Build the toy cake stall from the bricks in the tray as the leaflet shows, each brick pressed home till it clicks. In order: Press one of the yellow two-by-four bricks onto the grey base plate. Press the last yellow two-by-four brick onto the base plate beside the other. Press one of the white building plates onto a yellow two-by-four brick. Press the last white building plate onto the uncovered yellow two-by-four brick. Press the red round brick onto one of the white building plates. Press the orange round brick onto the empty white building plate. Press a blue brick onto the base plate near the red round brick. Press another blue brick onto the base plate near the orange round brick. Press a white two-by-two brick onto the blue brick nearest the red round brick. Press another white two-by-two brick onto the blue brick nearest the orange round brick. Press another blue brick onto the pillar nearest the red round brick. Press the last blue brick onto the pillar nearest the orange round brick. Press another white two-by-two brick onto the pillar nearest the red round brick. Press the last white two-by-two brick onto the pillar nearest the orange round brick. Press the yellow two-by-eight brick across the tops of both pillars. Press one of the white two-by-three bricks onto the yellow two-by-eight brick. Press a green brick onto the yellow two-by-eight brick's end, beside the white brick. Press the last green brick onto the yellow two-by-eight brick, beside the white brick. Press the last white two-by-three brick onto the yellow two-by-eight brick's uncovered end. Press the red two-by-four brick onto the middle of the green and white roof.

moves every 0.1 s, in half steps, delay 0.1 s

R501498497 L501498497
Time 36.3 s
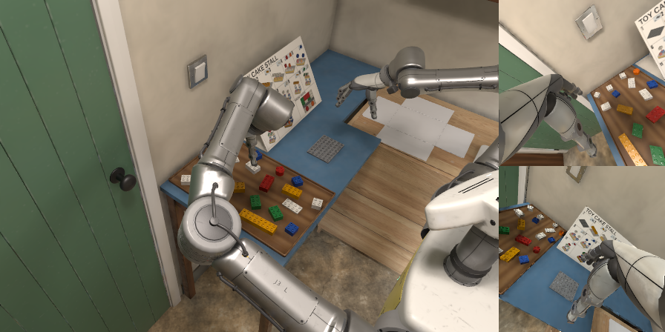C546 R593700506500600500419500559104t509490633i525612635m507613635r489613631e691637450 L496691444500600500581500441104t509510633i525388635m506387635r489387631e485648347

B500496500
B500485500
B500470500
B500458500
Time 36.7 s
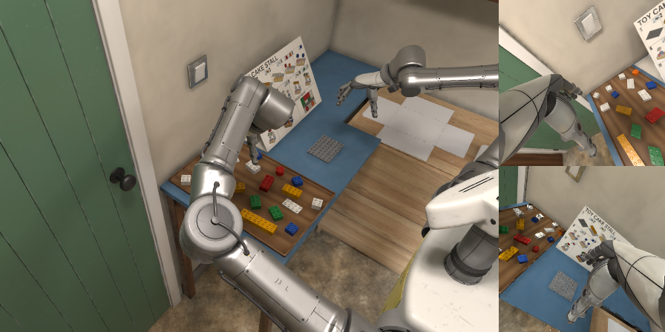C546 R594700508500600500419500559104t509490633i525612635m507613635r489613631e693637452 L498691446500600500581500442104t509510633i525388635m506387635r489387631e487648349

B500451500
B500449500
L500498496 B500454500
B500464499
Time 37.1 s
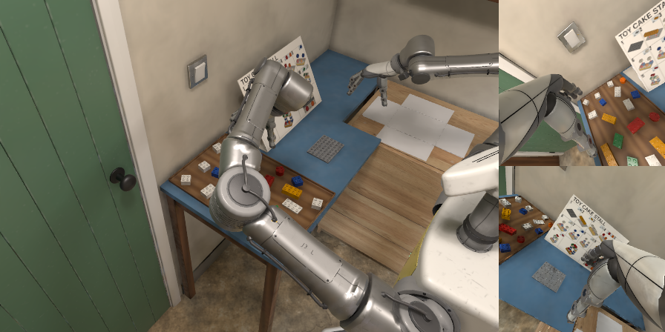C546 R607701526500600499419500559104t509490633i525612635m507613635r489613631e704637467 L511691464500600499581500441104t509510633i525388635m506387635r489387631e498648364

B500477499
hold
hold
hold
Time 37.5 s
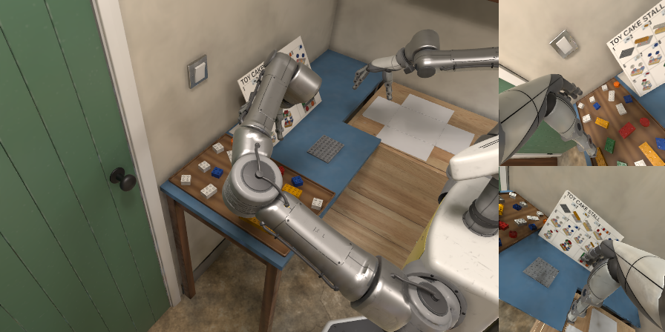C546 R612701532500600500419500559104t509490633i525612635m507613635r489613631e710637475 L515691470500600500581500441104t509510633i525388635m506387635r489387631e504648372

hold
hold
hold
hold
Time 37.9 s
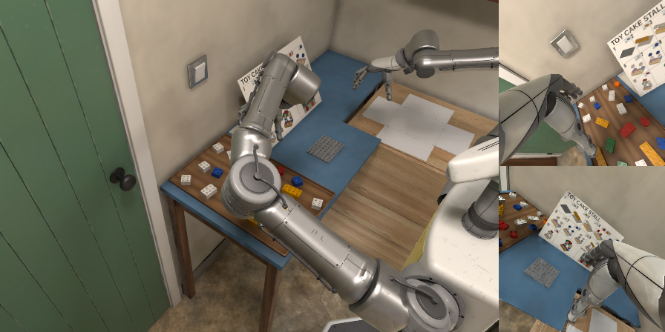C546 R612701532500600500419500559104t509490633i525612635m507613635r489613631e710637475 L515691470500600500581500441104t509510633i525388635m506387635r489387631e504648373

hold
hold
R501498497
Rr499483501
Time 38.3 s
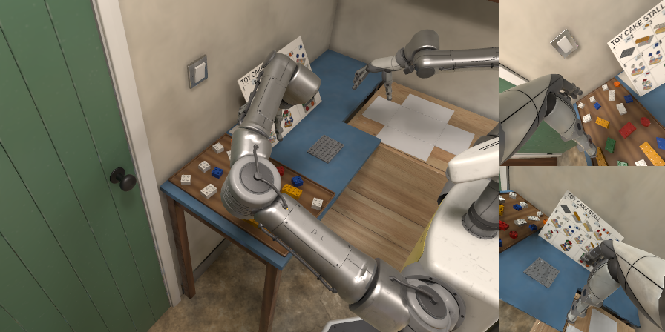C546 R611700531500600500419500559104t509490633i525612635m507613635r489613631e710637475 L515691469500600500581500441104t509510633i525388635m506387635r489387631e504648373

Rr499454491
Ri501500500r500435460
Rr501452443
Rr502480454
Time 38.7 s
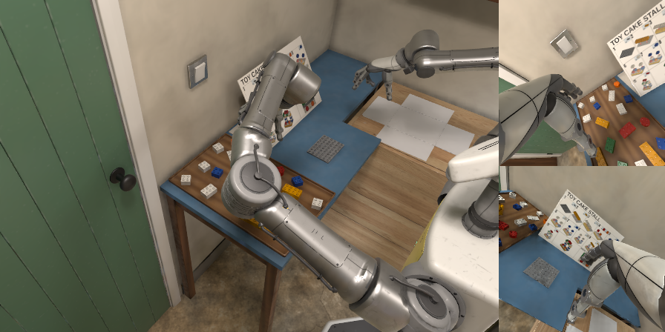C546 R612701532500600500419500559104t509490633i525612635m507613635r488551606e710637475 L515691469500600500581500441104t509510633i525388635m506387635r489387631e504648373

Rr501498479
hold
R500498496t500503501i500499501m500499500r500500498
R485506488t501506501i500495501m500496500r500500499 L483498489500496500500
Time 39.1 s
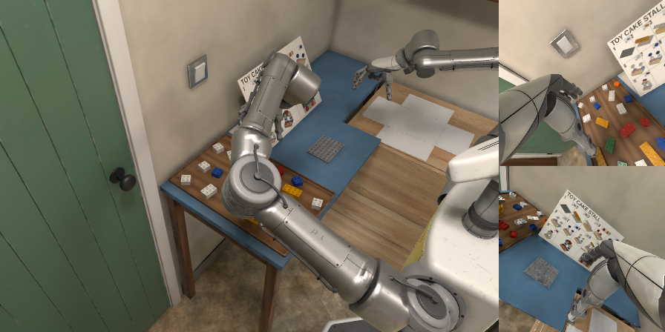C546 R611701532500600500419500559104t509490633i526612635m507613635r489543572e710637475 L515691469500600500581500441104t509510633i525388635m506387635r489387631e504648373

R463516476502498499500t501509501i500492501m500492500 L462498479500492500500
R436528464504498498500t502510500i500491500m500490500 L445498472500490500500
R416536451505498497500t502509500i500497498m500489500 L440498468500488500500
R407542447505498497500t501508500i500499498m500489500 L441498465500488500500
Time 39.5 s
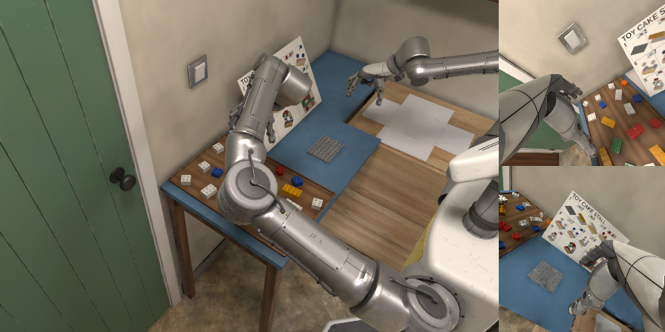C546 R602705526501600501419500558084t510501634i525600638m506603635r489543572e707640481 L507691466500600500584500446104t509510633i525388635m506387635r489387631e502648369

R407544447505496497500t501503500i500497499m500495500 L441498465500488500500
R406544445505496497500t501503500m500496500 L439498462500488500500
R407542443505496497500 L438498458500486500500
R409542439505496497500i500497500e389616573 L435498453500484500500
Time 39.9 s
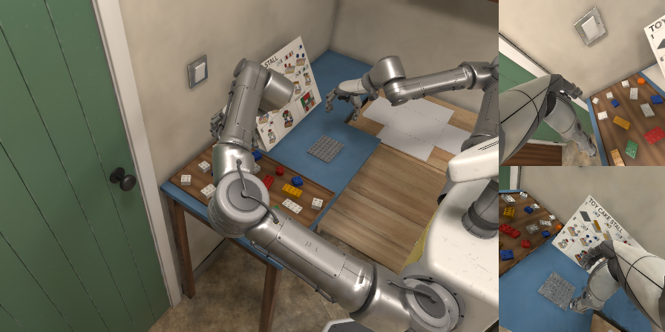C546 R583714516504600505417500556073t511507634i525597636m506595635r489543572e695662500 L494691459500600500589500454104t509510633i525388635m506387635r489387631e498649362

R413544433505496497500t500503500i500499500m500498500r500500499 L433498449501484502500
R418544425505496497500t500499500i500501500m501500500r500501500 L431498446501484502500
R425544422505498497500t500500499i500498500r500501500 L429498442500484500500
R431544416505498497500t500505500m500497500r500500499 L429498438500484500500
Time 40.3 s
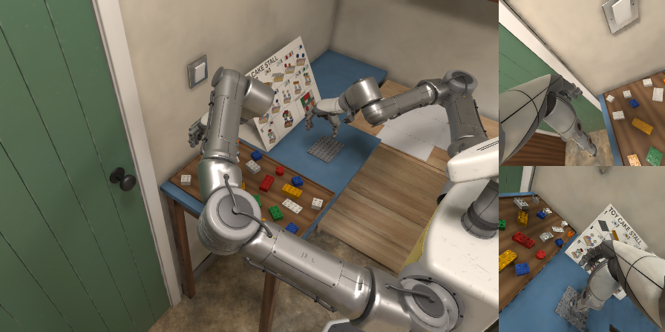C546 R566724502506600508416500555070t512508634i525596636m507593635r489544571e672683512 L480691448500600500593500464104t509510633i525388635m506387635r489387631e494649353

R436546412505496497500t500500499i500501500m499500500r500499500 L429498433500484500500
R440544407505496497500t500499500i500499500m500501500 L430496431500482500500
R442544406505496497500i500499500m500502500r500500501 L431496428498482501500
R443544408505496497500e382550481 L433498424498482501500
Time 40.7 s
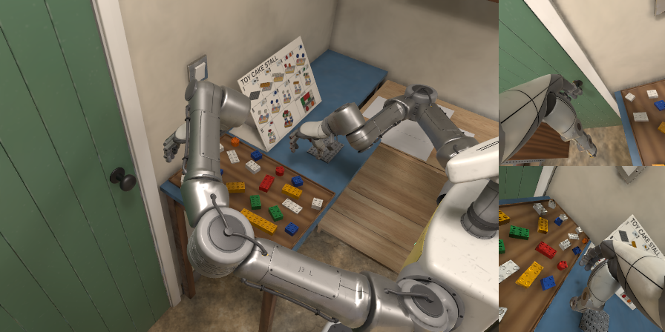C546 R553733484507599512415500553069t512509634i525594636m507593635r489543571e647698514 L466691435500600500597500476104t509510633i525388635m506387635r489387631e491650342

R444544410505496497500 L434500422500482500500
R459546431 L436498421500480500500
R478550457 L440498421500482500500
R494536485 L449498423498482501500
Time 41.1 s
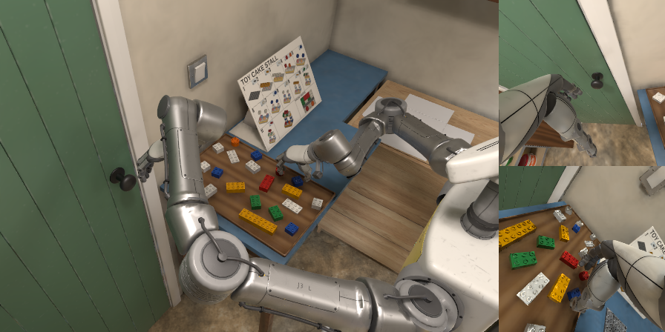C546 R543743469509598515414500552069t512508634i525594636m507594635r489543572e625708509 L452691419501600500599499489104t509510633i525388635m506387635r489387631e489651331

R501516497 L453498423498484501500
L456496424501484502500
L457496426501484502500
L460498428500484500500
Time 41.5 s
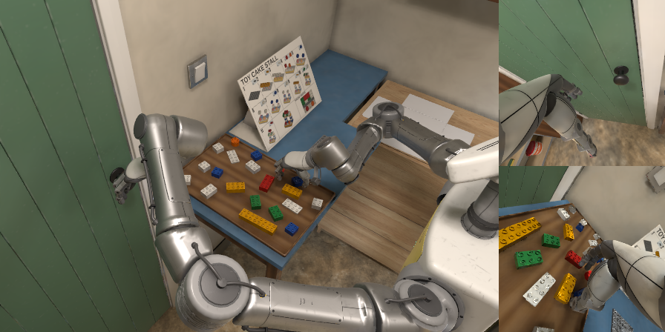C546 R542747468509599515414500551069t512508634i525594636m507594635r489543572e624712507 L441691403500600500600500501104t509510633i525388635m506387635r489387631e489651319

R502498499 L466500430498486501500
L469498433498486501500
L473496435500488500500
L475496439500488500500
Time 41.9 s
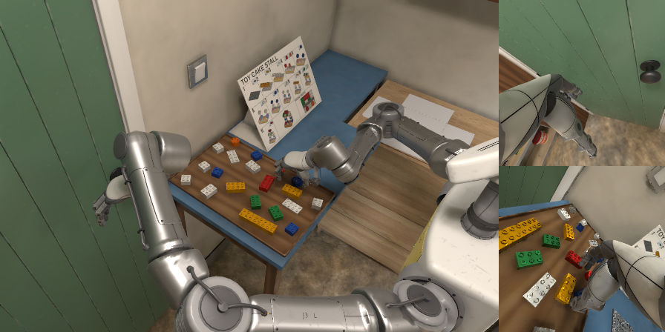C546 R542747468509599515414500551069t512508634i525594636m507594635r489543572e624712508 L434691389500600500599500511104t509510633i525388635m506387635r489387631e490652310

L477498440500488500500
L481498442500488500500
L482498444498488501500
L489498461498492501500
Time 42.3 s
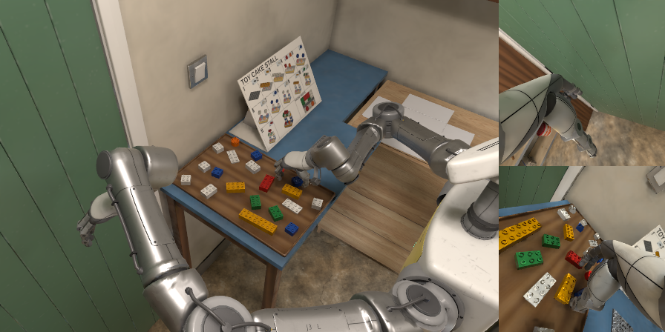C546 R542747468509599515414500551069t512508634i525594636m507594635r489543572e624712508 L429691376500600500598500519104t509510633i525388635m506387635r489387631e491652303

L498498483
hold
hold
hold
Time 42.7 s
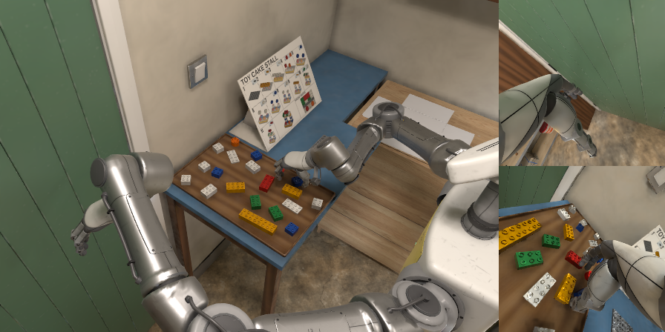C546 R542747468509599515414500551069t512508634i525594636m507594635r489543572e624712508 L428691373500600500598500522104t509510633i525388635m506387635r489387631e492652300

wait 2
R504496500 L504496500
hold
L504496500
L504496500
hold
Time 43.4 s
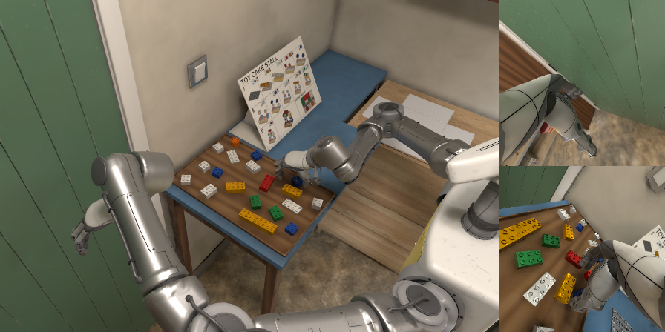C546 R542746468509599515414500551069t512508634i525594636m507594635r489543572e624712508 L428690373500600500598500522104t509510633i525388635m506387635r489387631e492652300

R503504501
R505520502
R509538504502498499500
R508548503
R505548502
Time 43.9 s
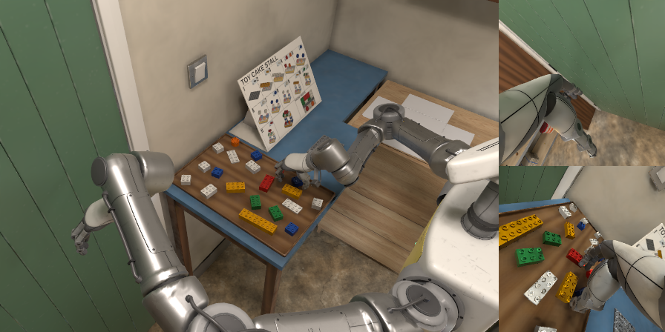C546 R543750468509598515414500551069t512508634i525594636m507594635r489543572e625714507 L428690373500600500598500522104t509510633i525388635m506387635r489387631e492652300

R503540501
R504528500e505510497
R504512500
R503502501
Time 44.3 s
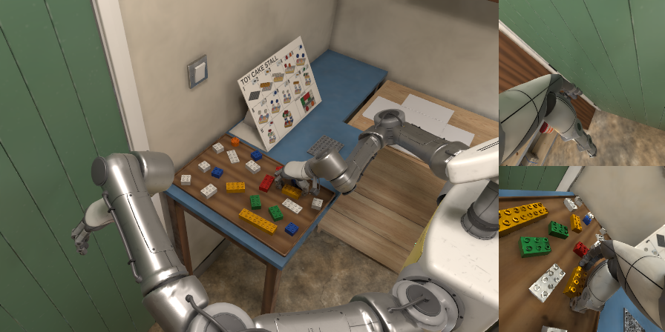C546 R543759468509598516414500550069t512508634i525594636m507594635r489543572e628719506 L428690373500600500598500522104t509510633i525388635m506387635r489387631e492652300

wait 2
Rt501503500i500499500m500498500
Rt501506500i500497500m500495500
Ri500497500m500495500
Rt501505501i500496500m500495500
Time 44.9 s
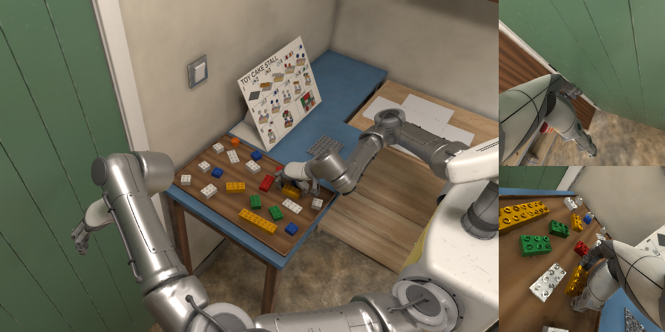C546 R543759468509598516414500551065t512511634i525592636m507592635r489543572e628718506 L428690373500600500598500522104t509510633i525388635m506387635r489387631e492652300

Rt500499500i500496500m500500499
Ri500496500
Rt501511499m500495499r500500499
Rt502529496i499490499m500487498r500500497
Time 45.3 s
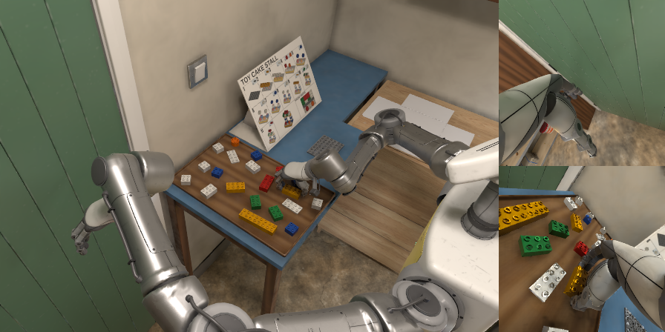C546 R543759468509598516414500551062t512511634i526589636m507590635r489543572e628718506 L428690373500600500598500522104t509510633i525388635m506387635r489387631e492652300

Rt504542490i499482497m499480496
Rt504541489i498480497m499480495r500500497
R502492499t504542488i498478496m499477494r500500497
R502468499t504542488r500500497
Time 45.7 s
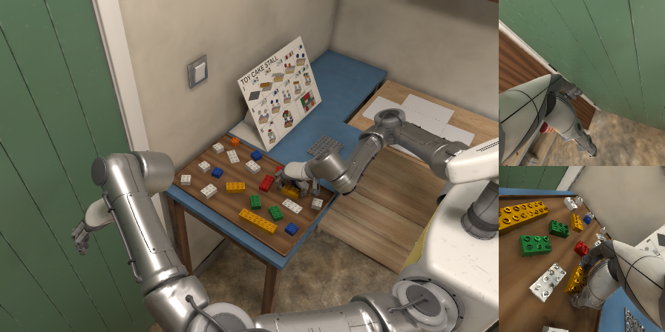C546 R543759468509598516414500551057t513515634i525589636m506589635r489543568e628718506 L428690373500600500598500522104t509510633i525388635m506387635r489387631e492652300

R505446504500502500500t504542488r500500497
R515432515500512500500t504542488m500478495r500501497
R526438529500524500500t504542488i499479497r500501497
R535462541500532500500t504542488r500501497e512474510
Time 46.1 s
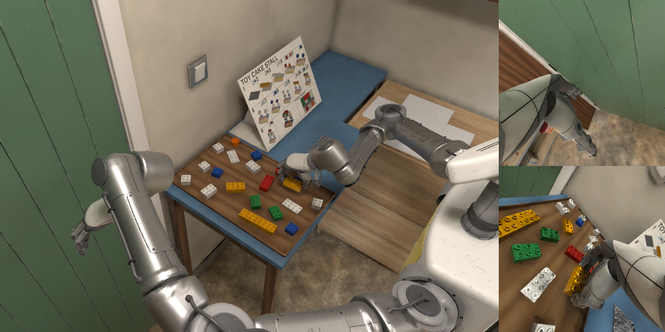C546 R545749470509598515417500555057t513515634i525588635m507588635r489544564e627714508 L428690373500600500598500522104t509510633i525388635m506387635r489387631e492652300

R540488547499538498500t504542488e521468514
R541500548499540498500t504542488r500501498e522452516
R541502548500540500500t504542488e522440516
R541502548502540499500t504542488r500502499e522436516
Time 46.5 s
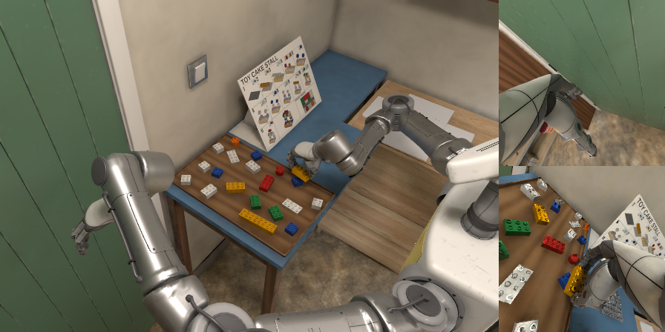C546 R552746480513599511434500575057t513515634i526588636m508588635r489545561e631707511 L428690373500600500598500522104t509510633i525388635m506387635r489387631e492652300

R543500548502540499500t504542488e520440512
R541500548500540500500t504542488e521440509
R541500548500540500500t504542488e520438508
R541500548500540500500t504542488e519438506
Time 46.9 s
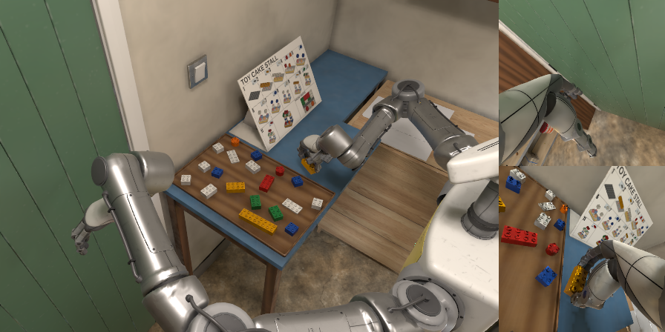C546 R561747490516599507458500591057t513515634i526588636m508588635r489547560e637694514 L428690373500600500598500522104t509510633i525388635m506387635r489387631e492652300

R540500547500540500500t504542488m499478494e517442502
R540500547500540500500t504542488e516456501
R543500548499538498500t504542488e521468501
R544502549501538497500t504542488e518472500
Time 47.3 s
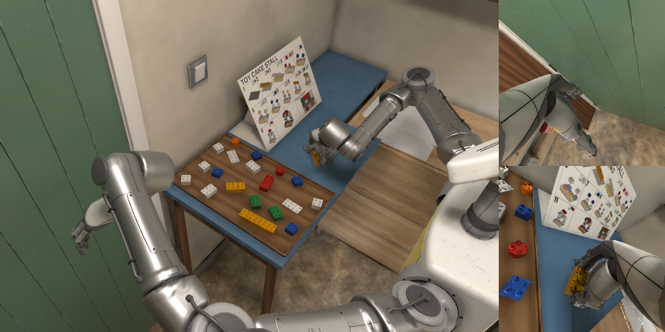C546 R569747500517599502486500599057t513515634i526588636m508588635r489547560e641682515 L428690373500600500598500522104t509510633i525388635m506387635r489387631e492652300

R541502548502540499500t504542488e519474501
R541500548502540499500t504542488e515484499
R540500547500538500500t504542488e520488499
R543502548500540500500t504542488e517480498
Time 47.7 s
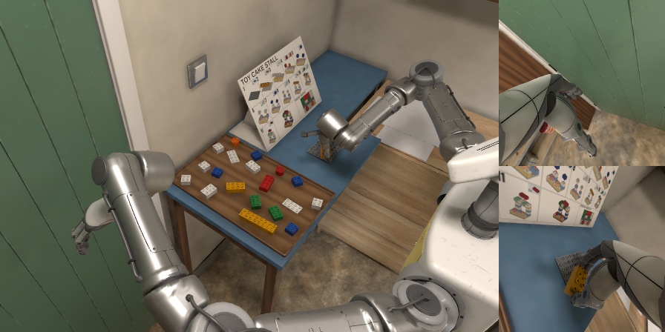C546 R577748510517598497514500599057t513515634i526588636m508588635r489547560e646677515 L428690373500600500598500522104t509510633i525388635m506387635r489387631e492652300

R543500548500540500500t504542488e510478497
R541498548502540499500t504542488
R540502547502538499500t505542488
R543502548500538500500t505542488
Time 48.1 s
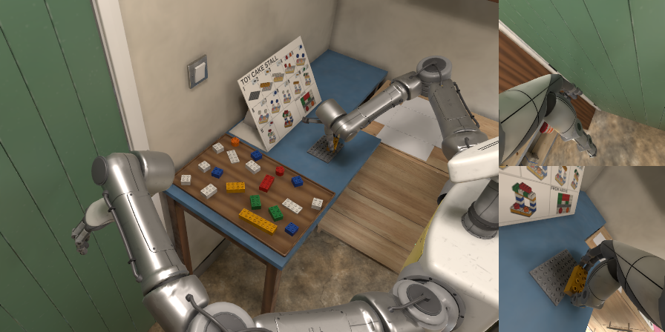C546 R585749520516598492542500591057t513515634i526588636m508588635r489547560e651673514 L428690373500600500598500522104t509510633i525388635m506387635r489387631e492652300

R538506543500536500500t505542488
R527522531502526499500t505542488
R515534517502514499500t505542488
R507524505t505542488i497479497
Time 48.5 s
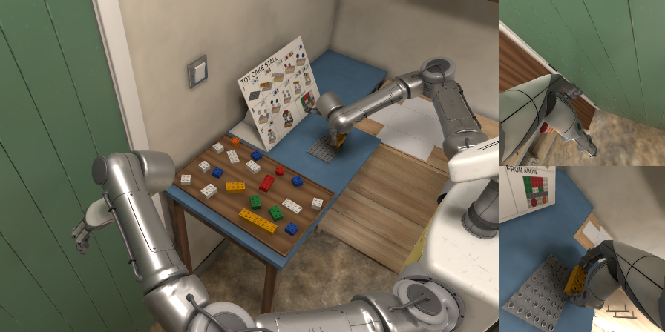C546 R592752528514598489561500579057t513515634i526588636m508588635r489547560e654674514 L429690373500600500598500522104t509510633i525388635m506387635r489387631e492652300

Rt505542488
Rt505542488
Rt505542488
Rt505542488
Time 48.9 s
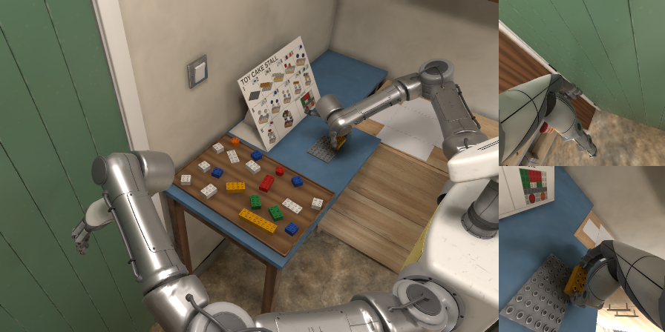C546 R592754528514598489562500579057t513515634i526588636m507588635r489547560e654676514 L428690373500600500598500522104t509510633i525388635m506387635r489387631e492652300

Rt505542488
Rt505542488
R501500497t505542488
Rt505542488
R501498497t505542488
Rt505542488
Rt505542488
R503506501499500498500t505542488
R504514503498502496500t505542488
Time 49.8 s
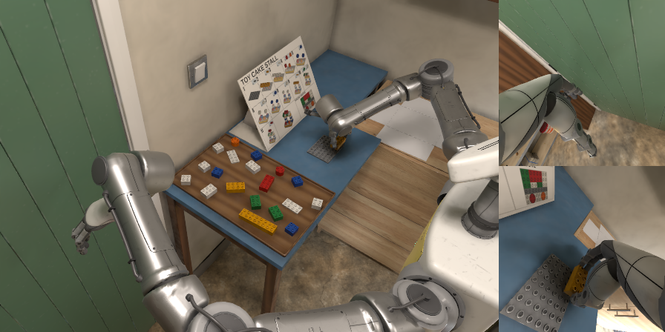C546 R592754528514598489562500579057t513515634i526588636m507588635r489547560e654676514 L428690373500600500598500522104t509510633i525388635m506387635r489387631e492652300

R504518503498502496500t505542488
R503514501t505542488
R502508499t505542488
R502506499t505542488
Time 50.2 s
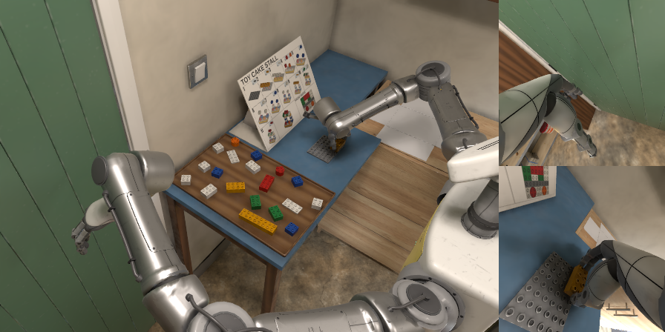C546 R592758529516598488562500578057t513515634i526588636m507588635r489547560e652678515 L428690373500600500598500522104t509510633i525388635m506387635r489387631e492652300

Rt505542488
Rt505542488
Rt505542488m499477494
Rt505542488
R502502499t505542488
R502508499t505542488
R502518499t505542488
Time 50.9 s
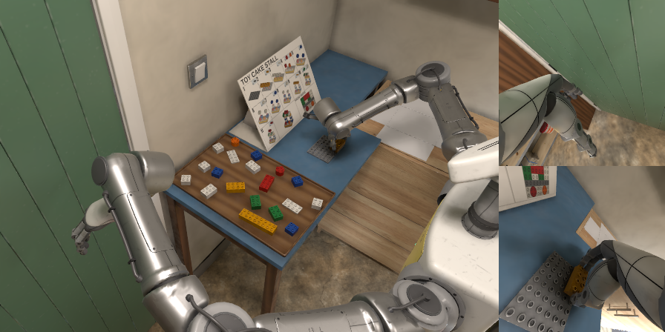C546 R592758529516598488562500578057t513515634i525588636m507588635r489547560e652678515 L428690373500600500598500522104t509510633i525388635m506387635r489387631e492652300

R502526499t505542488
R504534500496500502500t505542488
R502532499498500501500t504542488m499478495e487510500
R501530497503500496500t504542488
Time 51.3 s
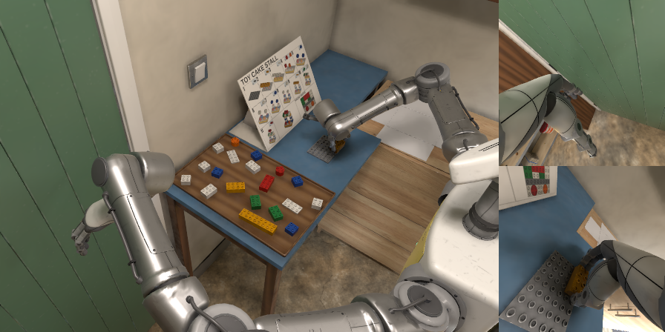C546 R592760529515598488562500578057t513515634i525588635m507588634r489547560e652679515 L429690372500600500598500521104t509510633i525388635m506387635r489387631e492652300

R501518497t504542488
R504500498498500501500t504542488
R504496498496500502500t504542488
R504496498t504542488
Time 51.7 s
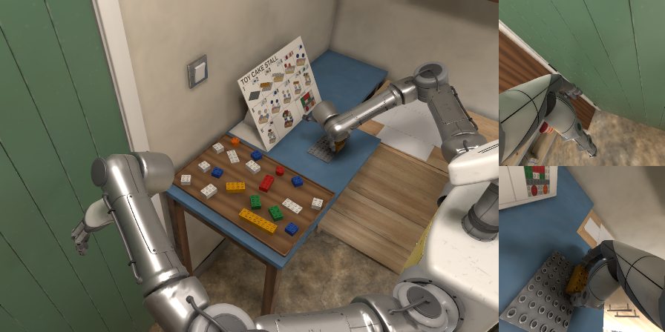C546 R592760529517598489562498578057t513515634i525588635m506588635r489547560e651678515 L428691373500600500598500521104t509510633i525388635m506387635r489387631e492653301

Rt504542488
Rt504542488
Rt504542488
Rt504542488
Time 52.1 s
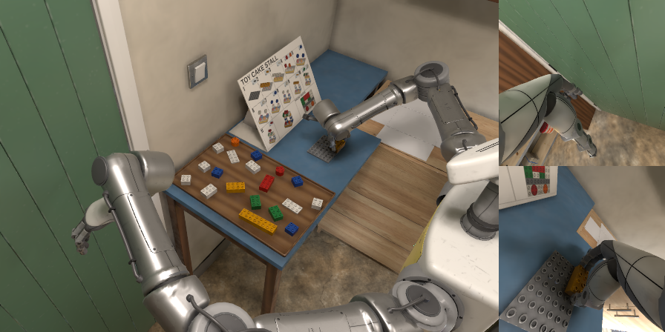C546 R592759529516598488562499578057t513515634i525588636m506588635r489547560e651678515 L428690373500600500598500522104t509510633i525388635m506387635r489387631e492652300

Rt503538490i499481497m500480495
Rt501518497i500491499m500491498
Rt500499500i499500500m499500500
Ri499501500m500501500
Ri500501500m500501500
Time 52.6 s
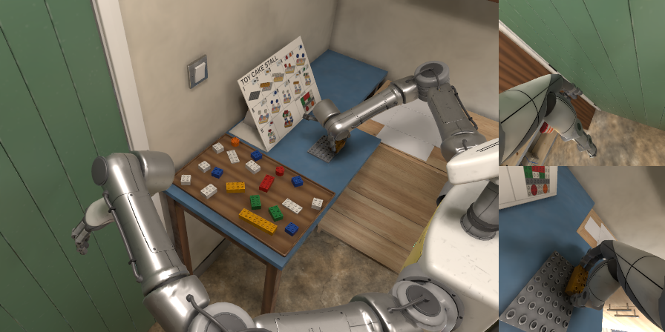C546 R592759529516598488562499578059t512513634i525589636m506589635r489547560e652678515 L428690373500600500598500522104t509510633i525388635m506387635r489387631e492652300

Rt500501500i500501500m500501500
Rt500499500i500502500m500502500
Rt499496499i500506500m500506500r500499502
Rt499492499i500507500m500507500r500498505
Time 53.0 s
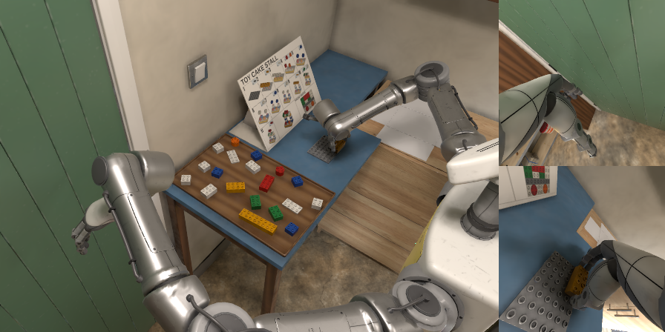C546 R592759529516598488562499578064t512511634i525591636m506591635r489547560e652678515 L428690373500600500598500522104t509510633i525388635m506387635r489387631e492652300

Rt499496500i501504500m500505500r500499506
Ri501500500m500501501r500499506
R502482499t500502501m500498501r500499505
R502460499i500498500m500497500r500498504
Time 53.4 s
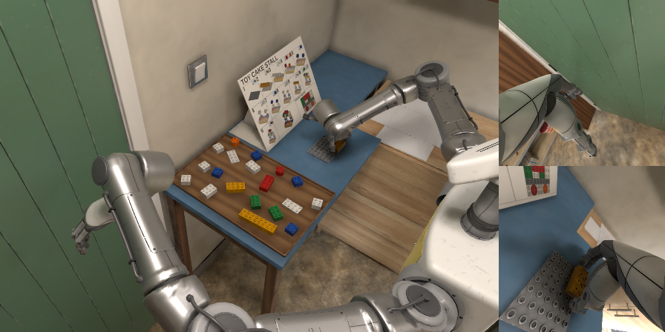C546 R592759529516598488562499578074t511506634i526596636m506597635r489545568e652678515 L428690373500600500598500522104t509510633i525388635m506387635r489387631e492652300

R483440489501496502500i500498500
R459434474501492502500t500501500e470462498
R433450458502486504500r500500501e436450495
R415474450502482504500e418462493
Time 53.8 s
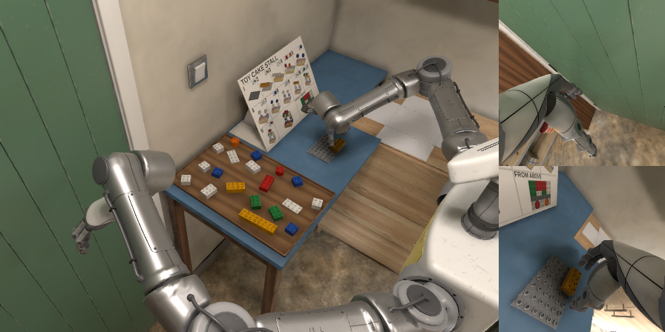C546 R587748525515598490559499581070t512508634i526594636m506594635r489543571e650673514 L429690373500600500598500522104t509510633i525388635m506387635r489387631e492652300

R406494445502478504500e410490493
R405498444503478505500e406492488
R407498443503480505500e406488484
R407496443503480505500e408494480
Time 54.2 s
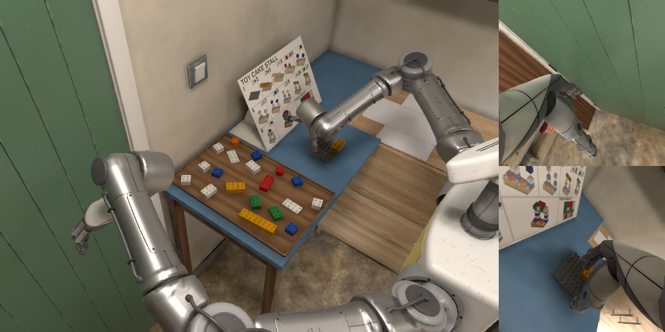C546 R567746514514599494546499589070t512508634i526594636m506594635r489543571e633667512 L428690373500600500598500522104t509510633i525388635m506387635r489387631e492652300

R405498444501480506500e415508479
R406498445502478508500e417510475
R406498445502478508500
R408498444501478506500
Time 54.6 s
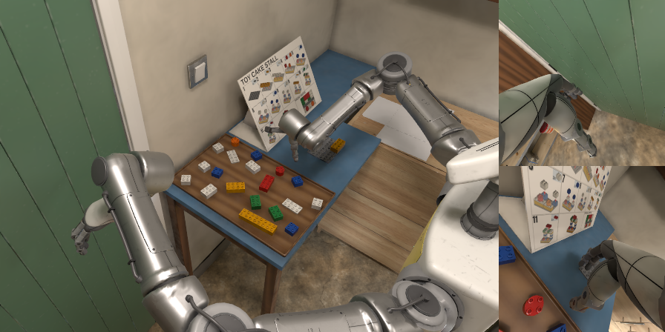C546 R547746503511599497532499595070t512508634i526594636m506594635r489543571e616667508 L428690373500600500598500522104t509510633i525388635m506387635r489387631e492652300

R408496444501480506500
R406496445502480508500
R406498445500478509500
R406498445500478509500e427510455
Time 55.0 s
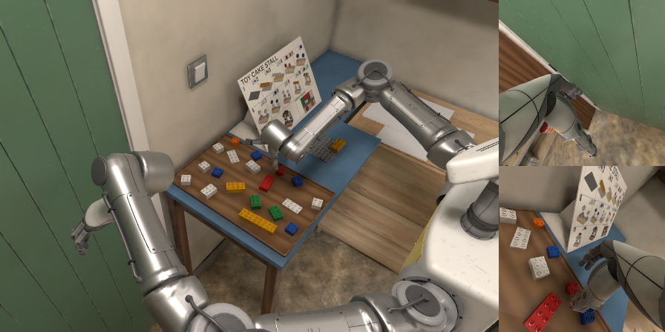C546 R527746491508600499518499598070t512508634i526594636m506594635r489543571e600669501 L428690373500600500598500522104t509510633i525388635m506387635r489387631e492652300

R409498446499480507500
R409496446501480506500
R407498447500478509500
R410498448500478509500e440512446
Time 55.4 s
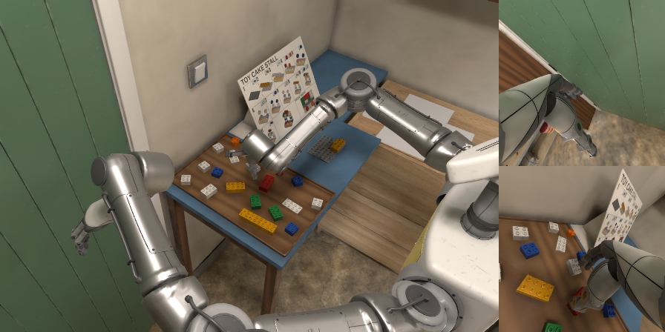C546 R508746479504600500504500600070t512508634i526594636m506594635r489543571e585671491 L428690373500600500598500522104t509510633i525388635m506387635r489387631e492652300

R430512460499484507500
R460528476501490506500
R486530491
hold
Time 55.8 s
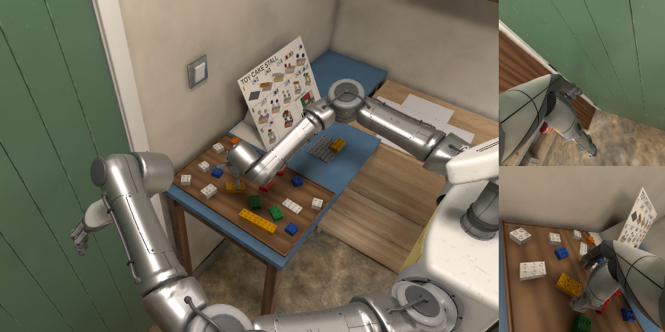C546 R494750472501600500493500600070t512508634i526594636m506594635r489543571e576675482 L428690372500600500598500522104t509510633i525388635m506387635r489387631e492652300

R504502503
hold
R503498501
hold
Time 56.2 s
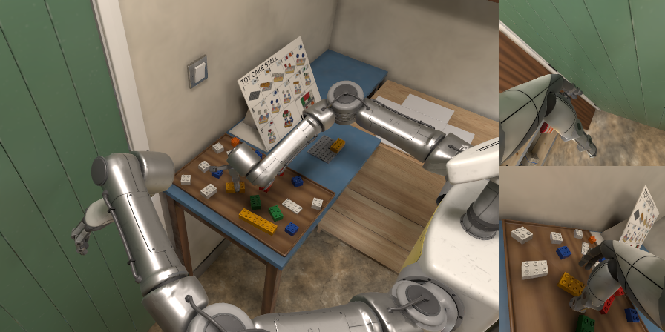C546 R494751472500600500493500600070t512508634i526594636m506594635r489543571e576676481 L428690373500600500598500522104t509510633i525388635m506387635r489387631e492652300

hold
R505498504
hold
hold
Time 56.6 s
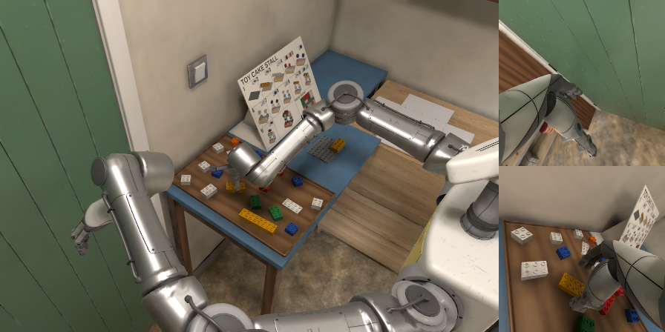C546 R494751472500600500493500600070t512508634i526594636m506594635r489543571e576676481 L428690373500600500598500522104t509510633i525388635m506387635r489387631e492652300

hold
Rt500501500i500498500m500498500
Rt501505500i500495500m500494500
Rt501508500i500492500m500491500
Rt502510500i500490500m500489500
Rt502510500i500489500m500489500
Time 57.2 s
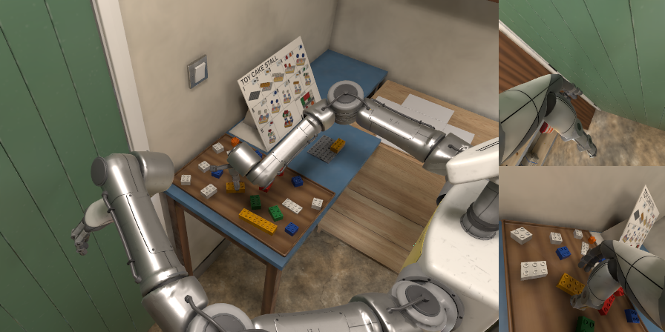C546 R494751472500600500493500600057t513514634i526587636m506587635r489543571e576676482 L428690373500600500598500522104t509510633i525388635m506387635r489387631e492652300

Rt501508500i500495500m500495500
Rt500503500i500496500m500496500
Rt500499500m500499500
Rt500505499i499495499m500496499r500500499
Rt500502500i500499500m501500500r500501500
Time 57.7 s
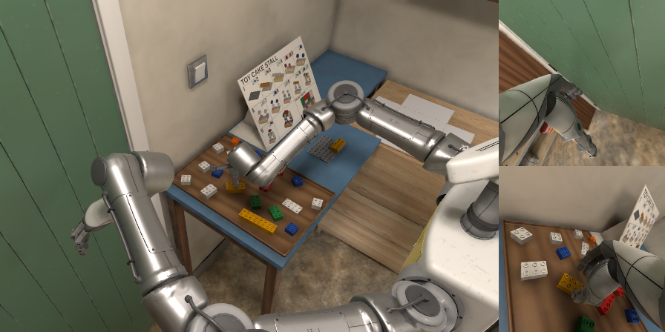C546 R494751472500600500493500600040t514522634i526579636m506578635r489543571e576676482 L428690373500600500598500522104t509510633i525388635m506387635r489387631e492652300

R503504501t500501500i500501500r500500501
R503522501498498501500i500502500r500500501
R503538501
R503542501
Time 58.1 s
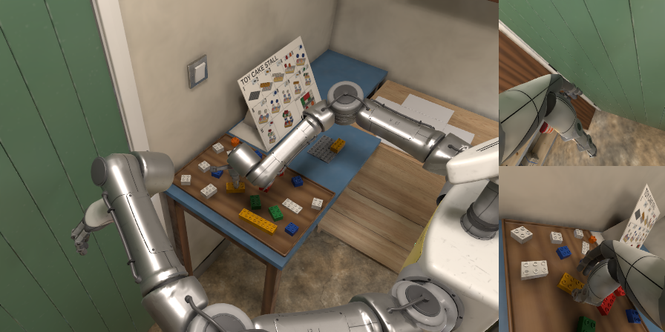C546 R494752472500600500493500600038t514524634i526578635m507578635r489544572e576677482 L428690373500600500598500522104t509510633i525388635m506387635r489387631e492652300

R503532501500500500500
hold
R504502498
hold
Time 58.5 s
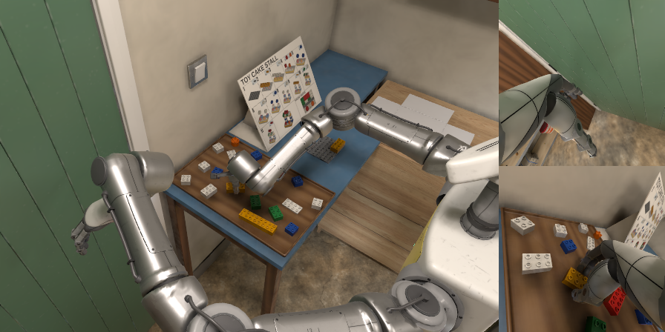C546 R494760472500600500492500600038t514524634i525578635m507578635r489544572e575682481 L428690373500600500598500522104t509510633i525388635m506387635r489387631e492652300

hold
Rt500502500i500498500m500498500
Rt501505500i500496500m500495500
Ri500496500
Rt501504500i500496500m500495500
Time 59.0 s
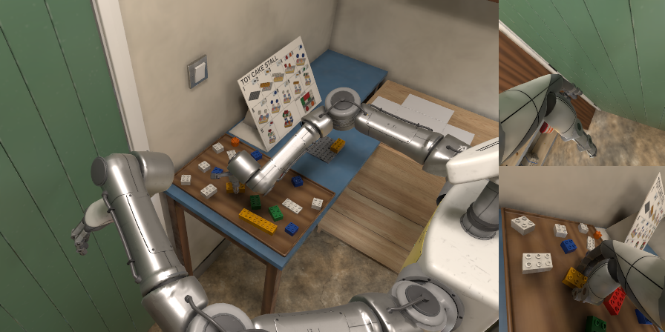C546 R494759472500600500492500600032t515527634i525575635m507575635r489544572e575682481 L428690373500600500598500522104t509510633i525388635m506387635r489387631e492652300

Rt501504500i500496500m500495500
Rt500499500i500496500m499500500
Rt501509498i500497499m499495498r500500499
Rt502525492i499490497m499489495r500500497
Rt505539484i498484494m499482492
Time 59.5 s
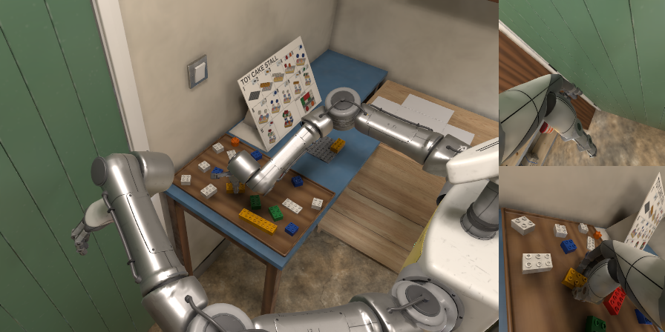C546 R494759472500600500492500600029t515527634i526572635m507572635r489544572e575682481 L428690373500600500598500522104t509510633i525388635m506387635r489387631e492652300

Rt504539484i498482494m499481492r500500497
R503492501t504538484i497481494m499480492r500500497
R503472501t504538484r500500497
R510450502500498500500t504538484r500500497e505470504
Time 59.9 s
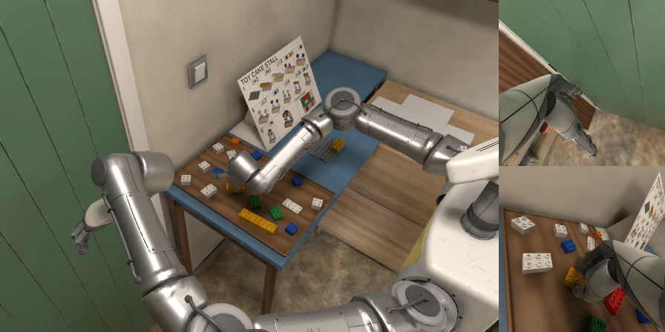C546 R494759472500600500492500600025t515530634i525572635m506572635r489544568e575682481 L428690373500600500598500522104t509510633i525388635m506387635r489387631e492652300

R528432510500494500500t504538484r500501497e525450523
R551434525500488500500t504538484r500501497
R578462536500480500500t504538484r500501497
R593490544500476500500t503538484r500501497
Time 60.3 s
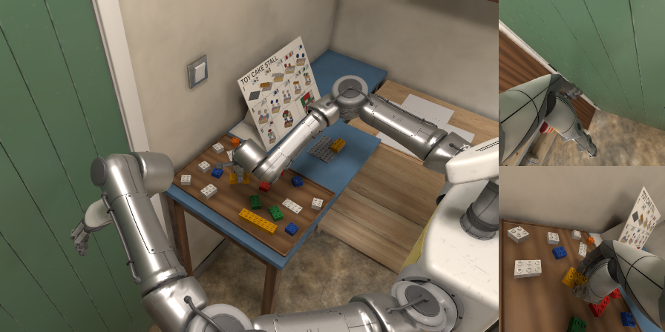C546 R499747474500600500488500599025t515530634i524572635m505571635r489544564e581673487 L428691372500600500598500522104t509510633i525388635m506387635r489387631e492652300

R602504548499474498500t503538484
R602506548499474498500t503538484r500501499e606490564
R601506547499472498500t503538484r500501499e611488557
R601504547499472498500t503538484e614490549
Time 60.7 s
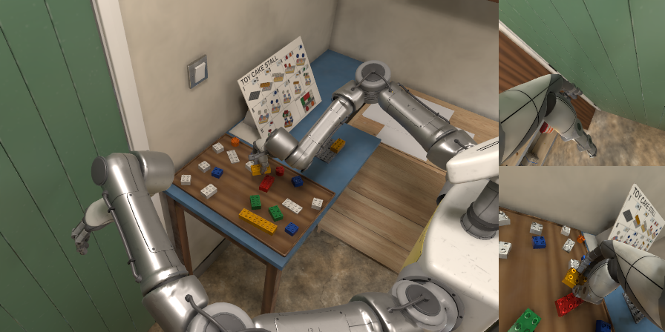C546 R518747484500600500470500595025t515530634i524572635m505571635r489546561e601670502 L428690373500600500598500521104t509510633i525388635m506387635r489387631e492652300

R601504547499474498500t503538484e620496544
R601506547499474498500t502538484e619496533
R601506547498474501500t502538484e626496525
R601506547498474501500t502538484e630494516
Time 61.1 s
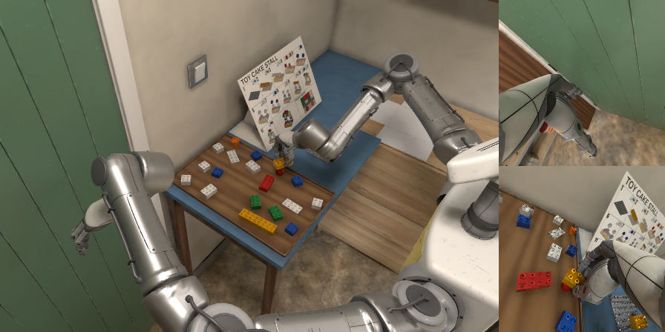C546 R538748494500600500452500588025t515530634i524572635m505571635r489546560e626668511 L428690373500600500598500522104t509510633i525388635m506387635r489387631e492652300

R600506545500474500500t502538484
R600506545499474498500t502538484
R598504546500474500500t502538484
R599504547498474501500t501538484
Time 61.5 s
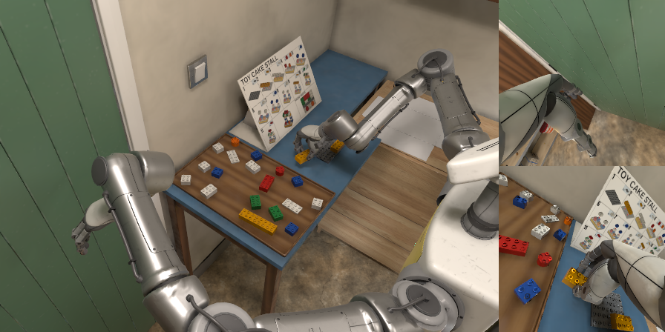C546 R559749503500600501436500577025t515530634i524572635m505571635r489546560e654666513 L428690373500600500598500521104t509510633i525388635m506387635r489387631e492652300

R598506546498474501500t501538484
R588510540500478500500t501538484m501481492
R561526527500486500500t501538484
R532534513499492498500t501538484
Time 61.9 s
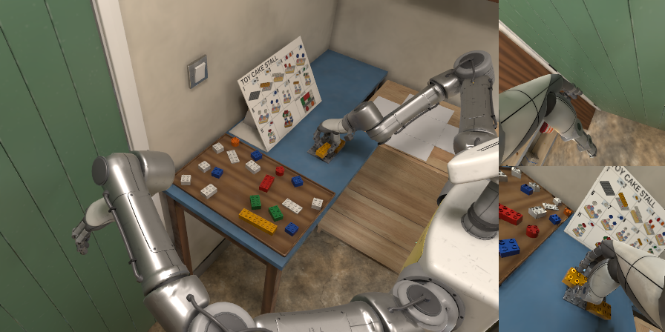C546 R578751513500600501423499564025t515530634i524572635m506571635r489546560e679664508 L429690373500600500598500522104t509510633i525388635m506387635r489387631e492652300

R509524504t501538484
Rt501538484
R501498497t501538484
Rt501538484
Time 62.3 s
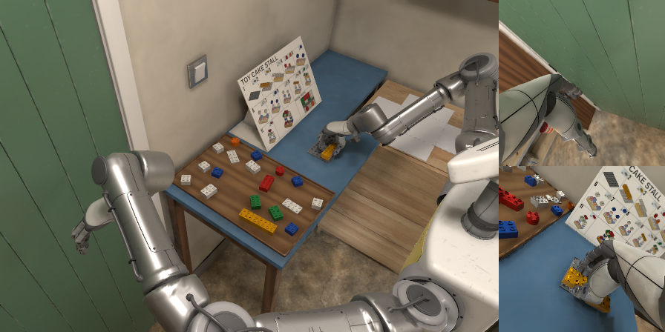C546 R582756515501600500421500561025t515530634i525572635m508571635r489546560e682665507 L428690373500600500598500521104t509510633i525388635m506387635r489387631e492652300

Rt501538484
Rt501538484
R499500498t501538484e493496504
R498500496t501538484e488496504
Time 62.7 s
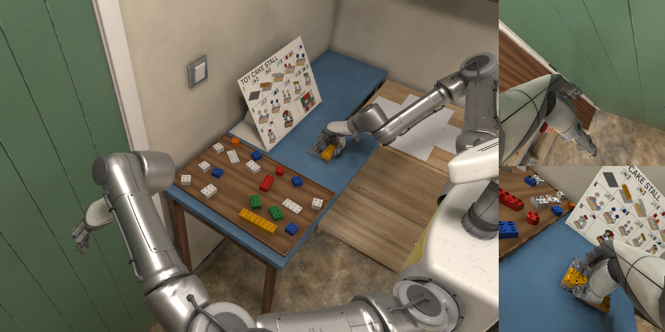C546 R582756515501600500421500561025t515530634i525572635m508571635r489546560e682665507 L429690373500600500598500522104t509510633i525388635m506387635r489387631e492652300

Rt500538484
Rt500538484
Rt500538484
Rt500538484
R504500498501500502500t500538484
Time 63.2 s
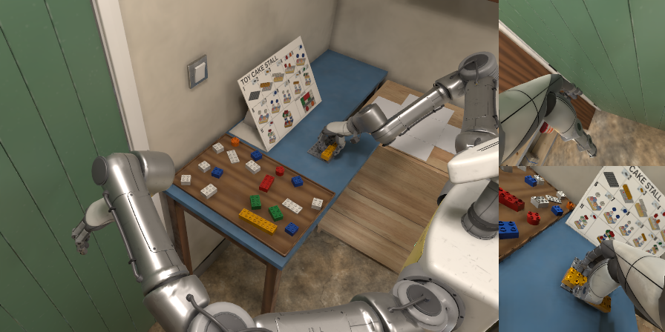C546 R582756515501600500421500561025t515530634i525572635m508571635r489546560e681665507 L428690373500600500598500522104t509510633i525388635m506387635r489387631e492652300

R506502499502498504500t500538484
R507506501t500538484
R505510502t500538484
R503510501t500538484
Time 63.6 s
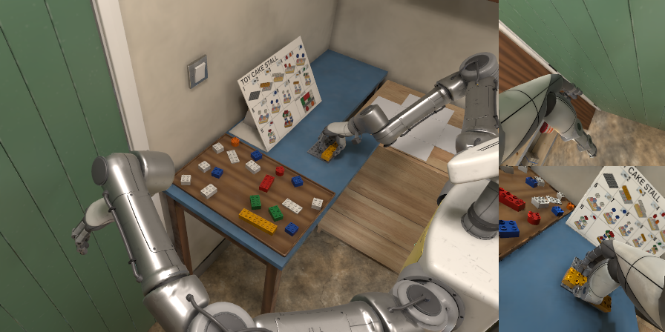C546 R582757515499600501421499561025t515530634i525572635m508571635r489546560e682665507 L428690373500600500598500522104t509510633i525388635m506387635r489387631e492652300

R503508501t500538484
Rt500538484
Rt500538484i498482494
Rt500538484
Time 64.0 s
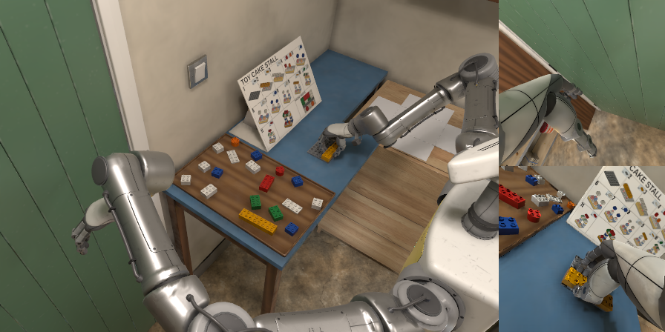C546 R582758515499600501420499561025t515530634i525572635m508571635r489546560e682666507 L428690373500600500598500522104t509510633i525388635m506387635r489387631e492652300

Rt500538484
Rt500538484
R504500500t500538484
R504496500500502500500t500538484
R504496500t500538484
Rt500538484i498482494
R502508499t500538484
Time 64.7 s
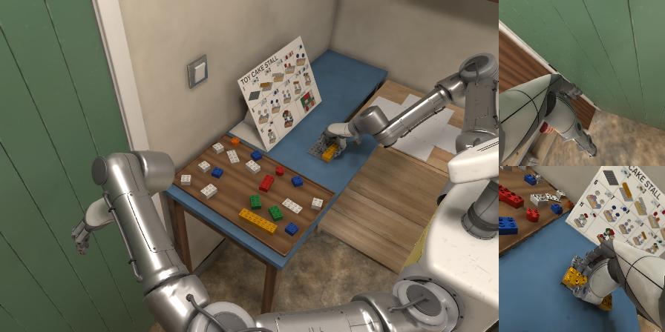C546 R583758515499600501421499561025t515530634i525571635m508571635r489546560e682666507 L428690373500600500598500522104t509510633i525388635m506387635r489387631e492652300

R502518499t500538484
R502526499498500501500t500538484
R504534498496500502500t500538484
R502532499498500501500t500538484m498481492
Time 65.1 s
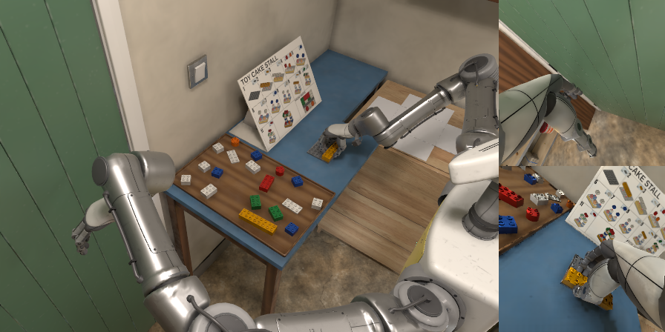C546 R583759515498600501421498561025t515530634i526571635m508571635r489546560e682667507 L429690372500600500598500522104t509510633i525388635m506387635r489387631e492652300

R503528496503500496500t505539483
R503516496t505539483
R504500498498500496500t505539483
R504496498496500500500t505539483
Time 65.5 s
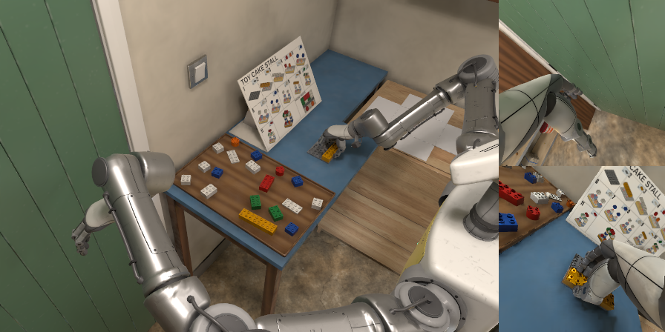C546 R583760515499600503421497561025t515530634i525571635m507571634r489546560e681667508 L429690372500600500598500522104t509510633i525388635m506387635r489387631e492652301

R504496498t505539483
Rt505539483
Rt505539483
Rt505539483i498482494
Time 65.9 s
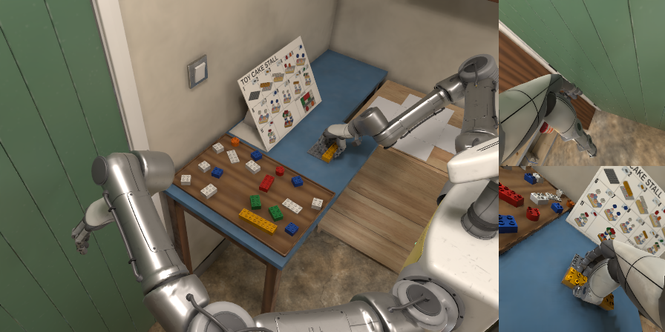C546 R583759515499600501421499561025t515530634i525571635m507571635r489546560e682667507 L428690373500600500598500522104t509510633i525388635m506387635r489387631e492652300

Rt505539484
Rt503526491i498488496m499487495
Rt500506498i499497499m500497499
Rt500499500i500501500m500501500
Ri500501500
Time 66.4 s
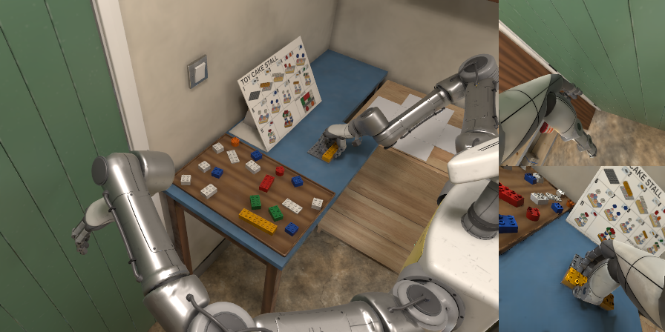C546 R583759515499600501421499561027t515528634i525572635m507572635r489546560e682667507 L428690373500600500598500522104t509510633i525388635m506387635r489387631e492652300

Ri500501500m500501500
Rt500501500i500501500m500501500
Rt500498499i500504500m500504500
Rt499495499i500505500m500506500r500498504
Rt499496500i500505500m500504500r500497507
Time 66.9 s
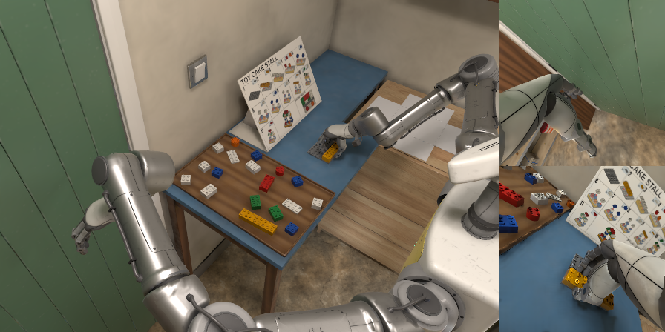C546 R583759515499600501421499561033t515526634i526575635m507575635r489546560e682667507 L428690373500600500598500522104t509510633i525388635m506387635r489387631e492652300

Ri500502500r500497507
R502494499t500500501r500499506
R502476499t500501500i500499500r500500504
R502460499t500501500
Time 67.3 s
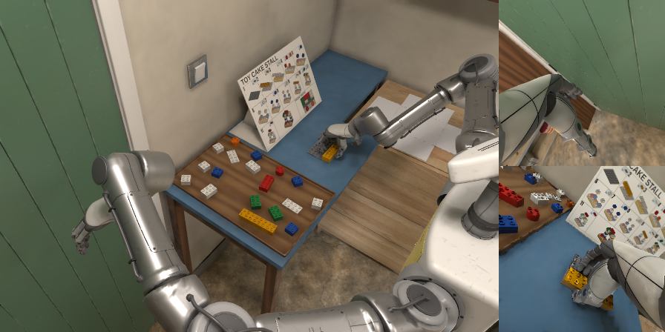C546 R583759515499600501421499561040t514523634i526578635m507578635r489543569e682666507 L428690373500600500598500522104t509510633i525388635m506387635r489387631e492652300

R501452497r500500502
R501456497
R502474499
hold
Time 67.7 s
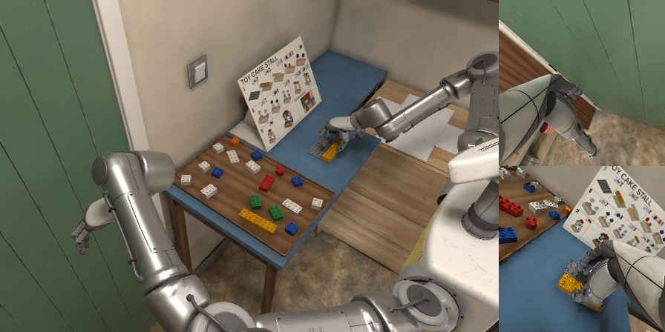C546 R583750515499600501421498561038t514523634i526578635m507578635r489543571e685663505 L428690373500600500598500522104t509510633i525388635m506387635r489387631e492652300

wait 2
R501498497
Ri500501500
Rt499495501i499507502m499493496
Rt497484502i496519503m498481483
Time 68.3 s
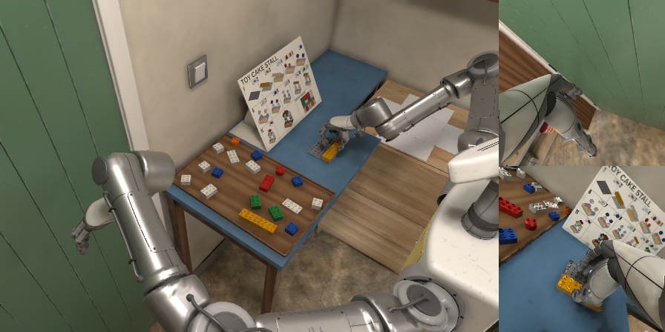C546 R583750515499600501421499561039t514523634i526578635m507578635r489543571e686663505 L428690373500600500598500522104t509510633i525388635m506387635r489387631e492652300

Rt496474500i495524501m499471463
Rt496473498i494524498m500477458
Ri494516496m501490466
Rm501498486
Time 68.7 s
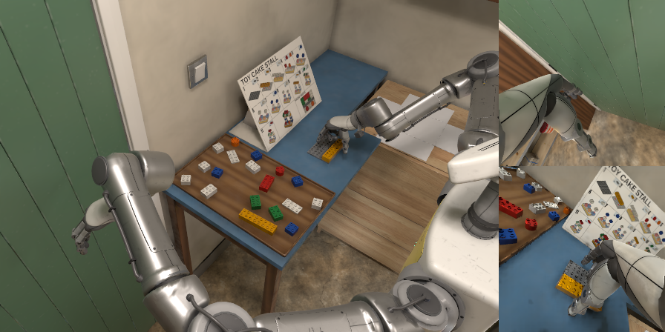C546 R583750515499600501421499561066t509494634i519607636m506547592r489543571e685663505 L428690373500600500598500522104t509510633i525388635m506387635r489387631e492652300

Ri498503499m501500494
Rm500500497
hold
hold
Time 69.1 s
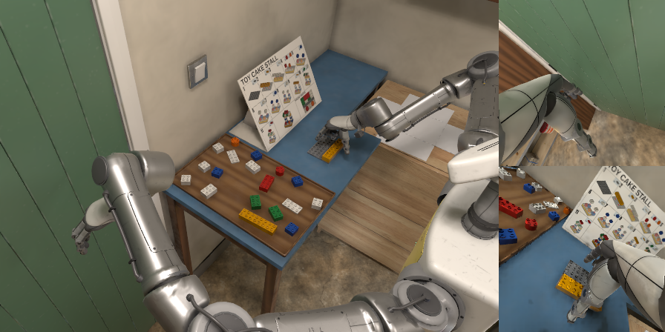C546 R583750515499600501421499561073t509490633i516613634m507547581r489543571e685663505 L428690373500600500598500522104t509510633i525388635m506387635r489387631e492652300

R494498488500492500500t501504500i500493501
R484500474500482500500t501507500i500490501
R475500461498472501500t502509501i500489501
R471500452498466501500t502510500i500490500e476498510
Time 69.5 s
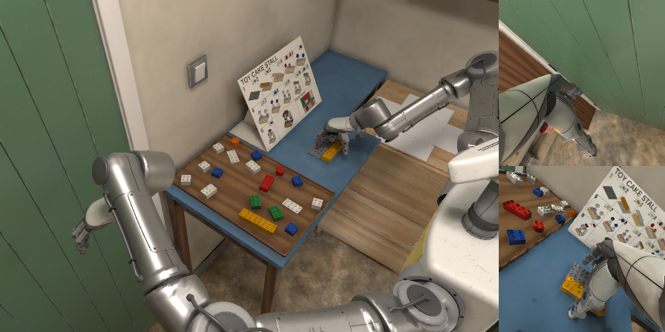C546 R581750512499600500416499554063t510496633i516603635m506547580r489543571e685663505 L428690373500600500598500522104t509510633i525388635m506387635r489387631e492652300

R468500447496462502500t502510500i500490497e467496510
R465500446496462502500t502511496i500489494
R466500448496462502500t502510493i500490491
R465500446496460502500t503510490i500490491
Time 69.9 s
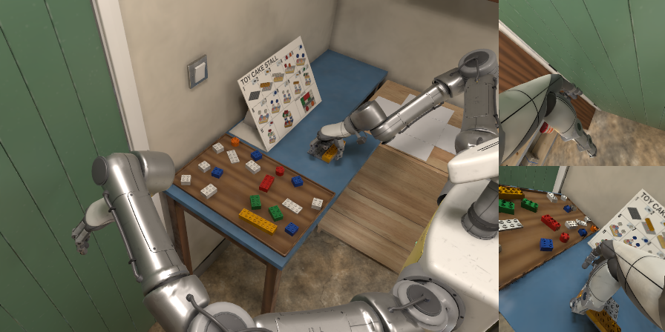C546 R574750501498600498405499530042t512510632i516589631m506547580r489543571e680662507 L428690373500600500598500522104t509510633i525388635m506387635r489387631e492652300

R465500446496460500500t502510492i500496495
R465502446496462500500t501503496i500496498
R465500446496462500500t500501498
R468500447497462499500
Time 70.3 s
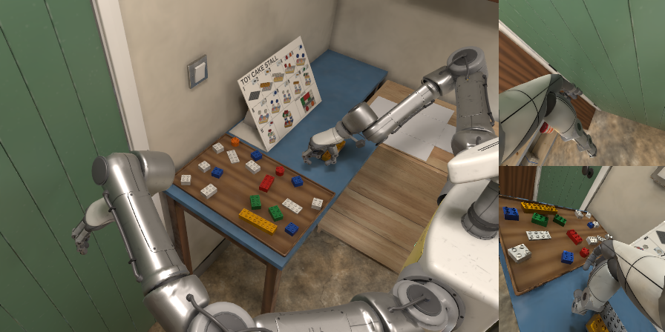C546 R566751490499600495400500503029t514519623i516581624m506547580r489543571e671662509 L428690373500600500598500522104t509510633i525388635m506387635r489387631e492652300

R465500446497462499500t500501500
R465500446496462500500t500503500e423470504
R465500446496462500500t500502501i501497499m500500499e413460498
R465500446497462499500t500504500i501494498m500500497r500501498e406454493
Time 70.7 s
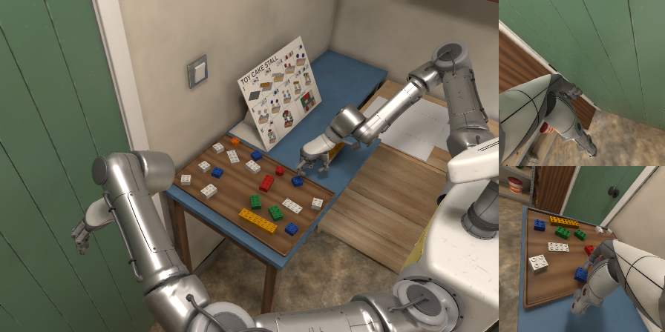C546 R559751479501600493403500475027t515520622i517580624m506547580r489543571e658658511 L428690373500600500598500522104t509510633i525388635m506387635r489387631e492652300

R465500446497462499500t500501500i500501500m500501500r500501500e400454487
R463500447497462499500t500500499i499500500m500500501e405470486
R465502446499462498500i499503501r500500501e417496492
R466502443499460498500
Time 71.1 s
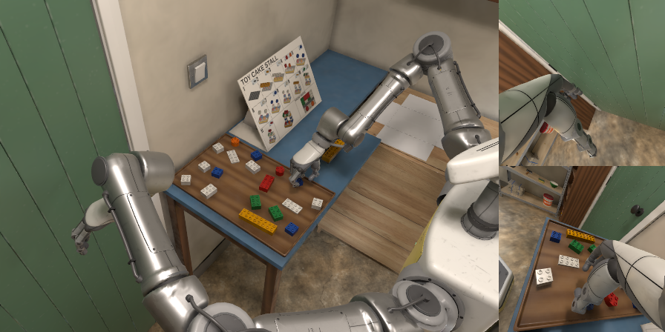C546 R552752468504600492414499450024t515522622i517578623m506547580r489544571e640650509 L428690373500600500598500522104t509510633i525388635m506387635r489387631e492652300

R468500442498460496500
R470500446496462497500i500501500
R474500455496468497500
R481500467497476499500
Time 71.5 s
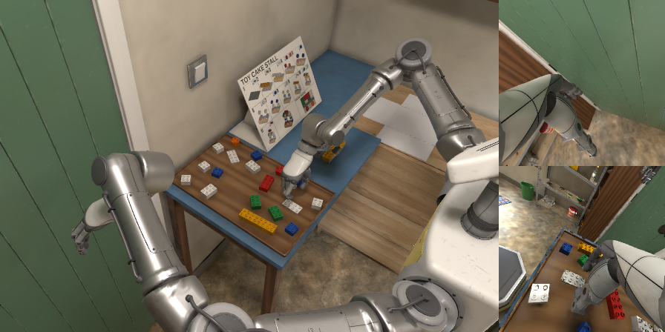C546 R545752457508599492431500428025t515521622i517579624m506547580r489544571e627656508 L428690373500600500598500522104t509510633i525388635m506387635r489387631e492652300

R491498482
hold
R502498499500500500500
hold
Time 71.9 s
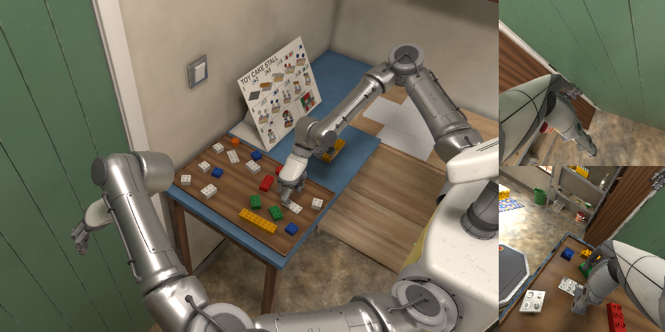C546 R543752454509599492436500423026t515521622i517580624m506547580r489544571e623659508 L428690373500600500598500522104t509510633i525388635m506387635r489387631e492652300

hold
hold
hold
R504498500
R505498502
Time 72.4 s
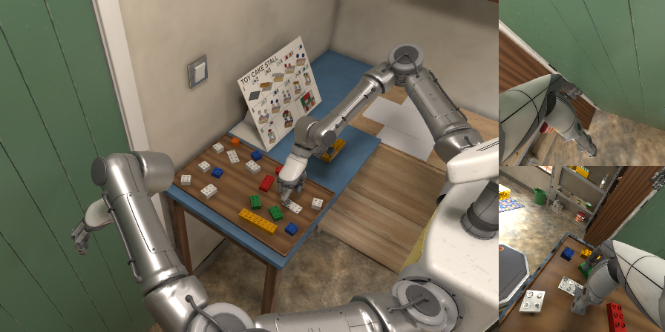C546 R543752454510599492437500423026t515521622i517580624m506547580r489544571e622660508 L428690373500600500598500522104t509510633i525388635m506387635r489387631e492652300

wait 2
R502500499
hold
R502508499
R504524498e486510498
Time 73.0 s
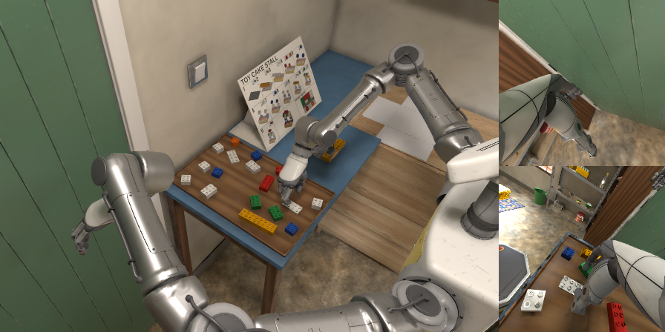C546 R543752454510599492437500423026t515521622i517580624m506547580r489544571e623660508 L428690373500600500598500522104t509510633i525388635m506387635r489387631e492652300

R504540498501500502500
R504548498
R504544500
R504536500
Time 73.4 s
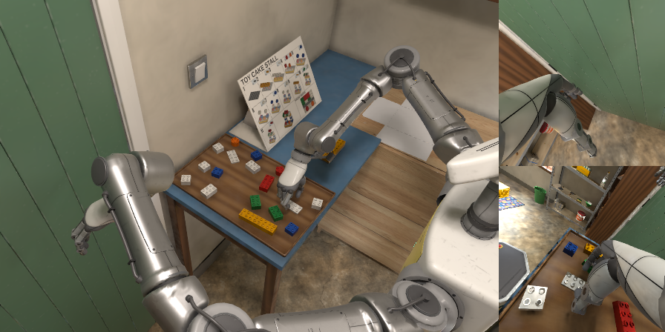C546 R543760454509599492437500423026t515521622i517580624m506547580r489544571e620663508 L428690373500600500598500522104t509510633i525388635m506387635r489387631e492652300

R504522498
R504510498
hold
Rt500501501
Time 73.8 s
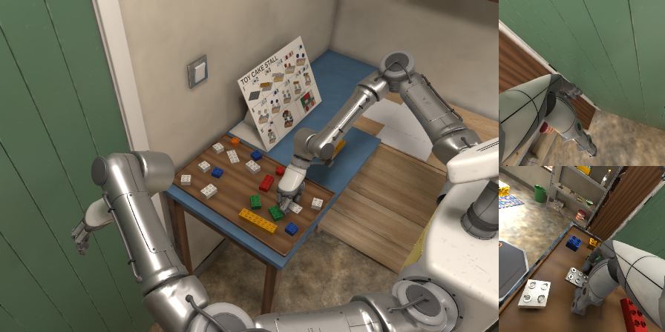C546 R543765454509599492437500423025t515521622i517579623m506547580r489544571e619666508 L428690373500600500598500522104t509510633i525388635m506387635r489387631e492652300

hold
Rt500503501i500497501
Rt501505500i501496500
Ri501495500
Rt501505500i501495500
Rt501504500
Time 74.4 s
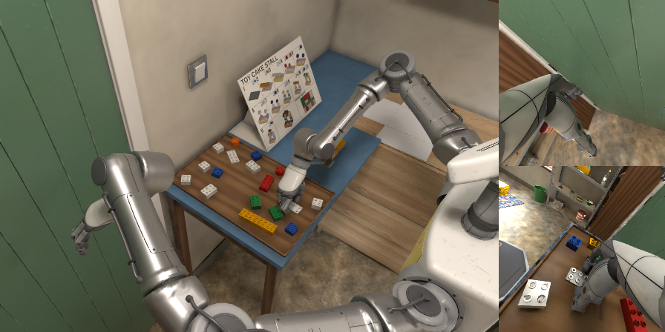C546 R543765454509599492437500423020t516525622i518576623m506547580r489544571e619666508 L428690373500600500598500522104t509510633i525388635m506387635r489387631e492652300

Rt501504501i500496501
Rt501504501i500496501
Rt500501500i500499500
Rt500503499i500497499m500500498r500500498
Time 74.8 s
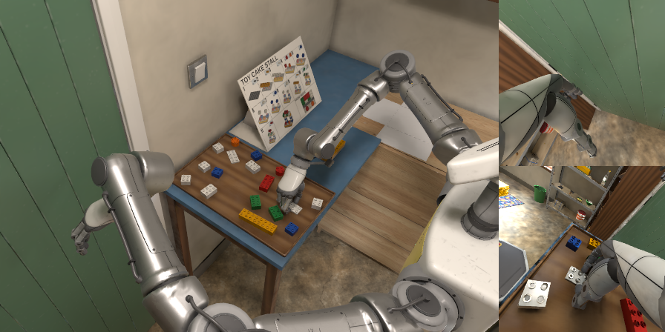C546 R543764454509599492437500423015t516529623i518573624m506547580r489544571e619666508 L428690373500600500598500522104t509510633i525388635m506387635r489387631e492652300

Rt500504498i500496498m500500496r500500497
R503498501t500505499i500495499r500500497
R503488501t500505499i501495499m500500497r500500497
R503470501t500504499m500500497r500500497
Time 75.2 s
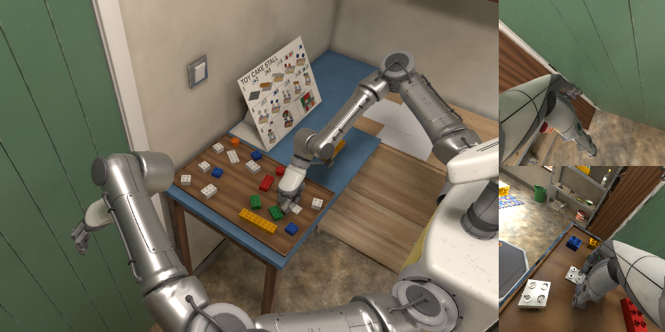C546 R543764454509599492437500423013t516530622i518572623m506547576r489544568e619666508 L428690373500600500598500522104t509510633i525388635m506387635r489387631e492652300

R504452500e510474497
R511442508500508500500t500504499m500500497r500500497
R520442526499520498500t500504499i500496499m500500497r500501497
R530456541496530497500
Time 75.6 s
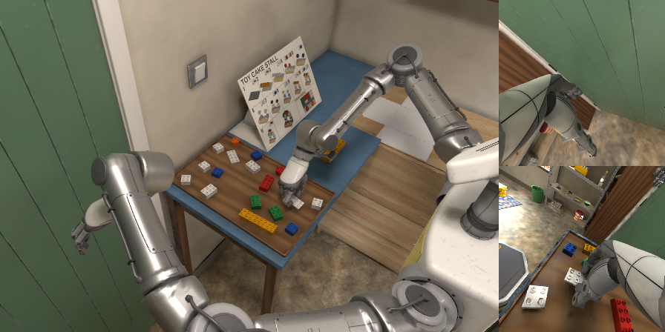C546 R544755455508599492434500425013t516530622i518571623m507547573r489544565e622660508 L428690373500600500598500522104t509510633i525388635m506387635r489387631e492652300

R536476551496536497500m500501498r500501498
R539492554497538499500e554468499
R538498555497538499500
R538498552497538499500e554482499
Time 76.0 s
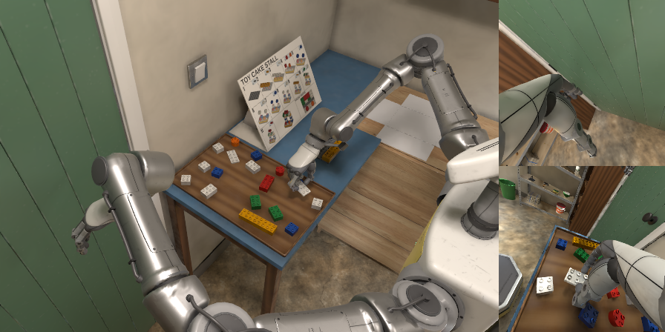C546 R551750466507599488417499444013t516530622i518571623m506548570r489545562e635652509 L428690373500600500598500522104t509510633i525388635m506387635r489387631e492652300

R538498552497538499500e568504505
R540498551497538499500e580528510
R541498553497538499500e583534508
R539498554498540501500
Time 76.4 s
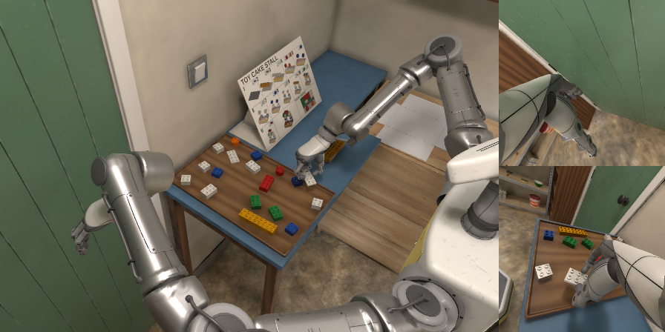C546 R558750477504599484405499469013t516530622i518571623m506548570r489545562e650652510 L428690373500600500598500522104t509510633i525388635m506387635r489387631e492652300

R538498552496540502500t500504499i501495498m500500499r500501500
R538498550496538502500t500504499
R538498552496538502500t500504499
R538498550498538501500t500505499
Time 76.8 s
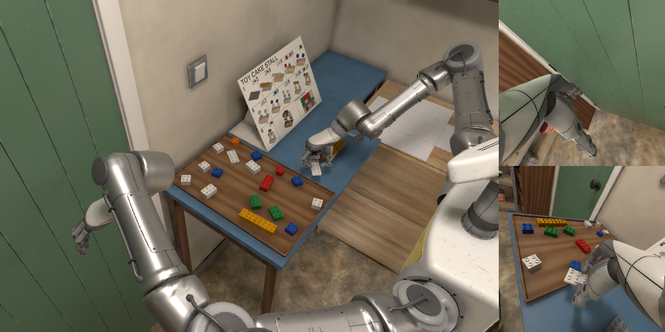C546 R565750488499598481400498497013t516530622i518571623m507548569r489546562e667658510 L428690373500600500598500522104t509510633i525388635m506387635r489387631e492652300

R538498552498538501500t500505499
R538496552496538502500t500505499
R538496552496538502500t500505499
R538498550496538502500t500505499
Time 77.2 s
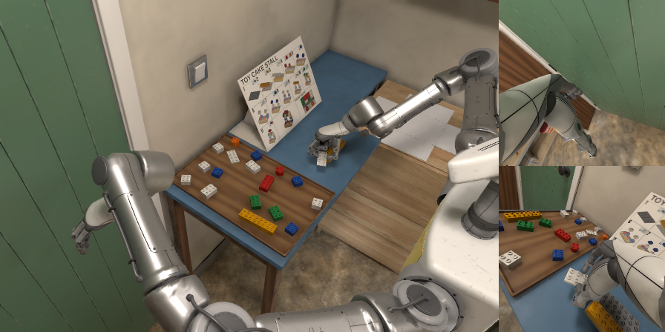C546 R573749499492598480403498524013t516530622i518571623m507548569r489546562e680662507 L428690373500600500598500522104t509510633i525388635m506387635r489387631e492652300

R538498550499538503500t500505499
R538498550499540503500t500505499
R538498550499540503500t500505499
R531508542498532501500t499504499
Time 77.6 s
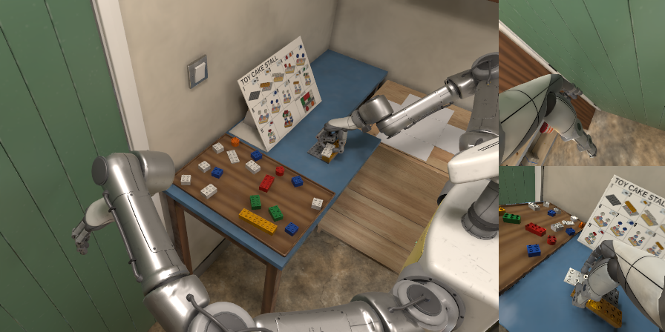C546 R580749510486597482414497550013t516530622i518571623m507548569r489546562e689663503 L428690373500600500598500522104t509510633i525388635m506387635r489387631e492652300

R521526527498520501500t499504499
R511530512500510500500t499505499
R505518504t499505499
Rt499505499
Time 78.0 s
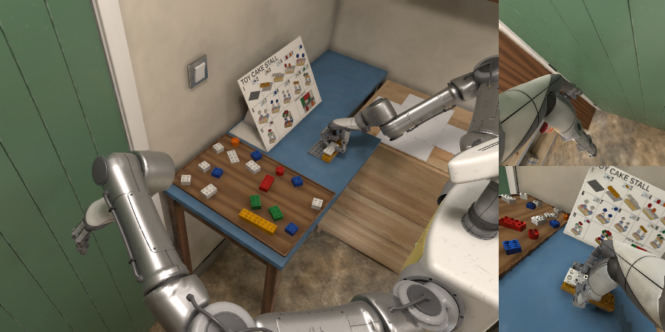C546 R583754516483597483421497561013t516530623i518571623m507548569r489546562e691664503 L428690373500600500598500522104t509510633i525388635m506387635r489387631e492652300

Rt499505498
Rt499505498
Rt499505498
Rt499505499
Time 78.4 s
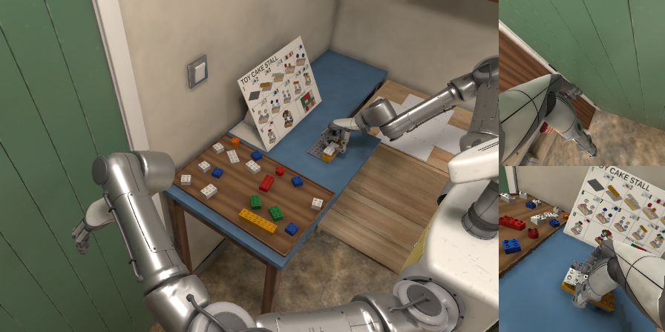C546 R583754515483597483421497561013t516530622i518571623m507548569r489546562e691665503 L429690373500600500598500522104t509510633i525388635m506387635r489387631e492652300

R500498496t499505499
Rt499505499
Rt499505498
Rt499505498
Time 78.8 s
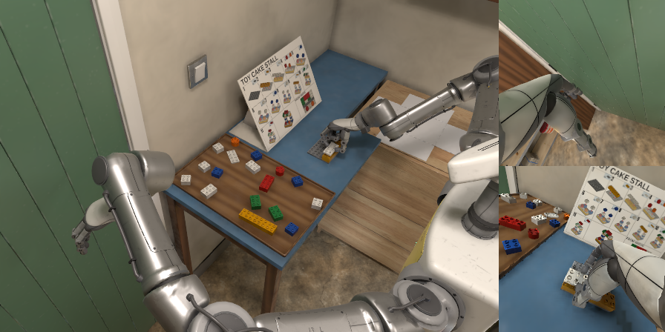C546 R583754515483597483421497561013t516530623i518571623m507548569r489546562e691665503 L428690373500600500598500522104t509510633i525388635m506387635r489387631e492652300

Rt499505498
R502500499498500501500t499505499
R502508499496502502500t499505499
R503516501494502501500t499505499
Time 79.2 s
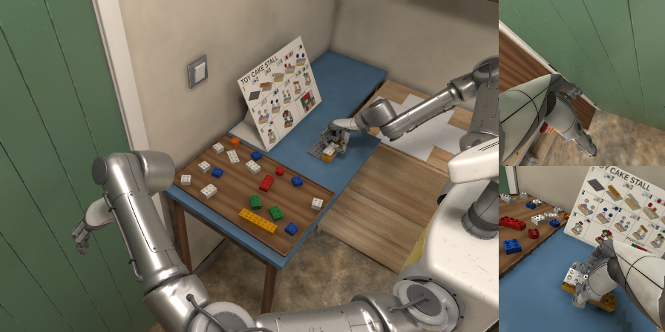C546 R583754515483597482421497561013t516530622i518571623m507548569r489546562e691665503 L428690373500600500598500522104t509510633i525388635m506387635r489387631e492652300

R500516500t499505499
R500512500t499505498
R501508497t499505498
R502506499t499505498
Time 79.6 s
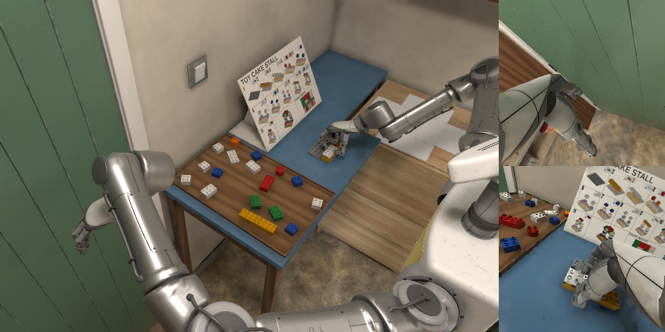C546 R583757515482596480422499562013t516530622i518571623m507548569r489546562e690666504 L428690373500600500598500522104t509510633i525388635m506387635r489387631e492652300

Rt499505499
Rt499505499
Rt499505499
Rt499505499
Rt499505499
R503500496500502500500t499505499
R503498496t499505499
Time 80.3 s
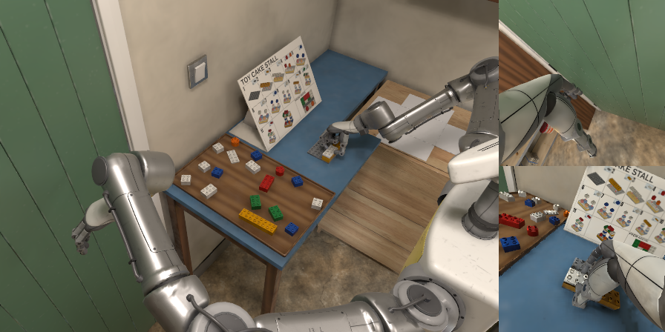C546 R583758515482596480422498562013t516530622i518571623m507548569r489546562e690667504 L428690373500600500598500522104t509510633i525388635m506387635r489387631e492652300

Rt499505499
R502500499t499505499
R502508499t499505499
R502514499t499505499
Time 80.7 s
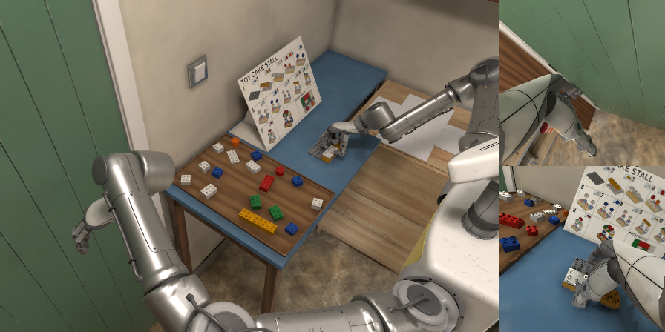C546 R583758515482596480422498563013t516530622i518571623m507548569r489546562e690667504 L428690373500600500598500522104t509510633i525388635m506387635r489387631e492652300

R504514498t499505499
Rt499505499i500496500
R502506499t499505499
R502500499t499505499
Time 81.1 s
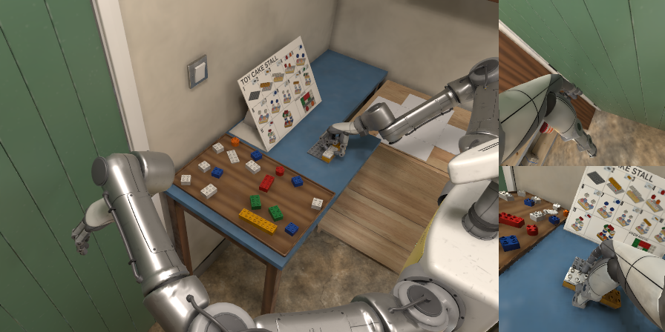C546 R583758515482596481422498563013t516530622i518571622m507548569r489546562e690667504 L428690373500600500598500522104t509510633i525388635m506387635r489387631e492652300

R502498499t499505499
Rt499505499
Rt499505499i501496499
Rt499505499
Rt499504499i500497499
Rt500501500i500499500
Rt500499500i499500500
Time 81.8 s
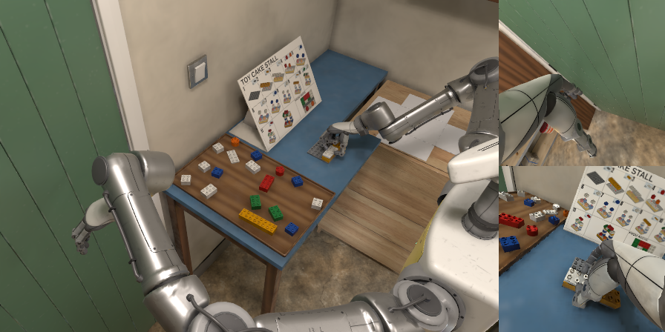C546 R583758515482596480422498563014t516529622i518571623m507548569r489546562e690667504 L428690373500600500598500522104t509510633i525388635m506387635r489387631e492652300

Ri500501500
Rt500498500
Ri500502500
Rt499496500i499504500
Rt499495500i499506500m500499503r500499503
Rt499496500m500500506r500499505
Ri500502500m500500507r500499506
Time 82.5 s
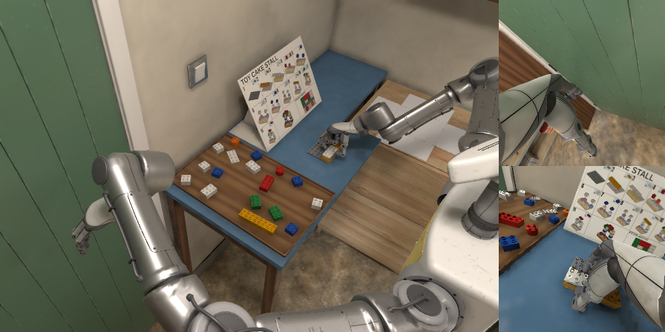C546 R583758515482596480422499563021t515525622i517577623m507547571r489545564e690667504 L428690373500600500598500522104t509510633i525388635m506387635r489387631e492652300

R501496497m500500506r500499505
R503486496502500499500m500500505r500499504
R504476495504500495500
R507478492509500491500
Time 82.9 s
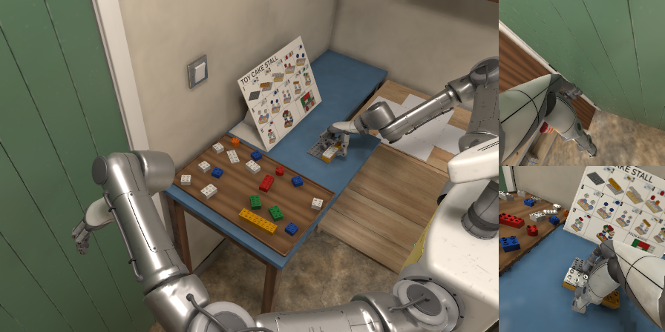C546 R584757515483597481422499563023t515524622i517578623m507547579r489544570e690666504 L428690373500600500598500522104t509510633i525388635m506387635r489387631e492652300

R509488486512500489500e494490501
R510498486514500488500e488494504
R510500486515500485500
R512500485515500485500
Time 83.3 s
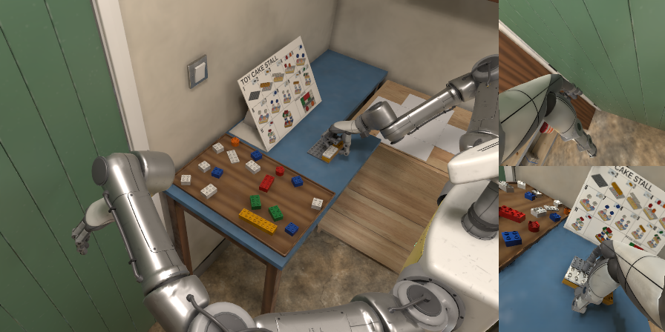C546 R586755513490599490422499563023t515523622i517578623m506547580r489544571e690664503 L428690373500600500598500522104t509510633i525388635m506387635r489387631e492652300

R510500486513500486500
R510508488512500489500
R507516492510500493500
R504522495504500495500
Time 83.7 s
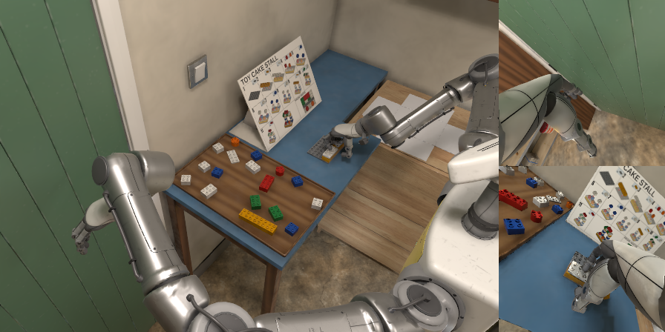C546 R588756511499600499422500563023t515523622i517578623m506547580r489544571e688665504 L428690373500600500598500522104t509510633i525388635m506387635r489387631e492652300

R503524496
R503530496i500501502
R503534496
R504530498i499502504
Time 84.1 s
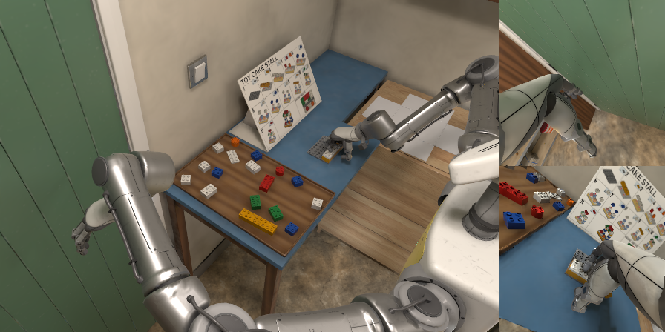C546 R588759512499600502422498563022t515523622i518575620m507547580r489544571e686666505 L429690372500600500598500522104t509510633i525388635m506387635r489387631e492652300

R504524498i499504506
R503502496
R504478495i498506507
R504458498
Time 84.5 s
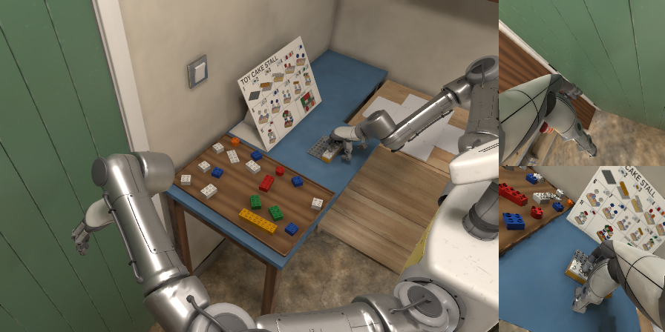C546 R588758511499600501422498563022t515523622i517575623m507547580r489544571e687666505 L428691373500600500598500522104t509510633i525388635m506387635r489387631e492652300

R502446499
R503458496i500498498
Ri501497497
hold
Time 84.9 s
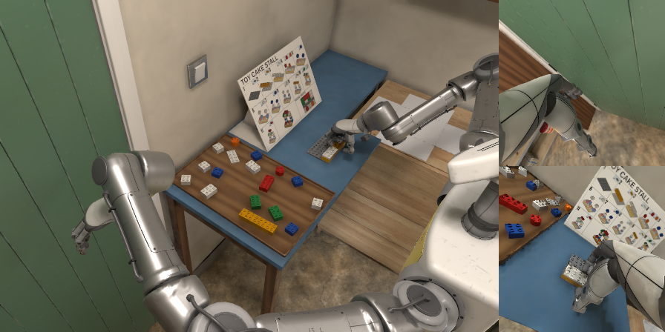C546 R588750511500600500422500563023t515523622i517579625m507547580r489544571e690663503 L429690373500600500598500522104t509510633i525388635m506387635r489387631e492652300

hold
L502500499
hold
R491496496502496499500t500498500i500502500
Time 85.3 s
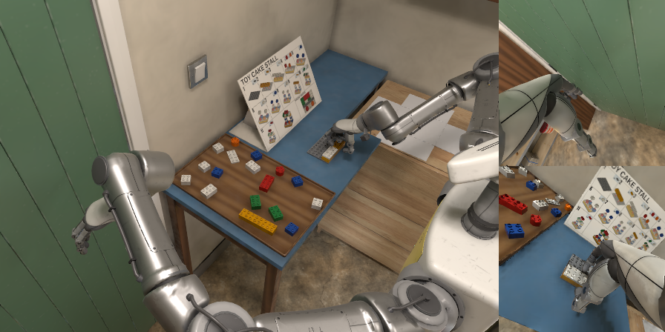C546 R588750511500600500422500563023t515523622i517577624m507547580r489544571e690663503 L428690373500600500598500522104t509510633i525388635m506387635r489387631e492652300

R469496492501490497500
R441496486502484495500
R414494482505476493500e411506537
R399492479506470490500
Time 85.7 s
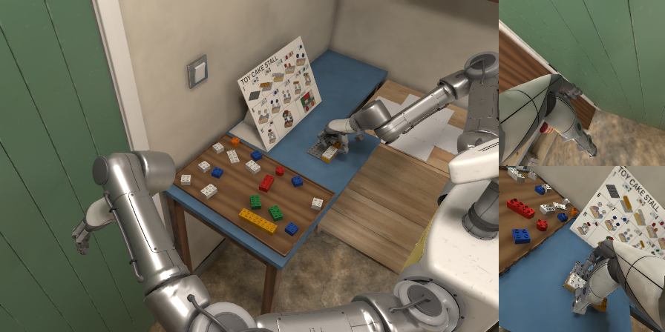C546 R580749509503600501417502556025t515522622i517579624m507547580r489544571e684664506 L429690373500600500598500522104t509510633i525388635m506387635r489387631e492652300

R395490476506468490500
R396490473507470492500
R397488475508470494500
R397490475508468494500e387492507
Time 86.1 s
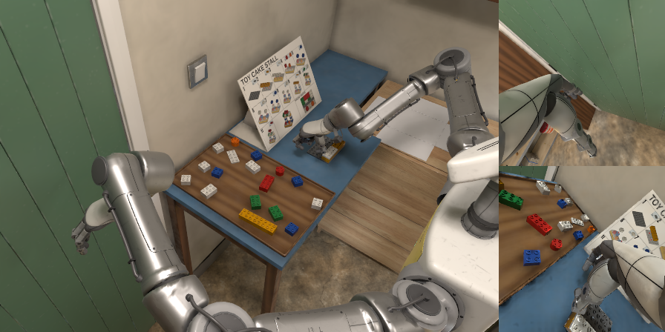C546 R558748505509599507407506537025t515522622i517579624m507547580r489544571e662664512 L428690373500600500598500522104t509510633i525388635m506387635r489387631e492652300

R397492475508468494500
R396490478511468494500
R397490484511468494500
R397490493511468494500
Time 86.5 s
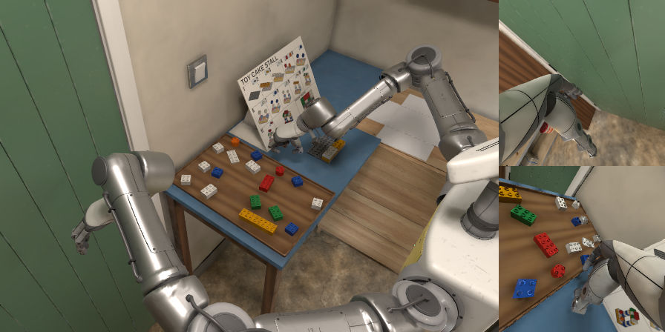C546 R536747501512598515402510515025t515522622i517579624m507547580r489544571e639662512 L428690373500600500598500522104t509510633i525388635m506387635r489387631e492652300

R397490506511466494500
R400490521512466496500e404490471
R407492537512466498500
R411490549511468499500
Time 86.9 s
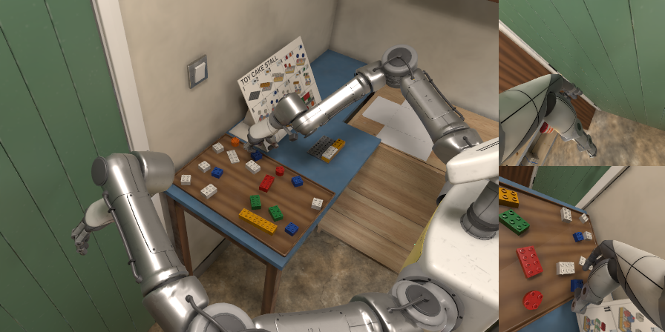C546 R515745503512596525401514492025t515522622i517579624m507547580r489544571e618660507 L428690373500600500598500522104t509510633i525388635m506387635r489387631e492652300

R417494557511468499500
R434504550509474500500
R461524534507484501500
R487530518505492502500
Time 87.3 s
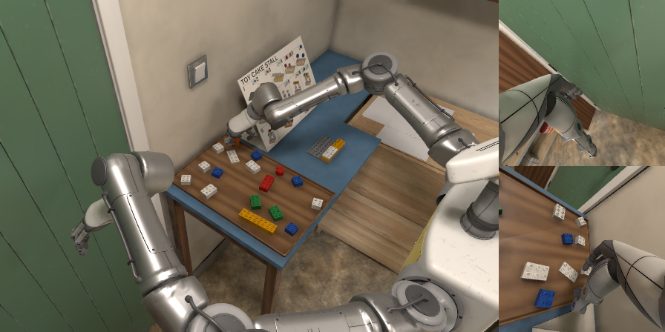C546 R498745513507594533405517473025t515522622i517579624m507547580r489544571e603663501 L428691373500600500598500522104t509510633i525388635m506387635r489387631e492652300

hold
R505502504501500502500
hold
hold
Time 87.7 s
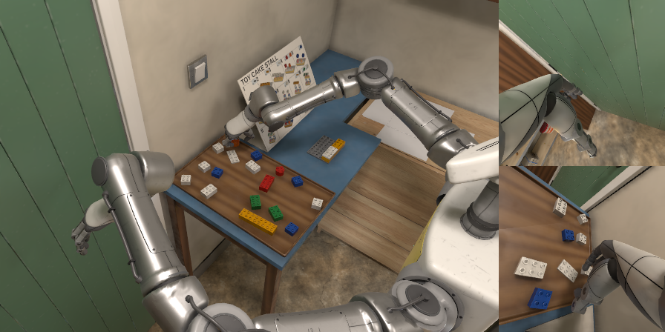C546 R497748514506594535406517471025t515522622i517579624m507547580r489544571e600667500 L428690373500600500598500522104t509510633i525388635m506387635r489387631e492652300

R505522502e489512497
R507542501500502500500
R507556501
R504554500
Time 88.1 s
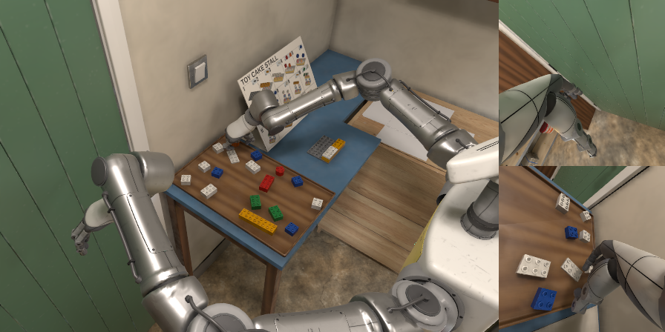C546 R497754515507594535406517471025t515522622i517579624m507547580r489544571e600668500 L428690373500600500598500522104t509510633i525388635m506387635r489387631e492652300

R504540500
R505522497
R506508490
R508502480
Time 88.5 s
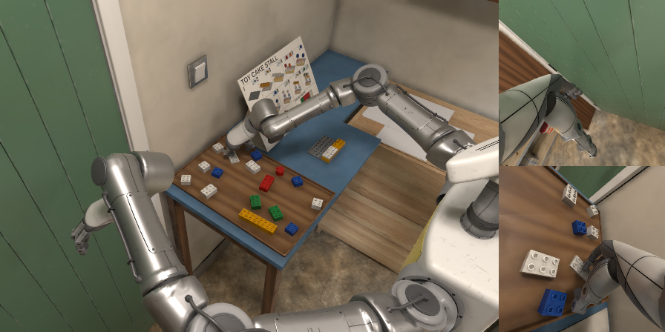C546 R498761514507594535406517472025t515522622i517579623m507547580r489544571e599673500 L428690373500600500598500522104t509510633i525388635m506387635r489387631e492652300

R508502469
R509502461i500502501
R509502461e498494496
R509500466
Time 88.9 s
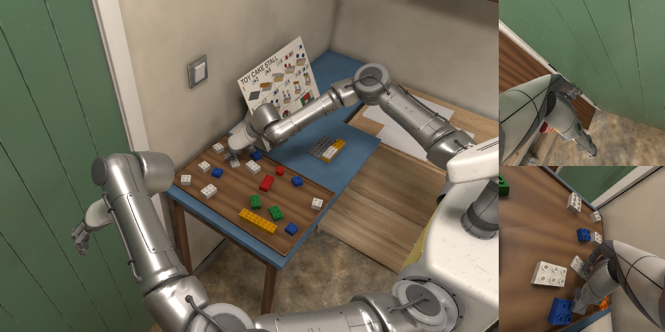C546 R499761508506594535406517472025t515522622i517578623m507547580r489544571e599673501 L428690373500600500598500522104t509510633i525388635m506387635r489387631e492652300

R508496476i499502501
R504488487497500499500i499502501
R501470493492500502500
R495456494486500503500
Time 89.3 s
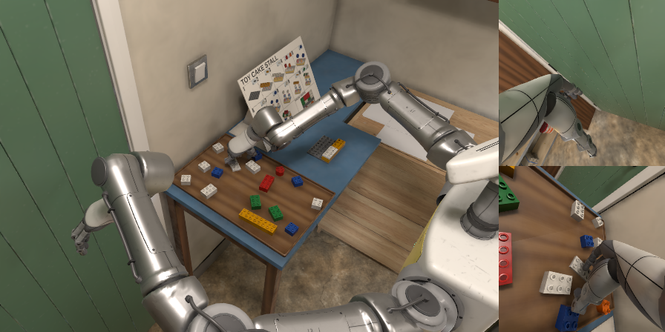C546 R499760504506594534406517471026t515522622i516580624m507547580r489544571e600671501 L428690373500600500598500522104t509510633i525388635m506387635r489387631e492652300

R491462491479500504500i500499499
R486476491473500505500
R484486490470500507500
R484490490470500507500
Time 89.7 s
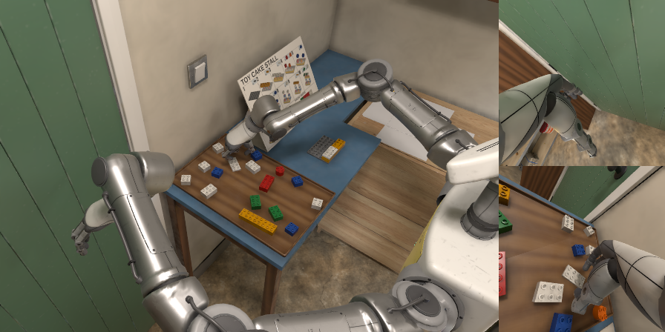C546 R496754502503598518405509469026t515522622i517579623m507547580r489544571e601669501 L428690372500600500598500522104t509510633i525388635m506387635r489387631e492652300

R486490491473500505500
R491490491478498505500
R496494493488498502500
hold
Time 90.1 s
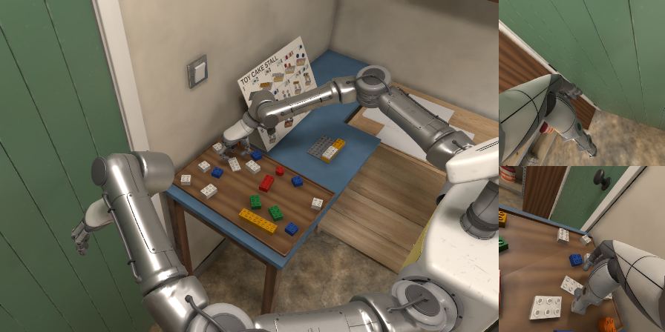C546 R493752499500600501405500468026t515522622i517579623m507547580r489544571e601675502 L428690373500600500598500522104t509510633i525388635m506387635r489387631e492652300

R502498499
hold
R503500501
R504516507498498501500
R502532512498496501500e485530492
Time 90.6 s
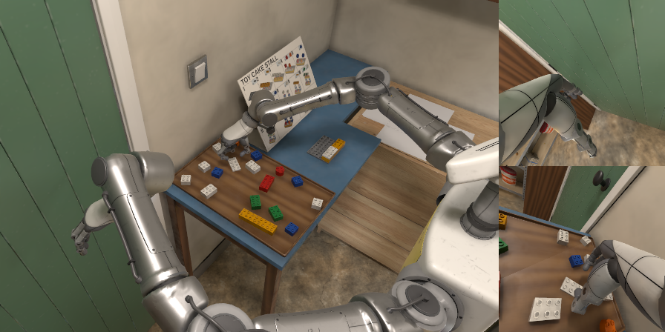C546 R493752499500600500405500468026t515522622i517579623m507547580r489544571e600677502 L428690373500600500598500522104t509510633i525388635m506387635r489387631e492652300

R502544512e484534490
R502546504
R504542500
R503528501
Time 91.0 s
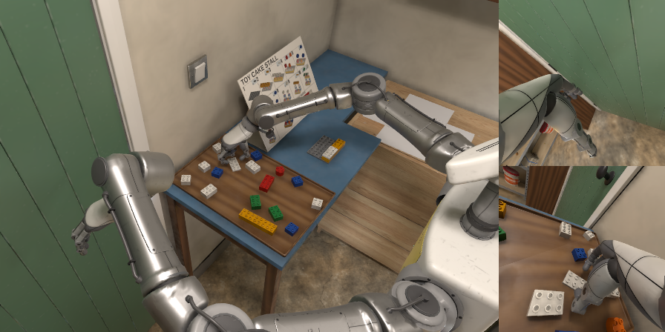C546 R493761501500600499406500466026t515522622i517579623m507547580r489544571e598682501 L428691373500600500598500522104t509510633i525388635m506387635r489387631e492652300

R504514498
hold
R504504498
hold
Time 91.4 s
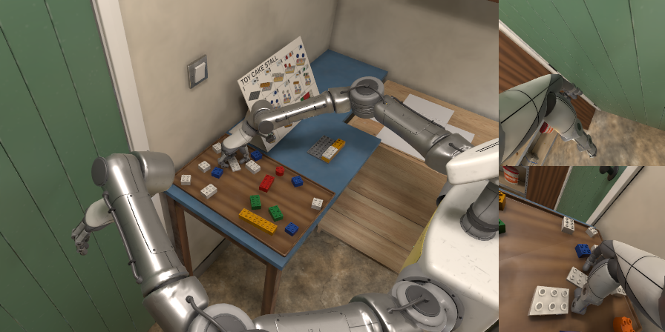C546 R493764501500600500406500466026t515522622i517579623m507547580r489544571e598685501 L428690373500600500598500522104t509510633i525388635m506387635r489387631e492652300

Rt500501500i500499501
Rt501505500i501496501
hold
Rt501504500i501496500
Rt500504500i500495500
Rt501504500
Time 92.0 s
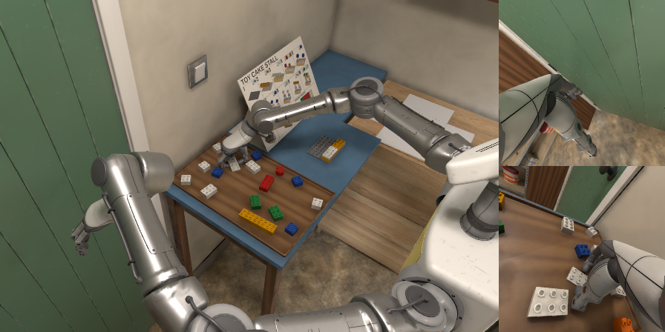C546 R492764501499600499406499466020t516526622i517576623m507547580r489544571e598685501 L428690372500600500598500522104t509510633i525388635m506387635r489387631e492652300

Ri500496501
Rt500504501i500496501
Rt500501500i500499500
Rt500503499i501496499m500500498r500500498
R506504499t500503498m500500496r500500497
R506494499t500504499i501495499r500500497
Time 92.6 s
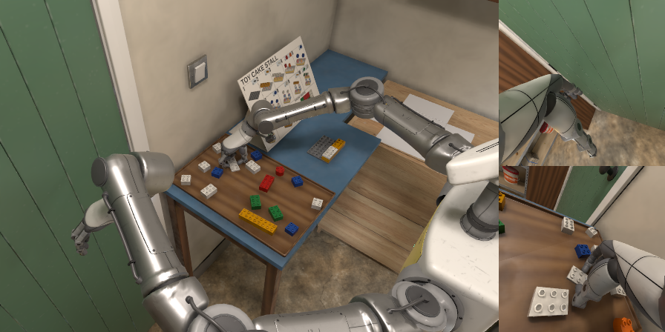C546 R492764501499600499406499466014t516530622i518574623m507547579r489544570e598685501 L428690372500600500598500522104t509510633i525388635m506387635r489387631e492652300

R506482499m500500497r500500497
R504460500t500504500m500500497r500500497
R510442497500502500500t500504499i500496499m500500497r500500497
R538438491500510500500t500505499m500500497r500501497e535438515
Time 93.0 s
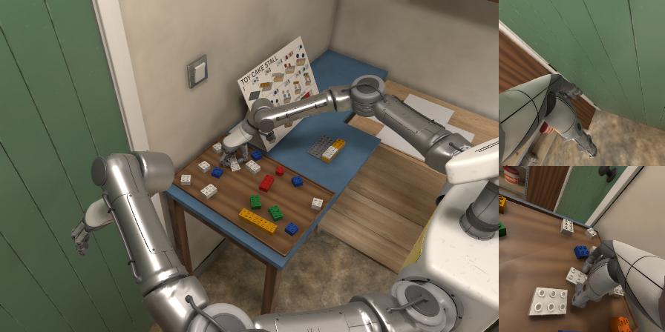C546 R493761501500600499406500466013t516531622i518572623m507547575r489544566e599683501 L428690373500600500598500522104t509510633i525388635m506387635r489387631e492652300

R572448483500520500500t500505499m500500497r500501497e563420526
R601466481497526499500t500505499m500500497e585422528
R612488482496530500500e590442525
R616498494494532501500e602468526
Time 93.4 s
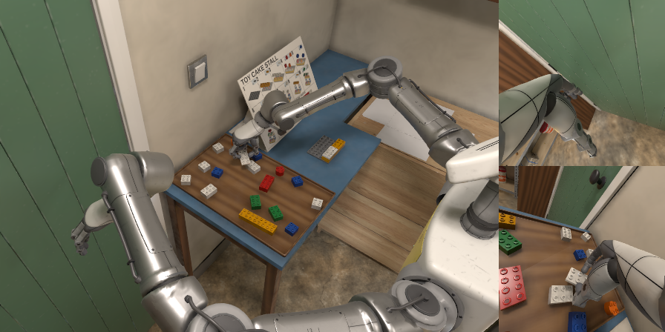C546 R505751499500600500403500478012t516531622i518572623m507548571r489545562e612667506 L428690372500600500598500522104t509510633i525388635m506387635r489387631e492652300

R615502505494532501500
R615502521494530501500
R614502533494530501500
R612500541494532501500
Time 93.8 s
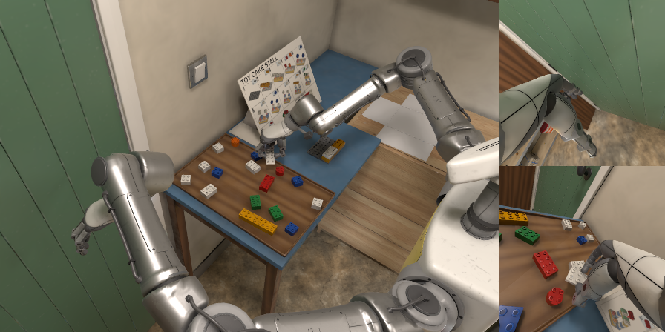C546 R528751500498600497400498500012t516531622i518572623m507547570r489545562e635664512 L428690373500600500598500521104t509510633i525388635m506387635r489387631e492652300

R609500545496532500500
R605500546496530500500
R606500548496530500500
R608500547496530500500
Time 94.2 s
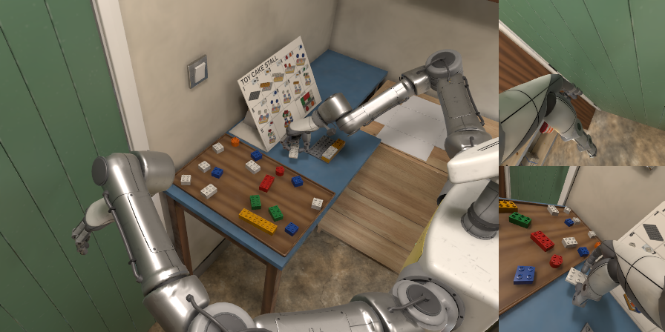C546 R550750509496600494403497522012t516531622i518572623m507547570r489545562e659667513 L429690373500600500598500522104t509510633i525388635m506387635r489387631e492652300

R607498546496530502500e588486474
R606498544496530502500
R605498545496530502500
R606500544496530502500
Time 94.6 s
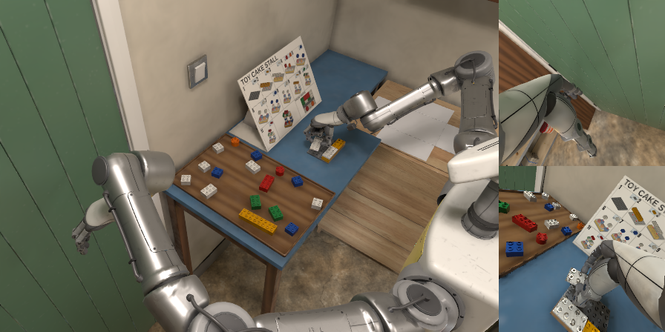C546 R572750519493599493410497543012t516531622i518572623m507547570r489545562e680664507 L429690373500600500598500521104t509510633i525388635m506387635r489387631e492652300

R601502542498528501500
R573518532498522501500
R541532517500512500500
R516528505500504500500
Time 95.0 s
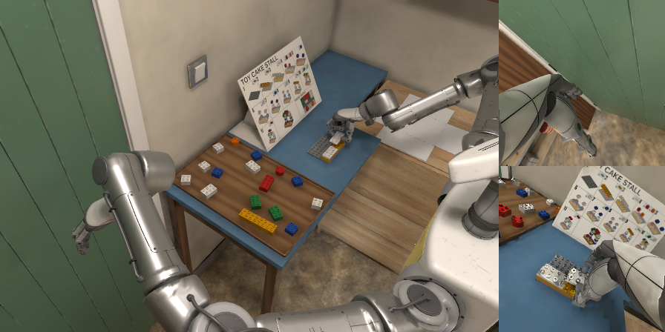C546 R591752527490599492420496560012t516531622i518572623m507547570r489545562e694662500 L429690373500600500598500522104t509510633i525388635m506387635r489387631e492652300

hold
hold
hold
hold
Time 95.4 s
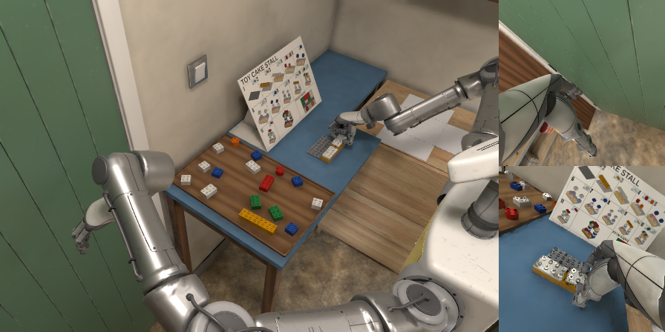C546 R593755528490599492421496561012t516531622i518572623m507547570r489545562e695663500 L428690373500600500598500522104t509510633i525388635m506387635r489387631e492652300

hold
R501502497495500503500
R501504497492500506500
R500506496494502505500
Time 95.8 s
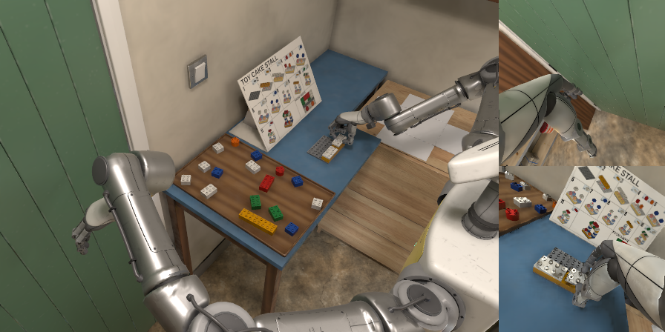C546 R593755528489599491421497561012t516531622i518572623m507547570r489545562e695663500 L429690373500600500598500522104t509510633i525388635m506387635r489387631e492652300

R500508496
R500508496
R501506497
R501502497
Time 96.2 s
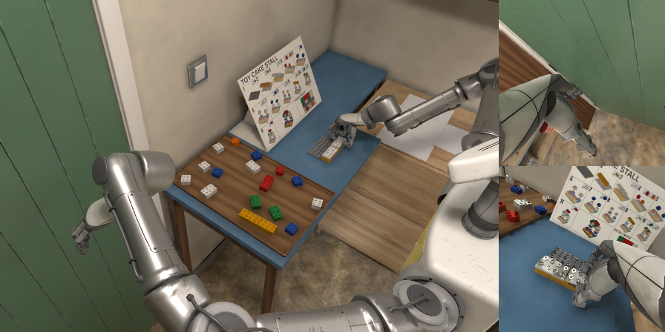C546 R593757528487598488422497562012t516531622i518572623m507547570r489545562e694664501 L429690373500600500598500522104t509510633i525388635m506387635r489387631e492652300

hold
hold
R500498496
R500496496500498500500
R500498496
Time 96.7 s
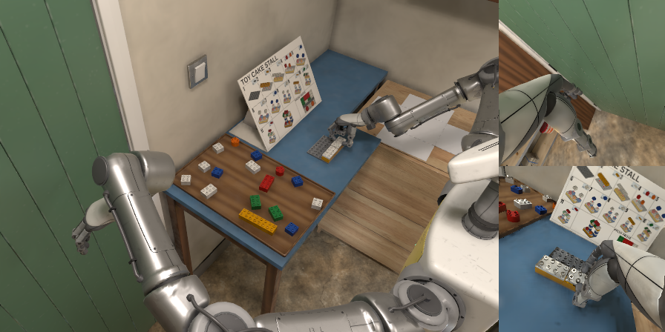C546 R593757527487598489422497562012t516531622i518572623m507547570r489545562e694664501 L429690373500600500598500522104t509510633i525388635m506387635r489387631e492652300

R501500497
R501508497
R501514497
hold
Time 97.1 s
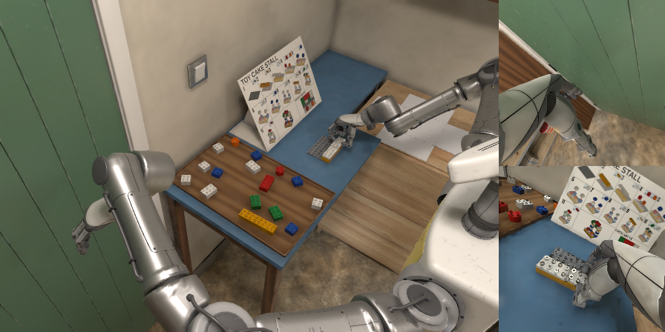C546 R593758527487598489421496561013t516531622i518572623m507547570r489545562e694664501 L429690373500600500598500522104t509510633i525388635m506387635r489387631e492652300

hold
R502504499
R502498499
hold
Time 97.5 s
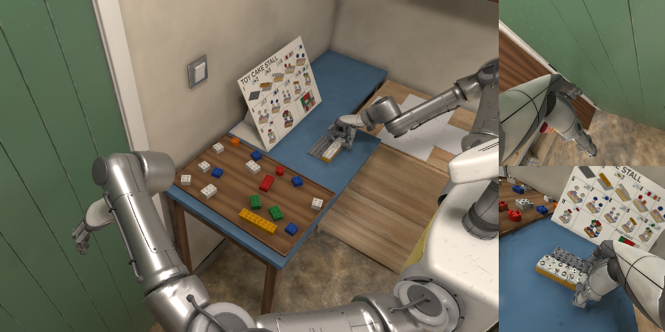C546 R593758527486598489421496561013t516531622i518572623m507547570r489545562e694664501 L429690373500600500598500522104t509510633i525388635m506387635r489387631e492652300

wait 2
Rt500502499i501497499
Rt500499500i500499500
Ri500501500
Rt500499500
Rt500498500i500502500
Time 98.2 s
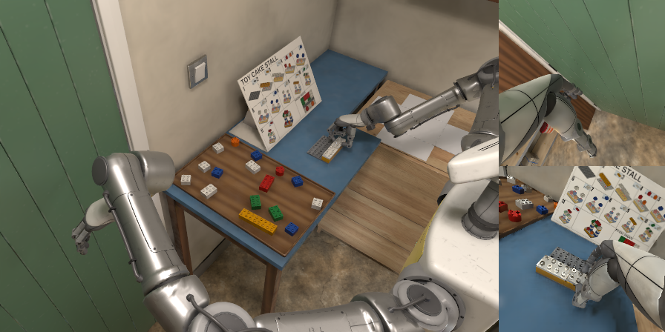C546 R593758527487598488421496561014t516530622i518573623m507547570r489545562e694664501 L429690373500600500598500522104t509510633i525388635m506387635r489387631e492652300

Ri500502500
Rt499495500i499505500
Rt499496500
Rt499496500i499502500m500499504r500499504
Rm500500507r500499506
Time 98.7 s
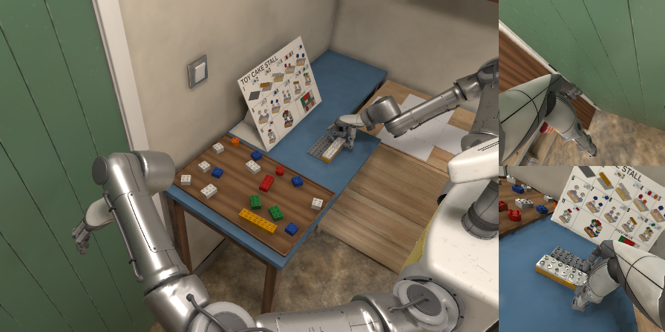C546 R593758527487598488421497561021t516525622i517578623m507547570r489545562e694664501 L429690373500600500598500522104t509510633i525388635m506387635r489387631e492652300

R503490496501500497500m500500507r500499506
R508480494504500495500m500500506r500499505
R512476489509500491500
R517486485513500486500m500500502r500500502
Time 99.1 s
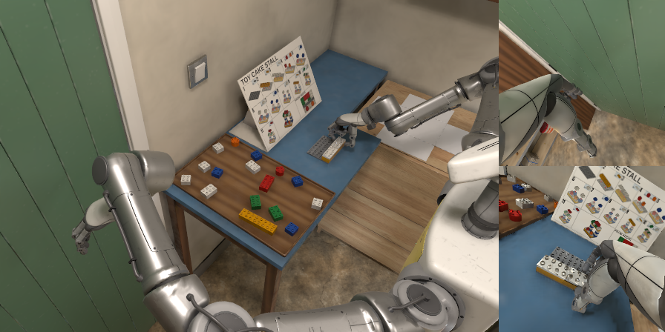C546 R594756527489599490421497561022t515524622i517577623m507547579r489543570e695663500 L428690373500600500598500522104t509510633i525388635m506387635r489387631e492652300

R518500482514500484500
R517512485512500485500
R511520490508500489500
R506524495
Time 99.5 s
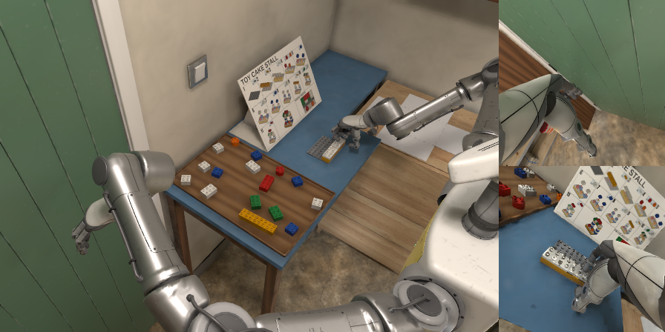C546 R597757524499600499421500561022t515524622i517577623m507547580r489543571e695662500 L429690373500600500598500522104t509510633i525388635m506387635r489387631e492652300

R503528496i500501501
R503534496i500501502
R504534495
R505532497i499502505
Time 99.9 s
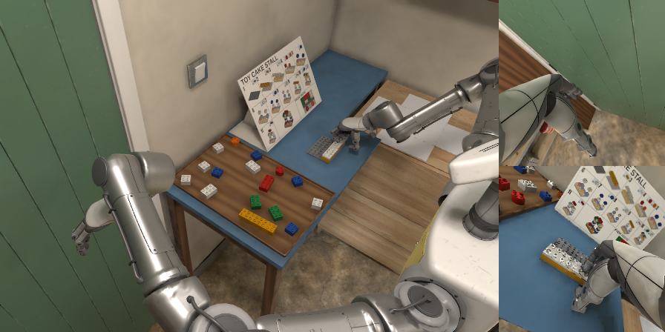C546 R597758524499600502421498561021t515524622i518576620m507547580r489543571e694664501 L429690372500600500598500522104t509510633i525388635m506387635r489387631e492652300

R504516498
R504494498i499504506
R504470498
R504450498i499505503
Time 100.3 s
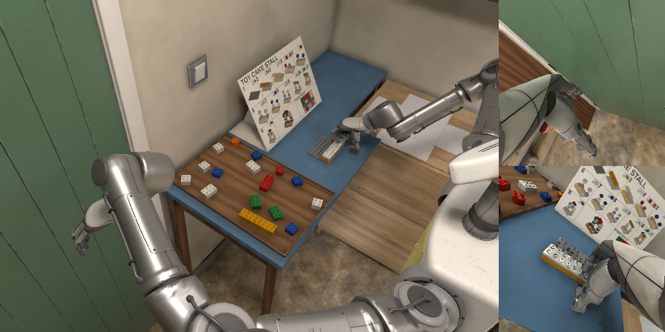C546 R597757524499600501421499561022t515524622i517577625m507547580r489543571e695664500 L428691373500600500598500522104t509510633i525388635m506387635r489387631e492652300

R503450496i500500499
R502470495
Ri500498498
Ri500499499
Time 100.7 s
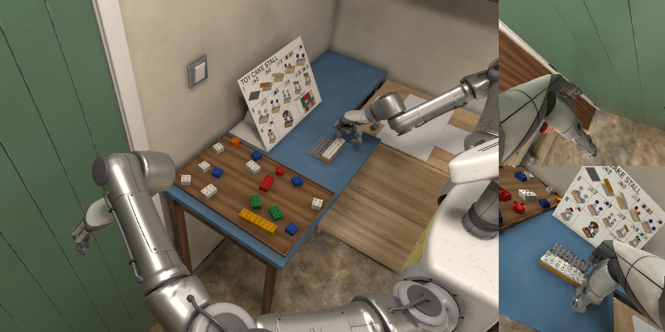C546 R598750524500600500421500561022t515524622i517578625m507547580r489543571e698660498 L429690373500600500598500522104t509510633i525388635m506387635r489387631e492652300

hold
hold
hold
Rt499498503i500504504m500500505
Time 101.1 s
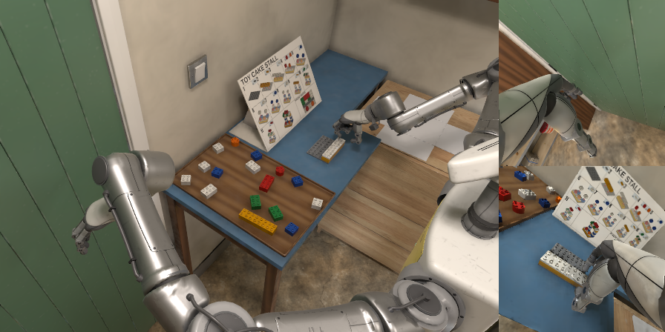C546 R598750524500600500421500561022t515524622i517578624m507547580r489543571e697660498 L429690373500600500598500522104t509510633i525388635m506387635r489387631e492652300

Rt497489510i502515511m499502523
Rt495476512i505527511m499525545
Rt495472507i507527505m500558547
Rt496478501i506514501m501560529
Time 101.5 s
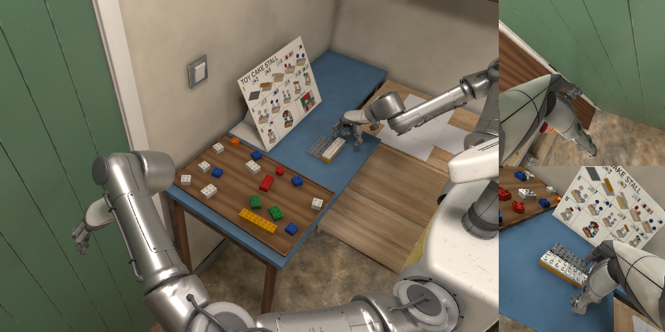C546 R598750524500600500421500561058t511506634i520601636m505559618r489543571e697660498 L429690373500600500598500522104t509510633i525388635m506387635r489387631e492652300

Ri504507499
Rm501515500
hold
R498498496t501503501i501500500m500498500
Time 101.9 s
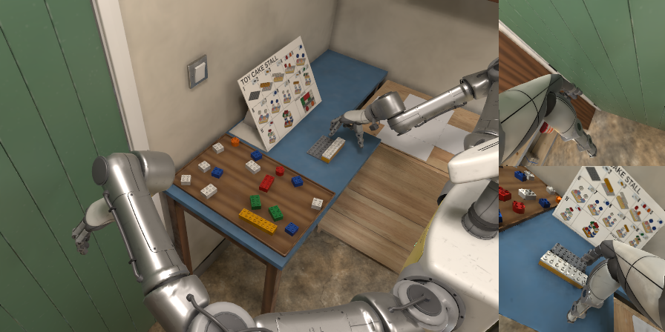C546 R598750524500600500421500561104t509490633i525611635m507611636r489543571e697660498 L429690373500600500598500522104t509510633i525388635m506387635r489387631e492652300

R480498488t501507501i500497500m500494500
R456496476t502510501i500494500m500491500
R426496462t502510500i500492499m500490500e437516540
R408494453500498500500t501509500m500489500e418518545
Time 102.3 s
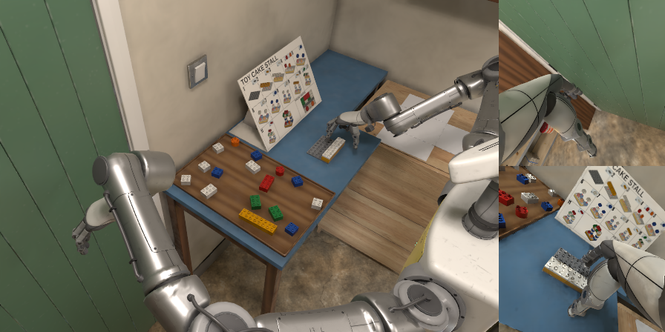C546 R592750521500600500421500561089t510499634i525604637m507604636r489543571e694662500 L429690373500600500598500522104t509510633i525388635m506387635r489387631e492652300

R399492449t501509500i500494499m500489500e407520546
R399494449t502509500i500493500m500489500e401524543
R399494449501498502500t502509500i500490500m500489500e398522538
R399494449t501509500i500490500m500489500e390520531
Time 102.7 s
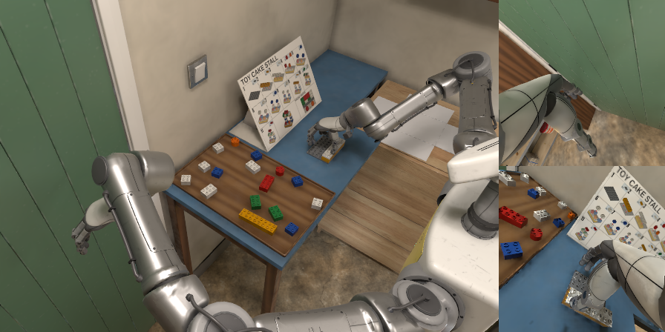C546 R571749511501600500420501561066t512511634i525595635m507590636r489543571e677665509 L428690373500600500598500522104t509510633i525388635m506387635r489387631e492652300

R399492449501498502500t501509500i500489500m500493500
R401494448500498500500t501509500i500490500m500495500
R401494448t500501499i500499500m500497499
R403494449501498502500t501514497i500493499m500489497r500500498
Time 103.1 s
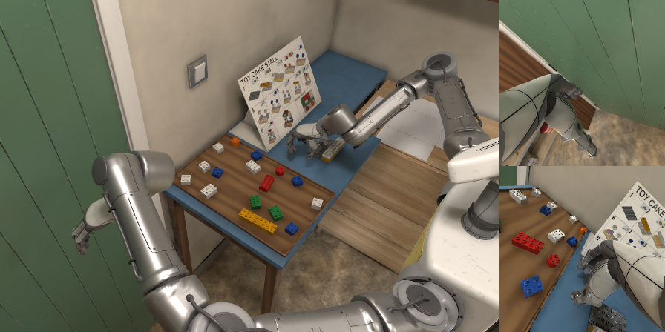C546 R550748500501600499420501560044t514521634i525582635m507580636r489543571e654669514 L428690373500600500598500522104t509510633i525388635m506387635r489387631e492652300

R420494458t500501500i500497500m500498500r500500501e409508498
R440496468501498502500t500501501i500496500r500500501
R468494483t500507499i500495500m500498500r500500499
R492498493t500499500i500499500m500501500r499500500
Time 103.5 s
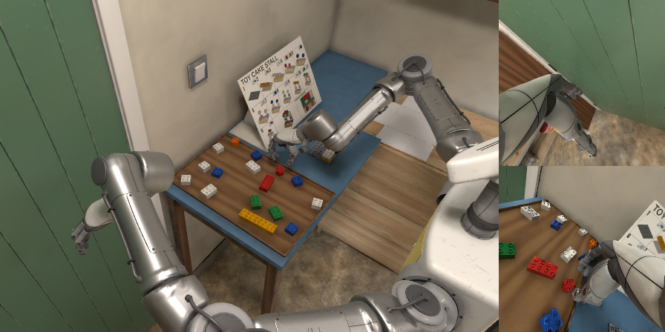C546 R534747492500600500419500558037t514525634i525578635m507577635r489543572e635671513 L428690373500600500598500522104t509510633i525388635m506387635r489387631e492652300

R503498501r500500501
Rr500500501
hold
hold
hold
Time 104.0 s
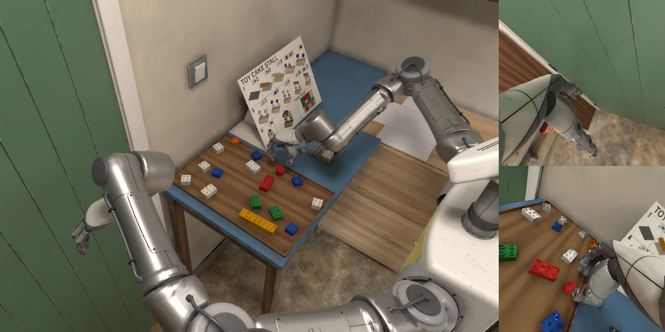C546 R534747492500600500419500558037t514524634i525577635m507577635r489543572e634671513 L428690373500600500598500522104t509510633i525388635m506387635r489387631e492652300

R503498501
hold
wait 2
R503502501500494500500
R503504501500488500500
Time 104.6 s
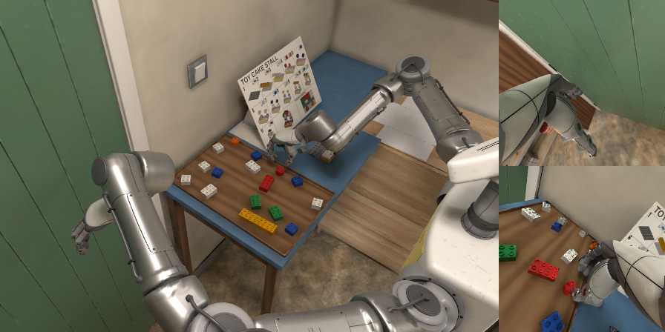C546 R534747492500600500419500558037t514524634i525577635m507577635r489543571e634671513 L428690373500600500598500522104t509510633i525388635m506387635r489387631e492652300

R504506500500480500500
R504508500500476500500
R504510503500472500500
R503510501500472500500
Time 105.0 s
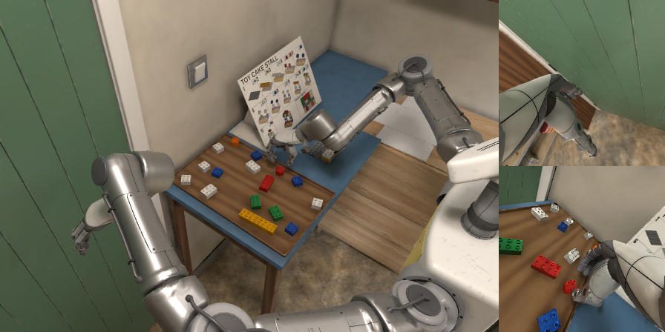C546 R534749492500600500412500548037t514524634i525577635m507577635r489543571e636672513 L428690373500600500598500522104t509510633i525388635m506387635r489387631e492652300

R503508501500478500500
R503504501499484503500
R503502501
R504500500500498500500
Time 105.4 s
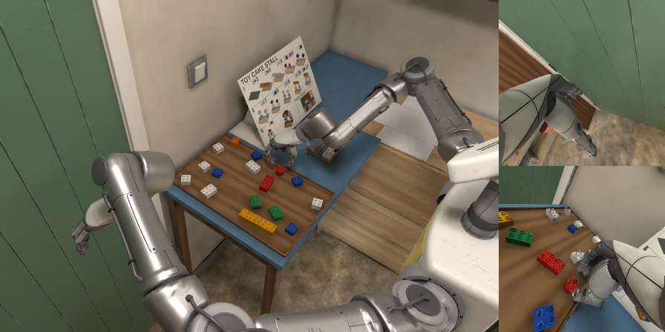C546 R534751493500600500405500533037t514524634i525577635m507577635r489543571e639672514 L428690373500600500598500522104t509510633i525388635m506387635r489387631e492652300

hold
hold
hold
hold
R502484499
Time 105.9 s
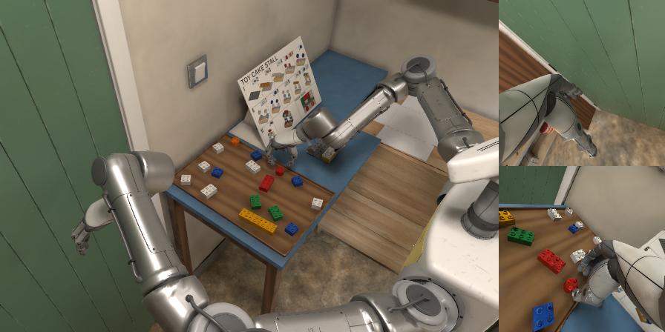C546 R534751493500600500405500532037t514524634i525577635m507577635r489543571e639672514 L428690373500600500598500522104t509510633i525388635m506387635r489387631e492652300

R502468499
R502452499e499462494
R502444499e501458493
R502446499
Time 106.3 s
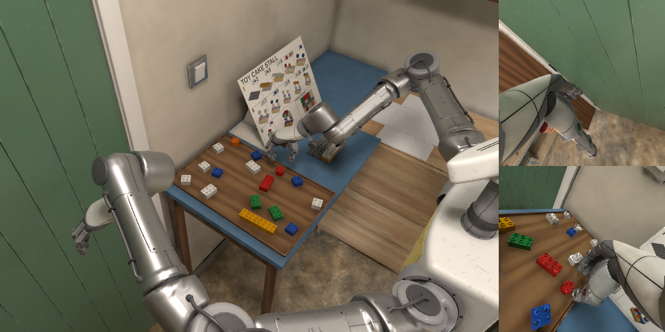C546 R534744493500600500405500532037t514524634i525577635m507577635r489543571e640668513 L428690373500600500598500522104t509510633i525388635m506387635r489387631e492652300

R502458499
R502476499
hold
hold
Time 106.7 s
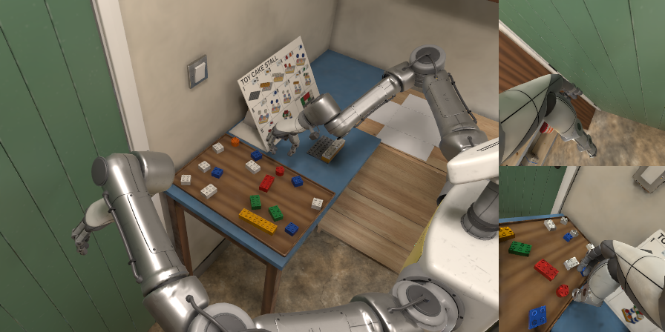C546 R534737493500600500405500532037t514524634i525577635m507577635r489543571e641663512 L428690373500600500598500522104t509510633i525388635m506387635r489387631e492652300

hold
R502512499
R502528499
R502546499
R502554499
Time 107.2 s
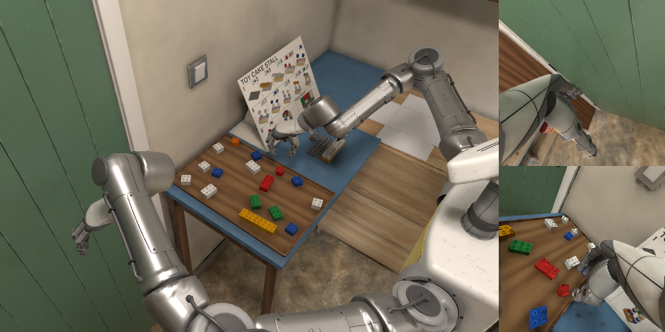C546 R534740493500600500405500532037t514524634i525577635m507577635r489543571e640664513 L428690373500600500598500522104t509510633i525388635m506387635r489387631e492652300

R502550499
R502536499
R504520498
hold
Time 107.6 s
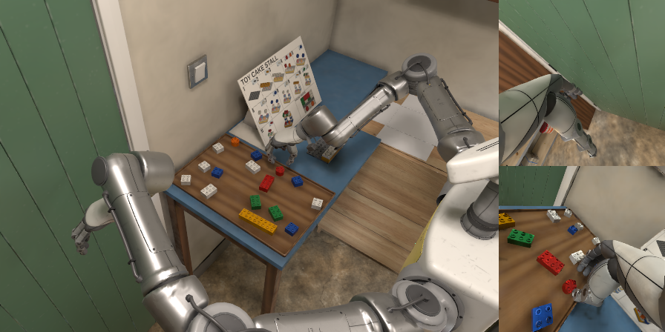C546 R534750493500600500405500532037t514524634i525577635m507577635r489543571e639671514 L428690373500600500598500522104t509510633i525388635m506387635r489387631e492652300

hold
R502498499500502500500
hold
hold
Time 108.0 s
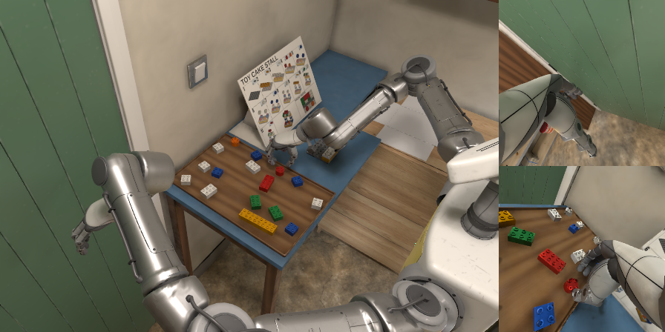C546 R534751493500600500405500532037t514524634i525577635m507577635r489543571e639672514 L428690373500600500598500522104t509510633i525388635m506387635r489387631e492652300

R501516497500498500500
R501536497498496501500e487522500
R502542499
R503534501501500502500
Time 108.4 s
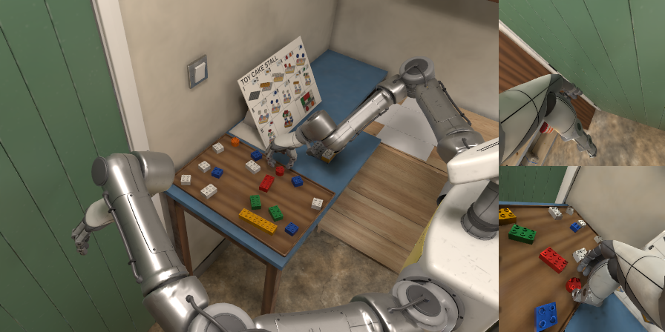C546 R534755492500600500405500531037t514524634i525577635m507577635r489543571e638674514 L428690373500600500598500522104t509510633i525388635m506387635r489387631e492652300

R502520499
hold
hold
hold
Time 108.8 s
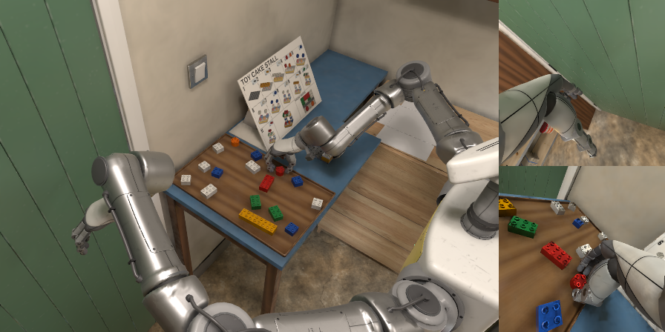C546 R534760493500600500405500531037t514524634i525577635m507577635r489543571e637678514 L428690373500600500598500522104t509510633i525388635m506387635r489387631e492652300

Rt500503500i500497500m500497500
Rt501505500i500496500m500496500
Ri500496500m500496500
Rt501504500i500496500m500496500
Ri500496500m500496500
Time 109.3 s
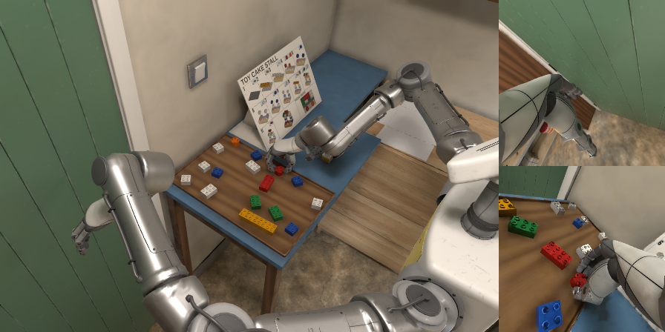C546 R534760493500600500405500531029t515528634i525573635m507573635r489543571e637678514 L428690373500600500598500522104t509510633i525388635m506387635r489387631e492652300

Rt500498500i500496500m500501500
Rt500499500i501500500m500499500
Rt501515496i499495498m500493497r500500498
Rt503528491i498488496m499487495r500500497
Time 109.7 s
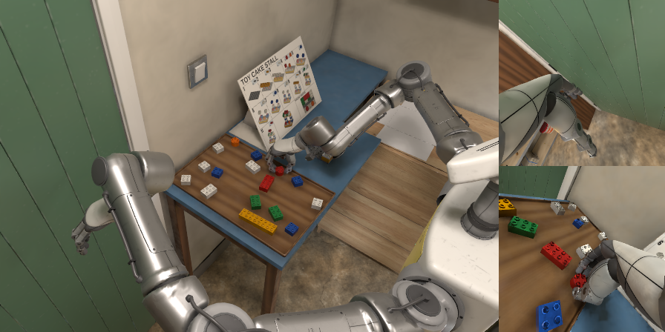C546 R534760493500600500405500531028t515527634i526571635m507572635r489543571e637678514 L428690373500600500598500522104t509510633i525388635m506387635r489387631e492652300

Rt502524493i498489497r500500497
R502488499t502526491i498487496m500487495r500500497
R504468498t502525492m500487495r500500497
R511444503500496500500t502526491r500500497
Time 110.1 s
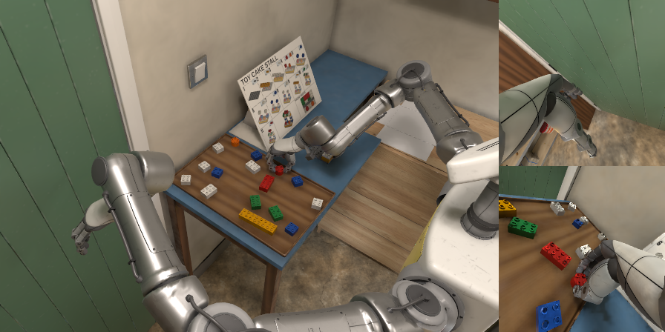C546 R534758493500600500405500531024t515531633i525570635m507571635r489544567e638677514 L428690373500600500598500522104t509510633i525388635m506387635r489387631e492652300

R525426509500490500500t502526491r500501497
R547434521500480500500t502528490i498486495m500486494r500501497
R568460530500472500500t502527490r500501497e572448492
R582484536500466500500t502531488i498484495m500484494r500501497
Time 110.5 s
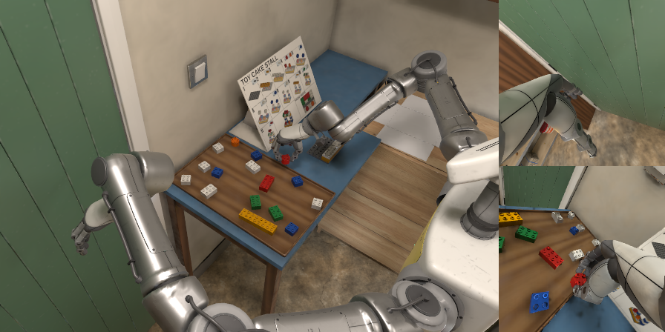C546 R540746495499600500402499522023t515531634i525570635m507571635r489544563e645668514 L428690373500600500598500522104t509510633i525388635m506387635r489387631e492652300

R586494539499464498500t503535486i498482494m499483493
R586498539499464498500t503536484m499482492r500501498
R585496537499464498500t503536485r500501499
R585496537499464498500t503536485
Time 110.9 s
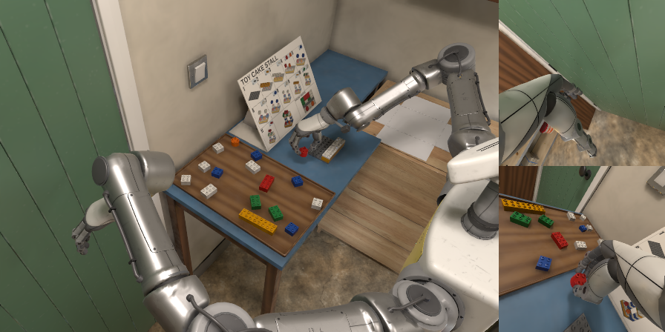C546 R557745504500600500400500497023t515531633i526570635m506571635r489546560e662660511 L429690373500600500598500522104t509510633i525388635m506387635r489387631e492652300

R586496539499466498500t503536485
R585496537499466498500t503536485
R585496537499464498500t503536485
R568506527499470498500t503536485
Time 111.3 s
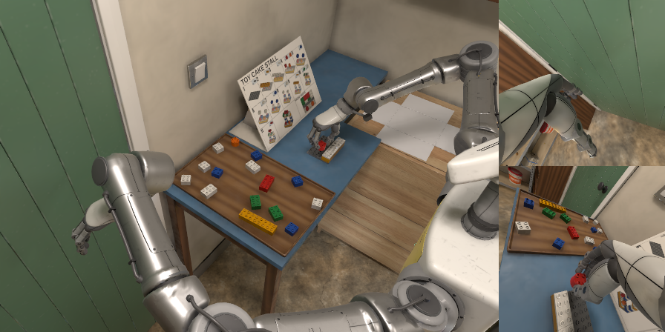C546 R575744512499600500404499472023t515531634i526570635m506571635r489546560e675656507 L428690373500600500598500522104t509510633i525388635m506387635r489387631e492652300

R542524516499480498500t502536485
R520530508t502536485
Rt502536484
Rt502536484
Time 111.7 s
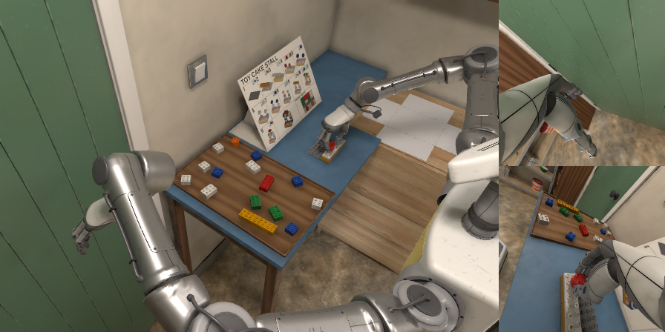C546 R582748515499600500408499461023t515531633i526570635m506571635r489546560e679658506 L428690373500600500598500522104t509510633i525388635m506387635r489387631e492652300

Rt502536485
Rt502535485
Rt502536485
R502502499t502536485
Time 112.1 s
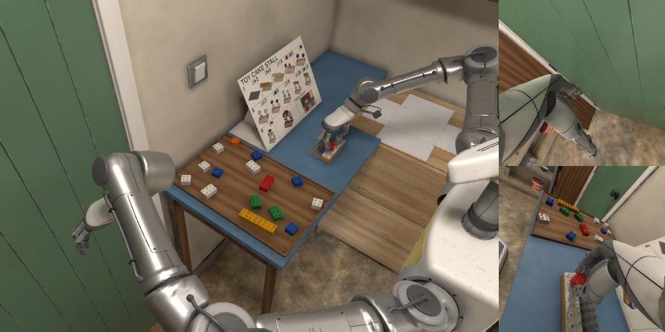C546 R582748515500600500408500461023t515531633i526570635m506571635r489546560e679658506 L429690373500600500598500522104t509510633i525388635m506387635r489387631e492652300

R504508498499496498500t502536485
R508514498499494498500t502536485
R506514499t502536485
R504512498500498500500t502536485
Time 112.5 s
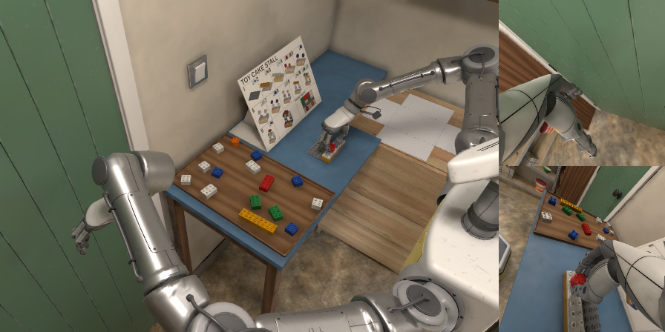C546 R583751515501600499409501459023t515531633i526570635m506571635r489546560e679658506 L428690373500600500598500522104t509510633i525388635m506387635r489387631e492652300

R501508497t502536485
R501506497t502536485
Rt502536485
Rt501536485
Rt501536485
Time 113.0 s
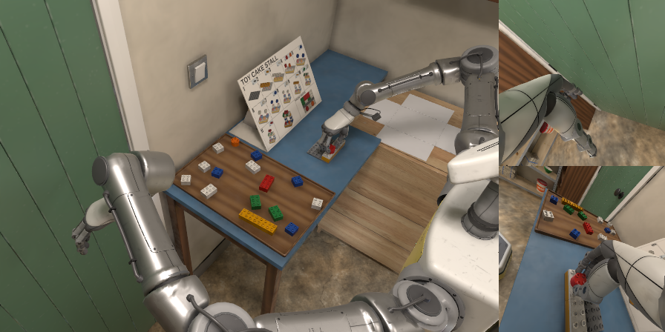C546 R583752515501600499409500458023t515531633i526570635m506571635r489546560e678659507 L429690373500600500598500522104t509510633i525388635m506387635r489387631e492652300

Rt501536484
R502504499t501536484
R502510499t501536485
R502518499t501535485e483502507
R502524499t501535485i497482493
R502524499t501536485
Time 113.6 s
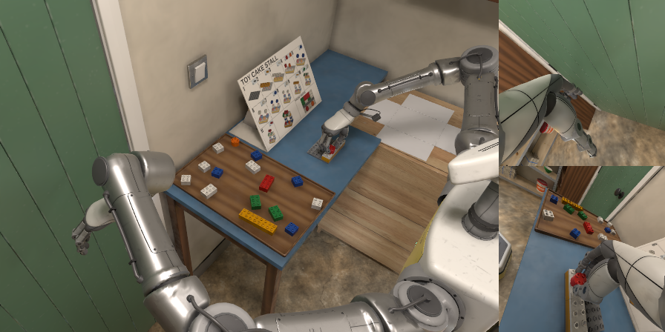C546 R583753515501600500409500458023t515531633i526569635m506571634r489546560e677659507 L429690373500600500598500522104t509510633i525388635m506387635r489387631e492652300

R502524499t504537484i497483494
R502520499t504538484
R503510501t504538484
R504500500t504538484
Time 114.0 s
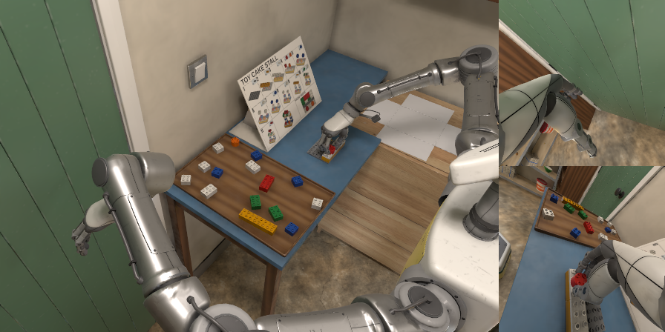C546 R583754515500600500409500458023t515530633i526568634m506570633r489546560e676659507 L429690372500600500598500521104t509510633i525388635m506387635r489387631e492652300

R504500498t504538484
R502500499t504537484
Rt504538484
Rt504537484
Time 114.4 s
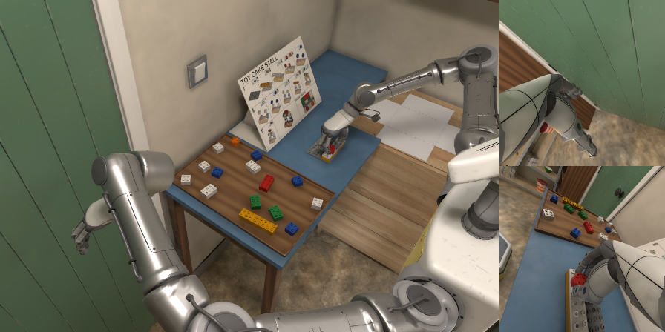C546 R583753515501600499409500458023t515530633i526569634m506570634r489546560e677659507 L428690373500600500598500522104t509510633i525388635m506387635r489387631e492652300

Rt503529489i498487496m500487495
Rt501510498i499496499m500495499
Rt500499500i500501500m499500500
Rm500501500
Ri500501500
Rt500500499m500501500
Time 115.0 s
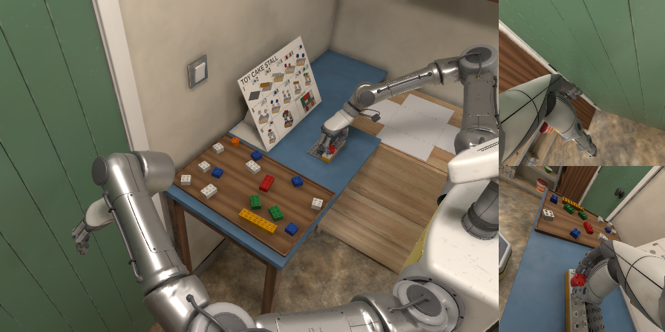C546 R583753515501600499409500458027t515528634i526570635m506571634r489546560e677659507 L428690373500600500598500522104t509510633i525388635m506387635r489387631e492652300

Rt500498500i500503500m500503500
Rt499494500i500506500m500506500r500499503
Ri500507500m500506500r500498506
Rt500497501i500504501m500503501r500497507
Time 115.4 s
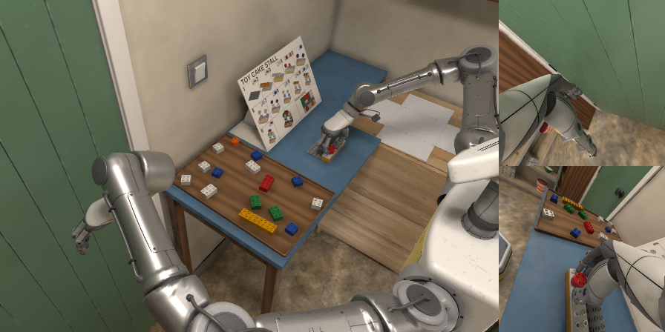C546 R583754515501600499409500458035t514524633i526575635m506576634r489545562e677659507 L428690373500600500598500522104t509510633i525388635m506387635r489387631e492652300

R502494499r500499506
R502476499t500501500r500500505
R501456497t500501500
R503444496r500500502
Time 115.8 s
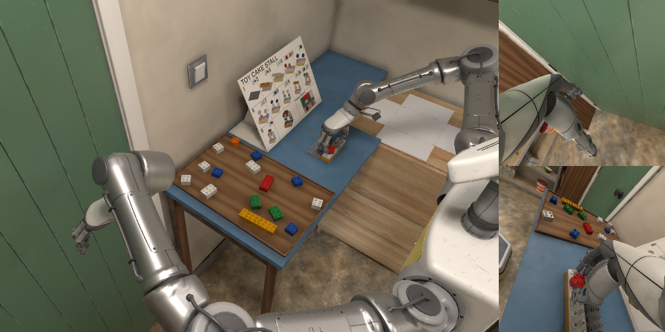C546 R583751515501600499409500458039t514523634i526578636m506578635r489544570e678659507 L428690373500600500598500522104t509510633i525388635m506387635r489387631e492652300

R503446496
R501466497
R499488498
R500498500
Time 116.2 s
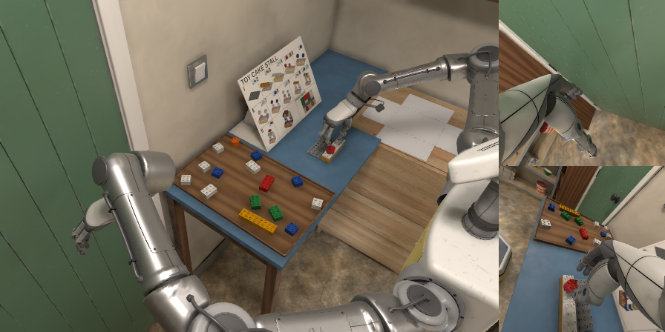C546 R583742515501600500409500458038t514524634i526578636m506578635r489544571e681656505 L429690373500600500598500522104t509510633i525388635m506387635r489387631e492652300

hold
B500501500
B500509500
B500524500
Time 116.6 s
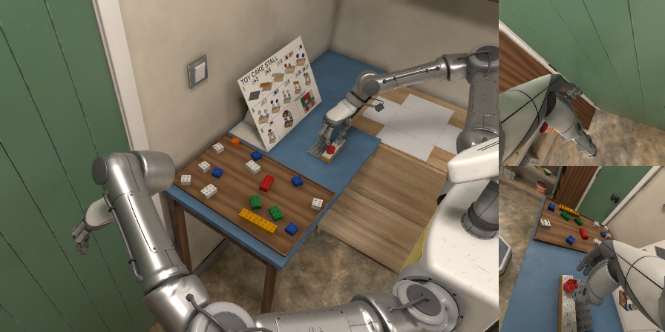C546 R583742515501600499409500458038t514524634i526578636m506578635r489544571e681656505 L428690373500600500598500522104t509510633i525388635m506387635r489387631e492652300

B500540499
B500550500
B500554500
B500551500
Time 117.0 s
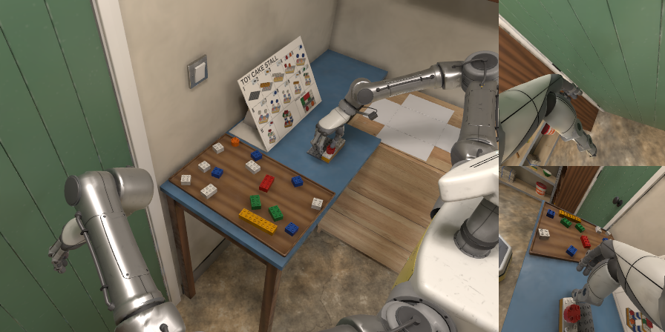C546 R573742501501600499409501458038t514524634i526578636m506578635r489544571e673656493 L418691359500600500598500522104t509510633i525388635m506387635r489387631e484652288

B500541500
R507502505498500501500 B500525500
hold
hold
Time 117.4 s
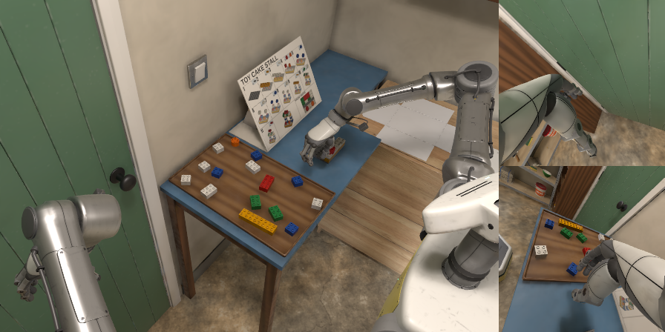C546 R564742489501600499409501458038t514524634i526578636m506578635r489544571e663656480 L409691346500600500598500521104t509510633i525388635m506387635r489387631e474652275

hold
hold
hold
hold
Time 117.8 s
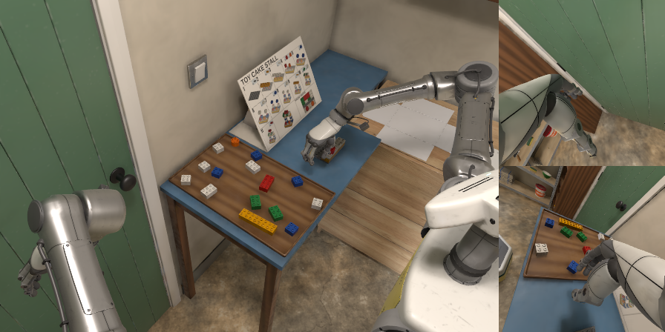C546 R565742490501600499409500458038t514524634i526578636m506578635r489544571e663656479 L410690348500600499598500521104t509510633i525388635m506387635r489387631e473652275

hold
hold
R479498502501506502500
R452494503504514503500
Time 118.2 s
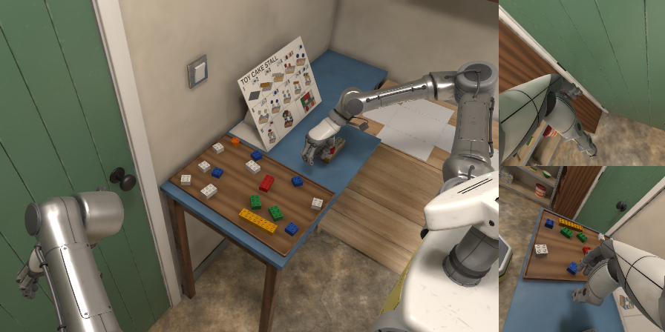C546 R565742490501600499409500458038t514524634i526578636m506578635r489544571e663656479 L410690348500600500598500521104t509510633i525388635m506387635r489387631e473652275

R421492505507522501500
R402490506510528502500
R390490505511530503500e413488519
R387488505509530504500
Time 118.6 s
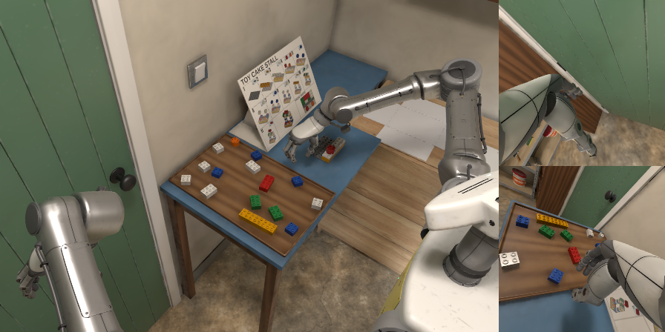C546 R548741492500600503403501474038t514524634i526578636m506578635r489544571e653656482 L410690348500600500598500521104t509510633i525388635m506387635r489387631e473652275

R390488505509530504500
R389488508511532503500
R389488513513532502500
R392488522513534502500
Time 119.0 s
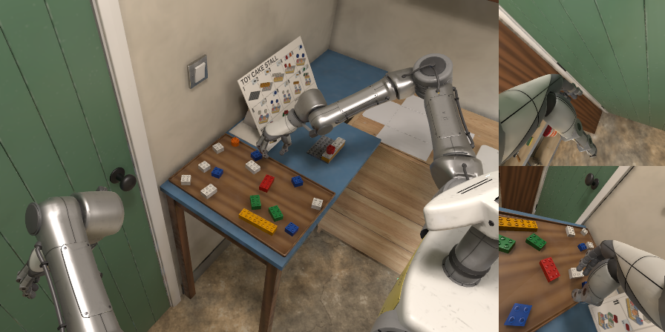C546 R525739493501600509400502495038t514524634i526578636m506578635r489544571e634655485 L410690348500600500598500521104t509510633i525388635m506387635r489387631e473652275

R399490539513536502500
R408488557513536502500e401516493
R427488576513536500500e409516489
R442488591513534500500e416516485
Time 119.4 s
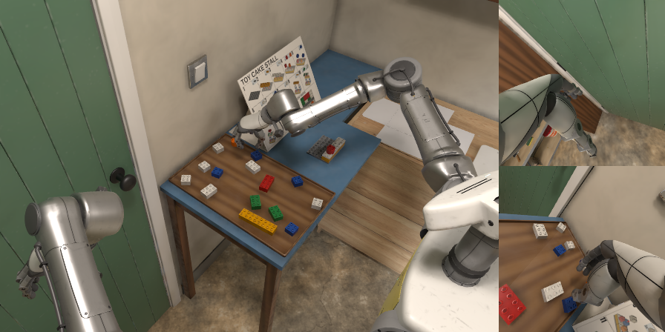C546 R504737502504599515402501520038t514524634i526578636m506578635r489544571e614658485 L410690348500600500598500521104t509510633i525388635m506387635r489387631e473652275

R456494602513534500500
R465502602511532499500
R475532590511526499500
R482560573508520498500
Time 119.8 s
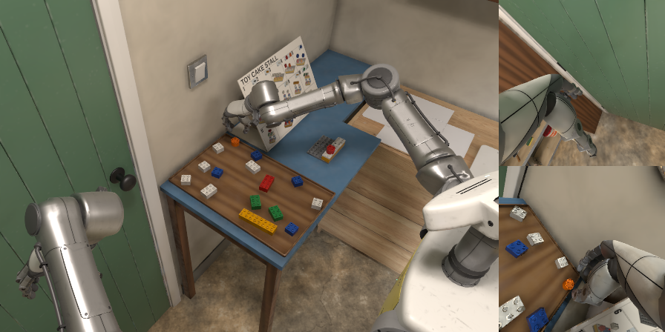C546 R495737522510597520409501542038t514524634i526578636m506578635r489544571e598661481 L410690347500600500598500521104t509510633i525388635m506387635r489387631e474652275

R491570543506512499500
R499558519505506502500e470546495
R503534505e482524496
Re489512497
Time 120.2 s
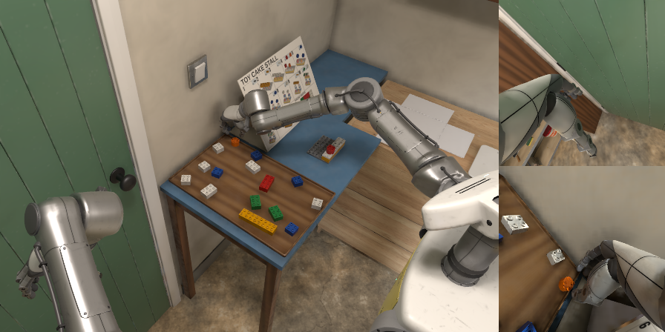C546 R493751530513597522413501549038t514524634i526578636m506578635r489544571e589672480 L410690348500600500598500521104t509510633i525388635m506387635r489387631e474652274

hold
R504498498500500500500
hold
hold
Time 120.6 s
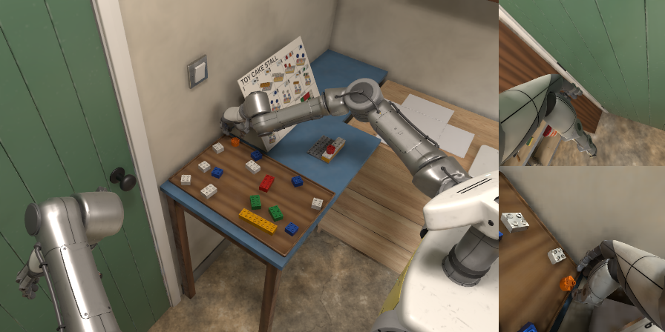C546 R493751530513597522413500548038t514524634i526578636m506578635r489544571e589672480 L410690347500600500598500521104t509510633i525388635m506387635r489387631e473652274

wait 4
R504498498
hold
hold
R503518496500502500500
R503536496
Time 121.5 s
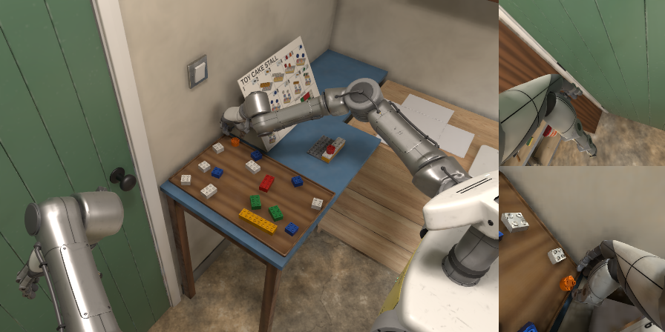C546 R493751530513597523413500549038t514524634i526578636m506578635r489544571e589672480 L410690347500600500598500521104t509510633i525388635m506387635r489387631e474652274

R503544496
R502536499
R502520499
hold
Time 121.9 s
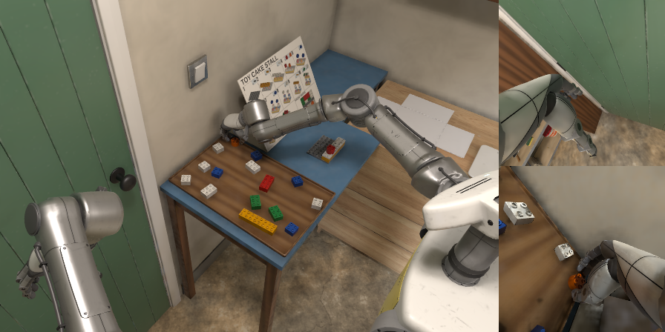C546 R493759530513597522413500549038t514524634i526578636m506578635r489544571e588677480 L410690348500600500598500521104t509510633i525388635m506387635r489387631e473652274

hold
Rt500502500i500497500m500498500
Rt501505500i500494500m500495500
Ri500494500
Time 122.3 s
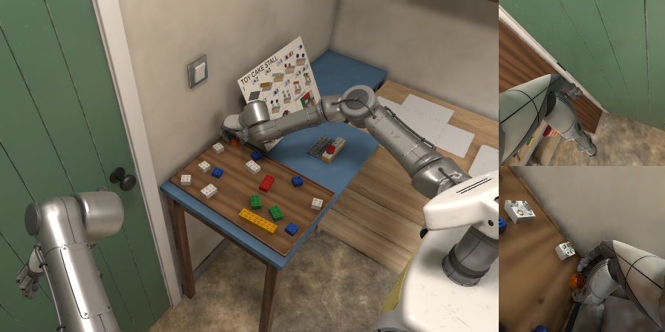C546 R493760530513597522413500549036t514525634i526576636m506577635r489544571e588678480 L410690347500600500598500521104t509510633i525388635m506387635r489387631e474652274

Rt501504500i500494500m500495500
Rt501504500i500494500m500495500
Rt500499500i499499500m500495500
Rt501507499i499495499m500497499
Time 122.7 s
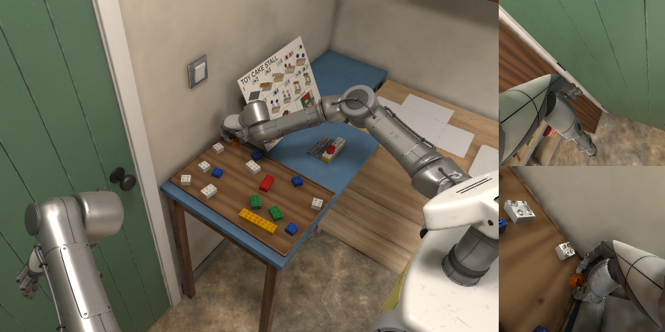C546 R493760530513597522413500549027t515528634i526570636m506571636r489544571e588678480 L410690348500600500598500521104t509510633i525388635m506387635r489387631e473652274

Rt502523493i498489496m500491496r500500498
Rt504537485i497482493m500485492r500500497
Rt505540482i497480492m499483491r500500497
R504494498t505539483i497478492m499482492r500500497
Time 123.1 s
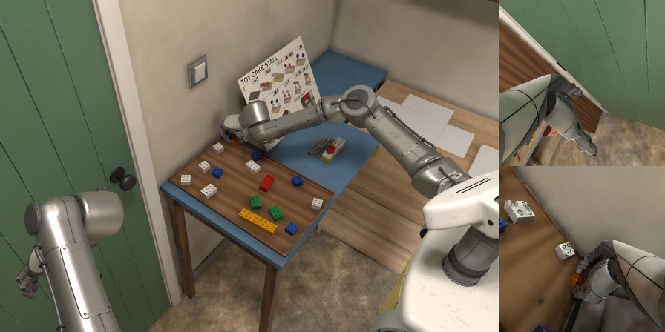C546 R493760530513597522413500549023t515530634i526569635m507570635r489544569e588678480 L410690348500600500598500521104t509510633i525388635m506387635r489387631e473652274

R504474498t504538484m499481492r500500497
R504450495t504538484r500500497
R509432475t504538484r500501497e514456502
R516430449t504538483r500501497e524444503
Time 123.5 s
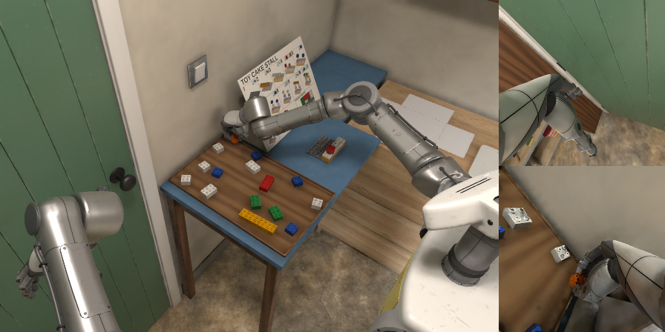C546 R493753530513597523413500549022t515531634i527569636m506570635r489544565e589675480 L410690348500600500598500521104t509510633i525388635m506387635r489387631e474652274

R526450421500498500500t504538483r500501497e533452507
R535478403t504538483r500501497e539468509
R544498398499496498500t504538483e541480510
R554500404t504538484r500501499e544486511
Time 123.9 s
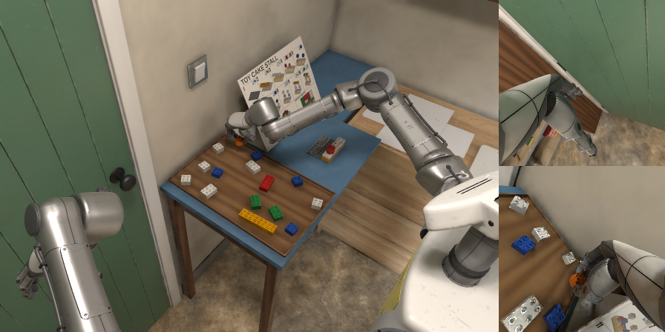C546 R498745513512596524412499548022t515531634i527569636m506570635r489545561e598665482 L410690347500600500598500521104t509510633i525388635m506387635r489387631e474652274

R574498425497496499500t504538484r500501499e561484513
R594498451497496499500t504538484e577486514
R608498486497496499500t504538484e592486513
R611500514499496498500t504538484
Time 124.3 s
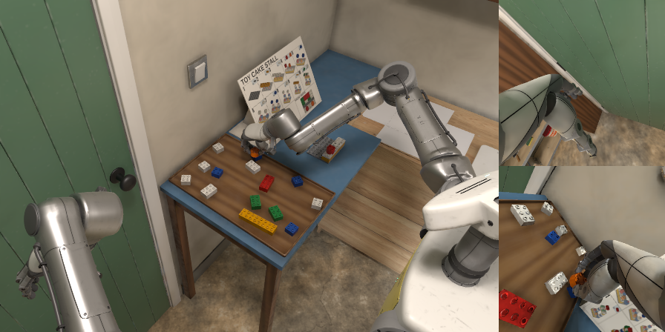C546 R514744500511596524411499545022t515531634i527569636m506570635r489546560e612661485 L410690347500600500598500521104t509510633i525388635m506387635r489387631e473652275

R611500530499496498500t504538484
R610500537496496497500t504538484
R608498538t504538484
R608498538499498498500t504538484
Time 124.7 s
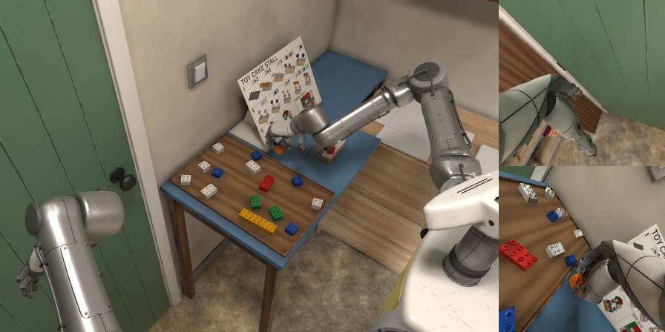C546 R536744506511597524410499543022t515531634i527569636m506570635r489546560e633660486 L410690348500600500598500521104t509510633i525388635m506387635r489387631e473652275

R607498537500496500500t504538484
R607498537t503538484e589490476
R607498537499498498500t503538484
R605496538499498498500t503538484
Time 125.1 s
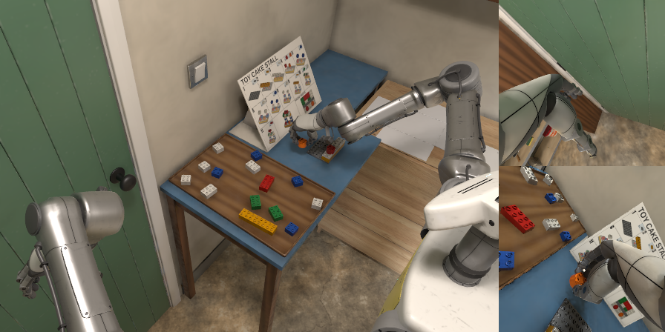C546 R558744515510597524409499541022t515531634i527569636m506570635r489546560e655659483 L410690348500600500598500521104t509510633i525388635m506387635r489387631e473652275

R605496538500496500500t503538484
R605496538500496500500t503538484
R607498537t503538483
R599500534499498498500t503538483
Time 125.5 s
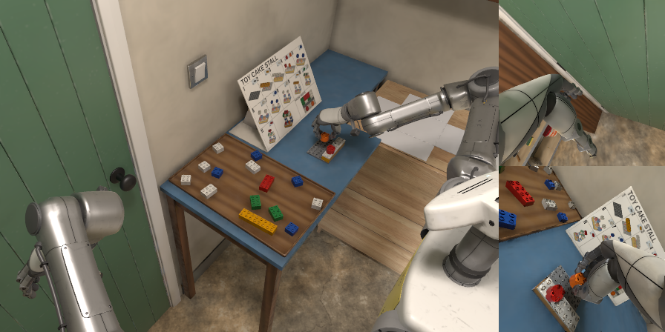C546 R579743523510597524408499538022t515531634i527569636m506570635r489546560e673658475 L410690348500600500598500521104t509510633i525388635m506387635r489387631e473652275

R571516524t503538484
R540530513t503538484
R516526505500500500500t503538483
Rt503538483
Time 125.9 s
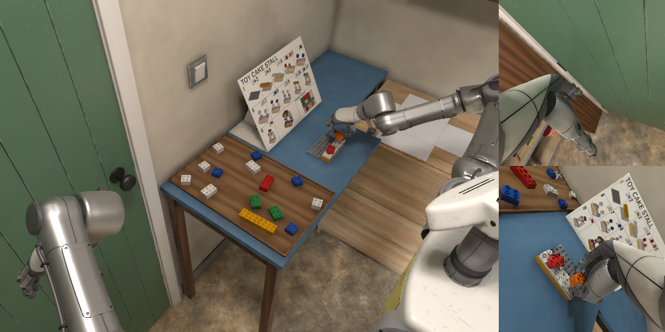C546 R592748528510597524407500537022t515531634i527569636m506570635r489546560e681658471 L410690348500600500598500521104t509510633i525388635m506387635r489387631e473652275

Rt503538483
Rt503538484
Rt503538484
R501498497t503538483
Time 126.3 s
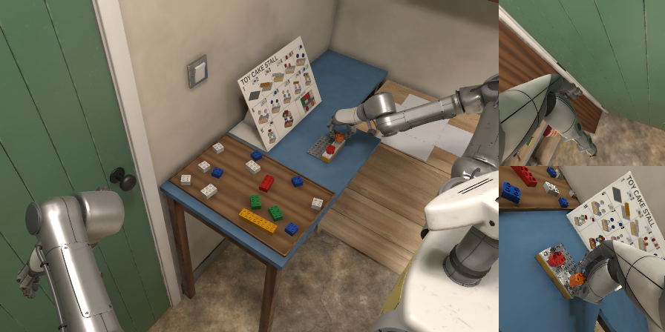C546 R592748528510597524407500537022t515531634i527569636m506570635r489546560e681659471 L410690348500600500598500521104t509510633i525388635m506387635r489387631e473652275

R501504497t503538483
R500510496498504501500t503538483
R500514496t503538483
R501512497t503538483
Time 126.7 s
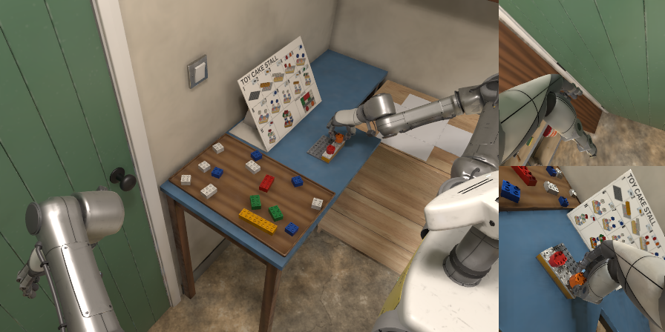C546 R592750527510597523408500539022t515531634i527569636m506570635r489546560e681659471 L410690348500600500598500521104t509510633i525388635m506387635r489387631e473652275

R502510499t503538483
R501506497t503538483i495478491
R501504497t503538483
Rt502538483
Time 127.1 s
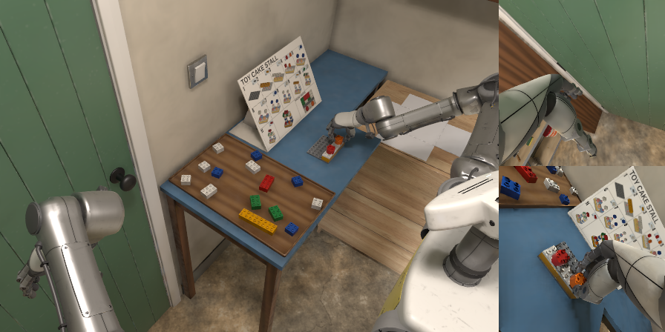C546 R592752527510597523408500539023t515531634i526569636m505570635r489546560e680659472 L410690348500600500598500521104t509510633i525388635m506387635r489387631e473652275

Rt502538484
Rt502538484
Rt502538484
Rt502538484
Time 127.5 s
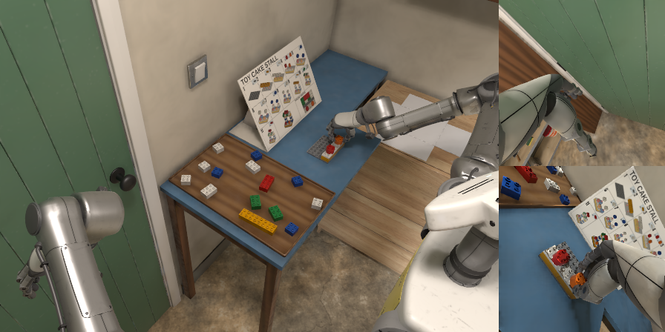C546 R592752527510597523408500539023t515531634i525569636m505570635r489546560e680659472 L410690348500600500598500521104t509510633i525388635m506387635r489387631e473652275

R502496499t502538484
R502496499500498500500t502538484
R500498500t502538484
R500504500t501538484m501482492
R501512497t501538484
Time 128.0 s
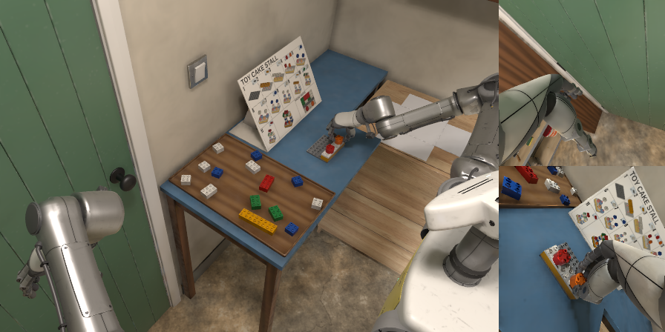C546 R592752528509597523408500538023t515531634i525569636m505570635r489546560e680659472 L410690348500600500598500521104t509510633i525388635m506387635r489387631e473652275

R501520497t501538483
R502524499t501538483
R503524496t501539483i498478492
Rt505539483i498479492m499482492
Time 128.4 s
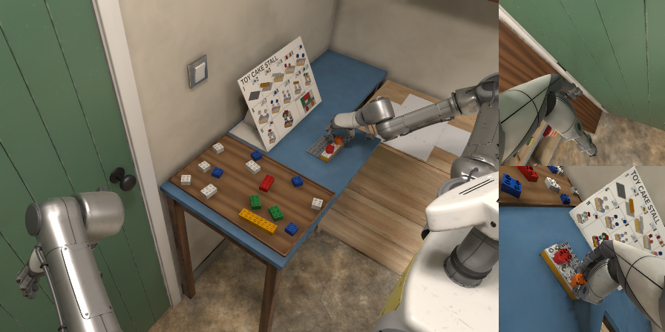C546 R592753528509597524408499538023t515530634i525569635m507570635r489546560e679660473 L410690347500600500598500521104t509510633i525388635m506387635r489387631e473652275

R504516498t505539483
R504504498t505539483
R504498498t505539483i496480493
Rt505539483
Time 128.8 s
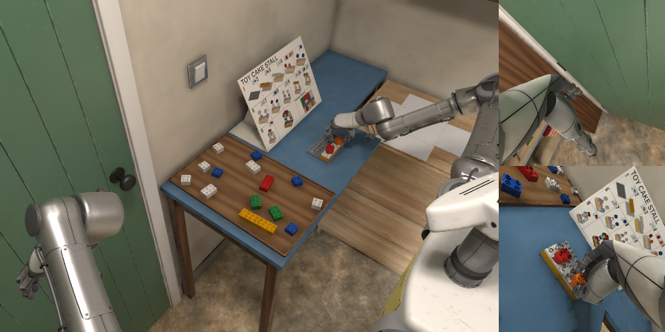C546 R592753528509597523408500538022t515530634i527568635m506570635r489546560e679660472 L410691347500600500598500521104t509510633i525388635m506387635r489387631e473652275

Rt505539483
Rt505539483i496479492
Rt505539483
Rt502521494i498489497m500490497
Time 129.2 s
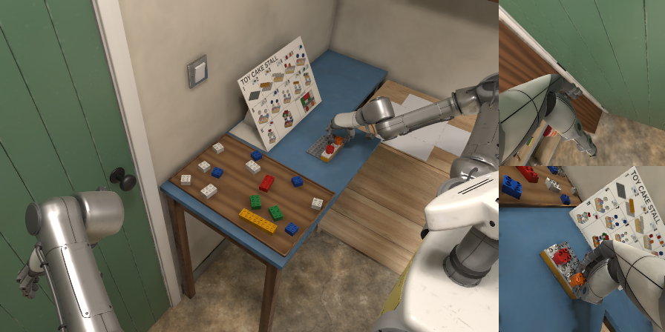C546 R592753528509597523408500538023t515530634i526569635m506570635r489546560e679660472 L410690348500600500598500521104t509510633i525388635m506387635r489387631e473652275

Rt500501500i501500500m500499500
Rt500499500i500501500m500501500
hold
Rt500500499i499501500m500501500
hold
R502498499t499496500i500505500m500504500r500500501
Rt499494500i500509499m500508499r500498505
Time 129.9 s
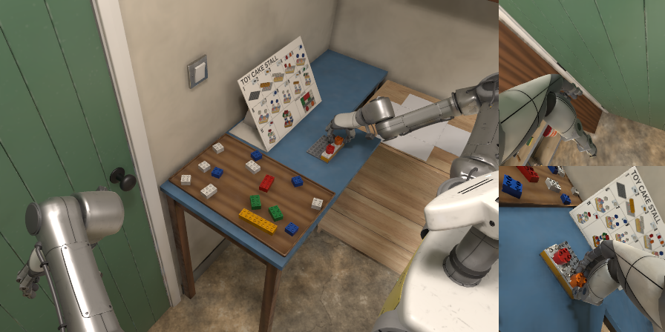C546 R592753528509597523408500538028t515528633i526571636m506572635r489546560e679660472 L410690348500600500598500521104t509510633i525388635m506387635r489387631e473652275

Rt499495501i499507500m500507500r500497507
Rt500498501i499503500m500502500r500497507
R501486497t500501500i500499500r500499506
R501464497r500500504
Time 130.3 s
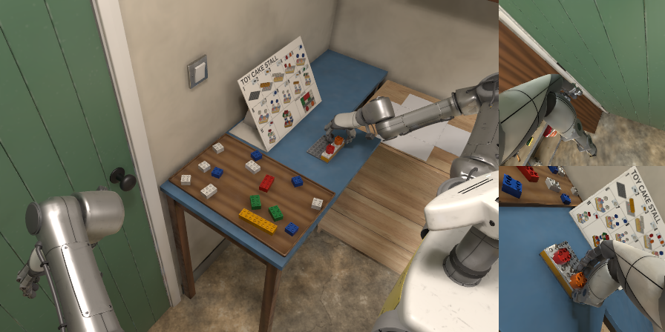C546 R592753528509597523408500538041t514522634i526579636m506579635r489543567e679660472 L410690348500600500598500521104t509510633i525388635m506387635r489387631e473652275

R491444487498496501500t500501500i500499500
R473436466496486502500r500500501
R454450447492478502500
R438478433490470503500
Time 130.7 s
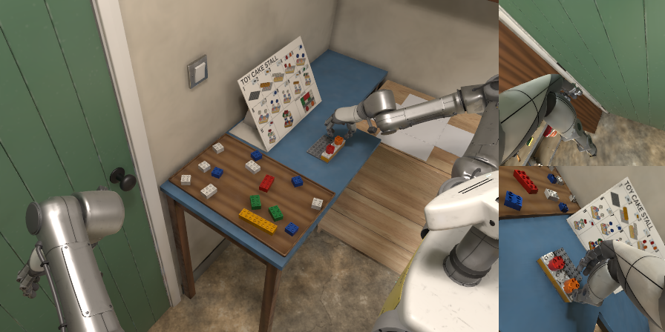C546 R590744525508597522406500534038t514524634i526578635m506578635r489543571e682658470 L410690348500600500598500521104t509510633i525388635m506387635r489387631e473652275

R430500426488466502500
R429508424488464502500e451490528
R429506424488464502500
R428504423488464502500
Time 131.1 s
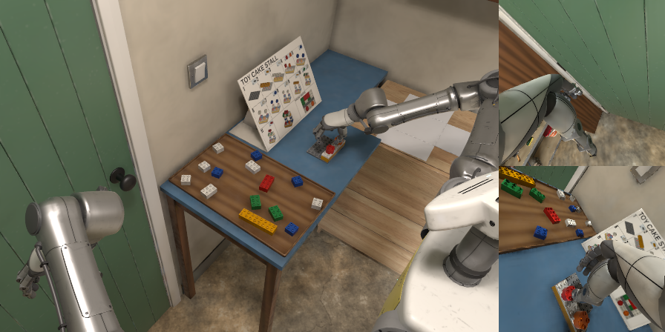C546 R577743510502599516401500512038t514524634i526578635m506578635r489543571e677657473 L410690348500600500598500521104t509510633i525388635m506387635r489387631e473652275

R430508422487466500500
R430508422488466499500
R428508423487464498500
R429508424487464498500e407490528
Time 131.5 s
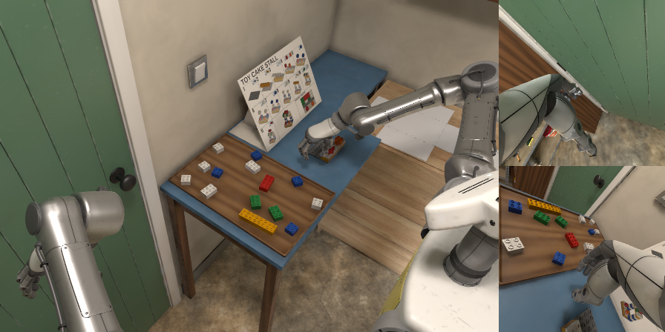C546 R562744494499600508401500487038t514524634i526578635m506578635r489543571e664655478 L410690348500600500598500521104t509510633i525388635m506387635r489387631e473652275

R442516436490472498500
R465530459493482499500
R485532481
R499518494
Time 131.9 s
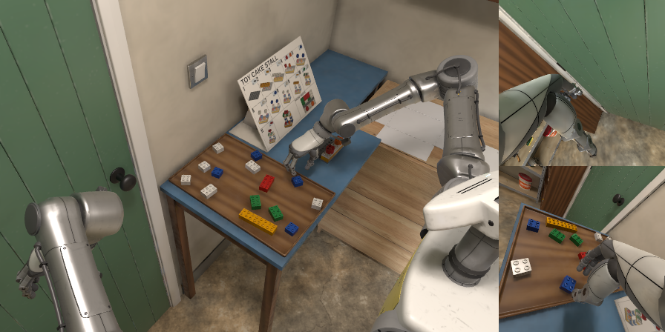C546 R550748481500600501406500467038t514524634i526578635m506578635r489543571e649655483 L410691348500600500598500521104t509510633i525388635m506387635r489387631e473652275

R502504499500500500500
hold
hold
R501518497
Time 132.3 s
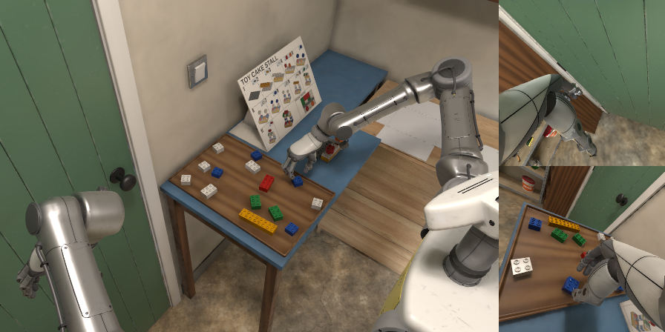C546 R549751481500600500406500466038t514524634i526578635m506578635r489543571e647656484 L410690348500600500598500521104t509510633i525388635m506387635r489387631e473652275

R501538497
R501544497
R502534499
R501520497
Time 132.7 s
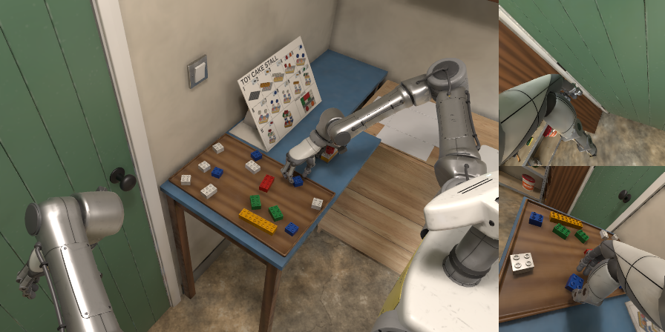C546 R549757481500600500406500466038t514524634i526578635m506578635r489543571e645658485 L410690348500600500598500521104t509510633i525388635m506387635r489387631e473652275

hold
hold
hold
hold
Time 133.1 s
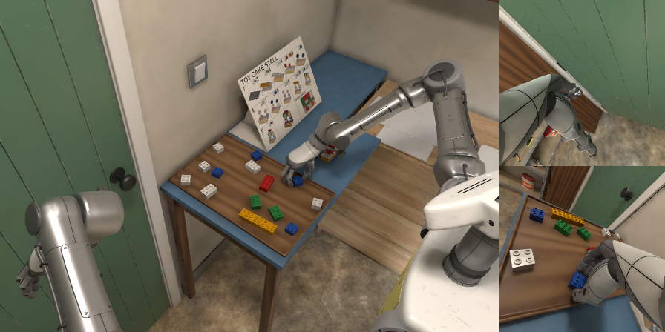C546 R549760481500600500406500466038t514524634i526578635m506578635r489543571e644659485 L410690348500600500598500521104t509510633i525388635m506387635r489387631e473652275

R502498499
hold
R501500497
R501500497
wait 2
Rt501503500i500496500m500497500
Rt501505500i500495500m500496500
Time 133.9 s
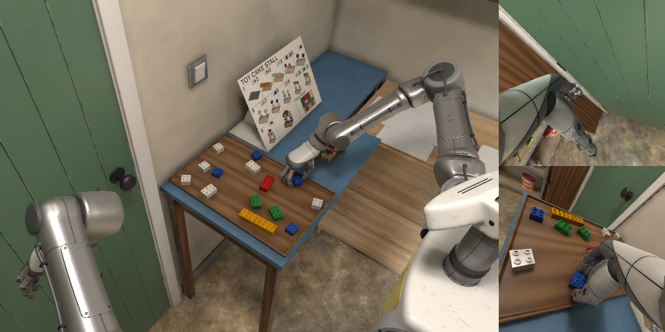C546 R549760481500600500406500466038t514524634i526578635m506578635r489543571e644659485 L410690348500600500598500521104t509510633i525388635m506387635r489387631e473652275

Ri500495500m500496500
Rt501504500i500495500m500496500
Rt500499500i500499500m500496500
Rm500498500
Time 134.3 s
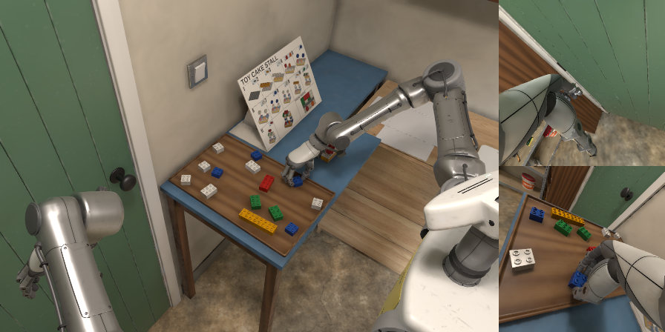C546 R549760481500600500406500466029t515527634i526572636m506573635r489543571e644659485 L410690348500600500598500521104t509510633i525388635m506387635r489387631e473652275

Rt501516496i499492498m500495498r500500499
Rt503532489i498485495m500489495r500500497
Rt505541483i497479493m500483492
Rt504539484m499482492r500500497
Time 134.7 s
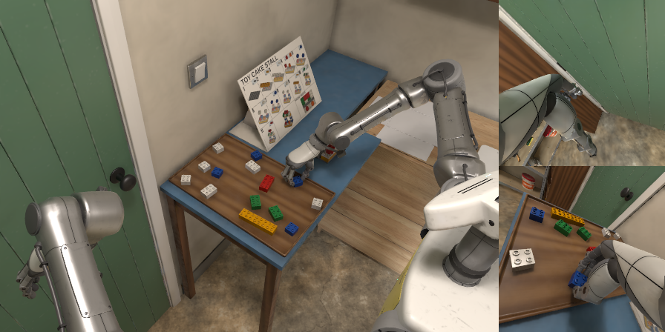C546 R549760481500600500406500466026t515530634i526571635m507572635r489543569e644659485 L410690348500600500598500521104t509510633i525388635m506387635r489387631e473652275

R501484497t504538484r500500497
R502460499t504538484r500500497e506484495
R507442514500494500500t504538483i497478492r500501497e516480492
R518434538502486499500t504538483r500501497
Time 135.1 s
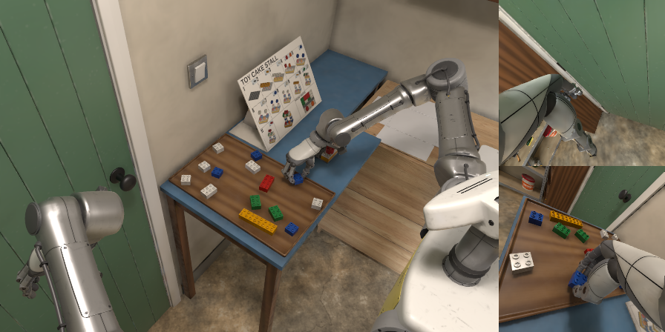C546 R549755481500600500406500466025t515530634i525572635m506572635r489543565e645658485 L410690348500600500598500521104t509510633i525388635m506387635r489387631e473652275

R530448566500476500500t504538484r500501497
R541476587500466500500t504537484r500501497
R546500600497460499500t504538484
R546510605499460498500t504538484r500501499
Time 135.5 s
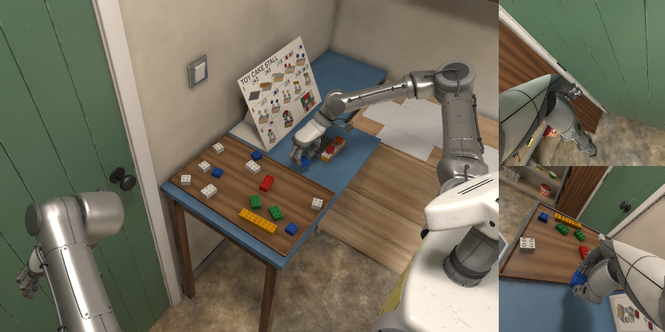C546 R555747496500600501414500449025t515530634i525572635m506572635r489545561e650659484 L410690347500600500598500521104t509510633i525388635m506387635r489387631e473652275

R546510605499460498500t504538484r500502499e450536517
R547510602500460500500t503538484e438538519
R539516583500466500500t503538484
R528534553501478497500t503538484i498478492
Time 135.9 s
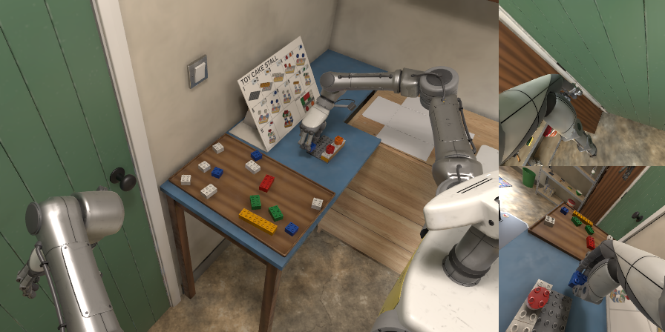C546 R564749517499600500432499427025t515530634i525572635m506572635r489547560e643666487 L410690348500600500598500521104t509510633i525388635m506387635r489387631e473652275

R514536527501490497500t503538484
R505522509t503538484
Rt503538484
R503498496t503538484
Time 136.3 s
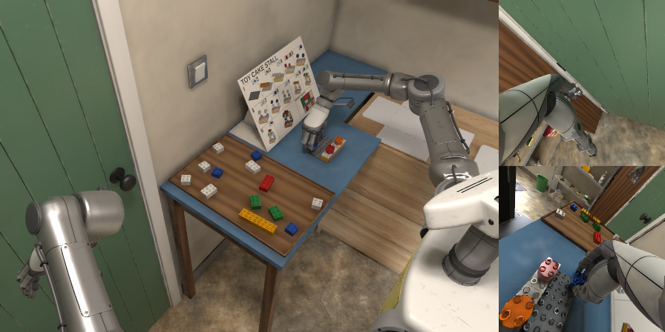C546 R567755523500600499437499422025t515530634i526571635m506572635r489547560e637672488 L410690348500600500598500521104t509510633i525388635m506387635r489387631e473652275

Rt503538484
R504502498499498498500t503538484
R504510500498498496500t503538484
R504514500t503538484
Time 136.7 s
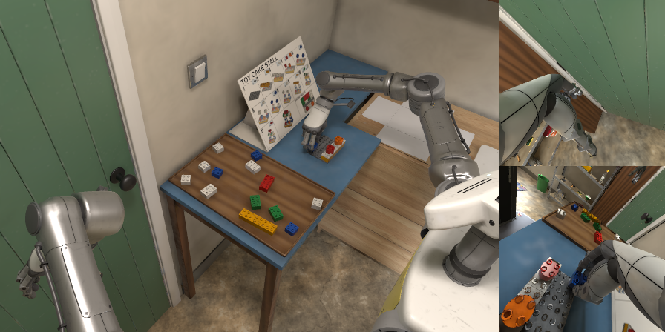C546 R567755522501600499438500422025t515530634i526571635m506572635r489547560e637672488 L410690348500600500598500521104t509510633i525388635m506387635r489387631e473652275

R504514498499500498500t503538484
R504510498t503538484
R502506499t502537484
R501502497t502537484
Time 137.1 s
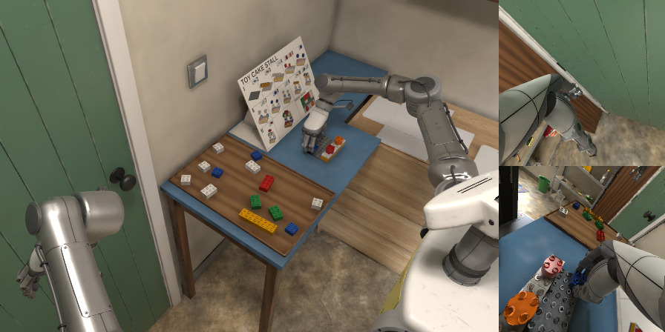C546 R568759523502600498438500422025t515530634i526571635m506572635r489547560e635674489 L410690348500600500598500521104t509510633i525388635m506387635r489387631e473652275

R501500497t502537484
Rt502538484
Rt502538484
Rt502538484
R501504497t502537484
R501510497t502537484
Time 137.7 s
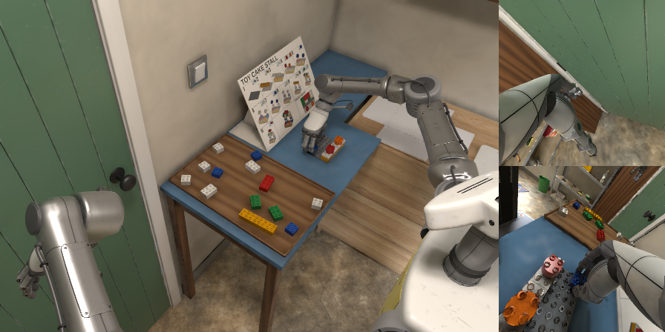C546 R567759523502600499438500422025t515530634i526571635m506572635r489547560e635674489 L410690348500600500598500521104t509510633i525388635m506387635r489387631e473652275

R501516497t502538484
R502522499t502538484
R502522499t502538484
Rt505539483i497480493
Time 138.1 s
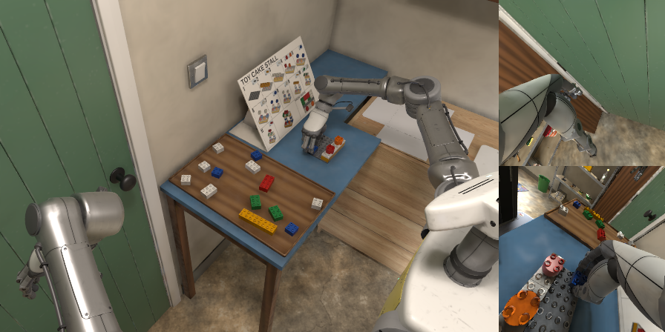C546 R567760523501600499438500422025t515530634i526571635m506571634r489547560e635675489 L410690347500600500598500521104t509510633i525388635m506387635r489387631e473652275

R502514499t505539483
R502502499t505539483e489498501
R502498499t505539483
Rt505539483
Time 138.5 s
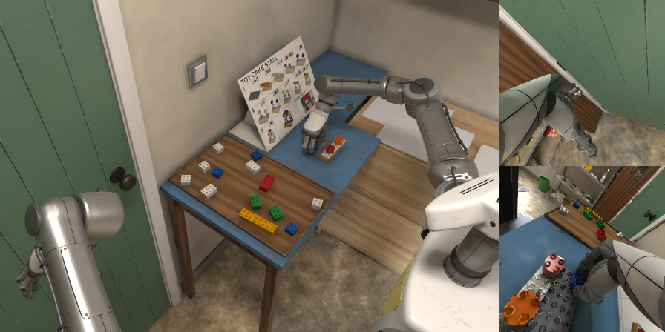C546 R568760523502600499438500422025t515530634i525571635m506571634r489547560e634675489 L410691348500600500598500521104t509510633i525388635m506387635r489387631e473652275

R501498497t504538484i498479493
Rt504538484
Rt504539484
Rt502521494i498489497m500491497
Rt500500499i499500500m500499500
Rt500499500i500501500m500501500
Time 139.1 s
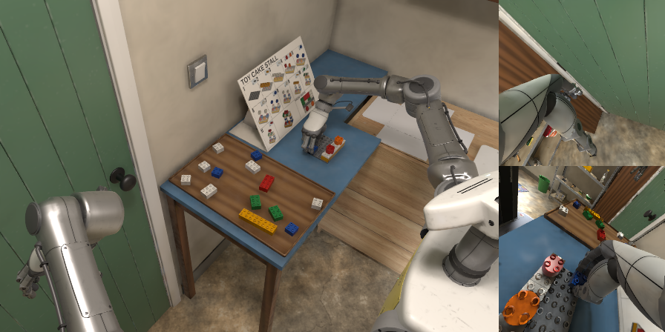C546 R567760523502600499438500422026t515530634i526571635m506572634r489547560e634674489 L410690348500600500598500521104t509510633i525388635m506387635r489387631e473652275

Ri500501500
Rt500501500i500501500m500501500
Rt500500499i500501500m500501500
Rt499496500i500505500m500505500
Rt499495500m500506500r500498505
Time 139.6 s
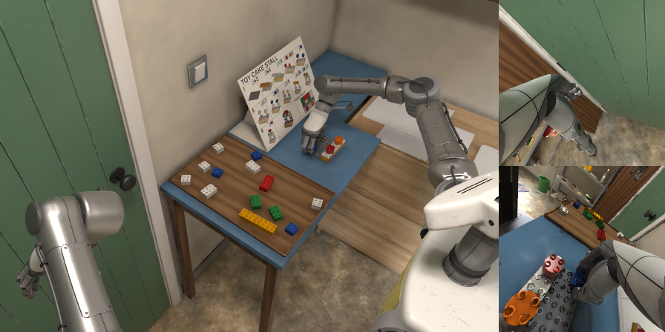C546 R567760523502600499438500422031t515527634i525574636m506574635r489547560e634674489 L410690348500600500598500521104t509510633i525388635m506387635r489387631e473652275

Ri500503500
Rt500499501m501501501r500499506
R501486497m501499501r500499506
R501464497t500501500r500499505
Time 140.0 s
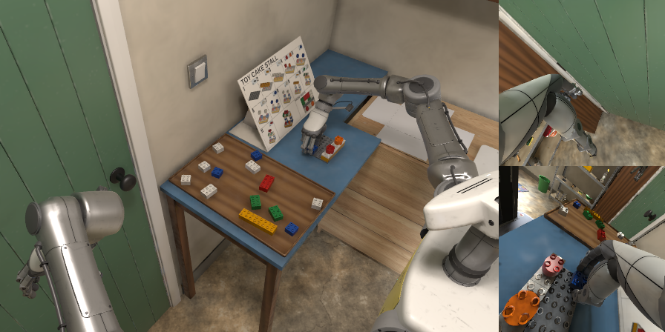C546 R567760523502600499438500422040t514523634i525578636m507579635r489545566e634674489 L410690348500600500598500521104t509510633i525388635m506387635r489387631e473652275

R497444486m500499500r500499504
R491432462
R482442435e527460491
R476468411e525468492
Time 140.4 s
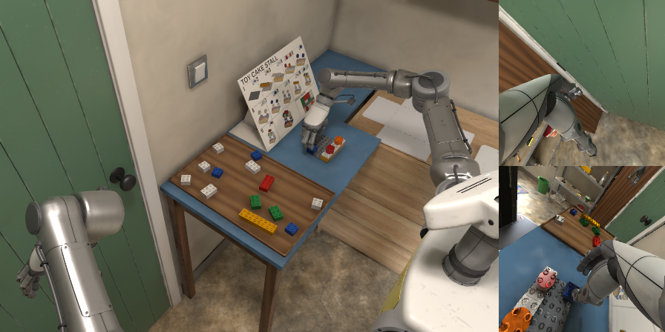C546 R566749518502600499438500422038t514523634i525578636m507578636r489544571e639669488 L410690348500600500598500521104t509510633i525388635m506387635r489387631e473652275

R472490399e520476492
R470498396e517484493
R470498394499502503500e509484495
R470498394
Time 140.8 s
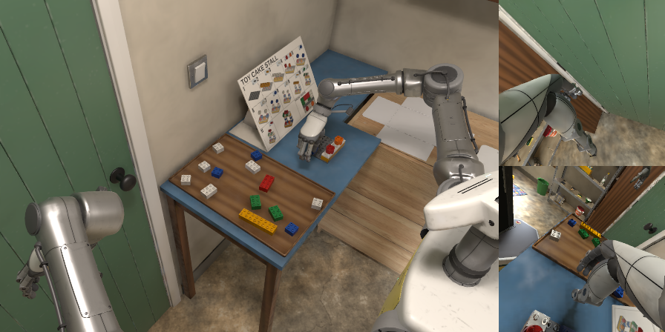C546 R560746498502600499438501422038t514523634i525578636m507578636r489544571e644663486 L410690348500600500598500521104t509510633i525388635m506387635r489387631e473652275

R470498394
R470498394
R470498396e482488500
R470498396499502503500e475484500
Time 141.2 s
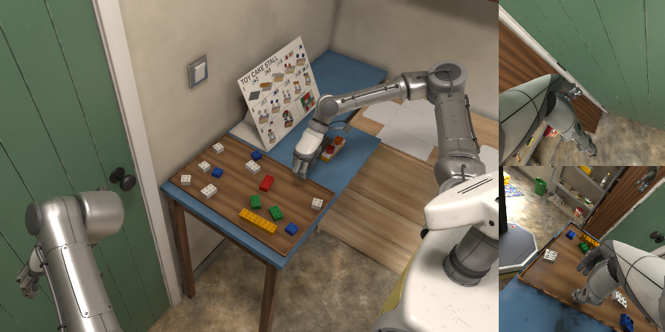C546 R554746476501600500437501422038t514523634i525578636m507578636r489544571e645660485 L410690348500600500598500521104t509510633i525388635m506387635r489387631e473652275

R470496394
R470498394
R470498396
R470498396501502502500e444482500
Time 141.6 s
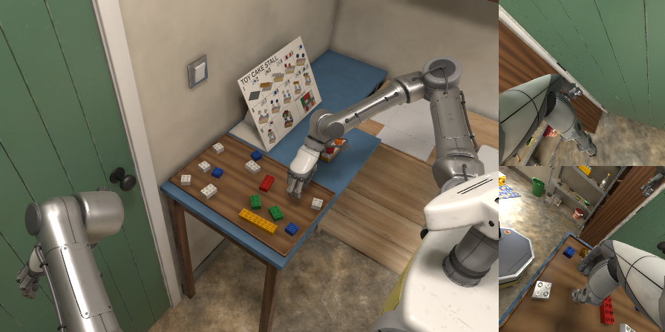C546 R548746455501600500436500423038t514523634i525578636m507578636r489544571e640657485 L410690348500600500598500521104t509510633i525388635m506387635r489387631e473652275

R470498396e436476498
R470500396e427478495
R475510414e430492496
R486528447e445506499
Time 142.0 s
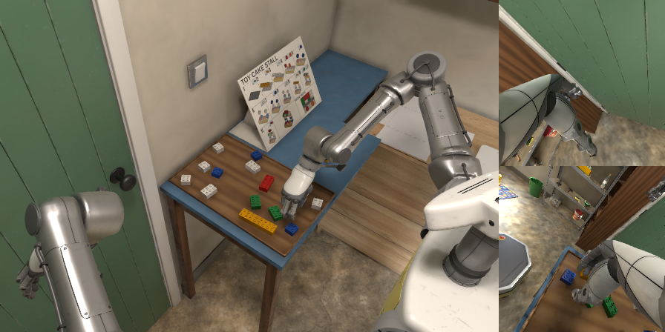C546 R542746434501600500436501424038t514523634i525578636m507578636r489544571e628652484 L410690347500600500598500521104t509510633i525388635m506387635r489387631e473652275

R494532476
R501520493
hold
hold
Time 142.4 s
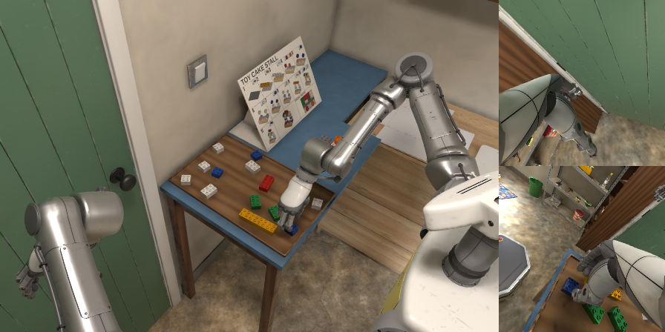C546 R540751429501600500436500424038t514523634i525578636m507578636r489544571e620653484 L410690348500600500598500521104t509510633i525388635m506387635r489387631e473652275

hold
R503512501501502502500
R505526502499504503500
R505534502
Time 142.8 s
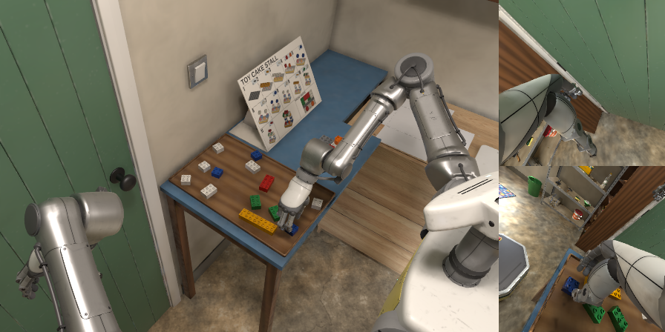C546 R540752429500600500435500424038t514523634i525578636m507578636r489544571e620654484 L410690347500600500598500521104t509510633i525388635m506387635r489387631e473652275

R503532501
R502528499
R504522498
hold
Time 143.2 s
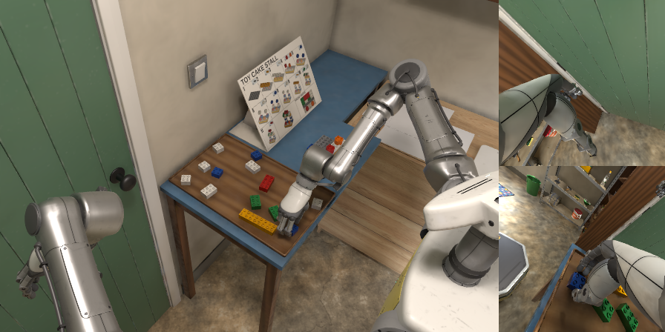C546 R540759430499600500434499425038t514523634i525578636m507578636r489544571e620660486 L410690348500600500598500521104t509510633i525388635m506387635r489387631e473652275

hold
hold
hold
Rt500503500i500496500m500496500
Rt501504500i500494500m500494500
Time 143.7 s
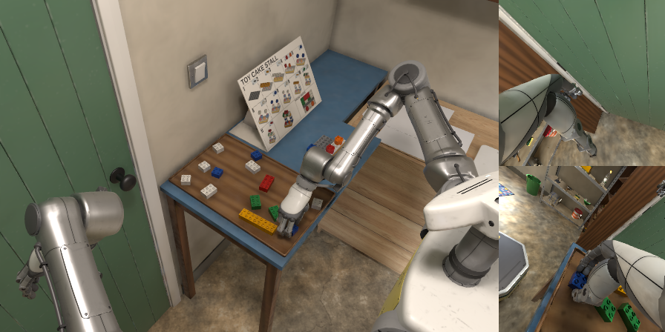C546 R540760429499600500434499425038t514523634i525578636m507578636r489544571e620661486 L410690347500600500598500521104t509510633i525388635m506387635r489387631e473652275

Rt501504500m500494500
Rt501504500i500494500m500494500
Rt500499500i500494500m500497500
Rt500506499i500496499m500496498
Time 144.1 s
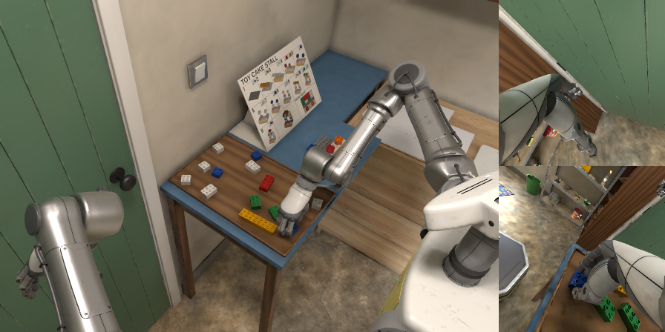C546 R540760430499600500434499425029t515526634i526571636m507571636r489544571e620661486 L410690347500600500598500521104t509510633i525388635m506387635r489387631e473652275

Rt502523494i499491497m499490496r500500497
Rt504538486i498485494m499484493
R501488497t505541483i497482493m499482492r500500497
R501466497t505540483i497480493m499480491r500500497
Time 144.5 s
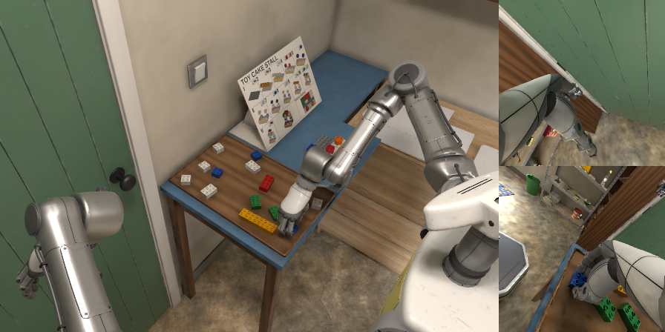C546 R540760430499600500434499425026t515528634i526570635m507570635r489544569e620661486 L410690348500600500598500521104t509510633i525388635m506387635r489387631e473652275

R504444512502500499500t505539484r500500497
R509430534t504539484r500500497
R513442559t504539483r500501497
R519470585t504539483r500501497
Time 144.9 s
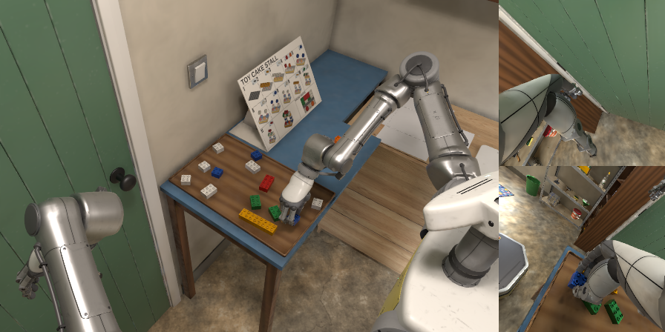C546 R541748434499600500434500425025t515529634i525570635m506570635r489544565e624653484 L410690347500600500598500521104t509510633i525388635m506387635r489387631e473652275

R521494602499498498500t504539483r500501497
R522502608t504539483i497479492r500501497e539526506
R522504608t504539483e530522505
R522502608t504539483r500501499e522522504
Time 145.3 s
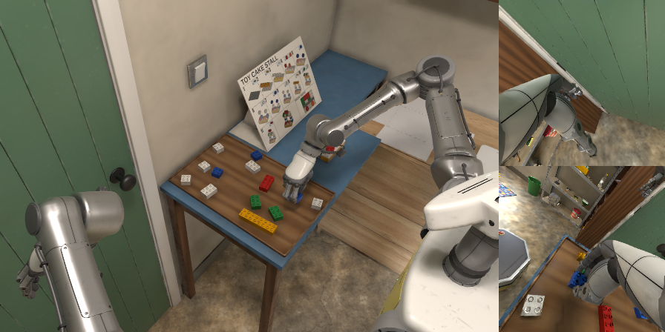C546 R545747455499600500435499424025t515529634i525570635m506570635r489545561e635655485 L410690348500600500598500521104t509510633i525388635m506387635r489387631e473652275

R522502608t504539483e513522504
R522502608502498499500t504539483e507524505
R524504607t504539483e505520504
R530504606t504539483e498520505
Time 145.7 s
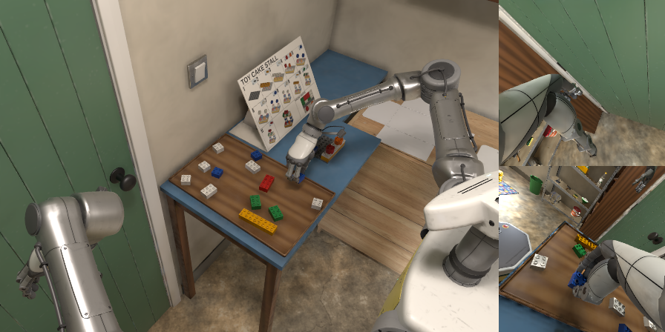C546 R549747477499600500436499424025t515529634i525570635m506570635r489546560e640659486 L410690348500600500598500521104t509510633i525388635m506387635r489387631e473652275

R538502602t504539483e498520505
R543502599500498500500t504539483e496518505
R548502597t503539483
R552502595t503539483
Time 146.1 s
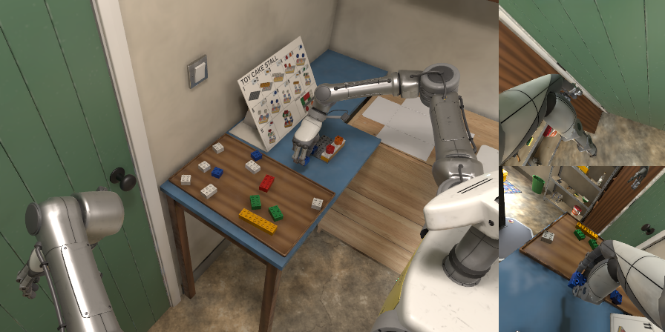C546 R556748498499600499436499423025t515529634i525570635m506570635r489546560e642663486 L410690348500600500598500521104t509510633i525388635m506387635r489387631e473652275

R555502593t503539483
R559504591503498496500t503539483e485522506
R561504590t503539483e478520505
R560502588t503539483e468522508
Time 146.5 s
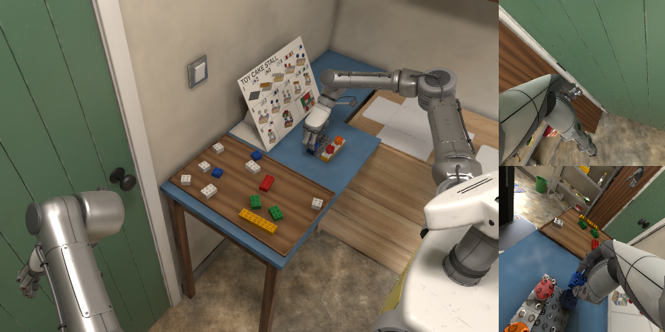C546 R567749518499600499437499422025t515529634i525570635m506570635r489546560e642667487 L410690348500600500598500521104t509510633i525388635m506387635r489387631e473652275

R560502588t503539483e463532508
R560502588t503539483e447540512
R549514572502498499500t503539483
R531530542t503539483
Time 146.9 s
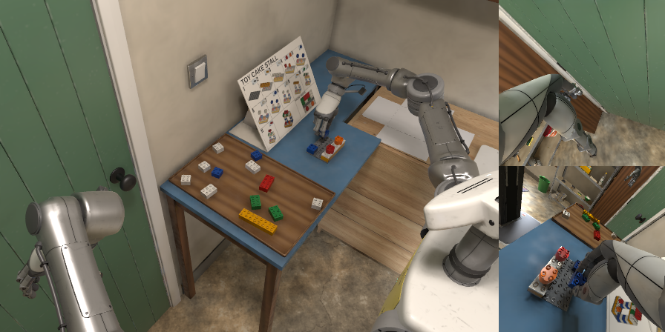C546 R579750537499600499437499422025t515529634i525570635m506570635r489546560e636673489 L410690348500600500598500521104t509510633i525388635m506387635r489387631e473652275

R514534518t503539483e471544504
Rt502539483
R504504498t502539483
Rt502539483
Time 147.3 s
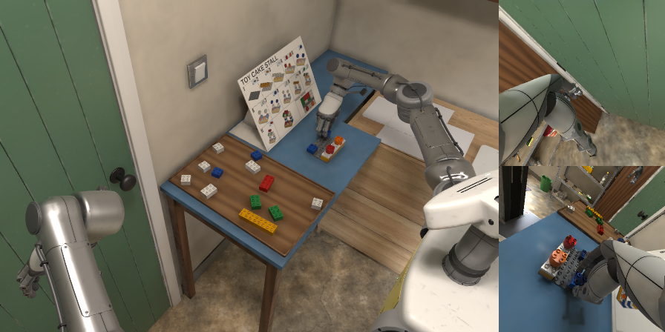C546 R582755541499600500438499422025t515529634i525570635m506570635r489546560e631680489 L410690348500600500598500521104t509510633i525388635m506387635r489387631e473652275

Rt502539483
Rt502539483
Rt502539483
R498496496t502539483
Rt502539483
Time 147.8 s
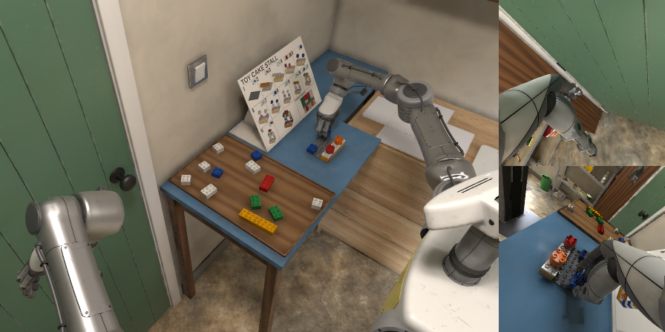C546 R582755541500600500438500422025t515529634i525570635m506570635r489546560e631680489 L410690348500600500598500521104t509510633i525388635m506387635r489387631e473652275

Rt502539483
Rt502539483
Rt502539483
Rt501539483
R502506495499500498500t501539483
R502514495t501539483
R503514496t501539483
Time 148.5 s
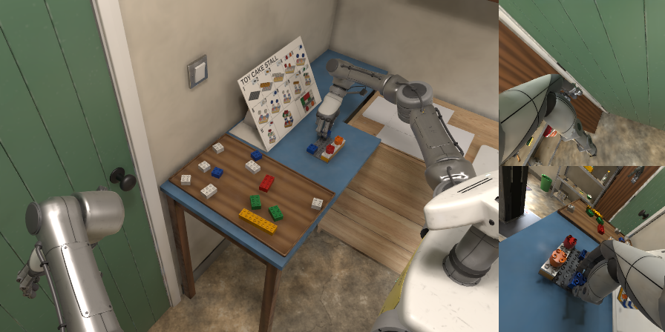C546 R582756541501600500438500422025t515529634i525570635m506570635r489546560e631680489 L410690348500600500598500521104t509510633i525388635m506387635r489387631e473652275

R501510497t501539484
R501508497t501539484
R500506496t501539483
Rt501539484m500481492
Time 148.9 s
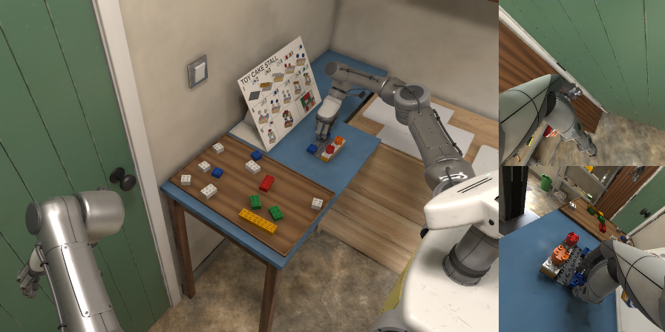C546 R582758541501600500438500422025t515529634i525570635m506570635r489546560e630682489 L410690348500600500598500521104t509510633i525388635m506387635r489387631e473652275

R503502496t501539484
Rt501539483
Rt501539483
Rt501539483
R503498496t501539484
R503496496t501539484
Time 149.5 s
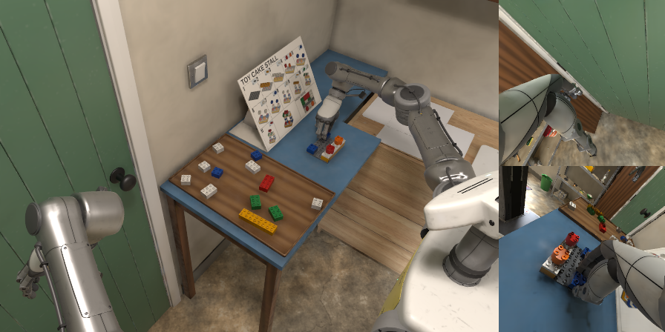C546 R582758541501600500438500422025t515529634i525570635m508570635r489546560e630682489 L410690348500600500598500521104t509510633i525388635m506387635r489387631e473652275

Rt501539484
R503500496t501539484
R503506496t501539484
R503514496t501539484
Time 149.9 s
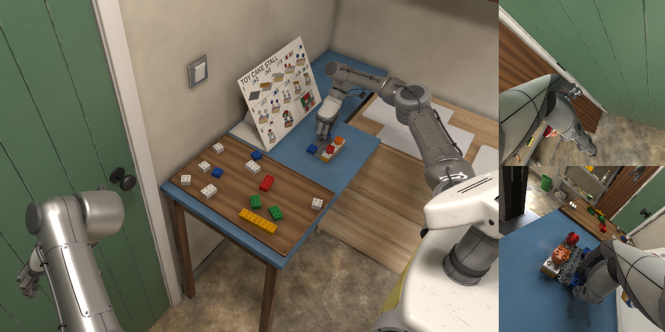C546 R582759541501600500438500422025t515529634i525570635m508570635r489546560e630682489 L410690348500600500598500521104t509510633i525388635m506387635r489387631e473652275

R501520497t500539484
R501522497t500539484i498480493
R501518497t501539483
R501516497499500498500t505539483m498480491
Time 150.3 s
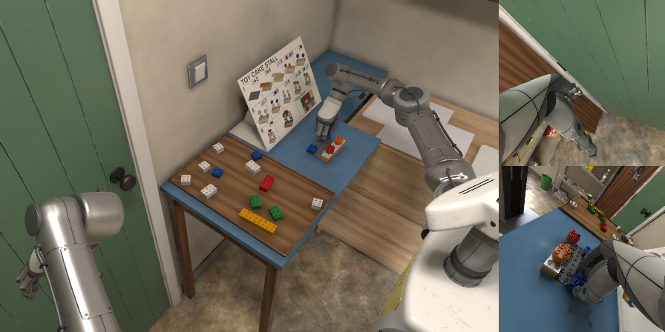C546 R582760541500600500437500422025t515529634i526570635m508570635r489546560e629684489 L410690347500600500598500521104t509510633i525388635m506387635r489387631e473652275

R504508498t505540483
R504498498t505540483
R504498498t505540484
R503498496t505540483
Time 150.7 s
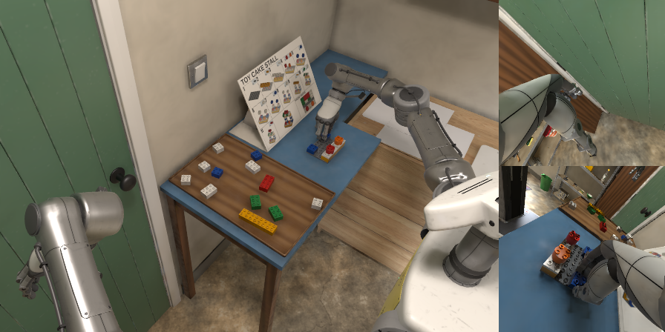C546 R582759541501600500437500422025t515529634i526570635m507570635r489546560e629683489 L410691348500600500598500521104t509510633i525388635m506387635r489387631e473652275

Rt505539483
Rt505540483
Rt503531489i497485495m499485494
R501498497t501511498i499495499m500495499
Rt500499500i501500500m500501500
Ri501501500
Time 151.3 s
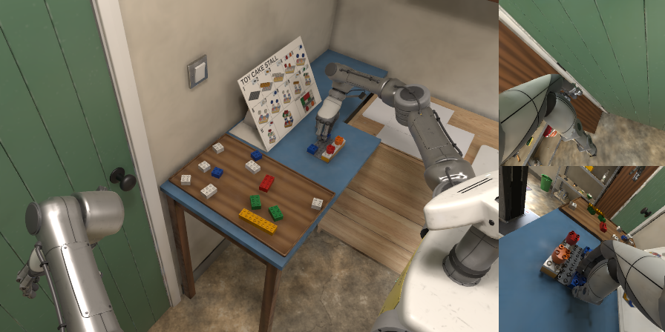C546 R582759541501600499438500422027t515527634i526570635m507571636r489546560e630683489 L410690348500600500598500521104t509510633i525388635m506387635r489387631e473652275

hold
Rt500500499i500501500m500501500
Rt500498500i499503500m500503500
Rt499495500i499507500m500506500r500499503
Rt499496500i499505500r500498506
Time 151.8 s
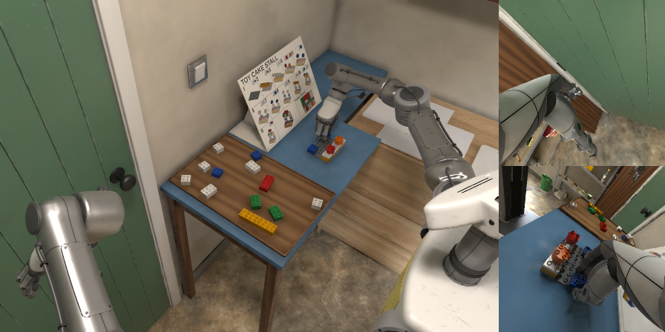C546 R582760541501600499438500422033t514525634i526574636m507574635r489546561e630683489 L410690348500600500598500521104t509510633i525388635m506387635r489387631e473652275

Rt500499500r500497507
R501494497r500499506
R501474497r500500505
R500450491r500500503e506470499
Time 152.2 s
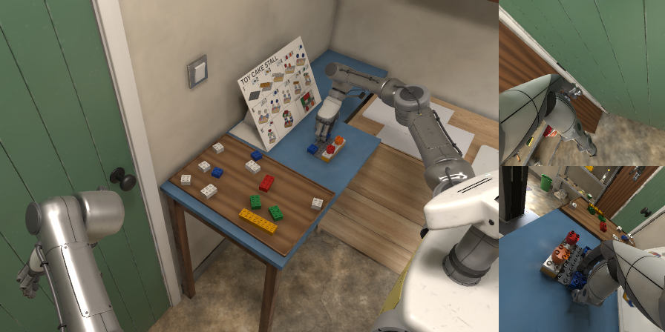C546 R582759541501600499438500422039t514523634i526578636m507578635r489543569e630683489 L410690348500600500598500521104t509510633i525388635m506387635r489387631e473652275

R495432469500498500500t500501500e530450498
R487432441501494502500e551440494
R482452414501490502500e565448486
R479474396500488500500
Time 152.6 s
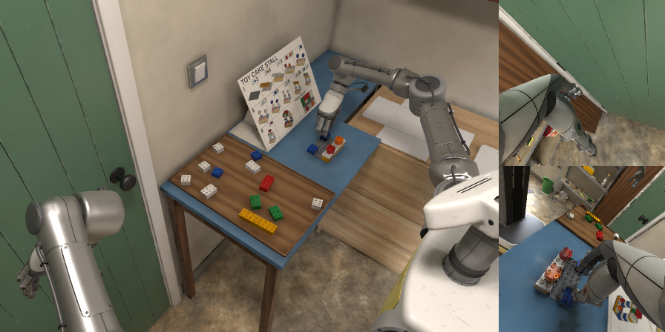C546 R581747534501600500440501420038t514524634i526578636m507578635r489543571e638673489 L410690348500600500598500521104t509510633i525388635m506387635r489387631e473652275

R476488389498488501500
R476492389498488501500
R476492389498486501500
R476490389498486501500e516480492
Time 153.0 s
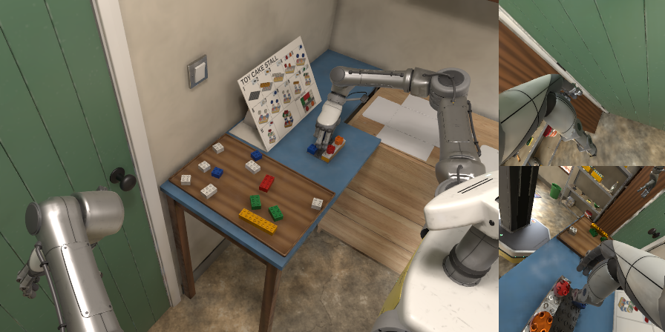C546 R576745512501600501447502415038t514524634i526578636m507578635r489543571e650666486 L410690348500600500598500521104t509510633i525388635m506387635r489387631e473652275

R475490387496488502500
R475490387498488501500
R476492389498488501500
R476490389498486501500
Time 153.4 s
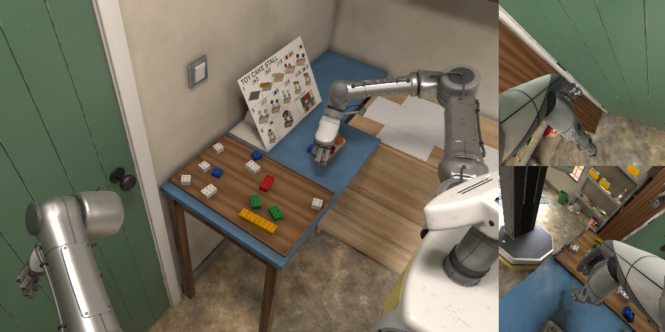C546 R571743489501600501455501411038t514524634i526578636m507578635r489543571e654662484 L410690348500600500598500521104t509510633i525388635m506387635r489387631e473652275

R476492389498486501500
R476494389498488501500e478494505
R476508393498488501500e468496508
R478522406498488501500
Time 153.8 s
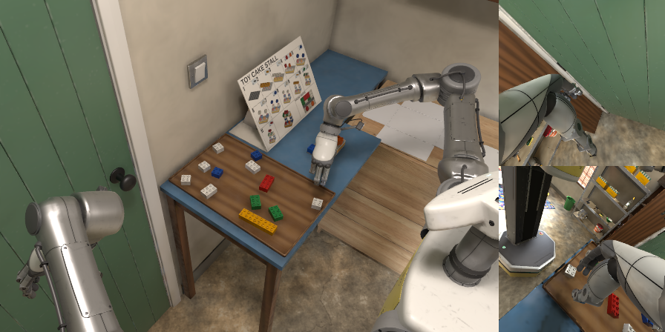C546 R566742466501600501463501407038t514524634i526578636m507578635r489543571e653661484 L410690348500600500598500521104t509510633i525388635m506387635r489387631e473652275

R485540438
R494548471
R500534491
R503512496499500503500
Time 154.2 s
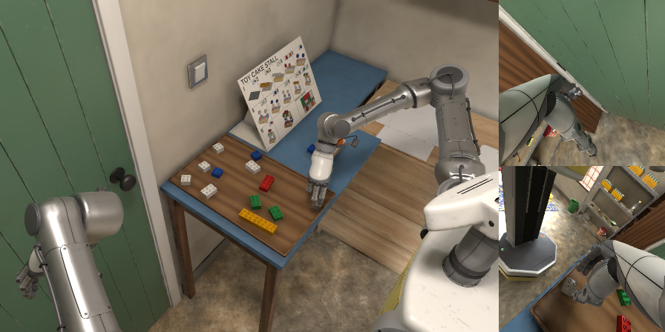C546 R564750455501600500467501406038t514524634i526578636m507578635r489543571e647663485 L410690348500600500598500521104t509510633i525388635m506387635r489387631e473652275

R504500498
hold
hold
hold
hold
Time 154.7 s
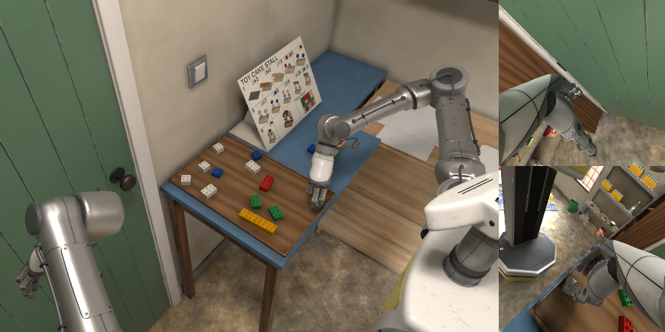C546 R564751455500600500467500406038t514524634i526578636m507578635r489543571e648664486 L410690347500600500598500521104t509510633i525388635m506387635r489387631e473652275

R503500501
hold
hold
hold
R502518499
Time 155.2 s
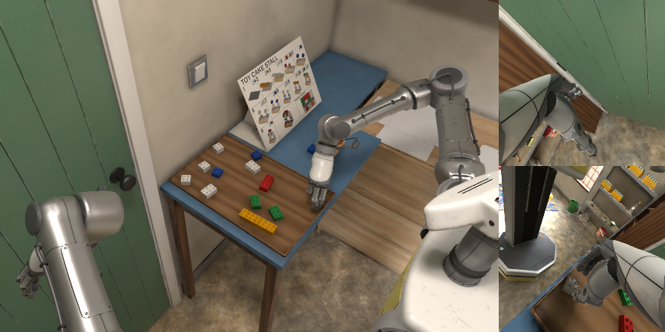C546 R564751456500600500467500406038t514524634i526578636m507578635r489543571e648664486 L410690348500600500598500521104t509510633i525388635m506387635r489387631e473652275

R501536497500498500500
R502542499
R502536499
R502520499
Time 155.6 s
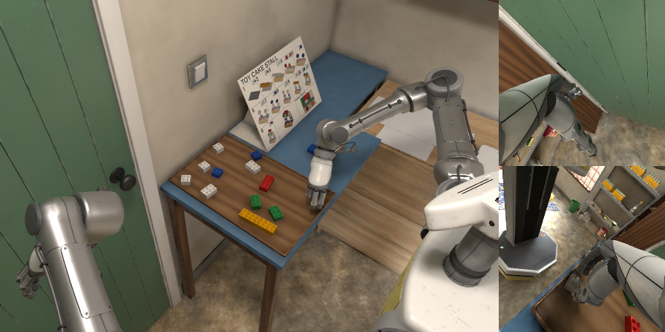C546 R564757456500600500468500405038t514524634i526578636m507578635r489543571e646667487 L410690348500600500598500521104t509510633i525388635m506387635r489387631e473652275

hold
hold
hold
hold
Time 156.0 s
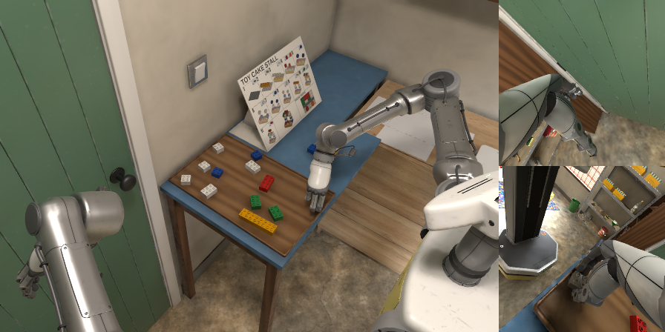C546 R564760456500600500468500405038t514524634i525577635m507578635r489543571e645668487 L410690348500600500598500521104t509510633i525388635m506387635r489387631e473652275

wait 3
Rt500502500i500496500m500496500
Rt501504500i500495500m500495500
Ri500495500m500495500
Rt501503500i500495500m500495500
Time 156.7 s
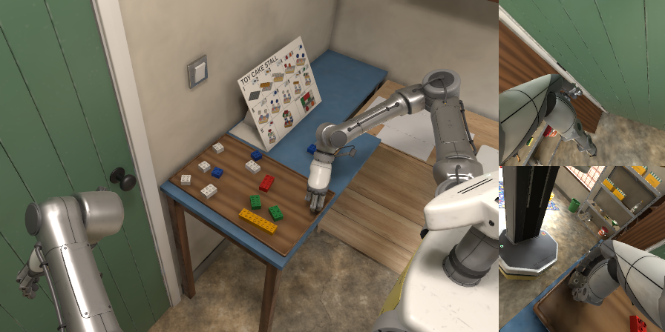C546 R564760456500600500468500405031t515526634i525573636m507574635r489543571e645668487 L410690348500600500598500521104t509510633i525388635m506387635r489387631e473652275

Rt500498500i500494500m500495500
Rt500501500i500499500m500499500
Rt501516496i499494498m499494497r500500499
Rt504533489i498488495m499488494r500500497
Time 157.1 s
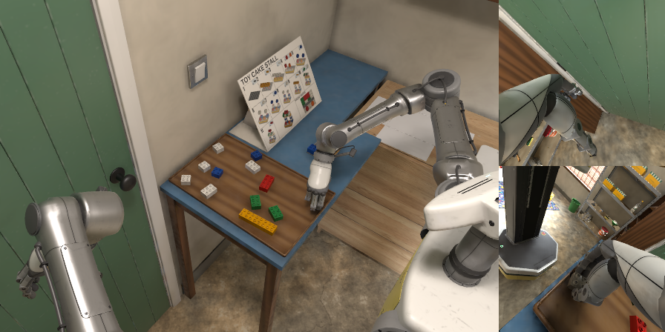C546 R564760456500600500468500405029t514525634i526570636m507571636r489543571e645668487 L410690348500600500598500521104t509510633i525388635m506387635r489387631e473652275

Rt505540484i497481493m499482492
Rt504538485r500500497
R503486496t504538485i498480493m499481492r500500497e497490499
R504462498t504538485r500500497e504480495
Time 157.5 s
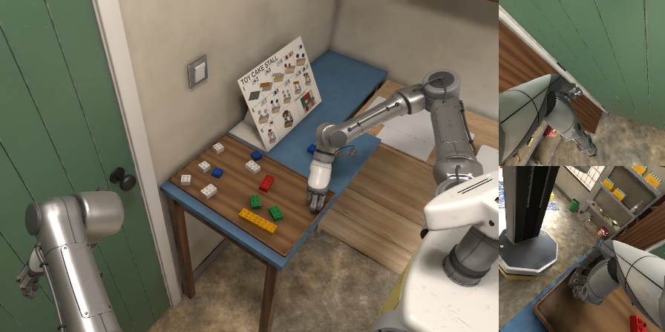C546 R564760456500600500468500405025t515529633i525571635m507571635r489543567e645668487 L410690348500600500598500521104t509510633i525388635m506387635r489387631e473652275

R502440512500502500500t504538484r500500497e514474493
R503430537500506500500t504538484r500501497e522476491
R505440565500510500500t504538484r500501497e520482492
R509468590500514500500t504538484e513494495
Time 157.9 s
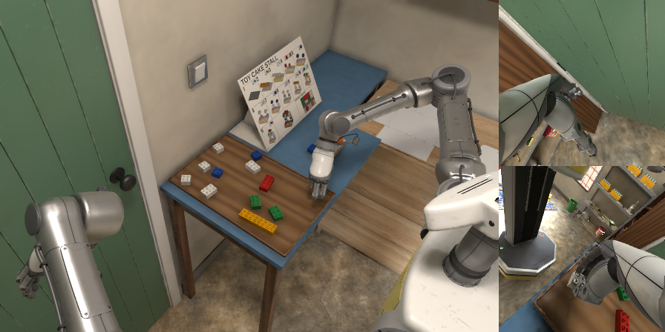C546 R564748460500600500465500406025t515529634i526570635m508571635r489544563e649663485 L410690347500600500598500521104t509510633i525388635m506387635r489387631e473652275

R508490606500516500500t504538484r500501498e504504500
R508500611499516498500t504538484e493508504
R508500611499516498500t504538484r500501499
R510500610502516499500t504538484r500502499
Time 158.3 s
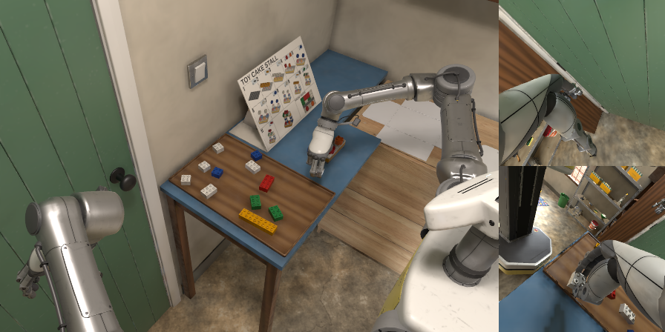C546 R565745482500600499455499411025t515529634i526570635m508571635r489545561e651662485 L410690348500600500598500521104t509510633i525388635m506387635r489387631e473652275

R510498610503516501500t504538484
R509498608502516499500t504538484
R508498611502516499500t504538484
R508500611502516499500t504538484e454520511
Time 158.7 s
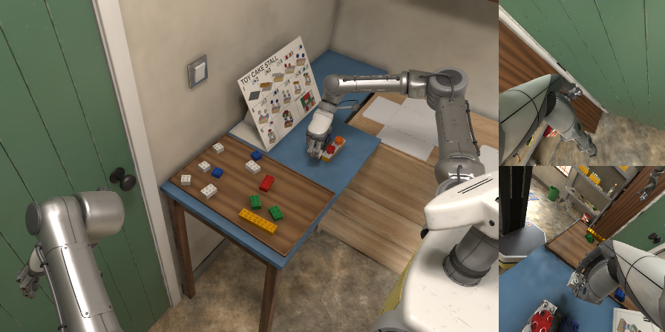C546 R567745505500600499445499416025t515529634i526570635m508571635r489547560e648666486 L410690348500600500598500521104t509510633i525388635m506387635r489387631e473652275

R506510589502514499500t504538484e452522512
R504528555504508498500t504538484e460524510
R502532526504504498500t504538484e471520506
R502518508t504538484
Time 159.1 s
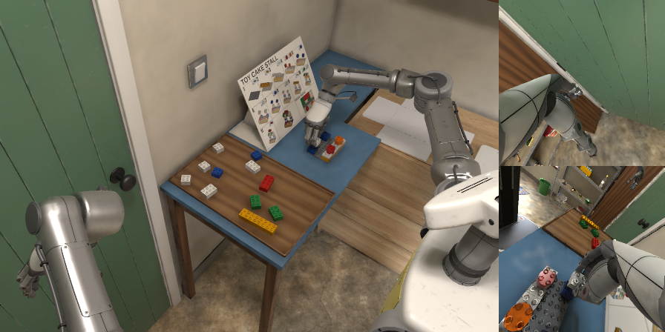C546 R568749521500600499439499421025t515529634i526570635m508571635r489547560e641670488 L410690348500600500598500521104t509510633i525388635m506387635r489387631e473652275

Rt504538484
Rt504538484
Rt504538484
Rt504538484
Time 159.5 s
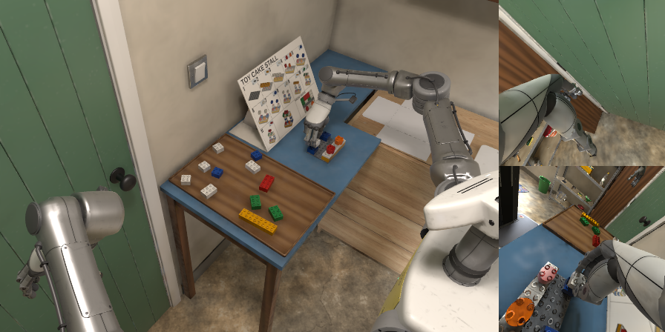C546 R568750522500600500438500421025t515529634i526570635m508571635r489547560e639671488 L410690348500600500598500521104t509510633i525388635m506387635r489387631e473652275

Rt504538484
R499498498t504538484
Rt504538484
Rt504538484
Rt504538484
Rt504538484
R501500497t504538484
R501506497t504538484
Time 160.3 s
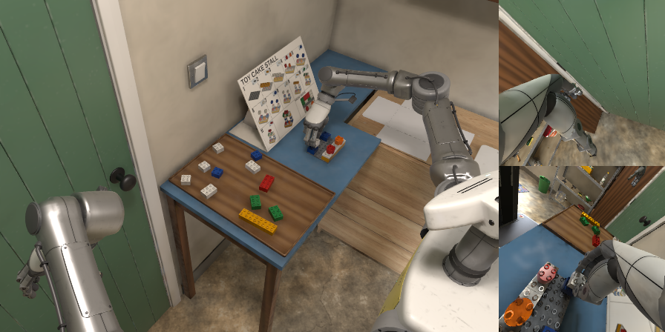C546 R567750522500600500438500421025t515529634i526570635m508571635r489547560e639671488 L410690348500600500598500521104t509510633i525388635m506387635r489387631e473652275

R502512499498502501500t504538484
R502512499t504538484
R502510499t504538484
R502508499t504538484
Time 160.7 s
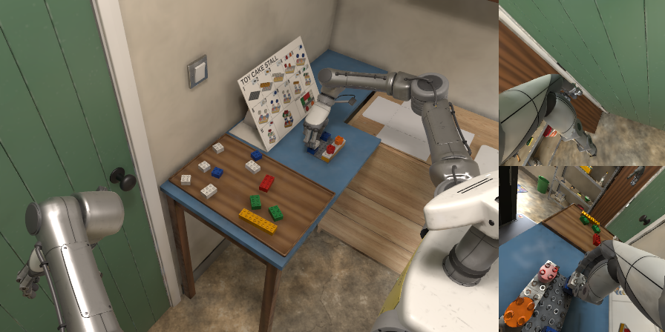C546 R567752522500600499438499422025t515529634i526570635m508571635r489547560e639672488 L410690348500600500598500521104t509510633i525388635m506387635r489387631e473652275

R501506497t504538484
R501502497t504538484
Rt504538484
Rt504538484
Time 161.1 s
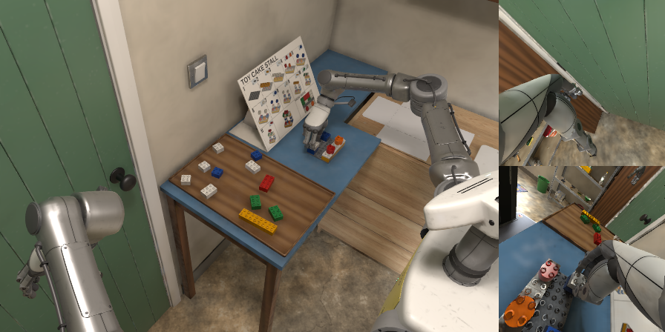C546 R567754522500600499438499422025t515529634i526570635m508571635r489547560e638673488 L410690348500600500598500521104t509510633i525388635m506387635r489387631e473652275

Rt504538484
R501502497t504538484
R501508497t504538484
R501514497t504538484
R502520499t504538484
R502524499t504538484
Rt504538484
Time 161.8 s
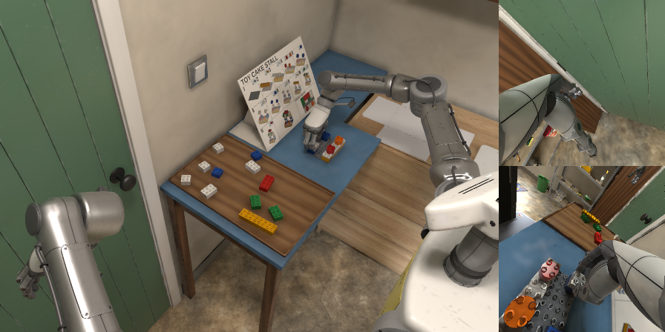C546 R567755522500600499437499422025t515529634i526570635m508571635r489547560e638674489 L410690347500600500598500521104t509510633i525388635m506387635r489387631e473652275

Rt504538484
R502510499t504538484
R502500499t504538484
R502498499t504538484
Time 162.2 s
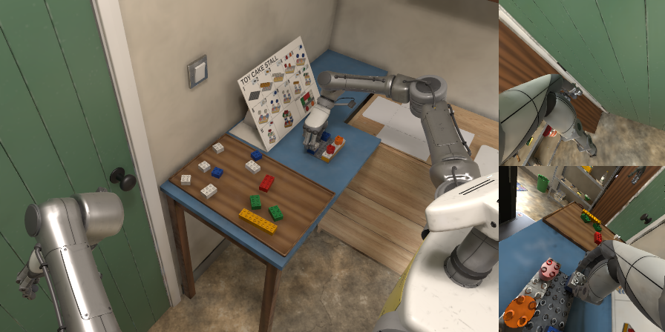C546 R567755522500600499437499422025t515529634i526570635m508571635r489547560e638674489 L410690347500600500598500521104t509510633i525388635m506387635r489387631e473652275

Rt504538484
Rt504538484
Rt504538484
Rt503529490i497485495m498485494
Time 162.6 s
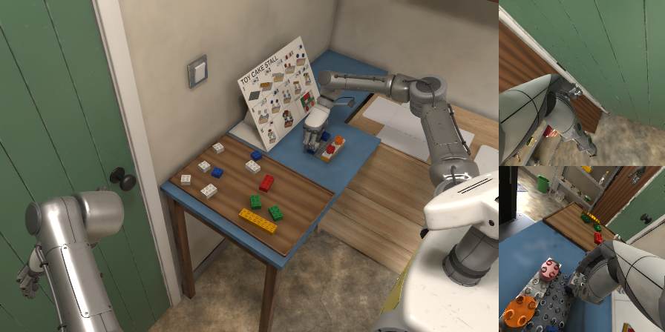C546 R567755522500600499438499422025t515529634i526570635m508571635r489547560e638674489 L410690348500600500598500521104t509510633i525388635m506387635r489387631e473652275

Rt501510498i499495499m499495499
R501500497t500499500i501500500m501500500
Ri501501500m501501500
hold
Rt500500499i500501500m500501500
Rt500498500i500503500m500503500
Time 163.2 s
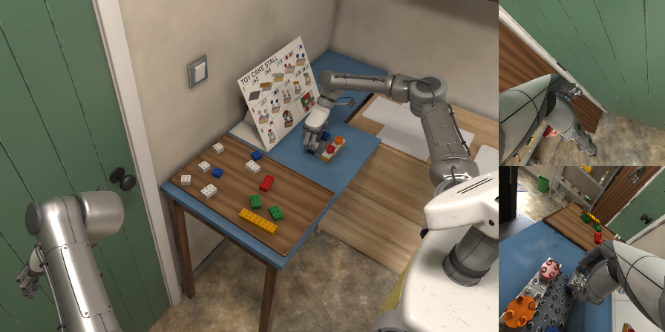C546 R567755522500600499438499422030t515527634i527572635m508573635r489547560e638674489 L410690348500600500598500521104t509510633i525388635m506387635r489387631e473652275

Rt499495500i499506500m500506500r500498503
Rt499496501i499505500m499505500r500497507
Rt500498501m499502500r500497507
R501494497t500501500r500499506
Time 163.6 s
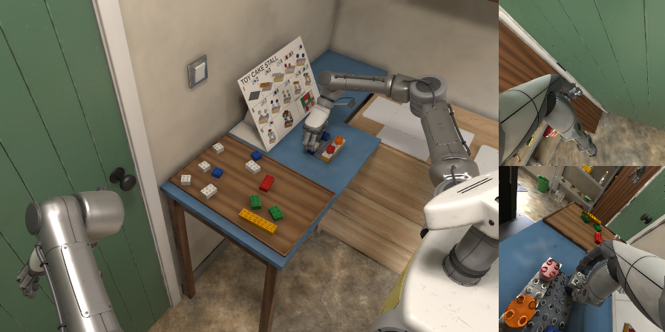C546 R568755522500600499438499422039t514523634i526578635m508578635r489545563e638674489 L410690348500600500598500521104t509510633i525388635m506387635r489387631e473652275

R501474497r500500504
R498452496r500500503
R476436488501506502500e496474497
R448438478504512503500r500500501e487470498
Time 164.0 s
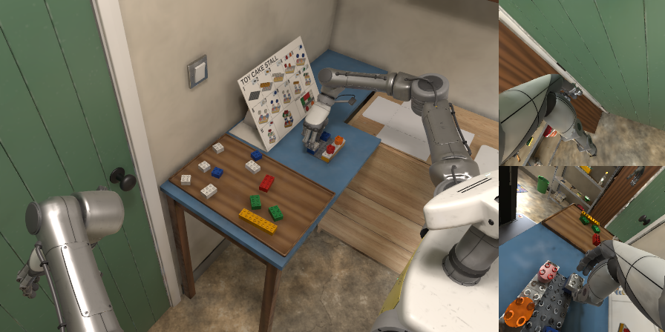C546 R567750522500600499437499422038t514524634i526578636m507578635r489544570e639672488 L410690348500600500598500521104t509510633i525388635m506387635r489387631e473652275

R421460469505518504500e475478500
R405486464505520504500
R398502461505522504500
R396502460505524506500
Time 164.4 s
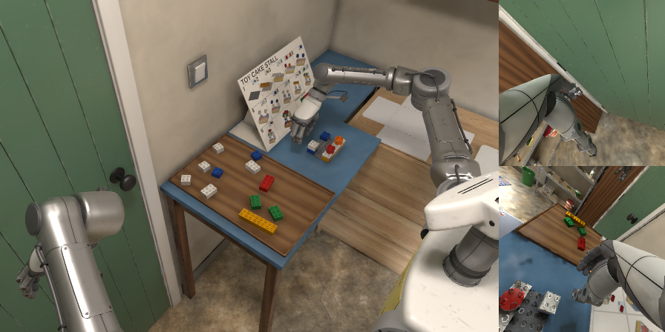C546 R553742517498600502429500429038t514524634i526578635m507578635r489544571e636667488 L410690347500600500598500521104t509510633i525388635m506387635r489387631e473652275

R397502459505524506500e448492500
R398502461507522505500
R397502459507522505500
R397504459507524505500
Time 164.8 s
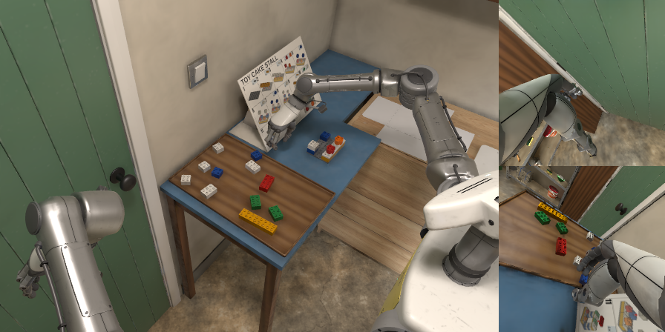C546 R531743509496600506419500442038t514524634i526578635m507578635r489544571e627665488 L410690348500600500598500521104t509510633i525388635m506387635r489387631e473652275

R397502459507524505500e425486490
R397502459507524505500e415480484
R397502459507522505500e409478477
R396502462509522504500e401478470
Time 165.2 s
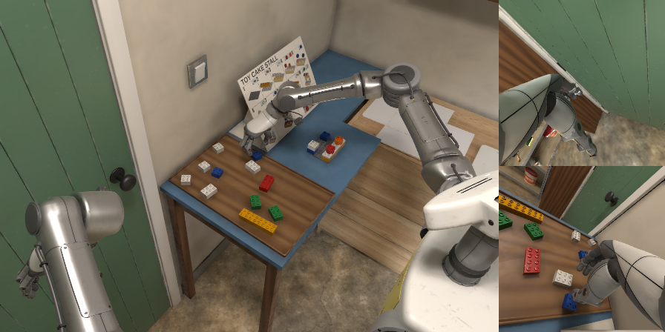C546 R510744501495599510410500456038t514524634i526578635m507578635r489544571e612662485 L410690348500600500598500521104t509510633i525388635m506387635r489387631e473652275

R396502460509524504500e394474461
R396504460509524504500e386474449
R396502460509522504500e381474436
R396502462509522504500
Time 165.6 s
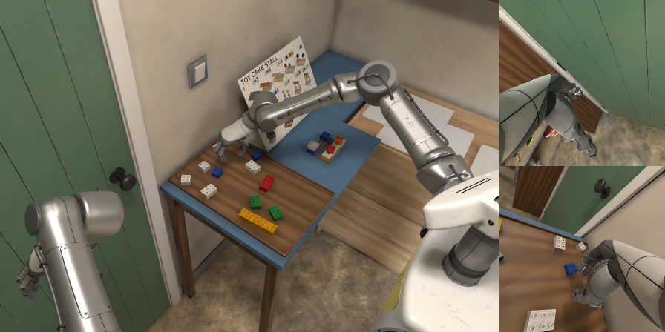C546 R488745493496599516404501472038t514524634i526578635m507578635r489544571e592656478 L410690348500600500598500521104t509510633i525388635m506387635r489387631e473652275

R396502462511524503500
R396502462510524502500
R396502462510522502500e398534422
R403506465508520503500e418562441
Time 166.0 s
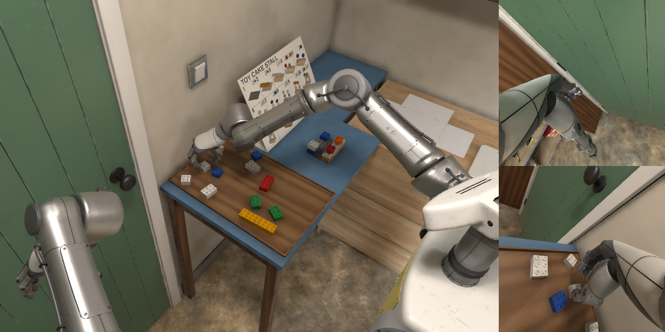C546 R467745485498598521401501488038t514524634i526578635m507578635r489544571e569653461 L410690347500600500598500521104t509510633i525388635m506387635r489387631e474652275

R431522475508516503500e440568459
R464536487505510502500e459558469
R488528495e477538483
hold
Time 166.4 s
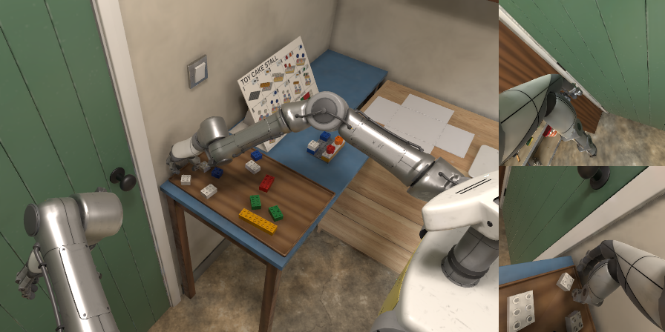C546 R451749480501597525400501499038t514524634i526578635m507578635r489544571e556663452 L410691347500600500598500521104t509510633i525388635m506387635r489387631e473652275

R504500500
R506500499501500502500
hold
hold
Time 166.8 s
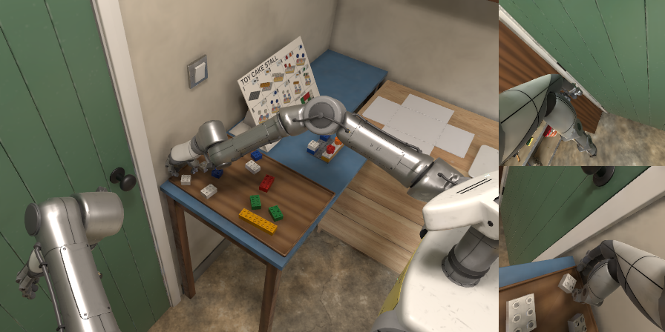C546 R451751480500597526400500499038t514524634i526578635m507578635r489544571e555664451 L410690347500600500598500521104t509510633i525388635m506387635r489387631e474652274

hold
hold
R506496499
R509496500
R509498500
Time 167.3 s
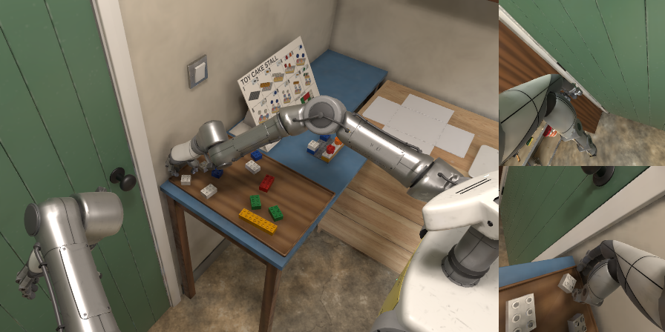C546 R451751480500597526400500499038t514524634i526578635m507578635r489544571e555664451 L410690347500600500598500521104t509510633i525388635m506387635r489387631e473652274

hold
hold
R507518496e499528507
R506538495e498546510
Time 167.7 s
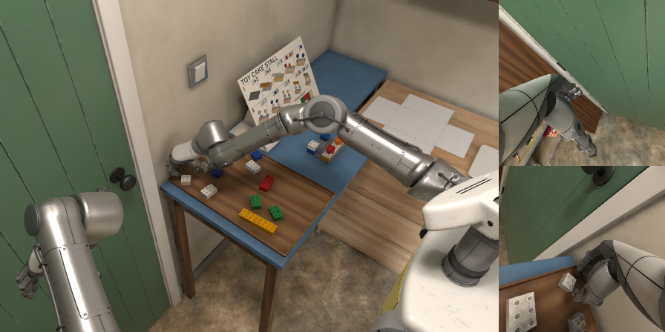C546 R451751480500597526400500499038t514524634i526578636m507578635r489544571e556664452 L410690347500600500598500521104t509510633i525388635m506387635r489387631e473652274

R507544496e500554513
R506538499e502552512
R504524500
R505512497
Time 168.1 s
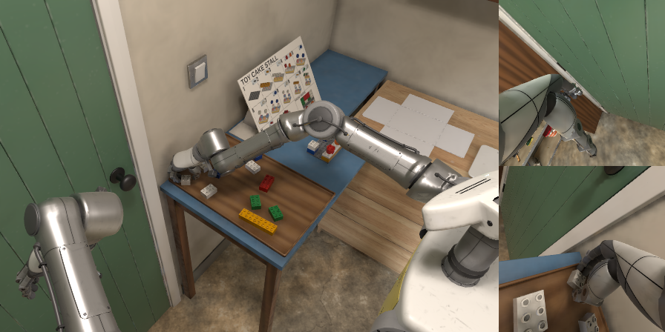C546 R452760480500597526400500500038t514524634i526578635m507578635r489544571e556671454 L410691347500600500598500521104t509510633i525388635m506387635r489387631e473652275

R505498497
R506494499
R504494500
hold
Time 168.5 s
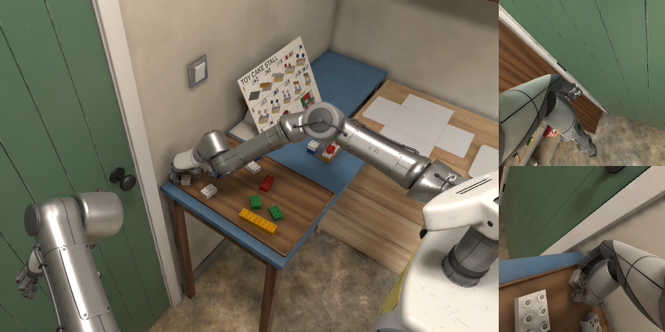C546 R452760480500597526400500499038t514524634i526578635m507578635r489544571e557673455 L410690347500600500598500521104t509510633i525388635m506387635r489387631e474652274

hold
hold
Rt500502500i500496500m500496500
Rt501504500i500495500m500495500
Ri500495500m500495500
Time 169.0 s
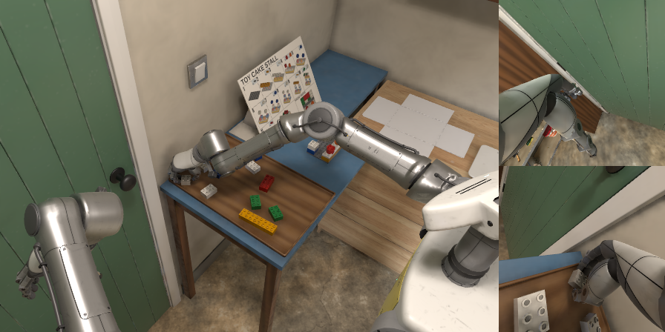C546 R452760480500597526400500499035t514525634i526576635m507576636r489544571e557673455 L410690347500600500598500521104t509510633i525388635m506387635r489387631e474652275

Rt501503501i500495500m500494500
Rt500498500i500495500m500494500
Rt500506499i499497499m500497499
Rt502523493i499491497m499492496r500500498
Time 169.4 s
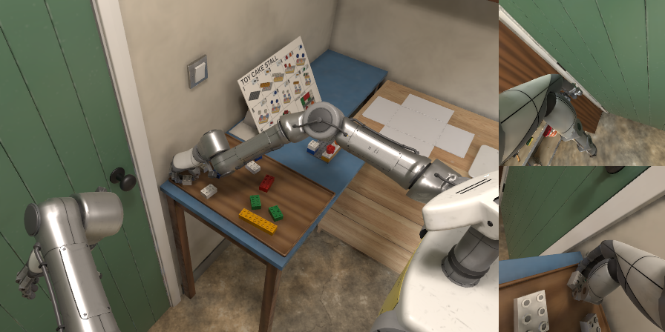C546 R452760480500597526400500499029t514525634i526571636m507570636r489544571e557673455 L410690347500600500598500521104t509510633i525388635m506387635r489387631e473652274

Rt504538486i498486495m499486493r500500497
R505484497t505540484i498482494m499482492r500500497
R505462497t504539484i497480493m499480491r500500497
R519440501501498502500t504538484r500500497
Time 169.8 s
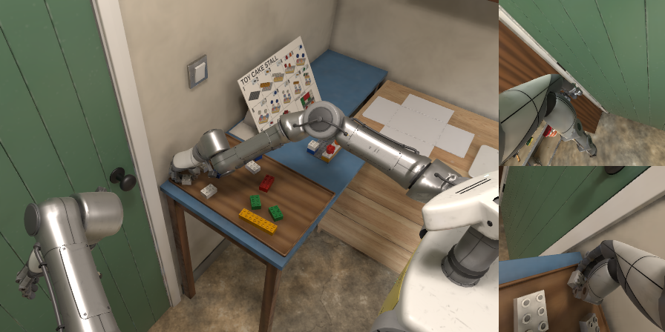C546 R451758480500597526400500499025t515529634i526571635m507571635r489544568e557672455 L410691347500600500598500521104t509510633i525388635m506387635r489387631e474652275

R542428507500494500500t504538484r500500497
R568436518500488500500t504538484r500501497e558440542
R593466523500484500500t504538484r500501497
R610492526497482499500t504538484r500501497e597478569
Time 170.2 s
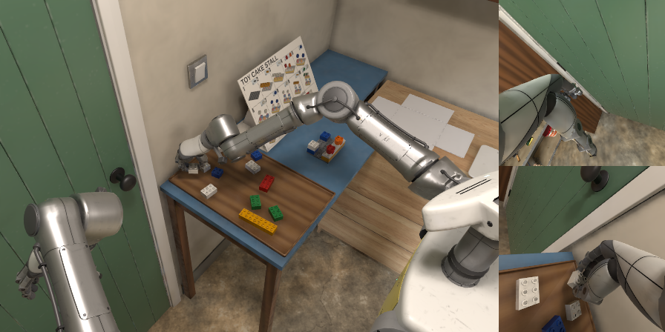C546 R460746482498596527400500493025t515529634i525571635m507571635r489544564e565660461 L410690347500600500598500521104t509510633i525388635m506387635r489387631e474652275

R617500529497480499500t504538484
R617500529497480499500t504538484r500501498
R616500528499480498500t504538484
R615500526499480498500t504538484r500501499e595492539
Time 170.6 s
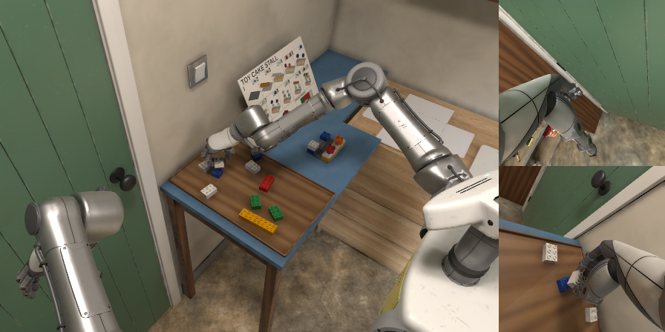C546 R482745488494596526402499480025t515529634i525571635m507571635r489546561e586655474 L410690348500600500598500521104t509510633i525388635m506387635r489387631e473652275

R613500527499480498500t504538484e594494532
R613502527497480499500t504538484e589490523
R613502527497480499500t504538484
R614500528499480498500t503538484
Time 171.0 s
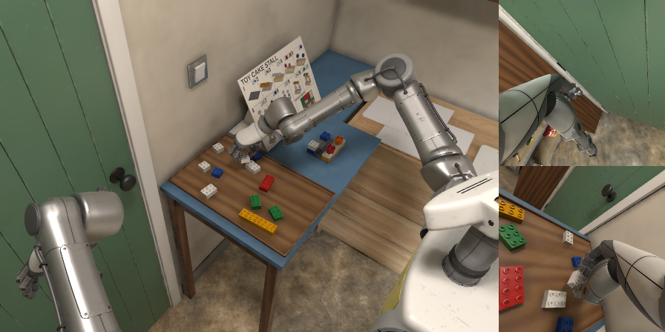C546 R505745495490596525406499466025t515529634i525571635m507571635r489546560e607653482 L410690348500600500598500521104t509510633i525388635m506387635r489387631e473652274

R611500530499480498500t503538484
R610500537499480498500t503538484
R608500543499480498500t503538484
R605498549499480498500t503538484e577532505
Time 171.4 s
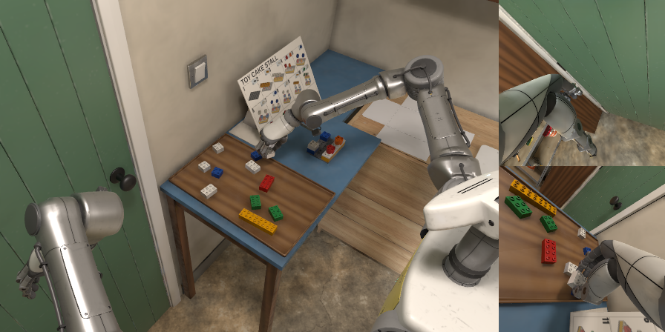C546 R527745502487596523412499453025t515529634i525571635m507571635r489546560e629657486 L410690348500600500598500521104t509510633i525388635m506387635r489387631e473652275

R600498554498480496500t503538484e561524500
R596498558499480498500t503538484
R595500561499480498500t503538484
R595500565499480498500t503538484
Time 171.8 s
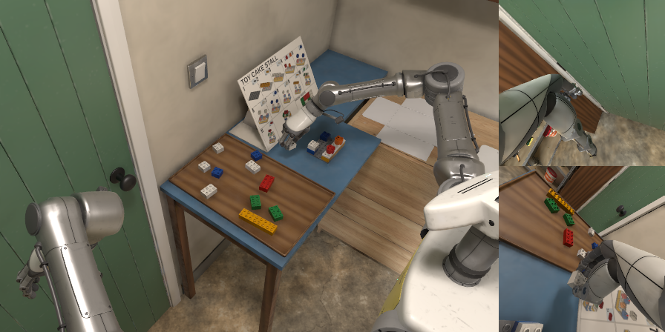C546 R546745514484596522419500441025t515529634i525571635m507571635r489546560e645662486 L410690348500600500598500521104t509510633i525388635m506387635r489387631e473652275

R595498565499480498500t503538484
R593498566499480498500t503538484e509512500
R592498565499480498500t503538484
R592498565499480498500t503538484
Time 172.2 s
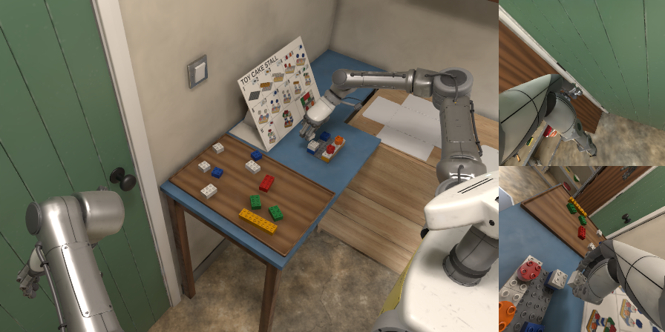C546 R565745527481596519429500430025t515529634i525571635m507571635r489546560e652665485 L410690348500600500598500521104t509510633i525388635m506387635r489387631e473652275

R594500564499480498500t503538484
R578510554499484498500t502538484
R549528533499490498500t502538484
R524532515501494497500t502538484
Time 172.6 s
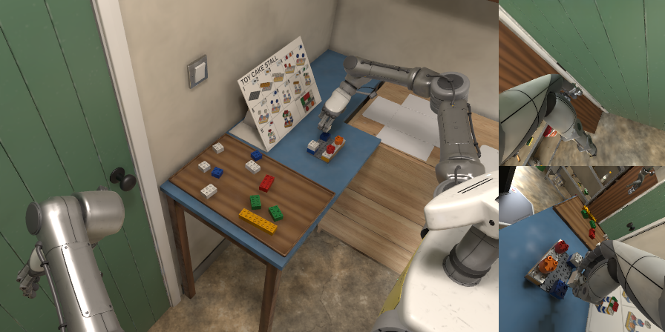C546 R581746540479597516438499422025t515529634i525571635m507571635r489546560e652669486 L410690348500600500598500521104t509510633i525388635m506387635r489387631e473652275

R509518504t502538484
Rt502538484
Rt502538484
Rt502538484
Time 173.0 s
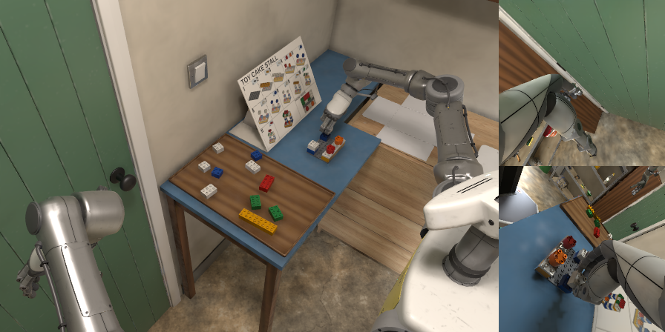C546 R583750541480597516439500421025t515529634i525571635m507571635r489546560e650672487 L410690348500600500598500521104t509510633i525388635m506387635r489387631e473652275

Rt502538484
Rt502538484
R496498497t502538484
Rt502538484
Rt502538484
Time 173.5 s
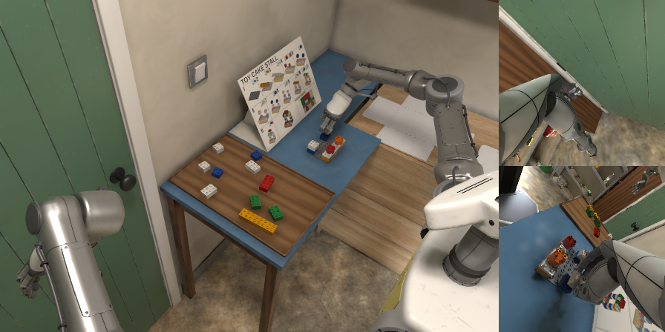C546 R583750541480597516439500421025t515529634i525571635m507571635r489546560e649672487 L410690348500600500598500521104t509510633i525388635m506387635r489387631e473652275

Rt502538484
Rt502538484
Rt502538484
R501504497501500502500t501538484
R503512496501498502500t501538484
R503516496501496502500t501538484e488508502
R503512496t501538484e486504503
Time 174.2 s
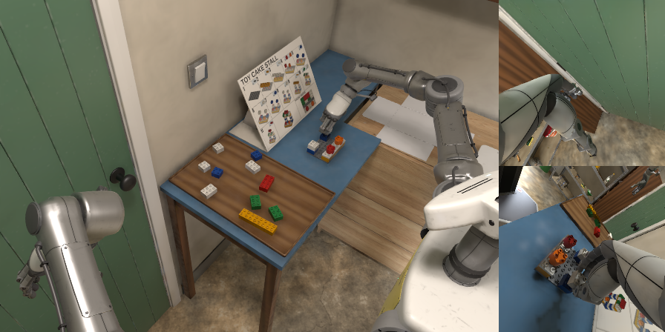C546 R583751541479596516440500420025t515529634i525571635m507571635r489546560e649673487 L410690348500600500598500521104t509510633i525388635m506387635r489387631e473652275

R501508497t501538484
R501506497t501538484
R501502497t501538484
R501500497t501538484
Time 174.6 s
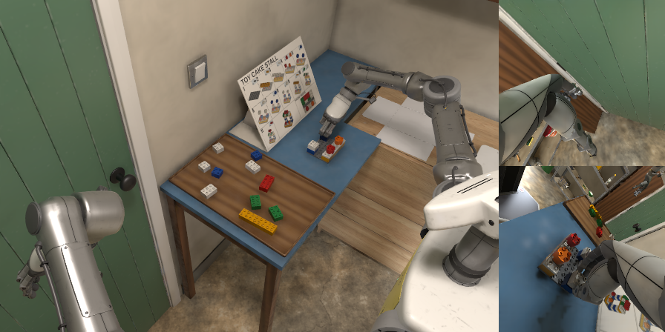C546 R583754541478596516441500420025t515529634i525571635m507571635r489546560e648674487 L410690348500600500598500521104t509510633i525388635m506387635r489387631e473652275

Rt501538484
Rt501538484
Rt501538484
R501498497t501538484
R499496498500502500500t501538484
R498496496t501538484
R500498496t501538484
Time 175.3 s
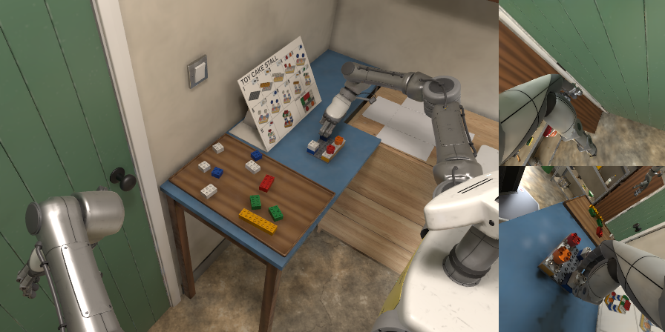C546 R583754541479596516440500420025t515529634i525571635m507571635r489546560e648674487 L410690348500600500598500521104t509510633i525388635m506387635r489387631e473652275

R501504497t500538484
R501512497t500538484
R501518497t500538484
R502524499t500538484i498481494m499481492
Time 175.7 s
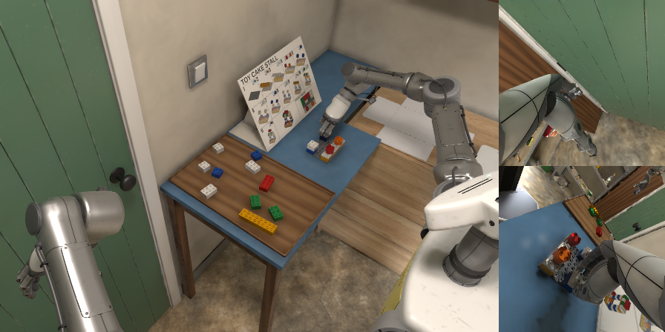C546 R582754541478596516440500420025t515529634i525571635m507570635r489546560e648674487 L410690348500600500598500521104t509510633i525388635m506387635r489387631e473652275

R502520499t500538484
Rt504538484i498480494
R502512499t504539483i497480493
R502502499t504539484e502510499
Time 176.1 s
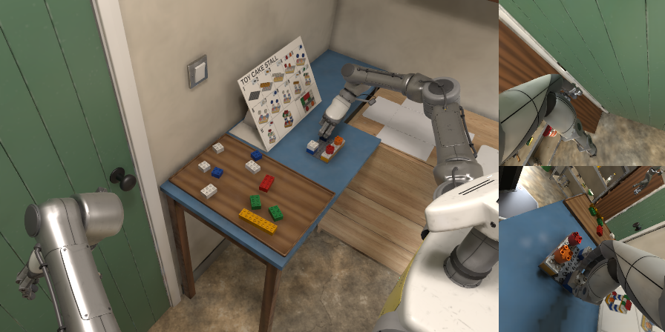C546 R582755541478596516440500420025t515529634i526570635m507570635r489546560e648675487 L410690347500600500598500521104t509510633i525388635m506387635r489387631e473652275

R502498499t504539484m499481491
Rt504538484
Rt504538484
Rt504538484
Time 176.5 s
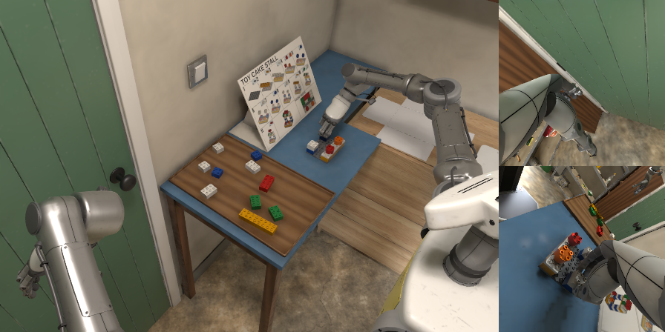C546 R582755541479596516440500420025t515529634i525571635m506570635r489546560e649675487 L410690348500600500598500521104t509510633i525388635m506387635r489387631e473652275

Rt503535487i498482494m499483492
Rt501517496i499492498m500492497
Rt500499500i500501500m501500500
Rm500501500
hold
Rt500500499i500501500m500501500
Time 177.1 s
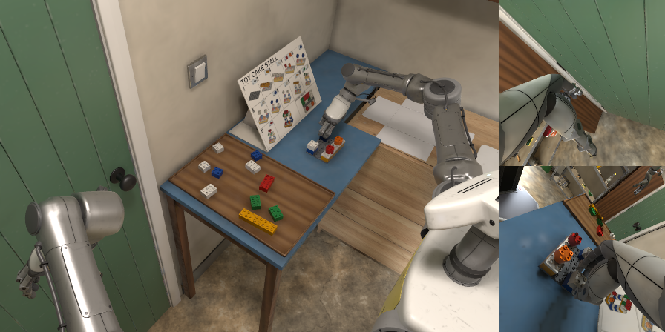C546 R583755541479596516440500420029t515527634i525573635m506572635r489546560e649675487 L410690348500600500598500521104t509510633i525388635m506387635r489387631e473652275

Rt500499500i500501500m500501500
R501498497t499495500i500505500m500506500r500499502
Ri500506500r500498505
Rt500498500i500504500m500504500r500499506
Ri500501500r500499506
R501478497i500499500r500499506
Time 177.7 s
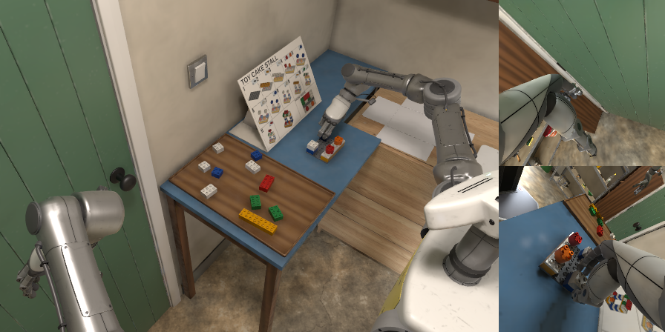C546 R583755541479596516440500420040t514522634i525579635m506578635r489545565e649675487 L410690348500600500598500521104t509510633i525388635m506387635r489387631e473652275

R500454496
R482438482499508498500
R457436461498518496500r500500501
R434454442496528497500
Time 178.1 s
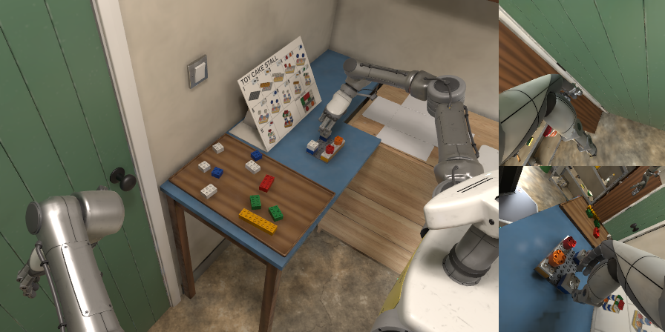C546 R581748540479597516438500421039t514523634i525578635m506578636r489544571e651672486 L410690348500600500598500521104t509510633i525388635m506387635r489387631e473652275

R418480430495534496500
R410498423494538497500e497476495
R407502422494538497500
R409502426495538498500
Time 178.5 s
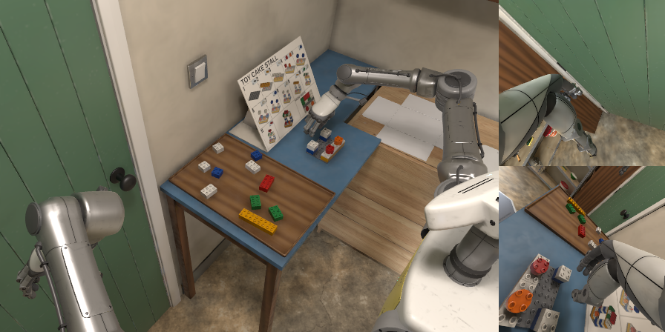C546 R566743527487598517422501437039t514523634i525578635m506578636r489544571e654666485 L410690348500600500598500521104t509510633i525388635m506387635r489387631e473652275

R407502426495538498500
R403502431493540499500e450486508
R400502437493540499500e432480508
R395502446493538499500
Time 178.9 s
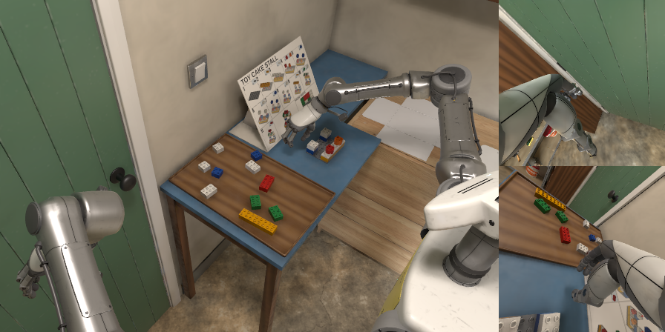C546 R547744512494599515408501461039t514523634i525578635m506578636r489544571e648662485 L410690348500600500598500521104t509510633i525388635m506387635r489387631e473652275

R392502453494538501500
R391502460494538501500
R389502465494538501500
R388504471494538501500
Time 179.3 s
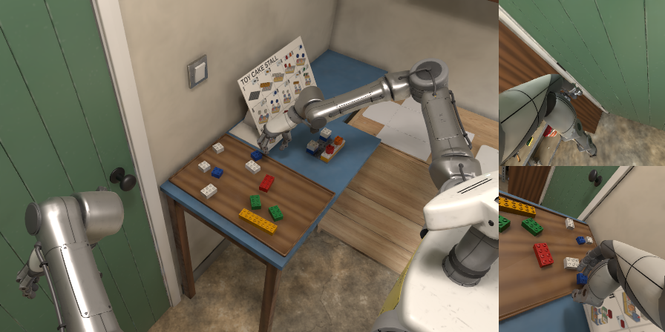C546 R526744502499599510401501488039t514523634i525578635m506578636r489544571e631659486 L410690348500600500598500521104t509510633i525388635m506387635r489387631e473652275

R387504473495538503500
R387504473495540503500e392526488
R387504473495540503500e389528481
R389502472497538504500e388530475
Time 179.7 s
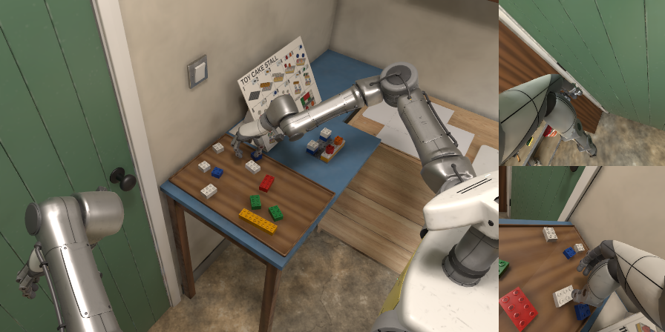C546 R502745496502600504401501515039t514523634i525578635m506578636r489544571e610663485 L410690348500600500598500521104t509510633i525388635m506387635r489387631e473652275

R390504474497538504500
R415516479497530504500
R448536487497520504500
R478532496
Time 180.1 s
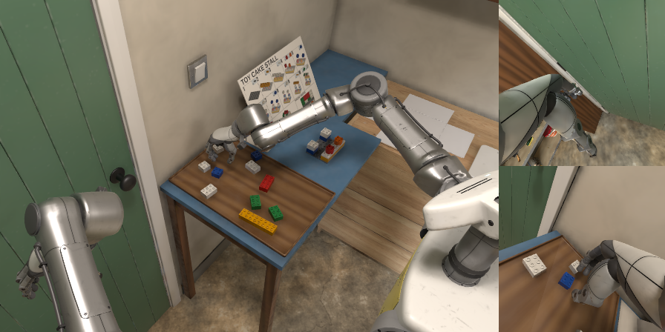C546 R481746490501600500408501539039t514523634i525578635m506578636r489544571e590668479 L410690347500600500598500521104t509510633i525388635m506387635r489387631e473652275

R496516500501504502500
hold
hold
R503500501
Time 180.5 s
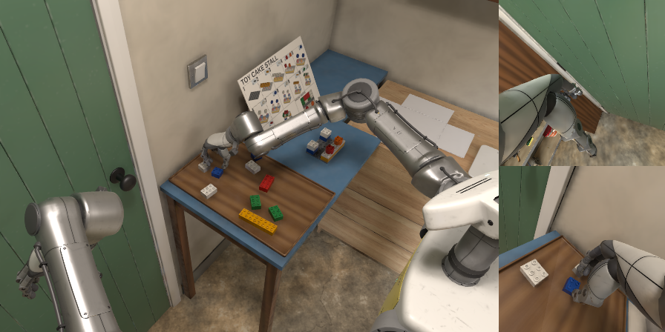C546 R477751489500600500410500543039t514523634i525578635m506578636r489544571e586672478 L410690348500600500598500521104t509510633i525388635m506387635r489387631e474652274

hold
R504500503
R505500504
hold
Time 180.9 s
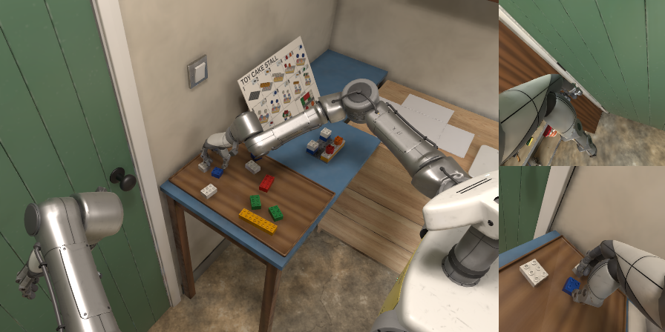C546 R477751489500600500410500543039t514523634i525578635m506578636r489544571e586672478 L410690347500600500598500521104t509510633i525388635m506387635r489387631e473652274

hold
R504502498
R504518498
R504534495
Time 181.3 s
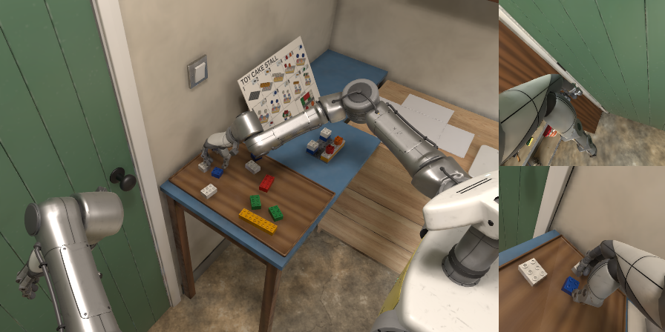C546 R478751490500600500410500543039t514523634i525578635m506578636r489544571e586672478 L410690347500600500598500521104t509510633i525388635m506387635r489387631e473652274

R504540498
R504534498e487524496
R504520498e491512496
hold
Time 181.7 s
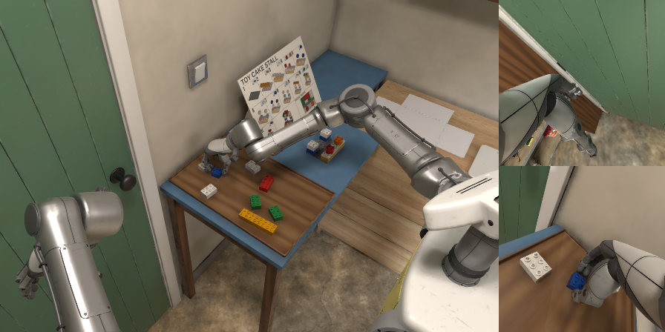C546 R478758489500600500410500543039t514523634i525578635m506578635r489544571e585677478 L410690348500600500598500521104t509510633i525388635m506387635r489387631e473652274

Rm501500500
Rm501499500
hold
R504512498
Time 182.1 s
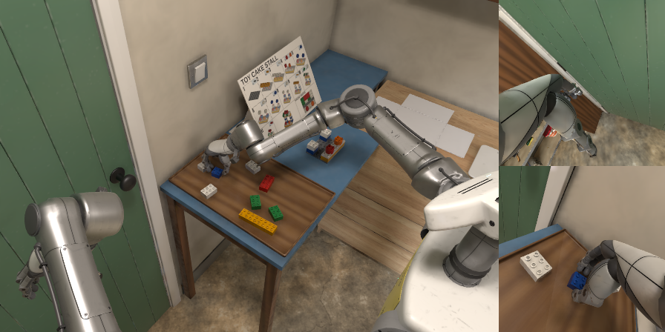C546 R478759489499600501410499543039t514523634i525578635m507578635r489544571e586677478 L410690347500600500598500521104t509510633i525388635m506387635r489387631e473652275

R504516498
R504516498m500499501
hold
R504510498498498496500
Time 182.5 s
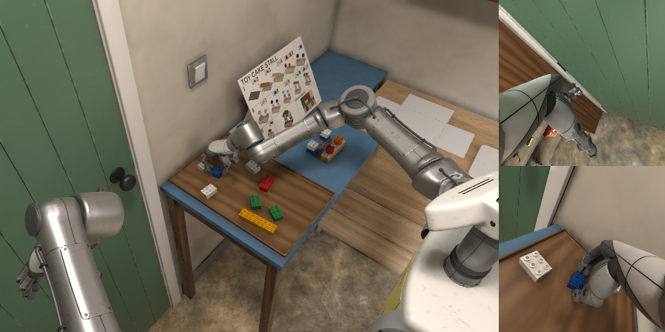C546 R478759490498600501410498543038t514523634i525578635m507578635r489544571e586678478 L410690347500600500598500521104t509510633i525388635m506387635r489387631e473652275

R505506497
hold
Rm500500501
R504506498
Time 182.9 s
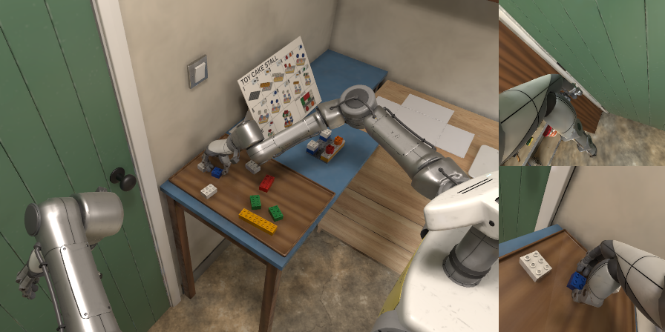C546 R478759490498600501410498543038t514523634i525578635m507577635r489544571e586677479 L410691347500600500598500521104t509510633i525388635m506387635r489387631e473652275

hold
R504504498m501500500
R505490497
R504474498
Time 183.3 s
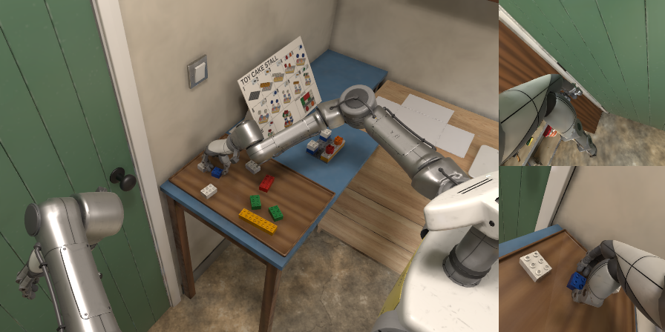C546 R478759490499600501410498543038t514523634i525578635m507577636r489544571e586677478 L410690347500600500598500521104t509510633i525388635m506387635r489387631e473652275

R502458499
R504456498
R504470498m499500500
R504488500m499500499
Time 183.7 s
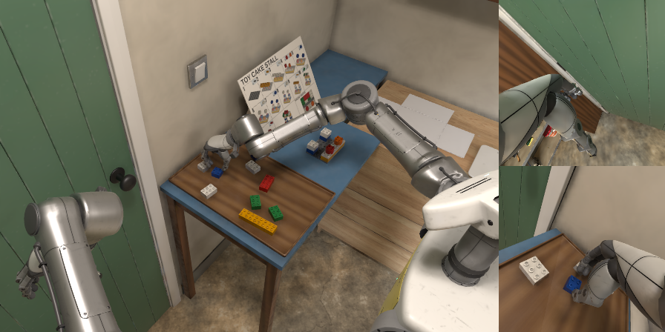C546 R478752489500600500410499543038t514523634i525578635m508578636r489544571e587673479 L410690347500600500598500521104t509510633i525388635m506387635r489387631e473652274

hold
hold
hold
hold
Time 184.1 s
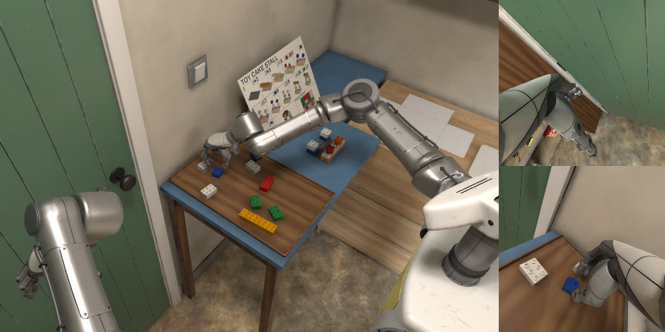C546 R478751489500600500410500543038t514523634i525578635m507578635r489544571e587672478 L410690347500600500598500521104t509510633i525388635m506387635r489387631e473652274

R504496498
R504496498
hold
R504498498
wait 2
R503510501
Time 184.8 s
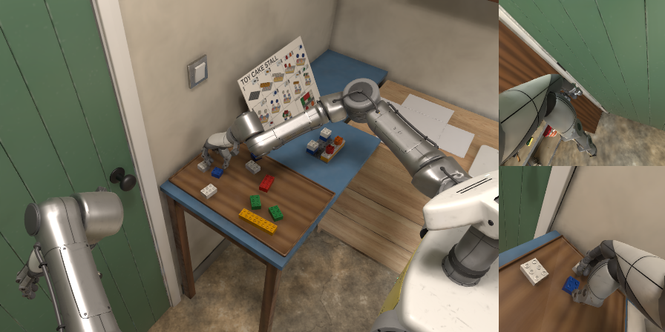C546 R478751489500600500410500543038t514523634i525578635m507578635r489544571e587672479 L410690347500600500598500521104t509510633i525388635m506387635r489387631e473652274

R501524502500502500500
R501534502e486520494
R502534499
R503528496
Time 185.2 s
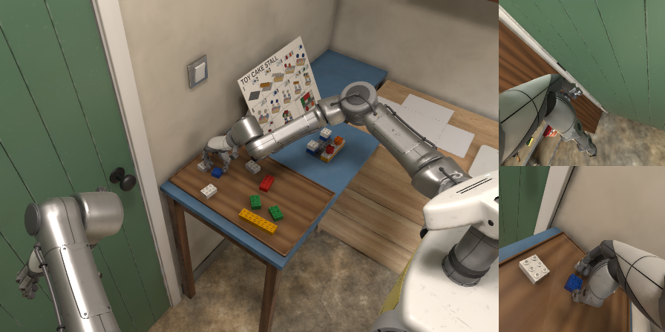C546 R478756490500600500410500544038t514523634i525578635m507578635r489544571e586674478 L410690347500600500598500521104t509510633i525388635m506387635r489387631e473652274

R504520498
R503510501
Rm500501501
hold
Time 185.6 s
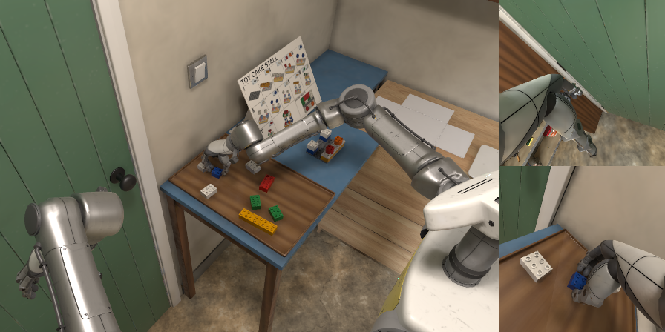C546 R478759489499600501410499543038t514523634i525578635m507577635r489544571e585677478 L410690347500600500598500521104t509510633i525388635m506387635r489387631e473652274

hold
R504512500
R504516500m501502501
hold
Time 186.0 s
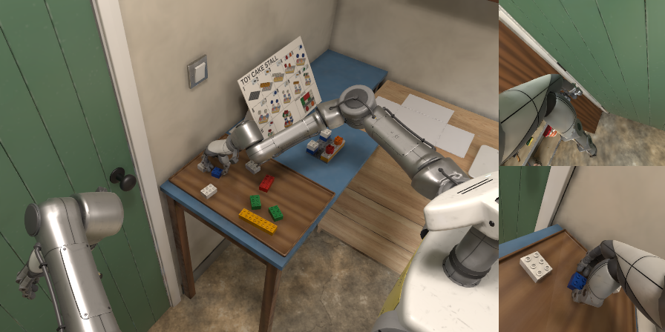C546 R477759489499600501410498543038t514523634i525578635m507576635r489544571e585677478 L410690347500600500598500521104t509510633i525388635m506387635r489387631e473652275

Rm501503501
R504510500m500503501
R504506500
R504504498
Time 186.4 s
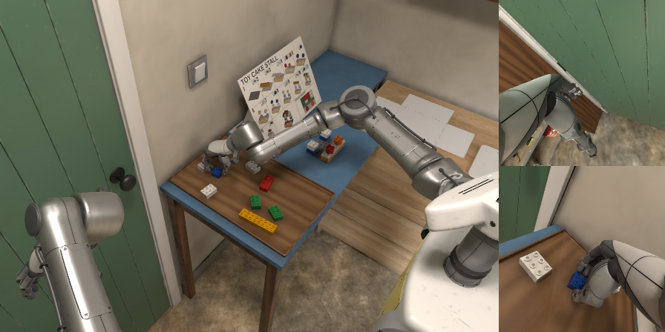C546 R477759489498600501410498544038t514523634i525578635m507577635r489544571e585678478 L410690347500600500598500521104t509510633i525388635m506387635r489387631e473652275

hold
Rm500504502
R504506500
R504502500
R504490500
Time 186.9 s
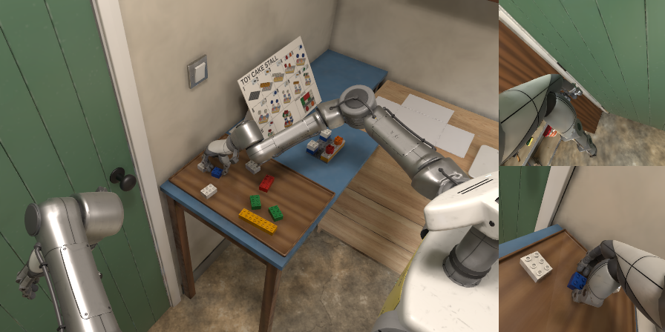C546 R478759489499600501410499544038t514523634i525578635m507577636r489544571e585677478 L410690347500600500598500521104t509510633i525388635m506387635r489387631e473652275

R503472501
R502458499m500500499
R504456498m500498499
R505470497m500498499
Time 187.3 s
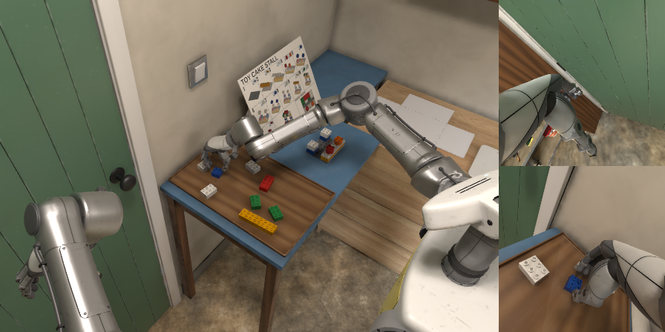C546 R477753489500600500410500543039t514523634i525578635m507580636r489544571e586674478 L410690348500600500598500521104t509510633i525388635m506387635r489387631e473652275

hold
hold
hold
hold
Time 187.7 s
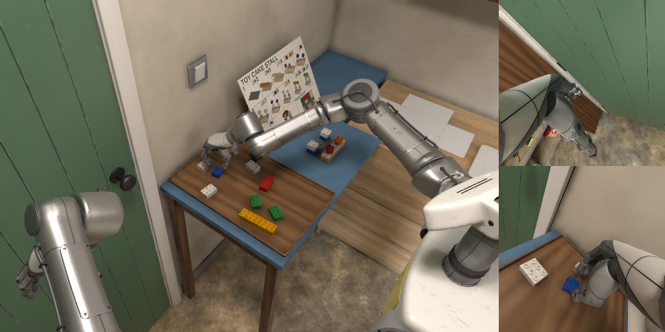C546 R478751489500600500410500543039t514523634i525578635m507578636r489544571e587672478 L410690347500600500598500521104t509510633i525388635m506387635r489387631e473652274

hold
R502518499
R502536499500498500500e484524495
R503544501e484528495
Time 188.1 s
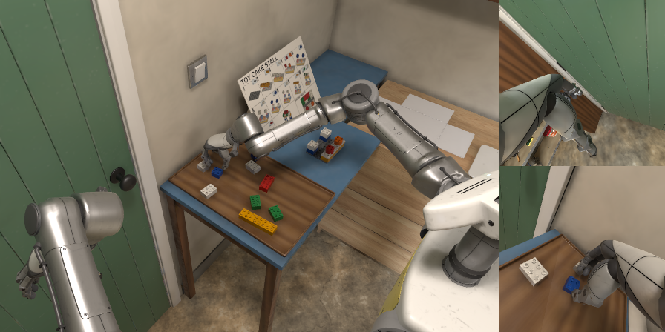C546 R478753489500600500410500543039t514523634i525578635m507578636r489544571e586673478 L410690347500600500598500521104t509510633i525388635m506387635r489387631e473652274

R502534499e487526496
R502520499e491516496
Re494508497
hold
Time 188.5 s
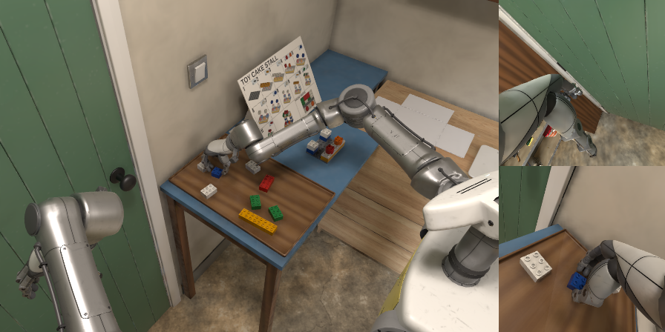C546 R477759489500600501410499543038t514523634i525578635m507577635r489544571e585677478 L410690347500600500598500521104t509510633i525388635m506387635r489387631e473652275

hold
R504510500
R504516500
hold
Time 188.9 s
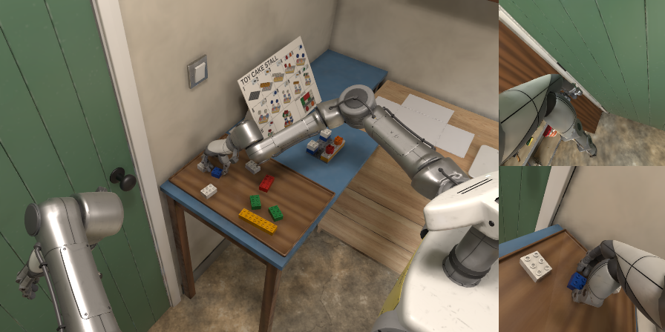C546 R477759490499600501410499543038t514523634i525578635m507577635r489544571e585677478 L410690347500600500598500521104t509510633i525388635m506387635r489387631e473652275

Rm500502501
R504510500
R504504498
Rm500503501
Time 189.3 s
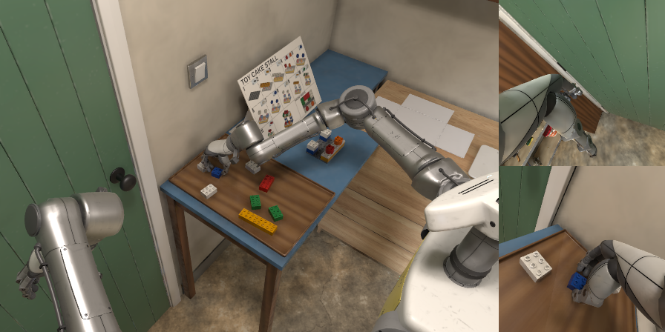C546 R477759490499600501410498543038t514523634i525578635m507577635r489544571e585678478 L410690347500600500598500521104t509510633i525388635m506387635r489387631e473652275

hold
R506504499
hold
R504502500m500503501
R503488501
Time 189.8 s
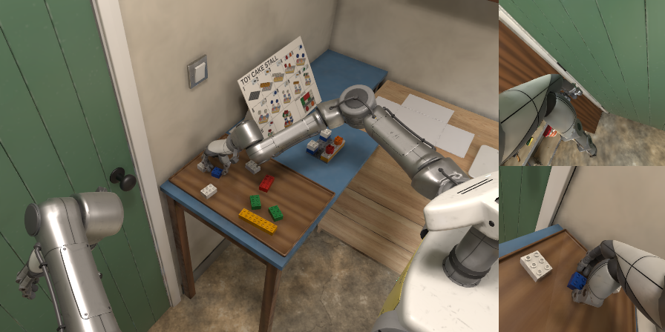C546 R477759489499600501410499543038t514523634i525578635m507578635r489544571e585677478 L410690347500600500598500521104t509510633i525388635m506387635r489387631e473652275

R502472499
R504458498m501500500
R504454498m500498500
R504470498m500498499
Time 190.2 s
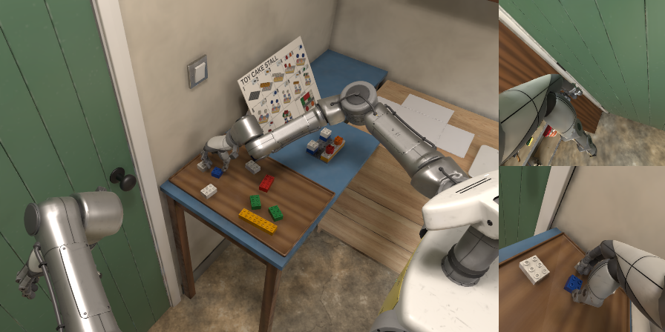C546 R477753490500600500410500543039t514523634i525578635m507580636r489544571e586674478 L410690348500600500598500521104t509510633i525388635m506387635r489387631e473652275

hold
hold
hold
hold
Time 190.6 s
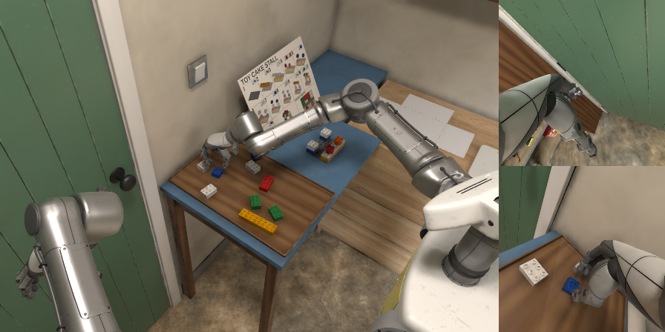C546 R477751489500600500410500543038t514523634i525578635m507578635r489544571e586672478 L410690347500600500598500521104t509510633i525388635m506387635r489387631e473652274

hold
R506514499t500498500i500502500m500502500
R508530498498502501500
R508534498
R504528500e491514496
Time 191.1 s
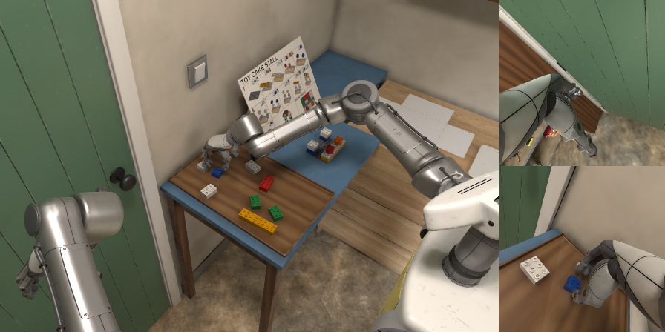C546 R478754489500600500410500543041t514522634i525579635m507579635r489544571e586674479 L410690347500600500598500521104t509510633i525388635m506387635r489387631e474652274

R502522499e488514495
R502516499
R504508498
hold
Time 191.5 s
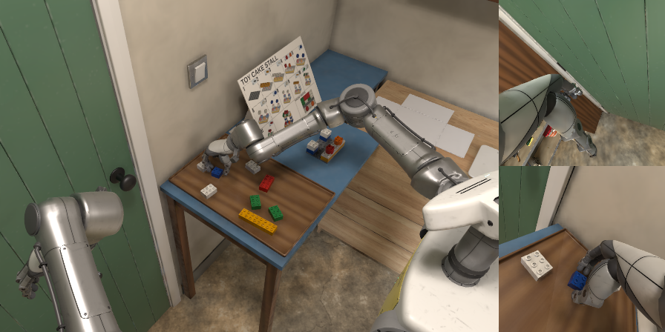C546 R478759489500600500410500543042t514521634i525580635m507579635r489544571e586677478 L410690347500600500598500521104t509510633i525388635m506387635r489387631e474652275

Rm500501501
hold
Rt500501501i500498500m500500501
R504502498t501504501i500495500m500496500
R506502499m500495500
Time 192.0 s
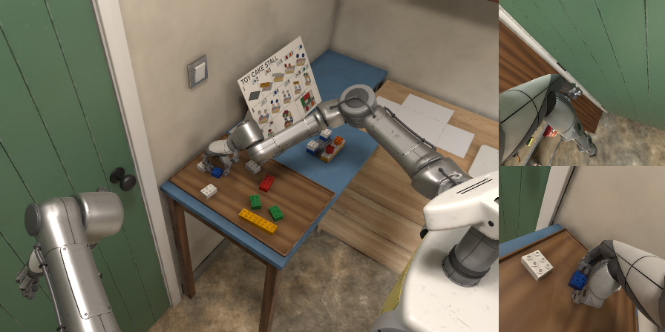C546 R478759489499600500410500543042t514521634i525579635m507579635r489544571e586677478 L410690347500600500598500521104t509510633i525388635m506387635r489387631e473652275

Rt501506500i500495500m500494500
Rt501506500i500495500m500495500
Rt501505500i500495500m500495500
R504494498t500501500i500499500m500499500
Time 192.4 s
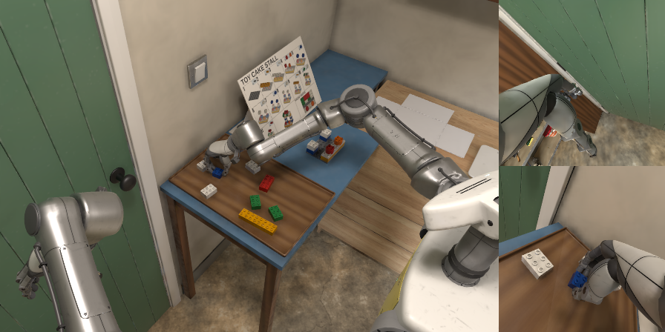C546 R479760489500600499410500543030t515527635i525573636m507573636r489544571e586677479 L410690347500600500598500521104t509510633i525388635m506387635r489387631e473652274

R504476498t501516496i499493498m500493497r500500499
R504454500t503532489i498486496m499486494r500500497
R521434505t505541482i498480493m499481491
R541426514500502500500t505539483r500500497e537450510
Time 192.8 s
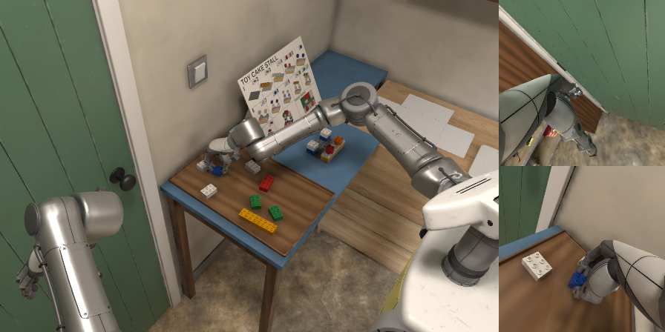C546 R479755489500600499410500543026t515529634i525572636m507571635r489544570e587674479 L410690348500600500598500521104t509510633i525388635m506387635r489387631e473652274

R571446524500506500500t505539483i497478492m499479491r500500497e557458518
R592472533500508500500t504539483r500500497e573474523
R603492537499508498500t504539483r500500497
R604494538499506498500t504539483r500501497
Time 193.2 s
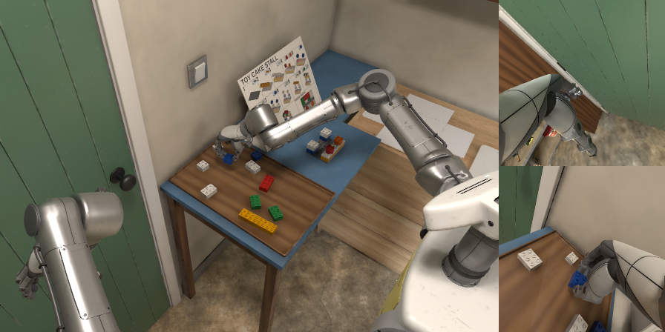C546 R491744493499600500412499547025t515530634i525572635m507571635r489544566e600666483 L410690347500600500598500521104t509510633i525388635m506387635r489387631e473652274

R604494536499506498500t504539483r500501497
R604494536499508498500t504539483r500501497
R603494534499508498500t504539483r500501498e581488505
R602494535499508498500t504539483e581486500
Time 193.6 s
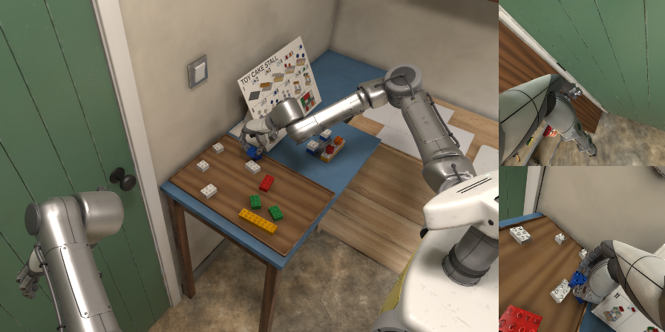C546 R512743501500600500414500551025t515530634i525572635m507571635r489545562e619664487 L410690348500600500598500521104t509510633i525388635m506387635r489387631e473652275

R602492535500506500500t504539483r500502499e581486496
R602492535500506500500t504539483
R602494535499508498500t504539483
R602494535499508498500t504539483
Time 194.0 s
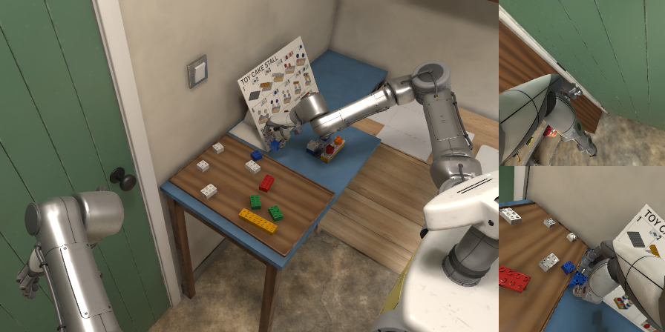C546 R532742509499600501417499555025t515530634i525572635m507571635r489547560e638661486 L410690348500600500598500521104t509510633i525388635m506387635r489387631e473652275

R602494535499508498500t504539483
R602494535499506498500t504539483
R600492536500506500500t504539483
R593496531500506500500t504539483
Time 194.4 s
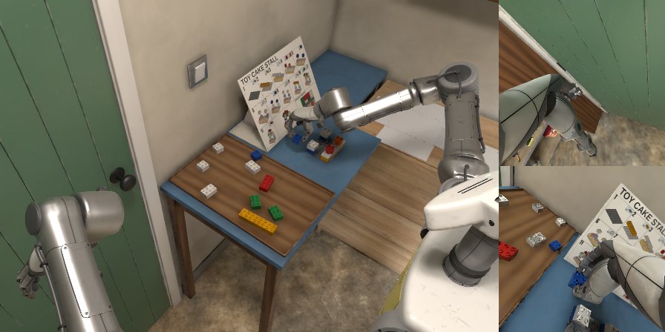C546 R553741517500600500420500560025t515530634i525572635m507571635r489547560e656660483 L410690348500600500598500521104t509510633i525388635m506387635r489387631e473652275

R566514522499506498500t504539483
R535530511t504539483
R513524504t504539483
R504510500t504539483
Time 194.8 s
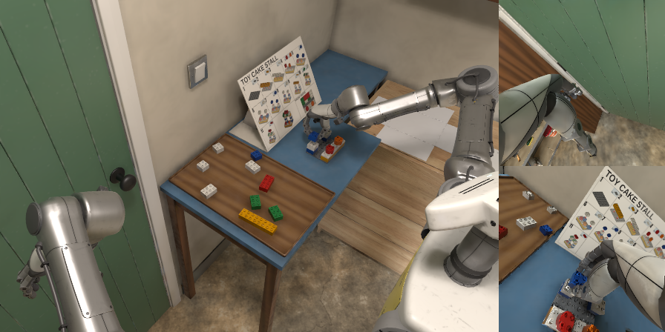C546 R567743522500600500422500562025t515530634i525572635m507571635r489547560e665660479 L410690348500600500598500521104t509510633i525388635m506387635r489387631e473652275

Rt504539483
Rt504539483
Rt504539483
Rt504539483
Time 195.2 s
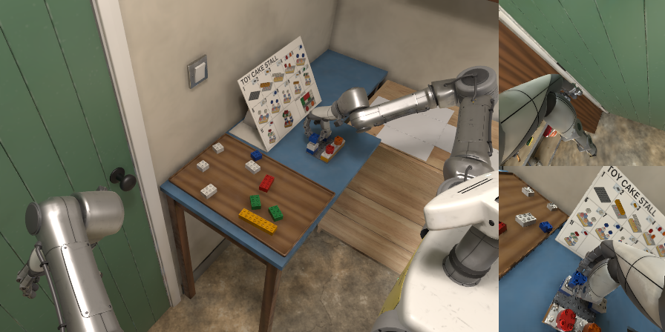C546 R568745522500600500422500562025t515530634i525572635m507571635r489547560e666660479 L410690348500600500598500521104t509510633i525388635m506387635r489387631e473652275

R497498499t504539483
R496498497t503539483
Rt503539483
Rt503539483
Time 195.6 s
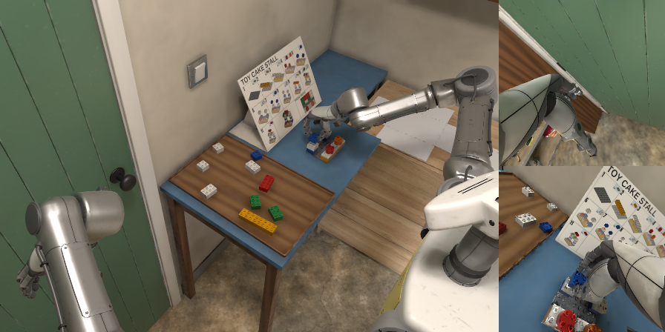C546 R567745522500600500422501562025t515530634i525572635m507571635r489547560e665660480 L410690348500600500598500521104t509510633i525388635m506387635r489387631e473652275

Rt503539483
Rt503539483
R502502499500500504500t503539483
R503510501498498513500t503539483
R505516502496498513500t503539483
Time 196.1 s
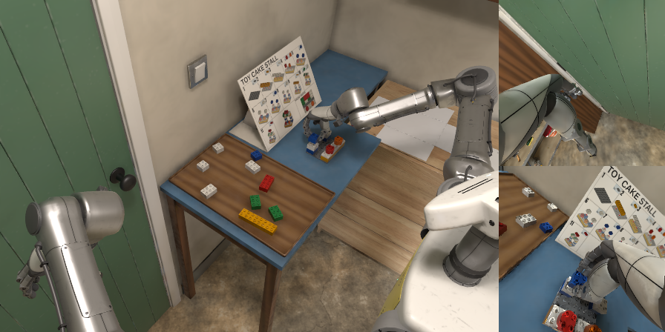C546 R567745522499600500422500562025t515530634i525572635m507571635r489547560e665660480 L410690348500600500598500521104t509510633i525388635m506387635r489387631e473652275

R506514499t503539483
R503510496t503539483
R501508497t503539483i498479493
R499504498t503539483
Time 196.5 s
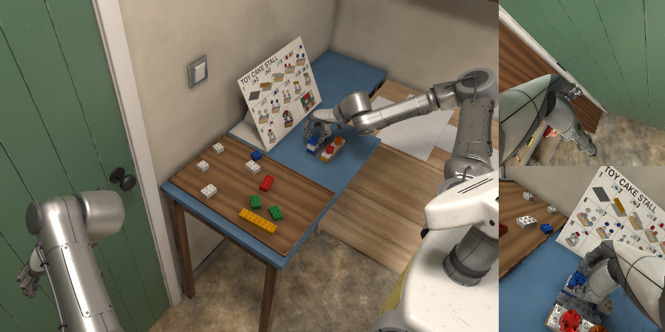C546 R567748522494600498421496562025t515530634i525572635m507571635r489547560e667662479 L410690348500600500598500521104t509510633i525388635m506387635r489387631e473652275

Rt503539483
Rt503539483
Rt503539483
Rt503539483
Rt503539483
R500496500500502500500t503539483
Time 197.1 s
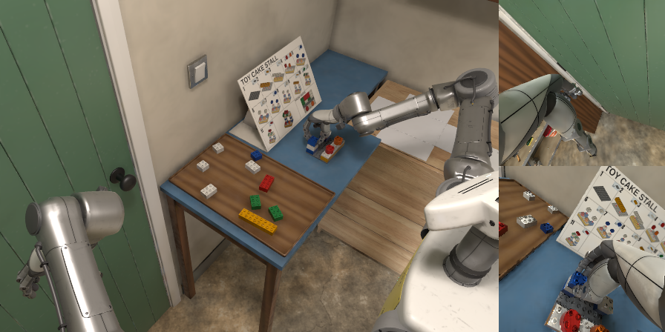C546 R567749522494600498421496562025t515530634i525571636m508571635r489547560e666662480 L410690348500600500598500521104t509510633i525388635m506387635r489387631e473652275

Rt503539483
R500498500t503539483
R501504497t503539483
R501512497t503539483
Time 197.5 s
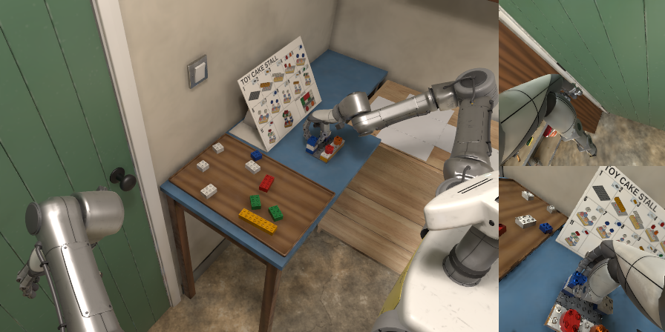C546 R567749523494600498422497562025t515530634i525571636m508571635r489547560e666662480 L410690348500600500598500521104t509510633i525388635m506387635r489387631e473652275

R501518497t503539483
R501524497t503539483
R502522499t503539483e488504506
Rt505539482m498480491
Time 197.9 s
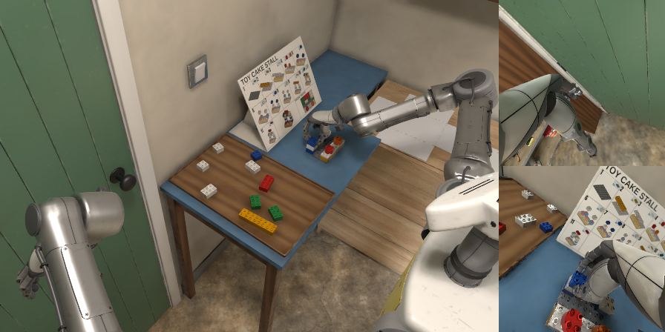C546 R567750523493600498422496562025t515530634i525572636m508571635r489547560e666663480 L410690347500600500598500521104t509510633i525388635m506387635r489387631e473652275

R504514498t505539482
R504504498t505539483
R504498498t505539483
Rt505539483
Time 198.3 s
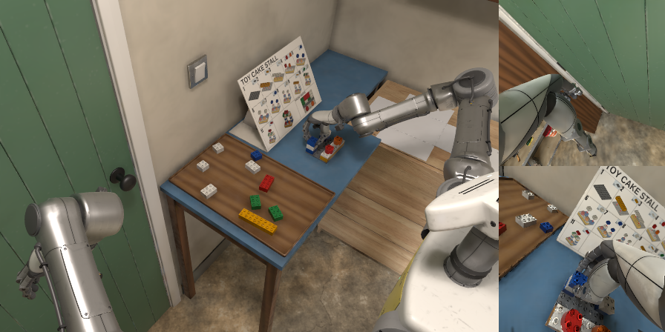C546 R567750523494600498422496562025t515530634i525572636m506571635r489547560e665662480 L410691348500600500598500521104t509510633i525388635m506387635r489387631e473652275

Rt505539483
Rt505539483
Rt505539483
Rt505539483
Rt502521494i499489497m500489496
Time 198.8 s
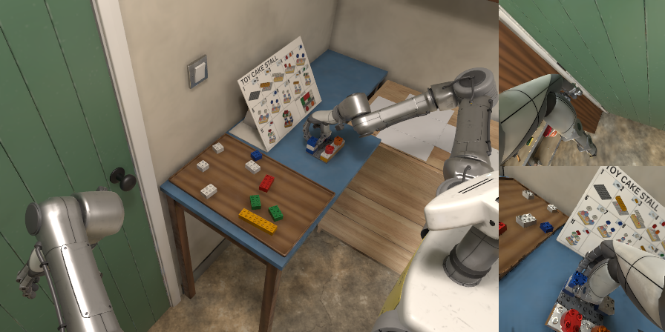C546 R567750523494600498422497562025t515530634i525572636m506571635r489547560e665662480 L410690348500600500598500521104t509510633i525388635m506387635r489387631e473652275

Rt500501500i500499500m500499500
Rt500499500i500501500m500501500
hold
Rt500500499i500501500
Rm500501500
Rt499496500i500504500m500504500
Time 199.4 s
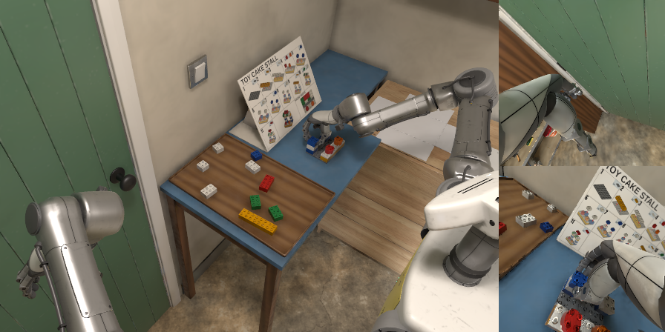C546 R567750523494600498422497562030t515528634i525574636m506574635r489547560e666662480 L410690348500600500598500521104t509510633i525388635m506387635r489387631e473652275

Rt499494500i500506499m500507499r500498505
Rt499495501i500504500m500504500
Rt500499501i500501500m500501500r500499506
R500484500i500499500r500499506
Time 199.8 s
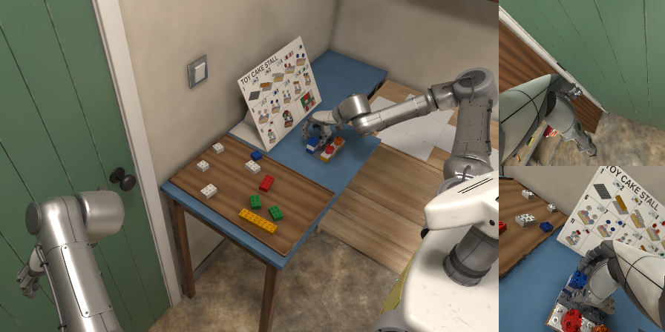C546 R567750523494600498422497562041t514522634i526579636m507579635r489545565e666662480 L410690348500600500598500521104t509510633i525388635m506387635r489387631e473652275

R500462500t500501500m500499500
R489442488502502499500r500499503
R468432469503504496500r500499502
R445444450505506493500
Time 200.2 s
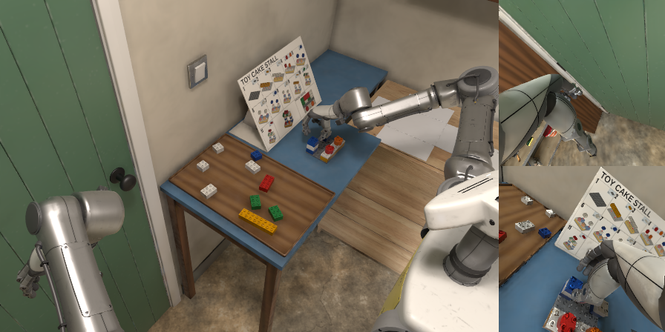C546 R566742521494600499422496563039t514523634i525578635m507578635r489544570e667660479 L410690348500600500598500521104t509510633i525388635m506387635r489387631e473652275

R424470436507510492500
R414490430509512491500e414498529
R412496426510512488500
R410494427510512488500
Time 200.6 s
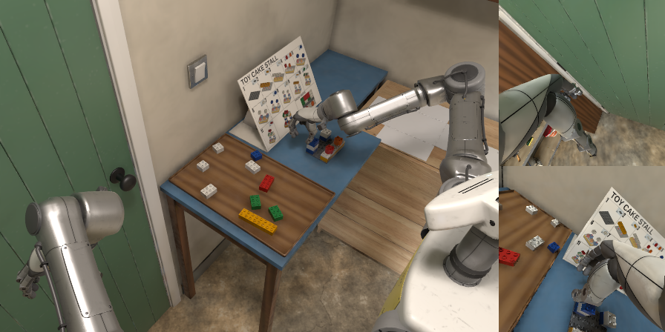C546 R550736509500600504427497568039t514523634i525578635m507578635r489543571e657659482 L410690348500600500598500521104t509510633i525388635m506387635r489387631e473652275

R409494430508512489500
R405494448510512488500e364496512
R398494477510514486500e352494503
R404496514510514486500e361500493
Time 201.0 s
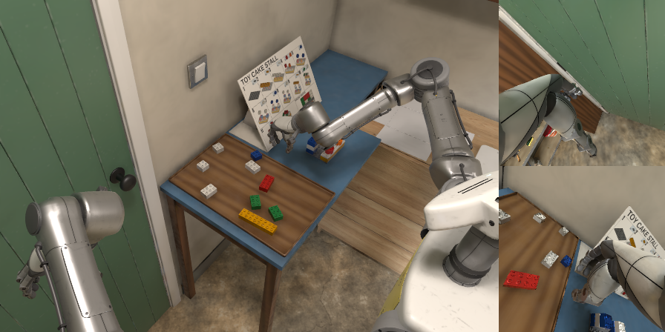C546 R531736497509599510433499575039t514523634i525578635m507578635r489543571e633658486 L410690348500600500598500521104t509510633i525388635m506387635r489387631e473652275

R418502554509514486500e384506489
R440522572508510489500
R458552567505508493500
R476572549504506495500
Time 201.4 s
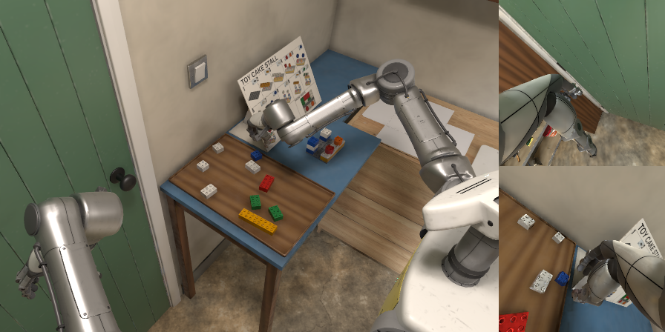C546 R515738507520597514440501580039t514523634i525578635m507578635r489543571e609659484 L410690347500600500598500521104t509510633i525388635m506387635r489387631e473652275

R489568526
R500548509
R505522502
R505506502
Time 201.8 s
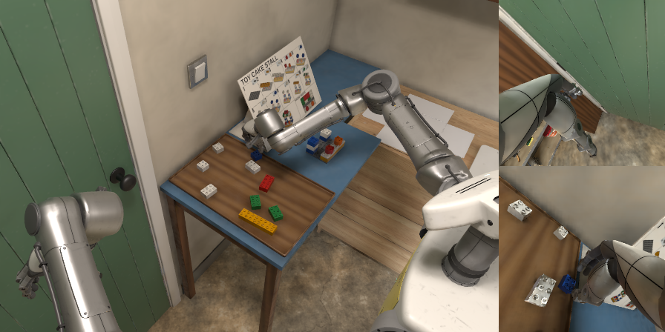C546 R513751512522597514442501582039t514523634i525578635m507578635r489543571e601668484 L410690348500600500598500521104t509510633i525388635m506387635r489387631e473652274

hold
hold
hold
hold
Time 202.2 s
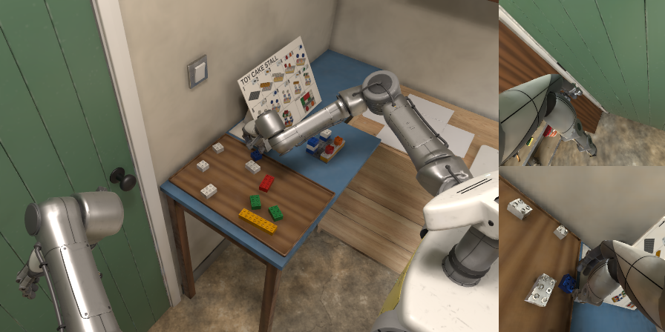C546 R513751512521597515442500582039t514523634i525578635m507578635r489543571e602668484 L410690347500600500598500521104t509510633i525388635m506387635r489387631e473652274

R504498500
hold
hold
hold
R502520499
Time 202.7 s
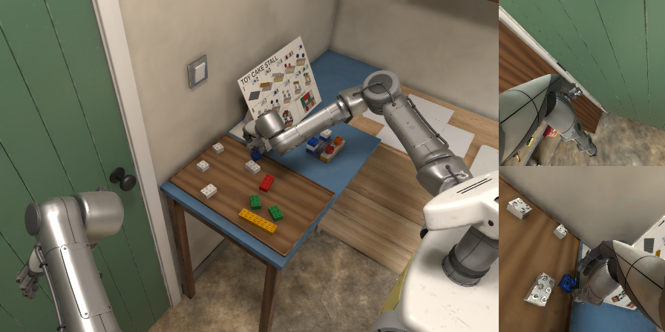C546 R513751512521597515442500582039t514523634i525578635m507578635r489543571e602668484 L410690348500600500598500521104t509510633i525388635m506387635r489387631e473652275

R502538499e486522498
R502544499e483522498
R502534499501500502500
R502520499
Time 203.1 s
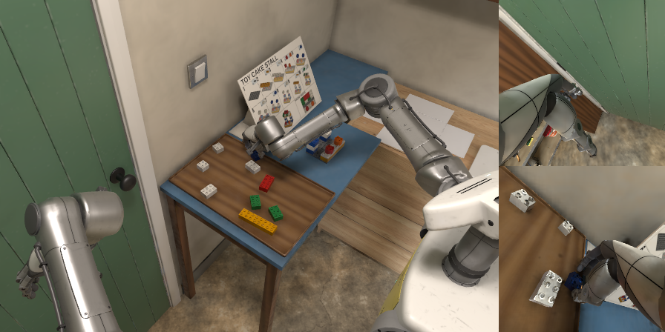C546 R513758512521597515442500582039t514523634i525578635m507578635r489543571e600671484 L410690348500600500598500521104t509510633i525388635m506387635r489387631e473652275

hold
hold
hold
Rt501504500i500496500m500497500
Rt501505500i500495500m500495500
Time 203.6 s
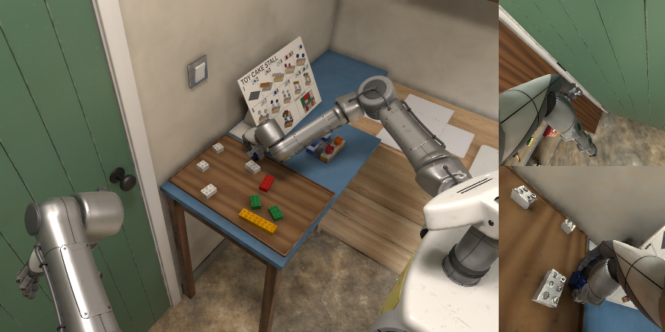C546 R513760512521597515442500581038t514523634i525578635m507578635r489543571e600673484 L410690347500600500598500521104t509510633i525388635m506387635r489387631e473652274

Rt501505500i500495500m500495500
Rt501504500i500495500m500495500
Rt500499500i500495500m500495500
Rt501508498i500496499m500497499r500500499
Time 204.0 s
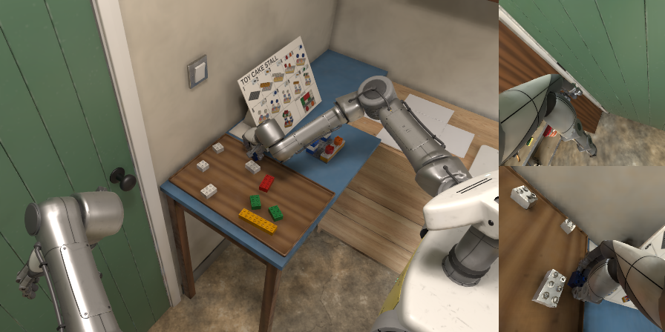C546 R513760512521597515442500581029t515527635i526572636m507573636r489543571e600673484 L410690348500600500598500521104t509510633i525388635m506387635r489387631e473652275

Rt502525493i499490497m500491496r500500497
Rt505539485i498485494m499485493
R502486499t505540483i497482493m499482492r500500497
R504464498t505540483i497479493m499480492r500500497
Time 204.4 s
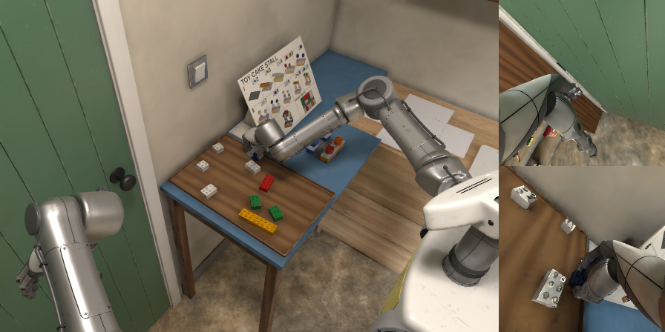C546 R513760512521597515442500581026t515530634i526572635m506572635r489543569e600673484 L410690348500600500598500521104t509510633i525388635m506387635r489387631e473652275

R506438495500498500500t504539483m500480491r500500497
R512414485t504539483r500500497
R522414464500498500500t504539483r500501497e526448498
R537434438500496500500t504539483r500501497e533452499
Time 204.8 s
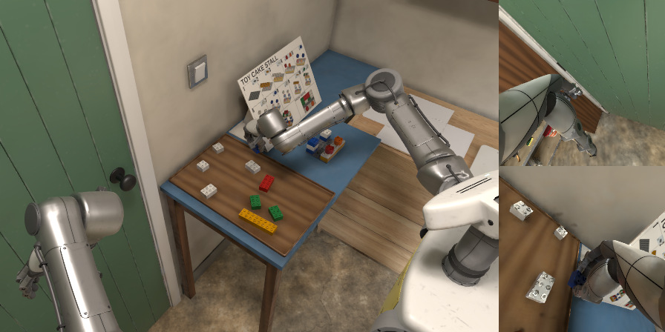C546 R514746510520597515441499581025t515530634i526571635m508572635r489543565e604667484 L410690348500600500598500521104t509510633i525388635m506387635r489387631e473652274

R559462427499492498500t505539483r500501497e547468503
R577484435499490498500t505539483e562482506
R591498466499490498500t505539483r500501498e576490508
R598502505499490498500t505539483
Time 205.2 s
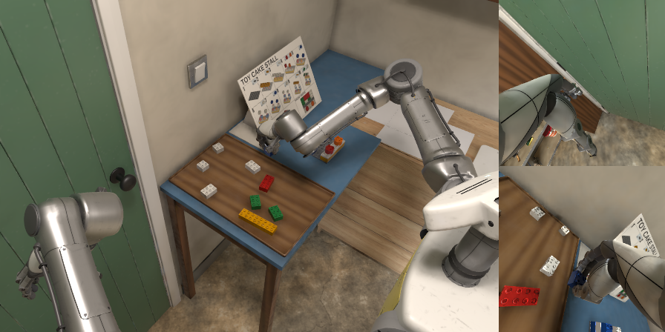C546 R527739497519597517436499577025t515530634i526571635m508572635r489545561e615659485 L410690347500600500598500521104t509510633i525388635m506387635r489387631e473652275

R596502542497490499500t505539483r499502499
R591502563497492499500t505539483
R587500572499492498500t505539483
R584500571499492498500t505539483e579496488
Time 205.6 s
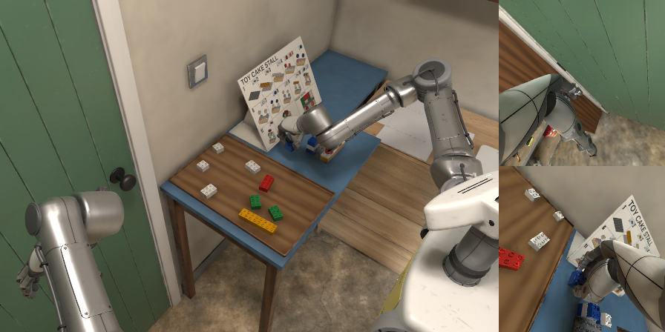C546 R545740507518597518431499573025t515530634i526571635m508572635r489547560e636659486 L410690348500600500598500521104t509510633i525388635m506387635r489387631e473652275

R583500572500492500500t505539483e576496485
R581498573500494500500t505539483e570496484
R583500572500494500500t505539483
R581498573500492500500t505539483
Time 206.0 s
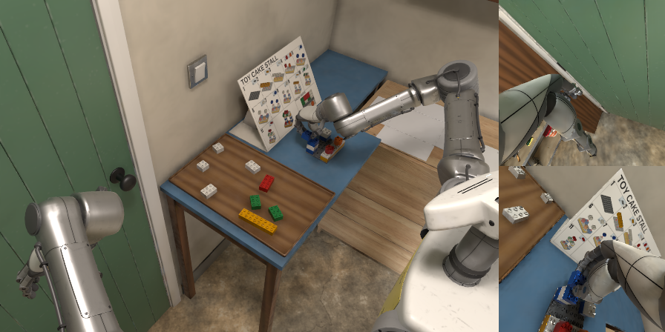C546 R562740522518597519428500569025t515530634i526571635m508572635r488547560e653658483 L410690348500600500598500521104t509510633i525388635m506387635r489387631e473652275

R583498572500492500500t505539483
R582500570500492500500t505539483
R566510558500494500500t505539483
R542526537t505539483
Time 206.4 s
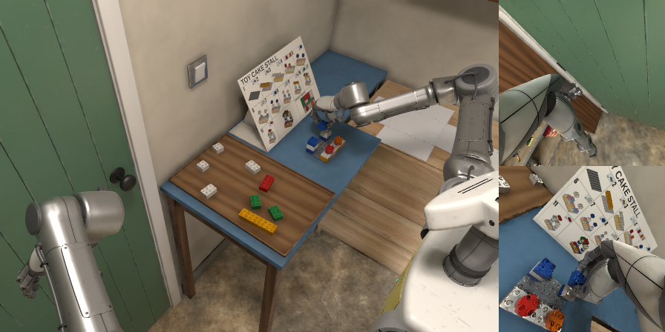C546 R578741537517597519424500564025t515530634i526571635m508572635r488547560e665659479 L410690348500600500598500521104t509510633i525388635m506387635r489387631e473652275

R519530515t506539483
R505516502t506539483
R501502497t506539483
Rt506539483
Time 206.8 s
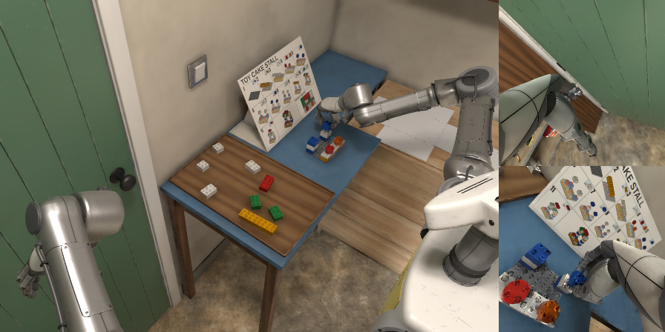C546 R582745541517597519423501564025t515530634i526571635m508572635r488547560e666660479 L410690348500600500598500521104t509510633i525388635m506387635r489387631e473652275

R501496497501498502500t506539483
R501498497t506539483
Rt506539483
Rt506539483
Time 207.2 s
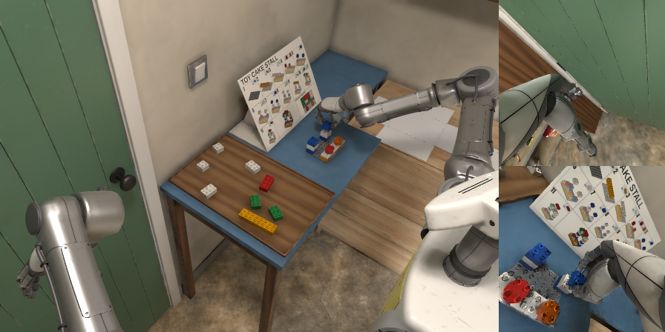C546 R582745541516597520423500563025t515530634i526571635m508572635r488547560e667660479 L410690348500600500598500521104t509510633i525388635m506387635r489387631e473652275

Rt506539483
Rt506539483
R500496496t506539483
Rt506539483
Rt506539483
Rt506539483
Rt506539483
R501498497500502500500t506539483
R501506497502506499500t507539483
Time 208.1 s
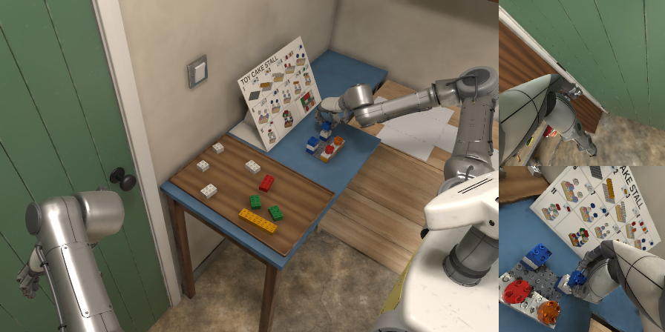C546 R582745541516597520423500563025t515530634i526571635m508572635r488547560e667660479 L410690348500600500598500521104t509510633i525388635m506387635r489387631e473652275

R501514497504508498500t507539483
R502516499t507539483
R502512499
R504508498
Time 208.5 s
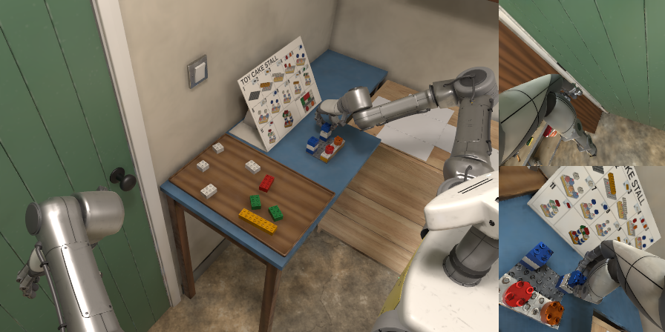C546 R582748541518596520425500566025t515530634i526571635m508572635r488547560e665661480 L410690348500600500598500521104t509510633i525388635m506387635r489387631e473652275

R503506496
hold
hold
hold
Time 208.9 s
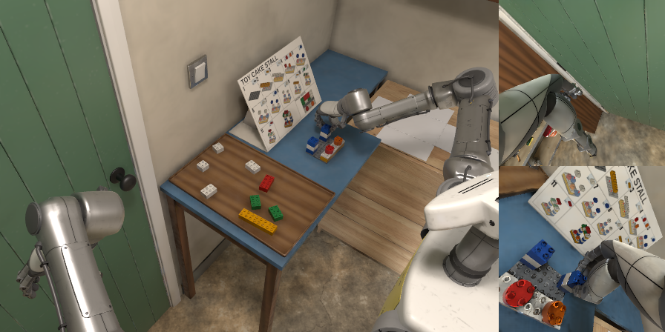C546 R582749541518596521425499566025t515530634i526571635m508572635r488547560e665662480 L410690348500600500598500521104t509510633i525388635m506387635r489387631e473652275

R502508499
R502516499
R502520499
R502522499
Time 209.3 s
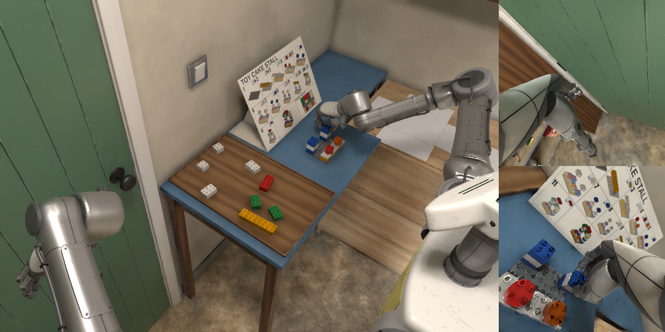C546 R582750541518596521425499566025t515530634i526571635m508572635r488547560e665662480 L410690347500600500598500521104t509510633i525388635m506387635r489387631e473652275

hold
Rt505540483m498481492
R502510499t505539483e490496503
R502500499t505540483
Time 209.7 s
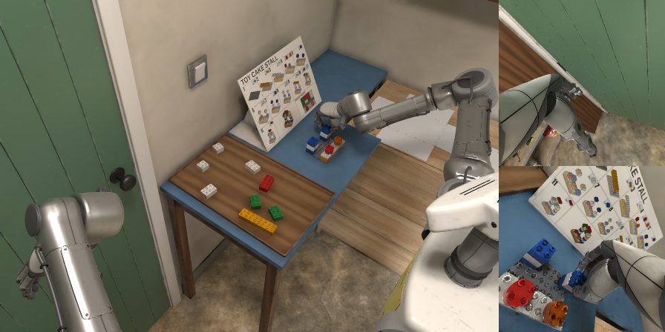C546 R582750541517596521425499566025t515530634i526571635m508571635r488547560e665662480 L410690347500600500598500521104t509510633i525388635m506387635r489387631e473652275

R502498499t505539483
Rt505540483
Rt505540483
Rt505540483
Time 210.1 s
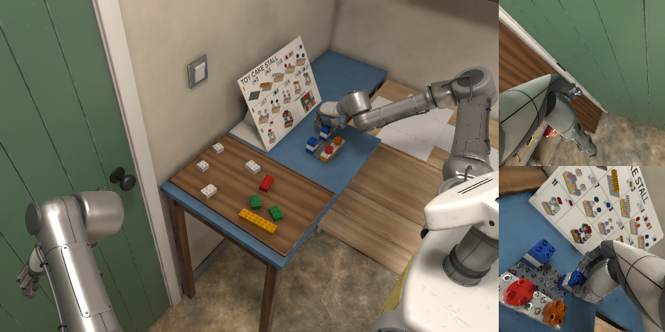C546 R582750541518596521425500566025t515530634i526571635m507572635r488547560e665661480 L410690348500600500598500521104t509510633i525388635m506387635r489387631e473652275

Rt503531488i497485495m499485494
Rt501511498i499495499m500495499
Rt500499500i501500500m500501500
Ri500501500
Ri500501500
Rt500500499m500501500
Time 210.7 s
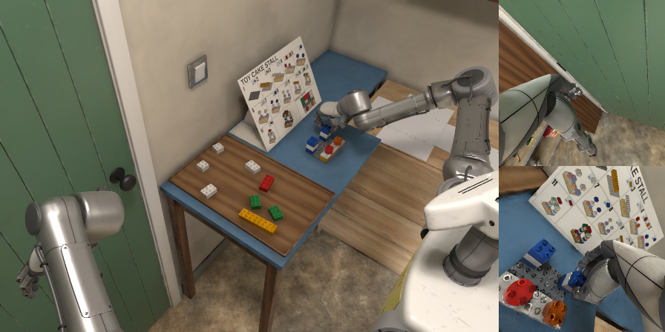C546 R582750541518596521425500566030t515528634i526573636m507574635r488547560e665661480 L410690348500600500598500521104t509510633i525388635m506387635r489387631e473652275

Rt500498500i500502500m500503500
Rt499493500i500506500m500506500r500499503
R501498497t499495500i499506500r501497506
Rt500498500i499503500m499502500r501497507
R501494497m499499500r500498507
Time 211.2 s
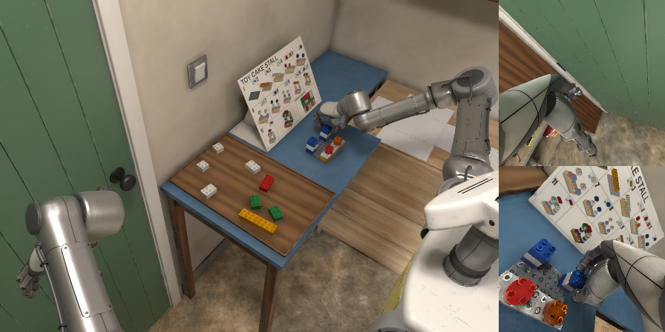C546 R582750541518596520425500566040t514523634i526578636m508579635r489545563e665661480 L410690348500600500598500521104t509510633i525388635m506387635r489387631e473652275

R501474497i500499500
R497452495m500499500r500500503
R477438483498502501500
R453438466496502502500
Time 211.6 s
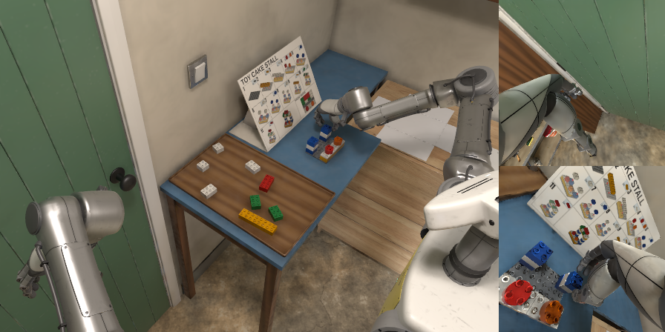C546 R582746540518596521425500566039t514523634i525578636m507578635r489543570e666660479 L410690348500600500598500521104t509510633i525388635m506387635r489387631e473652275

R430460448495500503500r500500501
R416486438495500503500
R411500434494500501500e431496523
R409502434492502502500e426498523
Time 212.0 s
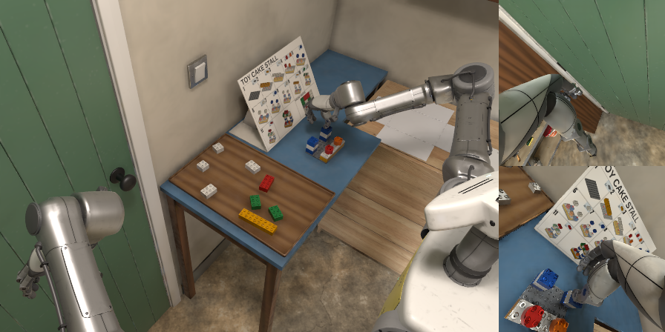C546 R569738531516597517426500567039t514523634i526578636m507578635r489543571e661658481 L410690348500600500598500521104t509510633i525388635m506387635r489387631e473652275

R409500434493502504500e423498520
R410502436493500504500e422502518
R408502440493500504500e414502516
R406502445493500504500e407504512
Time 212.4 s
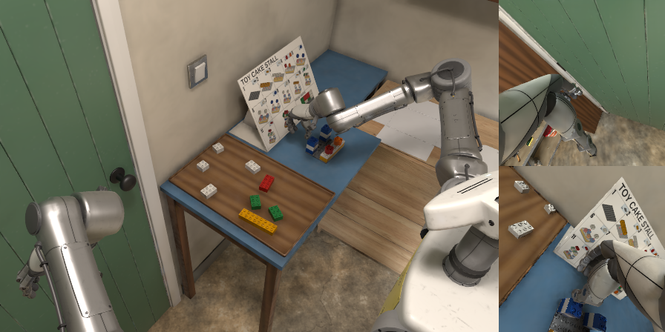C546 R550739518514598512426502568039t514523634i526578636m507578635r489543572e646658484 L410690348500600500598500521104t509510633i525388635m506387635r489387631e473652275

R401502453495500503500e405504509
R399500458495502503500e401506504
R396500464493502504500e396510500
R397502470494500505500e398512495
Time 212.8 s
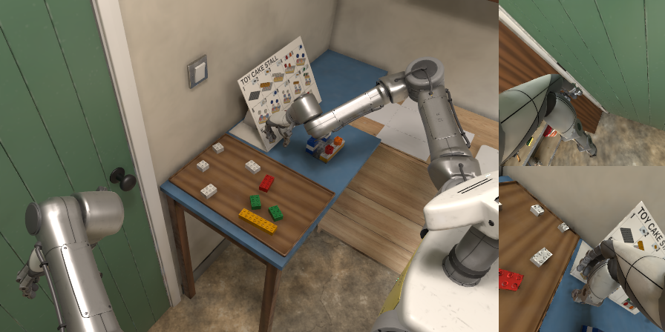C546 R529739507513599507427505568039t514523634i526578636m507578635r489543572e627658486 L410690348500600500598500521104t509510633i525388635m506387635r489387631e473652275

R396502473494500505500
R395502476494500505500
R393502477494502505500
R394502479496502505500
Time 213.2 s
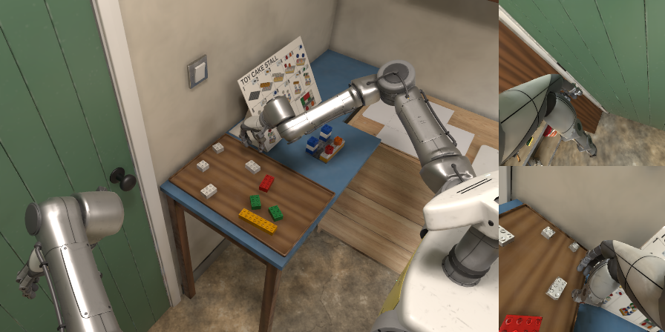C546 R507740501511599502427507568039t514523634i526578636m507578635r489543572e607660484 L410690348500600500598500521104t509510633i525388635m506387635r489387631e473652275

R394502479496500505500e397522466
R394500479496500505500
R396500478496502505500
R402506481496502505500
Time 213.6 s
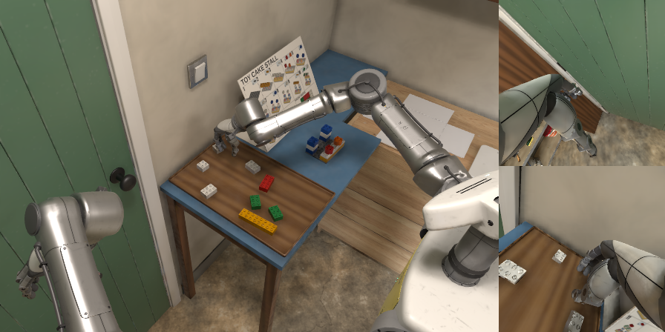C546 R484741496509600497427508568039t514523634i526578636m507578635r489543572e586664477 L410690348500600500598500521104t509510633i525388635m506387635r489387631e473652275

R430522487
R463534494499500503500
R491524500
R501508502
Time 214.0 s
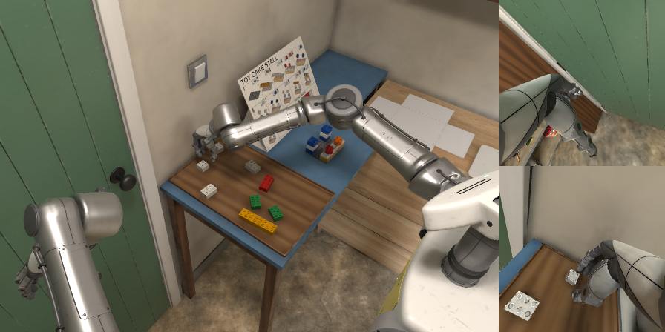C546 R469745492508600494428510569039t514523634i526578636m507578635r489543572e572672469 L410691347500600500598500521104t509510633i525388635m506387635r489387631e473652274

hold
R504498500501500502500
hold
hold
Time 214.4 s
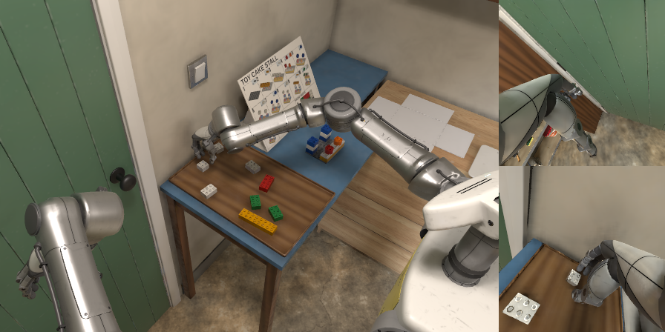C546 R468746492507600494428509569039t514523634i526578636m507578635r489543572e571673469 L410690347500600500598500521104t509510633i525388635m506387635r489387631e474652274

hold
hold
R504498500
R505498502
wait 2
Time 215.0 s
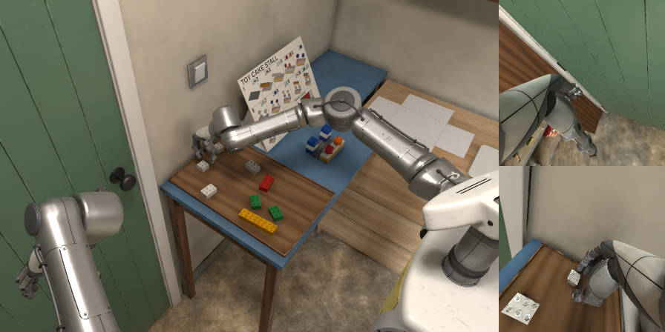C546 R468747493507600494428509569039t514523634i526578636m507578635r489543572e572673469 L410690347500600500598500521104t509510633i525388635m506387635r489387631e473652274

R504498500
hold
R504508500
R505526497e490516494
R505540497498502501500
R504538500
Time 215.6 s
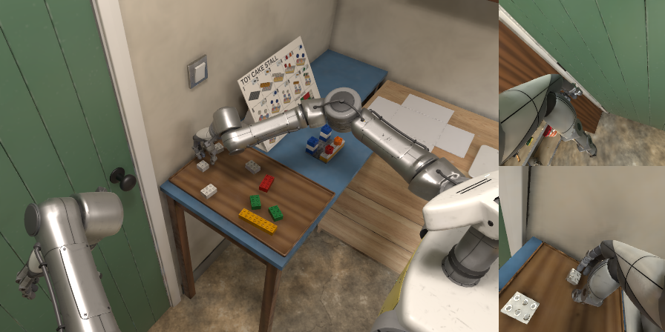C546 R469749493507600494428509569039t514523634i526578636m507578635r489543572e572674469 L410690347500600500598500521104t509510633i525388635m506387635r489387631e474652274

R504528500
R509514495
R513504486
R522500477
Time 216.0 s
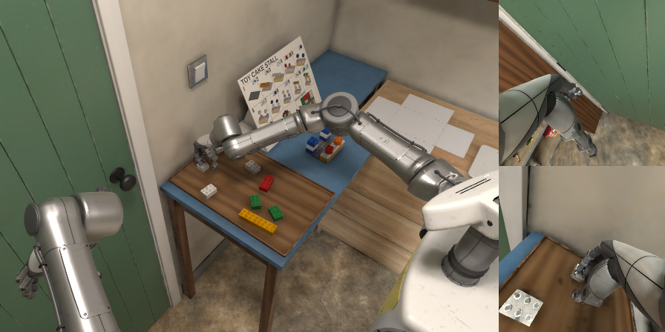C546 R469755492506600493428509569039t514523634i526578636m507578635r489543572e571677469 L410690347500600500598500521104t509510633i525388635m506387635r489387631e474652274

R525498474
R520498478
R512488489500500500500
R504468495502498499500e495482496
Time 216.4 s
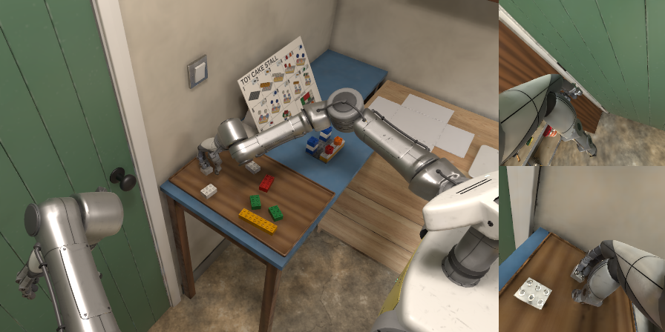C546 R473755488506600494428509569039t514523634i526578636m507578635r489543572e575676472 L410690347500600500598500521104t509510633i525388635m506387635r489387631e474652274

R496460505510498497500e482480487
R484476513519498493500e463490472
R478496518523498492500e451508467
R479506516523498492500e454516468
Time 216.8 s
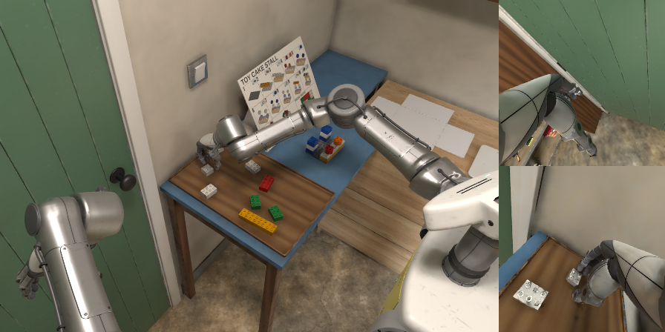C546 R472750489508600501428506569039t514523634i526578636m507578635r489543572e573672470 L410690347500600500598500521104t509510633i525388635m506387635r489387631e474652274

R486504512518500495500e465518476
hold
hold
R504498500
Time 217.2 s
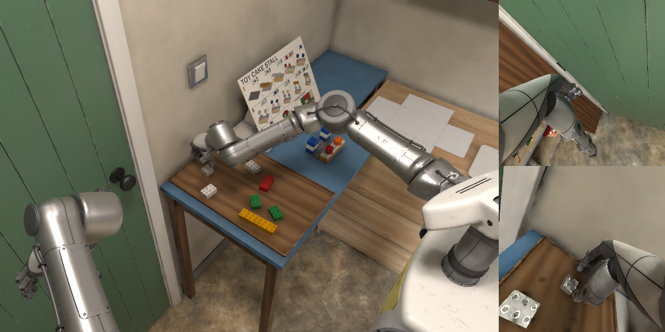C546 R468751492512599512428500569039t514523634i526578636m507578635r489543572e567673466 L410691347500600500598500521104t509510633i525388635m506387635r489387631e473652274

hold
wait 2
R502498499
hold
hold
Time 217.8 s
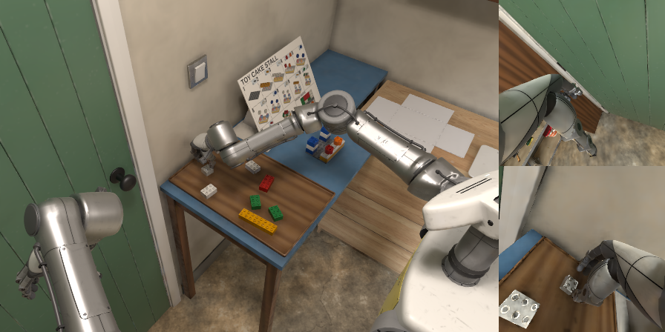C546 R468751492512599512428500569039t514523634i526578636m507578635r489543572e567673466 L410690347500600500598500521104t509510633i525388635m506387635r489387631e473652274

hold
R504502500496502505500
R505504502491504509500
R509504504487506514500
R510508506485508515500
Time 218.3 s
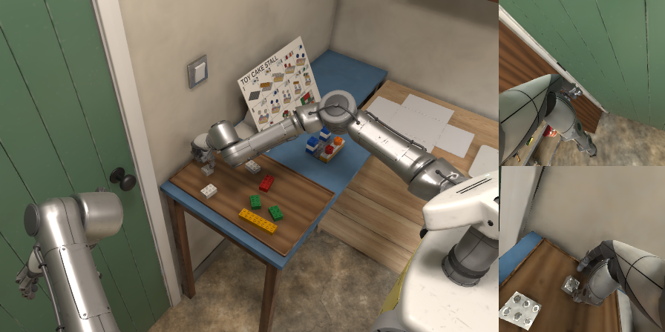C546 R468752492508599508429500570039t514523634i526578636m507578635r489543572e569674467 L410690347500600500598500521104t509510633i525388635m506387635r489387631e473652274

R508520503489506513500
R505530502491504509500
R504534500
R503528501
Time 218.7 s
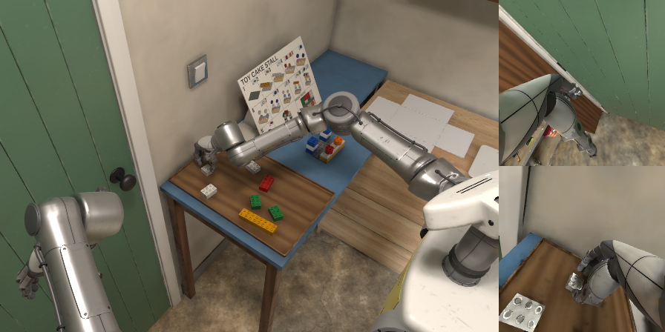C546 R468756492501600500432500573039t514523634i526578636m507578635r489543572e572677470 L410690347500600500598500521104t509510633i525388635m506387635r489387631e473652274

R503518501
hold
hold
hold
hold
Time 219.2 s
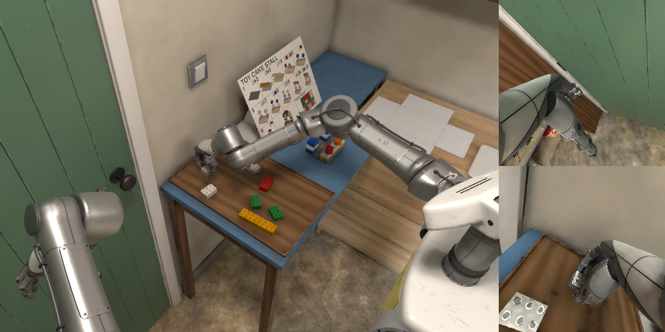C546 R468760492501600500432500573039t514523634i526578636m507578635r489543572e572680470 L410690347500600500598500521104t509510633i525388635m506387635r489387631e473652274

Rt500501500i500497500m500498500
Rt501505500i500494500m500495500
Ri500494500
Rt501504500i500494500m500495500
Rt500499500i500494500m500495500
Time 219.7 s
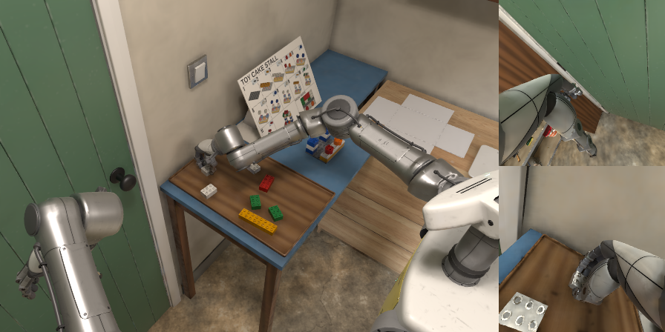C546 R468760492501600500432500573030t515527634i526573636m507573635r489543572e572680470 L410690347500600500598500521104t509510633i525388635m506387635r489387631e473652274

Rt500500499i500498500m500499500
Rt501516496i499493497m500495497r500500498
Rt504533490i498487495m499489495r500500497
R504494498t505541484i497481493m499483492r500500497
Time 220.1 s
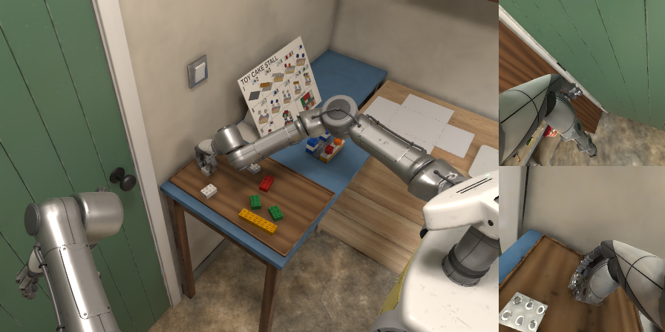C546 R468760492501600500432500573027t515527634i526570635m507571635r489543570e572680470 L410690347500600500598500521104t509510633i525388635m506387635r489387631e473652274

R504474498t504539484i497480493r500500497
R507448501t504538484i497479492m499481492r500500497e502468499
R530428505t504538484r500500497
R556426507500498500500t504538484r500500497
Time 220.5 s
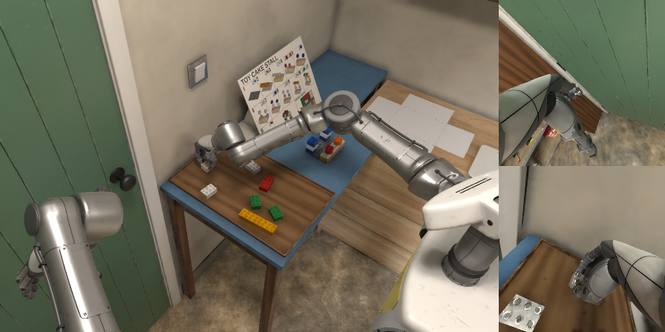C546 R469753492500600500432500573025t515529634i525571635m506571635r489543566e573677471 L410691347500600500598500521104t509510633i525388635m506387635r489387631e473652274

R586446514t504538484r500501497
R607472519500496500500t504538484r500501497
R617488520499496498500t504538484r500501497e600474540
R618490519497496499500t504538484r500501498e599478534
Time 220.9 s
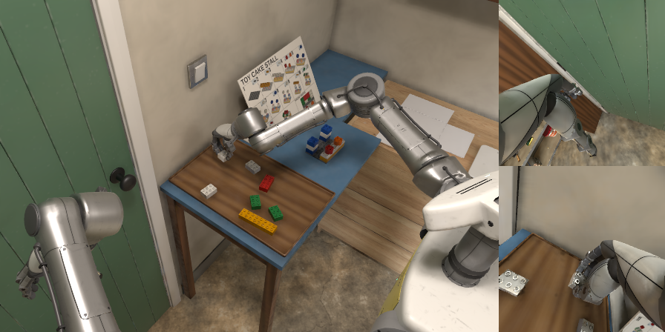C546 R487744495499600501430499572025t515529634i525570635m505571635r489544563e589667479 L410690347500600500598500521104t509510633i525388635m506387635r489387631e473652274

R616488519497496499500t504539484m500482493e602480528
R617490518499496498500t504539484r500502499e606482521
R617490518499496498500t503538483
R617490518497496499500t503538484m500482492
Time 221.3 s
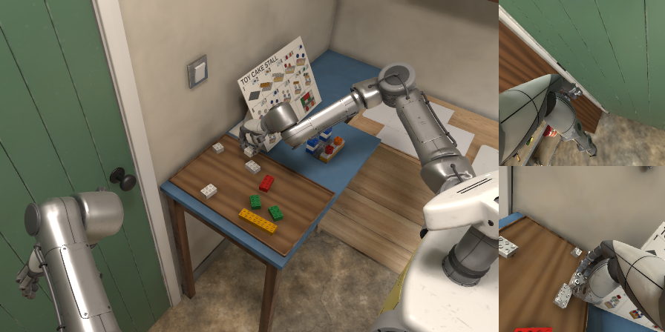C546 R510741499499600501428498570025t515529634i525570635m506571635r489546561e612662485 L410690347500600500598500521104t509510633i525388635m506387635r489387631e473652274

R617490520496496497500t503538484
R616490523498496496500t503538484
R614488528499496498500t503538484
R612488534499496498500t503538484i498479493e597486483
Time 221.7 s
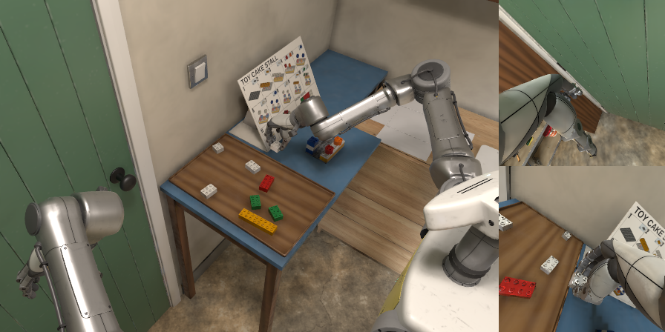C546 R533739504500600501426499568025t515529634i525570635m506571635r489547560e635660486 L410690348500600500598500521104t509510633i525388635m506387635r489387631e473652275

R608490543499496498500t503538484e588486479
R604488552499496498500t503538484e582488475
R599488559497496499500t503538484
R590490559498496501500t503538484
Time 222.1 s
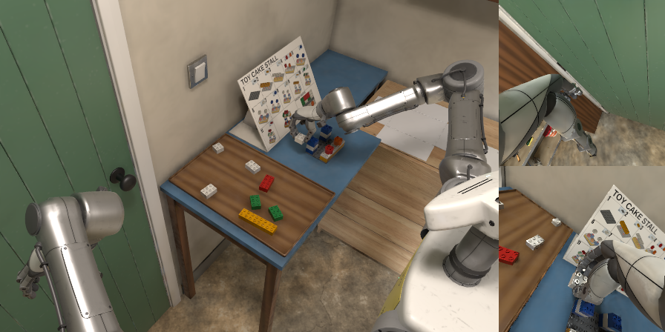C546 R555737514500600500424500565025t515529634i526570636m506571635r489547560e656657482 L410690348500600500598500521104t509510633i525388635m506387635r489387631e473652275

R566512544t503538484
R540528524t503538484
R516524510t503538484
Rt503538484
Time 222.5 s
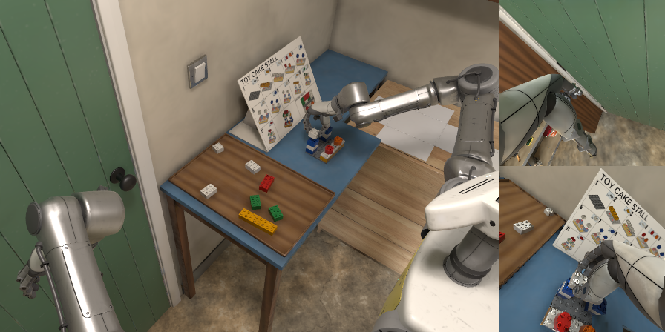C546 R566740522500600500423500564025t515529634i526570636m506571635r489547560e665658479 L410690348500600500598500521104t509510633i525388635m506387635r489387631e473652275

R499498498502500499500t502538484
Rt502538484
Rt502538484
R501498497t502538484
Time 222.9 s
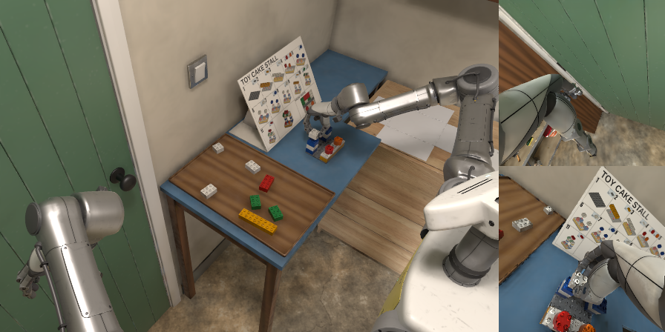C546 R567740523500600500423500564025t515529634i526570636m506571635r489547560e665658479 L410690348500600500598500521104t509510633i525388635m506387635r489387631e473652275

Rt502538484
R501504497498500501500t502538484
R501512497497504504500t502538484
R502516499498506505500t502538484
R502514499t502538484
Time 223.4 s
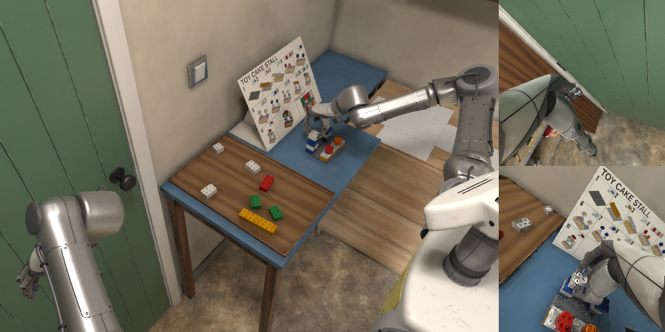C546 R566742522499600499424500566025t515529634i526570636m506571635r489547560e665659479 L410690348500600500598500521104t509510633i525388635m506387635r489387631e473652275

R502510499t502538484m500482492
R501508497t502538484i496479492
Rt502538484
R501502497t502538484
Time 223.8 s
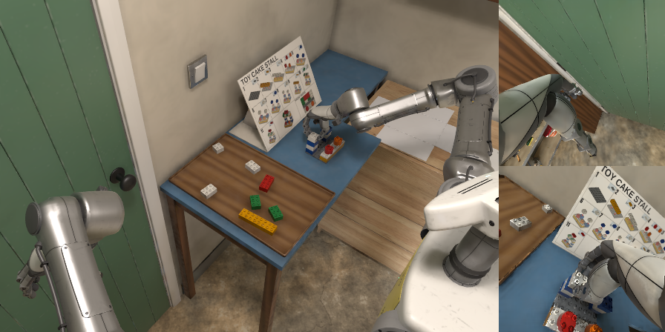C546 R566744523498600499425499566025t515529634i526570635m507571635r489547560e665660479 L410690348500600500598500521104t509510633i525388635m506387635r489387631e473652275

Rt502538484
Rt502538483
Rt502538483
R502506499t502538484
R502512499t502538484
R503518496t502538484
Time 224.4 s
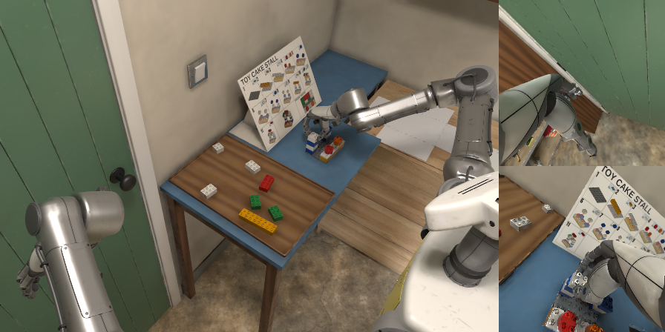C546 R566745523497600499425499566025t515529634i525570635m507571635r489547560e665660480 L410690348500600500598500521104t509510633i525388635m506387635r489387631e473652275

R501524497t502538484
R502522499t502538484
Rt504539484
R504516498t504539484
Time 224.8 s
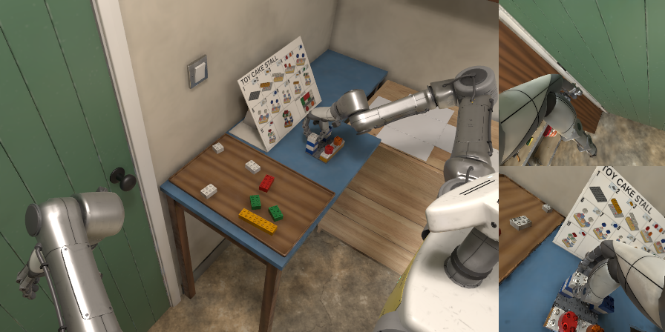C546 R566746523497600500425498566025t515529634i525570635m507570634r489547560e664660480 L410690347500600500598500521104t509510633i525388635m506387635r489387631e473652275

R504506498t504539484
R504500498t504539484
Rt504539484
Rt505539484
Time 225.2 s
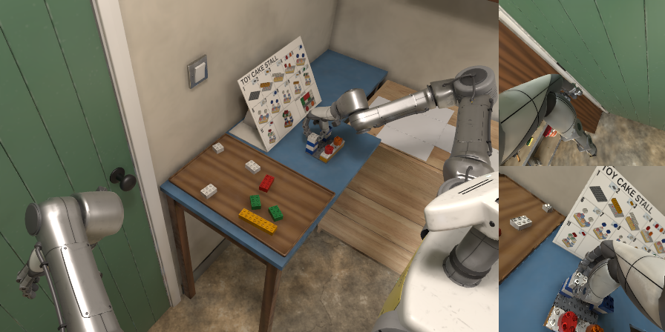C546 R566745523498600499425499566025t515529634i525570635m507570635r489547560e665660480 L410691348500600500598500521104t509510633i525388635m506387635r489387631e473652275

Rt505539484
Rt504539484
Rt502521494i499489497m499491497
Rt500501500i500499500m500499500
Rt500499500i500501500m500501500
hold
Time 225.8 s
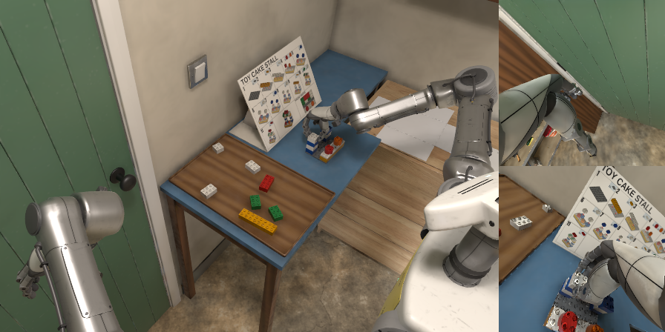C546 R566745523498600499425499566028t515527634i526571636m507572635r489547560e665660480 L410690348500600500598500521104t509510633i525388635m506387635r489387631e473652275

Rt500500499i500501500
Rm500501500
Rt499496500i499505500m500505500
Rt499495501i500506500m500506500r500498505
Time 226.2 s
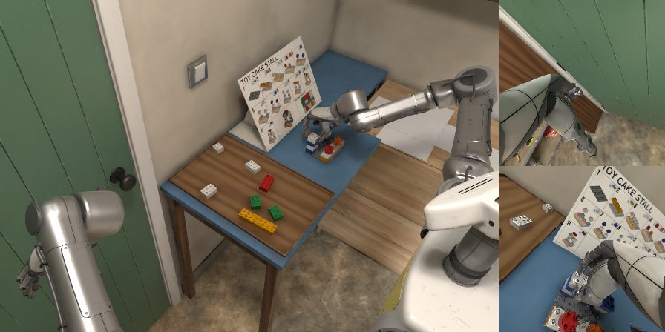C546 R566746522498600499425499566031t515526633i525573636m507574635r489547560e665660480 L410690348500600500598500521104t509510633i525388635m506387635r489387631e473652275

Rt499497501r500497507
Ri501501499m500501500r500497507
R501484497t500501500r500499506
R501460497
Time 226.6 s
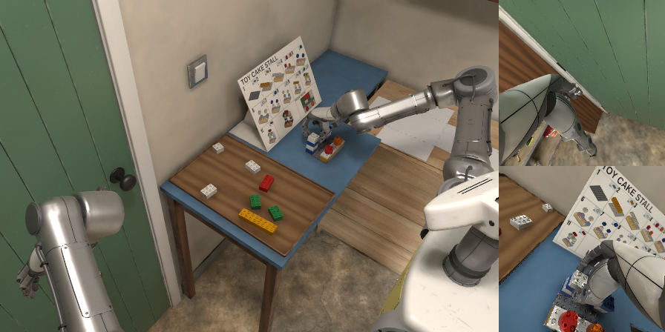C546 R566746522498600499425499566039t514523634i526578635m507578635r489543568e665660480 L410690348500600500598500521104t509510633i525388635m506387635r489387631e473652275

R485442492t500501500
R457438482500502500500i500500501r500500501e471478506
R425456469503504501500
R404482462503506501500
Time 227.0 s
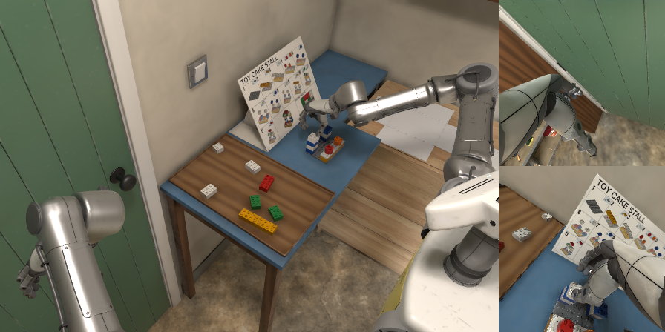C546 R561735520497600499426498567038t514524634i526578635m507578635r489543571e664657479 L410690348500600500598500521104t509510633i525388635m506387635r489387631e473652275

R395506458503506501500
R395512458504506503500
R396512457504508503500
R396510457504508503500e392512518
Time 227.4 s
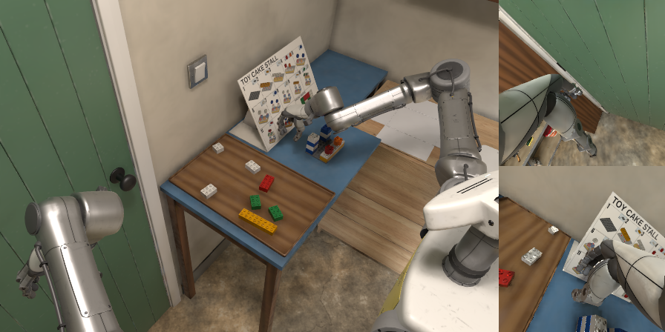C546 R539736512497600501429497570038t514524634i526577636m507578635r489543571e647658484 L410690348500600500598500521104t509510633i525388635m506387635r489387631e473652275

R395510458504506503500e388510511
R395508462504506503500
R393510472504506503500
R391512485505508502500
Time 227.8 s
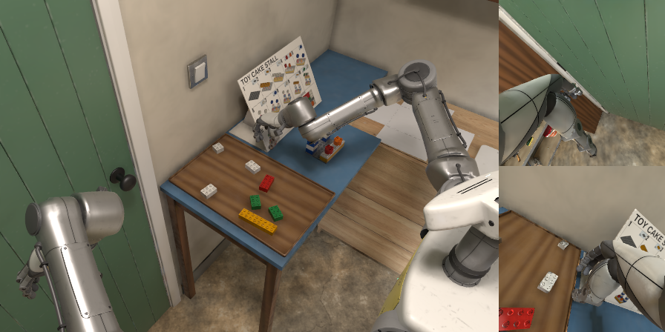C546 R517738504496600503433495574038t514524634i526577636m507578635r489543571e626660486 L410690348500600500598500521104t509510633i525388635m506387635r489387631e473652275

R392512505506508503500
R397512527505508504500e391528480
R405512547504506503500e397530475
R409510559504506503500e400534469
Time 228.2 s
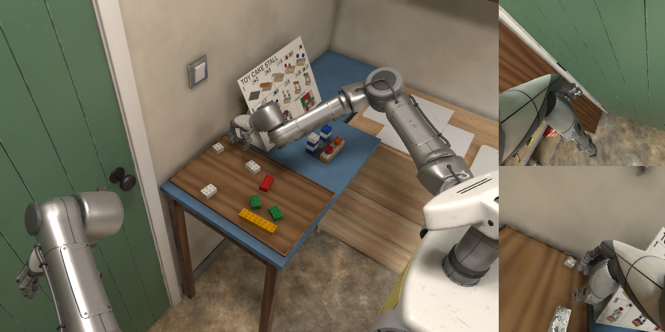C546 R495741507495600506437492577038t514524634i526577636m507578635r489543571e603666484 L410690348500600500598500521104t509510633i525388635m506387635r489387631e473652275

R428518553505506504500
R456530537
R483532520504502503500
R498518510
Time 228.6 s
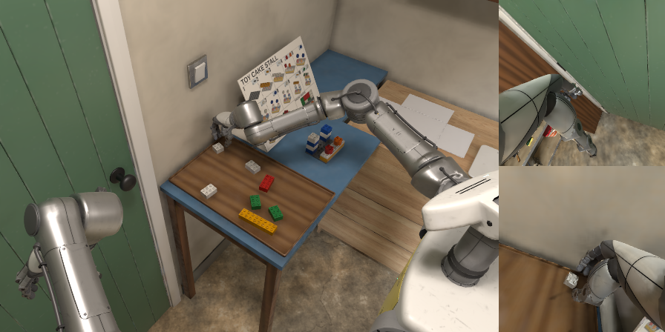C546 R481747515494600507440491579038t514524634i526577636m507578635r489543571e587673478 L410691347500600500598500521104t509510633i525388635m506387635r489387631e474652275

hold
hold
hold
hold
R504518498
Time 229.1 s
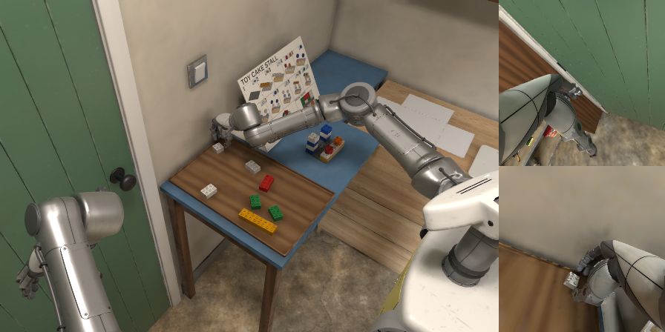C546 R481748516494599508440490579038t514524634i526577636m507578635r489543571e585675478 L410690347500600500598500521104t509510633i525388635m506387635r489387631e474652274

R504536498503502501500
R502542499
R503534501
R505520497
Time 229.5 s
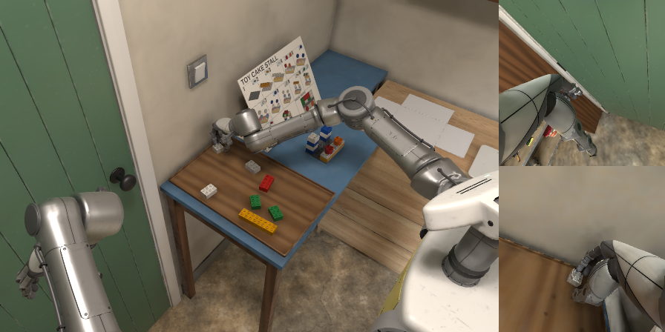C546 R481754516494599509441489580038t514524634i526577636m507578635r489543571e585679478 L410690347500600500598500521104t509510633i525388635m506387635r489387631e473652274

R509508491
R514504484e500496500
R518500479
R525500474m499500500
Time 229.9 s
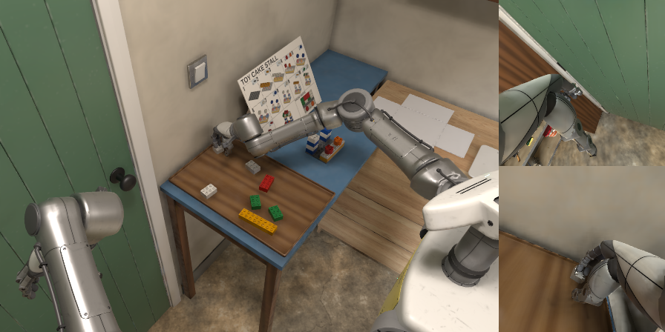C546 R482757515493599509441488580038t514524634i526578636m507578635r489543571e585680478 L410690347500600500598500521104t509510633i525388635m506387635r489387631e474652274

R525500471
R525498474
R522498477
R516494483
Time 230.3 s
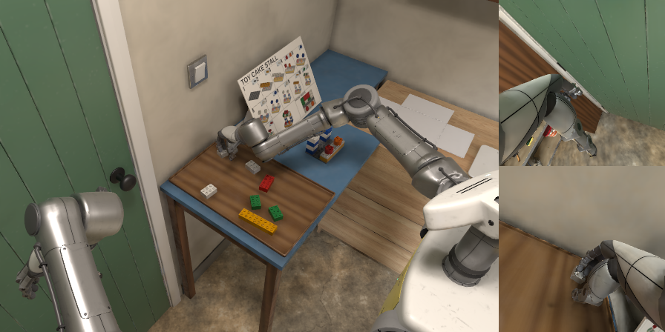C546 R486757509493599510441488580038t514524634i526578636m506578635r489543571e590678481 L410690347500600500598500521104t509510633i525388635m506387635r489387631e473652274

R509488491497500499500
R498472505494500497500
R489462517492498493500
R481470528489498492500
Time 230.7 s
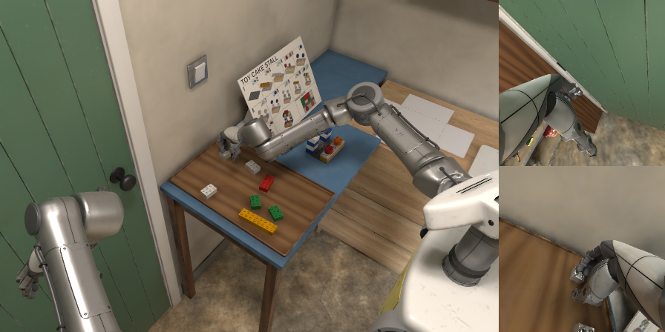C546 R488755508494600508441490580038t514524634i526577636m506578635r489543571e591676481 L410690347500600500598500521104t509510633i525388635m506387635r489387631e473652274

R479488529488498490500
R486496521492500493500e460500480
hold
hold
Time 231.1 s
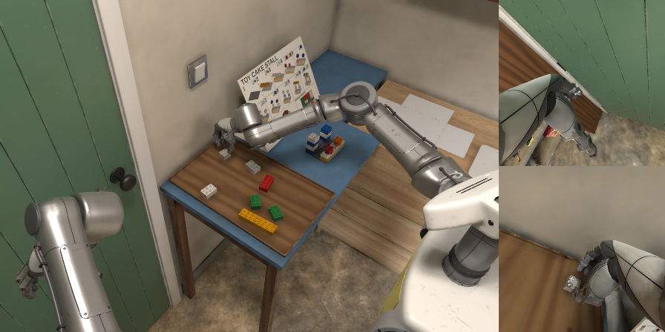C546 R484751513500600500439500579038t514524634i526577636m506578635r489543571e585674478 L410691348500600500598500521104t509510633i525388635m506387635r489387631e473652274

R504496500501500502500
hold
hold
R501510502500498500500
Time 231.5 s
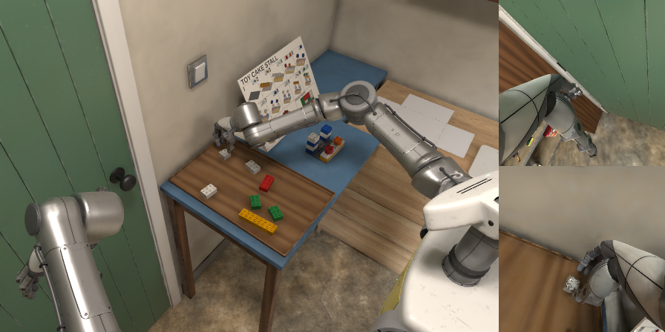C546 R484751513500600500439500580038t514524634i526577636m506578635r489543571e585673478 L410690347500600500598500521104t509510633i525388635m506387635r489387631e474652274

R499522503500496500500
R501532502500496500500
R503532501
R504528500
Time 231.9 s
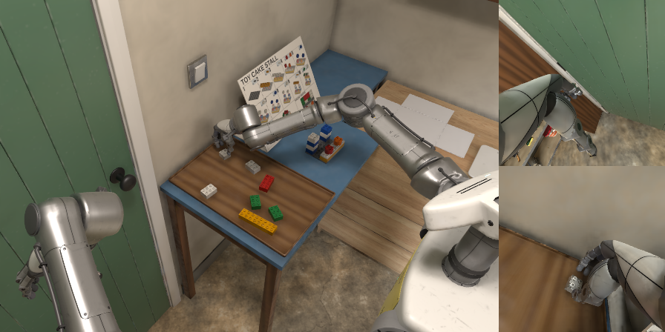C546 R483755513500600500438500578038t514524634i526577636m506578635r489543571e584676478 L410690347500600500598500521104t509510633i525388635m506387635r489387631e473652274

R504520500
R504510498
hold
R502498499
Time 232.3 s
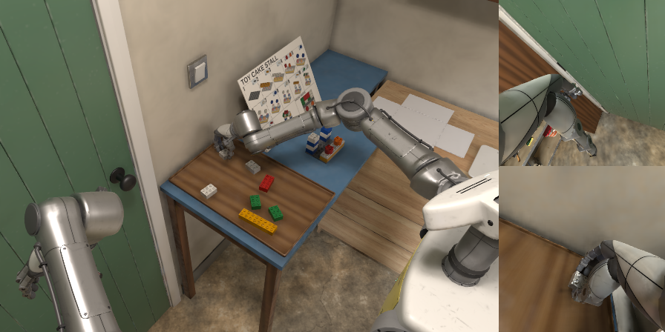C546 R483760513500600500438500578038t514524634i526577636m506578635r489543571e584679478 L410690347500600500598500521104t509510633i525388635m506387635r489387631e474652274

hold
Rt500502500i500497500m500499500
Rt501505500i500494500m500496500
Ri500494500
Rt501504500i500494500m500496500
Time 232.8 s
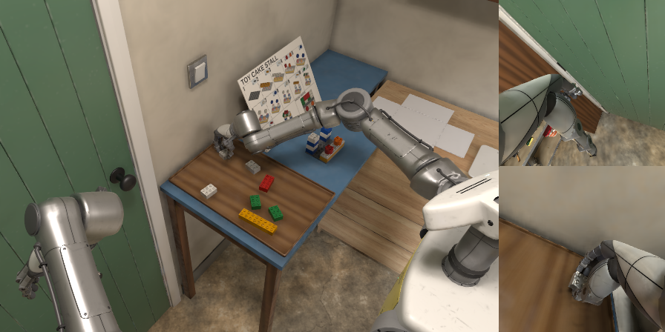C546 R483760513500600500438500578032t515527634i526573636m506576635r489543571e584680478 L410690347500600500598500521104t509510633i525388635m506387635r489387631e474652274

Rt500499500i500499499m500496500
Rm500496500
Rm500495500
Rt502517496i499491498m500495498r500500499
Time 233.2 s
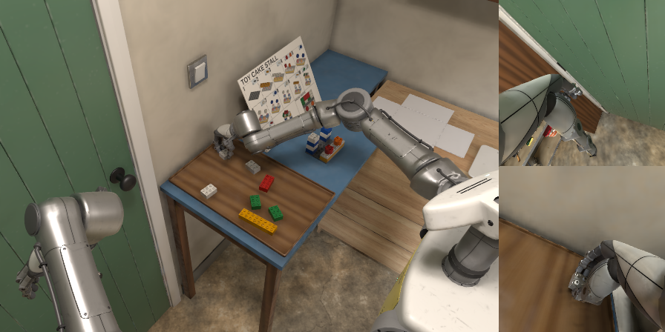C546 R483760513500600500438500578030t514525634i526572635m506572635r489543571e584680478 L410690347500600500598500521104t509510633i525388635m506387635r489387631e474652274

Rt503532490i498484496m500489495r500500497
Rt505542483i497480494m500484492
R504494498t505540483i497480493m499483492r500500497
R504476498t505540483i496479492m499482492r500500497
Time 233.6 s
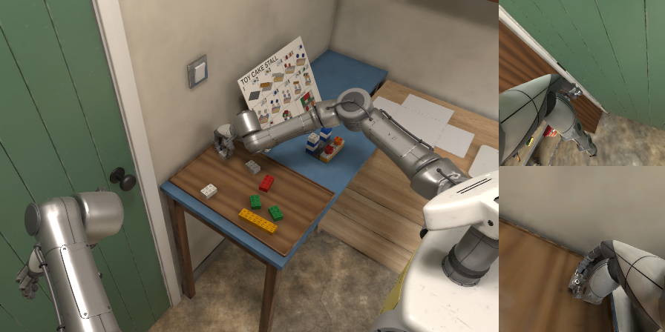C546 R483760513500600500438500578025t515529634i526570635m507571635r489543568e584679478 L410690347500600500598500521104t509510633i525388635m506387635r489387631e473652274

R505454497t504539483i496478492r500500497
R519432488500506500500t504539483r500500497e513454502
R538424473500514500500t504539483r500501497
R561440457500526500500t504539483r500501497
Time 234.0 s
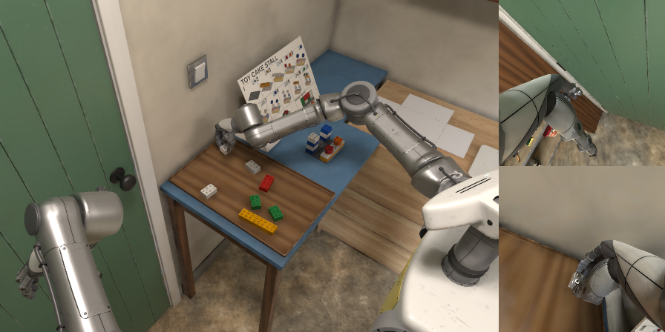C546 R485750512500600500440500580025t515529634i525570635m507571635r489544564e586674478 L410690348500600500598500521104t509510633i525388635m506387635r489387631e473652274

R580466445499532498500t504539483r500501497
R590482448499536498500t504539483r500501498e547468512
R593486463497538499500t504539483e543470509
R595486484496538497500t504539483r500502499
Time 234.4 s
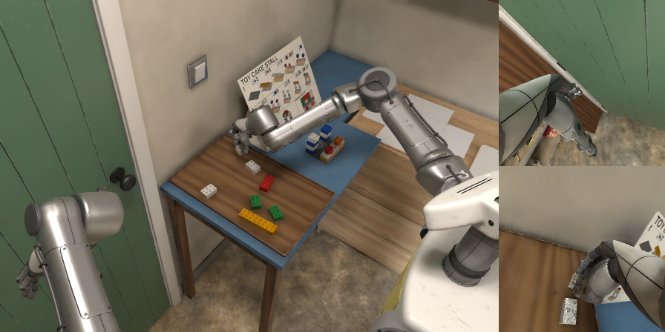C546 R501743502499600501459499591025t515529634i525570635m507571635r489545561e597664482 L410690347500600500598500521104t509510633i525388635m506387635r489387631e473652274

R594486503498538496500t504539484
R595486522498538496500t504539484
R596486538499538498500t504539483
R597486548499538498500t504539483e553486506
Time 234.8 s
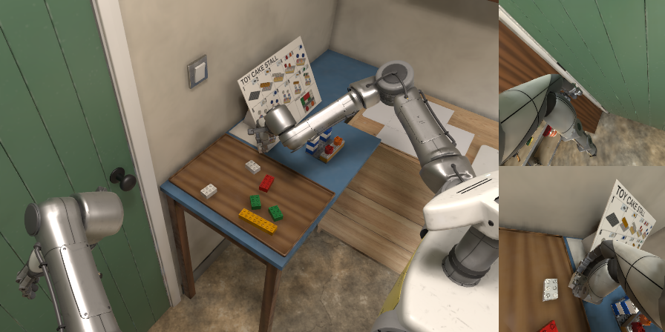C546 R520740504499600500485500599025t515529634i525570635m507571635r489547560e609660484 L410690347500600500598500521104t509510633i525388635m506387635r489387631e473652275

R598486553499536498500t504539483e549486504
R596484554499536498500t504539483
R596484554499538498500t504539484
R596484554499538498500t504539484
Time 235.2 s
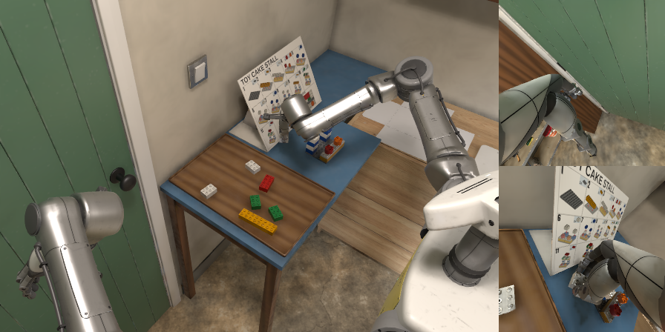C546 R539737515499600500511500599025t515529634i525570635m507571635r489547560e622657486 L410690348500600500598500521104t509510633i525388635m506387635r489387631e473652275

R595486556501536497500t504539484
R594486555501536497500t504539483e541492497
R596486554499538498500t504539484
R594482555500538500500t504539484
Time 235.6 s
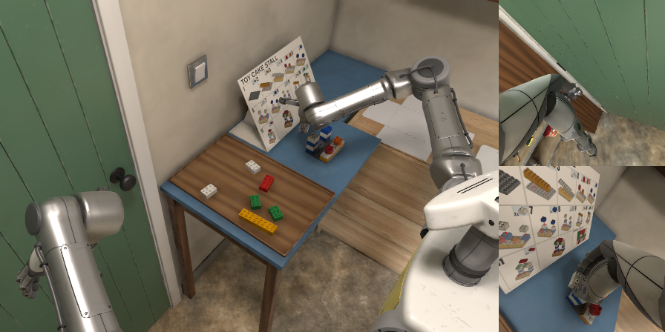C546 R558734527500600500536500593025t515529634i525570635m507571635r489547560e633656486 L410690348500600500598500521104t509510633i525388635m506387635r489387631e473652275

R596488554502536499500t504539484
R589502550502534499500t504539484
R579518544499532498500t504539484
R552536530499520498500t503539484e497512504
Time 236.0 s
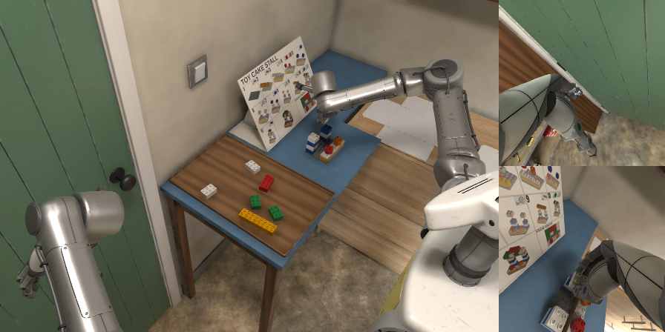C546 R577733538499600500559501581025t515529634i525570635m507571635r489547560e642657485 L410690348500600500598500521104t509510633i525388635m506387635r489387631e473652275

R524544512502508499500t503539484
R507530501502502499500t503539484
Rt503539484
Rt503539484
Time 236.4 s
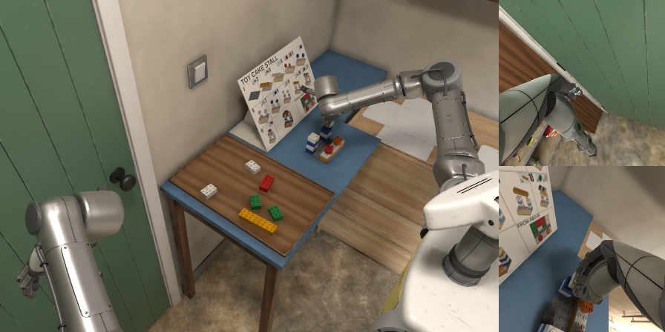C546 R582741541500600500564500577025t515529634i525570635m507571635r489547560e643659485 L410690348500600500598500521104t509510633i525388635m506387635r489387631e473652275

Rt503539484
Rt503539484
Rt503539484
R499498498t503539484
R497496499t503539484
R499496498t503538484
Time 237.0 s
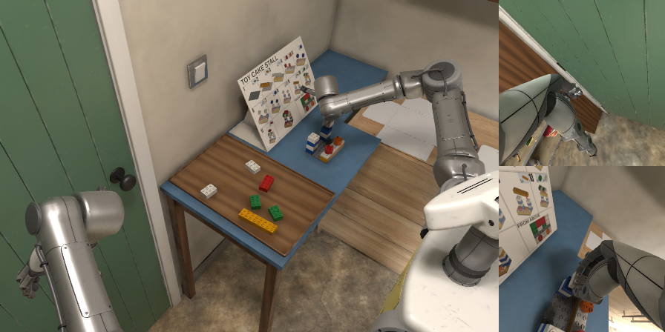C546 R582741541500600500564500577025t515529634i525570635m507571635r489547560e643659485 L410690348500600500598500521104t509510633i525388635m506387635r489387631e473652275

Rt503538484i498478492
Rt503538484
Rt503539484
R501502497503502501500t503539484
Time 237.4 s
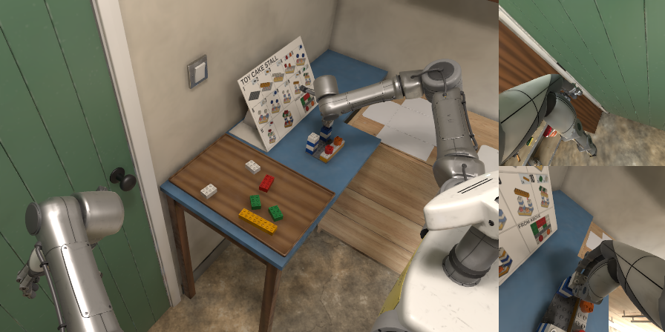C546 R581740541500600500564500577025t515529634i527570635m507571635r489547560e642659485 L410690348500600500598500521104t509510633i525388635m506387635r489387631e473652275

R502510499505506502500t503539484i496479493
R502516499t503539484
R502514499503504501500t503539484
R504510498500502500500t503539484
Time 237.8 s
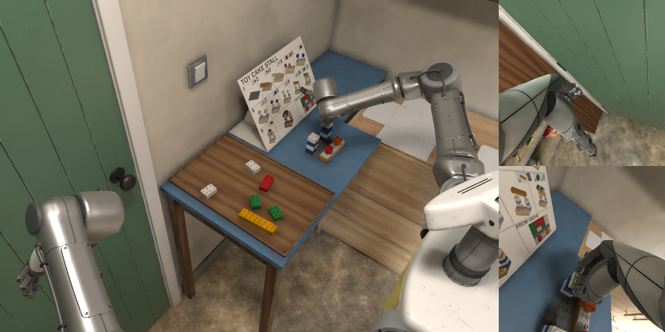C546 R581742541499600502566499575025t515529634i528570636m508571635r489547560e642660486 L410690348500600500598500521104t509510633i525388635m506387635r489387631e473652275

R504506498t503539484
R502504499t504539484
Rt504539484
Rt504539484
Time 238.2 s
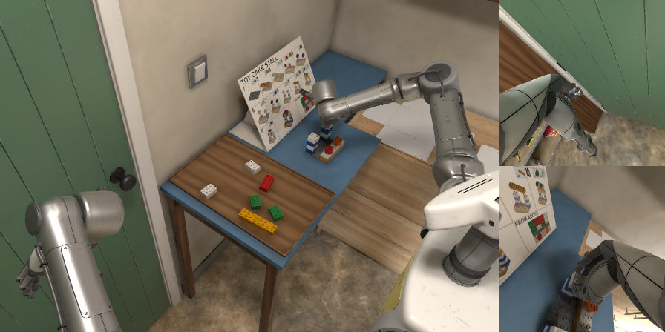C546 R582744541499600502567499574025t515529634i528569636m508571635r489547560e641661486 L410690348500600500598500521104t509510633i525388635m506387635r489387631e473652275

Rt504539484i495479492
Rt504539484
R502500499500502500500t504539484
R504498498500506500500t504539484
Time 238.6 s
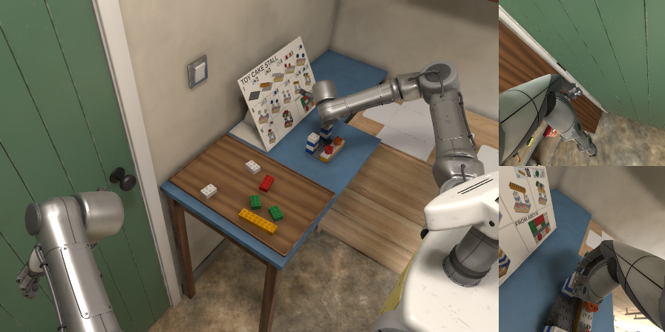C546 R582744541499600502567499574025t515529634i527570635m508571635r489547560e641661486 L410690348500600500598500521104t509510633i525388635m506387635r489387631e473652275

R504498498500508500500t504539484
Rt504539484
R504504498t504539484
R504512498t504539484
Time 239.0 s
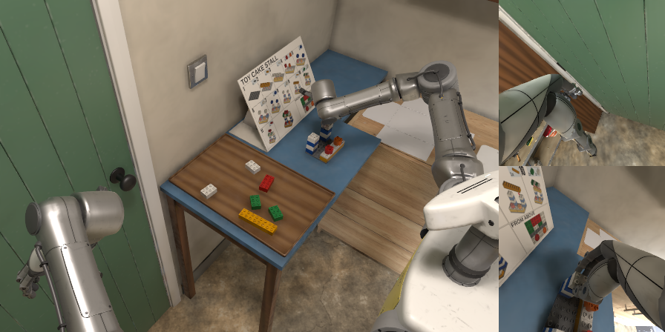C546 R582744541499600502570499572025t515529634i527570635m508571635r489547560e641661486 L410690348500600500598500521104t509510633i525388635m506387635r489387631e473652275

R501518497t504539484
R501522497t505539484
R502522499t505539484
Rt505539484
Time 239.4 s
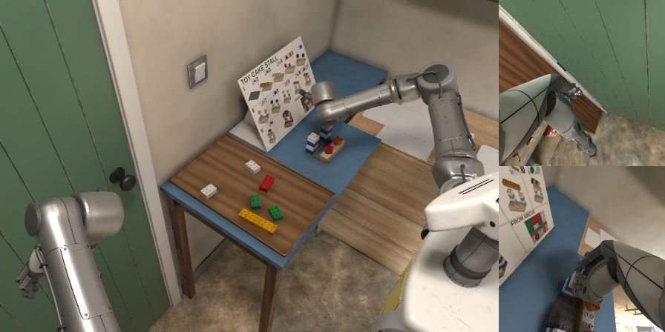C546 R582745541499600503570498572025t515529634i527570635m508571635r489547560e640662486 L410690347500600500598500521104t509510633i525388635m506387635r489387631e473652275

R502514499t505540483
R502504499t505540483
R502498499t505540483
Rt505540483
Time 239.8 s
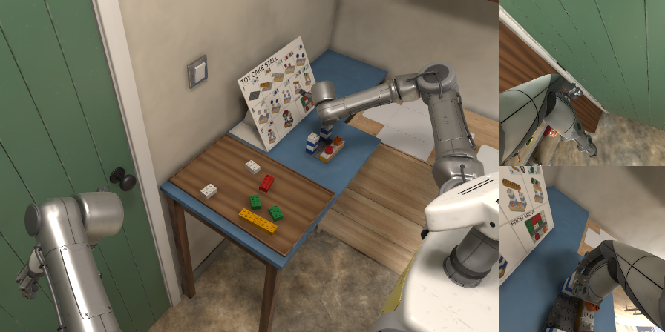C546 R582745541499600503570499572025t515529634i527569635m508571635r489547560e640662486 L410691348500600500598500521104t509510633i525388635m506387635r489387631e473652275

Rt505540483
Rt505540483
Rt505540483
Rt502521494i498489497m499491497
Rt500501500i500499500m500499500
Rt500499500i500501500m500501500
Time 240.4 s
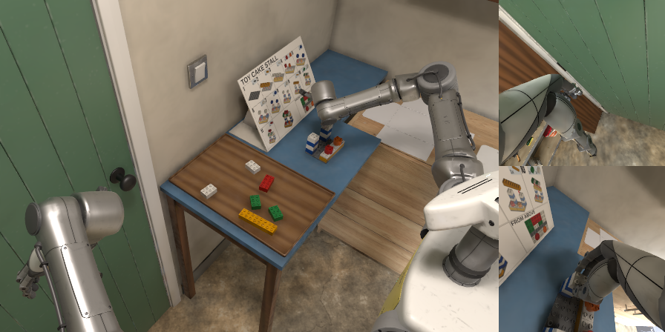C546 R582745541499600502570499572026t515529634i527570636m508571635r489547560e640661486 L410690348500600500598500521104t509510633i525388635m506387635r489387631e473652275

hold
Rt500500499i500501500m500501500
Rm500501500
Rt499496500i500505500m500505500
Rt499495500i499508499m500506500r500498505
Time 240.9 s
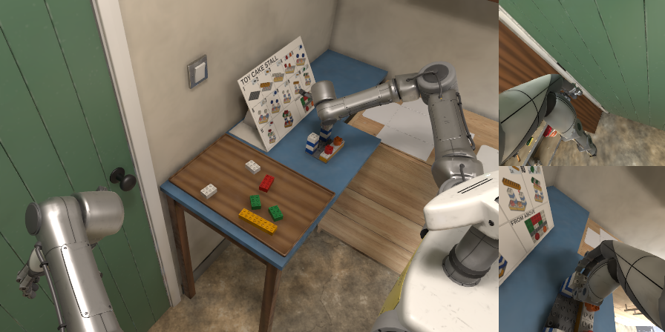C546 R582745541499600502570499572031t515526634i527572636m508574635r489547560e640662486 L410690348500600500598500521104t509510633i525388635m506387635r489387631e473652275

Rt499496500i499505499m499504500
Rt500499500i499502500m499501500r500499506
R501484497t500501500m499499500r500499506
R501462497m500499500r500499505
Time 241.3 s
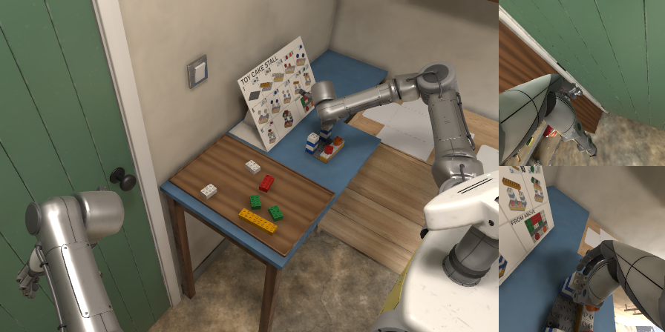C546 R582745541500600502570499572040t514522634i526578635m507579635r489545566e640662486 L410690348500600500598500521104t509510633i525388635m506387635r489387631e473652275

R492444484t500501500r500499504e497476495
R475438461497498499500e490472494
R458454436496496497500e476478497
R444482419496496497500e460488501
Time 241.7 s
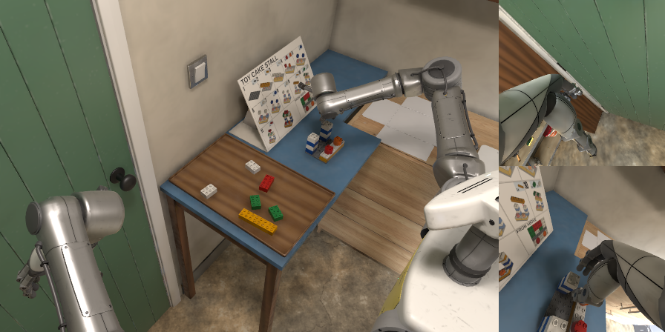C546 R579735536499600502569499573039t514523634i526578635m507578635r489544571e641657485 L410690348500600500598500521104t509510633i525388635m506387635r489387631e473652275

R438504411495494496500
R436512407495494496500
R436512407495496496500
R437512404495496496500e426498500
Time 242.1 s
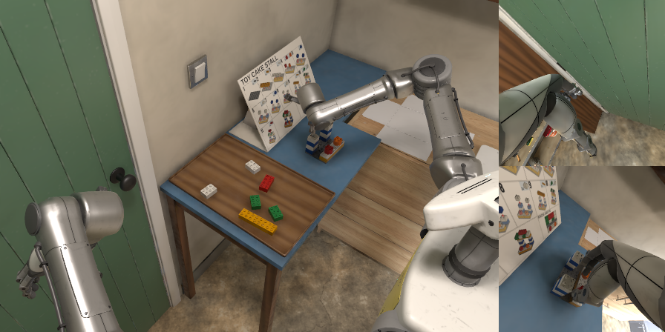C546 R566735518502600500566499575039t514523634i526578635m507578635r489544571e633655485 L410690348500600500598500521104t509510633i525388635m506387635r489387631e473652275

R435512405495494496500e422498498
R436512407495494496500e420500494
R436512407494496497500e417504492
R436512407494496497500e415506488
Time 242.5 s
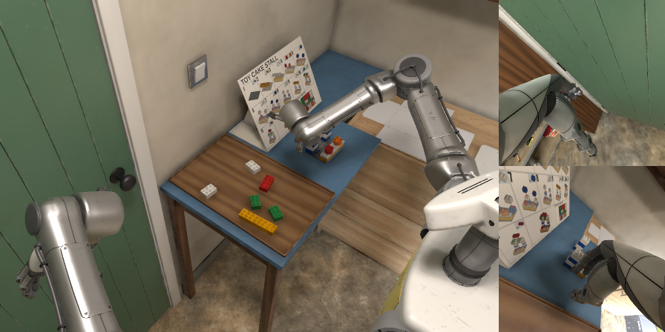C546 R553738499505600498563499577039t514523634i526578635m507578635r489544571e619655485 L410690348500600500598500521104t509510633i525388635m506387635r489387631e473652275

R436510407495494496500e413508485
R438512408495494496500e410508479
R438510408496494497500e407496469
R438510408496496497500e402486459
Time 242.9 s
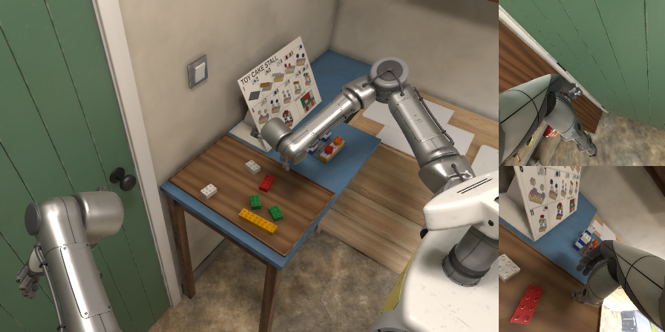C546 R540740480508600495560499580039t514523634i526578635m507578635r489544571e602656481 L410690348500600500598500521104t509510633i525388635m506387635r489387631e473652275

R437510409495496496500e403488453
R437510409494494497500e400484442
R438512408495494498500e406492441
R438508408496494497500e409504439
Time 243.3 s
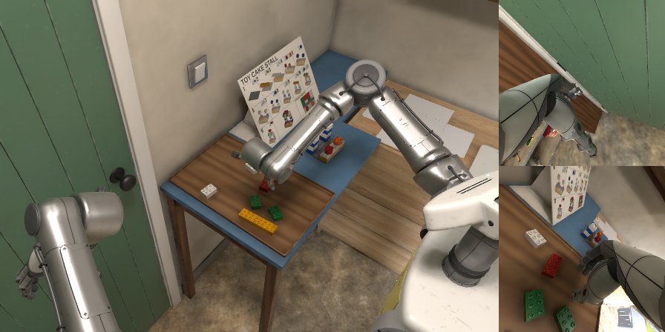C546 R527743460511599493557499582039t514523634i526578635m507578635r489544571e582652471 L410690347500600500598500521104t509510633i525388635m506387635r489387631e473652275

R439510410496496497500e411498429
R438512411496494497500e415500425
R449518428496496497500e429516438
R469534453
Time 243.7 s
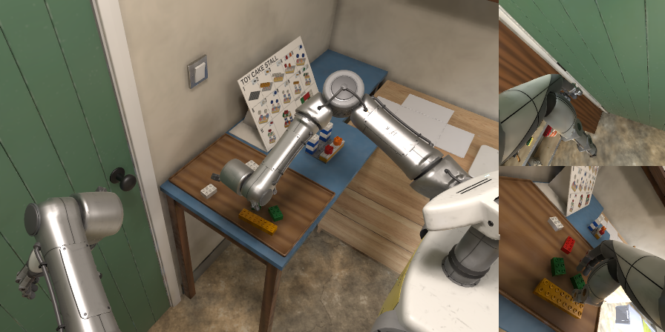C546 R514746441514599492554499584039t514523634i526578635m507578635r489544571e565651457 L410690347500600500598500521104t509510633i525388635m506387635r489387631e473652275

R490534480498498501500
R500518496
hold
hold
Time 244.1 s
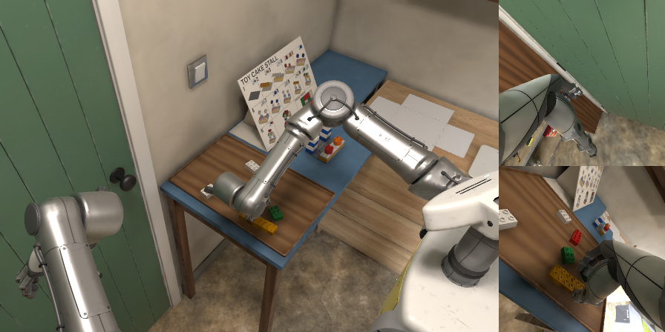C546 R511751437515598491554500584039t514523634i526578635m507578635r489544571e558656452 L410690348500600500598500521104t509510633i525388635m506387635r489387631e473652275

hold
hold
R504500503
R506500503
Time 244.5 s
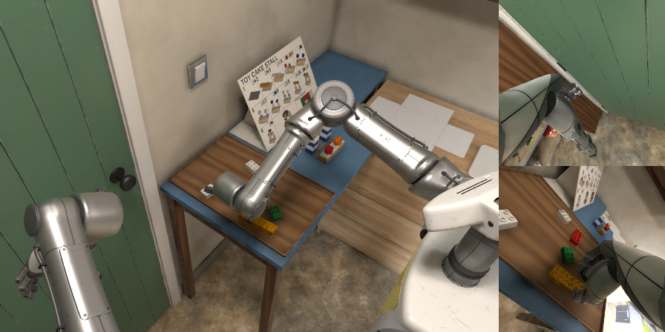C546 R511751437515599491553500585039t514523634i526578635m507578635r489544571e558655452 L410690347500600500598500521104t509510633i525388635m506387635r489387631e473652275

hold
hold
hold
R503518501
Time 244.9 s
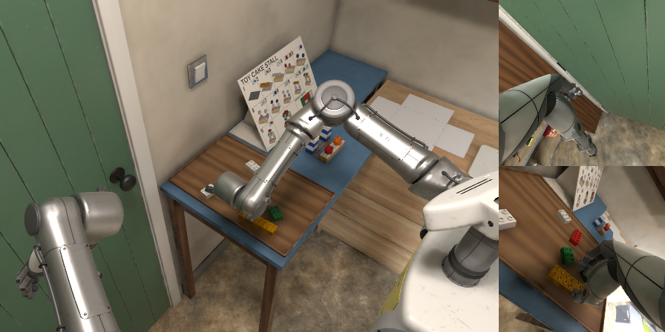C546 R511751437515599491553500584039t514523634i526578635m507578635r489544571e559655452 L410690347500600500598500521104t509510633i525388635m506387635r489387631e473652275

R504538503500502500500
R504544503
R503534501
R502518499
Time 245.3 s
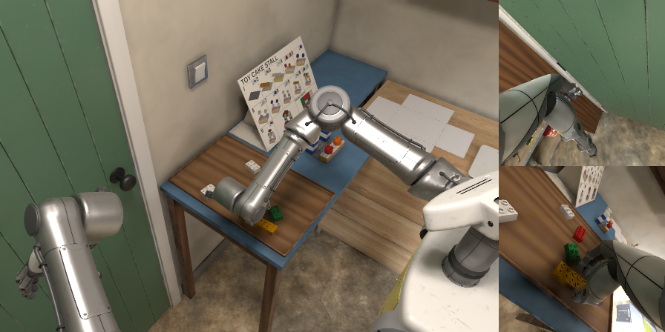C546 R511758438515598491554500584039t514523634i526578635m507578635r489544571e557660452 L410690347500600500598500521104t509510633i525388635m506387635r489387631e473652275

hold
R503498501
hold
Rt500501500i499498500m500498500
Rt501504500i499495500m500495500
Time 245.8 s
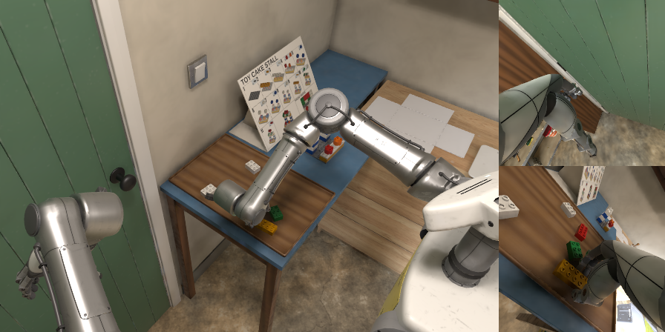C546 R511760438515598491554500584039t514523634i526578635m507578635r489544571e557662452 L410690347500600500598500521104t509510633i525388635m506387635r489387631e473652275

Ri500495500m500495500
Rt501504500i500495500m500495500
Rt500503500i500495500m500495500
Rt500499500i500495500m500499500
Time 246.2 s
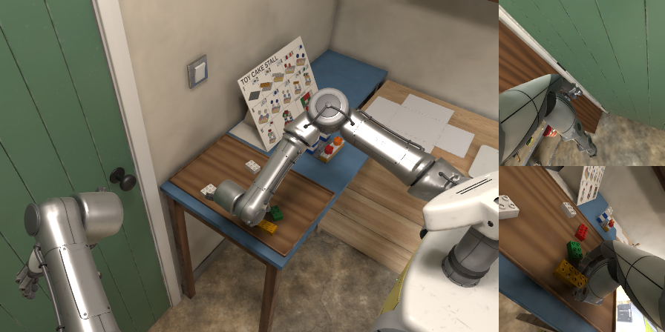C546 R511760438515598491554500584030t515526634i526573636m507573635r489544571e557662452 L410690347500600500598500521104t509510633i525388635m506387635r489387631e473652275

Rt500507499i500497499m500497499
Rt502524494i499491497m499490496r500500497
Rt504538486i498484494m499483492
Rt504539484i497481493m499481491r500500497
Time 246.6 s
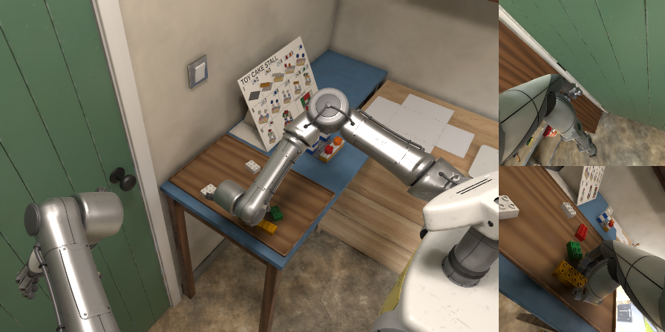C546 R511760438515598491554500584027t515528634i526571635m507571635r489544571e557662452 L410690347500600500598500521104t509510633i525388635m506387635r489387631e473652275

R503496501t504539484i497479493m499479491r500500497
R503476501t504538484r500500497
R505452502500498500500t504539484r500500497
R515432515500492500500t504539483r500501497
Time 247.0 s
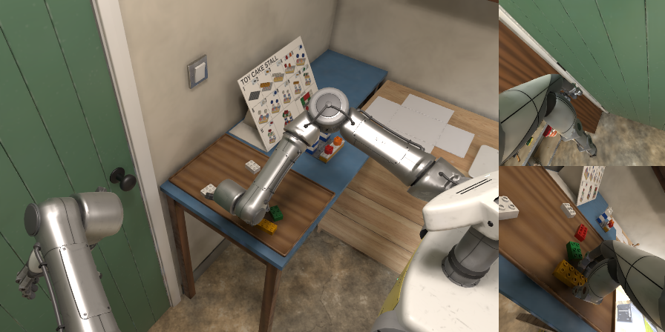C546 R511758438515598491554500584025t515529634i526570635m507571635r489544566e557661453 L410691347500600500598500521104t509510633i525388635m506387635r489387631e473652275

R527424534500484500500t504539483r500501497
R541442557500474500500t504539483r500501497
R552468574499468498500t504539483r500501497
R559484582499464498500t504539483e575478553
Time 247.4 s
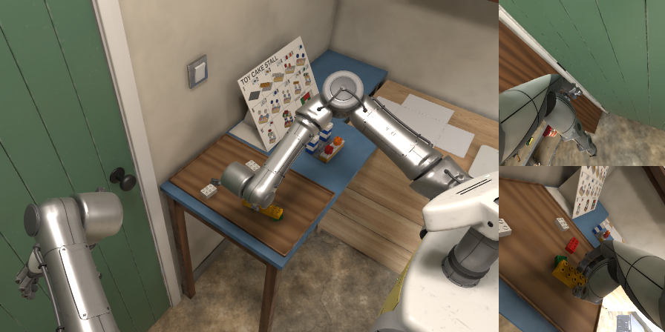C546 R516745444515599493545500590025t515529634i526570636m507571635r489545562e566650458 L410690347500600500598500521104t509510633i525388635m506387635r489387631e473652275

R560486584500462500500t504539483r500501499e580480550
R559486582500462500500t504539483e589484550
R560486579500464500500t504539483e593490548
R560484579501464502500t504539483i496479492e597494544
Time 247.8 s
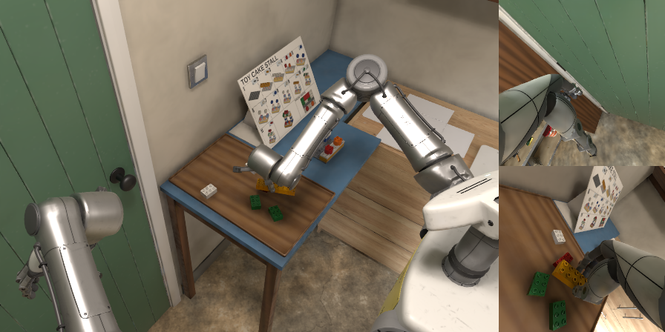C546 R527742462517598496519500598025t515529634i526570636m507571635r489546560e584646469 L410691347500600500598500521104t509510633i525388635m506387635r489387631e473652275

R560486581501464502500t504539483e605498542
R559486582500462500500t504539483e609502536
R559486582500462500500t504539483e612504529
R559486582501464502500t504539483e614508524
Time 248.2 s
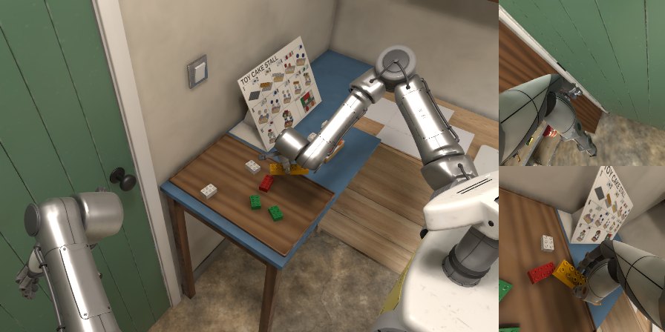C546 R538739479518598501493500600025t515529634i525570636m506571635r489546560e606644478 L410690347500600500598500521104t509510633i525388635m506387635r489387631e473652275

R560486581501464502500t504539483e615512517
R560486581501464502500t504539483e616514510
R558486580501462502500t504539483e615526505
R558484580500462500500t504539483e611532501
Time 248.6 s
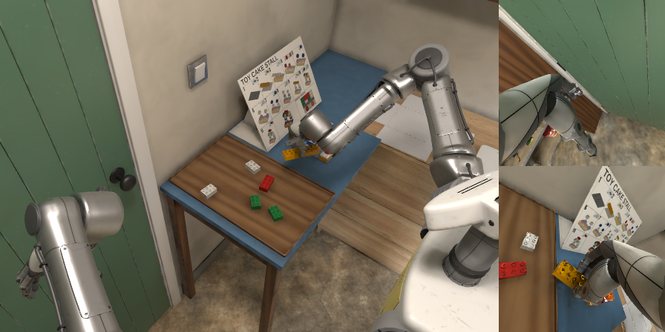C546 R550736496517598506466500594025t515529634i525570636m506571635r489546560e631646482 L410690348500600500598500521104t509510633i525388635m506387635r489387631e473652275

R559484582500464500500t504539483
R560484584501464502500t504539483
R559484582501464502500t504539483
R558484580499464503500t503539483
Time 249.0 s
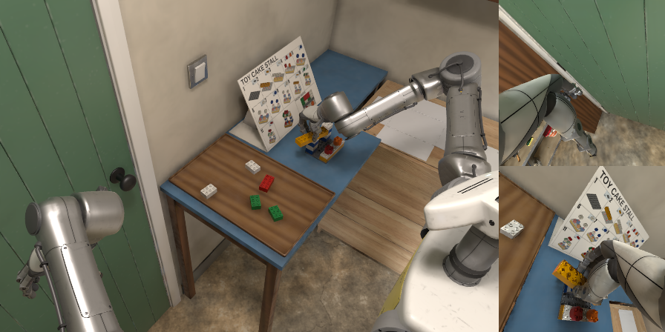C546 R561734514515598510443501582025t515529634i525570636m506571635r489546560e653651481 L410690348500600500598500521104t509510633i525388635m506387635r489387631e473652275

R553488576499466503500t503539483
R540508556501474502500t503539483
R523526531501486502500t503539483
R510524511500494500500t503539483
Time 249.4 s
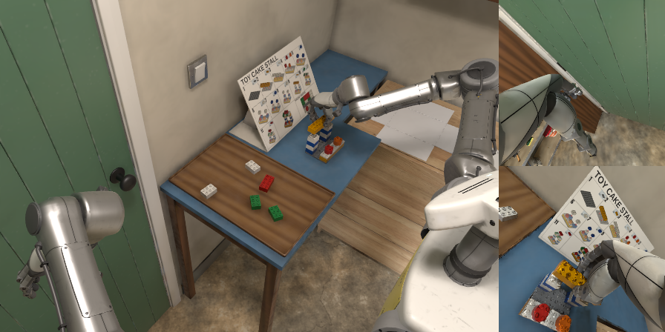C546 R572733529512599513425500566025t515529634i525570636m506571635r489546560e665654478 L410690348500600500598500521104t509510633i525388635m506387635r489387631e473652275

Rt503539483
Rt503539483
Rt503539483
Rt503539483
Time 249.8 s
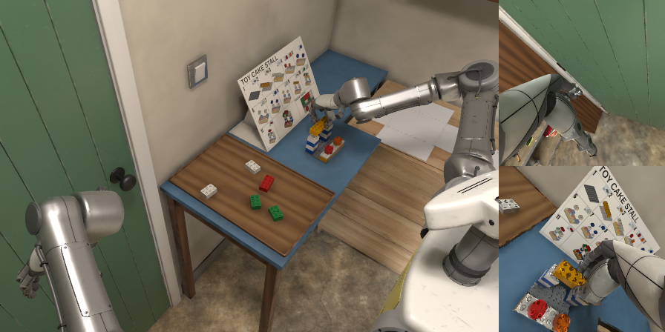C546 R573736531511599513423501564025t515529634i525570636m506571635r489546560e665654478 L410690348500600500598500521104t509510633i525388635m506387635r489387631e473652275

Rt503539483
R498498496t503539483
Rt503539483
R498496496t503539483
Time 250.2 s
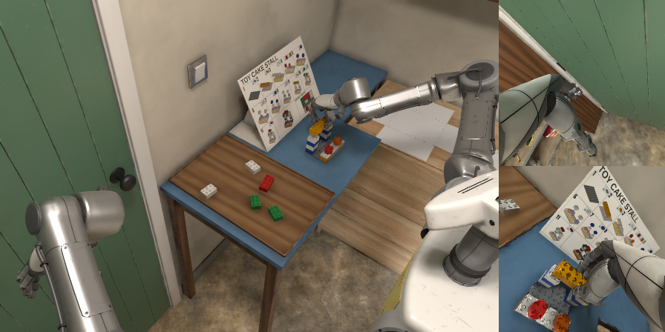C546 R572736530511599513423501564025t515529634i525570636m506571635r489546560e665654478 L410690348500600500598500521104t509510633i525388635m506387635r489387631e473652275

Rt502539483
Rt502539483
Rt502539483
R501502497501500502500t502539483
R502508495t502539483
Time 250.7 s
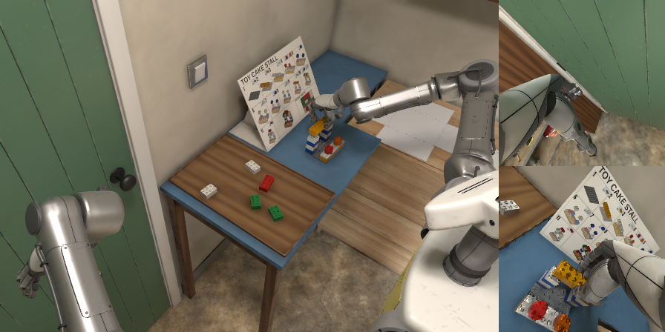C546 R572736530511599513423500564025t515529634i525570636m506571635r489546560e665654478 L410690348500600500598500521104t509510633i525388635m506387635r489387631e473652275

R502512495t502539483
R503514496t502539483m499480491
R501510497t502539483
R501506497t502539483
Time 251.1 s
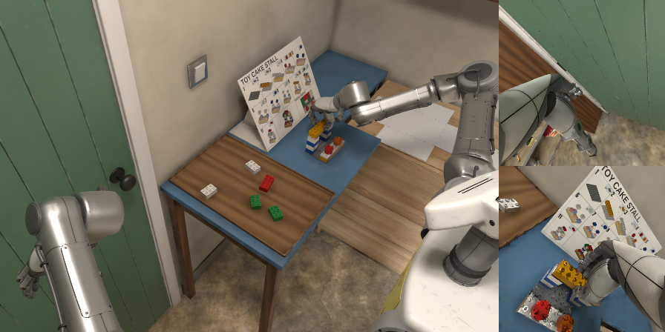C546 R572739530511599513423500564025t515529634i525571636m506571635r489546560e665655478 L410690348500600500598500521104t509510633i525388635m506387635r489387631e473652275

R501504497t502539483
Rt502539483
Rt502539483m500480491
Rt501539483
Rt501539483
R502500499t501539483
R502496499501498502500t501539483
Rt501539483
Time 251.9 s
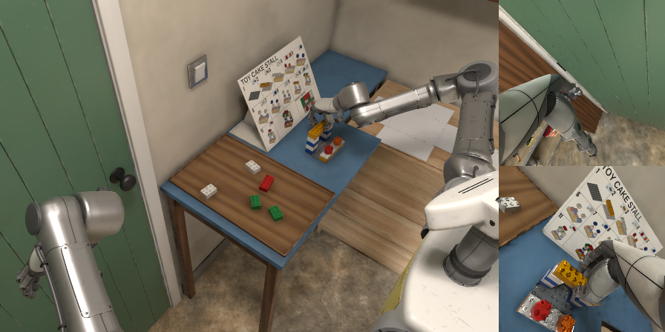C546 R572739530511599513423500564025t515529634i525570636m507571635r489546560e664655478 L410690348500600500598500521104t509510633i525388635m506387635r489387631e473652275

R502498499t501539483
R502506499t501539483
R501516497t501539483
R501526497498500501500t501539483
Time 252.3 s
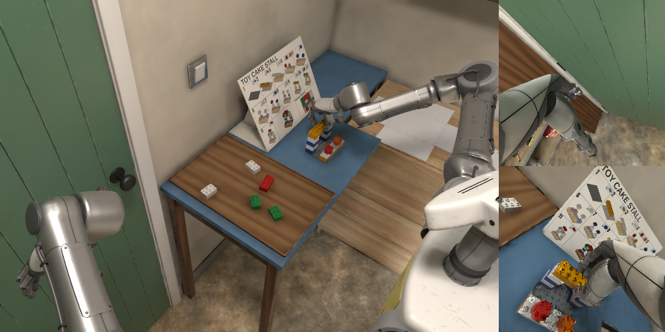C546 R572739530510599514423499563025t515529634i525570635m507570635r489546560e665656478 L410690348500600500598500521104t509510633i525388635m506387635r489387631e473652275

R502534499495500503500t501539484m499481492
R504534500496500500500t505539484m499480492
R503532496502500495500t505539484i498480493
R503522496t505540483m500481492
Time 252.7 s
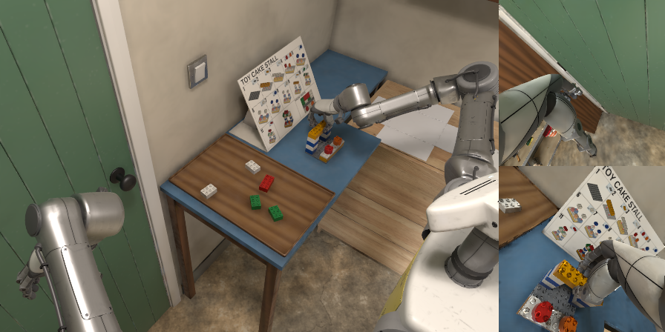C546 R572741530508599513423498563025t515528634i525570635m506570634r489546560e664656479 L410690347500600500598500521104t509510633i525388635m506387635r489387631e473652275

R504506498499500498500t505540483
R504498498496500500500t505540483
R504498498t505540484
Rt505540484
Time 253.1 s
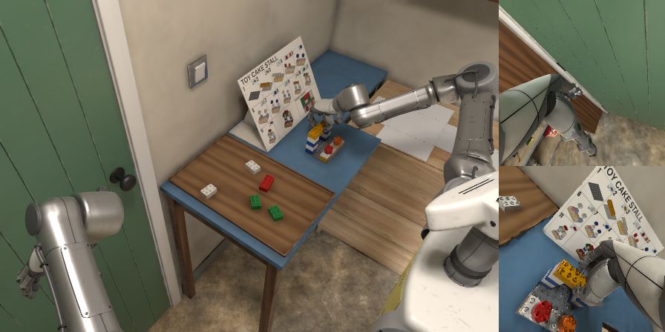C546 R572740530510599514423499564025t515528634i526570635m507570635r489546560e664656479 L410691348500600500598500521104t509510633i525388635m506387635r489387631e473652275

Rt505540483
Rt505540483
R504500498t505540483
Rt505540483
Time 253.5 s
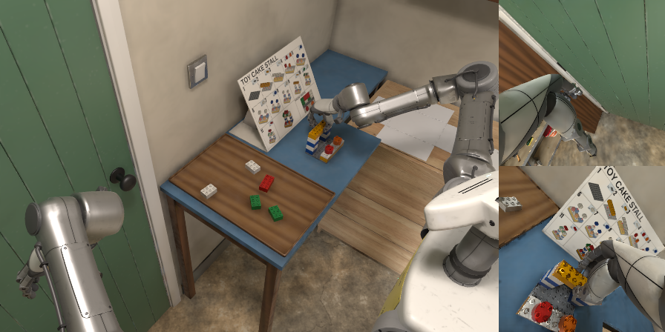C546 R572740530510599513423499563025t515528634i526569635m507570635r489546560e664656479 L410690348500600500598500521104t509510633i525388635m506387635r489387631e473652275

Rt502521494i498490497m499490496
Rt500500501i499500500m500499500
Rt500499500i500501500m500501500
hold
Rt500500499i500501500m500501500
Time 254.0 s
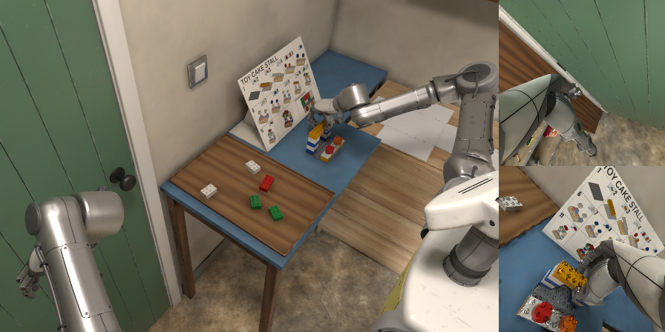C546 R572740530510599513423499563029t514526635i526571635m507571635r489546560e664656479 L410690348500600500598500521104t509510633i525388635m506387635r489387631e473652275

Ri500501500m500501500
Rt499496500i500505500m500505500
Rt499495500i500506500m500507500r500498505
Rt500497500m500505500r500497507
Rt500501500m500501500r500498507
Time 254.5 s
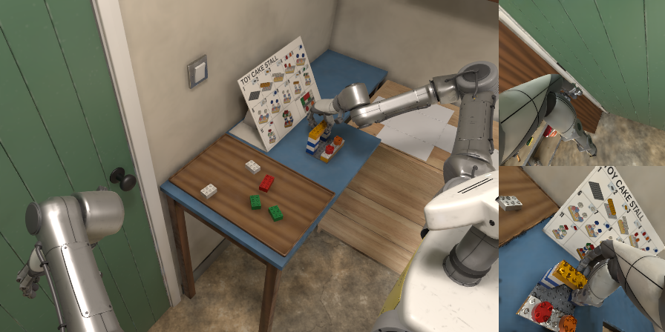C546 R572741530510599513423500563039t514522634i526577635m507578635r489545563e664656479 L410690348500600500598500521104t509510633i525388635m506387635r489387631e473652275

R501486497r500500506
R501464497r500500504
R488446490
R466438477499500503500e482478500
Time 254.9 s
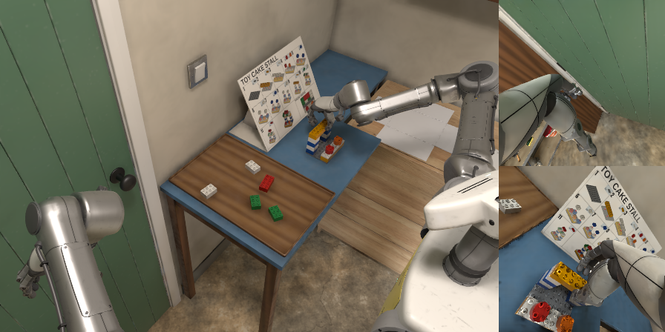C546 R572736530510599513423499564038t514523634i526578635m507577635r489543571e665656478 L410690348500600500598500521104t509510633i525388635m506387635r489387631e473652275

R442454463
R423482452496502502500
R413508446
R408516444496502502500
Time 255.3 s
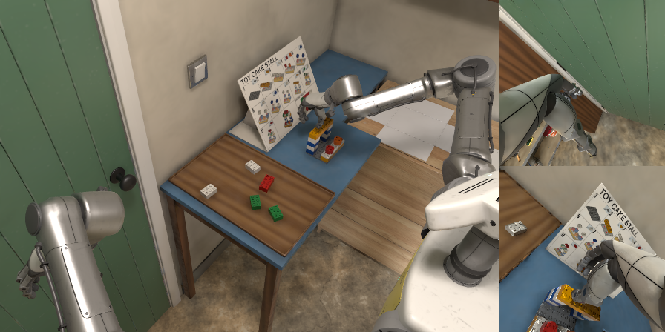C546 R559730522509599511423499564038t514523634i526578635m507577635r489543571e660652479 L410690348500600500598500521104t509510633i525388635m506387635r489387631e473652275

R410516443497502504500e414496520
R411514443497502504500e409496516
R411514443497502504500e410500513
R411514443496502505500e408506510
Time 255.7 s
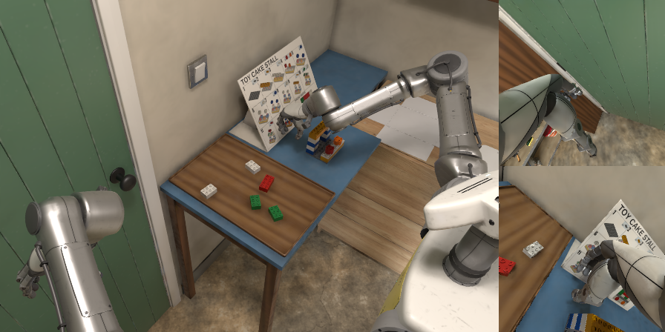C546 R540733510508599509424500565038t514523634i526578635m507577635r489543571e643651483 L410690348500600500598500521104t509510633i525388635m506387635r489387631e473652275

R412514444e406508506
R413514446497502504500e407512503
R412514444497502504500e404512498
R412514444497502504500e404512494
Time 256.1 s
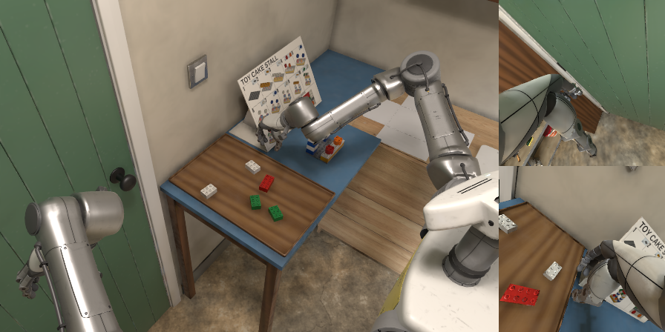C546 R522737499506600506425500567038t514523634i526578635m507577635r489543571e624652484 L410690348500600500598500521104t509510633i525388635m506387635r489387631e473652275

R412514444497500504500e404514489
R412514444497502504500e407518486
R412514444497502504500e406520479
R410514445496502505500e406522475
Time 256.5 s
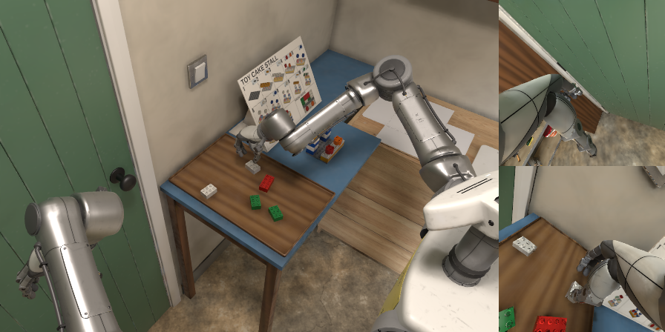C546 R503740487504600504426500568038t514523634i526578635m507577635r489543571e605655482 L410690347500600500598500521104t509510633i525388635m506387635r489387631e473652275

R413514446e408524471
R413514446498502505500e411526468
R413514446498502505500e413528462
R413516446498502505500e412532458
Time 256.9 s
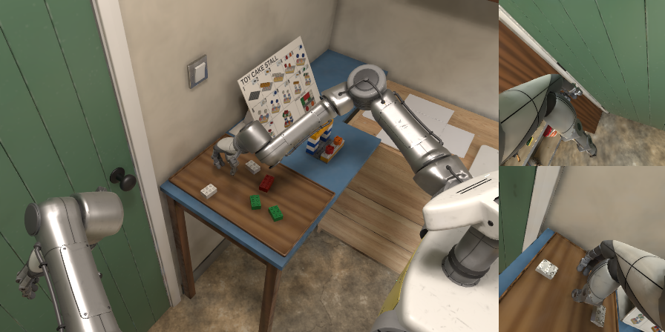C546 R484744475502600501427501569038t514523634i526578635m507577635r489543571e587659476 L410690347500600500598500521104t509510633i525388635m506387635r489387631e473652275

R429524456e429536463
R458534472499500503500e454538477
R486532490e477532490
R499516498
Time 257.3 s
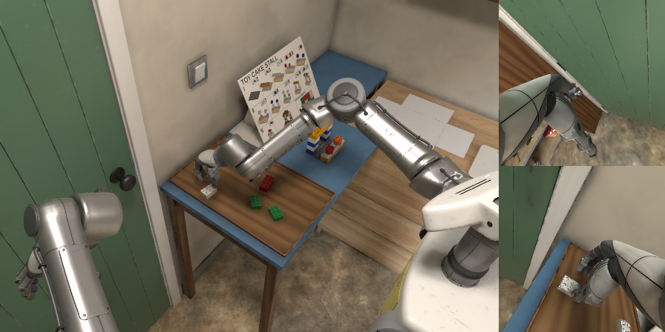C546 R471750467501600500428501569038t514523634i526578635m507577635r489543571e573665468 L410691347500600500598500521104t509510633i525388635m506387635r489387631e473652275

hold
R504498500
hold
R504510503
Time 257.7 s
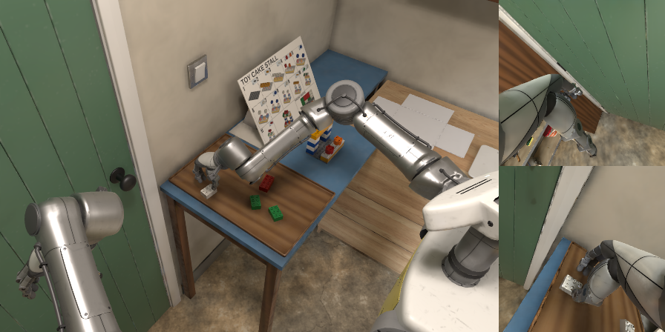C546 R471751467501600500428500569038t514523634i526578635m507577635r489543571e572666468 L410690347500600500598500521104t509510633i525388635m506387635r489387631e474652275

R504528503499500503500
R505540502
R504540500
R504528498
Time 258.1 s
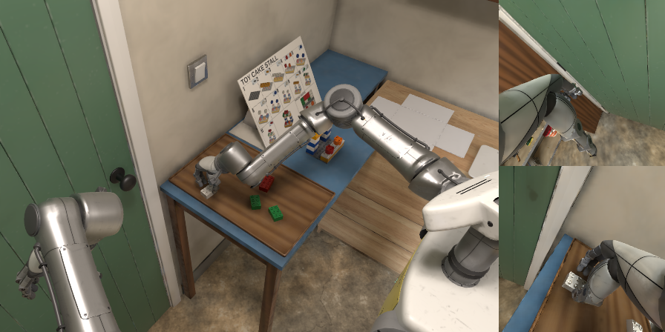C546 R471757468500600500428500569038t514523634i526578635m507577635r489543571e572670469 L410690347500600500598500521104t509510633i525388635m506387635r489387631e474652275

R504512498
R503500501
hold
hold
hold
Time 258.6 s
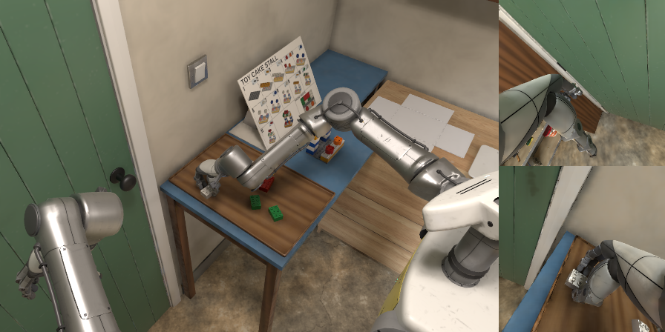C546 R471760468499600500428500569038t514523634i526578635m507577635r489543571e572673469 L410690347500600500598500521104t509510633i525388635m506387635r489387631e474652275

hold
R505498502
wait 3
Rt500503500i500497500m500497500
Rt501505500i500495500m500495500
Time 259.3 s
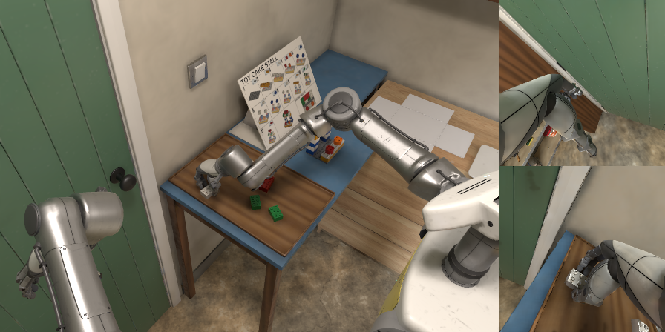C546 R472760468499600500428500569038t514523634i526578635m507577635r489543571e572673469 L410690347500600500598500521104t509510633i525388635m506387635r489387631e474652275

Ri500495500
Rt501504500i500495500m500495500
Rt500499500i500495500m500498500
Rt500507498i499497499m500497499
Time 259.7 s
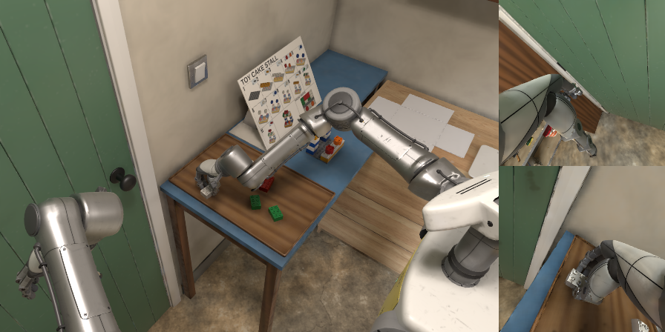C546 R472760468499600500428500569030t515527634i526573636m507573635r489543571e572673469 L410690347500600500598500521104t509510633i525388635m506387635r489387631e474652275

Rt502523493i498491497m499491496r500501497
Rt504538486i498485494m499484493r500500497
R504486500t504539484i498481493m499482492r500500497
R504464500t504538484i498480493r500500497e497474495
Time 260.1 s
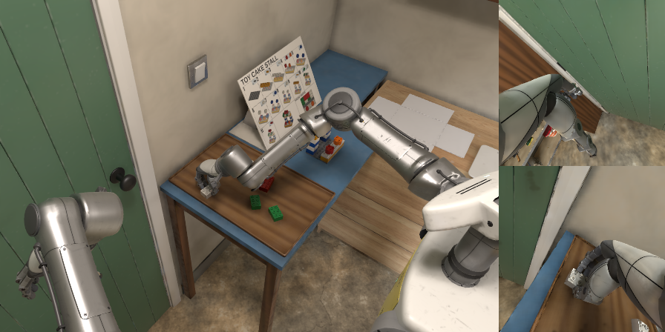C546 R472760468500600500428500569026t515529633i525572635m507571635r489544569e572673469 L410690347500600500598500521104t509510633i525388635m506387635r489387631e474652275

R514438506500504500500t504538484m499481492r500500497
R531422516500512500500t504538484r500500497
R554430530500522500500t504538484r500501497
R577452543500530500500t504538484r500501497e547462521
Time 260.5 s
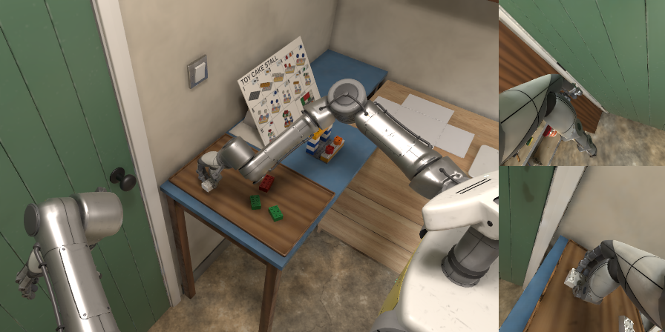C546 R474749469499600500430499572025t515530634i526571635m508571635r489544565e575665470 L410691347500600500598500521104t509510633i525388635m506387635r489387631e473652274

R590472552499536498500t504538484r500501497e553472524
R596480554499538498500t504538484r500501498e555476523
R596482554499540498500t504538484r500501498
R596482554501540497500t504538484r500501499
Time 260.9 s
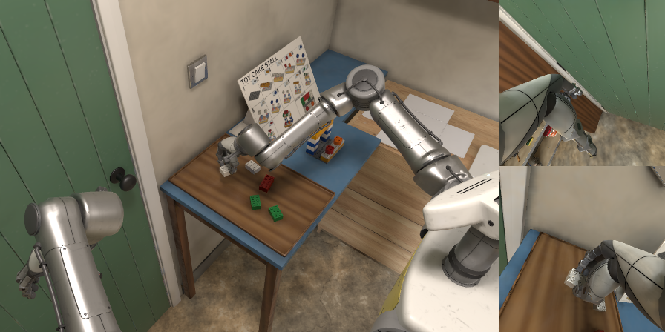C546 R491742479499600500449499586025t515530634i526571635m508571635r489545561e587658476 L410690348500600500598500521104t509510633i525388635m506387635r489387631e473652275

R596482554501538497500t504538484r500501499
R596482554501538497500t504538484e555482514
R596482554499540498500t504538484e553482511
R596480554499540498500t504538484e552484509
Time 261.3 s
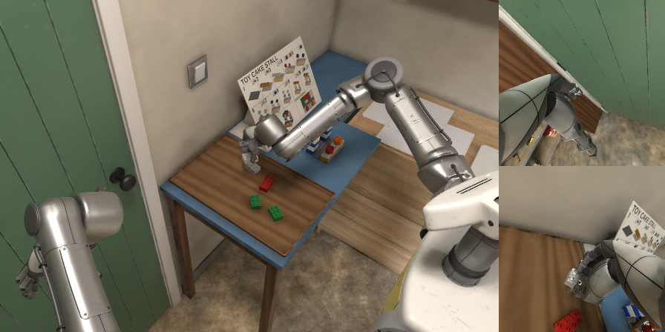C546 R509738490499600500474499596025t515530634i526571635m508571635r489546560e600654480 L410690347500600500598500521104t509510633i525388635m506387635r489387631e473652275

R596482554501540497500t504538484e555488510
R596482554501538497500t504538484e552492509
R596482554499538498500t504538484e553492506
R595480552499540498500t504538484e552492504
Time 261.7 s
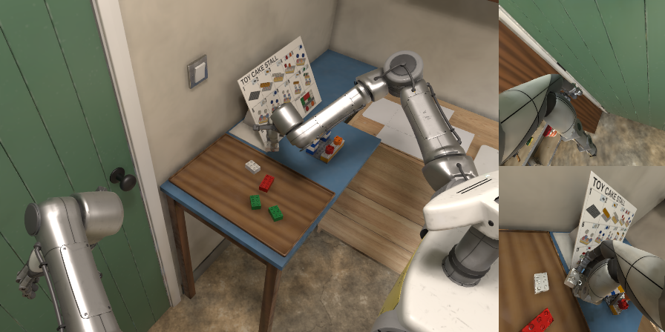C546 R528735501499600500501500600025t515530634i526571635m508571635r489546560e613651482 L410690347500600500598500521104t509510633i525388635m506387635r489387631e473652275

R595480552499540498500t504538484e549496504
R595480552501540497500t504538484e548496502
R596482554501538497500t504538484e547496500
R596482554501540497500t504538484
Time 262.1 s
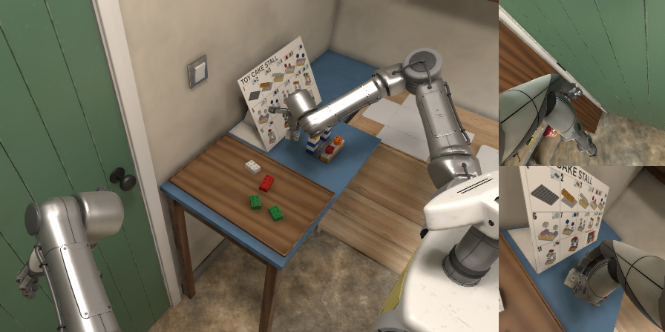C546 R547731512499600500528500596025t515530634i526571635m508571635r489546560e625649483 L410690348500600500598500521104t509510633i525388635m506387635r489387631e473652275

R595482552499540498500t504538484
R593480553499538498500t504538484
R579494544501532497500t504538484
R552518527502522499500t504538484
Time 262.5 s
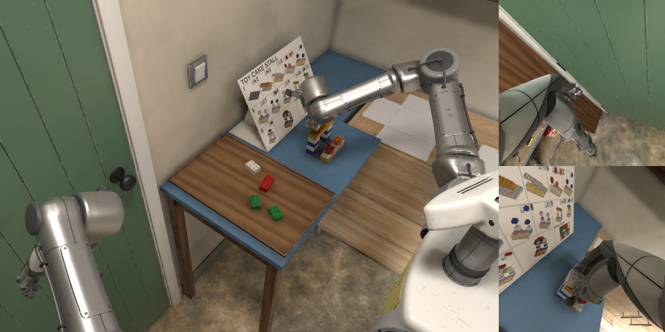C546 R566727523499600499553501585025t515530634i526571635m508571635r489546560e637649483 L410690348500600500598500521104t509510633i525388635m506387635r489387631e473652275

R524528512t504538484
R509516504t504538484
Rt504538484
Rt504538484
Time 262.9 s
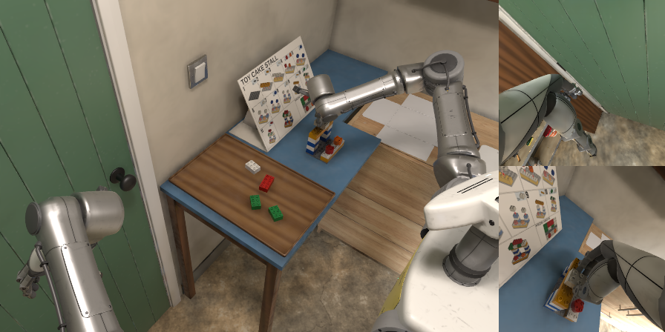C546 R573731527500600500561500579025t515530634i526571635m508571635r489546560e639651483 L410690348500600500598500521104t509510633i525388635m506387635r489387631e473652275

R503498496500502500500t504538484
Rt504538484
Rt505538484
R502502499499500498500t505538484e487496500
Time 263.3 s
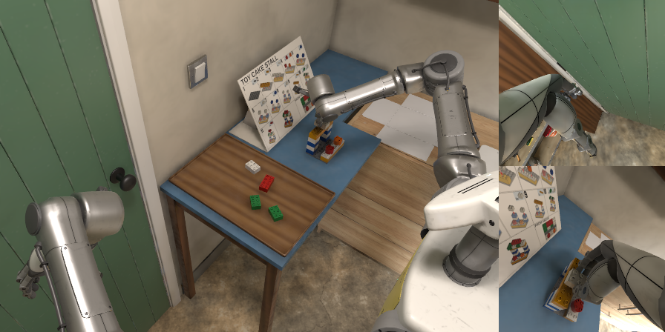C546 R573731527500600500562500579025t515530634i526571635m508571635r489546560e639651483 L410690348500600500598500521104t509510633i525388635m506387635r489387631e473652275

R504510495499502498500t505538484
R504512495501504497500t505538484
R503512496t505538484
R502510499t505538484
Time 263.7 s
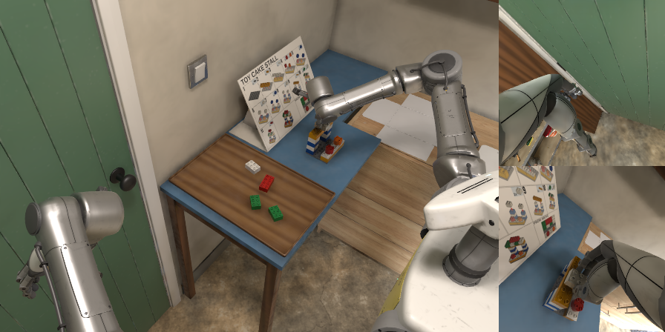C546 R573733527501600500563500578025t515530634i526571635m508571635r489546560e638651483 L410690348500600500598500521104t509510633i525388635m506387635r489387631e473652275

R502508499t505538484
R502504499t505538484
Rt505538484
Rt505538484
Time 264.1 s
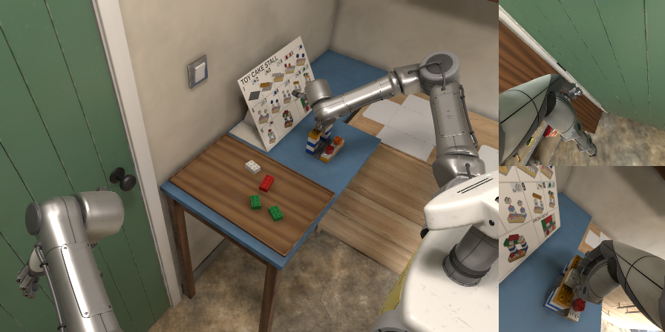C546 R573735527501600500563499577025t515530634i526571635m508571635r489546560e637652484 L410690348500600500598500521104t509510633i525388635m506387635r489387631e473652275

Rt505538484
Rt505538484
R502506499t505538484
R502514499t505538484
R502520499497500499500t505538484
R500526500495500496500t505538484
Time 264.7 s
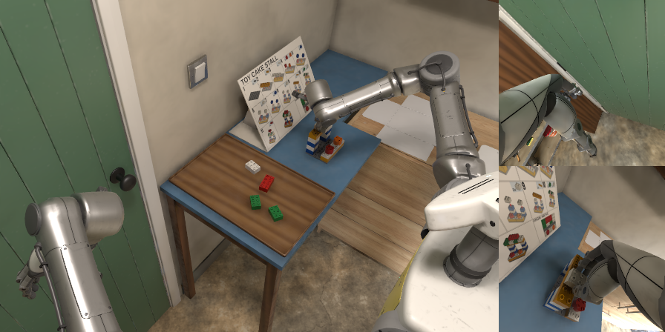C546 R574736527501600500563499577025t515530634i526571635m508572635r489546560e637652484 L410690347500600500598500521104t509510633i525388635m506387635r489387631e473652275

R498526501495500494500t505538484
Rt504538484
R502518499498500501500t504538484
R504506498502500504500t504538484m498481492
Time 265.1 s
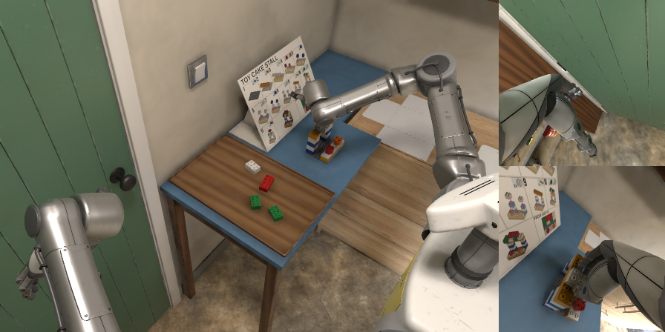C546 R573736527504600499563499577025t515530633i526571635m508572635r489546560e635653484 L410690347500600500598500521104t509510633i525388635m506387635r489387631e473652275

R504500498503500505500t504538484
R504500498t504538484
Rt504538484
Rt504538484
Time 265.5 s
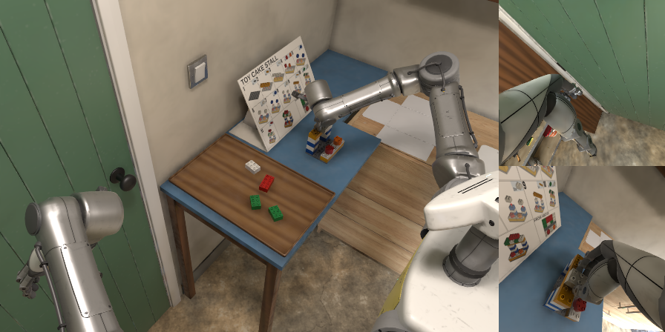C546 R573736527501600500563499578025t515530634i526571635m507571635r489546560e637653484 L410690348500600500598500521104t509510633i525388635m506387635r489387631e473652275

Rt504538484
Rt502520494i498490498m499490497
Rt500501500i500499500m500499500
Rt500499500i500501500m500501500
hold
Rt500500499i500501500m500501500
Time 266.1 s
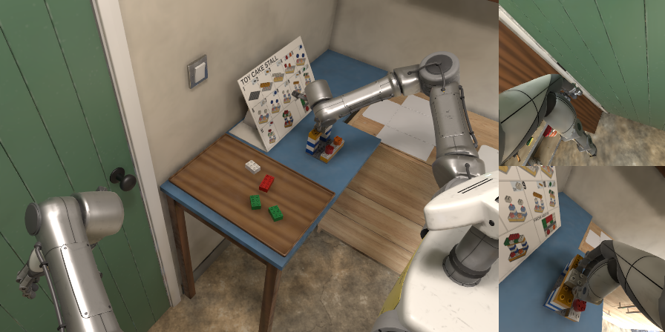C546 R573736527501600500563499578029t515528634i526573635m507573635r489546560e637652484 L410690348500600500598500521104t509510633i525388635m506387635r489387631e473652275

hold
Rt499496500i500505500m500505500r500500501
Rt499491500i500509500m500508500r500498505
Rt498488501i499514500m500511500r500497507
Rt499492500i499510500r500497507
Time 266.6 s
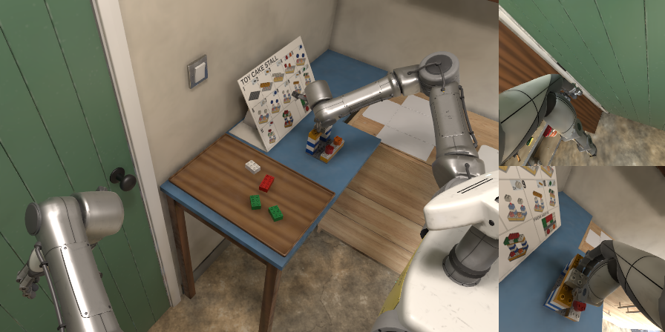C546 R573736527501600500563499577038t514524634i526578635m507578635r489546562e637653484 L410690348500600500598500521104t509510633i525388635m506387635r489387631e473652275

Ri499503500r500499506
Rt500499500i500499500
hold
Rr500500501
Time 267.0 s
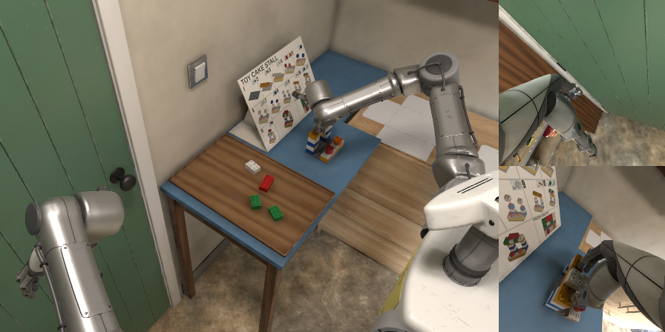C546 R573736527501600500563499577054t513516634i525586635m507586635r489543570e637653484 L410690348500600500598500521104t509510633i525388635m506387635r489387631e473652275

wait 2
R502496499
hold
R501486497
R501468497
R492450489500496500500e496480493
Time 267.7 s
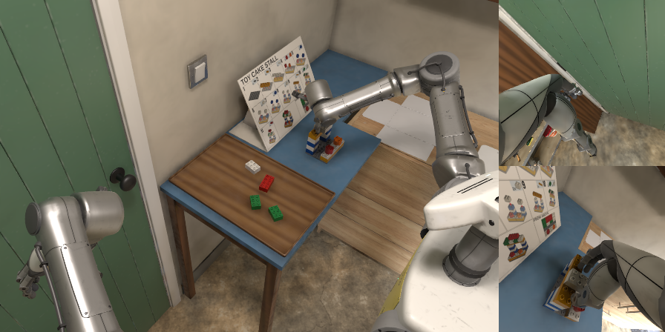C546 R573735527501600500563499577054t513516634i526586635m507586635r489543571e638652484 L410690348500600500598500521104t509510633i525388635m506387635r489387631e473652275

R475444470500490500500e489474492
R456460446500482500500
R442490431500478500500
R434516426500476500500
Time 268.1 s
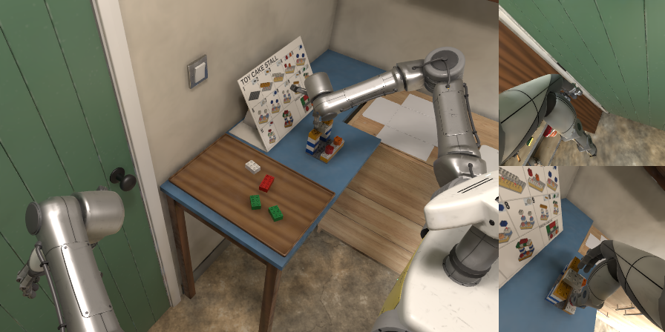C546 R569726521501600500558500582054t513516634i526586635m507586635r489543571e637648482 L410690348500600500598500521104t509510633i525388635m506387635r489387631e473652275

R431524423500474500500e442498501
R432526422500474500500
R434524422498474501500
R434524422498474501500
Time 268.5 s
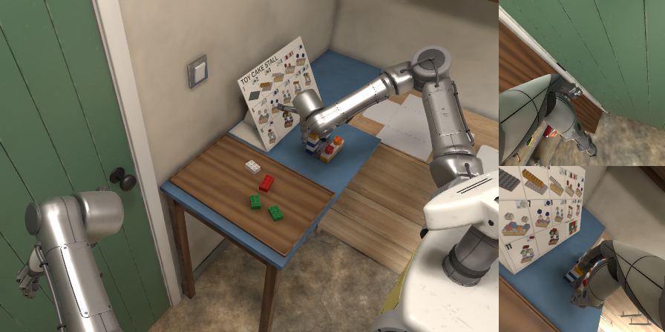C546 R555730506501600501542499591054t513516634i526586635m507586635r489543571e627647483 L410690348500600500598500521104t509510633i525388635m506387635r489387631e473652275

R435524423498474501500e433508497
R433524424499474503500e428506492
R433522424499474503500e427508491
R432522422498474501500e424512488
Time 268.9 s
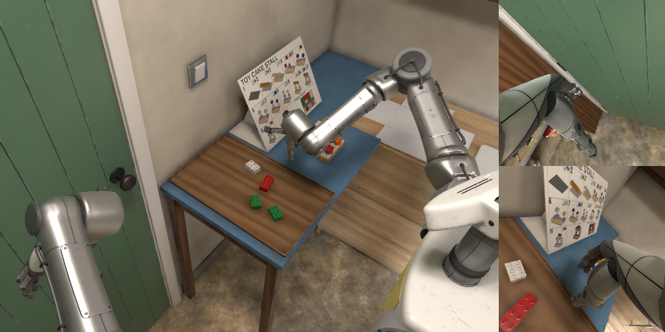C546 R541735490501600501525499597054t513516634i526586635m507586635r489543571e614649482 L410690348500600500598500521104t509510633i525388635m506387635r489387631e473652275

R434524422498476501500e422514484
R435524423498476501500
R433524424499474503500
R433524424499474503500
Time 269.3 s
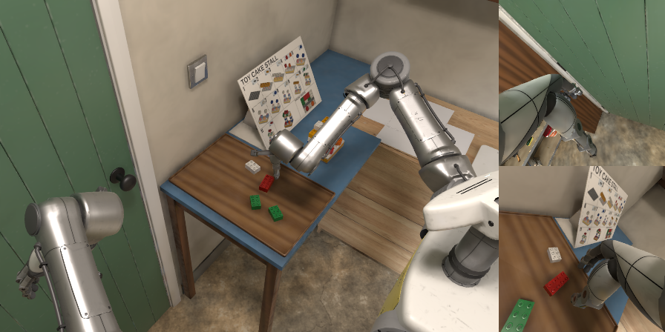C546 R527740474501600500507500600054t513516634i526586635m507586635r489543571e599651478 L410690347500600500598500521104t509510633i525388635m506387635r489387631e473652275

R436526425499474503500e425522474
R448530439498480501500e439522478
R470538464500488500500e453528484
R490536485499494503500
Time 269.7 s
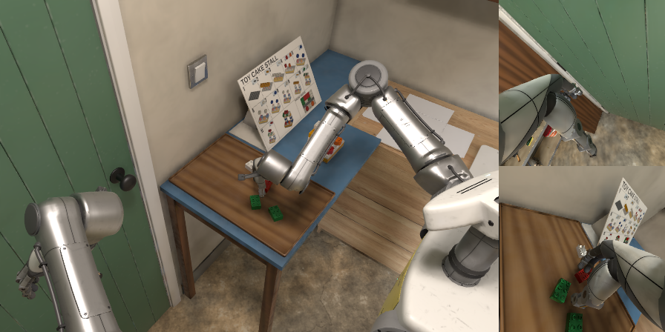C546 R513746459501600500490500599054t513516634i526586635m507586635r489543571e585655473 L410690347500600500598500521104t509510633i525388635m506387635r489387631e473652275

R501518497499498503500
hold
hold
hold
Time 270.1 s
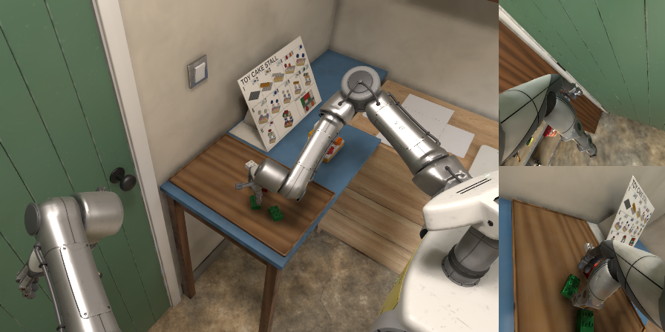C546 R512751457500600500487500599054t513516634i526586635m507586635r489543571e582658473 L410690348500600500598500521104t509510633i525388635m506387635r489387631e473652275

R502518499500498500500
R502538499
R502544499
R502534499
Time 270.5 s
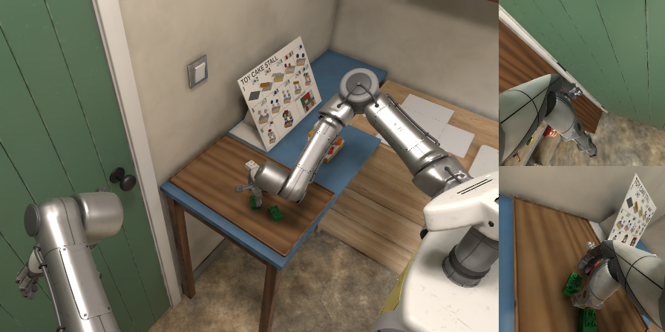C546 R511755456500600500486500599054t513516634i526586635m507586635r489543571e581661473 L410690347500600500598500521104t509510633i525388635m506387635r489387631e473652275

R504520498
R504506500
hold
hold
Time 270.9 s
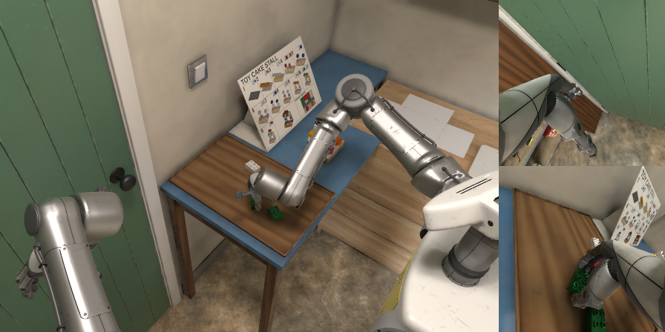C546 R511760456500600500486500599054t513516634i526586635m507586635r489543571e580664473 L410690347500600500598500521104t509510633i525388635m506387635r489387631e473652275

Rt500502500i500498500m499498500
Rt501505500i500495500m499495500
Ri500495500m500495500
Rt501504500i500495500m500495500
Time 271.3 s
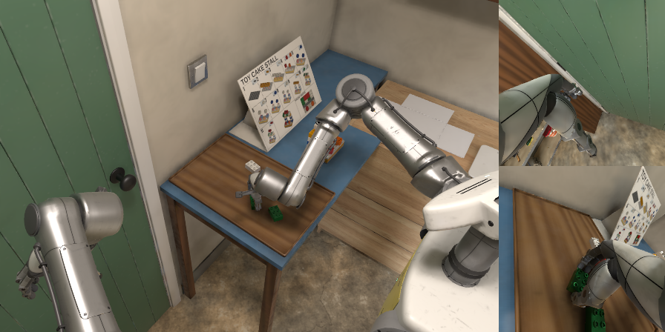C546 R511760456500600500486500599048t513519634i526582635m506583635r489543571e580664473 L410690347500600500598500521104t509510633i525388635m506387635r489387631e473652275

Rt500499500i500495500m500495500
Rt500507499i500497499m500497499
Rt502524495i499491498m500491497r500501498
Rt504539488i498485496m500485494r500500497
R503496501t504540486i498481495m499482493r500500497
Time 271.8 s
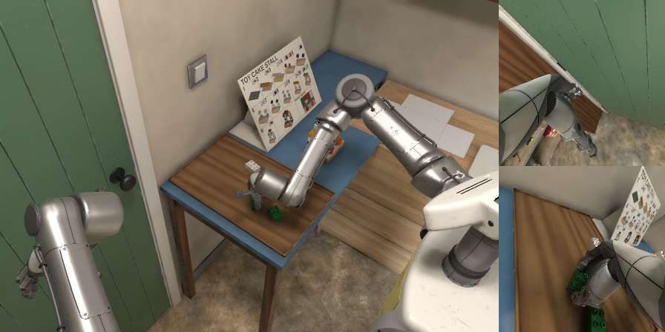C546 R511760456500600500486500599043t514520634i526580635m507580635r489543571e580664473 L410690347500600500598500521104t509510633i525388635m506387635r489387631e473652275

R503476501t504540486i498479495m499480493r500500497
R505452502t504539487r500500497e510466497
R515430512500494500500t504539486r500500497e532452506
R529422530500488500500t504540486r500501497e558448515
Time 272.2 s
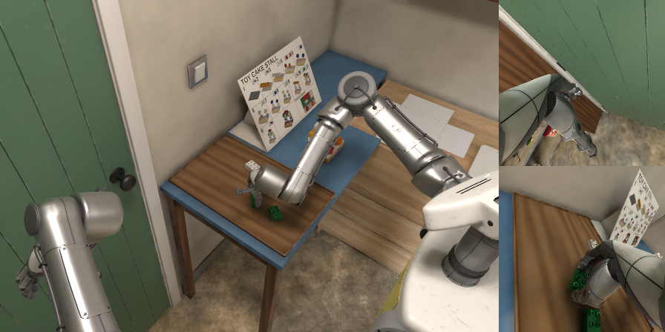C546 R512755457500600500486500599041t514522634i526579635m507580635r489544566e581661473 L410691347500600500598500521104t509510633i525388635m506387635r489387631e473652275

R550436553500482500500t504540486r500501497e587460529
R566460570500476500500t504540486r500501497e606476535
R573474579500474500500t504540486
R574476581500472500500t504540486r500501498
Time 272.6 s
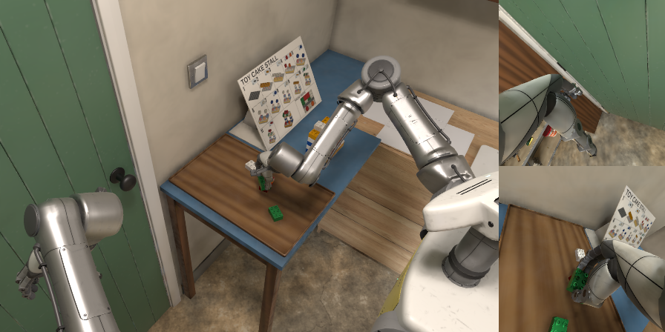C546 R520743466500600500474500597041t514522634i526579635m507579635r489545562e598652479 L410690347500600500598500521104t509510633i525388635m506387635r489387631e473652275

R573476579500472500500t504540486
R573476579500472500500t504540486r500502499e625496511
R572476577498474501500t504540486e623496501
R572474577498474501500t504540486e616500494
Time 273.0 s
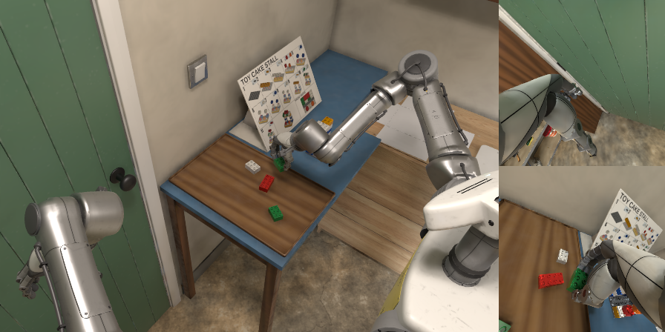C546 R535738483500600500455500589041t514522634i526579635m507579635r489546560e626651484 L410690348500600500598500521104t509510633i525388635m506387635r489387631e473652275

R573474579500472500500t504540486e611504487
R573474579500472500500t504540486e603502482
R572476577500472500500t504540486e593504479
R572476577501472502500t504540486e580502476
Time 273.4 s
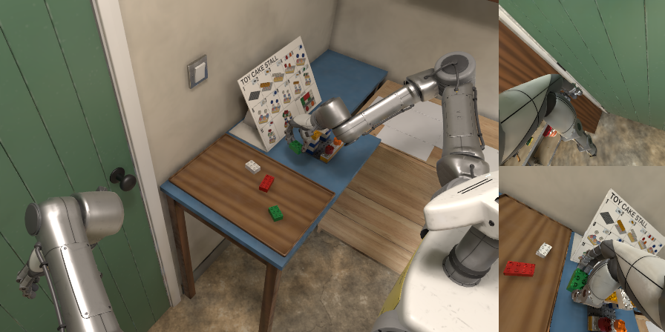C546 R549733500500600500438500579041t514522634i526579635m507579635r489547560e650651482 L410690348500600500598500521104t509510633i525388635m506387635r489387631e473652275

R572476577501474502500t504540486e571504476
R567478573500474500500t504540486
R550502553500482500500t504540486
R528522528502490499500t504540486
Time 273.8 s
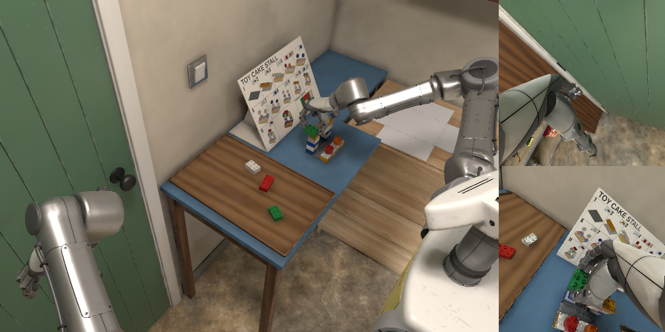C546 R563729516500600499424500565041t514522634i526579635m507579635r489547560e666652477 L410690348500600500598500521104t509510633i525388635m506387635r489387631e473652275

R512522510t504540486
Rt504540486
Rt504540486
Rt504540486
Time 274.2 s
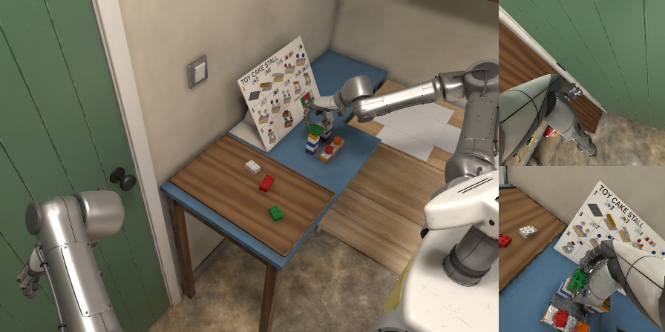C546 R567732520500600500421500562041t514522634i526579635m507579635r489547560e667653476 L410690348500600500598500521104t509510633i525388635m506387635r489387631e473652275

Rt504540486
Rt504540486
R499498498t504540486
R498498496t504540486
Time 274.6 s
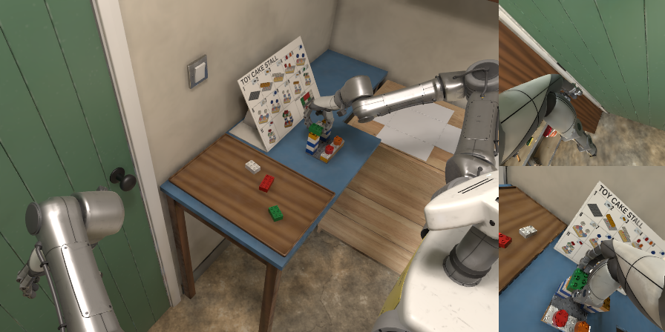C546 R567732520500600500421500562041t514522634i526579635m507579635r489547560e667653476 L410690348500600500598500521104t509510633i525388635m506387635r489387631e473652275

Rt504540486
Rt504540486
Rt504540486
Rt504540486
R504500498499500503500t504540486
R507502501497500504500t504540486
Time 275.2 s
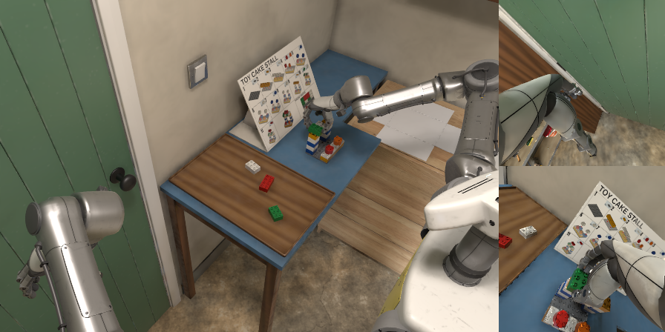C546 R566732520500600500421500562041t514522634i526579635m507579635r489547560e667653477 L410690348500600500598500521104t509510633i525388635m506387635r489387631e473652275

R509506504496500505500t504540486
R506508503t504540486
R504510500t504540486
R502508499t504540486
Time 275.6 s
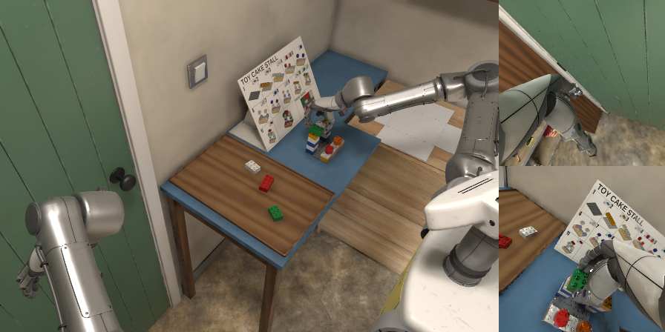C546 R567734520498600498422500562041t514522634i526579635m507579635r489547560e668654476 L410690348500600500598500521104t509510633i525388635m506387635r489387631e473652275

R502504499t504540486
Rt504540486
Rt504540486
Rt504540486
Rt504540486
R502502499t504540486
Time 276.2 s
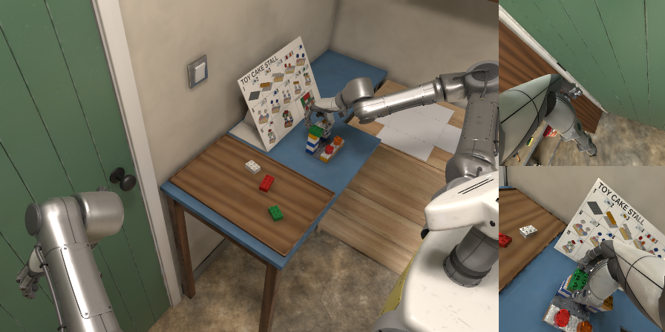C546 R568734520498600498421499562041t514522634i526579635m507579635r489547560e668654476 L410690347500600500598500521104t509510633i525388635m506387635r489387631e473652275

R504498500t504540486
R505496502t504540486
R504498500t504540486
R502504499t504540486
R501514497t504540486
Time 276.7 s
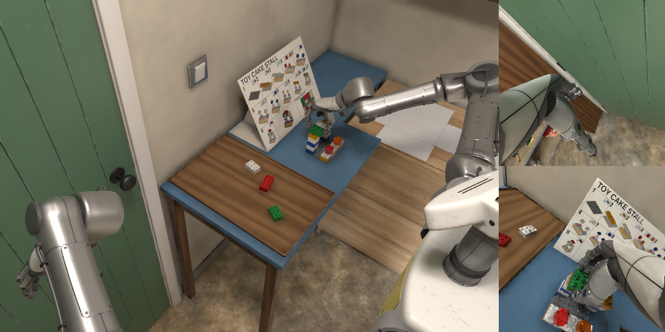C546 R568734521498600498422500562041t514522634i526579635m507579635r489547560e668654476 L410690348500600500598500521104t509510633i525388635m506387635r489387631e473652275

R501520497499500498500t504540486
R499526498495500496500t504540486
R500524500495500494500t504540486
Rt504540486
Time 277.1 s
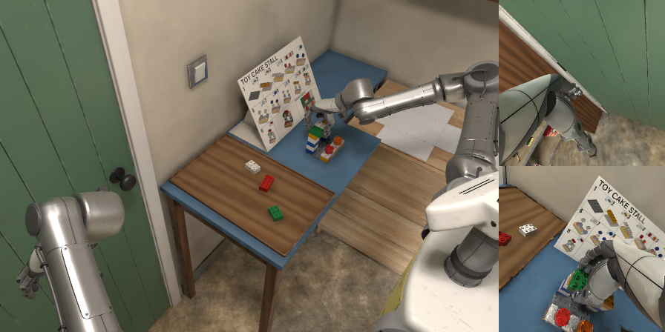C546 R568736521499600498422500562041t514522634i526579635m507579634r489547560e667654477 L410690347500600500598500521104t509510633i525388635m506387635r489387631e473652275

R502516499499500498500t504540486
R504504498502500504500t504541486
R505498497503500505500t504541486
Rt504541486
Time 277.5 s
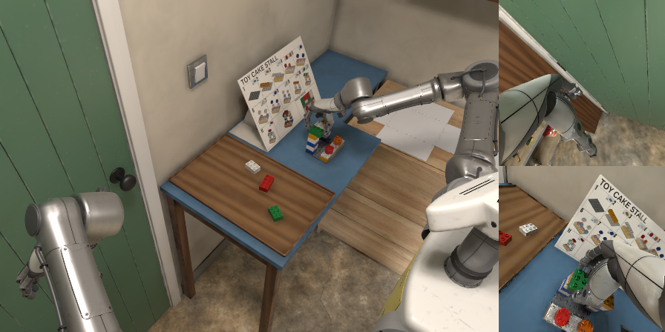C546 R568736521499600497422501562041t514521634i526578635m507579634r489547560e667654477 L410691347500600500598500521104t509510633i525388635m506387635r489387631e473652275

Rt504540486
Rt504540486
Rt504540486m499480493
Rt502521495i499489498m499490497
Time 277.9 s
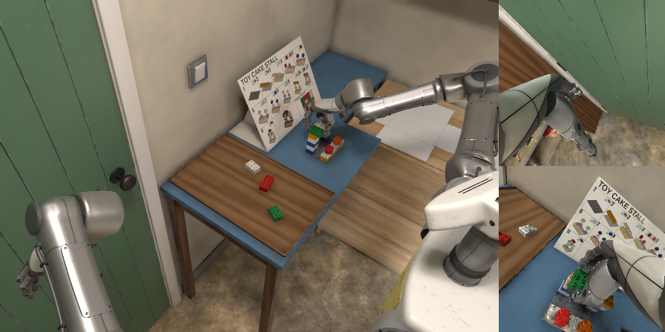C546 R568735521498600498421499562041t514522634i526579635m507579635r489547560e668655477 L410690348500600500598500521104t509510633i525388635m506387635r489387631e473652275

Rt500499500i500499500m500499500
Ri500501500m500501500
hold
Rt500501500i500501500m500501500
Rt500500499i500501500m500501500
R502498499t499496500i500505500m500505500
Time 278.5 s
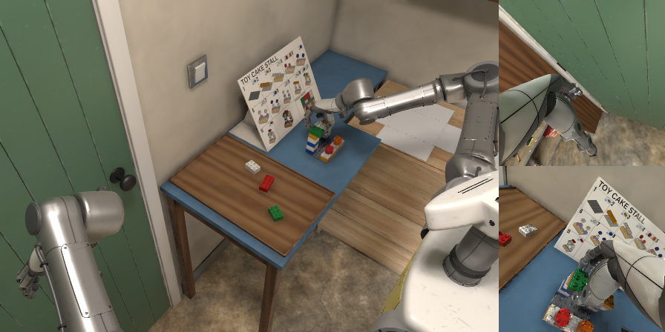C546 R568736521498600498421499562046t513519634i526581635m507581635r489547560e668655477 L410690348500600500598500521104t509510633i525388635m506387635r489387631e473652275

Rt499494500i499507500m500507500r500498505
Rt499496500i499504500m500505500
Rt500499500i500501500m500501500r500499506
R501486497t500501500i500499500m500498500r500499506
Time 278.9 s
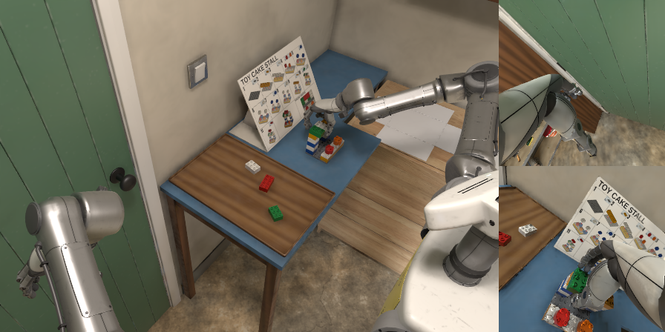C546 R568736521498600498421499562057t513514634i525587635m507588635r489545565e668655477 L410690348500600500598500521104t509510633i525388635m506387635r489387631e473652275

R501464497i500499500
R493448483502504499500r500499504
R480444458503508496500
R466464434504512495500
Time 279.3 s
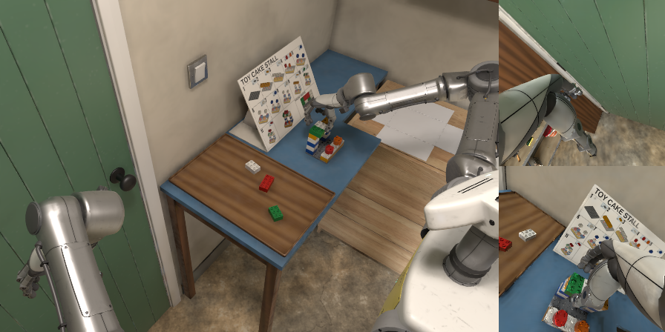C546 R567729519498600499423499563055t513515634i526586635m507586635r489544571e670654476 L410690348500600500598500521104t509510633i525388635m506387635r489387631e473652275

R455496418504516495500e460486514
R449520407504518495500e439484521
R447528403504518495500e421488526
R450528404503516494500
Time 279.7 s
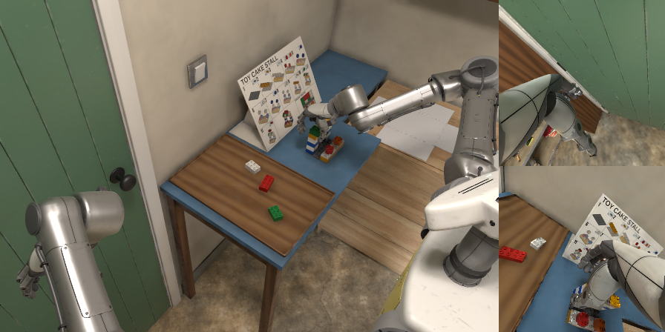C546 R558728502501600502430499572055t513515634i526586635m507586635r489544571e663651477 L410690348500600500598500521104t509510633i525388635m506387635r489387631e473652275

R451528406503516494500
R450526404503518494500
R448528405503518494500
R448528405503518494500e362492509
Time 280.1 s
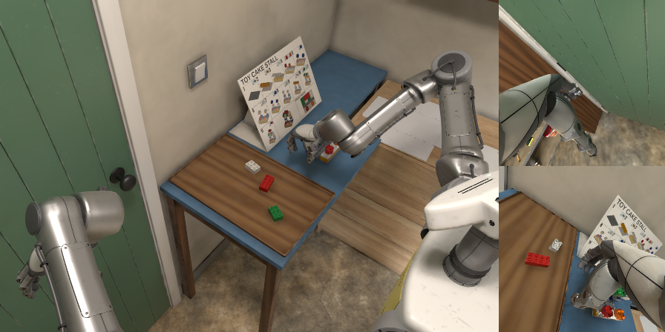C546 R548734483506600505440499580055t513515634i526586635m507586635r489544571e644650482 L410690348500600500598500521104t509510633i525388635m506387635r489387631e473652275

R450528404503518494500e354492497
R451526406503516494500e350498486
R451528406503516494500e350502477
R449528407503518492500
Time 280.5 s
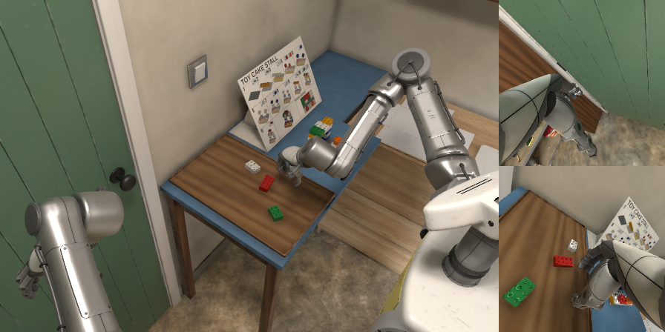C546 R537740463510599507451499587055t513515634i526586635m507586635r489544571e616649482 L410690348500600500598500521104t509510633i525388635m506387635r489387631e473652275

R449528407503518492500
R460532424502514495500
R478542453501508497500
R493536481e459526486
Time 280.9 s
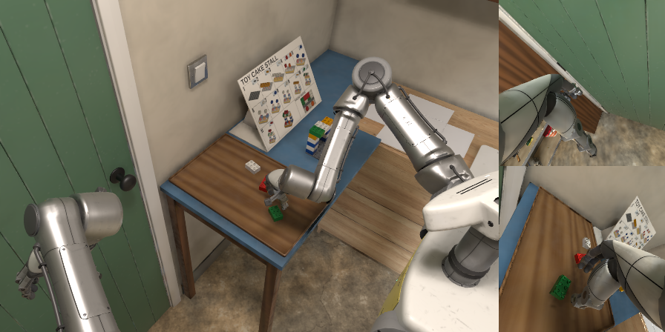C546 R528747446516599507461500592055t513515634i526586635m507586635r489544571e588652474 L410691347500600500598500521104t509510633i525388635m506387635r489387631e473652275

R501520497
R503502501
hold
R502498499500500500500
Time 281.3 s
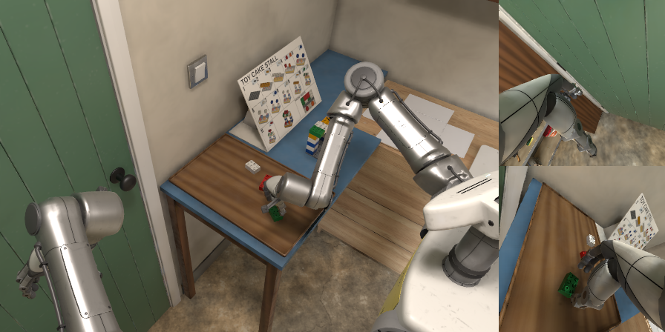C546 R528751445516598507462500592055t513515634i526586635m507586635r489544571e583654472 L410690348500600500598500521104t509510633i525388635m506387635r489387631e473652275

hold
hold
hold
hold
R505498502
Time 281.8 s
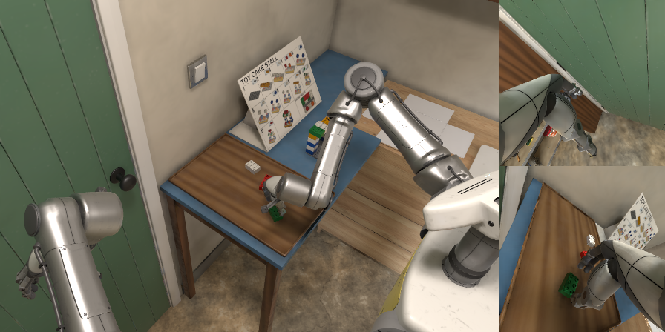C546 R528751445516598507462500592055t513515634i526586635m507586635r489544571e583654472 L410690347500600500598500521104t509510633i525388635m506387635r489387631e473652275

R506498503
hold
R503500501
hold
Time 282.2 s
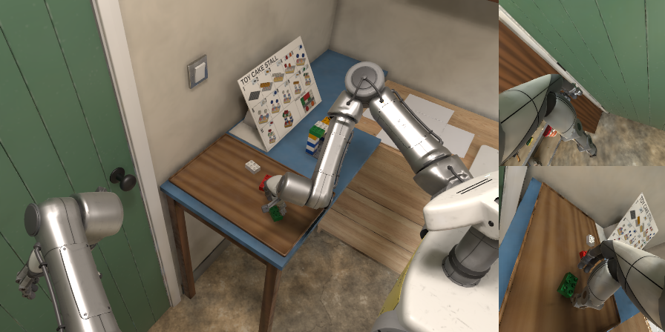C546 R528751445516598507462500592055t513515634i526586635m507586635r489544571e583654473 L410690347500600500598500521104t509510633i525388635m506387635r489387631e473652275

R502502499
R502516499
R502534499500498500500
R502542499
R503538501
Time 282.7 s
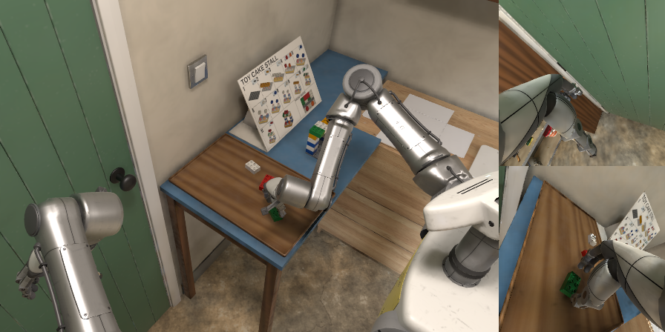C546 R528754445516598507461500592055t513515634i526586635m507586635r489544571e582657473 L410690347500600500598500521104t509510633i525388635m506387635r489387631e473652275

R503522501
hold
hold
hold
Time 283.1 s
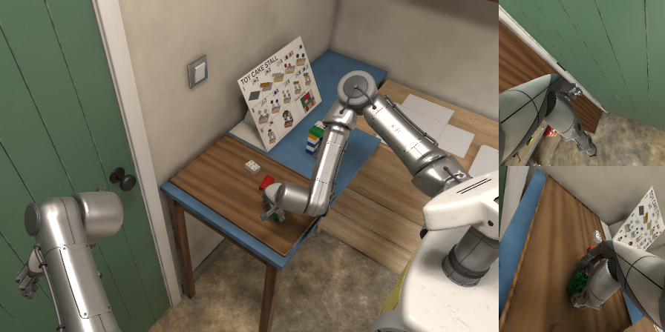C546 R528760445516598507461500592055t513515634i526586635m507586635r489544571e581662473 L410690347500600500598500521104t509510633i525388635m506387635r489387631e473652275

Rt500501500i500499500m500499500
Rt501505500i500495500m500496500
Rm500495500
Rt501504500i500495500m500495500
Rt501503500i500495500m500496500
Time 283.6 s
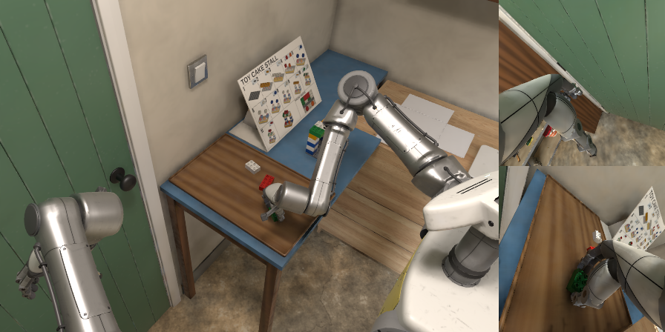C546 R528760445516598507461500592047t513519634i526582635m507582635r489544571e581662473 L410690347500600500598500521104t509510633i525388635m506387635r489387631e473652275

Rt500499500i500495500m500500501
Rt501513499i499495499m500495499r500500499
Rt502529493i499488497m499488496r500500497
R502496499t504542486i498482495m499481493
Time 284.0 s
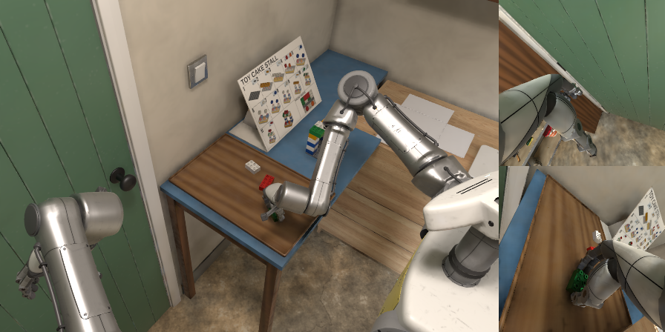C546 R528760445516598507461500592045t513519634i526579636m507580636r489544571e581661473 L410690347500600500598500521104t509510633i525388635m506387635r489387631e473652275

R504478498t504539487i498481495r500500497
R505454502t504540486i498478494m499479492r500500497e512466496
R511430517500498500500t504539486r500500497e536446504
R523418535500494500500t504540486m499479493r500500497e563442512
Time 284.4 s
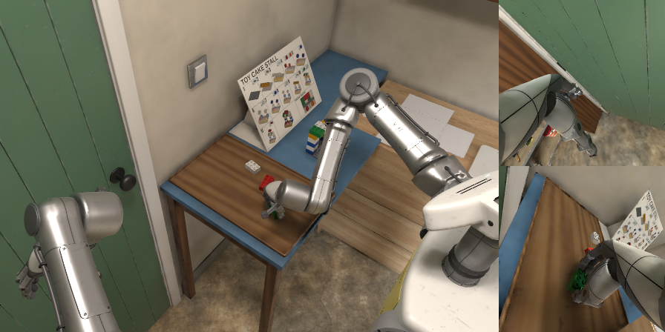C546 R528755445516598507461500592041t514522634i526579635m507579635r489544567e582658473 L410691347500600500598500521104t509510633i525388635m506387635r489387631e473652275

R539430561500490500500t504540486r500501497e594456528
R552452581500486500500t504540486r500501497e612474534
R558466594500486500500t504540486r500501497e623486533
R558470594500486500500t504540486e627494526
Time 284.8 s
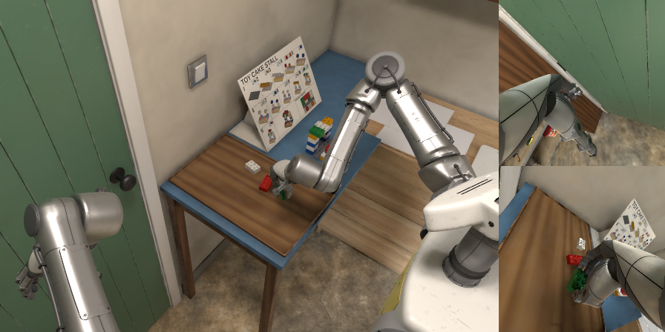C546 R534742456515598508455500589041t514522634i526579635m506579635r489545563e600648478 L410690347500600500598500521104t509510633i525388635m506387635r489387631e473652275

R557468592500486500500t504540486r500501498e627498519
R556468590500484500500t504540486e625500509
R557466592500484500500t504540486m500480493r500501499e620502501
R557468592501486502500t503540486e612504494
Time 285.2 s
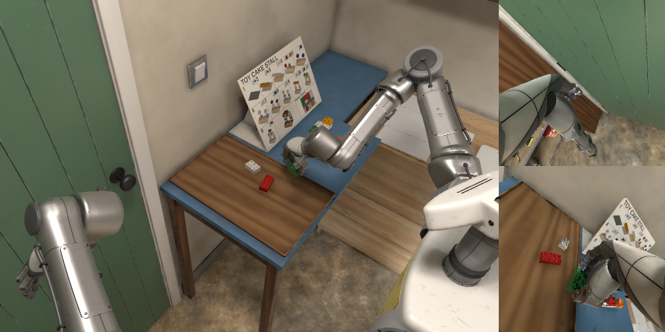C546 R545735476515598509445500584041t514522634i526579635m506579635r489546561e627647482 L410690348500600500598500521104t509510633i525388635m506387635r489387631e473652275

R557468592501486502500t503540486
R556468590500486500500t503540486
R555466593502486499500t503540486
R555466593503486501500t503540486
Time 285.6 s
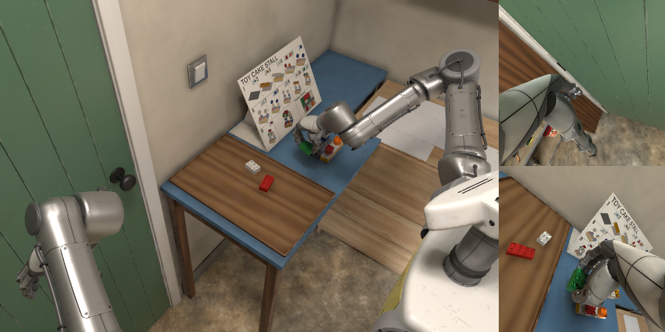C546 R556729495514599510437501577041t514522634i526579635m507579635r489546560e651648480 L410690348500600500598500521104t509510633i525388635m506387635r489387631e473652275

R556466590501484502500t503540486
R556468590500484500500t503540486
R556470590500486500500t503540486
R556476590502486499500t503540486
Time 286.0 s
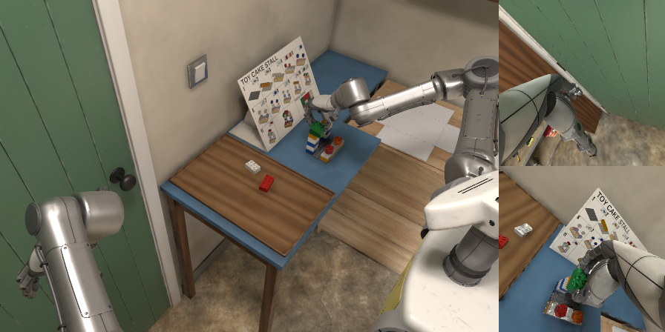C546 R567723515512599512428500570041t514522634i526579635m507579635r489546560e666651476 L410690348500600500598500521104t509510633i525388635m506387635r489387631e473652275

R550506582503486501500t503540486
R542540568503488501500t503540486
R528560542t503540486
R513558516500498500500t504540485
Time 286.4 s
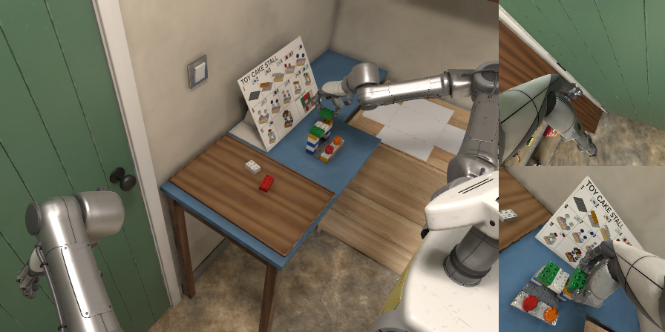C546 R577724532511599513422500562041t514522634i526579635m507579635r489546560e671653475 L410690348500600500598500521104t509510633i525388635m506387635r489387631e473652275

R503538501t504540485
Rt504540485
Rt503540486
Rt503540486
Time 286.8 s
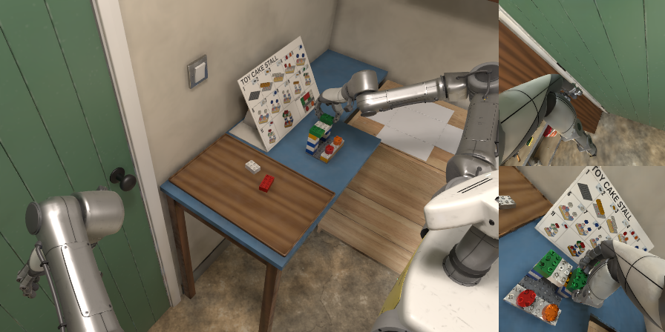C546 R579733535511599513421501562041t514522634i526579635m507579635r489546560e670655476 L410690348500600500598500521104t509510633i525388635m506387635r489387631e473652275

Rt504540486
Rt504540486
R498498496t504540486
Rt504540485
R498496496t504540485
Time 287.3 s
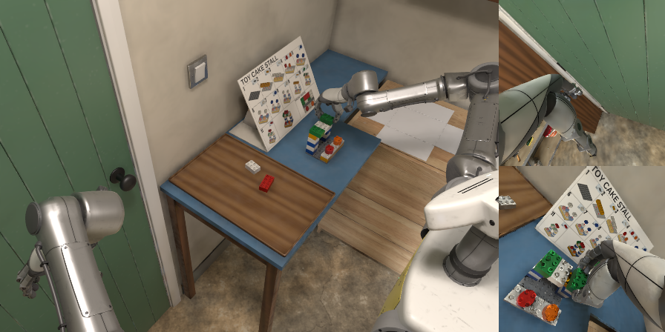C546 R579732535511599513421500562041t514522634i526579635m507579635r489546560e670655476 L410690348500600500598500521104t509510633i525388635m506387635r489387631e473652275

Rt504540485
Rt504540486
Rt504540486
R500500496502500499500t504540486
R498502492t504540486
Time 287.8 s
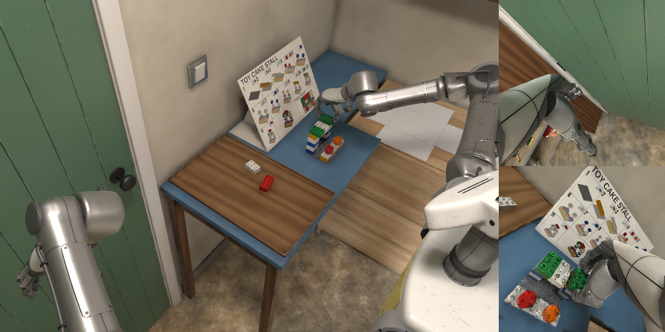C546 R578732535511599513421500562041t514522634i526579635m507579635r489546560e670655476 L410690348500600500598500521104t509510633i525388635m506387635r489387631e473652275

R497506490504500498500t504540485
R498508492t504540485
R499508494t504540485
R501508497t504540486
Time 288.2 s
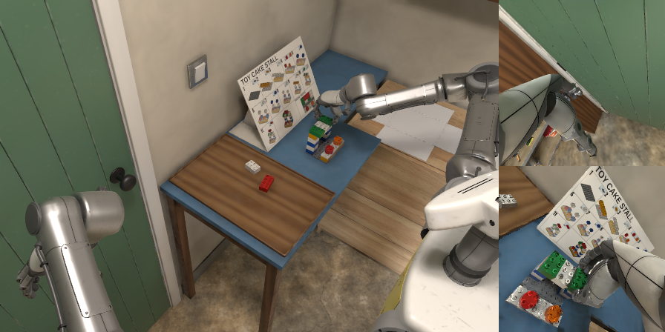C546 R578734533512598515421500562041t514522634i526579635m507579635r489546560e669655476 L410690348500600500598500521104t509510633i525388635m506387635r489387631e473652275

Rt504540486
R504502498t504540486
Rt504540485
R502502499t504540486
Rt504540486
R502500499t504540486
R504498498500502500500t504540486
Rt504540486
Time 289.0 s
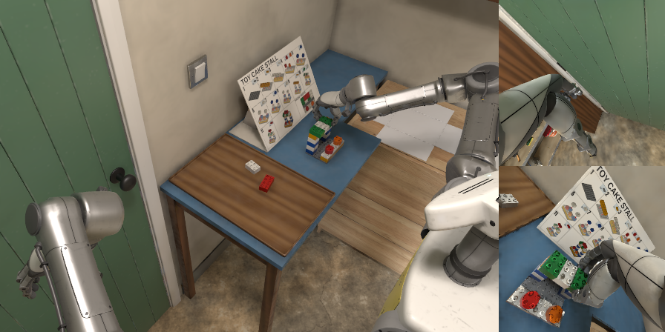C546 R577734533512598515421500562041t514522634i526579635m507579635r489546560e669655476 L410690348500600500598500521104t509510633i525388635m506387635r489387631e473652275

R502498499500502500500t504540485
R501502497t504540485
R501512497t504540486
R501520497499500498500t504540486
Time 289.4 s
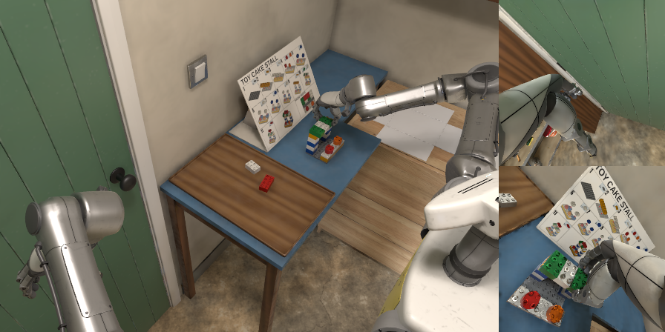C546 R578735533512598515422500563041t514522634i526579635m507579635r489546560e669655476 L410690348500600500598500521104t509510633i525388635m506387635r489387631e473652275

R500526500495500496500t504540486
R500524500495500494500t504540486
R502524499t504540486
R504518498t504541486
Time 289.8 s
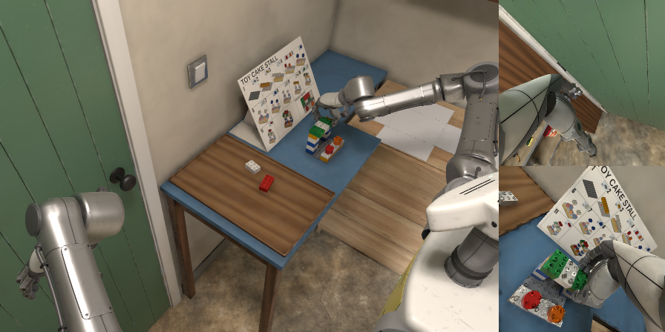C546 R577736533514598514422502563041t514521634i526578635m507579635r489546560e667655477 L410690347500600500598500521104t509510633i525388635m506387635r489387631e473652275

R505504497501500502500t504541486
R505498497502500504500t504541486
Rt504541486
Rt504541486
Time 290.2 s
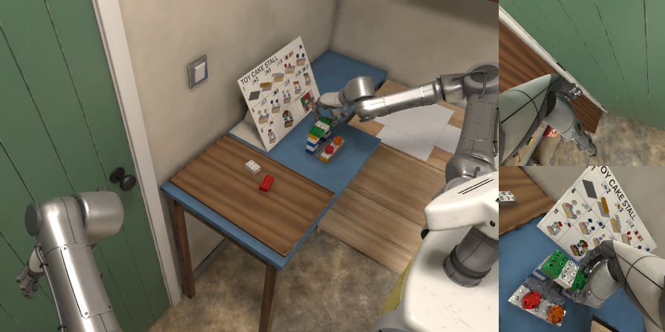C546 R577736533513598515422501563041t514521634i526578635m507579635r489546560e668656477 L410691348500600500598500521104t509510633i525388635m506387635r489387631e473652275

Rt504541486
Rt504540486
Rt502523495i498488498m499489497
Rt500502500i500499500m500499500
Rt500499500i500501500m500501500
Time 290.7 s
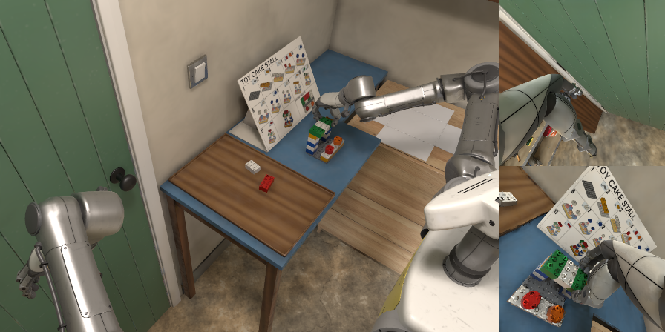C546 R577736533513598515422501563042t514521634i526579635m507579635r489546560e669656477 L410690348500600500598500521104t509510633i525388635m506387635r489387631e473652275

hold
Rt500500499i500501500
Rm500501500
Rt499496500i500504500m500504500
Rt499494500i500507500m500507500r500498505
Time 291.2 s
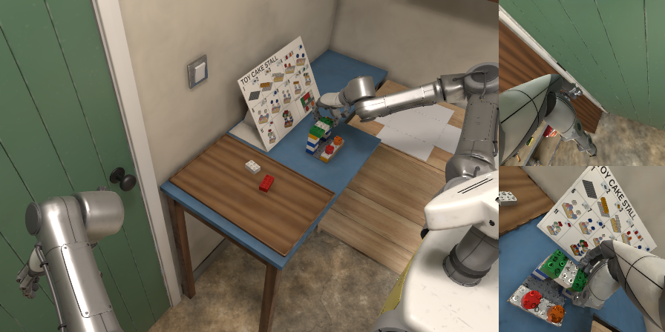C546 R578736533513598515422501563047t513518633i526581635m507582635r489546560e669656477 L410690348500600500598500521104t509510633i525388635m506387635r489387631e473652275

Rt499496501m500505500r500497507
R501496497t500499500i500502500m500501500r500497507
R501486497t500502500i499499500r500499506
R501462497
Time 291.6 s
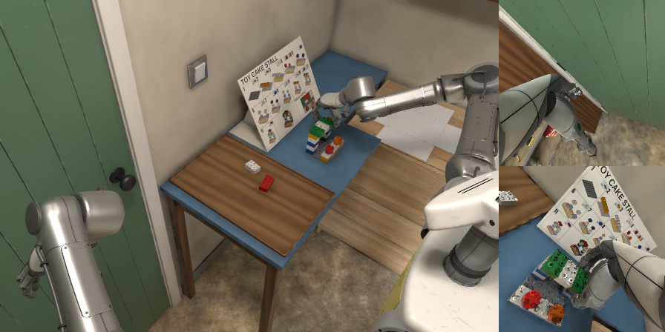C546 R578736533513598514422501563056t513514634i526587635m507587635r489543568e669656477 L410690348500600500598500521104t509510633i525388635m506387635r489387631e473652275

R486446491499500503500
R459444478497502504500r500500501
R431464464497504504500e449478515
R411492454496506505500e429482524
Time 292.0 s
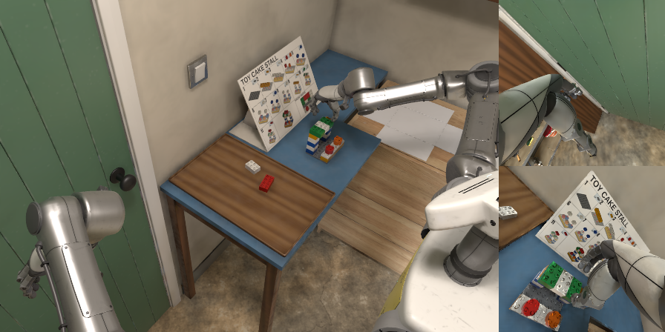C546 R572726530511599513423500564054t513516634i525586635m507586635r489543571e669654476 L410690348500600500598500521104t509510633i525388635m506387635r489387631e473652275

R403514449496506505500
R402526447493506504500
R403524449494506505500
R403526449495506507500
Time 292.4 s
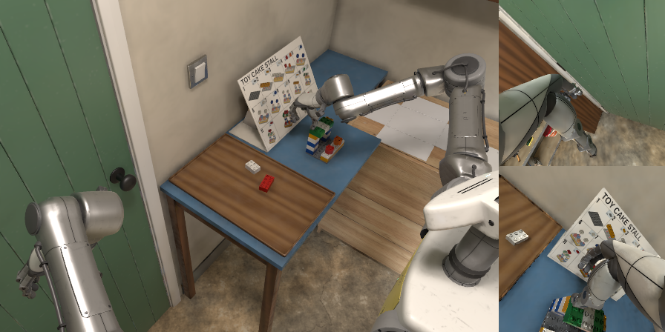C546 R552729520509599509426501567054t513516634i525586635m507586635r489543571e654652481 L410690348500600500598500521104t509510633i525388635m506387635r489387631e473652275

R402524447495506507500e403504517
R403524449495506507500e401506513
R403522449495506507500e401510509
R403526449495506507500
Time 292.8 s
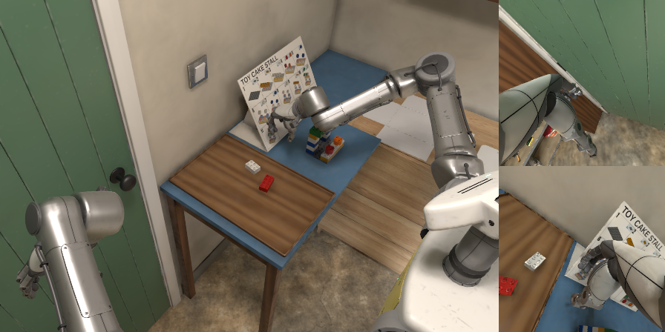C546 R532735509505600504429500570054t513516634i525586635m507586635r489543571e635652484 L410690348500600500598500521104t509510633i525388635m506387635r489387631e473652275

R407532452495506507500
R415542454497504506500
R434552464498504505500
R462558479e448536500
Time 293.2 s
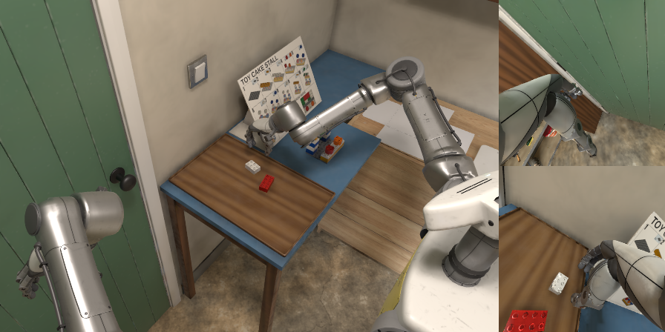C546 R513743499501600501432501573054t513516634i525586635m507586635r489543571e616657485 L410690348500600500598500521104t509510633i525388635m506387635r489387631e473652275

R489548492
R502526499
R504506500
hold
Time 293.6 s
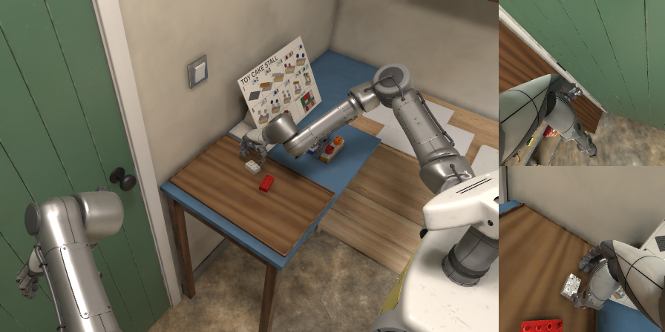C546 R509751498500600500432500574054t513516634i525586635m507586635r489543571e609663485 L410690348500600500598500521104t509510633i525388635m506387635r489387631e473652275

hold
hold
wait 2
R504498500
hold
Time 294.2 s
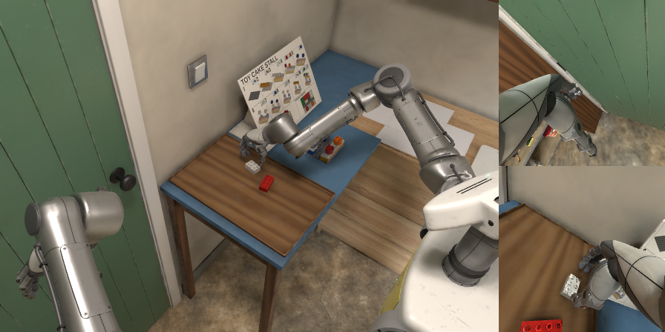C546 R509751498500600501432500574054t513516634i525586635m507586635r489543571e609663485 L410690348500600500598500521104t509510633i525388635m506387635r489387631e473652275

hold
hold
R501518497498500501500
R501538497
R502544499
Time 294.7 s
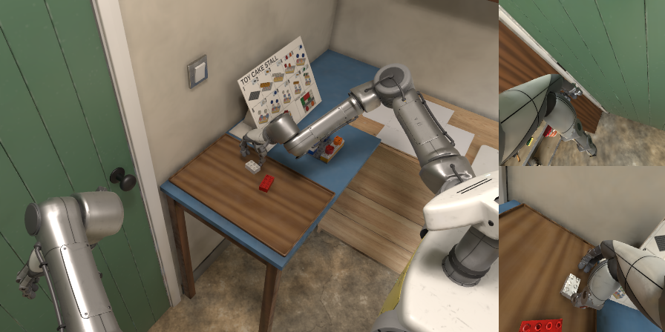C546 R510752497500600500432500574054t513516634i525586635m507586635r489543571e609664485 L410690347500600500598500521104t509510633i525388635m506387635r489387631e473652275

R503536501
R502520499
hold
hold
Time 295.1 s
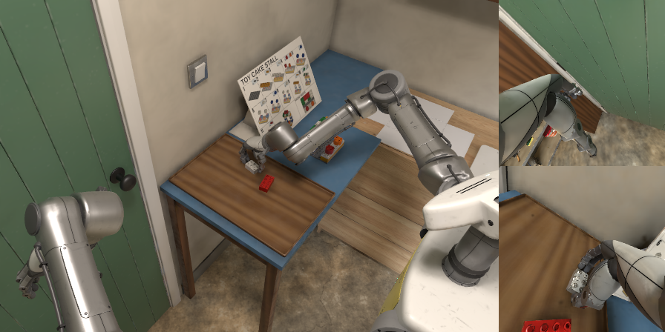C546 R509760498500600500432500574054t513516634i525586635m507586635r489543571e608669486 L410690348500600500598500521104t509510633i525388635m506387635r489387631e473652275

R504498498
Rt500501500i500499500m499498500
Rt501504500i500495500m499495500
hold
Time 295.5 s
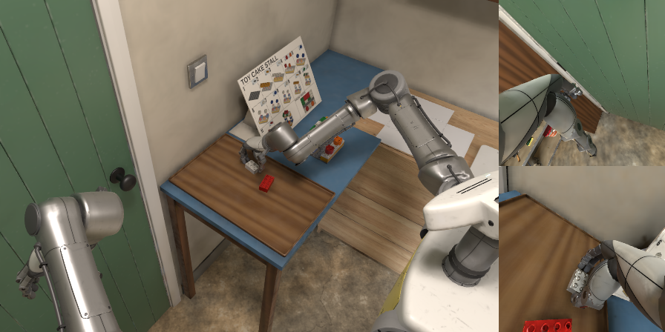C546 R510760497500600500432500574054t513516634i525586635m507586635r489543571e608669486 L410690347500600500598500521104t509510633i525388635m506387635r489387631e473652275

Rt501504500i500495500m500495500
Rt501503500i500495500m500495500
Rt500499500m501500500
Rt500507500i500498500m500497499
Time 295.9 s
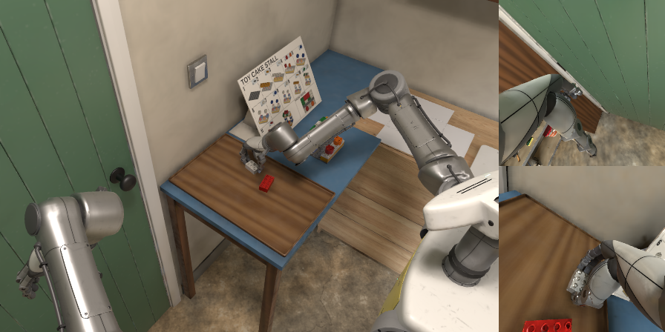C546 R510760497500600500432500574045t513519634i525580635m507580635r489543571e608669486 L410690348500600500598500521104t509510633i525388635m506387635r489387631e473652275

Rt502523496i499491498m500490497r500501498
Rt504538489i498484496m499483494r500500497
Rt504540487i498481495m499481493r500500497
R502494499t504540486i498479494m499479492r500500497
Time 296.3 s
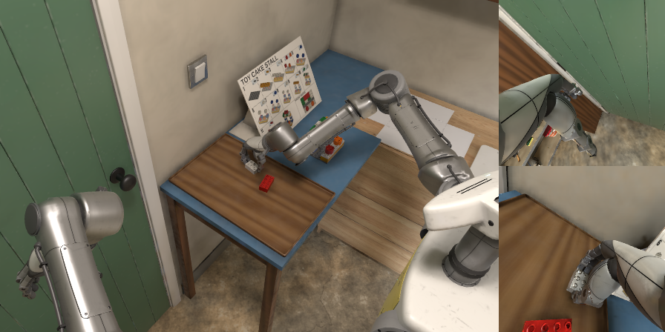C546 R510760497500600500432500574042t514521634i525579635m507579635r489544569e608669486 L410690348500600500598500521104t509510633i525388635m506387635r489387631e473652275

R502476499t504540486r500500497
R502450499t504540486m499479493r500500497e502468495
R504420500t504540486r500501497e507450492
R511400503t504540486r500501497e518440491
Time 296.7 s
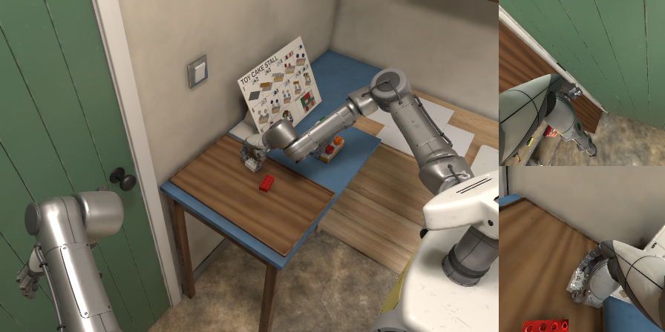C546 R509755497500600500432500574041t514522634i525579635m507579635r489543565e609666485 L410690348500600500598500521104t509510633i525388635m506387635r489387631e473652275

R528398515500498500500t504540486m500479493r500501497e537442492
R550410526t504540486
R572436539499496498500t504540486r500501498
R587460549499494498500t504540486
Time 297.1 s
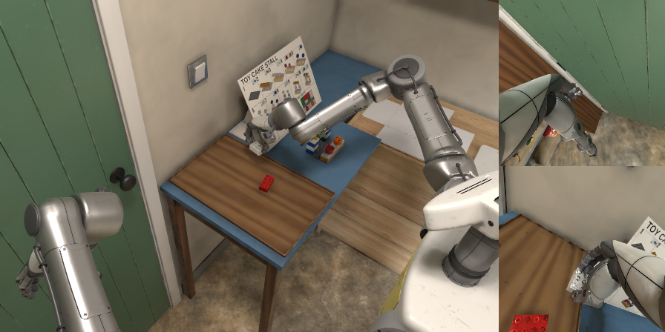C546 R515736500499600500432499573041t514521634i525579635m507579635r489545562e618654484 L410690347500600500598500521104t509510633i525388635m506387635r489387631e473652275

R596478554499494498500t504540486r500502499
R597482556500494500500t504540486e585494494
R596484554500494500500t503540486e580494490
R596482554500494500500t503540486e578496486
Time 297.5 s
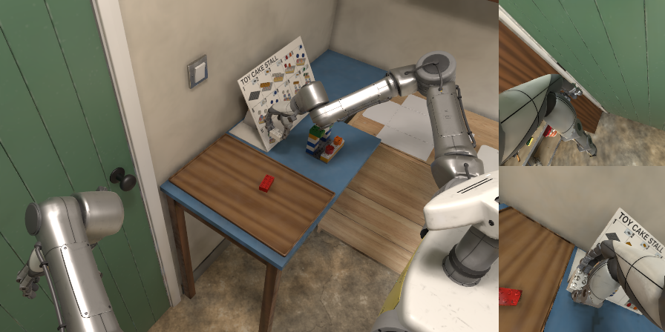C546 R533730511500600500429500570041t514521634i525579635m507579635r489547560e637652484 L410690348500600500598500521104t509510633i525388635m506387635r489387631e473652275

R597484551499494498500t503540486
R598484553500494500500t503540486
R596484554500494500500t503540486
R596486554500494500500t503540486
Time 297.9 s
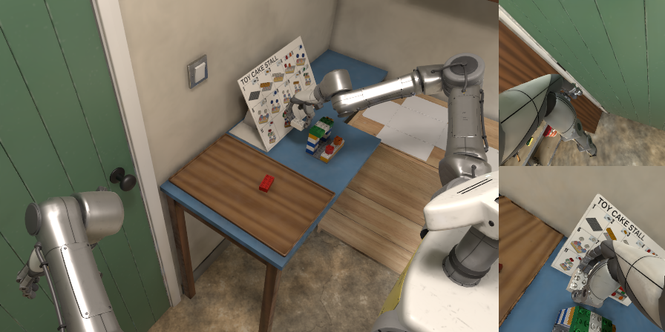C546 R552727523500600500425500567041t514521634i525579635m507579635r489547560e655652481 L410690348500600500598500521104t509510633i525388635m506387635r489387631e473652275

R595484552499494498500t503540486
R595486552501494497500t503540486
R591498549502494499500t503540486
R582516545t503540486
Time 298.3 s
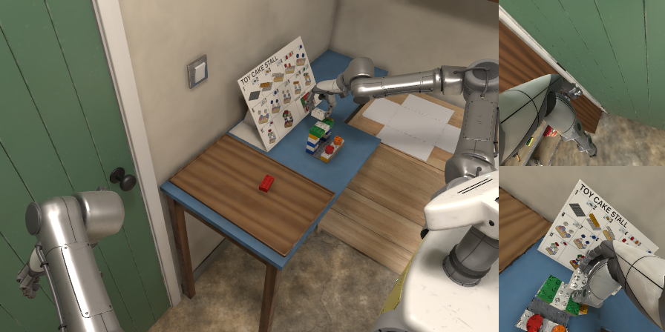C546 R572724534500600500422500563041t514521634i525579635m507579635r489547560e668653476 L410690348500600500598500521104t509510633i525388635m506387635r489387631e473652275

R556536529500498500500t503540486
R526544511t503540486
R505532502t503540486
Rt503540486
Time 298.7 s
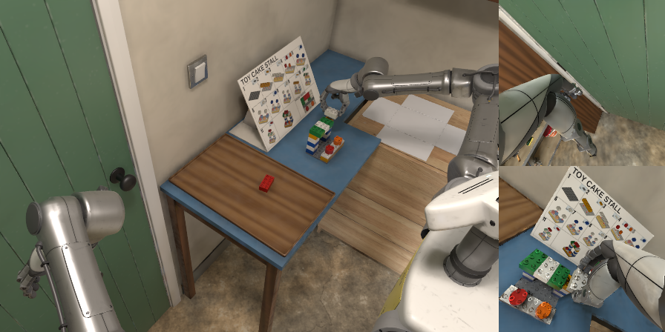C546 R584731541499600500421500561041t514521634i525579635m507579635r489547560e672655475 L410690348500600500598500521104t509510633i525388635m506387635r489387631e473652275

Rt503540486
Rt503540486
Rt503540486
Rt503540486
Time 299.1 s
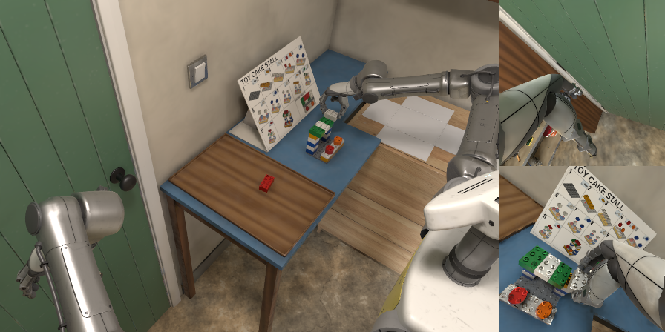C546 R584732541500600500421500561041t514521634i525579635m507579635r489547560e672656475 L410690348500600500598500521104t509510633i525388635m506387635r489387631e473652275

Rt503540486e490492503
R500496496t503540486
Rt503540486
Rt503540486i498480495
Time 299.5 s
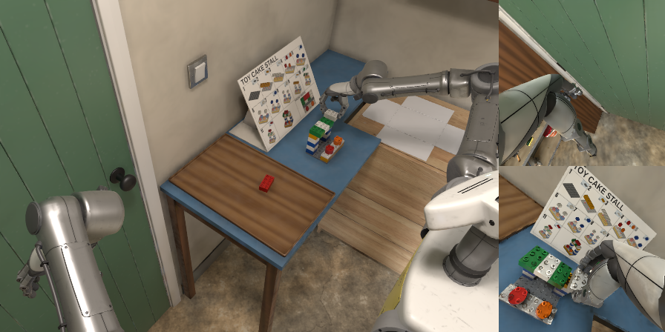C546 R583732541500600500421500561041t514521634i525579635m507579635r489547560e672655475 L410690348500600500598500521104t509510633i525388635m506387635r489387631e473652275

R501498497t503540486
Rt503540486
R500500496t503540486
R498502492t503540486
R498506492t503540486
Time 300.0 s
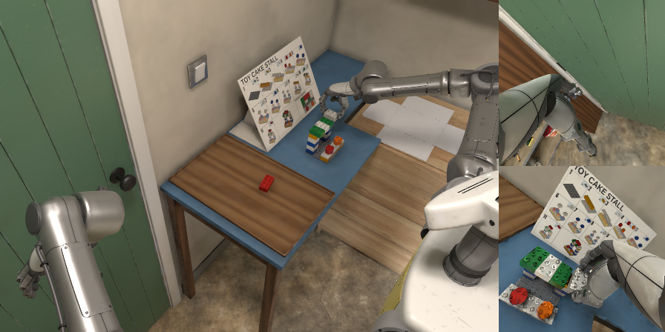C546 R583732541500600500421500562041t514521634i525579635m507579635r489547560e672655475 L410690348500600500598500521104t509510633i525388635m506387635r489387631e473652275

R499508494t503540486
R500508496t503540486
R500506496t503540486
R498504496t503540486
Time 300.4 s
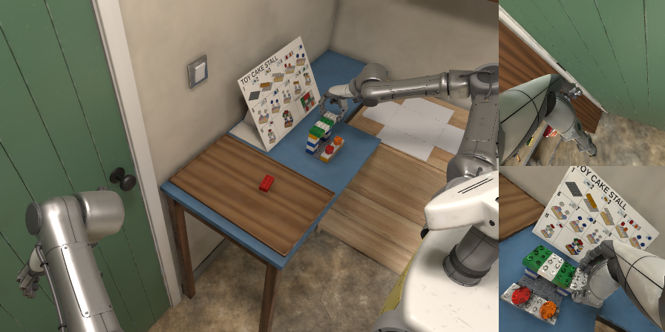C546 R583734540500600500421500562041t514521634i525579635m507579635r489547560e671655475 L410690348500600500598500521104t509510633i525388635m506387635r489387631e473652275

Rt503540486
Rt503540486
Rt503540486
R502500499t503540486
Rt503540486
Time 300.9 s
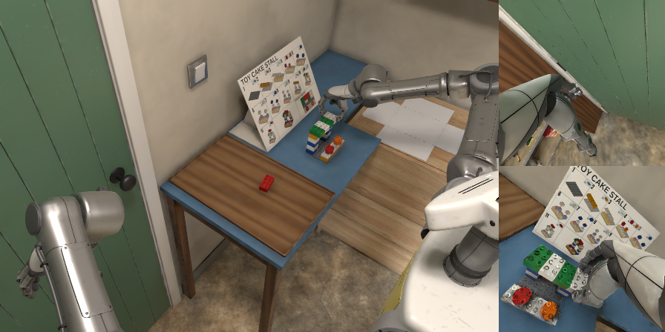C546 R583735540500600500421500562041t514521634i525579635m507579635r489547560e671655475 L410690348500600500598500521104t509510633i525388635m506387635r489387631e473652275

R500498500499502498500t503540486
Rt503540486
Rt503540486
R502504499t503540486
R502514499t503540486
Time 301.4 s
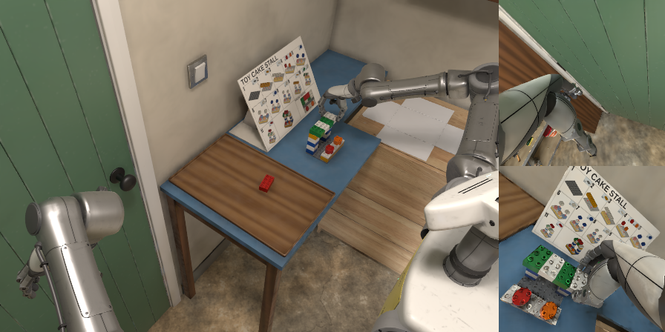C546 R583735540501600499422501562041t514521634i526579635m507579635r489547560e671655475 L410690348500600500598500521104t509510633i525388635m506387635r489387631e473652275

R501522497t503541486
R500528500497500495500t503541485m499480493
R500526500495500494500t503541485
Rt504541486i498480495
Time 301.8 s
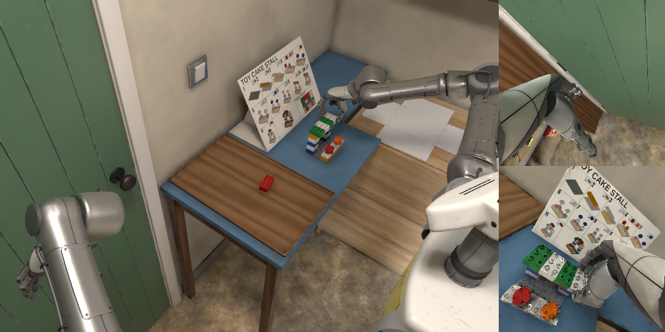C546 R583736540501600500422501562041t514521634i525578635m507578635r489547560e669655476 L410690347500600500598500521104t509510633i525388635m506387635r489387631e473652275

R502518499497500499500t504541486
R505506497502500504500t504542486
R505500497t504542486
Rt504542486
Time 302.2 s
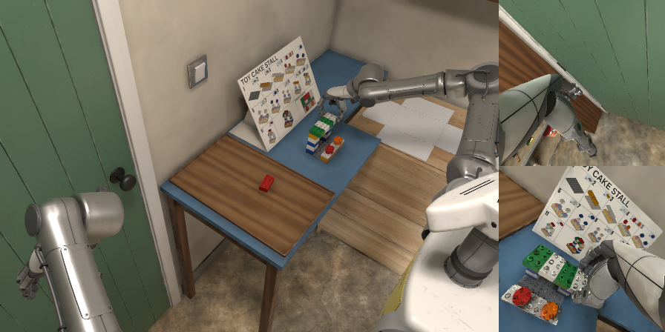C546 R582736540501600499422502562041t514520634i525577635m507578634r489547560e669655476 L410691347500600500598500521104t509510633i525388635m506387635r489387631e473652275

R504500498501500502500t504541486m499480493
Rt504541486
Rt504541486
Rt504541486
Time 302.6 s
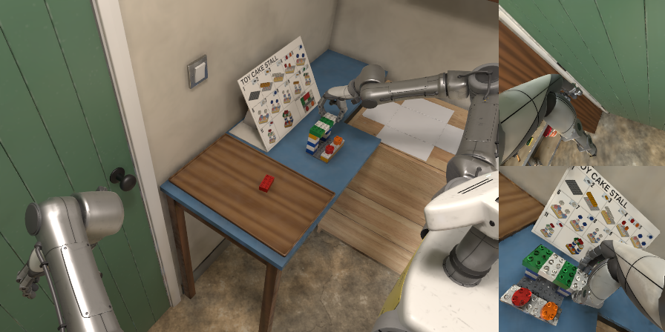C546 R583735540500600500422500562041t514521634i526578635m508578635r489547560e671655475 L410690348500600500598500521104t509510633i525388635m506387635r489387631e473652275

Rt502522495i499490498m499489497
Rt500499500i500499500m500499500
Ri500501500m500501500
hold
Rt500501500i500501500m500501500
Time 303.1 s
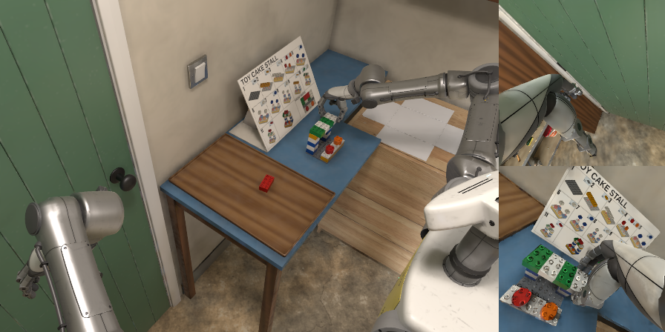C546 R583736540500600500422500562045t513518634i526579635m508580635r489547560e671655475 L410690348500600500598500521104t509510633i525388635m506387635r489387631e473652275

R501500497t500499500i500501500
Rt499496500i500505500m500504500
Rt499494500i500507500m500507500r500498505
Rt500497500i500505500m499506500
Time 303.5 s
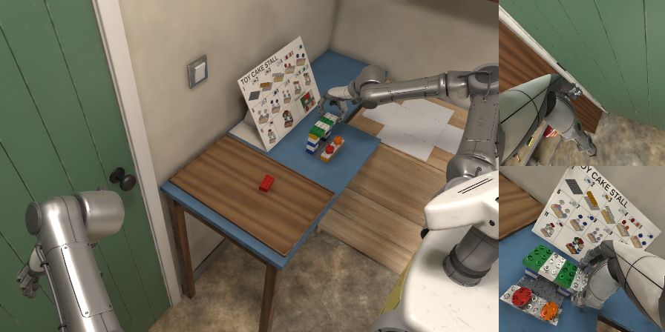C546 R583736540500600500422500562051t513516634i526583635m508583635r489547560e671655475 L410690348500600500598500521104t509510633i525388635m506387635r489387631e473652275

Rt500501500i500501500m499502500r500499506
R501484497r500499506
R501460497m500499500r500499505
R493436490r500499504
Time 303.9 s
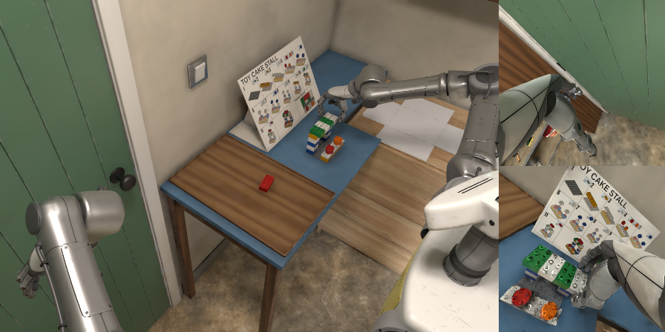C546 R583734540500600500422500562055t513515634i526586635m507587635r489544569e671655475 L410690348500600500598500521104t509510633i525388635m506387635r489387631e473652275

R478418475500498500500
R458434454499494498500
R436474434501492497500
R424512423500492500500
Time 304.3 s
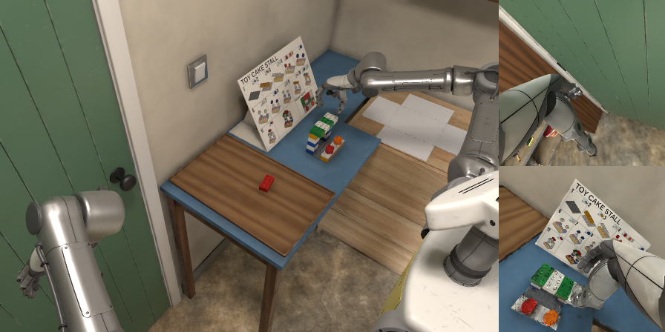C546 R577721534500600500420500561054t513516634i526586635m507586635r489544571e673654474 L410690348500600500598500521104t509510633i525388635m506387635r489387631e473652275

R423530421500492500500e456492519
R423534421500492500500e448490521
R424534420500492500500
R426536419498490501500
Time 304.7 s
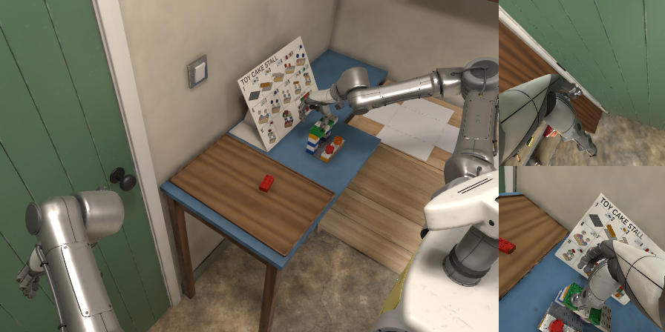C546 R560727518501600500417501556054t513516634i526586635m507586635r489544571e665652477 L410690348500600500598500521104t509510633i525388635m506387635r489387631e473652275

R425536422499490503500
R424536423499492503500
R425536422499492503500
R425534422500492500500e416510521
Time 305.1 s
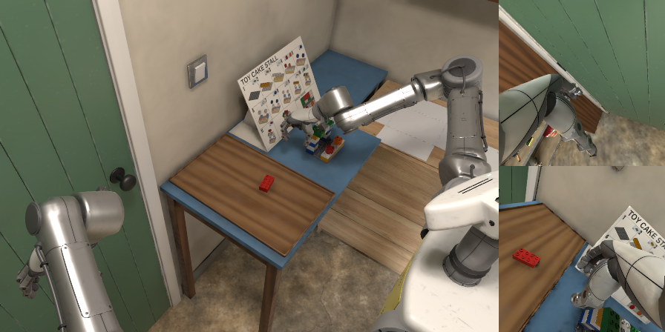C546 R545735501501600500414501551054t513516634i526586635m507586635r489544571e653654482 L410690348500600500598500521104t509510633i525388635m506387635r489387631e473652275

R425534422500490500500e413512519
R424534420501490502500e409518516
R425536422499492503500
R439540435499494503500
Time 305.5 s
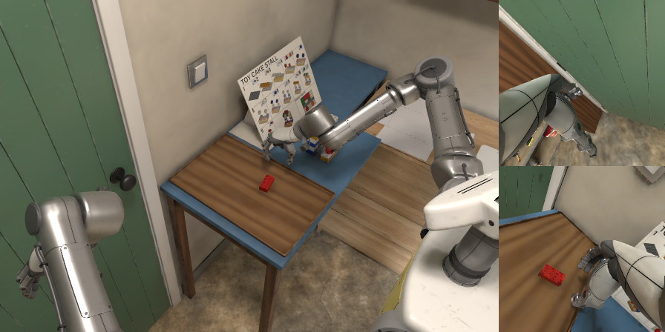C546 R529742485501600500411500545054t513516634i526586635m507586635r489544571e636656485 L410690348500600500598500521104t509510633i525388635m506387635r489387631e473652275

R464546460
R486540482500498500500
R497520495500498500500
hold
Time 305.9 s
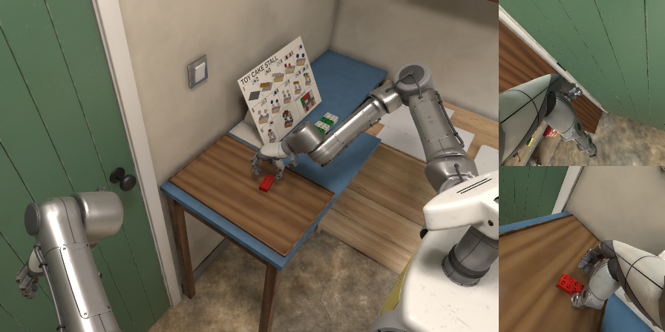C546 R522751478501600500410501543054t513516634i526586635m507586635r489544571e624663487 L410690348500600500598500521104t509510633i525388635m506387635r489387631e473652275

hold
hold
R503498501
hold
R504498503
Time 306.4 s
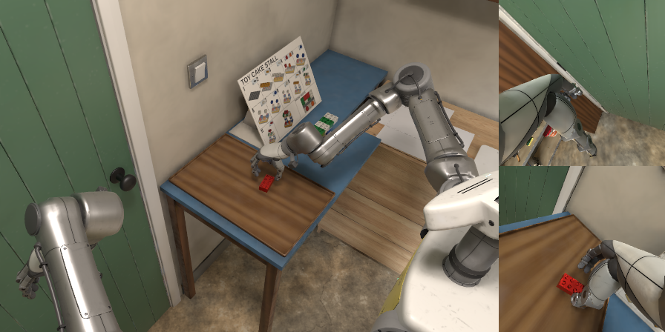C546 R522751478500600500410500543054t513516634i526586635m507586635r489544571e624663487 L410690347500600500598500521104t509510633i525388635m506387635r489387631e473652275

R504498503
hold
hold
hold
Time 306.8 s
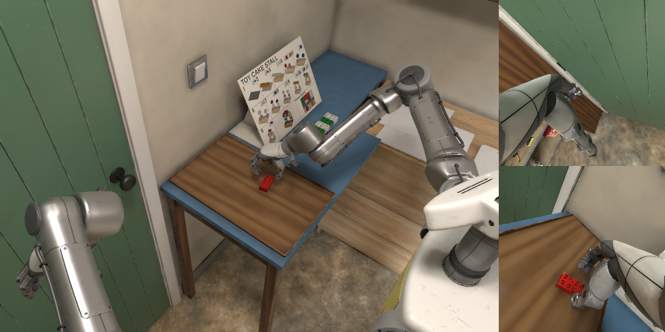C546 R522751478500600500410500543054t513516634i526586635m507586635r489544571e624663487 L410690348500600500598500521104t509510633i525388635m506387635r489387631e473652275

R503518496t501503500i500496500m500497500
R502536495501500502500t501505500i500495500m500495500
R503542496i500495500m500495500
R502536499t501504500i500495500m500495500
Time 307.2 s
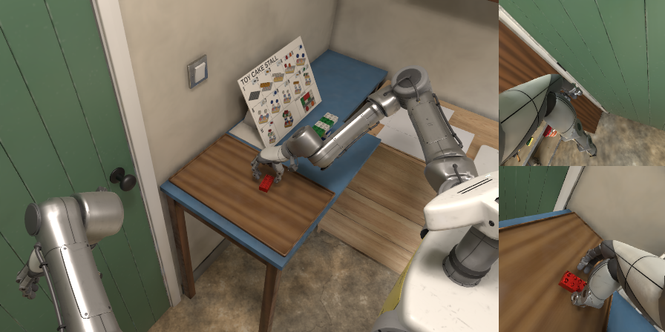C546 R522756478500600500410500543047t513519634i526582635m507582635r489544571e624666488 L410690347500600500598500521104t509510633i525388635m506387635r489387631e473652275

R502522499t501504500m500496500
Rt500502500m500499500
Rt501511498i499494499m500495499r500500498
Rt500501500i499500500m500499500r500499500
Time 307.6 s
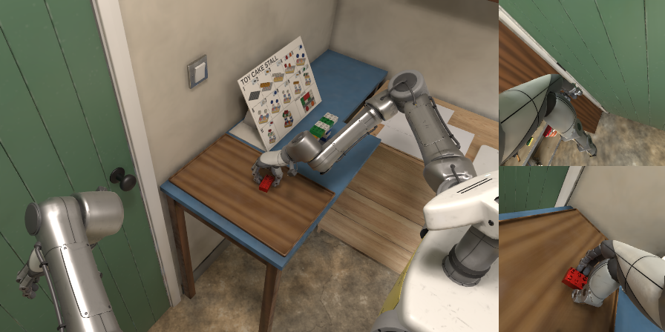C546 R522760478500600500410500543039t514523634i526577635m507578635r489544571e623670488 L410690348500600500598500521104t509510633i525388635m506387635r489387631e473652275

Rt500504500i500498500m500497500r500500499
Rt499496501i500503500m500502500r500500501
Rm500502500
R501498497i500502500
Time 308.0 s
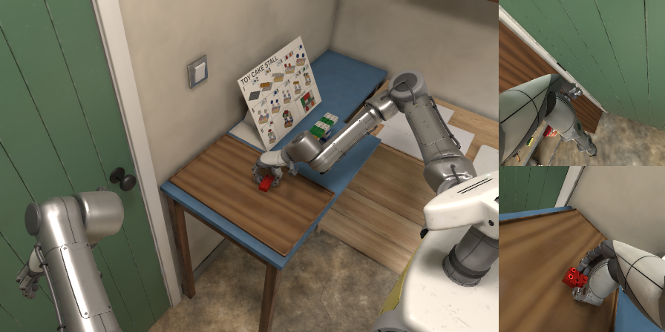C546 R522760478500600500410500543035t515526634i525576635m507577635r489543571e623670488 L410690348500600500598500521104t509510633i525388635m506387635r489387631e473652275

Re490494498
hold
hold
hold
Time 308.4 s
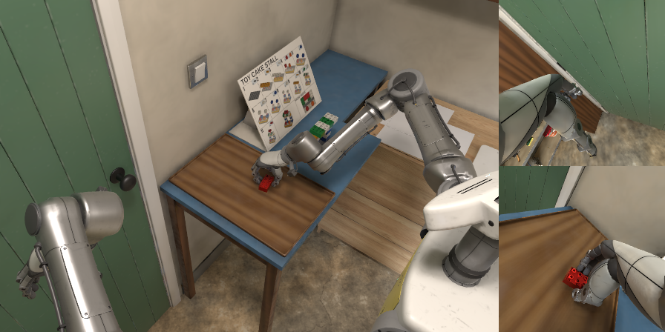C546 R522760477500600500410500543038t514524634i525578635m507578635r489543571e622669488 L410690348500600500598500521104t509510633i525388635m506387635r489387631e473652275

Rt501504500i500497500m500497500
Rt501505500i500496500m500496500
Rt501505500i500496500m500496500
Rt501504500i500496500m500496500
Rt500499500i500496500m500496500
Rt500506498i500497499m500497499
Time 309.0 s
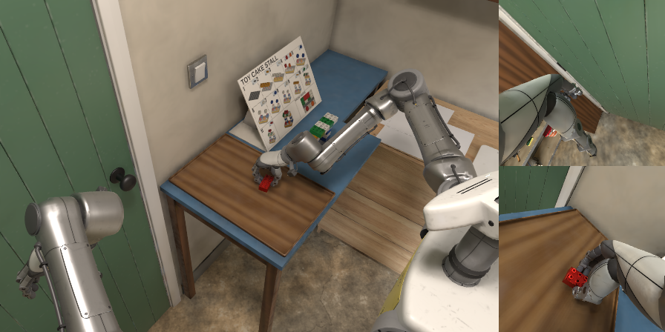C546 R522760478500600500410500543030t515528634i525574635m507574635r489543571e622669488 L410690348500600500598500521104t509510633i525388635m506387635r489387631e473652275

Rt502523493i499491497m500491496r500500497
Rt504537486i498485495m499486494
R502486499t504539484i498482494m499483493r500500497
R502466499t504538484i498481494m499482493r500500497
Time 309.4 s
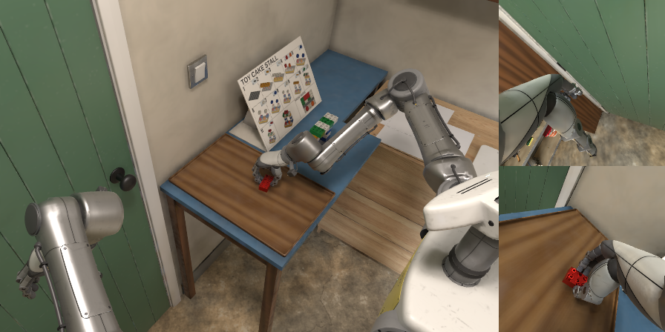C546 R522760478500600500410500543026t515530633i526572635m507573635r489544569e622669488 L410690348500600500598500521104t509510633i525388635m506387635r489387631e473652275

R509442504500502500500t504537484m499482492r500500497
R518422513t504537484i497481494r500500497
R535420532500504500500t504537484r500501497
R552434552500506500500t504537484r500501497e559454487
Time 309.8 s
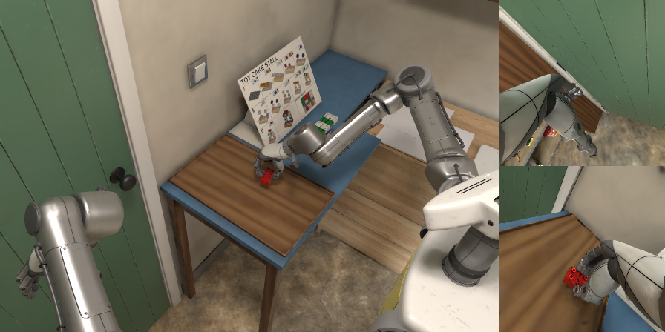C546 R523749479500600500410499544025t515531634i526572635m507573635r489544565e626662487 L410690348500600500598500521104t509510633i525388635m506387635r489387631e473652275

R566452565499508498500t504537484r500501497
R570458569499508498500t504537484
R572460569500508500500t504537484r500501498
R570460569500508500500t504537484
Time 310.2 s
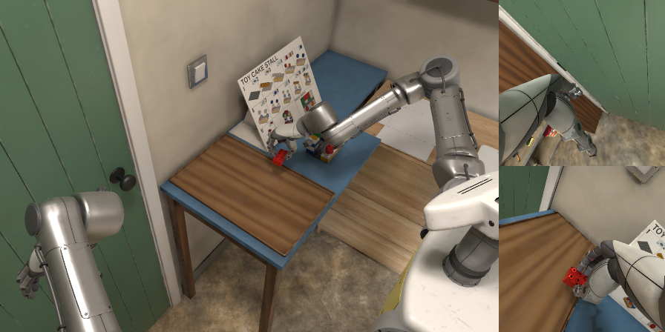C546 R535738491500600500412500548025t515531634i525573635m506573635r489545562e641655484 L410690348500600500598500521104t509510633i525388635m506387635r489387631e473652275

R570460569500508500500t504537484r500502499
R569460568500508500500t504537484
R569460568501508497500t504537484e551486480
R570458569501508497500t504537484e542488480
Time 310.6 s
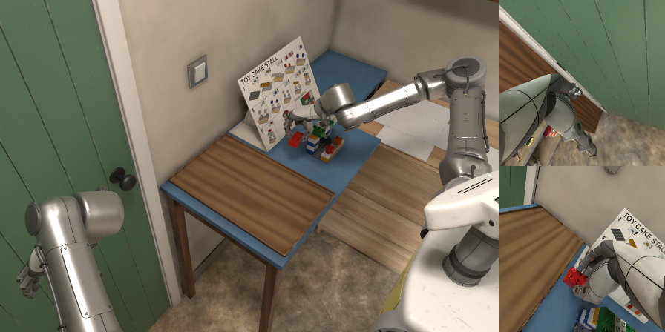C546 R549730506499600500415499553025t515531634i525573635m506573635r489547560e656653480 L410690348500600500598500521104t509510633i525388635m506387635r489387631e473652275

R569458568502508499500t504537484e540492481
R569460568500508500500t503537484
R569468568499508498500t503537484
R568486566501508497500t503537484
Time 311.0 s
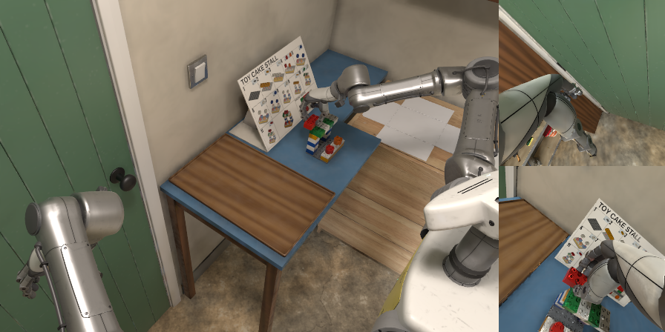C546 R563722521499600500418499557025t515531634i525573635m506573635r489547560e666652476 L410690348500600500598500521104t509510633i525388635m506387635r489387631e473652275

R552508552502506499500t503537484
R530532527502504499500t503537484
R510534506t503537484
R502518499t503537484
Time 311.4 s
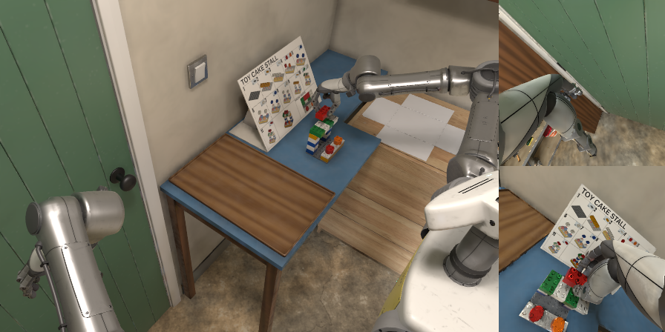C546 R574723531500600500420500561025t515531634i525573635m506573635r489547560e670653475 L410690348500600500598500521104t509510633i525388635m506387635r489387631e473652275

Rt503537484
R501498497t503537484
Rt503537484
R503502496t503537484
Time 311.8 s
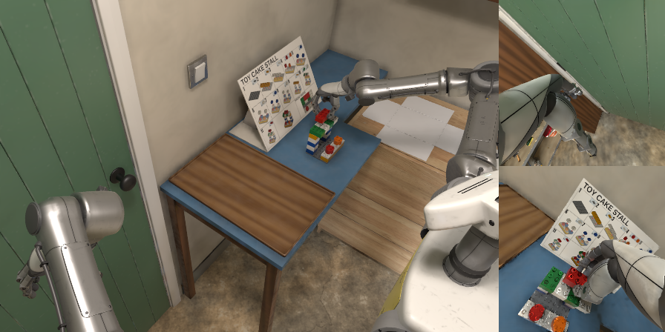C546 R574726532500600500421500561025t515531634i525573635m506573635r489547560e670654475 L410690348500600500598500521104t509510633i525388635m506387635r489387631e473652275

R503510494504500503500t503537484
R504514491t503537484
R503512494t503537484
R503508496t503537484
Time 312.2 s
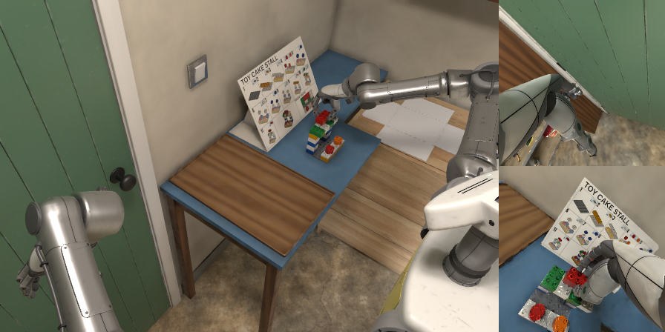C546 R574728531499600502421498561025t515531634i525573635m506573635r489547560e671654475 L410690348500600500598500521104t509510633i525388635m506387635r489387631e473652275

R501508497t502537484
Rt502537484
Rt502537484
Rt502537484
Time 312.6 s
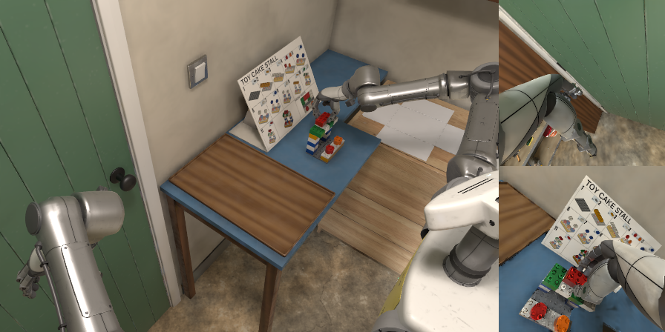C546 R574730531499600502421498561025t515531634i525573635m506572635r489547560e671654475 L410690348500600500598500521104t509510633i525388635m506387635r489387631e473652275

Rt502537484
Rt502537484
R501500497500498500500t502537484
R499496498500494500500t502537484
Rt502537484
R500498500t502537484
R502506499t502537484
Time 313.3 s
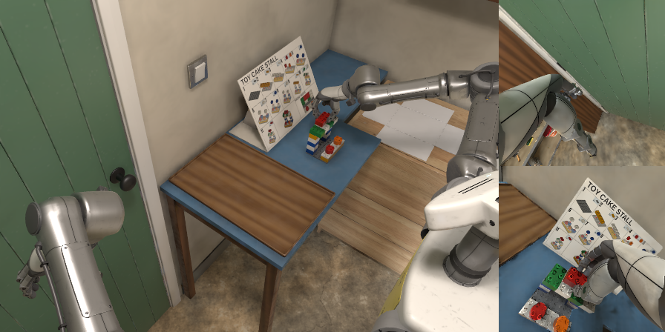C546 R574730531499600502419498559025t515531634i525573635m506572635r489547560e671654475 L410690348500600500598500521104t509510633i525388635m506387635r489387631e473652275

R503516496t502537484
R503526496498500501500t502537484
R504534498496500502500t502537484i498480493m500482493
R504534498t504537484i498481494
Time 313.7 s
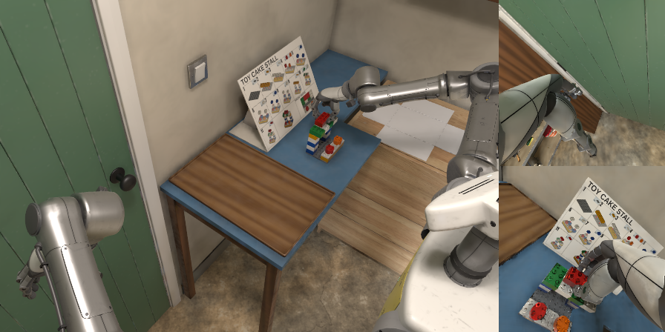C546 R574731531498600502419497559025t515531633i525573635m506572634r489547560e670655475 L410690347500600500598500521104t509510633i525388635m506387635r489387631e473652275

R501532497502500495500t504537484
R501522497t504537484
R503506496499498498500t504537484
R504498498t504537484
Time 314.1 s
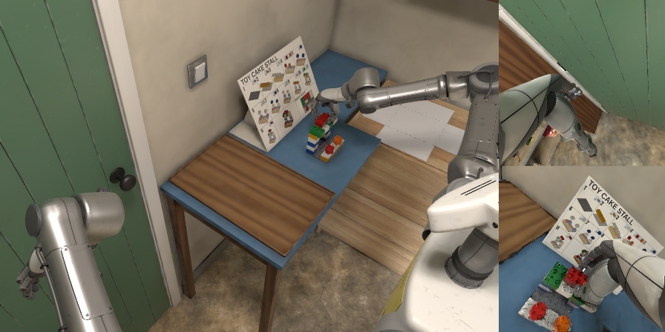C546 R574731531499600503419498559025t515531633i525573635m507572634r489547560e670655476 L410690347500600500598500521104t509510633i525388635m506387635r489387631e473652275

Rt504537484
R503500496498500501500t504537484
Rt504537484
Rt504537484
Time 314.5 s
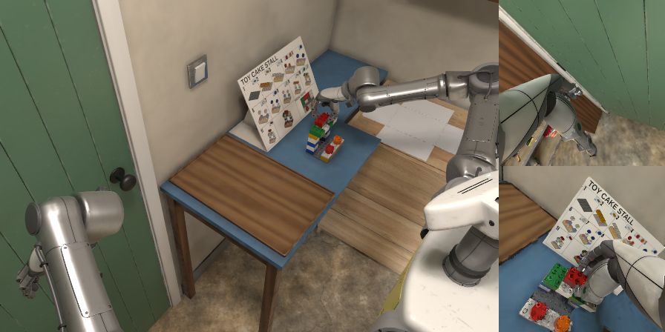C546 R574731531499600502419498558025t515531633i526573635m508573635r489547560e671655475 L410690348500600500598500521104t509510633i525388635m506387635r489387631e473652275

Rt504537484
Rt502520494i499490498m499490497
Rt500501500i500499500m500499500
Rt500499500i500501500m500501500
hold
Rt500500499i500501500m500501500
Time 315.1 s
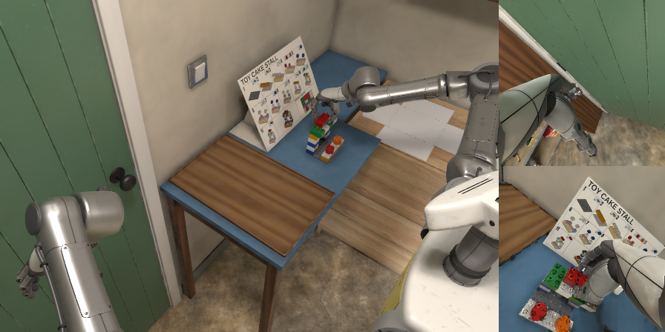C546 R574731531498600501419498558029t515529634i526574635m508575635r489547560e671655475 L410690348500600500598500521104t509510633i525388635m506387635r489387631e473652275

Rt500499500
Rt499496500i500504500m500504500
Ri500504500
Rr500499501
Rt500498500i499500500m499500500r500498505
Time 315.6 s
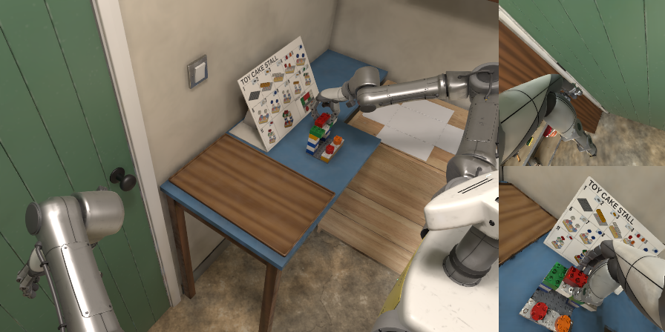C546 R574731531499600501419498558036t515526634i526578635m508578635r489547560e671655475 L410690348500600500598500521104t509510633i525388635m506387635r489387631e473652275

R501484497i500499500r500497507
R501462497r500498507
R512436494t500499501i500499500r500499506
R529416487
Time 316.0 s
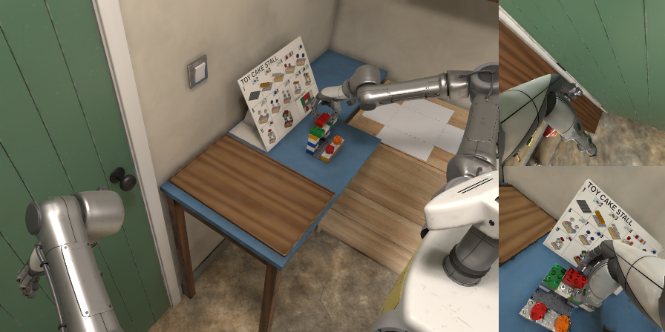C546 R574728531498600501419498558038t514524633i526578635m507578635r489544567e671654475 L410690348500600500598500521104t509510633i525388635m506387635r489387631e473652275

R554412478
R576424472r500500501
R575456470
R554494478499500498500
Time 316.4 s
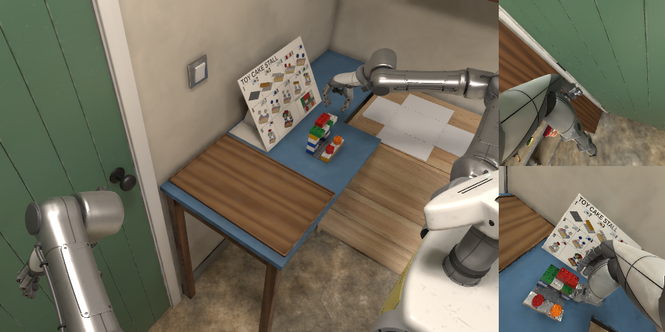C546 R584712527498600502419497558038t514524634i526577635m507578635r489544571e683655468 L410690348500600500598500521104t509510633i525388635m506387635r489387631e473652275

R528516490
hold
R503502496
hold
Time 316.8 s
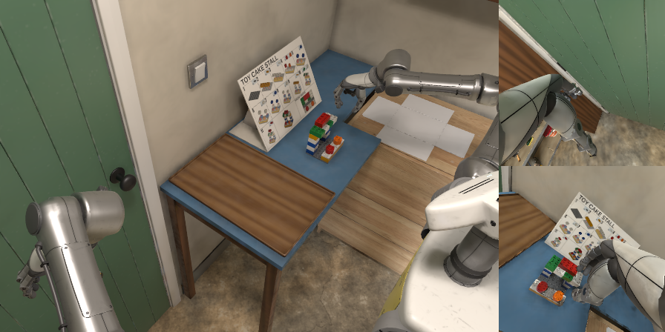C546 R591712525499600502419498558038t514524634i526577635m507578635r489544571e689657464 L410690348500600500598500521104t509510633i525388635m506387635r489387631e473652275

hold
hold
hold
hold
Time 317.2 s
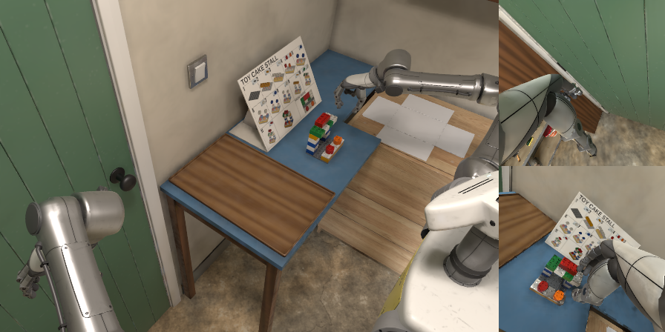C546 R591712525499600501419498558038t514524634i526577635m507578635r489544571e689657464 L410690348500600500598500521104t509510633i525388635m506387635r489387631e473652275

hold
hold
hold
hold
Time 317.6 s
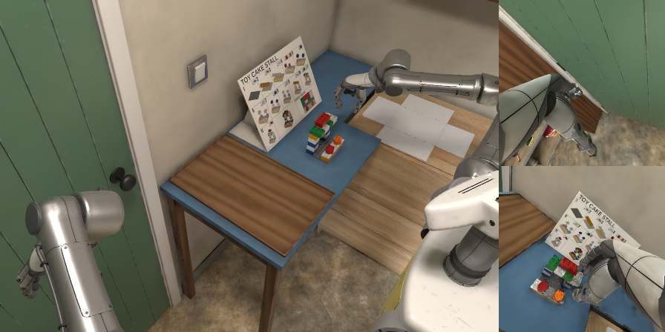C546 R591712525499600501419498558038t514524634i526577635m507578635r489544571e689657464 L410690348500600500598500521104t509510633i525388635m506387635r489387631e473652275

hold
hold
hold
hold
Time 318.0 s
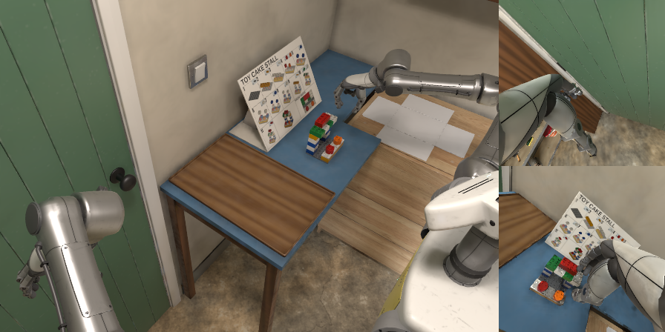C546 R591712525499600501419498558038t514524634i526577635m507578635r489544571e689657464 L410690348500600500598500521104t509510633i525388635m506387635r489387631e473652275

done
